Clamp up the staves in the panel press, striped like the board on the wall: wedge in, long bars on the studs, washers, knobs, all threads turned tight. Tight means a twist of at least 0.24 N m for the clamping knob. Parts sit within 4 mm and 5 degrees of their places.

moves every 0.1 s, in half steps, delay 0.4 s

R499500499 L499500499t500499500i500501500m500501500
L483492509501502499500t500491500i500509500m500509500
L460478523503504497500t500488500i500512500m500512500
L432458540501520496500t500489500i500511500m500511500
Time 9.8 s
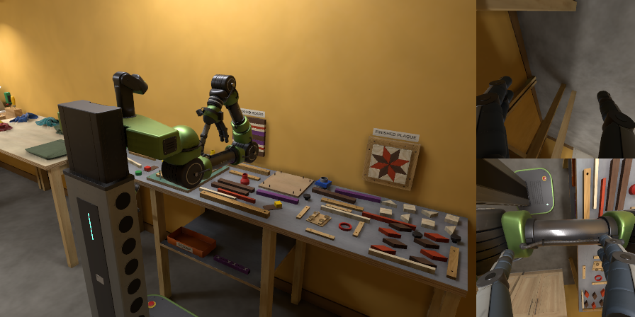C521 R475608559500600500556500583126t500425646i512574647m488574647e507630602 L343755660490588547442533425126t500575645i512426647m488426647e357713562

L410440548499544496500t500489500i500511500m500511500
L401432540492568500500t500489500i500511500m500511500
L407432526486582509500t500489500i500511500m500511500
L421436509482588516500t500489500i500511500m500511500
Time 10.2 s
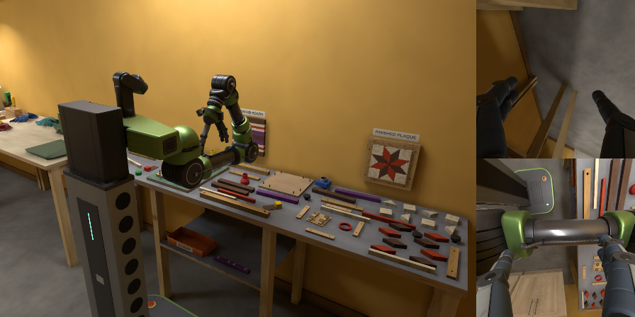C521 R475608559500600500556500583126t500425646i512574647m488574647e507631602 L336751665495588548438535430106t500562646i512439647m488439647e360714566

L432440497477590520500t500489500i500511500m500511500
L442446490476590524500t500489500i500511500m500511500
L446450486473588527500t500489500i500511500m500511500
L448450485472586531500t500489500i500512500m500512500
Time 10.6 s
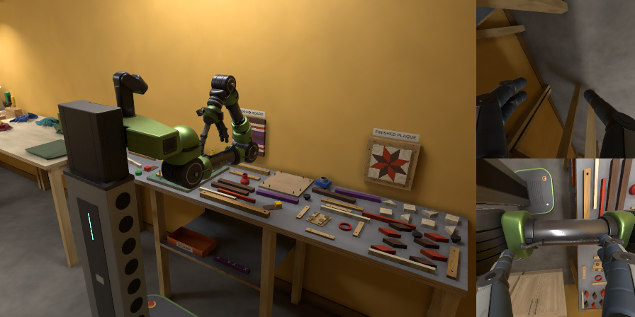C521 R475608560500600500556500583126t500425646i512574647m488574647e507631602 L323741669512591541414530458083t500551646i512451647m488451647e362717580

L448450487470584533500i500507500m500507500
L452454489472574531500t500490498i500507499m500507499
L460462492476560527500t500496500i500504500m500504500
L472472494485540518500t500491498i500507499m500507499
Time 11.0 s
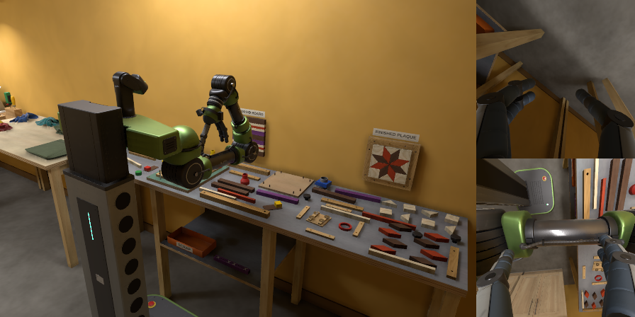C521 R475608560500600500556500583126t500425646i512574647m488574647e507631602 L312731667512598516401511510053t500535646i512466647m488466647e358717589

L484486496490522510500t500481494i500515496m500516496
Lt500495499i500504499m500504499
Lt500507502i500497501m500496501
Li500493502
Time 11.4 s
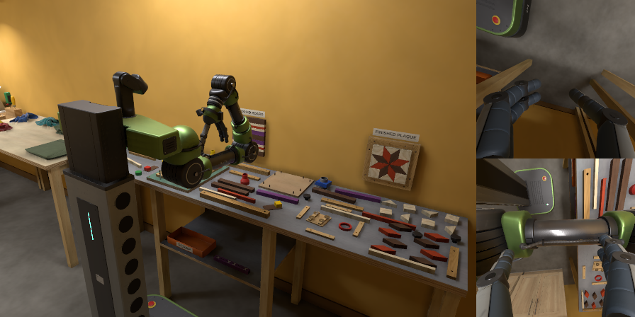C521 R475608560500600500556500583126t500425646i512574647m488574647e507631602 L306726665502600502408501540040t500528645i512471647m488471647e355717594

hold
hold
hold
L500498497
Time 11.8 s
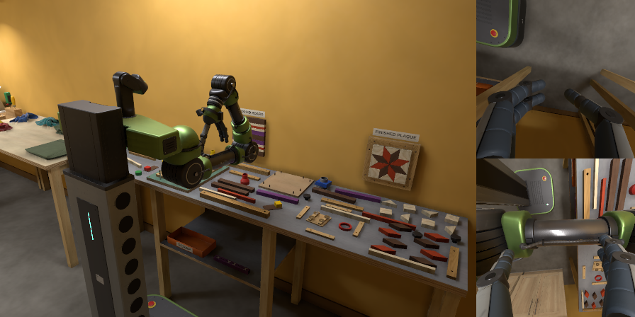C521 R475608560500600500556500583126t500425646i512574647m488574647e507631602 L305725665500600499410500544036t500527645i512474646m488474646e355717595

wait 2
L500498497
R500496497 L500496497
R500490497e500490500 L500488497e501490499
R500478497e500480500 L500478497e501480499
R499468496e500470500 L499468499e501466499
R499458496e500460500 L499458499e501456499
R500448497e500450500 L499446499e500450500
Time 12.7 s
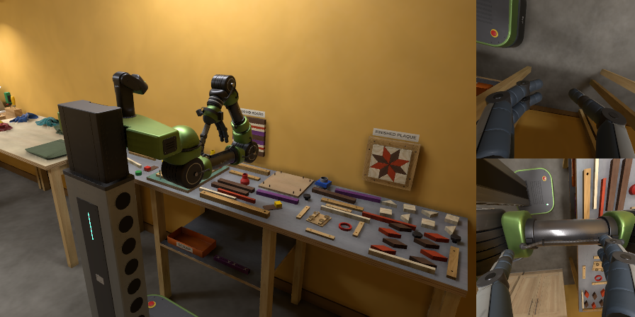C521 R475608560500600500556500583126t500425646i512574647m488574647e507630602 L305725665500600499410500544040t500529645i512472646m488472646e355717595

R500438497e500440500 L501436499e499446504
R500434497e500436500 L501434499e497446506
R500438497e500440500 L501438499e499446504
R500440497e499442501 L499440499e499446501
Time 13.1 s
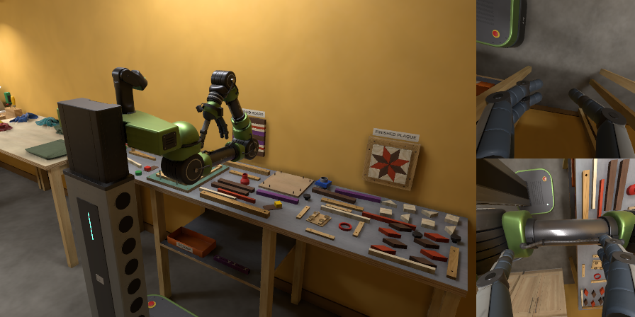C521 R475602559500600500556500583126t500425646i512574647m488574647e507623602 L305719665500600499410500544040t500529645i512472646m488472646e355710595

R500444497e499446501 L499442499e500446500
R500444497e499446501 L499442499e500446500
R499448499e499450501 L500446497e503446497
R497446497e500448500 L500446497e503446497
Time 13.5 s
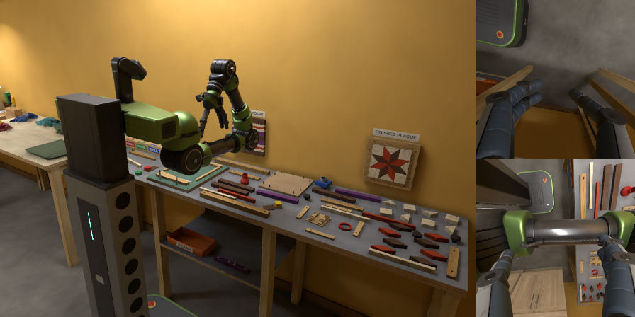C521 R475591559500600500556500583126t500425646i512574647m488574647e507612602 L305708665500600499410500544040t500529645i512472646m488472646e354701596

R499446496e500448500 L500446497e501446499
R500444497e500446500 L499444499e500446500
R500442497e500446500 L499442499e500446500
R500446497e500448500 L499444499e501446499
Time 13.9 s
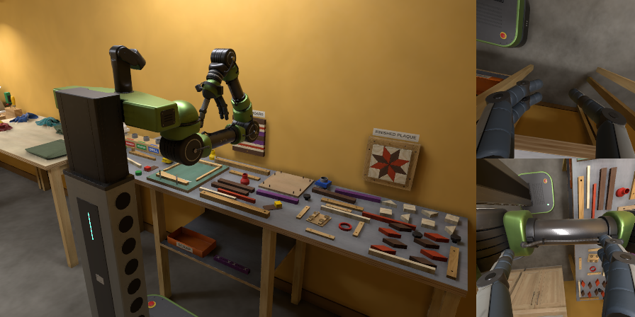C521 R475581560500600500556500583126t500425646i512574647m488574647e507603602 L305697665500600500410500544040t500529645i512472646m488472646e354691596

R500446497e500448500 L500446497e501446499
R500448497e500450500 L500446497e501446499
R500444497e500446500 L500444497e500446500
R499446496e500448500 L500444497e500446500
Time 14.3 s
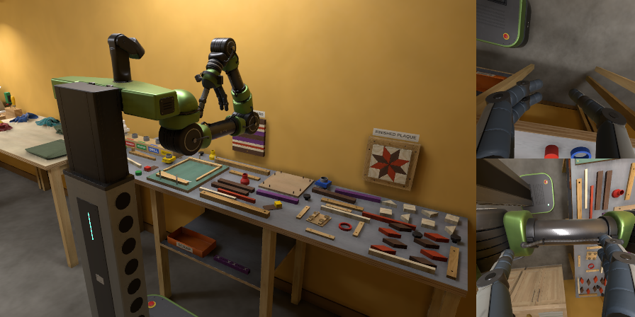C521 R475571560500600500556500583126t500425646i512574647m488574647e507593602 L305688665500600500410500544040t500529645i512472646m488472646e354682596

R499444496e500446500 L499444499e500446500
R499444496e500446500 L499444499e500446500
R500444497e500446500 L499444499e500446500
R500446497e499450501 L501446499e501446499
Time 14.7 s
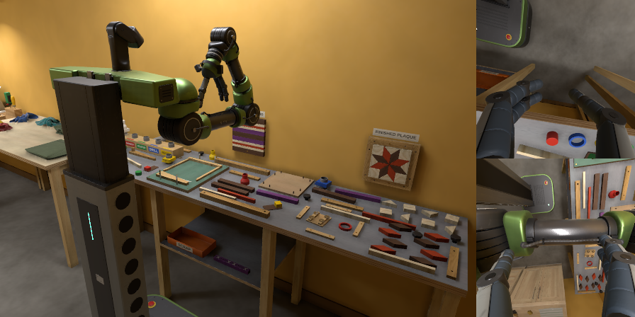C521 R475562560500600500556500583126t500425646i512574647m488574647e507584602 L305679665500600499410500544040t500529645i512472646m488472646e354672596

R500450497e499452501 L501448499e503446497
R500456497e499458501 L500454497e504446493
R500464497e499468499 L500464497e504454493
R500476497 L500476497e503468494
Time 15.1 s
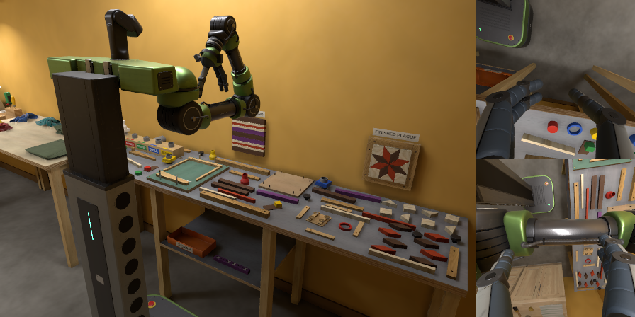C521 R475552559500600500556500583126t500425646i512574647m488574647e507575602 L305669665500600499410500544040t500529645i512472646m488472646e354663596

hold
hold
L499496499
hold
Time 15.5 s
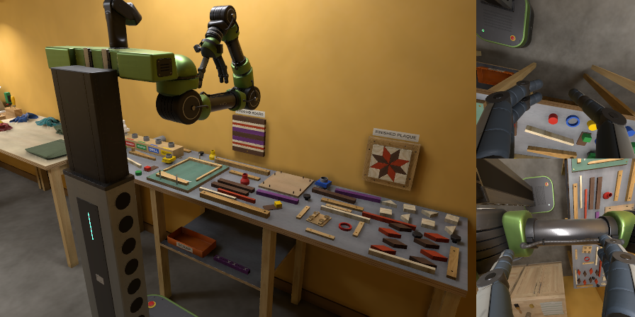C521 R475546560500600500556500583126t500425646i512574647m488574647e507569602 L305663665500600499410500544040t500529645i512472646m488472646e355655594

hold
hold
R499498496
R499498496500498500500
R501498493499496501500
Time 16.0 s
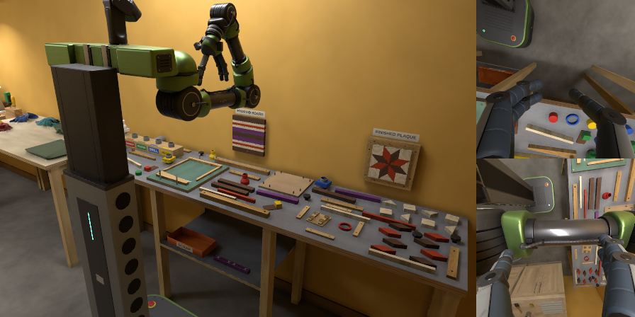C521 R475546560500600500556500583126t500425646i512574647m488574647e507568602 L305662665500600499410500544040t500529645i512472646m488472646e355654595

R504498490496492501500
R508498483494486503500
R511496477490480504500
R515496473489474506500
R518494467483468509500
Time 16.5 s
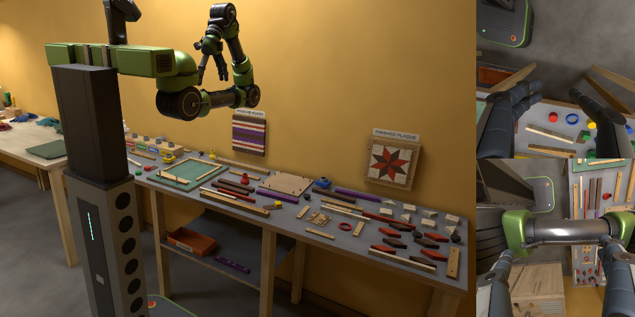C521 R476545559499600499555501584126t500425646i512574647m488574647e507568602 L305662665500600499410500544040t500529645i512472646m488472646e355654595

R518494462477462514500
R517492455468458524500
R514490452461458534500
R508486455453462544500
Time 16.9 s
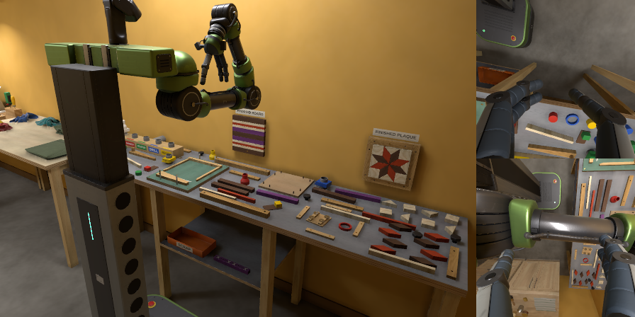C521 R478545554496599490539511591126t500425646i512574647m488574647e508570601 L305662665500600499410500544040t500529645i512472646m488472646e355654595

R500482460451468550500
R491476469449476554500
R489470477446482557500
R487464487444488560500
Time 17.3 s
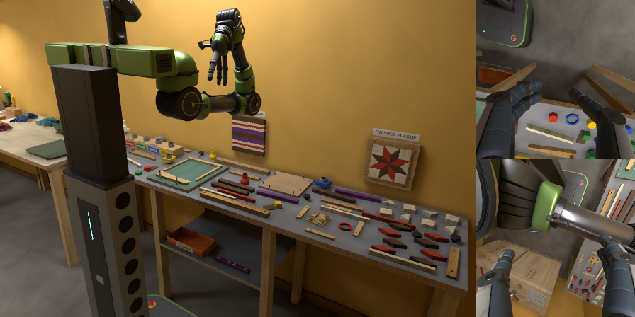C521 R480543547483594469516533593126t500425646i512574647m488574647e507579599 L305662665500600499410500544040t500529645i512472646m488472646e355654595

R489458497439492564500
R494452509437494567500
R500446523432498568500
R507442538430500568500
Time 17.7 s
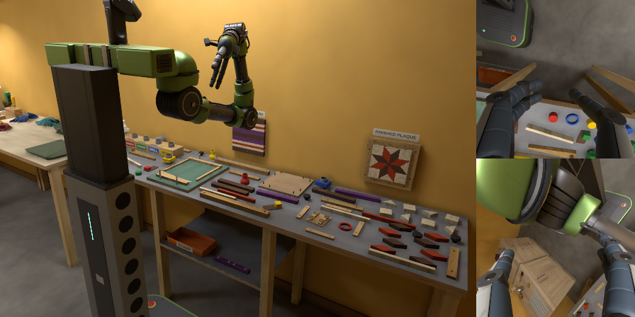C521 R478538543461570440489561578126t500425646i512574647m488574647e503595597 L305662665500600499410500544040t500529645i512472646m488472646e355654595

R514444557427504568500
R523448576421508568500
R531458596417512567500
R537472616414514564500
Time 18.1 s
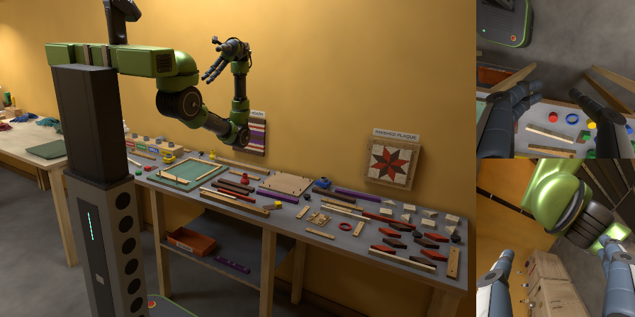C521 R478527547443515419455577546126t500425646i512574647m488574647e495614590 L305662665500600499410500544040t500529645i512472646m488472646e355654595

R541492634411518561500
R543514650407520557500
R544542662404520551500
R539572671401520546500
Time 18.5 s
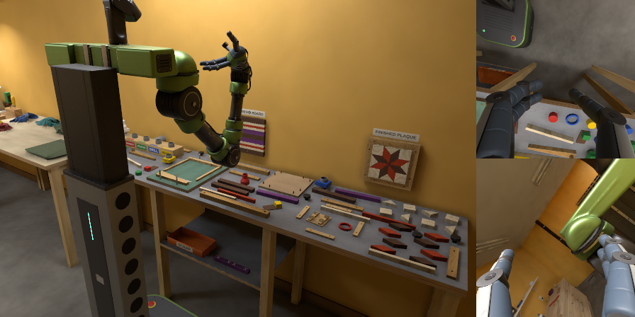C521 R482519561443461428431570517126t500425646i512574647m488574647e483632578 L305662665500600499410500544040t500529645i512472646m488472646e355654595

R533604677395520540500
R522638682388520533500
R506680692377520524500
R486714701369520510500
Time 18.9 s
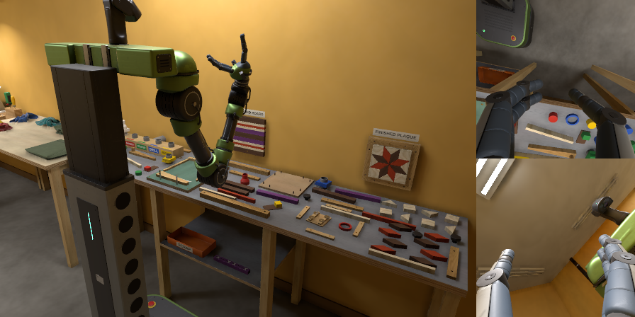C521 R490523590457415470412547492126t500425646i512574647m488574647e470646560 L305662665500600499410500544040t500529645i512472646m488472646e355654595

R470732698367520495500
R461730684371518476500
R461720664380514462500
R467704642387510452500
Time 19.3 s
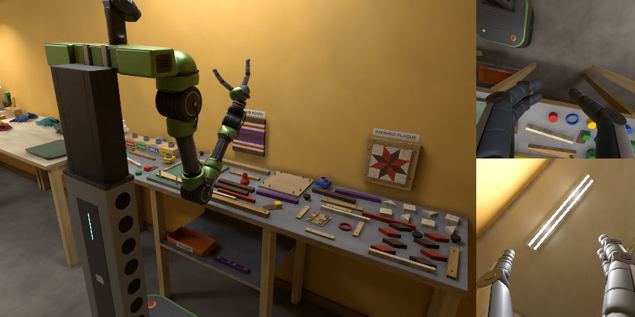C521 R492550625472412537405522479126t500425646i512574647m488574647e456654540 L305662665500600499410500544040t500529645i512472646m488472646e355654595

R478690616394506445500
R489674591399504442500
R503660565405502442500
R513648541409500444500
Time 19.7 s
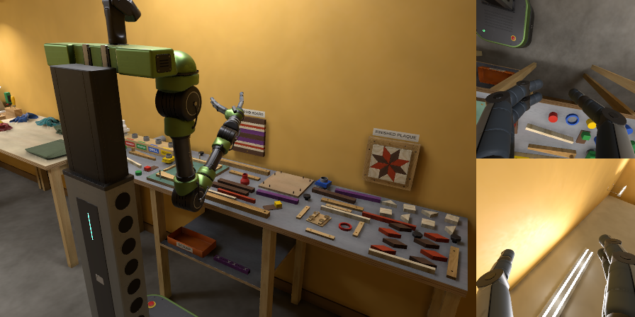C521 R486590656467464587406521473126t500425646i512574647m488574647e452654535 L305662665500600499410500544040t500529645i512472646m488472646e355654595

R518634518415498447500
R524618499419496451500
R527602484422494456500
R528586472426492461500
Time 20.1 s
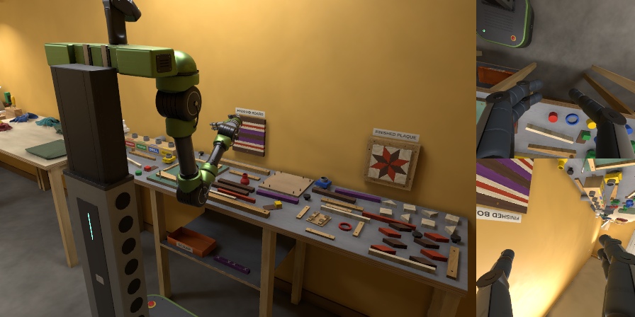C521 R485621670467528590415533459126t500425646i512574647m488574647e456653544 L305662665500600499410500544040t500529645i512472646m488472646e355654595

R528570463431490465500
R527556456435490469500
R524542453441490472500
R520532452446492478500
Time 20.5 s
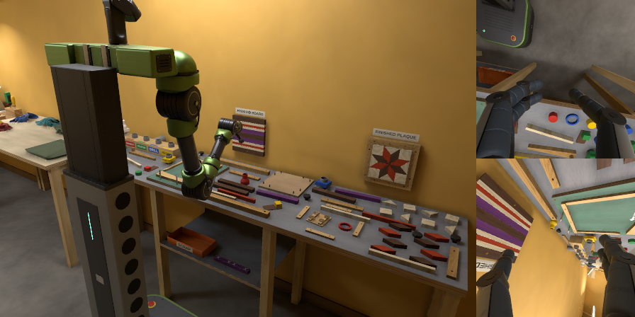C521 R490643667480576562427531439126t500425646i512574647m488574647e459651553 L305662665500600499410500544040t500529645i512472646m488472646e355654595

R515522453452492480500
R515512456456492485500
R513508459462492487500
R510504465467494490500
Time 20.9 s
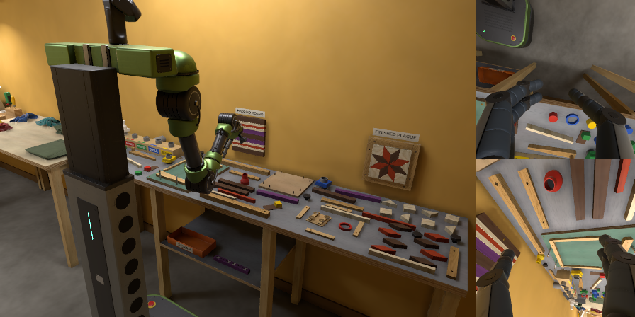C521 R494650660490593534434520427126t500425646i512574647m488574647e461648560 L305662665500600499410500544040t500529645i512472646m488472646e355654595

R507502470473496493500
R506498475480496494500
R504498482484496496500
R503498486
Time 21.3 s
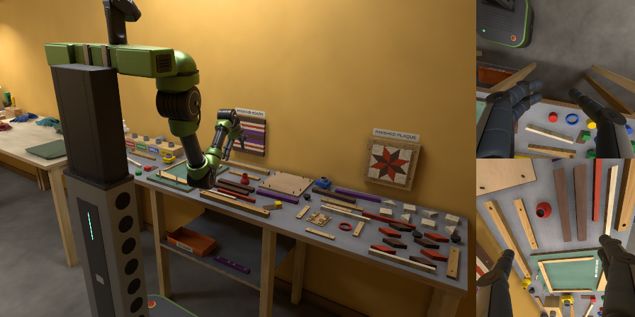C521 R496653652498600509439506421126t500425646i512574647m488574647e462646565 L305662665500600499410500544040t500529645i512472646m488472646e355654595

hold
hold
hold
hold
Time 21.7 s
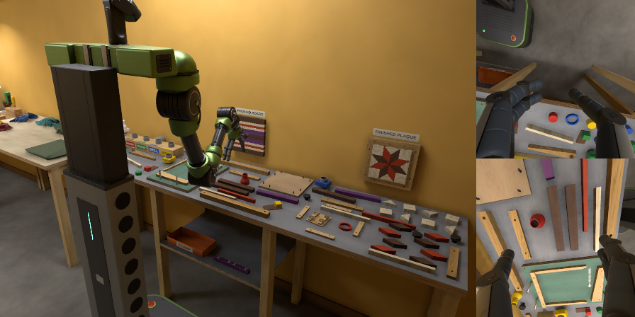C521 R497653650500600501441501419126t500425646i512574647m488574647e463645567 L305662665500600499410500544040t500529645i512472646m488472646e355654595

hold
R500498497
R500498494
hold
hold
R500498497
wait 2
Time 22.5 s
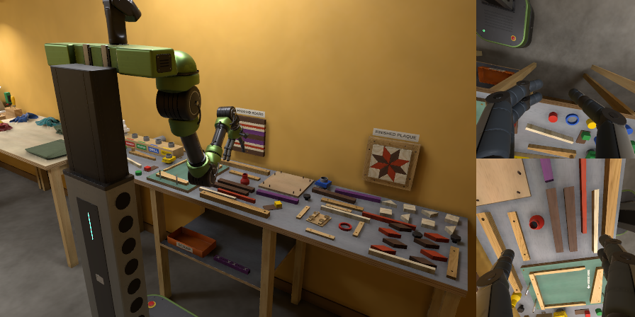C521 R497652649500600500441500419126t500425646i512574647m488574647e463645567 L305662665500600499410500544040t500529645i512472646m488472646e355654595

R506522511t500508500i500492500m500492500
R513548527500502500500t500512500i500488500m500488500
R520574542t500511500i500489500m500489500
R524590552t500510499i500490499m500490499
R526596559500502500500t500511500i500489500m500489500
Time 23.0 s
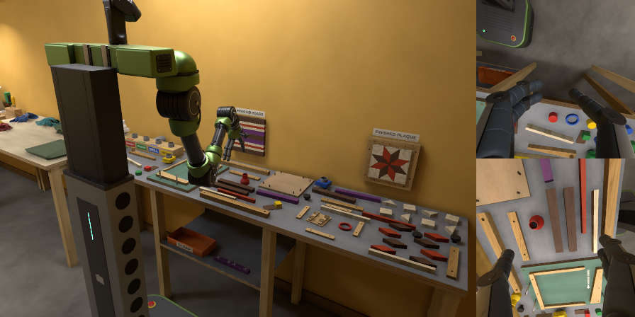C521 R497654650500600500441500419122t500430646i512569647m488569647e463645567 L305662665500600499410500544040t500529645i512472646m488472646e355654595

R526594562t500511500i500489500m500489500
R526576559t500512500i500488500m500488500
R523552554t500511500i500489500m500489500
R516526535t500511500i500489500m500489500
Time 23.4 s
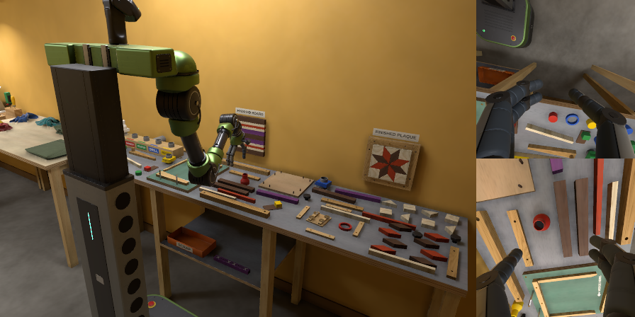C521 R501667658500600499440499420097t500442646i512556647m488556647e463644569 L305662665500600499410500544040t500529645i512472646m488472646e355654595

Rt500511500i500488500m500488500
Rt500512500i500488500m500488500
Rt500504499i500497499m500497499
Rt500515497i500489498m500489498
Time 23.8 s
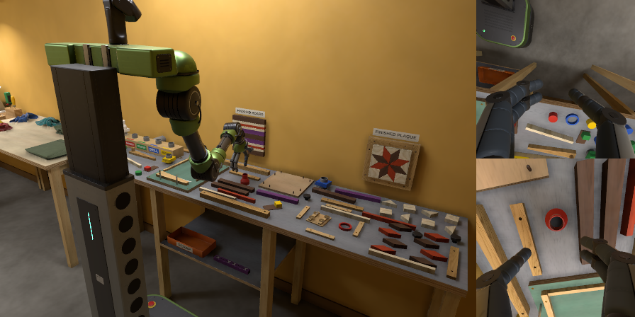C521 R505678668500600499440499420066t500458646i512541647m488541647e466641574 L305662665500600499410500544040t500529645i512472646m488472646e355654595

R500500497t500504499i500497499m500497499
Rt500514497i500489498m500489498
Rt500496501i500501501m500501501
R500500497
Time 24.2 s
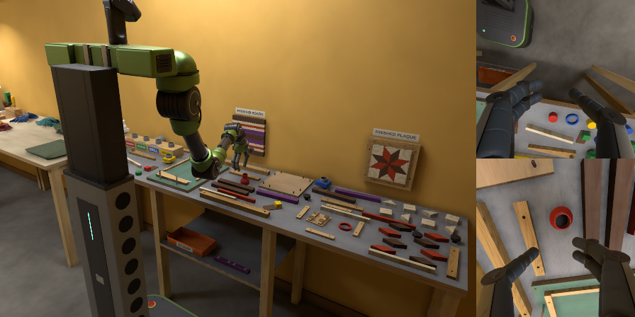C521 R505678668500600500440500420048t500467645i512533646m488533646e466640575 L305662665500600499410500544040t500529645i512472646m488472646e355654595

Rt500493502
hold
hold
Ri500501500m500501500
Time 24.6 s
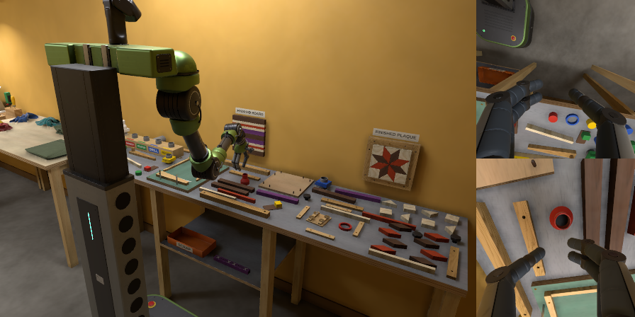C521 R505678668500600500440500420042t500470645i512529646m488529646e466640575 L305662665500600499410500544040t500529645i512472646m488472646e355654595

B501496500
B502489500
B503481501
B505473501
B506466501
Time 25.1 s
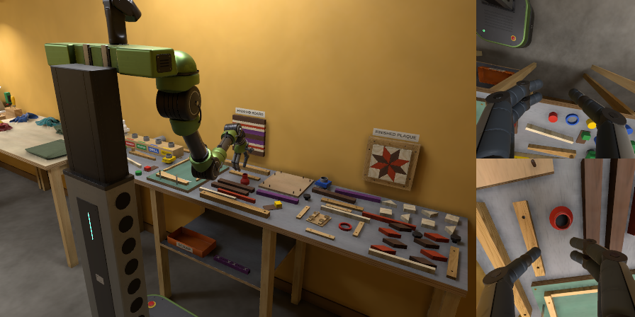C521 R505678668500600500440500420045t500468645i512530646m488530646e466640574 L305663665500600499410501544040t500529645i512472646m488472646e356654594

B507459500
B508453501
B510448501
B511443501
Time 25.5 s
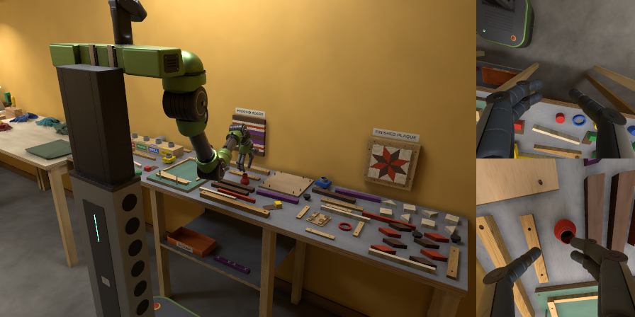C521 R518679663500600500440500420045t500468645i512530646m488530646e477640570 L318662659500600499410500543040t500529645i512472646m488472646e366654589

B511439501
B511436502
B512434502
R500498497 B512432501
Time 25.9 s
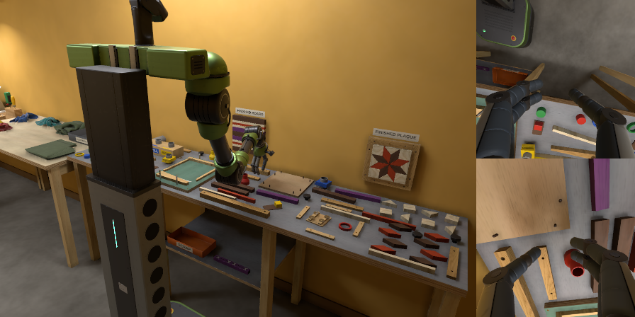C521 R536678655500600500440500420045t500468645i512530646m488530646e498640561 L336662651500600499410501543040t500529645i512472646m488472646e387654580

B512431501
B512431502
B513433502
B512435501
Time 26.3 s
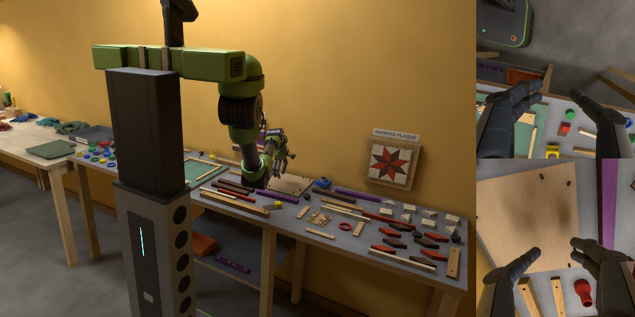C521 R567679642500600500440500420045t500468645i512530646m488530646e525640549 L367662637500600499410500543040t500529645i512472646m488472646e414654568

B511438501
B510441501
B510446501
B509452501
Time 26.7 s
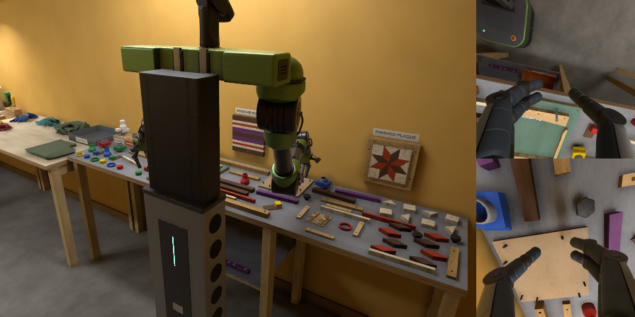C521 R594679631500600500441500419045t500468645i512530646m488530646e552640538 L394662624500600499409500542040t500529645i512472646m488472646e442654556

B508458501
B507464501
B505471501
B504478501
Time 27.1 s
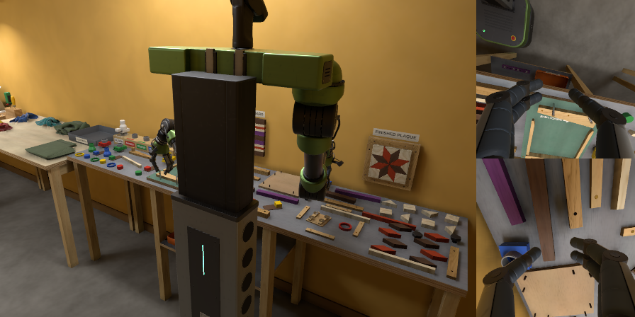C521 R615679621500600500441500419045t500468645i512530646m488530646e575640528 L416662614500600500409500542040t500529645i512472646m488472646e464654546

B502486500
B501494500
hold
hold
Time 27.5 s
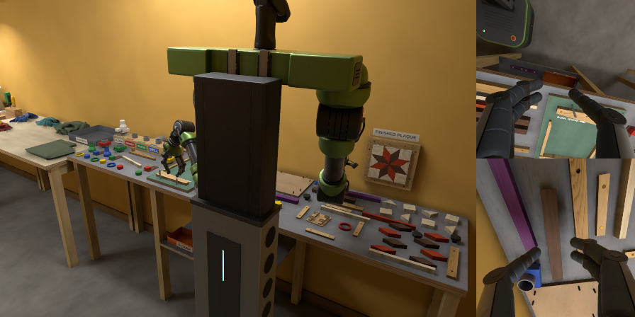C521 R625679617500600500441500419045t500468645i512530646m488530646e588640523 L426662610500600500409500542040t500529645i512472646m488472646e477654541

hold
hold
hold
hold
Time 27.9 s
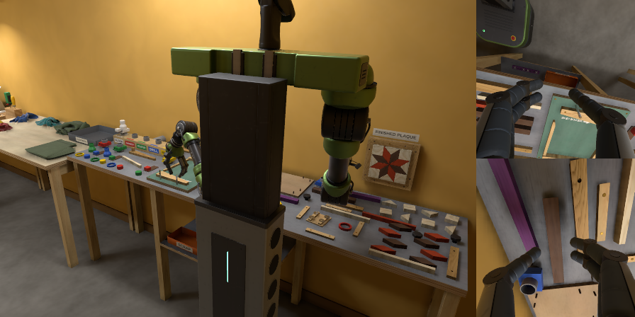C521 R626678617500600500441500419045t500468645i512530646m488530646e589640522 L426663610500600499409501542040t500529645i512472646m488472646e478654540

hold
hold
R499522501
R499546501
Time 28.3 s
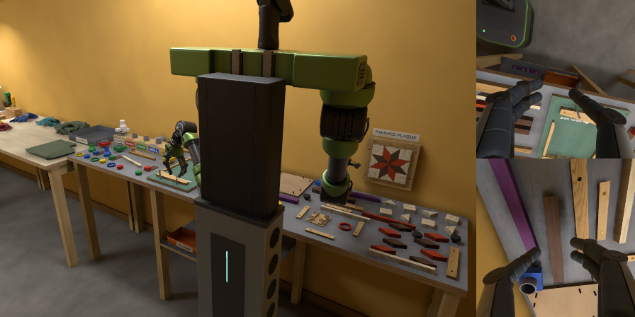C521 R626679617500600500441500419045t500468645i512530646m488530646e589640523 L427662610500600499409500542040t500529645i512472646m488472646e478654540

R500568500
R500574500
R500564497
R500548497
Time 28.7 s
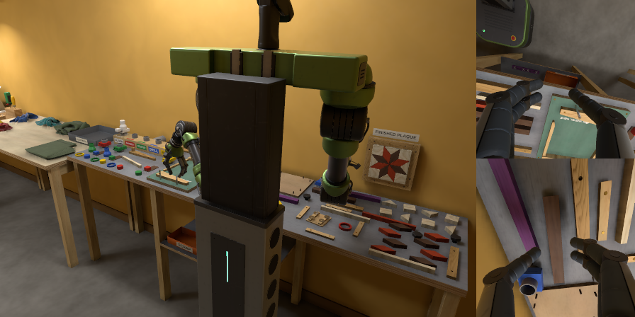C521 R626682618500600500441500419045t500468645i512530646m488530646e589641522 L426662610500600499409500542040t500529645i512472646m488472646e478654540

R500526497
hold
hold
R500500497500502500500
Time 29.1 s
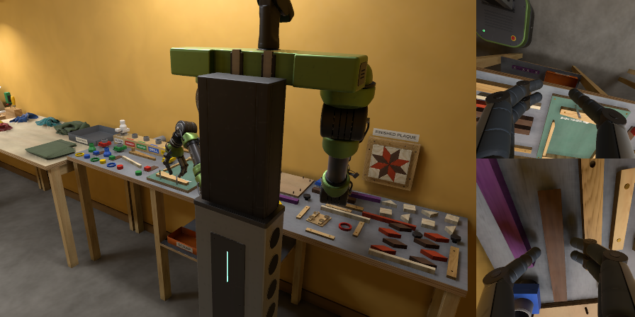C521 R626693618500600499441500419045t500468645i512530646m488530646e588641522 L427662610500600499409500542040t500529645i512472646m488472646e478654540

hold
hold
hold
Rt500508500i500492500m500492500
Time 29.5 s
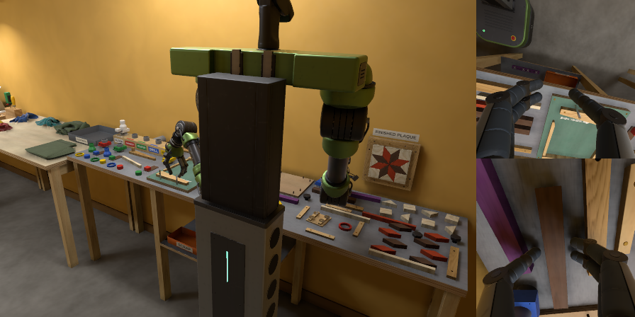C521 R626695618500600500441500419045t500468645i512530646m488530646e588641521 L427662610500600499409500542040t500529645i512472646m488472646e478654540

Rt500503500i500498500m500498500
Rt500513497i500490498m500490498
Rt500505500i500495500m500495500
hold
Rt500501500i500499500m500499500
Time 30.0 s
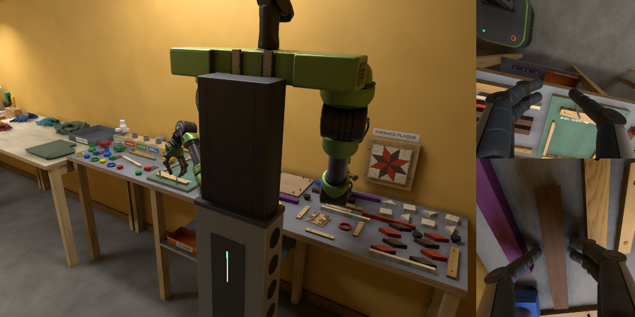C521 R626695618500600500441500420037t500473645i512526647m488526647e588641522 L427662610500600499409500542040t500529645i512472646m488472646e478654540

Rt500514495i500491497m500491497
Rt500525488i500482493m500482493
Rt500528486i500478492m500478492
Rt500526487i500478491m500478491
Rt500526488i500476491m500476491
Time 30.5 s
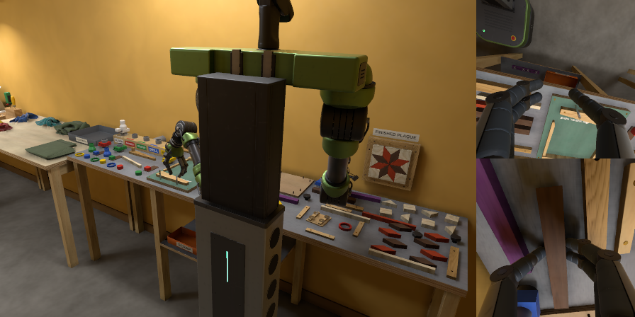C521 R626695618500600500441500420026t500479645i512522646m488522646e588641522 L427662610500600499409500542040t500529645i512472646m488472646e478654540

hold
hold
hold
hold
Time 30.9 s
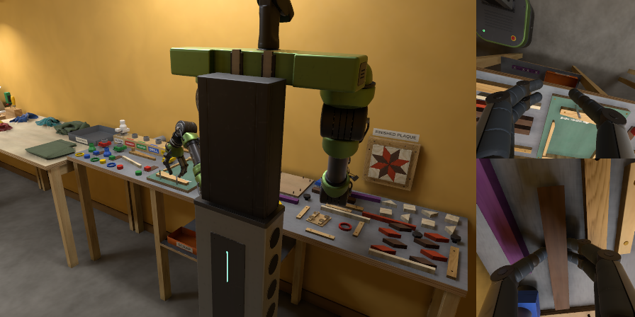C521 R626695618500600500441500420024t500481643i512522646m488522646e588641522 L427662610500600499409500542040t500529645i512472646m488472646e478654540

hold
R500484497
R500462497
R490436501
R473412507501498499500
R445412516
R417430524500496500500
R393456531
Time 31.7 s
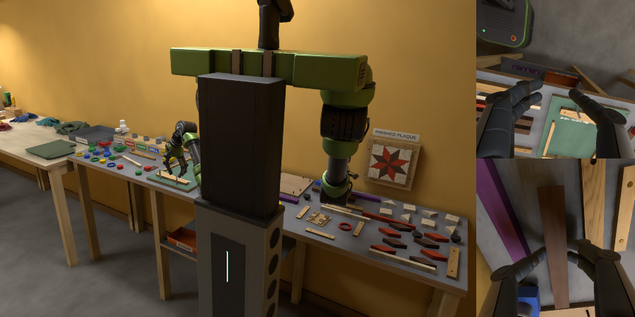C521 R626690618500600500440500420024t500481643i512522646m488522646e588641522 L427662610500600499409500542040t500529645i512472646m488472646e478654540

R380476536
R376490537500498500500
R374496536501496501500
R374498536
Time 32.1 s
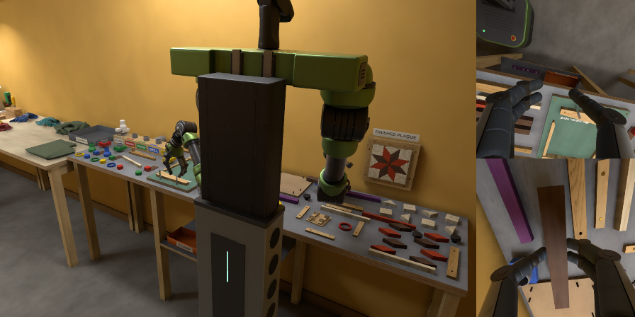C521 R611677623501600500442500419024t500481643i512522646m488522646e584640525 L427662610500600499409500542040t500529645i512472646m488472646e478654540

R374498536
R374498536499498501500
R374496536500496500500
R376498537
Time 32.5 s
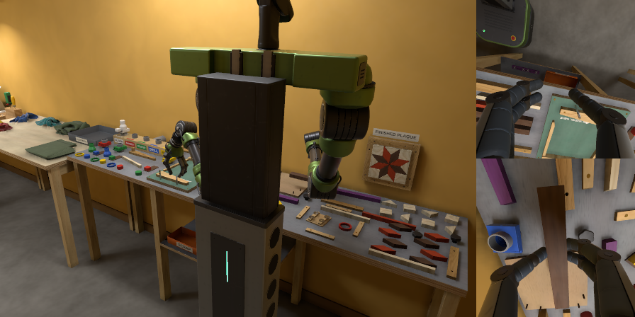C521 R592677628500600500443500418024t500481643i512522646m488522646e576638529 L426662610500600499409500542040t500529645i512472646m488472646e478654540

R376498537501496501500
R383498533
R398496529
R425496519501498501500
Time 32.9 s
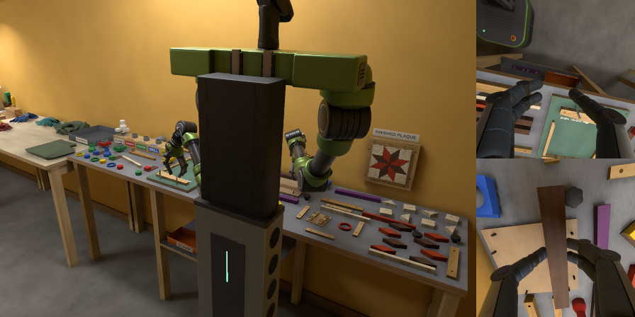C521 R571677635501600500445500417023t500481643i512522646m488522646e568633535 L426662610500600499409500542040t500529645i512472646m488472646e478654540

R459496510
hold
hold
Rt500525489i500476490m500476490
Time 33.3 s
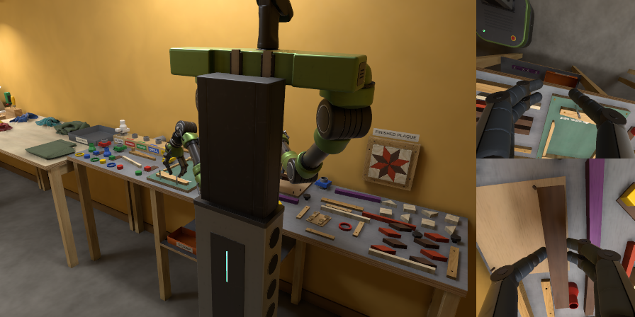C521 R553677641500600500446500416023t500481643i512522646m488522646e560627541 L426662610500600499409500542040t500529645i512472646m488472646e478654540

hold
hold
hold
hold
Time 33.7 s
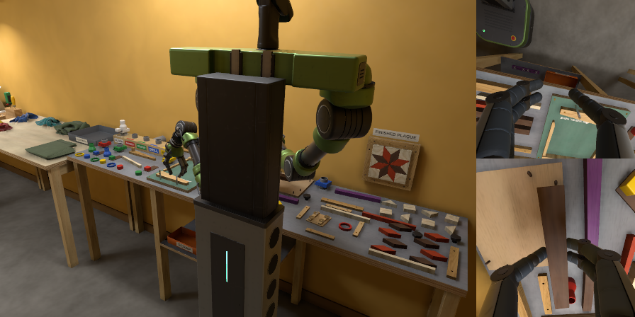C521 R551676641500600500446500416024t500481643i512522646m488522646e559626541 L427662610500600499409500542040t500529645i512472646m488472646e478654540

R501496496
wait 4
B500503500
B500510500
B500517500
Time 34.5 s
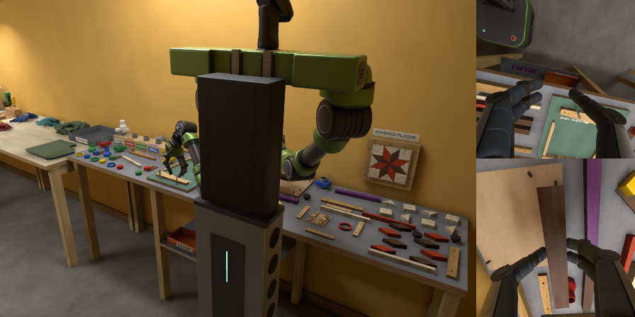C521 R551676641500600500446500416024t500481643i512522646m488521646e559626541 L427662610500600499409500542040t500529645i512472646m488472646e478654540

B500523500
B500530500
B500536499
B500541499
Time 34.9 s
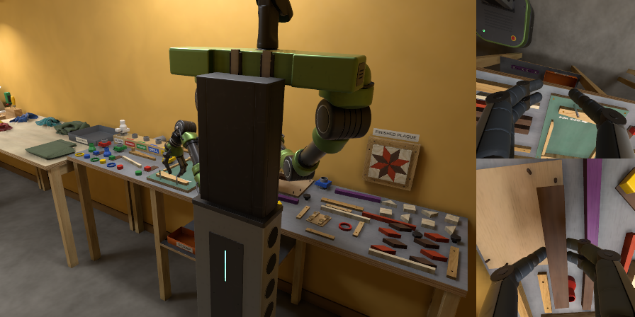C521 R548676643500600500446500416024t500481643i512522646m488521646e556626544 L424662611500600500409500542040t500529645i512472646m488472646e475654542

B501545500
B501550500
B500554499
B500557499
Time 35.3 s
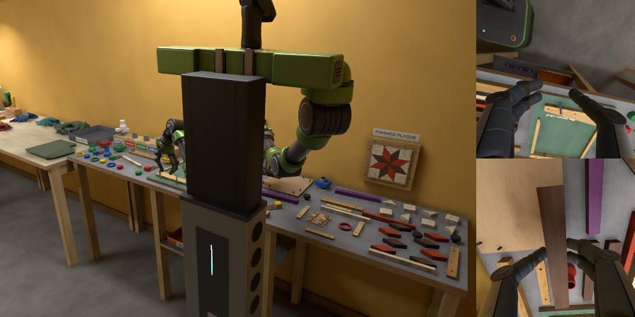C521 R533676653500600500446500416024t500481643i512522646m488521646e543626552 L409662622500600499409500542040t500529645i512472646m488472646e462654551

B500558500
B500560500
B500561500
B500561499
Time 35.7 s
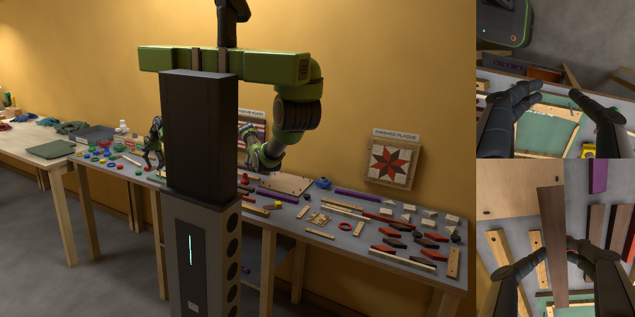C521 R516676664500600500446500416024t500481643i512522646m488521646e523626565 L391662634500600499409500542040t500529645i512472646m488472646e442654564

B500561499
B500559499
B501557500
B501554500
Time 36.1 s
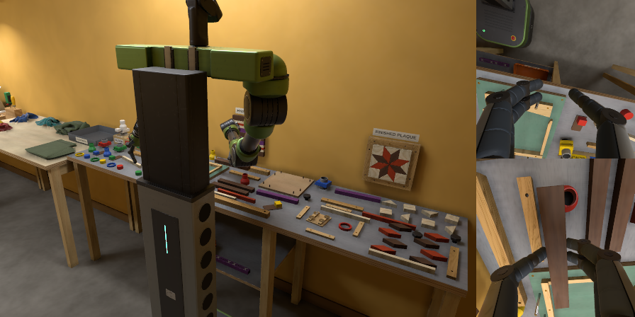C521 R493676679500600500446500416024t500481643i512522646m488521646e501626579 L369662648500600499409500542040t500529645i512472646m488472646e420654578

B500550500
B500545499
B500541499
B500536500
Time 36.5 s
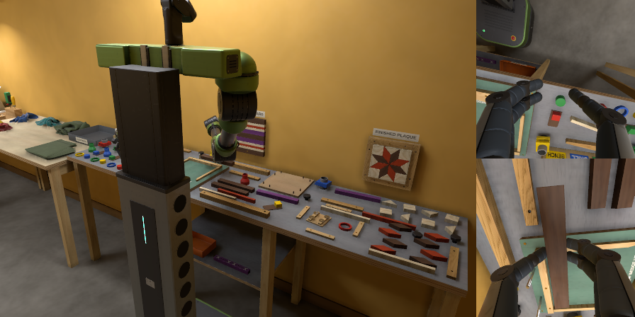C521 R472676693500600500446500416024t500481643i512522646m488521646e480626593 L348662663500600499409501542040t500529645i512472646m488472646e399654593

B500529500
B500523500
B500517500
B500510500
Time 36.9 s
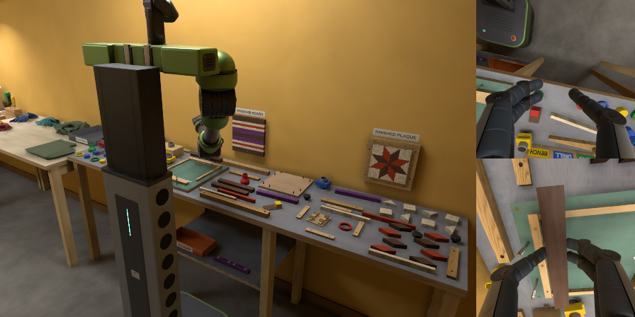C521 R457676703500600500445500416024t500481643i512522646m488521646e465626603 L332662673500600499409501542040t500529645i512472646m488472646e383654603

hold
hold
hold
hold
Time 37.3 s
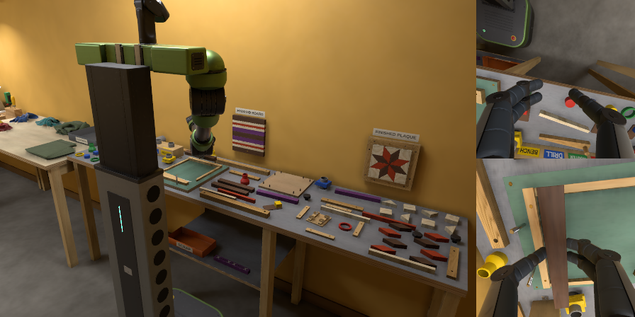C521 R450676708500600500445500416024t500481643i512522646m488521646e458626608 L326663677500600499409501542040t500529645i512472646m488472646e377654607

hold
hold
hold
hold
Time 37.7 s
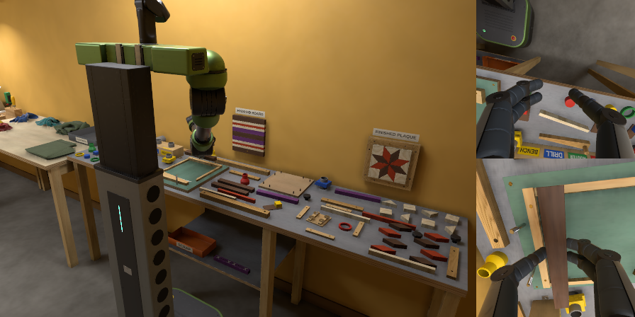C521 R451676707500600500445500416024t500481643i512522646m488521646e458626608 L326662677500600499409500542040t500529645i512472646m488472646e377654607

hold
hold
hold
Rt500524489i500476490m500475489
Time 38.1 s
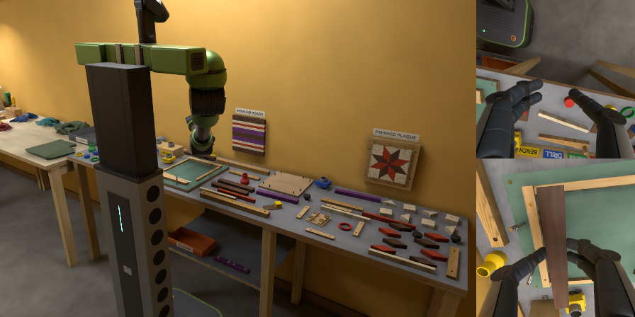C521 R450676708500600500445500416024t500481643i512522646m488521646e458626608 L326662677500600499409501542040t500529645i512472646m488472646e377654607

hold
hold
R496518490499500501500
R491538483496500504500
R491558483
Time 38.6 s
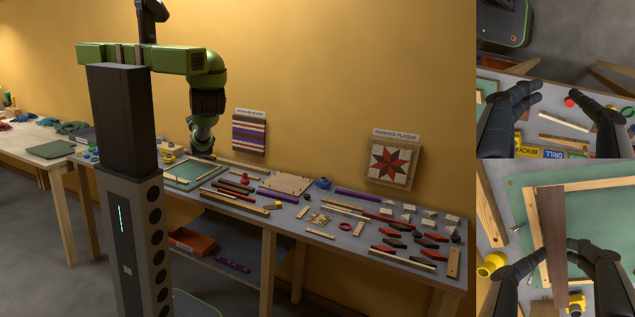C521 R450676708500600500445500416024t500481643i512521646m488521646e458626608 L326662677500600499409500542040t500529645i512472646m488472646e377654607

R496562487499498504500
R499556493
R500540494
R500522497
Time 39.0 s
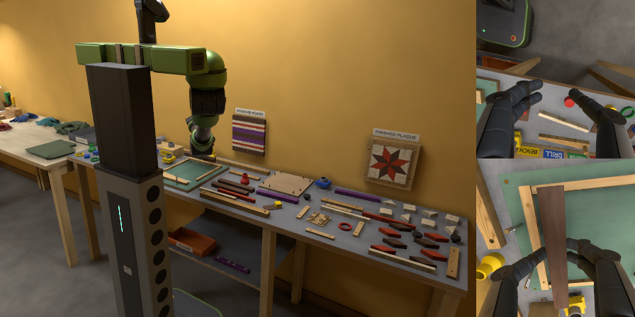C521 R449680706499600498445498416024t500481643i512521646m488521646e458627607 L326662677500600499409500542040t500529645i512472646m488472646e377654607

L500498497
hold
hold
Rt500519493i500482493m500481493
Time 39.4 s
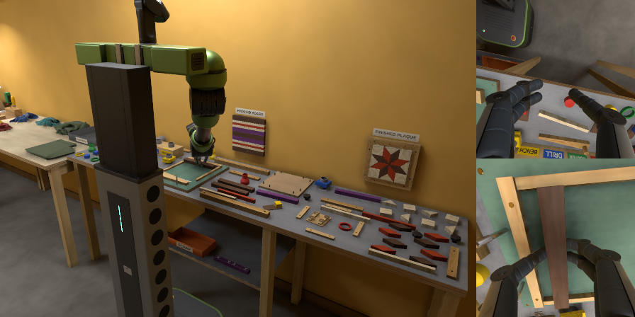C521 R449690705497600498446497416024t500481643i512521646m488521646e458627607 L326662677500600499409500542040t500529645i512472646m488472646e377654607

Rt500506498i500494498m500493498
Rt500499500i500501500m500501500
Rt500498500i500502500m500502500
Rt500498500i500503500m500503500
hold
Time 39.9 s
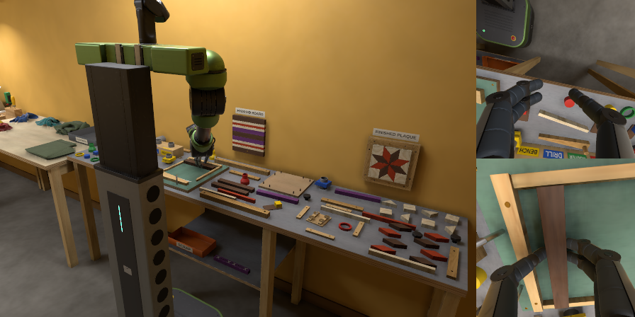C521 R449690705497600498446497416024t500480644i512521645m488521646e458627607 L326662677500600499409500542040t500529645i512472646m488472646e377654607

Ri500501500
Rt500498500
R499498496t500497501i500501501m500501501
Rt500496501
R500496494i500501501m500501501
R500492494507502493500i500501500m500501500
R497490494517502486500
R497488494524502482500
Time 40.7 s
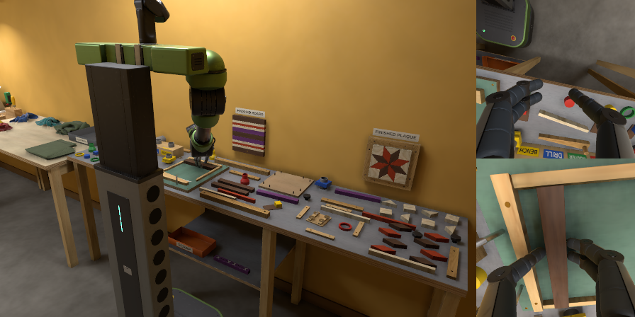C521 R449690705497600498446497416033t500475645i512525646m488525646e458627607 L326662677500600499409500542040t500529645i512472646m488472646e377654607

R499490496528500480500
R501490499530500482500
R503492503528500483500
R507494518521502487500
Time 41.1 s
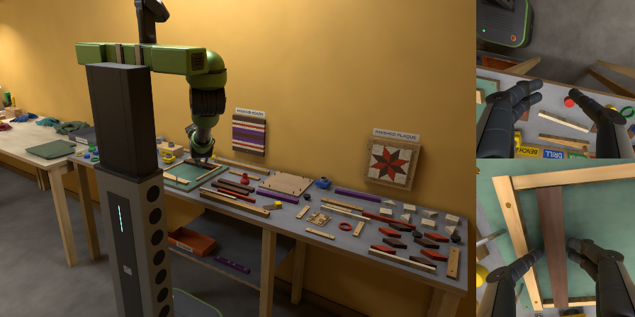C521 R449689705502600504446504416036t500473645i512526647m488526647e457631603 L326662677500600499409500542040t500529645i512472646m488472646e377654607

R510496532
R511496540
R510498535
R506498523500500500500
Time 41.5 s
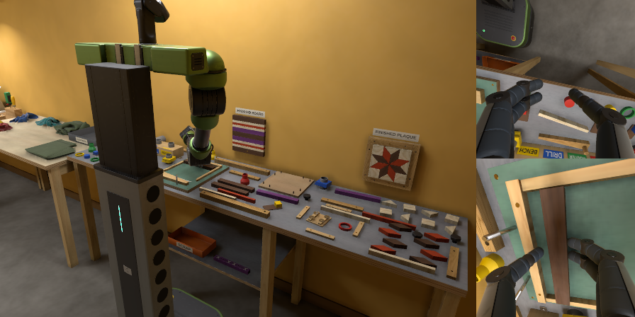C521 R449688706513597520447524419037t500473645i512527646m488527647e456635597 L326662677500600499409500542040t500529645i512472646m488472646e377654607

R501498507
R494498492
R490494482i500498500
R490478482m500498500
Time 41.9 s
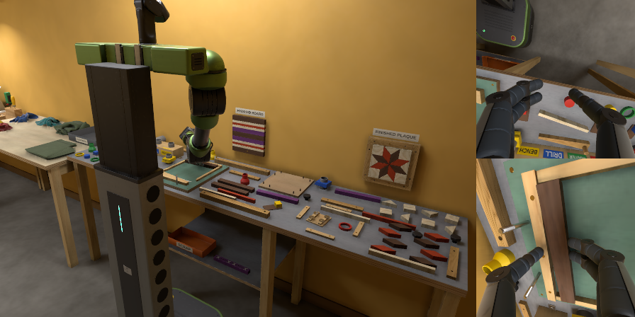C521 R451688712515596523447527420037t500473645i512527646m488528647e455631602 L326662677500600499409500542040t500529645i512472646m488472646e377654607

R496460482m500499500
R514450472497500503500
R538456453494500503500
R565468432492500506500
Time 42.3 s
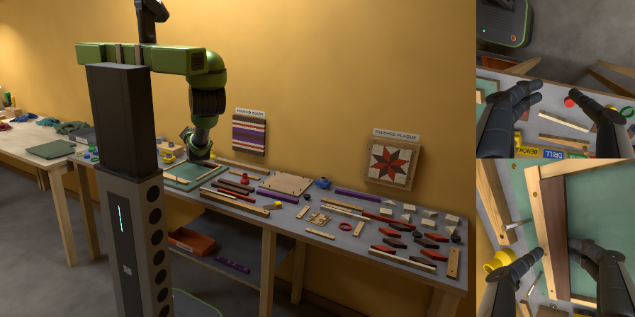C521 R450687712515596523447527420037t500473645i512527647m488527647e455632601 L326662677500600499409500542040t500529645i512472646m488472646e377654607

R580480416492500506500
R590488406490500507500
R592494402489500506500
R593496404489500506500
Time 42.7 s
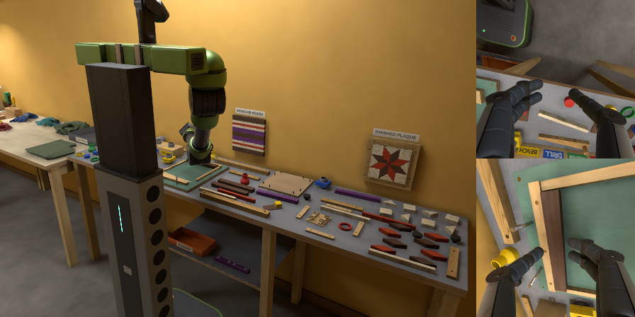C521 R453680706514597521446525419037t500473645i512526647m488527647e458637595 L326662677500600499409501542040t500529645i512472646m488472646e377654607

R592498405489500506500
R593498404487500507500
R592500402487500507500
R592500402489500506500
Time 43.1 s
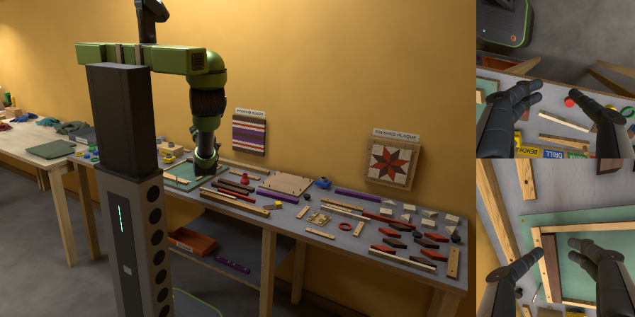C521 R468678691510598516446518418037t500473645i512526647m488527647e466645582 L326662677500600499409500542040t500529645i512472646m488472646e377654607

R592500402489500506500
R593498404490500507500
R592498405490500507500
R580498416492500506500
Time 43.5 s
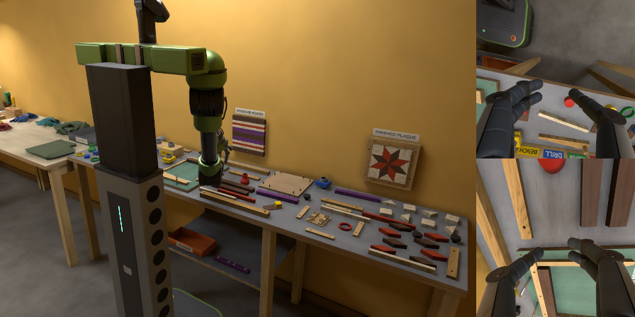C521 R483678675506599509445510417037t500473645i512526647m488527647e472650571 L326662677500600499409501542040t500529645i512472646m488472646e377654607

R566498430492500503500
R542498455494500503500
hold
hold
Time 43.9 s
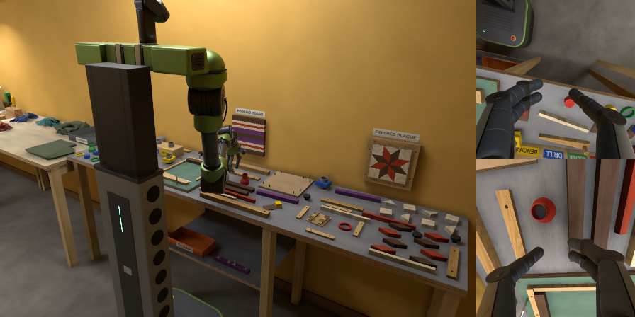C521 R499678659501600503445503417037t500473645i512526647m488527647e475652561 L326662677500600499409501542040t500529645i512472646m488472646e377654607

hold
hold
B500498500
R500500497 B500493500
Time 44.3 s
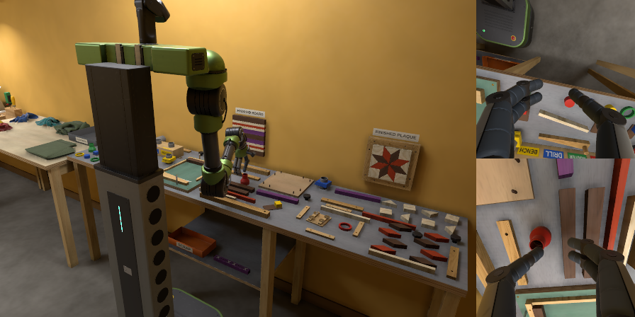C521 R506678652499600500445500416037t500473645i512526647m488527647e476653558 L326662677500600499409500542040t500529645i512472646m488472646e377654607

B500486500
B500479500
B500472500
B499465499
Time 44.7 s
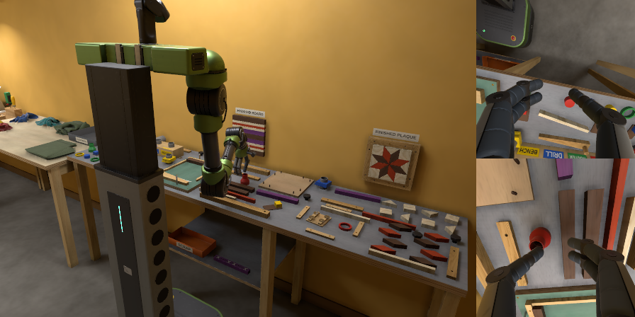C521 R507678651500600500445500416037t500473645i512526647m488527647e477653558 L326663677500600499409501542040t500529645i512472646m488472646e378654607

B499458499
B500453500
B500448500
B499443499
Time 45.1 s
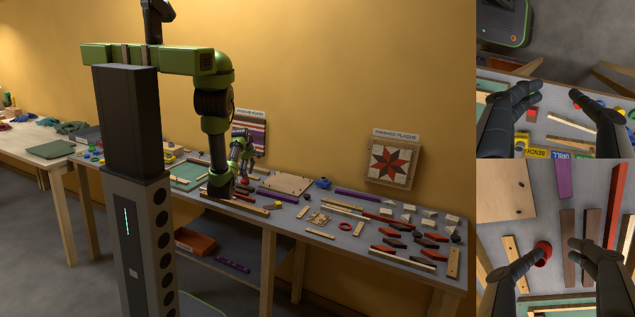C521 R517678644500600500445500417037t500473645i512526647m488527647e487653551 L337662670500600499409501543040t500529645i512472646m488472646e388654600

B499439499
B500436500
B500433500
B499431499
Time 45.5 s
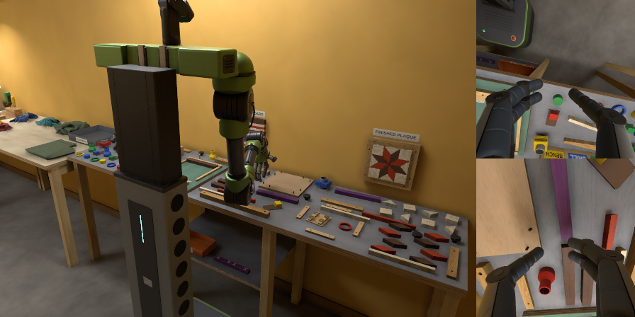C521 R539678629500600500445500417037t500473645i512526647m488527647e506653538 L359663656500600499410501543040t500529645i512472646m488472646e407654587

B499429499
B499429499
B500430499
B500431499
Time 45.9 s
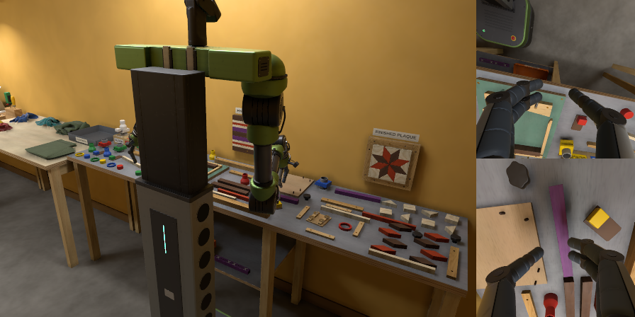C521 R564678612500600500445500417037t500473645i512526647m488527647e530653522 L384662639500600499410500543040t500529645i512472646m488472646e431654571

B499433500
B499435500
B500438499
B500442499
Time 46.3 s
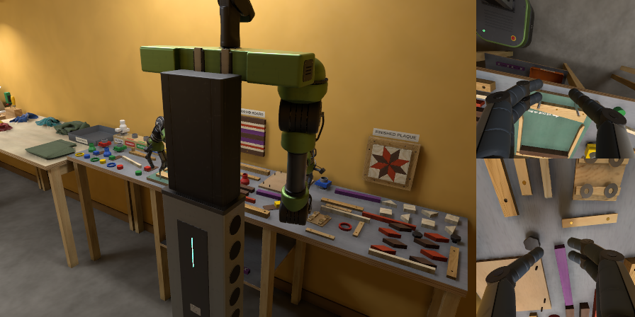C521 R587678597500600500444500417037t500473645i512526647m488527647e556653504 L407662623500600499410500543040t500529645i512472646m488472646e457654554

B499448500
B499453500
B499458499
B500464499
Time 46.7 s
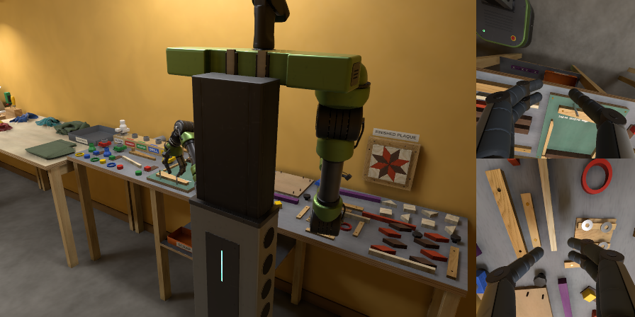C521 R613678579499600500444500417037t500473645i512526647m488527647e579653488 L433662606500600500410500543040t500529645i512472646m488472646e480654538

B500471500
B500478500
B500485500
B500492500
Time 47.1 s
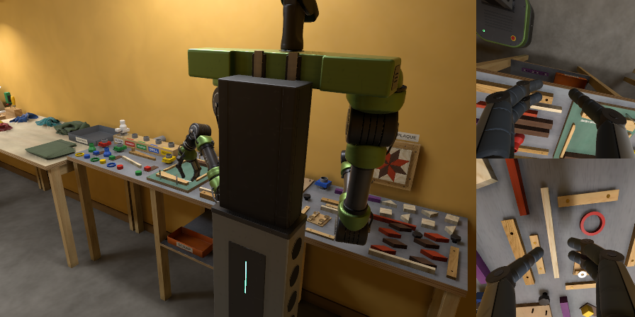C521 R626678570499600500444500417037t500473645i512526647m488527647e595653477 L446662597500600500410500543040t500529645i512472646m488472646e496654527

hold
hold
hold
hold
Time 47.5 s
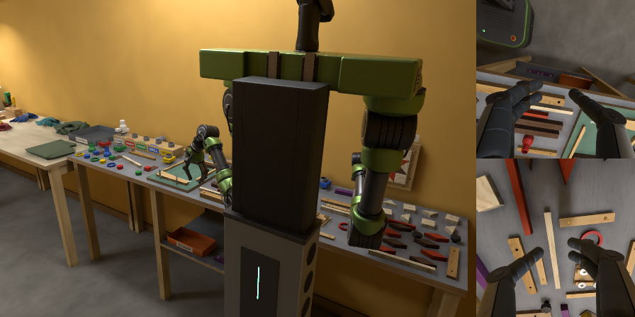C521 R632678566499600500444500417037t500473645i512526647m488527647e601653473 L452662593500600500410500543040t500529645i512472646m488472646e502654523

hold
hold
R501522507i500499500m500499500
R501546516500498500500t500508498i500493498m500493498
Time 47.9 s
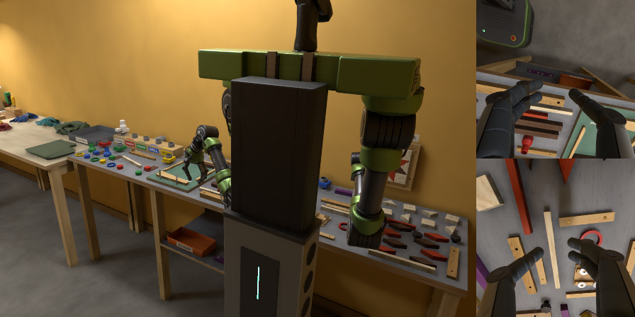C521 R631678566500600500444500417037t500473645i512526647m488527647e601653473 L451663594500600499410501543040t500529645i512472646m488472646e502654523

R501570516t500502500i500497500m500497500
R501576510t500507499i500494499m500494499
R500568503t500516494i500487496m500487496
R499550499t500503500i500498500m500497500
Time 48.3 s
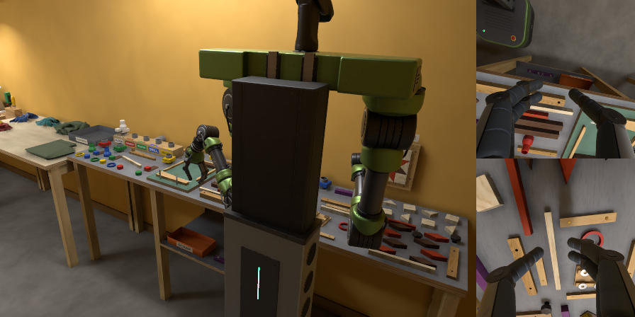C521 R632682567500600500444500417033t500474645i512525646m488525646e601653474 L452662593500600499410500543040t500529645i512472646m488472646e502654523

R500528497t500494503i500504502m500504502
Rt500489504
R500504497t500494502
Rm500502500
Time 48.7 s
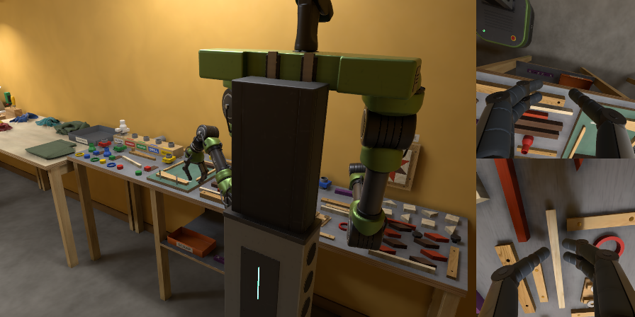C521 R632693569500600500445499417012t500486641i512515644m488515644e600653472 L452662594500600499410500543040t500529645i512472646m488472646e502654523

R500500497
hold
Rt500509500i500491500m500491500
Rt500502500i500498500m500499500
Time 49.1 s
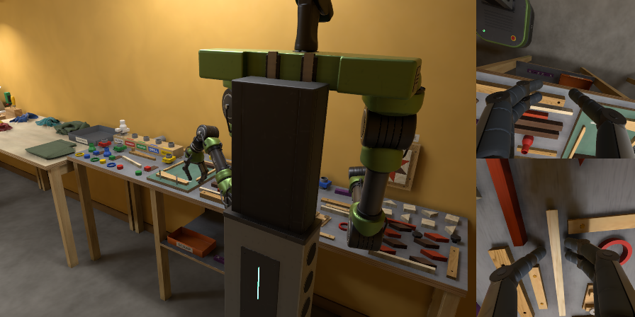C521 R632695569500600500445500417029t500476646i512522647m488522647e600653472 L452662593500600499410500543040t500529645i512472646m488472646e502654523

Rt500508497i500494498m500494498
Rt500506500i500494500m500495500
Rt500504500i500496500m500496500
Rt500502501i500496501m500497501
Rt500500501i500499500
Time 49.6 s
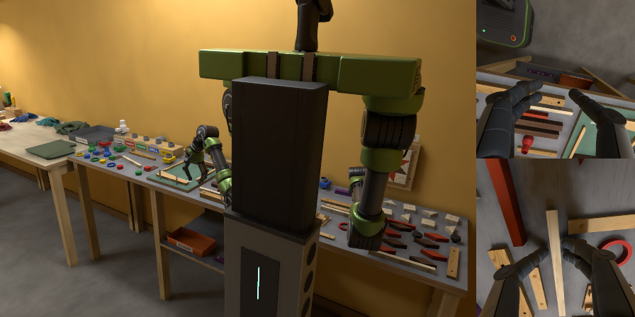C521 R632695569500600500445500417019t500481645i512517646m488518646e600653472 L452662593500600499410500543040t500529645i512472646m488472646e502654523

Rt500507498i500494498m500496499
Rt500513494i500490495m500491496
Rt500517491i500487494m500488494
Rt500515493
Ri500486494m500487495
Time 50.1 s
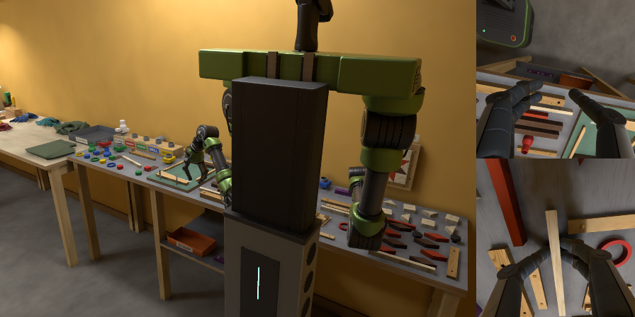C521 R632695569500600500445500417010t500486645i512513647m488514647e600653472 L452662593500600499410500543040t500529645i512472646m488472646e502654523

Ri500486495
hold
hold
hold
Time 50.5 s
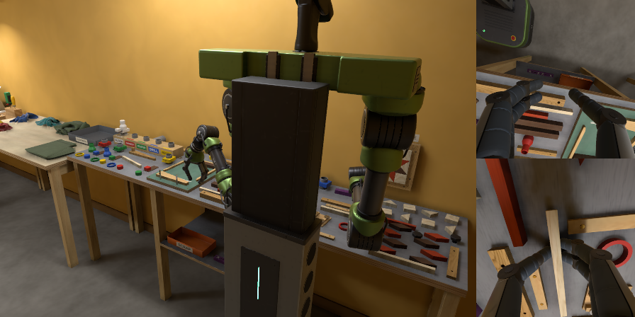C521 R632695569500600500445500417008t500488644i512513646m488513646e600653472 L452662593500600499410500543040t500529645i512472646m488472646e502654523

R499484499
R499460499
R490430507
R475410520
R451412541
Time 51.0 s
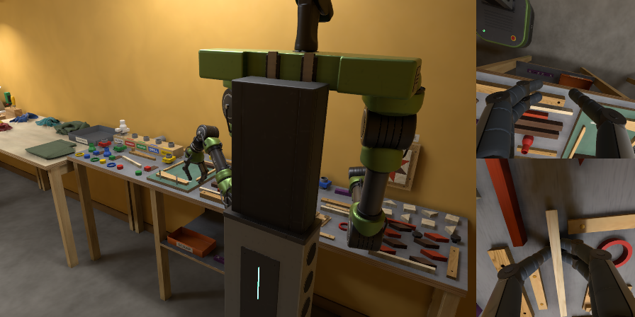C521 R632695569500600500445500417008t500488644i512513646m488513646e600653472 L452662593500600499410500543040t500529645i512472646m488472646e502654523

R424432560
R405458575
R394478584
R391490587
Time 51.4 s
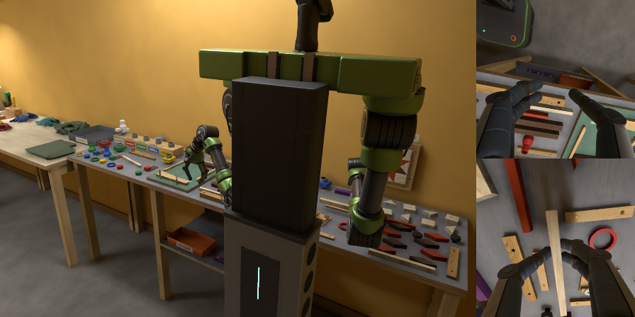C521 R626680573500600500445500417008t500488644i512513646m488513646e601652477 L452662593500600499410500543040t500529645i512472646m488472646e502654523

R391496587
R393498585
R393498585
R393498585
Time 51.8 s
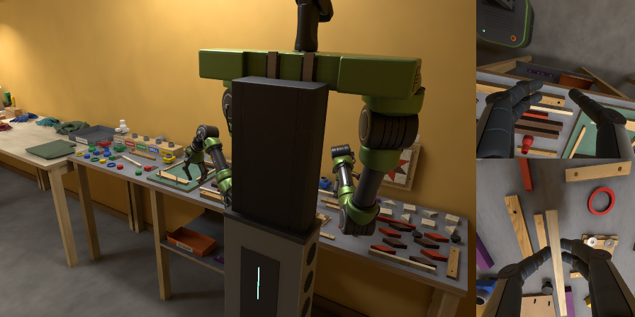C521 R611677586500600500445500417008t500488644i512513646m488513646e598649490 L452662594500600499410500543040t500529645i512472646m488472646e502654523

R391498584
R391498584
R391496584
R398496580
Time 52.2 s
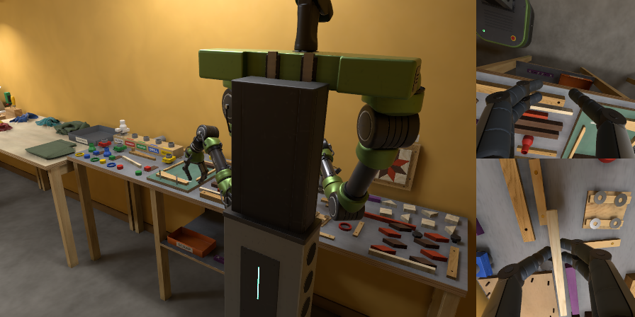C521 R590677603500600499445499417008t500488644i512513646m488513646e591642503 L452662594500600499410500543040t500529645i512472646m488472646e502654523

R413496568
R437496550
R465496527
hold
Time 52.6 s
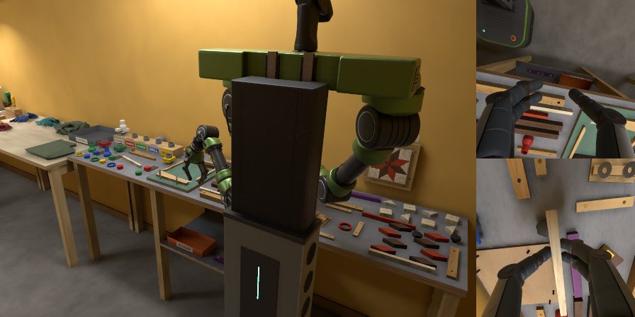C521 R574677616500600499445499417008t500488644i512513646m488513646e583631517 L452662594500600499410500543040t500529645i512472646m488472646e502654523

hold
hold
hold
hold
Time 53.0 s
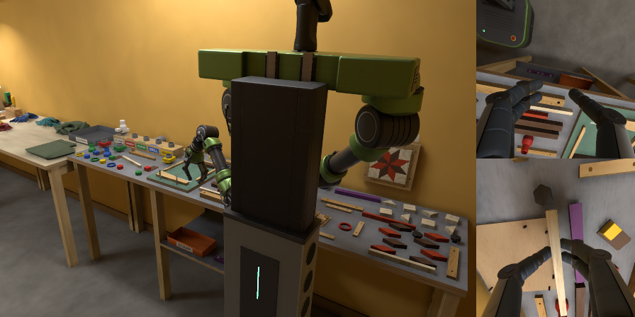C521 R566677623500600499445500417008t500488644i512513646m488513646e578624524 L452662594500600499410500543040t500529645i512472646m488472646e502654523

B500503500
B500509500
B500515500
B500521500
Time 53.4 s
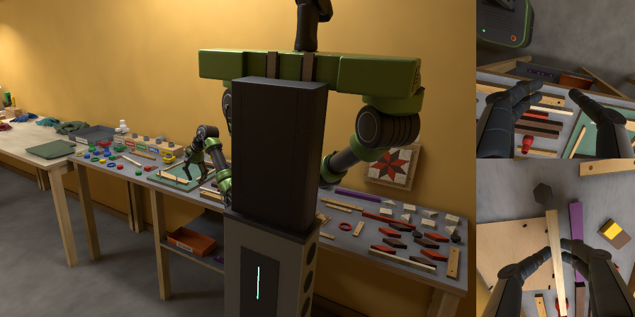C521 R566677623500600500445500417008t500488644i512513646m488513646e578624524 L452662594500600499410500543040t500529645i512472646m488472646e502654523

B500527501
B501533501
B501537501
B500542501
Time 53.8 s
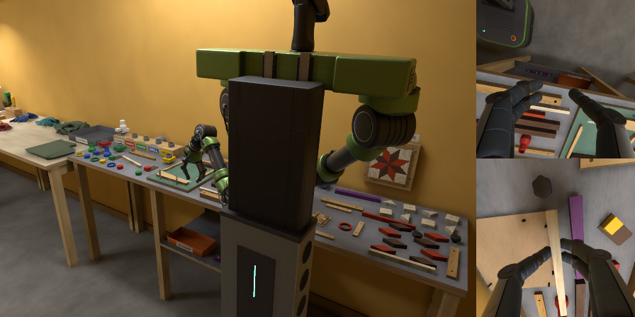C521 R560677627500600500445500417008t500488644i512513646m488513646e573624527 L446662597500600500410500543040t500529645i512472646m488472646e497654526

B500546501
Ri500485494 B501550501
B501553501
B500556501
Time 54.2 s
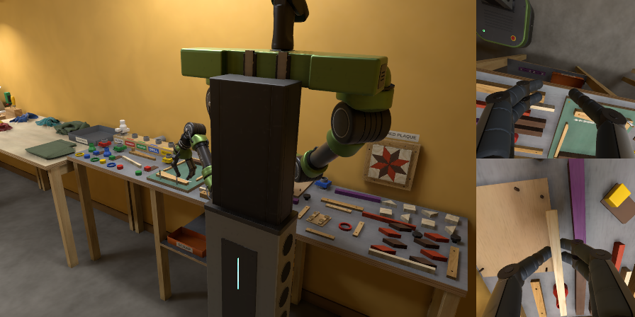C521 R545677637500600500445500416008t500488644i512513646m488513646e560624537 L431662607500600499410500543040t500529645i512472646m488472646e483654536

B500558501
B501560501
B501561501
B500562501
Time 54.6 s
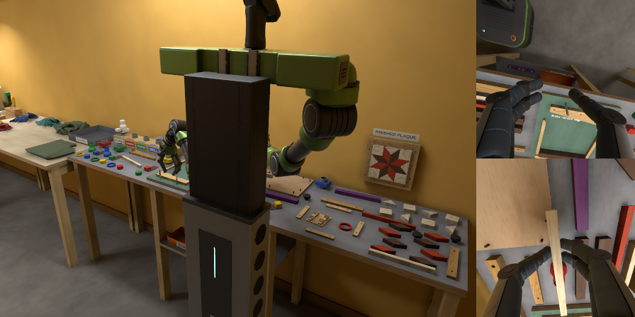C521 R524677650500600500445500416008t500488644i512513646m488513646e540624550 L411662621500600499410500543040t500529645i512472646m488472646e464654549

B500561501
B501560501
B501559501
B500558501
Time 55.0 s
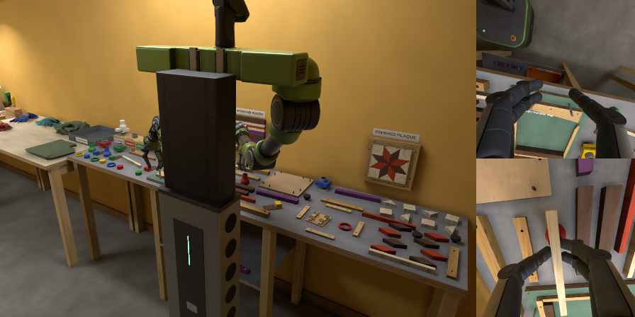C521 R504677664500600500446500416008t500488644i512513646m488513646e518624565 L391662634500600499409500542040t500529645i512472646m488472646e441654564

B500555501
B500551501
B501548501
B501544501
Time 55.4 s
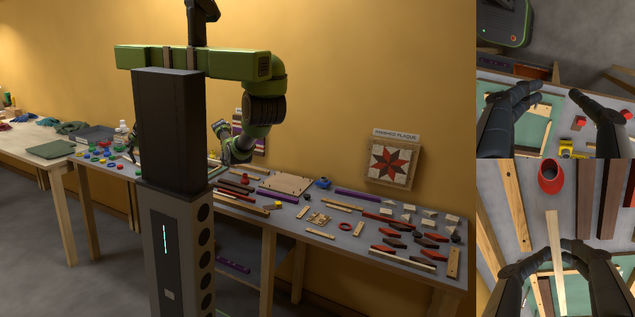C521 R482677679500600500446500416008t500488644i512513646m488513646e496624580 L368662648500600499409500542040t500529645i512472646m488472646e419654578

B500539501
B500534501
B501529501
B501523500
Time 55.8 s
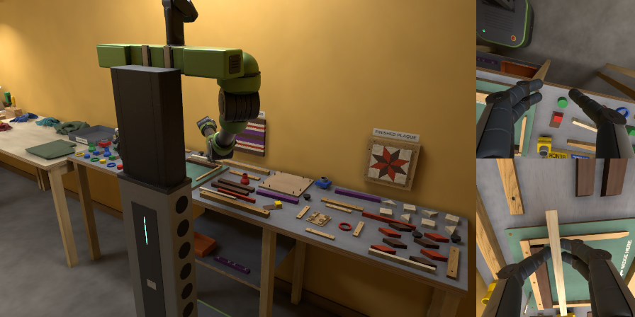C521 R463677691500600500446500416008t500488644i512513646m488513646e478624592 L350662660500600499409501542040t500529645i512472646m488472646e401654590

B500517500
B500511500
B500506500
hold
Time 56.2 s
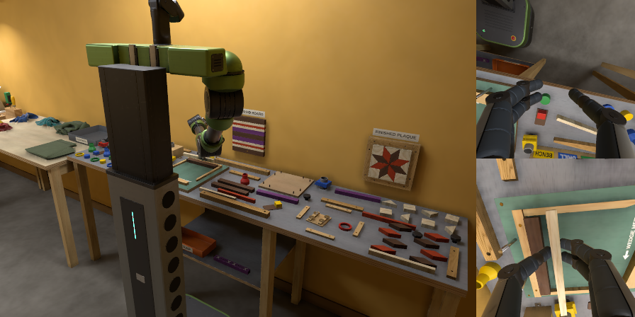C521 R452677698500600500446500416008t500488644i512513646m488513646e467624599 L338663667500600499409501542040t500529645i512472646m488472646e390654597

hold
hold
hold
hold
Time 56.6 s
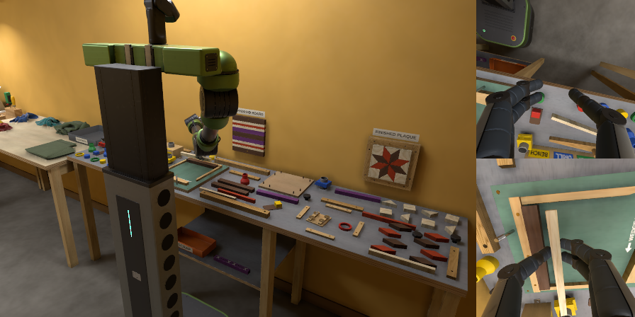C521 R450677700500600500446500416008t500488644i512513646m488513646e464624601 L336662668500600499409500542040t500529645i512472646m488472646e388654599

hold
Rt500513495
hold
hold
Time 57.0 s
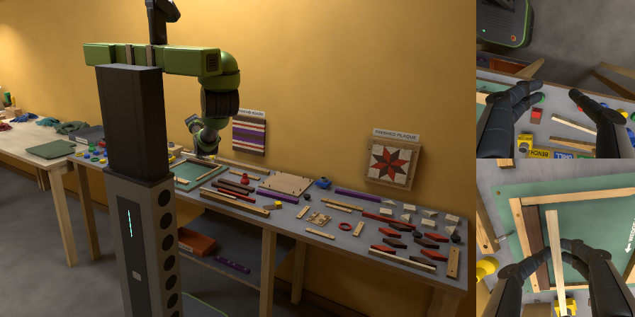C521 R450677700500600500446500416008t500488644i512513646m488513646e464624601 L336662669500600499409501542040t500529645i512472646m488472646e388654599

hold
R504518484499502501500
R506540475496504504500
R507558473
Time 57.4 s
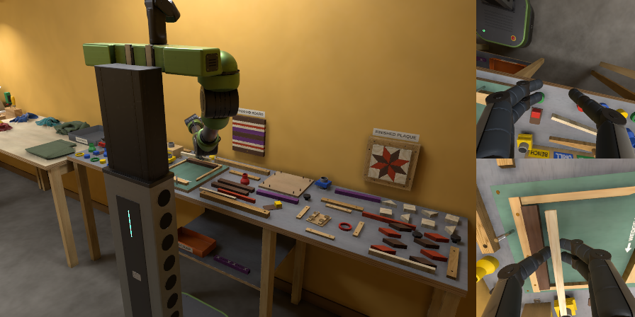C521 R450677700500600500446500416009t500487645i512512646m488513646e464624601 L336662668500600499409500542040t500529645i512472646m488472646e388654599

R506564480497504503500
R503554489
R501542493
R500524497501500501500
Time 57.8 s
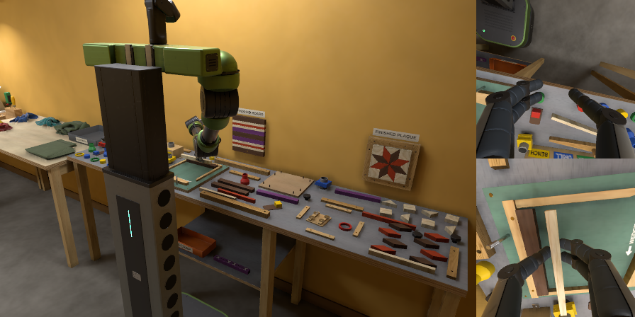C521 R450682697498600498445497416009t500487645i512512646m488513646e465626599 L336662669500600499409501542040t500529645i512472646m488472646e388654599

R500510497
hold
hold
Rt500511496i500489496m500491497
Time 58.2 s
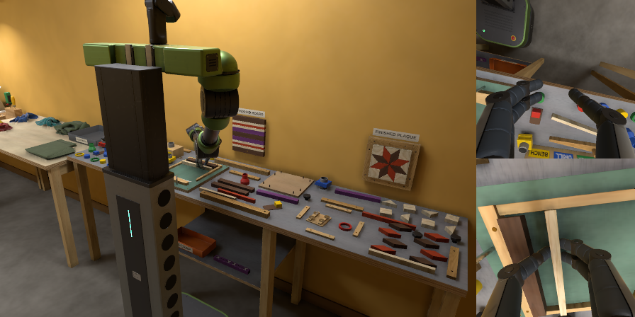C521 R451690696498600497444497417009t500487645i512512646m488513646e465626599 L336662669500600499409500542040t500529645i512472646m488472646e388654599

Rt500504499i500496499m500497499
Rt500499500i500501500m500501500
Rt500498500i500502500m500502500
Rt500497500i500503500m500503500
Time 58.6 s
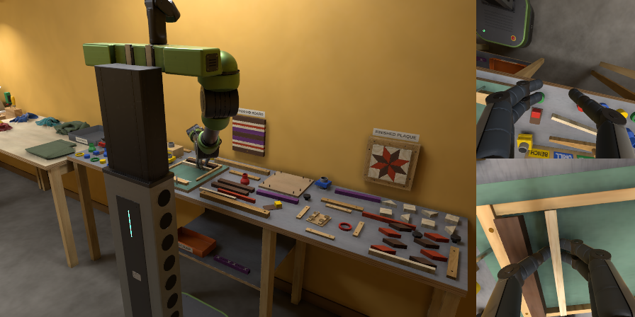C521 R451691696497600498444497417009t500487645i512512646m488513646e465626599 L336662668500600499409500542040t500529645i512472646m488472646e388654599

Rt500496500i500504500m500504500
Rt500494500i500507500m500506500
Rt500494500
hold
hold
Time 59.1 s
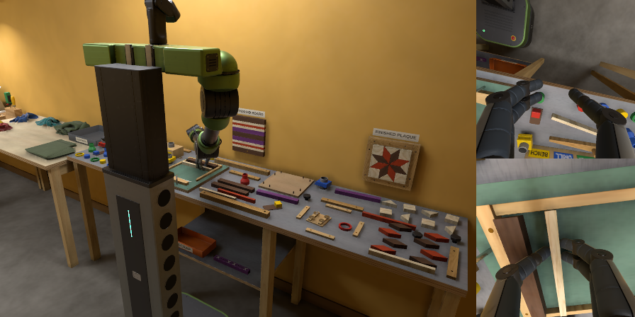C521 R451691696497600498444497417017t500482645i512517647m488517646e465626599 L336662669500600499409500542040t500529645i512472646m488472646e388654599

Rm500501500
hold
R499496496
hold
R499496493501500499500
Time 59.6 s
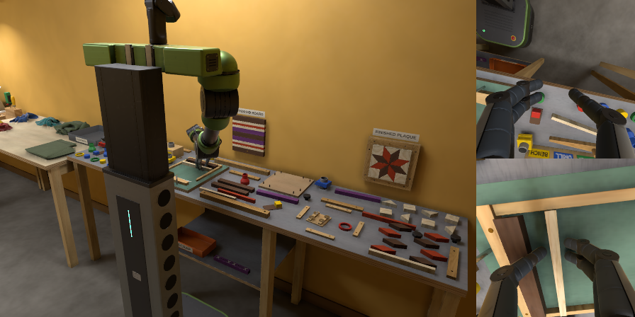C521 R451691696497600498444497417027t500477645i512521647m488521646e465626599 L336662669500600499409500542040t500529645i512472646m488472646e388654599

R497496494510500493500
R497494494518500484500
R496492496525500480500
R497490497530500479500
R497490497532498479500
R499492499532498479500
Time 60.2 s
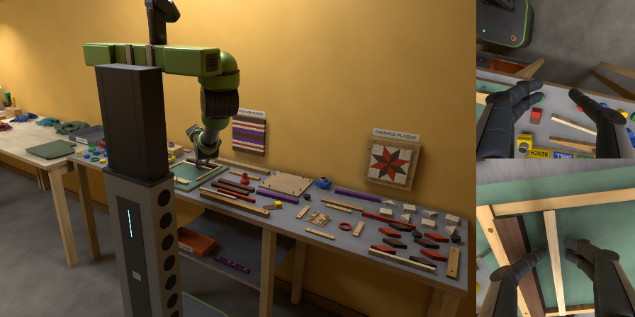C521 R450690695501600502444502417027t500477645i512521647m488521646e464629596 L336662669500600499409500542040t500529645i512472646m488472646e388654599

R500494500532498479500
R500494506531500480500
R497494528523500486500
R495496551
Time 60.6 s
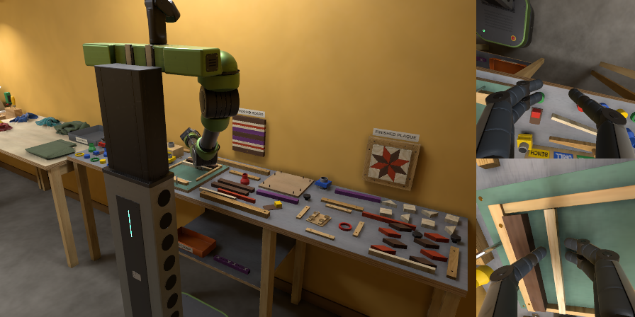C521 R450689696512598518446521419027t500477645i512521647m488521646e463634589 L336662668500600499409500542040t500529645i512472646m488472646e388654599

R492496562
R489498557
R492498537
R494496514
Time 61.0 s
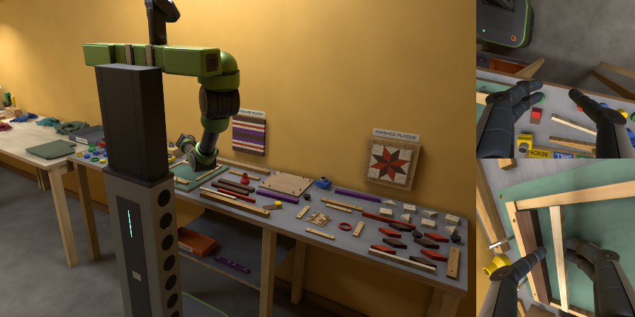C521 R450688699522592533449539423027t500477645i512521647m488522646e461634589 L336662668500600499409500542040t500529645i512472646m488472646e388654599

R494496494
R490492482
R491478480
R494460480
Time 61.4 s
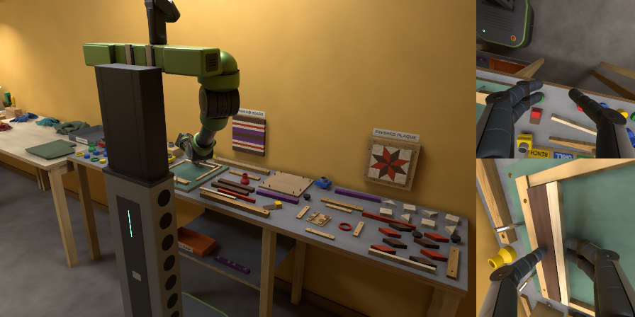C521 R448688708522592533450540424028t500477645i512522647m488522646e458626597 L336663669500600499409500542040t500529645i512472646m488472646e388654599

R513450467497500503500
R532452442493500504500
R553464415490500507500
R568476395489500506500
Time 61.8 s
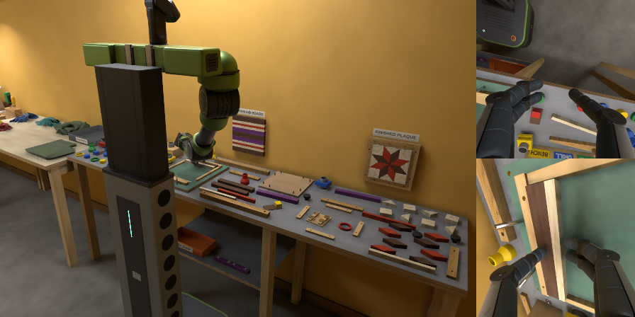C521 R447685706522591534450540424028t500477645i512522647m488522646e458629594 L336662668500600499409500542040t500529645i512472646m488472646e388654599

R576488384487500507500
R579494381487500507500
R580496380487500507500
R580498380487500507500
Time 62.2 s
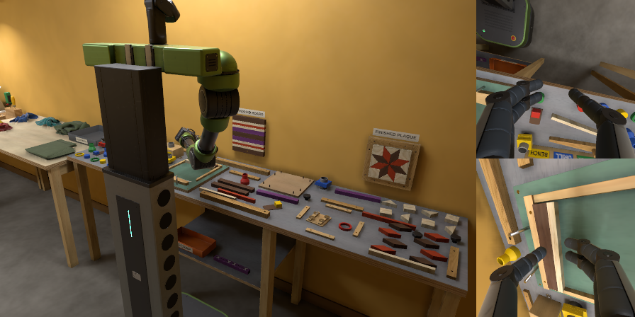C521 R452679696519593530448536422028t500477645i512522647m488522646e465639583 L336662669500600499409501542040t500529645i512472646m488472646e388654599

R580498380487500507500
R577498380486500509500
R577498380486500509500
R579498381486500509500
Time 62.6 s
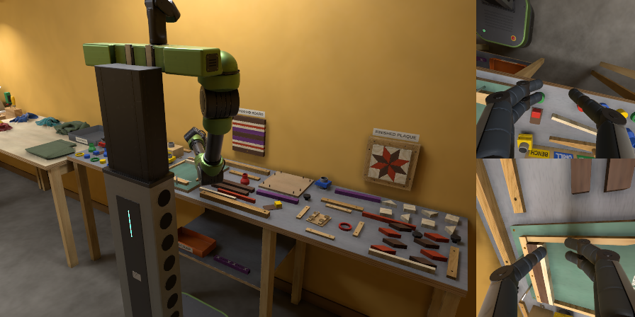C521 R466678676515596524447528420028t500477645i512522647m488522646e474649566 L336662668500600499409501542040t500529645i512472646m488472646e387654599

R580500380487502507500
R580500380487502507500
R579500378487500507500
R577498380487500507500
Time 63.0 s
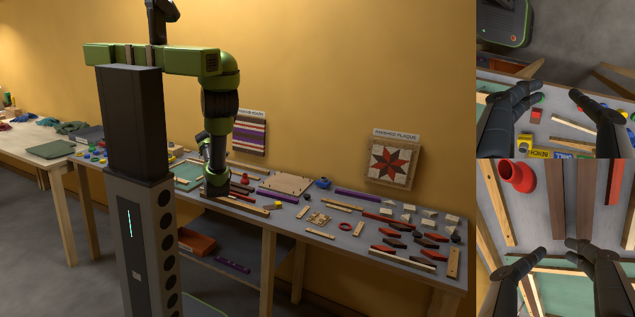C521 R479678656510598516446519418028t500477645i512522647m488522646e480653549 L336662668500600499409501542040t500529645i512472646m488472646e387654599

R577500380487500507500
R576500384487500507500
R566504397489500506500
R553504418490500504500
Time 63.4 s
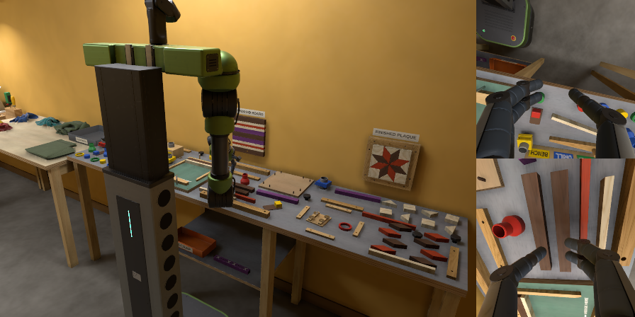C521 R493678635505599509445511417028t500477645i512522647m488522646e483655533 L336662668500600499409501542040t500529645i512472646m488472646e387654599

R535504445
R520504469496500501500
hold
hold
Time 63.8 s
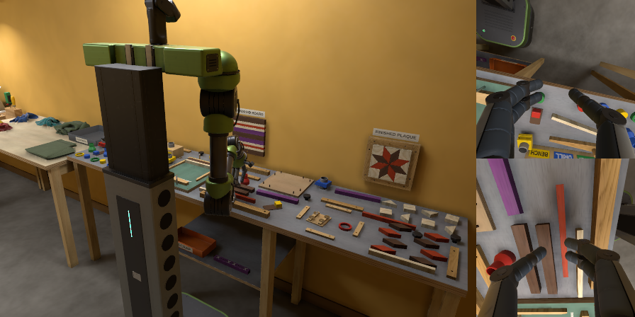C521 R505679617501600502445503416028t500477645i512522647m488522646e480653520 L336662668500600499409500542040t500529645i512472646m488472646e387654599

hold
hold
R500498497
R500510500
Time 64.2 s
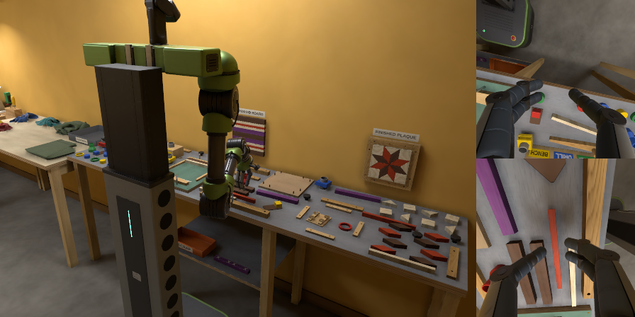C521 R508679611500600500445500416028t500477645i512522647m488522646e479653518 L336662668500600499409500542040t500529645i512472646m488472646e387654599

R500534503
R500556503
R501570501
R500566500
R500554497501502501500
R500534497
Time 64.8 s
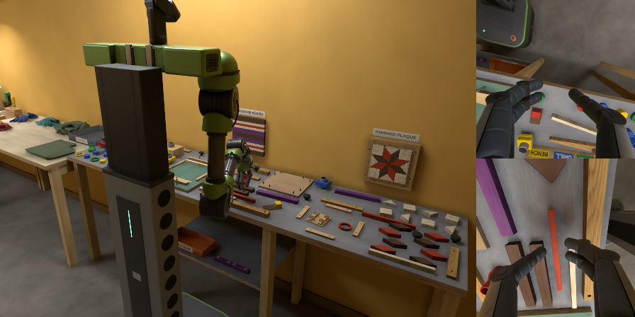C521 R508683612500600500445500416028t500477645i512522647m488522646e479653517 L336662668500600499409500542040t500529645i512472646m488472646e387654599

R500518497
hold
hold
hold
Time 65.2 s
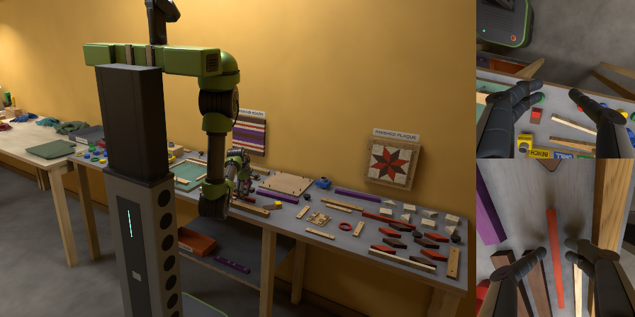C521 R508693612500600500445499417028t500477645i512522647m488522646e478652515 L336662668500600499409500542040t500529645i512472646m488472646e387654599

hold
hold
Rt500508500i500491500m500492500
Rt500501500i500498500m500499500
Rt500507498i500494498m500495499
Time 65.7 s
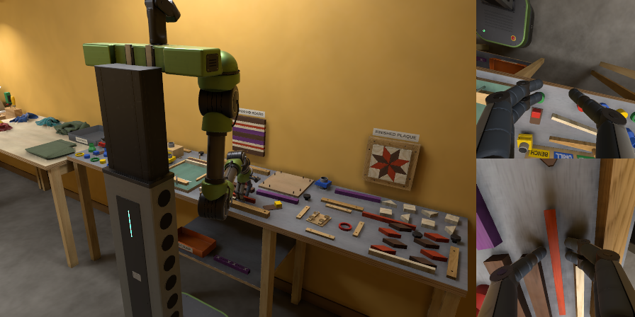C521 R508695612499600500444500417027t500478645i512522647m488522646e478652515 L336662668500600499409500542040t500529645i512472646m488472646e387654599

Rt500513495i500490496m500490497
Rt500503500i500496500m500496500
Rt500496502i500503501m500498501
Rt500501500i500499500m500499500
Rt500509496i500494497m500494497
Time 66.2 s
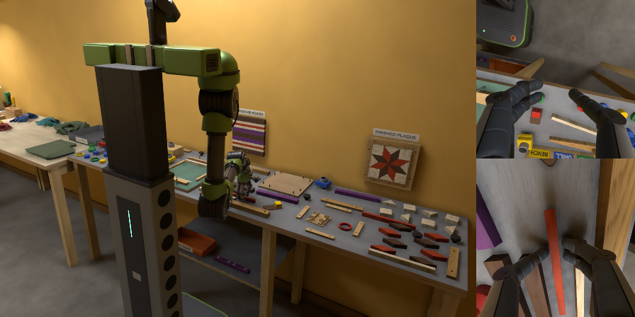C521 R508695612499600500444500417010t500487643i512514645m488514645e478652515 L336662668500600499409500542040t500529645i512472646m488472646e387654599

Rt500516493i500487495m500488495
Ri500489496
Rt500512495
hold
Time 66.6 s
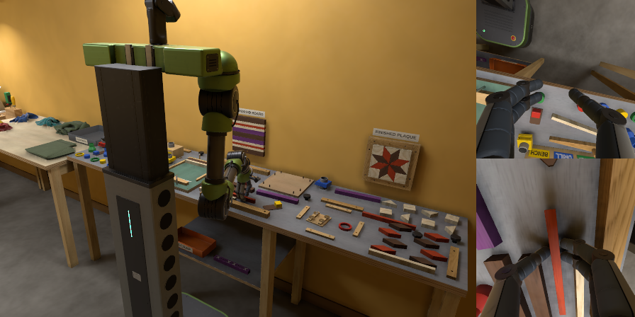C521 R508695612499600500444500417011t500486644i512514645m488514646e478652515 L336662668500600499409500542040t500529645i512472646m488472646e387654599

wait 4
R499486499
R499462499
R493436507
R483412523
R468414547
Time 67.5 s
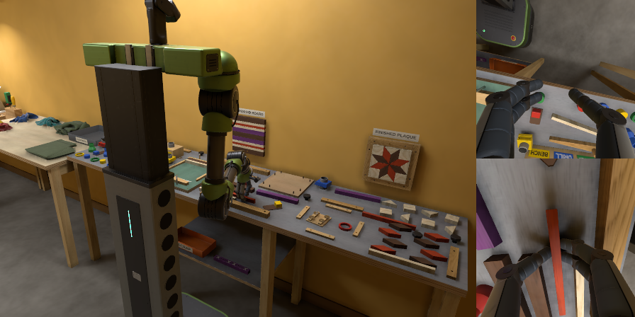C521 R508695612499600500444500417009t500487643i512513645m488513645e478652515 L336662668500600499409500542040t500529645i512472646m488472646e387654599

R448432572
R434458592
R424478602500498500500
R423488606
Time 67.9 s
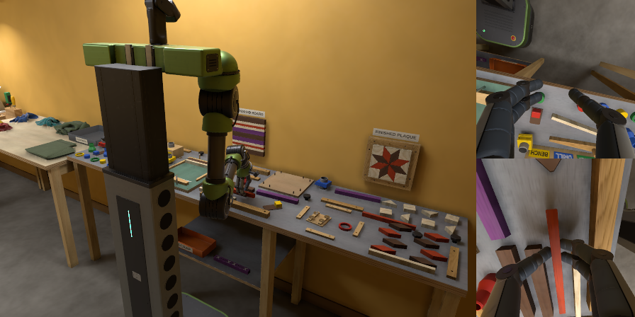C521 R507684614500600500444500417009t500487643i512513645m488513646e480653521 L336662668500600499409500542040t500529645i512472646m488472646e387654599

R421494605
R421498605
R421498605
R423498606
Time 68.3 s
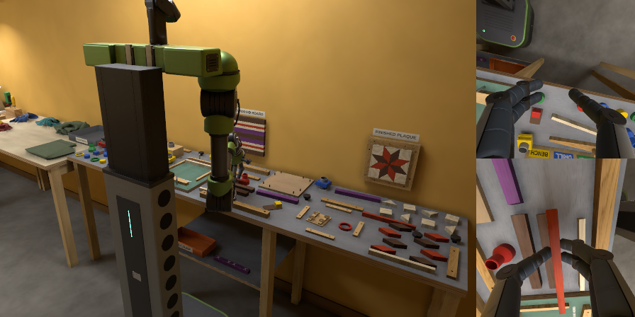C521 R496677630500600500445500417009t500487643i512513645m488513646e483654538 L336662669500600499409500542040t500529645i512472646m488472646e387654599

R423498606
R424498605
R423498603
R424496605
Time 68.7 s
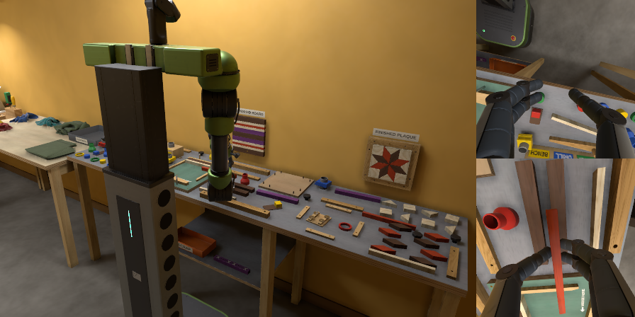C521 R482677649500600500445500416009t500487643i512513645m488513646e480652556 L336662669500600499409500542040t500529645i512472646m488472646e387654599

R421498605
R423500606
R424504605
R431512592
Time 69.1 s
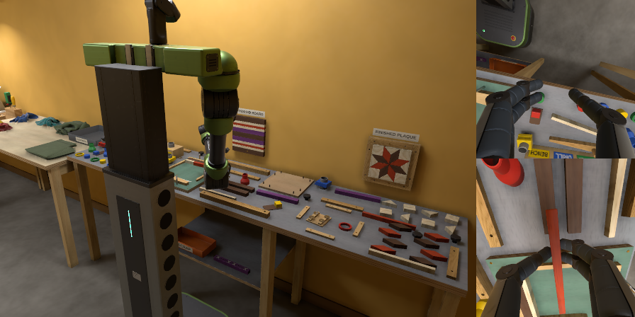C521 R469677667500600499445500416009t500487643i512513645m488513646e474645574 L336662669500600499409500542040t500529645i512472646m488472646e387654599

R445524572
R465526547
R482520524
R493510510
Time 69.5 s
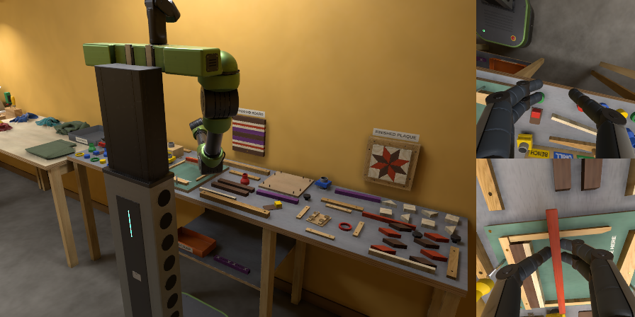C521 R454678688500600499445499416009t500487643i512513645m488513646e467634590 L336662669500600499409500542040t500529645i512472646m488472646e388654599

hold
hold
hold
R500498497t500511496i500489496
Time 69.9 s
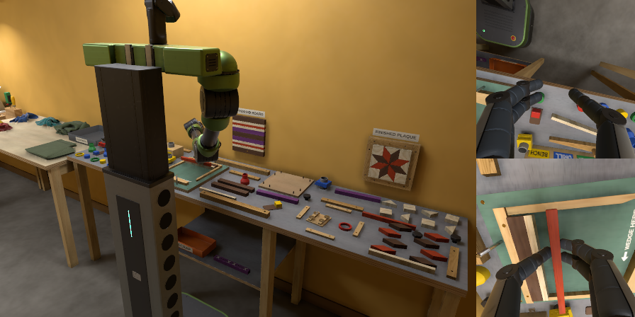C521 R449682694500600500445500416009t500487643i512513645m488513646e464629596 L336662669500600499409500542040t500529645i512472646m488472646e388654599

hold
R500500497
R497518492499498504500
R493538487497498508500
R494546489
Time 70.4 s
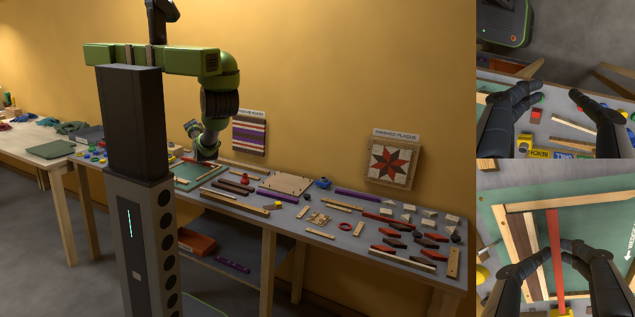C521 R449682694500600500445500416009t500487643i512513645m488513645e464629596 L336662669500600499409500542040t500529645i512472646m488472646e388654599

R496540493
R499526496
hold
hold
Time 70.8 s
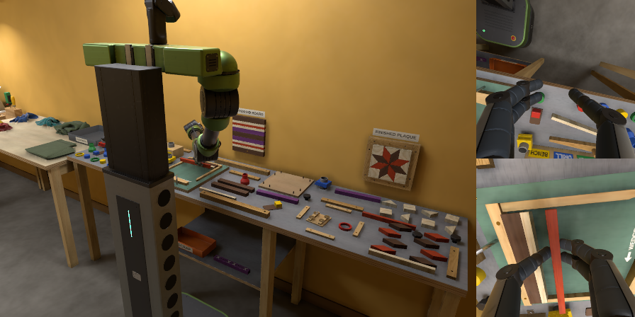C521 R448686693497600499446498416009t500487644i512513645m488513645e465629596 L336662669500600499409500542040t500529645i512472646m488472646e388654599

hold
Rt500509497i500492497m500492497
Rt500503499i500497499m500497499
Rt500499500i500501500m500501500
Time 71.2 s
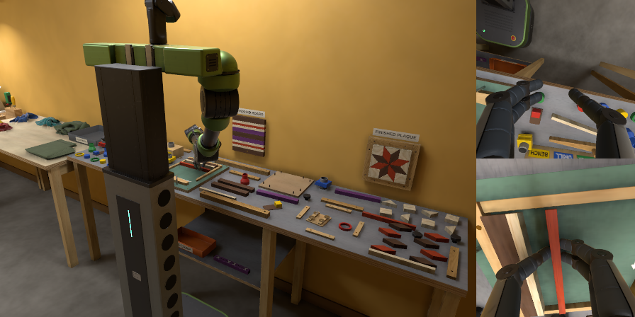C521 R448690693496600499446497416009t500487644i512513645m488513645e465629596 L336662669500600499409500542040t500529645i512472646m488472646e388654599

Rt500498500i500502500m500502500
Rt500497500i500503500m500503500
Rt500496500i500504500m500504500
hold
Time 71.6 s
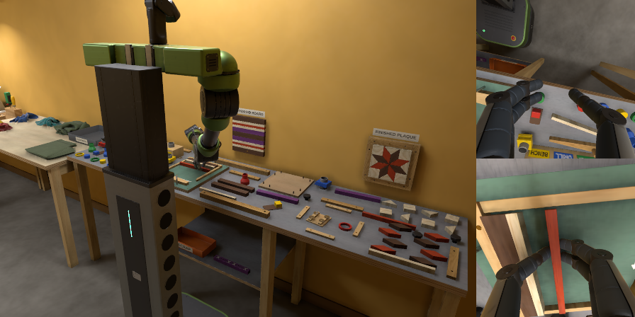C521 R448690693496600499446497416012t500485644i512514645m488514646e465629596 L336662669500600499409500542040t500529645i512472646m488472646e388654599

Rt500497501i500504501m500504501
Rt500497501i500504501m500504501
Rt500497501
hold
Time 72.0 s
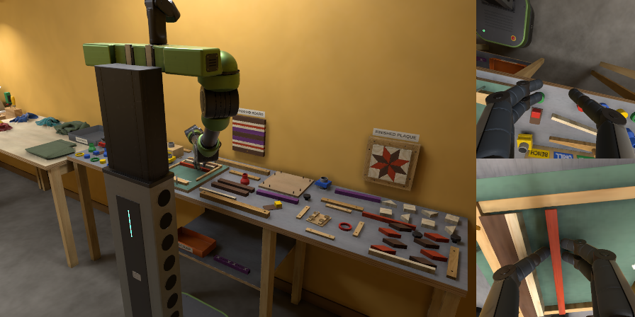C521 R448691693496600499446497416019t500481644i512517645m488517646e465629596 L336662669500600499409500542040t500529645i512472646m488472646e388654599

R499496496
R499496496501500499500m500501500
R497496494508500491500t500499500
R497494494517500483500
R496492496527500479500
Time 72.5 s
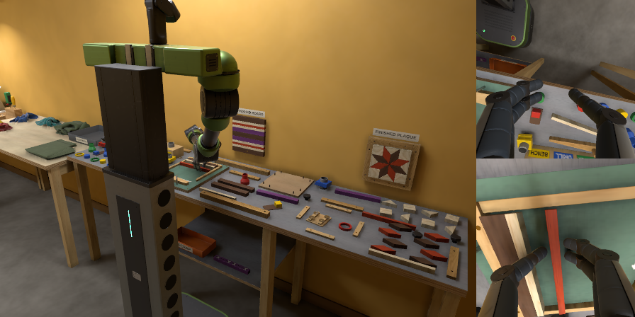C521 R448690693496600499446497416025t500478645i512521646m488521647e465629596 L336662669500600499409500542040t500529645i512472646m488472646e388654599

R496492496531500477500
R497492497532500479500
R499492499531500480500
R500494500531500480500
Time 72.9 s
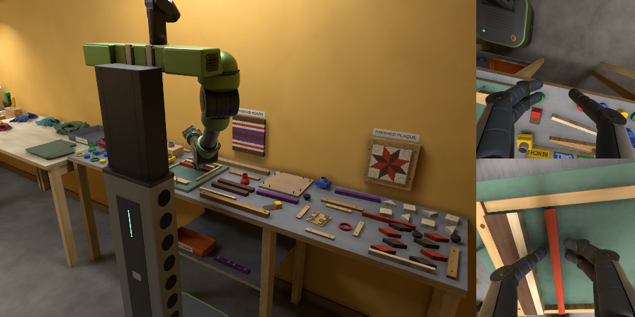C521 R447690693505599509446511416027t500477645i512521646m488521647e463632592 L336662669500600499409500542040t500529645i512472646m488472646e388654599

R500494506531502480500
R500496528521500484500
R499496552511500491500
R496496564
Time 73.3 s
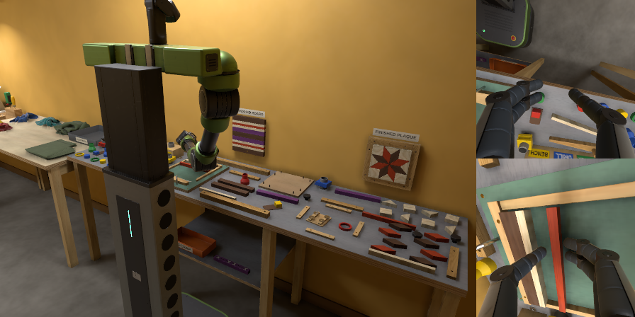C521 R447689694516596525448530420027t500477645i512521646m488521647e462637585 L336662668500600499409500542040t500529645i512472646m488472646e388654599

R495498557
R493498535
R496496513i500501500
R493496493
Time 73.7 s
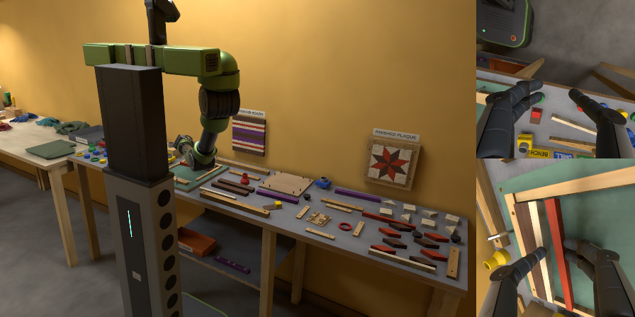C521 R447688702522592534450540423027t500477645i512521646m488522647e459633590 L336662669500600499409500542040t500529645i512472646m488472646e388654599

R491494483i500498500
R490478482m500498499
R494458483500502500500m500499500
R506434480499512501500
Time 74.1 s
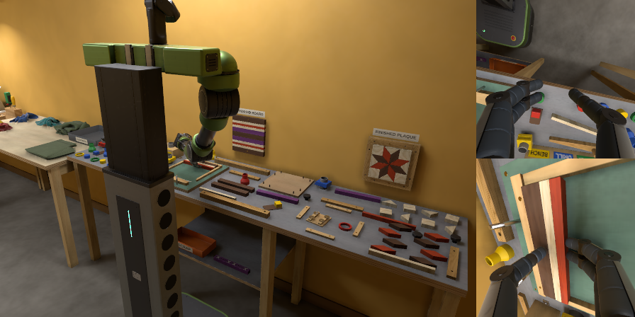C521 R446688705522592534450540423029t500477645i512523647m488523647e458629594 L336662668500600499409500542040t500529645i512472646m488472646e388654599

R523424474497522503500
R556434474497530506500
R590456480497536506500
R617478490496538507500
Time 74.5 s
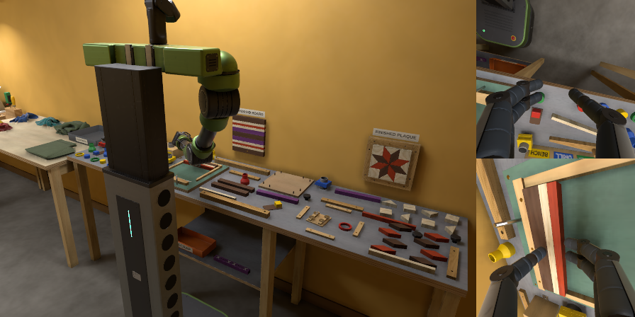C521 R445682703523592533449540424027t500477645i512521647m488522647e458631591 L336662669500600499409500542040t500529645i512472646m488472646e388654599

R633492500497536508500
R639498502499536507500
R640500501500536508500
R640500495500536508500
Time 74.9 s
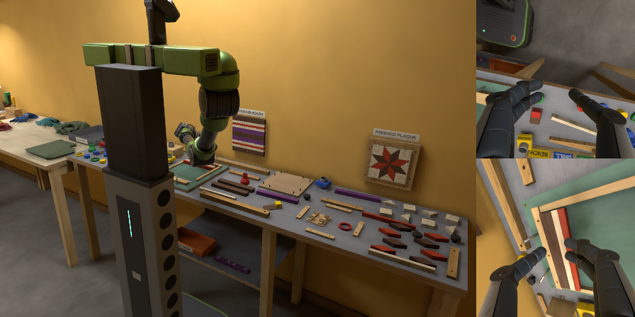C521 R458674699525593527434537435027t500477645i512521647m488521647e462632592 L336662668500600499409501542040t500529645i512472646m488472646e388654599

R641500491500536508500
R641500485500536506500
R641500480501536507500
R640500476501536507500
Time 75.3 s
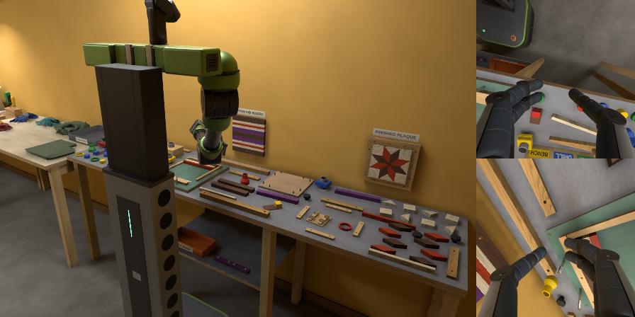C521 R481674700525595521419532450027t500477645i512521647m488521647e470632595 L336662669500600499409500542040t500529645i512472646m488472646e388654599

R640500470500536508500
R637500464500536508500
R636500460501536507500
R633498454501536507500
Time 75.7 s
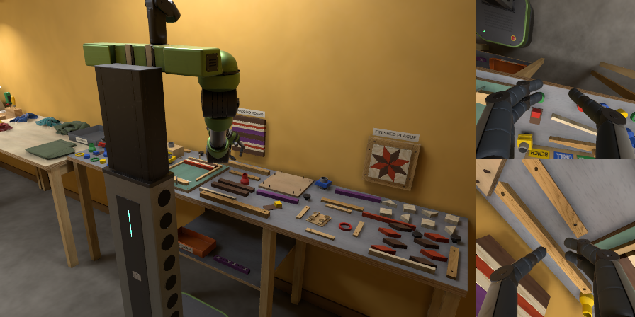C521 R505675698524596516409528469027t500477645i512521647m488521647e480631597 L336662669500600499409500542040t500529645i512472646m488472646e388654599

R633498451501536507500
R631498444501536507500
R630498440503536506500
R626498436503538506500
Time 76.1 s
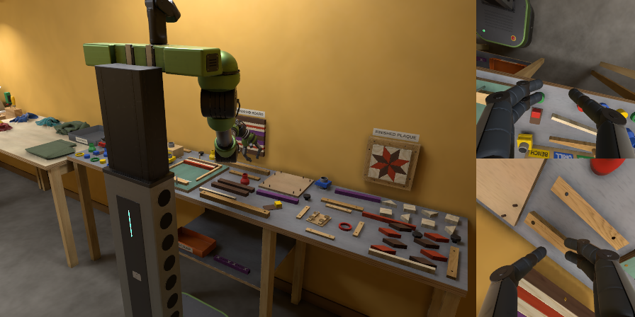C521 R529675692523597511403524489027t500477645i512521647m488521647e490630597 L336662669500600499409500542040t500529645i512472646m488472646e388654599

R624498432503538506500
R623498427503538506500
R620498422503536506500
R616500418503536506500
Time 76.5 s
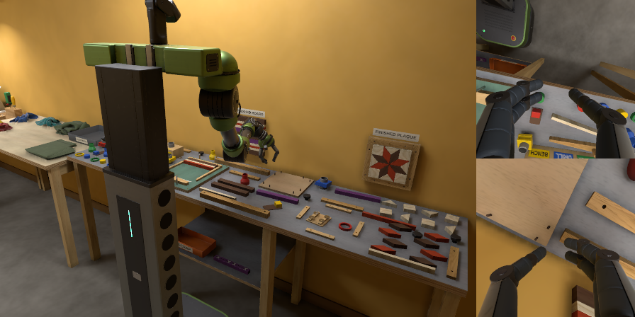C521 R551675682520598508402520510027t500477645i512521647m488521647e500629596 L336662669500600499409500542040t500529645i512472646m488472646e387654599

R613500412503538506500
R610498409503538506500
R607498403503538506500
R602498401504538507500
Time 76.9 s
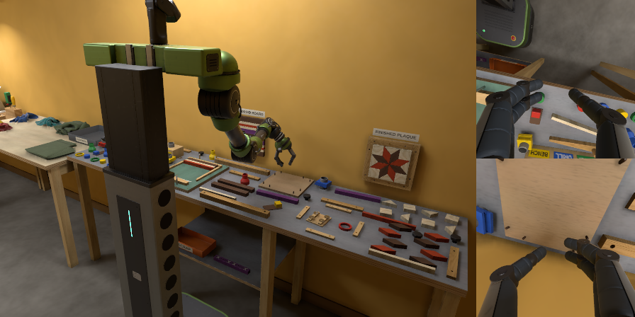C521 R572675670518598505406516532027t500477645i512521647m488521647e509629594 L336662669500600499409500542040t500529645i512472646m488472646e387654599

R599498398504538507500
R596496395503538506500
R592496391503536506500
R587496387504536504500
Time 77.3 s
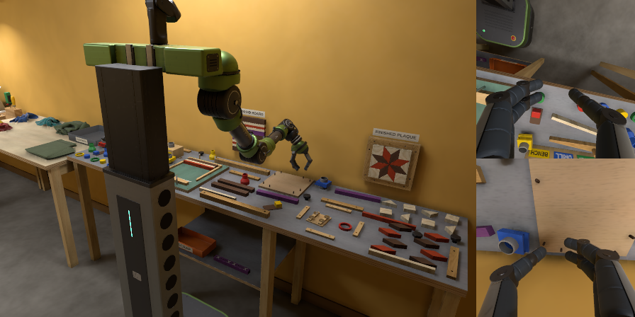C521 R590675654515599503415511552027t500477645i512521647m488521647e519628589 L336662668500600499409500542040t500529645i512472646m488472646e387654599

R582496384504538504500
R579496381504538504500
R569496385503536506500
R548498418503526503500
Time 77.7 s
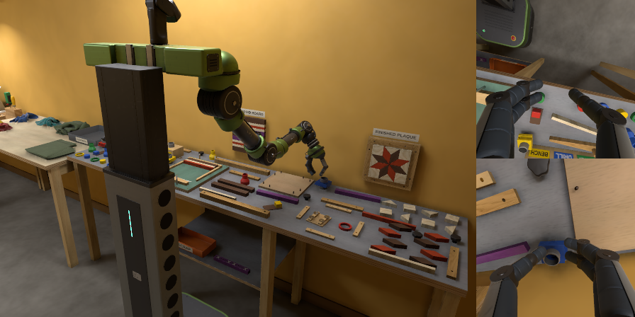C521 R608675634512599503430506572027t500477645i512521647m488521647e528627583 L336662668500600499409500542040t500529645i512472646m488472646e387654599

R524498456
hold
hold
hold
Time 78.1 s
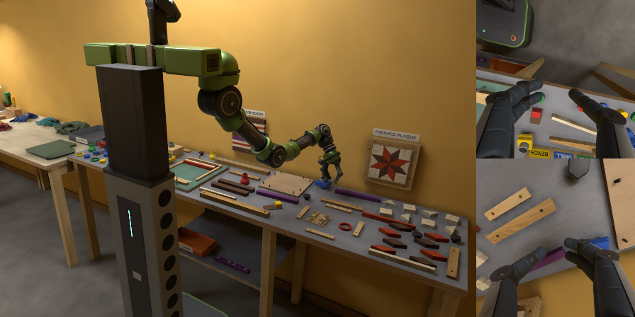C521 R618674618510599503444503583027t500477645i512521647m488521647e536626577 L336662668500600499409500542040t500529645i512472646m488472646e387654599

hold
hold
hold
hold
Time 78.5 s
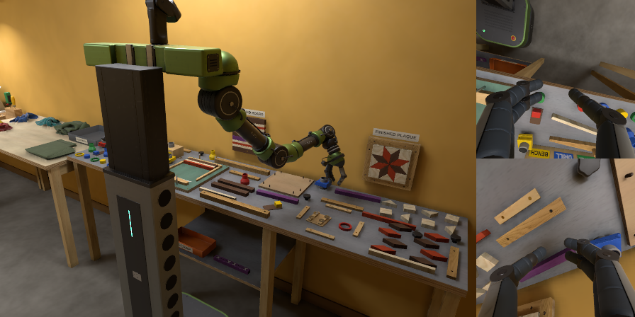C521 R619674616510599503446503584027t500477645i512521647m488521647e536626576 L336662668500600499409500542040t500529645i512472646m488472646e387654599

R496498499
hold
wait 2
R520498458501512501500
R541498414503526503500
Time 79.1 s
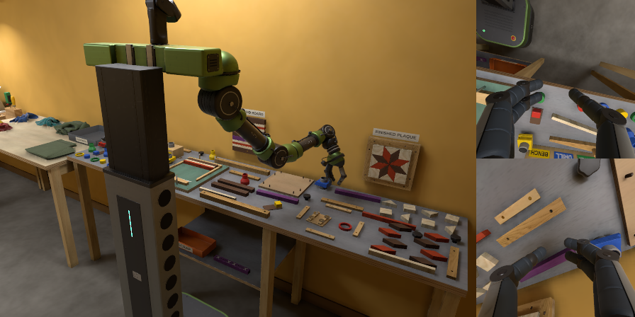C521 R619674616510599503446503584027t500477645i512521647m488521647e536626576 L336662668500600499409500542040t500529645i512472646m488472646e387654599

R555496380504534504500
R553496370504538504500
R549496365504538504500
R543496366504538504500
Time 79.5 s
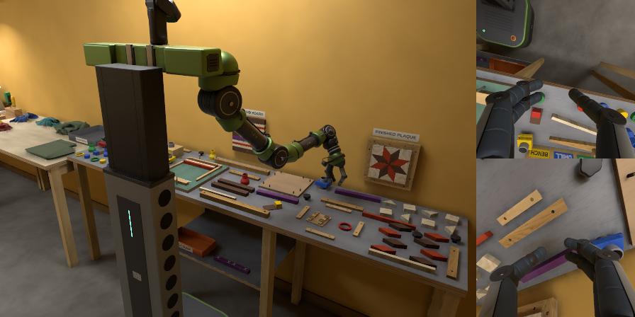C521 R623674608509600503454502589027t500477645i512521647m488521647e538626574 L336662669500600499409500542040t500529645i512472646m488472646e387654599

R538494363504538504500
R532494363504538504500
R528494361504538504500
R524494360504540504500
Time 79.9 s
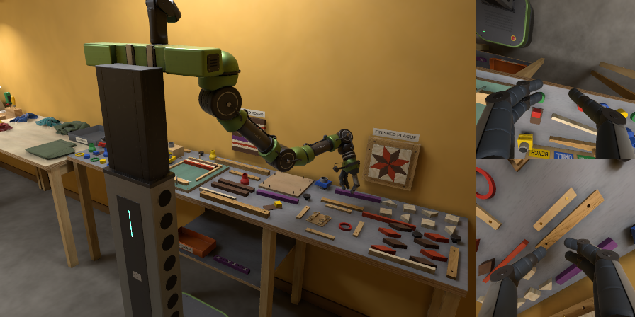C521 R632674585507600504474498597027t500477645i512521647m488521647e544625565 L336662668500600500409500542040t500529645i512472646m488472646e387654599

R517494359503540503500
R511494359504538501500
R505494359504538501500
R500492359506538503500
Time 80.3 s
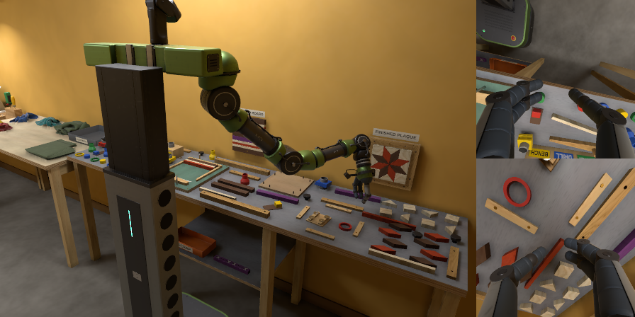C521 R637673565506600505494495600027t500477645i512521647m488521647e550624555 L336662668500600499409500542040t500529645i512472646m488472646e387654599

R494492359504538504500
R488492359504538504500
R483492359503540503500
R478492363504538501500
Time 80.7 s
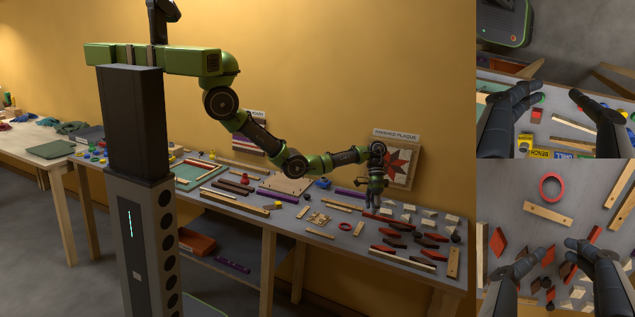C521 R638673541506600507517493598027t500477645i512521647m488521647e553623543 L336662668500600500409500542040t500529645i512472646m488472646e387654599

R476492377504534501500
R477494398504528501500
R483494435501518501500
hold
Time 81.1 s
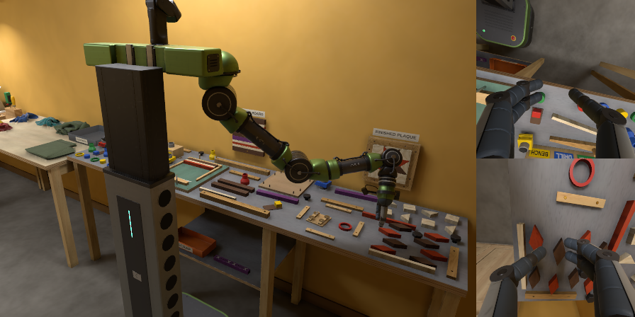C521 R636672517505600508539491591027t500477645i512521647m488521647e554622532 L336662668500600500409500542040t500529645i512472646m488472646e387654599

R496496490
hold
hold
hold
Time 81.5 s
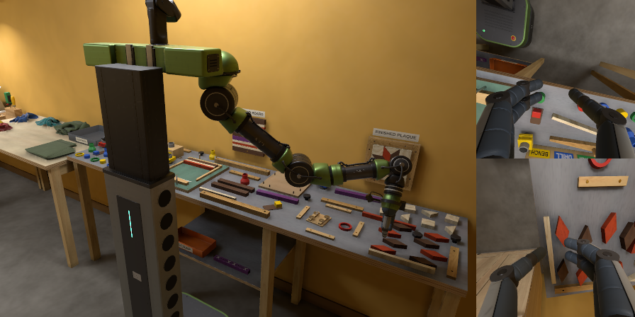C521 R634671503506599509551489585027t500477645i512521647m488521647e554621525 L336662668500600500409500542040t500529645i512472646m488472646e387654599

hold
hold
R496498501
hold
hold
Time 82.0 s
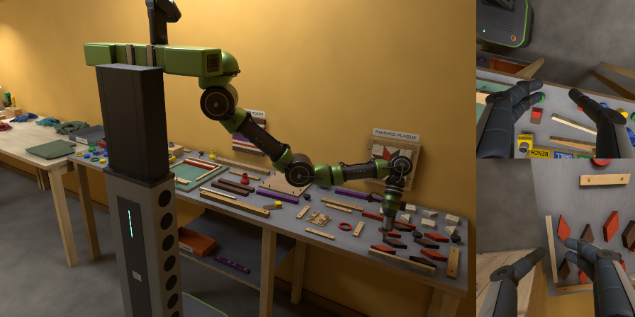C521 R634671503506599509551490585027t500477645i512521647m488521647e554621525 L336662668500600500409500542040t500529645i512472646m488472646e387654599

hold
B500499500
B499491500
B498478499
B497466499
R508508491501502501500 B497463498
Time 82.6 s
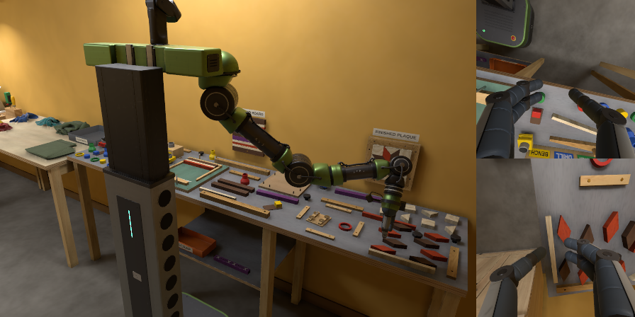C521 R634671503506599509551490586027t500477645i512521647m488521647e554621525 L337662668500600499409500542040t500529645i512472646m488472646e388654599

B498469498
B499484499
hold
hold
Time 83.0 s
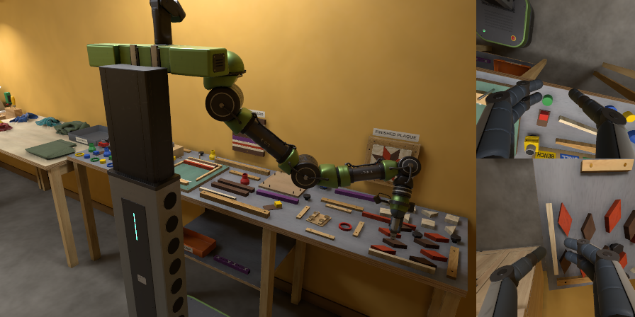C521 R643671495506599509551490585027t500477645i512521647m488521647e564621517 L347662661500600499409500542040t500529645i512472646m488472646e398654591

hold
hold
hold
hold
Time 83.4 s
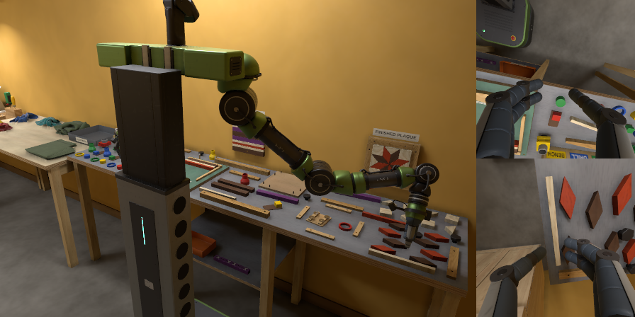C521 R647671493506599509552490585027t500477645i512521647m488521647e567622514 L350662659500600499409500542040t500529645i512472646m488472646e401654590

hold
hold
R492492503
hold
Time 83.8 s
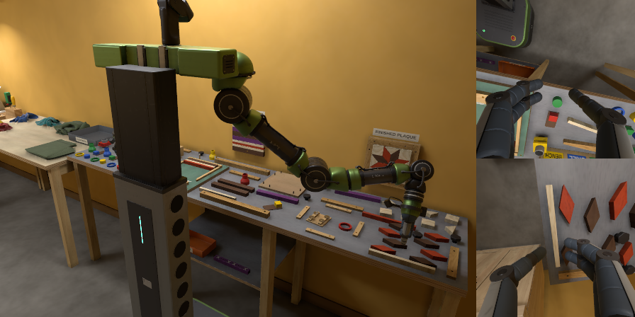C521 R647671492505599509552490585027t500477645i512521647m488521647e567621514 L350662658500600500409500542040t500529645i512472646m488472646e401654589

hold
hold
R500524503
R500548508
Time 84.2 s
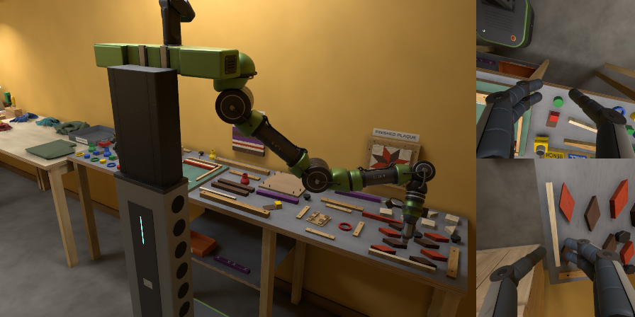C521 R646671493506599509552490585027t500477645i512521647m488521647e567621514 L350662659500600499409500542040t500529645i512472646m488472646e401654589

R497572511
R497582508
R496586504
R499580501
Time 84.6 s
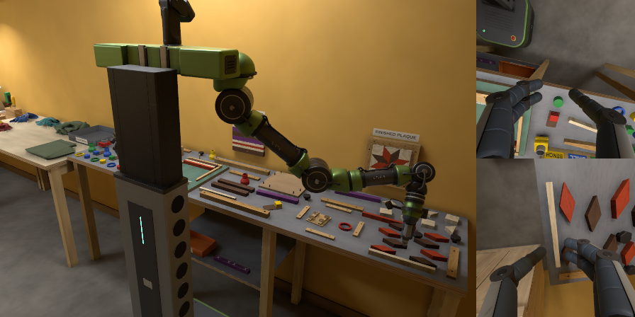C521 R647675493505599509552490585027t500477645i512521647m488521647e567621514 L350662658500600500409500542040t500529645i512472646m488472646e401654589

R497564500
R497544500
R497524500
R497510500
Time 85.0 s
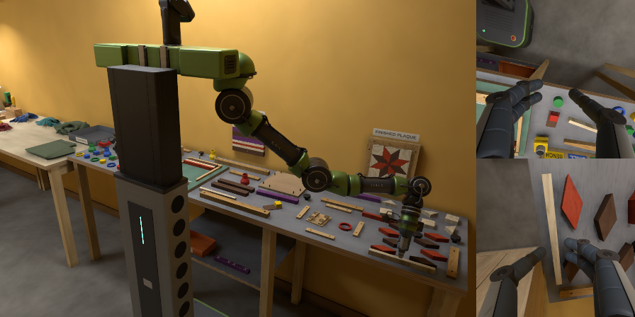C521 R647689494505599509552490585027t500477645i512521647m488521647e568621515 L350662659500600499409500542040t500529645i512472646m488472646e401654589

hold
hold
hold
Rt500507500i500492500m500491500
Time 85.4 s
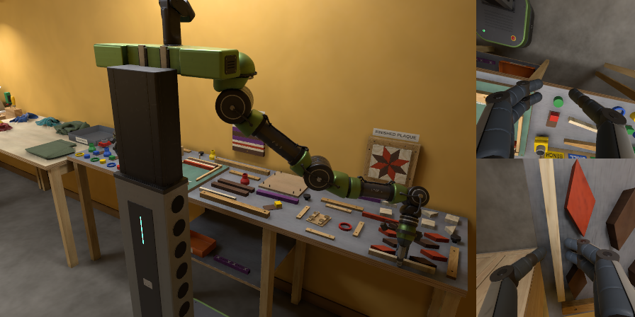C521 R647695494505599509552490585027t500477645i512521647m488521647e569619515 L350662659500600499409500542040t500529645i512472646m488472646e401654589

Rt500501500i500498500m500498500
Rt500507498i500494498m500494498
Rt500513495i500490496m500490496
Rt500517493i500487495m500487495
R499496499t500512496i500490497
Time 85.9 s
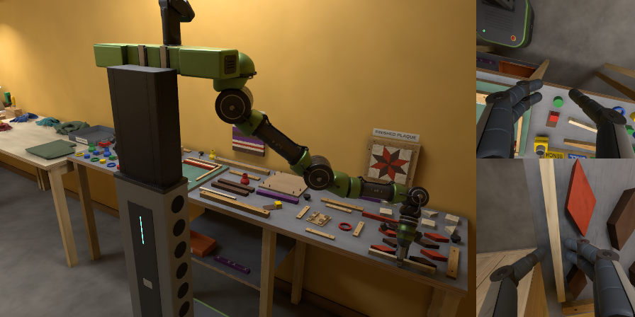C521 R647695494505599509552490585021t500480645i512518647m488518647e569619515 L350662659500600500409500542040t500529645i512472646m488472646e401654589

Rt500511496i500490497
Rm500490497
hold
Ri500490496
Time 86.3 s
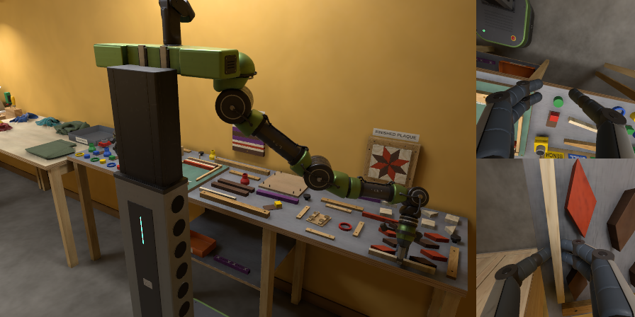C521 R647695494505599509552490585009t500487643i512513645m488513645e569619515 L350662659500600499409500542040t500529645i512472646m488472646e401654589

hold
hold
hold
hold
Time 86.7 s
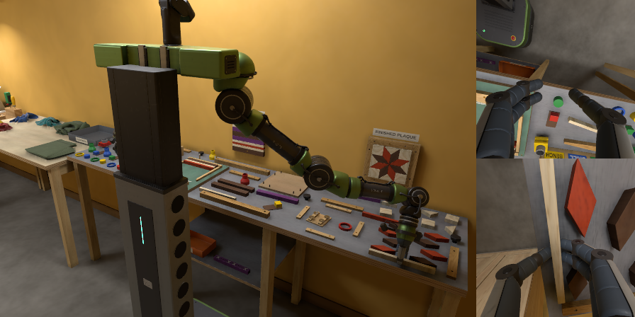C521 R647695494505599509552490585009t500487643i512513645m488513645e569619515 L350662659500600500409500542040t500529645i512472646m488472646e401654589

R497482500
R497456500
R489428509500492500500
R472408526500478500500
R446412551500464500500
R422434575500456500500
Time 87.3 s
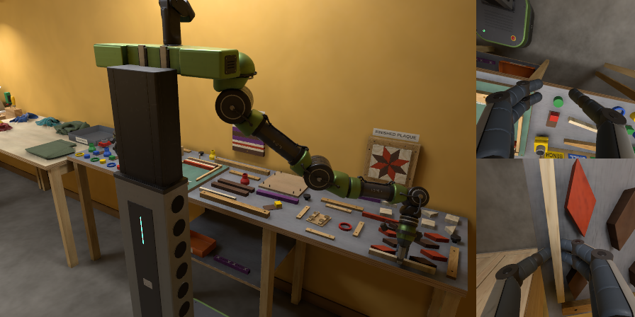C521 R647694494506599509552490585009t500487643i512513645m488513645e568620515 L350662659500600500409500542040t500529645i512472646m488472646e401654589

R407460591500452500500
R400480601501452501500
R397492604501450501500t500512495i500489496m500489496
R397496604501450501500
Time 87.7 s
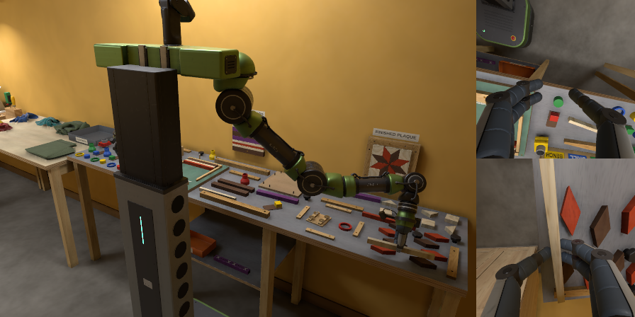C521 R640679501504599509537490592009t500487643i512513645m488513645e558631519 L350662658500600500409500542040t500529645i512472646m488472646e401654589

R397498601501452501500
R397498601500452500500
R399500602499452501500
R399500602499452501500
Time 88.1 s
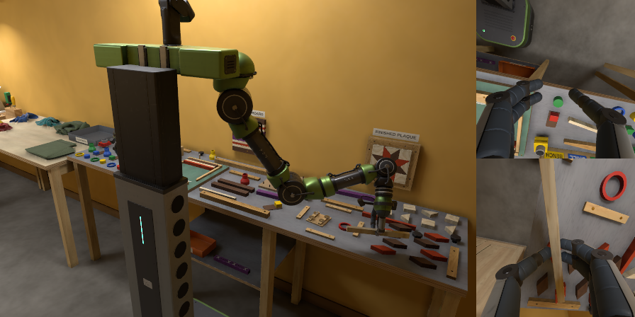C521 R623677519502599511509489599009t500487643i512513645m488513645e541643526 L350662659500600499409500542040t500529645i512472646m488472646e401654589

R400498601501452501500
R400498601501452501500
R400498601501450501500
R400500601501450501500
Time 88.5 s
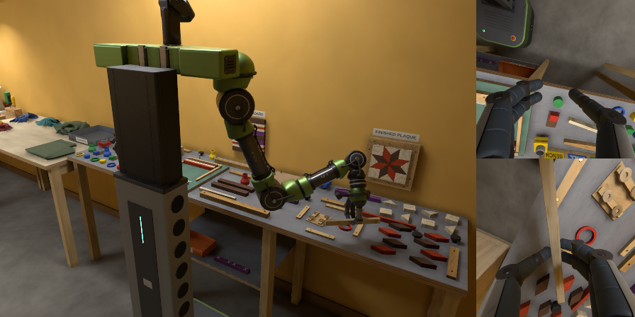C521 R608676534499600510484490598009t500487643i512513645m488513645e525650530 L350662659500600499409500542040t500529645i512472646m488472646e401654589

R400500601501452501500
R400500601501452501500
R401500602501452501500
R401500602501452501500
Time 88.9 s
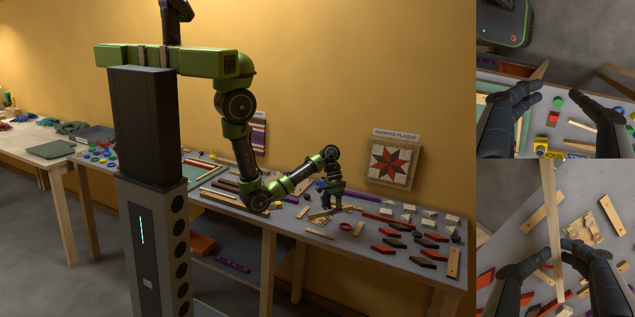C521 R591676551496600509457490590009t500487643i512513645m488513646e511653531 L350662659500600499409500542040t500529645i512472646m488472646e401654589

R401500602501452501500
R400500601501452501500
R401498602503452503500
R400500604503452503500
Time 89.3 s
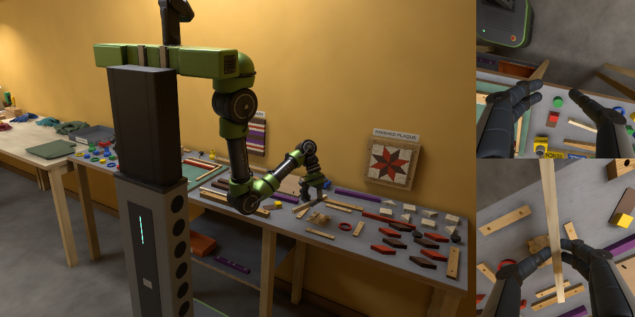C521 R574676569494600507433491574009t500487643i512513645m488513646e503654529 L350662659500600499409500542040t500529645i512472646m488472646e401654589

R400500604501452501500
R400500604501450501500
R400498604501450501500
R401498605501452501500
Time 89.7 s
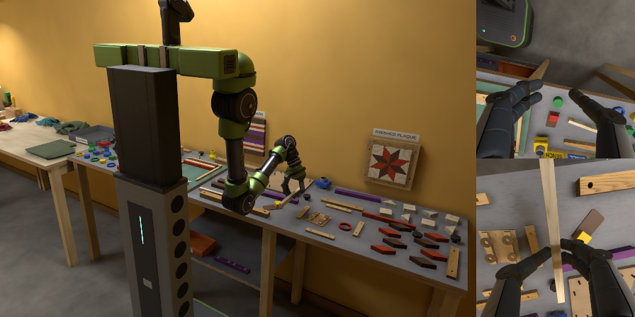C521 R557676586491600505415490552009t500487643i512513645m488513646e500654530 L350662659500600499409500542040t500529645i512472646m488472646e401654589

R401500605501452501500
R401500605501452501500
R400500604503452503500
R400498604503452503500
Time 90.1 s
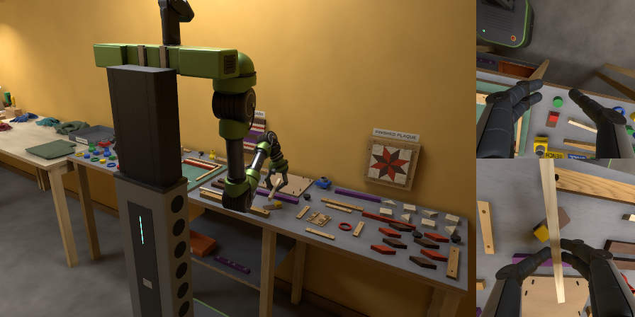C521 R540676604490600502404490525009t500487643i512513645m488513646e500654534 L350662659500600499409500542040t500529645i512472646m488472646e401654589

R400498604501452501500
R400498604501452501500
R401498602501452501500
R401498602501452501500
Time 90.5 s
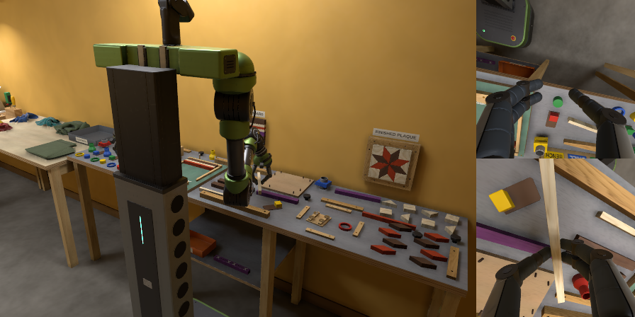C521 R523677622490599499401490497009t500487643i512513645m488513646e499652544 L350662659500600499409500542040t500529645i512472646m488472646e401654589

R401498602501452501500
R401498602503452500500
R400498604504452501500
R401496602501452501500
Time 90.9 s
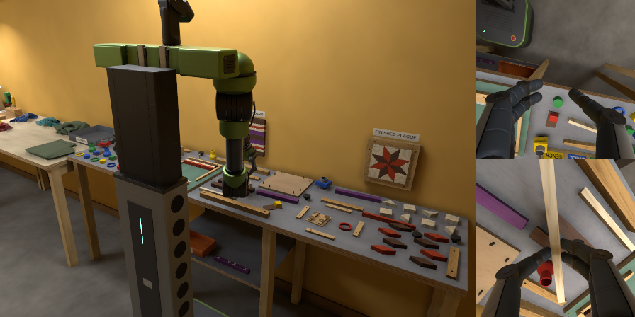C521 R505677639490599496406489469009t500487643i512513645m488513646e495649557 L350662659500600499409500542040t500529645i512472646m488472646e401654589

R401496602501452501500
R401496602501452501500
R407498596503454503500t500511496m500489495
R418496585503460503500
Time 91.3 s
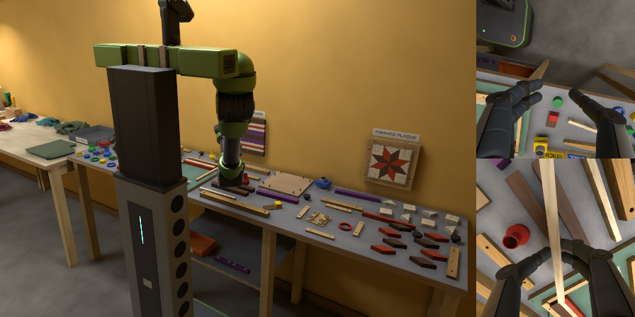C521 R488677657492599493418490443009t500487643i512513645m488513646e489642570 L350662659500600499409500542040t500529645i512472646m488472646e401654589

R441496562501470501500
R468496533
R489498511
hold
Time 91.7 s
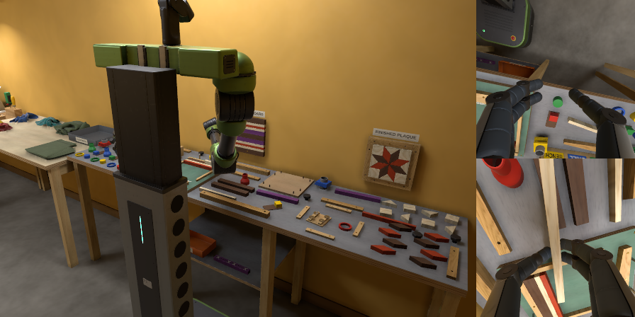C521 R471677674494599491437489423009t500487643i512512645m488512645e482632583 L350662659500600499409500542040t500529645i512472646m488472646e401654589

R501498499503500500500
hold
hold
hold
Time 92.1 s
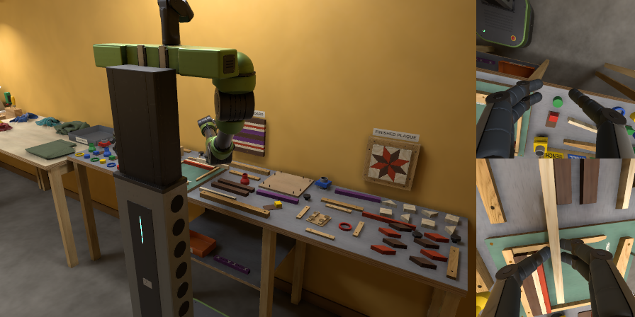C521 R465677680494599490446489417009t500486644i512512645m488512645e480628587 L350662659500600499409500542040t500529645i512472646m488472646e401654589

hold
R503498497
R504498496
hold
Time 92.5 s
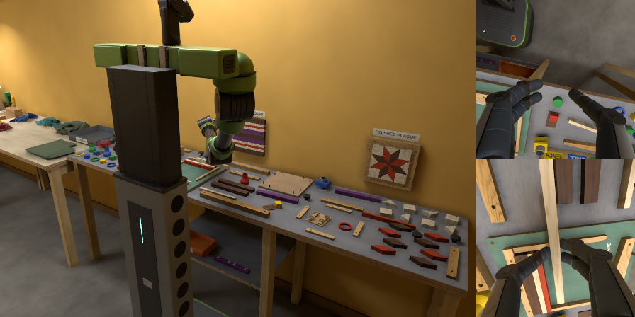C521 R465677680495599491446490417009t500486644i512512645m488512645e480629587 L350662659500600499409500542040t500529645i512472646m488472646e401654589

hold
hold
B500501500
B500508500
B501520500
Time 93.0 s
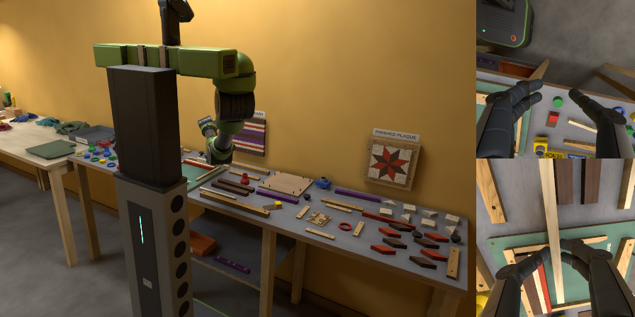C521 R466677680495599491446490417009t500486644i512512645m488512645e480629587 L350662659500600499409500542040t500529645i512472646m488472646e401654589

B502534500
B502543500
B502547500
B501545501
B501538501
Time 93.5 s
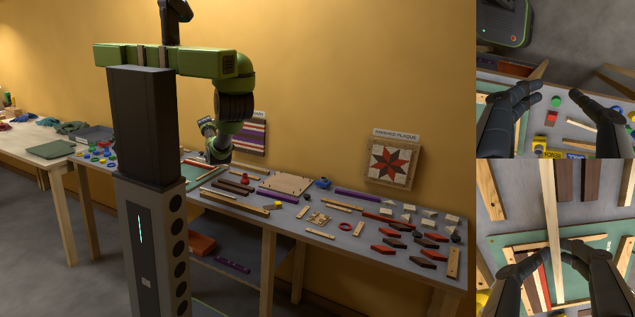C521 R462676682494599491446490417009t500486644i512512645m488512645e474629591 L346661661500600500409500542040t500529645i512472646m488472646e394654594

B501525500
B501511499
hold
hold
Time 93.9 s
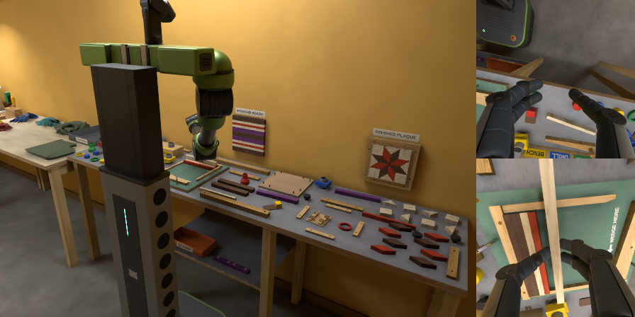C521 R444677696495599491446489417009t500486644i512512645m488512645e457629603 L327663674501600499409501542040t500529645i512472646m488472646e378654605

hold
hold
hold
hold
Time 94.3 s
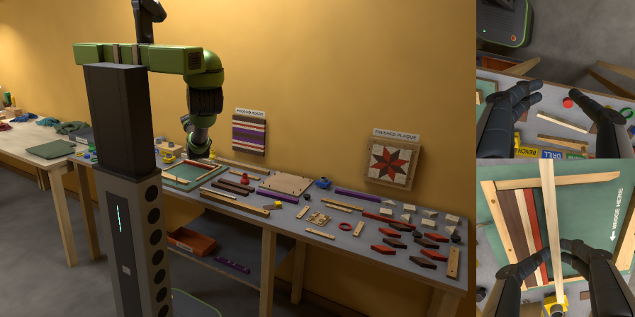C521 R442677697494599491445489417009t500486644i512512645m488512645e456629604 L326662676500600500409500542040t500529645i512472646m488472646e377654606

hold
hold
hold
hold
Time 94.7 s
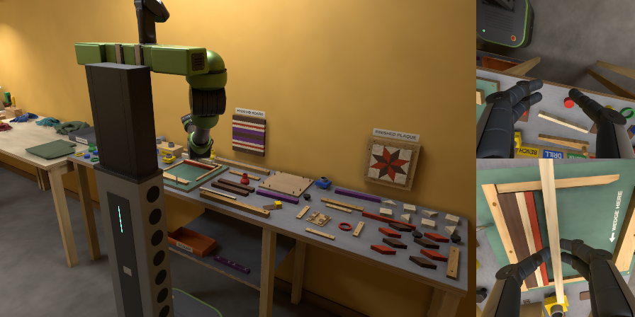C521 R441677698495599491446490417009t500486644i512512645m488512645e455629604 L325663677500600499409501542040t500529645i512472646m488472646e376654607

hold
hold
hold
hold
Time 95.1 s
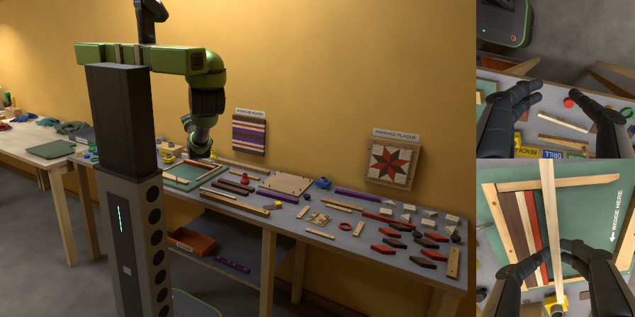C521 R441677698494599491445489417009t500486644i512512645m488512645e455629604 L325662676500600499409500542040t500529645i512472646m488472646e376654607

Rt500512495m500490496
hold
hold
R491512494
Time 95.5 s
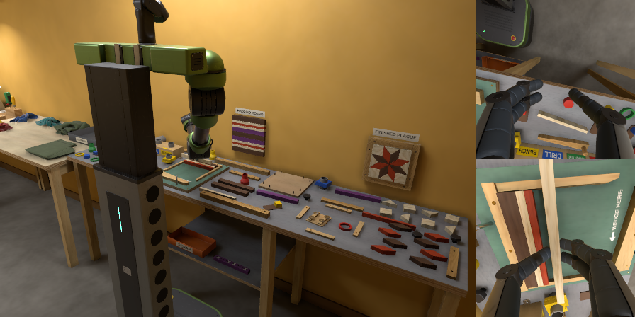C521 R441677698495599491446490417009t500486644i512512645m488512645e455629604 L325662677500600499409501542040t500529645i512472646m488472646e376654607

R479532490
R473552487501500499500
R473564487
R480560492
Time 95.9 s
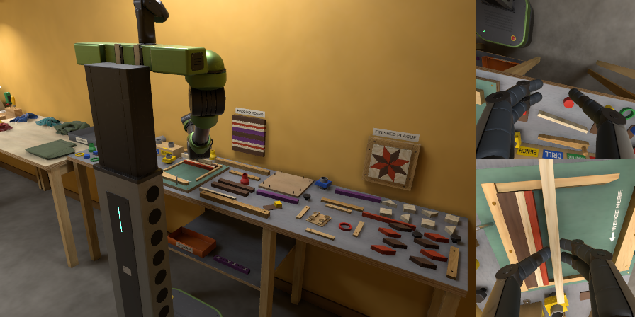C521 R441677698494599491445490417009t500486644i512512645m488512645e455629604 L325662676500600499409500542040t500529645i512472646m488472646e376654607

R490548493
R497530497
hold
hold
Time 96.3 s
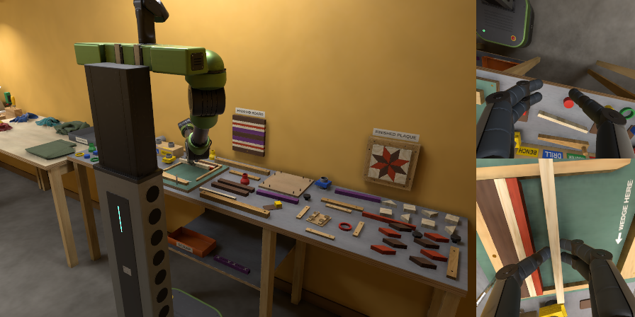C521 R437687696495600491445490417009t500486644i512512645m488512645e453630603 L325662676500600499409500542040t500529645i512472646m488472646e376654607

hold
Rt500511496i500491497m500491497 Li500499500
Rt500505499i500496499m500496499
Rt500499500i500501500m500501500
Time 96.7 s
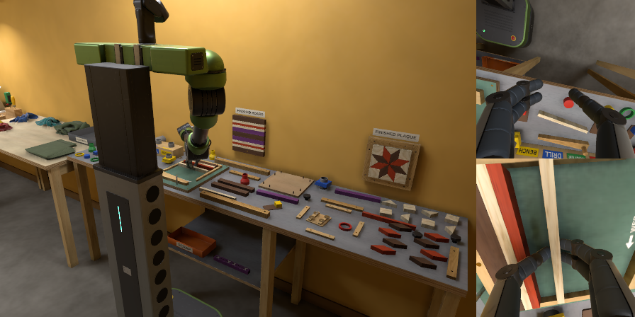C521 R436691696495600492445490417009t500486644i512512645m488512645e453630603 L325662676500600499409500542040t500529645i512472646m488472646e376654607

Rt500498500i500501500m500501500
Rt500497500i500503500m500503500
Rt500496500i500504500m500504500
hold
Rt500497500
Rt500497500
R500498497
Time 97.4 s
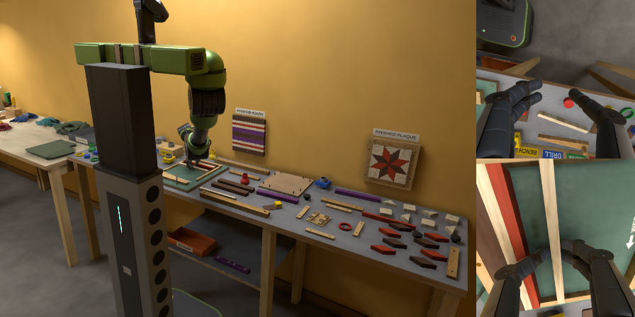C521 R436691696495600492445490417014t500484644i512515646m488515646e453630603 L325662676500600499409500542040t500529645i512472646m488472646e376654607

R499498496
hold
R500498494
R499496493508498494500
R499494493521498487500t500501501
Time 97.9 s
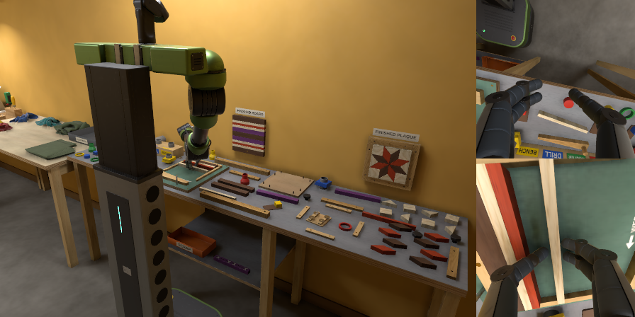C521 R436691696495600492445490417021t500480644i512518646m488518646e453630603 L325662676500600499409500542040t500529645i512472646m488472646e376654607

R499492493531500480500t500500501i500502500m500502500
R499490493535500479500t500499501i500503500
R499490496537500477500t500498501i500503501m500503501
R500492497537500477500
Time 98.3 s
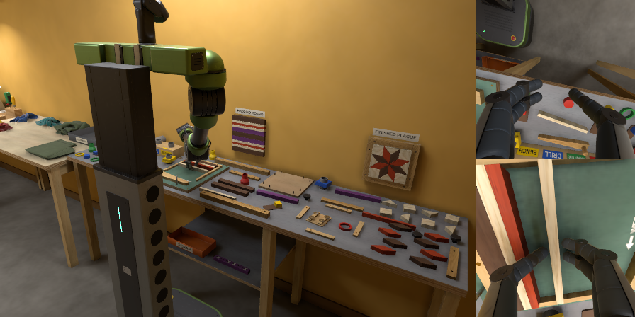C521 R436691696498600496446496416021t500480644i512518646m488518646e453632600 L325662677500600499409500542040t500529645i512472646m488472646e376654607

R501492499538500476500
R503492500535500476500t500499500
R510492513528498480500
R523496531
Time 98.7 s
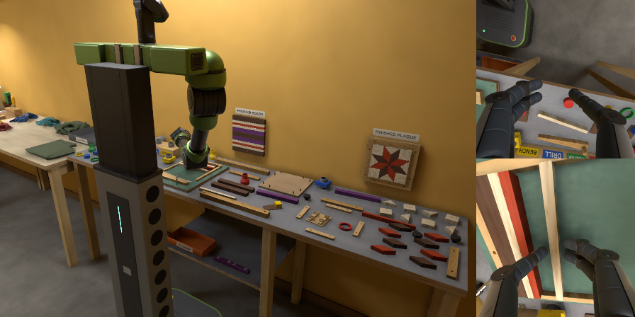C521 R436689696511598517447520418025t500479645i512521647m488520646e452638591 L325662676500600499409500542040t500529645i512472646m488472646e376654607

R528498542507500496500
R528498542
R520498528
R511498511
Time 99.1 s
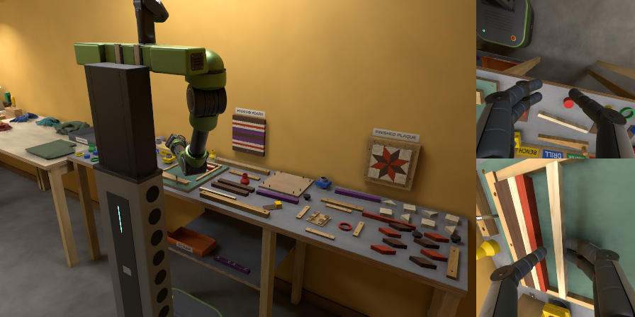C521 R438688698522592533451540423026t500478645i512521647m488521647e451641587 L325662676500600499409500542040t500529645i512472646m488472646e376654607

R500498494
R493496484
R491484480
R491464483 L503498497
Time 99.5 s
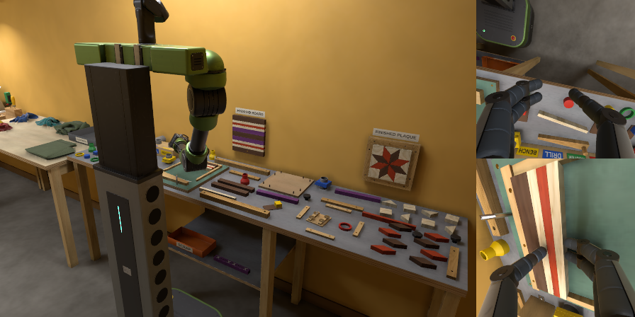C521 R441688704522591534450540423028t500478645i512522647m488522647e452638591 L325662677500600499409500542040t500529645i512472646m488472646e376654607

R500440480499506501500 L525500491500506500500
R513424470497512503500 L557504483500512500500
R535426448497522503500 L590506474500520500500
R556440421496528504500 L614508470500524500500
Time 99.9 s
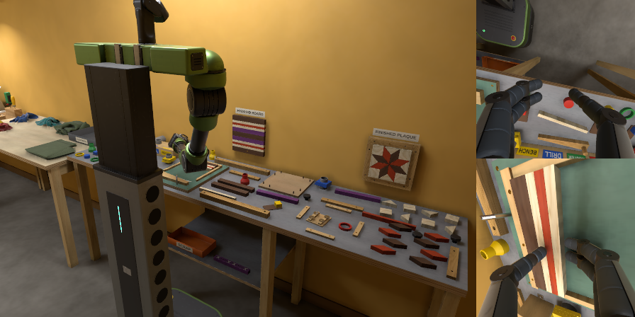C521 R440686702522591534450541423027t500478645i512522647m488522647e452639589 L325662676500600499409500542040t500529645i512472646m488472646e376654607

R575460402493530504500 L629508470500526500500
R583478391493532504500 L634510470501528499500
R589490388493532504500 L634510473501528499500
R593494389494534506500 L633510474501528499500
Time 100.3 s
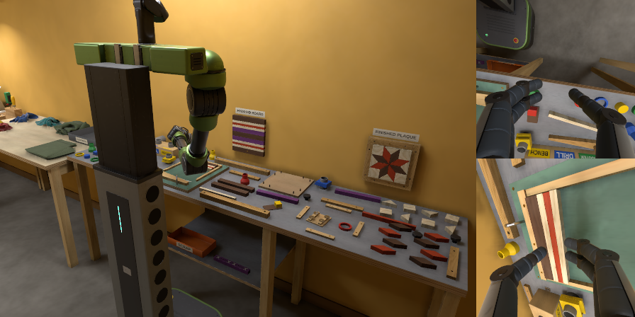C521 R445674695524592530442539428027t500478645i512522647m488522647e453642585 L338664674500600499414500551040t500529645i512472646m488472646e381654598

R594496391494534506500 L634510476500528497500
R596496392494534506500 L636512477500528497500
R596496392494534506500 L637512478500528497500
R596494392494534506500 L637510478500528497500
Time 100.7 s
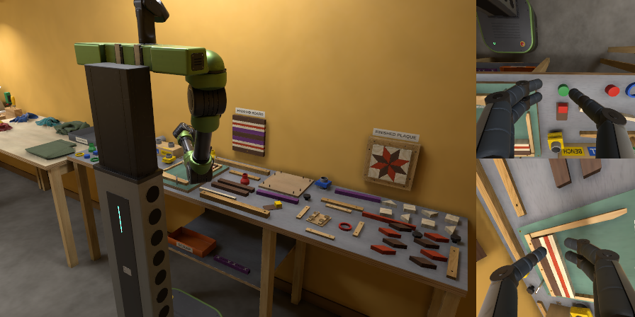C521 R459671676526594523429534439027t500478645i512522647m488522647e460648574 L361665669499600500423500564040t500529645i512472646m488472646e380653584

R596492392494534506500 L637510478499528499500
R596492392496534507500 L637510478499526499500
R594492391496534507500 L637512476499526499500
R593492389496534507500 L637510476500528497500
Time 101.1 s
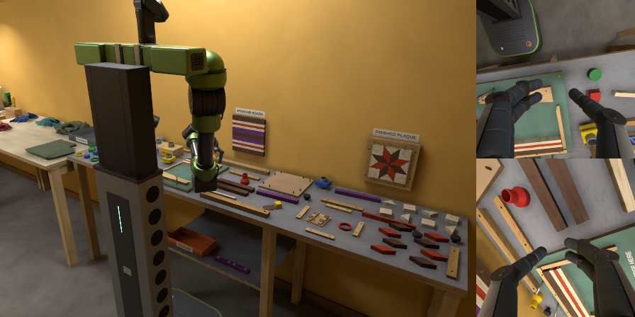C521 R476671658525596515417530453027t500478645i512522647m488522647e466652563 L384667666499600500435500576040t500529645i512472646m488472646e372652580

R589490388497534506500 L637510473500528497500
R587490387497532506500 L637510473500528497500
R584492384497532506500 L637510470499528499500
R580492382497532506500 L636510468499528499500
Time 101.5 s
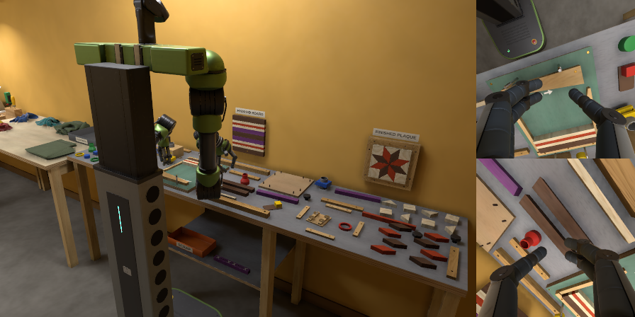C521 R492670640523597508408524470027t500478645i512522647m488522647e470654551 L407669663499600500448500585040t500529645i512472646m488472646e368653589

R577492380499532507500 L636510466499528499500
R575490380499532507500 L634510464500528497500
R573492378500532506500 L634510461500530497500
R572490377500530506500 L631512459500530497500
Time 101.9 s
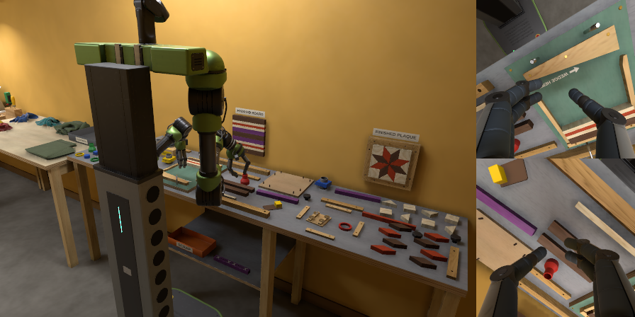C521 R507668621520598503403520488027t500478645i512522647m488522647e471654539 L430671658499600500463500593040t500529645i512472646m488472646e374654598

R567492375500530506500 L630512457499530499500
R566492374500530506500 L629510453499530499500
R565492373500530506500 L627510452499530499500
R565492373500530506500 L627510449500530497500
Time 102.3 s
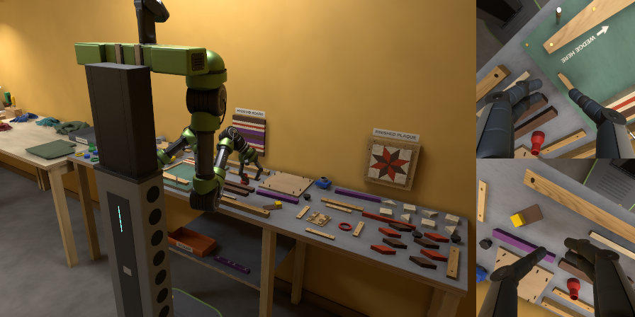C521 R520667600515599500401515506027t500478645i512522647m488522647e467654529 L453673652499600500479500598040t500529645i512472646m488472646e385654605

R563490374500530506500 L626510447500530497500
R563490374500530506500 L624510446500530497500
R565492373501530504500 L623508447499530499500
R565492373501530504500 L624508446499530499500
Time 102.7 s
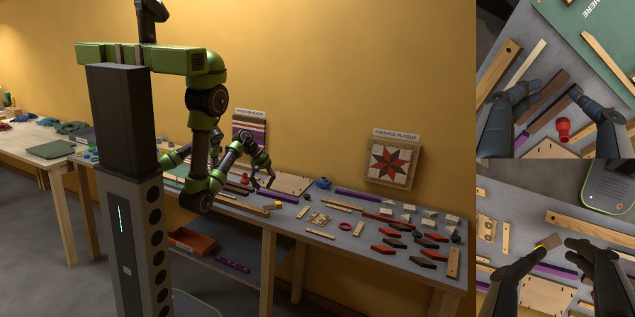C521 R532666576510599498404510526027t500478645i512522647m488522647e458652526 L478676643499600500499500600040t500529645i512472646m488472646e399652607

R567492373501530504500 L624506446500530497500
R567492373501530504500 L624504446501528499500
R569492374501530504500 L624500449501528499500
R570490375501530504500 L624498452500528497500
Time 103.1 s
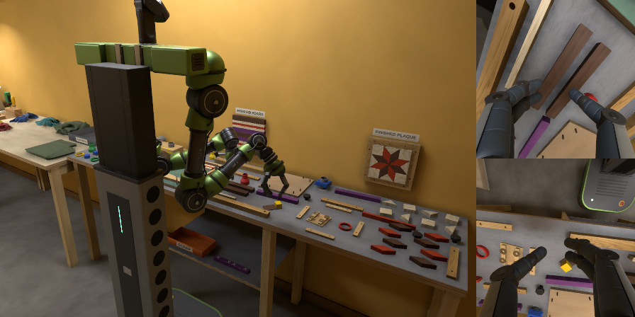C521 R542665557506600498409506540027t500478645i512522647m488522647e455653534 L497678636499600500515500599040t500529645i512472646m488472646e413648607

R555492405501524504500 L596498463500524497500
R532494445 L552498479
hold
hold
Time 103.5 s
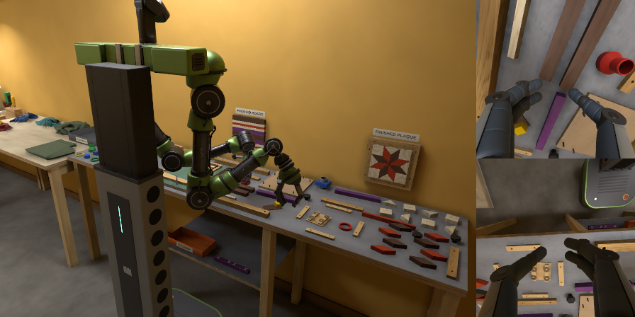C521 R554663536503600499417502556027t500478645i512522647m488522647e465654541 L519678627499600500531500595040t500529645i512472646m488472646e429640605

R496496499 L496496501499500499500
L497498500
hold
hold
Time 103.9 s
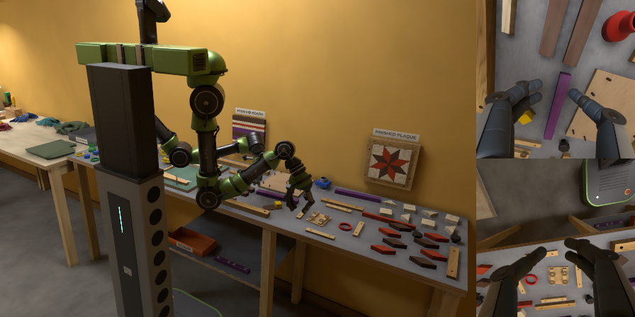C521 R558663529501600500421501561027t500478645i512522647m488522647e471655542 L526678624500600501537500593040t500529645i512472646m488472646e434637604

hold
R496498501 L496498501
R494498503
hold
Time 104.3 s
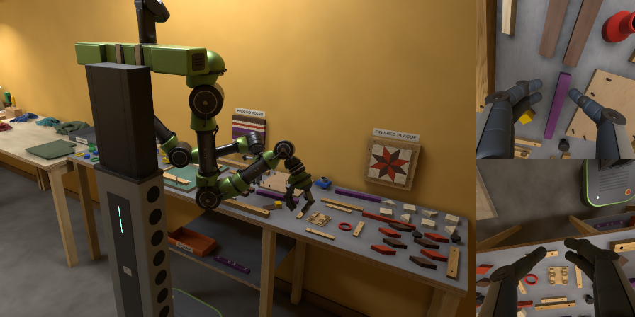C521 R558663529501600499421501561027t500478645i512522647m488522647e471655542 L526678624500600500537500593040t500529645i512472646m488472646e434637604

hold
hold
R515496473501506501500 L541498484500510500500
R528496452501512501500 L581500473500518500500
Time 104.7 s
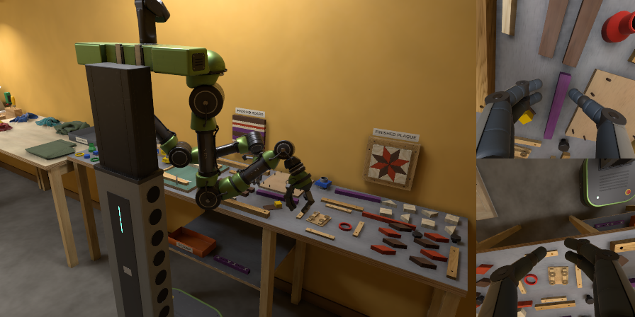C521 R558663529501600499421502561027t500478645i512522647m488522647e471655542 L526678625500600500537500593040t500529645i512472646m488472646e434637604

R527496453501512501500 L597500467500522500500
R515498473 L585502471501520499500
L555502481
L527500490500508497500
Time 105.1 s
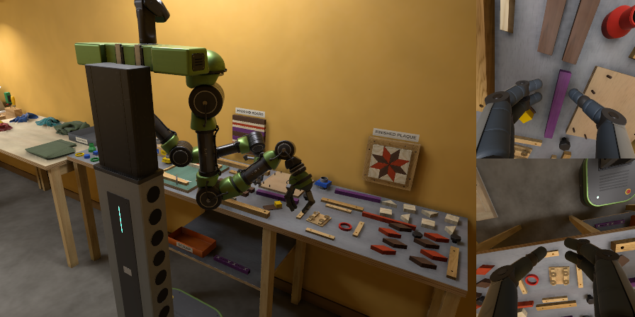C521 R561663525501600500423501564027t500478645i512522647m488522647e474654541 L534678622499600500543500591040t500529645i512472646m488472646e439633604

R494496500 L508498497
hold
hold
hold
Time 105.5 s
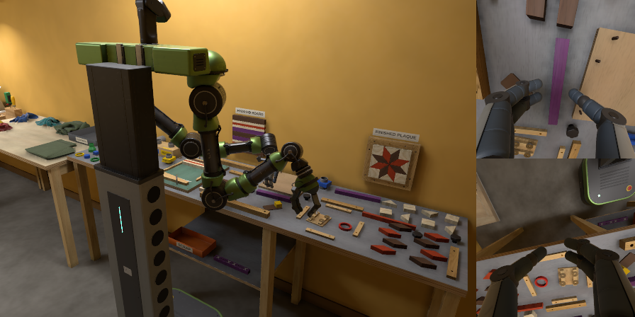C521 R563663523500600500424500566027t500478645i512522647m488522647e477654541 L543679619499600500549500587040t500529645i512472646m488472646e448624603

L497522503
L496546507500498500500
L496566507
L496570504
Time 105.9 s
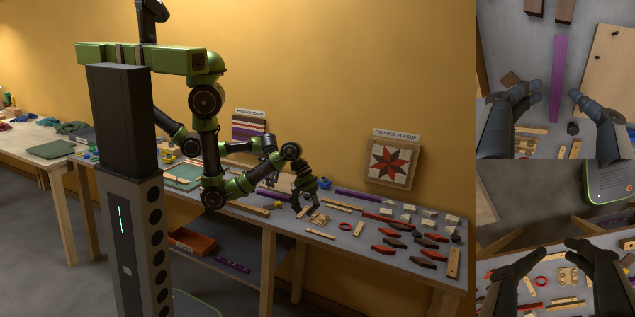C521 R563663523500600500424500566027t500478645i512522647m488522647e477654541 L544679619500600500550500587040t500529645i512472646m488472646e448624603

L496560501
L497544500500500500500
L497524500
hold
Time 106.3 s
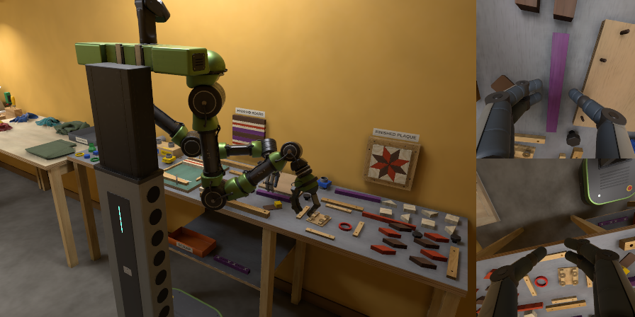C521 R562662523500600500424500566027t500478645i512522647m488522647e477654541 L544689620500600500549500587040t500529645i512472646m488472646e449623603

hold
hold
hold
hold
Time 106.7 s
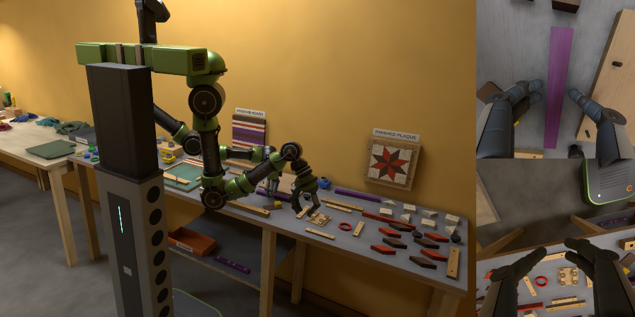C521 R563663523500600500424500566027t500478645i512522647m488522647e477654541 L544695620500600500549500587040t500529645i512472646m488472646e450622603

Lt500492500i500508500m500508500
L499498499t500489500i500511500m500511500
Lt500497500i500502500m500502500
Lt500487495i500510497m500510497
Lt500499500i500502500m500502500
Lt500488496i500509497m500510497
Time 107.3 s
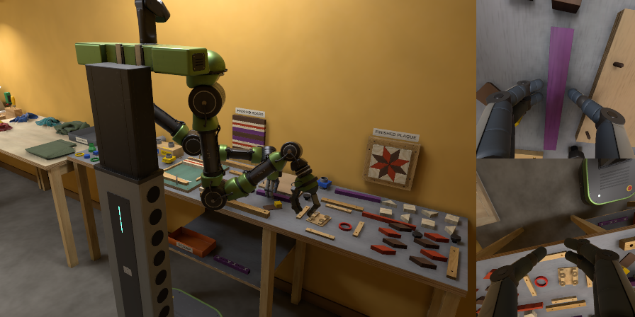C521 R563663523500600500424500566027t500478645i512522647m488522647e477654541 L544695620500600500549500587029t500523645i512477646m488478647e450622603

Lt500478491i500518494m500518494
Lt500471485i500523491m500523491
hold
Lt500473486m500523490
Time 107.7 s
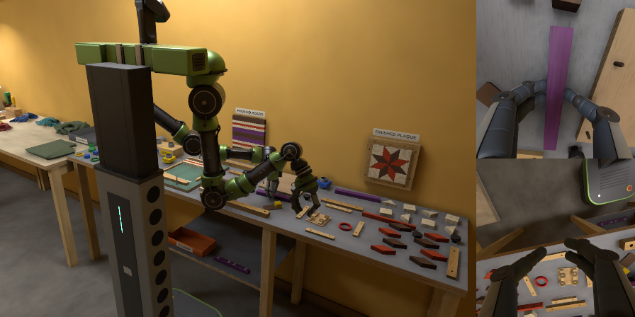C521 R563663523500600500424500566027t500478645i512522647m488522647e477654541 L544695620500600500549500587022t500520645i512480646m488481646e450622603

Lt500474487
hold
hold
hold
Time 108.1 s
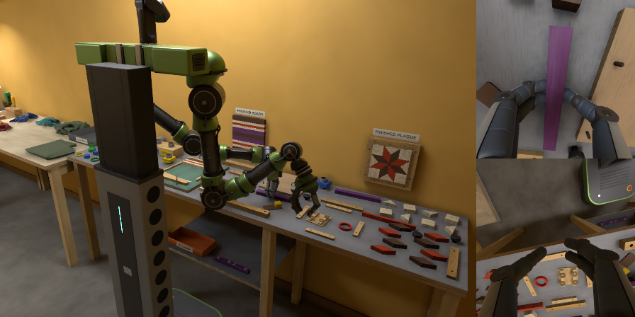C521 R563663523500600500424500566027t500478645i512522647m488522647e477654541 L544695620500600500549500587020t500517644i512481646m488481646e450622603

L496486499
L496462499
L487434507
L473412518
L449412534500502500500
L422430553
L403456567500504500500
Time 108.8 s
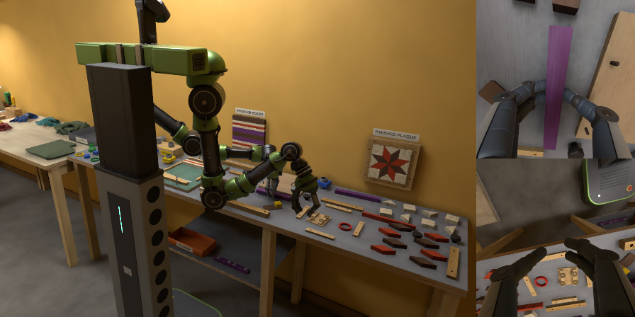C521 R563663523500600500424500566027t500478645i512522647m488522647e477654541 L543688621500600500549500587020t500517644i512481646m488481646e449623603

L391478575
L387490577
L387496577500502500500
L387496577500504500500
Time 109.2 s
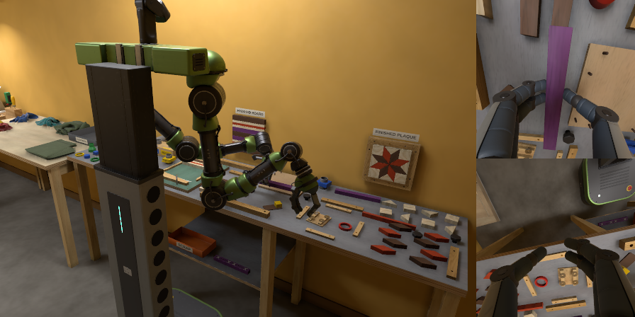C521 R562663523500600500424500566027t500478645i512522647m488522647e477654541 L531677630500600500550500586020t500517644i512481646m488481646e438633606

L389498578
L387498580
L387498580501502501500
L387498577501504501500t500475488i500523490m500524490
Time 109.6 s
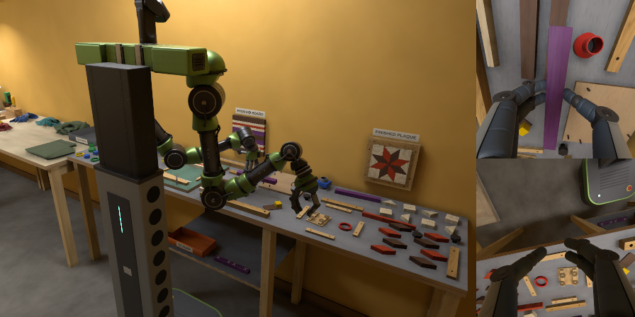C521 R563663523500600500424500566027t500478645i512522647m488522647e477654541 L512676643500600500552500586020t500517644i512481646m488481646e423643610

L387498577
L389498578
L389500578500502500500
L394500572
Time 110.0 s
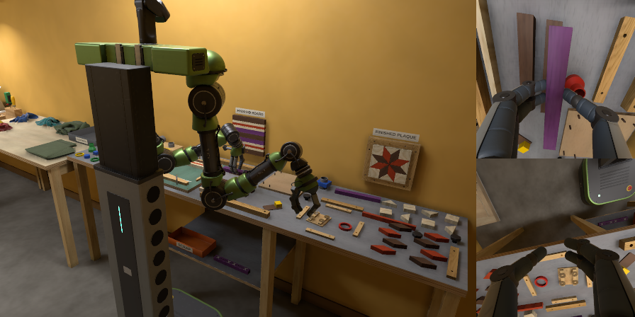C521 R562663523500600500424500566027t500478645i512522647m488522647e477654541 L495676655500600500553500585020t500517644i512481646m488481646e409649612

L407500563500504500500
L432498545
L460498526
hold
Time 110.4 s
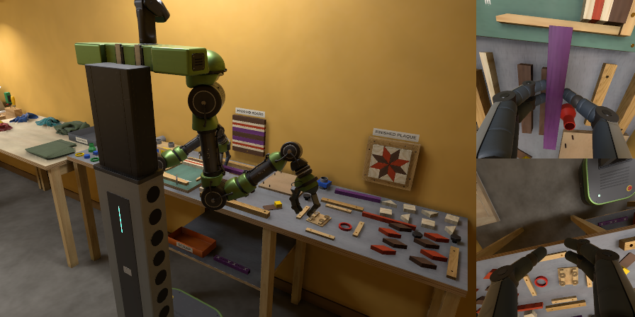C521 R562663523500600500424500566027t500478645i512522647m488522647e477654541 L476676668500600500554500584020t500517644i512481646m488481646e397652613

hold
hold
B500501500
B500508500
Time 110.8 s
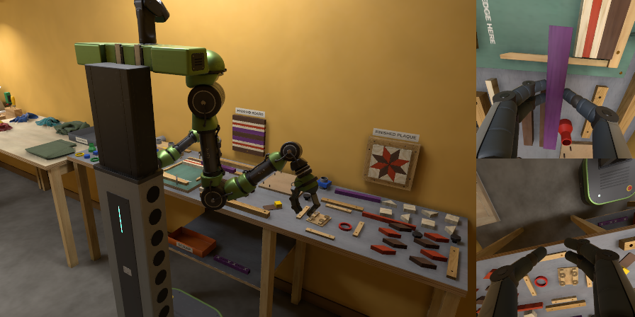C521 R562662523500600500424500566027t500478645i512522647m488522647e477654541 L468677674500600500555500583020t500517644i512481646m488481646e393653612

B499521500
B499536501
B498548501
L489498506 B498555501
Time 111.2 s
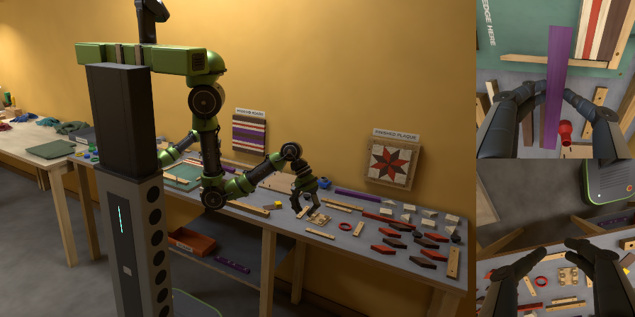C521 R562663523500600500424500566027t500478645i512522647m488522647e476654542 L467676674500600500555500583020t500517644i512481646m488481646e392653613

B498558501
B498556502
B498549501
B498539501
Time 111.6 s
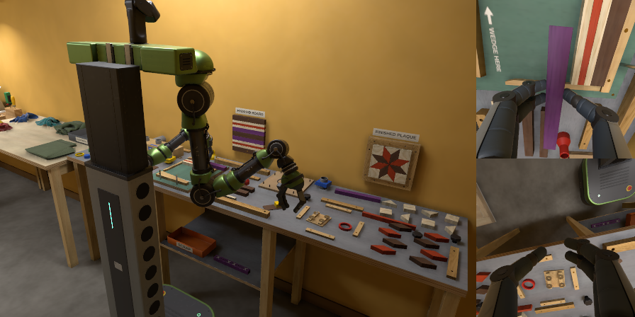C521 R544662534500600500424500565027t500478645i512522647m488522647e459654552 L449677685500600500555500583020t500517644i512481646m488481646e375653623

B499526501
B500512500
hold
hold
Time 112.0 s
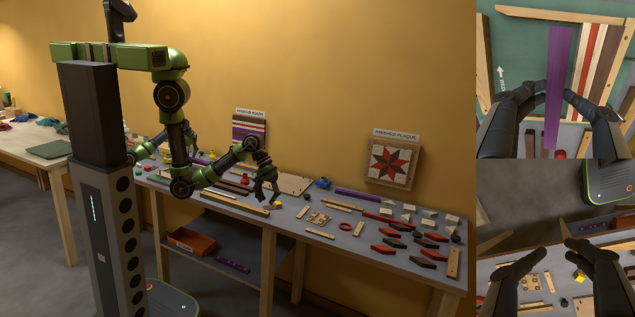C521 R524662547501600500424501565027t500478645i512522647m488522647e441654563 L428677698500600500555500584020t500517644i512481646m488481646e356653634

hold
hold
hold
hold
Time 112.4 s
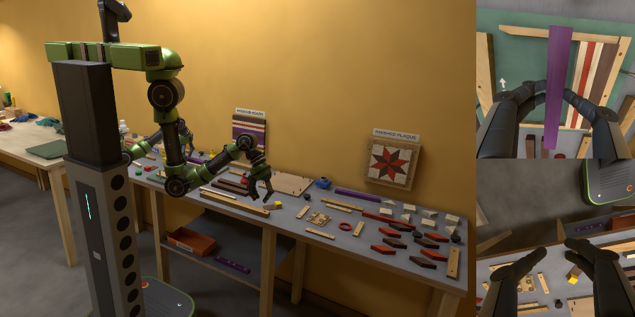C521 R524663547500600500424500565027t500478645i512522647m488522647e438654565 L429676698500600500555500584020t500517644i512481646m488481646e354653636

hold
Lt500476489i500524490m500525489
hold
hold
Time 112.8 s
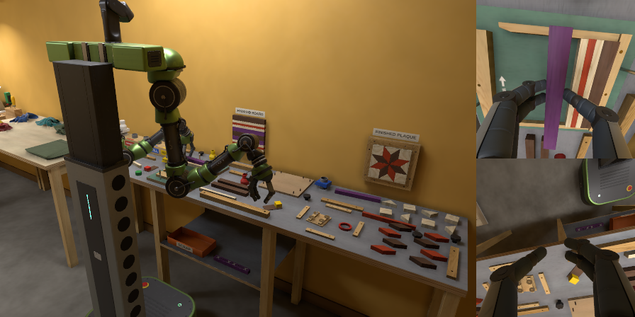C521 R523662548501600500424500565027t500478645i512522647m488522647e438654565 L428676698500600500555500584020t500517644i512481646m488481646e353653636

hold
hold
hold
hold
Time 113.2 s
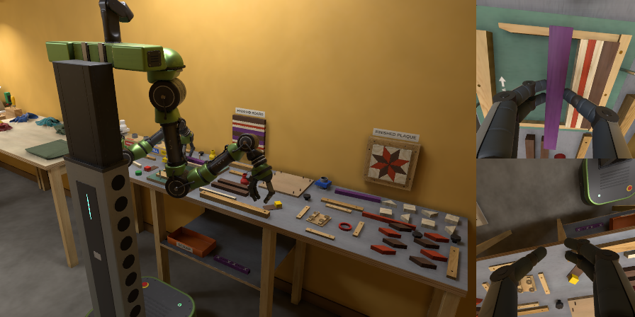C521 R524663547500600500424500565027t500478645i512522647m488522647e438654565 L428676698500600500555500584020t500518644i512481646m488481646e353653636

Lt500476489i500522490m500523489
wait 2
L500520497
L503540494500500497500
L501560493
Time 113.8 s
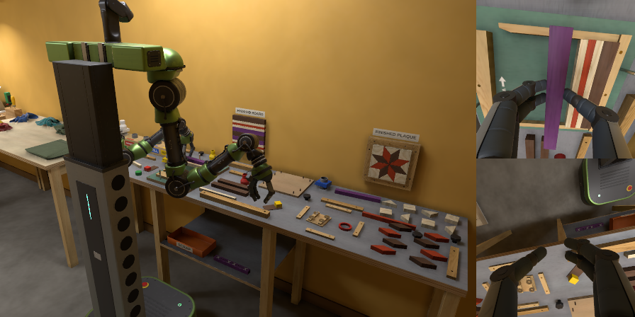C521 R524663547500600500424500565027t500478645i512522647m488522647e438654565 L428676698500600500555500584020t500518644i512481646m488481646e354653636

L500562494
L497554497
L497540500501500499500
L497524500
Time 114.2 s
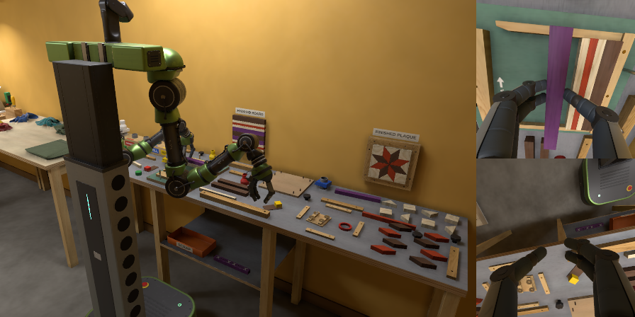C521 R523663547500600500424500565027t500478645i512522647m488522647e438654565 L429682697501600500555499584020t500518644i512481646m488481646e352653634

hold
hold
hold
Lt500481492i500517493m500518492
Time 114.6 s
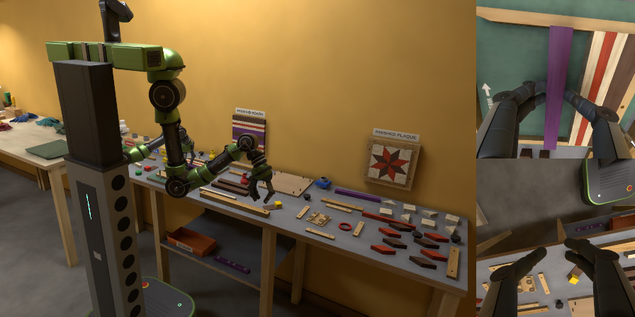C521 R523663547500600500424500565027t500478645i512522647m488522647e438654565 L429689697501600500555499584020t500518644i512481646m488481646e350654633

Lt500493498i500506498m500506498
Lt500501500i500499500m500499500
Lt500502500i500498500m500498500
Lt500502499i500497500m500497500
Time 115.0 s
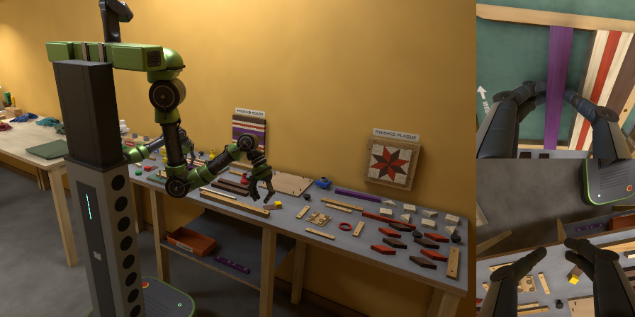C521 R523663547500600500424500565027t500478645i512522647m488522647e438654565 L429690697501600501555499584020t500518644i512481645m488482646e350654633

hold
Lt500501500i500498500m500498500
Li500499500
Lt500502501m500498500
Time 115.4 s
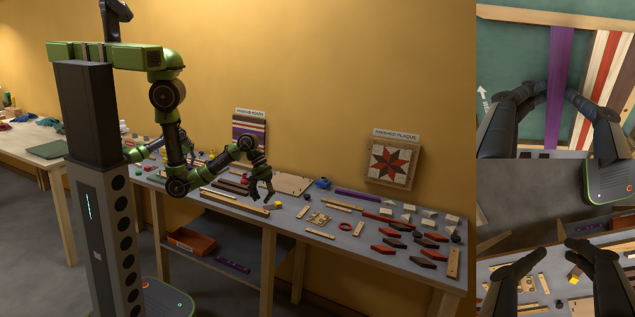C521 R523663547500600500424500565027t500478645i512522647m488522647e438654565 L428690697501600501555499584027t500522644i512478646m488478646e350654633

L499498499t500503501i500499501
Li500498501m500498501
L497498497
L497496497501500499500
L496492496514498491500t500501500
L496490496527498484500
L497488497537498477500
L501488501538498476500
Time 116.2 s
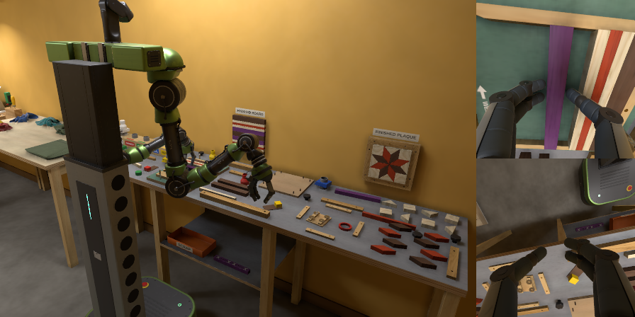C521 R523663547500600500424500565027t500478645i512522647m488522647e438654565 L428690697501600501555499584032t500525645i512476646m488475647e349654633

L514492514527500482500
L527496527
L533498530
L531500525
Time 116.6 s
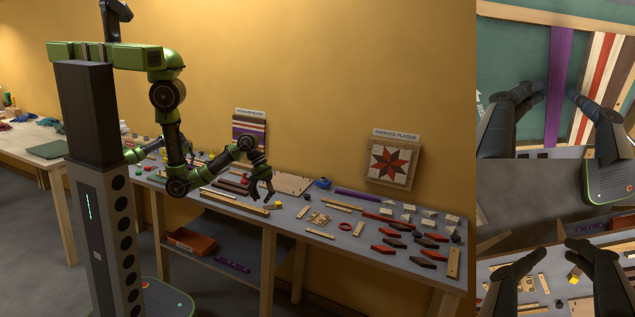C521 R523663547500600500424500565027t500478645i512522647m488522647e438654565 L429689697512598519552478582033t500526645i512476647m488475647e341654627

L520498514
L507498504
L496496493
L490494484m500504499
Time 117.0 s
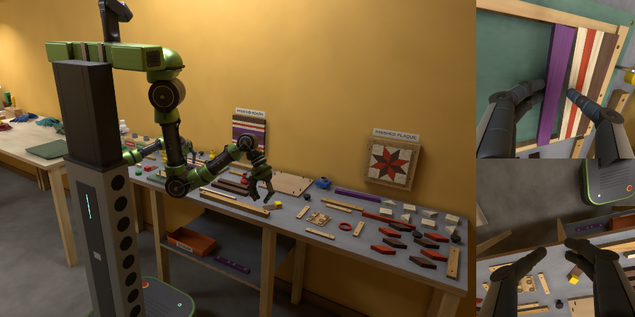C521 R524663547500600500424500565027t500478645i512522647m488522647e438654565 L434688702516596524552471581034t500526645i512475647m488474647e344654628

L489480483i500503499
L493462482m500501500
L513452467499500501500
L537454449497500503500
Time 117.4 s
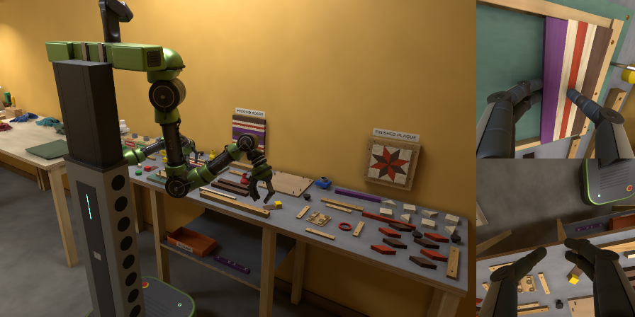C521 R523662547500600500424500565027t500478645i512522647m488522647e438654565 L435688702516596524552471581035t500526645i512474647m488474647e344654628

L562466423493500504500i500500501
L580480405492500506500
L589490394489500506500
L593494389489500506500
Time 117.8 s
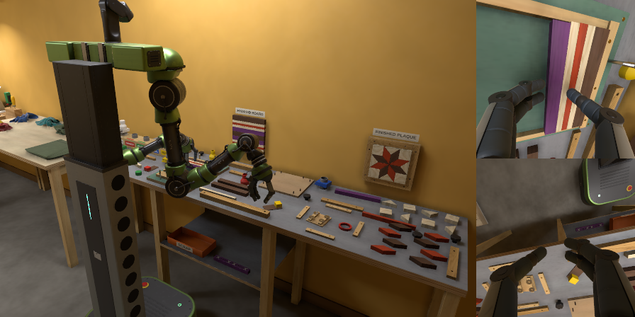C521 R523662547500600500424500565027t500478645i512522647m488522647e438654565 L435682698516596524552471581033t500526645i512476646m488475647e345654629

L593498389490500504500
L593498389492500506500
L592498388492500506500
L592498391489500506500
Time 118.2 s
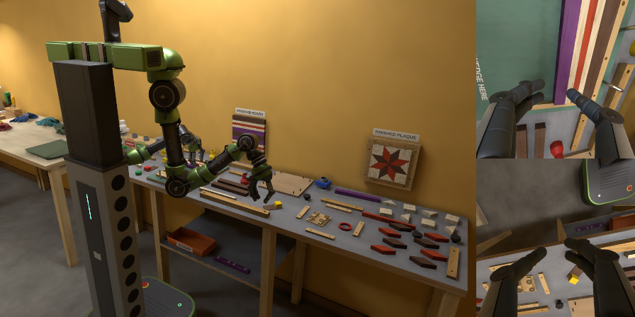C521 R524663547500600500424500565027t500478645i512522647m488522647e438654565 L449679682512597520552477582033t500526645i512475647m488475647e356653630

L592498391489500506500
L589498394489502506500
L577500405490502504500
L562502423
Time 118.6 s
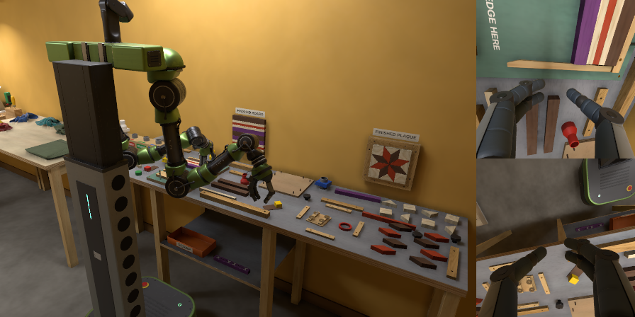C521 R524663547500600500424500565027t500478645i512522647m488522647e438654565 L467679661508599514553484583033t500526645i512476647m488475647e370649629

L539502449496500501500
L521500470
hold
hold
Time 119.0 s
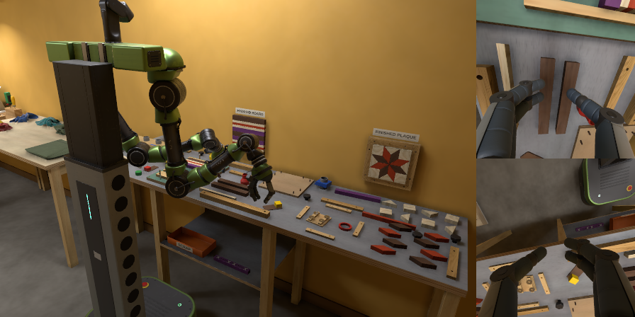C521 R524663547500600500424500565027t500478645i512522647m488522647e438654565 L480679646505599509554490584033t500526645i512476647m488475647e384643625

hold
L497522497t500504501i500496500m500496500
L497546494
L494566494t500503500
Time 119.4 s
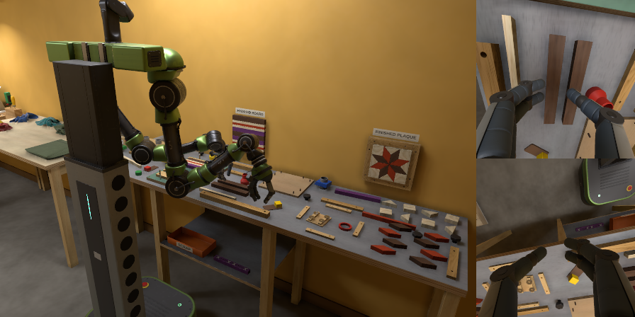C521 R523663547500600500424500565027t500478645i512522647m488522647e438654565 L485680641505600508554491584033t500526645i512476647m488475647e387641624

L496570496500502500500
L496560499
L497544500
L497524500499500499500
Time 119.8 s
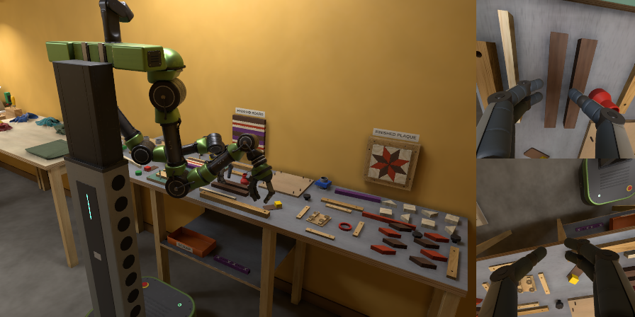C521 R524663547500600500424500565027t500478645i512522647m488522647e438654565 L485687640505600507554491584040t500529646i512472647m488472647e386642624

hold
hold
L497500500
hold
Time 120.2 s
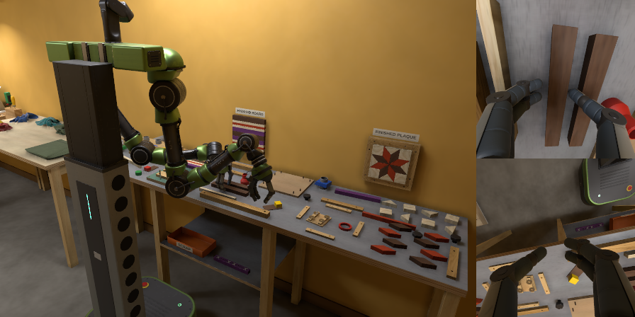C521 R524663547500600500424500565027t500478645i512522647m488522647e438654565 L484695640505600507554491583041t500529645i512472647m488471647e386642624

hold
Lt500495500i500506499m500506499
Lm500506500
Lt500495500i500506500
Lt500495500i500505500m500505500
Lt500495500i500504500m500505500
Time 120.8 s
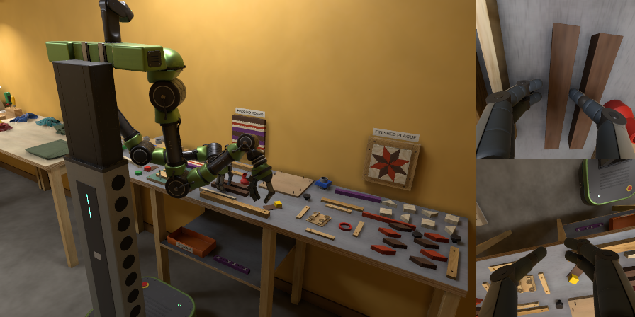C521 R523663547500600500424500565027t500478645i512522647m488522647e438654565 L484695640505600507554492584039t500528645i512473647m488472647e385642624

Lt500495499i500504499m500504499
Lt500484494i500513496m500512496
Lt500474488i500520492m500520492
Lt500477489m500519492
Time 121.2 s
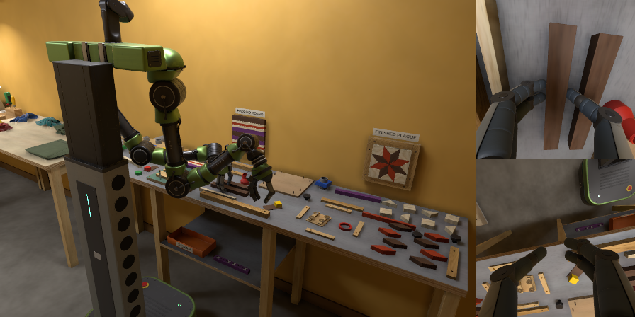C521 R524663547500600500424500565027t500478645i512522647m488522647e438654565 L484695640505600507554492583027t500523646i512478647m488479647e385642624

Li500520493m500520493
Lt500479491
Lt500478491i500521492m500520492
L499484499m500521492
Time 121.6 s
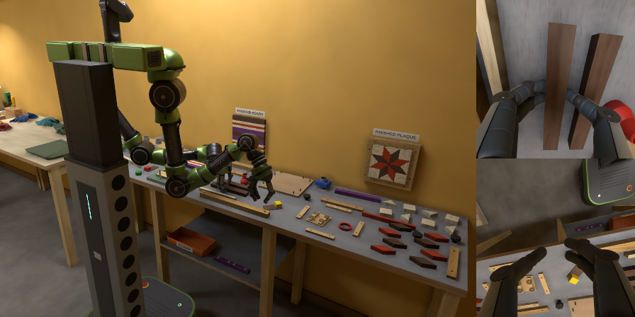C521 R524663547500600500424500565027t500478645i512522647m488522647e438654565 L484695640505600507554492583024t500520644i512479646m488479646e385642624

L499462499
L490434507
L475412520
L451414538
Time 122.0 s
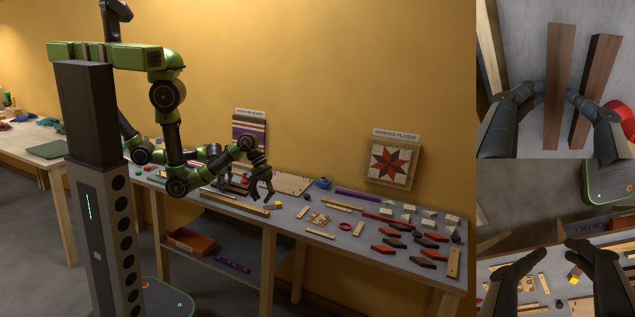C521 R524663547500600500424500565027t500478645i512522647m488522647e438654565 L484695640505600507554492583024t500520644i512479646m488479646e385642624

L428432558
L411458575
L401478582
L398490585
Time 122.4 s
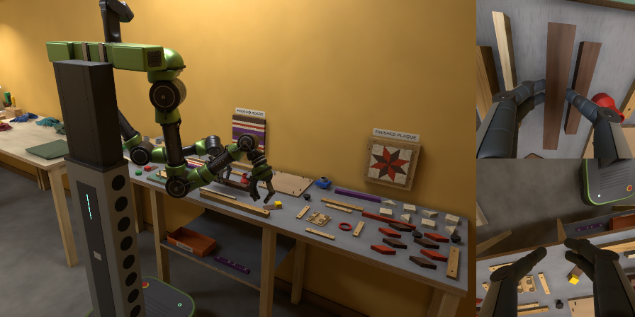C521 R524663547500600500424500565027t500478645i512522647m488522647e438654565 L480681644505600507554491583024t500520644i512479646m488479646e383644625

L398496585501498501500
L398498585
L398498585
L397498587
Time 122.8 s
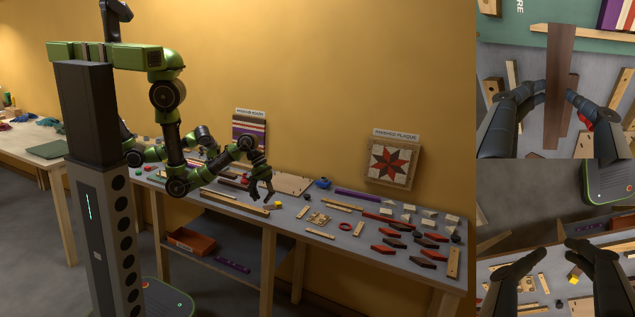C521 R523663547500600500424500565027t500478645i512522647m488522647e438654565 L464677658505600507554492583024t500520644i512479646m488479646e371649629

L397500587
L397502587
L398506585
L408514575
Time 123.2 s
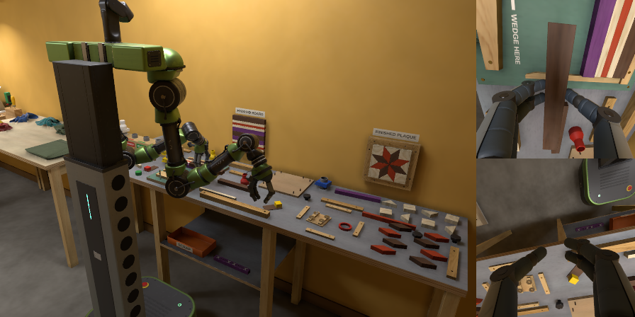C521 R524663547500600500424500565027t500478645i512522647m488522647e438654565 L449677671505600507554492584024t500520644i512479646m488479646e358652631

L427524560
L449526540
L469518523
L484510510
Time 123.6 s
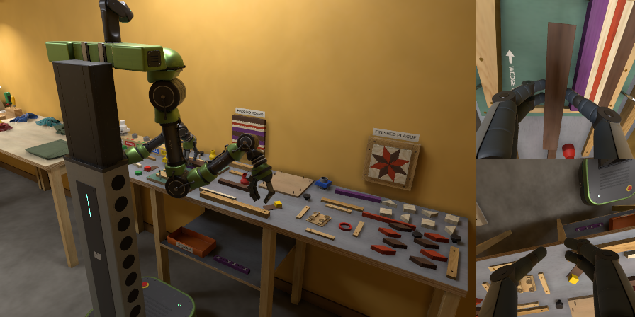C521 R523663547500600500424500565027t500478645i512522647m488522647e438654565 L430679687505600507554492584024t500520644i512479646m488479646e348654630

hold
hold
hold
L499522501496500501500
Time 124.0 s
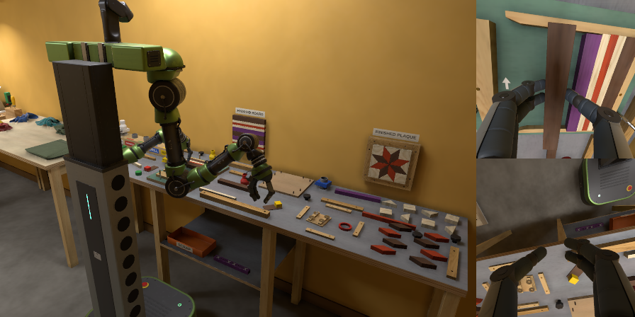C521 R523662547500600500424500565027t500478645i512522647m488522647e438654565 L425682691505600507554492584024t500520644i512479646m488479646e344654628

L500542503492500503500t500479492
L500550503
L499542501
L497526500
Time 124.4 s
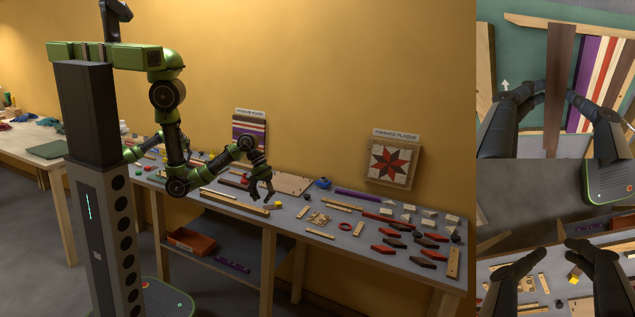C521 R523663547500600500424500565027t500478645i512522647m488522647e438654565 L425683691504600507554492584024t500520644i512479646m488479646e344654628

hold
hold
hold
Lt500480492i500520492m500520492
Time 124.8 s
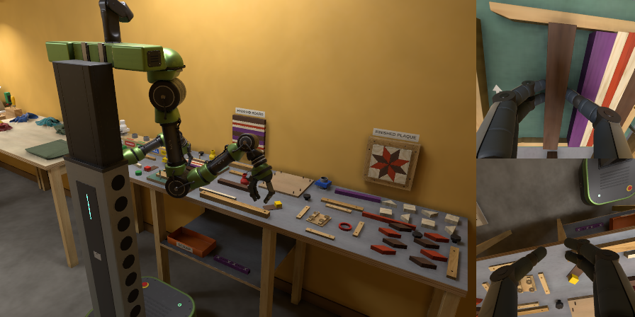C521 R524663547500600500424500565027t500478645i512522647m488522647e438654565 L425691691503600503554496584024t500521644i512479646m488480646e344654628

hold
Lt500490497i500510497m500510497
Lt500499500i500500501m500500501
Lt500501500i500498500m500498500
Lt500502500i500497500m500497500
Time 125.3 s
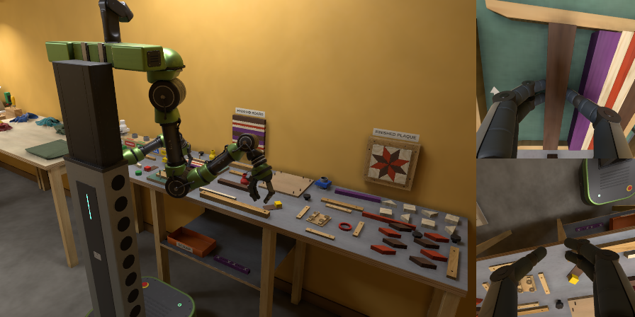C521 R523663547500600500424500565027t500478645i512522647m488522647e438654565 L425691691503600503554495584024t500521644i512480646m488480646e344654628

Lt500503499i500496499m500496499
Li500497500
Lt500501500m500498500
hold
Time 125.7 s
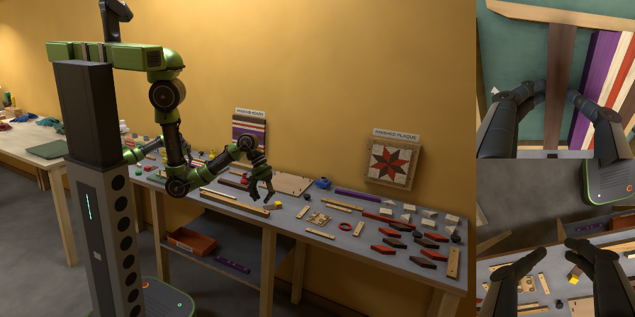C521 R523663547500600500424500565027t500478645i512522647m488522647e438654565 L425691691503600503554495584029t500523645i512477647m488477647e344654628

hold
Li500499500
L497498497
hold
L496494496504500496500i500498500m500499500
L497488497516500490500t500501500i500499500
L499486499527500484500t500502501
L500486500532500482500
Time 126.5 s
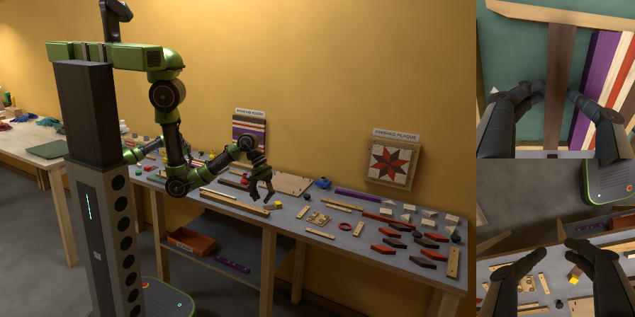C521 R523663547500600500424500565027t500478645i512522647m488522647e438654565 L425691691503600503554495584034t500525644i512475646m488474647e343654628

L507490507528500483500t500502501
L520494520
L530496530
L530498530
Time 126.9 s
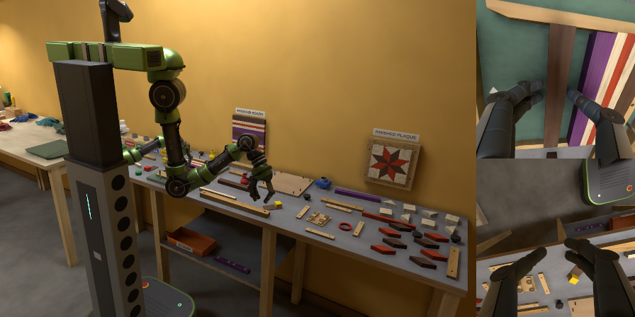C521 R523663547500600500424500565027t500478645i512522647m488522647e438654565 L425689691510598516553481583036t500527645i512474647m488474647e338655624

L521500521
L511500511
L500498500
L491498489
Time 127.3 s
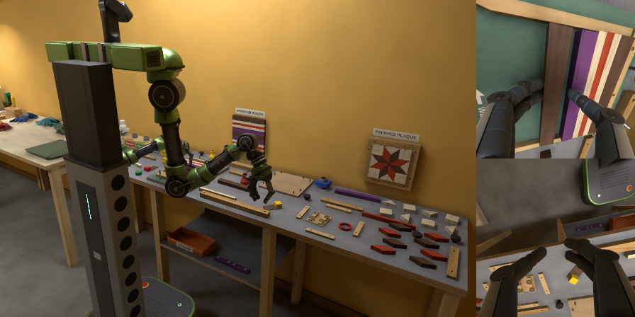C521 R523662547500600500424500565027t500478645i512522647m488522647e438654565 L430688695515596523552473581037t500528646i512473647m488473647e339655625

L489488483i500503500m500504500
L489470483i500503500
L499448493i500501500m500501500
L514432506496498501500
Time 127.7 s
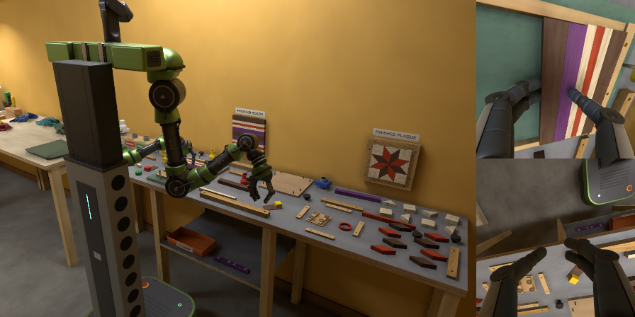C521 R523662547500600500424500565027t500478645i512522647m488522647e438654565 L431688696514596523552473581040t500528646i512471647m488471647e340655626

L540430525493496504500m500499500
L568442545492496506500
L591458559489496506500
L605474568489496506500
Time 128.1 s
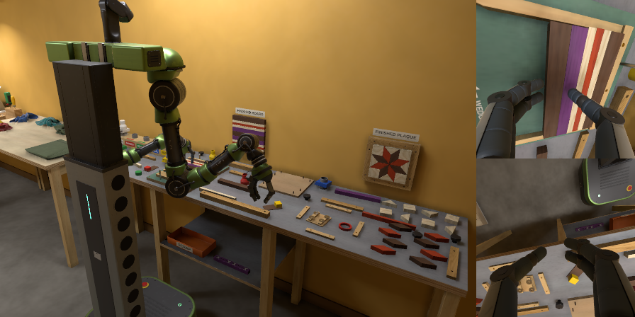C521 R523662547500600500424500565027t500478645i512522647m488522647e438654565 L431681695514596522552473581037t500528646i512474647m488474647e341655626

L608486570490496504500
L608492570492496506500
L608494570492494506500
L609496572490494504500
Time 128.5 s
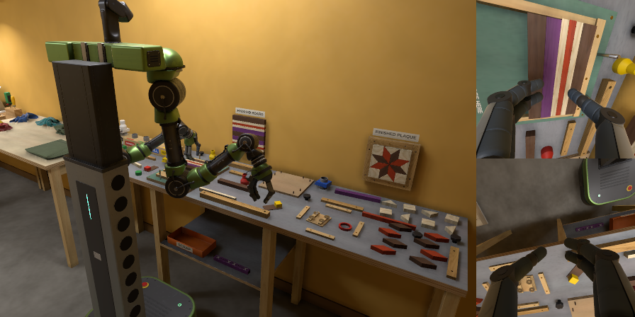C521 R524663547500600500424500565027t500478645i512522647m488522647e438654565 L444673704510598517551480584037t500528646i512474647m488473647e360651638

L602496568492496503500
L588498559492496503500
L562498542
L533498521
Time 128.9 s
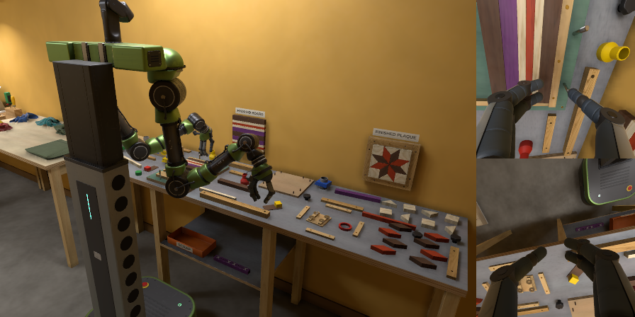C521 R523663547500600500424500565027t500478645i512522647m488522647e438654565 L463673716506599511549487586037t500528646i512474647m488473647e380641650

hold
L500496500
hold
hold
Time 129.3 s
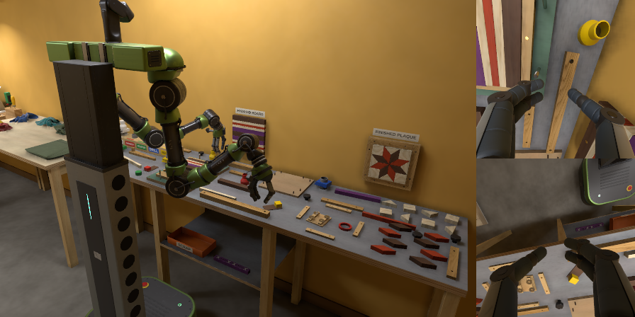C521 R524663547500600500424500565027t500478645i512522647m488522647e438654565 L476673724504600507547492588037t500528646i512474647m488473647e392631659

hold
B500498500
B500493500
B500488500
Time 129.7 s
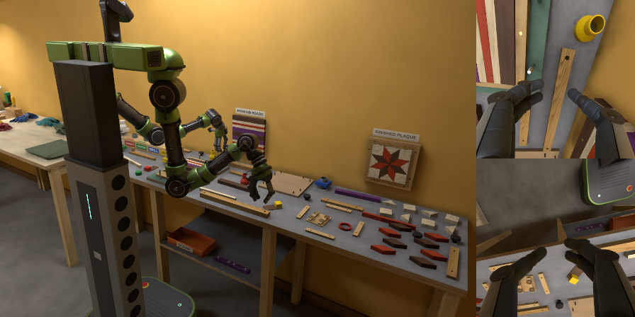C521 R523663547500600500424500565027t500478645i512522647m488522647e438654565 L476673724505600507547491588037t500528646i512474647m488473647e393630659

B500483500
B500478500
B500474500
B501470500
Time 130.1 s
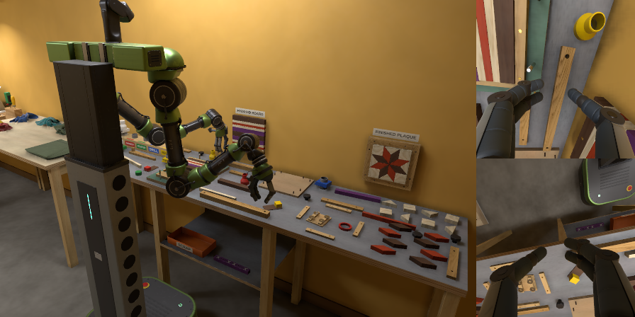C521 R525662546501600500424501565027t500478645i512522647m488522647e440654564 L478673723505600507547491588037t500528646i512474647m488473647e395630657

B501465501
B500461501
B500458500
B500454500
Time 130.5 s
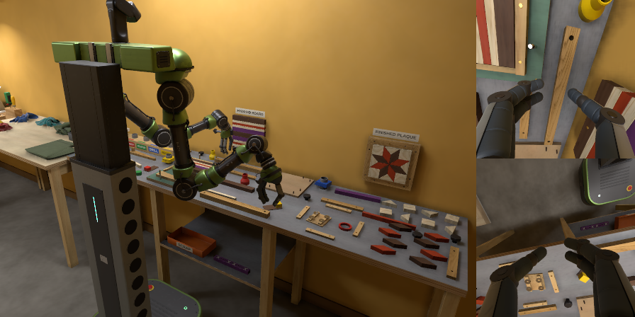C521 R537662539501600500424500565027t500478645i512522647m488522647e450654558 L489672716505600507547491588037t500528646i512474647m488473647e404630651

B501450500
B501447500
B501445500
B500442501
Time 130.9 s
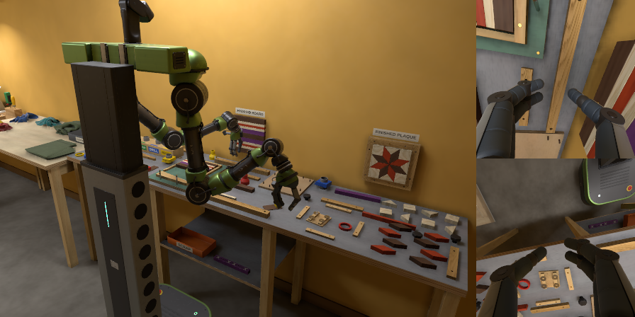C521 R551662530501600500424500565027t500478645i512522647m488522647e465654548 L503672707505600507547491588037t500528646i512474647m488473647e420630641

B500440501
B500438501
B501436500
B501435500
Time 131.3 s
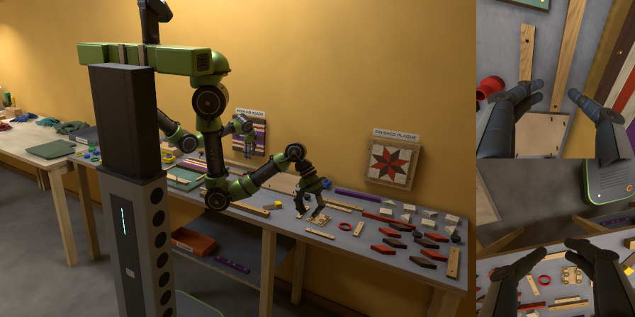C521 R575663516500600500424500565027t500478645i512522647m488522647e486654535 L527673693505600507547491588037t500528646i512474647m488473647e441630629

B500434500
B500434501
B501434501
B501434500
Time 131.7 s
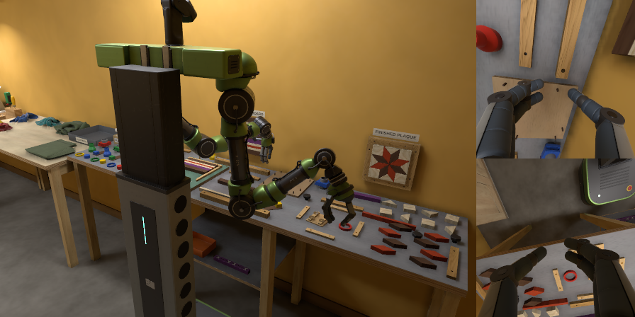C521 R596662502500600500424500565027t500478645i512522647m488522647e510654520 L548673679505600508547491588037t500528646i512474647m488473647e465630614

B500434500
B500435501
B501437501
B501439500
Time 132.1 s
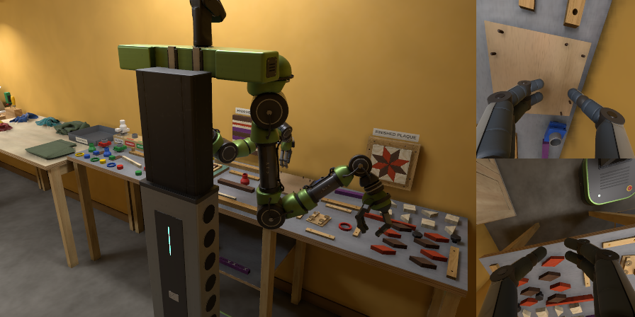C521 R621663487500600500424500565027t500478645i512522647m488522647e535654504 L573672664505600508547491588037t500528646i512474647m488473647e489630598

B501440500
B500442500
B500445501
B500448501
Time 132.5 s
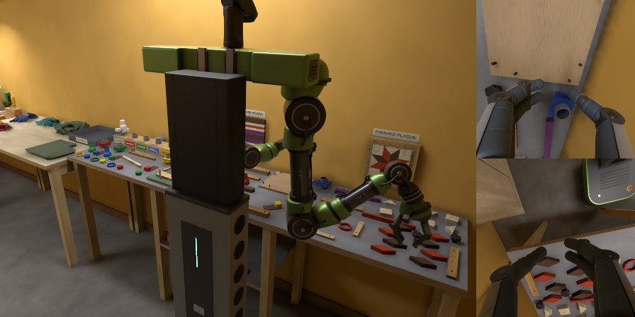C521 R648663470500600500424500565027t500478645i512522647m488522647e559654489 L599673647505600508547491588037t500528646i512474647m488473647e513630583

B501452500
B501455500
B500458500
B500462500
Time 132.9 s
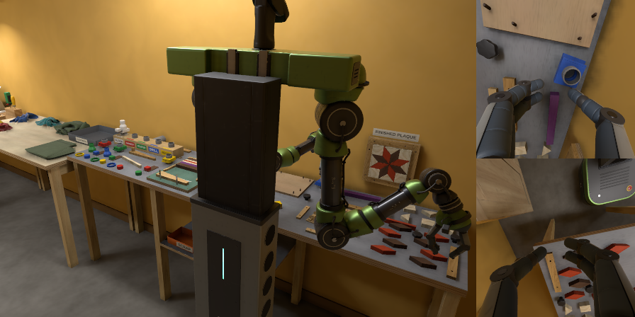C521 R666663459500600500423500564027t500478645i512522647m488522647e580654476 L617673636504600508546491588037t500528646i512474647m488473647e534630570

B500467500
B500471501
B500475501
B501480500
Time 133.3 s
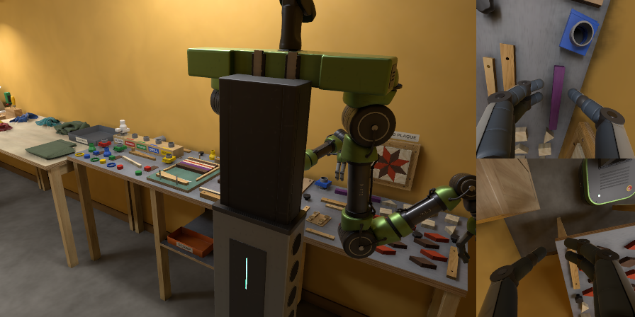C521 R682663450500600500423500564027t500478645i512522647m488522647e596654467 L633673626504600508546491588037t500528646i512474647m488473647e550630560

B501485500
B500490500
B500494500
hold
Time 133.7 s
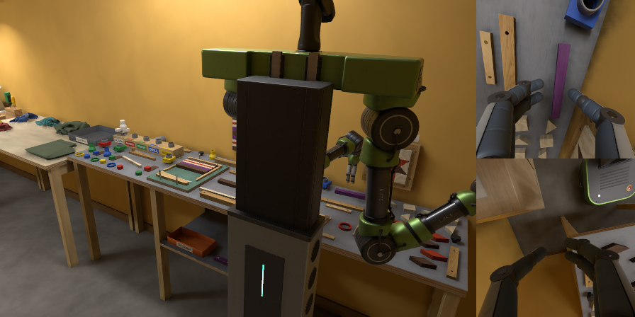C521 R692663443500600500423500564027t500478645i512522647m488522647e605654461 L643673620504600508546491588037t500528646i512474647m488473647e559631554

hold
hold
hold
hold
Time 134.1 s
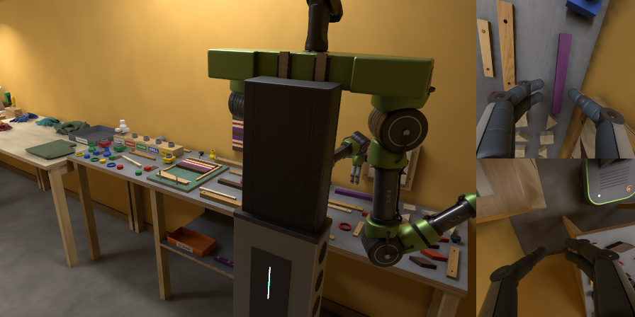C521 R694663442500600500423500564027t500478645i512522647m488522647e608654459 L645673619505600508546491588037t500528646i512474647m488473647e562631553

L499520510t500502500i500498500m500498500
L500542523
L499566530
L500576528
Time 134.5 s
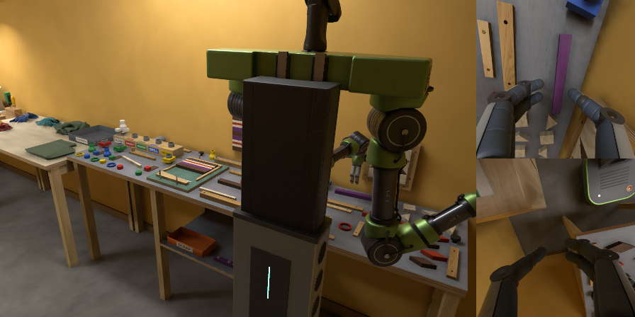C521 R694663442500600500423500564027t500478645i512522647m488522647e608654459 L645673619505600508546491588037t500528646i512474647m488473647e562630553

L499580518
L499576510
L497560503
L497542500
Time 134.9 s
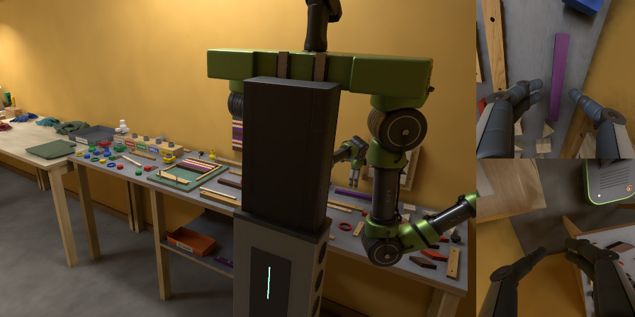C521 R694663442500600500423500564027t500478645i512522647m488522647e608654459 L645684624504600507546492588041t500529646i512472647m488471647e563629555

L497524500
hold
hold
hold
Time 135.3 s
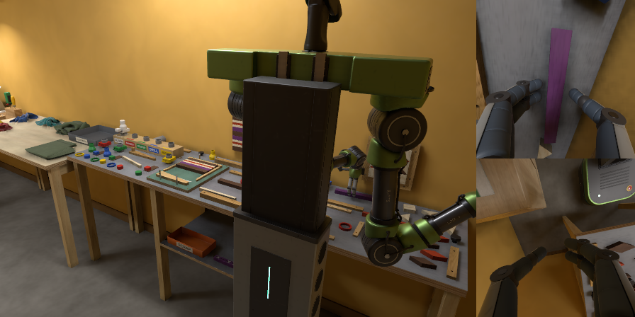C521 R694663442500600500423500564027t500478645i512522647m488522647e608654459 L645693624504600507546491588041t500530646i512472647m488471647e564627556

L497498497t500495500i500505500m500505500
Lt500488500i500511500m500512500
Lt500492498i500506499m500507499
Lt500481493i500515495m500515495
L497498500t500499500i500502500m500502500
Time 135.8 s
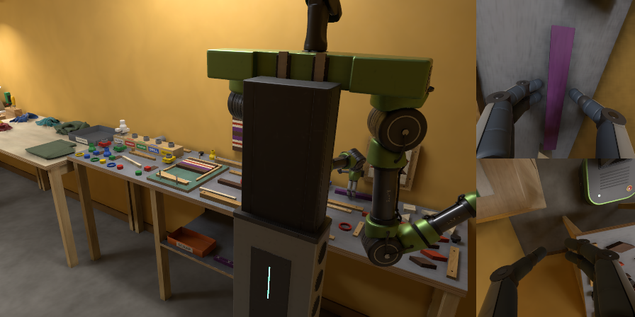C521 R694663442500600500423500564027t500478645i512522647m488522647e608654459 L645695624505600508546491588041t500529646i512472647m488471647e564627556

Lt500489497i500509498m500510498
Lt500478491i500518494m500519494
Lt500471485i500524490m500524490
Lt500473486i500522490m500522490
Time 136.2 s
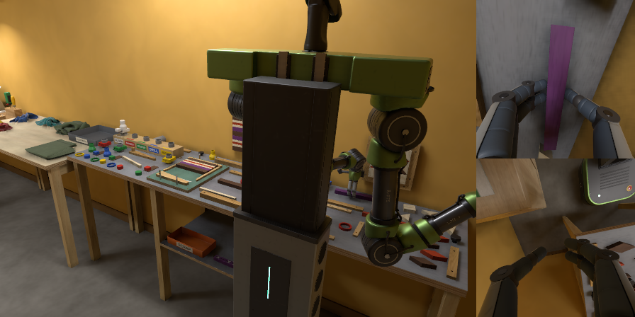C521 R694663442500600500423500564027t500478645i512522647m488522647e608654459 L645695624504600508546491588022t500519644i512480646m488480646e564627556

Lt500475488i500522491m500522491
Lt500477489
Li500521491
Lm500521491
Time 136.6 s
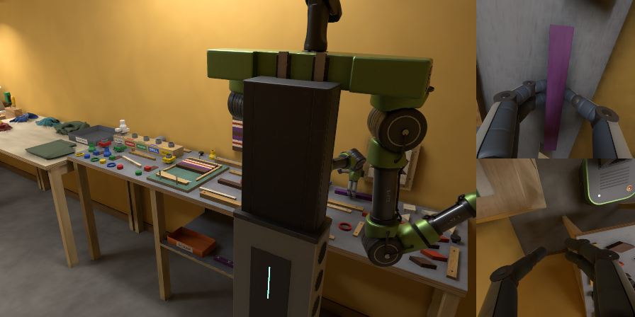C521 R694663442500600500423500564027t500478645i512522647m488522647e608654459 L645695624505600508546491588020t500518644i512481646m488481646e564627556

hold
L497494500
L497472500
L494446497
L482420485500502500500
L463408466
L436422442500504500500t500478490i500521492
L416444425500504500500
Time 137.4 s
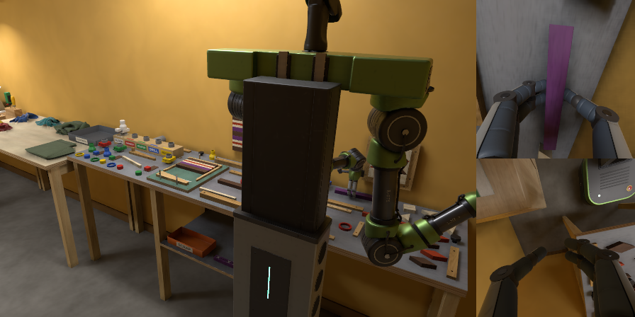C521 R694663442500600500423500564027t500478645i512522647m488522647e608654459 L645692624504600508546491588020t500518644i512481646m488481647e563628556

L401470413499504501500
L396486408499504501500
L395494407499504501500
L395498407499504501500
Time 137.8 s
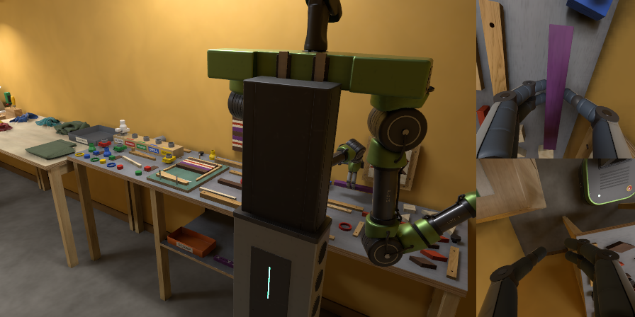C521 R694663442500600500423500564027t500478645i512522647m488522647e608654459 L639679618505600508548491587020t500518644i512481646m488481647e554637549

L396500406499504501500
L396500406500504500500
L396500406500504500500
L396500408499504501500
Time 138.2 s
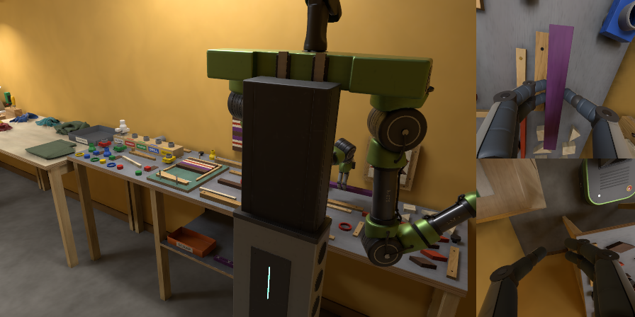C521 R694663442500600500423500564027t500478645i512522647m488522647e608654459 L620676601505600508550491586020t500518644i512481646m488481647e539648537

L408500420499504501500
L423500432
L450500456
hold
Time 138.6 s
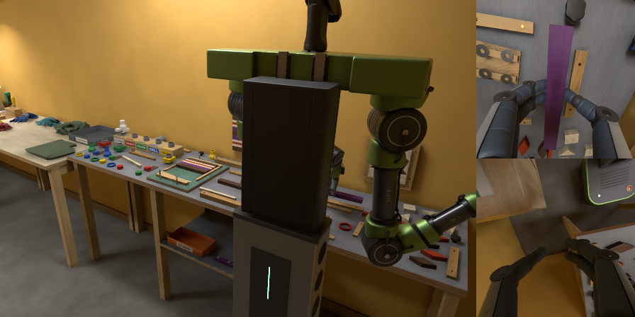C521 R694663442500600500423500564027t500478645i512522647m488522647e608654459 L605676587505600508552490585020t500518644i512481646m488481647e521654525

hold
hold
hold
hold
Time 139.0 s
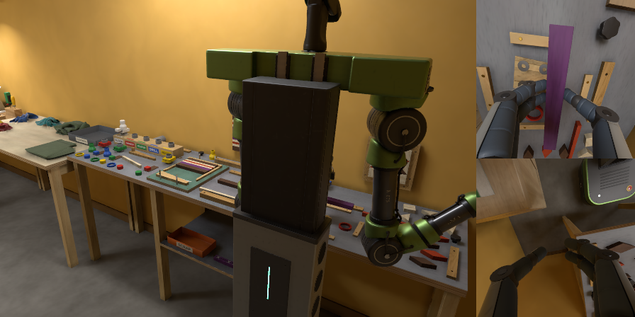C521 R694662442500600500423500564027t500478645i512522647m488522647e608654459 L593677576505600508553491584020t500518644i512481646m488481647e510655519

B500501500
Lt500479491i500521491m500522491 B500505500
B500511500
B500517500
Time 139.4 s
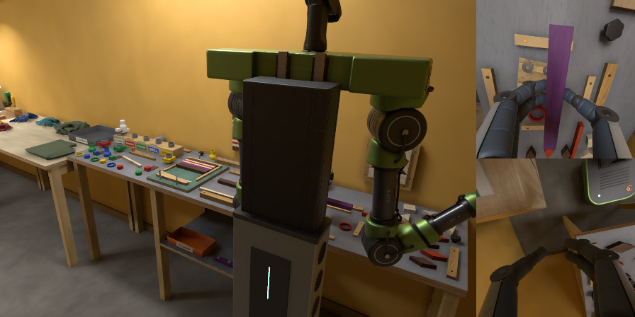C521 R694663442500600500423500564027t500478645i512522647m488522647e608654459 L593677576505600507553491584020t500518644i512481646m488481647e510655519

B500523500
B500528500
B500533501
B500538501
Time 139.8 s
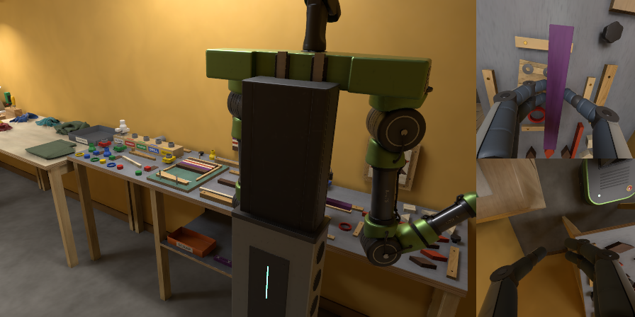C521 R691663444500600500423500564027t500478645i512522647m488522647e604654462 L590677578504600508553491584020t500518644i512481646m488481647e507655522

B499543500
B499547500
B500551501
B500555501
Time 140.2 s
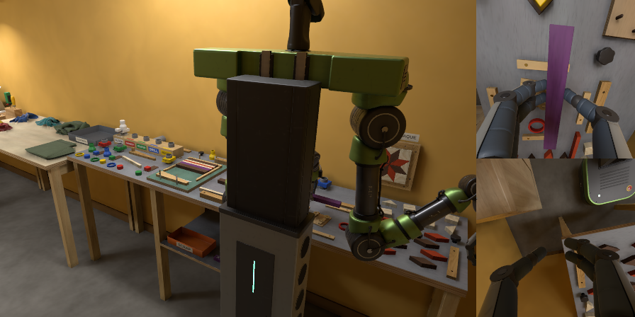C521 R678663453500600500423500564027t500478645i512522647m488522647e592654469 L577677586505600507553491584020t500518644i512481646m488481647e494655529

B500559501
B500562500
B500565500
B499567501
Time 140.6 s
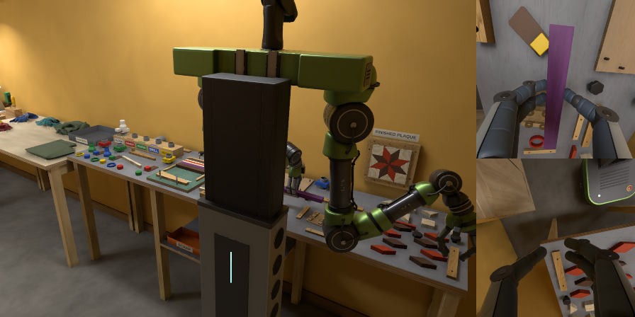C521 R659663464500600500423500564027t500478645i512522647m488522647e573654481 L558677598505600507553491584020t500518644i512481646m488481647e475655541

B499569501
B499571501
B500572501
B500572501
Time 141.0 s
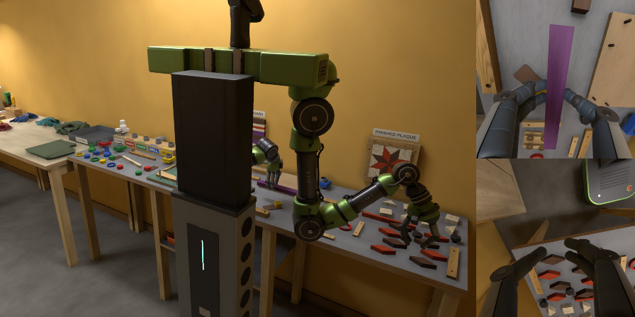C521 R635663480500600500423500564027t500478645i512522647m488522647e549654496 L534677613505600507553491585020t500518644i512481646m488481647e451655556

B500572501
B499572501
B499572500
B500571500
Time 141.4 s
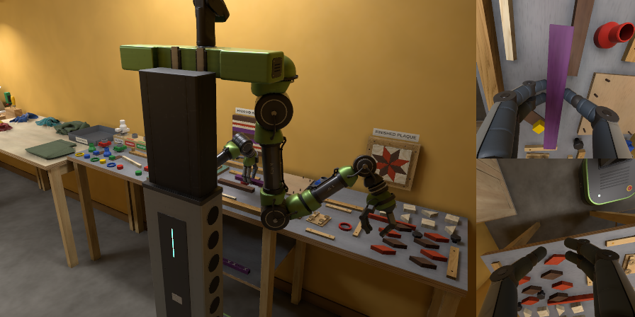C521 R611662495500600500423500564027t500478645i512522647m488522647e522654513 L509677628505600507552491585020t500518644i512481646m488481647e424655573

Lt500480492m500522490 B500569501
B500567501
B500564501
B500561501
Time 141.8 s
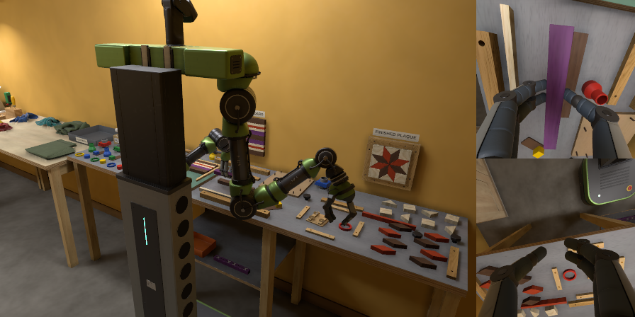C521 R580662514500600500423500564027t500478645i512522647m488522647e495654530 L479677647505600507552491585020t500518644i512481646m488481647e396655589

B499558501
B499555500
B500551500
B500547500
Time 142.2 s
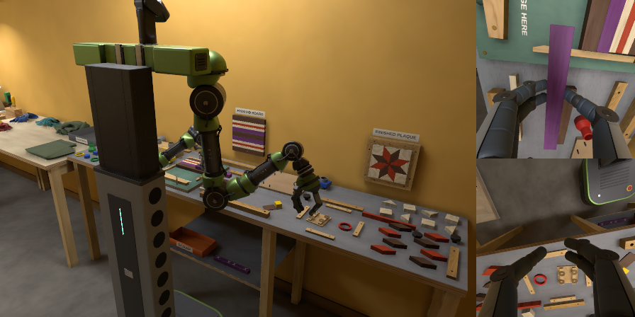C521 R559662528501600500423501563027t500478645i512522647m488522647e470654545 L457677660505600507552491585020t500519644i512481646m488482646e372655604

B500542501
B500537501
B500532500
B499527500
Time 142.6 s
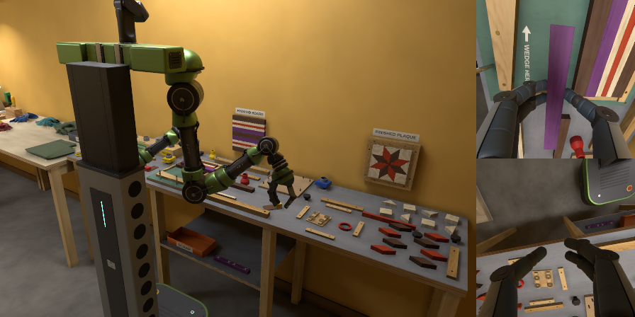C521 R538662540501600500423501563027t500478645i512522647m488522647e451654557 L436677673505600507552491585020t500519644i512481646m488482646e352655616

B499521500
B500515500
B500510500
hold
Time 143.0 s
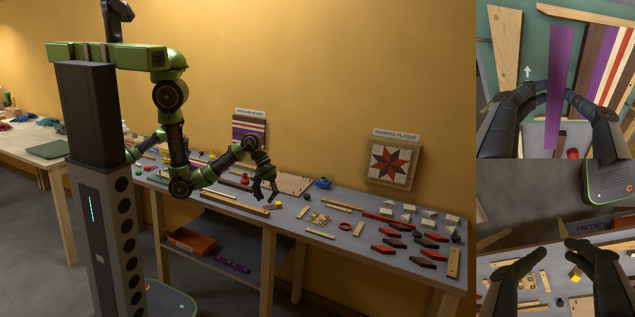C521 R524662549501600500422501563027t500478645i512522647m488522647e438654565 L421677682505600507552491585020t500519644i512481646m488482646e339655623

hold
hold
hold
hold
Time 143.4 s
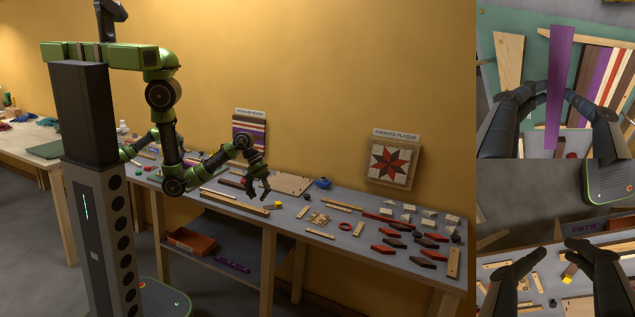C521 R519662552501600500422501563027t500478645i512522647m488522647e434654567 L417677684505600507552491585020t500519644i512481646m488482646e335655626

hold
hold
hold
hold
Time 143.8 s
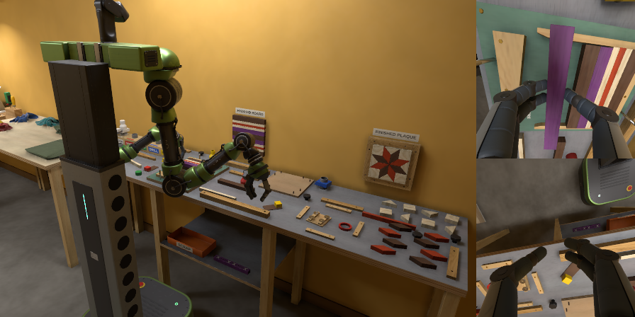C521 R520663551500600500422500563027t500478645i512522647m488522647e434654567 L418677684504600508552491585020t500519644i512481646m488482646e336655626

hold
hold
L509518506497502500500
L518538510493504501500
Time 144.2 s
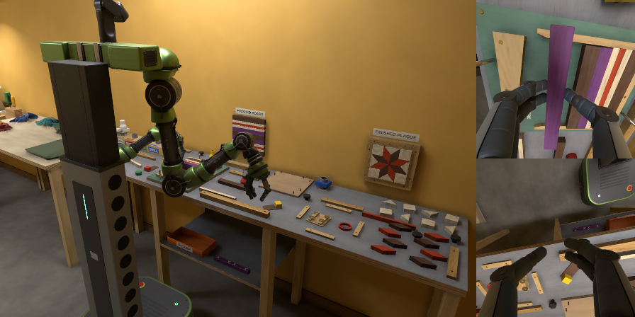C521 R520662552500600500422500563027t500478645i512522647m488522647e434654567 L417677684505600507552491585020t500519644i512481646m488482646e335655626

L520556511492506503500
L516562507493504501500
L507556504
L501542499
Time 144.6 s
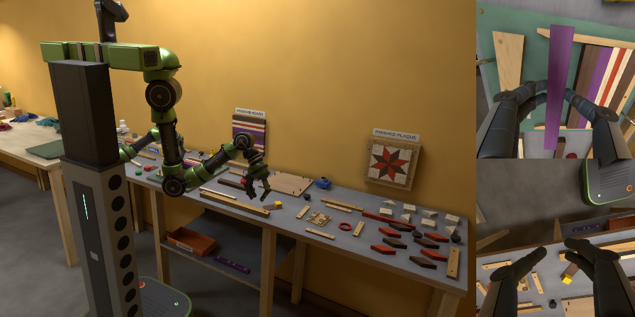C521 R520662551500600500422500563027t500478645i512522647m488522647e434654567 L419679684504600506553493585020t500519644i512481646m488482646e337654626

L499524499
hold
L497504500
hold
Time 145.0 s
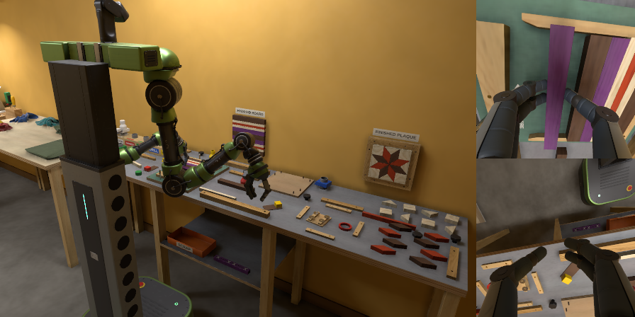C521 R520663552500600500422500563027t500478645i512522647m488522647e434654567 L421688686503600503554496584020t500519644i512481646m488482646e337654627

hold
hold
Lt500489496i500510496m500511496
Lt500499500i500501500m500500501
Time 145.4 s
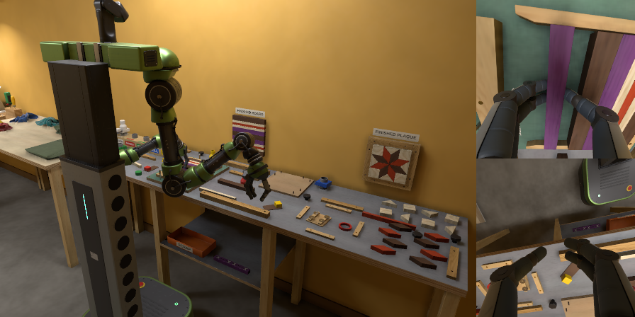C521 R520663551500600500422500563027t500478645i512522647m488522647e434654567 L421691685503600503554496584020t500519644i512482646m488482646e337654627

Lt500501500i500499500m500499500
Lt500502500i500497500m500497500
Lt500503500i500497500m500497500
Li500497500m500497500
hold
Lt500502500m500498500
L497498497t500502500i500499500
hold
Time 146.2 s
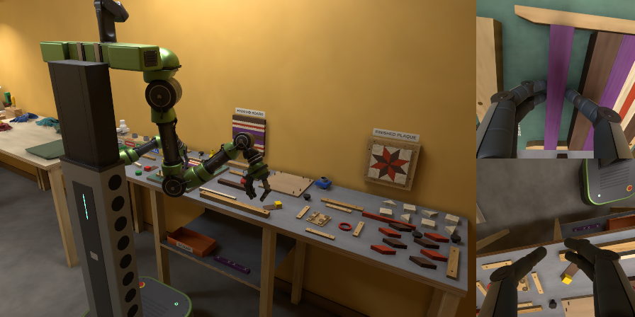C521 R520663551500600500422500563027t500478645i512522647m488522647e434654567 L421691686503600503554496584029t500523645i512477646m488477647e337654627

L497498497i500499500m500499500
L497498497
L497494497507500496500t500501500
L497488497518500490500
L497484497530500484500
L499486499535498479500
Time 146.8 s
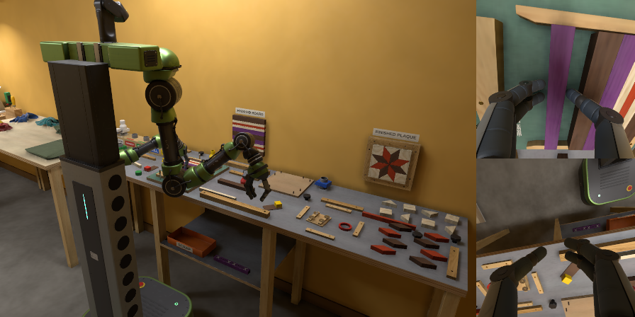C521 R520663551500600500422500563027t500478645i512522647m488522647e434654567 L421691685504600503554496584032t500525645i512476646m488476647e337654626

L507490507530500482500
L521494521518500487500
L531498528
L533498527
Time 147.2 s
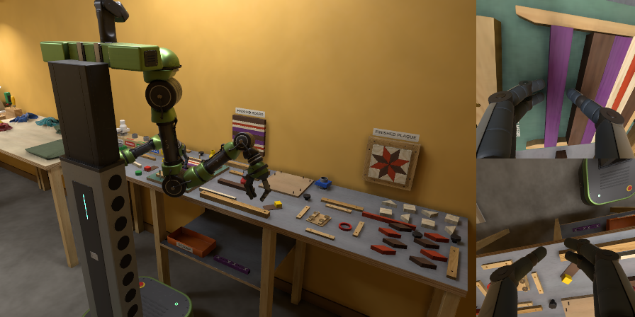C521 R520663551500600500422500563027t500478645i512522647m488522647e434654567 L421689685511598517553480582033t500526645i512476646m488475647e330654623

L524498518
L513498510
L500498500
L491498489i500502500
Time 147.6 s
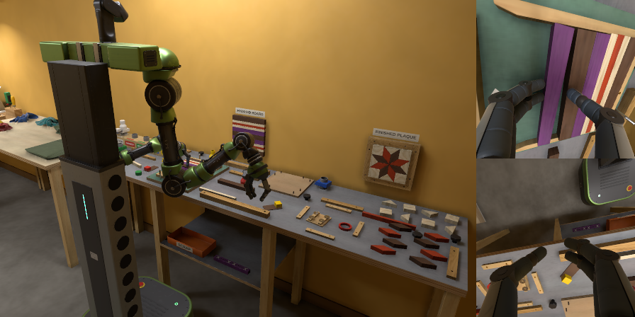C521 R520662551500600500422500563027t500478645i512522647m488522647e434654567 L426688689516596524552471581034t500526645i512475646m488474647e331654624

L489488483m500503499
L489470483
L499456476499500501500m500501500
L514452458494500503500
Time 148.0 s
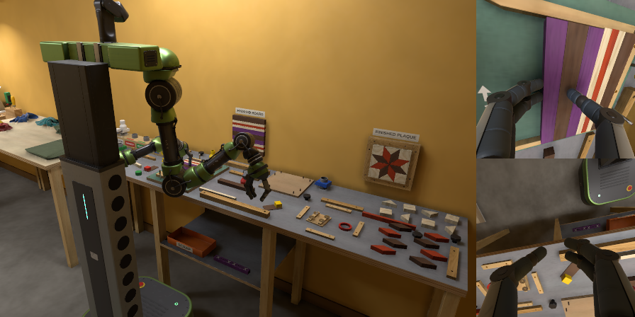C521 R520662551500600500422500563027t500478645i512522647m488522647e434654567 L427688690516596524552471581035t500526645i512474646m488474647e333655624

L535460431490500507500
L551474406486498509500
L562484392484498510500
L565492384484498510500
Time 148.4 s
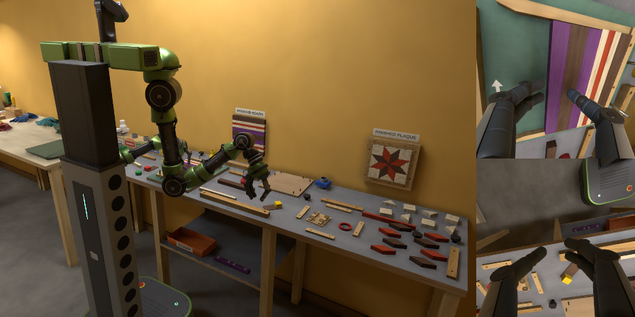C521 R520662551500600500422500563027t500478645i512522647m488522647e434654567 L428681684515596523552473581033t500526645i512475646m488476647e333655624

L565496381484500510500
L565498381483500509500
L565498381483500509500
L565500381482500510500
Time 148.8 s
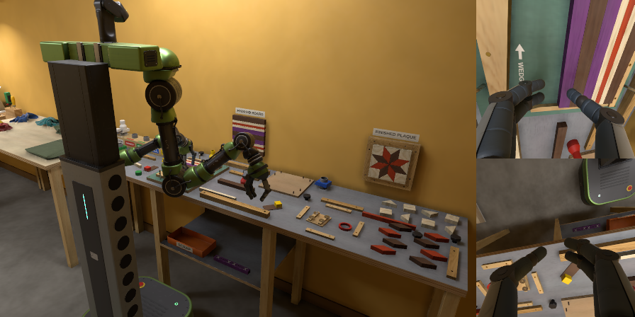C521 R520663551500600500422500563027t500478645i512522647m488522647e434654567 L437679669510598516552481583033t500526645i512475646m488476647e342654627

L560502391484500510500
L549504408486500509500
L535502433
L520502460494500503500
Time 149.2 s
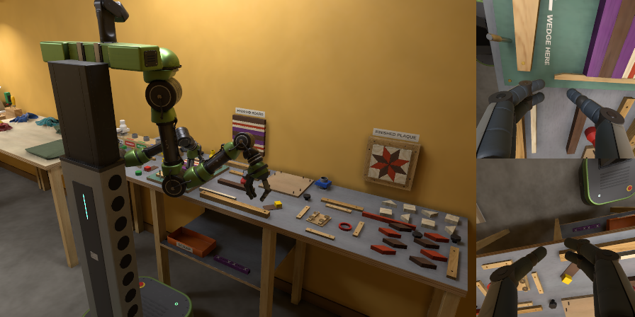C521 R520663551500600500422500563027t500478645i512522647m488522647e434654567 L448679648504600507553492584033t500526645i512475646m488476647e355652626

L508500480
hold
hold
hold
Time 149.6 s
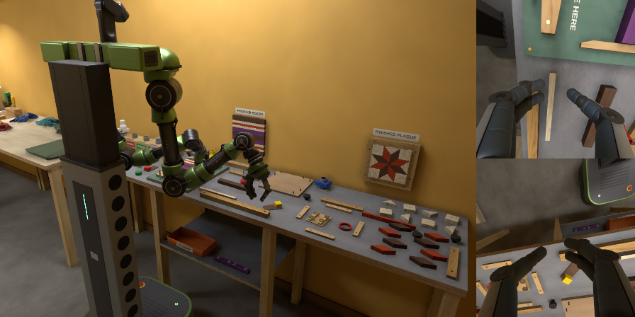C521 R520663551500600500422500563027t500478645i512522647m488522647e434654567 L456680635500600501553499585033t500526645i512475646m488476647e364650624

L494522500t500498500i500502500m500502500
L492546500499498499500t500495499i500504499m500504499
L492568500t500498500i500502500m500501500
L494572500t500494499i500505499m500505499
L497560500500500500500t500501501i500499501m500499501
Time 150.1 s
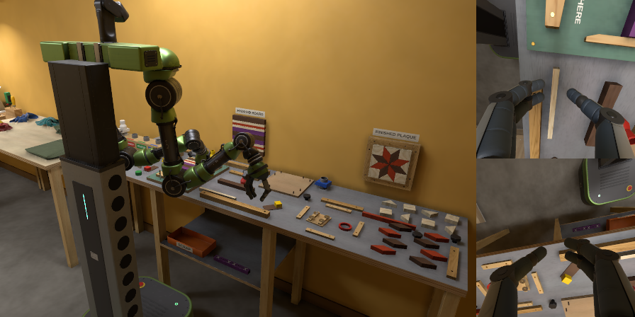C521 R520663551500600500422500563027t500478645i512522647m488522647e434654567 L456680635500600500553500585033t500526645i512476646m488476647e364650623

L497546500
L499526499
Li500499500m500499500
hold
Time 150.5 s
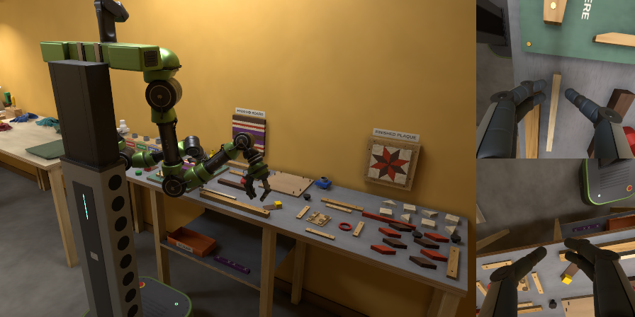C521 R520662551500600500422500563027t500478645i512522647m488522647e434654567 L456692635500600500552500585024t500521645i512479646m488479646e361651624

hold
hold
Lt500491500i500509500m500509500
Lt500498500i500502500m500502500
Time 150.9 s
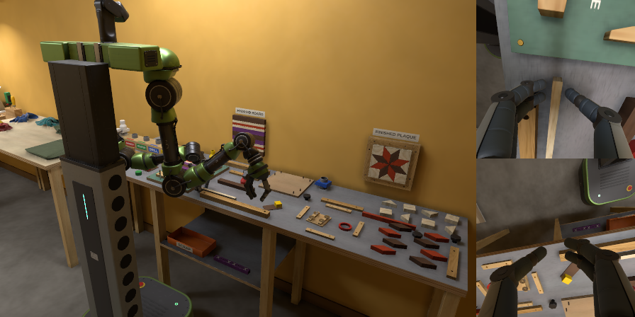C521 R520663551500600500422500563027t500478645i512522647m488522647e434654567 L456695635500600500552500585029t500524646i512477647m488477647e361651624

Lt500492497i500506498m500506498
Lt500495500i500505500m500506500
Lt500496500i500504500m500505500
Lt500498501i500503501m500504501
Lt500499500i500501500m500501500
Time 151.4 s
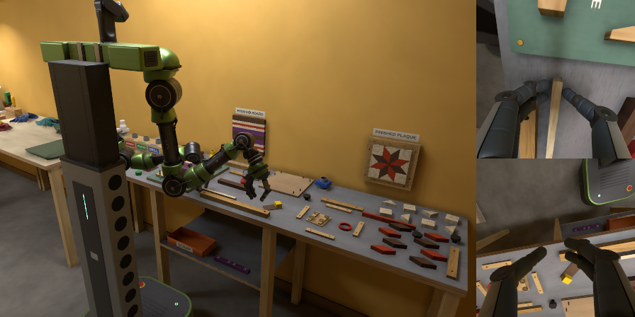C521 R520663551500600500422500563027t500478645i512522647m488522647e434654567 L456695635500600500552500585017t500517644i512483646m488483646e361651624

Lt500493497i500505498m500505498
Lt500487494i500510496m500510495
Lt500484493i500512495m500513495
Lt500486494m500512495
Lm500513495
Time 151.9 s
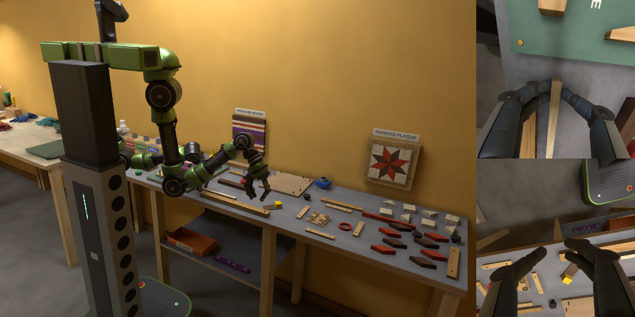C521 R520663551500600500422500563027t500478645i512522647m488522647e434654567 L456695634500600500552500585012t500515645i512486647m488486647e361651624

Li500512495
hold
hold
hold
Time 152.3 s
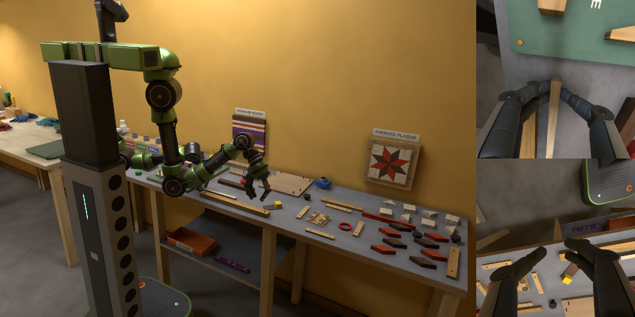C521 R520663551500600500422500563027t500478645i512522647m488522647e434654567 L456695635500600500552500585009t500513644i512487646m488487646e361651624

L497484500
L497456500
L487428510
L470408530
L446412554
L425434578
L410462596
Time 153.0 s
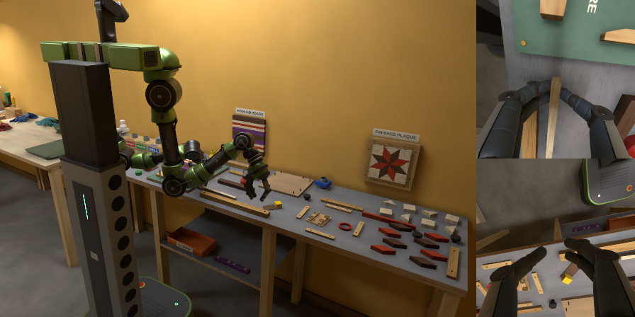C521 R520663551500600500422500563027t500478645i512522647m488522647e434654567 L455690635500600500552500585009t500513644i512487646m488487646e361651624

L403482604
L400492606
L401496608500502500500
L401498608
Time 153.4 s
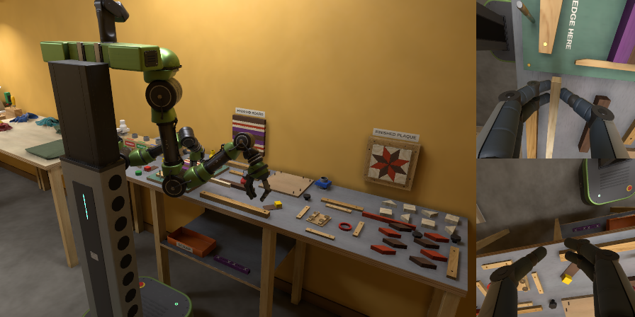C521 R520663551500600500422500563027t500478645i512522647m488522647e434654567 L443677649500600499552500585009t500513644i512487646m488487646e355652626

L400500606
L400502606
L401506605
L411514595
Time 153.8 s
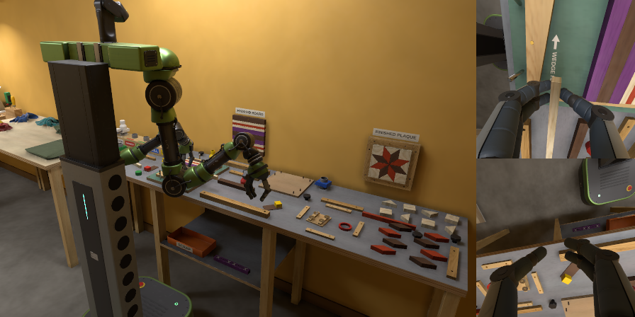C521 R520663551500600500422500563027t500478645i512522647m488522647e434654567 L428677665500600499553501585009t500513644i512487646m488487646e342654627

L427526577
L449530551
L470524530
L486512514
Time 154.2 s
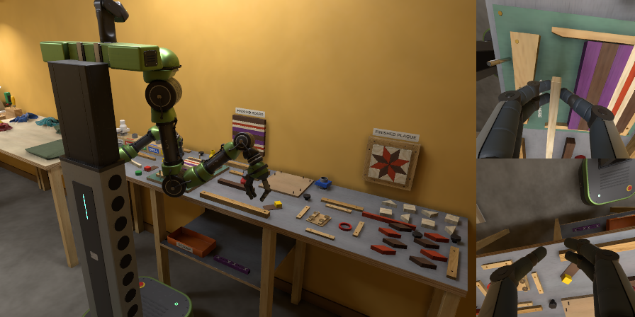C521 R520663551500600500422500563027t500478645i512522647m488522647e434654567 L412678683500600499553501585009t500513644i512487646m488487646e335655625

hold
hold
hold
L494522494497502497500
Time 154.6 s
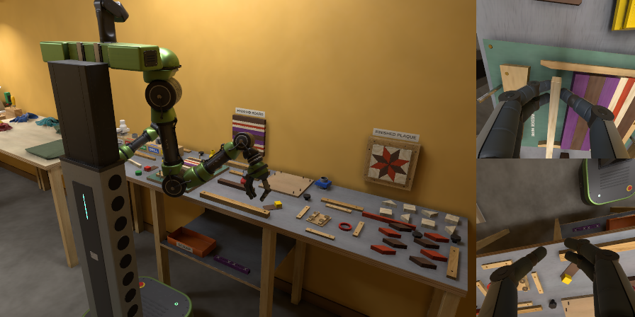C521 R520662551500600500422500563027t500478645i512522647m488522647e434654567 L405682690500600499553501585009t500513644i512487646m488487646e333655624

L490542493496504496500
L490550493496504496500
L494542497499502496500
L499526499
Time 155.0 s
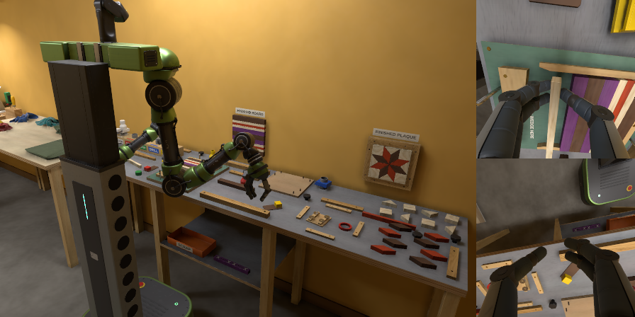C521 R520663551500600500422500563027t500478645i512522647m488522647e434654567 L405683690501600499554501584009t500513644i512487646m488487646e332654623

L499514499
hold
hold
hold
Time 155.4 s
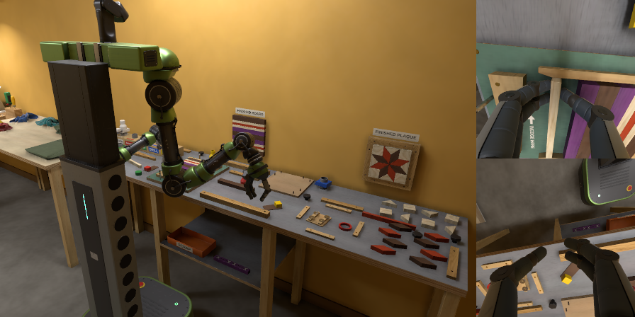C521 R520662551500600500422500563027t500478645i512522647m488522647e434654567 L404691689502600497555501584009t500513644i512487646m488487646e330654621

Lt500493497i500506498m500507497
Lt500499500i500501500m500501500
Lt500501500i500498500m500498500
Lt500502500i500497500m500497500
Lt500503500i500496500m500496500
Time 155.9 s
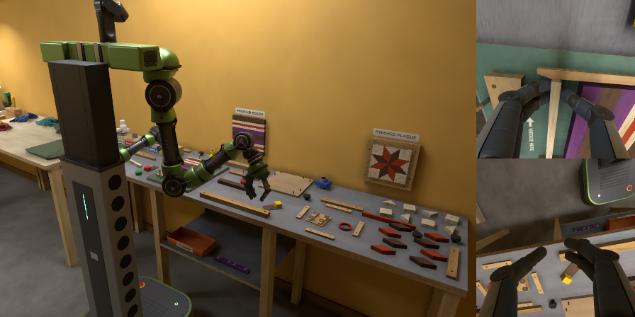C521 R520663551500600500422500563027t500478645i512522647m488522647e434654567 L404691689503600497555501584009t500513644i512487646m488487646e329654621

Lt500506500i500494500m500494500
Lt500508501i500493501
Lt500508501i500493501m500495500
Lt500507501i500494501
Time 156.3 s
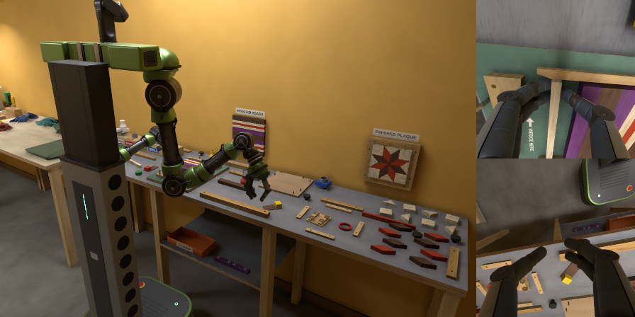C521 R520663551500600500422500563027t500478645i512522647m488522647e434654567 L404691689503600497555501584013t500515644i512485646m488485646e329654621

Lt500506501i500495501m500499500
Lt500506501i500495501
L499500499t500504501i500497501
Lt500498500i500502500m500503500
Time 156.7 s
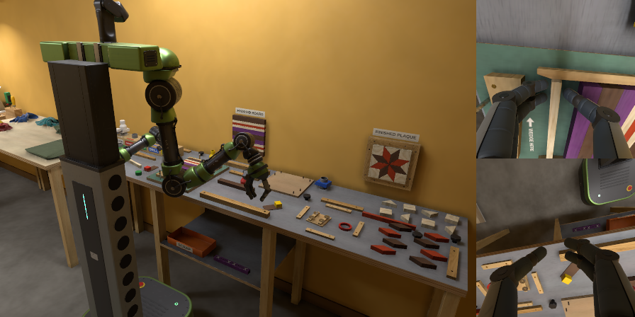C521 R520662551500600500422500563027t500478645i512522647m488522647e434654567 L404691689503600497555501584025t500521645i512479646m488479646e329654621

L499498499t500492498i500507499m500507498
L499496499508500497500t500487496i500510497m500510497
L500494494523498491500t500490497i500508498m500507498
L501490493534498486500t500507503i500496502m500494502
L501490490540498480500t500511503i500493502m500492502
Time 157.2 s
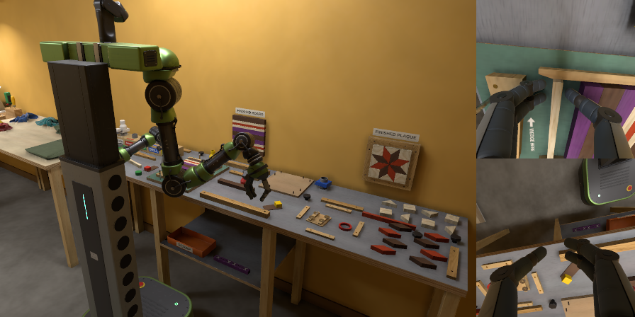C521 R520662551500600500422500563027t500478645i512522647m488522647e434654567 L404691689503600497555501584026t500522645i512478646m488480646e329654621

L503490494541498476500t500511503i500494502m500492502
L504492499541498473500t500504501m500497501
L527494498534500477500t500499500i500499500
L566496496t500498500m500501500
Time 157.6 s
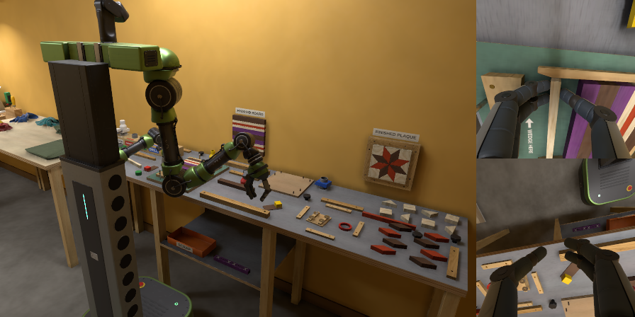C521 R520663552500600500422500563027t500478645i512522647m488522647e434654567 L405690689507599510554487583018t500517644i512482646m488483646e322653616

L595498493
L603498487503500497500t500501500
L582500488
L547498490
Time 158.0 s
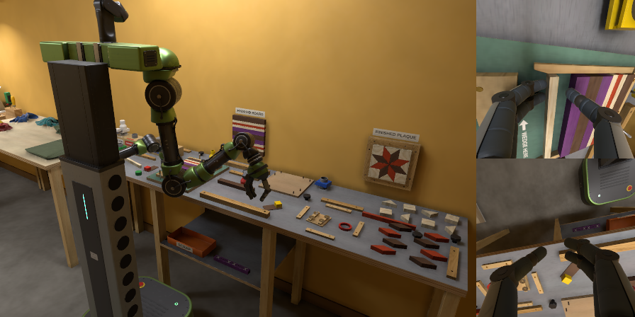C521 R520662551501600500422500563027t500478645i512522647m488522647e434654567 L409689689521592533549461578027t500522645i512478647m488478647e315652614

L516498490
L494498486i500503500m500503499
L487488484m500504499
L487470484
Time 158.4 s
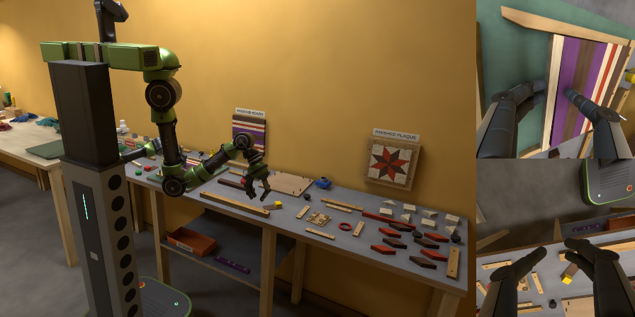C521 R520663552500600500422500563027t500478645i512522647m488522647e434654567 L424689687521592534549460577029t500522645i512476647m488476647e324654621

L507454487499500501500m500501500
L535450487493500504500
L571458486487500507500m500499500
L600472481484500510500
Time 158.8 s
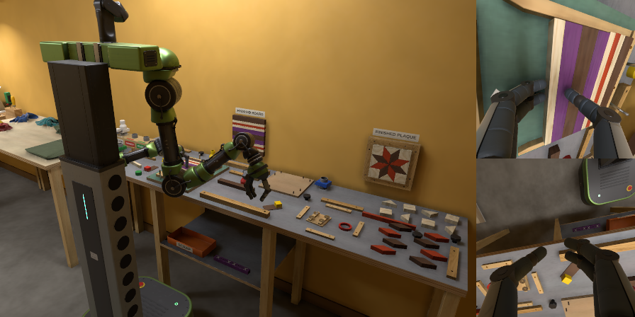C521 R520662551500600500422500563027t500478645i512522647m488522647e434654567 L423688685522591534549460577027t500523645i512478647m488479647e323654620

L620482478483498511500
L629490476482498513500
L630494474480498511500
L630496474480500511500
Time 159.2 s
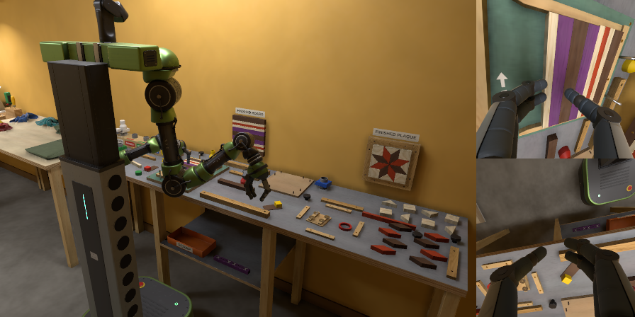C521 R520662551501600500422500563027t500478645i512522647m488522647e434654567 L433680682519594529550466579027t500523645i512479647m488479647e335655625

L630496474482500510500
L630496477482500510500
L630496477482498510500
L629496476482498510500
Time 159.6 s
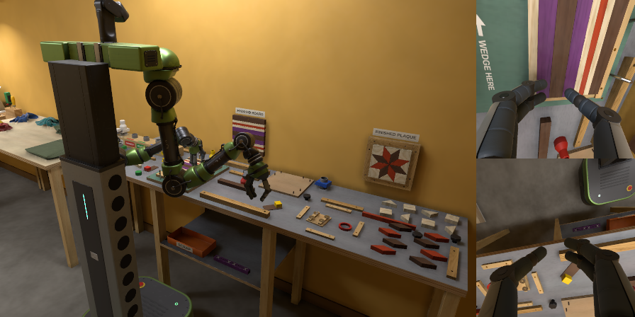C521 R520663552500600500422500563027t500478645i512522647m488522647e434654567 L453679679512597520551477583027t500523645i512479647m488478647e359651632

L622494477482500510500
L605496480484500507500
L575496484489500506500
L538498490
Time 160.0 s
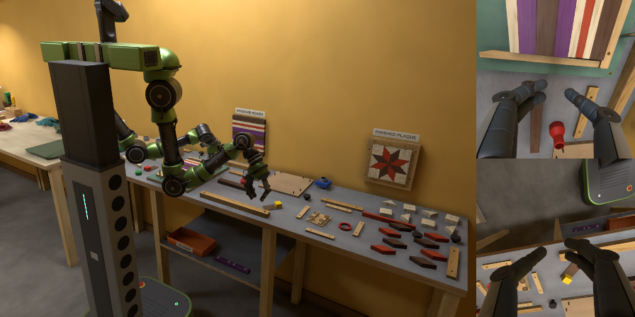C521 R520663551500600500422500563027t500478645i512522647m488522647e434654567 L475679675505599509552490585027t500523645i512479647m488478647e383640636

hold
hold
L497498500
hold
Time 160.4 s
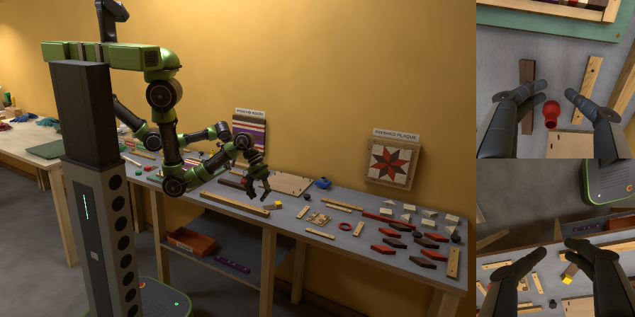C521 R520663551500600500422500563027t500478645i512522647m488522647e434654567 L493679672500600500552500586027t500523645i512479647m488478647e399627638

hold
B500497500
B500493500
B500489500
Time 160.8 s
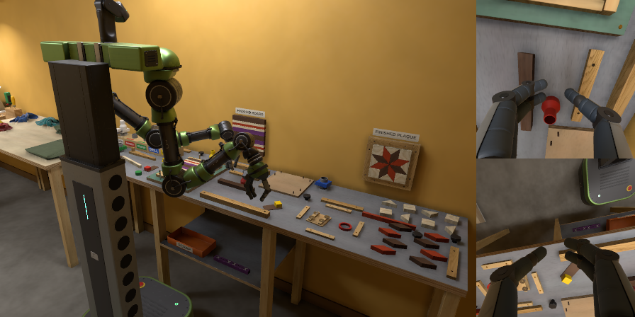C521 R520662551500600500422500563027t500478645i512522647m488522647e434654567 L493679671500600500552500585027t500523645i512479647m488478647e400627638

B500485500
B500480499
B500475499
B500471499
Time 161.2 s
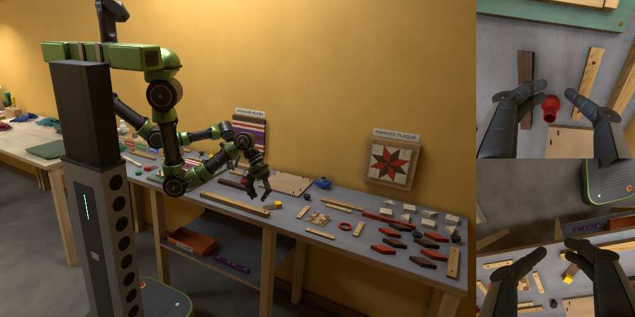C521 R523662550501600500422500563027t500478645i512522647m488522647e436654566 L496679670500600500552500585027t500523645i512479647m488478647e402626637

B500468500
B501464500
B501460499
B500456499
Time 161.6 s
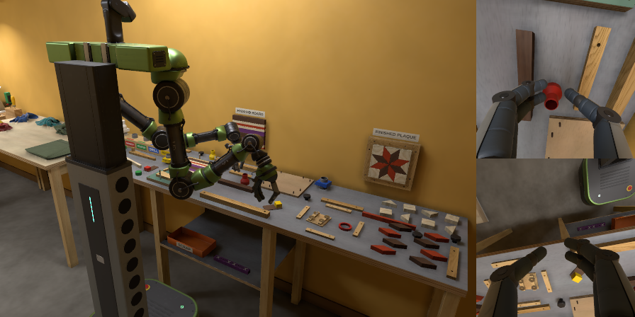C521 R531662544500600500423500563027t500478645i512522647m488522647e445654560 L505679664500600500552500585027t500523645i512479647m488478647e411626631

B500453499
B500450499
B500448499
B500445499
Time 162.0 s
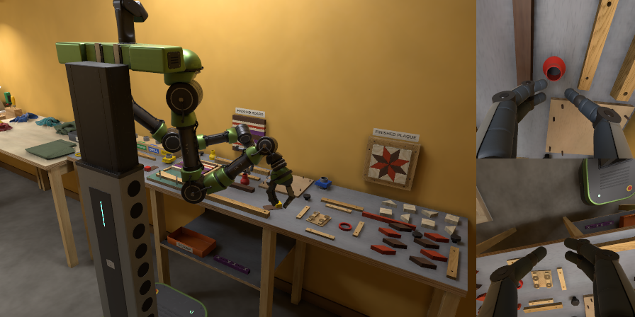C521 R546662535500600500423500563027t500478645i512522647m488522647e460654551 L520679655500600500552500585027t500523645i512479647m488478647e426626622

B500443498
B500441498
B500440499
B500438499
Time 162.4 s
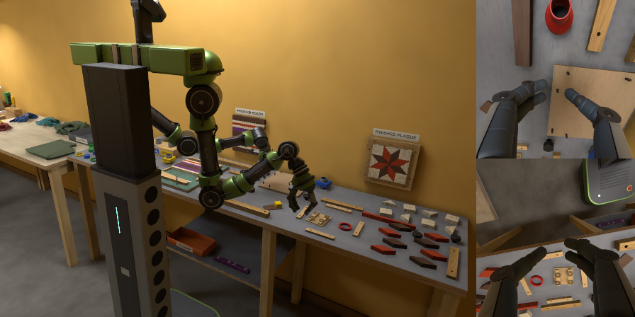C521 R566663522500600500423500564027t500478645i512522647m488522647e480654539 L540679642500600500553500585027t500523645i512479647m488478647e446626610

B500437499
B501437499
B501436499
B500436498
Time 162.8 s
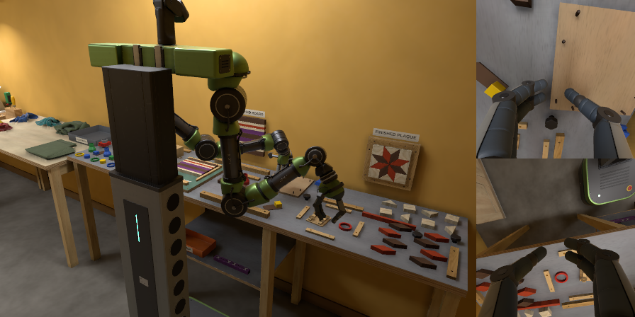C521 R591663506500600500423500564027t500478645i512522647m488522647e502654524 L566679626500600500553500585027t500523645i512479647m488478647e469626596

B500437498
B500438499
B500438499
B500439499
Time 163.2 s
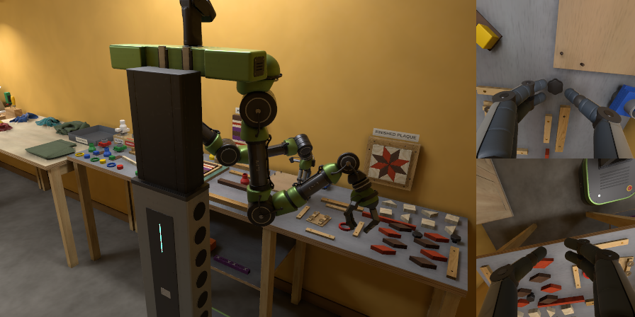C521 R615663490500600500424500564027t500478645i512522647m488522647e527654509 L591679610500600500553500585027t500523645i512479647m488478647e493627581

B501441499
B501443499
B500445499
B500448499
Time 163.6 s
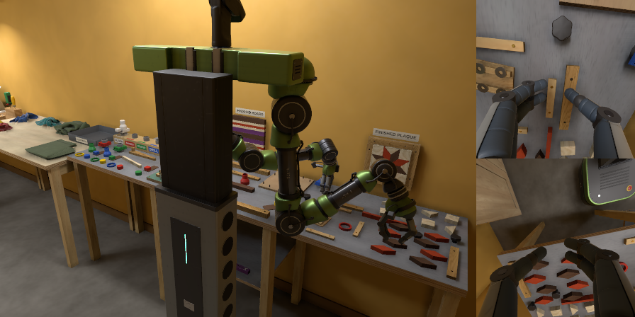C521 R638663475500600500424500565027t500478645i512522647m488522647e550654494 L614679595500600500554500584027t500523645i512479647m488478647e517627566

B500451499
B500454499
B500456499
B500460499
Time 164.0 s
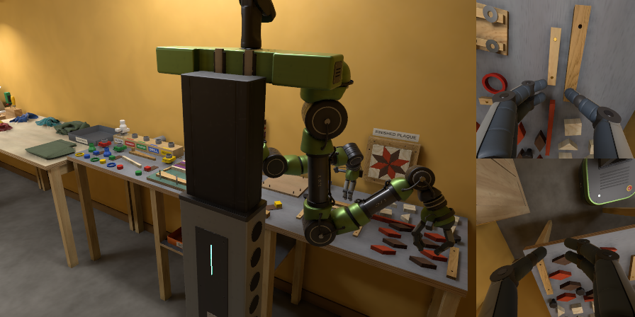C521 R656663463500600500424500565027t500478645i512522647m488522647e570654481 L633679584500600500554500584027t500523645i512479647m488478647e538627553

B500464499
B500468499
B500472499
B500476500
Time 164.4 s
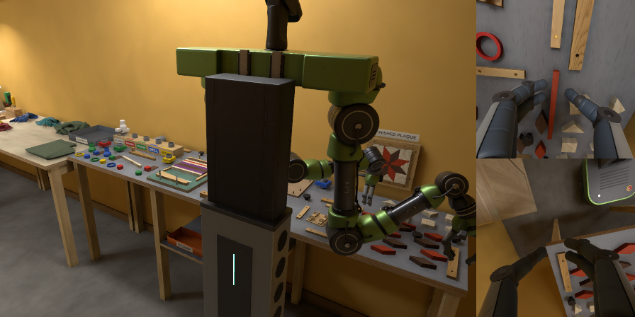C521 R673663452500600500424500565027t500478645i512522647m488522647e587654470 L649679573500600500554500584027t500523645i512479647m488478647e554627542

B500480500
B500485500
B500489499
B500494500
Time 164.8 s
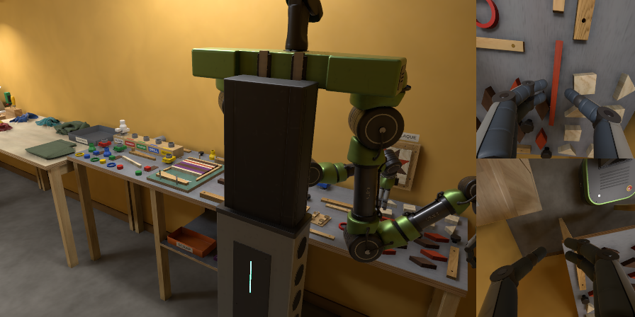C521 R683663445500600500424500565027t500478645i512522647m488522647e597654463 L660679566500600500554500584027t500523645i512479647m488478647e565627535

hold
hold
hold
hold
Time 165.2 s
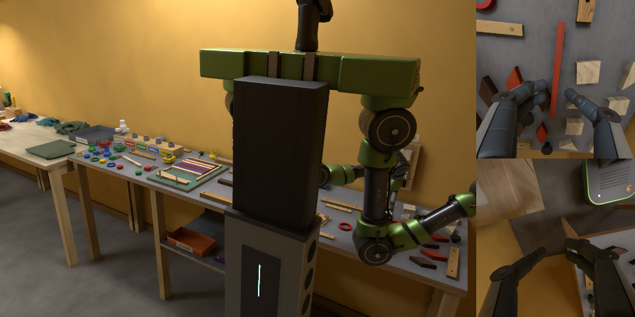C521 R688663442500600500424500565027t500478645i512522647m488522647e602654460 L665679563500600500554500584027t500523645i512479647m488478647e569627533

hold
hold
hold
hold
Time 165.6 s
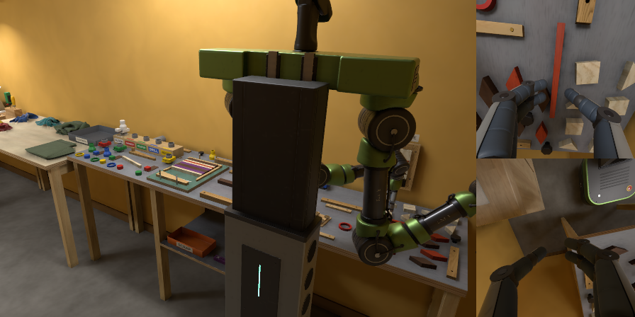C521 R687662442501600500424500565027t500478645i512522647m488522647e602654460 L664679563500600500554500584027t500523645i512479647m488478647e569627533

hold
L484520507t500499500i500501500m500501500
L476544513t500495499i500505499m500504499
L470566516t500498500i500501500m500502500
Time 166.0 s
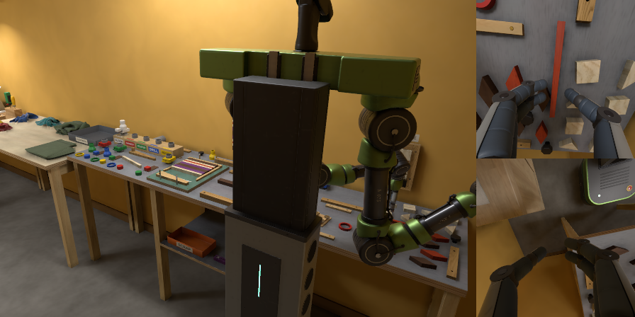C521 R687663442500600500424500565027t500478645i512522647m488522647e602654460 L664679563500600500554500584027t500523645i512479647m488478647e569627533

L475572514t500495499i500505499m500505499
L482566510t500501500i500499500m500500501
L490550504m500499500
L496528501t500502501
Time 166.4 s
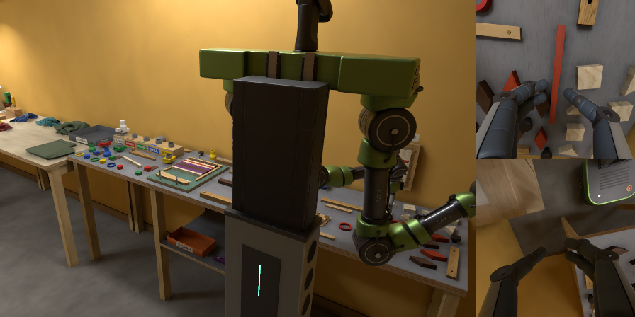C521 R687663442500600500424500565027t500478645i512522647m488522647e602654460 L662685565500600500554500584022t500520645i512481646m488480646e567629533

L497512500
hold
hold
hold
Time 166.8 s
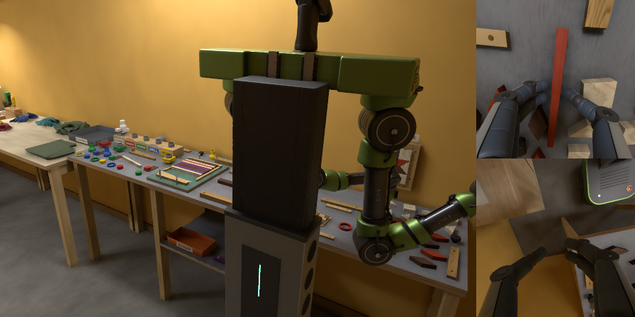C521 R687663442500600500424500565027t500478645i512522647m488522647e602654460 L660695566500600500554500584022t500520645i512481646m488481646e566630534

Lt500495500i500505500m500504500
L499498499
Lt500494500m500504500
Lt500495500i500505500m500504500
Li500504500m500504500
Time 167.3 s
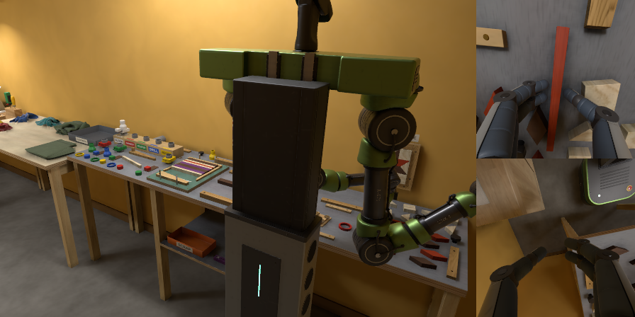C521 R687663442500600500424500565027t500478645i512522647m488522647e602654460 L660695566500600500554500584019t500518646i512483646m488482646e566630534

Lt500499500i500499500m500504500
Lt500493497i500504498m500503499
Lt500487494i500509496m500507497
Lt500483492i500513495m500511495
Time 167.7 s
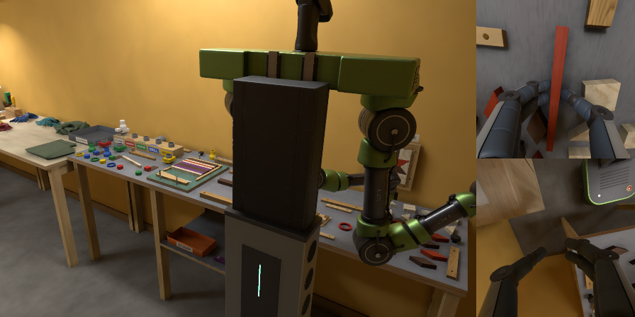C521 R687663442500600500424500565027t500478645i512522647m488522647e602654460 L660695566500600500554500584012t500514646i512486647m488485647e566630534

Li500514495m500512495
hold
Lm500512495
hold
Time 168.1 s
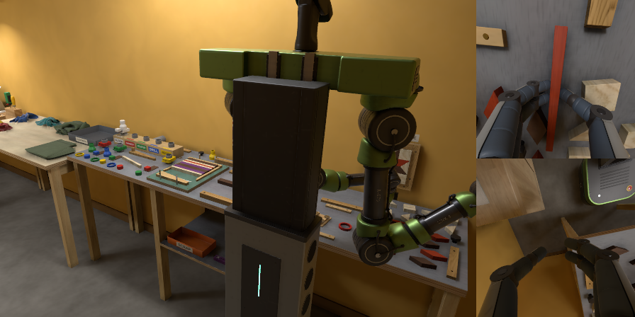C521 R687663442500600500424500565027t500478645i512522647m488522647e602654460 L660695566500600500554500584009t500512645i512486646m488486646e566630534

hold
L496484499
L496462499
L487434496
L470412490
L442414479
L412432466
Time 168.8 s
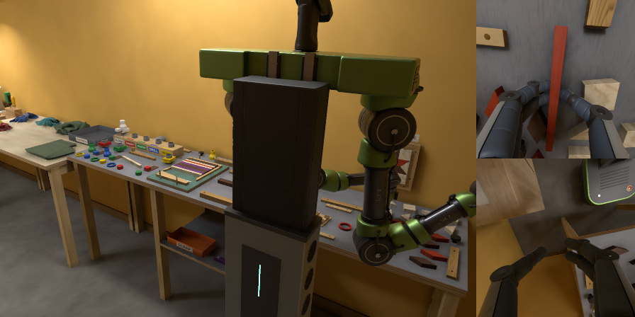C521 R687663442500600500424500565027t500478645i512522647m488522647e602654460 L660693566500600500554500584009t500512645i512486646m488486646e565630533

L390458458
L377478454
L373490452
L371496454
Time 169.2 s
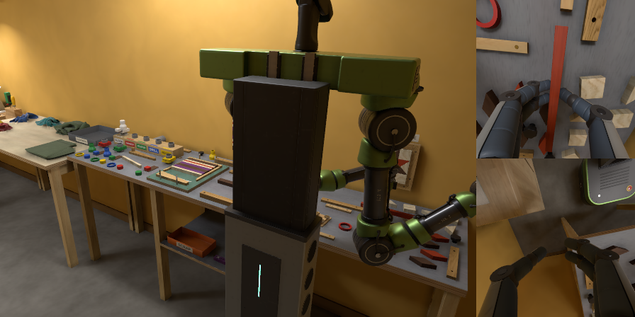C521 R687663442500600500424500565027t500478645i512522647m488522647e602654460 L652680563500600500554500584009t500512645i512486646m488486646e558636531

L380498457
L394500462
L422500471
L455500483
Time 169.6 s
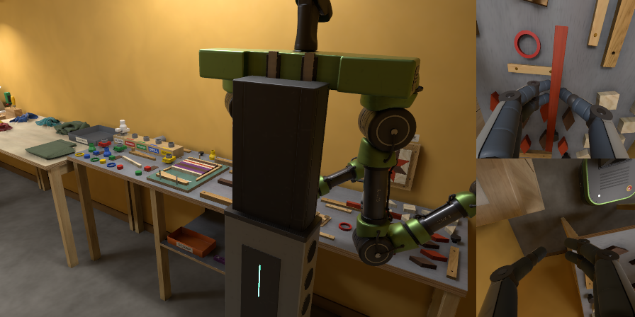C521 R687663442500600500424500565027t500478645i512522647m488522647e602654460 L629677554501600500554499584009t500512645i512486646m488486646e540647527

hold
hold
hold
hold
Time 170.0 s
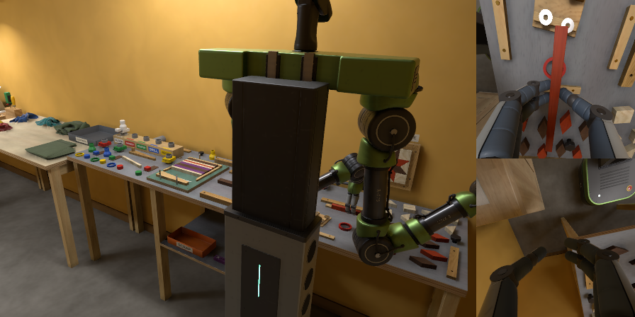C521 R687662442500600500424500565027t500478645i512522647m488522647e602654460 L617677550500600500554500584009t500512645i512486646m488486646e527651524

hold
B500503500
B500507500
B500512500
B500518500
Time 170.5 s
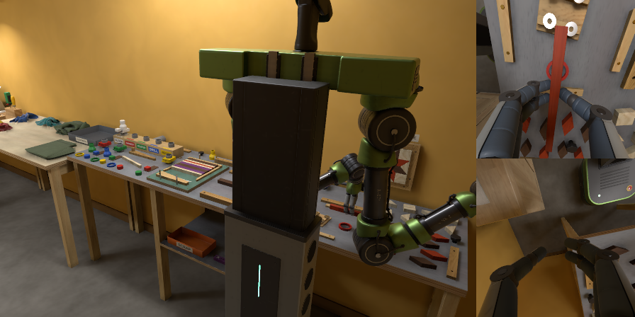C521 R687663442500600500424500565027t500478645i512522647m488522647e602654460 L617677549500600500554500584009t500512645i512486646m488486646e527651524

B500523500
B500528500
B500532500
Lt500486494i500514494m500513494 B500536500
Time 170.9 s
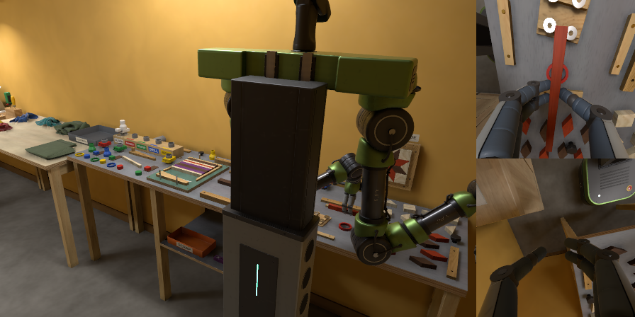C521 R685663444500600500424500565027t500478645i512522647m488522647e598654463 L614677551500600500554500584009t500512645i512486646m488486646e523652527

B499540500
B499545500
B500549500
B500553500
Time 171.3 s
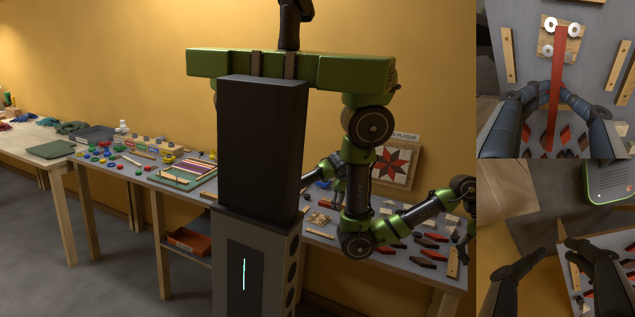C521 R671663453500600500424500565027t500478645i512522647m488522647e586654471 L601677560500600500554500584009t500512645i512486646m488486646e511651534

B500556501
B499559501
B499562500
B500565500
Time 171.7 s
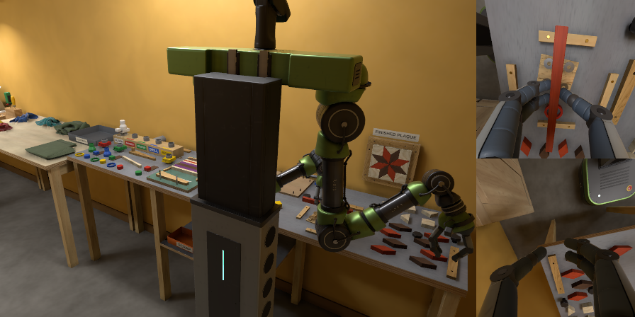C521 R656663462500600500424500565027t500478645i512522647m488522647e568654482 L586677569500600500554500584008t500512645i512487646m488487646e493651546

B500567500
B499569500
B499570500
B500572500
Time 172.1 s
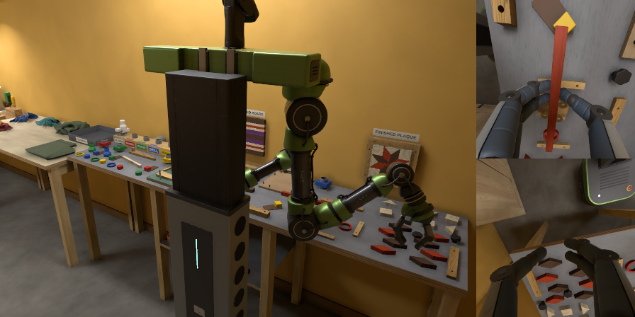C521 R634663477500600500424500565027t500478645i512522647m488522647e545654497 L563677584500600500554500584008t500512645i512487646m488487646e470651561

B500573500
B499573500
B499573501
B500573501
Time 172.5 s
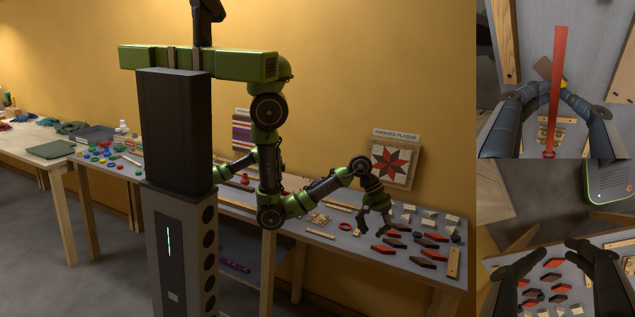C521 R607662494500600500424500565027t500478645i512522647m488522647e519654514 L537677601500600500554500584008t500512645i512487646m488487646e444651577

B500572500
B499571500
B499570500
B500569500
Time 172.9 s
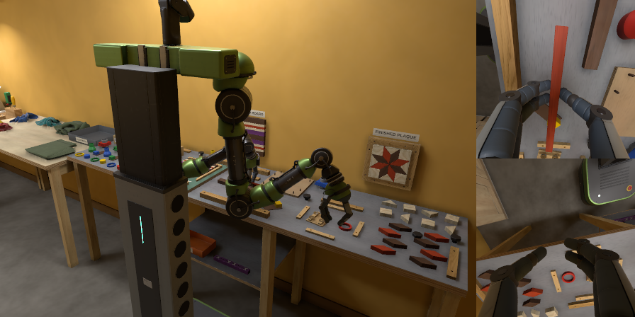C521 R580663511500600500424500565027t500478645i512522647m488522647e491654531 L509677618500600500554500584008t500512645i512487646m488487646e416651595

B500567500
B499565501
B499562501
B500559500
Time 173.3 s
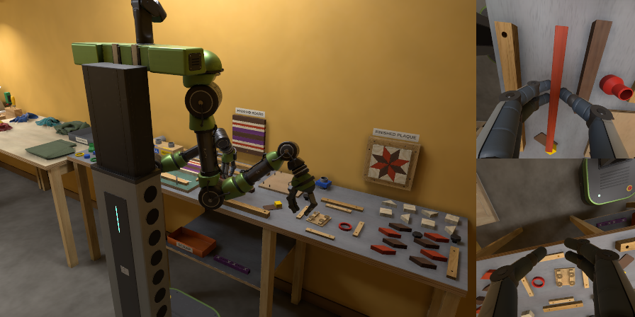C521 R553663528500600500424500565027t500478645i512522647m488522647e465654548 L483677635500600500554500584008t500512645i512487646m488487646e390651612

B500556500
B500552500
B500548500
B500545500
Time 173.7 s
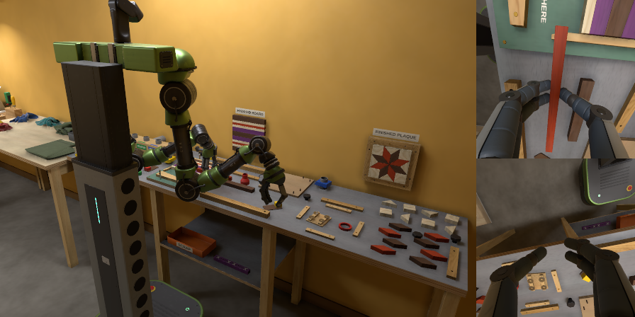C521 R529662544501600500424500565027t500478645i512522647m488522647e441654563 L458677651500600500554500584008t500512645i512487646m488487646e366651626

B499541500
B499536500
B500531500
B500527500
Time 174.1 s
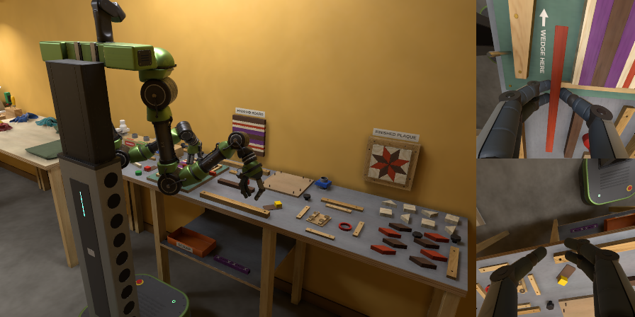C521 R510662556501600500424500565027t500478645i512522647m488522647e423654575 L439677663500600500554500584008t500512645i512487646m488487646e348651638

B500522500
B500517500
B500512500
B500507500
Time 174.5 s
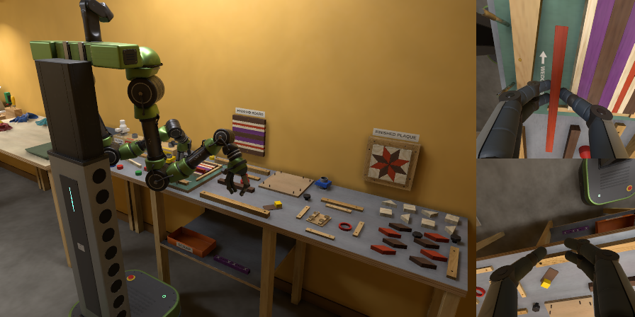C521 R497662564501600500424501565027t500478645i512522647m488522647e411654582 L426677671500600500554500584008t500512645i512487646m488487646e336651646

hold
hold
hold
hold
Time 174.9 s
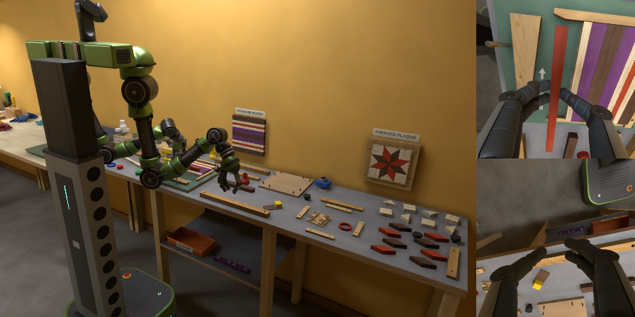C521 R491662568501600500424501565027t500478645i512522647m488522647e406654585 L420677675500600500554500584008t500512645i512487646m488487646e331651649

hold
hold
hold
L496502501
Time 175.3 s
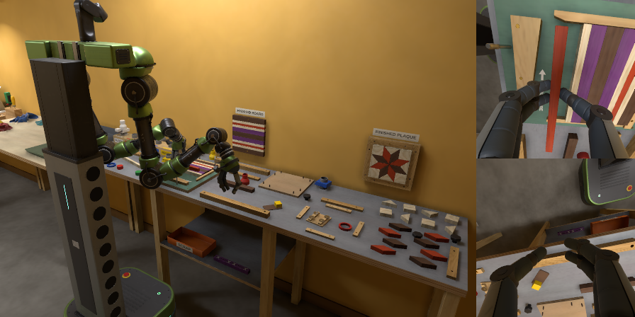C521 R492663568500600500424500565027t500478645i512522647m488522647e406654585 L421677675500600500554500584008t500512645i512487646m488487646e331651649

L489518509499500501500
L477538517497500503500
L473554521
L476562518497500503500
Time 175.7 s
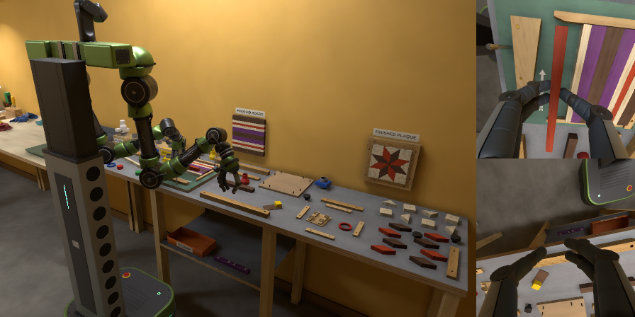C521 R491662568500600500424500565027t500478645i512522647m488522647e406654585 L420677675500600500554500584008t500512645i512487646m488487646e331651649

L483558511
L492544506
L496526501
hold
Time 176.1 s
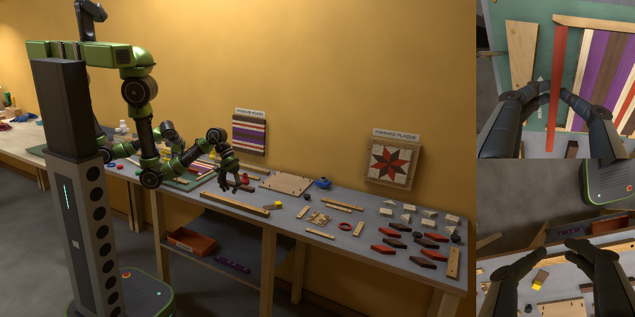C521 R491663568500600500424500565027t500478645i512522647m488522647e406654585 L417685678498600498554502584008t500512645i512487646m488487646e327652649

hold
Lt500487495i500515494
hold
hold
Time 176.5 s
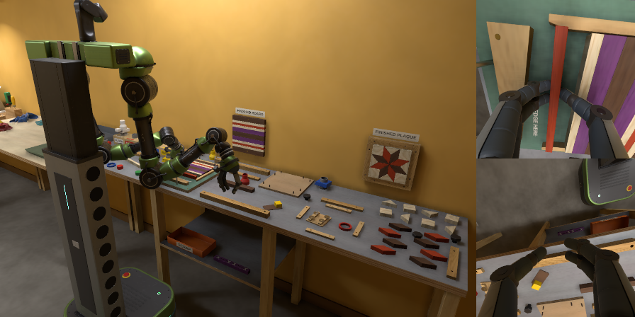C521 R491663568500600500424500565027t500478645i512522647m488522647e406654585 L416691679498600498554503584008t500512645i512487646m488487646e325653649

Rt500499501i500501500m500501500 Lt500493497i500507497m500506497
Lt500499500i500499500m500500501
Rt500499500 Lt500501500i500498500m500498500
Lt500502500i500497500m500497500
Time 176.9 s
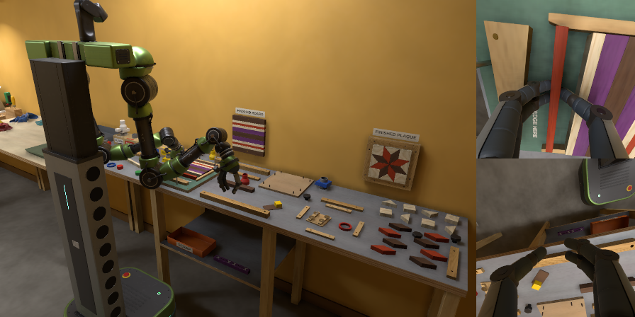C521 R491663568500600500424500565027t500478645i512522647m488522647e406654585 L416691679498600498554503584009t500513645i512487646m488487646e325653649

L497500497t500504500i500497500m500497500
Lt500508500i500494500m500494500
hold
Lt500507500
Lt500506500
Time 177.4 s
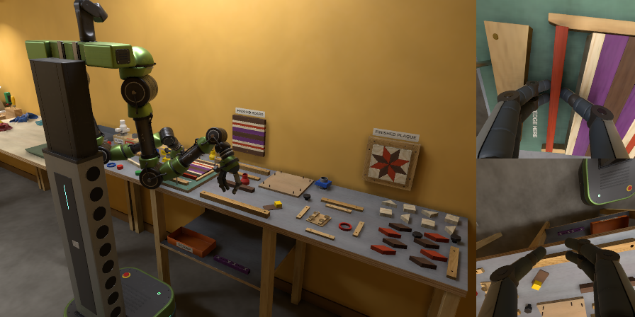C521 R491663568500600500424500565029t500476645i512522647m488522647e406654585 L416691679498600498554503584015t500515645i512484646m488484646e325653649

Lt500506500
Lt500507501
hold
L499498501t500507502
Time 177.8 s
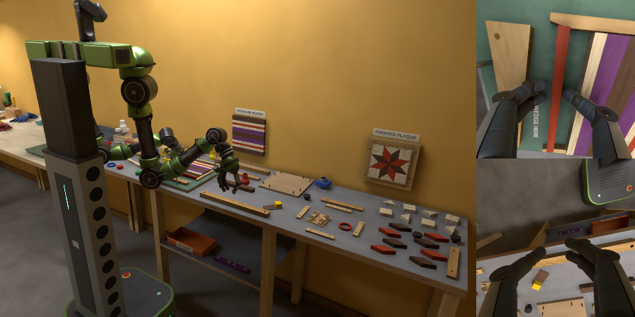C521 R491663568500600500424500565029t500476645i512522647m488522647e406654585 L416691678498600498554503584024t500520645i512479646m488479646e325653649

Lt500507502
L497496500506500494500t500507502
L497496500514500489500t500507502
L497494500524500482500
L497492500528500477500
L497490500531500477500
L497492500530500479500
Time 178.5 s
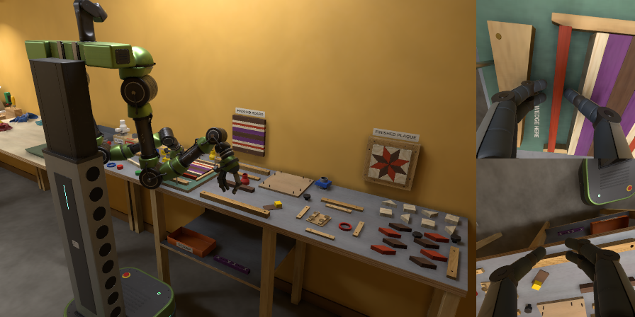C521 R491663568500600500424500565029t500476645i512522647m488522647e406654585 L416691678499600500554501584027t500523645i512479646m488479646e323653648

L499492501531500480500
L500494503531500480500t500502500
L506496511527500482500t500501500
L514498525t500499500
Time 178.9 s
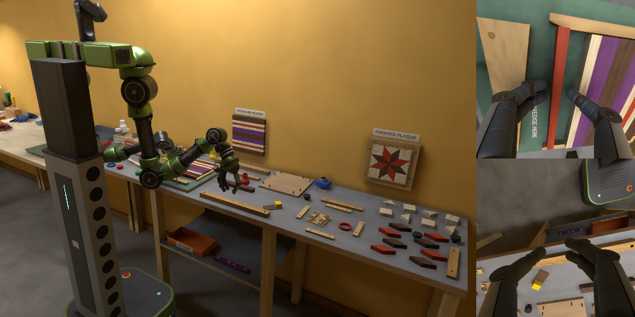C521 R491663568500600500424500565029t500476645i512522647m488522647e406654585 L416690678511598516553480583030t500526646i512479646m488479646e315654646

R484500513500496500500 L520498534t500497499
R463502540500490500500 L520498534t500496499
R439506569500482500500 L514498525
R423508592500478500500
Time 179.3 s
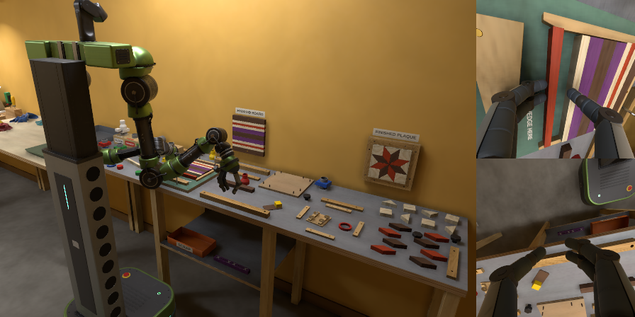C521 R491663568500600500424500565029t500476645i512522647m488522647e406654585 L417689680521592532550461578031t500527646i512479646m488478646e311654646

R415510605500474500500 L497498500
R417510615501474499500 L490498490m500502500
R421510619503474500500 L487488484i500502500
R424510622501474501500 L489470483
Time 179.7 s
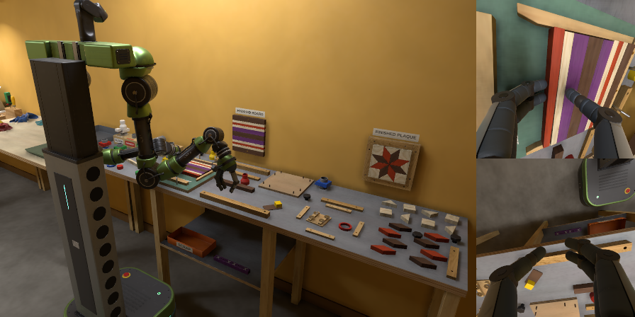C521 R485663575500600500420500560029t500476645i512522647m488522647e396654586 L420689685522592534549460577029t500523645i512477647m488477646e314654646

R427512622501474501500 L484446490500496500500
R428512623501474501500 L476426499497486503500
R431512626503474500500 L451422510494474503500
R431512626501476501500 L418434523493466504500
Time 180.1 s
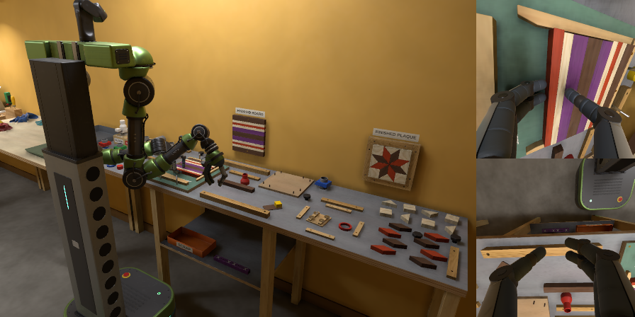C521 R471665595501600500412501547029t500476645i512522647m488522647e384653580 L419687684523591534549459577028t500523645i512478647m488478646e312654646

R431512626501476501500 L387456534492462506500
R430510628501474501500 L373476543490460504500
R428510626501474501500 L367488549490458504500
R425510626501474501500 L366494553490456504500
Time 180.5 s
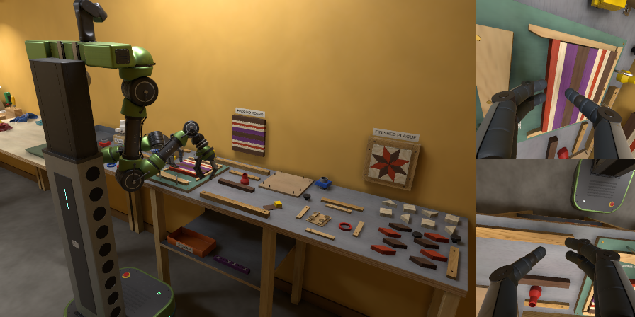C521 R460667616501600499406501533029t500476645i512522647m488522647e385652572 L414676684519592534542461582027t500523645i512479647m488479646e312654646

R423510623501474501500 L366494556492456503500
R418512619501474501500 L366492556492456503500
R413512616503474503500 L366490556490458501500
R408512612503472503500 L366490553490458501500
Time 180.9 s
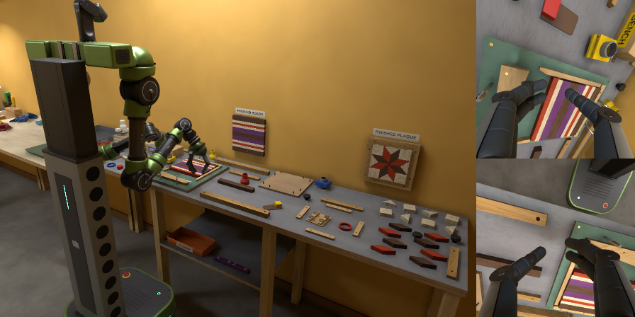C521 R446670640501600499401501517029t500476645i512522647m488522647e394654575 L390672692508595531519468593027t500523645i512479647m488479646e303654645

R404512608501472501500 L366490550490458501500
R400512604501472501500 L364490546492458500500
R393512597501472501500 L362488543492458500500
R387510591501472501500 L360488536492458500500
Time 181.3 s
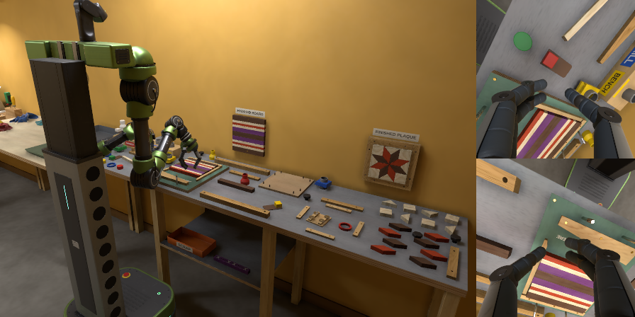C521 R432672660501600499400501501029t500476645i512522647m488522647e400655584 L367670702500597526496474596027t500523645i512479647m488479646e294653640

R383510584501470501500 L359488532493458499500
R381512580501470501500 L359490526493460499500
R379512574501470501500 L357490522492460497500
R376512571501472501500 L356490517492462497500
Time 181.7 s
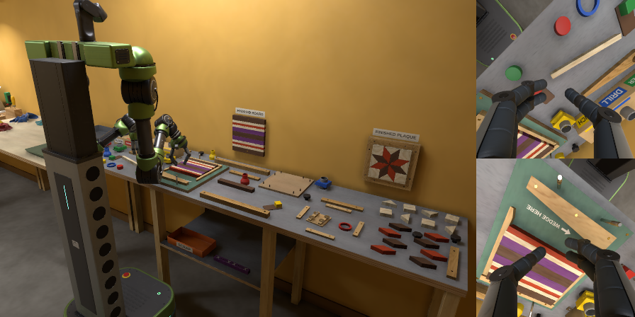C521 R417674675501600499401501487029t500476645i512522647m488522647e400654595 L347669708496598520475479595027t500523645i512479647m488479646e290652632

R373510568501472501500 L356488515494462497500
R373508565501472501500 L356490512494462497500
R373506565501472501500 L357490510494462497500
R376506565501472501500 L356490509493462496500
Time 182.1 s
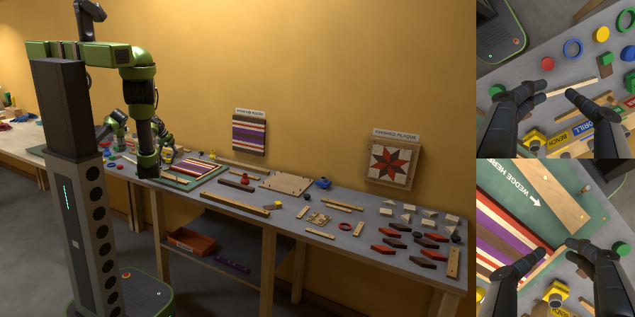C521 R394677690501600500405501468029t500476645i512522647m488522647e395652606 L320667713494599513450486586027t500523645i512479647m488479646e294651623

R376504568500470503500 L354490510493462496500
R379502571500470503500 L354488510496462496500
R381500577501472501500 L354488513496462496500
R386500581501472501500 L354488516494460494500
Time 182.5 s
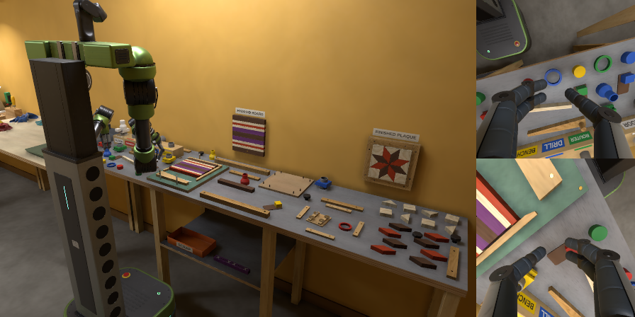C521 R372678701501600500412501452029t500476645i512522647m488522647e387648617 L295665715495600507432491573027t500523645i512479647m488479646e306651622

R397500578501474501500 L364488517494462494500
R415502568501478501500 L378490517496468496500
R441504551503484503500 L411492513497476497500
R466502531503490503500 L449494506
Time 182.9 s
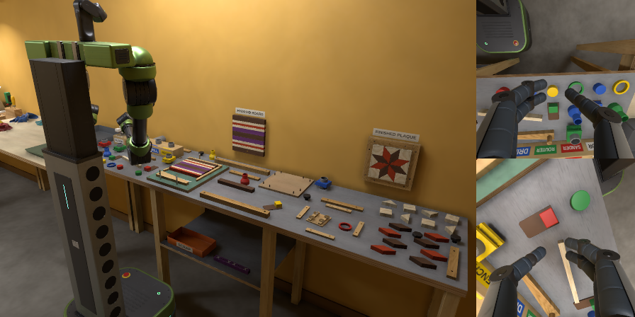C521 R352679715501600499422500438029t500476645i512522647m488522647e377641629 L271664717498600503417497556027t500523645i512479647m488479646e310654636

hold
R497498503 L497496497501498501500
hold
hold
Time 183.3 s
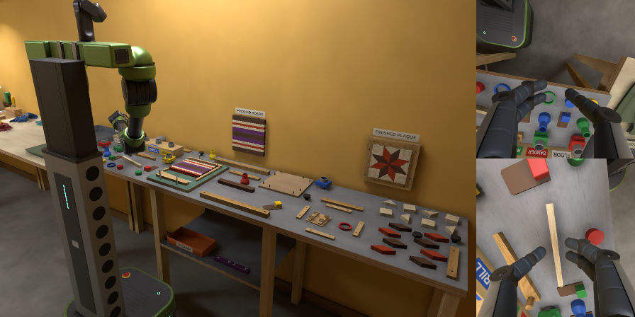C521 R340680724501600500428500430029t500476645i512522647m488522647e370633638 L255663720501600500410500543027t500523645i512479647m488479646e305654649

hold
R503522497
R507546496
R508566494
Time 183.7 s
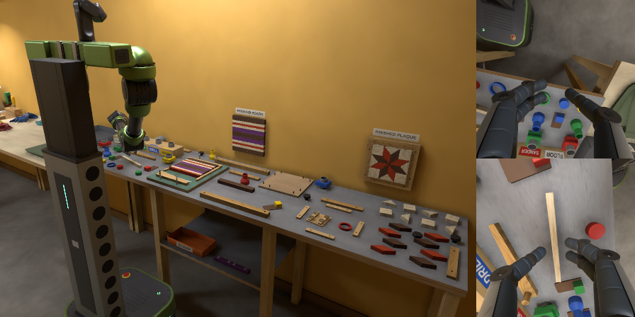C521 R339680726500600500429500429029t500476645i512522647m488522647e370633638 L254662720500600501409500542027t500523645i512479647m488479646e305654649

R507570496500500500500
R503560497 L500498497
R501546499
R500526497
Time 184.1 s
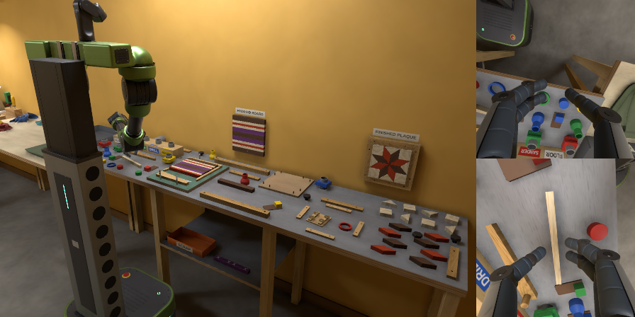C521 R340686725500600500429500429029t500476645i512522647m488522647e370633638 L254662720500600501409500542027t500523645i512479647m488479646e305654649

hold
hold
hold
hold
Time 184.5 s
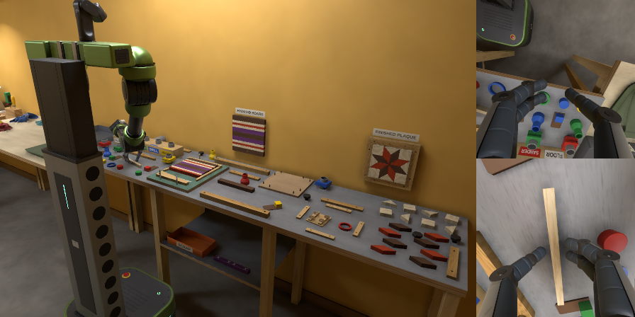C521 R340695725500600500429500429029t500476645i512522647m488522647e370633638 L254662720500600501409500542027t500523645i512479647m488479646e305654649

hold
hold
hold
hold
Rt500508500i500491500m500491500
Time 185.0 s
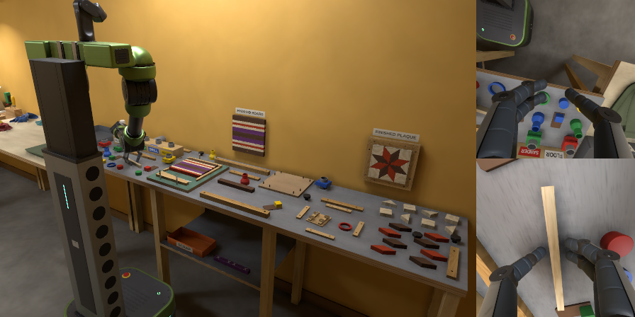C521 R340695725500600500429500429029t500476645i512522647m488522647e370633638 L254662720500600501409500542027t500523645i512479647m488479646e305654649

Rt500502499i500498499m500498499
R503498497t500507498i500493498m500494498
Rt500513495i500489496m500489496
Rt500517494i500486496m500486496
R500498497t500497502i500503501m500498501
Rt500499501i500500501
Rt500506497i500495498m500495498
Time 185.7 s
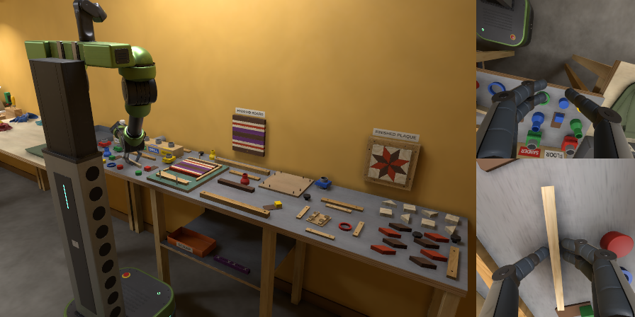C521 R340695725500600500429500429012t500485643i512514645m488515645e370633637 L254662720500600501409500542027t500523645i512479647m488479646e305654649

Rt500514494i500490496m500491496
hold
Ri500490496m500490496
hold
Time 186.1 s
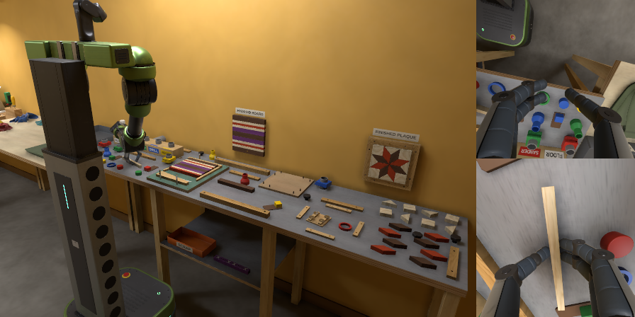C521 R340695725500600500429500429010t500486643i512513645m488513646e370633637 L254662720500600501409500542027t500523645i512479647m488479646e305654649

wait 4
R500490497
R500474497
R500468497
hold
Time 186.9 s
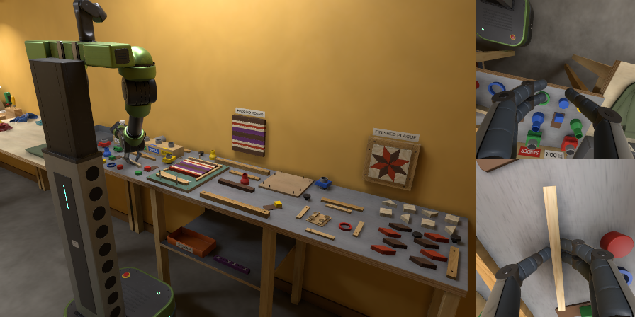C521 R340695725500600500429500429009t500487643i512513645m488513645e370633637 L254662720500600501409500542027t500523645i512479647m488479646e305654649

hold
hold
hold
R501494499 L500494497
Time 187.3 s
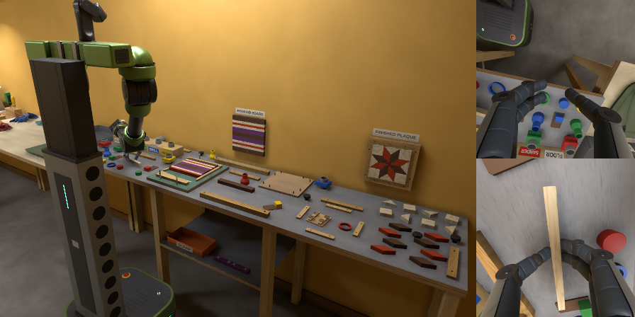C521 R340691725500600500429500429009t500487643i512513645m488513645e371634637 L254662720500600501409500542027t500523645i512479647m488479646e305654649

R501484499e497482503 L500484497e499486501
R501468499e497466503 L500468497e499470501
R500452497e497452503 L501452499e499454501
R501438496e499446501 L500438497e497448506
R501432496e499444501 L501434496e496446507
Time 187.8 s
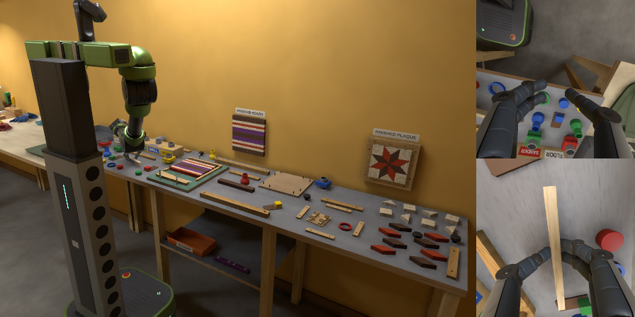C521 R340691725500600500429500429009t500487643i512513645m488513645e371633637 L254662720500600501409500542027t500523645i512479647m488479646e305654650

R500438497e497444503 L501438496e497446506
R500444497e497444503 L500444497e499448504
R500444497e497444503 L501444499e499448504
R500446497e497444503 L500446497e499446501
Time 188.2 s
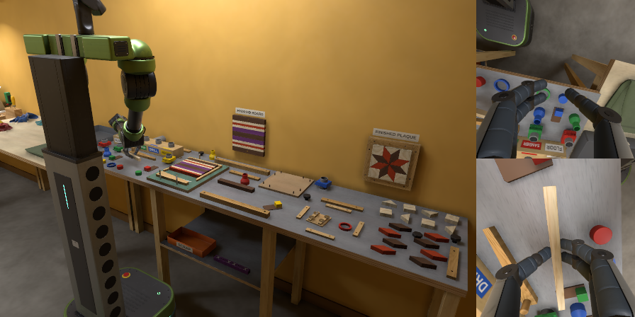C521 R340681725500600500429500429009t500487643i512513645m488513645e371625637 L254652720500600501409500542027t500523645i512479647m488479646e305646650

R500444497i500491497m500489495e497444503 L501444496e499446501
R500444497e497444503 L501446496e500446500
R500444497e497444503 L500446497e499446501
R503452497e497444503 L500454497e503446497
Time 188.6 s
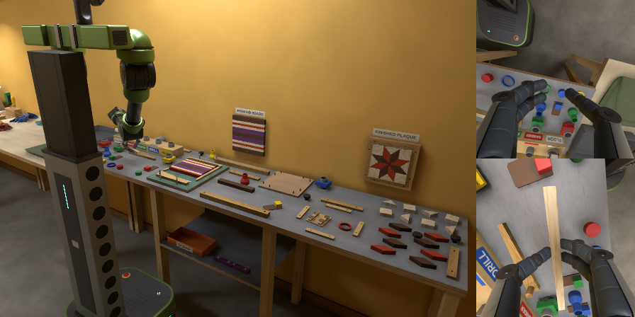C521 R340671725500600500429500429009t500487643i512513645m488513645e370616637 L254642720500600501409500542027t500523645i512479647m488479646e304637651

R503466497e497452503 L500466497e503454494
hold
hold
R500498497
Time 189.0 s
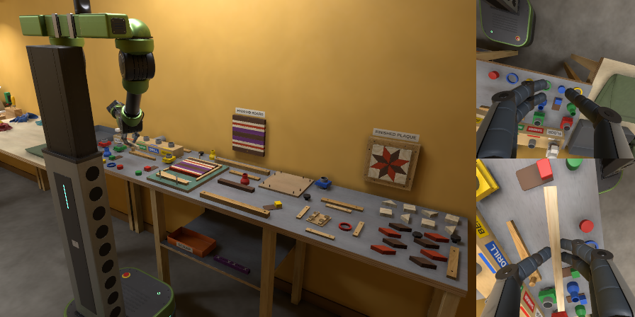C521 R340663725500600500429500429009t500487643i512513645m488513645e370607637 L254634720500600501409500542027t500523645i512479647m488479646e305627650

hold
hold
R507516487500494500500
R515538479500486500500
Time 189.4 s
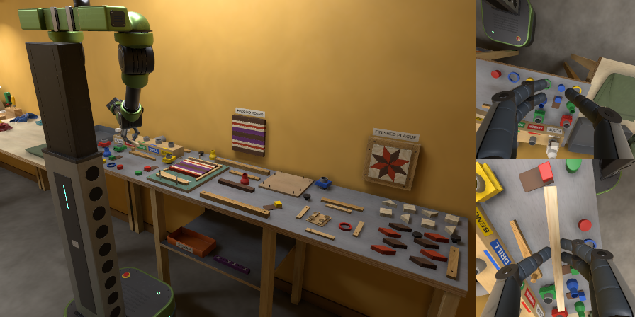C521 R340661725500600500429500429009t500487643i512513645m488513645e371603637 L254632720500600501409500542027t500523645i512479647m488479646e305624649

R525562469500476500500
R531574463500472500500
R532566462500472500500
R528548466500478500500
R518526476503486500500
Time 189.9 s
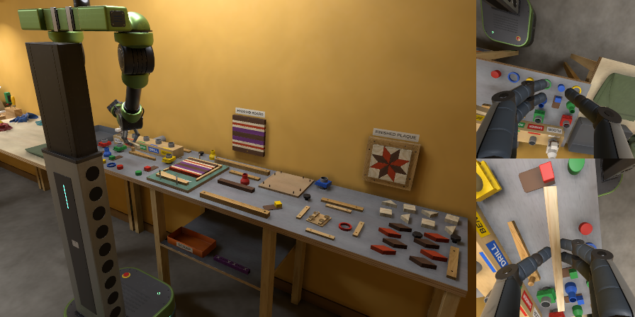C521 R342667723500600500434500425009t500487643i512513645m488513645e373606634 L254632720500600501409500542027t500523645i512479647m488479646e305624649

hold
hold
hold
hold
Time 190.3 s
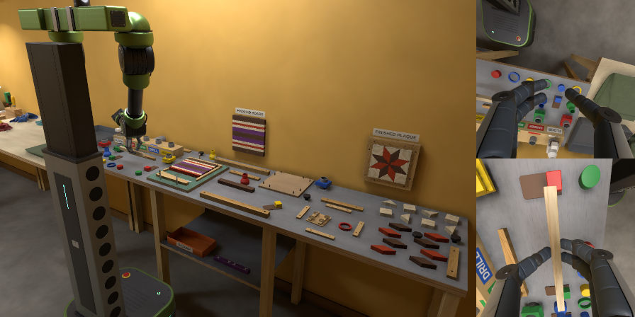C521 R347676718500600500445500416009t500487643i512513645m488513645e378612627 L254632720500600501409500542027t500523645i512479647m488479646e305624649

hold
B500498500
B500491500
B500480500
B501469500
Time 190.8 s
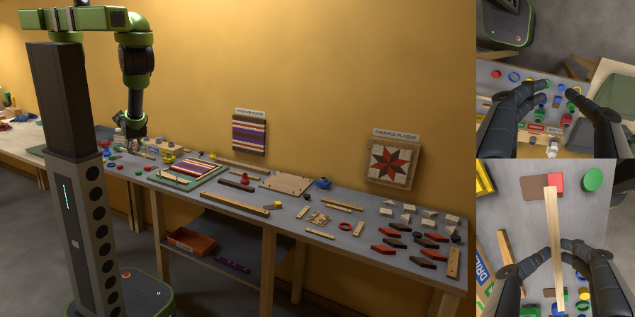C521 R347677717500600500446501416009t500487643i512513645m488513645e378612626 L254632720500600501409500542027t500523645i512479647m488479646e305624649

B501460499
B501452499
B500445500
B501439500
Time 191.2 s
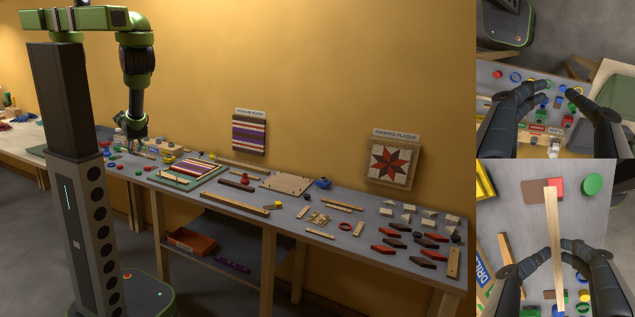C521 R351677715501600500446501416009t500487643i512513645m488513645e385613622 L257633718501600500409500542027t500523645i512479647m488479646e312624645

B501436499
B501435499
B501435499
B501435499
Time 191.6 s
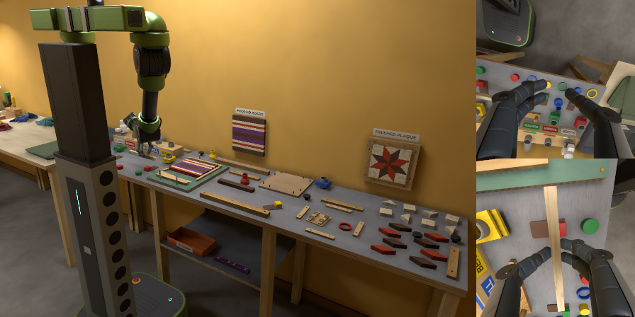C521 R372677702500600500446500416009t500487643i512513645m488513645e405613609 L278632705500600501409500542027t500523645i512479647m488479646e332624633

B501438500
B501444500
B501450499
Rm500488495 B500458499
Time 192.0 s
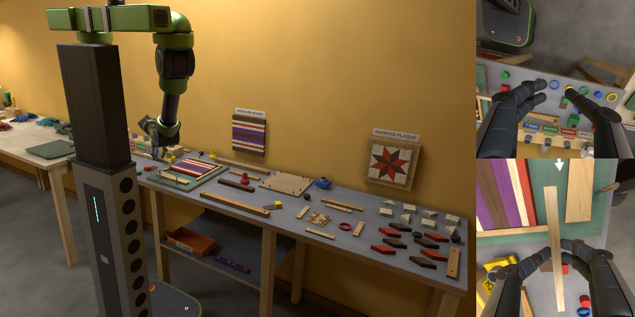C521 R399677685500600500446501416009t500487643i512513645m488513645e430612594 L306632688500600501409500542027t500523645i512479647m488479646e357624617

R497500500 B500466500
B500476500
B500487500
hold
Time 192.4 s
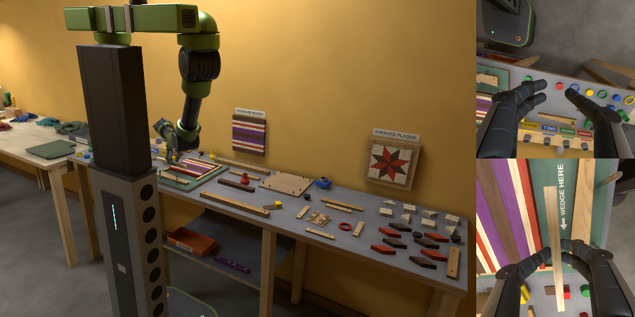C521 R417676674500600501445501416009t500487643i512513645m488513645e449612582 L324632677500600501409499542027t500523645i512479647m488479646e376624606

R496500501499500499500
hold
R499498499
hold
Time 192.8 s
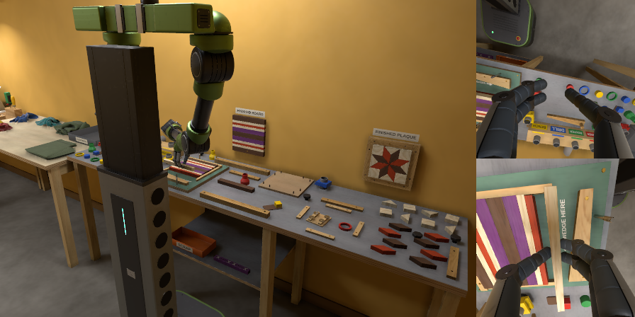C521 R425676669500600501445501416009t500487643i512513645m488513645e455612578 L332631672500600501409499542027t500523645i512479647m488479646e382624602

hold
hold
hold
hold
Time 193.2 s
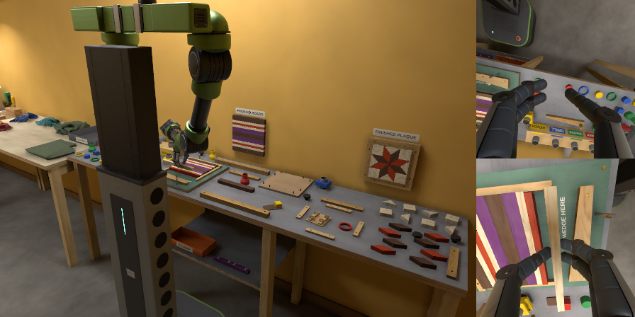C521 R424677670501600500446500416009t500487643i512513645m488513645e454612578 L330632673500600500409500542027t500523645i512479647m488479646e381624602

hold
hold
hold
hold
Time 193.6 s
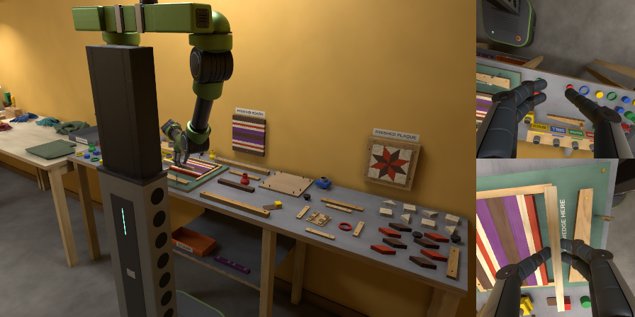C521 R424677669501600500445500416009t500487643i512513645m488513645e455612578 L331632672500600501409500542027t500523645i512479647m488479646e382624602

hold
R506520491499500501500
R507542487494498503500
R507562487i500492498m500487494
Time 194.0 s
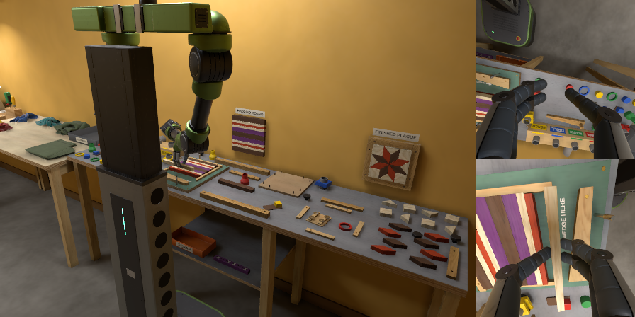C521 R424677669501600500445500416009t500487643i512513645m488513645e455612578 L331632673500600501409500542027t500523645i512479647m488479646e382624602

R504566490496498504500
R503556494
R501542496
R500522497500500500500
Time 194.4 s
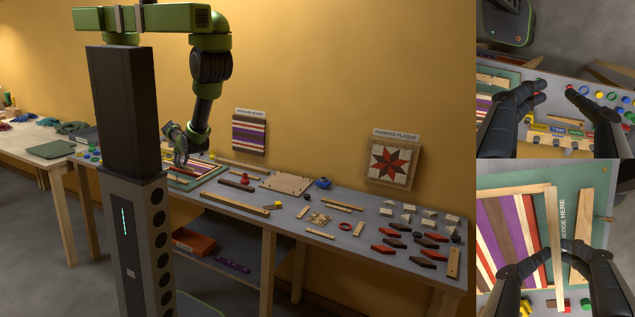C521 R425682668500600498446498416009t500487643i512513646m488513645e455612578 L331632673500600501409500542027t500523645i512479647m488479646e382624602

R500510497
hold
hold
hold
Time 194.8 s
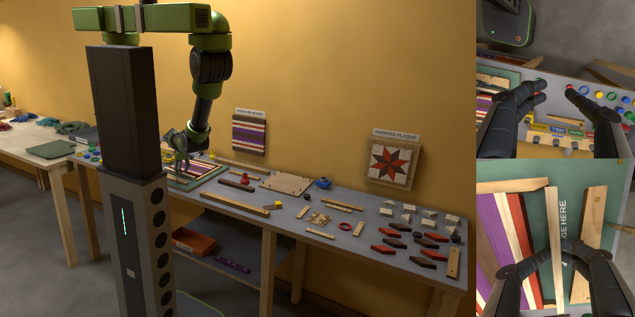C521 R425691668498600497446496416009t500487643i512513646m488512645e454611580 L331632673500600501409500542027t500523645i512479647m488479646e382624602

Rt500506498i500496498m500494497
Rt500501500i500499500m500499500
Rt500499500i500502500m500501500
Rt500497500i500503500m500503500
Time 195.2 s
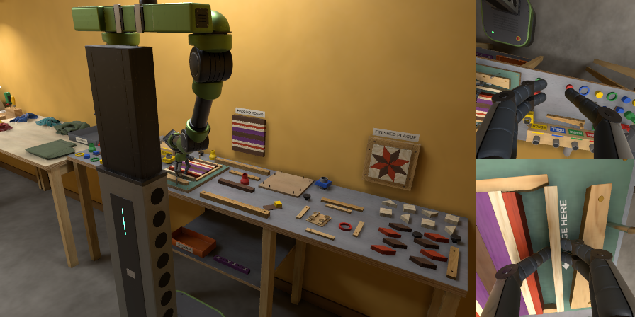C521 R425691668499600497446496416009t500487643i512513646m488512645e454611580 L331632672500600501409500542027t500523645i512479647m488479646e382624602

hold
hold
hold
hold
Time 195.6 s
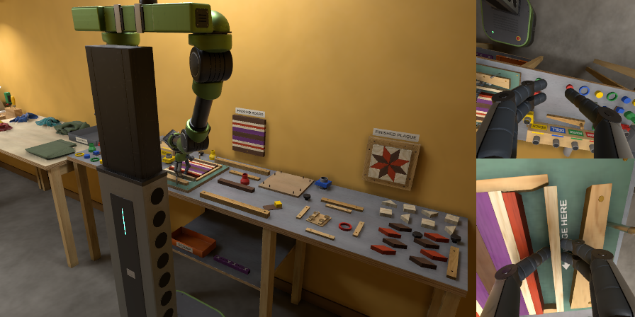C521 R425691668499600496446496416014t500484643i512515646m488515645e454611580 L331632673500600501409500542027t500523645i512479647m488479646e382624602

hold
R500498497
hold
R499496496
R499494496507500496500t500498501i500503501m500502501
R499488493518500490500t500497501m500503501
R499486493528500483500t500497501m500503501
R500484494535502479500t500497501 L501498496
R500486497537502477500t500498501i500501500m500502501
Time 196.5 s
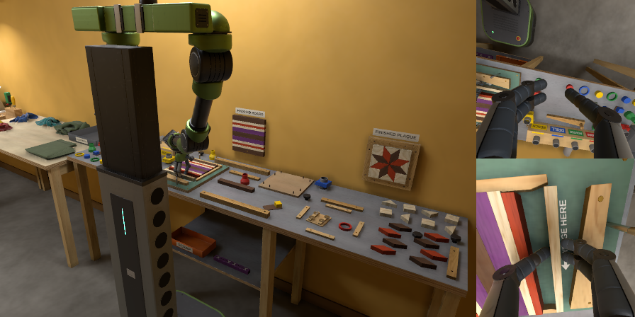C521 R425691667499600497446497416016t500483644i512517646m488516645e454611580 L331632673500600501409500542027t500523645i512479647m488479646e382624602

R501490499537502477500
R501494501534500477500
R504498504531500480500
R509500511524500484500
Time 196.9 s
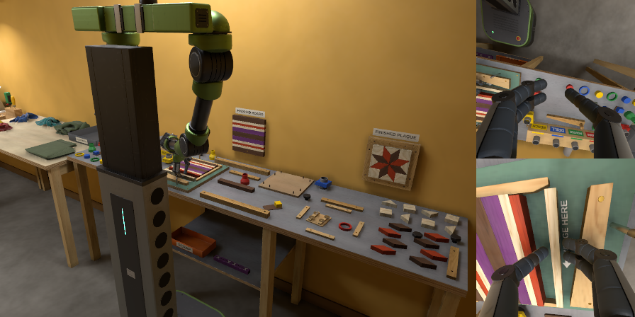C521 R425689667510598515447518417022t500480645i512519647m488519646e454614573 L331632672500600501409500542027t500523645i512479647m488479646e382624602

R516504521516500490500
R520502528508500494500
R523500528
R517498523
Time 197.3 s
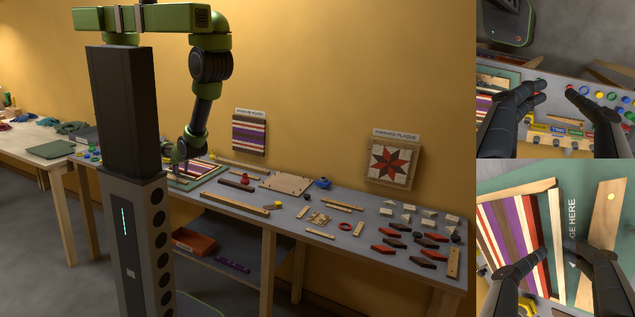C521 R426688669522592533450539423024t500479645i512520647m488520647e453615570 L331632672500600501409500542027t500523645i512479647m488479646e382624602

R510498513
R501498499
R494498486
R491488480
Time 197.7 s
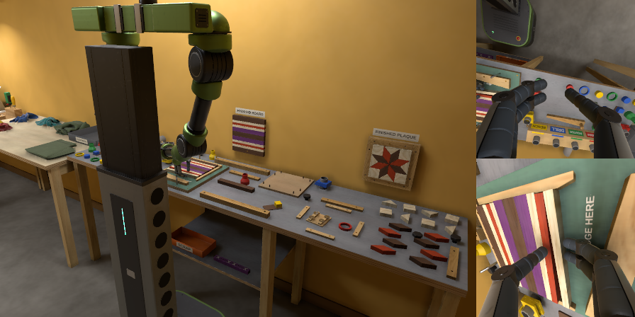C521 R429689674524590536451543424024t500479645i512520647m488520647e452614573 L331632673500600501409500542027t500523645i512479647m488479646e382624602

R491468483
R508454483499500501500
R534450480496500504500
R566460467492500506500
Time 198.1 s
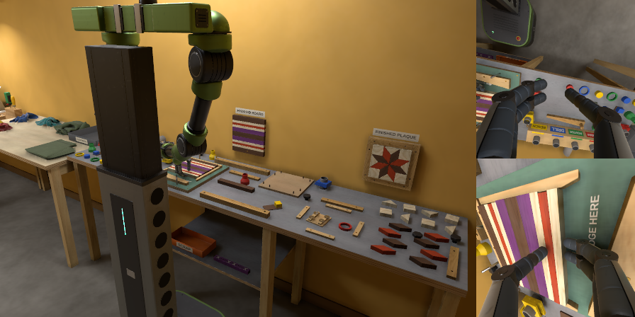C521 R429688673524590536451543424024t500479645i512520647m488521647e452614573 L331632672500600501409500542027t500523645i512479647m488479646e382624602

R595470459489500509500
R612482453486500509500
R620490450486500509500
R623494450486500509500
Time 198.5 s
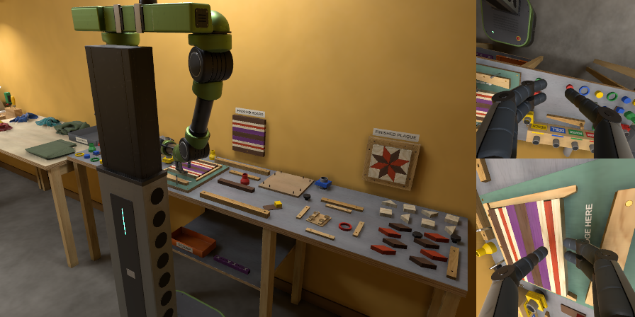C521 R435680669522592533450539423024t500479645i512520647m488520647e458618566 L331632672500600501409500542027t500523645i512479647m488479646e382624602

R623496450486500509500
R621498449486502509500
R621498449484502510500
R621498449484500510500
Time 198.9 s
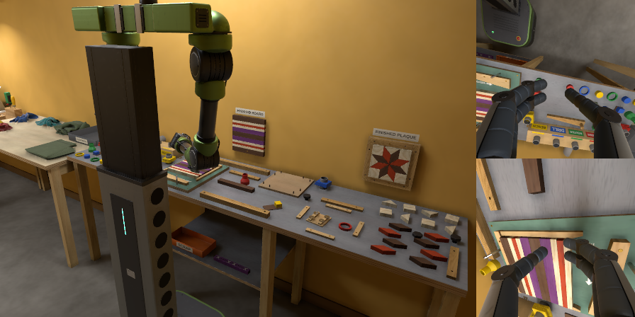C521 R453679662517595526448531420024t500479645i512520647m488520647e469622555 L331632672500600501409500542027t500523645i512479647m488479646e382624602

R623498450486500509500
R623498450486500509500
R623498447486500509500
R621498449486500509500
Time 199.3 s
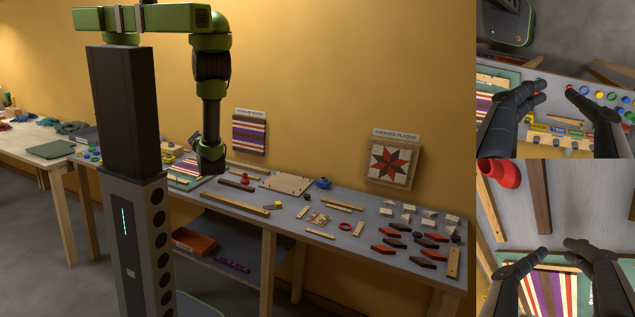C521 R473679654511598517446520418024t500479645i512520647m488520647e475624545 L331632672500600501409500542027t500523645i512479647m488479646e382624602

R623498447486502509500
R612498453487502507500
R596500460489500506500
R568500471492500506500
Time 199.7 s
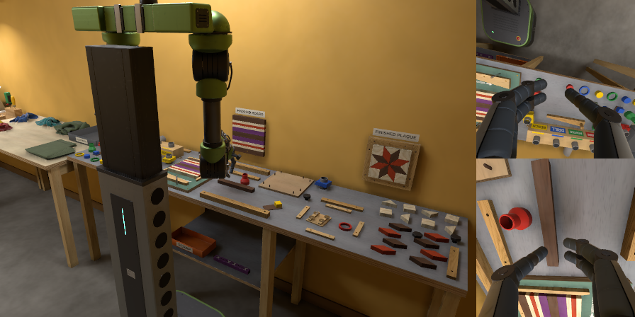C521 R494679645505600508445510417024t500479645i512520647m488520647e476624539 L331632672500600501409500542027t500523645i512479647m488479646e382624602

R541500481
R518498490
hold
R503498497
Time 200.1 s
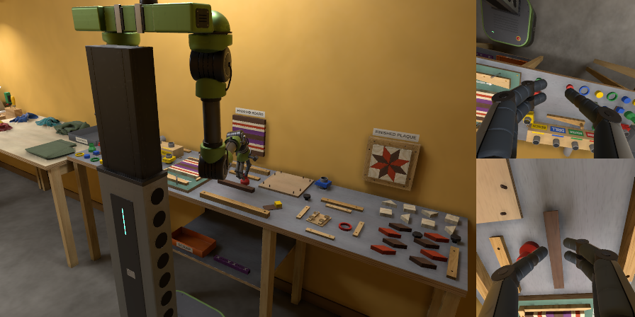C521 R511679638500600501445501417024t500479645i512520647m488520647e477624540 L331632672500600501409500542027t500523645i512479647m488479646e382624602

hold
hold
hold
hold
R499512499t500496501i500504500m500504500
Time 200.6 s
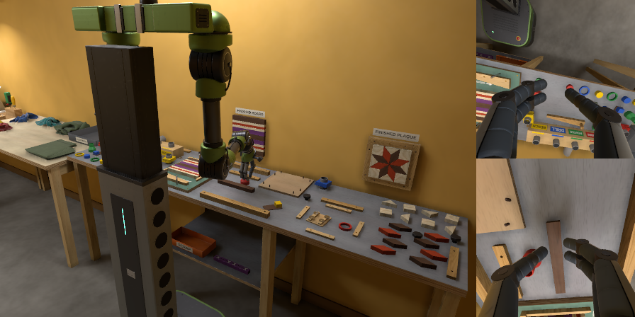C521 R514679637500600500445500417024t500479645i512520647m488520647e477624540 L331632672500600501409500542027t500523645i512479647m488479646e382624602

R497524500t500489501i500510500m500510500
R497538500t500490500
R499544501499500499500
R500548500
R499548499
R499540499
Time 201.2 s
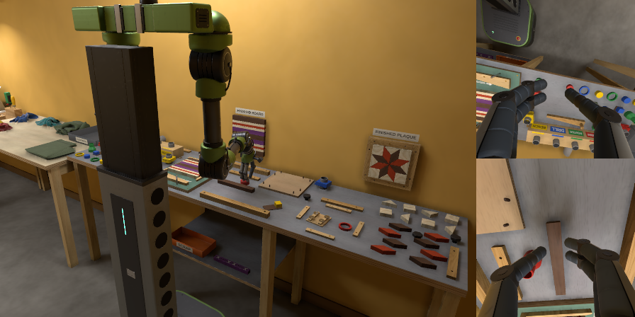C521 R513681638500600500445500417036t500473646i512526647m488526647e477624540 L331632672500600501409500542027t500523645i512479647m488479646e382624602

R500532497
R500524497
R500518497
R500512497
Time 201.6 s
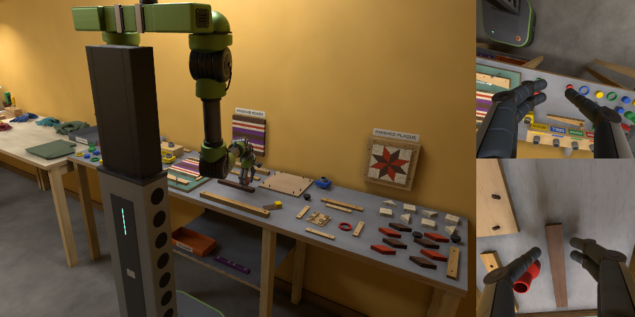C521 R513690638500600499445500417045t500468646i512530647m488530647e477624542 L331632672500600501409500542027t500523645i512479647m488479646e382624602

hold
hold
hold
Rt500504500i500495500m500495500
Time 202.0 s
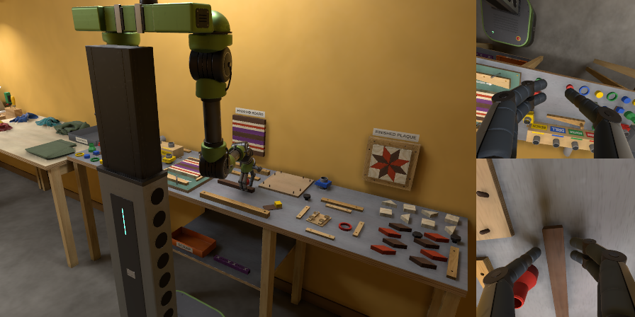C521 R513694638500600499445500417045t500468646i512530647m488530647e478624542 L331632672500600501409500542027t500523645i512479647m488479646e382624602

Rt500512500i500489500m500489500
Rt500508498i500493498m500493498
Rt500502500i500497500m500497500
Rt500502500i500498500m500498500
Rt500514496i500489497m500489497
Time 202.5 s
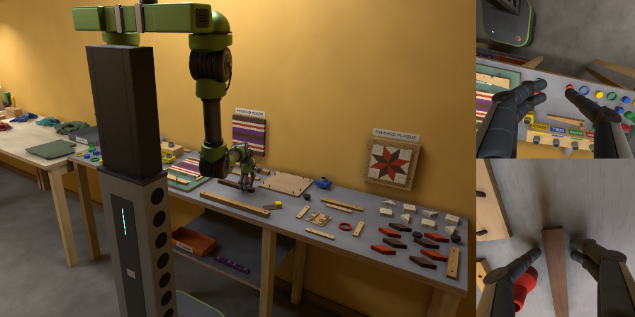C521 R513694638500600500445500417036t500473646i512526647m488526647e478624542 L331632672500600501409500542027t500523645i512479647m488479646e382624602

Rt500526489i500480493m500480493
Rt500529485i500476490m500476490
Rt500526488i500478491m500478491
Rt500524489i500477491m500477491
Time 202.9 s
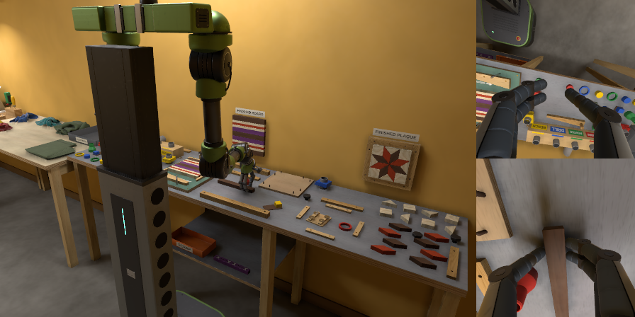C521 R513694638500600500445500417028t500477645i512522647m488522647e478624542 L331632672500600501409500542027t500523645i512479647m488479646e382624602

hold
hold
hold
hold
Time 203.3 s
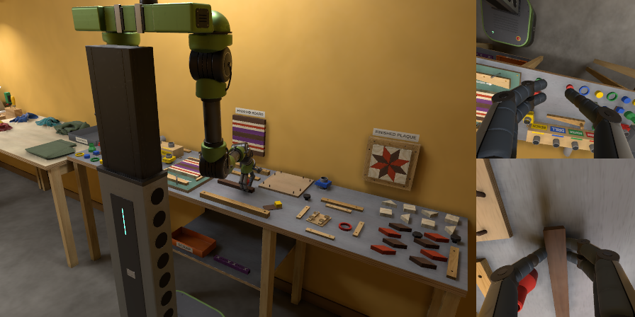C521 R513694638500600500445500417024t500480644i512521646m488521646e478624542 L331632672500600501409500542027t500523645i512479647m488479646e382624602

R499494499
R499472499
R497444494
R489416480500502500500
R476404456500504500500
R457424424
R443452401501506501500
R440480396
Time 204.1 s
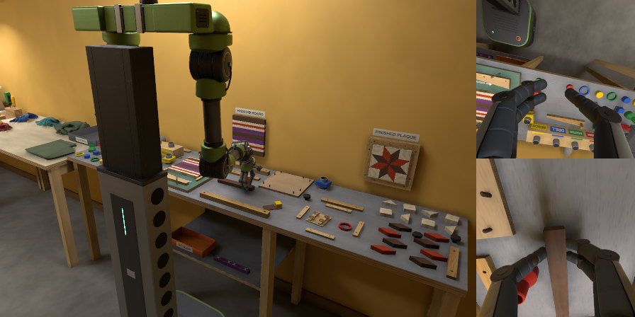C521 R513689638501600500445500417024t500480644i512521646m488521646e477624540 L331632672500600501409500542027t500523645i512479647m488479646e382624602

R447492408499504501500
R467498439499502501500
hold
hold
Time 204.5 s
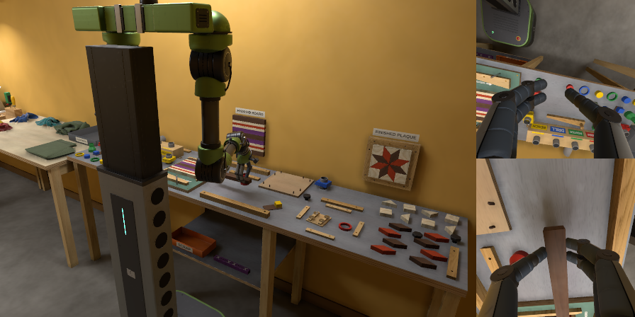C521 R506677625501600500442501418024t500480644i512521646m488521646e473623525 L331632672500600501409500542027t500523645i512479647m488479646e382624602

hold
hold
hold
Rt500523490 B500502500
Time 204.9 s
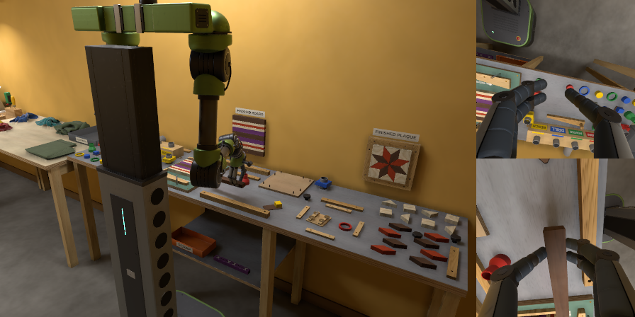C521 R500677616500600500441500419024t500480644i512521646m488521646e472622517 L331632672500600501409500542027t500523645i512479647m488479646e382624602

B500509500
R499498499 B500519499
B500530499
B500539499
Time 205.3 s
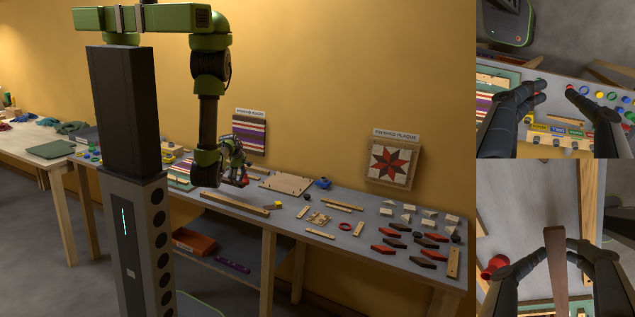C521 R500677616500600500441500419024t500480644i512521646m488521646e472622517 L331632672500600501409500542027t500523645i512479647m488479646e381624602

B500546499
B500552498
B500556498
B500559498
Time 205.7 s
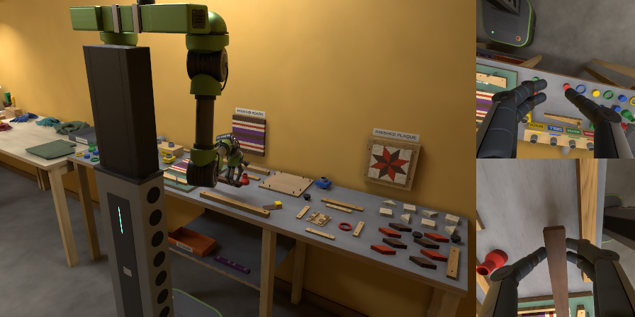C521 R493677620500600500441500419024t500480644i512521646m488521646e462622524 L324631677499600501409499542027t500523645i512479647m488479646e371624609

B500560498
B500560498
B500558498
B500554498
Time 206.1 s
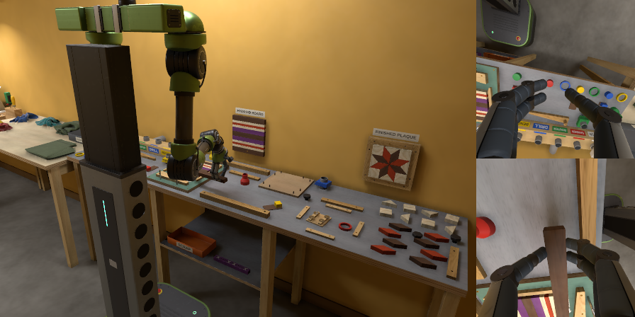C521 R473677633500600500441500419024t500480644i512521646m488521646e441622537 L304632691500600501410500543027t500523645i512479647m488479646e351624622

B500549499
B500542499
B500534499
B500525499
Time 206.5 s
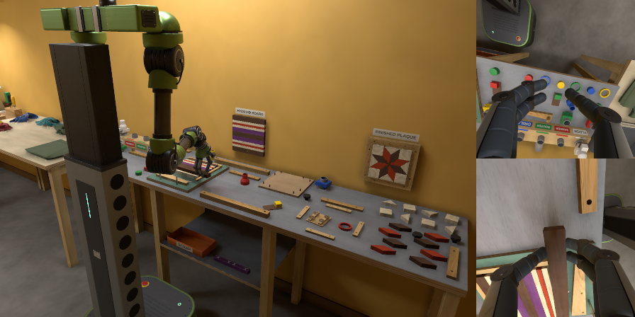C521 R451676648500600499440500420024t500480644i512521646m488521646e419622551 L282632707500600501410500544027t500523645i512479647m488479646e330624637

B500515499
hold
hold
hold
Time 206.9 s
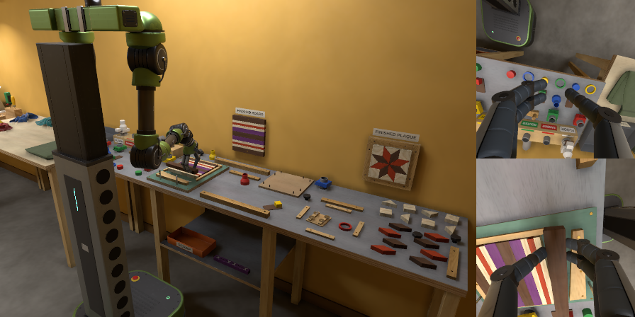C521 R436676658500600499440500420024t500480644i512521646m488521646e406622559 L267632717500600500410500544027t500523645i512479647m488479646e317624645

hold
hold
hold
hold
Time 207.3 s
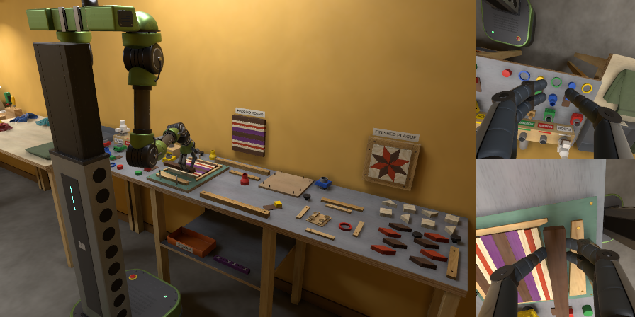C521 R435677658500600500440500420024t500480644i512521646m488521646e405622560 L267632718500600501410500544027t500523645i512479647m488479646e316624646

Rt500522491
hold
hold
hold
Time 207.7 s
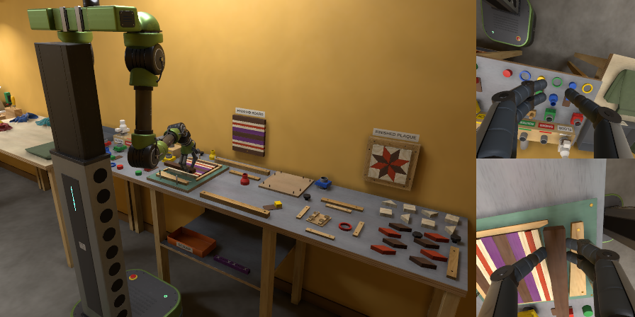C521 R435676658500600499440500420024t500480644i512521646m488521646e405622560 L267632718500600501410500544027t500523645i512479647m488479646e316624646

hold
hold
hold
hold
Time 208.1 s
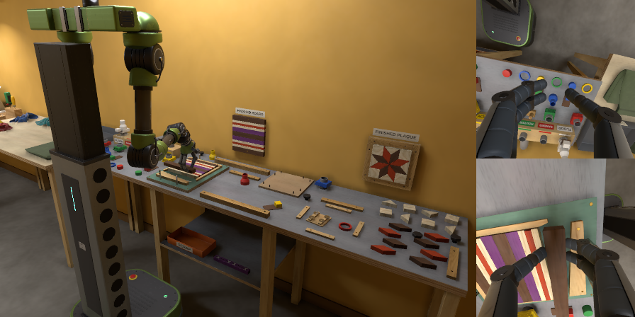C521 R435677658500600500440500420024t500480644i512521646m488521646e405622560 L267632718500600501410500544027t500523645i512479647m488479646e316624646

Rt500521491i500479491m500479491
hold
hold
R494518500500500503500t500523491i500479492m500478491
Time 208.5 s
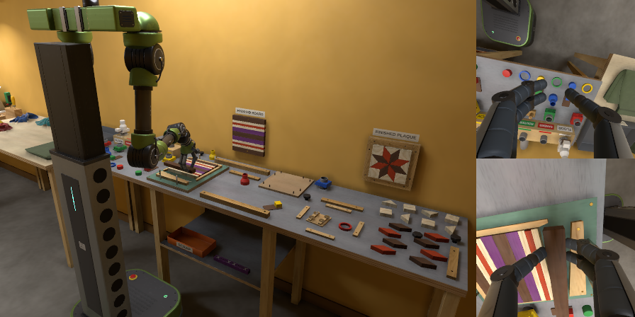C521 R435677658500600500440500420024t500480644i512521646m488521646e405622560 L267632718500600501410500544027t500523645i512479647m488479646e316624646

R489540503500498506500t500524490i500478491
R489556503501498507500
R493562501
R497552497
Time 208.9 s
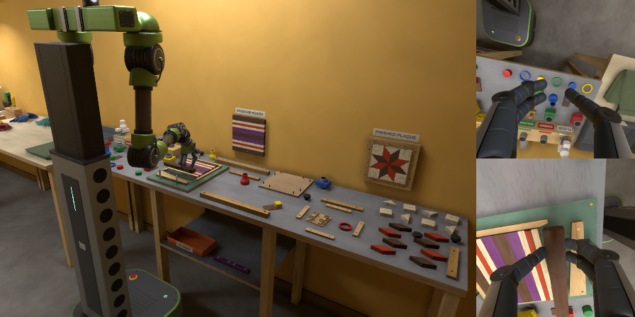C521 R435678658499600499440499420024t500479644i512520646m488520646e405622560 L267632718500600501410500544027t500523645i512479647m488479646e316624646

R500540497
R500522497
hold
hold
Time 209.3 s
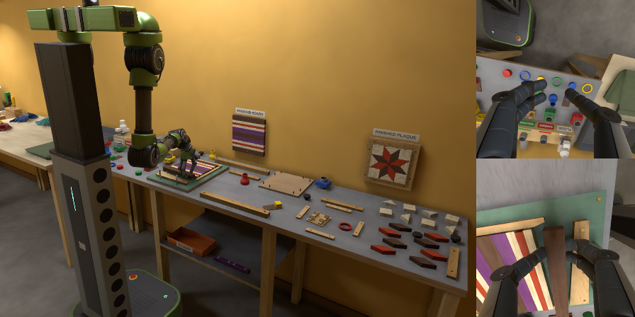C521 R434688659497600500441498420024t500479644i512520646m488520646e405622561 L267632718500600501410500544027t500523645i512479647m488479646e316624646

hold
Rt500512496i500489496m500488496 L518516515500494500500t500505500i500494500m500494500
Rt500501500i500499500m500499500 L538536535500486500500
Rt500499500i500501500m500502500 L560554556500480500500
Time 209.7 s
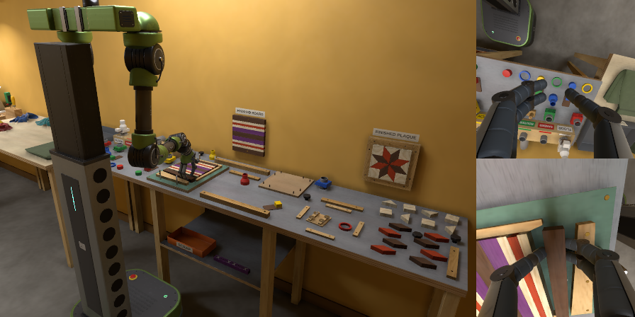C521 R434690659497600500441498420024t500479644i512520646m488520646e405622561 L267632718500600501410500544027t500523645i512479647m488479646e316624646

R499500496t500498500i500503500m500503500 L572564566500476500500i500498500
Rt500498500m500503500 L578570572500474500500
R499500496501498499500t500498500m500503500 L579572573500474500500
R494496497510496490500t500498500m500504501 L578572575501474499500
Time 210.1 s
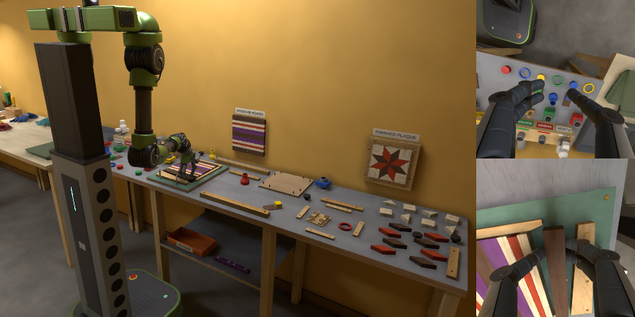C521 R434690659497600500441498420026t500478645i512521646m488521646e405622561 L272637723500600500408500538037t500527645i512473647m488474646e317624647

R493490499520494480500i500503501 L578570575501474499500
R492488500530492473500t500498500m500505501 L578570572501474499500
R492488506534492474500 L578570572500474500500
R483494526528492480500t500501500m500505501 L578570572500472500500
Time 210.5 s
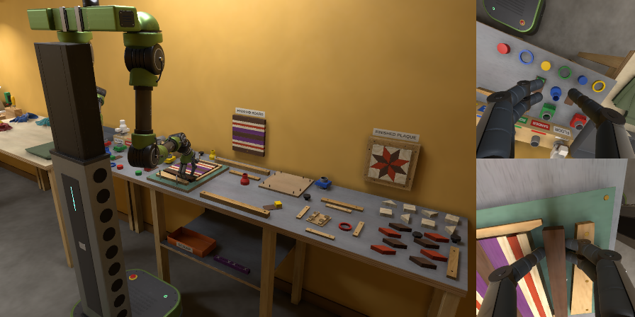C521 R433690659498600501441500419028t500477644i512522646m488521646e405622560 L285649736500600500403500524038t500528645i512473647m488473646e317624652

R475498545521496487500t500501500 L581570575500472500500
R469500554513498493500i500499499m500503500 L581566578501474499500
R470500550m500500499 L582562579501474499500
R479498533m500498500 L585550582501474499500
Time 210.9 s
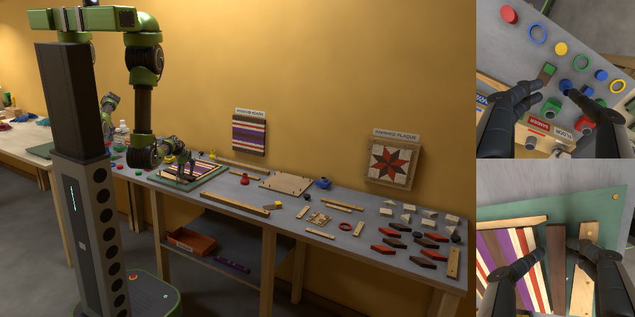C521 R432688661513597520447524419032t500475644i512525647m488525647e407620552 L300663750500600500400500506038t500528645i512473647m488473646e318622663

R487498513m500497500 L587536580501474499500
R490496499 L577520570501478499500
R490494487i500495500m500494499 L562508556500482500500
R491478483 L543500537500488500500
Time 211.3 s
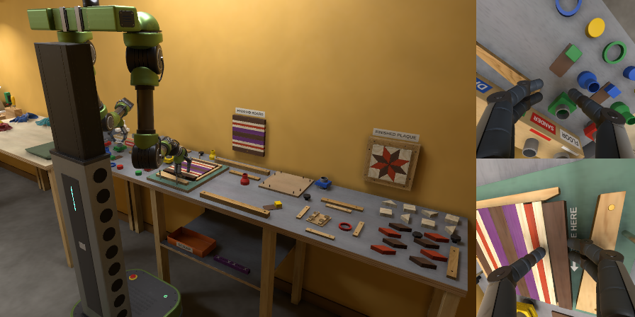C521 R428688669515596523448528419035t500476644i512527646m488528647e410621557 L313673763500600500400500492038t500528645i512473647m488473646e322617679

R493458484500502500500i500497500m500496499 L523498520
R494432489500510500500t500499500i500501500m500501500 L509498506
R497410492499520501500t500498500i500502500 L503498500501498499500
R501390493497530503500t500498501i500503501m500503501
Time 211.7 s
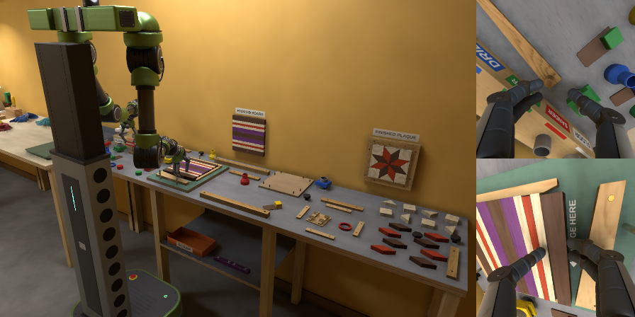C521 R426687668515596524448528420031t500476644i512524646m488524646e410621556 L324676774500600499402500481038t500528645i512473647m488473646e327609693

R504374493494536503500t500498501
R510366487493540504500i500501500
R514364480494540506500m500501500
R520366469494542506500
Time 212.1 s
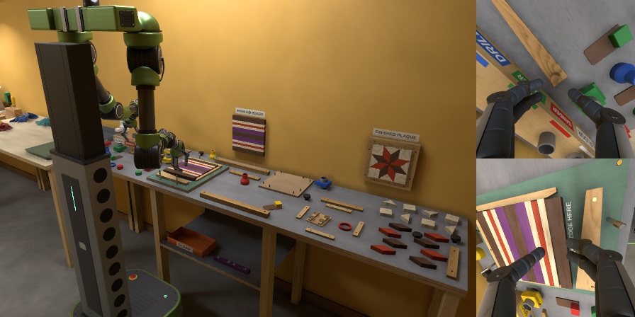C521 R426670666517596521438527426034t500474645i512525647m488525647e412621555 L325676775500600500402500479038t500528645i512473647m488473646e327608694

R530372459494542506500
R545386443494542506500
R562406429494542506500
R579438415497544506500
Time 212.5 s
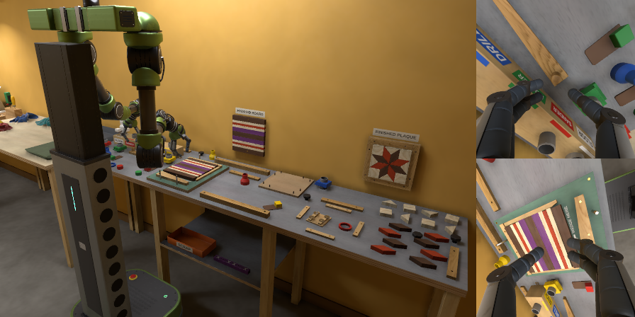C521 R428650664518597515423523440035t500473645i512525646m488526647e411622562 L325676775500600500402500479038t500528645i512473647m488473646e327608695

R592466408497544506500
R600486402497544506500
R603494402497544506500 L500496497
R602498401497544506500
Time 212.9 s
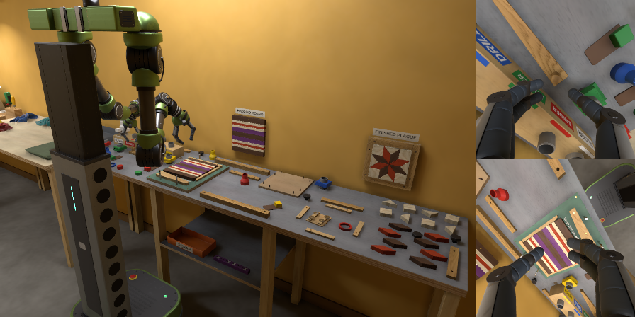C521 R439633652517598508409518463036t500473645i512525646m488526647e409623565 L325676775500600500402500479038t500528645i512473647m488473646e327608694

R600500399497544506500
R596500392497544506500
R590502387499542504500
R582502381499542504500
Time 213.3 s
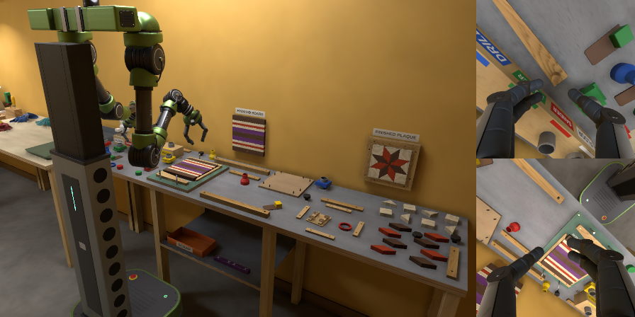C521 R454632637514599503402514484036t500473645i512525646m488526647e403622562 L325676775500600500402500479038t500528645i512473647m488473646e327608694

R575502377499540504500
R569500371499540504500
R565500370501540504500
R560500368501538504500
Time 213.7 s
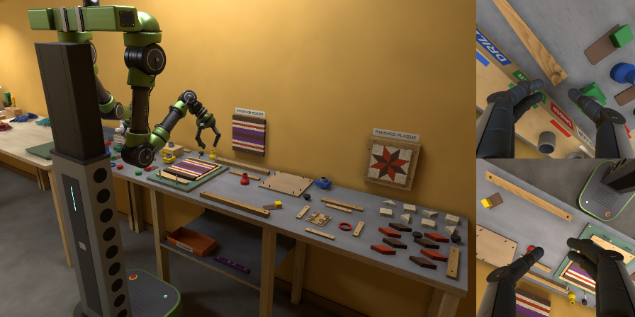C521 R469632619510600500401510509036t500473645i512525646m488526647e396622565 L325676775500600500402500479038t500528645i512473647m488473646e327608694

R559502367501538504500
R559502367499538504500
R558502365499538504500
R560500365501538504500
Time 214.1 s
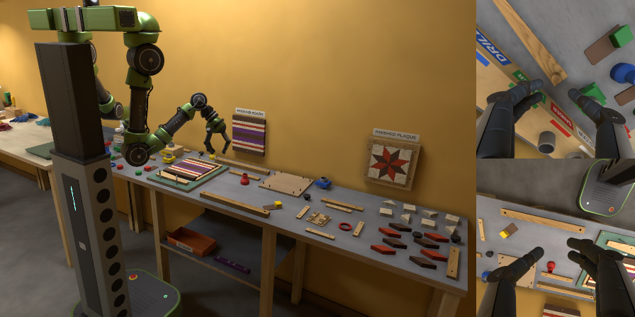C521 R480632598506600499405506532036t500473645i512525646m488526647e393622573 L325676775500600500402500479038t500528645i512473647m488473646e327608694

R562500370501538504500
R559500384501536504500
R552500405500530503500
R535500436500520503500
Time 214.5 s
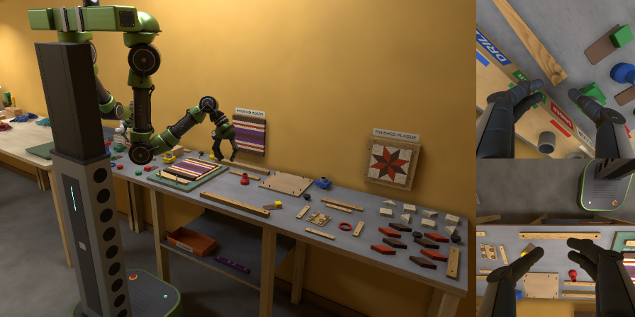C521 R490632577503600499414503551036t500473645i512525646m488526647e401624580 L325676775500600500402500479038t500528645i512473647m488473646e327608694

hold
R504500487
hold
hold
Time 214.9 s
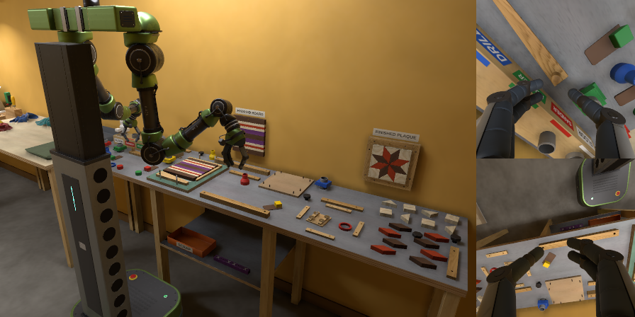C521 R499632560500600500425500566036t500473645i512525646m488526647e414624580 L325676775500600500402500479038t500528645i512473647m488473646e327608694

hold
hold
hold
R500502497 L500498497
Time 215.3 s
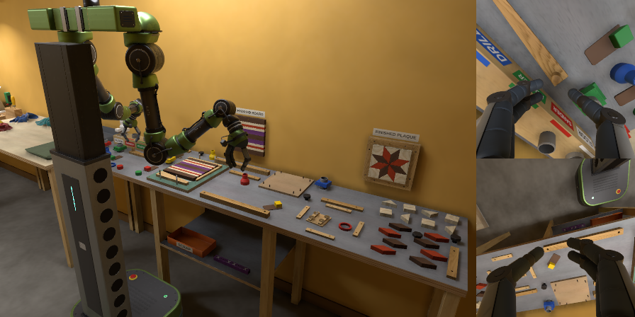C521 R499632559500600500426500567036t500473645i512525646m488526647e415624580 L325676775500600500402500479038t500528645i512473647m488473646e327608694

hold
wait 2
L497522494
L496546493
L496566493
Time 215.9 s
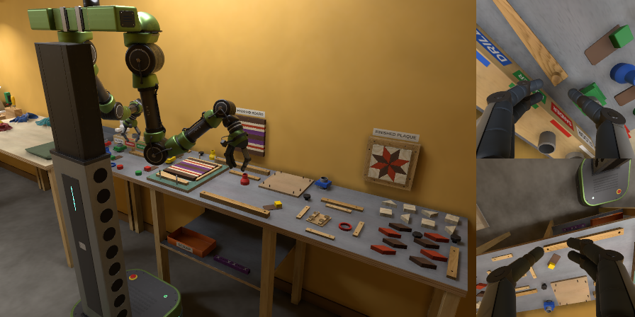C521 R500632559500600500426500567036t500473645i512525646m488526647e415624580 L325676775500600500402500479038t500528645i512473647m488473646e327608694

L497570497501498501500
L497560497
L497544497
L499524499
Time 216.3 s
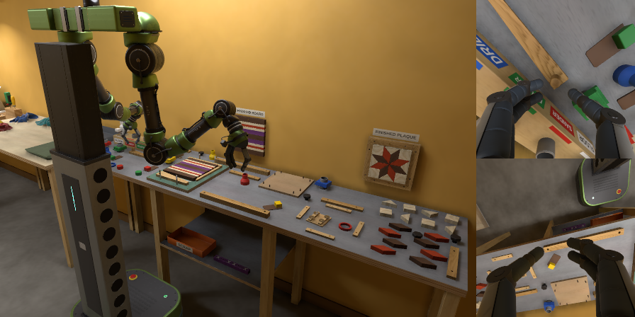C521 R500632559500600500426500567036t500473645i512525646m488526647e415624580 L325684774500600500402500479038t500528645i512473647m488473646e327608695

hold
hold
hold
hold
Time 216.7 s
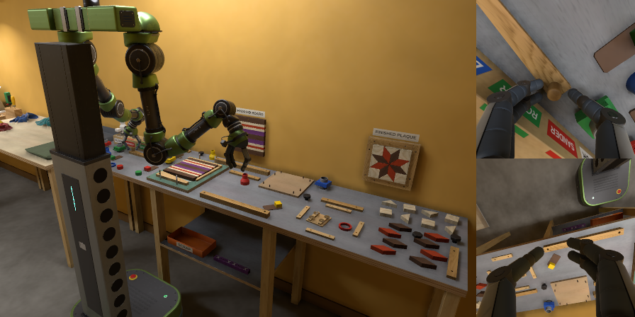C521 R500632559500600500426500567036t500473645i512525646m488526647e415624580 L325691774500600500402500478038t500528645i512473647m488473646e328605698

L499500499t500495500i500505500m500505500
L497500500499500499500
Li500505500
Lt500496500i500505500m500505500
Lt500496500i500505500
Lt500496500i500505500m500504500
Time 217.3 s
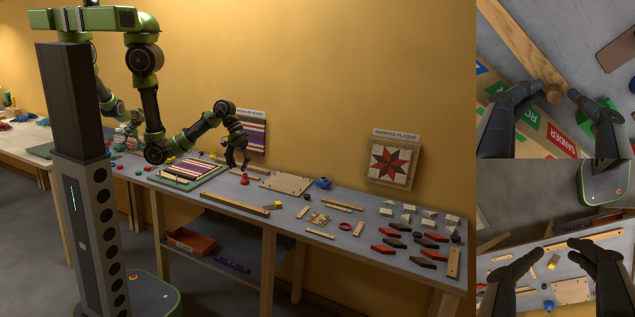C521 R500632559500600500426500567036t500473645i512525646m488526647e415624580 L325691774500600500402500478031t500524645i512476647m488476646e328605698

Lt500496500i500505500m500505500
Lt500496500i500505500
Lt500496500i500506500m500505500
Lt500498500i500503500m500505500
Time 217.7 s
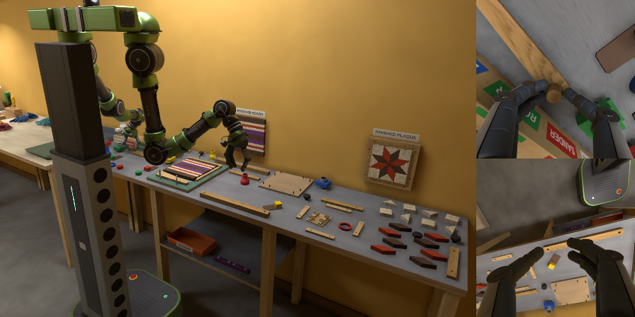C521 R500632559500600500426500567036t500473645i512525646m488526647e415624580 L325691775500600500402500478022t500520645i512482647m488481646e328605699

Lt500501500i500500499m500505500
Lt500493497i500506497m500504498
Lt500481492i500515494m500512495
L499494499t500476489i500518493m500515493
L499472499t500479490
L499444499500502500500
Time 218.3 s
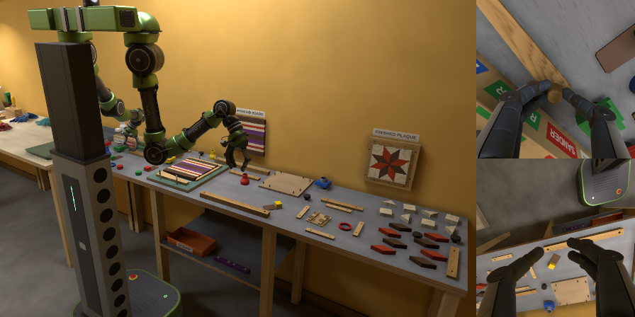C521 R500632559500600500426500567036t500473645i512525646m488526647e415624580 L325691775500600500402500478015t500518646i512485647m488486647e328605699

L501410496500510500500
L508388489500522500500i500519492m500516493
L528384469500538500500t500479489i500522490m500518491
L551398443500550500500t500476487i500524488m500520490
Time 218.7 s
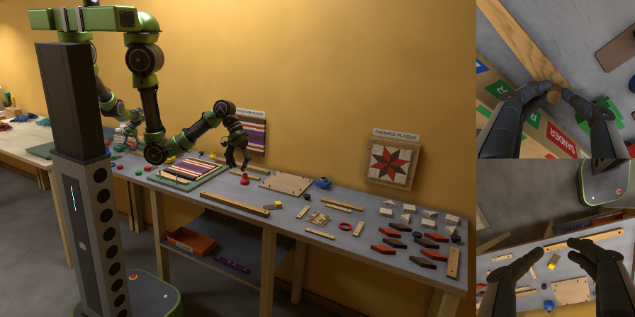C521 R500632559500600500426500567036t500473645i512525646m488526647e415624580 L324689775500600500402500478011t500514644i512486647m488487646e328606697

L570426421500558500500t500474486i500526487m500522489
L585454406500562500500
L592478399500562500500
L594490396499562499500
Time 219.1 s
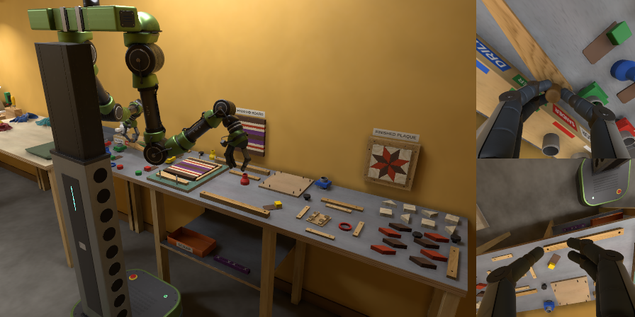C521 R499632559500600500426500567036t500473645i512525646m488526647e415624580 L327671772500600500400500493010t500514644i512486647m488487646e328613687

L593498398499562499500
L593500398499562499500
L593500398499562499500
L593498398499562499500
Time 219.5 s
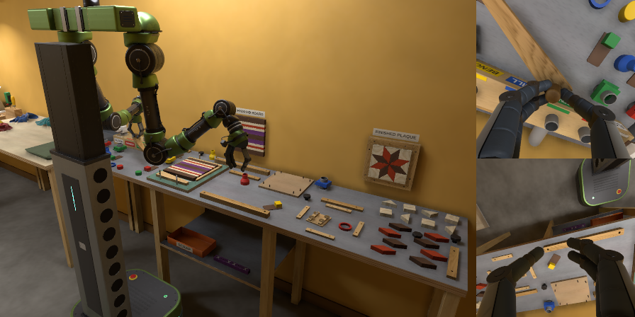C521 R500632559500600500426500567036t500473645i512525646m488526647e415624580 L342664757500600501404500528010t500513644i512486647m488487646e329620669

L593498398499562499500
L593500398499562499500
L593500398499562499500
L593500398499562499500
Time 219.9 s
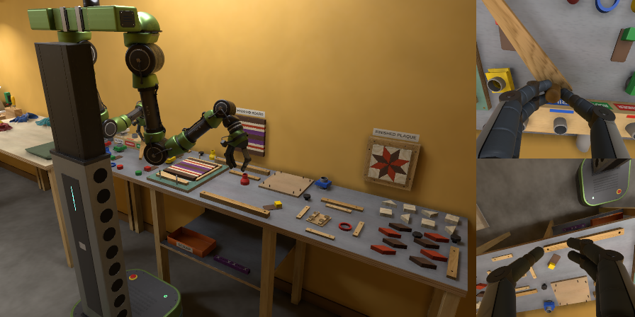C521 R500632559500600500426500567036t500473645i512525646m488526647e415624580 L360664738500600500424500565010t500513644i512486647m488487646e327623655

L593500398499562499500
L593498398499562499500
L593498398499562499500
L594498396499562499500
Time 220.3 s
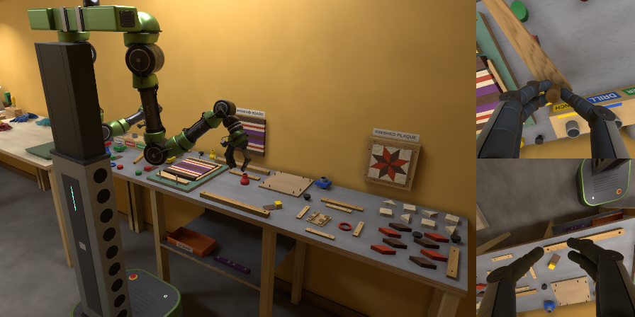C521 R500632559500600500426500567036t500473645i512525646m488526647e415624580 L375664723500600500448500585010t500513644i512486647m488487646e323624647

L594500396499562499500
L594500399499562499500
L594500399499560499500
L594500399499562499500t500475487i500527486m500523488
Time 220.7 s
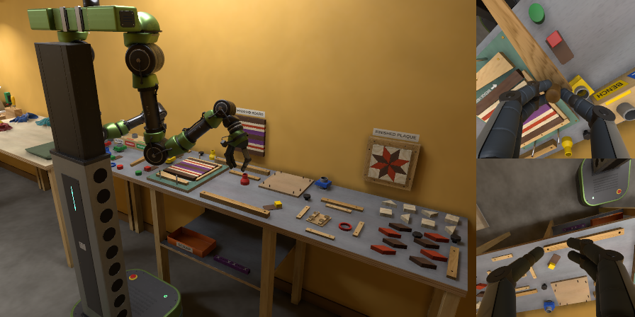C521 R500632559500600500426500567036t500473645i512525646m488526647e415624580 L391663705499600500483499598010t500513644i512486647m488487646e322624644

L596498398499562499500
L593498398497562500500
L593498398497562500500
L594498399499562499500
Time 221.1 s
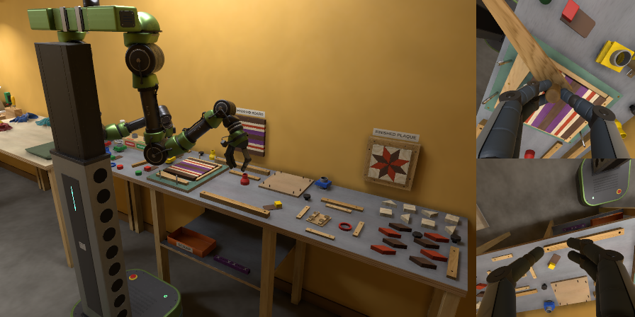C521 R500632559500600500426500567036t500473645i512525646m488526647e415624580 L410664686500600501523499597010t500513644i512486647m488487646e324624644

L596498398499562499500
L594498399499562499500
L594498399499560499500
L594500399499560499500
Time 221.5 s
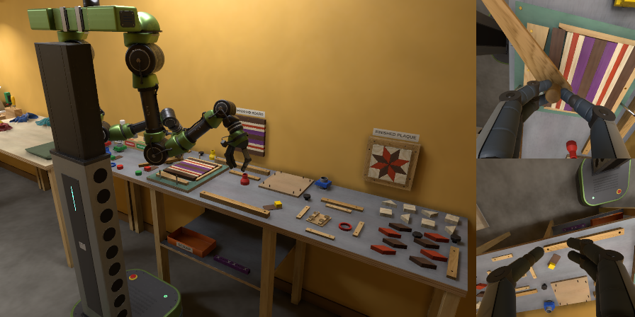C521 R500632559500600500426500567036t500473645i512525646m488526647e415624580 L426664669499600500557500582010t500514644i512486647m488487646e332623644

L594506399499562499500
L590512404499560499500
L573526421499552499500
L552534442499542499500
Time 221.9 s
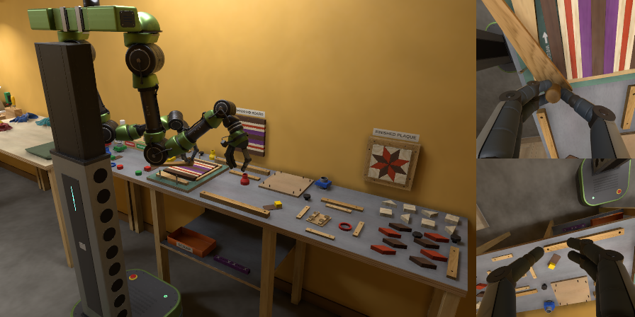C521 R500632559500600500426500567036t500473645i512525646m488526647e415624580 L441664654499600501580500560010t500514644i512486647m488487646e343621642

L531530466499528499500
L516518484499516499500
L506508494
hold
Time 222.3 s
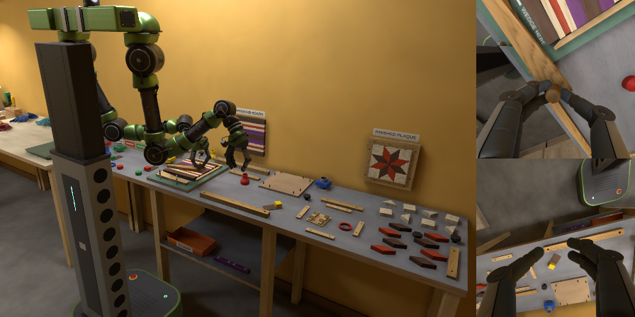C521 R500632559500600500426500567036t500473645i512525646m488526647e415624580 L455667638499600501595500530010t500514644i512486647m488487646e353617639

hold
hold
hold
hold
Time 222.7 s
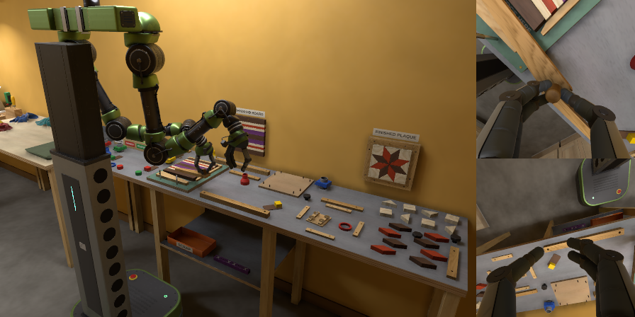C521 R500632559500600500426500567036t500473645i512525646m488526647e415624580 L458671635500600500598500520010t500514644i512486647m488487646e355617639

L494498500
hold
Lt500476488
L497498500
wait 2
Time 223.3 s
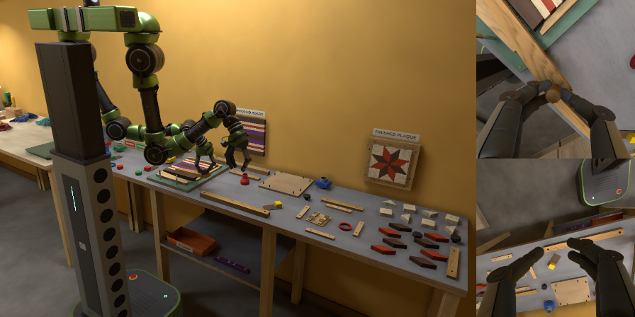C521 R500632559500600500426500567036t500473645i512525646m488526647e415624580 L458671635500600500598500521010t500514644i512486647m488487646e355617639

L497522500
L494548500500496500500
L494568500
L494574500
L497562500
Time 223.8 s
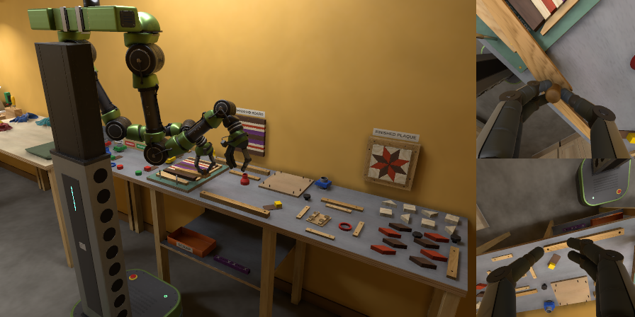C521 R500632559500600500426500567036t500473645i512525646m488526647e415624580 L458671635500600500598500521010t500514644i512486647m488487646e355617639

L497546500
L497526500
hold
hold
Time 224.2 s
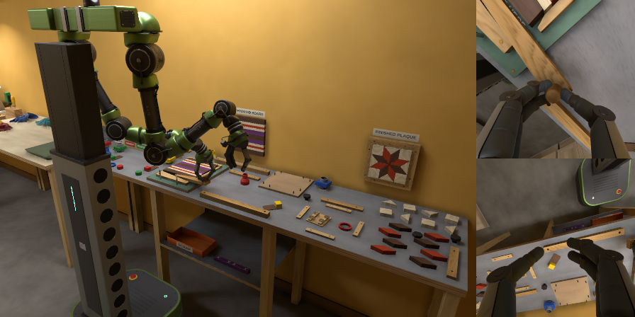C521 R500632559500600500426500567036t500473645i512525646m488526647e415624580 L458683636500600500597500522010t500514644i512486646m488487646e355616639

hold
L483500511
L469498523
L456498533
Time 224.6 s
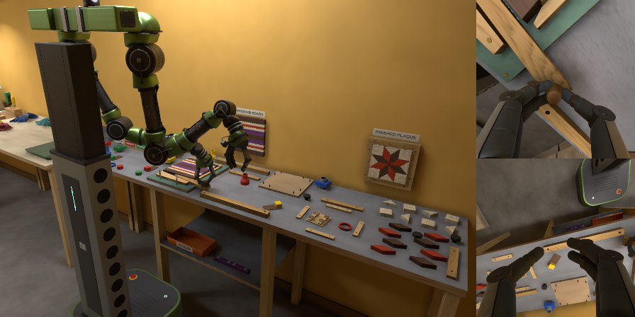C521 R500632559500600500426500567036t500473645i512525646m488526647e415624580 L458687636500600500597500522010t500514644i512487646m488488646e356616639

L452498534
L451500536
L453500536
L458498531
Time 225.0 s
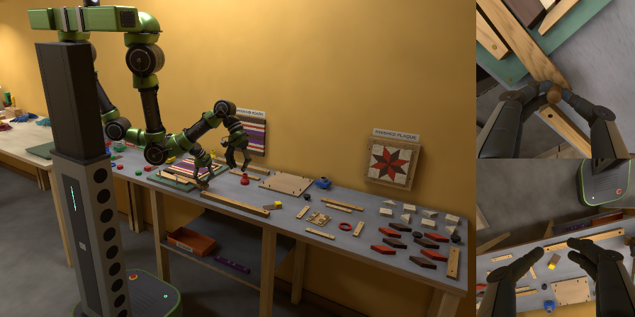C521 R500632559500600500426500567036t500473645i512525646m488526647e415624580 L454687639500600500597500522010t500514644i512487646m488488645e352618640

L466498526
L473498518
L480500514
L487498507
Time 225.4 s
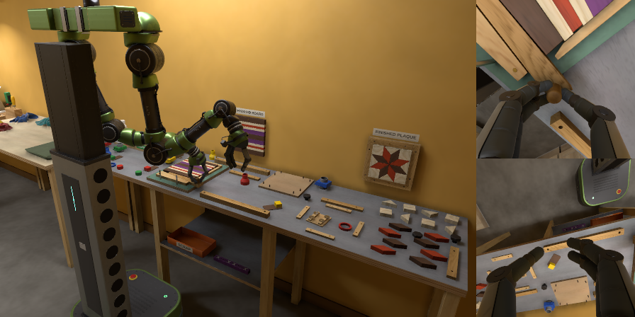C521 R500632559500600500426500567036t500473645i512525646m488526647e415624580 L447687645500600500597500522010t500515644i512487646m488488645e344621642

hold
L494500503
L496500501
hold
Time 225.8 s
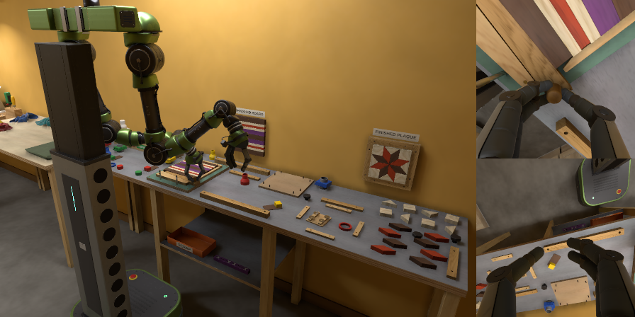C521 R500632559500600500426500567036t500473645i512525646m488526647e415624580 L443687647500600500597500522010t500515644i512487646m488488645e340622643

hold
hold
hold
hold
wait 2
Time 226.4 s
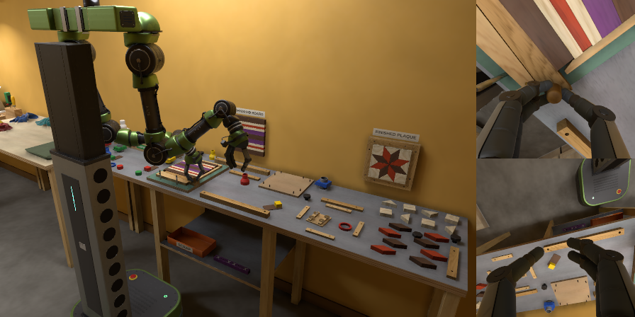C521 R500632559500600500426500567036t500473645i512525646m488526647e415624580 L443687647499600500597500522010t500515644i512487646m488488645e340622643

L494498503
L492498506
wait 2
L496498501t500479491i500522490m500518491
Lt500483493i500519492m500516493
Lt500480491i500521490m500518491
Lt500476488i500523488m500520490
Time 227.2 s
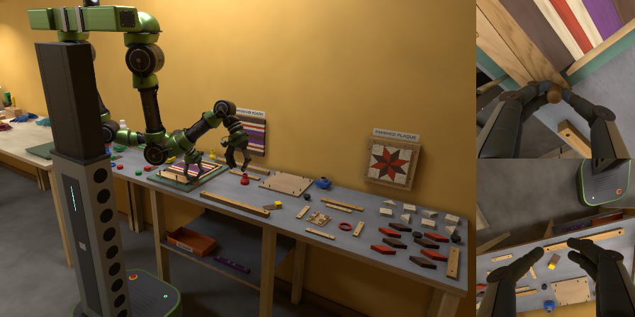C521 R500632559500600500426500567036t500473645i512525646m488526647e415624580 L442687648499600500597501522010t500515644i512487646m488488645e339622643

Lt500487495i500512495m500510496
Lt500501500i500500501m500500501
Lt500502500i500499500m500498500
Lt500503500i500498500m500498500
Lt500503499i500497499m500497499
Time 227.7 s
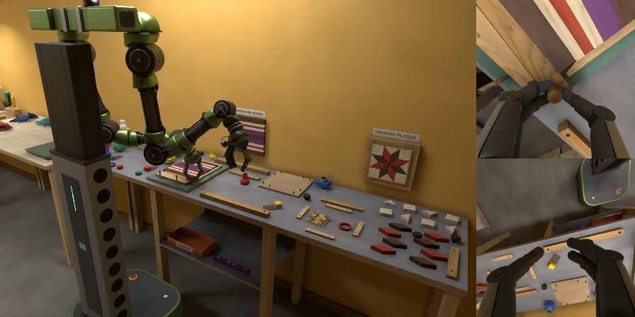C521 R500632559500600500426500567036t500473645i512525646m488526647e415624580 L442687648500600500597500522011t500515645i512487646m488487646e339622643

Lt500508500i500491500m500492500
Lt500509500i500488500m500487500
Lt500507501m500490501
Li500495500m500495500
Lm500499500
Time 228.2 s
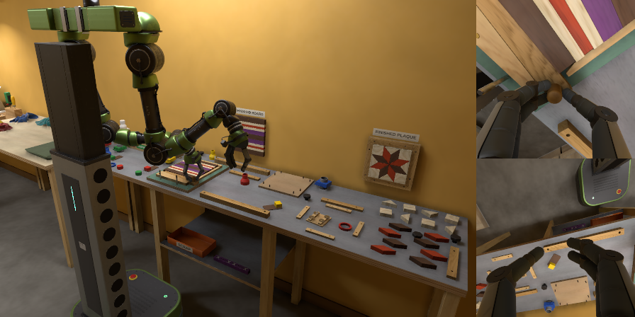C521 R500632559500600500426500567036t500473645i512525646m488526647e415624580 L442687648500600500597500522019t500519645i512484646m488484646e339622643

Lt500501500
hold
L497496500
hold
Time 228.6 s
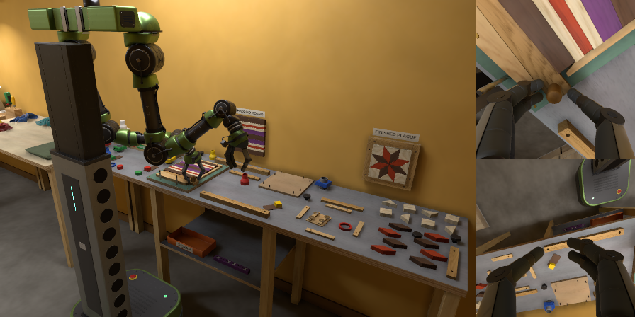C521 R500632559500600500426500567036t500473645i512525646m488526647e415624580 L442687648500600500597500522038t500528646i512473646m488473646e339622643

L497492500
L497486500
L497474500
L499460499
L496448499500490500500
L487442496500472500500
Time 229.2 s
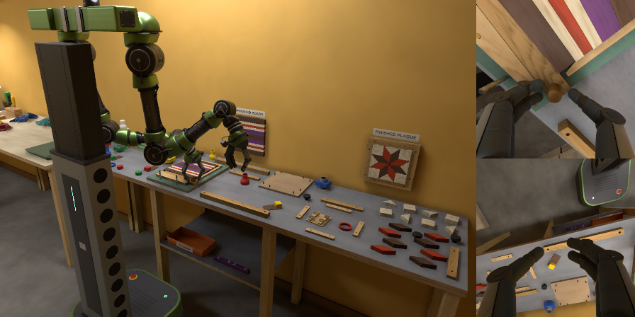C521 R500632559500600500426500567036t500473645i512525646m488526647e415624580 L442685648500600500597500522038t500528645i512473646m488473646e339622643

L470446493500454500500
L446456489500438500500
L426470483500428500500
L415484480500424500500
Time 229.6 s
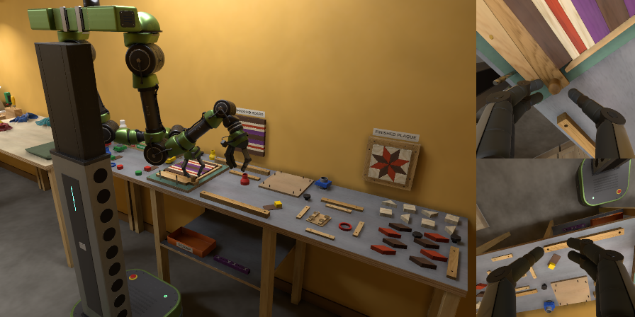C521 R500632559500600500426500567036t500473645i512525646m488526647e415624580 L441678648500600500596500528038t500528645i512473646m488473646e338622643

L417492482501428499500
L428498485501438499500
L449498489500456500500
L472500494500476500500
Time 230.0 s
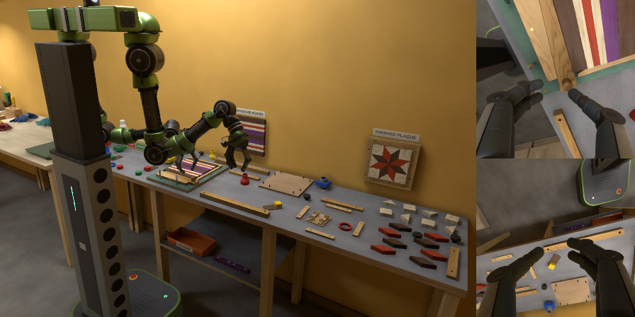C521 R500632559500600500426500567036t500473645i512525646m488526647e415624580 L431672646500600500578500562038t500528645i512473646m488473646e331623641

hold
hold
hold
hold
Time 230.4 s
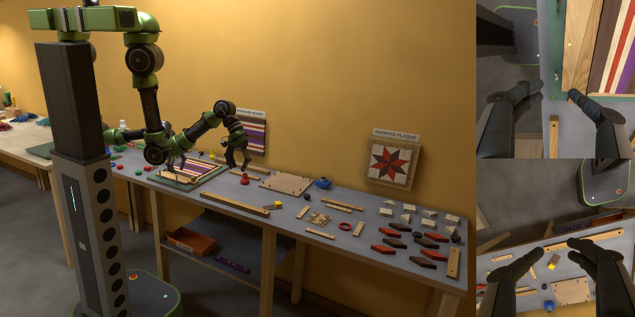C521 R500632559500600500426500567036t500473645i512525646m488526647e415624580 L421672644501600500557499582038t500528645i512473646m488473646e326624641

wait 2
B500496500
B500488501
B500479501
B501471501
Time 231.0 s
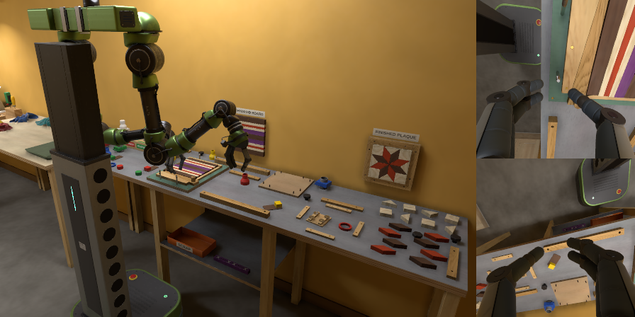C521 R500632559500600500426500567036t500473645i512525646m488526647e415624580 L421672643501600500556500583038t500528645i512473646m488473646e326624641

L506500494501498501500 B501464502
B501457502
B500451502
L500498497 B501447502
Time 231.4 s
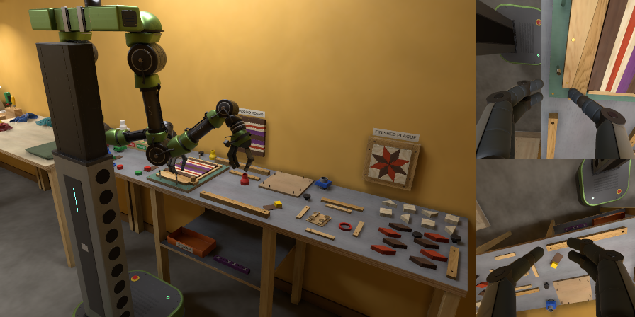C521 R508632554500600500426500567036t500473645i512525646m488526647e422624576 L429672639501600500556499583038t500528645i512473646m488473646e332624637

B501444503
B501442503
B501440503
B501440503
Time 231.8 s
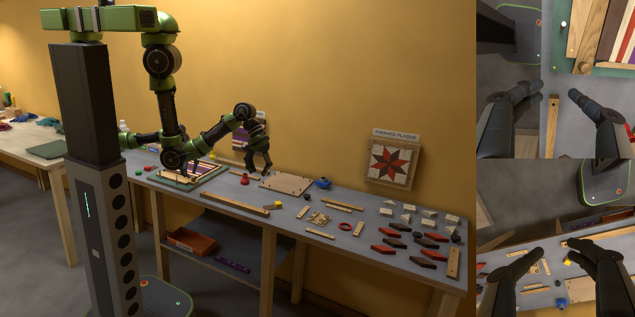C521 R527632543500600500425500566036t500473645i512525646m488526647e440624564 L448672627500600500554499584038t500528645i512473646m488473646e350624625

B501441503
B501444503
B501447502
B501452502
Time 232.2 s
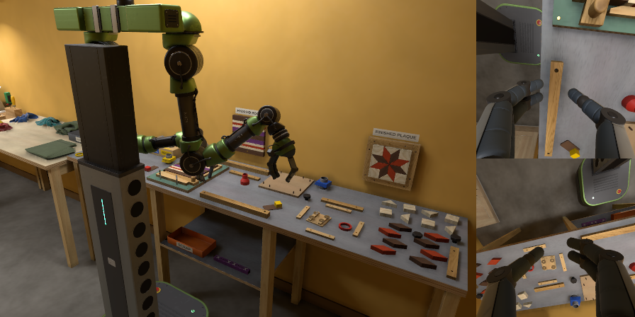C521 R547632531500600500425500566036t500473645i512525646m488526647e462624551 L467672615500600500554499584038t500528645i512473646m488473646e372624611

B501457502
B501464502
B500471501
B500479501
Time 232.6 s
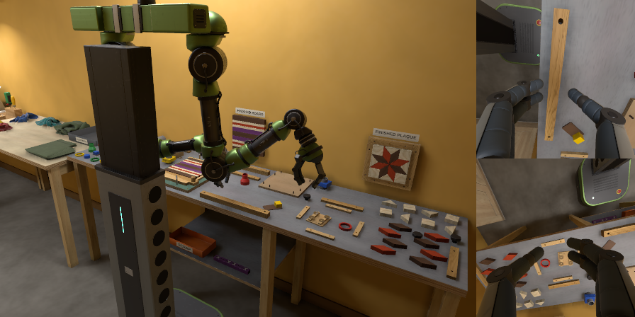C521 R570633519500600500424500565036t500473645i512525646m488526647e482624539 L489672601500600500553499585038t500528645i512473646m488473646e392624598

B500488501
hold
hold
hold
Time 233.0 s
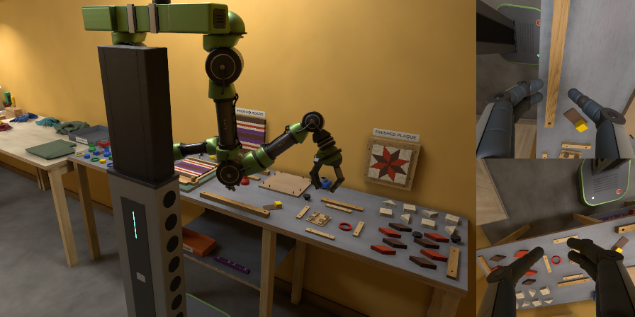C521 R580633513500600500424500565036t500473645i512525646m488526647e494624532 L498672596500600500553500585038t500528645i512473646m488473646e403624591

hold
L501500496
hold
hold
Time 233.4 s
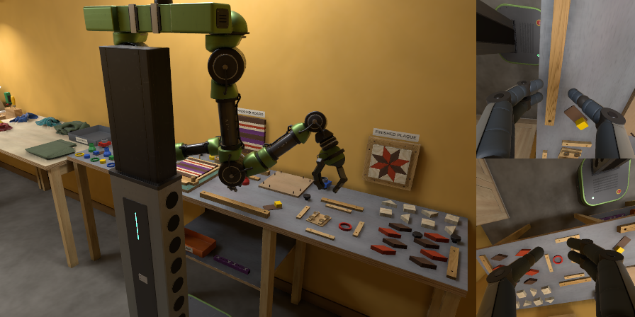C521 R579632514500600500424500565036t500473645i512525646m488526647e494624532 L498672596501600500553499585038t500528645i512473646m488473646e403624590

hold
hold
hold
hold
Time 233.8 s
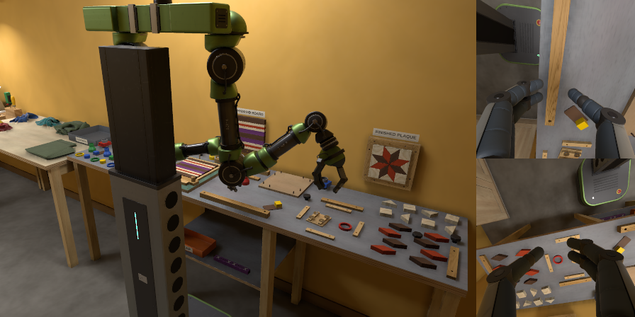C521 R580633513500600500424500565036t500473645i512525646m488526647e495624532 L499672595500600500553499585038t500528645i512473646m488473646e404624590

hold
L497502500t500501500i500499500m500499500
L487520504t500503500i500496500m500496500
L477544509t500503500
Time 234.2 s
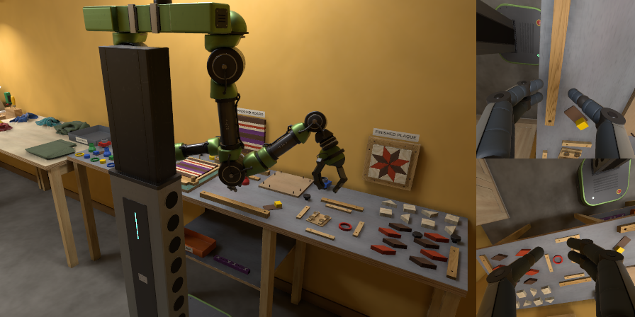C521 R580632513500600500424500565036t500473645i512525646m488526647e495624532 L498672595500600500553499585038t500528645i512473646m488473646e404624590

L473566510500502500500
L475578509i500499500
L483580506
L489576503
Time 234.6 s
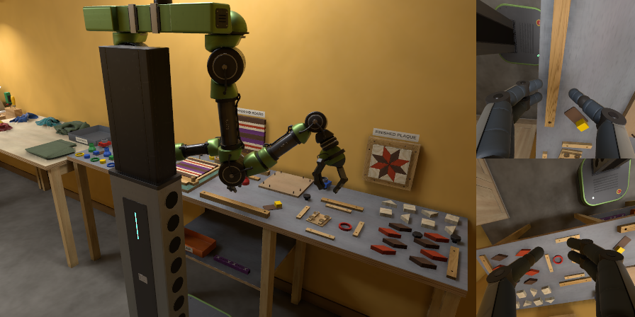C521 R580632513500600500424500565036t500473645i512525646m488526647e495624532 L497675596500600500553500585043t500530645i512470646m488471646e402624591

L496562501
L497544500
L497524500
hold
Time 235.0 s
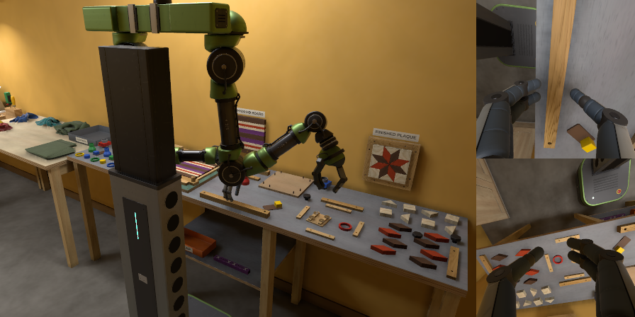C521 R580632513500600500424500565036t500473645i512525646m488526647e495624532 L494689597500600500553500585045t500531645i512469646m488469646e399624591

hold
hold
Lt500496500i500504500m500504500
L499500499t500488500i500512500m500512500
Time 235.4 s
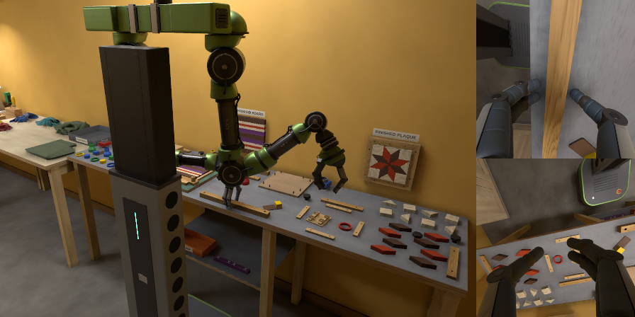C521 R580632513500600500424500565036t500473645i512525646m488526647e495624532 L494694597500600500553500585045t500531645i512469646m488469646e400624591

Lt500488500
Lt500497499i500502499m500502499
Lt500489495i500508497m500508497
Lt500478490i500516494m500516494
Lt500472486i500522492m500522492
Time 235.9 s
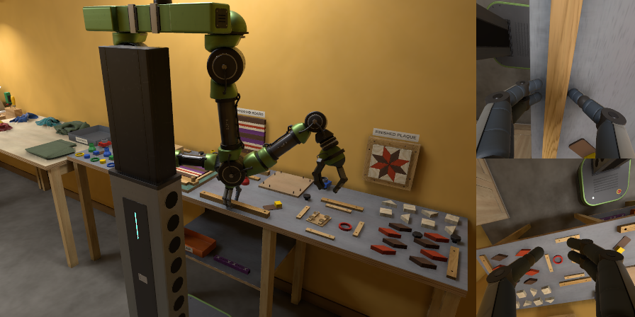C521 R580632513500600500424500565036t500473645i512525646m488526647e495624532 L494695597500600500553500585031t500524646i512476647m488476647e400624591

Li500522491
Li500523491m500523491
hold
Lt500475488
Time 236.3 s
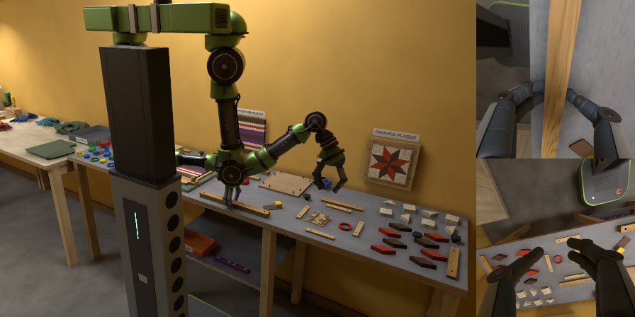C521 R580632513500600500424500565036t500473645i512525646m488526647e495624532 L494695597500600500553500585024t500520644i512479646m488478646e400624591

hold
L497494500
L497474500
L496448501500498500500
L490416510500486500500
L483396523500470500500
L468400550500456500500
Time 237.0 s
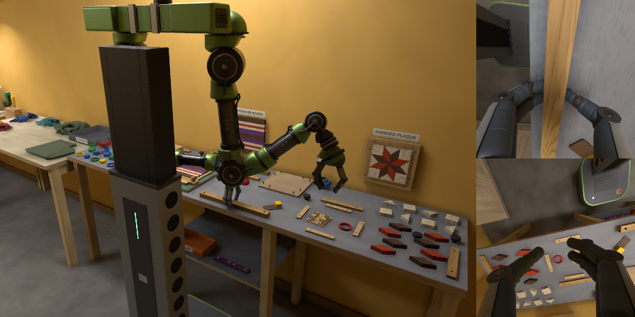C521 R580632513500600500424500565036t500473645i512525646m488526647e495624532 L494694597500600500553500585024t500519643i512479646m488478646e400624591

L452418574500448500500
L439448595499446501500
L432470605499444501500
L428486612500444500500
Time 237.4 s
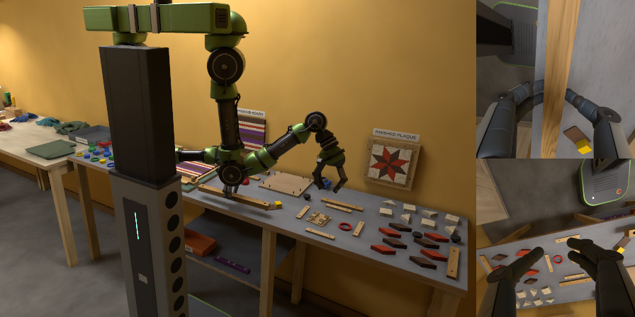C521 R580632513500600500424500565036t500473645i512525646m488526647e495624532 L493681600500600500544499590024t500519643i512479646m488478646e398624591

L430494613501444501500
L428496615501444501500
L428498615501444501500
L427500613501444501500
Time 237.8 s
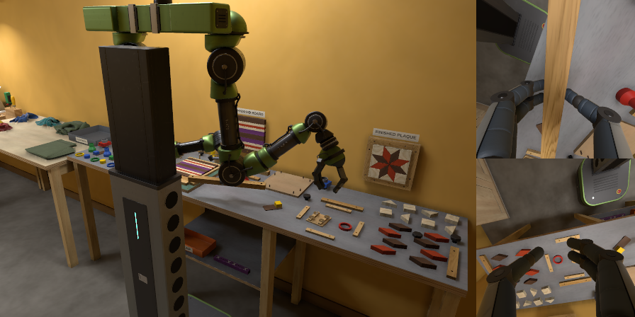C521 R580632513500600500424500565036t500473645i512525646m488526647e495624532 L483672615500600499514501599024t500519643i512479646m488478646e394624591

L428500615503444500500
L428500615501444501500
L428500615501444501500
L428500615501444501500
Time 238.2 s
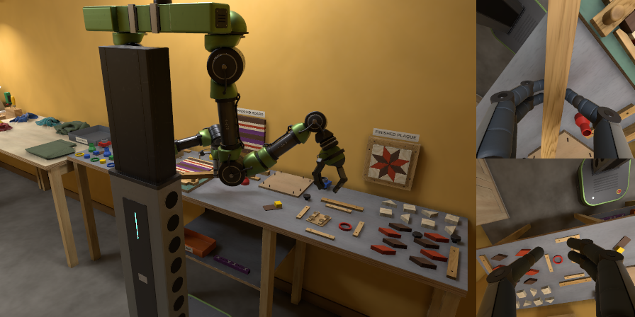C521 R580632513500600500424500565036t500473645i512525646m488526647e495624532 L471672635500600499481501598024t500519643i512479646m488478646e393624590

L428498615501442501500
L427500613501442501500t500475489i500524490m500524490
L430502611501444501500
L438508596501452501500
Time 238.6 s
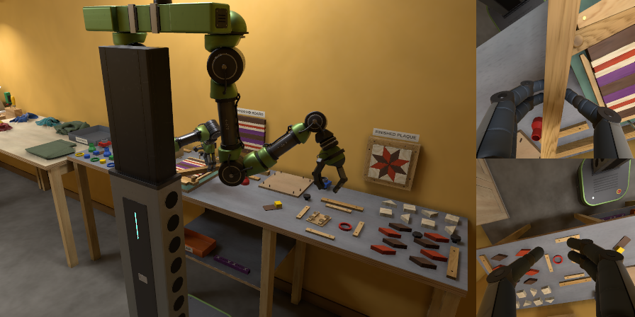C521 R580632513500600500424500565036t500473645i512525646m488526647e495624532 L458672656500600499447501585024t500519643i512479646m488478646e397624592

L452510577501462501500
L468510550501476501500
L482506527501486501500
hold
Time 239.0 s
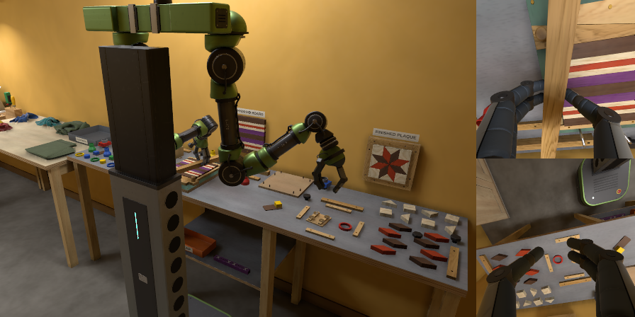C521 R580632513500600500424500565036t500473645i512525646m488526647e495624532 L448672673500600499425501566024t500519643i512479646m488479646e403623600

hold
hold
hold
hold
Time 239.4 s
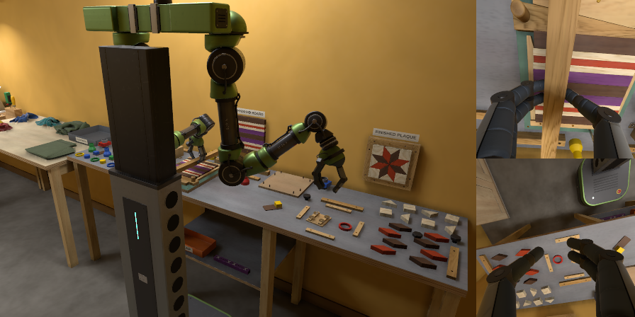C521 R580632514500600500424500565036t500473645i512525646m488526647e495624532 L443674681500600499416500555024t500519643i512479646m488479646e405623604

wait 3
L497498497499500496500
L496500496497498492500
L496506496
L497510497
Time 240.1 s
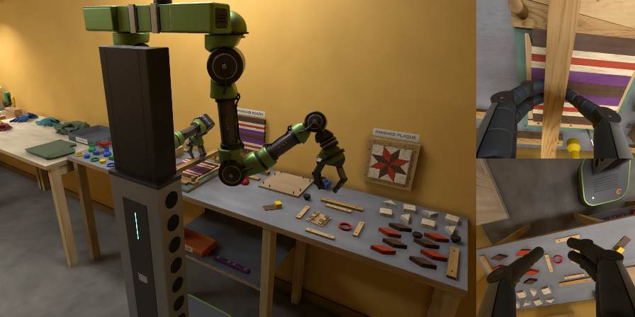C521 R580632513500600500424500565036t500473645i512525646m488526647e495624532 L443674682500600500416500554024t500519643i512479646m488479646e405623604

L499512499
L499512499
L499510499t500476490
L497510500
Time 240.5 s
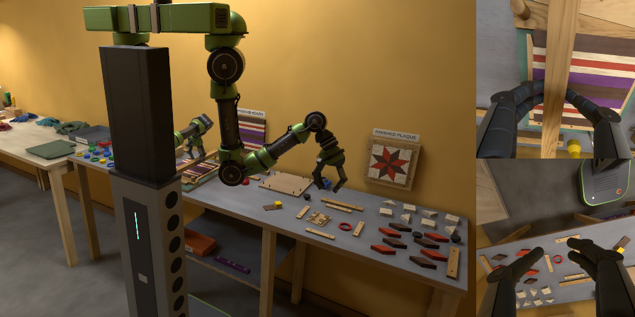C521 R580632513500600500424500565036t500473645i512525646m488526647e495624532 L443676681503600498416504554024t500519643i512479646m488479646e405623603

hold
hold
L499498499
hold
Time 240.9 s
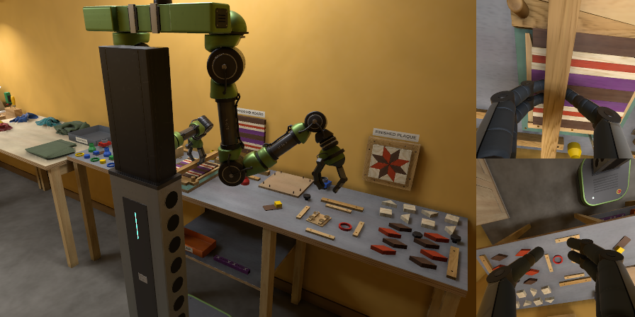C521 R580632513500600500424500565036t500473645i512525646m488526647e495624532 L443678681503600498416504554024t500520644i512479645m488479645e405623603

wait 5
L499512499
L499526499
L499534499
L499530499
L497524500501500501500
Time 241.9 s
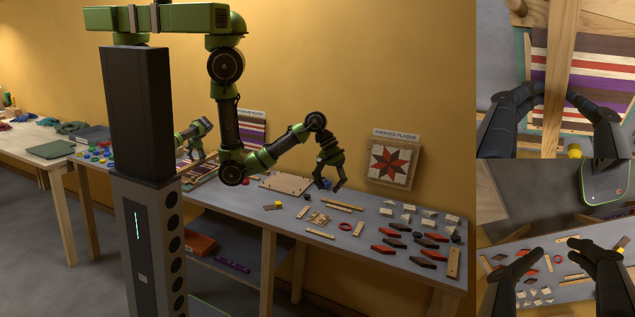C521 R580632513500600500424500565036t500473645i512525646m488526647e495624532 L443678681503600498416504554024t500520644i512479645m488479645e405623603

L497518500
L499512499
hold
L499500499
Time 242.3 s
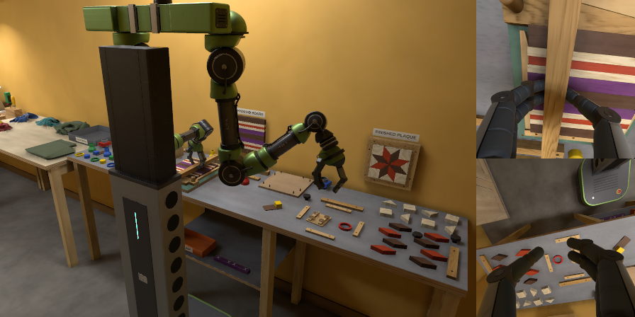C521 R580632513500600500424500565036t500473645i512525646m488526647e495624532 L443683681503600498416504554024t500520644i512479645m488479645e405623603

hold
hold
L499500499t500487496i500512496m500512496
Lt500501500i500501500m500501500
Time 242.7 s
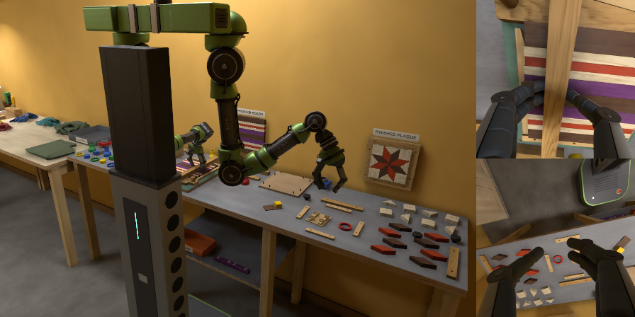C521 R580632513500600500424500565036t500473645i512525646m488526647e495624532 L443685681502600499416503554027t500522644i512478646m488478646e405623603

Lt500501500i500499500m500499500
Lt500502500i500497500m500497500
Lt500503500i500496500m500496500
L497500500t500506500i500493500m500493500
Lt500507501
Li500496501m500496501
Lt500503501i500498501m500498501
Lt500502500
Li500499500m500499500
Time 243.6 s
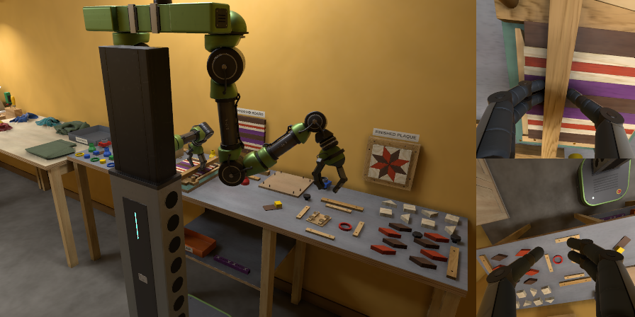C521 R580632513500600500424500565036t500473645i512525646m488526647e495624532 L443686681503600499416503554037t500527644i512473646m488473646e405623603

Lt500501500
L499494499
L499486499
L499472499
L499456499
L499438499
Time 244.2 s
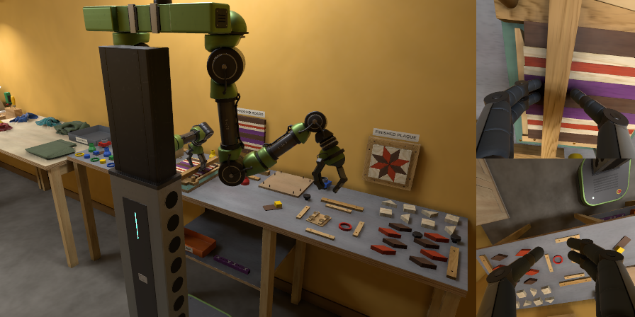C521 R580632513500600500424500565036t500473645i512525646m488526647e495624532 L443685681503600499416503554045t500532645i512470647m488470647e405623603

L497424500
L497418500
L497418500
L499418499
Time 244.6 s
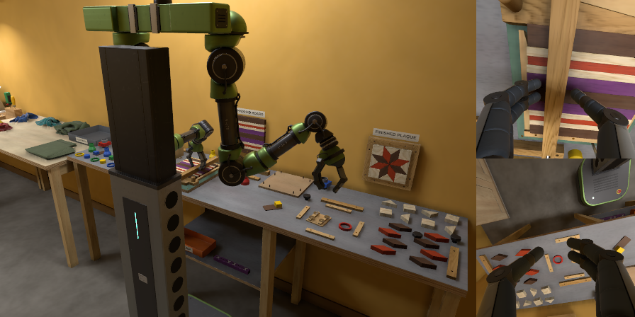C521 R580632513500600500424500565036t500473645i512525646m488526647e495624532 L443680681503600499416503554045t500532645i512470647m488469647e405623603

L499414499
L499416499
L499422499
L499440499
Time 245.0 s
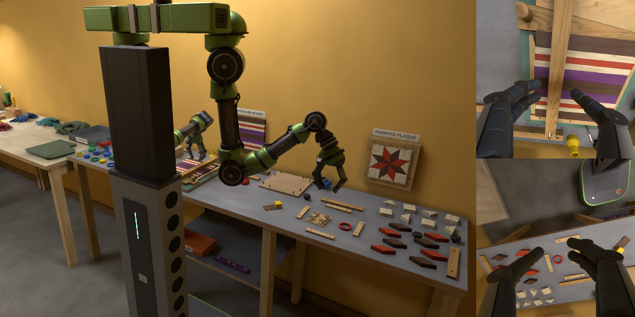C521 R580632513500600500424500565036t500473645i512525646m488526647e495624532 L443667681503600499416503554045t500532645i512470647m488469647e405623604

hold
L497486497
hold
hold
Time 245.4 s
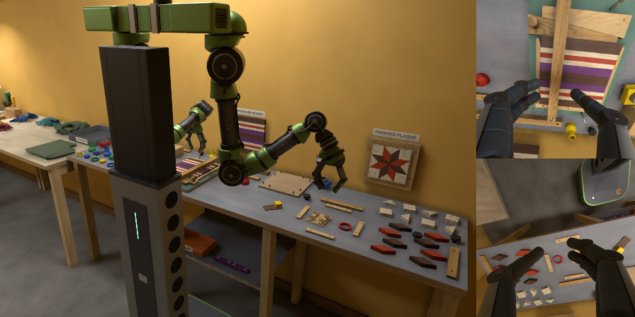C521 R580632513500600500424500565036t500473645i512525646m488526647e495624532 L443653681503600499416503554045t500532645i512470647m488469647e407622606

hold
R497502500 L497502500
R497512500e500514500 L497512500e501514501
R497528500e500530500 L497528500e501530501
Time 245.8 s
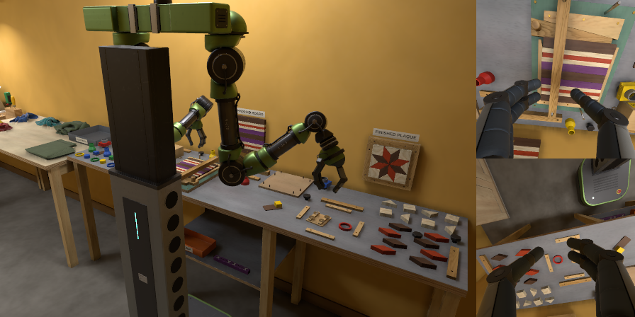C521 R580632513500600500424500565036t500473645i512525646m488526647e495624532 L443650681503600499416503554045t500532645i512470647m488469647e407622607

R499544499e500546500 L499546499e500544500
R499558499e494550500 L499560499e499550499
R499560499e494552500 L499562499e499552499
R497556497e496552501 L499556499e500552500
R497550497e500552500 L497550500e500552500
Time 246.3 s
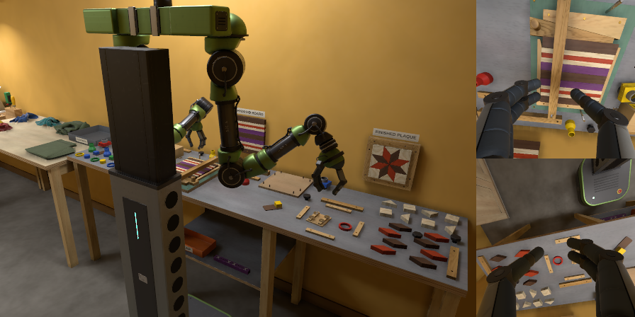C521 R580637514500600500424500565036t500473645i512525646m488526647e494628532 L443654681503600499416503554045t500532645i512470647m488469647e407626607

R499552499e500552500 L497552500e500552500
R497550500e500552500 L497550500e501552501
R497550500e500552500 L499550499e501552501
R497550500e500552500 L499550499e501552501
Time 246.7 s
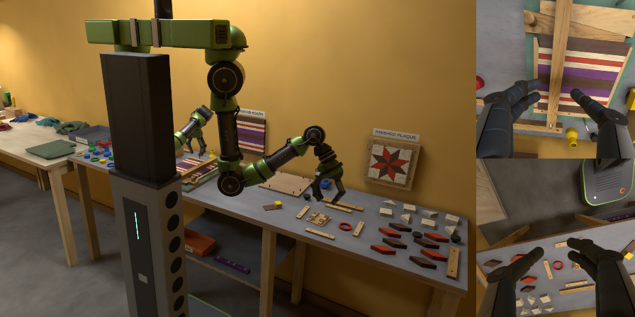C521 R580647513500600500424500565036t500473645i512525646m488526647e494637532 L443665681502600499416503554045t500532645i512470647m488469647e407635606

R499550499e500552500 L499550499e500552500
R499544499e504552499 L497546497e501552501
R499532499e510548499 L497532497e503546503
hold
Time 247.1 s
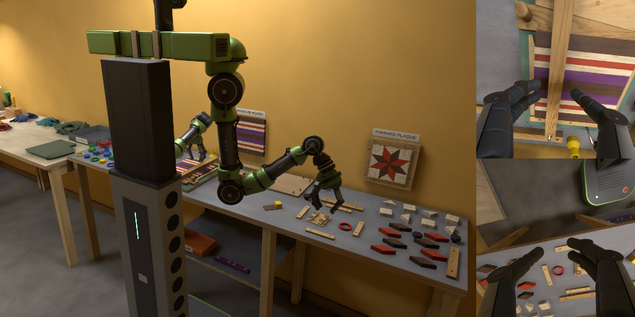C521 R580657514500600500424500565036t500473645i512525646m488526647e493646532 L443675681503600499416503554045t500532645i512470647m488469647e407644606

hold
hold
hold
L523488511501520501500
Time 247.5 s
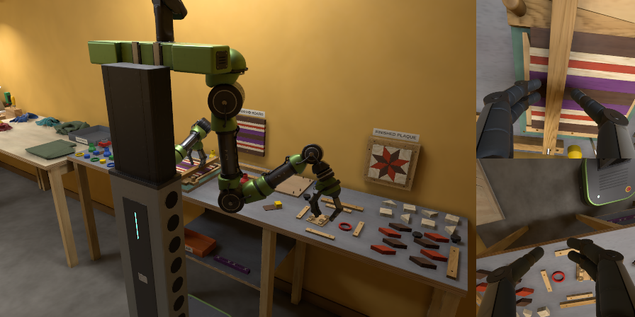C521 R580662513500600500424500565036t500473645i512525646m488526647e495654532 L443680681503600499416503554045t500532645i512470647m488469647e407652607

L551476525503542503500
L582474542506564506500
L602482551507574507500
L615490555509580506500
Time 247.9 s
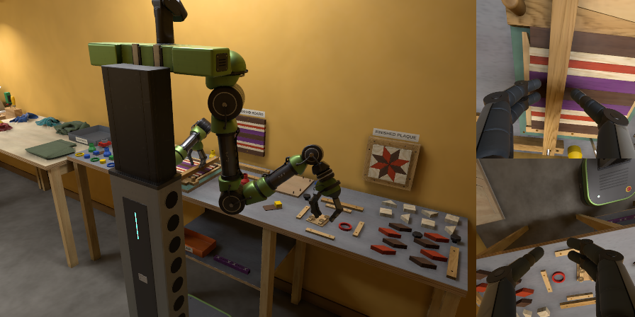C521 R580662513500600500424500565036t500473645i512525646m488526647e495654532 L443679681502600499417503556045t500532645i512470647m488469647e408652607

L618494558510582504500
L618496558511584503500
L618498558513584501500
L618498558511584500500
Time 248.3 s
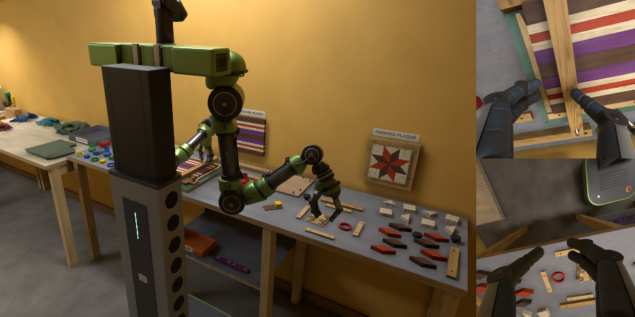C521 R580662514500600500424500565036t500473645i512525646m488526647e495654532 L459676690498600502446498584045t500532645i512470647m488469647e415649613

L619500559511584497500
L619502559511584497500
L615506558511582494500
L596514548511572494500
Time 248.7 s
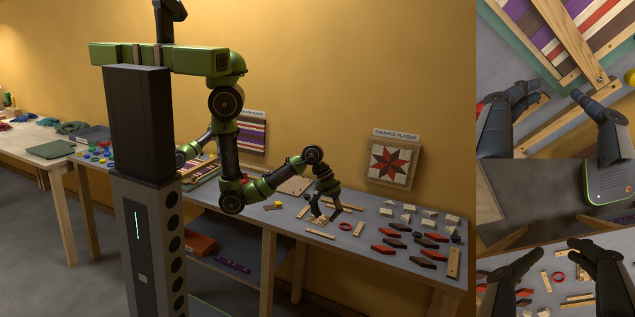C521 R580662513500600500424500565036t500473645i512525646m488526647e495654532 L479676700498600508492492599045t500532645i512470647m488469647e423645619

L572518538510556493500
L544516524506538494500
L523510511503522494500
L507506504
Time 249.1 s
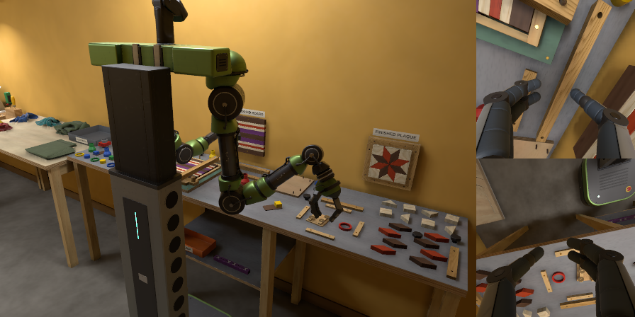C521 R580662513500600500424500565036t500473645i512525646m488526647e495654532 L501677711505599514542486590045t500532645i512470647m488469647e430640626

hold
hold
L497500500500500500500
hold
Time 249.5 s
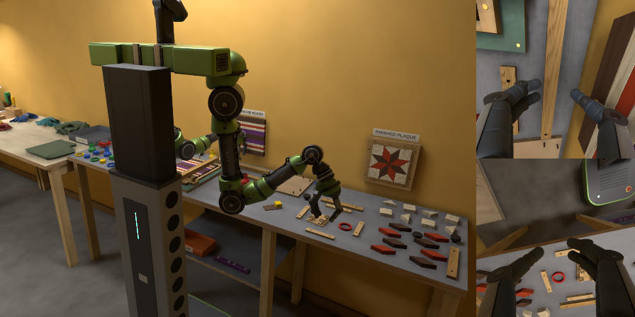C521 R580662513500600500424500565036t500473645i512525646m488526647e495654532 L506679713509599515553483583045t500532645i512470647m488469647e432638628

hold
L496520496
L494544494
L493564493
L496568496
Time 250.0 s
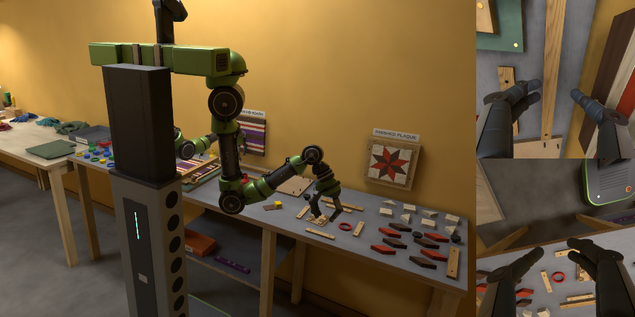C521 R580662513500600500424500565036t500473645i512525646m488526647e495654532 L506680713509599515553483583045t500532645i512470647m488469647e432638629

L496558499
L497544500
L497524500
hold
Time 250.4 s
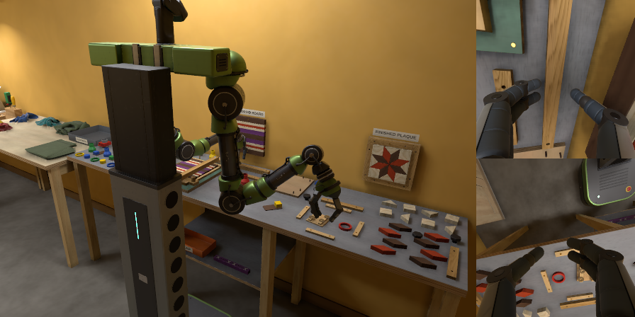C521 R580662513500600500424500565036t500473645i512525646m488526647e495654532 L505690713509599514553483583045t500532645i512470647m488469647e431639627

hold
L497500497
hold
hold
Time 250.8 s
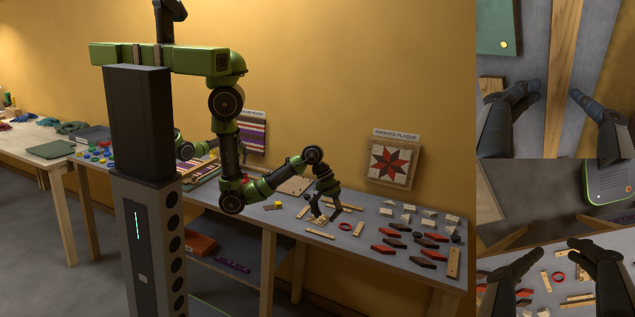C521 R580662513500600500424500565036t500473645i512525646m488526647e495654532 L505694713509599514553483583045t500532645i512470647m488469647e431639627

hold
Lt500496500i500504500m500504500
Lt500488500i500512500m500512500
Lt500488500
Lt500497499i500502499m500502499
Lt500490496i500506498m500506498
Lt500479490i500515494m500515494
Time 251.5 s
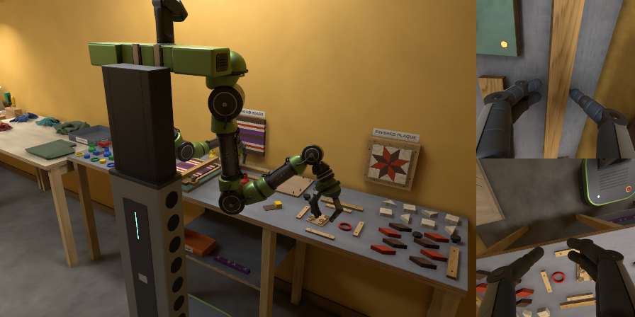C521 R580662513500600500424500565036t500473645i512525646m488526647e495654532 L505695712509599514553483583036t500527645i512474646m488474646e431640627

Lt500473487i500522492m500521492
Li500522491m500521491
L497498500t500475489i500524491m500524491
hold
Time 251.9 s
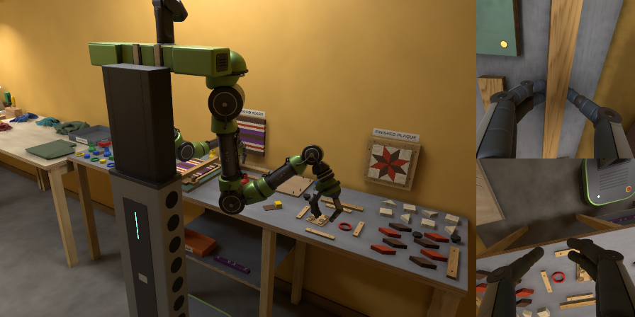C521 R580662513500600500424500565036t500473645i512525646m488526647e495654532 L505695712509599514553483583025t500520643i512478646m488478646e431640627

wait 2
L497494500
L497472500
L497444500500498500500
L489410497500482500500
L476388493500464500500
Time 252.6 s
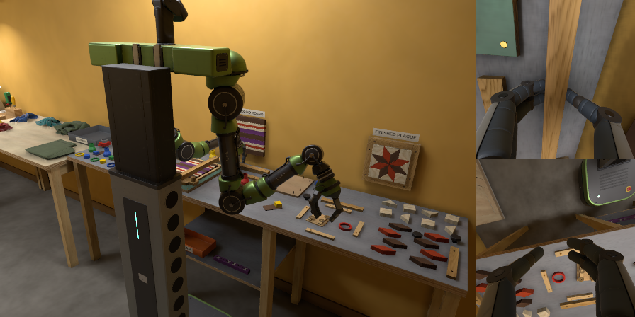C521 R580662513500600500424500565036t500473645i512525646m488526647e495654532 L505695713509599514553483583024t500520643i512479646m488479646e431640627

L448388487500450500500
L419404485500442500500
L391434479500438500500
L374460479500436500500
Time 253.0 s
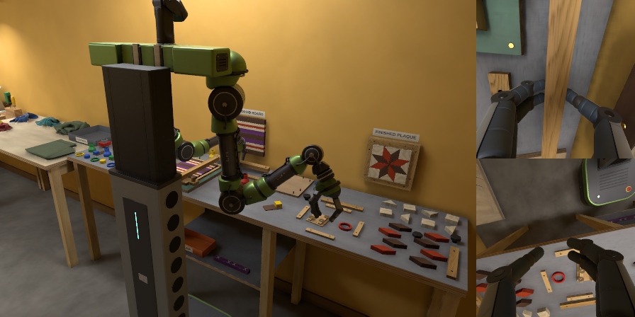C521 R580662514500600500424500565036t500473645i512525646m488526647e495654532 L503682712508599515546483587024t500520643i512479646m488479646e431640627

L366482476500436500500
L363492476500436500500
L361498475499436501500
L361498475500438503500
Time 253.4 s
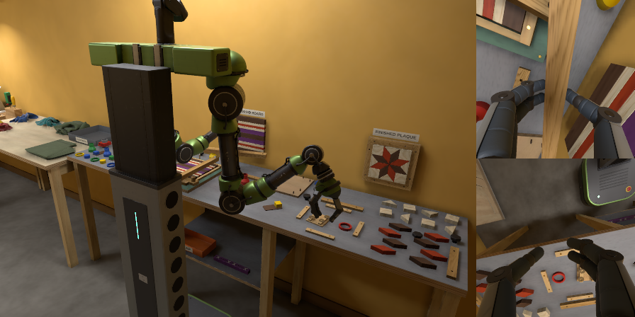C521 R580662513500600500424500565036t500473645i512525646m488526647e495654532 L491670710503598517518483597024t500520643i512479646m488479646e426643623

L361500475500438503500
L361500475499438501500t500476490i500524490m500524490
L360500476499436501500
L361500478499436501500
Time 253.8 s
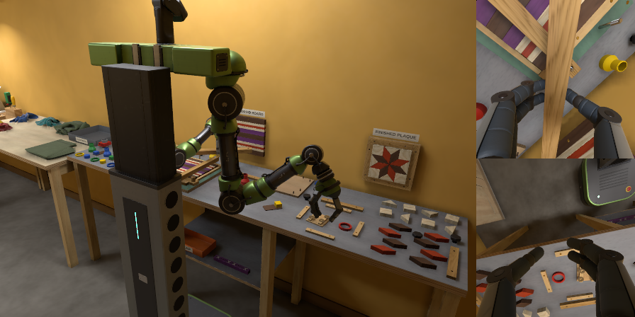C521 R580662513500600500424500565036t500473645i512525646m488526647e495654532 L468669706498599517482483597024t500520643i512479646m488479646e418647618

L363506476499436501500
L366510476500438503500
L387520478500446503500
L412528483500456503500
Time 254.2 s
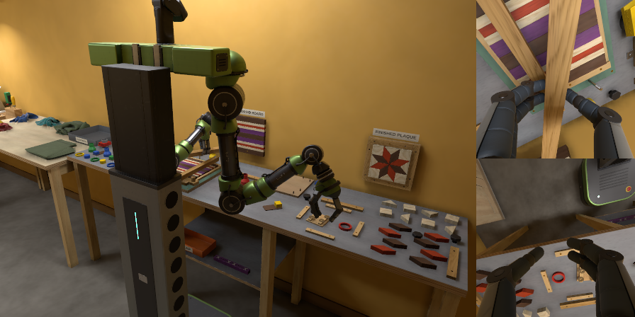C521 R580662513500600500424500565036t500473645i512525646m488526647e495654532 L442669701491599514444483581024t500520643i512479646m488479646e411650614

L445526490500470500500
L472516494500484500500
L487506496
hold
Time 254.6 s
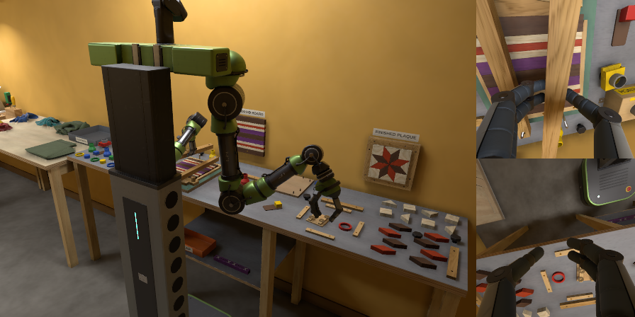C521 R580662514500600500424500565036t500473645i512525646m488526647e495654532 L424671698487599511423483562024t500520643i512479646m488479646e406651611

hold
hold
hold
hold
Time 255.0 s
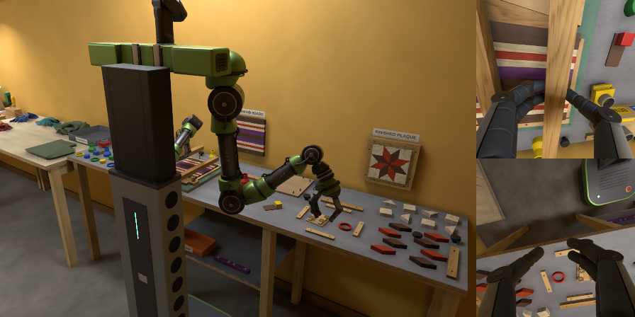C521 R580662514500600500424500565036t500473645i512525646m488526647e495654532 L419674697486599509417483554024t500520643i512479646m488479646e405652610

hold
L499498499500498500500
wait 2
L496498501494500492500
L493500501490500484500
L493506501490500484500t500477490i500525489
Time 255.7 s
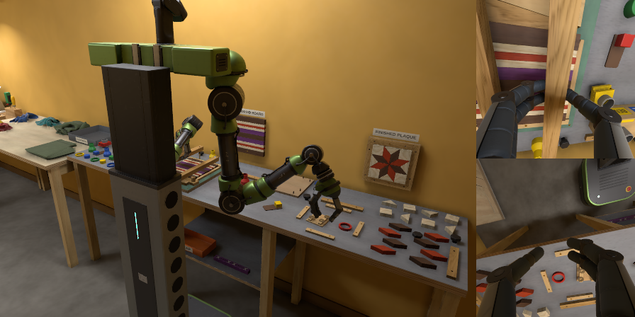C521 R580662514500600500424500565036t500473645i512525646m488526647e495654532 L418674697485598509417483553024t500520643i512479646m488479646e405652610

L494510500
L499512499
L499512499
L499510499
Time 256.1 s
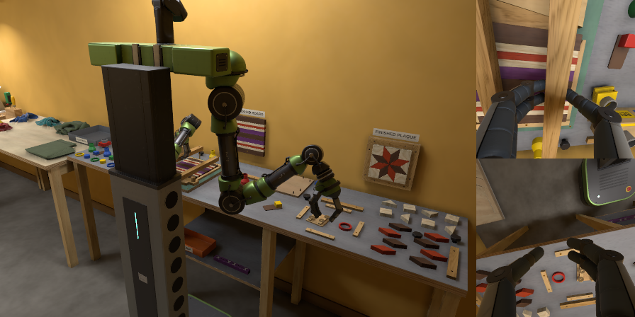C521 R580662514500600500424500565036t500473645i512525646m488526647e495654532 L418674697492600505416490554024t500520643i512479646m488479646e405651611

L499510499
hold
hold
hold
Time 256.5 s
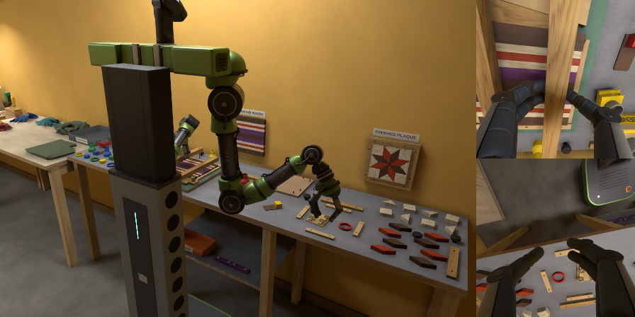C521 R580662514500600500424500565036t500473645i512525646m488526647e495654532 L418677697493600504416492554024t500520643i512479646m488479646e404651611

hold
Lt500477491m500525489
hold
hold
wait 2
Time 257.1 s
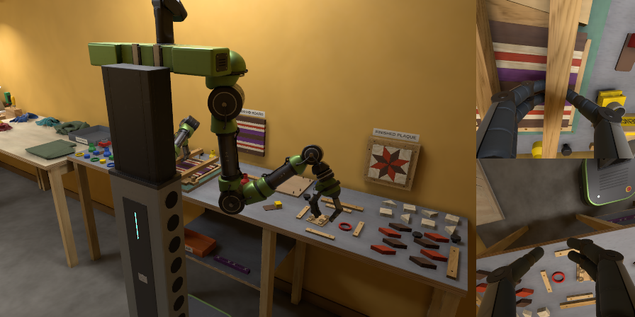C521 R580662514500600500424500565036t500473645i512525646m488526647e495654532 L418678698493600504416492554024t500520643i512479646m488479646e404652611

L499512499
L499528499
L499534499
L499532499
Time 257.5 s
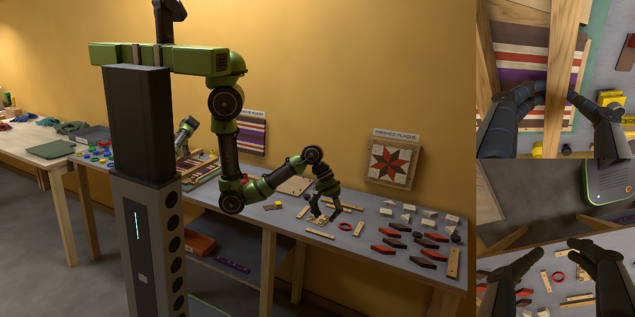C521 R580662514500600500424500565036t500473645i512525646m488526647e495654532 L418678697493600504416492554024t500521644i512480646m488480646e404652611

L499524499501500501500
L499520499
hold
hold
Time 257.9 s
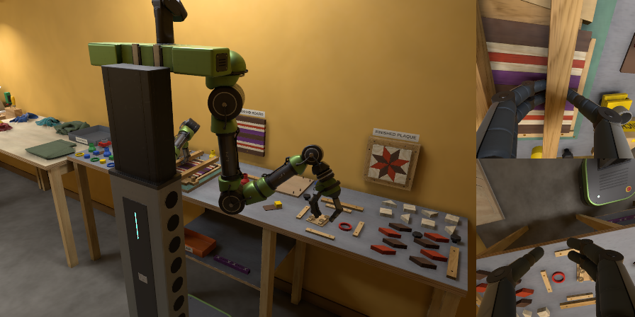C521 R580662513500600500424500565036t500473645i512525646m488526647e495654532 L418683697493600504416492554024t500521644i512480646m488480646e404652609

hold
Rt500499500i500501500
Rt500493502i500507502m500507502
Rt500477504i500522504m500522503
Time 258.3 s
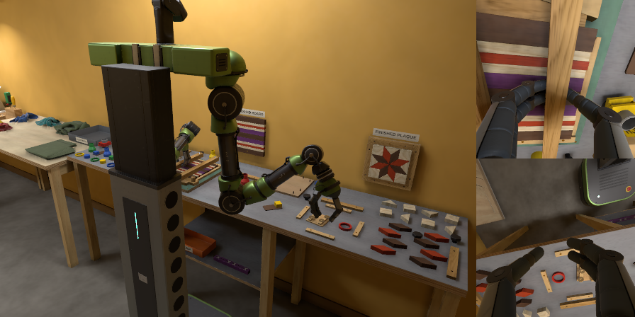C521 R580662513500600500424500565036t500473645i512525646m488526647e495654532 L418685697492600505416491554024t500521644i512480646m488480646e404652609

Rt500464502i500536502m500533502
Rt500464499i500536499m500539498
Rt500475497i500526497m500528497
Rt500486497i500515497m500516497
hold
Rt500497499m500502499
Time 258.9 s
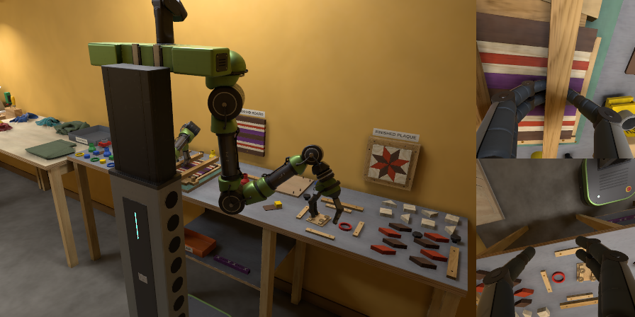C521 R580662514500600500424500565090t500445649i512553650m488552650e495654532 L418685697492600505416491554024t500521644i512480646m488480646e404652609

R500500503t500503499i500497499m500496499 L499502499t500481494i500518493m500518493
R509510528t500511499i500489499m500488499 Lt500494498i500506498m500506498
R520522559t500511499i500489499 Lt500501500i500499500m500499500
R533534589t500511500i500489500m500489500 Lt500502500i500498500m500498500
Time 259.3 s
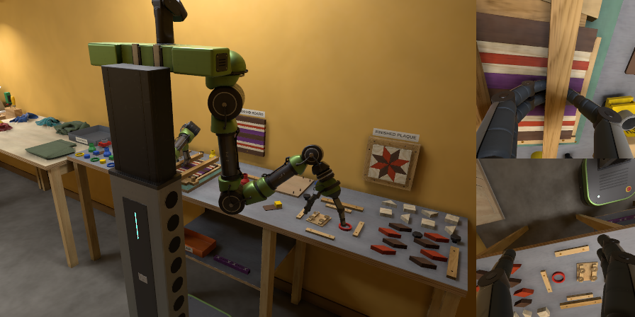C521 R580662513500600500424500565126t500426646i512573647m488574647e495654532 L418685697492600505416491554024t500521644i512480646m488480646e404652609

R541540609t500512500i500488500m500488500 L497500500t500503500i500497500m500497500
R543544619t500512500i500488500m500488500 L497492500t500503500i500497500m500497500
R543544621t500512500i500489500m500489500 L499480499
R544544623t500512497i500488496m500488496 L499460499i500497500m500497500
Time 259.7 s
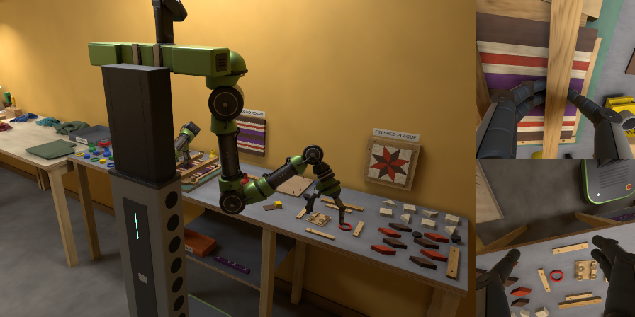C521 R583665522500600500424500565106t500438645i512561647m488561647e495654532 L418686697492600505416491554028t500523644i512478646m488478646e404652609

R546542621t500512492i500488492m500488492 L494446497t500502500
R546534621t500513486i500487486m500487486 L477436492501498499500t500502501i500498501m500498501
R544530620501498499500t500512487i500488488m500488488 L456436482500496497500t500502501i500498501m500498501
R534536596t500511492i500490492m500489492 L422450468499494496500
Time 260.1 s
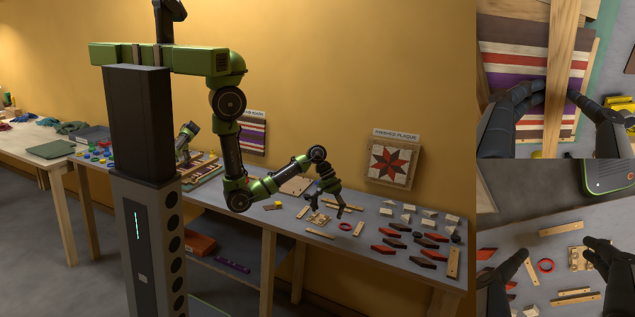C521 R592674545500600499424500565071t500455644i512543645m488543645e501653535 L418682697492600505416491554035t500526644i512474646m488474646e404652609

R521542566t500510497i500491497m500490497 L394470456497494497500
R510536535t500505497i500497498m500497498 L375482449497494497500t500501500
R504522516t500503499i500497499m500497499 L370484447497494497500
Rt500507497i500495498m500495498 L370482447497492497500
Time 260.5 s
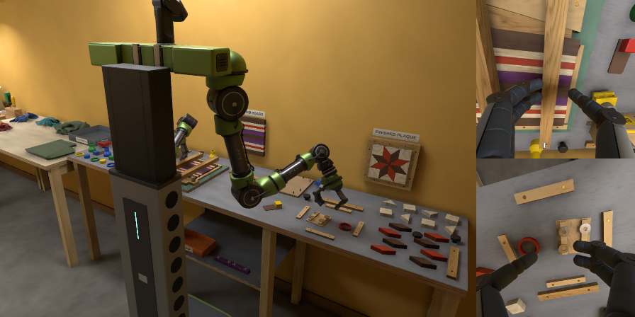C521 R599681564500600499423500564041t500470630i512528631m488528631e510651541 L410672694494600504415493552039t500528645i512472647m488472647e402652609

R501502501t500513494i500490497m500490497 L371480445497492497500
Rt500501500i500499500m500499500 L373480447499492499500
Rt500496503i500502502m500502502 L371480448499494499500
Rm500504502 L371478448499494499500
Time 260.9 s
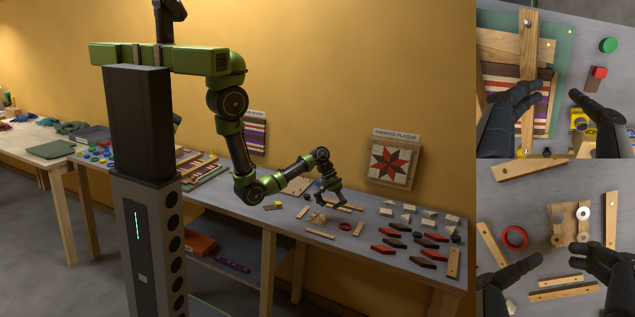C521 R600684567500600500423500564028t500478628i512523629m488522629e511651543 L388669685496600502413496548040t500529645i512472647m488472647e397654600

Rt500497502 L370478447497494497500
L371478445497492497500
L374480448499492499500
L387482452499494499500
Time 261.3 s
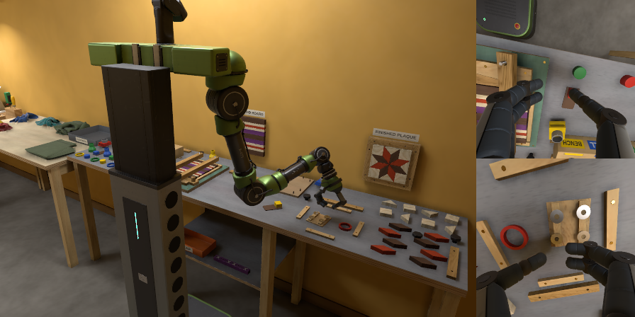C521 R600684567500600500423500564028t500477629i512523631m488522630e511651543 L366666676498600501411498545040t500529645i512472647m488472647e395654594

L407484461499496499500
L439490473
L469494486
L489498494
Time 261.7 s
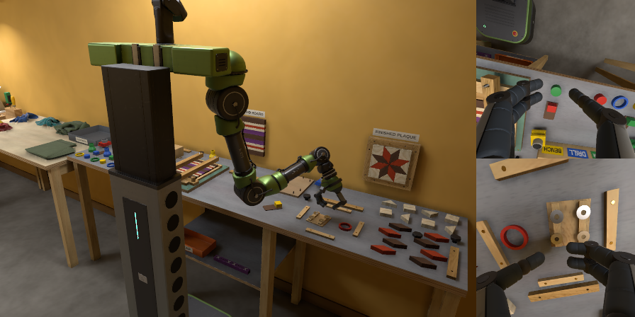C521 R600684567500600500423500564029t500476630i512523631m488523630e511651543 L348663669500600500409500542040t500529645i512472647m488472647e394654595

hold
hold
hold
hold
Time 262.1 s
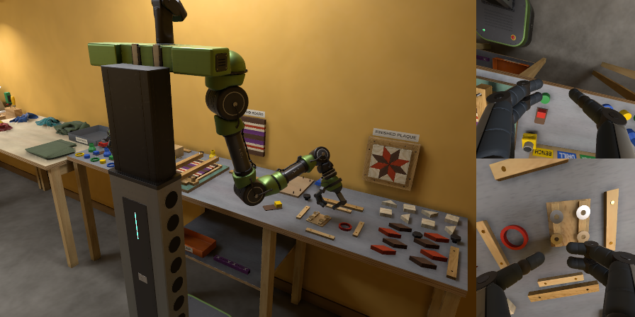C521 R600684567500600500423500564029t500476630i512523631m488523630e511651543 L340662665501600500409501541040t500529645i512472647m488472647e393654597

R497498497 L501500499500498500500
R496498499
hold
R499498499
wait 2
R497522497
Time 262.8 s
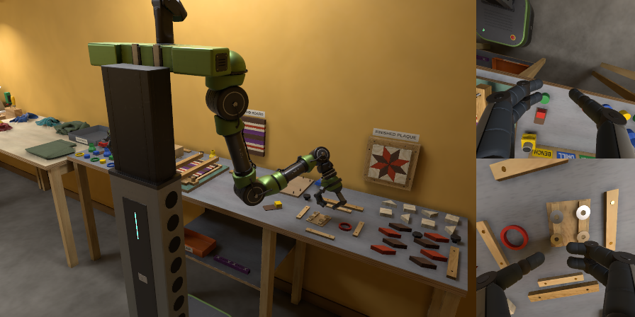C521 R600684567500600500423500564029t500476630i512523631m488523630e511651543 L340662665500600500408500540040t500529645i512472647m488472647e393654597

R493544496501502501500
R493558496
R497554497
R499544499501502499500
R499532499
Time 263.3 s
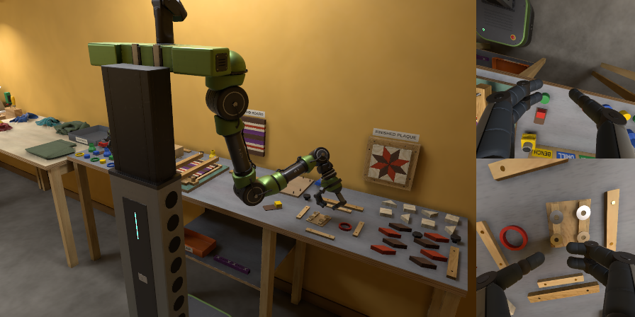C521 R599687567500600500424500564029t500476630i512523631m488523630e510651542 L340662665500600500408500540040t500529645i512472647m488472647e393654597

hold
hold
R499502499
hold
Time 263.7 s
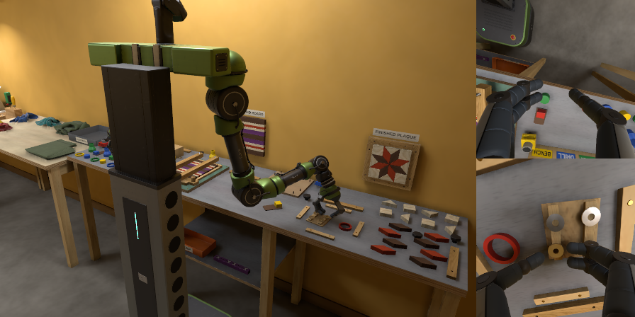C521 R599696567500600501424500565029t500476630i512523631m488523630e509651541 L340662665500600500408500540040t500529645i512472647m488472647e393654597

hold
hold
Rt500508500i500491500m500492500
Rt500502499i500498499m500499500
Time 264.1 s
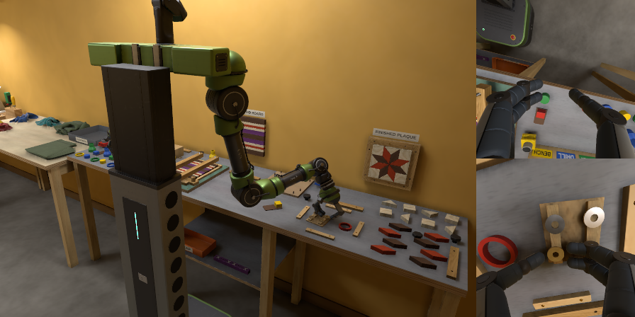C521 R599697567500600501424500565029t500476630i512523631m488523630e508652541 L340662665500600500408500540040t500529645i512472647m488472647e393654597

Rt500509495i500493497m500494497
Rt500505500i500495500m500495500
Rt500503502i500496501m500496501
Rt500499502i500500501m500497501
Rt500500501i500499500
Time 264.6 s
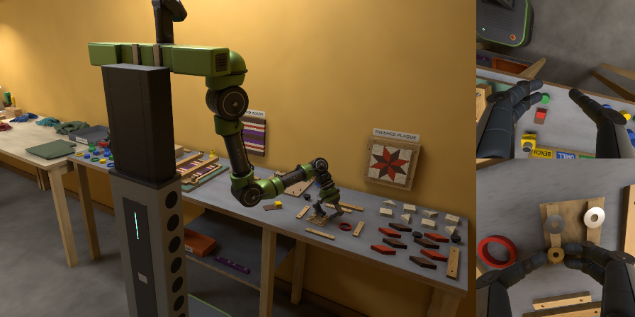C521 R599697567500600501424500565020t500481628i512518630m488519630e508652541 L340662665500600500408500540040t500529645i512472647m488472647e393654597

Rt500503498i500498499m500498499
Ri500497499
hold
hold
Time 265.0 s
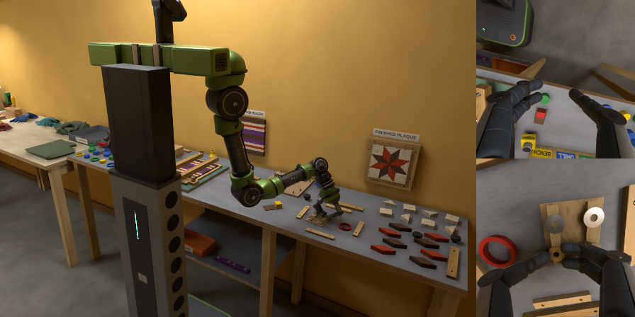C521 R599696567500600501424500565013t500484629i512515630m488515630e508652541 L340662665500600500408500540040t500529645i512472647m488472647e393654597

hold
hold
hold
R499498499
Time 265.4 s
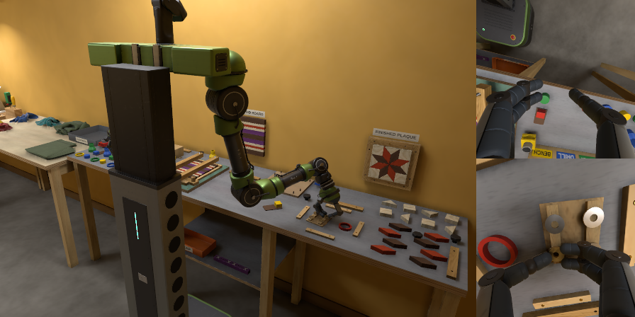C521 R599696567500600501424500565011t500486628i512514630m488514630e508652541 L340662665500600500408500540040t500529645i512472647m488472647e393654597

R499492499
R499476499500498500500
R499454499500496500500t500503499i500498499m500498499
R484432504499488499500i500497499
R460416514499478499500t500504499m500497499
R428418527497470497500t500505498i500496499
R400436539497464497500m500496499
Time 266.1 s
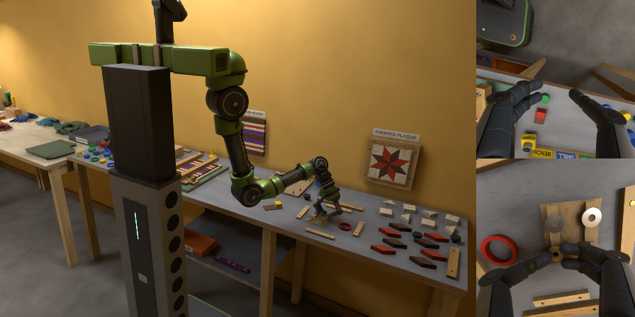C521 R599693567500600500424500565011t500486628i512514630m488514630e508651541 L340662665500600500408500540040t500529645i512472647m488472647e393654597

R381460546497462497500t500506496i500495498
R373480548499462499500t500507496m500495498
R370492548500462497500i500494498
R370498548500462497500t500508495i500494497
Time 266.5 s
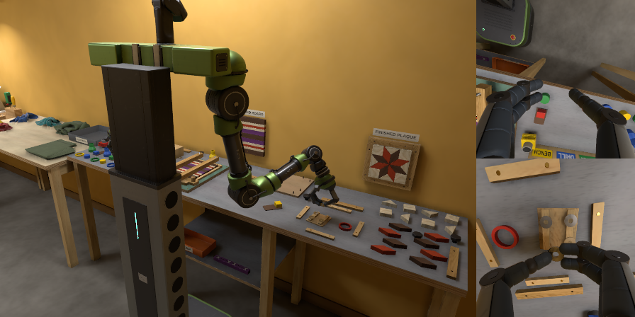C521 R586679572502600499413502550010t500486629i512513630m488513630e502653540 L340662665500600500408500540040t500529645i512472647m488472647e393654597

R369500550500462497500t500509494m500494497
R369502550501460499500t500510494i500493497
R369502550501460499500
R369502550501462499500t500511493m500493497
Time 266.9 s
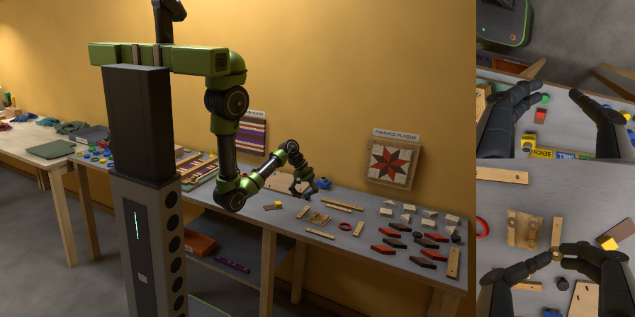C521 R564678581505600499404505529010t500486629i512513630m488513630e489654532 L340662665500600500408500540040t500529645i512472647m488472647e393654597

R369500550500462497500
R370500551500462497500t500512492i500492496
R370502551501462499500
R369502553501462499500i500491496m500492497
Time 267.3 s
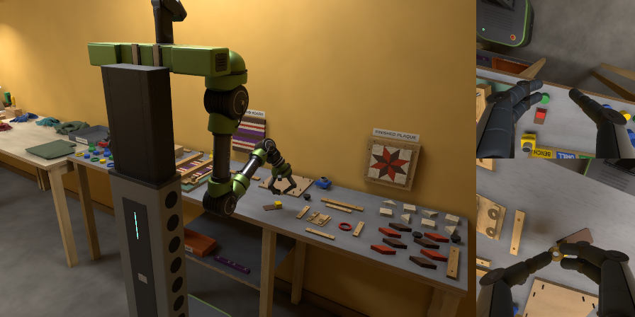C521 R542678590507600500400507506010t500486629i512513630m488513630e482653521 L340662665500600500408500540040t500529645i512472647m488472647e393654597

R367502551501462499500t500513491
R367500551501460499500m500491496
R367500551501460499500
R367502551503462500500
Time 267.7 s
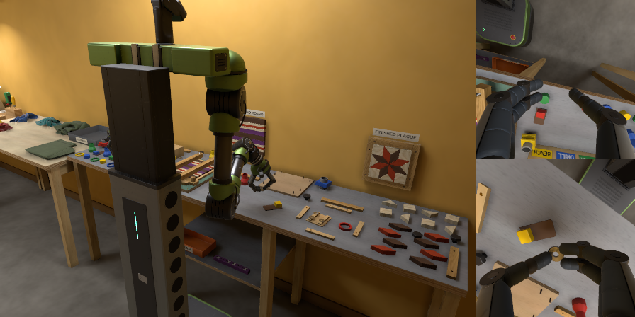C521 R523678597509600501401509487010t500486629i512513630m488513630e486652514 L340662665500600500408500540040t500529645i512472647m488472647e393654597

R367502551503462500500
R367502551503462500500
R367500551501462499500
R367500551501462499500
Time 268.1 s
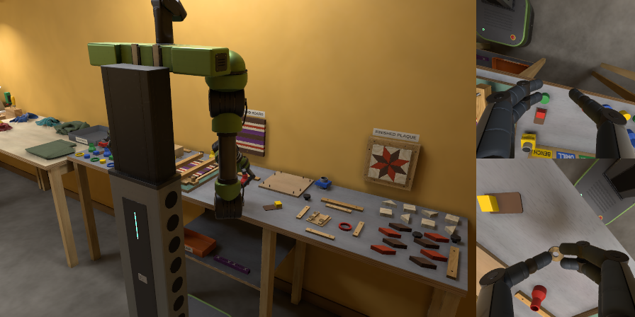C521 R500678606511599504407512464010t500486629i512513630m488513630e492653517 L340662665500600500408500540040t500529645i512472647m488472647e393654597

R369500553501462499500
R371500550503462500500
R386500544503466500500
R408500536503472500500
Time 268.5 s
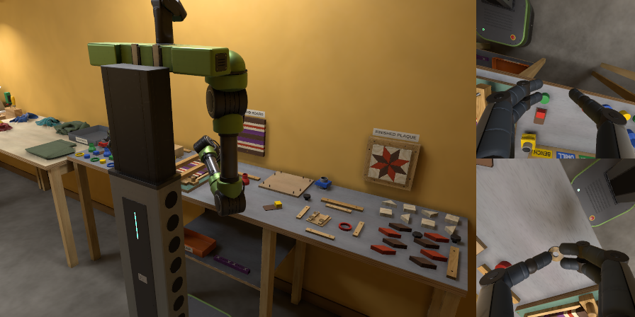C521 R475678616512599507419514443010t500486629i512513630m488513630e491654527 L340662666500600500408500540040t500529645i512472647m488472647e393654597

R438500523503482500500m500492496
R466498511501490501500
hold
hold
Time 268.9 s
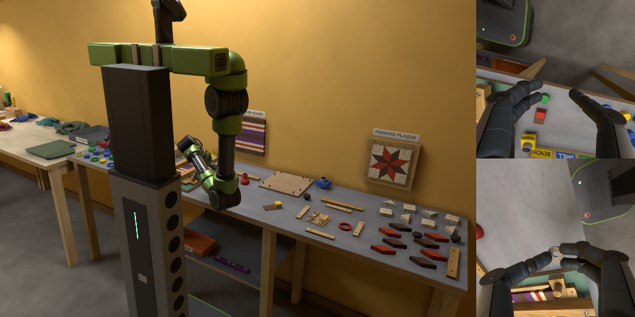C521 R457678624511599511432515429010t500486629i512513630m488513630e486654537 L340662666500600500408501540040t500529645i512472647m488472647e393654597

hold
hold
hold
R503500497
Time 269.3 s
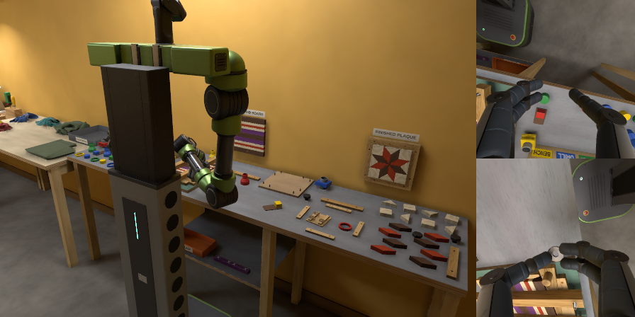C521 R454678625510599511434515427010t500486629i512513630m488513630e484654539 L340662666500600500408501540040t500529645i512472647m488472647e393654597

hold
Rt500514490m500492497
R503500497
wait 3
B500502500
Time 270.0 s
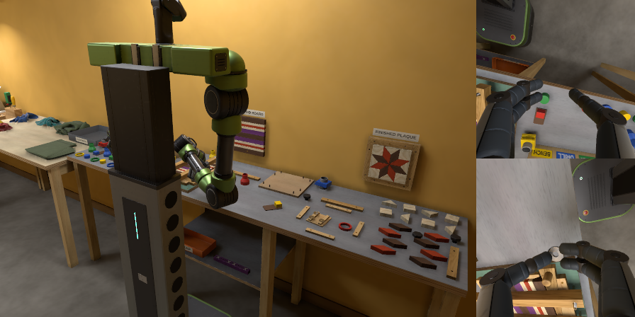C521 R454678625510599511434515427010t500486629i512513630m488513630e484654539 L340662666500600500408501540040t500529645i512472647m488472647e393654597

B500510500
B500520499
B500531499
B500540499
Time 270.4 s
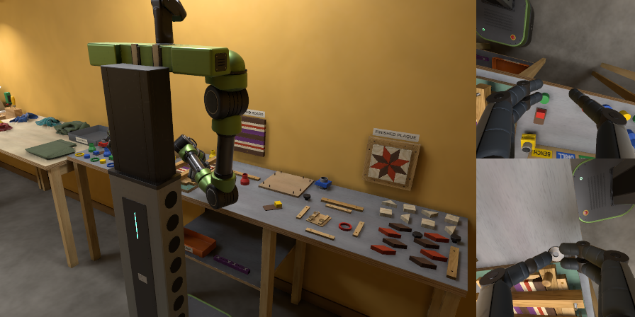C521 R454678625510599511434515427010t500486629i512513630m488513630e484654539 L340662666500600500408500540040t500529645i512472647m488472647e392654597

B500547499
B500553499
B500557499
B500558499
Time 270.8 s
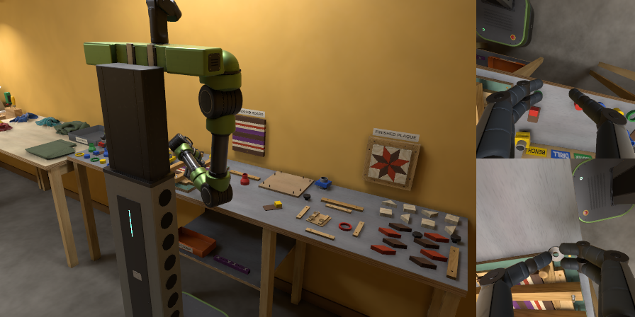C521 R444678631510599511433515427010t500486629i512513630m488513630e474654545 L330661672500600500408500540040t500529645i512472647m488472647e382654604

B500558498
B500556498
B499553499
B499547499
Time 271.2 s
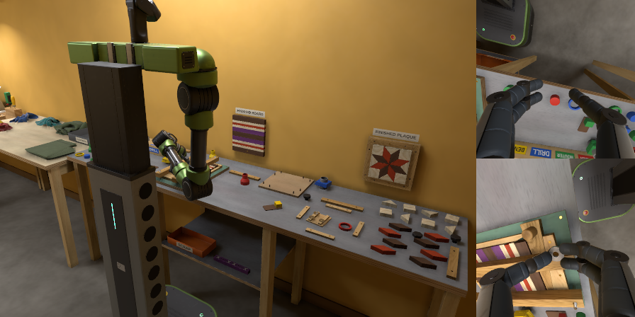C521 R421678646510599511433515427010t500486629i512513630m488513630e453654559 L306662688500600500409501541040t500529645i512472647m488472647e361654617

B500539499
B500530499
Rt500514489i500492497m500493497 B500521500
B500511500
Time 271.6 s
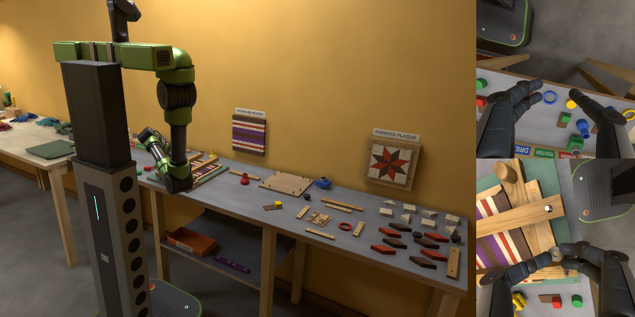C521 R403678657510599511433515427010t500486629i512513630m488513630e433654571 L289662699501600500409501541040t500529645i512472647m488472647e342654630

hold
hold
Ri500489495m500490496
hold
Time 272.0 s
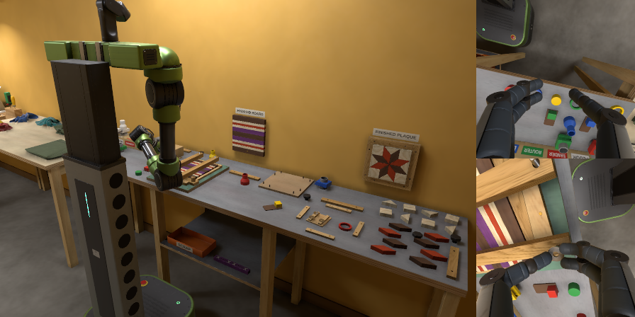C521 R395678663510599511433515428010t500487628i512514631m488514631e425654576 L281662705501600500409501541040t500529645i512472647m488472647e334654635

hold
R497508497
R497514494500502500500
R499514493
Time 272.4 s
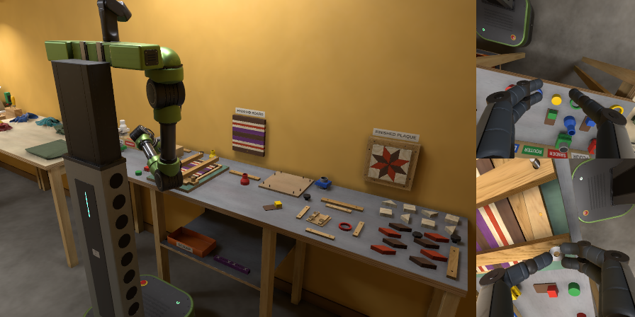C521 R396678662510599511433515428010t500487627i512515632m488515631e425654576 L282662704500600500409500541040t500529645i512472647m488472647e334654635

hold
Rt500513491i500489494m500490494
R500500497
hold
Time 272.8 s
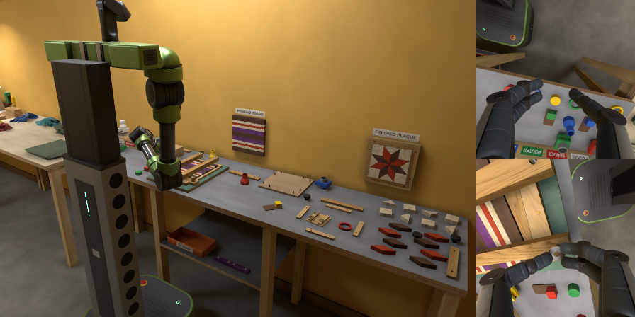C521 R395680662510599511432515428010t500487627i512515632m488515631e425654576 L282662705500600500409501541040t500529645i512472647m488472647e333654635

hold
hold
hold
hold
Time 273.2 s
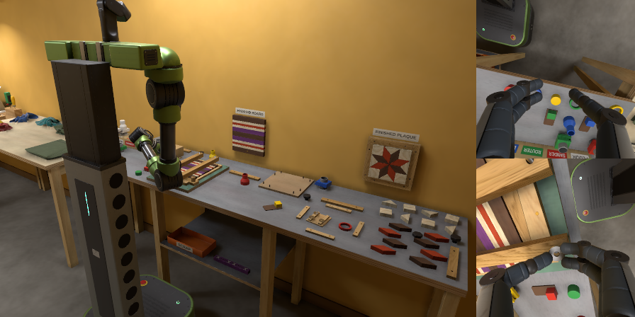C521 R395680662510599511432515428010t500487627i512515632m488515631e425654576 L282662705500600500409501541040t500529645i512472647m488472647e333654635

hold
hold
R501500496
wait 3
Rt500512492i500488493m500489494
hold
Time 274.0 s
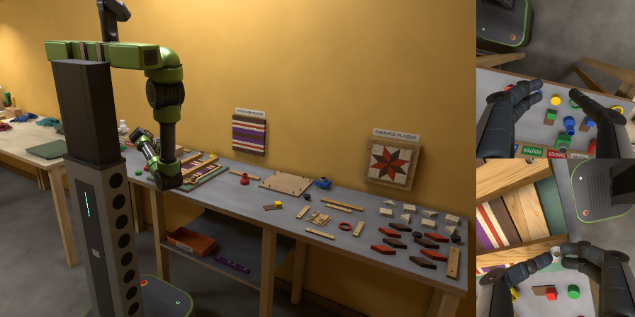C521 R395680662510599511432515428010t500487627i512515632m488514631e425654575 L282662705500600500409501541040t500529645i512472647m488472647e333654635

hold
hold
hold
R501498501490500507500
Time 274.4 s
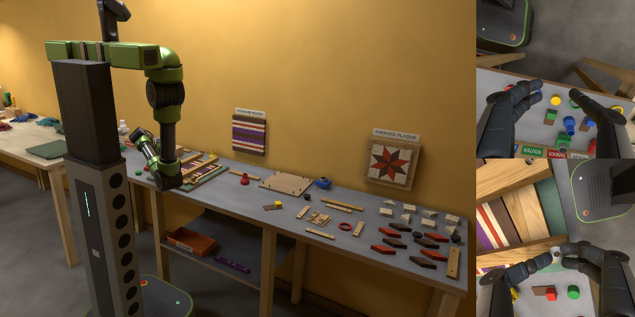C521 R395681662510599511432515428010t500487627i512514631m488514631e425654575 L282662705500600500409501541040t500529645i512472647m488472647e333654635

R504498504482500513500
R504500504484502513500
hold
R501504499497500503500
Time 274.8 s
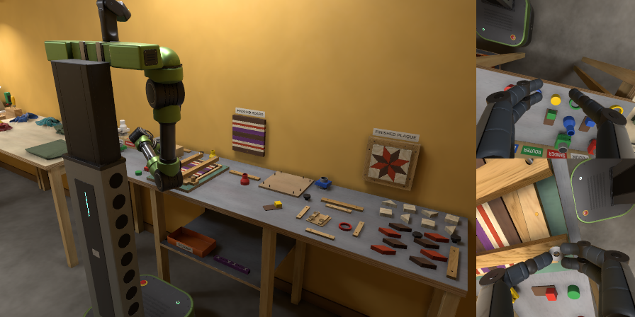C521 R395680662508599508432512428010t500487628i512514631m488514631e425654576 L282662705500600500409501541040t500529645i512472647m488472647e333654635

R500504497
R500506497 L501498496
R500506497
R500506497
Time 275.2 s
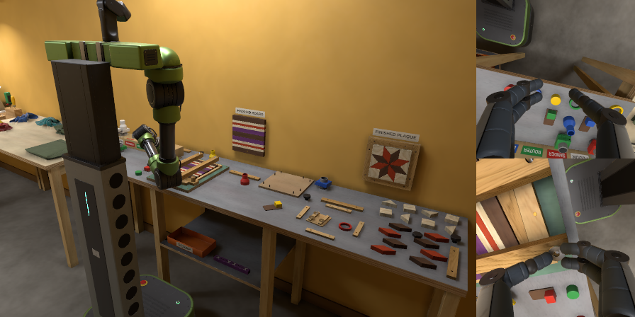C521 R396681662504600502431505428010t500487628i512514631m488514631e424653578 L282662705500600500409501541040t500529645i512472647m488472647e333654635

R500506497
hold
hold
R501500499
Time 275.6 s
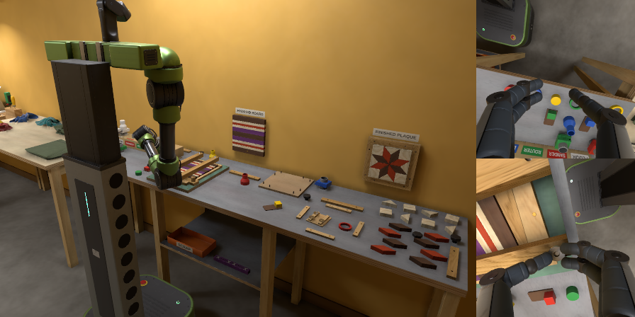C521 R395682662504600502431504427010t500487628i512514631m488514631e424653578 L282662705500600500409501541040t500529645i512472647m488472647e334654635

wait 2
R501500499t500506497i500494497m500494498
R501502499t500499500i500499500m500499500
Rt500498500i500501500m500501500
Rt500497500i500503500m500503500
Rt500496500i500504500m500505500
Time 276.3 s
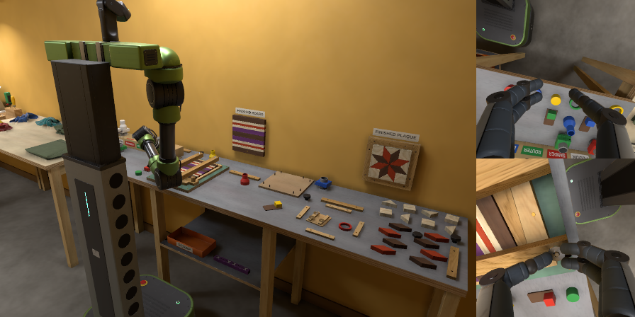C521 R395683662504600502431504427010t500487628i512514631m488514631e424653578 L282662705500600500409501541040t500529645i512472647m488472647e333654635

Rt500492501i500509500m500509500
Rt500493501i500507500m500507500
Rt500494501i500504499
R501490496m500501500
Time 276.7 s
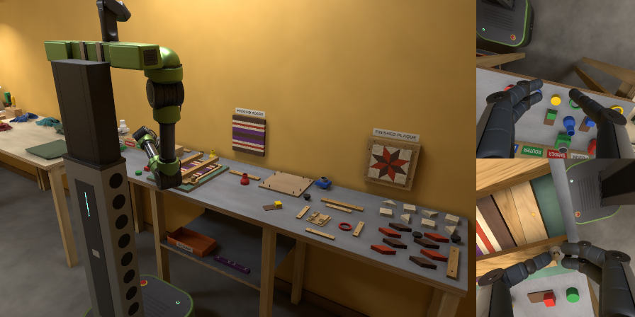C521 R396683662504600502431504427014t500485628i512516631m488516631e424653578 L282662705500600500409501541040t500529645i512472647m488472647e333654635

R501480496
R500466497
R504458496500502500500
R530466484500508500500
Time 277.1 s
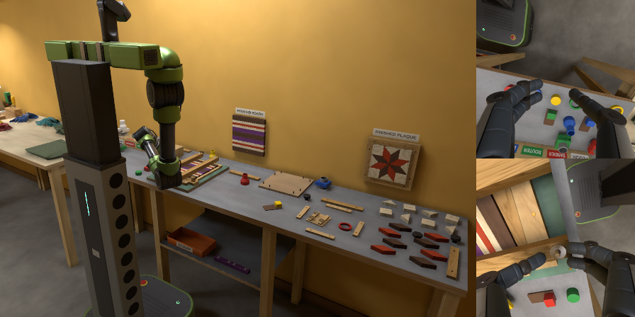C521 R396683662504600502431504427029t500477629i512523631m488523631e424653578 L282662705500600500409501541040t500529645i512472647m488472647e334654635

R562480469500514500500
R595494453500520500500
R613498443500524500500
R621498440500528500500
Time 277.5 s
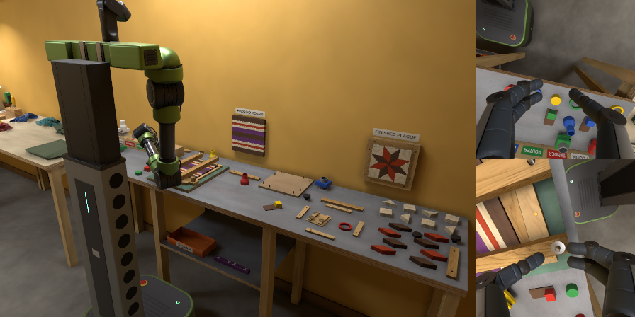C521 R396678662504600502431504428030t500476629i512523630m488523631e424653579 L282662705500600500409501541040t500529645i512472647m488472647e334654635

R623498439500528500500
R623500439500528500500
R623500439499528499500
R624500440499528499500
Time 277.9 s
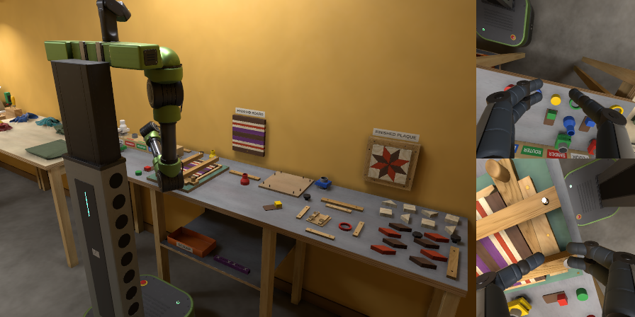C521 R412676655504600502423504437030t500476629i512523630m488523631e430654568 L282662705500600500409501541040t500529645i512472647m488472647e334654635

R624500440499528499500
R624500440500528500500
R624498440500528500500
R624500440500528500500
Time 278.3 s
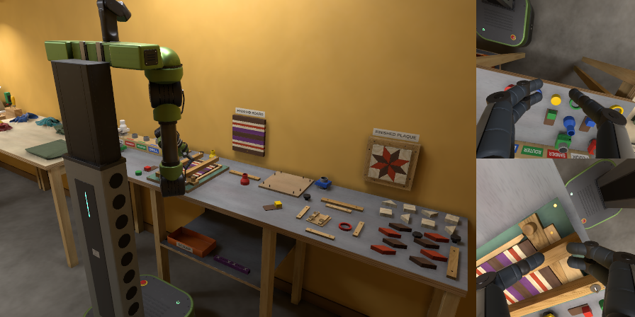C521 R433676645503600501413503450030t500476629i512523630m488523631e432653556 L282662705500600500409501541040t500529645i512472647m488472647e333654635

R624500440500528497500
R624500440500530497500
R624500440500530497500
R624500440499528499500
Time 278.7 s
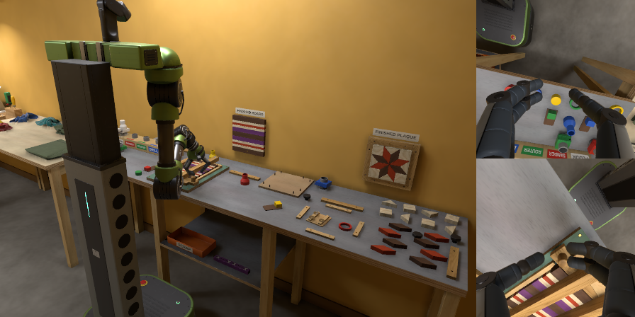C521 R457676634502600500406502467030t500476629i512523630m488523631e426652549 L282662704500600500409501541040t500529645i512472647m488472647e333654635

R626500442500528500500
R627500440500528500500
R627498440500528497500
R627500440499528499500
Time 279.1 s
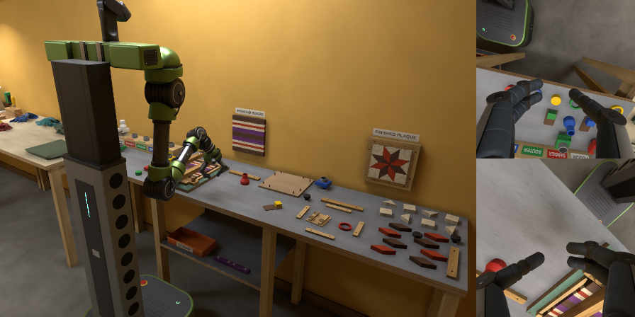C521 R478676624502600500401502484030t500476629i512523630m488523631e419652552 L282662704500600500409501541040t500529645i512472647m488472647e333654635

R627498440499528499500
R627500440499528499500
R627498440499528499500
R627498440500528497500
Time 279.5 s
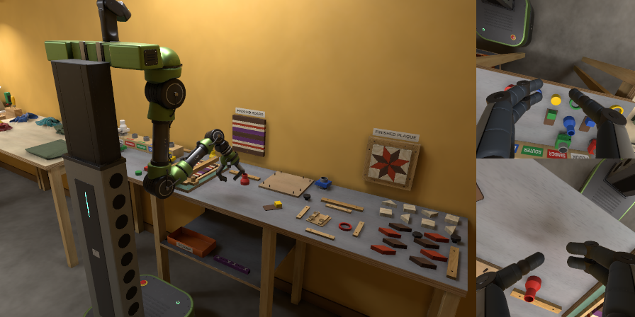C521 R499676614501600500400501500030t500476629i512523630m488523631e421653562 L282662704500600500409501541040t500529645i512472647m488472647e333654635

R627498440501528499500
R627500440500528500500
R627498440500528500500
R627498440499528499500
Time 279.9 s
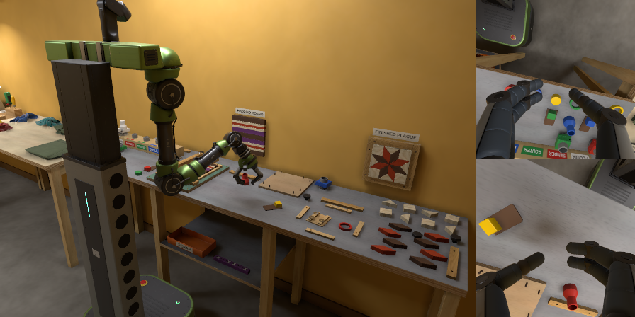C521 R520676604501600499401501517030t500476629i512523630m488523631e432654571 L282662705500600500409501541040t500529645i512472647m488472647e334654635

R624498440499528499500
R624498440499528499500
R623498442501528499500
R624498440501528499500
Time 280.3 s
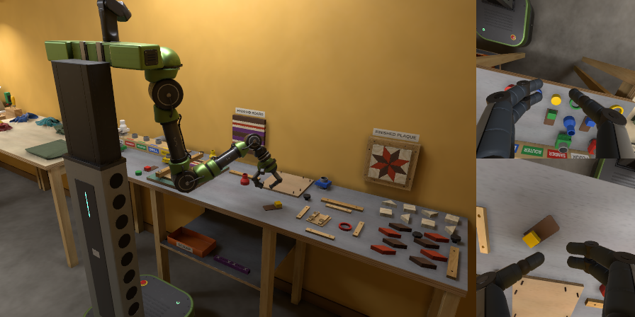C521 R542676595500600500406500533030t500476629i512523630m488523631e449652576 L282662704500600500409501541040t500529645i512472647m488472647e334654635

R621500440501528499500
R621508440499528499500
R616518443499528499500
R592532456499524499500
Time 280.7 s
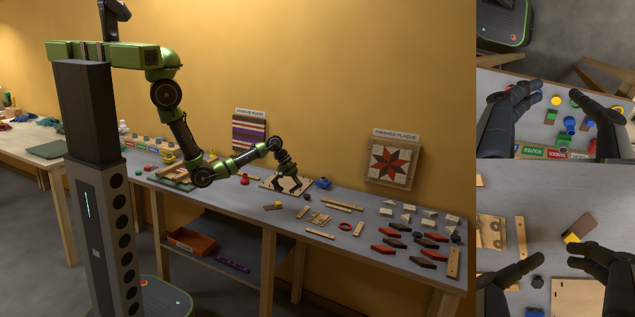C521 R563677585500600500412500548030t500476629i512523630m488523631e467646577 L282662704500600500409500541040t500529645i512472647m488472647e334654635

R564540470501520499500
R534536483
R517522491500506497500
hold
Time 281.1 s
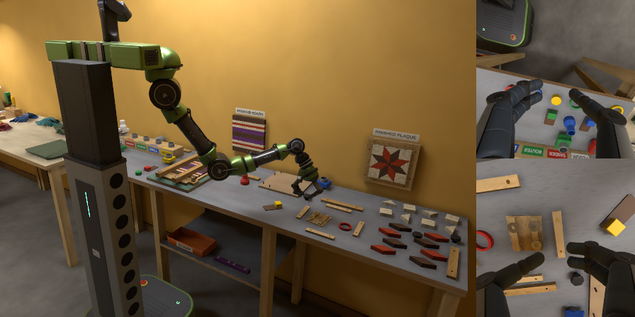C521 R583679575499600500421499562030t500476629i512523630m488523631e485636576 L282662704500600500409500541040t500529645i512472647m488472647e334654635

hold
hold
hold
hold
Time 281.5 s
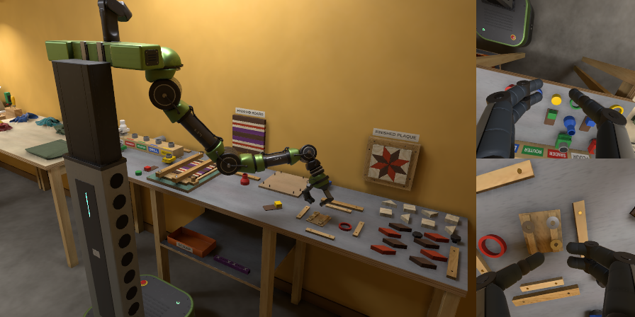C521 R588684573499600500425500566030t500476629i512523630m488523631e489632576 L282662704500600500409500541040t500529645i512472647m488472647e334654635

hold
R494496500
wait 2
R497498500
hold
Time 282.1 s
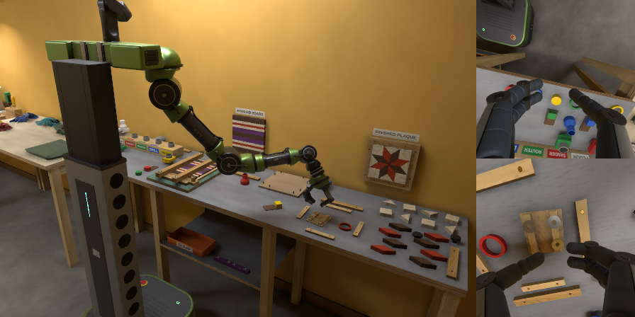C521 R588685573500600500425500566030t500476629i512523630m488523631e489633576 L282662704500600500409500541040t500529645i512472647m488472647e334654635

hold
R501520507
R506540514
R504554513
R503554508
R499546501
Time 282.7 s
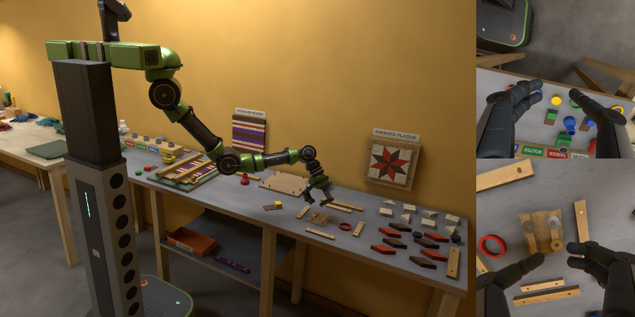C521 R588685573500600500425500566030t500476629i512523630m488523631e488633576 L282662704500600500409500541040t500529645i512472647m488472647e334654635

R497532500
hold
R499506499
hold
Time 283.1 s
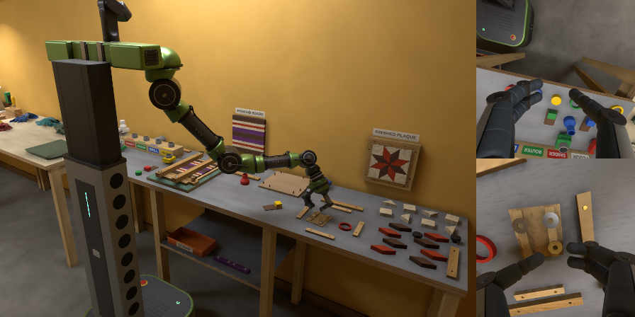C521 R589694576500600500425500566030t500476629i512523630m488523631e490632577 L282662704500600500409500541040t500529645i512472647m488472647e334654635

hold
hold
Rt500503500i500496500m500495499
Rt500511500i500488500m500488499
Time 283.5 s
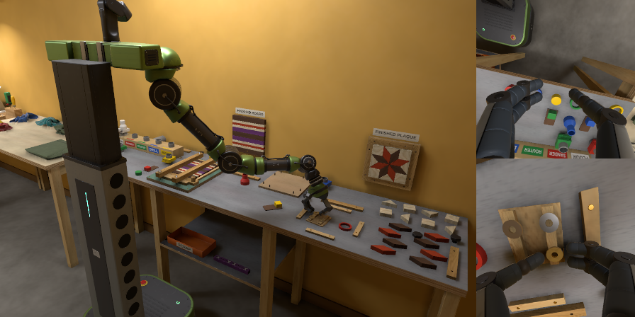C521 R589697575500600500425500566030t500476629i512523630m488523631e490631577 L282662704500600500409500541040t500529645i512472647m488472647e334654635

Rt500502500i500499500m500498499
Rt500508496i500494497m500494497
Rt500500501i500499500m500495500
Rt500504499i500496499m500497500
Rt500501500i500498500
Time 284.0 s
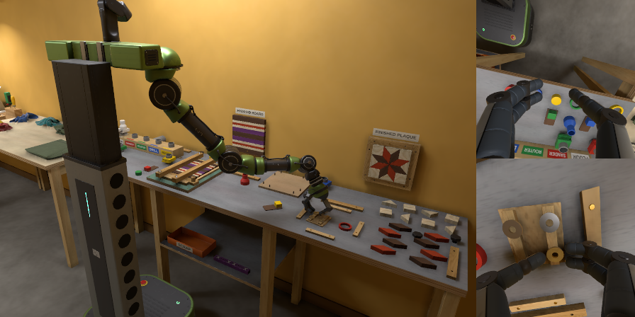C521 R589697575500600500425500566017t500482629i512516631m488516630e490631577 L282662704500600500409500541040t500529645i512472647m488472647e334654635

Rt500503499i500497499
Rm500499499
hold
hold
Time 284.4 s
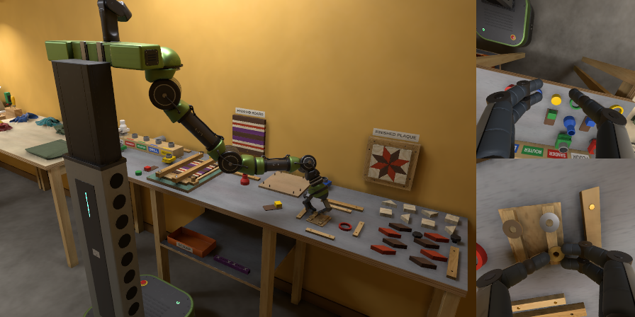C521 R589697575500600500425500566013t500484628i512515630m488514630e490631577 L282662704500600500409500541040t500529645i512472647m488472647e334654635

hold
R497498500
R497494500
R497486500
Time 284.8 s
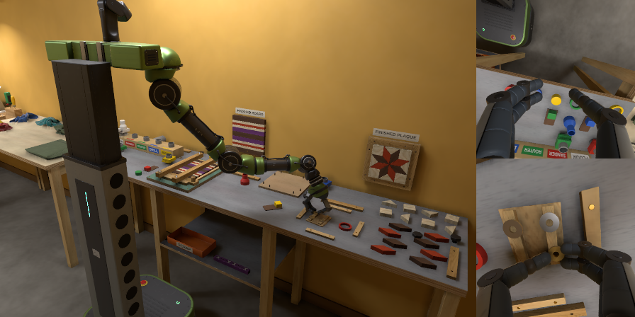C521 R589697575500600500425500566012t500486628i512515630m488514630e490631577 L282662704500600500409500541040t500529645i512472647m488472647e334654635

R497464500500498500500i500498500m500498500
R494442503500494500500t500502499
R477420520500490500500t500503499i500498500
R458410543499484499500t500504498i500497499m500497499
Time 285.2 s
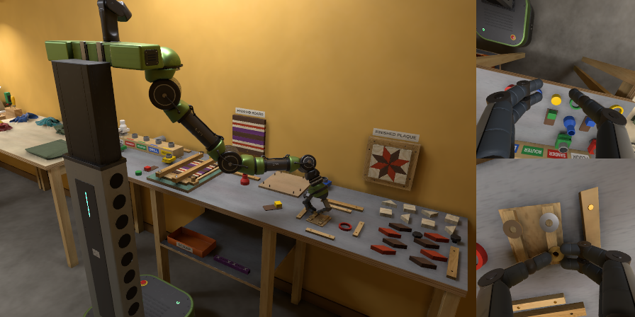C521 R589696576500600500425500566011t500486628i512514630m488514629e490632577 L282662704500600500409500541040t500529645i512472647m488472647e334654635

R435422568499480499500t500505498
R417446587499478499500i500496498m500496498
R406470598499478499500t500506497
R401486602499478499500t500507496i500495498m500495498
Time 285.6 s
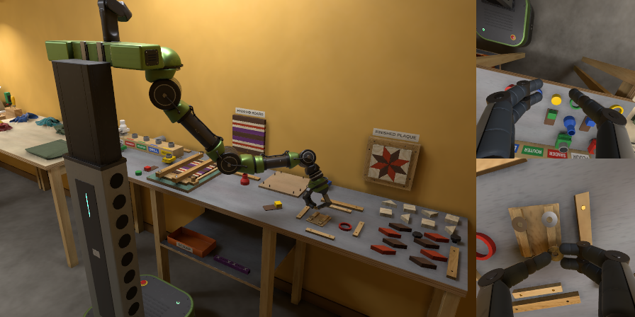C521 R586685579501600500422501562010t500486628i512513630m488513630e486634578 L282662704500600500409500541040t500529645i512472647m488472647e334654635

R401496602499480499500
R401498602499480499500t500508496i500494498m500494498
R401500602499478499500
R401498602500478497500t500509494i500493497m500494497
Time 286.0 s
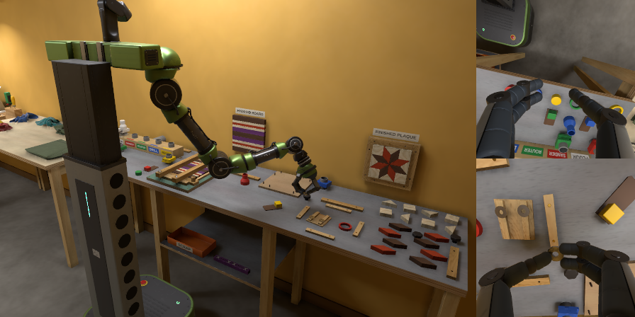C521 R573678592502600499415503553010t500486628i512513630m488513630e474642582 L282662704500600500409500541040t500529645i512472647m488472647e334654635

R401500602501478499500
R401498602501478499500t500511493i500493497m500493497
R401500602500478500500i500492497
R401500602499478499500t500512492i500492496m500492496
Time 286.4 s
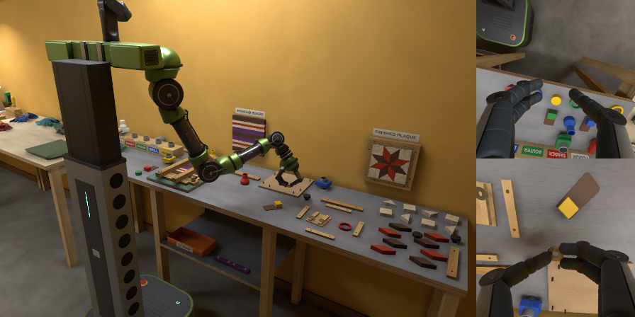C521 R557678610504600498409504542010t500486629i512513630m488512630e461647585 L282662704500600500409500541040t500529645i512472647m488472647e334654635

R403500604500478497500
R403498604500478497500t500510493i500493497m500494497
R401498602501478499500
R403498601501478499500t500511493m500493497
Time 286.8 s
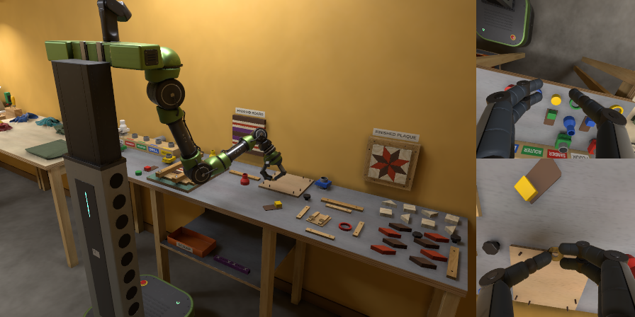C521 R540678628505600498405506529010t500486629i512513630m488512630e452650587 L282662704500600500409500541040t500529645i512472647m488472647e334654635

R403500601501478499500
R404500602501480499500t500510494i500494498m500494498
R403500604501480499500
R403498604501478499500
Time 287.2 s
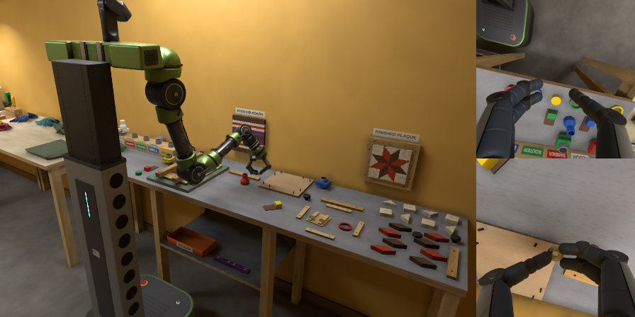C521 R523678646508600498402508517010t500486629i512513630m488512630e446650589 L282662704500600500409500541040t500529645i512472647m488472647e334654635

R401498602500478497500
R403498601500478497500t500509494
R403498601501478499500
R403500601501478499500i500494497m500495497
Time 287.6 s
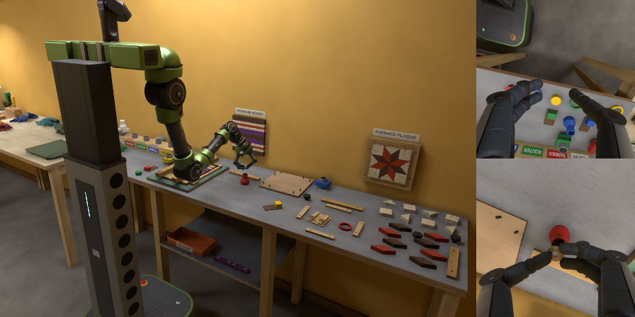C521 R505678666510600500400510503010t500486629i512513631m488513630e442650594 L282662705500600500409500541040t500529645i512472647m488472647e334654635

R401498602501478499500m500494497
R403500601501478499500
R403498601501478499500
R403498601501478499500m500495498
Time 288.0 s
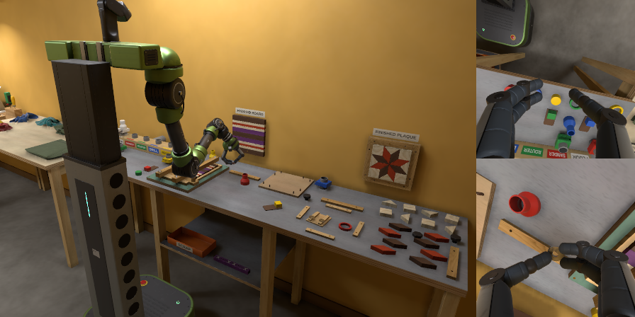C521 R488678683511599501401511490010t500486629i512513631m488513630e439648602 L282662705500600500409500541040t500529645i512472647m488472647e334654635

R404498602501478499500t500510494i500493497m500494498
R404498602501478499500t500511492i500492496m500493497
R403498601503478497500t500512492m500492496
R403498601503478497500
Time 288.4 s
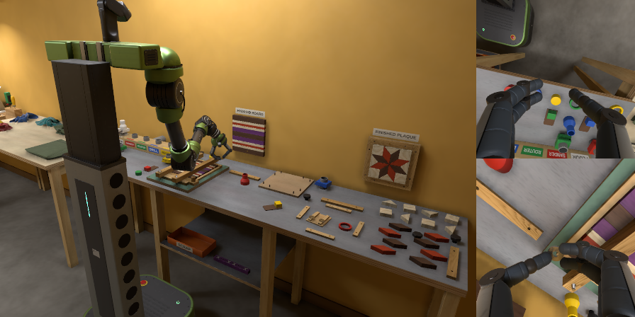C521 R473678699512599502403513479010t500486629i512513630m488513630e435643612 L282662705500600500409500541040t500529645i512472647m488472647e334654635

R407498596504480499500
R414498589503480500500
R435506565503486500500
R459512538503490500500
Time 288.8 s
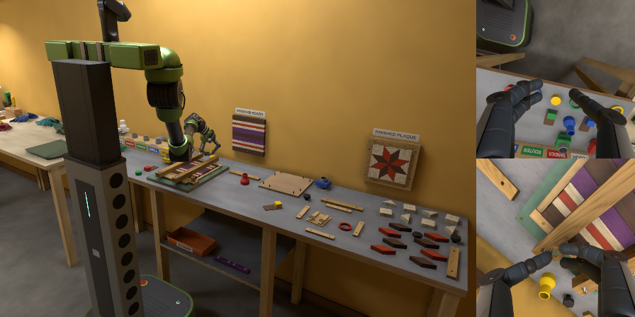C521 R457678717514599504407514466010t500486629i512513630m488513630e430636625 L282662705500600500409500541040t500529645i512472647m488472647e334654635

R482514516
R493508504t500509494i500494497m500495498
hold
R499500499500500500500
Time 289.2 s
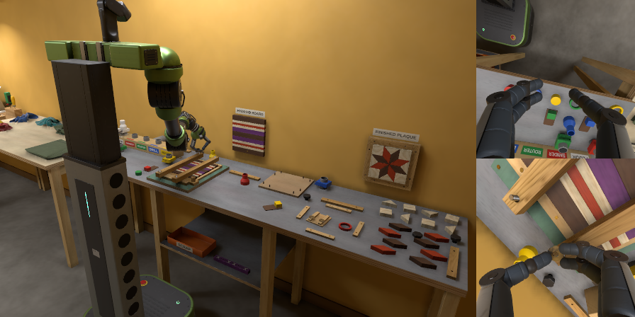C521 R443679731514599506411515457010t500486629i512513630m488513630e425628634 L282662705500600500409501541040t500529645i512472647m488472647e334654635

hold
hold
hold
hold
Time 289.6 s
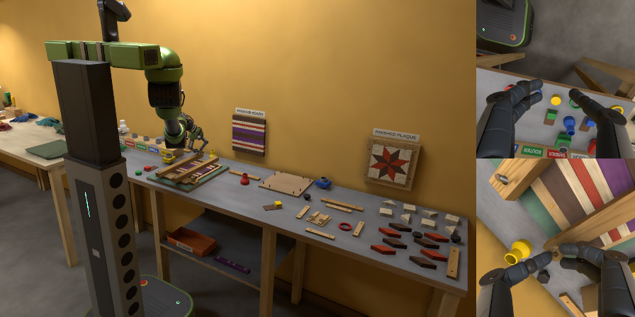C521 R441680733514599507412516456010t500486629i512513630m488513630e424628635 L282662704500600500409501541040t500529645i512472647m488472647e334654635

hold
R503498497
R504498496
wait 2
R501498496
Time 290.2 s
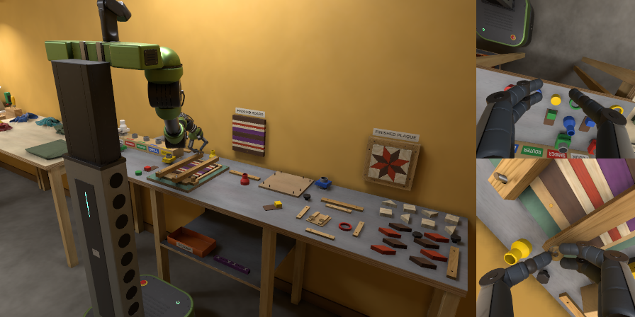C521 R441680733514599507412516456010t500486629i512513630m488513630e424627635 L282662705500600500409501541040t500529645i512472647m488472647e334654635

hold
hold
hold
hold
hold
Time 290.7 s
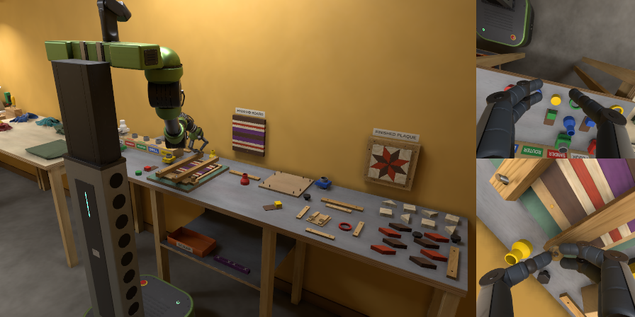C521 R442680733514599507412516456010t500486629i512513630m488513630e424628635 L282662705500600500409501541040t500529645i512472647m488472647e334654635

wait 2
R500500500
hold
R500500500
R499500499
R499502499
R500504497
R500506497
R501506496
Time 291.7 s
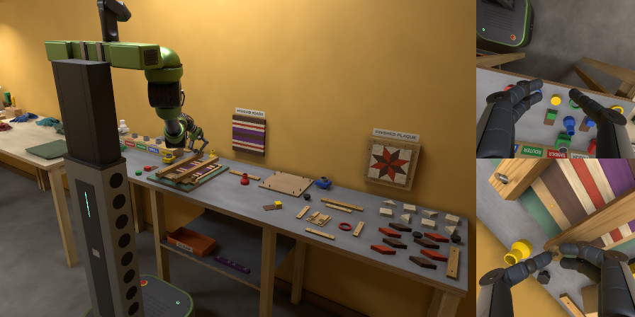C521 R442681733514599507412516456010t500486629i512513630m488513630e424627635 L282662705500600500409501541040t500529645i512472647m488472647e334654635

R500506497
R500504497
R501502499
hold
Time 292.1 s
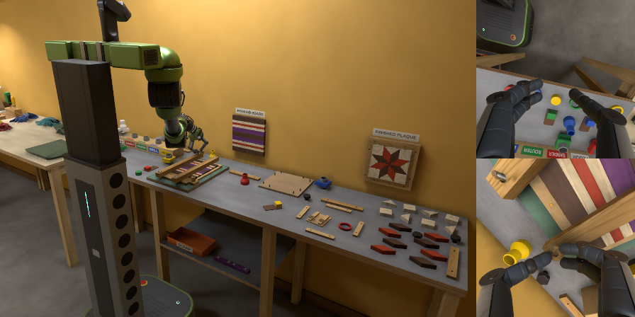C521 R441682733514599507412516456010t500486629i512513630m488513630e424627635 L282662705500600500409501541040t500529645i512472647m488472647e334654635

hold
hold
R501500496t500507495i500496498m500496498
Rt500502499i500498500m500499500
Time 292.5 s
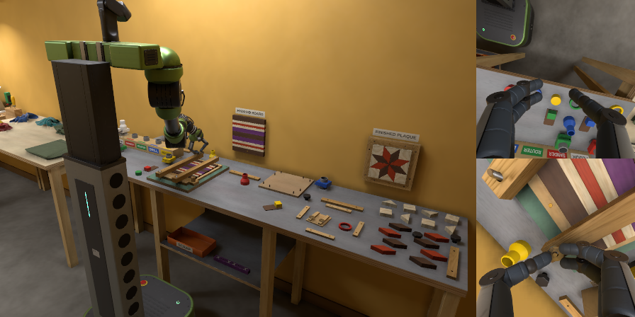C521 R442683733514599507412516456010t500486629i512513630m488513630e424627635 L282662705500600500409501541040t500529645i512472647m488472647e334654635

R500502497t500499500i500501500m500501500
Rt500498500i500502500m500502500
Rt500496500i500504500m500504500
R500498497t500494500i500506500m500506500
Rt500493501i500508500m500508500
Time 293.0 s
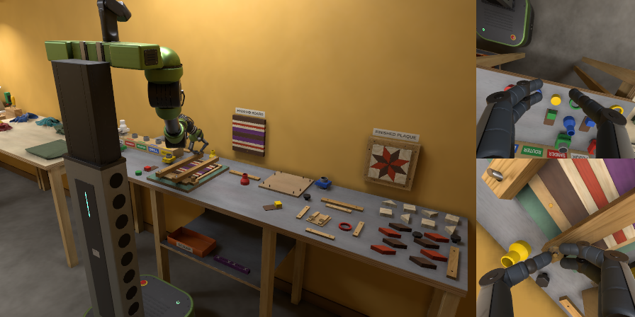C521 R442683733514599507412516456010t500486629i512513631m488513631e424627635 L282662705500600500409501541040t500529645i512472647m488472647e334654635

R500496497t500494501
R500488497m500504500
R500478497
R501466496
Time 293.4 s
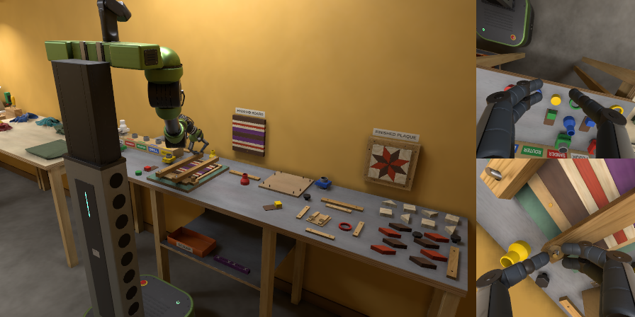C521 R442683733514599507412516456020t500481629i512518631m488518631e424627635 L282662705500600500409501541040t500529645i512472647m488472647e334654635

R506458491
R524466470500504500500
R545480443499510501500
R568494415499516501500
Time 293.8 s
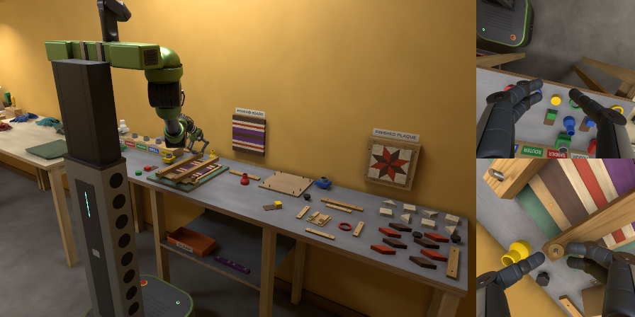C521 R441680733514599507412516456029t500476630i512523631m488523631e424627635 L282662705500600500409501541040t500529645i512472647m488472647e334654635

R582498401499520504500
R587500392499522504500
R590498389499522501500
R590498389499522501500
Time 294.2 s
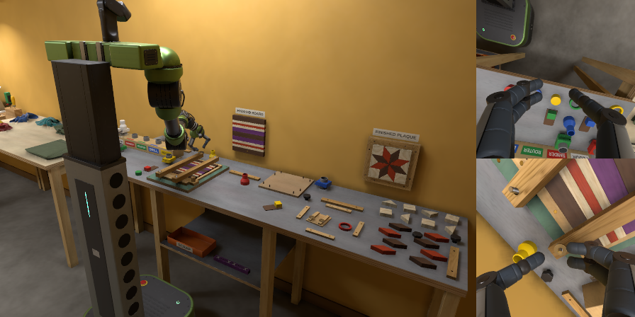C521 R446676728514599506410515459029t500476630i512523631m488523631e427633629 L282662705501600500409501541040t500529645i512472647m488472647e334654635

R590498389499522501500
R590500389497522503500
R590500389497522503500
R590500389499522501500
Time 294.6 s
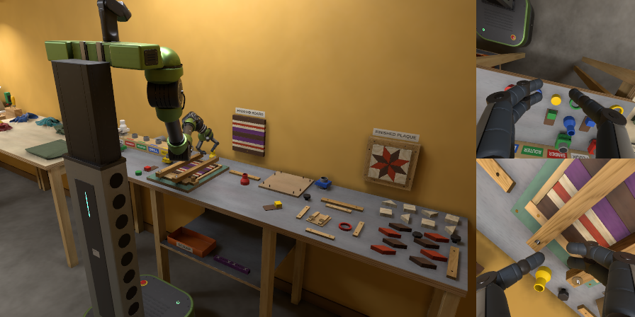C521 R461676710513599504405513470029t500476630i512523631m488523631e433641616 L282662704500600500409501541040t500529645i512472647m488472647e334654635

R590498389500522503500
R590498389500520503500
R590498389499520501500
R590500389499522501500
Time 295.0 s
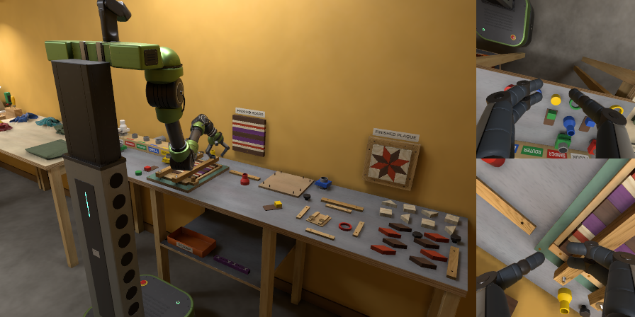C521 R478676689511599502402511484029t500476630i512523631m488523631e437647604 L282662705500600500409501541040t500529645i512472647m488472647e334654635

R589500391499522501500
R589500391500522503500
R589498391500522503500
R590498389499522501500
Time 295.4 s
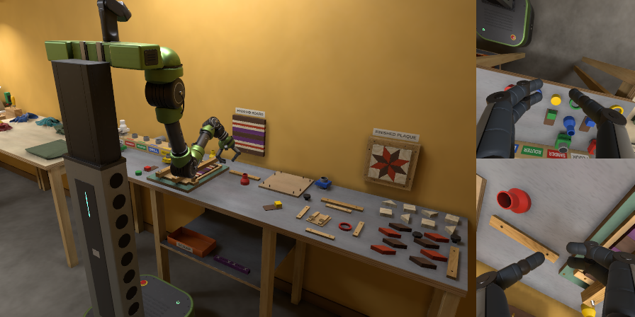C521 R492676673510600501401510495029t500476630i512523631m488523631e440650594 L282662705500600500409501541040t500529645i512472647m488472647e334654635

R590498389499522501500
R590500389499522501500
R590500389500520503500
R589500391501520501500
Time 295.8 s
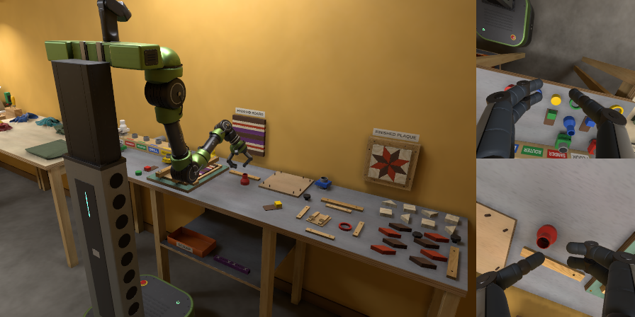C521 R507676655508600500401508508029t500476630i512523631m488523631e442651587 L282662705500600500409501541040t500529645i512472647m488472647e334654635

R589498391501522501500
R589498391499522501500
R590498389499522501500
R589498391499522501500
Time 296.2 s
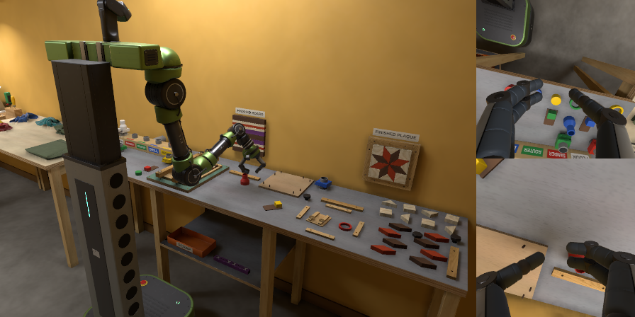C521 R525676634505600499403506522029t500476630i512523631m488523631e445652584 L282662704500600500409501541040t500529645i512472647m488472647e334654635

R589498391501522501500
R589498391501522501500
R587500389501520501500
R589498388500520500500
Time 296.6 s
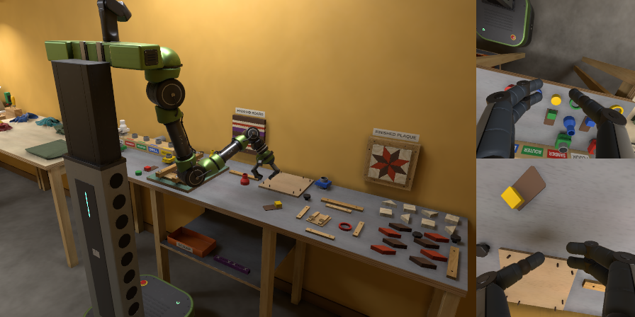C521 R540676616504600499406504534029t500476630i512523631m488523631e451650582 L282662704500600500409501541040t500529645i512472647m488472647e334654635

R590498389500522500500
R589500391501522501500
R589502391501522501500
R586508391501522501500
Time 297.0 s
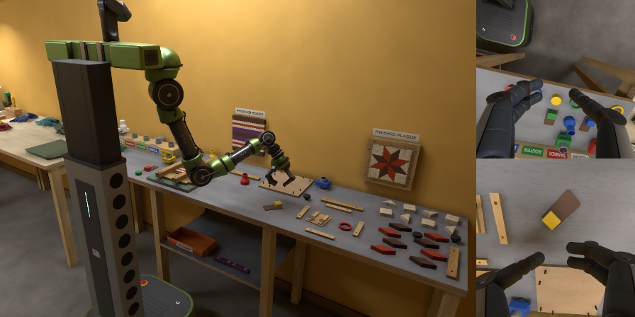C521 R556676597502600499411502546029t500476630i512523631m488523631e461648580 L282662704500600500409500541040t500529645i512472647m488472647e334654635

R583518396500520500500
R566532416500518500500
R546542439500514500500
R525536466500510500500
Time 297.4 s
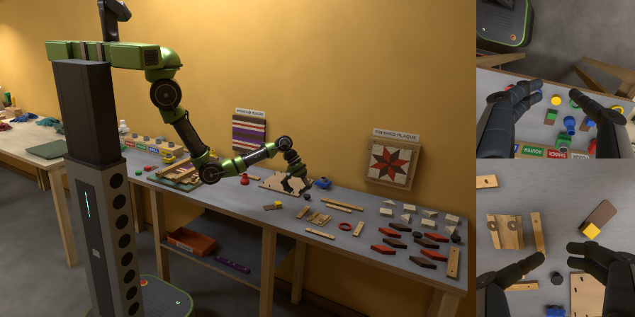C521 R569677581501600500417501556029t500476630i512523631m488523631e474642576 L282662704500600500409500541040t500529645i512472647m488472647e334654635

R511522483
hold
hold
hold
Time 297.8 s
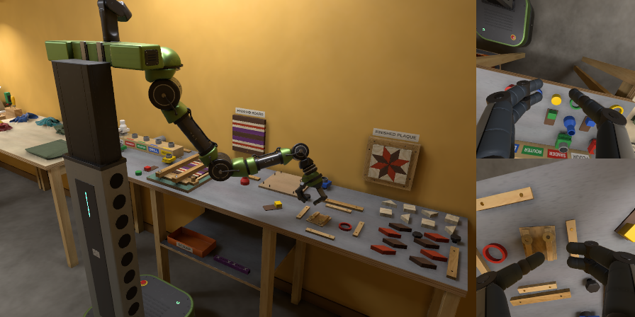C521 R581682568500600500423499564029t500476630i512523631m488523631e482638573 L282662704500600500409500541040t500529645i512472647m488472647e334654635

hold
hold
R497498500
R496498501
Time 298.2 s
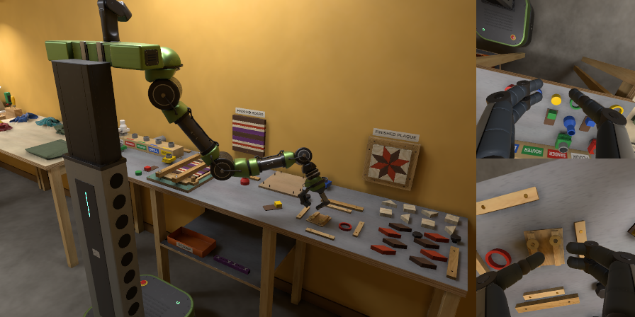C521 R582684566500600500424500565029t500476630i512523631m488523631e483637573 L282662704500600500409500541040t500529645i512472647m488472647e334654635

hold
R496498501
hold
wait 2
R499522499
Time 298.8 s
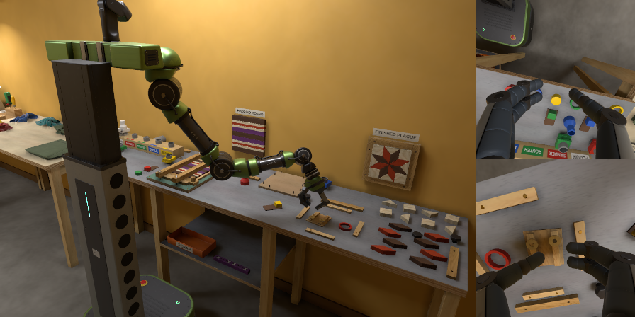C521 R581684567500600500424500565029t500476630i512523631m488523631e482638573 L282662704500600500409500541040t500529645i512472647m488472647e334654635

R500544497
R500556497
R500554497
R499542499
R497530500
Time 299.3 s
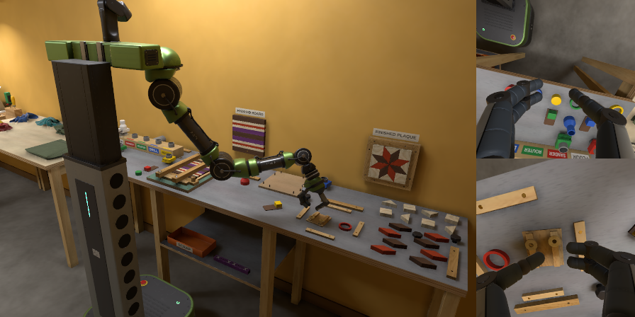C521 R582689567500600500424500565029t500476630i512523631m488523631e482638573 L282662704500600500409500541040t500529645i512472647m488472647e334654635

R497516500
hold
hold
hold
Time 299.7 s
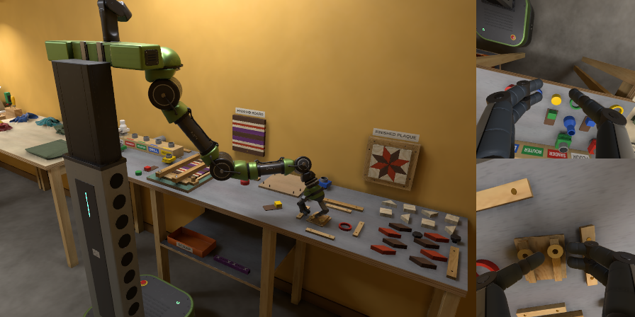C521 R582696566500600500424500565029t500476630i512523631m488523631e482638573 L282662704500600500409500541040t500529645i512472647m488472647e334654635

Rt500504500i500496500m500496500
Rt500511500i500488500m500489500
Rt500505497i500496498m500496498
Rt500502500i500498500m500498500
Rt500501500i500499500m500499500
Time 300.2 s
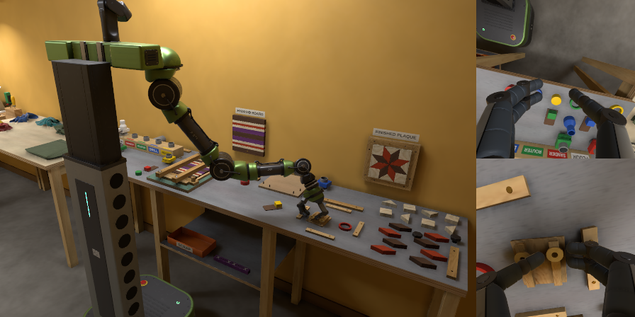C521 R582697567500600500424500565028t500477630i512522631m488522631e482638573 L282662704500600500409500541040t500529645i512472647m488472647e334654635

Rt500504499i500496499m500497499
Rt500505498m500496499
Rt500503499m500498499
Rm500498500
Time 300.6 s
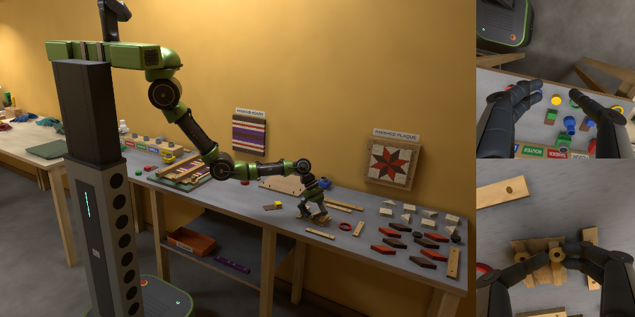C521 R582697567500600500424500565017t500483629i512517631m488517630e482638573 L282662704500600500409500541040t500529645i512472647m488472647e334654635

hold
R499500499500502500500t500501500m500498500
Ri500498500
hold
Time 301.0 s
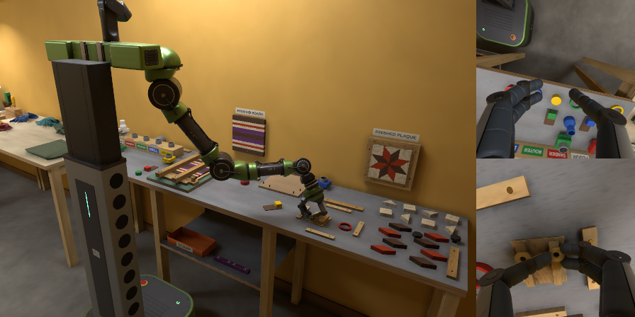C521 R582696567500600500424500565011t500486628i512514630m488515630e482638573 L282662704500600500409500541040t500529645i512472647m488472647e334654635

hold
hold
R499496499
R499486499
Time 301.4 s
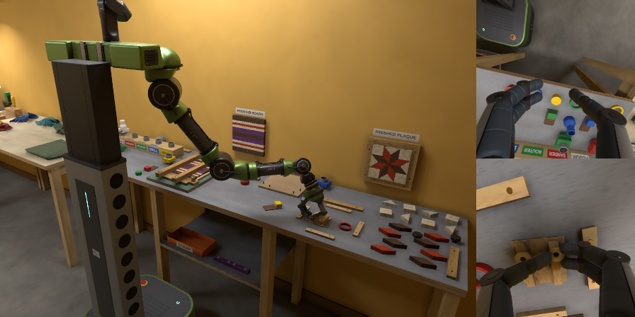C521 R582696567500600500425500566011t500486628i512514630m488514630e482638573 L282662704500600500409500541040t500529645i512472647m488472647e334654635

R497466500500496500500
R493442501499494499500t500503499i500498499m500498499
R470420513499484499500m500497499
R444410526500476497500t500504498i500497499
R411424541499470499500t500505498m500496499
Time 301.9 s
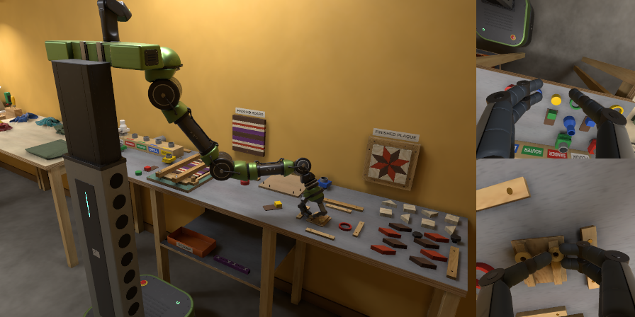C521 R582695567500600500425500566011t500486628i512513630m488514630e482638573 L282662704500600500409500541040t500529645i512472647m488472647e334654635

R388446553499468499500t500505497i500496498
R376470560499466499500t500506497m500495498
R370486563499466499500t500507496i500495498
R369496564500466497500
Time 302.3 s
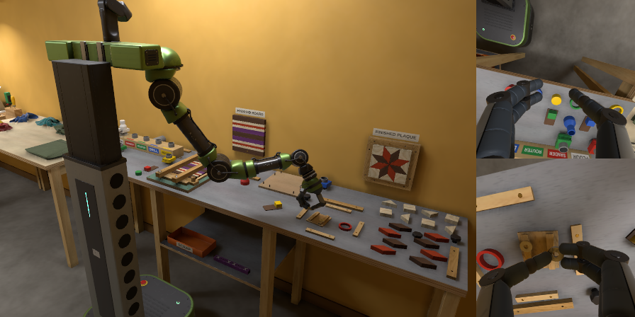C521 R574681570501600499417502556010t500486629i512513630m488514630e474642573 L282662704500600500409500541040t500529645i512472647m488472647e334654635

R367500563500466497500t500508495m500494497
R369500561500466497500i500494497
R369500561499466499500t500509495
R370500563499466499500t500509494i500493497m500493497
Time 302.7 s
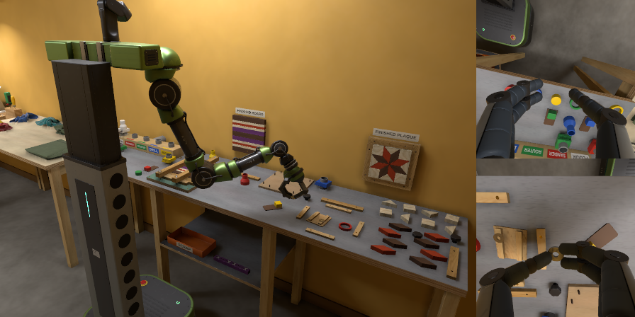C521 R556678579503600499409503541010t500486629i512513630m488513630e454650574 L282662704500600500409500541040t500529645i512472647m488472647e334654635

R370500563500466497500
R370500563501466499500t500511494
R369500561501466499500t500511493i500492496m500492496
R369500561501466499500t500512492
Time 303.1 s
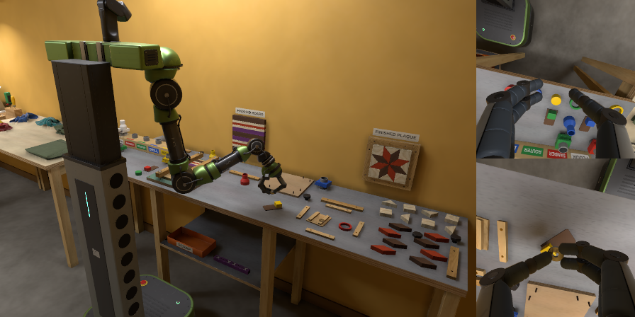C521 R534678590506600498403506522010t500486629i512513630m488513630e434654571 L282662704500600500409500541040t500529645i512472647m488472647e334654635

R370500560501466499500i500491496
R372502561501466499500
R372502561501466499500
R372502561503466497500
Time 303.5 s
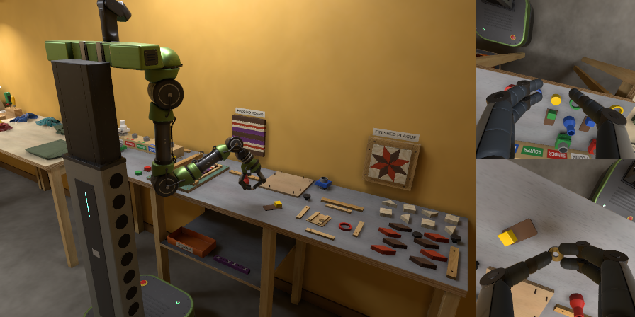C521 R511677601508600499400508502009t500486629i512513630m488513630e416653562 L282662705500600500409500541040t500529645i512472647m488472647e334654635

R372502561503466497500
R370502563503466497500
R370500563501466499500
R370502563503466500500i500492496m500492497
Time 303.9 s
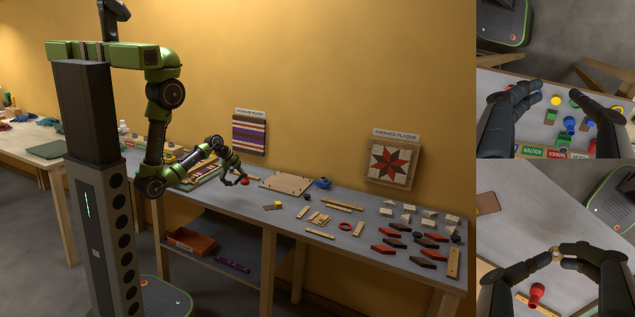C521 R487677613510600501403510480009t500486629i512513630m488513630e409649547 L282662704500600500409500541040t500529645i512472647m488472647e334654635

R372502564503466500500
R372502564503466500500
R370502563503466500500
R369502564503466500500
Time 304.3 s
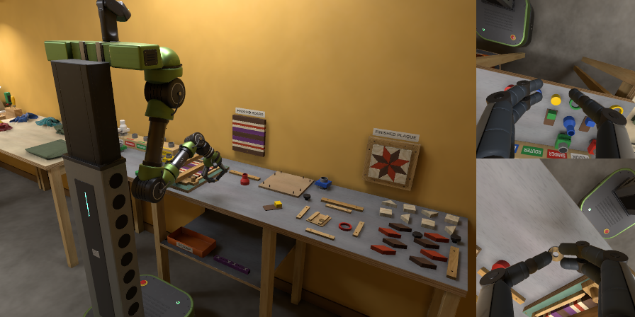C521 R467677622512599504408512463009t500486629i512513630m488513630e419647534 L282662704500600500409501541040t500529645i512472647m488472647e333654635

R369500564504468499500
R373500563504468499500
R381502557503470500500
R411510541500476500500
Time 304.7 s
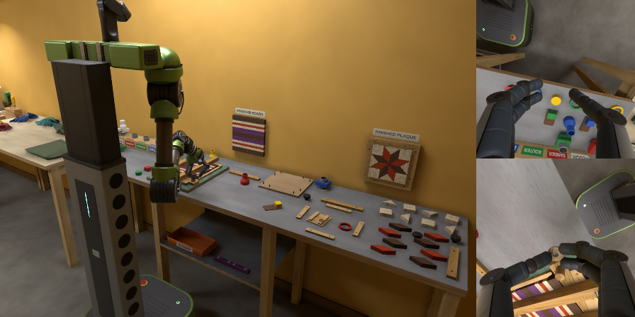C521 R443678634512599507419514444009t500486629i512513630m488513630e434648538 L282662704500600500409500541040t500529645i512472647m488472647e334654635

R444516526
R472516511501494501500
R487510504
R496504501501498501500
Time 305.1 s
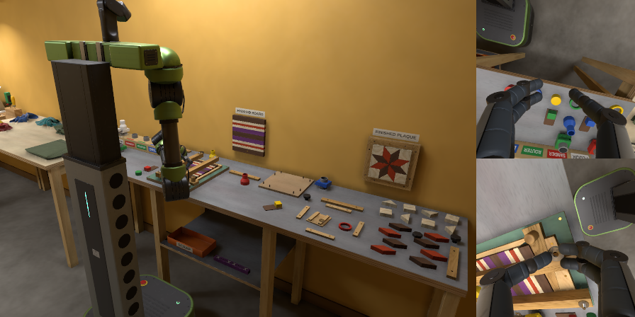C521 R425678643512599511429516432009t500486629i512513630m488513630e438652550 L282662705500600500409500541040t500529645i512472647m488472647e334654635

hold
hold
hold
hold
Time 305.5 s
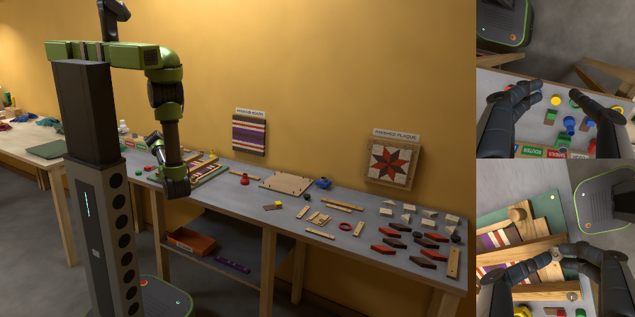C521 R420680646511599511432516429009t500486629i512513630m488513630e438652552 L282662704500600500409501541040t500529645i512472647m488472647e334654635

hold
R501500496
hold
R503500497
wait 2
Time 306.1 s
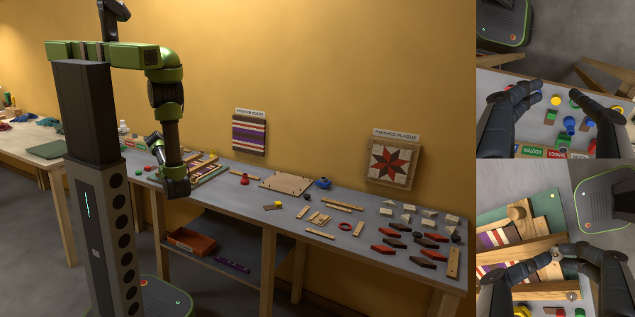C521 R420680646510599511432516428009t500486629i512513630m488513630e438652552 L282662704500600500409501541040t500529645i512472647m488472647e333654635

hold
hold
Ri500493497m500493497
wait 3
R503500497
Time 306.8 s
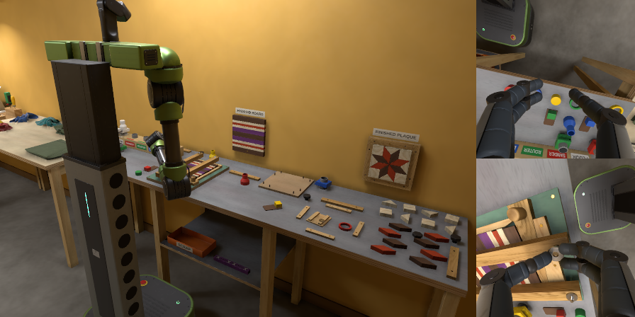C521 R420680646510599512432516428009t500486629i512513630m488513630e438652552 L282662704500600500409501541040t500529645i512472647m488472647e333654635

R504502496
hold
R503502497
R501502499
R501504499
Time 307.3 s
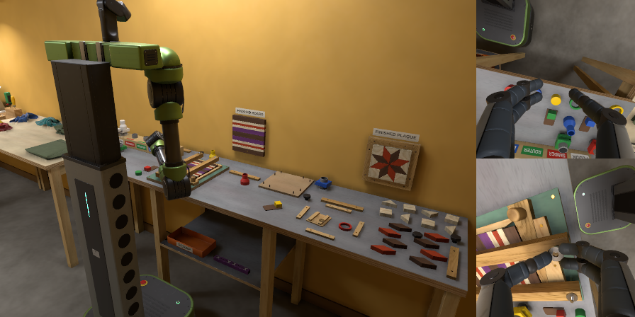C521 R420681646510599511432516428009t500486629i512513630m488513630e438652551 L282662705500600500409501541040t500529645i512472647m488472647e333654635

R500506497
R500508497
R500508497
R501506499
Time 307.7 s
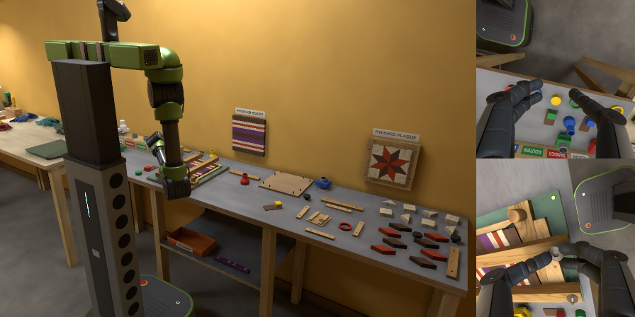C521 R420681646510599511432516428009t500486629i512513630m488513630e438652551 L282662704500600500409501541040t500529645i512472647m488472647e333654635

hold
hold
hold
R500502497t500509494i500495498m500495498
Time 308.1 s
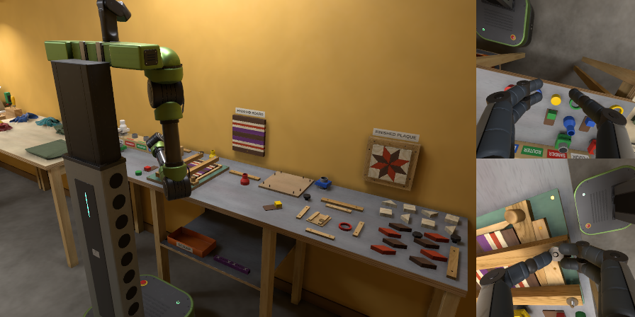C521 R420682645511599511432516428009t500486629i512513630m488513630e438652551 L282662704500600500409501541040t500529645i512472647m488472647e333654635

Rt500503498i500498499m500498499
R500502497t500499500i500501500m500501500
Rt500498500i500502500m500502500
Rt500496500i500504500m500504500
Rt500494500i500506500m500506500
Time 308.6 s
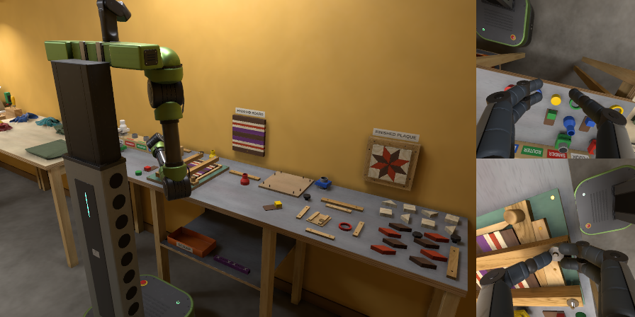C521 R421683645510599511432516428009t500486629i512513630m488513630e438652551 L282662704500600500409501541040t500529645i512472647m488472647e333654635

Rt500492500i500508500m500508500
R500498500
R500490500i500504500
R500480497
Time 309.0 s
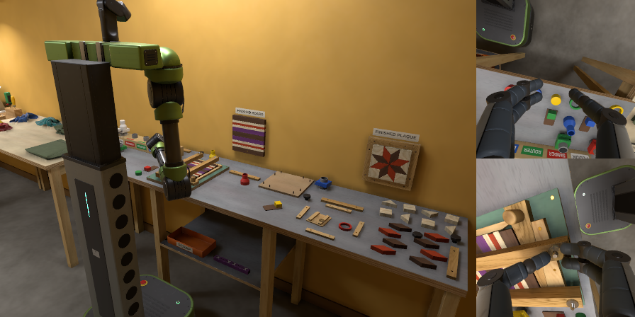C521 R421683645510599512432516428017t500482629i512516630m488517630e438652550 L282662704500600500409501541040t500529645i512472647m488472647e333654635

R500466497
R506458494t500499501
R531468483500508500500
R562482469499516501500
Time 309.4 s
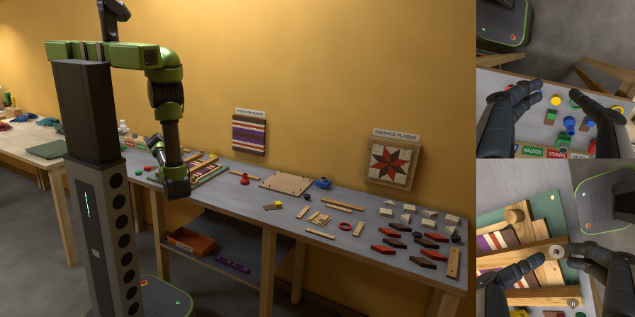C521 R421681645510599512432516428029t500477629i512522630m488523630e438652551 L282662704500600500409501541040t500529645i512472647m488472647e333654635

R596494454499524501500
R616498449499528501500
R626498447499530501500
R629500447497530500500
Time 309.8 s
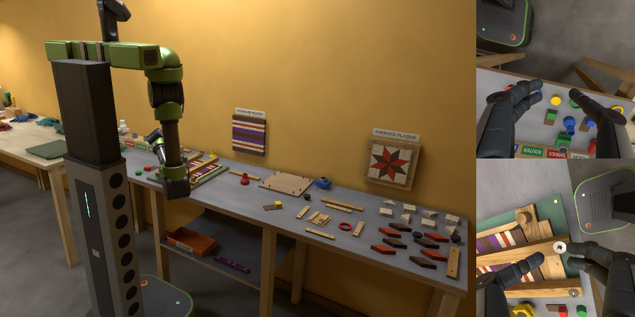C521 R425676643510599511429515431030t500476630i512523630m488523630e438651549 L282662705500600500409501541040t500529645i512472647m488472647e334654635

R631500450499530501500
R631500453499532501500
R633498454499532501500
R634498456499532501500
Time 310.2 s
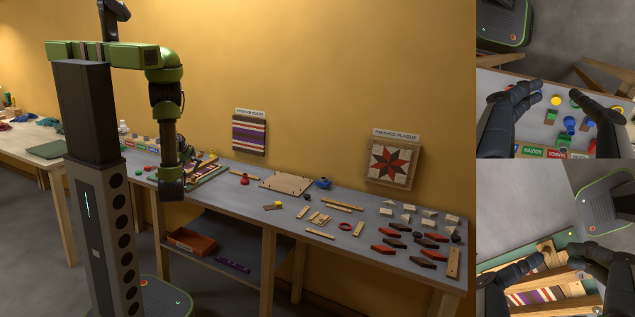C521 R448676634510599507417513445030t500476630i512523630m488523630e432649539 L282662704500600500409500541040t500529645i512472647m488472647e334654635

R636500454499530501500
R636500454497530500500
R636500451499530499500
R634500450499532499500
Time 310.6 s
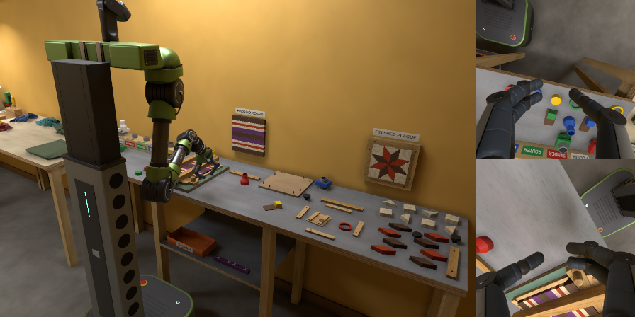C521 R471676627509599505408510461030t500476630i512523630m488523630e419649540 L282662704500600500409501541040t500529645i512472647m488472647e333654635

R633498446499532501500
R631498444499532501500
R630498440499530501500
R628500436499530501500
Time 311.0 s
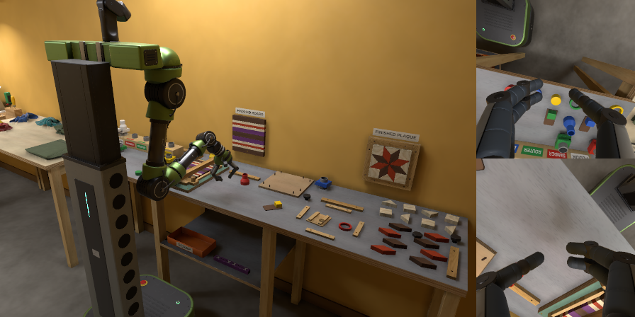C521 R493676619509600502403509479030t500476630i512523630m488523630e415651553 L282662704500600500409501541040t500529645i512472647m488472647e333654635

R627500432499532501500
R624498429499532501500
R621498426499532501500
R619498423500532503500
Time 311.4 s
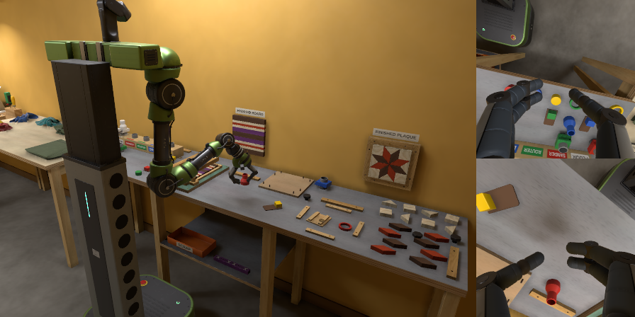C521 R512676610507600501400507494030t500476630i512523630m488523630e423654565 L282662705500600500409501541040t500529645i512472647m488472647e333654635

R617498419500532503500
R616498418500532503500
R614498416500532500500
R614498416500532500500
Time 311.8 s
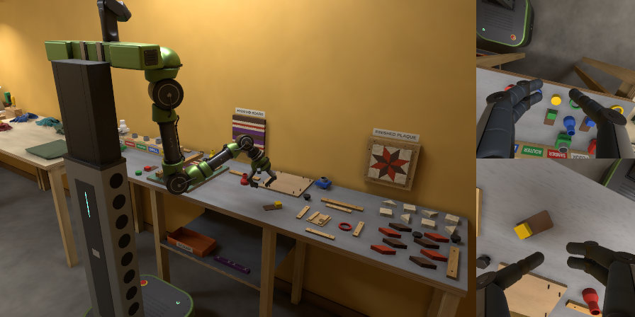C521 R533676598505600500401505513030t500476630i512523630m488523630e438654573 L282662705500600500409501541040t500529645i512472647m488472647e334654635

R613498415500532500500
R613498418500532503500
R614498419500532503500
R616500420501530501500
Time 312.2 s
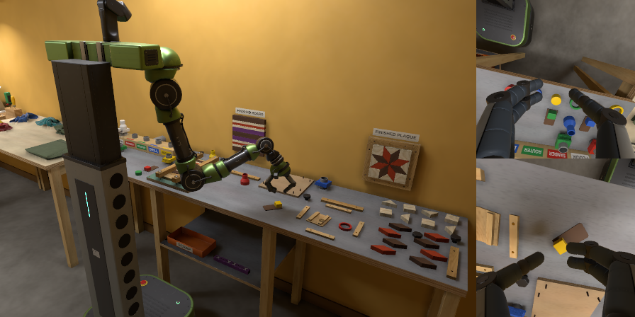C521 R553676584503600499405503531030t500476630i512523630m488523630e455650574 L282662704500600500409500541040t500529645i512472647m488472647e333654635

R616508423500530500500
R612518430500530500500
R590530446500528500500
R564540464500522500500
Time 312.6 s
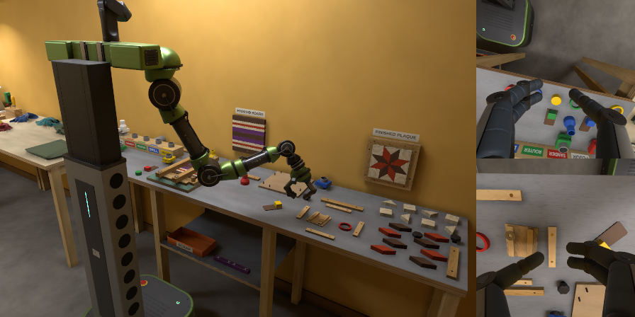C521 R573677570501600499413501549030t500476630i512523630m488523630e474643573 L282662704500600500409500541040t500529645i512472647m488472647e333654635

R534536480500514500500
R517522491
R504508496500504497500
hold
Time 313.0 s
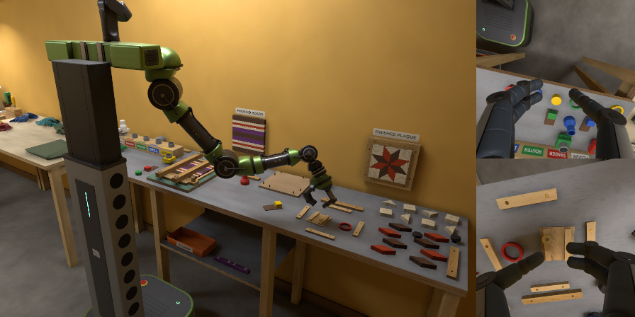C521 R590682560499600500423500563030t500476630i512523630m488523630e490632570 L282662704500600500409500541040t500529645i512472647m488472647e334654635

hold
hold
hold
hold
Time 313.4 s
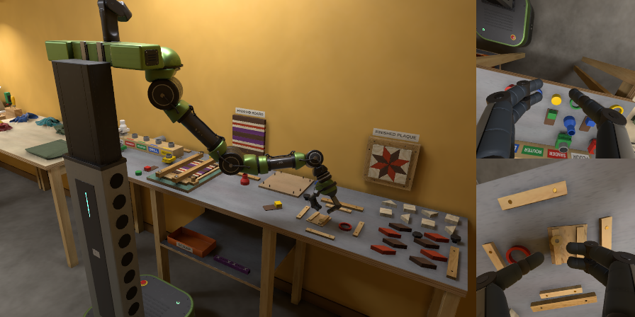C521 R592685559500600500424500565030t500476630i512523630m488523630e492630570 L282662704500600500409500541040t500529645i512472647m488472647e334654635

hold
R496496501
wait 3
R496520501
R494542503501500501500
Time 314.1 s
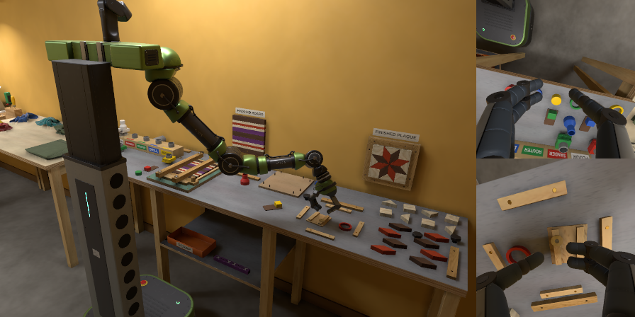C521 R592685559500600500424500565030t500476630i512523630m488523630e491631570 L282662704500600500409500541040t500529645i512472647m488472647e334654635

R494556503
R496552501
R497542500
R497530500
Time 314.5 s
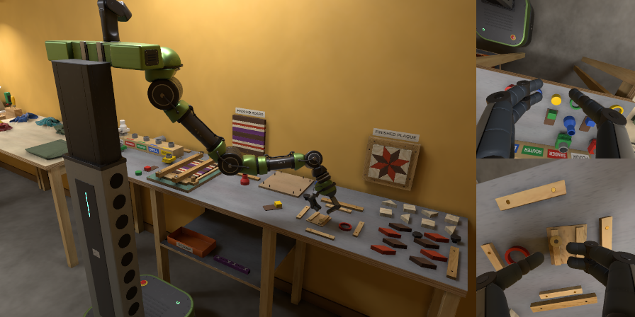C521 R591688560500600500424500565030t500476630i512523630m488523630e491631570 L282662704500600500409500541040t500529645i512472647m488472647e334654635

hold
hold
R499500499
hold
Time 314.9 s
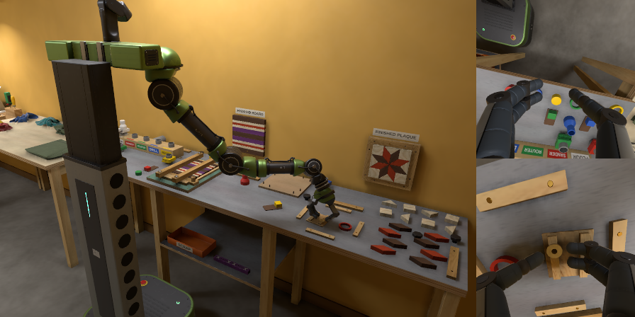C521 R591696560499600500424499565030t500476630i512523630m488523630e492630570 L282662704500600500409500541040t500529645i512472647m488472647e334654635

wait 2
Rt500509500i500492500m500492500
Rt500503499i500499500m500499500
Rt500509495i500494497m500494497
Rt500505500i500495500m500495500
Rt500503501i500496501m500496501
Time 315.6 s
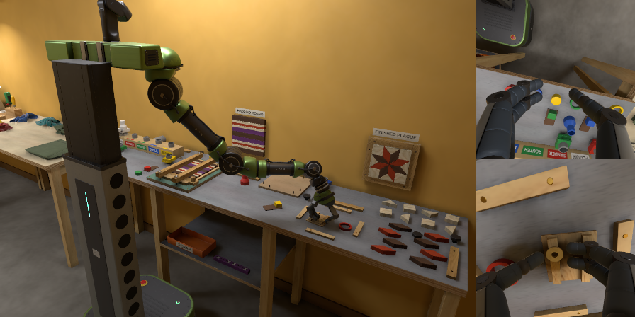C521 R591697560500600500424500565030t500476630i512522630m488523630e492630570 L282662704500600500409500541040t500529645i512472647m488472647e334654635

Rt500502502i500497501m500497501
Rt500497501i500502500m500496500
Rt500503499i500498499m500498499
Rt500504498i500497499m500498499
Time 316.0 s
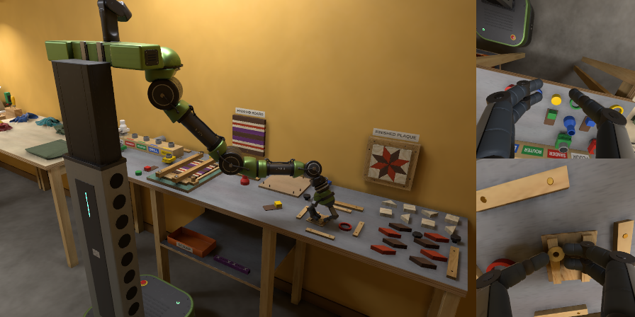C521 R591697560500600500424500565014t500485629i512516630m488516630e492630570 L282662704500600500409500541040t500529645i512472647m488472647e334654635

hold
Rm500498499
Ri500496498m500497498
Rt500503499
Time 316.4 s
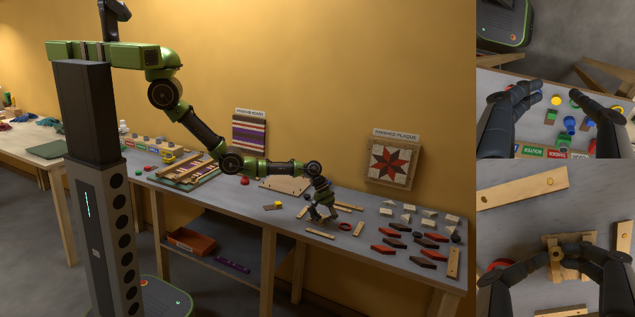C521 R591696560500600500424500565013t500485629i512516630m488515631e492630570 L282662704500600500409500541040t500529645i512472647m488472647e334654635

Ri500495498
R497498500t500504498m500496498
R497492500t500505498
R497476500
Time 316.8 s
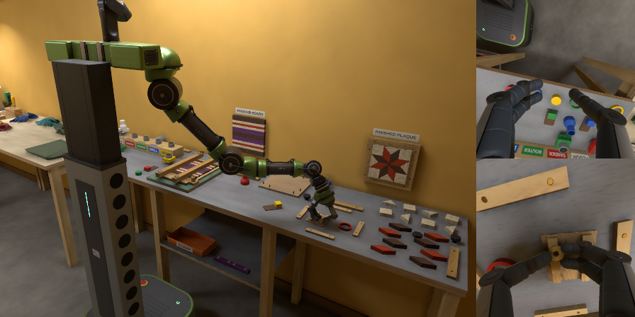C521 R591696560500600500424500565012t500486628i512516631m488514630e492630570 L282662704500600500409500541040t500529645i512472647m488472647e334654635

R497454500t500506497i500494497m500495498
R489430511499496499500
R472412531499494499500t500508496i500493497m500494498
R451414558499492499500
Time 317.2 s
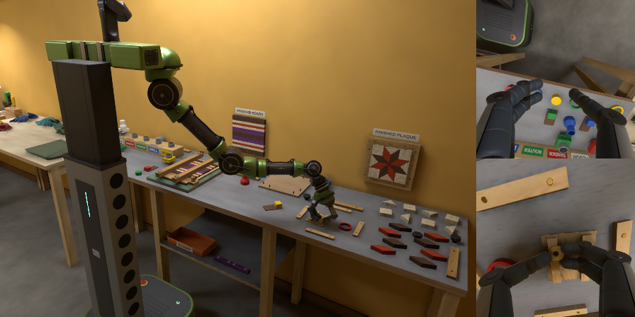C521 R591695560499600500424499565011t500486628i512515631m488514630e492630570 L282662704500600500409500541040t500529645i512472647m488472647e334654635

R432434582499492499500t500509495i500492496m500493497
R420460598499490499500
R414480606499490499500t500510494i500491496m500492496
R411490609499490499500
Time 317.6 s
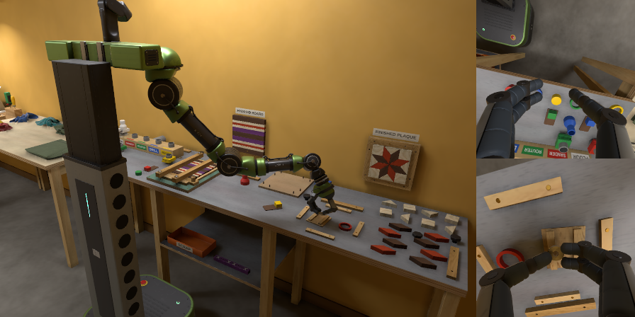C521 R589685563500600500423501564011t500486628i512515631m488514631e487634572 L282662704500600500409500541040t500529645i512472647m488472647e334654635

R411496609499492499500t500511493i500490495m500491495
R411498609499492499500
R410500608499492499500t500512492i500489494
R410500608499490499500m500490495
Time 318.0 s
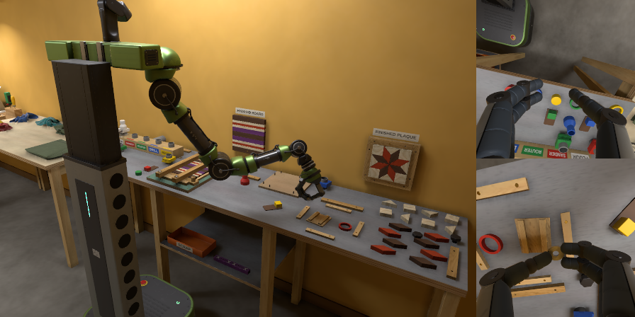C521 R574678582502600498419503559011t500486629i512515631m488514631e475642578 L282662704500600500409500541040t500529645i512472647m488472647e334654635

R411500609499490499500
R411498609499490499500t500513491i500488494m500489494
R411498609501490499500
R413498608500490497500
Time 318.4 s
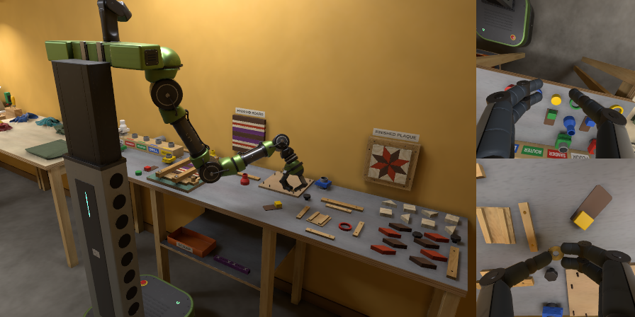C521 R561678598504600497417505555011t500486628i512515631m488514631e464646583 L282662704500600500409500541040t500529645i512472647m488472647e334654635

R413500608500490497500
R413500608499492499500
R413500608500492500500
R413500608500490500500
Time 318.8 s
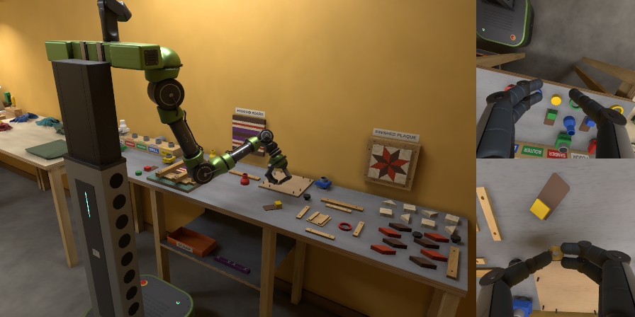C521 R546678617505600497414506550011t500486628i512515631m488514631e455649586 L282662704500600500409500541040t500529645i512472647m488472647e334654635

R413500608499490499500
R411498609500490497500
R411498609500490497500
R413498608500490497500
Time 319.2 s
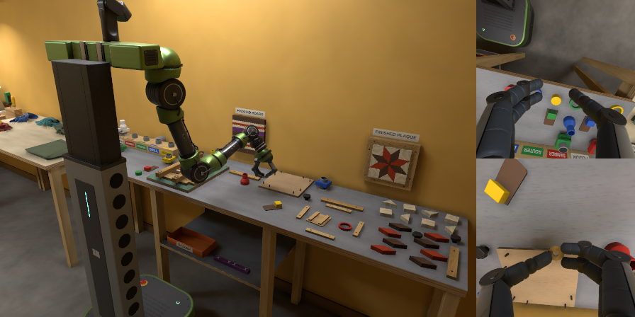C521 R531678636507600496411508545011t500486628i512515631m488514631e450649590 L282662704500600500409500541040t500529645i512472647m488472647e334654635

R413498608500490500500
R413500608500492500500
R413498608501492499500
R413500608500490497500
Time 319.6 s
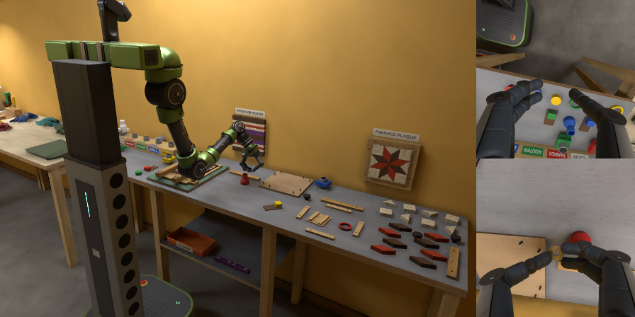C521 R516678655509599496409510540011t500486628i512515631m488514631e447648597 L282662704500600500409500541040t500529645i512472647m488472647e334654635

R413498608500490497500
R413498608500490497500
R413498608501490499500
R413498608500490497500
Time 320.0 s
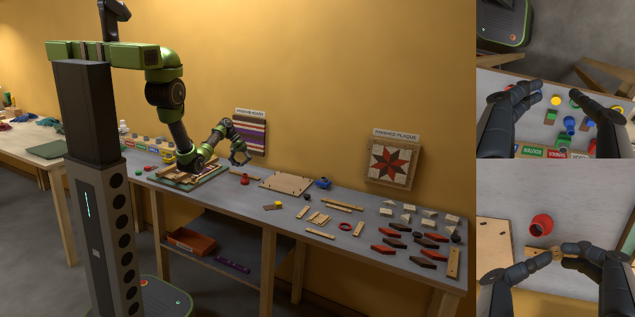C521 R499678676511599496407512534011t500486628i512515631m488514631e444645607 L282662705500600500409500541040t500529645i512472647m488472647e334654635

R413498608500490497500
R415498605500492497500
R418498602501492499500
R432502582500492500500
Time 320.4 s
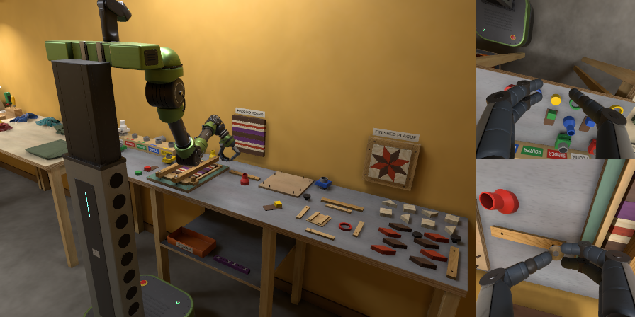C521 R484678695513599496405514528011t500486628i512515631m488514631e441639619 L282662705500600500409500541040t500529645i512472647m488472647e334654635

R454510555
R476514527
R490512510
hold
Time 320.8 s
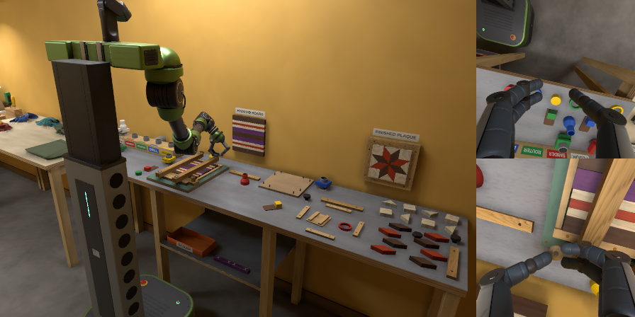C521 R471678711515599496404516524011t500486628i512515631m488514631e436629633 L282662705500600500409500541040t500529645i512472647m488472647e334654635

hold
hold
hold
hold
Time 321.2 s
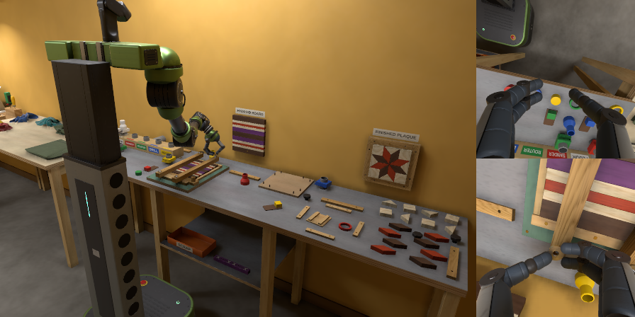C521 R467680717515599496404515522011t500486628i512515631m488514631e434626636 L282662705500600500409501541040t500529645i512472647m488472647e334654635

hold
R503500494
Rt500514490i500487493
hold
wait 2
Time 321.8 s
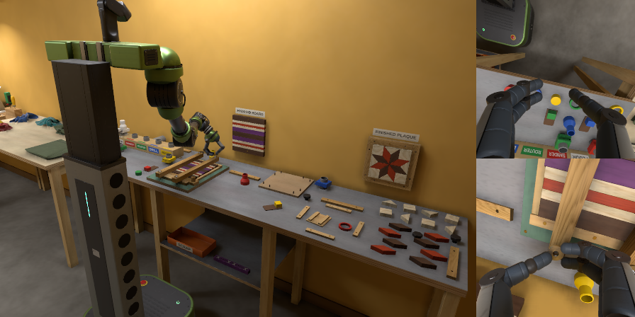C521 R467680717515599496404515522011t500486628i512515631m488514631e434626636 L282662705500600500409501541040t500529645i512472647m488472647e334654635

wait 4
R503496500506500511500
R501496501509498523500
R503498500507500521500
hold
R501502499501500504500
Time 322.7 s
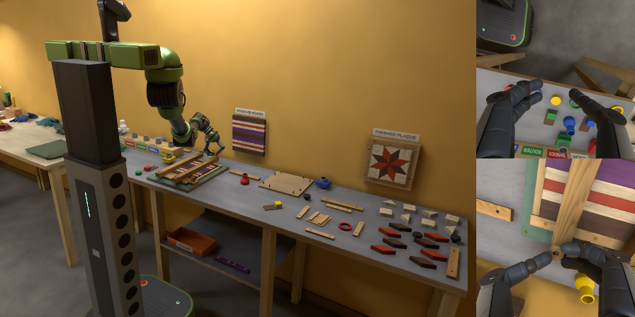C521 R467680716513599497404514523011t500486628i512515631m488514631e435626636 L282662705500600500409501541040t500529645i512472647m488472647e334654635

R501504499
R500506497
R500506497
R500506497
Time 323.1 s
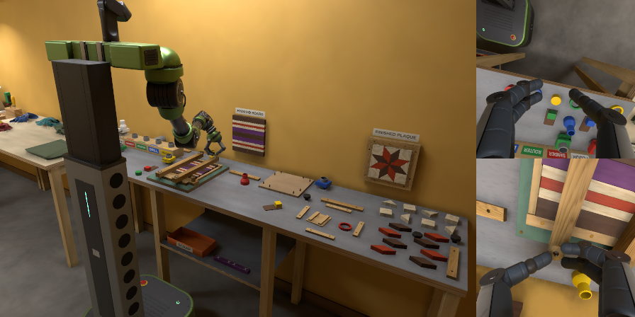C521 R467680717504600500403504523011t500486628i512515631m488514631e437627635 L282662705500600500409500541040t500529645i512472647m488472647e334654635

R500506497
hold
hold
hold
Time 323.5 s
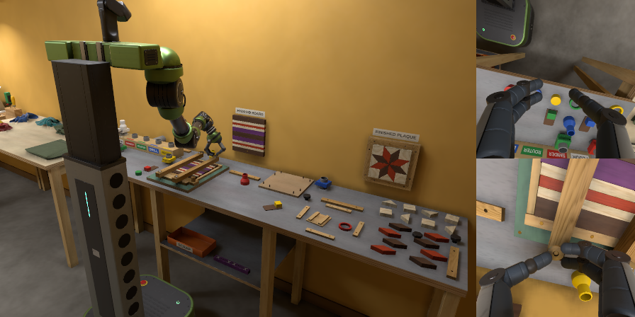C521 R467682717504600500403504523011t500486628i512515631m488514631e437627635 L282662705500600500409501541040t500529645i512472647m488472647e334654635

R501500496t500511493i500490495m500492496
Rt500504498i500496499m500497499
Rt500499500i500501500m500501500
R501500499t500498500i500502500m500502500
Rt500496500i500504500m500504500
Rt500491501i500508500m500509500
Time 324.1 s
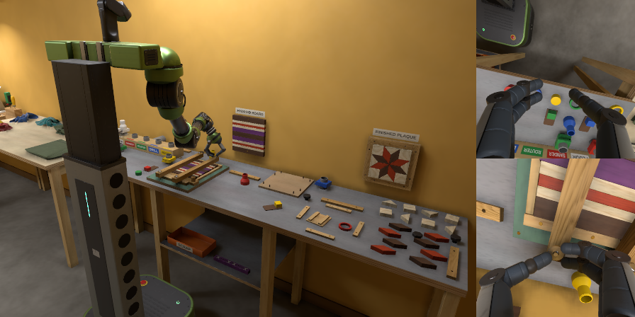C521 R467683717504600500403504523011t500486628i512515631m488514631e437627635 L282662705500600500409501541040t500529645i512472647m488472647e334654635

Rt500484501i500514500m500515500
R500496497
R500490497t500491500i500508499
R500480497
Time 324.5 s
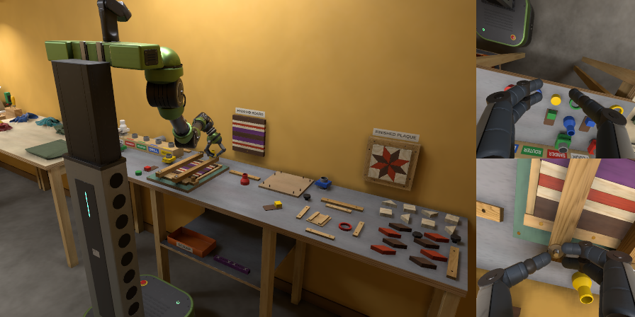C521 R467683717504600500403504523020t500482629i512519631m488518631e437627635 L282662705500600500409501541040t500529645i512472647m488472647e334654635

R500466497
R500458497
R500466497
hold
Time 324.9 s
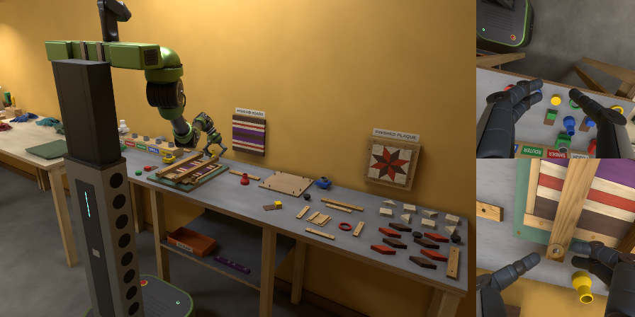C521 R467682717504600500403504523044t500469629i512530631m488530631e437627635 L282662705500600500409501541040t500529645i512472647m488472647e334654635

R501492496
hold
hold
hold
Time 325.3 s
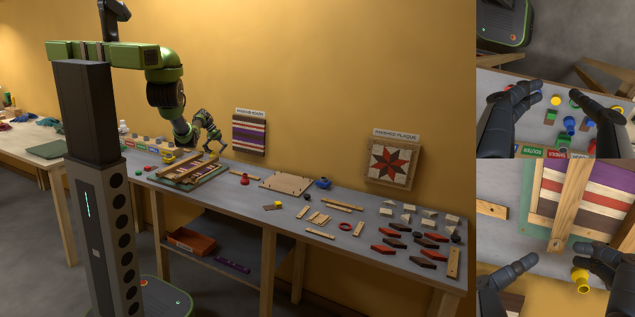C521 R467676717504600500403504523046t500468629i512531631m488531631e437627635 L282662705500600500409501541040t500529645i512472647m488472647e334654635

Rt500498502i500502502m500502501
Rt500488510i500511510m500511509
Rt500473516i500526516m500526515
Rt500465514i500531514m500532514
Rt500471506i500526506m500526507
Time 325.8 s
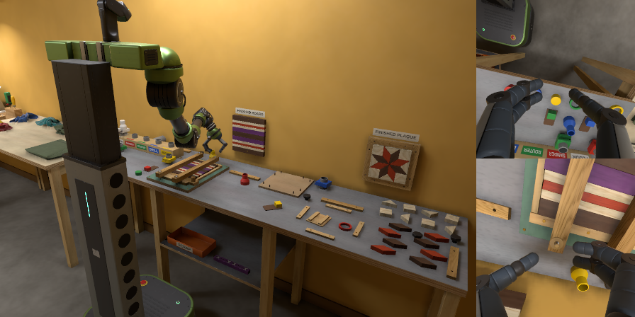C521 R467676717504600500403504523047t500468630i512532631m488531631e437627635 L282662705500600500409501541040t500529645i512472647m488472647e334654635

hold
Rt500493499i500509499m500509499
hold
hold
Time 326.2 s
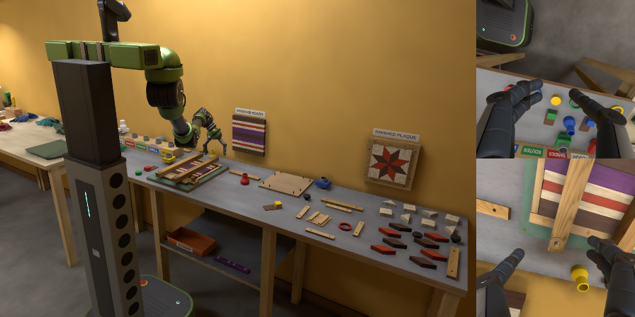C521 R467676717504600500403504523116t500432647i512565648m488565647e437627635 L282662705500600500409501541040t500529645i512472647m488472647e334654635

R525498474500502500500t500509500i500490500m500491500
R552498450501504501500t500512500i500488500m500488500
R580500428501506501500t500511500i500489500m500489500
R594500413500506503500t500510499i500489499m500490499
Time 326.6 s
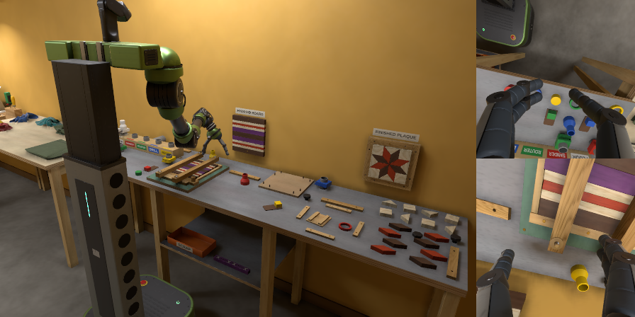C521 R467676717504600500403504523126t500425646i512573647m488573647e437627635 L282662705500600500409501541040t500529645i512472647m488472647e334654635

R602498406500506503500t500511500i500489500m500489500
R603498405499506501500t500511500i500488500m500489500
R603498405500508500500t500512500i500488500m500488500
R604500406500508500500t500511500i500488500m500489500
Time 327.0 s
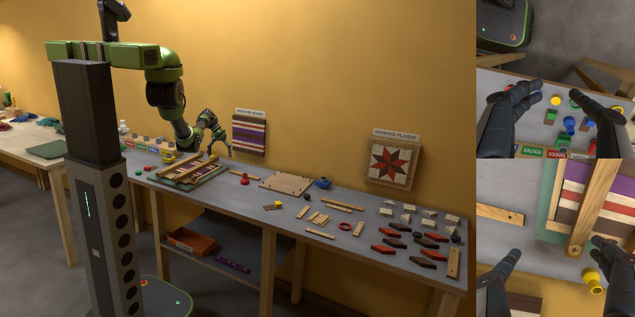C521 R478676707503600500403503525103t500439646i512559647m488559647e442633628 L282662705500600500409501541040t500529645i512472647m488472647e334654635

R604500406500508500500t500511500i500488500m500489500
R604500406501508501500t500511500i500488500m500488500
R603500405500508503500t500512500i500494500m500489500
R604498406t500505500i500495500m500495500
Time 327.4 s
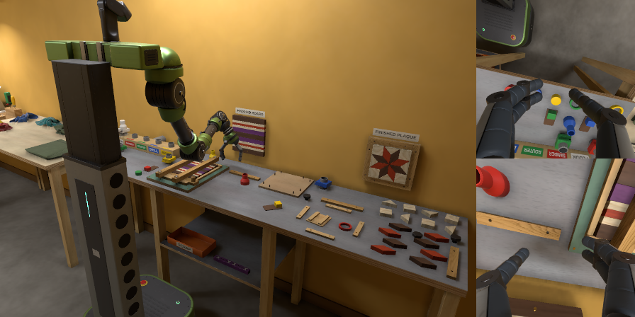C521 R496676692502600500404502529074t500453646i512544647m488545647e448639618 L282662705500600500409501541040t500529645i512472647m488472647e334654635

R604498406500506500500t500505500i500496500m500496500
R604498406500508500500t500507498i500493499m500494499
R603498405500508500500t500502500i500498500m500498500
R603500405500508500500
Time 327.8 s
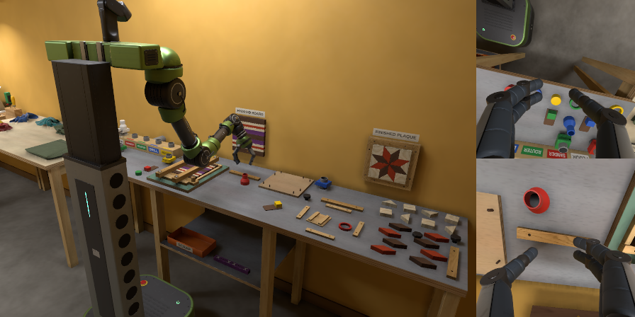C521 R514676676500600500406500533051t500466646i512535647m488533647e454641610 L282662704500600500409501541040t500529645i512472647m488472647e334654635

R602500406500508500500
R603498408500508500500
R603498408501508501500
R604498406501506501500
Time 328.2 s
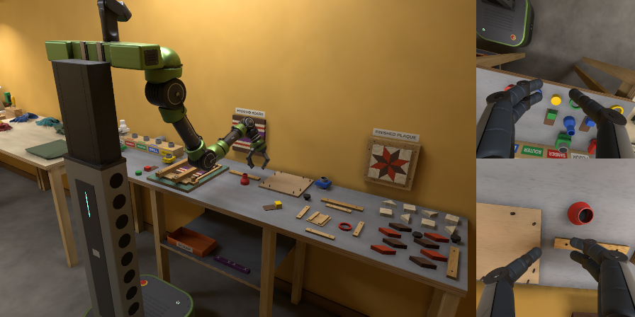C521 R532676660500600501407500537045t500469645i512530646m488530647e460642604 L282662704500600500409501541040t500529645i512472647m488472647e334654635

R603498405501506501500
R603498405500508500500
R602498406500508500500
R602498406500508500500
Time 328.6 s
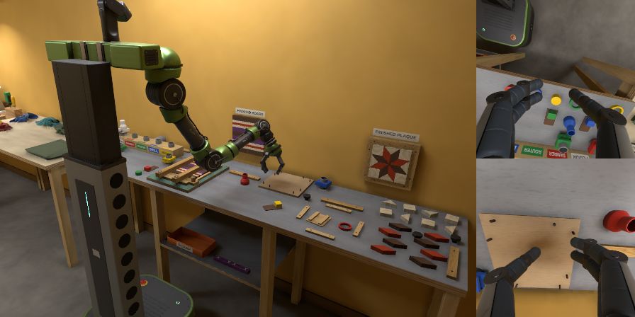C521 R550676645499600501409498541046t500468646i512531647m488531647e468640600 L282662704500600500409501541040t500529645i512472647m488472647e334654635

R602500406500508500500
R599500409500506500500
R587504421500506500500
R569506436500504500500
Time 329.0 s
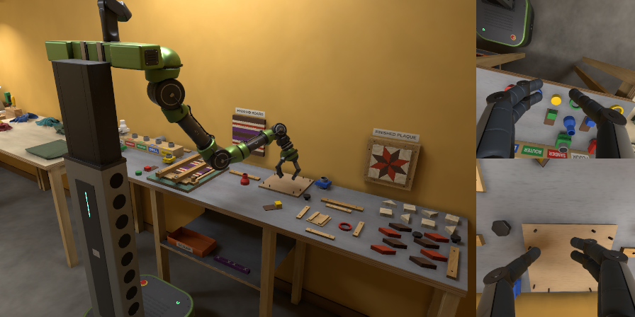C521 R570676627497600501411497546046t500468646i512531647m488531647e478636596 L282662704500600500409500541040t500529645i512472647m488472647e334654635

R544506459
R523504477501502499500
hold
hold
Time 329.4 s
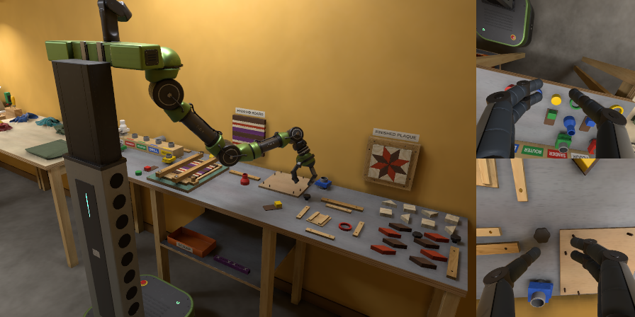C521 R583677616497600502413496549046t500468646i512531647m488531647e489629592 L282662704500600500409500541040t500529645i512472647m488472647e334654635

hold
hold
hold
hold
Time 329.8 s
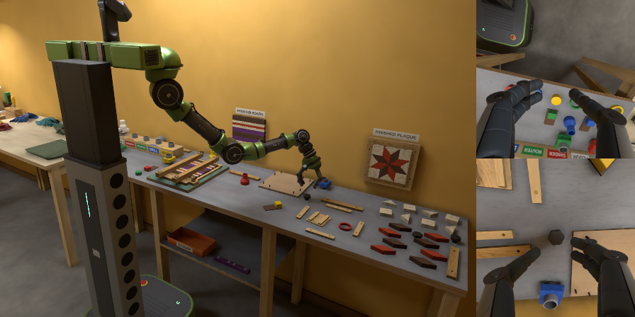C521 R586678613497600502413496549046t500468646i512531647m488531647e491627591 L282662704500600500409500541040t500529645i512472647m488472647e334654635

R494498500
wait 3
R499498499
hold
R499502499
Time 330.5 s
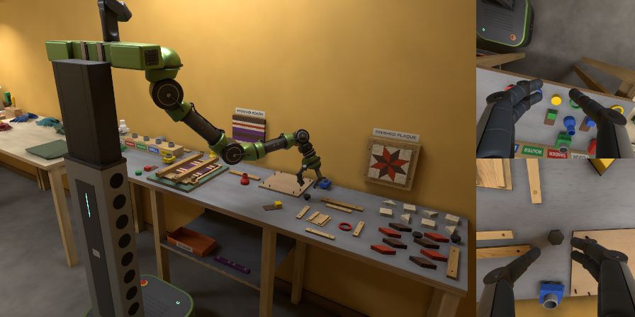C521 R586678613497600502413496549046t500468646i512531647m488531647e491628591 L282662704500600500409500541040t500529645i512472647m488472647e334654635

R499522501
R497546503499500501500
R496564504
R497568503
R499558501
R499542499
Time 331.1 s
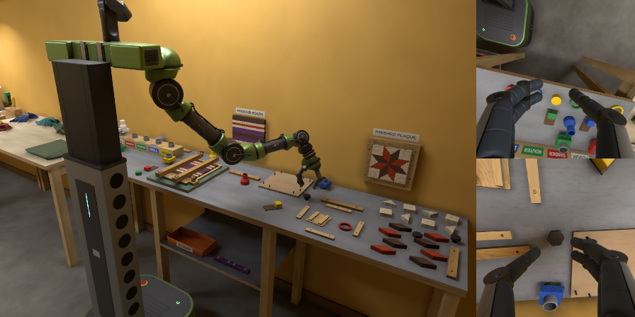C521 R586683613497600502413496549046t500468646i512531647m488531647e491627592 L282662704500600500409500541040t500529645i512472647m488472647e334654635

R499522499
hold
hold
hold
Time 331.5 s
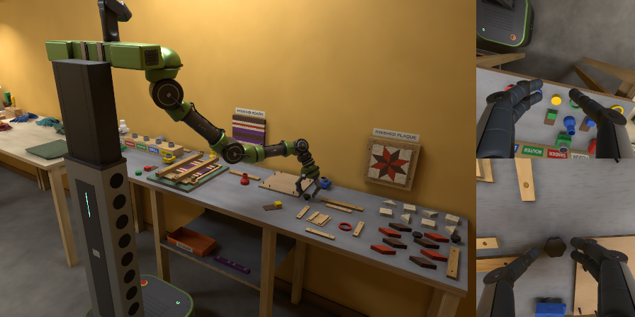C521 R586692614496600501413496549046t500468646i512531647m488531647e492627592 L282662704500600500409500541040t500529645i512472647m488472647e334654635

Rt500505500i500496500m500495500
R499498499501502499500t500512500i500488500m500488500
Rt500509498i500494499m500494499
Rt500503500i500498500m500497500
Rt500506498i500496499m500496499
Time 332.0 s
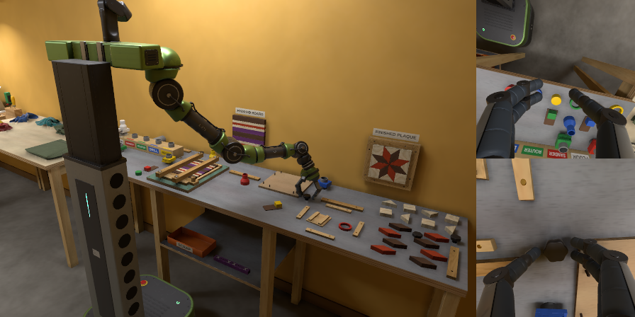C521 R586693614496600502413496549041t500470646i512529647m488528647e492627592 L282662704500600500409500541040t500529645i512472647m488472647e334654635

R499498499t500517494i500486496m500486496
Rt500528488i500477492m500477492
R499494499t500530485i500475490m500475490
R499472499t500528486i500474490
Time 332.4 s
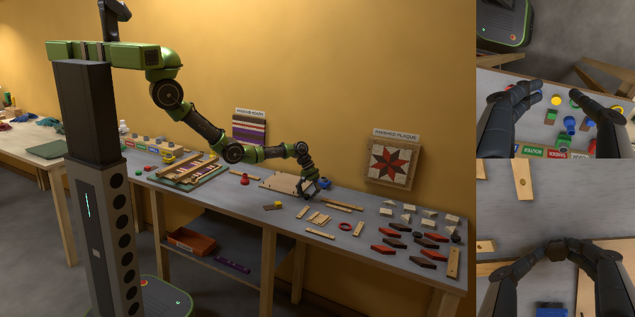C521 R586693614497600502414496550029t500477645i512524646m488523647e491627592 L282662704500600500409500541040t500529645i512472647m488472647e334654635

R496444499500498500500t500523490i500478492m500480492
R483412503499488499500t500519493i500481494m500483494
R465392507500476500500
R431400516500466500500t500521492i500480493m500481493
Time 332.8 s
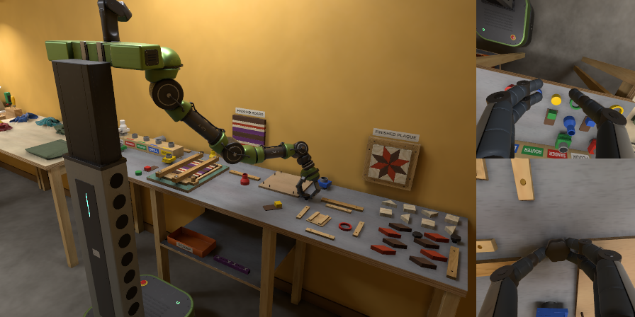C521 R586692614497600502414496550026t500480644i512523646m488522646e491627592 L282662704500600500409500541040t500529645i512472647m488472647e334654635

R401420523500460500500t500524490i500477492m500479492
R377452530500458500500t500527488i500475491m500477491
R367474534499460501500t500528487i500474490m500476490
R362490534499460501500
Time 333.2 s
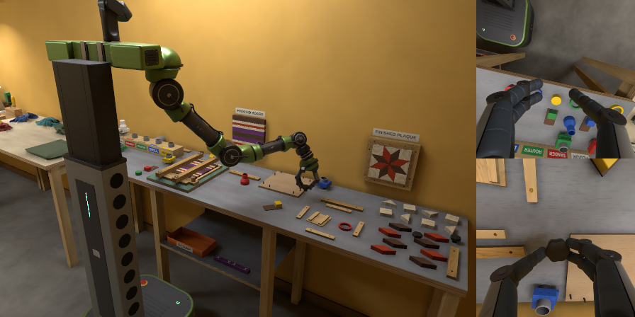C521 R581676615497600502409497540026t500479644i512523646m488522646e486632591 L282662704500600500409500541040t500529645i512472647m488472647e334654635

R360496536500460503500t500527487i500475490
R360500536501458501500
R360500536500458503500
R360502533500460503500
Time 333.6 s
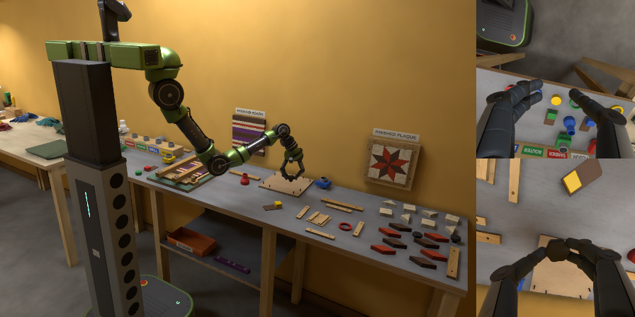C521 R557670621498600500401498515026t500479644i512523646m488521646e470642589 L282662704500600500409500541040t500529645i512472647m488472647e334654635

R360500533500460503500
R360502533501460501500
R360500536501460501500
R360502536500460500500
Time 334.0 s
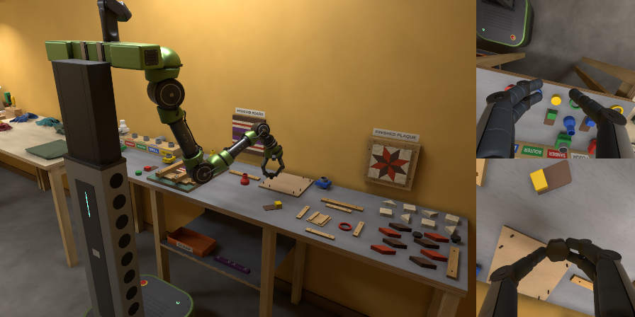C521 R537670626497600500400497493026t500479644i512523646m488521646e453650584 L282662704500600500409500541040t500529645i512472647m488472647e334654635

R362500534499458501500
R362500534500458503500
R363500533500460503500
R363502533501460501500
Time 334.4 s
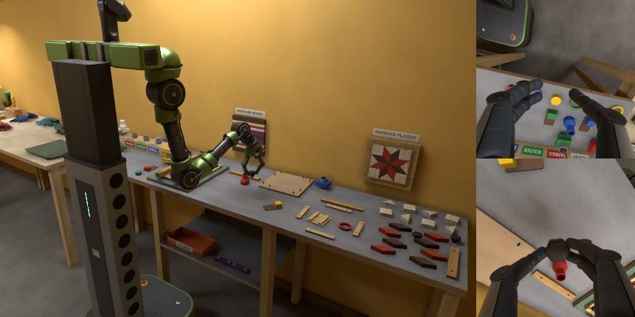C521 R513670632498600499405498470026t500479644i512523646m488521646e439653578 L282662704500600500409500541040t500529645i512472647m488472647e334654635

R363502533501460501500
R362500534501460501500
R362500534500460503500
R362500534500460503500
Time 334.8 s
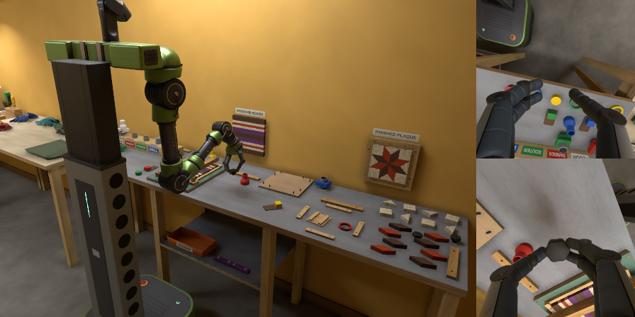C521 R489670638498600498415497448026t500479644i512523646m488521646e429654569 L282662705500600500409500541040t500529645i512472647m488472647e334654635

R362500534500460503500
R362502534500460503500
R362502534501460501500i500474489
R362500534501460501500
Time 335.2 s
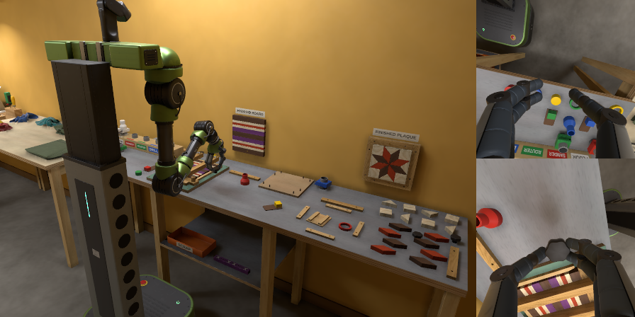C521 R463670645499600497431497427026t500479644i512523646m488521646e426654562 L282662705500600500409500541040t500529645i512472647m488472647e334654635

R362500534500460503500
R363500536500460503500
R363500536500460503500
R360500536500460503500
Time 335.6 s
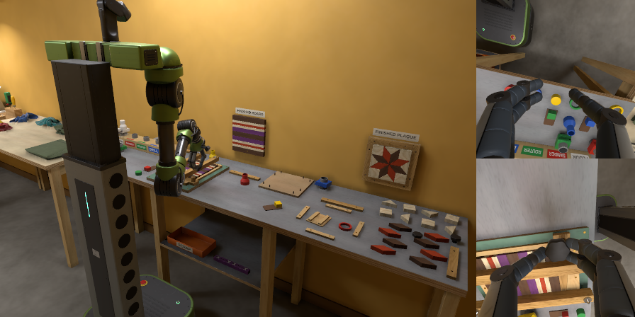C521 R440670651500600497451497413026t500479644i512523646m488521646e429653560 L282662705500600500409500541040t500529645i512472647m488472647e334654635

R360500536500460503500
R364500534500460503500
R376502532501464501500
R407508523501472501500
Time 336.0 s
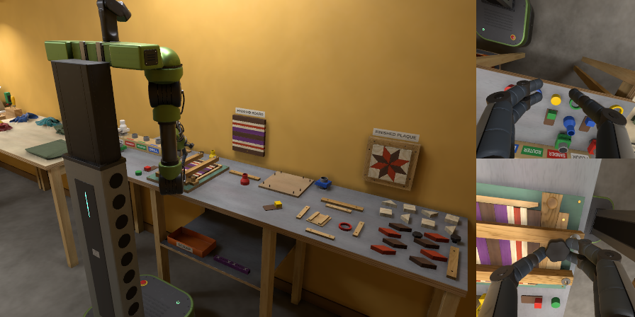C521 R416670657500600496472496404026t500479644i512523646m488521646e430654567 L282662705500600500409500541040t500529645i512472647m488472647e334654635

R441516514
R472516506500492503500
R487510501t500522492i500478492m500480493
Rt500518494i500481493m500483494
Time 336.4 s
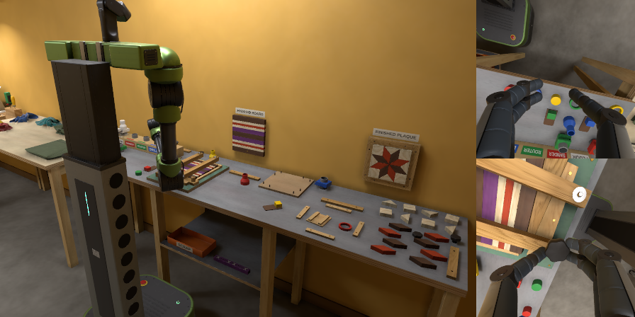C521 R398670662501600497490497401026t500479644i512523646m488521646e427654575 L282662705500600500409501541040t500529645i512472647m488472647e334654635

hold
Rt500519493
hold
hold
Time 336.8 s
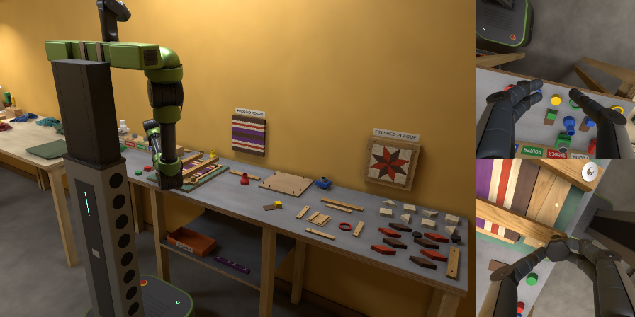C521 R395673663500600496494496400026t500479645i512523646m488521646e426654576 L282662705500600500409500541040t500529645i512472647m488472647e334654635

hold
hold
R504500496
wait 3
R501498496
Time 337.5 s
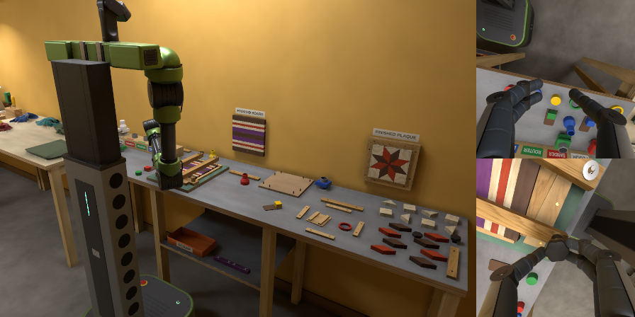C521 R395673663500600496494496400026t500478645i512523646m488521646e426654576 L282662705500600500409501541040t500529645i512472647m488472647e333654635

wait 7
R500504497
R499508496
R499510496
R501510496
R501508496
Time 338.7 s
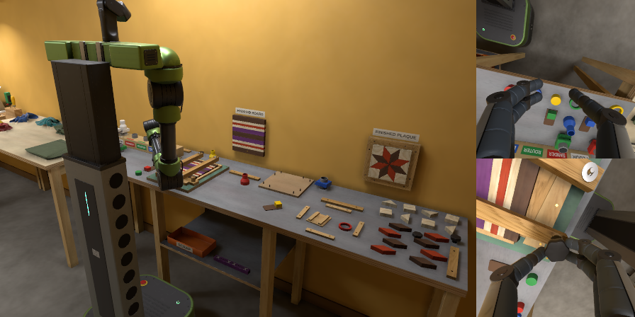C521 R395673663500600496494496400026t500478645i512523646m488521646e426654576 L282662705500600500409501541040t500529645i512472647m488472647e334654635

R500508497
R500506497
R500506497
hold
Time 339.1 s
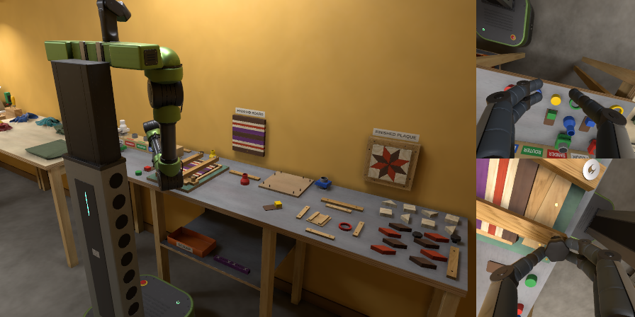C521 R395675662500600496494496400026t500478645i512523646m488521646e427654575 L282662705500600500409501541040t500529645i512472647m488472647e333654635

Rt500520492
Rt500523491i500479492m500481493
Rt500526489i500477491m500479492
Rt500527488i500475490m500478491
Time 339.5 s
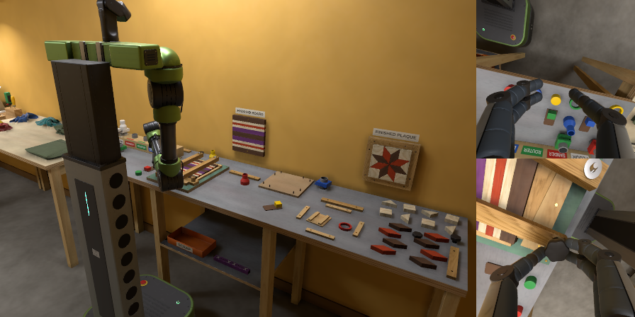C521 R395676662500600496494496400026t500478645i512523646m488521646e427654575 L282662705500600500409501541040t500529645i512472647m488472647e334654635

hold
Rt500514495i500487496m500489496
Rt500499500i500500501m500500501
Rt500498500i500501500m500502500
R501502499t500498500i500503500m500503500
R501502499t500497500i500503500m500503500
Rt500494500i500505500m500506500
Ri500505500m500506500
Ri500502500
Ri500501500
hold
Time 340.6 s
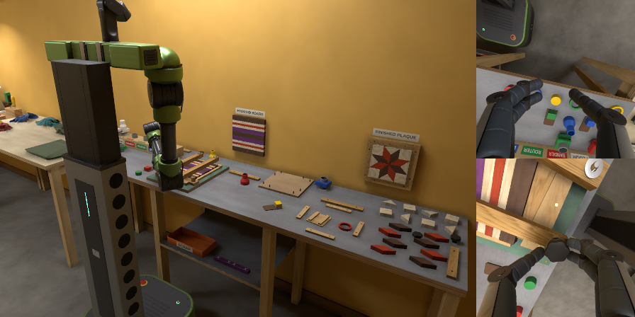C521 R395676662500600496494496400038t500472645i512528646m488526646e427654575 L282662705500600500409501541040t500529645i512472647m488472647e333654635

R510496484503500500500
R525492463507500499500
R532492442508500500500
R524494431
R501498431t500504500
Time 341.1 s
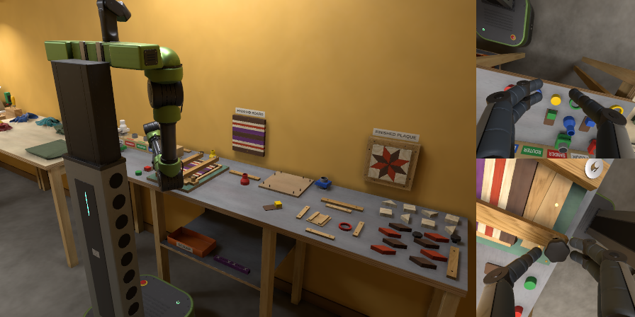C521 R395676662500600496494496400043t500470645i512529646m488530646e427654574 L282662705500600500409501541040t500529645i512472647m488472647e333654635

R472500438500498500500t500510499
R446500458t500515499
R426500486t500516498
R434498524t500507499
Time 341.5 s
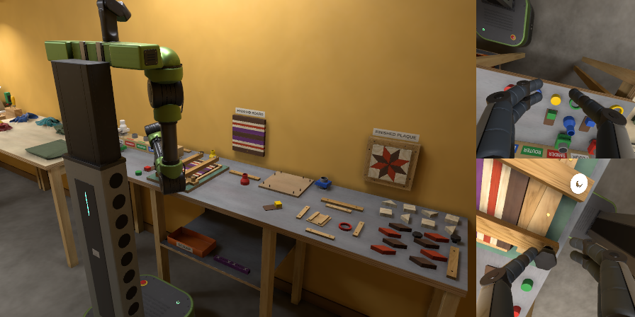C521 R400675654500600501493501400053t500460646i512529646m488530646e432654563 L282662705500600500409501541040t500529645i512472647m488472647e334654635

R459500552t500501500
R496500561t500497501
R527500552t500494501
R548500531t500492501
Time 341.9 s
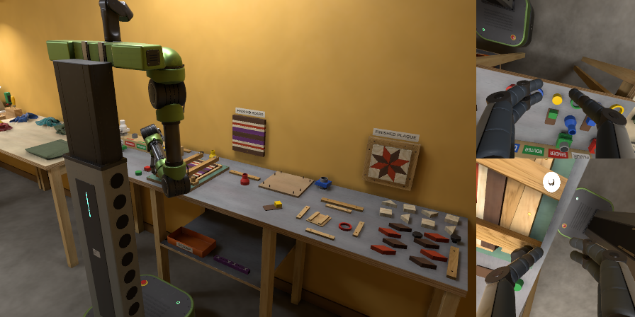C521 R393675648500600501493501400038t500474645i512529646m488530646e433654565 L282661704500600500409500541040t500529645i512472647m488472647e334654635

R564502504t500492501
R559502474t500498500
R541502448
R510502436t500505500
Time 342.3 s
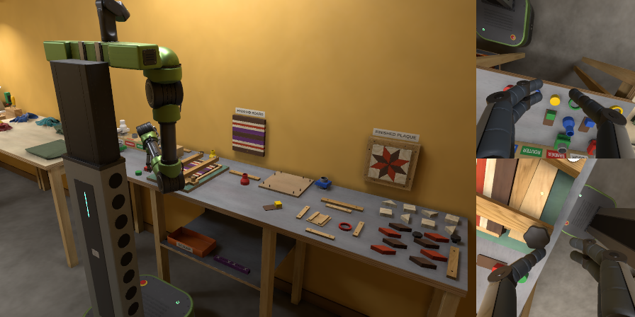C521 R390675658499600500495500400040t500472645i512529646m488530646e428654571 L281662705501600500409501541040t500529645i512472647m488472647e333654635

R480502435t500509499
R453502451t500514499
R433502476t500518498
R425500513t500513499
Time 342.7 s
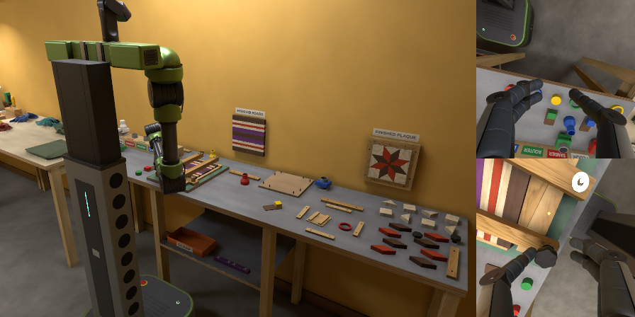C521 R400675655500600501494501400053t500459646i512529646m488530646e432654564 L282662705500600500409500541040t500529645i512472647m488472647e334654635

R448500547
R483502559
R519502555t500497501
R544500535t500494501
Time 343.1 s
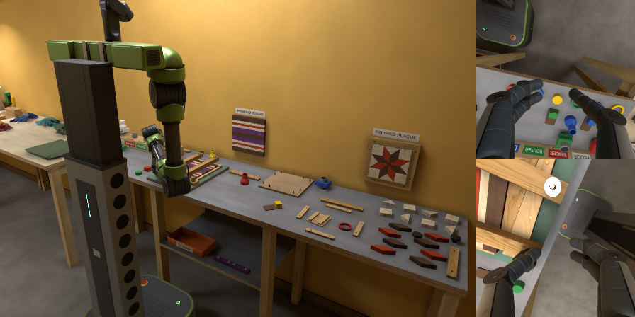C521 R394675648500600501492501400038t500474644i512529646m488530646e433654564 L283661704500600500409500541040t500529645i512472647m488472647e334654635

R561500510t500491501
R565502480t500495500
R548502455
R518502439
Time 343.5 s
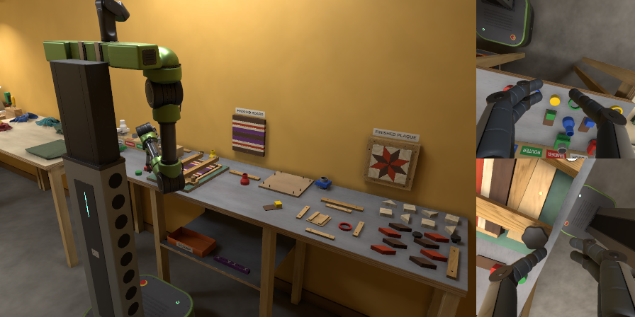C521 R390675659499600500495500400039t500473645i512529646m488530646e428654571 L281662705501600500409501541040t500529645i512472647m488472647e333654635

R488502432t500508499
R460502444t500512499
R436500468t500515499
R426500503t500512499
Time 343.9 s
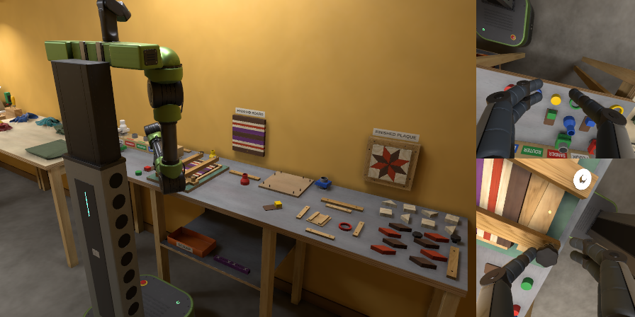C521 R399676656500600501495501400052t500461646i512529646m488530646e432654564 L282662705500600500409500541040t500529645i512472647m488472647e334654635

R444500540
R478502557t500499500
R510500558t500496501
R538500541t500493501
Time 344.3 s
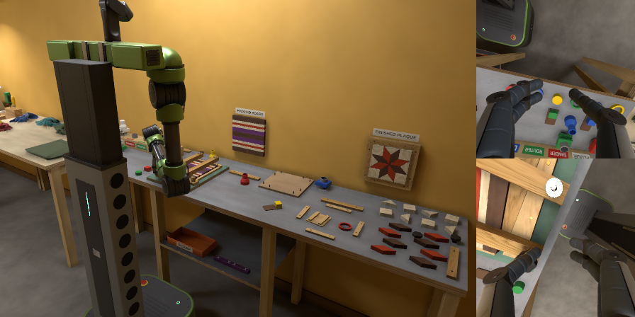C521 R393676648500600501493501400038t500474645i512529646m488530646e433654563 L282661704500600500409500541040t500529645i512472647m488472647e334654635

R557500520t500492501
R565502488t500494501
R552502462
R527502442t500503500
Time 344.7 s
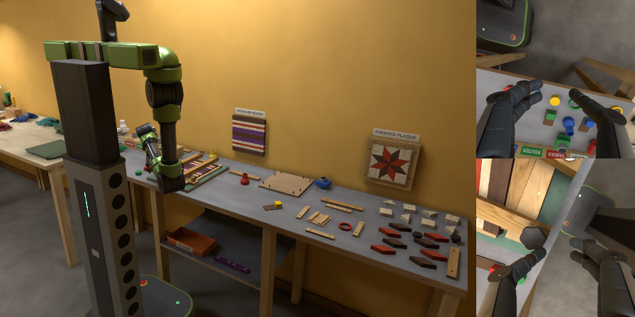C521 R389676657500600500495500400037t500476644i512529646m488530646e429654571 L281662705501600500409501541040t500529645i512472647m488472647e333654635

R497502432t500506499
R467502439t500510499
R443500458t500516498
R426500478t500520498
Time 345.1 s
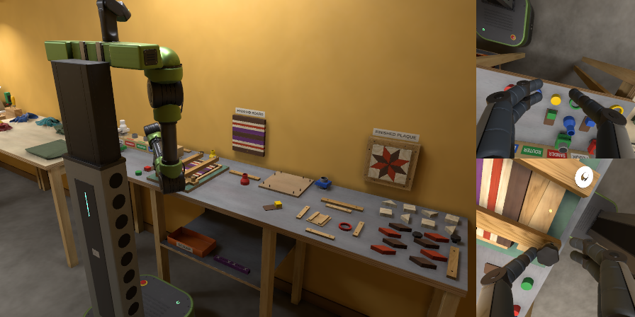C521 R399676657500600501495501400051t500462646i512529646m488530646e432654565 L282662705500600500409500541040t500529645i512472647m488472647e334654635

R421500497t500514498
R446502509
R475500509t500497501
Rt500494501
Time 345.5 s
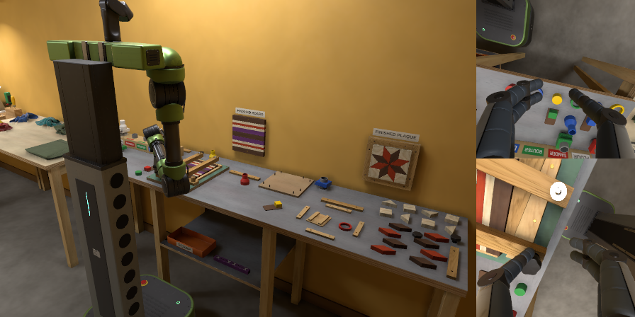C521 R398676648500600501491501400042t500470645i512529646m488530646e434654562 L284661705500600500409500541040t500529645i512472647m488472647e334654635

Rt500494501
hold
hold
hold
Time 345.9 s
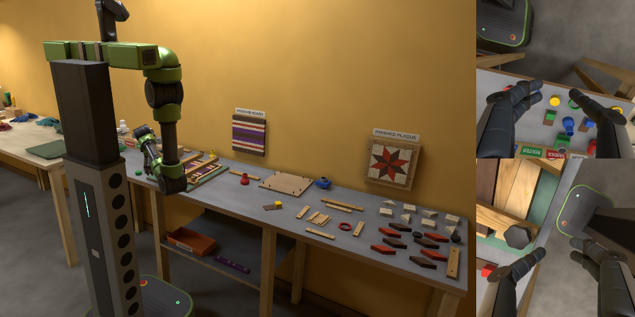C521 R387676650501600500494500400038t500474645i512529646m488530646e432654566 L281662705501600500409501541040t500529645i512472647m488472647e333654635

R497500497
hold
hold
hold
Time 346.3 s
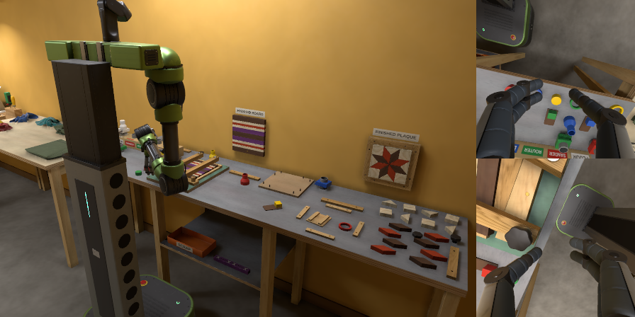C521 R388676649500600500494500400042t500470645i512529646m488530646e432654566 L282662704500600500409500541040t500529645i512472647m488472647e334654635

R506498508
R510498524500502500500
R514498540
R517498548
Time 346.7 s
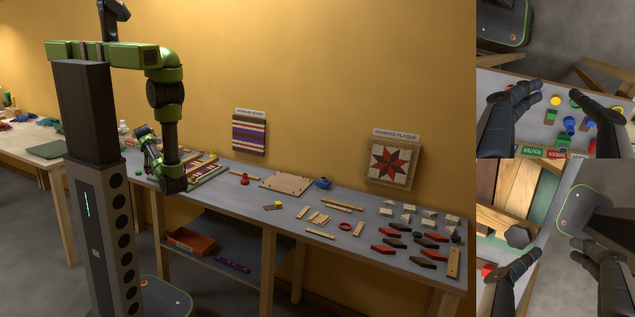C521 R388676649500600500494500400042t500470645i512529646m488530646e432654566 L282662705500600500409501541040t500529645i512472647m488472647e334654635

R533500544
R548500534t500495501
R561500521t500495501
R555498510
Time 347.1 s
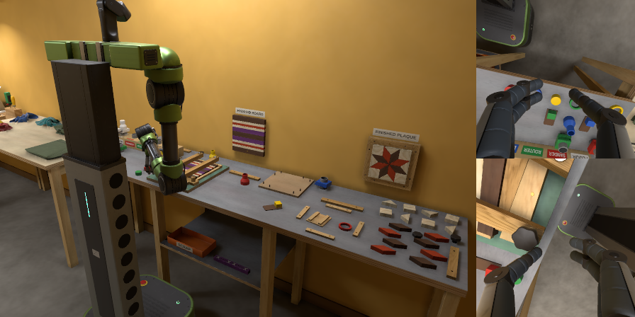C521 R389676655500600500494500400039t500474645i512529646m488530646e430654569 L282662704501600500409501541040t500529645i512472647m488472647e333654635

R535492501
R514480500t500502500
R501468499
R504462499500502500500
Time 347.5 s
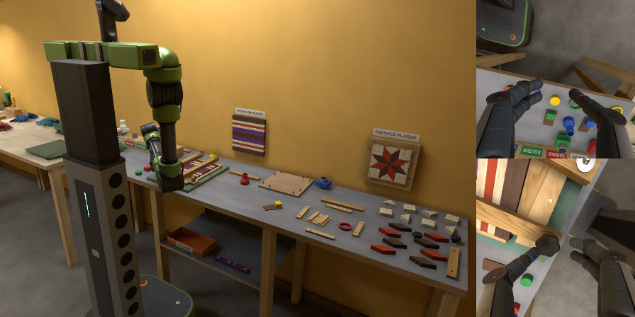C521 R396676660500600500494500400046t500466646i512529646m488530646e429654570 L282662705501600500409501541040t500529645i512472647m488472647e334654635

R532472487500510500500
R568490474500518500500
R602502463500526500500
R624510457500532500500
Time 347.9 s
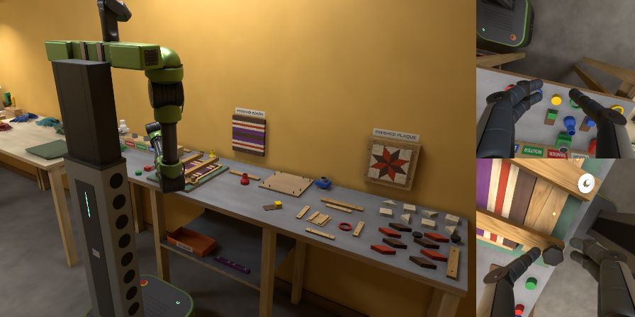C521 R399672660500600500494500400044t500469646i512529646m488530646e429654571 L282662705501600500409501541040t500529645i512472647m488472647e334654635

R633512457500536500500
R636512460499536499500
R636512463499536499500
R637512464499536499500
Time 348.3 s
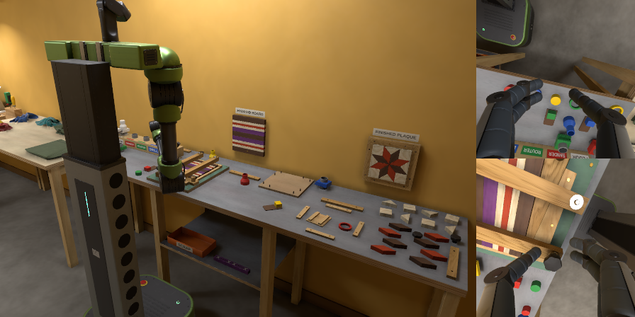C521 R413671656499600500480500402044t500469646i512529646m488530646e431654564 L282662705500600500409501541040t500529645i512472647m488472647e334654635

R638512466499536499500
R638512466499536499500
R640512467500536497500
R640512467500536497500
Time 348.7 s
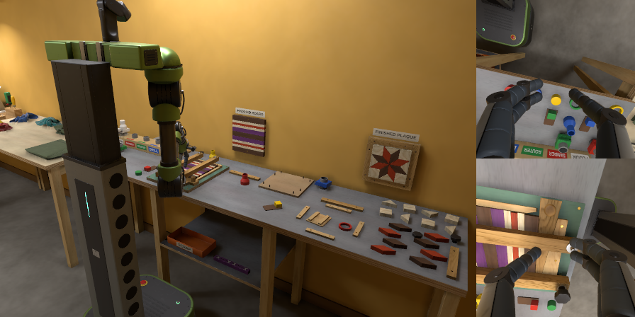C521 R434673650499600500462499407044t500469646i512529646m488530646e429653555 L282662704500600500409501541040t500529645i512472647m488472647e333654635

R640512467500536497500
R638510466499536499500
R638508463499536499500
R638506460499536499500
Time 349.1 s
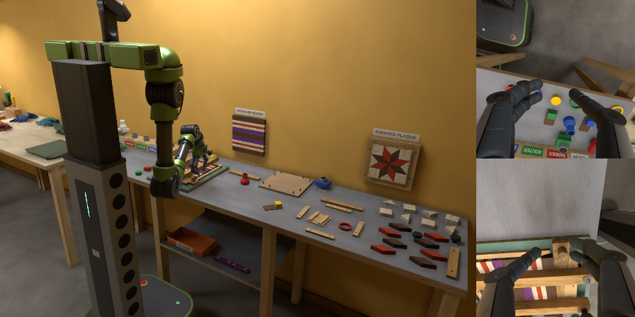C521 R457675645498600499444499417044t500469646i512529646m488530646e424653555 L282662704500600500409501541040t500529645i512472647m488472647e333654635

R638506457499536499500
R637504456499536499500
R636502451499538499500
R636500449499538499500
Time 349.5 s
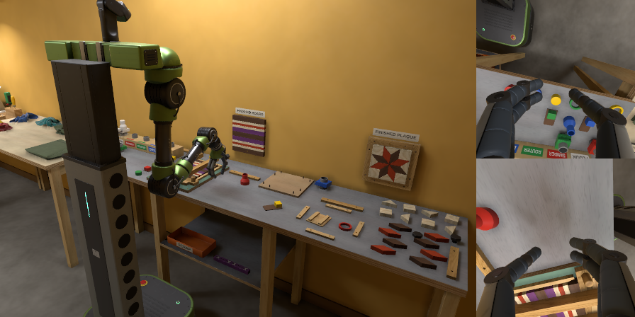C521 R481677639498600499427498431044t500469646i512529646m488530646e424654562 L282662705500600500409501541040t500529645i512472647m488472647e333654635

R634498444499538499500
R633498440499538499500
R630498437499538499500
R628498436499538499500
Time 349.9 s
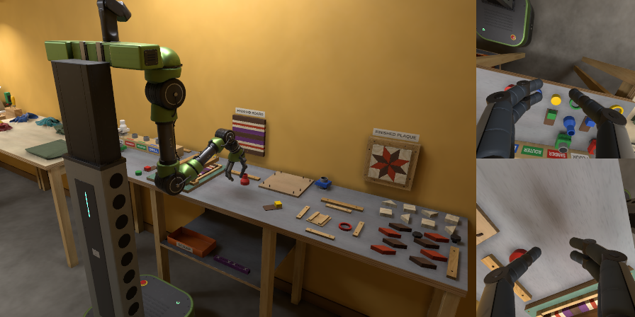C521 R504678632497600499414497449044t500469646i512529646m488530646e431654571 L282662705500600500409501541040t500529645i512472647m488472647e334654635

R628498433500538500500
R627498432500538500500
R626498430500538497500
R626498430500538497500
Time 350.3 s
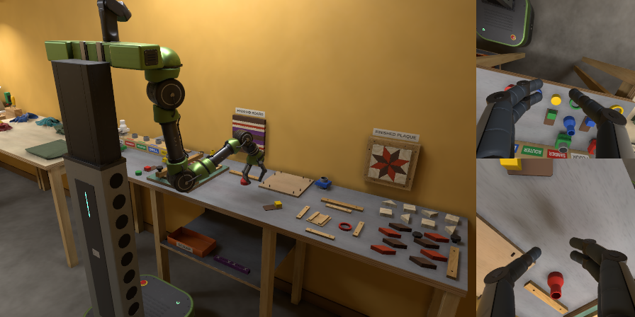C521 R529678621497600499404497472044t500469646i512529646m488530646e443653577 L282662704500600500409501541040t500529645i512472647m488472647e333654635

R624498432499538499500
R624498432499538499500
R624498432499536499500
R626498433499536499500
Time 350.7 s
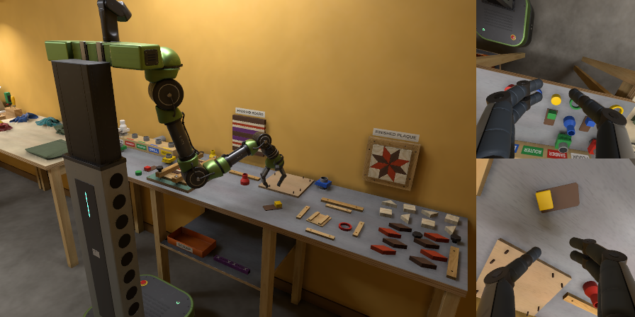C521 R551678609497600500400497494044t500469646i512529646m488530646e458649580 L282662704500600500409500541040t500529645i512472647m488472647e334654635

R627496437500538500500
R624496440500538500500
R613496449500534497500
R593496460500526497500
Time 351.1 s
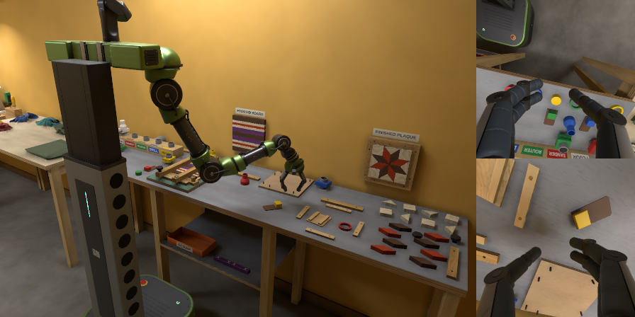C521 R572678598496600501401496516044t500469646i512529646m488530646e475641581 L282662704500600500409500541040t500529645i512472647m488472647e334654635

R559496474500516497500
R528496489
hold
hold
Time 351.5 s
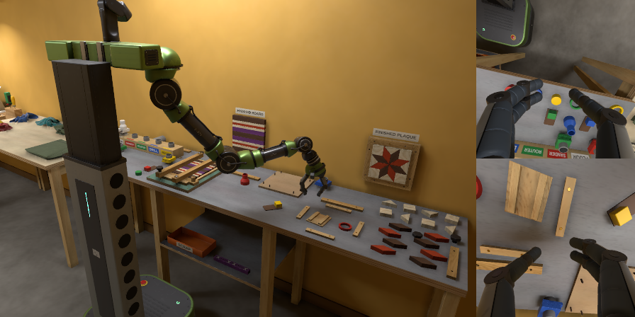C521 R591678590496600501406496534044t500469646i512529646m488530646e493628580 L282662704500600500409500541040t500529645i512472647m488472647e334654635

hold
hold
hold
hold
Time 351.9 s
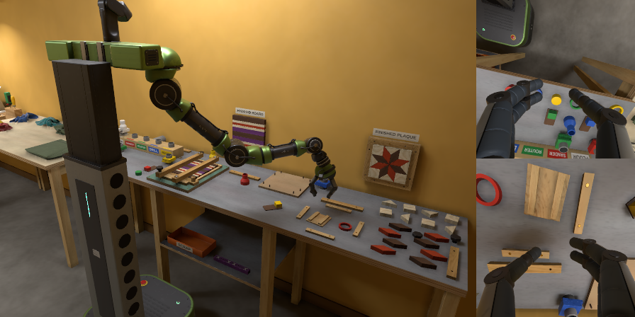C521 R596678587497600502408496539044t500469646i512529646m488530646e496625580 L282662704500600500409500541040t500529645i512472647m488472647e334654635

R496498501
hold
hold
hold
hold
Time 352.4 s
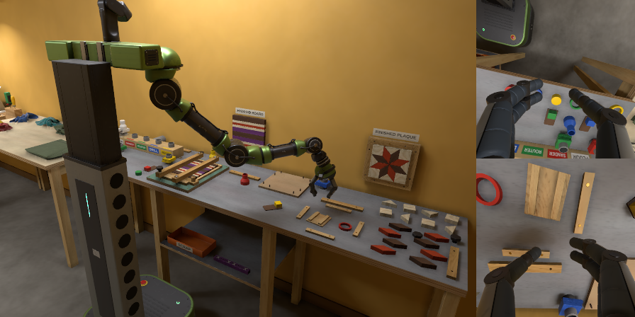C521 R596678588497600502408497539044t500469646i512529646m488530646e496625580 L282662704500600500409500541040t500529645i512472647m488472647e334654635

B500498500
B500492500
B500483500
B499474500
B499467500
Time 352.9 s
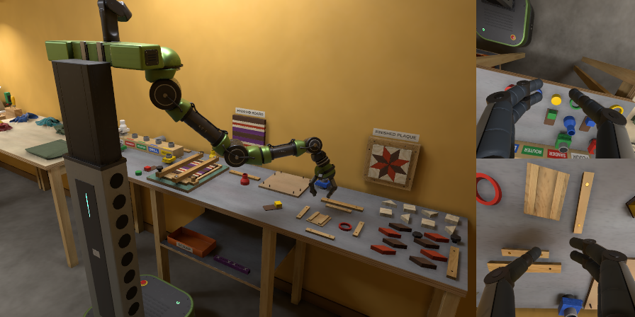C521 R596678588497600501408497539044t500469646i512529646m488530646e496625580 L282662704500600500409500541040t500529645i512472647m488472647e334654635

B499460500
B499453500
B499447500
B499443500
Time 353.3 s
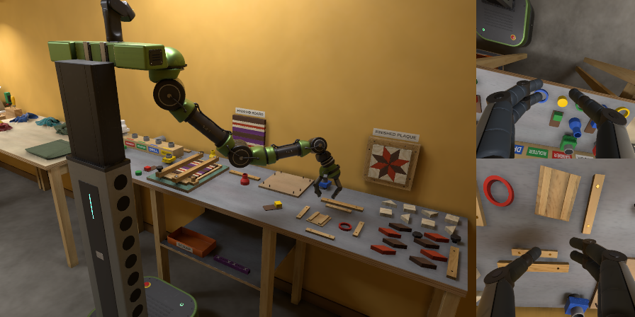C521 R606677581497600501408497539044t500469646i512529646m488530646e505625574 L292662697501600500409501541040t500529645i512472647m488472647e342654629

B499440500
B499438500
B499437499
B499436499
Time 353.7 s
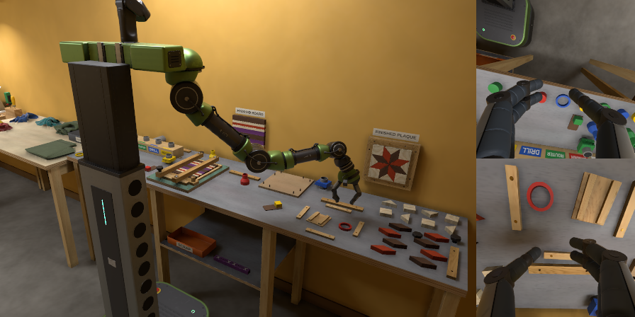C521 R626678567497600501408497539044t500469646i512529646m488530646e524625561 L312662684500600500409501541040t500529645i512472647m488472647e361654616

B498437500
B498440500
R496496499500502500500 B499443500
B499448500
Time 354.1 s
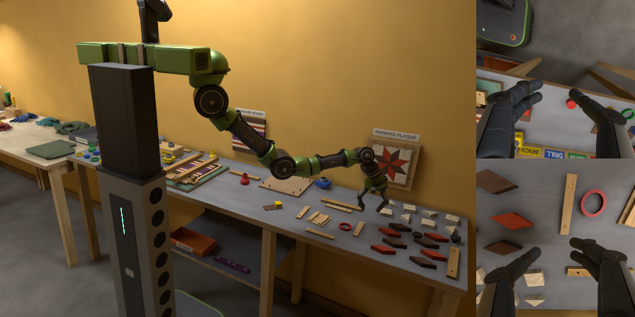C521 R647678553497600502408497539044t500469646i512529646m488530646e547625545 L333662670500600500409500541040t500529645i512472647m488472647e385654601

B499453500
B499460500
B500467500
B500475500
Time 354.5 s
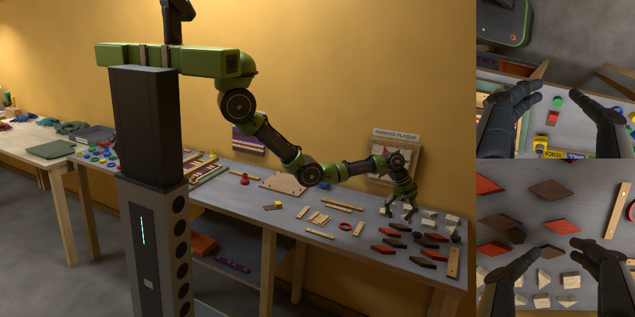C521 R670678537497600502408496540044t500469646i512529646m488530646e568625531 L357661654500600500409500541040t500529645i512472647m488472647e405654586

B500483500
B499492500
hold
hold
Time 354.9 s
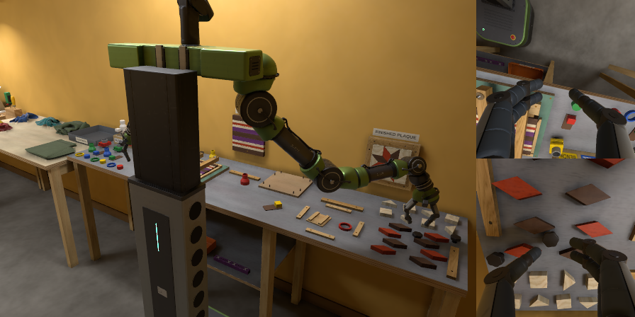C521 R682678529497600502408496540044t500469646i512529646m488530646e580626523 L368661646500600500409500541040t500529645i512472647m488472647e418654578

hold
hold
hold
hold
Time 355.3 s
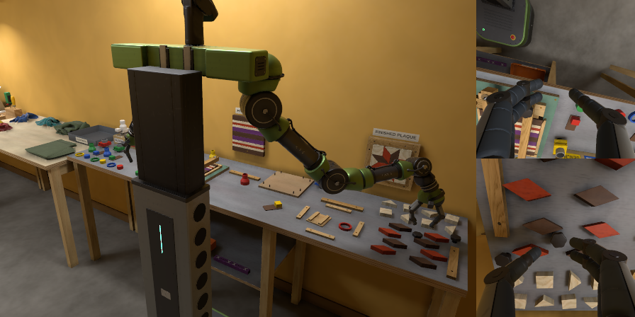C521 R682677529497600501408497540044t500469646i512529646m488530646e582626521 L368662646500600500409501541040t500529645i512472647m488472647e420654577

hold
hold
R496500501i500501500m500501500
R496518507t500499499
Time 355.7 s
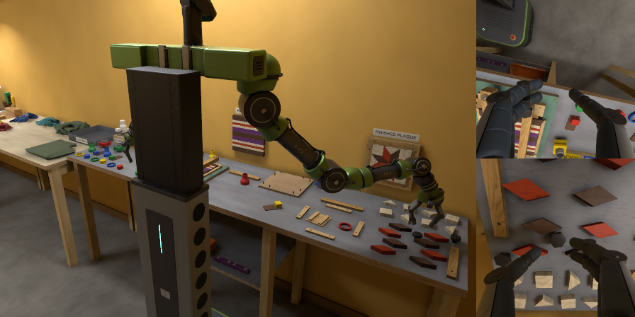C521 R682678529497600502408496540044t500469646i512529646m488530646e582625521 L369662646500600500409500541040t500529645i512472647m488472647e420654577

R496542513
R496562513t500499500i500501500
R496568510
R497560506
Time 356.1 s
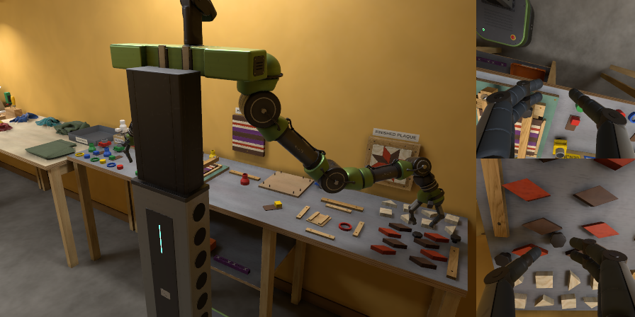C521 R682679529497600502408497540045t500468645i512530646m488530646e582625522 L368662646500600500409500541040t500529645i512472647m488472647e420654577

R497544503
R497524500
hold
hold
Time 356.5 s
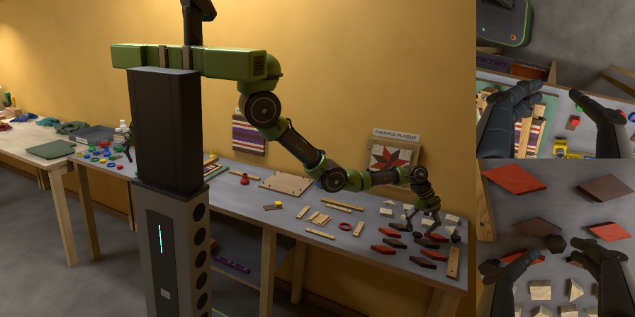C521 R682691531497600501408496540046t500468646i512531646m488530646e582625522 L369662646500600500409500541040t500529645i512472647m488472647e420654577

hold
hold
R499498499t500509500i500492500m500492500
R501500499t500503499i500498500m500498500
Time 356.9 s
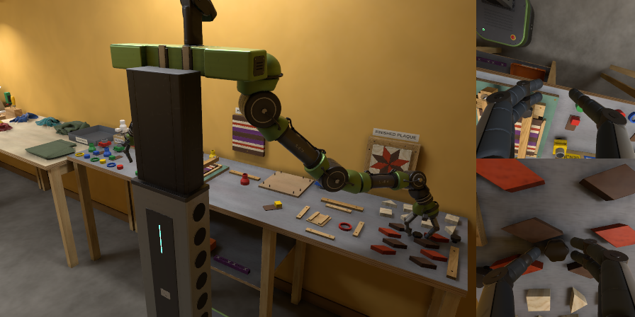C521 R682693531497600501408497540046t500468646i512531646m488530646e583625523 L368662646500600500409500541040t500529645i512472647m488472647e420654577

Rt500513496i500490498m500490498
Rt500505500i500495500m500496500
Rt500503501m500496501
Rt500505499i500496499m500496499
Rt500517493i500487495m500486495
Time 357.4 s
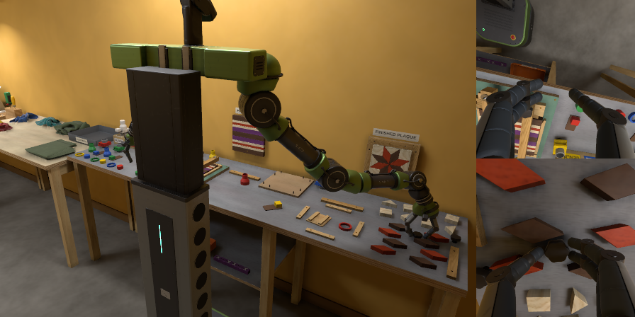C521 R682693531497600502408497540034t500474644i512526646m488526646e583624523 L368662646500600500409500541040t500529645i512472647m488472647e420654577

R497494500t500527487i500478492m500478492
R497472500t500527487i500478492m500478492
R496446501t500527487i500476491m500477491
R489414509500492500500t500526488
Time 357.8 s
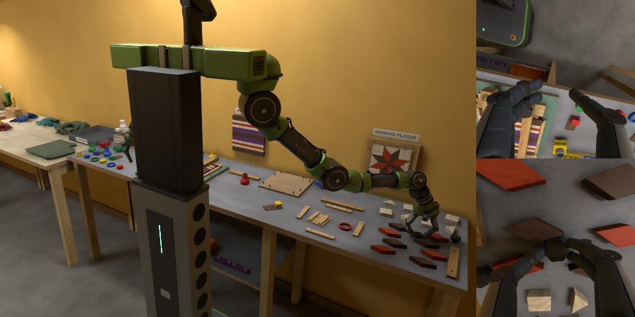C521 R682693531497600502408497540028t500478644i512523646m488523646e583624523 L368662646500600500409500541040t500529645i512472647m488472647e420654577

R475394520500486500500t500521491i500480493m500481493
R451400544500478500500t500518494i500483495m500483495
R427422565500476500500t500521492i500480494m500481494
R411450581499474501500t500524489i500478492m500479492
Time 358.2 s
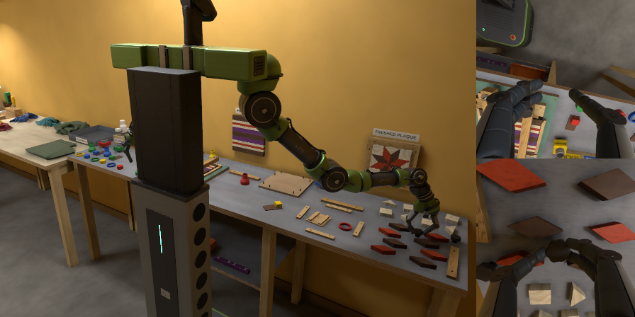C521 R682686532497600502408497539026t500479643i512523646m488522646e582625523 L369662646500600500409500541040t500529645i512472647m488472647e420654577

R403472589499474501500t500527487i500476491m500477491
R398486594499474501500
R398494594501474501500
R398498594501474501500t500526488
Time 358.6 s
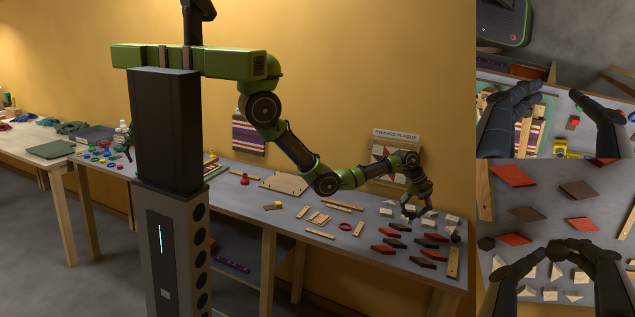C521 R672672541497600501404497526027t500479644i512523646m488522646e574632525 L368662646500600500409500541040t500529645i512472647m488472647e420654576

R398500594501474501500
R398500594500474500500
R398498594500476500500t500524490i500477492m500479492
R398498594501476501500t500521491i500480493m500481493
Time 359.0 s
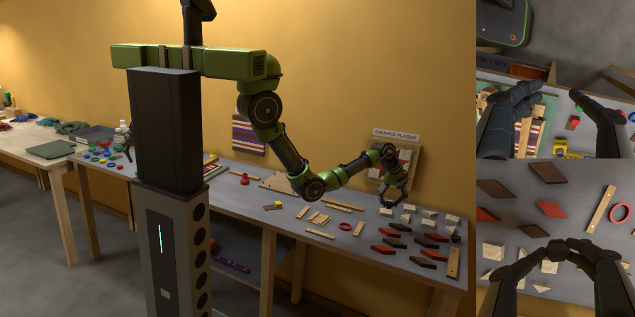C521 R655670557497600500401497511026t500479643i512523646m488522646e562640529 L368662646500600500409500541040t500529645i512472647m488472647e420654577

R398498594501474501500t500522491i500479493m500480493
R398500594501474501500t500519493i500481494m500482494
R400500592501474501500i500482494m500483494
R400498592501474501500t500521491i500480493m500481493
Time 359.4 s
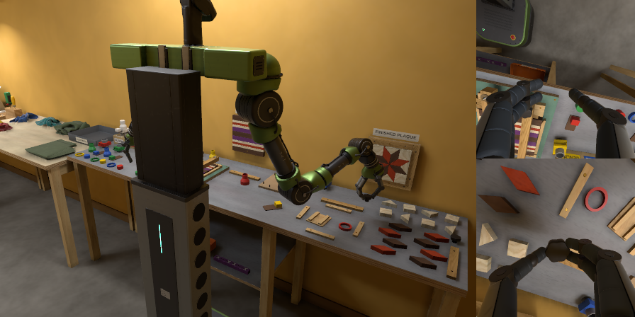C521 R637670573498600499400498496026t500479643i512523646m488522646e551644532 L368662646500600500409500541040t500529645i512472647m488472647e420654577

R398500594499474501500t500518493i500483494m500484494
R398498594500474500500
R398498594501474501500
R400498592501476501500
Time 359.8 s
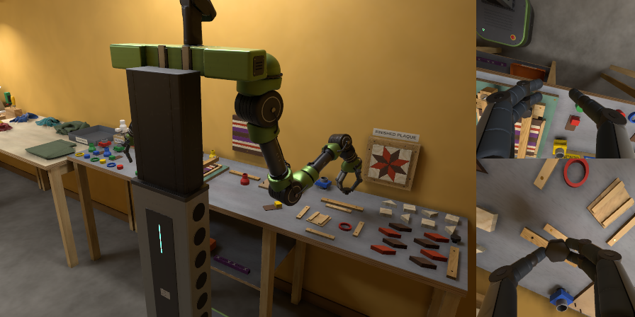C521 R620670590497600499402497481027t500479644i512523646m488522646e543646535 L368662646500600500409500541040t500529645i512472647m488472647e420654577

R400498592501476501500
R401500594501474501500
R401500594501474501500
R400498592501474501500
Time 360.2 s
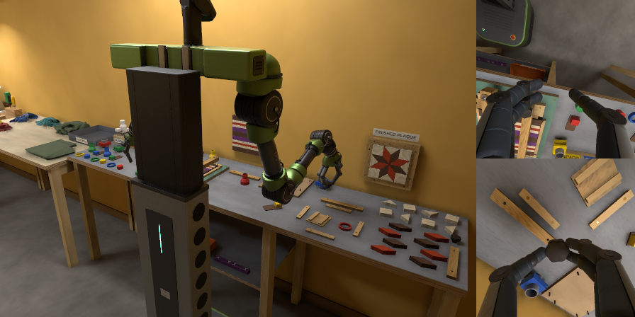C521 R603670606497600499406497466027t500479644i512523646m488522646e538647539 L368662646500600500409500541040t500529645i512472647m488472647e420654577

R398498594500474500500t500520492i500481493m500483494
R400498592500474500500t500518493i500483494
R400498592501474501500
R400498592501474501500t500520492i500481493
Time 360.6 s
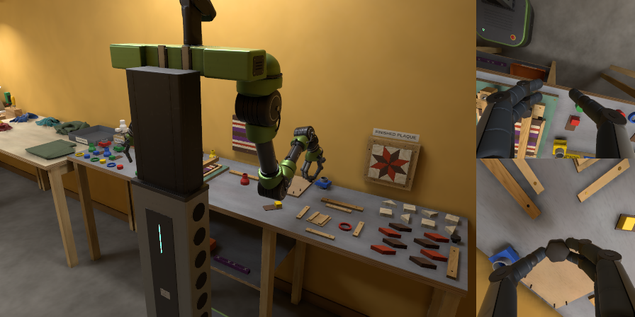C521 R584670624497600498413497451027t500479644i512523646m488522646e534646544 L368662646500600500409500541040t500529645i512472647m488472647e420654577

R400498592501474501500t500519493i500482494
R400498592501476501500t500518493i500483494
R400498592501476501500t500520492i500481493
R400498592501474501500
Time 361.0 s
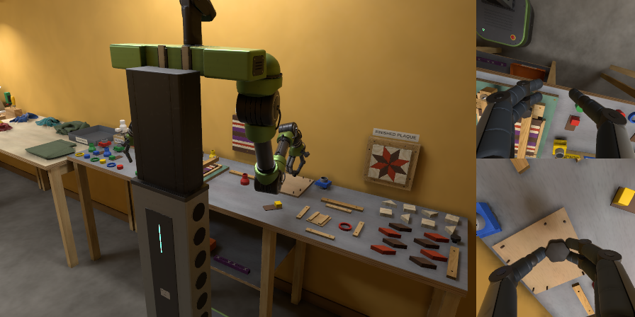C521 R566670641498600497422497438027t500479644i512523646m488522646e529643552 L368662646500600500409500541040t500529645i512472647m488472647e420654577

R400498592500474500500t500523491i500479493m500480493
R403498589501474499500t500525489i500477491m500478492
R407498585503476500500t500527488i500476491m500477491
R424498571501480501500
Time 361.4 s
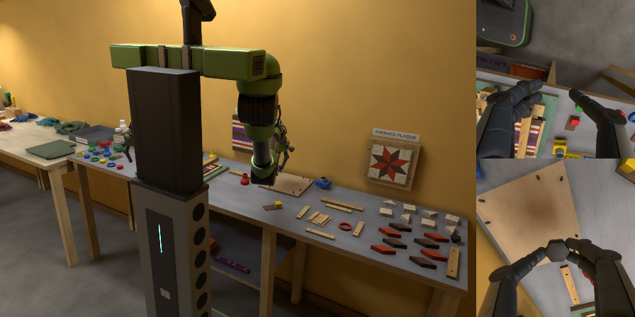C521 R551670655498600497430496428027t500479644i512523646m488522646e525638562 L368662646500600500409500541040t500529645i512472647m488472647e420654576

R442498553501486501500
R466498528501492501500
Rt500524489i500477491m500479492
Rt500518493i500482494m500484494
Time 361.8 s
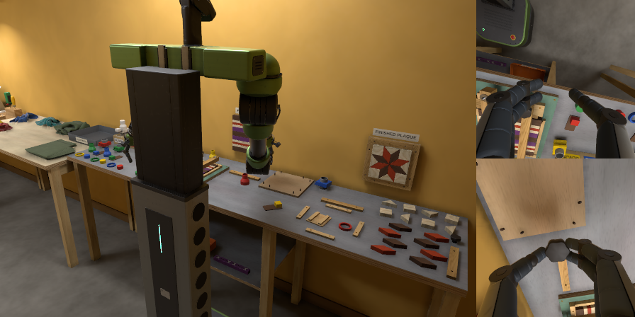C521 R534670671499600496442496418026t500479644i512523646m488522646e520631573 L368662646500600500409501541040t500529645i512472647m488472647e420654576

R500498497
hold
hold
hold
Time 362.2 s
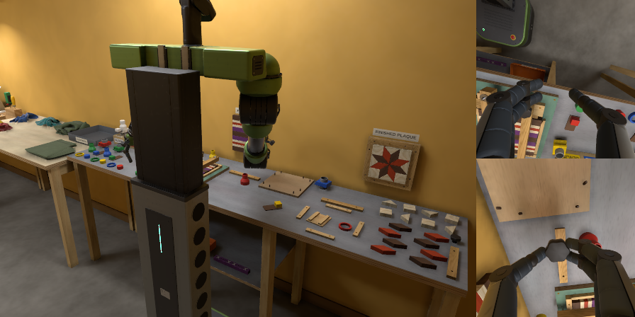C521 R531670674498600497444496417027t500479644i512523646m488522646e518628575 L368662646500600500409501541040t500529645i512472647m488472647e420654576

hold
R503498497
R504498496
hold
R501498496
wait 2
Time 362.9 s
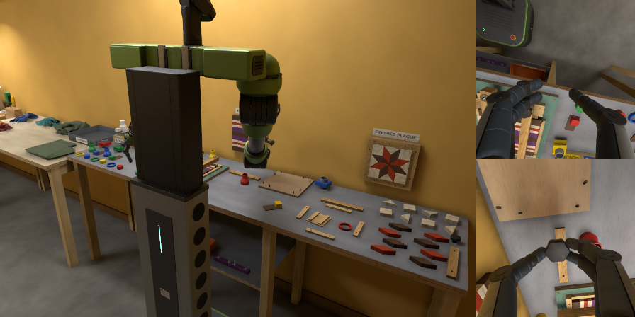C521 R531670674498600497444497417027t500479644i512523646m488522646e518628575 L368662646500600500409501541040t500529645i512472647m488472647e420654576

B500502500
B500507500
B500515500
B501523500
B501531500
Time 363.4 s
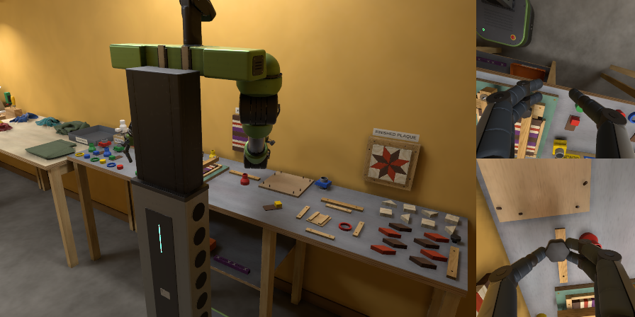C521 R531670674498600497444497417027t500479644i512523646m488522646e518628575 L368662646500600500409500541040t500529645i512472647m488472647e420654577

B501538500
B501544500
B501548500
B501553500
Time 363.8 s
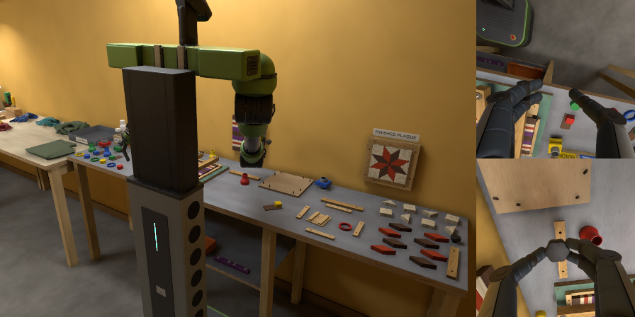C521 R522670680498600497444497417027t500479644i512523646m488522646e510628581 L359662652500600500409500541040t500529645i512472647m488472647e412654582

B501556501
B502559501
R499498499 B502561500
B501562500
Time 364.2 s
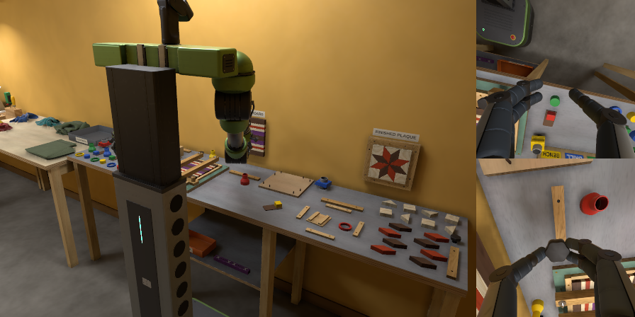C521 R506670691498600497444497417027t500479644i512523646m488522646e493628593 L343662663500600500409500541040t500529645i512472647m488472647e394654594

B501561500
B501559500
B501557500
B501554501
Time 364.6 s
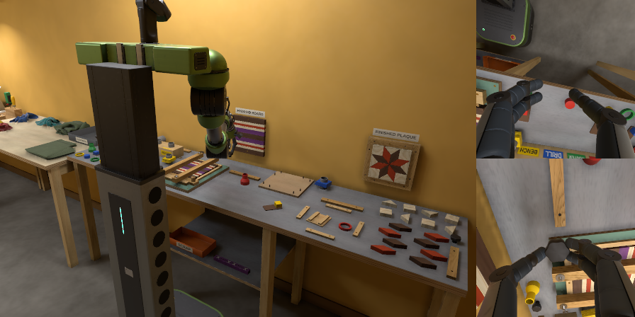C521 R481671709498600497444496417027t500479644i512523646m488522646e471628608 L317662681500600500409501541040t500529645i512472647m488472647e372654609

B502549501
B501544500
B501538500
B501531500
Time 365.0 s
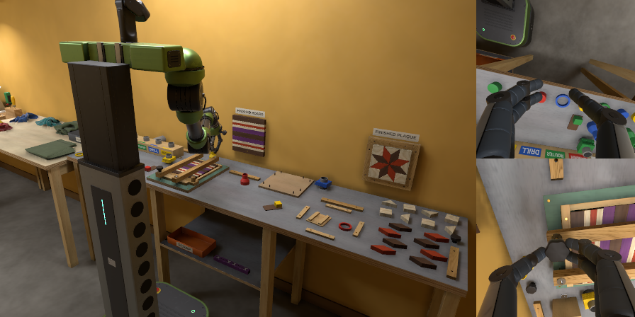C521 R462670721498600497444497417027t500479644i512523646m488522646e450628622 L299662693501600500409501541040t500529645i512472647m488472647e351654623

B501524500
B500516500
B500508500
hold
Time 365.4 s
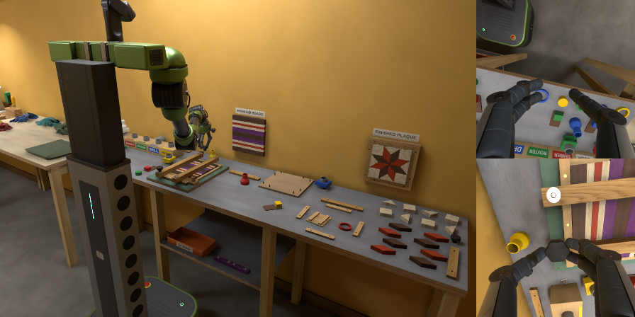C521 R448670731498600497445497417027t500479644i512523646m488522646e436628632 L285662703501600500409501541040t500529645i512472647m488472647e337654633

hold
hold
hold
hold
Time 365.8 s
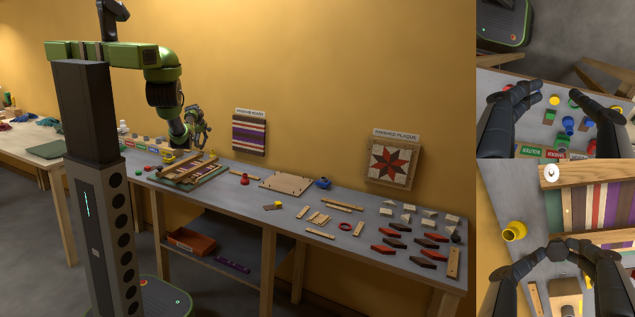C521 R445670733498600497445497417027t500479644i512523646m488522646e432628635 L281662705500600500409501541040t500529645i512472647m488472647e333654635

hold
hold
hold
hold
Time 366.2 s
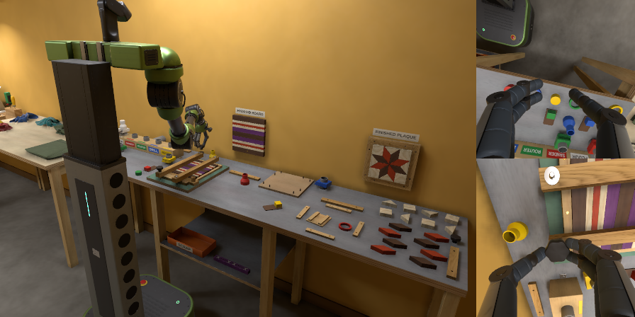C521 R445670733498600497445497417027t500479644i512523646m488522646e432628635 L281662705500600500409501541040t500529645i512472647m488472647e333654636

R492506497
R480512497500498500500
R480514497
R487508499
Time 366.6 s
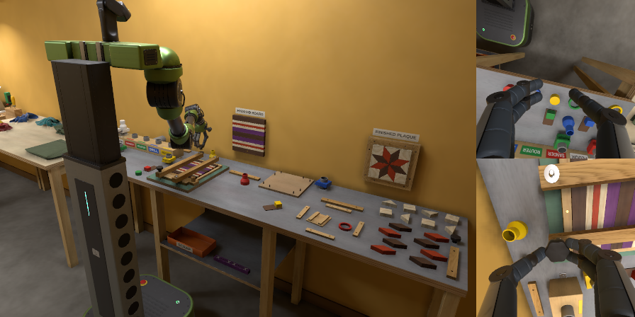C521 R445670733498600497445497417027t500479644i512523646m488522646e432628635 L281662705500600500409500541040t500529645i512472647m488472647e333654636

L500498497
R500500497
hold
hold
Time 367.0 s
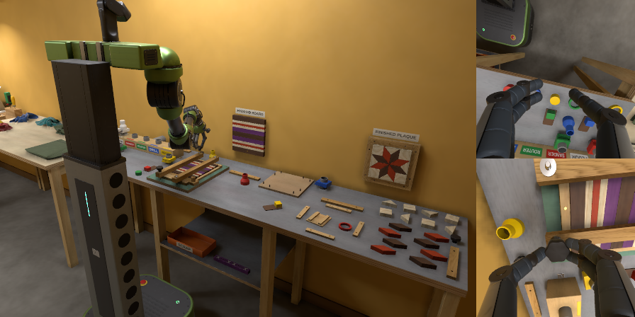C521 R442672733498600497445496416027t500479644i512523646m488522646e431629634 L281662705500600500409501541040t500529645i512472647m488472647e333654636

hold
Rt500518494
hold
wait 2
R500502497
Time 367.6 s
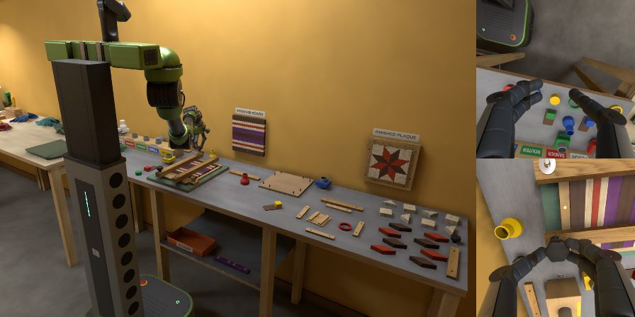C521 R442673733498600497445496416027t500479644i512523646m488522646e430629634 L281662705500600500409501541040t500529645i512472647m488472647e333654636

R500506500
R500508500
R501508499
R500506497
R501506496
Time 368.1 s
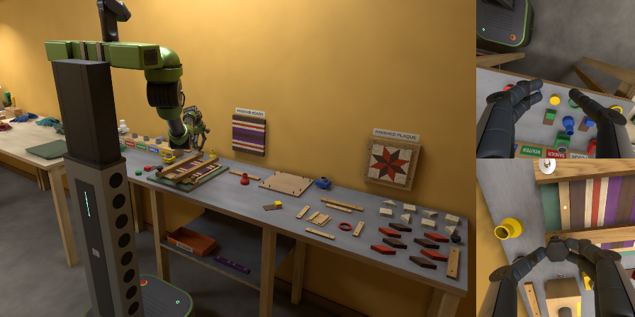C521 R442673733498600497445496416027t500478644i512522646m488522646e430629634 L281662705500600500409501541040t500529645i512472647m488472647e333654636

R500506497
R500506497
hold
hold
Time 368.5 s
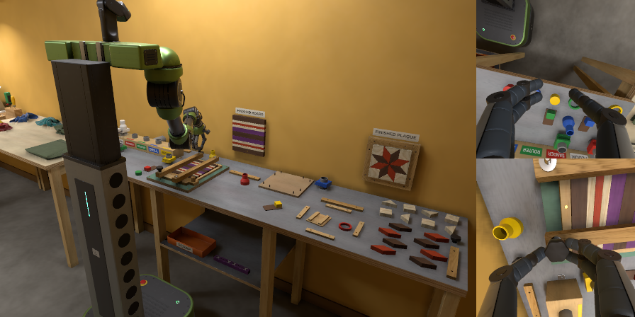C521 R442675734498600497445496416027t500478644i512522646m488522646e430629634 L281662705500600500409501541040t500529645i512472647m488472647e333654636

Rt500515494i500486495m500487496
Rt500505499i500495499m500496499
Rt500499500i500501500m500501500
Rt500498500i500502500m500502500
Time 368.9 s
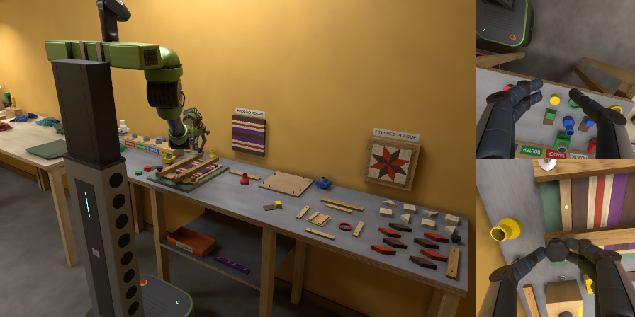C521 R442676734498600497445496416028t500477644i512523646m488522646e430629634 L281662705500600500409501541040t500529645i512472647m488472647e333654636

Rt500497500i500503500m500503500
Rt500496500i500504500m500504500
hold
Rt500497500m500503500
R503498492i500502500
R504494467504500499500t500498501m500502501
R504492442507500496500t500498501
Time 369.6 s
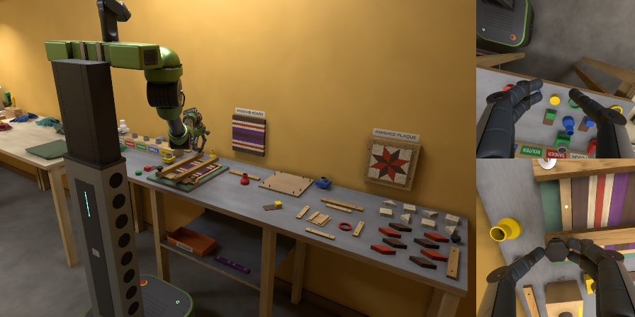C521 R441676734498600497445496416036t500473644i512527646m488526646e430629634 L281662705500600500409501541040t500529645i512472647m488472647e333654636

R494492429
R477496429
R455498449t500507499
R436498473t500511499
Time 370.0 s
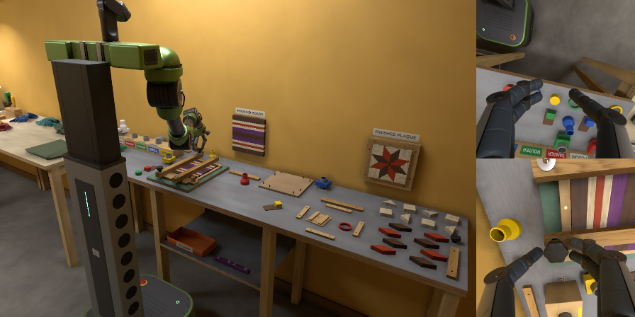C521 R442675731499600498445498416042t500470645i512529646m488529646e430633630 L281662705500600500409501541040t500529645i512472647m488472647e333654636

R432498509t500511498
R446498540t500506499
R480502557t500501500
R512500559t500497501
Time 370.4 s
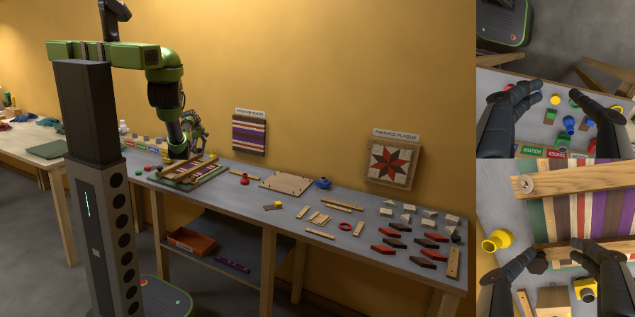C521 R440675721501600500444500417047t500465646i512529646m488529647e428639621 L282662705500600500409500541040t500529645i512472647m488472647e333654636

R540498542t500495501
R558498518t500493501
R561498487t500492501
R555500459t500495501
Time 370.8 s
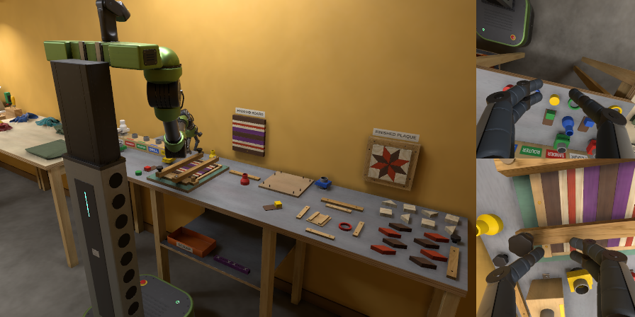C521 R431675727500600500445500416037t500475644i512529646m488529647e426634628 L280662705501600500409501541040t500529645i512472647m488472647e333654636

R527502439
R496500434t500504500
R464500445t500507499
R442500465t500510499
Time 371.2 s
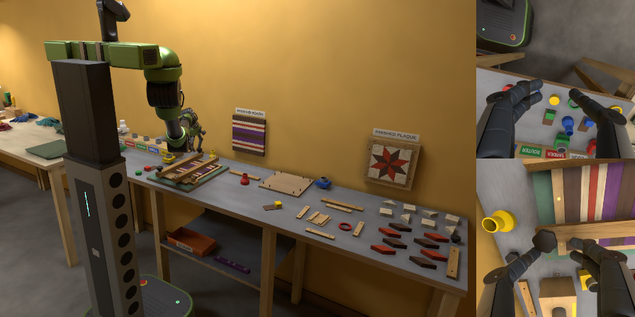C521 R440675730500600500446500416049t500464646i512529646m488529647e430633629 L281662705500600500409501541040t500529645i512472647m488472647e333654636

R434500499t500512498
R438500531t500509499
R469502554
R502502561t500499500
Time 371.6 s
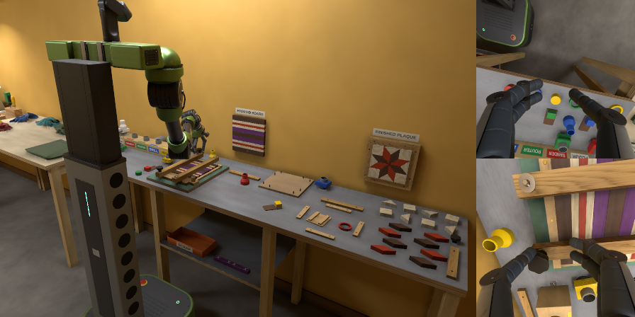C521 R441675721501600500444500417050t500462646i512529646m488529647e429639622 L282662705500600500409500541040t500529645i512472647m488472647e333654636

R533500547
R554498525t500495501
R559498494t500494501
R559498466t500494501
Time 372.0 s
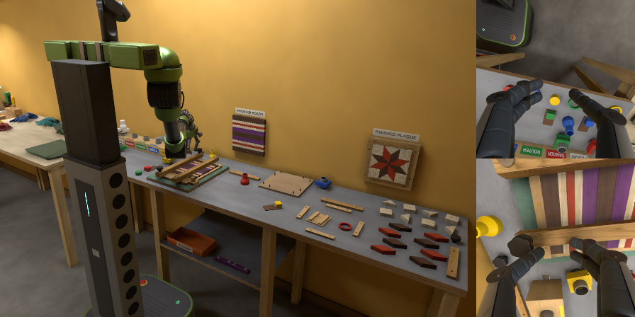C521 R431675726500600500445500416037t500475645i512529646m488529647e426634628 L281662705501600500409501541040t500529645i512472647m488472647e333654636

R537500440
R505502432
R473502439t500506499
R446502458t500509499
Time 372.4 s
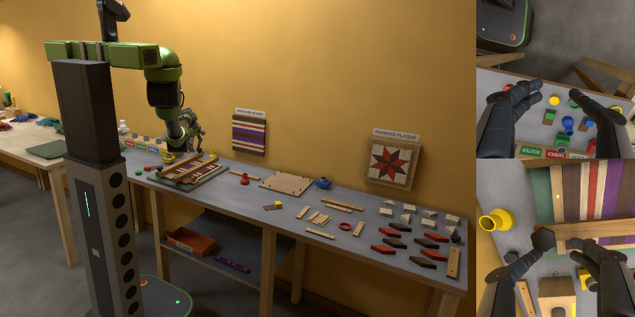C521 R438675732500600500446500416046t500467646i512529646m488529647e429633630 L281662705501600500409501541040t500529645i512472647m488472647e333654636

R433500487t500511499
R434498521t500509499
R462500550t500504500
R495500559t500500501
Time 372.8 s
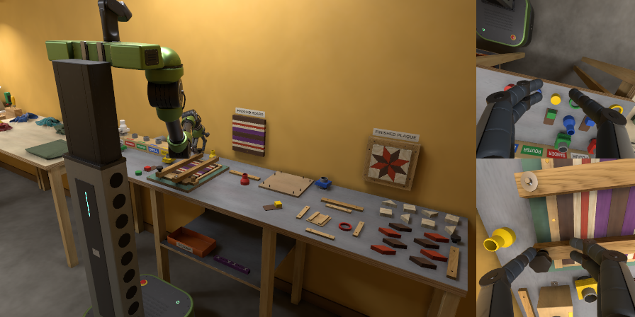C521 R441675722500600500444500417050t500462646i512529646m488529647e429638622 L282662705500600500409500541040t500529645i512472647m488472647e333654636

R527500549t500498501
R548498531t500495501
R558500501t500493501
R562500474t500492501
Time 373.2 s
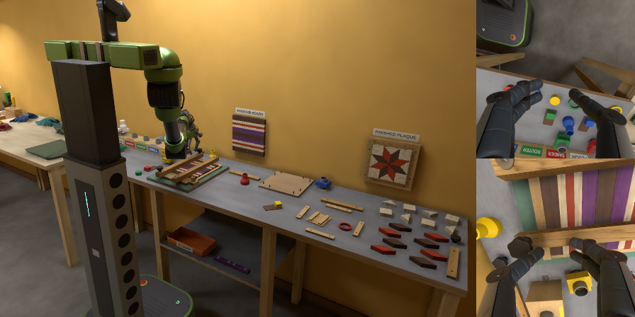C521 R431676726500600500445500416037t500475645i512529646m488529647e426635627 L281662705501600500409501541040t500529645i512472647m488472647e333654636

R548502446t500496500
R518502433t500502499
R481500436t500505499
R453500451500500500500t500508499
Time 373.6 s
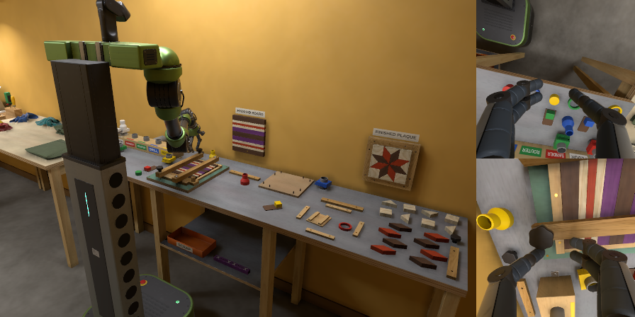C521 R437675732500600500446500416044t500468646i512529646m488529647e429632630 L281662705501600500409501541040t500529645i512472647m488472647e333654636

R436500479t500510499
R429500509t500511499
R441498528
R460500528
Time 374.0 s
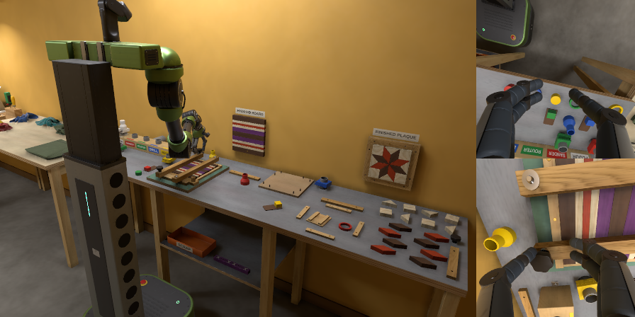C521 R442676723500600500445500417051t500462646i512529646m488529647e429638622 L282662705500600500409500541040t500529645i512472647m488472647e333654636

R479500518t500497501
Rt500496501
R499496499
hold
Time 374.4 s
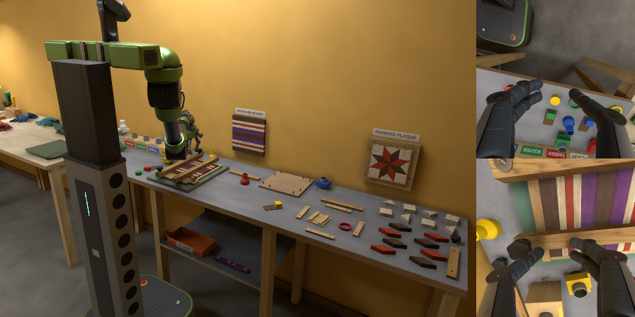C521 R431676724500600500445500416039t500473645i512529646m488529647e425637625 L281662705501600500409501541040t500529645i512472647m488472647e333654636

hold
hold
hold
hold
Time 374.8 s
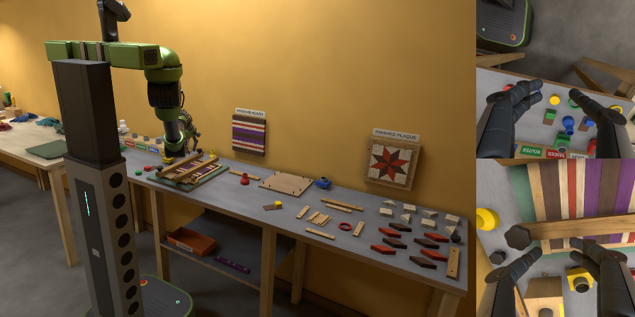C521 R429676726500600500445500416042t500470646i512529646m488529647e425636626 L281662705500600500409500541040t500529645i512472647m488472647e333654636

hold
hold
R510498504
R521498515500502500500
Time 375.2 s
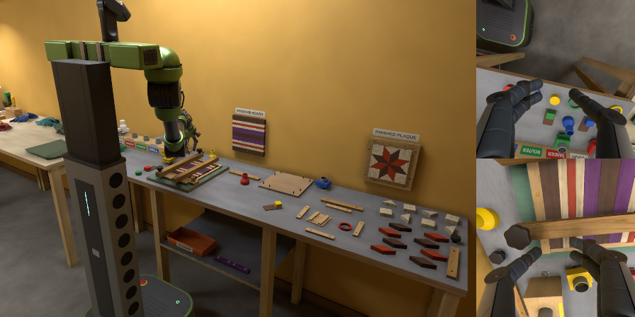C521 R429676726500600500446500416043t500470646i512529646m488529647e425636626 L281662705500600500409501541040t500529645i512472647m488472647e333654636

R537498528
R550498532
R561498515t500497500
R569498490
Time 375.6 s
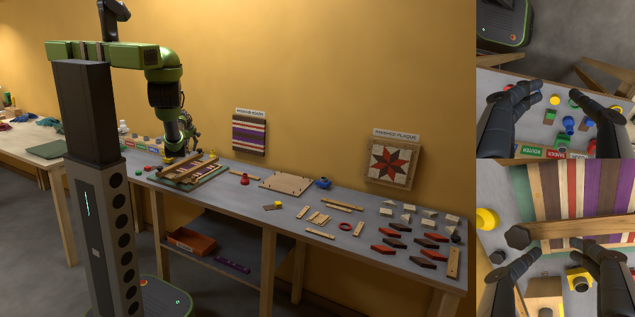C521 R430676726500600500445500416043t500470646i512529646m488529647e425635627 L281662705500600500409501541040t500529645i512472647m488472647e333654636

R559500455t500496500
R528500432
R483500432t500506499
R449500446t500508499
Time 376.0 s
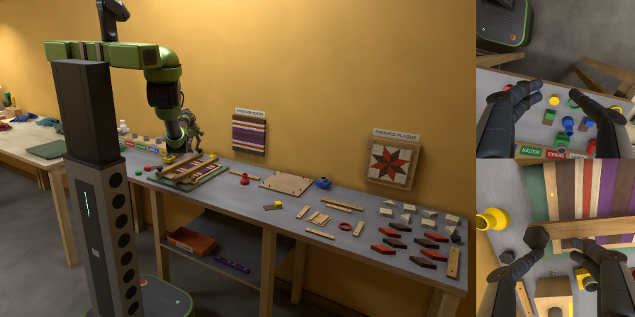C521 R436676732500600500446500416044t500468646i512529646m488529647e429632630 L280662705501600500409501541040t500529645i512472647m488472647e333654636

R435500466t500509499
R436498487t500510499
R445500516
R463500537t500501500
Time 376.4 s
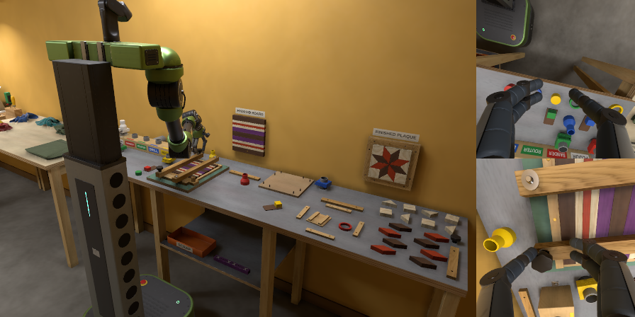C521 R441676722500600500444500417050t500463646i512529646m488529647e429638622 L282662705500600500409500541040t500529645i512472647m488472647e333654636

R483500554t500498501
R507498561t500497501
R530498555
R545496542
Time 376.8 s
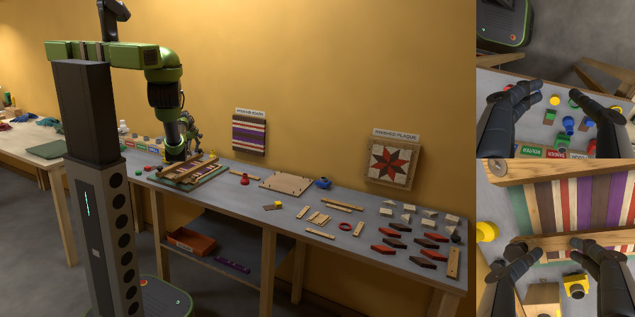C521 R431676721500600500445500417040t500473645i512529646m488529647e425638623 L281662705501600500409501541040t500529645i512472647m488472647e333654636

R557498522497500503500
R561500504496502504500
R548500497496512504500
R527500496499522501500
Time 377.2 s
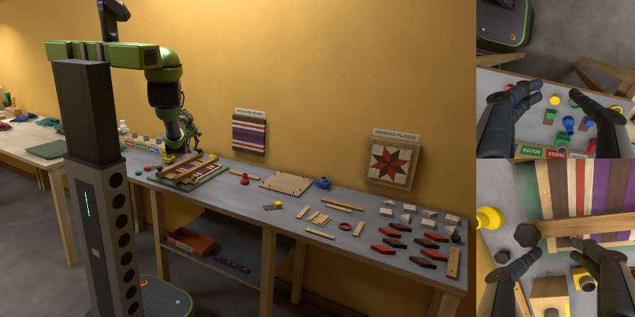C521 R432676731500600500445500417042t500470646i512529646m488529647e427631632 L281662705500600500409500541040t500529645i512472647m488472647e333654636

R508498497500522500500
R500498497500514500500
hold
R500498497500502500500
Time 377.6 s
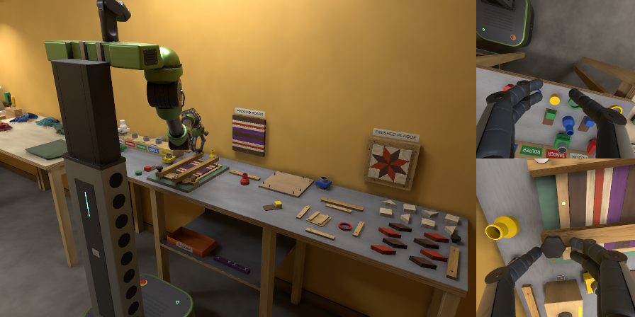C521 R441677733498600497442496419042t500470646i512529646m488529647e430629634 L281662705500600500409501541040t500529645i512472647m488472647e333654636

R501498496
hold
hold
hold
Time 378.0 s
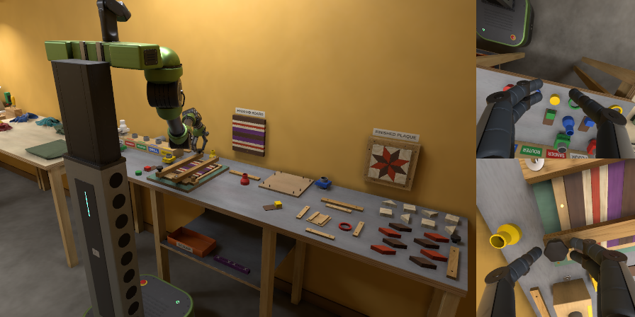C521 R441677733498600497435496424042t500470646i512529646m488529647e430628635 L281662705500600500409501541040t500529645i512472647m488472647e333654636

R499498499500494500500t500506500i500492501m500494500
R499498499500490500500i500490501
R499498499500490500500t500506500i500495500m500494500
Rt500506500i500495500m500494500
Rt500506498i500494498m500496499
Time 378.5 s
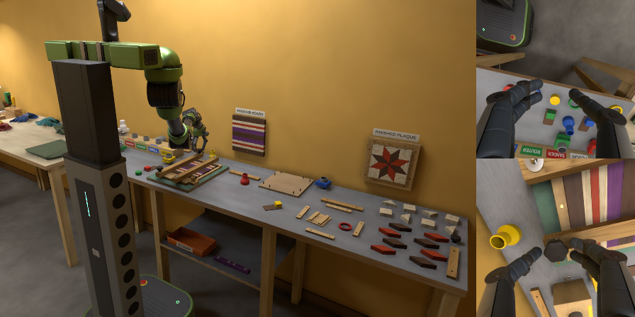C521 R442677733498600497435496424042t500470646i512529646m488529647e430628635 L281662705500600500409501541040t500529645i512472647m488472647e333654636

R501500496500504500500t500518493i500484495m500488496
R501500496500524500500t500527487i500477491m500481492
R501498496500548500500t500521491i500481493m500485494
R501498496500564500500t500519493i500482494m500487496
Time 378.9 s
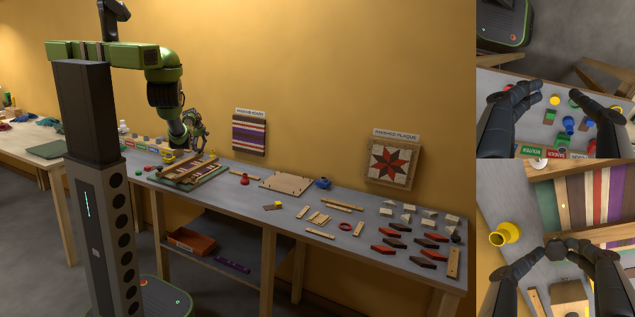C521 R441677733498600497439496421030t500476646i512523647m488522647e430628635 L281662705500600500409501541040t500529645i512472647m488472647e333654636

R500496494501572499500t500523491i500480493m500485495
R500496494501576499500t500527488i500476491m500481493
R500496494500576500500
R500496494500576500500i500477491m500482493
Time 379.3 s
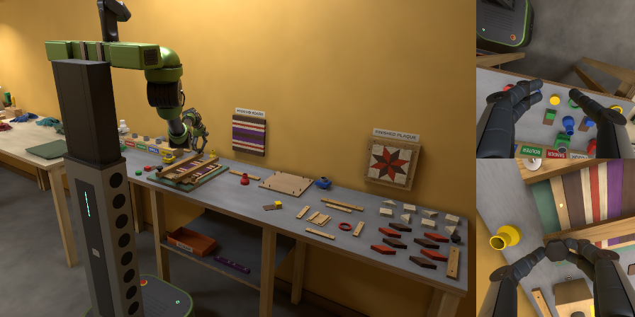C521 R442677734497600497424496436027t500477645i512522647m488520646e429626637 L281662705500600500409501541040t500529645i512472647m488472647e333654636

R500496494500576500500
R499496493500578500500
R499496493499574499500
R499496493499554499500
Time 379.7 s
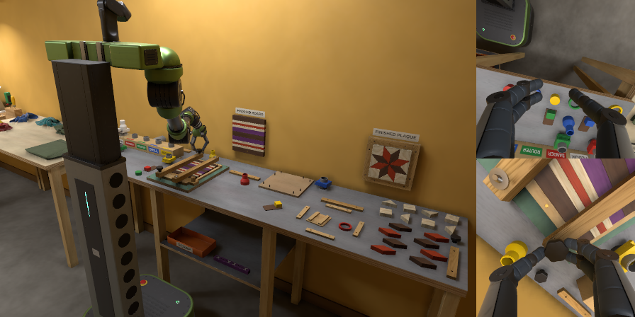C521 R442677733496600499405496468026t500477645i512521647m488520646e428620642 L281662705500600500409501541040t500529645i512472647m488472647e333654636

hold
hold
hold
hold
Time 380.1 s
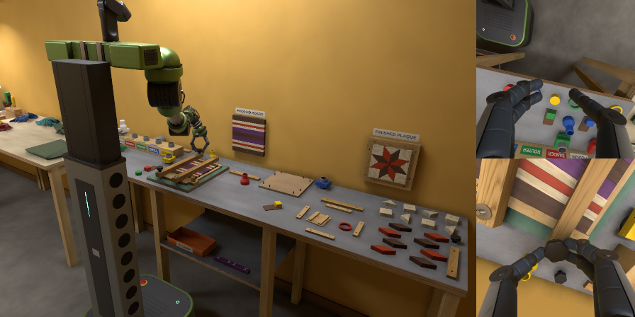C521 R442677733496600500401496510026t500477645i512521646m488520646e427612649 L281662705500600500409500541040t500529645i512472647m488472647e333654636

Rt500520492i500484494m500487495
Rt500507498i500494499m500495499
Rt500499500i500501500m500501500
Rt500498500i500502500m500502500
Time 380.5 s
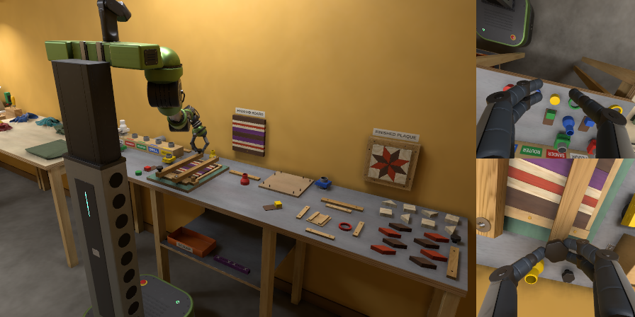C521 R442677733497600500402497517026t500478645i512520646m488520646e427610649 L281662705500600500409501541040t500529645i512472647m488472647e333654636

Rt500497500i500503500m500503500
Rt500497500i500504500m500504500
Rt500493500i500508500m500508500
Rt500495500
Ri500505500
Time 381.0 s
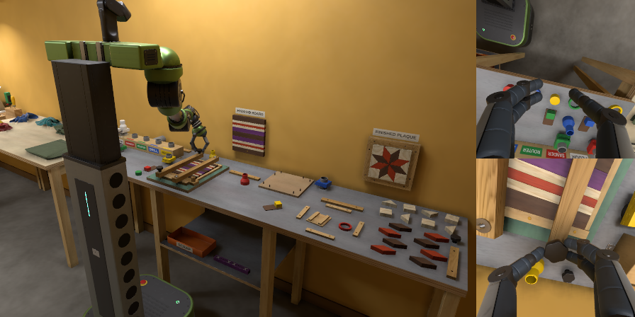C521 R442677733497600500402497518031t500475645i512522647m488522646e427610650 L281662705500600500409501541040t500529645i512472647m488472647e333654636

hold
hold
hold
hold
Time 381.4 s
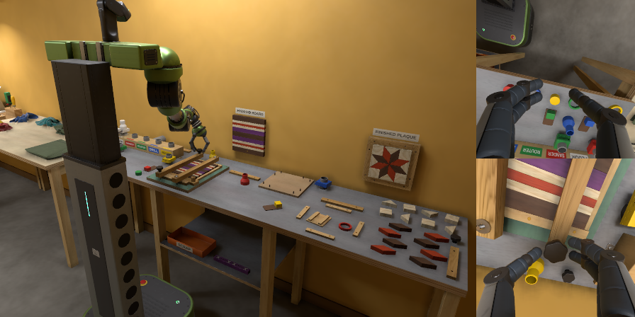C521 R441677733497600500402497519045t500468645i512530647m488531646e427610650 L281662705500600500409501541040t500529645i512472647m488472647e333654636

R500490497
R500480497
R501466496
R499460493500498500500
R484464470500486500500
R463476444500470500500
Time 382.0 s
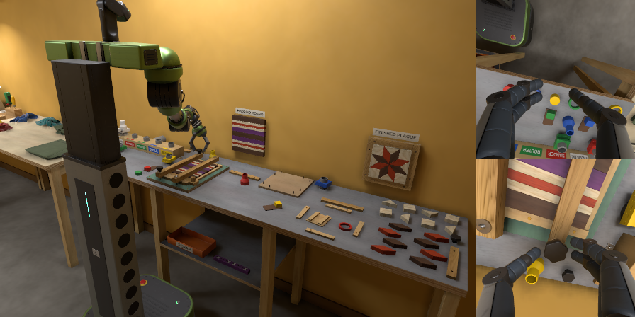C521 R441675733497600500402497518045t500468645i512530647m488531646e427610650 L281662705500600500409501541040t500529645i512472647m488472647e333654636

R445488414500454500500
R436492394500444500500
R429496384500440500500
R428498383500438500500
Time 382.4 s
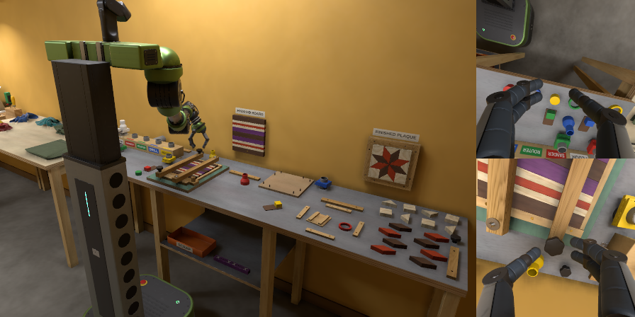C521 R438670728497600500400497508045t500468645i512530647m488531646e426617645 L281662705500600500409501541040t500529645i512472647m488472647e333654636

R428500383500438500500
R426500384500438500500
R426498384500438500500
R426498384499438501500
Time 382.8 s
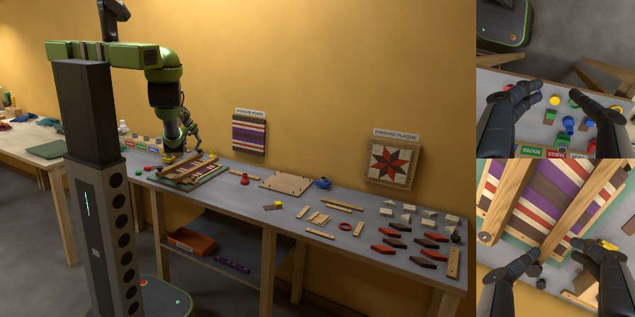C521 R426669709497600500404497473045t500468645i512530647m488531646e422636625 L281662705500600500409501541040t500529645i512472647m488472647e333654636

R426498384497438500500
R428500386497438500500
R428500386500438500500
R428500389499440501500
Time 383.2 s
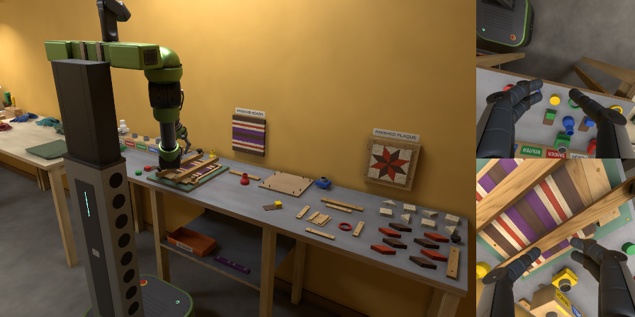C521 R413669690497600499420497440045t500468645i512530647m488531646e420647605 L281662705500600500409501541040t500529645i512472647m488472647e333654636

R437498401499448501500
R450498420499458501500
R467500448499472501500
R483500472500484500500
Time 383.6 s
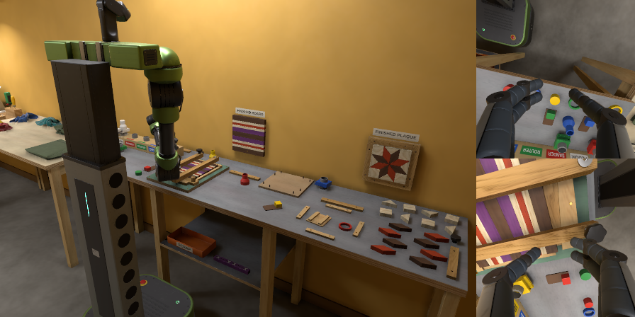C521 R402669673499600498443497418045t500468645i512530647m488531646e421652588 L281662705500600500409501541040t500529645i512472647m488472647e333654636

R493500487
hold
hold
hold
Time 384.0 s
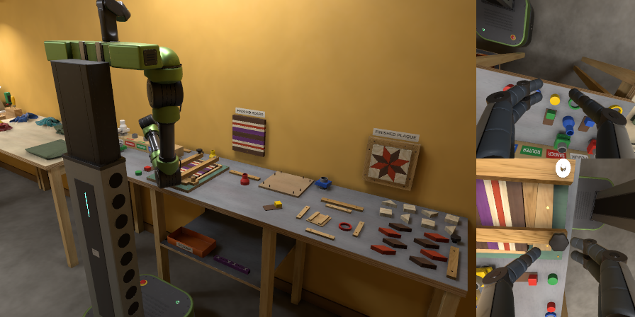C521 R395669663499600497460497408045t500468645i512530647m488531646e424653580 L281662705500600500409501541040t500529645i512472647m488472647e333654636

R503512497500512503500t500502500i500498499m500499500
R503524497500524503500t500509498i500493498m500494499
R503538497499524501500t500503500i500497500m500498500
R500540497500516500500t500509498i500492499m500492499
R500530497500508500500t500497501i500502501m500501501
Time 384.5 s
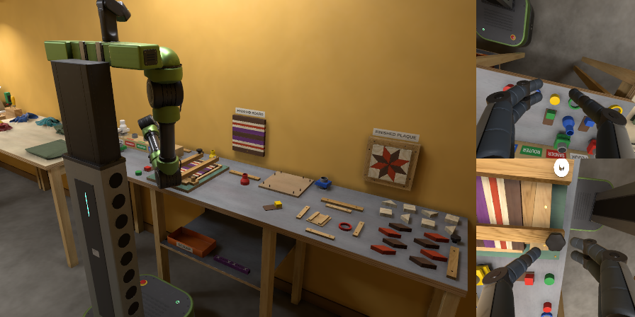C521 R395669662499600497461497408045t500468645i512530647m488531646e424653580 L281662705500600500409501541040t500529645i512472647m488472647e333654636

hold
R501506496t500494502i500505501
Rt500497501i500502500
Rt500499500i500501500
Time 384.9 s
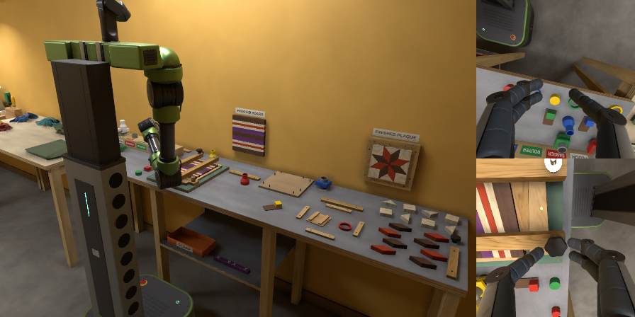C521 R395675662498600497450496413032t500476644i512524646m488525646e424653579 L281662705500600500409501541040t500529645i512472647m488472647e333654636

hold
Rt500505500i500495500m500495500
hold
R501498499501500499500t500505500i500495500m500495500
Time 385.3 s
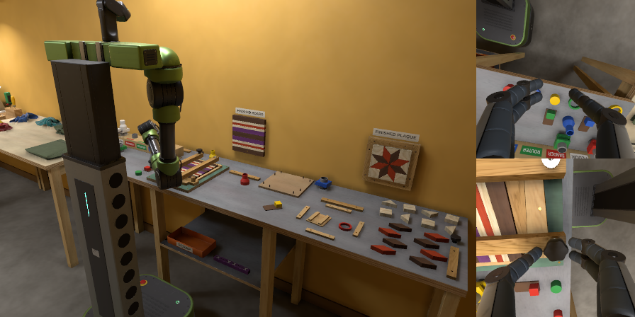C521 R395677662498600497449496414041t500470646i512528646m488528647e425653578 L281662705500600500409501541040t500529645i512472647m488472647e333654636

Rt500505500i500495500m500495500
R500498497t500502500i500495500m500495500
Rt500506498i500495499m500496499
R501498496501514501500t500518493i500487495m500487495
R503500497501540501500t500528487i500479492m500480492
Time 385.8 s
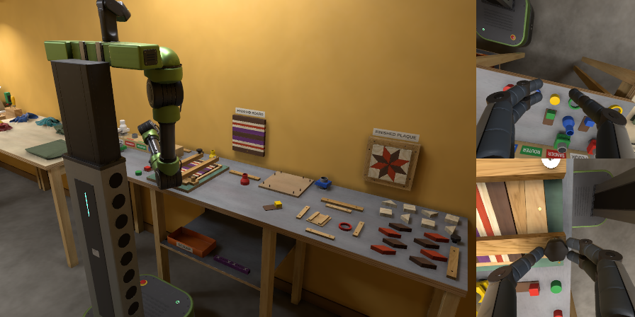C521 R395677662498600497449496414032t500475646i512524647m488523647e425653578 L281662705500600500409501541040t500529645i512472647m488472647e333654636

R501498496500562500500t500528487i500479492m500480492
R501498496500576500500t500529487i500477492m500479492
R501496496500566500500t500529486i500476490m500478491
R500496494500542500500
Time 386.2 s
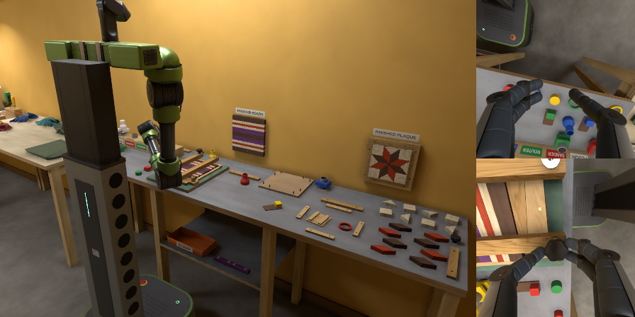C521 R395677662498600497446497416027t500477645i512522646m488521646e424653579 L281662705500600500409501541040t500529645i512472647m488472647e333654636

hold
hold
hold
hold
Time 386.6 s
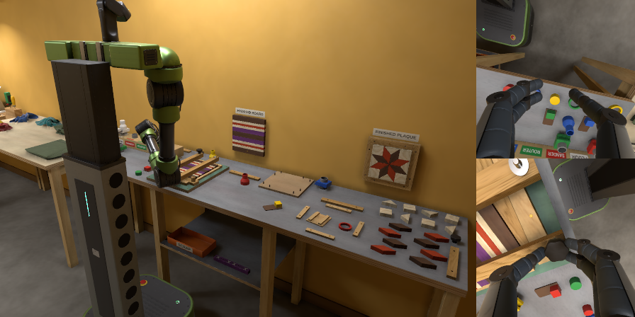C521 R395677662497600498418496443026t500478644i512522646m488520646e422653583 L281662705500600500409501541040t500529645i512472647m488472647e333654636

R500498497
hold
hold
hold
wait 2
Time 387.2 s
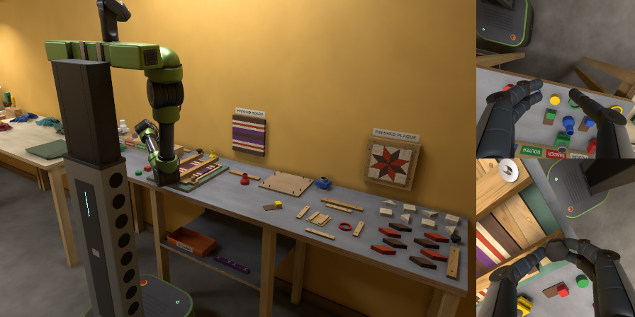C521 R395677662497600498416496446026t500478644i512522646m488520646e421653584 L281662705500600500409501541040t500529645i512472647m488472647e333654636

hold
hold
Rt500521492i500483494m500484495
Rt500506498i500495499m500495499
R500496494t500499500i500501500m500501500
Rt500498500i500502500m500502500
Rt500498500i500503500m500503500
Rt500497500i500504500m500504500
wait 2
Ri500502500m500503500
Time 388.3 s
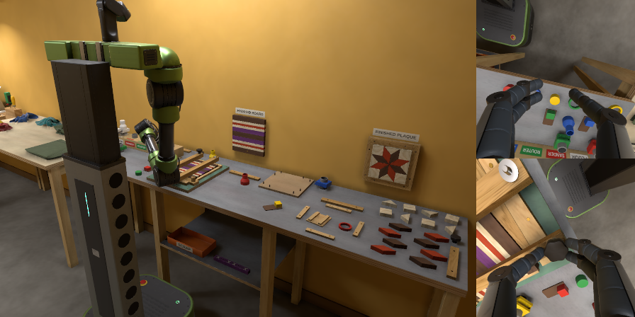C521 R395676662497600498416496446032t500474645i512524646m488523646e421653584 L281662705500600500409501541040t500529645i512472647m488472647e333654636

Rt500499500
hold
hold
R500500497500494500500t500499500m500501500
R499500499500466500500
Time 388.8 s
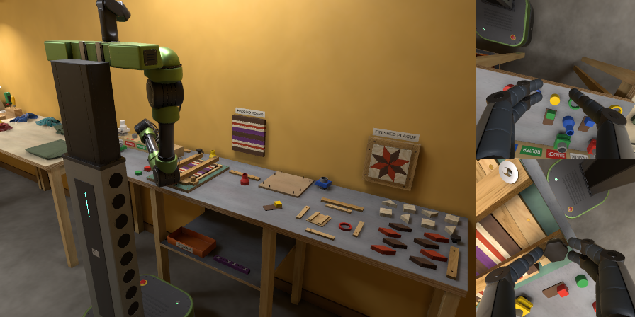C521 R395676662497600498416496447039t500471645i512528646m488527646e421653584 L281662705500600500409501541040t500529645i512472647m488472647e333654636

R499500499500434500500
R501498499500414500500
R501498499503406500500
R500498497503404500500
R499498499503402500500
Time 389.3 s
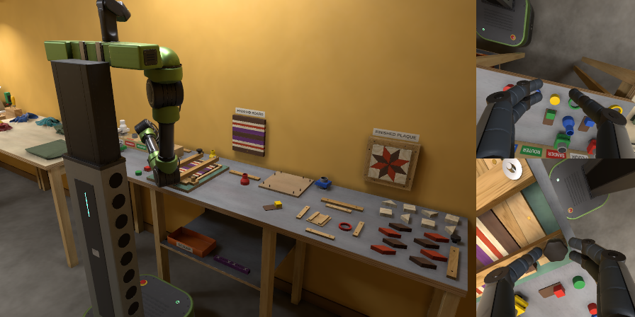C521 R395677662497600497430496428040t500471645i512528646m488528646e422653582 L281662705500600500409501541040t500529645i512472647m488472647e333654636

R499498499501402501500
R499498499501410501500
R499498499501438501500
hold
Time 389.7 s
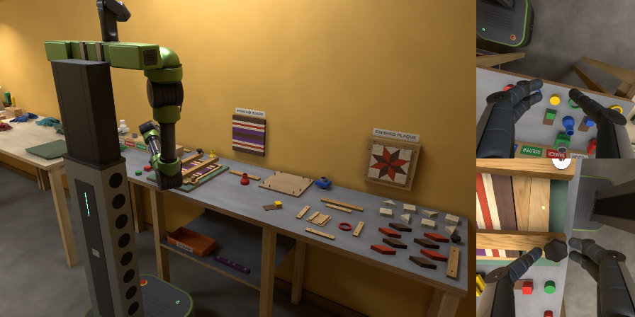C521 R395677662499600496473496404040t500471645i512528646m488528646e426654576 L281662705500600500409501541040t500529645i512472647m488472647e333654636

hold
hold
hold
Rt500504500i500495500m500495500
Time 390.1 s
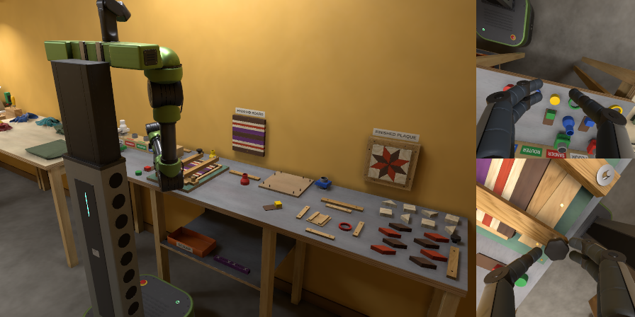C521 R395676662500600497514497401040t500471645i512528646m488528646e428654573 L281662705500600500409501541040t500529645i512472647m488472647e333654636

Rt500509500
R503500497t500504500i500495500m500495500
Rt500504500i500501500m500495500
Rt500499500i500501500m500495500
Rt500507498i500494498m500495498
Rt500519493i500484495m500487495
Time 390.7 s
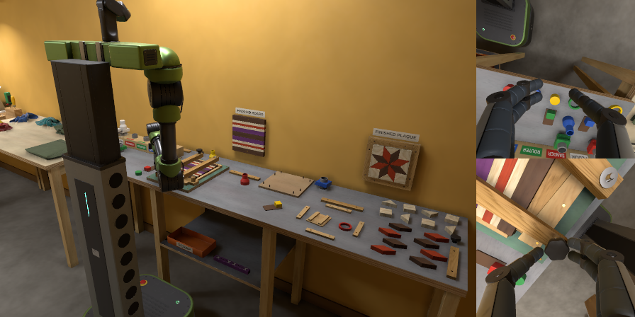C521 R395676662500600497514497401032t500476645i512525647m488524646e428654573 L281662705500600500409501541040t500529645i512472647m488472647e333654636

Rt500522491i500482494m500484494
hold
Rt500522490i500481494m500483494
R500498497t500525489i500479493m500480493
Rt500527487i500476492m500478492
R501498496500504500500
R503498497500518500500
R503498497501534499500
R503498497501546499500
R503498497501550499500
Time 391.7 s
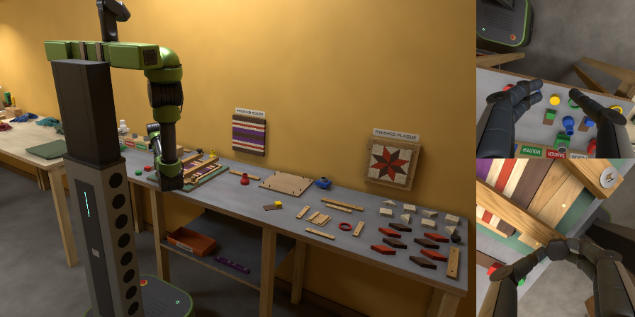C521 R395677662500600496514496401026t500479644i512523646m488520646e428654573 L281662705500600500409501541040t500529645i512472647m488472647e333654636

R503498497500552500500
R503498497501552501500
R501498496501554501500
R503498494500554500500
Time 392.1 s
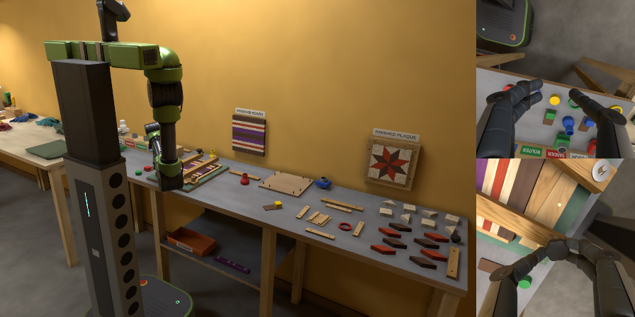C521 R395677662500600496492496400025t500479644i512523646m488520646e427654574 L281662705500600500409501541040t500529645i512472647m488472647e333654636

R503498494500554500500
R503498494500552500500
R503498494501552499500
R503498494501548499500
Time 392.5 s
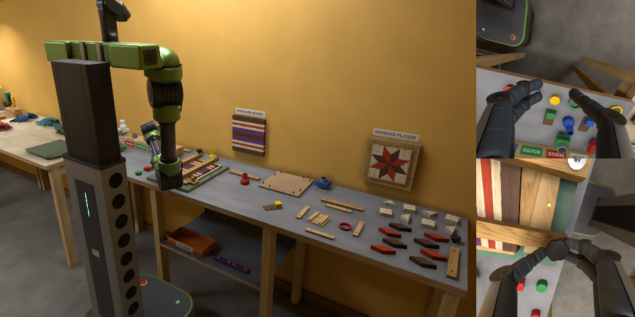C521 R395677662498600497462496407025t500479644i512523646m488520646e426654577 L281662705500600500409501541040t500529645i512472647m488472647e333654636

R501498493500534500500
R500498494500520500500
hold
hold
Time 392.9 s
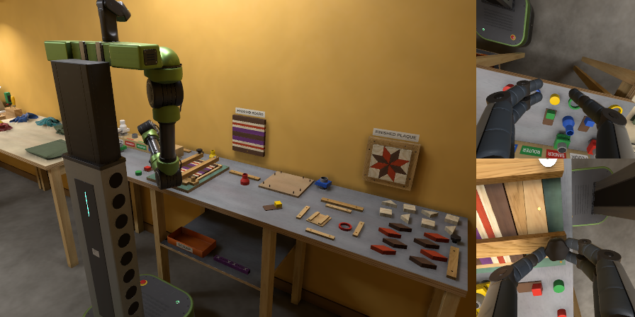C521 R395677662498600498437497422025t500479644i512522646m488520646e424653580 L281662705500600500409501541040t500529645i512472647m488472647e333654636

hold
R501498493500514500500
R501498493500528500500
R501498493500538500500
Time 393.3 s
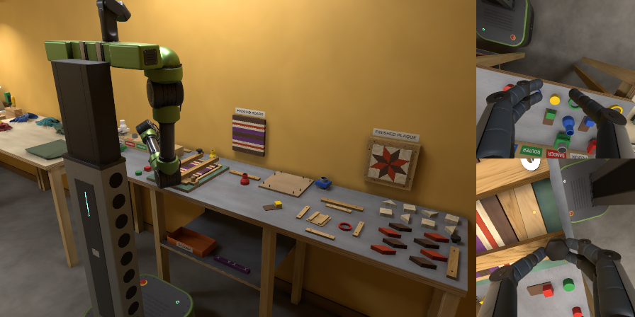C521 R395677662497600498431497427025t500479644i512522646m488520646e423653581 L281662705500600500409501541040t500529645i512472647m488472647e333654636

R501498493500540500500
R501498493500530500500
hold
hold
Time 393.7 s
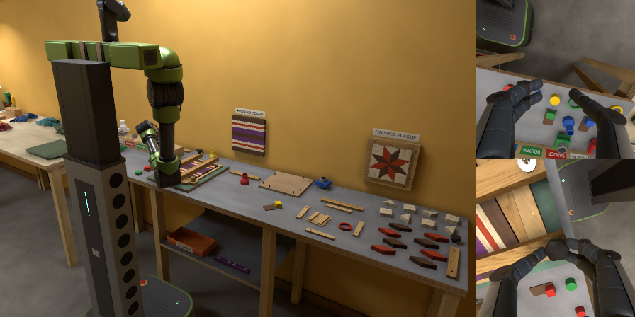C521 R395677662497600498423497436025t500479644i512522646m488520646e422653582 L281662705500600500409501541040t500529645i512472647m488472647e333654636

R500498494499504499500
hold
hold
hold
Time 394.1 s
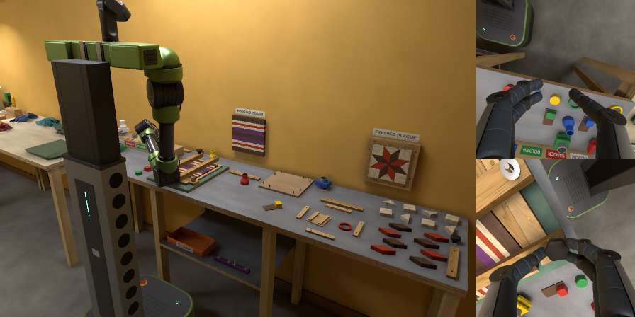C521 R395677662497600499416497446025t500479644i512522646m488520646e421653583 L281662705500600500409501541040t500529645i512472647m488472647e333654636

R500498497500500500500
hold
hold
hold
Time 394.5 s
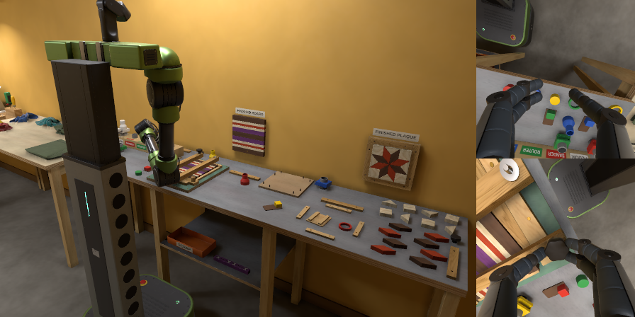C521 R395677662497600498416497446025t500479644i512522646m488520646e421653584 L281662705500600500409501541040t500529645i512472647m488472647e333654636

R500498497500500500500
hold
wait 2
Rt500520492i500483494m500486495
R500498494t500506498i500495499m500496499
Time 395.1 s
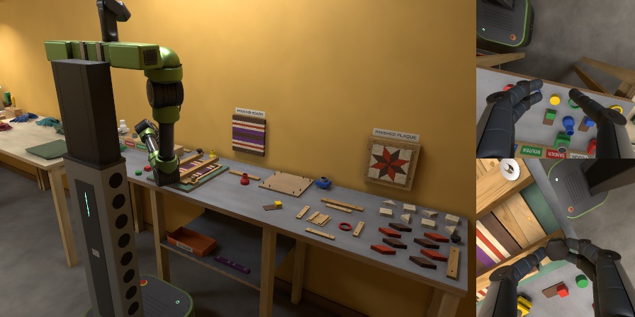C521 R395677663497600498416496445025t500479644i512523646m488520646e421653584 L281662705500600500409501541040t500529645i512472647m488472647e333654636

R501498493501504499500t500499500i500501500m500501500
R501498493t500498500i500502500m500502500
Rt500498500i500503500m500503500
Rt500497500i500504500m500505500
Rt500493500i500506500m500509500
Rt500492501
Rt500496501
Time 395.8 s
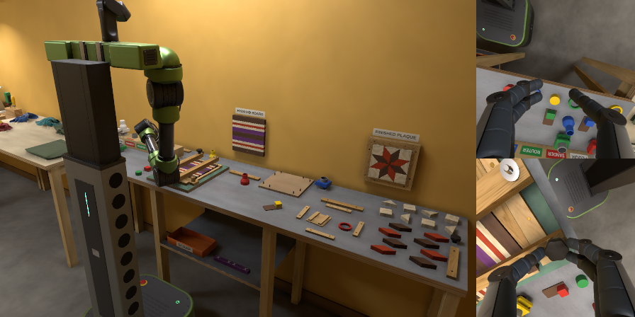C521 R395676662498600498416497446031t500476644i512525646m488522646e421653584 L281662705500600500409501541040t500529645i512472647m488472647e333654636

Rm500501500
hold
hold
R500496497
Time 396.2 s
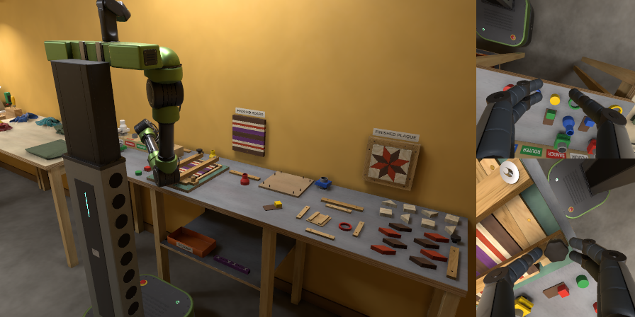C521 R396677662498600498415497447045t500468645i512530646m488530646e421653584 L281662705500600500409501541040t500529645i512472647m488472647e333654636

R500490497501494501500
R500480497501486501500
R500466497500476500500
R507460496500472500500
R534464489500486500500
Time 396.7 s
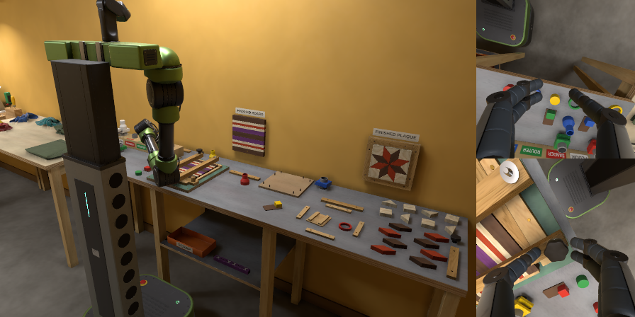C521 R395676662497600499416497445045t500468645i512531646m488531646e421653584 L281662705500600500409501541040t500529645i512472647m488472647e333654636

R568474480500506500500
R602484471500522500500
R620490467500530500500
R630496463500534500500
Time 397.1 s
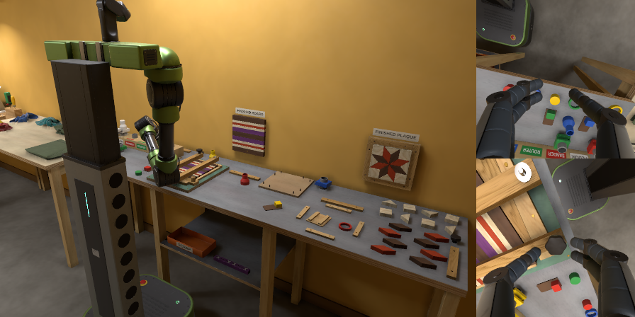C521 R397670662497600498424497436045t500468645i512531646m488531646e422653583 L281662705500600500409501541040t500529645i512472647m488472647e333654636

R633498463500536500500
R633498463500536500500
R633498463500536497500
R633500463500536497500
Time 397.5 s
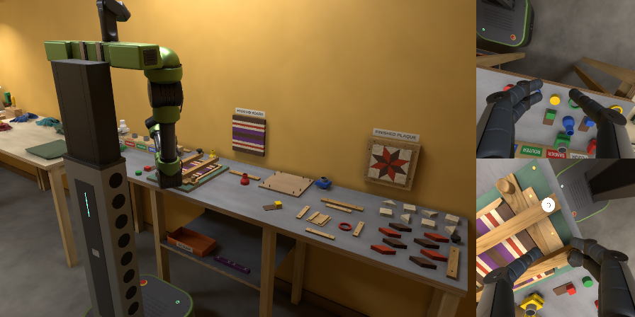C521 R416668657496600498415496448045t500468645i512531646m488531646e427654577 L281662705500600500409501541040t500529645i512472647m488472647e333654636

R633500463500536497500
R634500461500536497500
R634498464500536497500
R634498464500536497500
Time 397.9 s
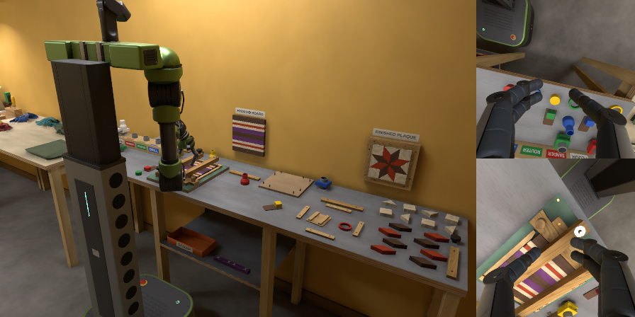C521 R438668651496600499406496467045t500468645i512531646m488531646e429654571 L281662705501600500409501541040t500529645i512472647m488472647e333654636

R634500464499536499500
R634500464500536497500
R634500464500536497500
R634500464500536497500
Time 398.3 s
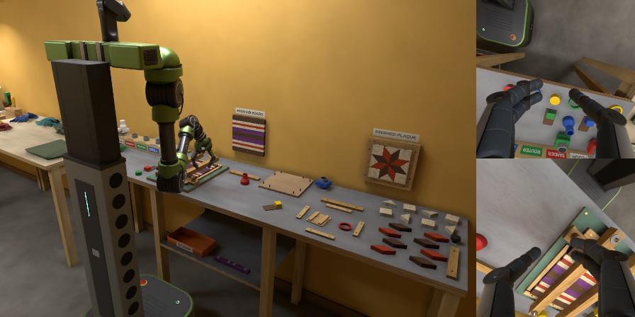C521 R461668645496600500401496487045t500468645i512531646m488531646e429654570 L281662705500600500409501541040t500529645i512472647m488472647e333654636

R636498463499536499500
R636498463499536499500
R634498464500536497500
R634500464500536497500
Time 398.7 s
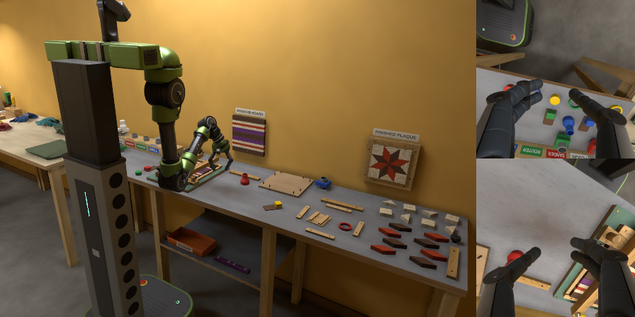C521 R483668640496600501400496509045t500468645i512531646m488531646e431654575 L281662705500600500409501541040t500529645i512472647m488472647e333654636

R634500464500536497500
R634498464499536499500
R634498464499536499500
R634498464500536497500
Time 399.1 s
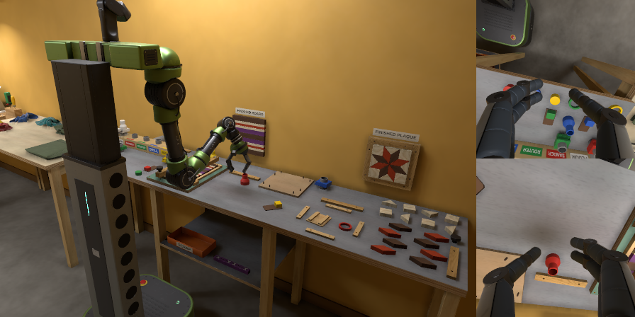C521 R506668634496600501404496529045t500468645i512531646m488531646e440652582 L281662705500600500409501541040t500529645i512472647m488472647e333654636

R634498464500536497500
R633498463501536499500
R633498463500536500500
R631498464499536499500
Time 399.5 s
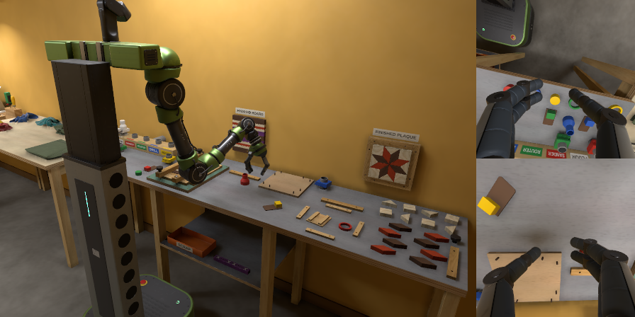C521 R532668628497600502414496551045t500468645i512531646m488531646e454649589 L281662705500600500409501541040t500529645i512472647m488472647e333654636

R631498464500536497500
R631498464500536497500
R627498466500534497500
R613496469500530497500
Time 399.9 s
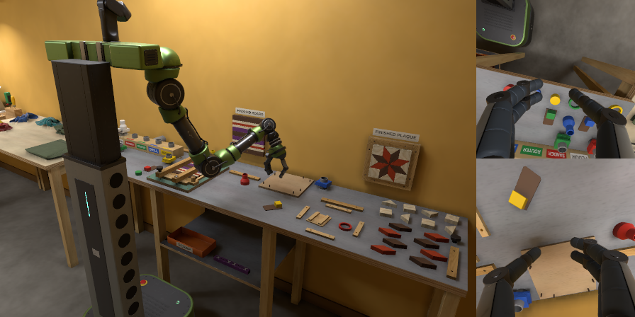C521 R552668622497600502425496566045t500468645i512531646m488531646e470641593 L281662705500600500409500541040t500529645i512472647m488472647e333654636

R590496474500524497500
R555496484501516499500
R525496491
hold
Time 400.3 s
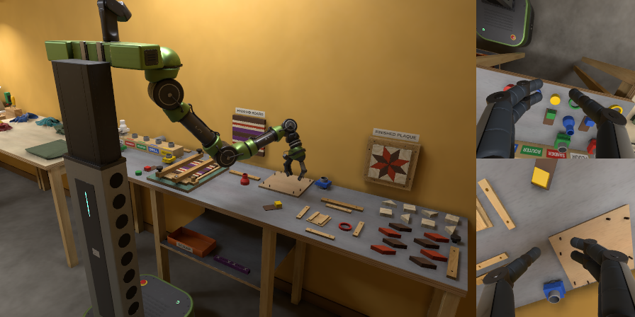C521 R576669616498600503442496581045t500468645i512531646m488531646e487629596 L282662705500600500409500541040t500529645i512472647m488472647e333654636

R499498499
R497498500499500499500
hold
hold
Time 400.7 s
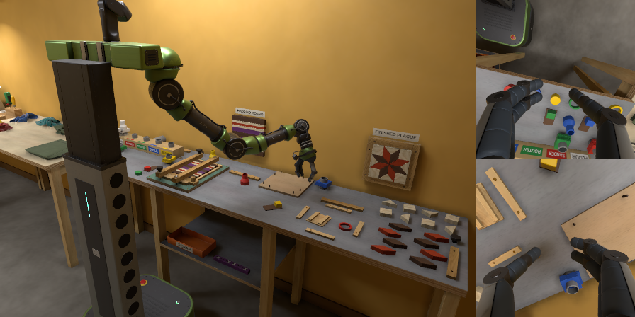C521 R582668615498600503446496584045t500468645i512531646m488531646e494623596 L282662705500600500409500541040t500529645i512472647m488472647e333654636

hold
hold
hold
R494498500
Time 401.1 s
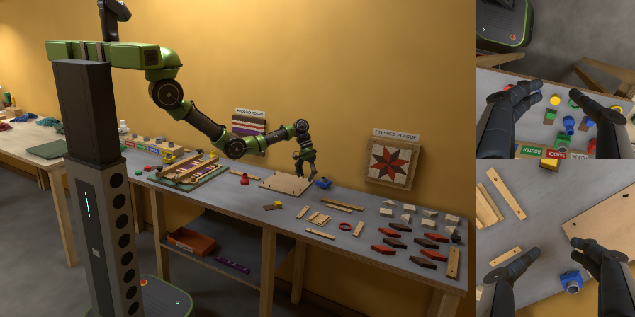C521 R582668615499600503446497584045t500468645i512531646m488531646e493623596 L282662705500600500409500541040t500529645i512472647m488472647e333654636

hold
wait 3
B500498500
B500494500
B500488500
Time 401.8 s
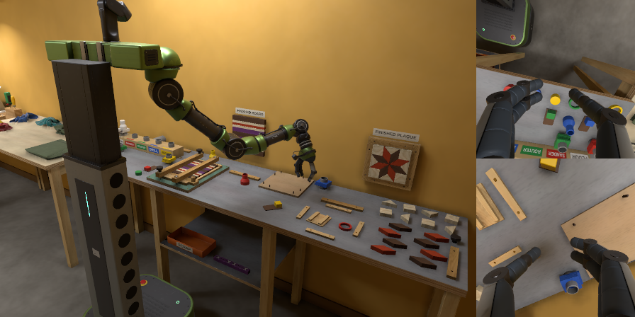C521 R581668615499600503446497584045t500468645i512531646m488531646e493624596 L281662705500600500409500541040t500529645i512472647m488472647e333654636

B500481500
B500474500
B500468501
B499463501
B499459500
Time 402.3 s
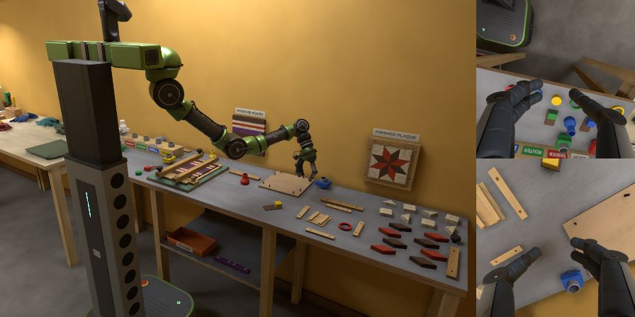C521 R584668614499600503446497584045t500468645i512531646m488531646e497624594 L284662703501600500409501541040t500529645i512472647m488472647e337654633

B500454500
B500449501
B499445501
B499442501
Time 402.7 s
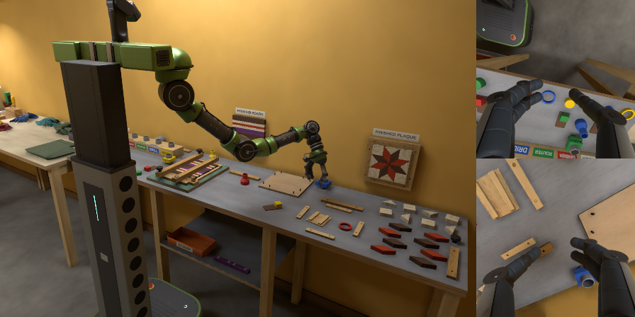C521 R599668604499600503446497584045t500468645i512531646m488531646e510624585 L299662693500600500409501541040t500529645i512472647m488472647e350654624

B500439501
B500436500
B499434500
B499432501
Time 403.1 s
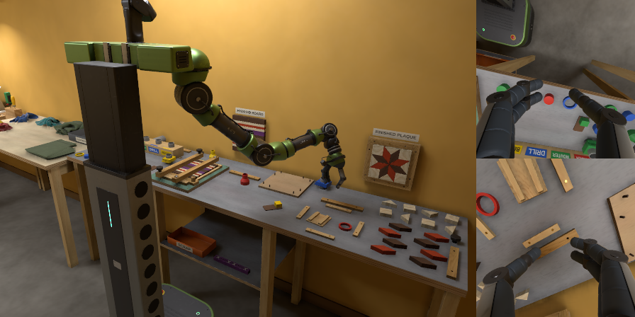C521 R616668593499600503446497584045t500468645i512531646m488531646e530624572 L315662682500600500409501541040t500529645i512472647m488472647e370654611

B499431501
B499431501
B499432501
B500433501
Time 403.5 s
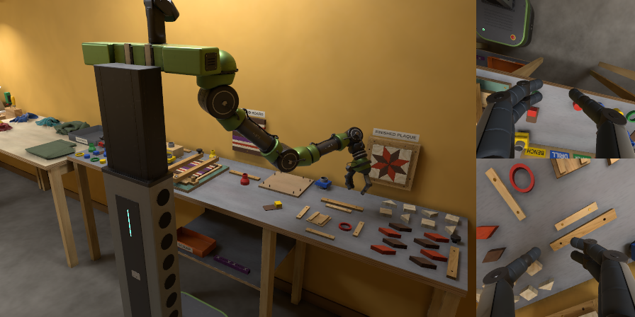C521 R640668578499600503446497584045t500468645i512531646m488531646e555624556 L339662666500600500409500540040t500529645i512472647m488472647e395654595

B500435501
B500437501
B499439500
B499442500
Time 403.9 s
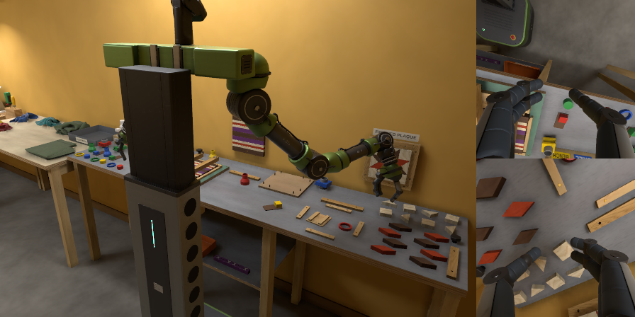C521 R668668560498600503445497584045t500468645i512531646m488531646e580624540 L368662647500600500408500540040t500529645i512472647m488472647e420654578

B499445501
B500450501
B500454500
B500459500
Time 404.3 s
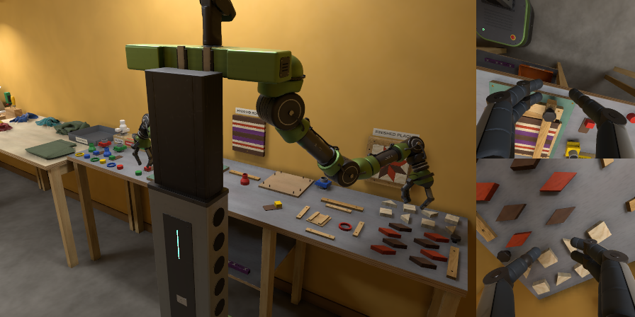C521 R689669547498600503445497584045t500468645i512531646m488531646e603624525 L388662634500600500408500540040t500529645i512472647m488472647e443654563

B500465501
B500471501
B499476500
B499482500
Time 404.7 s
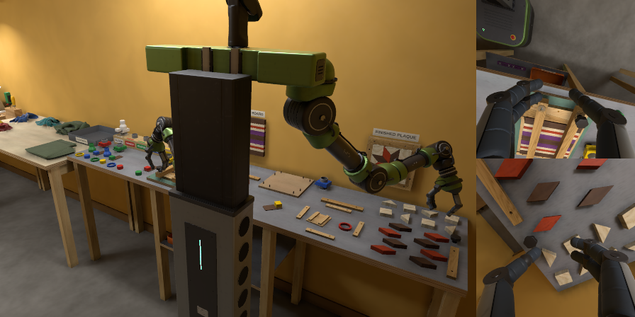C521 R709669534498600503445497583045t500468645i512531646m488531646e621624515 L408662620500600500408500540040t500529645i512472647m488472647e460654552

B500488500
B500494500
hold
hold
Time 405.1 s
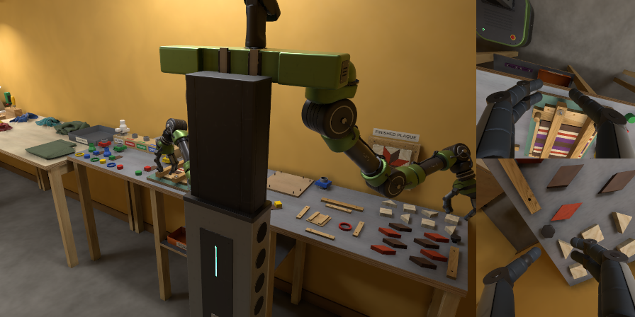C521 R717669529498600503445497583045t500468645i512531646m488531646e630624509 L416662615500600500408500540040t500529645i512472647m488472647e469654546

hold
hold
hold
R496524493
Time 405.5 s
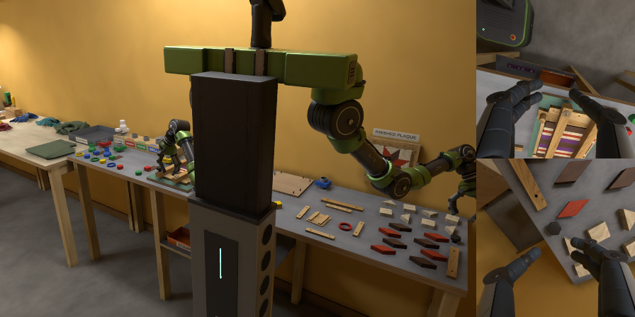C521 R719669528498600503445497583045t500468645i512531646m488531646e631624508 L418662614500600500408500540040t500529645i512472647m488472647e470654545

R491550489
R487576487
R490586490500502500500
R493586493
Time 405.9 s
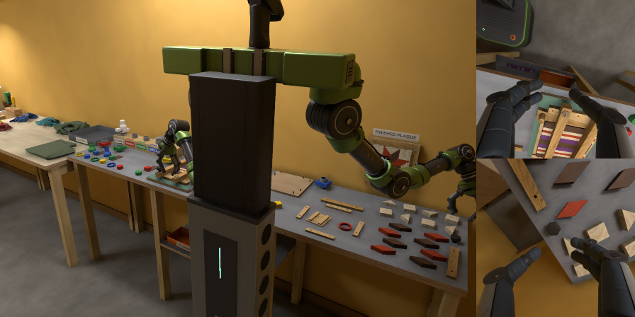C521 R719668528499600503445497583045t500468645i512531646m488531646e631624508 L418662613500600500408500540040t500529645i512472647m488472647e470654545

R496582496
R497566497
R499548499
R497526500
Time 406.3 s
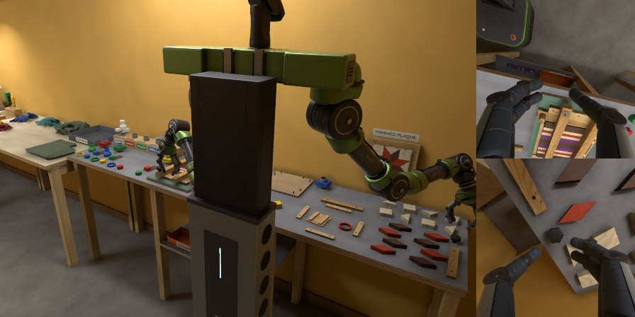C521 R718683526498600503446497584045t500468645i512531646m488531646e629626506 L418662614500600500408500540040t500529645i512472647m488472647e470654545

hold
hold
hold
R499498499
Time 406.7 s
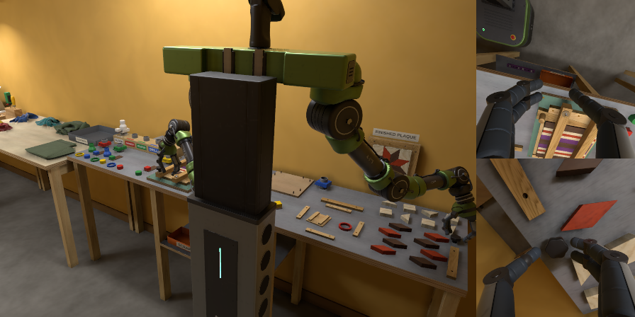C521 R717692526498600503446497584045t500468645i512531646m488531646e629626507 L418662614500600500408500540040t500529645i512472647m488472647e470654545

R499498499501500501500
hold
hold
hold
Rt500508500i500492500m500492500
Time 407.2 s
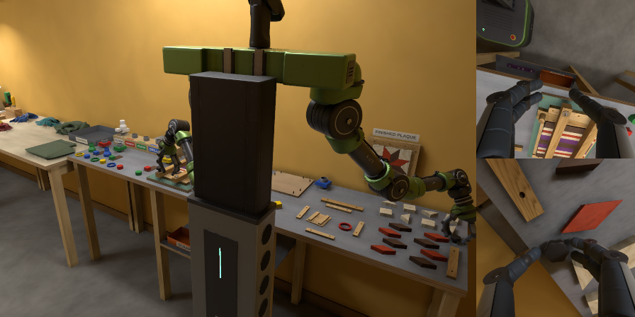C521 R717693526498600503446497584045t500468645i512531646m488531646e629626507 L418662614500600500408500540040t500529645i512472647m488472647e470654545

R497496500499500499500t500511500i500488500m500489500
Rt500503499i500498500m500498500
Rt500513496i500490498m500490498
Rt500523490i500483494m500483494
Rt500529486i500476491m500476491
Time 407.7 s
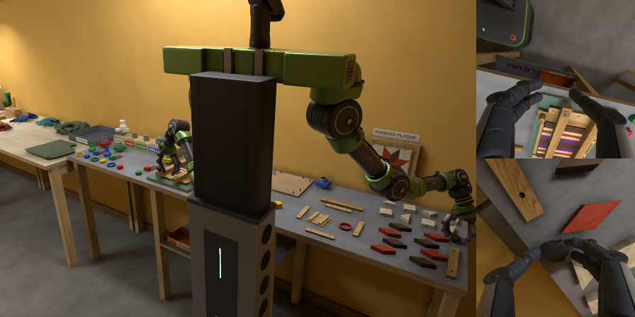C521 R717693526498600503446496584033t500475646i512525647m488525646e630625507 L418662614500600500408500540040t500529645i512472647m488472647e470654545

Rt500527487
R499494499i500475490m500476491
R499474499
R497446497500498500500
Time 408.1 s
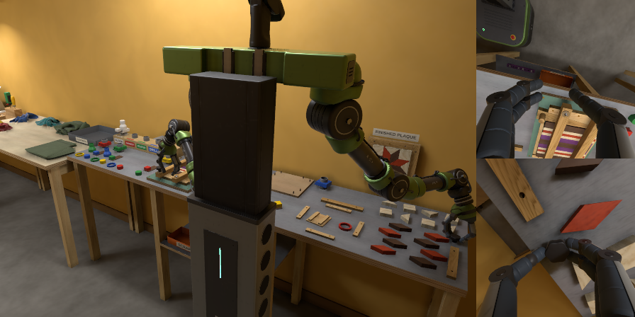C521 R717693526498600502446497584027t500479643i512523646m488523646e629626507 L418662614500600500408500540040t500529645i512472647m488472647e470654545

R489416492500488500500
R474396480500476500500
R449402461500466500500
R423420441500460500500
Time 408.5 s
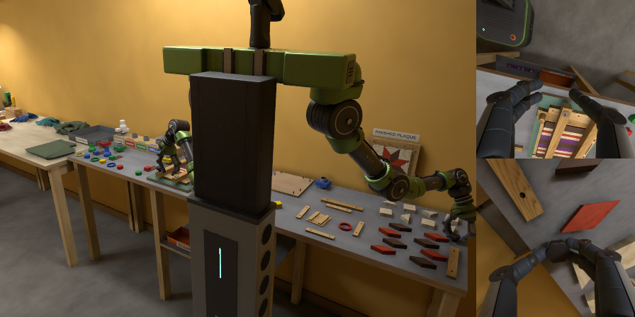C521 R717690526498600502445497584026t500479643i512523646m488523646e629626507 L418662614500600500408500540040t500529645i512472647m488472647e470654545

R404450427500458500500
R395470418500458500500
R392486415500458500500
R391494417499458501500
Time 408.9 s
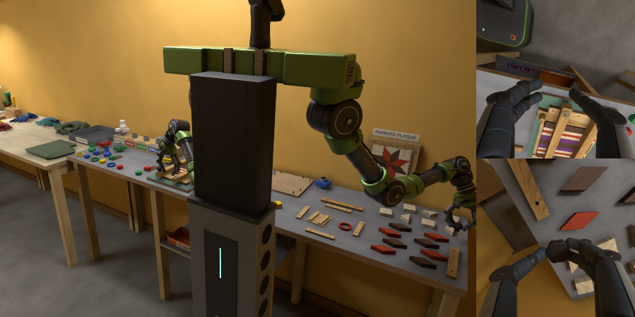C521 R712675522498600502434497575026t500479643i512523646m488523646e621634502 L418662614500600500408500540040t500529645i512472647m488472647e470654545

R389498416499458501500
R391500417499458501500
R394500417500458500500
R399498423500462500500t500525489m500475490
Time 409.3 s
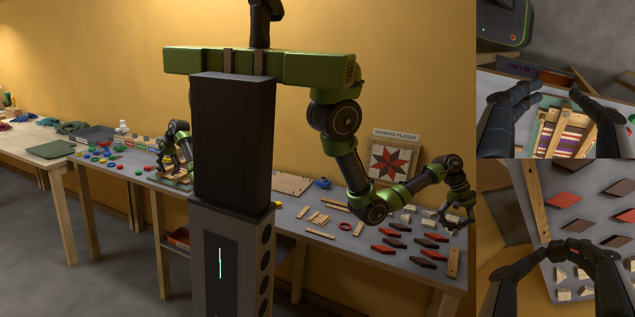C521 R695670509498600502418497557026t500479643i512523646m488523646e603646492 L418662613500600500408500540040t500529645i512472647m488472647e470654545

R416498434500468500500
R438498452499476501500
R463500472
R483500486
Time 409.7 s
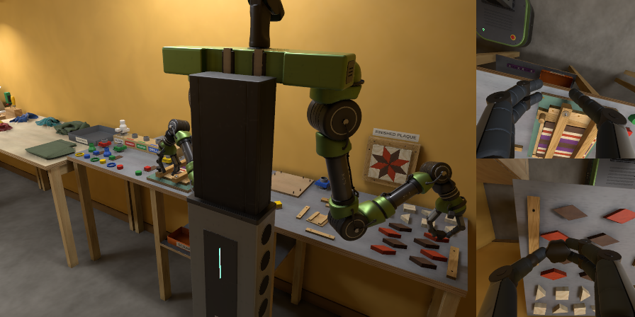C521 R677670495498600501406497535026t500479643i512523646m488523646e583652484 L418662614500600500408500540040t500529645i512472647m488472647e470654545

R494500494501498501500
hold
hold
R499498499500500500500
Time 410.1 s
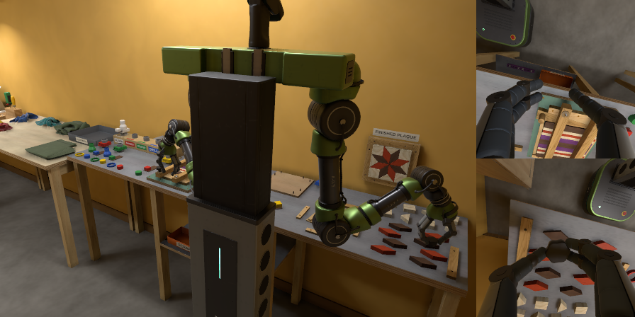C521 R667670487497600501403497522026t500479643i512523646m488523646e575654482 L418662614500600500408500540040t500529645i512472647m488472647e470654545

B500501500
B500504500
B500508500
R497498500 B500512500
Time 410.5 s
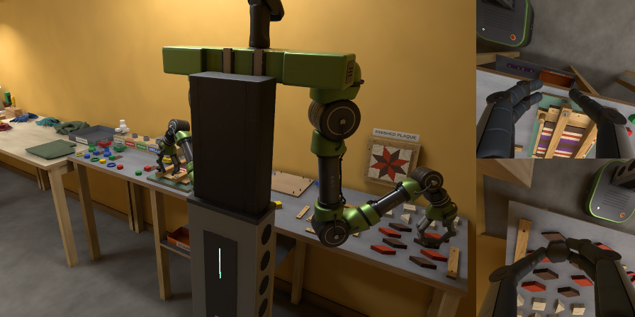C521 R667670487497600501402497522026t500479643i512523646m488523646e575654482 L418662614500600500408500540040t500529645i512472647m488472647e470654545

B500516500
B500520500
B501524500
B501528499
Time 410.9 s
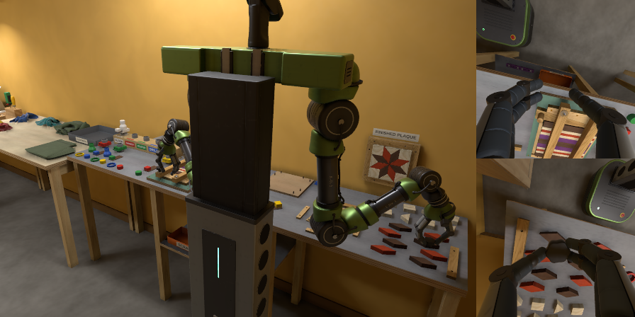C521 R664670488497600501402497522026t500479643i512523646m488523646e573654483 L416661615500600500408500540040t500529645i512472647m488472647e468654547

B500531499
B500535500
B500538500
B501542499
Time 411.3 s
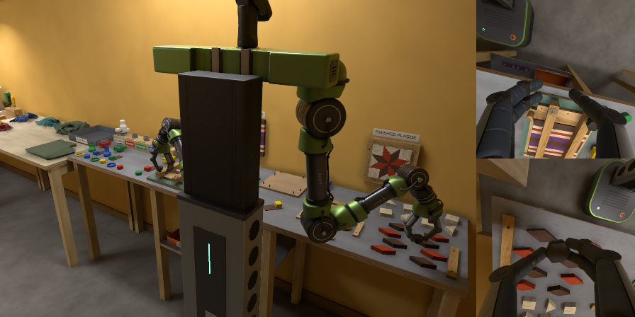C521 R656670494497600501402497522026t500479643i512523646m488523646e564654489 L407662621500600500408500540040t500529645i512472647m488472647e459654553

B501545499
Rt500525490i500474489 B500548500
B500551500
B501554499
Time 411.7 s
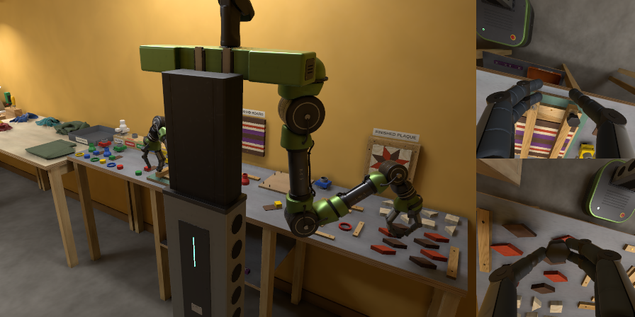C521 R641670503497600501402497522026t500479643i512523646m488523646e550654498 L393662630500600500408500540040t500529645i512472647m488472647e445654562

B501557499
Ri500476490 B500560499
B501562499
B501564500
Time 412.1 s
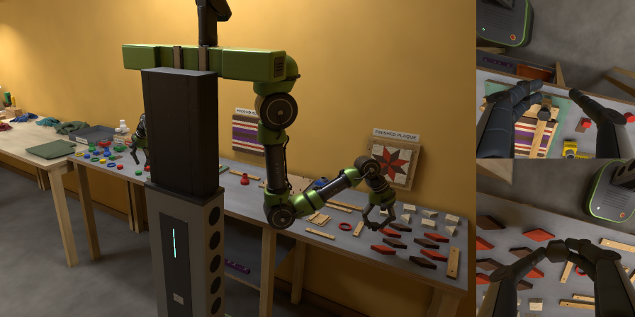C521 R620670516497600501403497522026t500478644i512522646m488522646e531654510 L372662644500600500408500540040t500529645i512472647m488472647e426654574

B501565500
B501567499
B501569499
B501571499
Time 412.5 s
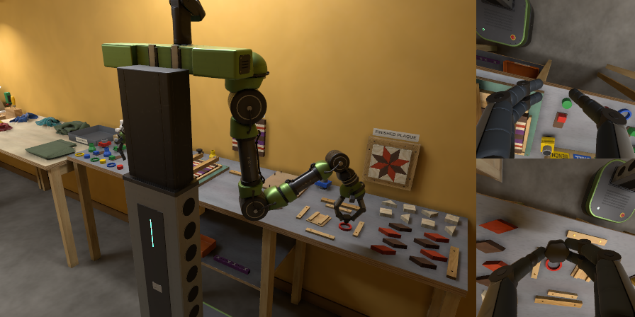C521 R599670530497600501403497522026t500478644i512522646m488522646e508654525 L351662658500600500408500540040t500529645i512472647m488472647e403654589

B501571499
B501572499
B500573499
B500573499
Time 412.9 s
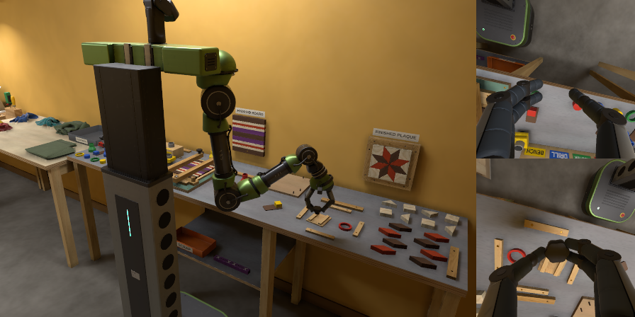C521 R571670548497600501403497523026t500478644i512522646m488522646e482654542 L323662677500600500409500541040t500529645i512472647m488472647e378654606

B501573500
B501574500
B501574499
B501573499
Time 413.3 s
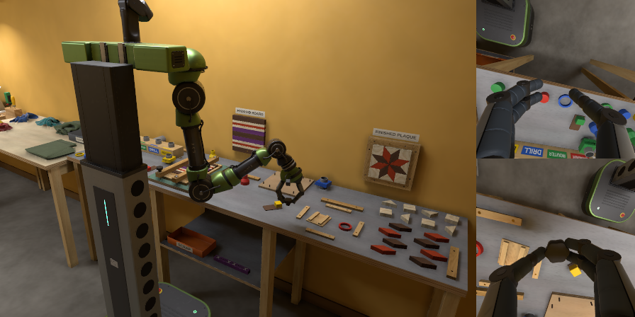C521 R543670565497600501403497523026t500478644i512522646m488522646e455654559 L296662695500600500409500541040t500529645i512472647m488472647e351654624

B501572499
R500500497 B501571499
B501570499
B501568499
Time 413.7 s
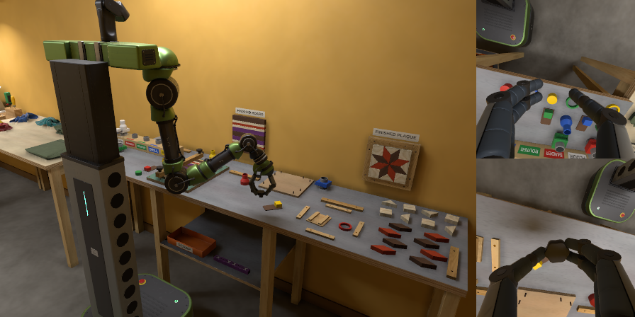C521 R516670583497600501403497523026t500478644i512522646m488522646e428654577 L269662713500600500409501541040t500529645i512472647m488472647e324654642

B501567499
B501565499
B500564500
B500561500
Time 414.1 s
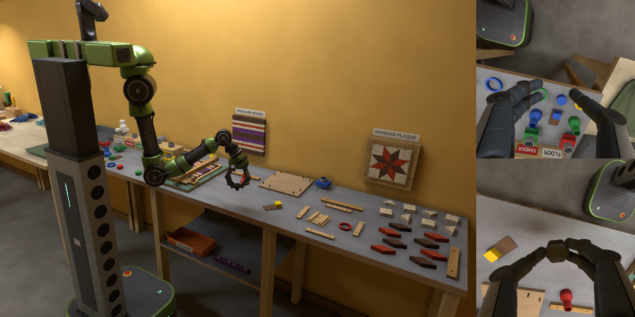C521 R490670600497600501403497523026t500478644i512522646m488522646e402654594 L244662731500600500409501541040t500529645i512472647m488472647e298654659

B501559499
B501556499
B500554499
B500551500
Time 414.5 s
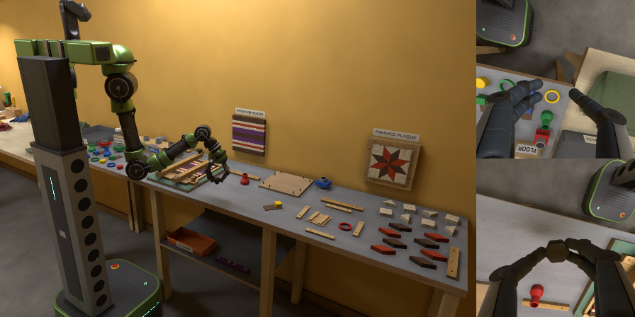C521 R467670615497600501403497523026t500478644i512522646m488522646e378654610 L221662746501600500409501541040t500529645i512472647m488472647e275654675

B501548500
B501544499
B500541499
B500538500
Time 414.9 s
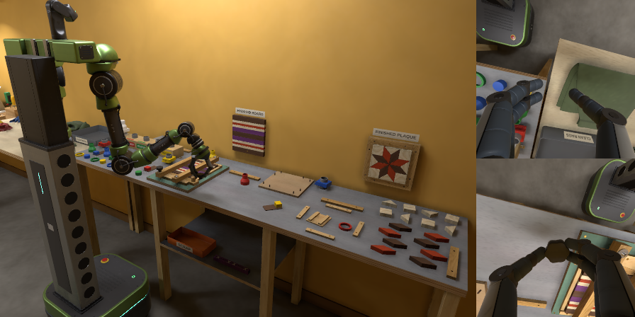C521 R450670627497600501403497524026t500478644i512522646m488522646e358654623 L204662758500600500409501542040t500529645i512472647m488472647e255654689

B501535500
B501531499
B500527499
B500523500
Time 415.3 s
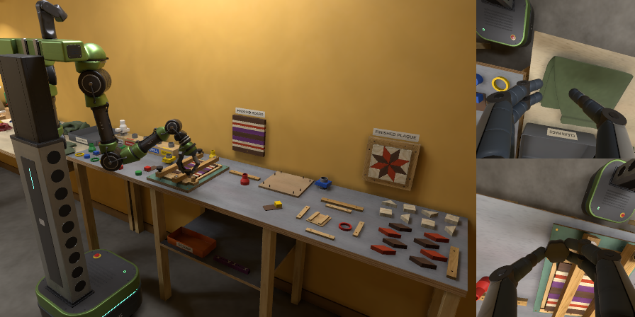C521 R434670637497600501403497524026t500478644i512522646m488522646e343654633 L188662769500600500409501542040t500529645i512472647m488472647e239654699

B500519500
B500515500
B500511500
B500507500
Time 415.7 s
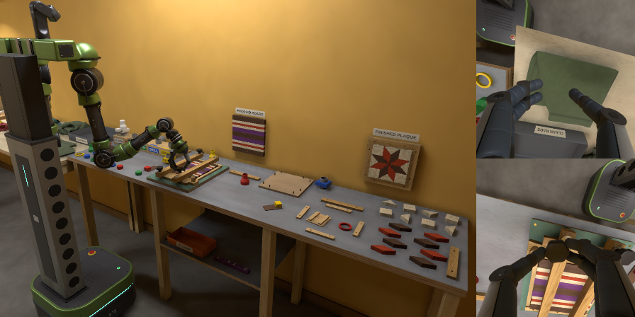C521 R424670644497600501403497524026t500478644i512522646m488522646e333654640 L178662776501600500409501542040t500529645i512472647m488472647e229654706

hold
hold
hold
R503510494
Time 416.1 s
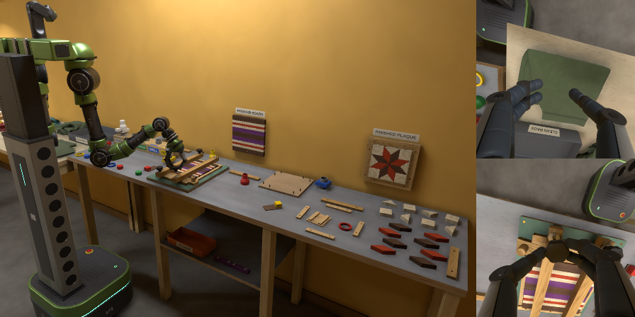C521 R420670646497600501403497524026t500478644i512522646m488522646e328654643 L174662779501600500409501542040t500529645i512472647m488472647e225654709

R503516492500498500500
R501516493
R500508494500498500500
R500504497
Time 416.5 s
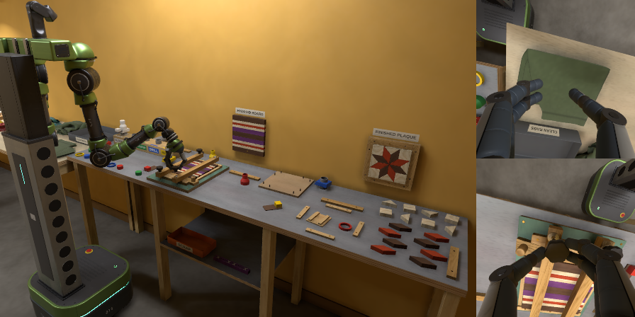C521 R420671646497600501403497524026t500478644i512522646m488522646e328654643 L174662778500600500409500542040t500529645i512472647m488472647e225654709

hold
hold
Rm500475489
hold
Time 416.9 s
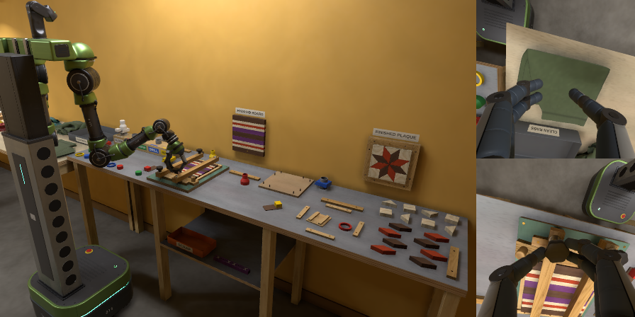C521 R421673645497600501403497523026t500478644i512522646m488522646e328654643 L174662779500600500409500542040t500529645i512472647m488472647e225654709

hold
hold
hold
hold
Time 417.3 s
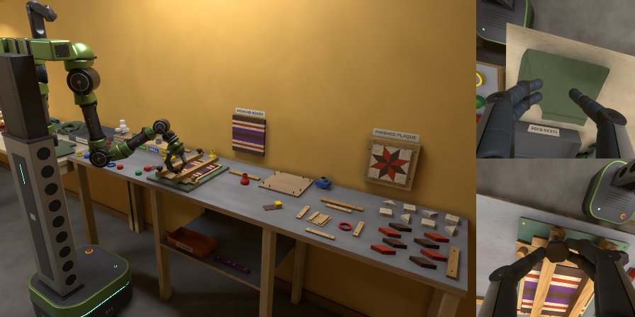C521 R421673645497600501403497523026t500478644i512522646m488521645e328654643 L174662779500600500409500542040t500529645i512472647m488472647e225654709

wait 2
R500502497
R499506496
R499508496
R499508496
R500508497
R499508499
R499508499
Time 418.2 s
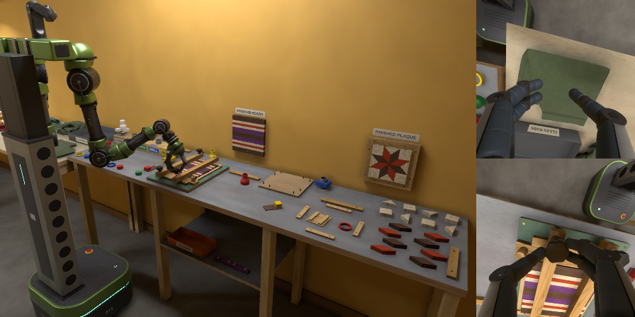C521 R421674645497600501403497523026t500478644i512522645m488521645e327654643 L174662779500600500409500542040t500529645i512472647m488472647e225654709

R499506499
hold
hold
hold
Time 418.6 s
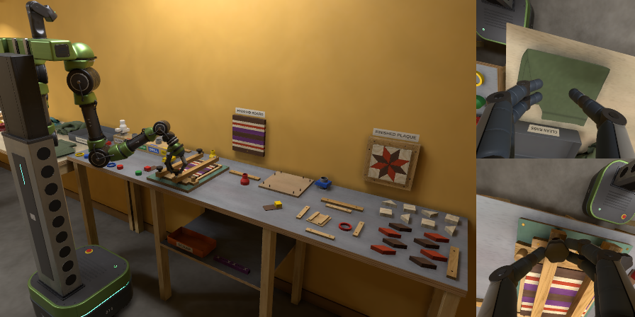C521 R421675645497600501403497523026t500478644i512522645m488521645e327654643 L174662779500600500409500542040t500529645i512472647m488472647e225654709

hold
R499500496t500520493i500482494m500482493
Rt500507498i500494498m500494498
Rt500499500i500501500m500501500
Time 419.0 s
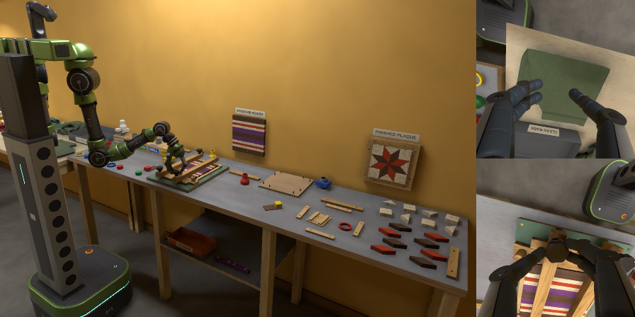C521 R421676645497600501403497523028t500477645i512522646m488522645e326654643 L174662779500600500409500542040t500529645i512472647m488472647e225654709

Rt500498500i500502500m500502500
Rt500497500i500503500m500503500
R500500497t500497500i500504500m500503500
Rt500497500i500503500m500503500
Ri500502500
Rt500498500i500502500m500502500
Ri500502501m500502501
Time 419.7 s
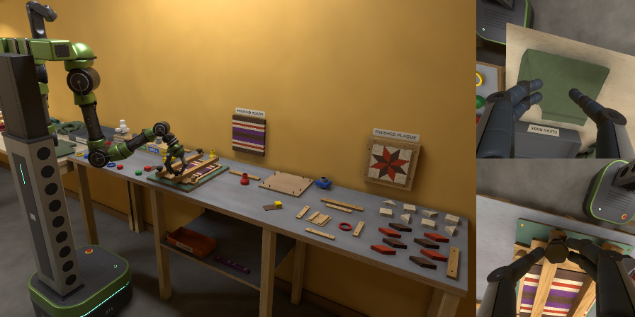C521 R421676645497600501403497523034t500474645i512525646m488525646e326654643 L174662779500600500409500542040t500529645i512472647m488472647e225654709

R494498497t500498501i500502501m500502501
R474496486499500496500
R450492476499500493500i500501500
R433492482
R429496497
R439498524t500505499
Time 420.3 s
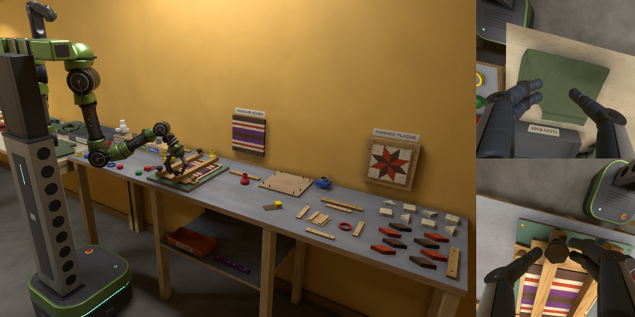C521 R420676645497600501403497523042t500470645i512529647m488529646e325654643 L174662779500600500409500542040t500529645i512472647m488472647e225654709

R455498548t500509498
R487498564t500510498
R521498561t500505499
R550502538
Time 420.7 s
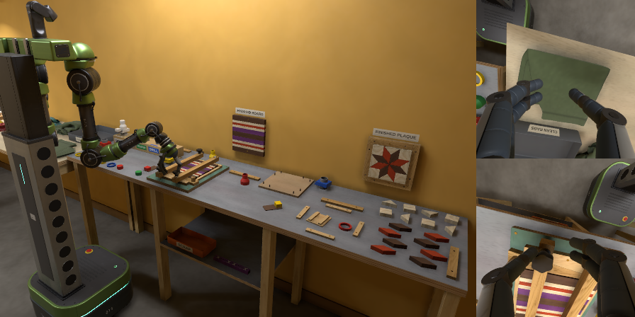C521 R411675641500600500403500524050t500462647i512529647m488529647e313654642 L174662778500600500409500542040t500529645i512472647m488472647e225654709

R562502508t500498500
R556502477t500496501
R541502453t500491502
R514500438t500488503
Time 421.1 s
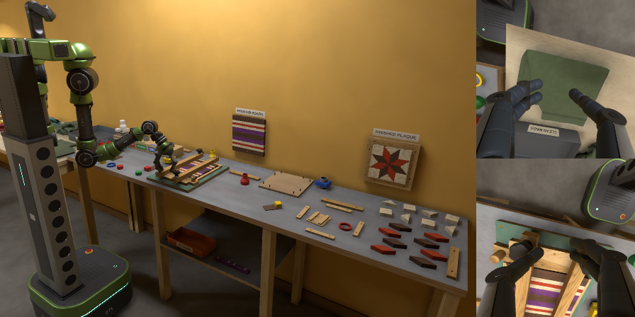C521 R410675652500600500403500523037t500475644i512529647m488529647e315654641 L174662779501600500409501542040t500529645i512472647m488472647e225654709

R486502427t500487502
R456504445t500497501
R439502476
R441500514t500505500
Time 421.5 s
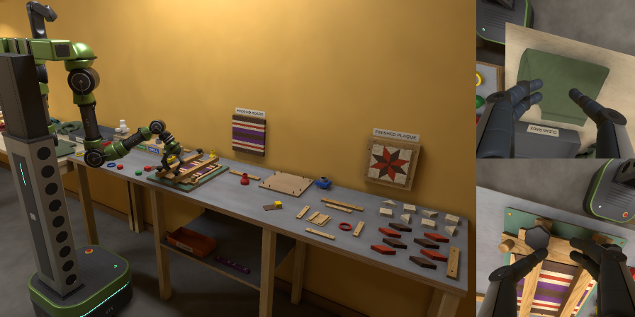C521 R418675649500600500402500521044t500468645i512529646m488529647e322654643 L174662779500600499409501542040t500529645i512472647m488472647e225654709

R452500543t500506499
R479500558t500509499
R512500565t500507499
R545500545
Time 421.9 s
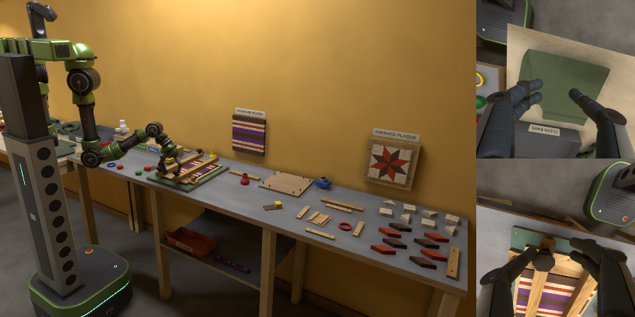C521 R411675641500600500403500523051t500461647i512529646m488529647e314654642 L174661778500600500409500542040t500529645i512472647m488472647e225654709

R562502520
R561502487t500496501
R548502460t500492501
R522502441t500489502
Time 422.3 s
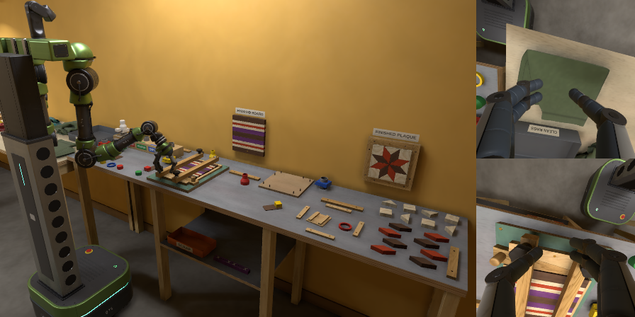C521 R408675650500600500403500524038t500474645i512529646m488529647e314654641 L174662778501600500409501542040t500529645i512472647m488472647e225654709

R493502428t500488502
R462502442t500496501
R443500469t500502500
R438500506t500505500
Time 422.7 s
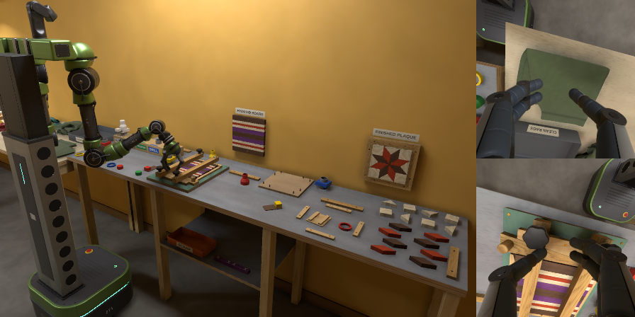C521 R418675650500600500402500522043t500469645i512529646m488529647e322654643 L174662779500600499409501542040t500529645i512472647m488472647e225654709

R446500534t500506499
R472500554t500509499
R503500565t500509499
R538500552
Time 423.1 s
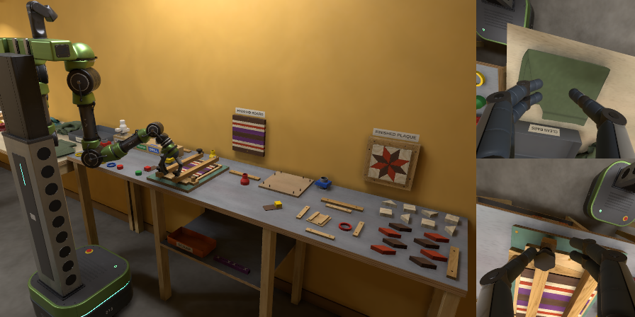C521 R412676641500600500403500523051t500462646i512529646m488529647e314654642 L174661778500600500409500542040t500529645i512472647m488472647e225654709

R557502528
R561502496t500496501
R552502467t500493501
R530502445t500489502
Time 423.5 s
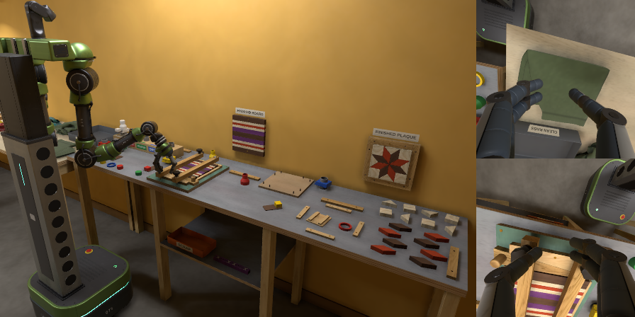C521 R408675651500600500403500523037t500475645i512529646m488529647e314654641 L174662779501600500409501542040t500529645i512472647m488472647e225654709

R504502431t500487502
R470504434t500492501
R448504459
R439500496t500504500
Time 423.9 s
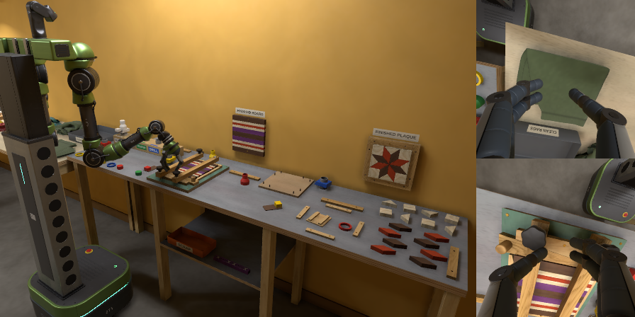C521 R417676652500600501402500522035t500478644i512529646m488529647e322654643 L174662779500600499409501542040t500529645i512472647m488472647e225654709

R442498527t500506500
R465500550t500508499
R489500565t500509499
R512500562t500505499
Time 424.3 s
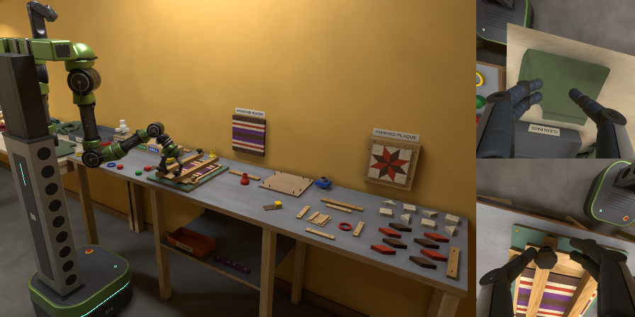C521 R411676641500600500403500523051t500461646i512529646m488529647e315654642 L174661778500600500409500542040t500529645i512472647m488472647e225654709

R519500547t500501500
R516502527t500499500
R509500511t500498500
hold
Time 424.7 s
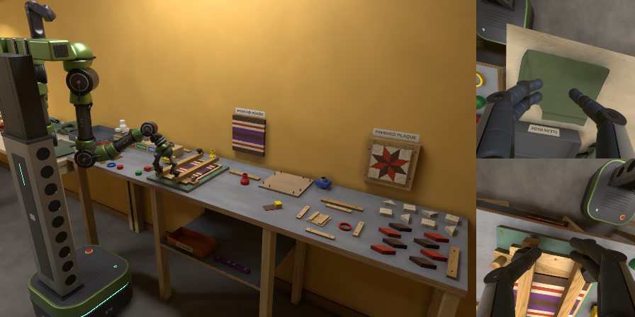C521 R407676649500600500403500524040t500472645i512529646m488529647e312654641 L174662778501600500409501542040t500529645i512472647m488472647e225654709

hold
hold
hold
hold
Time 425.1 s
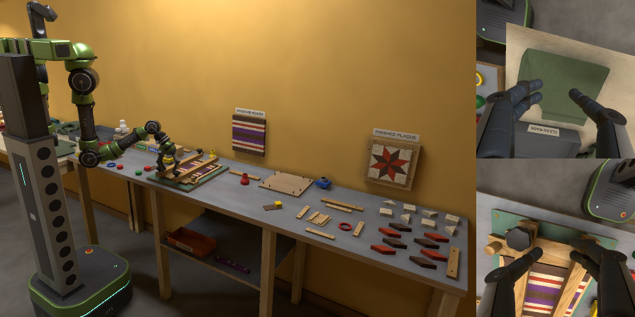C521 R409676654500600500403500523041t500471645i512529646m488529647e315654641 L174662779500600500409500542040t500529645i512472647m488472647e225654709

hold
hold
hold
R500500497
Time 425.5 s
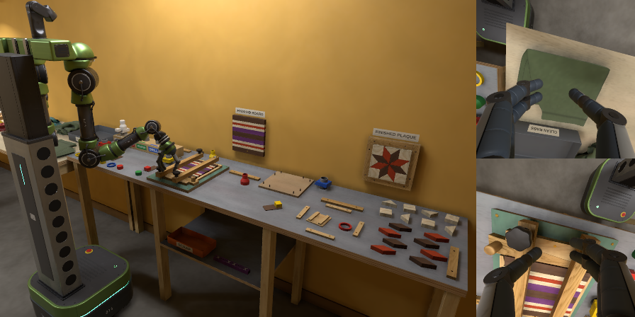C521 R409676654500600500403500523042t500470645i512529646m488529647e315654641 L174662779500600500409500542040t500529645i512472647m488472647e225654709

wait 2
R499492499t500498500i500501500m500502500
R499482499
R499468499
R500460503i500501500
R509464528503502500500
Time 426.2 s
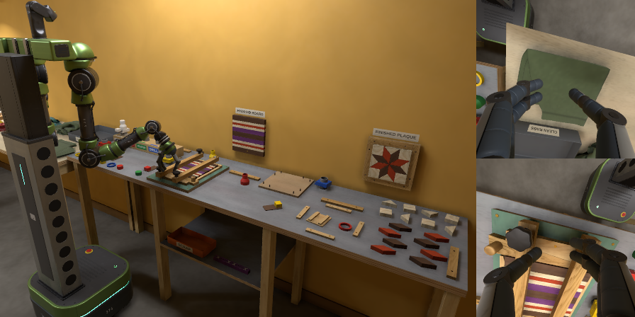C521 R409676654500600500403500523044t500469645i512530647m488530647e315654641 L174662779500600500409500542040t500529645i512472647m488472647e225654709

R519474561504504499500
R529486593507506499500
R533494612507506499500
R536498623510506499500
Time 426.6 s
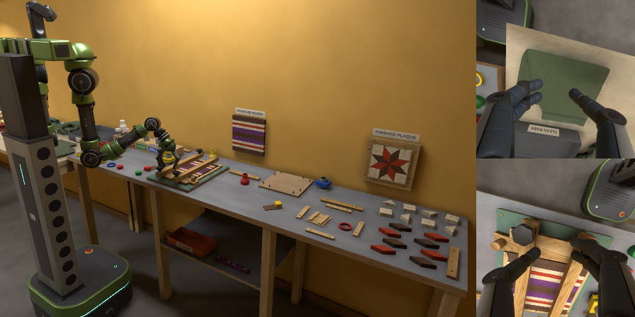C521 R410670656500600501403500523045t500468645i512531647m488531647e318654642 L174662779500600500409500542040t500529645i512472647m488472647e225654709

R536498626510508499500
R536498629510508499500
R536498626510508499500
R536498626510508499500
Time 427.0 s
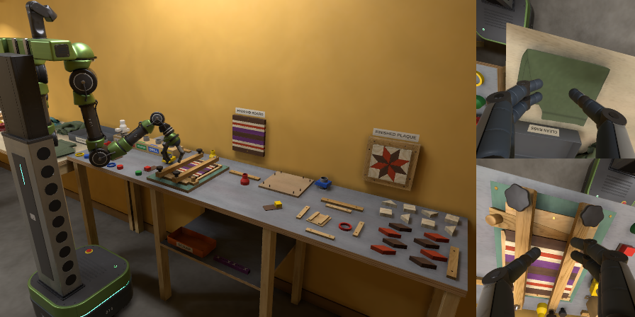C521 R415669673501600504404500526045t500468645i512531647m488531647e328654645 L174662779500600500409500542040t500529645i512472647m488472647e225654709

R537498627511508497500
R537498627511508497500
R536498629511506497500
R536498626511506497500
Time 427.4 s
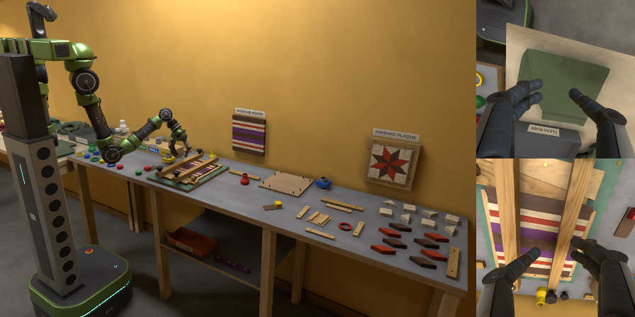C521 R422669698502599510405499532045t500468645i512531647m488531647e338651654 L174662779500600500409500542040t500529645i512472647m488472647e225654709

R536498626508508497500
R536498626508508497500
R534498627510508496500
R534500627511508497500
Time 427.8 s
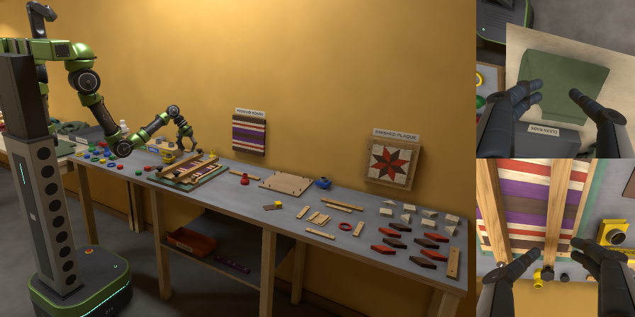C521 R428669717503599515406498535045t500468645i512531647m488531647e348647665 L174662779500600500409500542040t500529645i512472647m488472647e225654709

R536502626511508497500
R536512623510508496500
R533522617510506496500
R524538592508506497500
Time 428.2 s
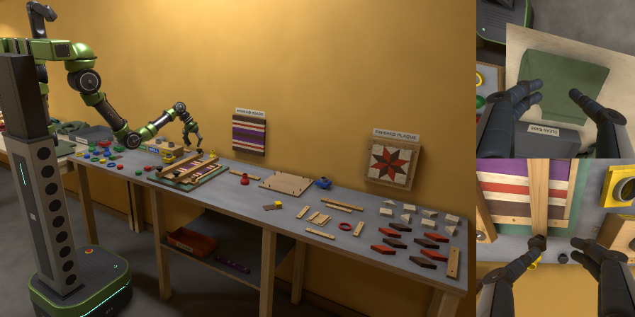C521 R434669740506598519408497539045t500468645i512531647m488531647e356640678 L174662779500600500409500542040t500529645i512472647m488472647e225654709

R517546562508504497500
R509538531
R504524513
R501510504501502499500
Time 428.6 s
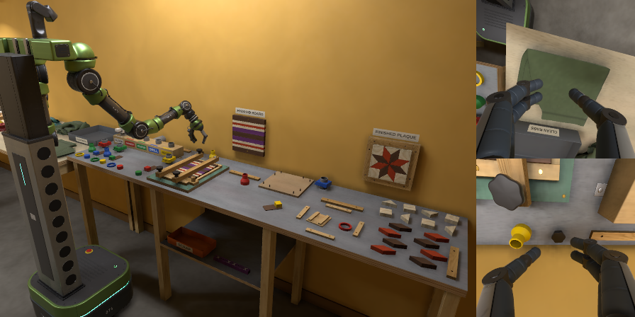C521 R440672760508597524410497543045t500468645i512531647m488531647e362629690 L174662779500600500409500542040t500529645i512472647m488472647e225654709

hold
hold
hold
R497520497
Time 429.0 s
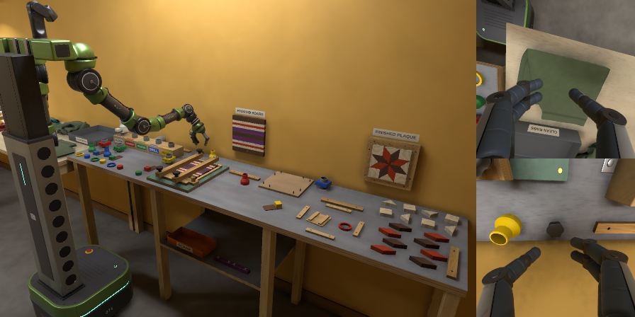C521 R441678765509596526410497544045t500468645i512531647m488531647e363627692 L174662779500600500409500542040t500529645i512472647m488472647e225654709

R496544496500502500500
R496564496501504501500
R497568497
R499558499
R500544497
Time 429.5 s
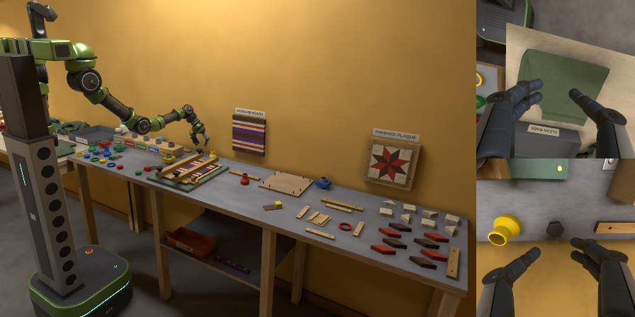C521 R441680765510596526411497545045t500468645i512531647m488531647e363627692 L174662779500600500409500542040t500529645i512472647m488472647e225654709

R497524497
R499510496
hold
hold
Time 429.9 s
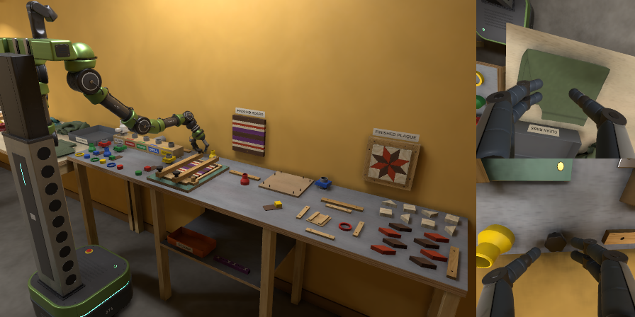C521 R441692765509596526411496546045t500468645i512531647m488531647e364626693 L174662779500600500409500542040t500529645i512472647m488472647e225654709

hold
R499498499
hold
hold
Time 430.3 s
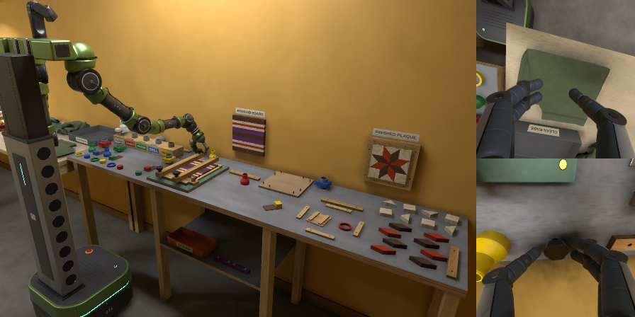C521 R441693765510596526411496546045t500468645i512531647m488531647e364626693 L174662779500600500409500542040t500529645i512472647m488472647e225654709

hold
R499498499t500507500i500492500m500492500
R499498499499502499500t500511500i500488500m500488500
R500498500t500505500i500496500m500496500
Rt500508498i500494498m500494498
Rt500518493i500486495m500486495
Rt500528487i500477491m500477491
Rt500528487i500477491m500477491
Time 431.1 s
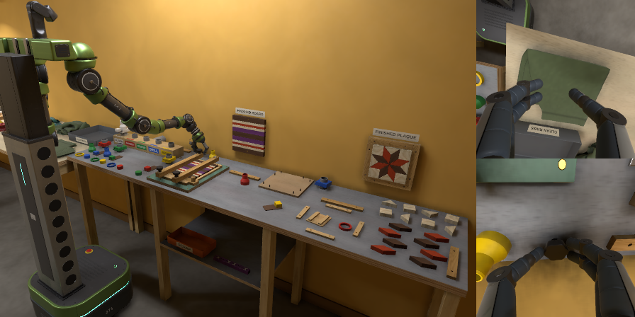C521 R440693765510596526412497547031t500475645i512523647m488523647e364626693 L174662779500600500409500542040t500529645i512472647m488472647e225654709

R499494499i500476491m500476491
R499474499
R500450497500498500500
R503418492500490500500
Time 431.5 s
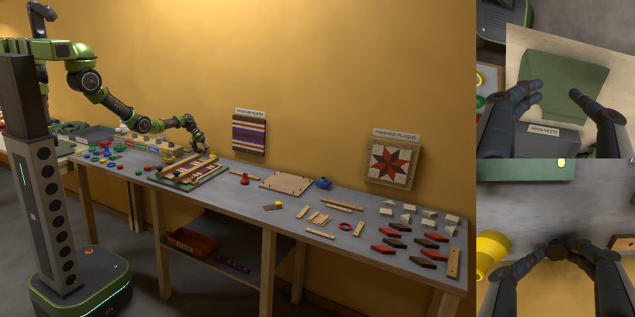C521 R441693765510596526412497547027t500479643i512522646m488522646e364626694 L174662779500600500409500542040t500529645i512472647m488472647e225654709

R508396480500480500500
R521392456500472500500
R535404431500468500500
R548432407501466501500
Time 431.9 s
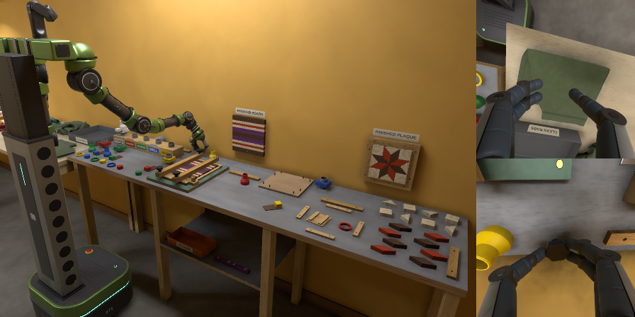C521 R441686765510596526411497546026t500479643i512522646m488522646e363627693 L174662779500600500409500542040t500529645i512472647m488472647e225654709

R558456394501466501500
R560478385500466500500
R563490382500466500500
R563498382500464500500
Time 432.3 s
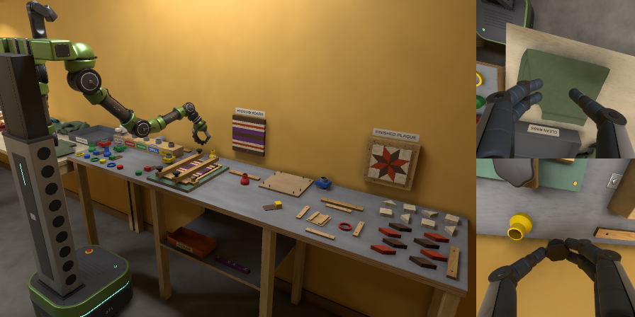C521 R447669753504596527404497527026t500479643i512522646m488522646e365630686 L174662779500600500409501542040t500529645i512472647m488472647e225654709

R563500382500466500500
R559504387501466499500
R555510397501470499500
R538520425500478497500
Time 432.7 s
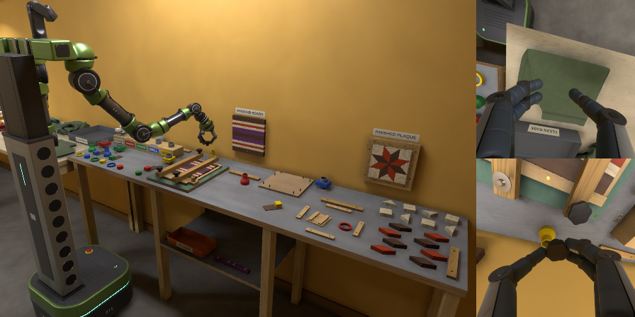C521 R458667733498596528400496506026t500479643i512522646m488522646e369633675 L174662779500600500409500542040t500529645i512472647m488472647e225654709

R522526458499486499500
R507522482
R501514493
hold
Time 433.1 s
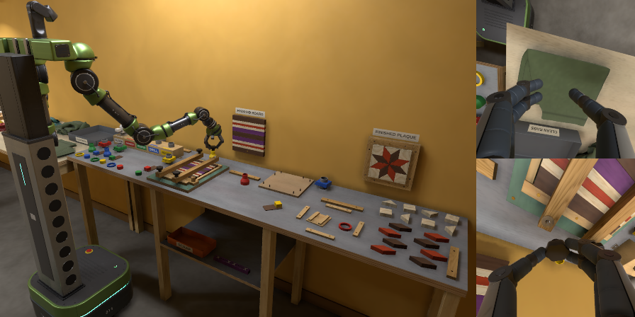C521 R466670718494596527401497490026t500479643i512522646m488522646e374633667 L174662778500600500409500542040t500529645i512472647m488472647e225654709

hold
hold
hold
R499498499
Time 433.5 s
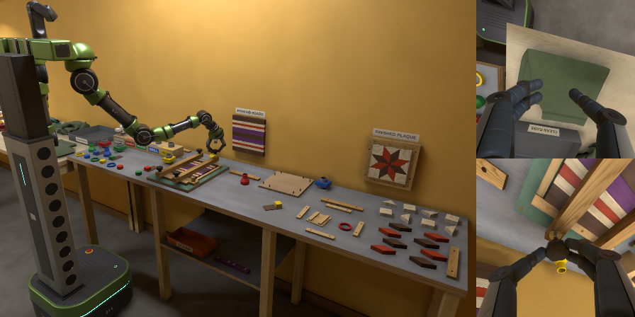C521 R467673716494596527401497488026t500479643i512522646m488522646e375633666 L174662779500600500409500542040t500529645i512472647m488472647e225654709

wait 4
R499504499
R499510499
R497512497
R499510499
R499508499
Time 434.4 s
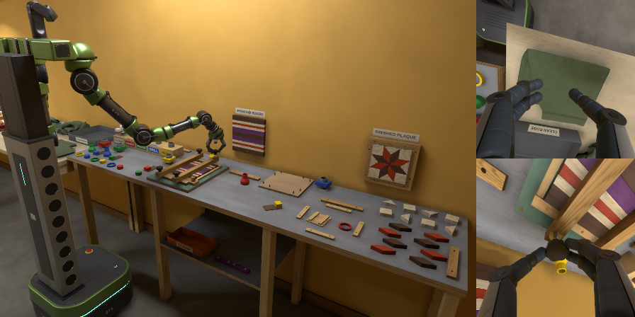C521 R467673716494596527401497488026t500479643i512522646m488522646e375633666 L174662779500600500409500542040t500529645i512472647m488472647e225654709

R499508499
R497506500t500526489
R499508499
R499504499
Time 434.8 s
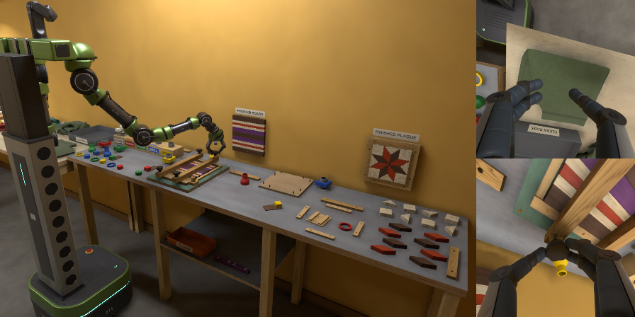C521 R467675716494596527401497488026t500479643i512522646m488522646e374633666 L174662779500600500409500542040t500529645i512472647m488472647e225654709

hold
hold
R499504499t500514495i500488496m500488496
Rt500501500i500500501m500499500
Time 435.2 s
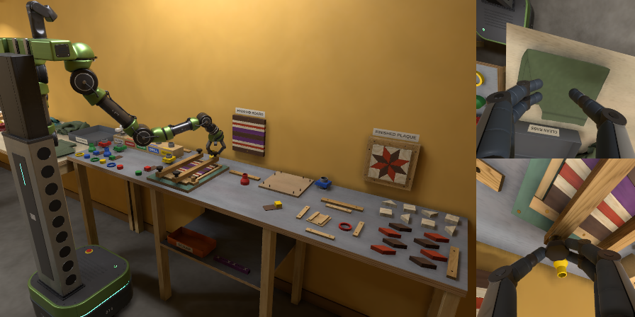C521 R467676716494596527401497488028t500477644i512523646m488523646e374633666 L174662779500600500409500542040t500529645i512472647m488472647e225654709

Rt500499500i500501500m500501500
Rt500498500i500502500m500502500
Rt500497500i500503500m500503500
Rt500497500i500503500m500503500
hold
Rt500498500i500503500m500503500
Rt500497501
hold
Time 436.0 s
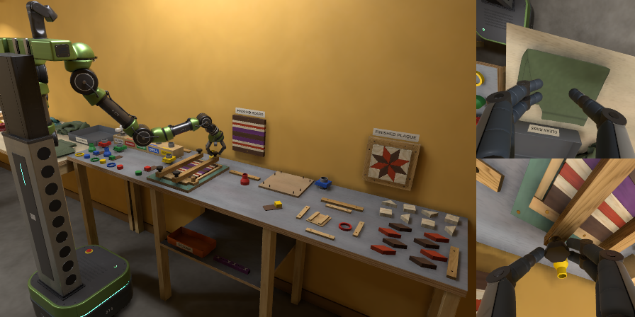C521 R467677716494596527401497488036t500473644i512527646m488527646e374633666 L174662779500600500409500542040t500529645i512472647m488472647e225654709

Rt500498501i500501500
hold
R499496499496500499500t500499500m500501500
R497494500487500499500t500499500
R497492503477498497500
R497492506469498497500
R499492504466498497500
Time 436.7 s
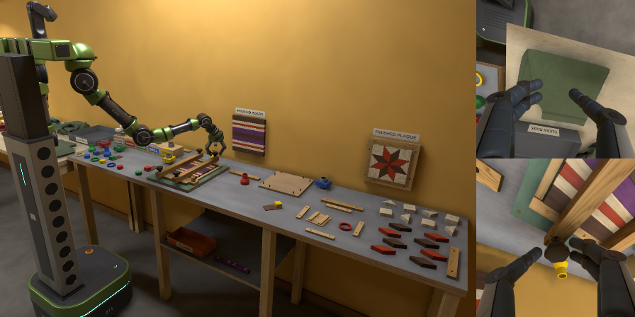C521 R467676716494596527401497488041t500470645i512529646m488529646e374633666 L174662779500600500409500542040t500529645i512472647m488472647e225654709

R497494503467500496500
R487494490477500494500
R469494469486500492500
R450496456494500492500
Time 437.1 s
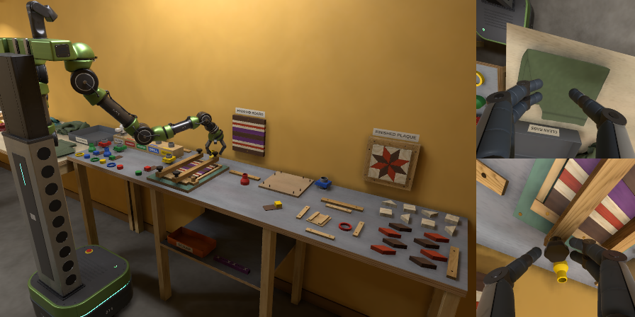C521 R467676717495599511401496488042t500470645i512529646m488529646e375631670 L174662779500600500409500542040t500529645i512472647m488472647e225654709

R438496463
R432500486t500504500
R435500517t500508499
R452500545t500509499
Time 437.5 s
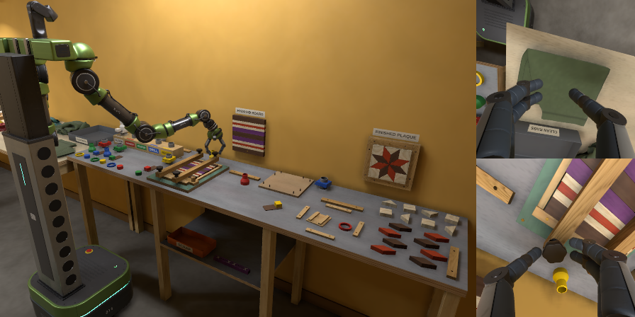C521 R464675713499600500401499488046t500466646i512529646m488529646e371634670 L174662779500600500409500542040t500529645i512472647m488472647e225654709

R482498564t500507499
R514500559
R544500544t500498501
R558500513t500496501
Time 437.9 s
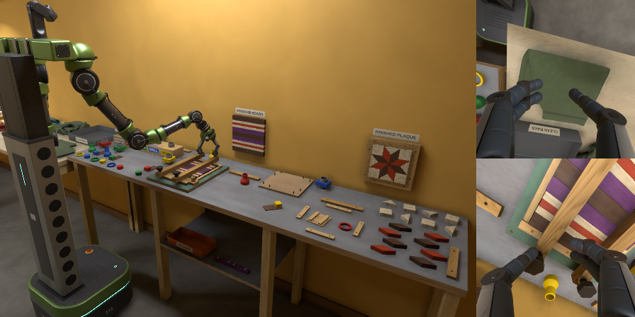C521 R455675710500600500401500490043t500469645i512529646m488529646e363639668 L175661778500600500409500542040t500529645i512472647m488472647e225654709

R558500481t500493502
R544500456t500491502
R521500436t500491502
R491502432t500496500
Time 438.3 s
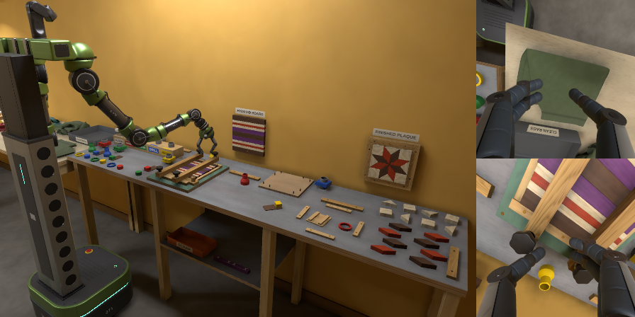C521 R458675721500600500401500488035t500477644i512529646m488529646e369634673 L174662779500600500409501542040t500529645i512472647m488472647e225654709

R460502446t500502499
R442500476t500505499
R435500509t500507499
R448500536t500509499
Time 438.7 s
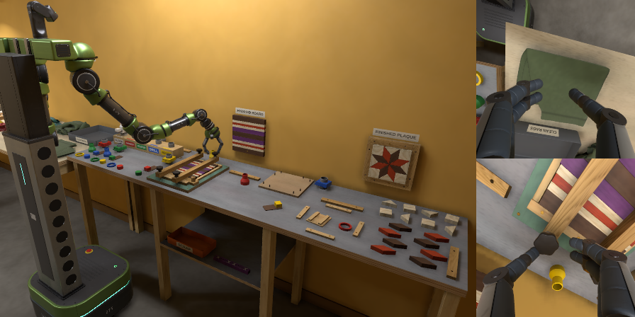C521 R463675714500600500401500488049t500463647i512529646m488529646e370634670 L174662779500600500409500542040t500529645i512472647m488472647e225654709

R472498559t500509499
R504498564t500504499
R537500551
R557502522t500497501
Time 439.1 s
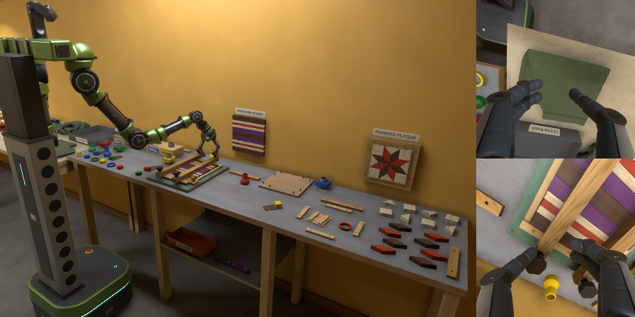C521 R456675710500600500401500490047t500465646i512529646m488529646e364639667 L175661778500600500409500542040t500529645i512472647m488472647e225654709

R559500491t500495502
R548500463t500492502
R527500439t500491502
R500502429t500494501
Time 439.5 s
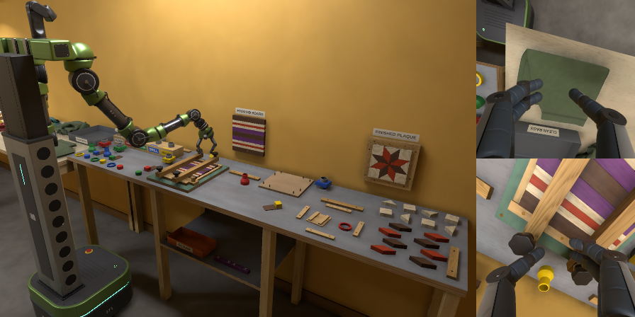C521 R456675721500600500401500488036t500476644i512529646m488529646e368635673 L174662779500600500409501542040t500529645i512472647m488472647e225654709

R467502439
R446500469t500504499
R435500500t500506499
R442500530t500508499
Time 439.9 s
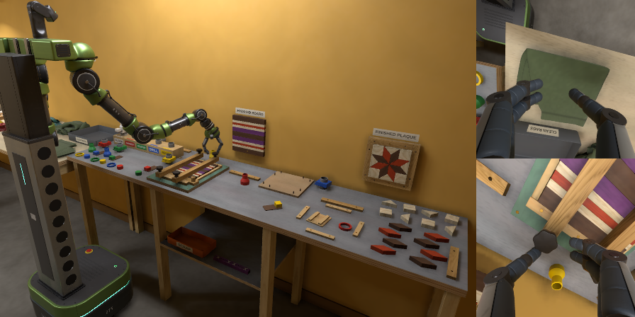C521 R464675717501600500401501487048t500464646i512529646m488529646e371634670 L174662779500600500409501542040t500529645i512472647m488472647e225654709

R462500555t500509499
R495500565t500506499
R530500555t500501500
R552500530t500498501
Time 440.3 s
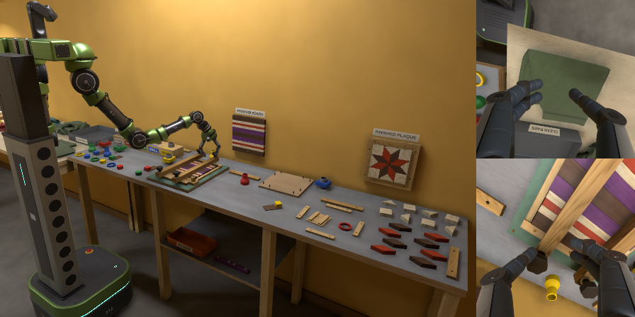C521 R456676709501600500401501489048t500464646i512529646m488529646e364639667 L175661778500600500409500542040t500529645i512472647m488472647e225654709

R559500500t500495501
R552500470t500492501
R532500445t500491502
R507500431t500492501
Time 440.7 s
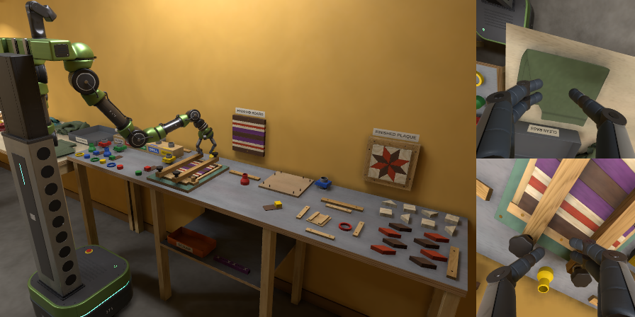C521 R455676720500600500401500488036t500476644i512529646m488529646e368635673 L174662779500600500409501542040t500529645i512472647m488472647e225654709

R476502436
R452502461t500504500
R436500490t500506500
R438500520t500508499
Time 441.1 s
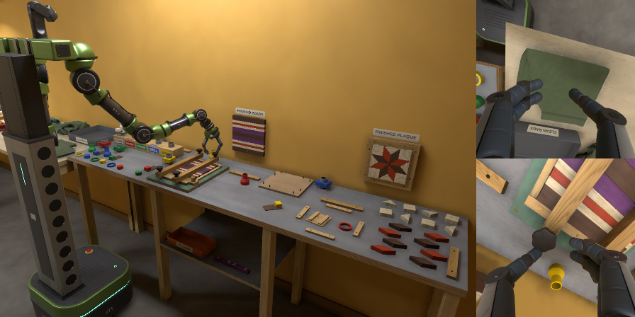C521 R464676716500600500401500488048t500464646i512529646m488529646e371634671 L174662779500600500409500542040t500529645i512472647m488472647e225654709

R455500548t500510499
R473500564t500508499
R493498558
R500500540
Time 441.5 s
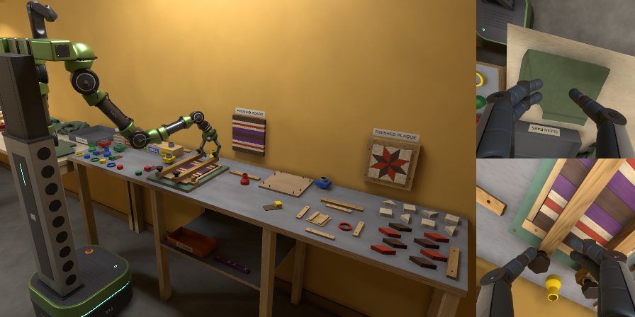C521 R456676710501600500401501490047t500465646i512529646m488529646e364639667 L175661778500600500409500542040t500529645i512472647m488472647e225654709

R501498521t500497500
hold
Rt500497500
hold
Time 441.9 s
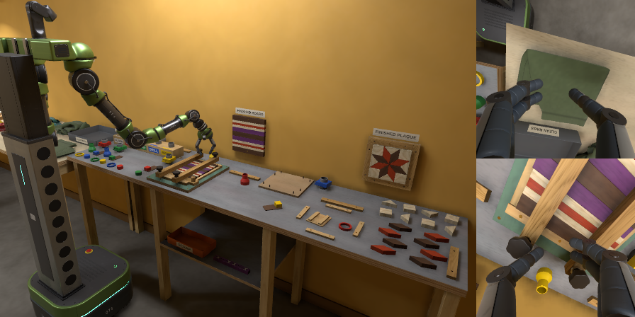C521 R453676720500600500401500488039t500473645i512529646m488529646e364638671 L174662779500600500409501542040t500529645i512472647m488472647e225654709

hold
hold
hold
hold
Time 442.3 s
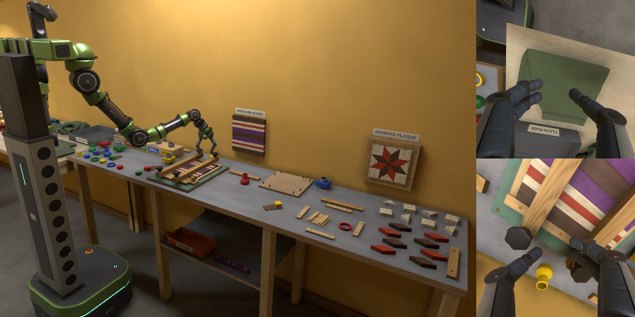C521 R453676721500600500401500488042t500470645i512529646m488529646e365637672 L174662778500600500409500542040t500529645i512472647m488472647e225654709

hold
hold
R513498496
R527500496
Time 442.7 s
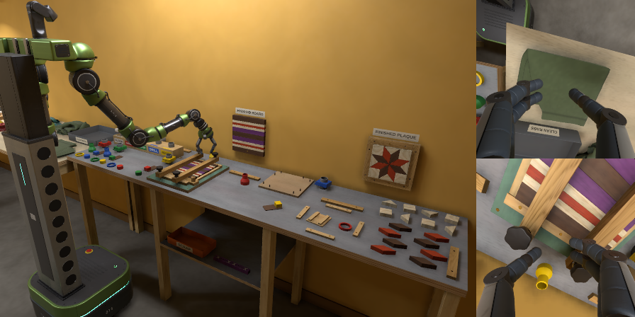C521 R453676721500600500401500488042t500470645i512529646m488529646e365637672 L174662779500600500409500542040t500529645i512472647m488472647e225654709

R542500494
R549500493
R551500477t500496501
R545498460t500495501
R535498450t500495501
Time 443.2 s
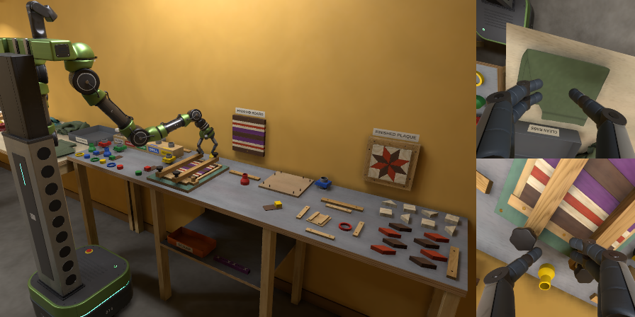C521 R457676721500600500401500488039t500473644i512529646m488529646e367635673 L174662779500600500409501542040t500529645i512472647m488472647e225654709

R525500452
R518502479499502504500
R514502506499504507500t500502500
R507500516500526506500t500502500
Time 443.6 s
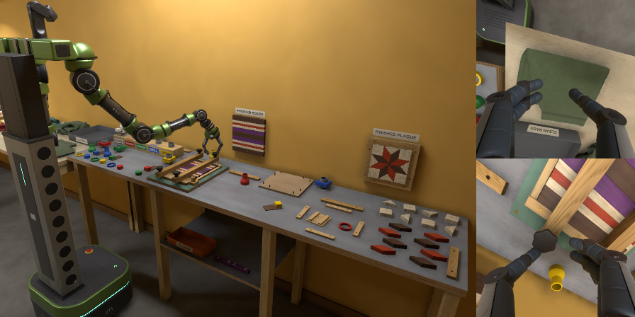C521 R464676718500600500401500488045t500467646i512529646m488529646e372633672 L174662779500600500409501542040t500529645i512472647m488472647e225654709

R503500511500546503500
R500498503500546500500
R499496499500530500500
R499498496500514500500
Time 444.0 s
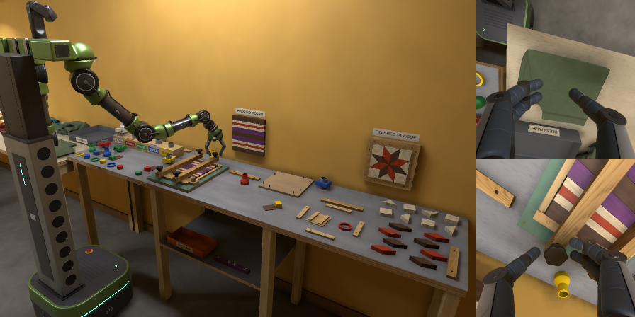C521 R467677716497600500400497496044t500468646i512529646m488529646e376629673 L174662779500600500409500542040t500529645i512472647m488472647e225654709

R497498497500506500500
R499498499
hold
hold
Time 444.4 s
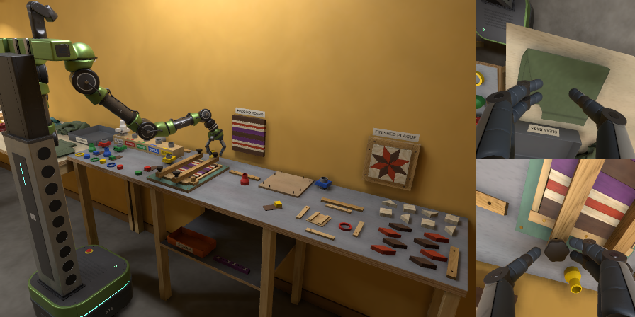C521 R467677716497600501401497513043t500469646i512529646m488529646e377628675 L174662779500600500409500542040t500529645i512472647m488472647e225654709

Rt500509500i500493501m500492501
Rt500504499i500499500m500498500
R497498500500502500500t500514496i500490498m500490498
Rt500505500i500495500m500495500
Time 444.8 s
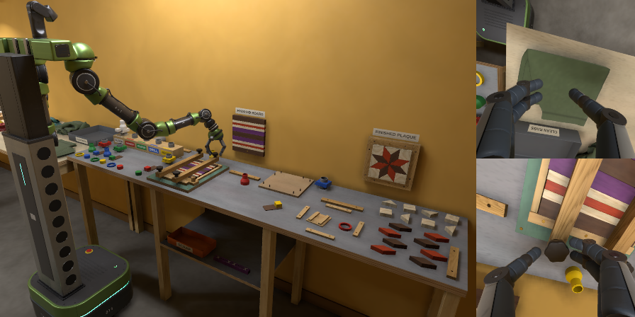C521 R467677716497600501401496514043t500469646i512529646m488529646e377628675 L174662779500600500409500542040t500529645i512472647m488472647e225654709

R497498500t500498501
R499498499500504500500t500509497i500494498m500494498
R497500497500522500500t500521491i500485494m500485494
R499500499500544500500t500530485i500478491m500478491
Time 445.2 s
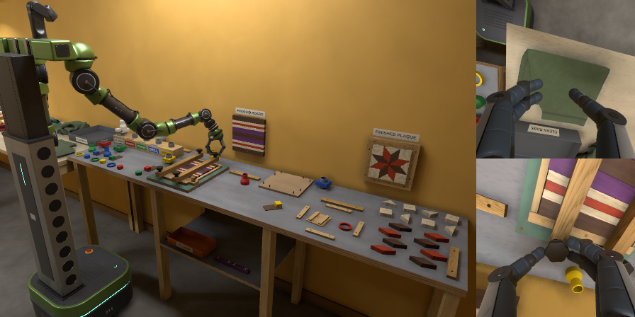C521 R467677716496600501401496515030t500476645i512523646m488523647e377627675 L174662779500600500409500542040t500529645i512472647m488472647e225654709

R499498499500560500500i500479492
R497496497500568500500t500529487i500478492m500478492
R497496497500570500500t500528487
R497496497499570499500
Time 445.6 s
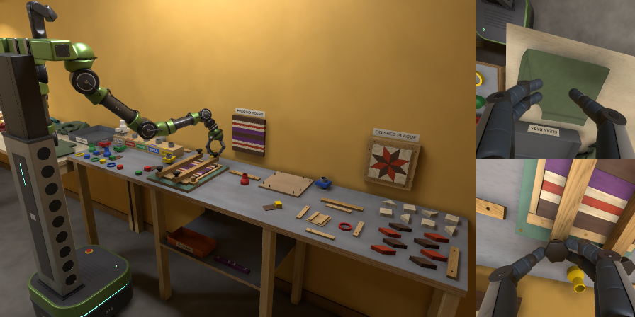C521 R467677716496600501403496526027t500478644i512522646m488522646e377626676 L174662779500600500409500542040t500529645i512472647m488472647e225654709

R496496499499570499500
R496496499499570499500
R496496499500572500500
R496496499500568500500
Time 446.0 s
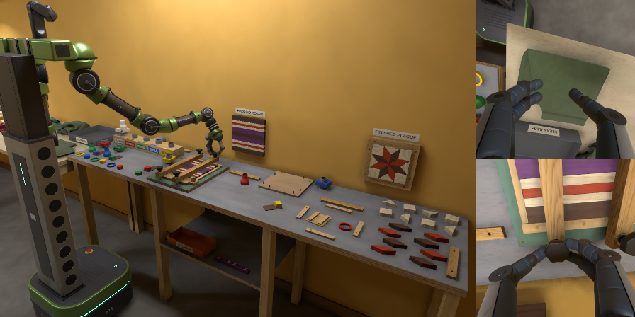C521 R467677716497600503424496565026t500479644i512522646m488522646e381621680 L174662779500600500409500542040t500529645i512472647m488472647e225654709

R497496497500548500500
hold
hold
hold
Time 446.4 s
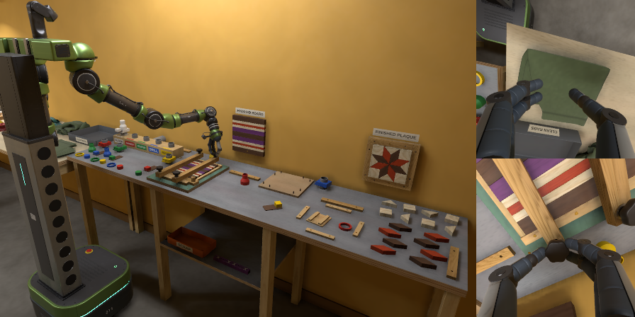C521 R467677716498600503453496588026t500479644i512522646m488522646e386613684 L174662778500600500409500542040t500529645i512472647m488472647e225654709

hold
hold
hold
hold
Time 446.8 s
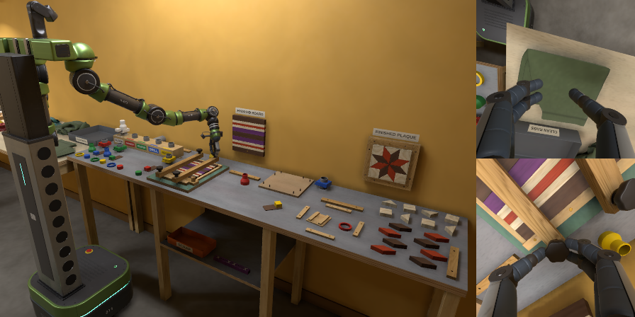C521 R467677716498600504462496592026t500479644i512522646m488522646e388610685 L174662779500600500409500542040t500529645i512472647m488472647e225654709

R496496499
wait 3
Rt500515495i500488497m500488497
Rt500501500i500499500m500499500
Rt500499500i500501500m500501500
Rt500498500i500502500m500503500
Rt500498500i500503500m500503500
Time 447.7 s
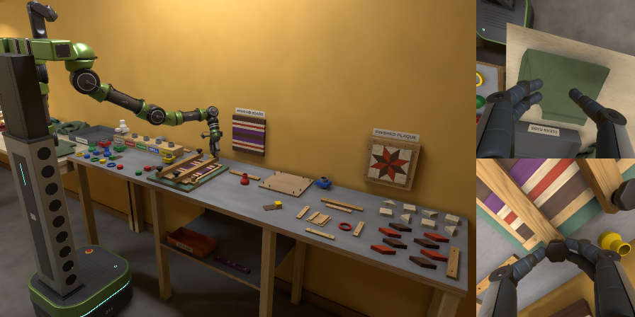C521 R467677716499600504462496593030t500476644i512523646m488524646e388610685 L174662779500600500409500542040t500529645i512472647m488472647e225654709

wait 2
Rt500499500i500501500m500501500
Rt500498500i500502500m500502500
Rt500497501
Rt500497501i500502500
R499496499m500501500
R499496499500484500500
R499498499500454500500t500499500
R499500499500428500500
R499498499500414500500
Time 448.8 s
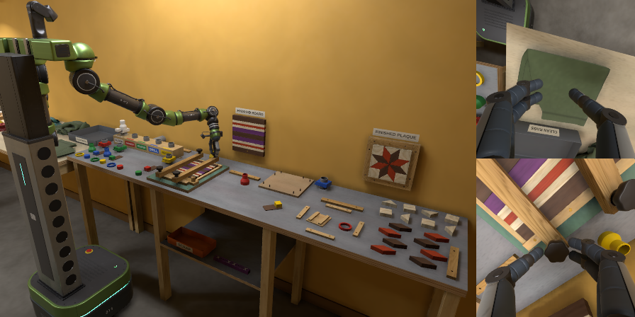C521 R466676716499600503462496593040t500471645i512528646m488528646e388610685 L174662779500600500409500542040t500529645i512472647m488472647e225654709

R499496499500408497500
R499498499500408497500
R500498500500406497500
R500498500500406500500
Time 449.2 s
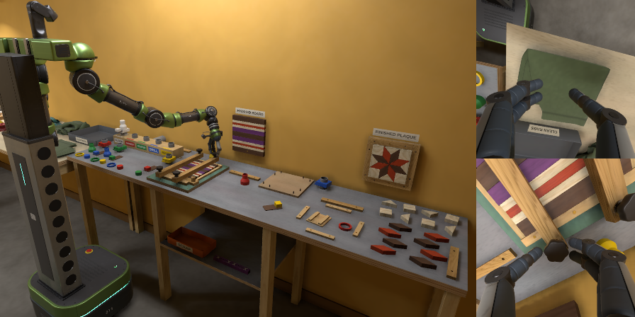C521 R467677716497600503439496579041t500471645i512528646m488528646e383618682 L174662779500600500409500542040t500529645i512472647m488472647e225654709

R500498500500424500500
R499498499500454500500
R499498499501480499500
hold
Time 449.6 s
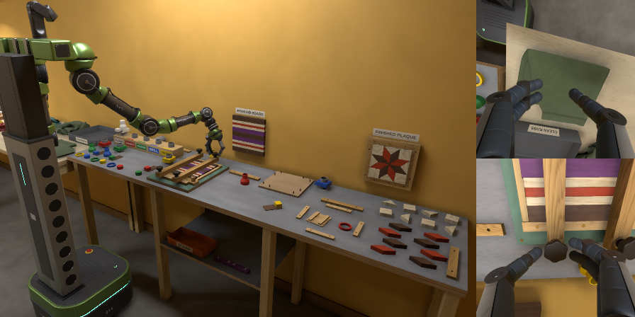C521 R467676716496600501406496535041t500470645i512528646m488528646e378626677 L174662779500600500409500542040t500529645i512472647m488472647e225654709

hold
hold
hold
hold
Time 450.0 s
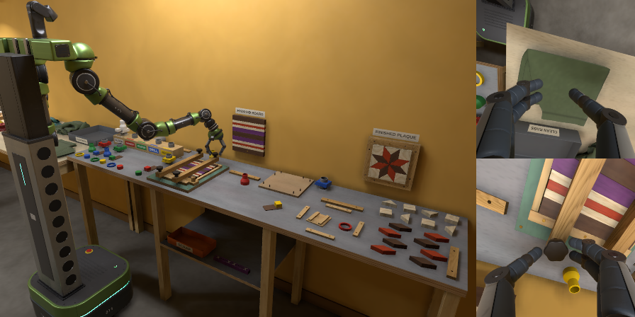C521 R467676717496600500400496508041t500470645i512528646m488528646e376628675 L174662779500600500409500542040t500529645i512472647m488472647e225654709

R499500499
hold
R499500499
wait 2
Rt500505500i500495500m500495500
R497498497
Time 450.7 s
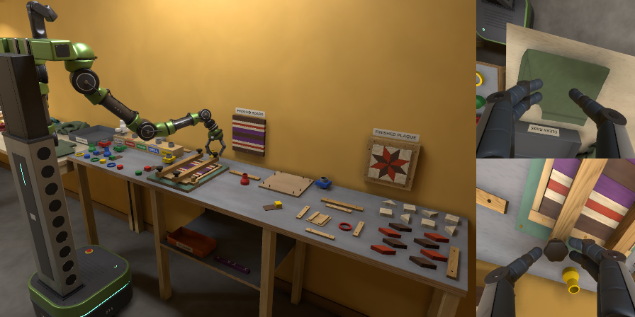C521 R467677717496600501400496508041t500470645i512528646m488528646e376628675 L174662779500600500409500542040t500529645i512472647m488472647e225654709

Rt500505500
Rt500505500i500496500m500495500
Rt500499500i500496500m500495500
Rt500501500i500500501m500501500
Rt500513496i500492498m500492498
Rt500525490i500484494m500484494
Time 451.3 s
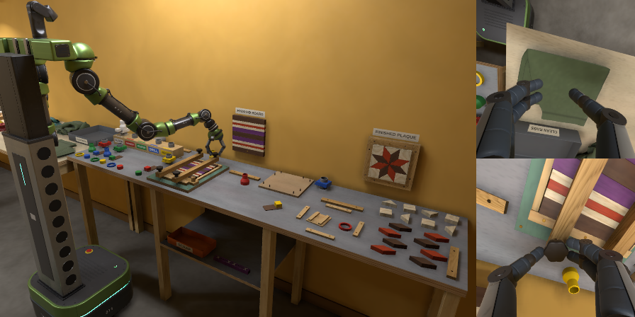C521 R467677716496600501400496508030t500475646i512523646m488523647e376628675 L174662779500600500409500542040t500529645i512472647m488472647e225654709

Rt500532484i500477490m500477490
Rt500529486i500478491m500478491
Ri500478491m500477491
Rt500529486i500477491
hold
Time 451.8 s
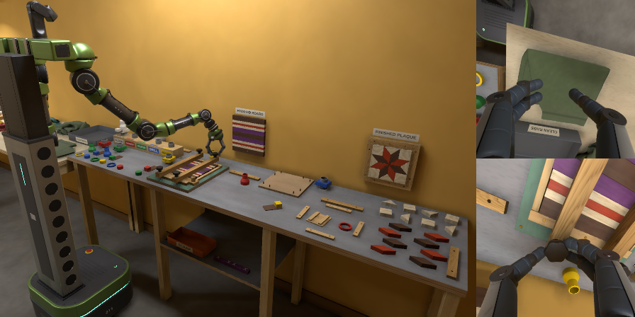C521 R467677716496600501400496508026t500478644i512521646m488521646e376628675 L174662779500600500409500542040t500529645i512472647m488472647e225654709

hold
R497496497500508500500
R497496497500522500500
R497496497499536499500
R497496497499544499500
R497496497499548499500
R497496497500548500500
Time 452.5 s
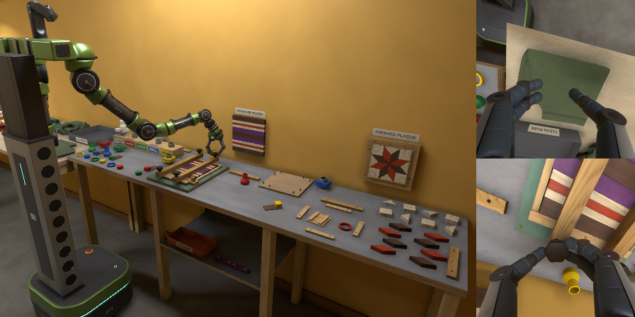C521 R467677716496600501401496512026t500478644i512521646m488521646e377628675 L174662779500600500409500542040t500529645i512472647m488472647e225654709

R497496497500548500500
R497496497500548500500
R497496497500548500500
R497496497500548500500
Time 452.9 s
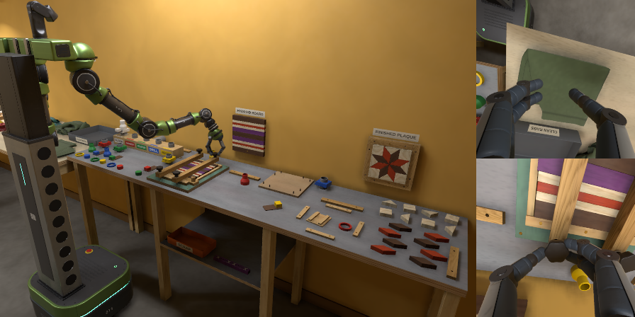C521 R467677716497600501407496538026t500478644i512521646m488521646e378625677 L174662779500600500409500542040t500529645i512472647m488472647e225654709

R497496497499548499500
R497496497499548499500
R497496497500548500500
R497496497500548500500
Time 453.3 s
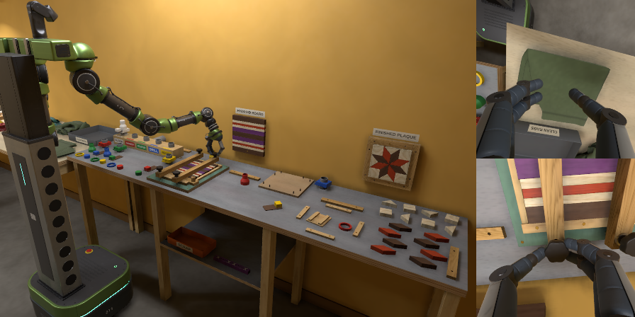C521 R467677716497600503421496561026t500478644i512521646m488521646e381621680 L174662779500600500409500542040t500529645i512472647m488472647e225654709

R497496497500548500500
R496496496500548500500m500476490
R496496496500540500500
R497496497500526500500
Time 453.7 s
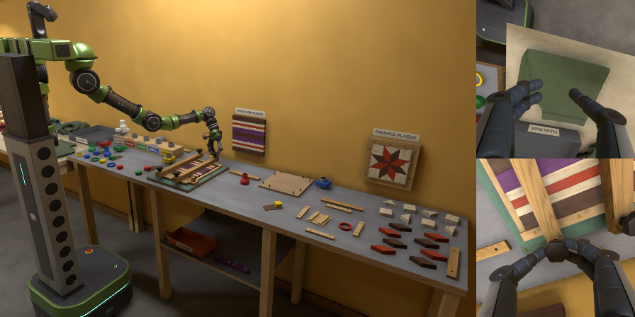C521 R467677716498600503441496580026t500478644i512521646m488521646e384616682 L174662779500600500409500542040t500529645i512472647m488472647e225654709

hold
R497496497
hold
hold
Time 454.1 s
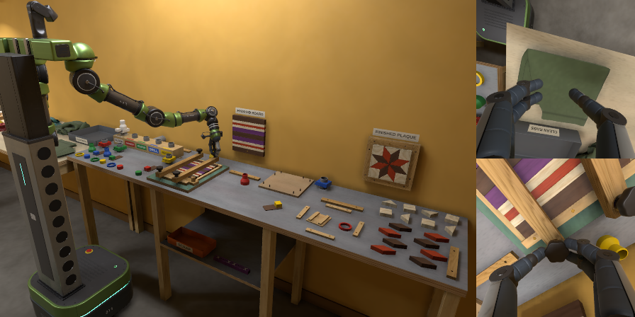C521 R467677716499600504459496591026t500478644i512521646m488521646e387611684 L174662779500600500409500542040t500529645i512472647m488472647e225654709

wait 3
R497494497
hold
hold
Rt500522491i500482494m500481493
Rt500508497i500494498m500493498
Rt500499500i500501500m500501500
Rt500498500i500502500m500502500
R497496497t500497500i500503500m500502500
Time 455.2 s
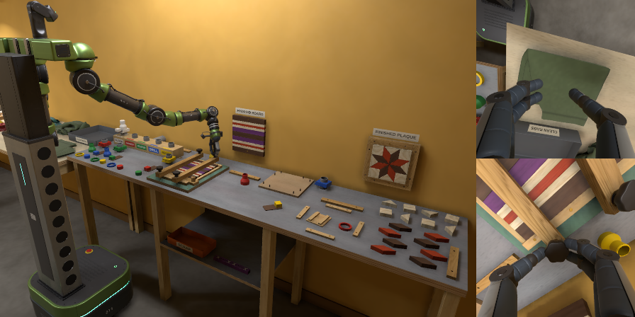C521 R467677716499600504461496592026t500478644i512521646m488522646e387611684 L174662779500600500409500542040t500529645i512472647m488472647e225654709

Rt500496500i500503500m500503500
Rt500495501i500506500m500505500
Rm500504500
Ri500503500
Rt500498500
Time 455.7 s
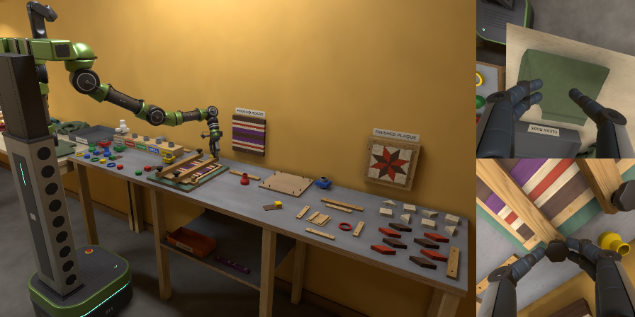C521 R466676716499600504462496592033t500475645i512525647m488525647e387611684 L174662779500600500409500542040t500529645i512472647m488472647e225654709

hold
hold
R497496500
R497490500
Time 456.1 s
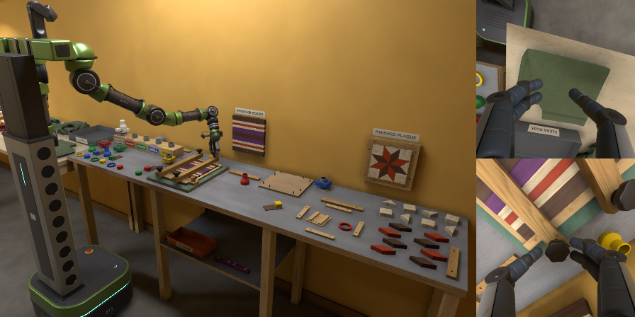C521 R466676716499600504462496593043t500469645i512529647m488529647e387611684 L174662779500600500409500542040t500529645i512472647m488472647e225654709

R499480499
R497466497
R496458493
R483456475500498500500
R464460448499492501500
R446470418499488501500
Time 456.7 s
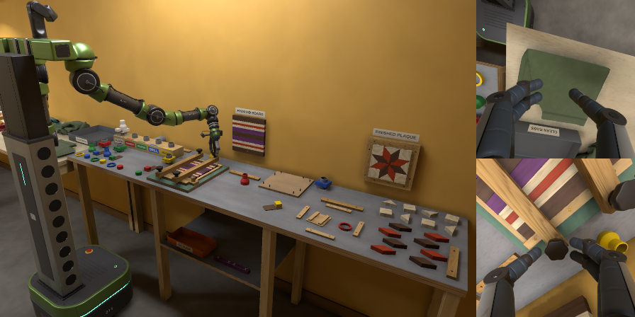C521 R466673716499600504462496593043t500469645i512529647m488529647e387611684 L174662779500600500409500542040t500529645i512472647m488472647e225654709

R432480398500486500500
R423488387500486500500
R422494383500486500500
R422498383499484501500
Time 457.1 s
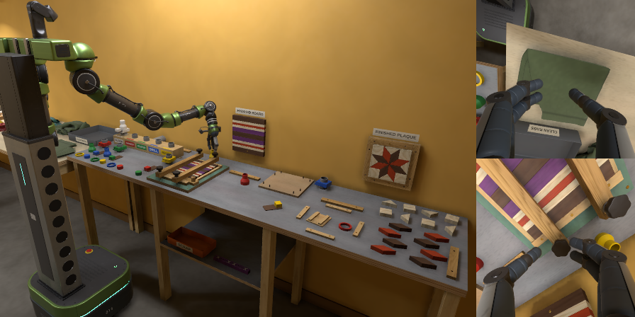C521 R462667709499600503459496591043t500469645i512529647m488529647e382621679 L174662779500600500409500542040t500529645i512472647m488472647e225654709

R422500383499484501500
R422500383499484501500
R423500384499486501500
R423498384499486501500
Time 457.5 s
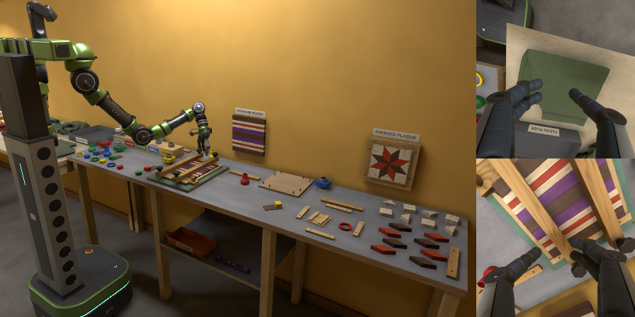C521 R448666687499600504450496587043t500469645i512529647m488529647e368637666 L174662778500600500409500542040t500529645i512472647m488472647e225654709

R423500384499484501500
R422502383500484500500
R425504389500484500500
R435510404500488500500
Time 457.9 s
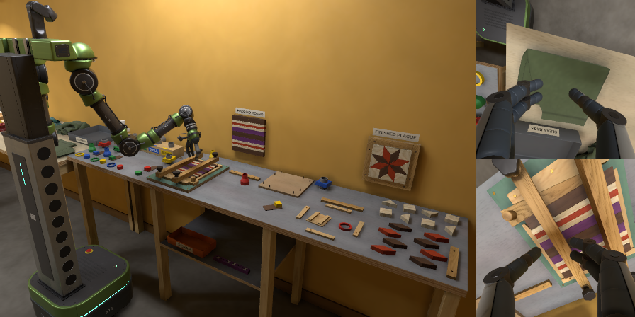C521 R437666670498600503444496583043t500469645i512529647m488529647e355646655 L174662779500600500409500542040t500529645i512472647m488472647e225654709

R449514424497490500500
R467514451
R482510473499496501500
R493504487500498500500
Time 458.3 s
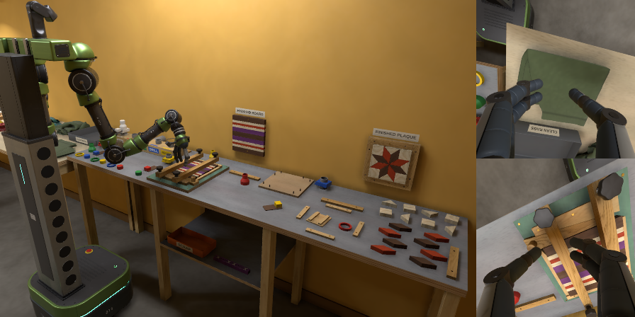C521 R423667650498600504436496577043t500469645i512529647m488529647e340652647 L174662778500600500409500542040t500529645i512472647m488472647e225654709

hold
hold
hold
hold
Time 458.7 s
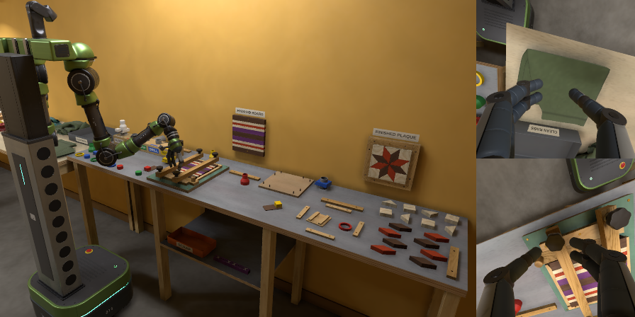C521 R420669645498600503434496575043t500469645i512529647m488529647e335653645 L174662779500600500409500542040t500529645i512472647m488472647e225654709

hold
R500500500
R500502500
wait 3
R499518499
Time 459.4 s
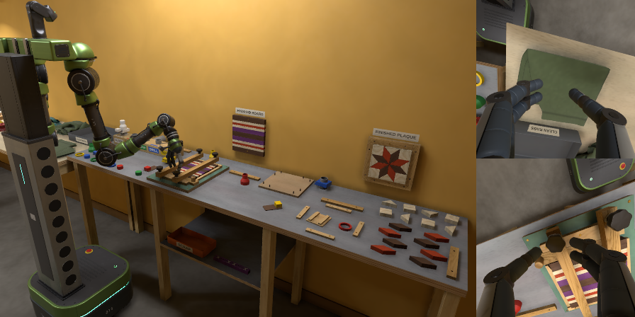C521 R420669645498600503434497575043t500469645i512529647m488529647e334653645 L174662779500600500409500542040t500529645i512472647m488472647e225654709

R499534499
R499542499
R499536499
R499524499
hold
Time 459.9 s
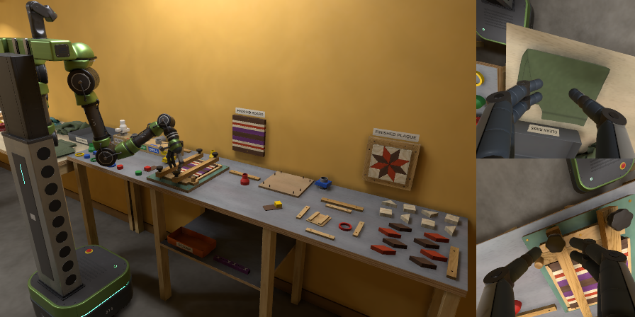C521 R420672645498600503434497575043t500469645i512529647m488529647e333653644 L174662779500600500409500542040t500529645i512472647m488472647e225654709

hold
hold
hold
R500498497t500508500i500492500m500492500
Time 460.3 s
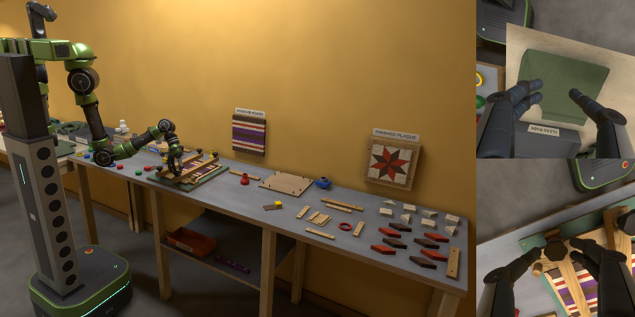C521 R420677645498600503434496575043t500469645i512529647m488529647e331653644 L174662779500600500409500542040t500529645i512472647m488472647e225654709

Rt500503500i500497500m500497500
Rt500513497i500490498m500490498
Rt500505500i500495500m500495500
Rt500499500
R499498499500506500500t500507498i500495499m500495499
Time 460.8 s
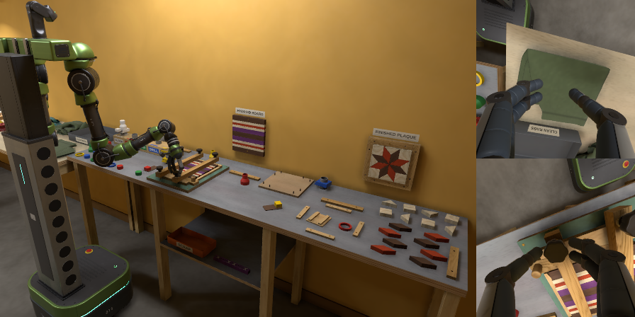C521 R420677645498600503434497575034t500474645i512525647m488525647e331653644 L174662779500600500409500542040t500529645i512472647m488472647e225654709

R499500499500526500500t500519493i500486495m500486495
R500500497500550500500t500530486i500479491m500478491
R497498497500568500500t500529486i500479491m500477491
R497498497500572500500t500529486i500478491m500476490
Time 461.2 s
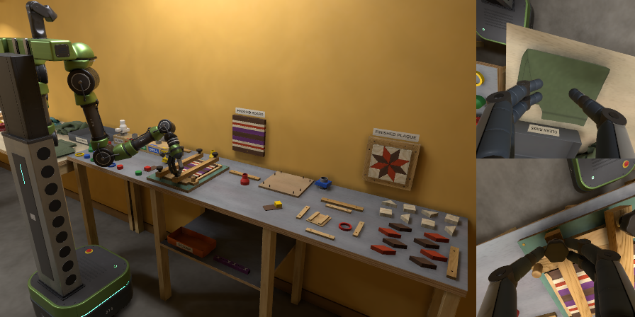C521 R420676645498600503436497576029t500476645i512522646m488522647e331653644 L174662779500600500409500542040t500529645i512472647m488472647e225654709

R497498497500554500500t500528487
hold
hold
hold
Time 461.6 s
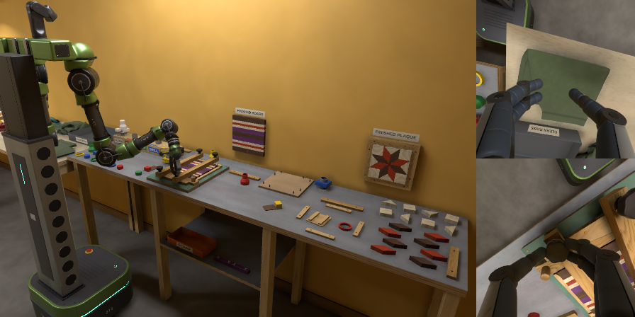C521 R420677645499600503463496593026t500478644i512521646m488522646e336653645 L174662779500600500409500542040t500529645i512472647m488472647e225654709

hold
Rt500522491i500483494m500482493
Rt500508498i500494499m500493499
Rt500499500i500501500m500501500
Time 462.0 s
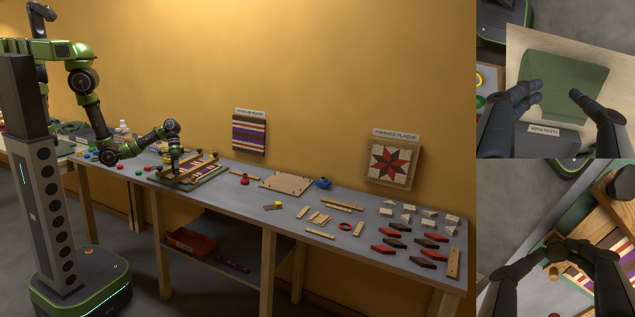C521 R420677645499600504474496597027t500478644i512521646m488523646e337652645 L174662779500600500409500542040t500529645i512472647m488472647e225654709

Rt500498500i500502500m500502500
Rt500497500i500503500m500502500
Rt500497500i500503500m500502500
hold
Rt500499500
Ri500502500m500502500
Rt500498501i500502500
R500498500500496500500i500502500
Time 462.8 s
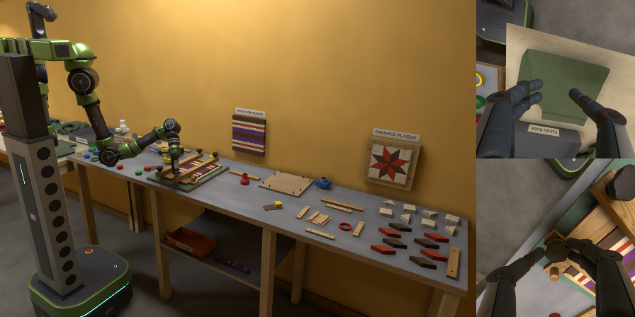C521 R420677645499600503475496597036t500474644i512526646m488527647e337652645 L174662779500600500409500542040t500529645i512472647m488472647e225654709

R500498500500468500500t500497501
R500498500500438500500i500501500
R499500499500416500500
R499500499500408500500
R500498500501406499500
R500498500501406499500
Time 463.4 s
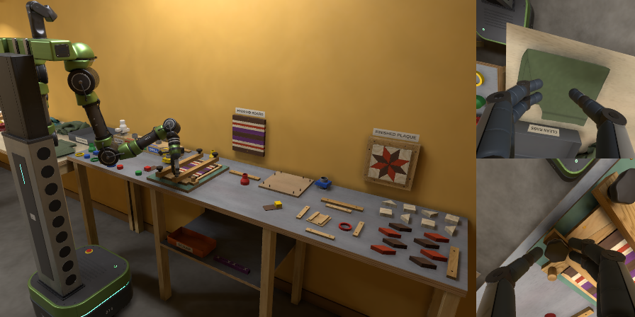C521 R420676645498600503454496589040t500471645i512528646m488528647e336653645 L174662779500600500409500542040t500529645i512472647m488472647e225654709

R501498499500404497500
R501500499500410497500
R501498499500436497500
hold
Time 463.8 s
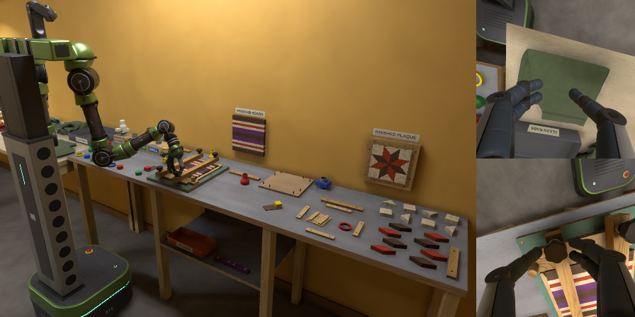C521 R420676645496600502418496557040t500471645i512528646m488528647e329653643 L174662779500600500409500542040t500529645i512472647m488472647e225654709

hold
R499500499
hold
hold
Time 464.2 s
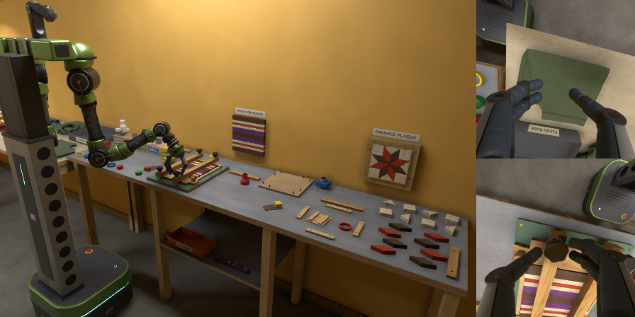C521 R421676645497600501402497520040t500471645i512528646m488528647e326654643 L174662779500600500409500542040t500529645i512472647m488472647e225654709

Rt500505500i500496500m500495500
hold
Rt500505500i500496500m500495500
Rt500505500i500496500m500495500
Rt500501500i500496500m500495500
Ri500496500m500500499
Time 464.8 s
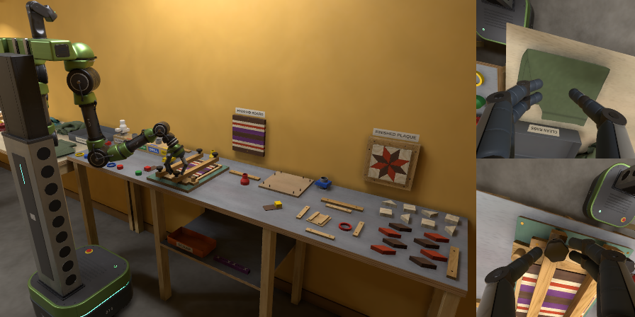C521 R421676645497600501402497519034t500474645i512526646m488525647e326654643 L174662779500600500409500542040t500529645i512472647m488472647e225654709

Rt500507498i500496499m500495498
Rt500520493i500488496m500486495
Rt500529486i500480492m500477492
Rt500531485i500477491m500476491
Rt500529486m500476491
R497498500500498500500
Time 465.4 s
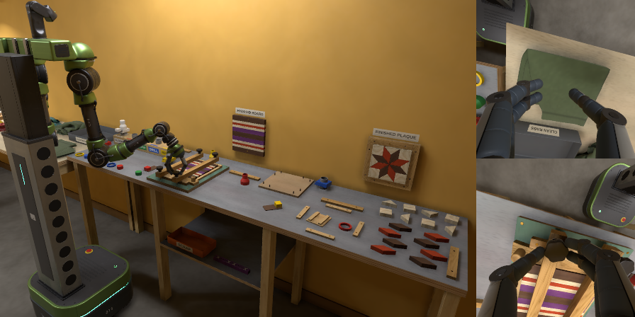C521 R421676645497600501402497519028t500477645i512522646m488522646e326654643 L174662779500600500409500542040t500529645i512472647m488472647e225654709

hold
R497498497
R497498497500508500500
R497498497500524500500
R497498497500538500500
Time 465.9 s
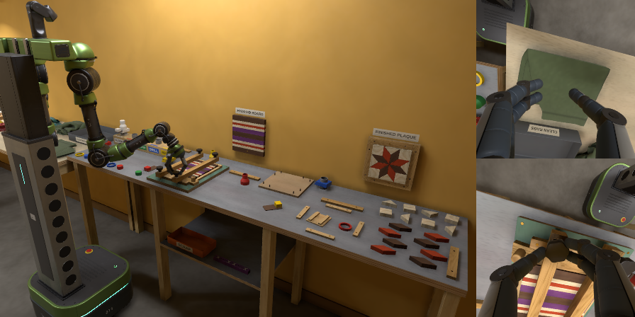C521 R421677645496600501402496518026t500478645i512522646m488522646e326654643 L174662779500600500409500542040t500529645i512472647m488472647e225654709

R497498497500546500500
R497498497500550500500
R497498497500550500500t500527487i500479491m500477491
R497498497499550499500
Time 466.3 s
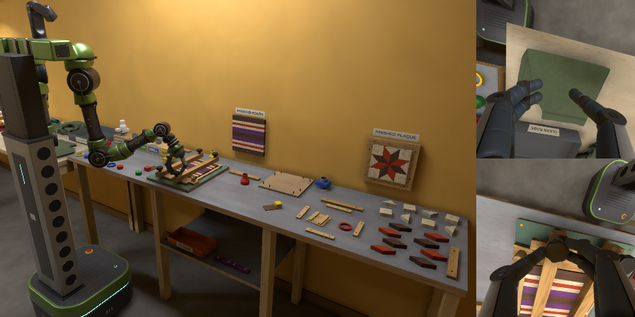C521 R421677645496600501405496532026t500479644i512521646m488522646e327654643 L174662779500600500409500542040t500529645i512472647m488472647e225654709

R497498497499552499500
R497498497499552499500
R497498497500552500500
R497498497500550500500
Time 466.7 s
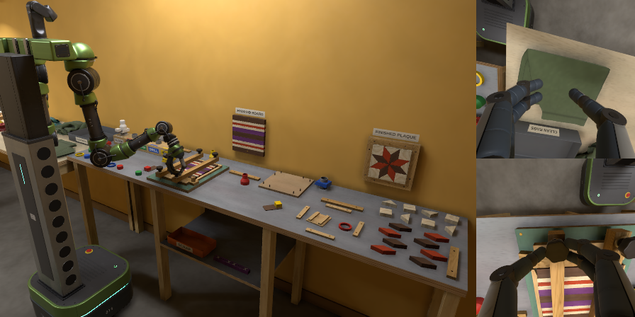C521 R421677645497600502418496558026t500479644i512521646m488522646e329654643 L174662779500600500409500542040t500529645i512472647m488472647e225654709

R497498497500550500500
R497498497500542500500
Rt500528487i500478492m500476491
hold
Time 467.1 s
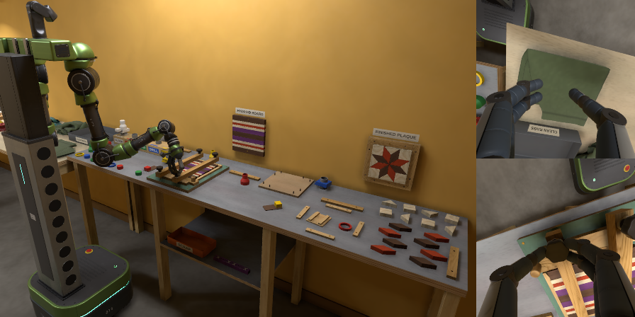C521 R421677645498600503436496577026t500479644i512521646m488522646e332653644 L174662779500600500409500542040t500529645i512472647m488472647e225654709

R499498499500506500500
hold
hold
R497498497500514500500
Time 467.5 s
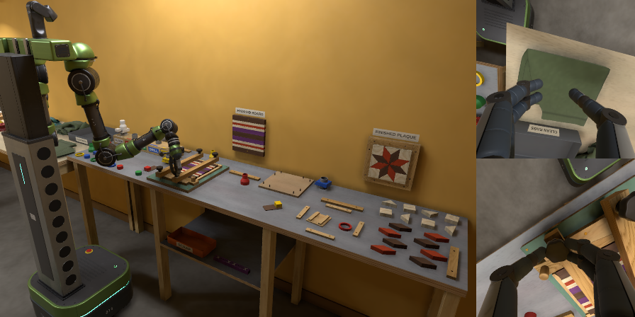C521 R420677645498600503451496587026t500479644i512521646m488522646e334653645 L174662779500600500409500542040t500529645i512472647m488472647e225654709

R497498497500528500500
R496498499500540500500
R496498499499542499500
R497498497499530499500
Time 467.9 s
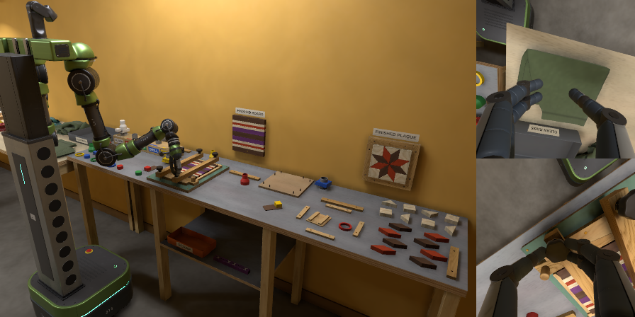C521 R420677645498600504453496588026t500479644i512521646m488522646e334653645 L174662779500600500409500542040t500529645i512472647m488472647e225654709

hold
Rt500527488i500478491
R497496497500504500500
hold
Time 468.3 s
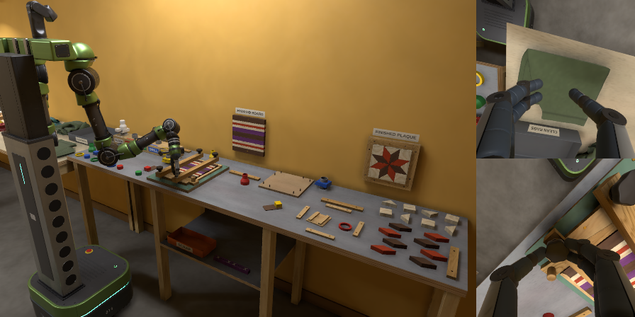C521 R420677645499600504472496596026t500479644i512521646m488522646e337652645 L174662779500600500409500542040t500529645i512472647m488472647e225654709

hold
hold
Rt500514495i500489496m500488496
Rt500500499i500499500m500499500
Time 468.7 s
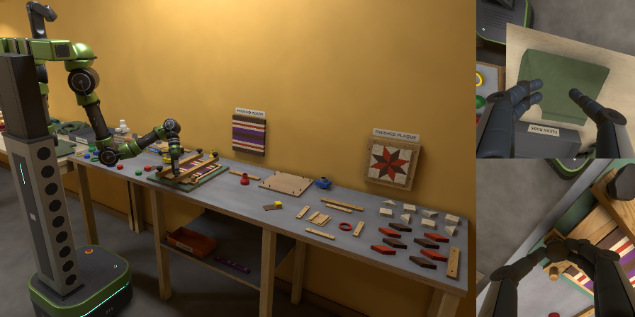C521 R420677645499600504474496597026t500479644i512521646m488522646e337652645 L174662779500600500409500542040t500529645i512472647m488472647e225654709

Rt500499500i500501500m500501500
R499498499t500498500i500502500m500502500
Rt500497500i500503500m500503500
R499500499t500495500i500505500m500504500
Rt500495501m500504500
Rm500502500
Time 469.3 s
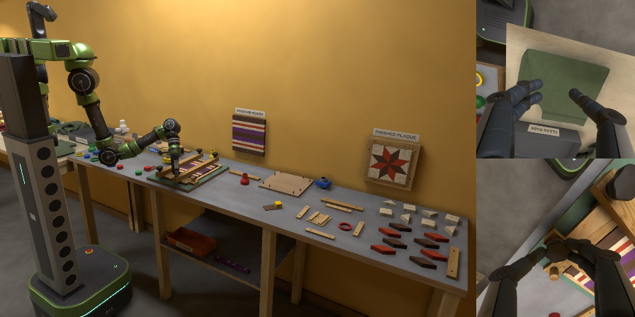C521 R420676645500600503475497597031t500476645i512524646m488525647e337652645 L174662779500600500409500542040t500529645i512472647m488472647e225654709

hold
hold
R500498500500482500500
R500498500500452500500
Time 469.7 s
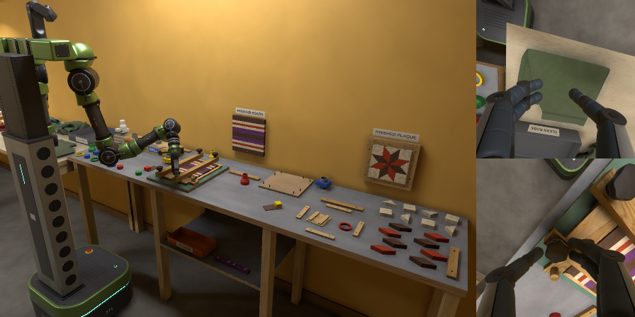C521 R420677645499600503475497597040t500471645i512528646m488528647e337652645 L174662779500600500409500542040t500529645i512472647m488472647e225654709

R500498500500426500500
R500500500500412500500
R500500500500406500500
R501498499500404500500
R501498499501404499500
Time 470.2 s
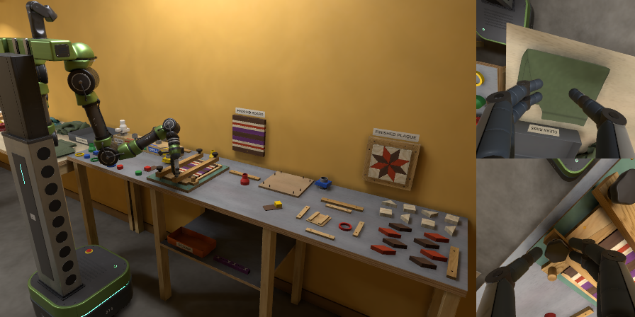C521 R420676645498600503455496589040t500471645i512528646m488528647e335653645 L174662779500600500409500542040t500529645i512472647m488472647e225654709

R501498499501404499500
R500500500500422497500
R499498499500452497500
hold
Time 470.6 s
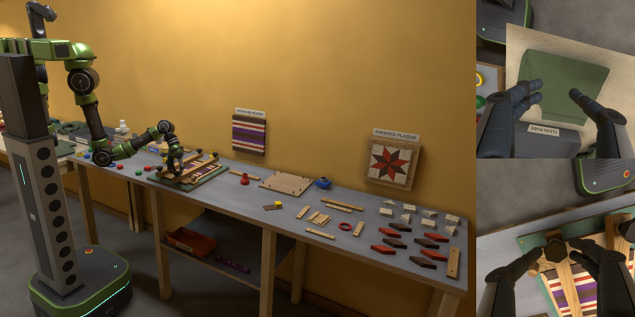C521 R420676645496600502418496557040t500471645i512528646m488528647e329654643 L174662779500600500409500542040t500529645i512472647m488472647e225654709

hold
hold
hold
Rt500504500i500496500m500495500
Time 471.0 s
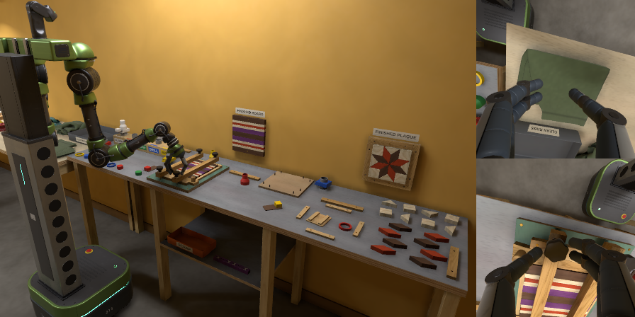C521 R421676645497600501402497519040t500471645i512528646m488528647e326654643 L174662779500600500409500542040t500529645i512472647m488472647e225654709

Rt500505500
Rt500505500i500496500m500495500
Rt500505500i500496500m500495500
Rt500500499i500496500m500495500
Rt500499500i500496501m500499500
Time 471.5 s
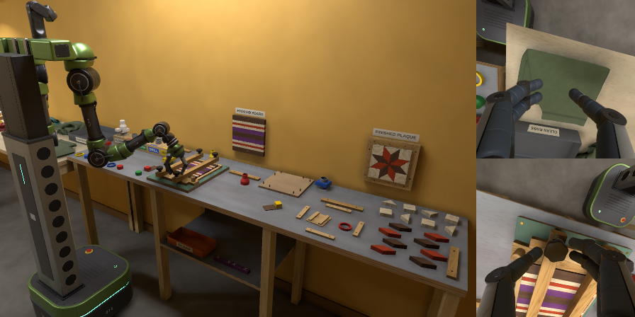C521 R420676645497600501402497518035t500474645i512526646m488525647e326654643 L174662779500600500409500542040t500529645i512472647m488472647e225654709

Rt500507498i500497499m500495498
Rt500520493i500489496m500486495
Rt500530487i500480492m500478492
Rt500531485i500478491m500476490
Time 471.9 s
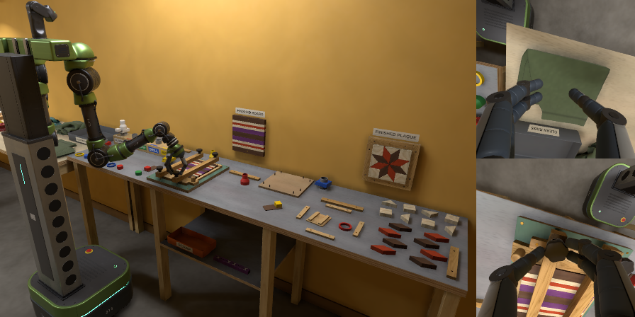C521 R420676645497600501402497518030t500475645i512522647m488522647e326654643 L174662779500600500409500542040t500529645i512472647m488472647e225654709

hold
Rt500529486
R499498499
Ri500478491
R499498499500502500500
R499498499500514500500
R499498499500528500500
R497498497500538500500
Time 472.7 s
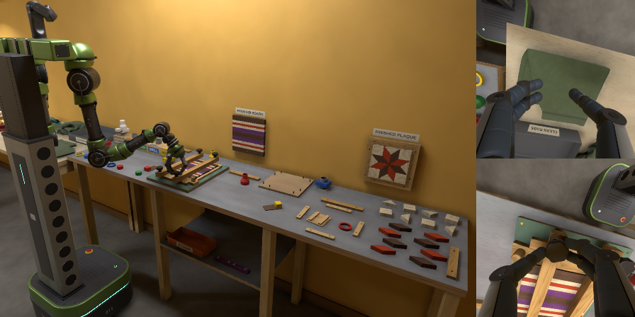C521 R421677645496600501402496519026t500478644i512521646m488521646e326654643 L174662779500600500409500542040t500529645i512472647m488472647e225654709

R497498497499542499500
R497498497499544499500
R497498497500546500500
R497498497500546500500
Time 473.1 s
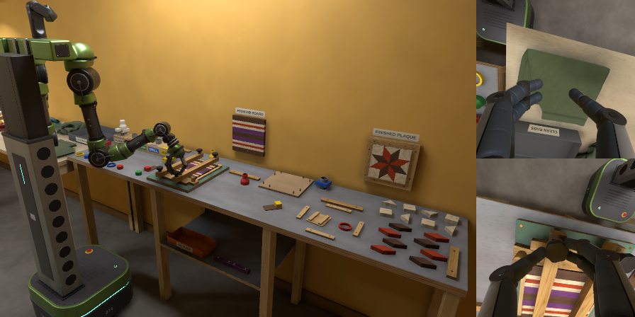C521 R421677645496600501406496534025t500478644i512521646m488521646e327654643 L174662779500600500409500542040t500529645i512472647m488472647e225654709

R497498497500546500500
R497498497500546500500
R497498497500544500500
R497498497499532499500
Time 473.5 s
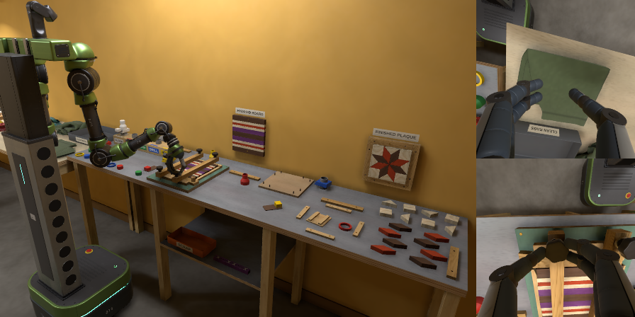C521 R421677645497600502418496556025t500478644i512521646m488521646e329654643 L174662779500600500409500542040t500529645i512472647m488472647e225654709

hold
hold
hold
hold
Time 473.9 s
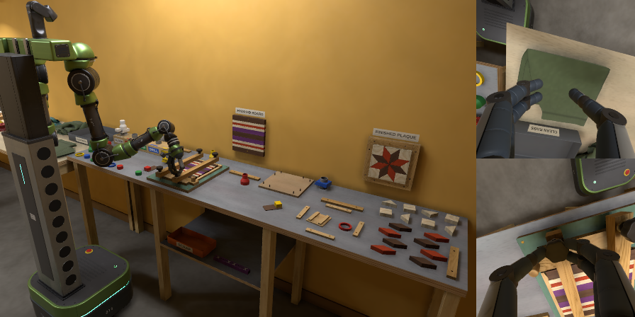C521 R421677645498600503432497573025t500478644i512521646m488521646e331653644 L174662779500600500409500542040t500529645i512472647m488472647e225654709

Rt500515495i500488496m500487496
Rt500499500i500499500m500499500
Rt500499500i500501500m500501500
Rt500498500i500503500m500502500
Rt500497500i500504500m500503500
Rt500495500i500506500m500506500
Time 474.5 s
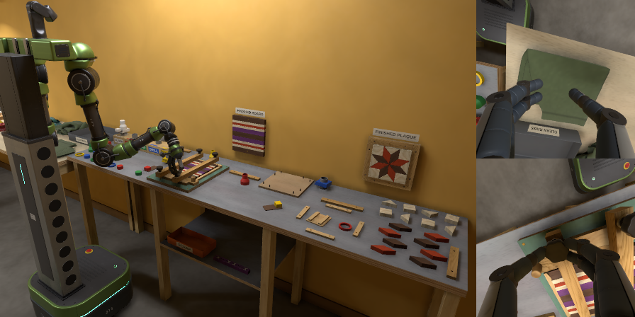C521 R420677645498600502433497574026t500478644i512521646m488522646e331653644 L174662779500600500409500542040t500529645i512472647m488472647e225654709

Rt500495501m500506500
Rm500504500
R499498499i500502501m500501500
Rt500499500
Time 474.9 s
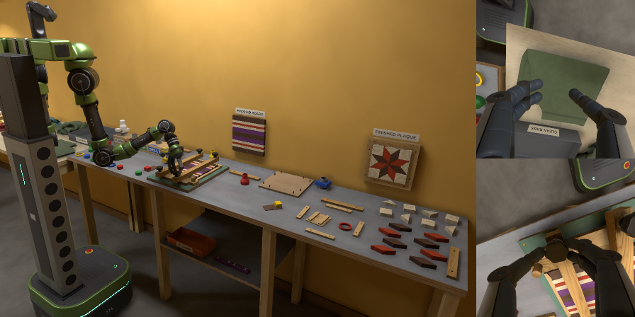C521 R420677645498600502433497574035t500473645i512525646m488526647e331653644 L174662779500600500409500542040t500529645i512472647m488472647e225654709

Ri500501500
hold
R499494499
R499486499
R499474499
R499462499
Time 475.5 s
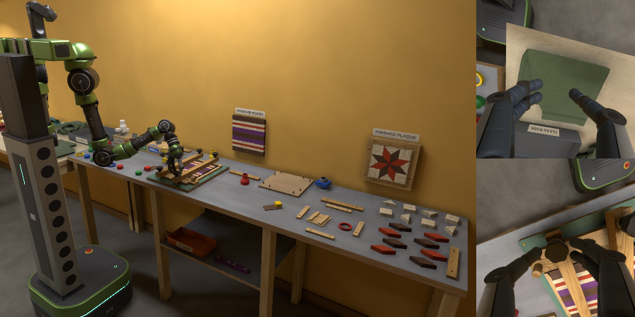C521 R420676645498600502433497574042t500470645i512529646m488530647e331653644 L174662779500600500409500542040t500529645i512472647m488472647e225654709

R499458482
R494460452
R490456419
R487444400499500499500
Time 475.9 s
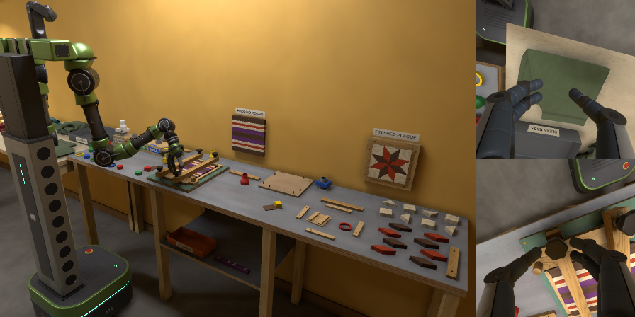C521 R420672645498600502433497574043t500470645i512529646m488530647e333653644 L174662779500600500409500542040t500529645i512472647m488472647e225654709

R486430390497500497500
R485422387
R486426395497500497500
R488436412
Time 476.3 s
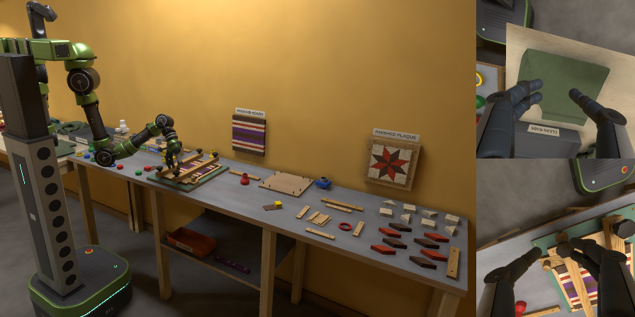C521 R419665634498600502433497574043t500470645i512529646m488530647e334653643 L174662779500600500409500542040t500529645i512472647m488472647e225654709

R490452436
R493470462497500500500
R494484480
R497494492
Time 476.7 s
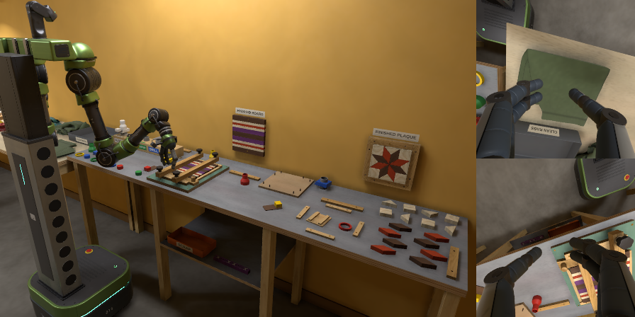C521 R417652615500600501433499574043t500470645i512529646m488530647e340652639 L174662778500600500409500542040t500529645i512472647m488472647e225654709

hold
hold
hold
hold
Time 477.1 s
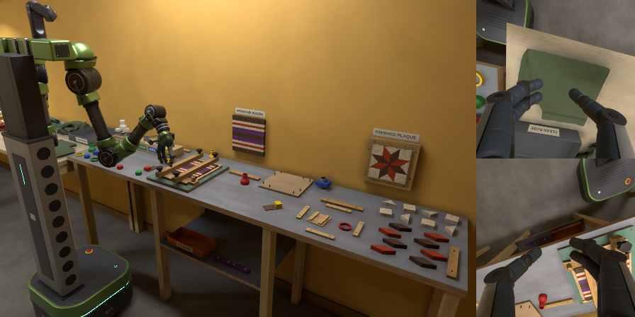C521 R416649611500600500433500574043t500470645i512529646m488530647e342651638 L174662779500600500409500542040t500529645i512472647m488472647e225654709

hold
hold
hold
hold
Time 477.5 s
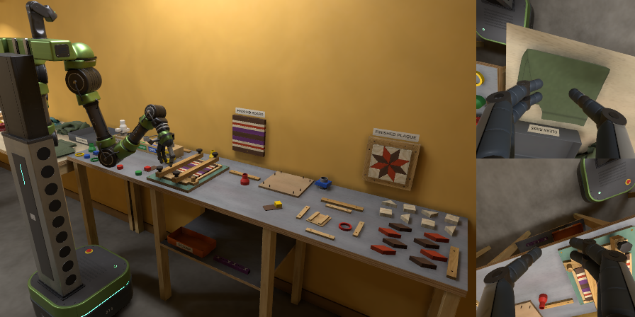C521 R417649611500600500433500574043t500470645i512529646m488530647e342651638 L174662779500600500409500542040t500529645i512472647m488472647e225654709

hold
hold
hold
hold
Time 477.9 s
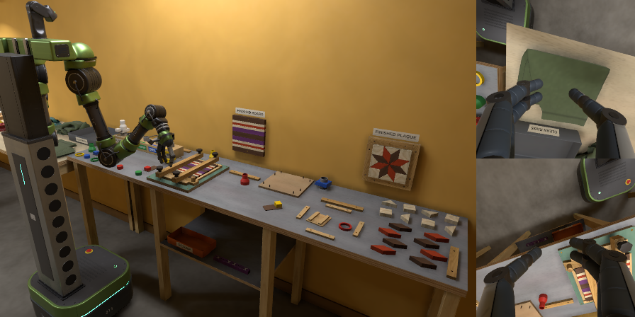C521 R417649611500600500433500574043t500470645i512529646m488530647e342651638 L174662779500600500409500542040t500529645i512472647m488472647e225654709

done
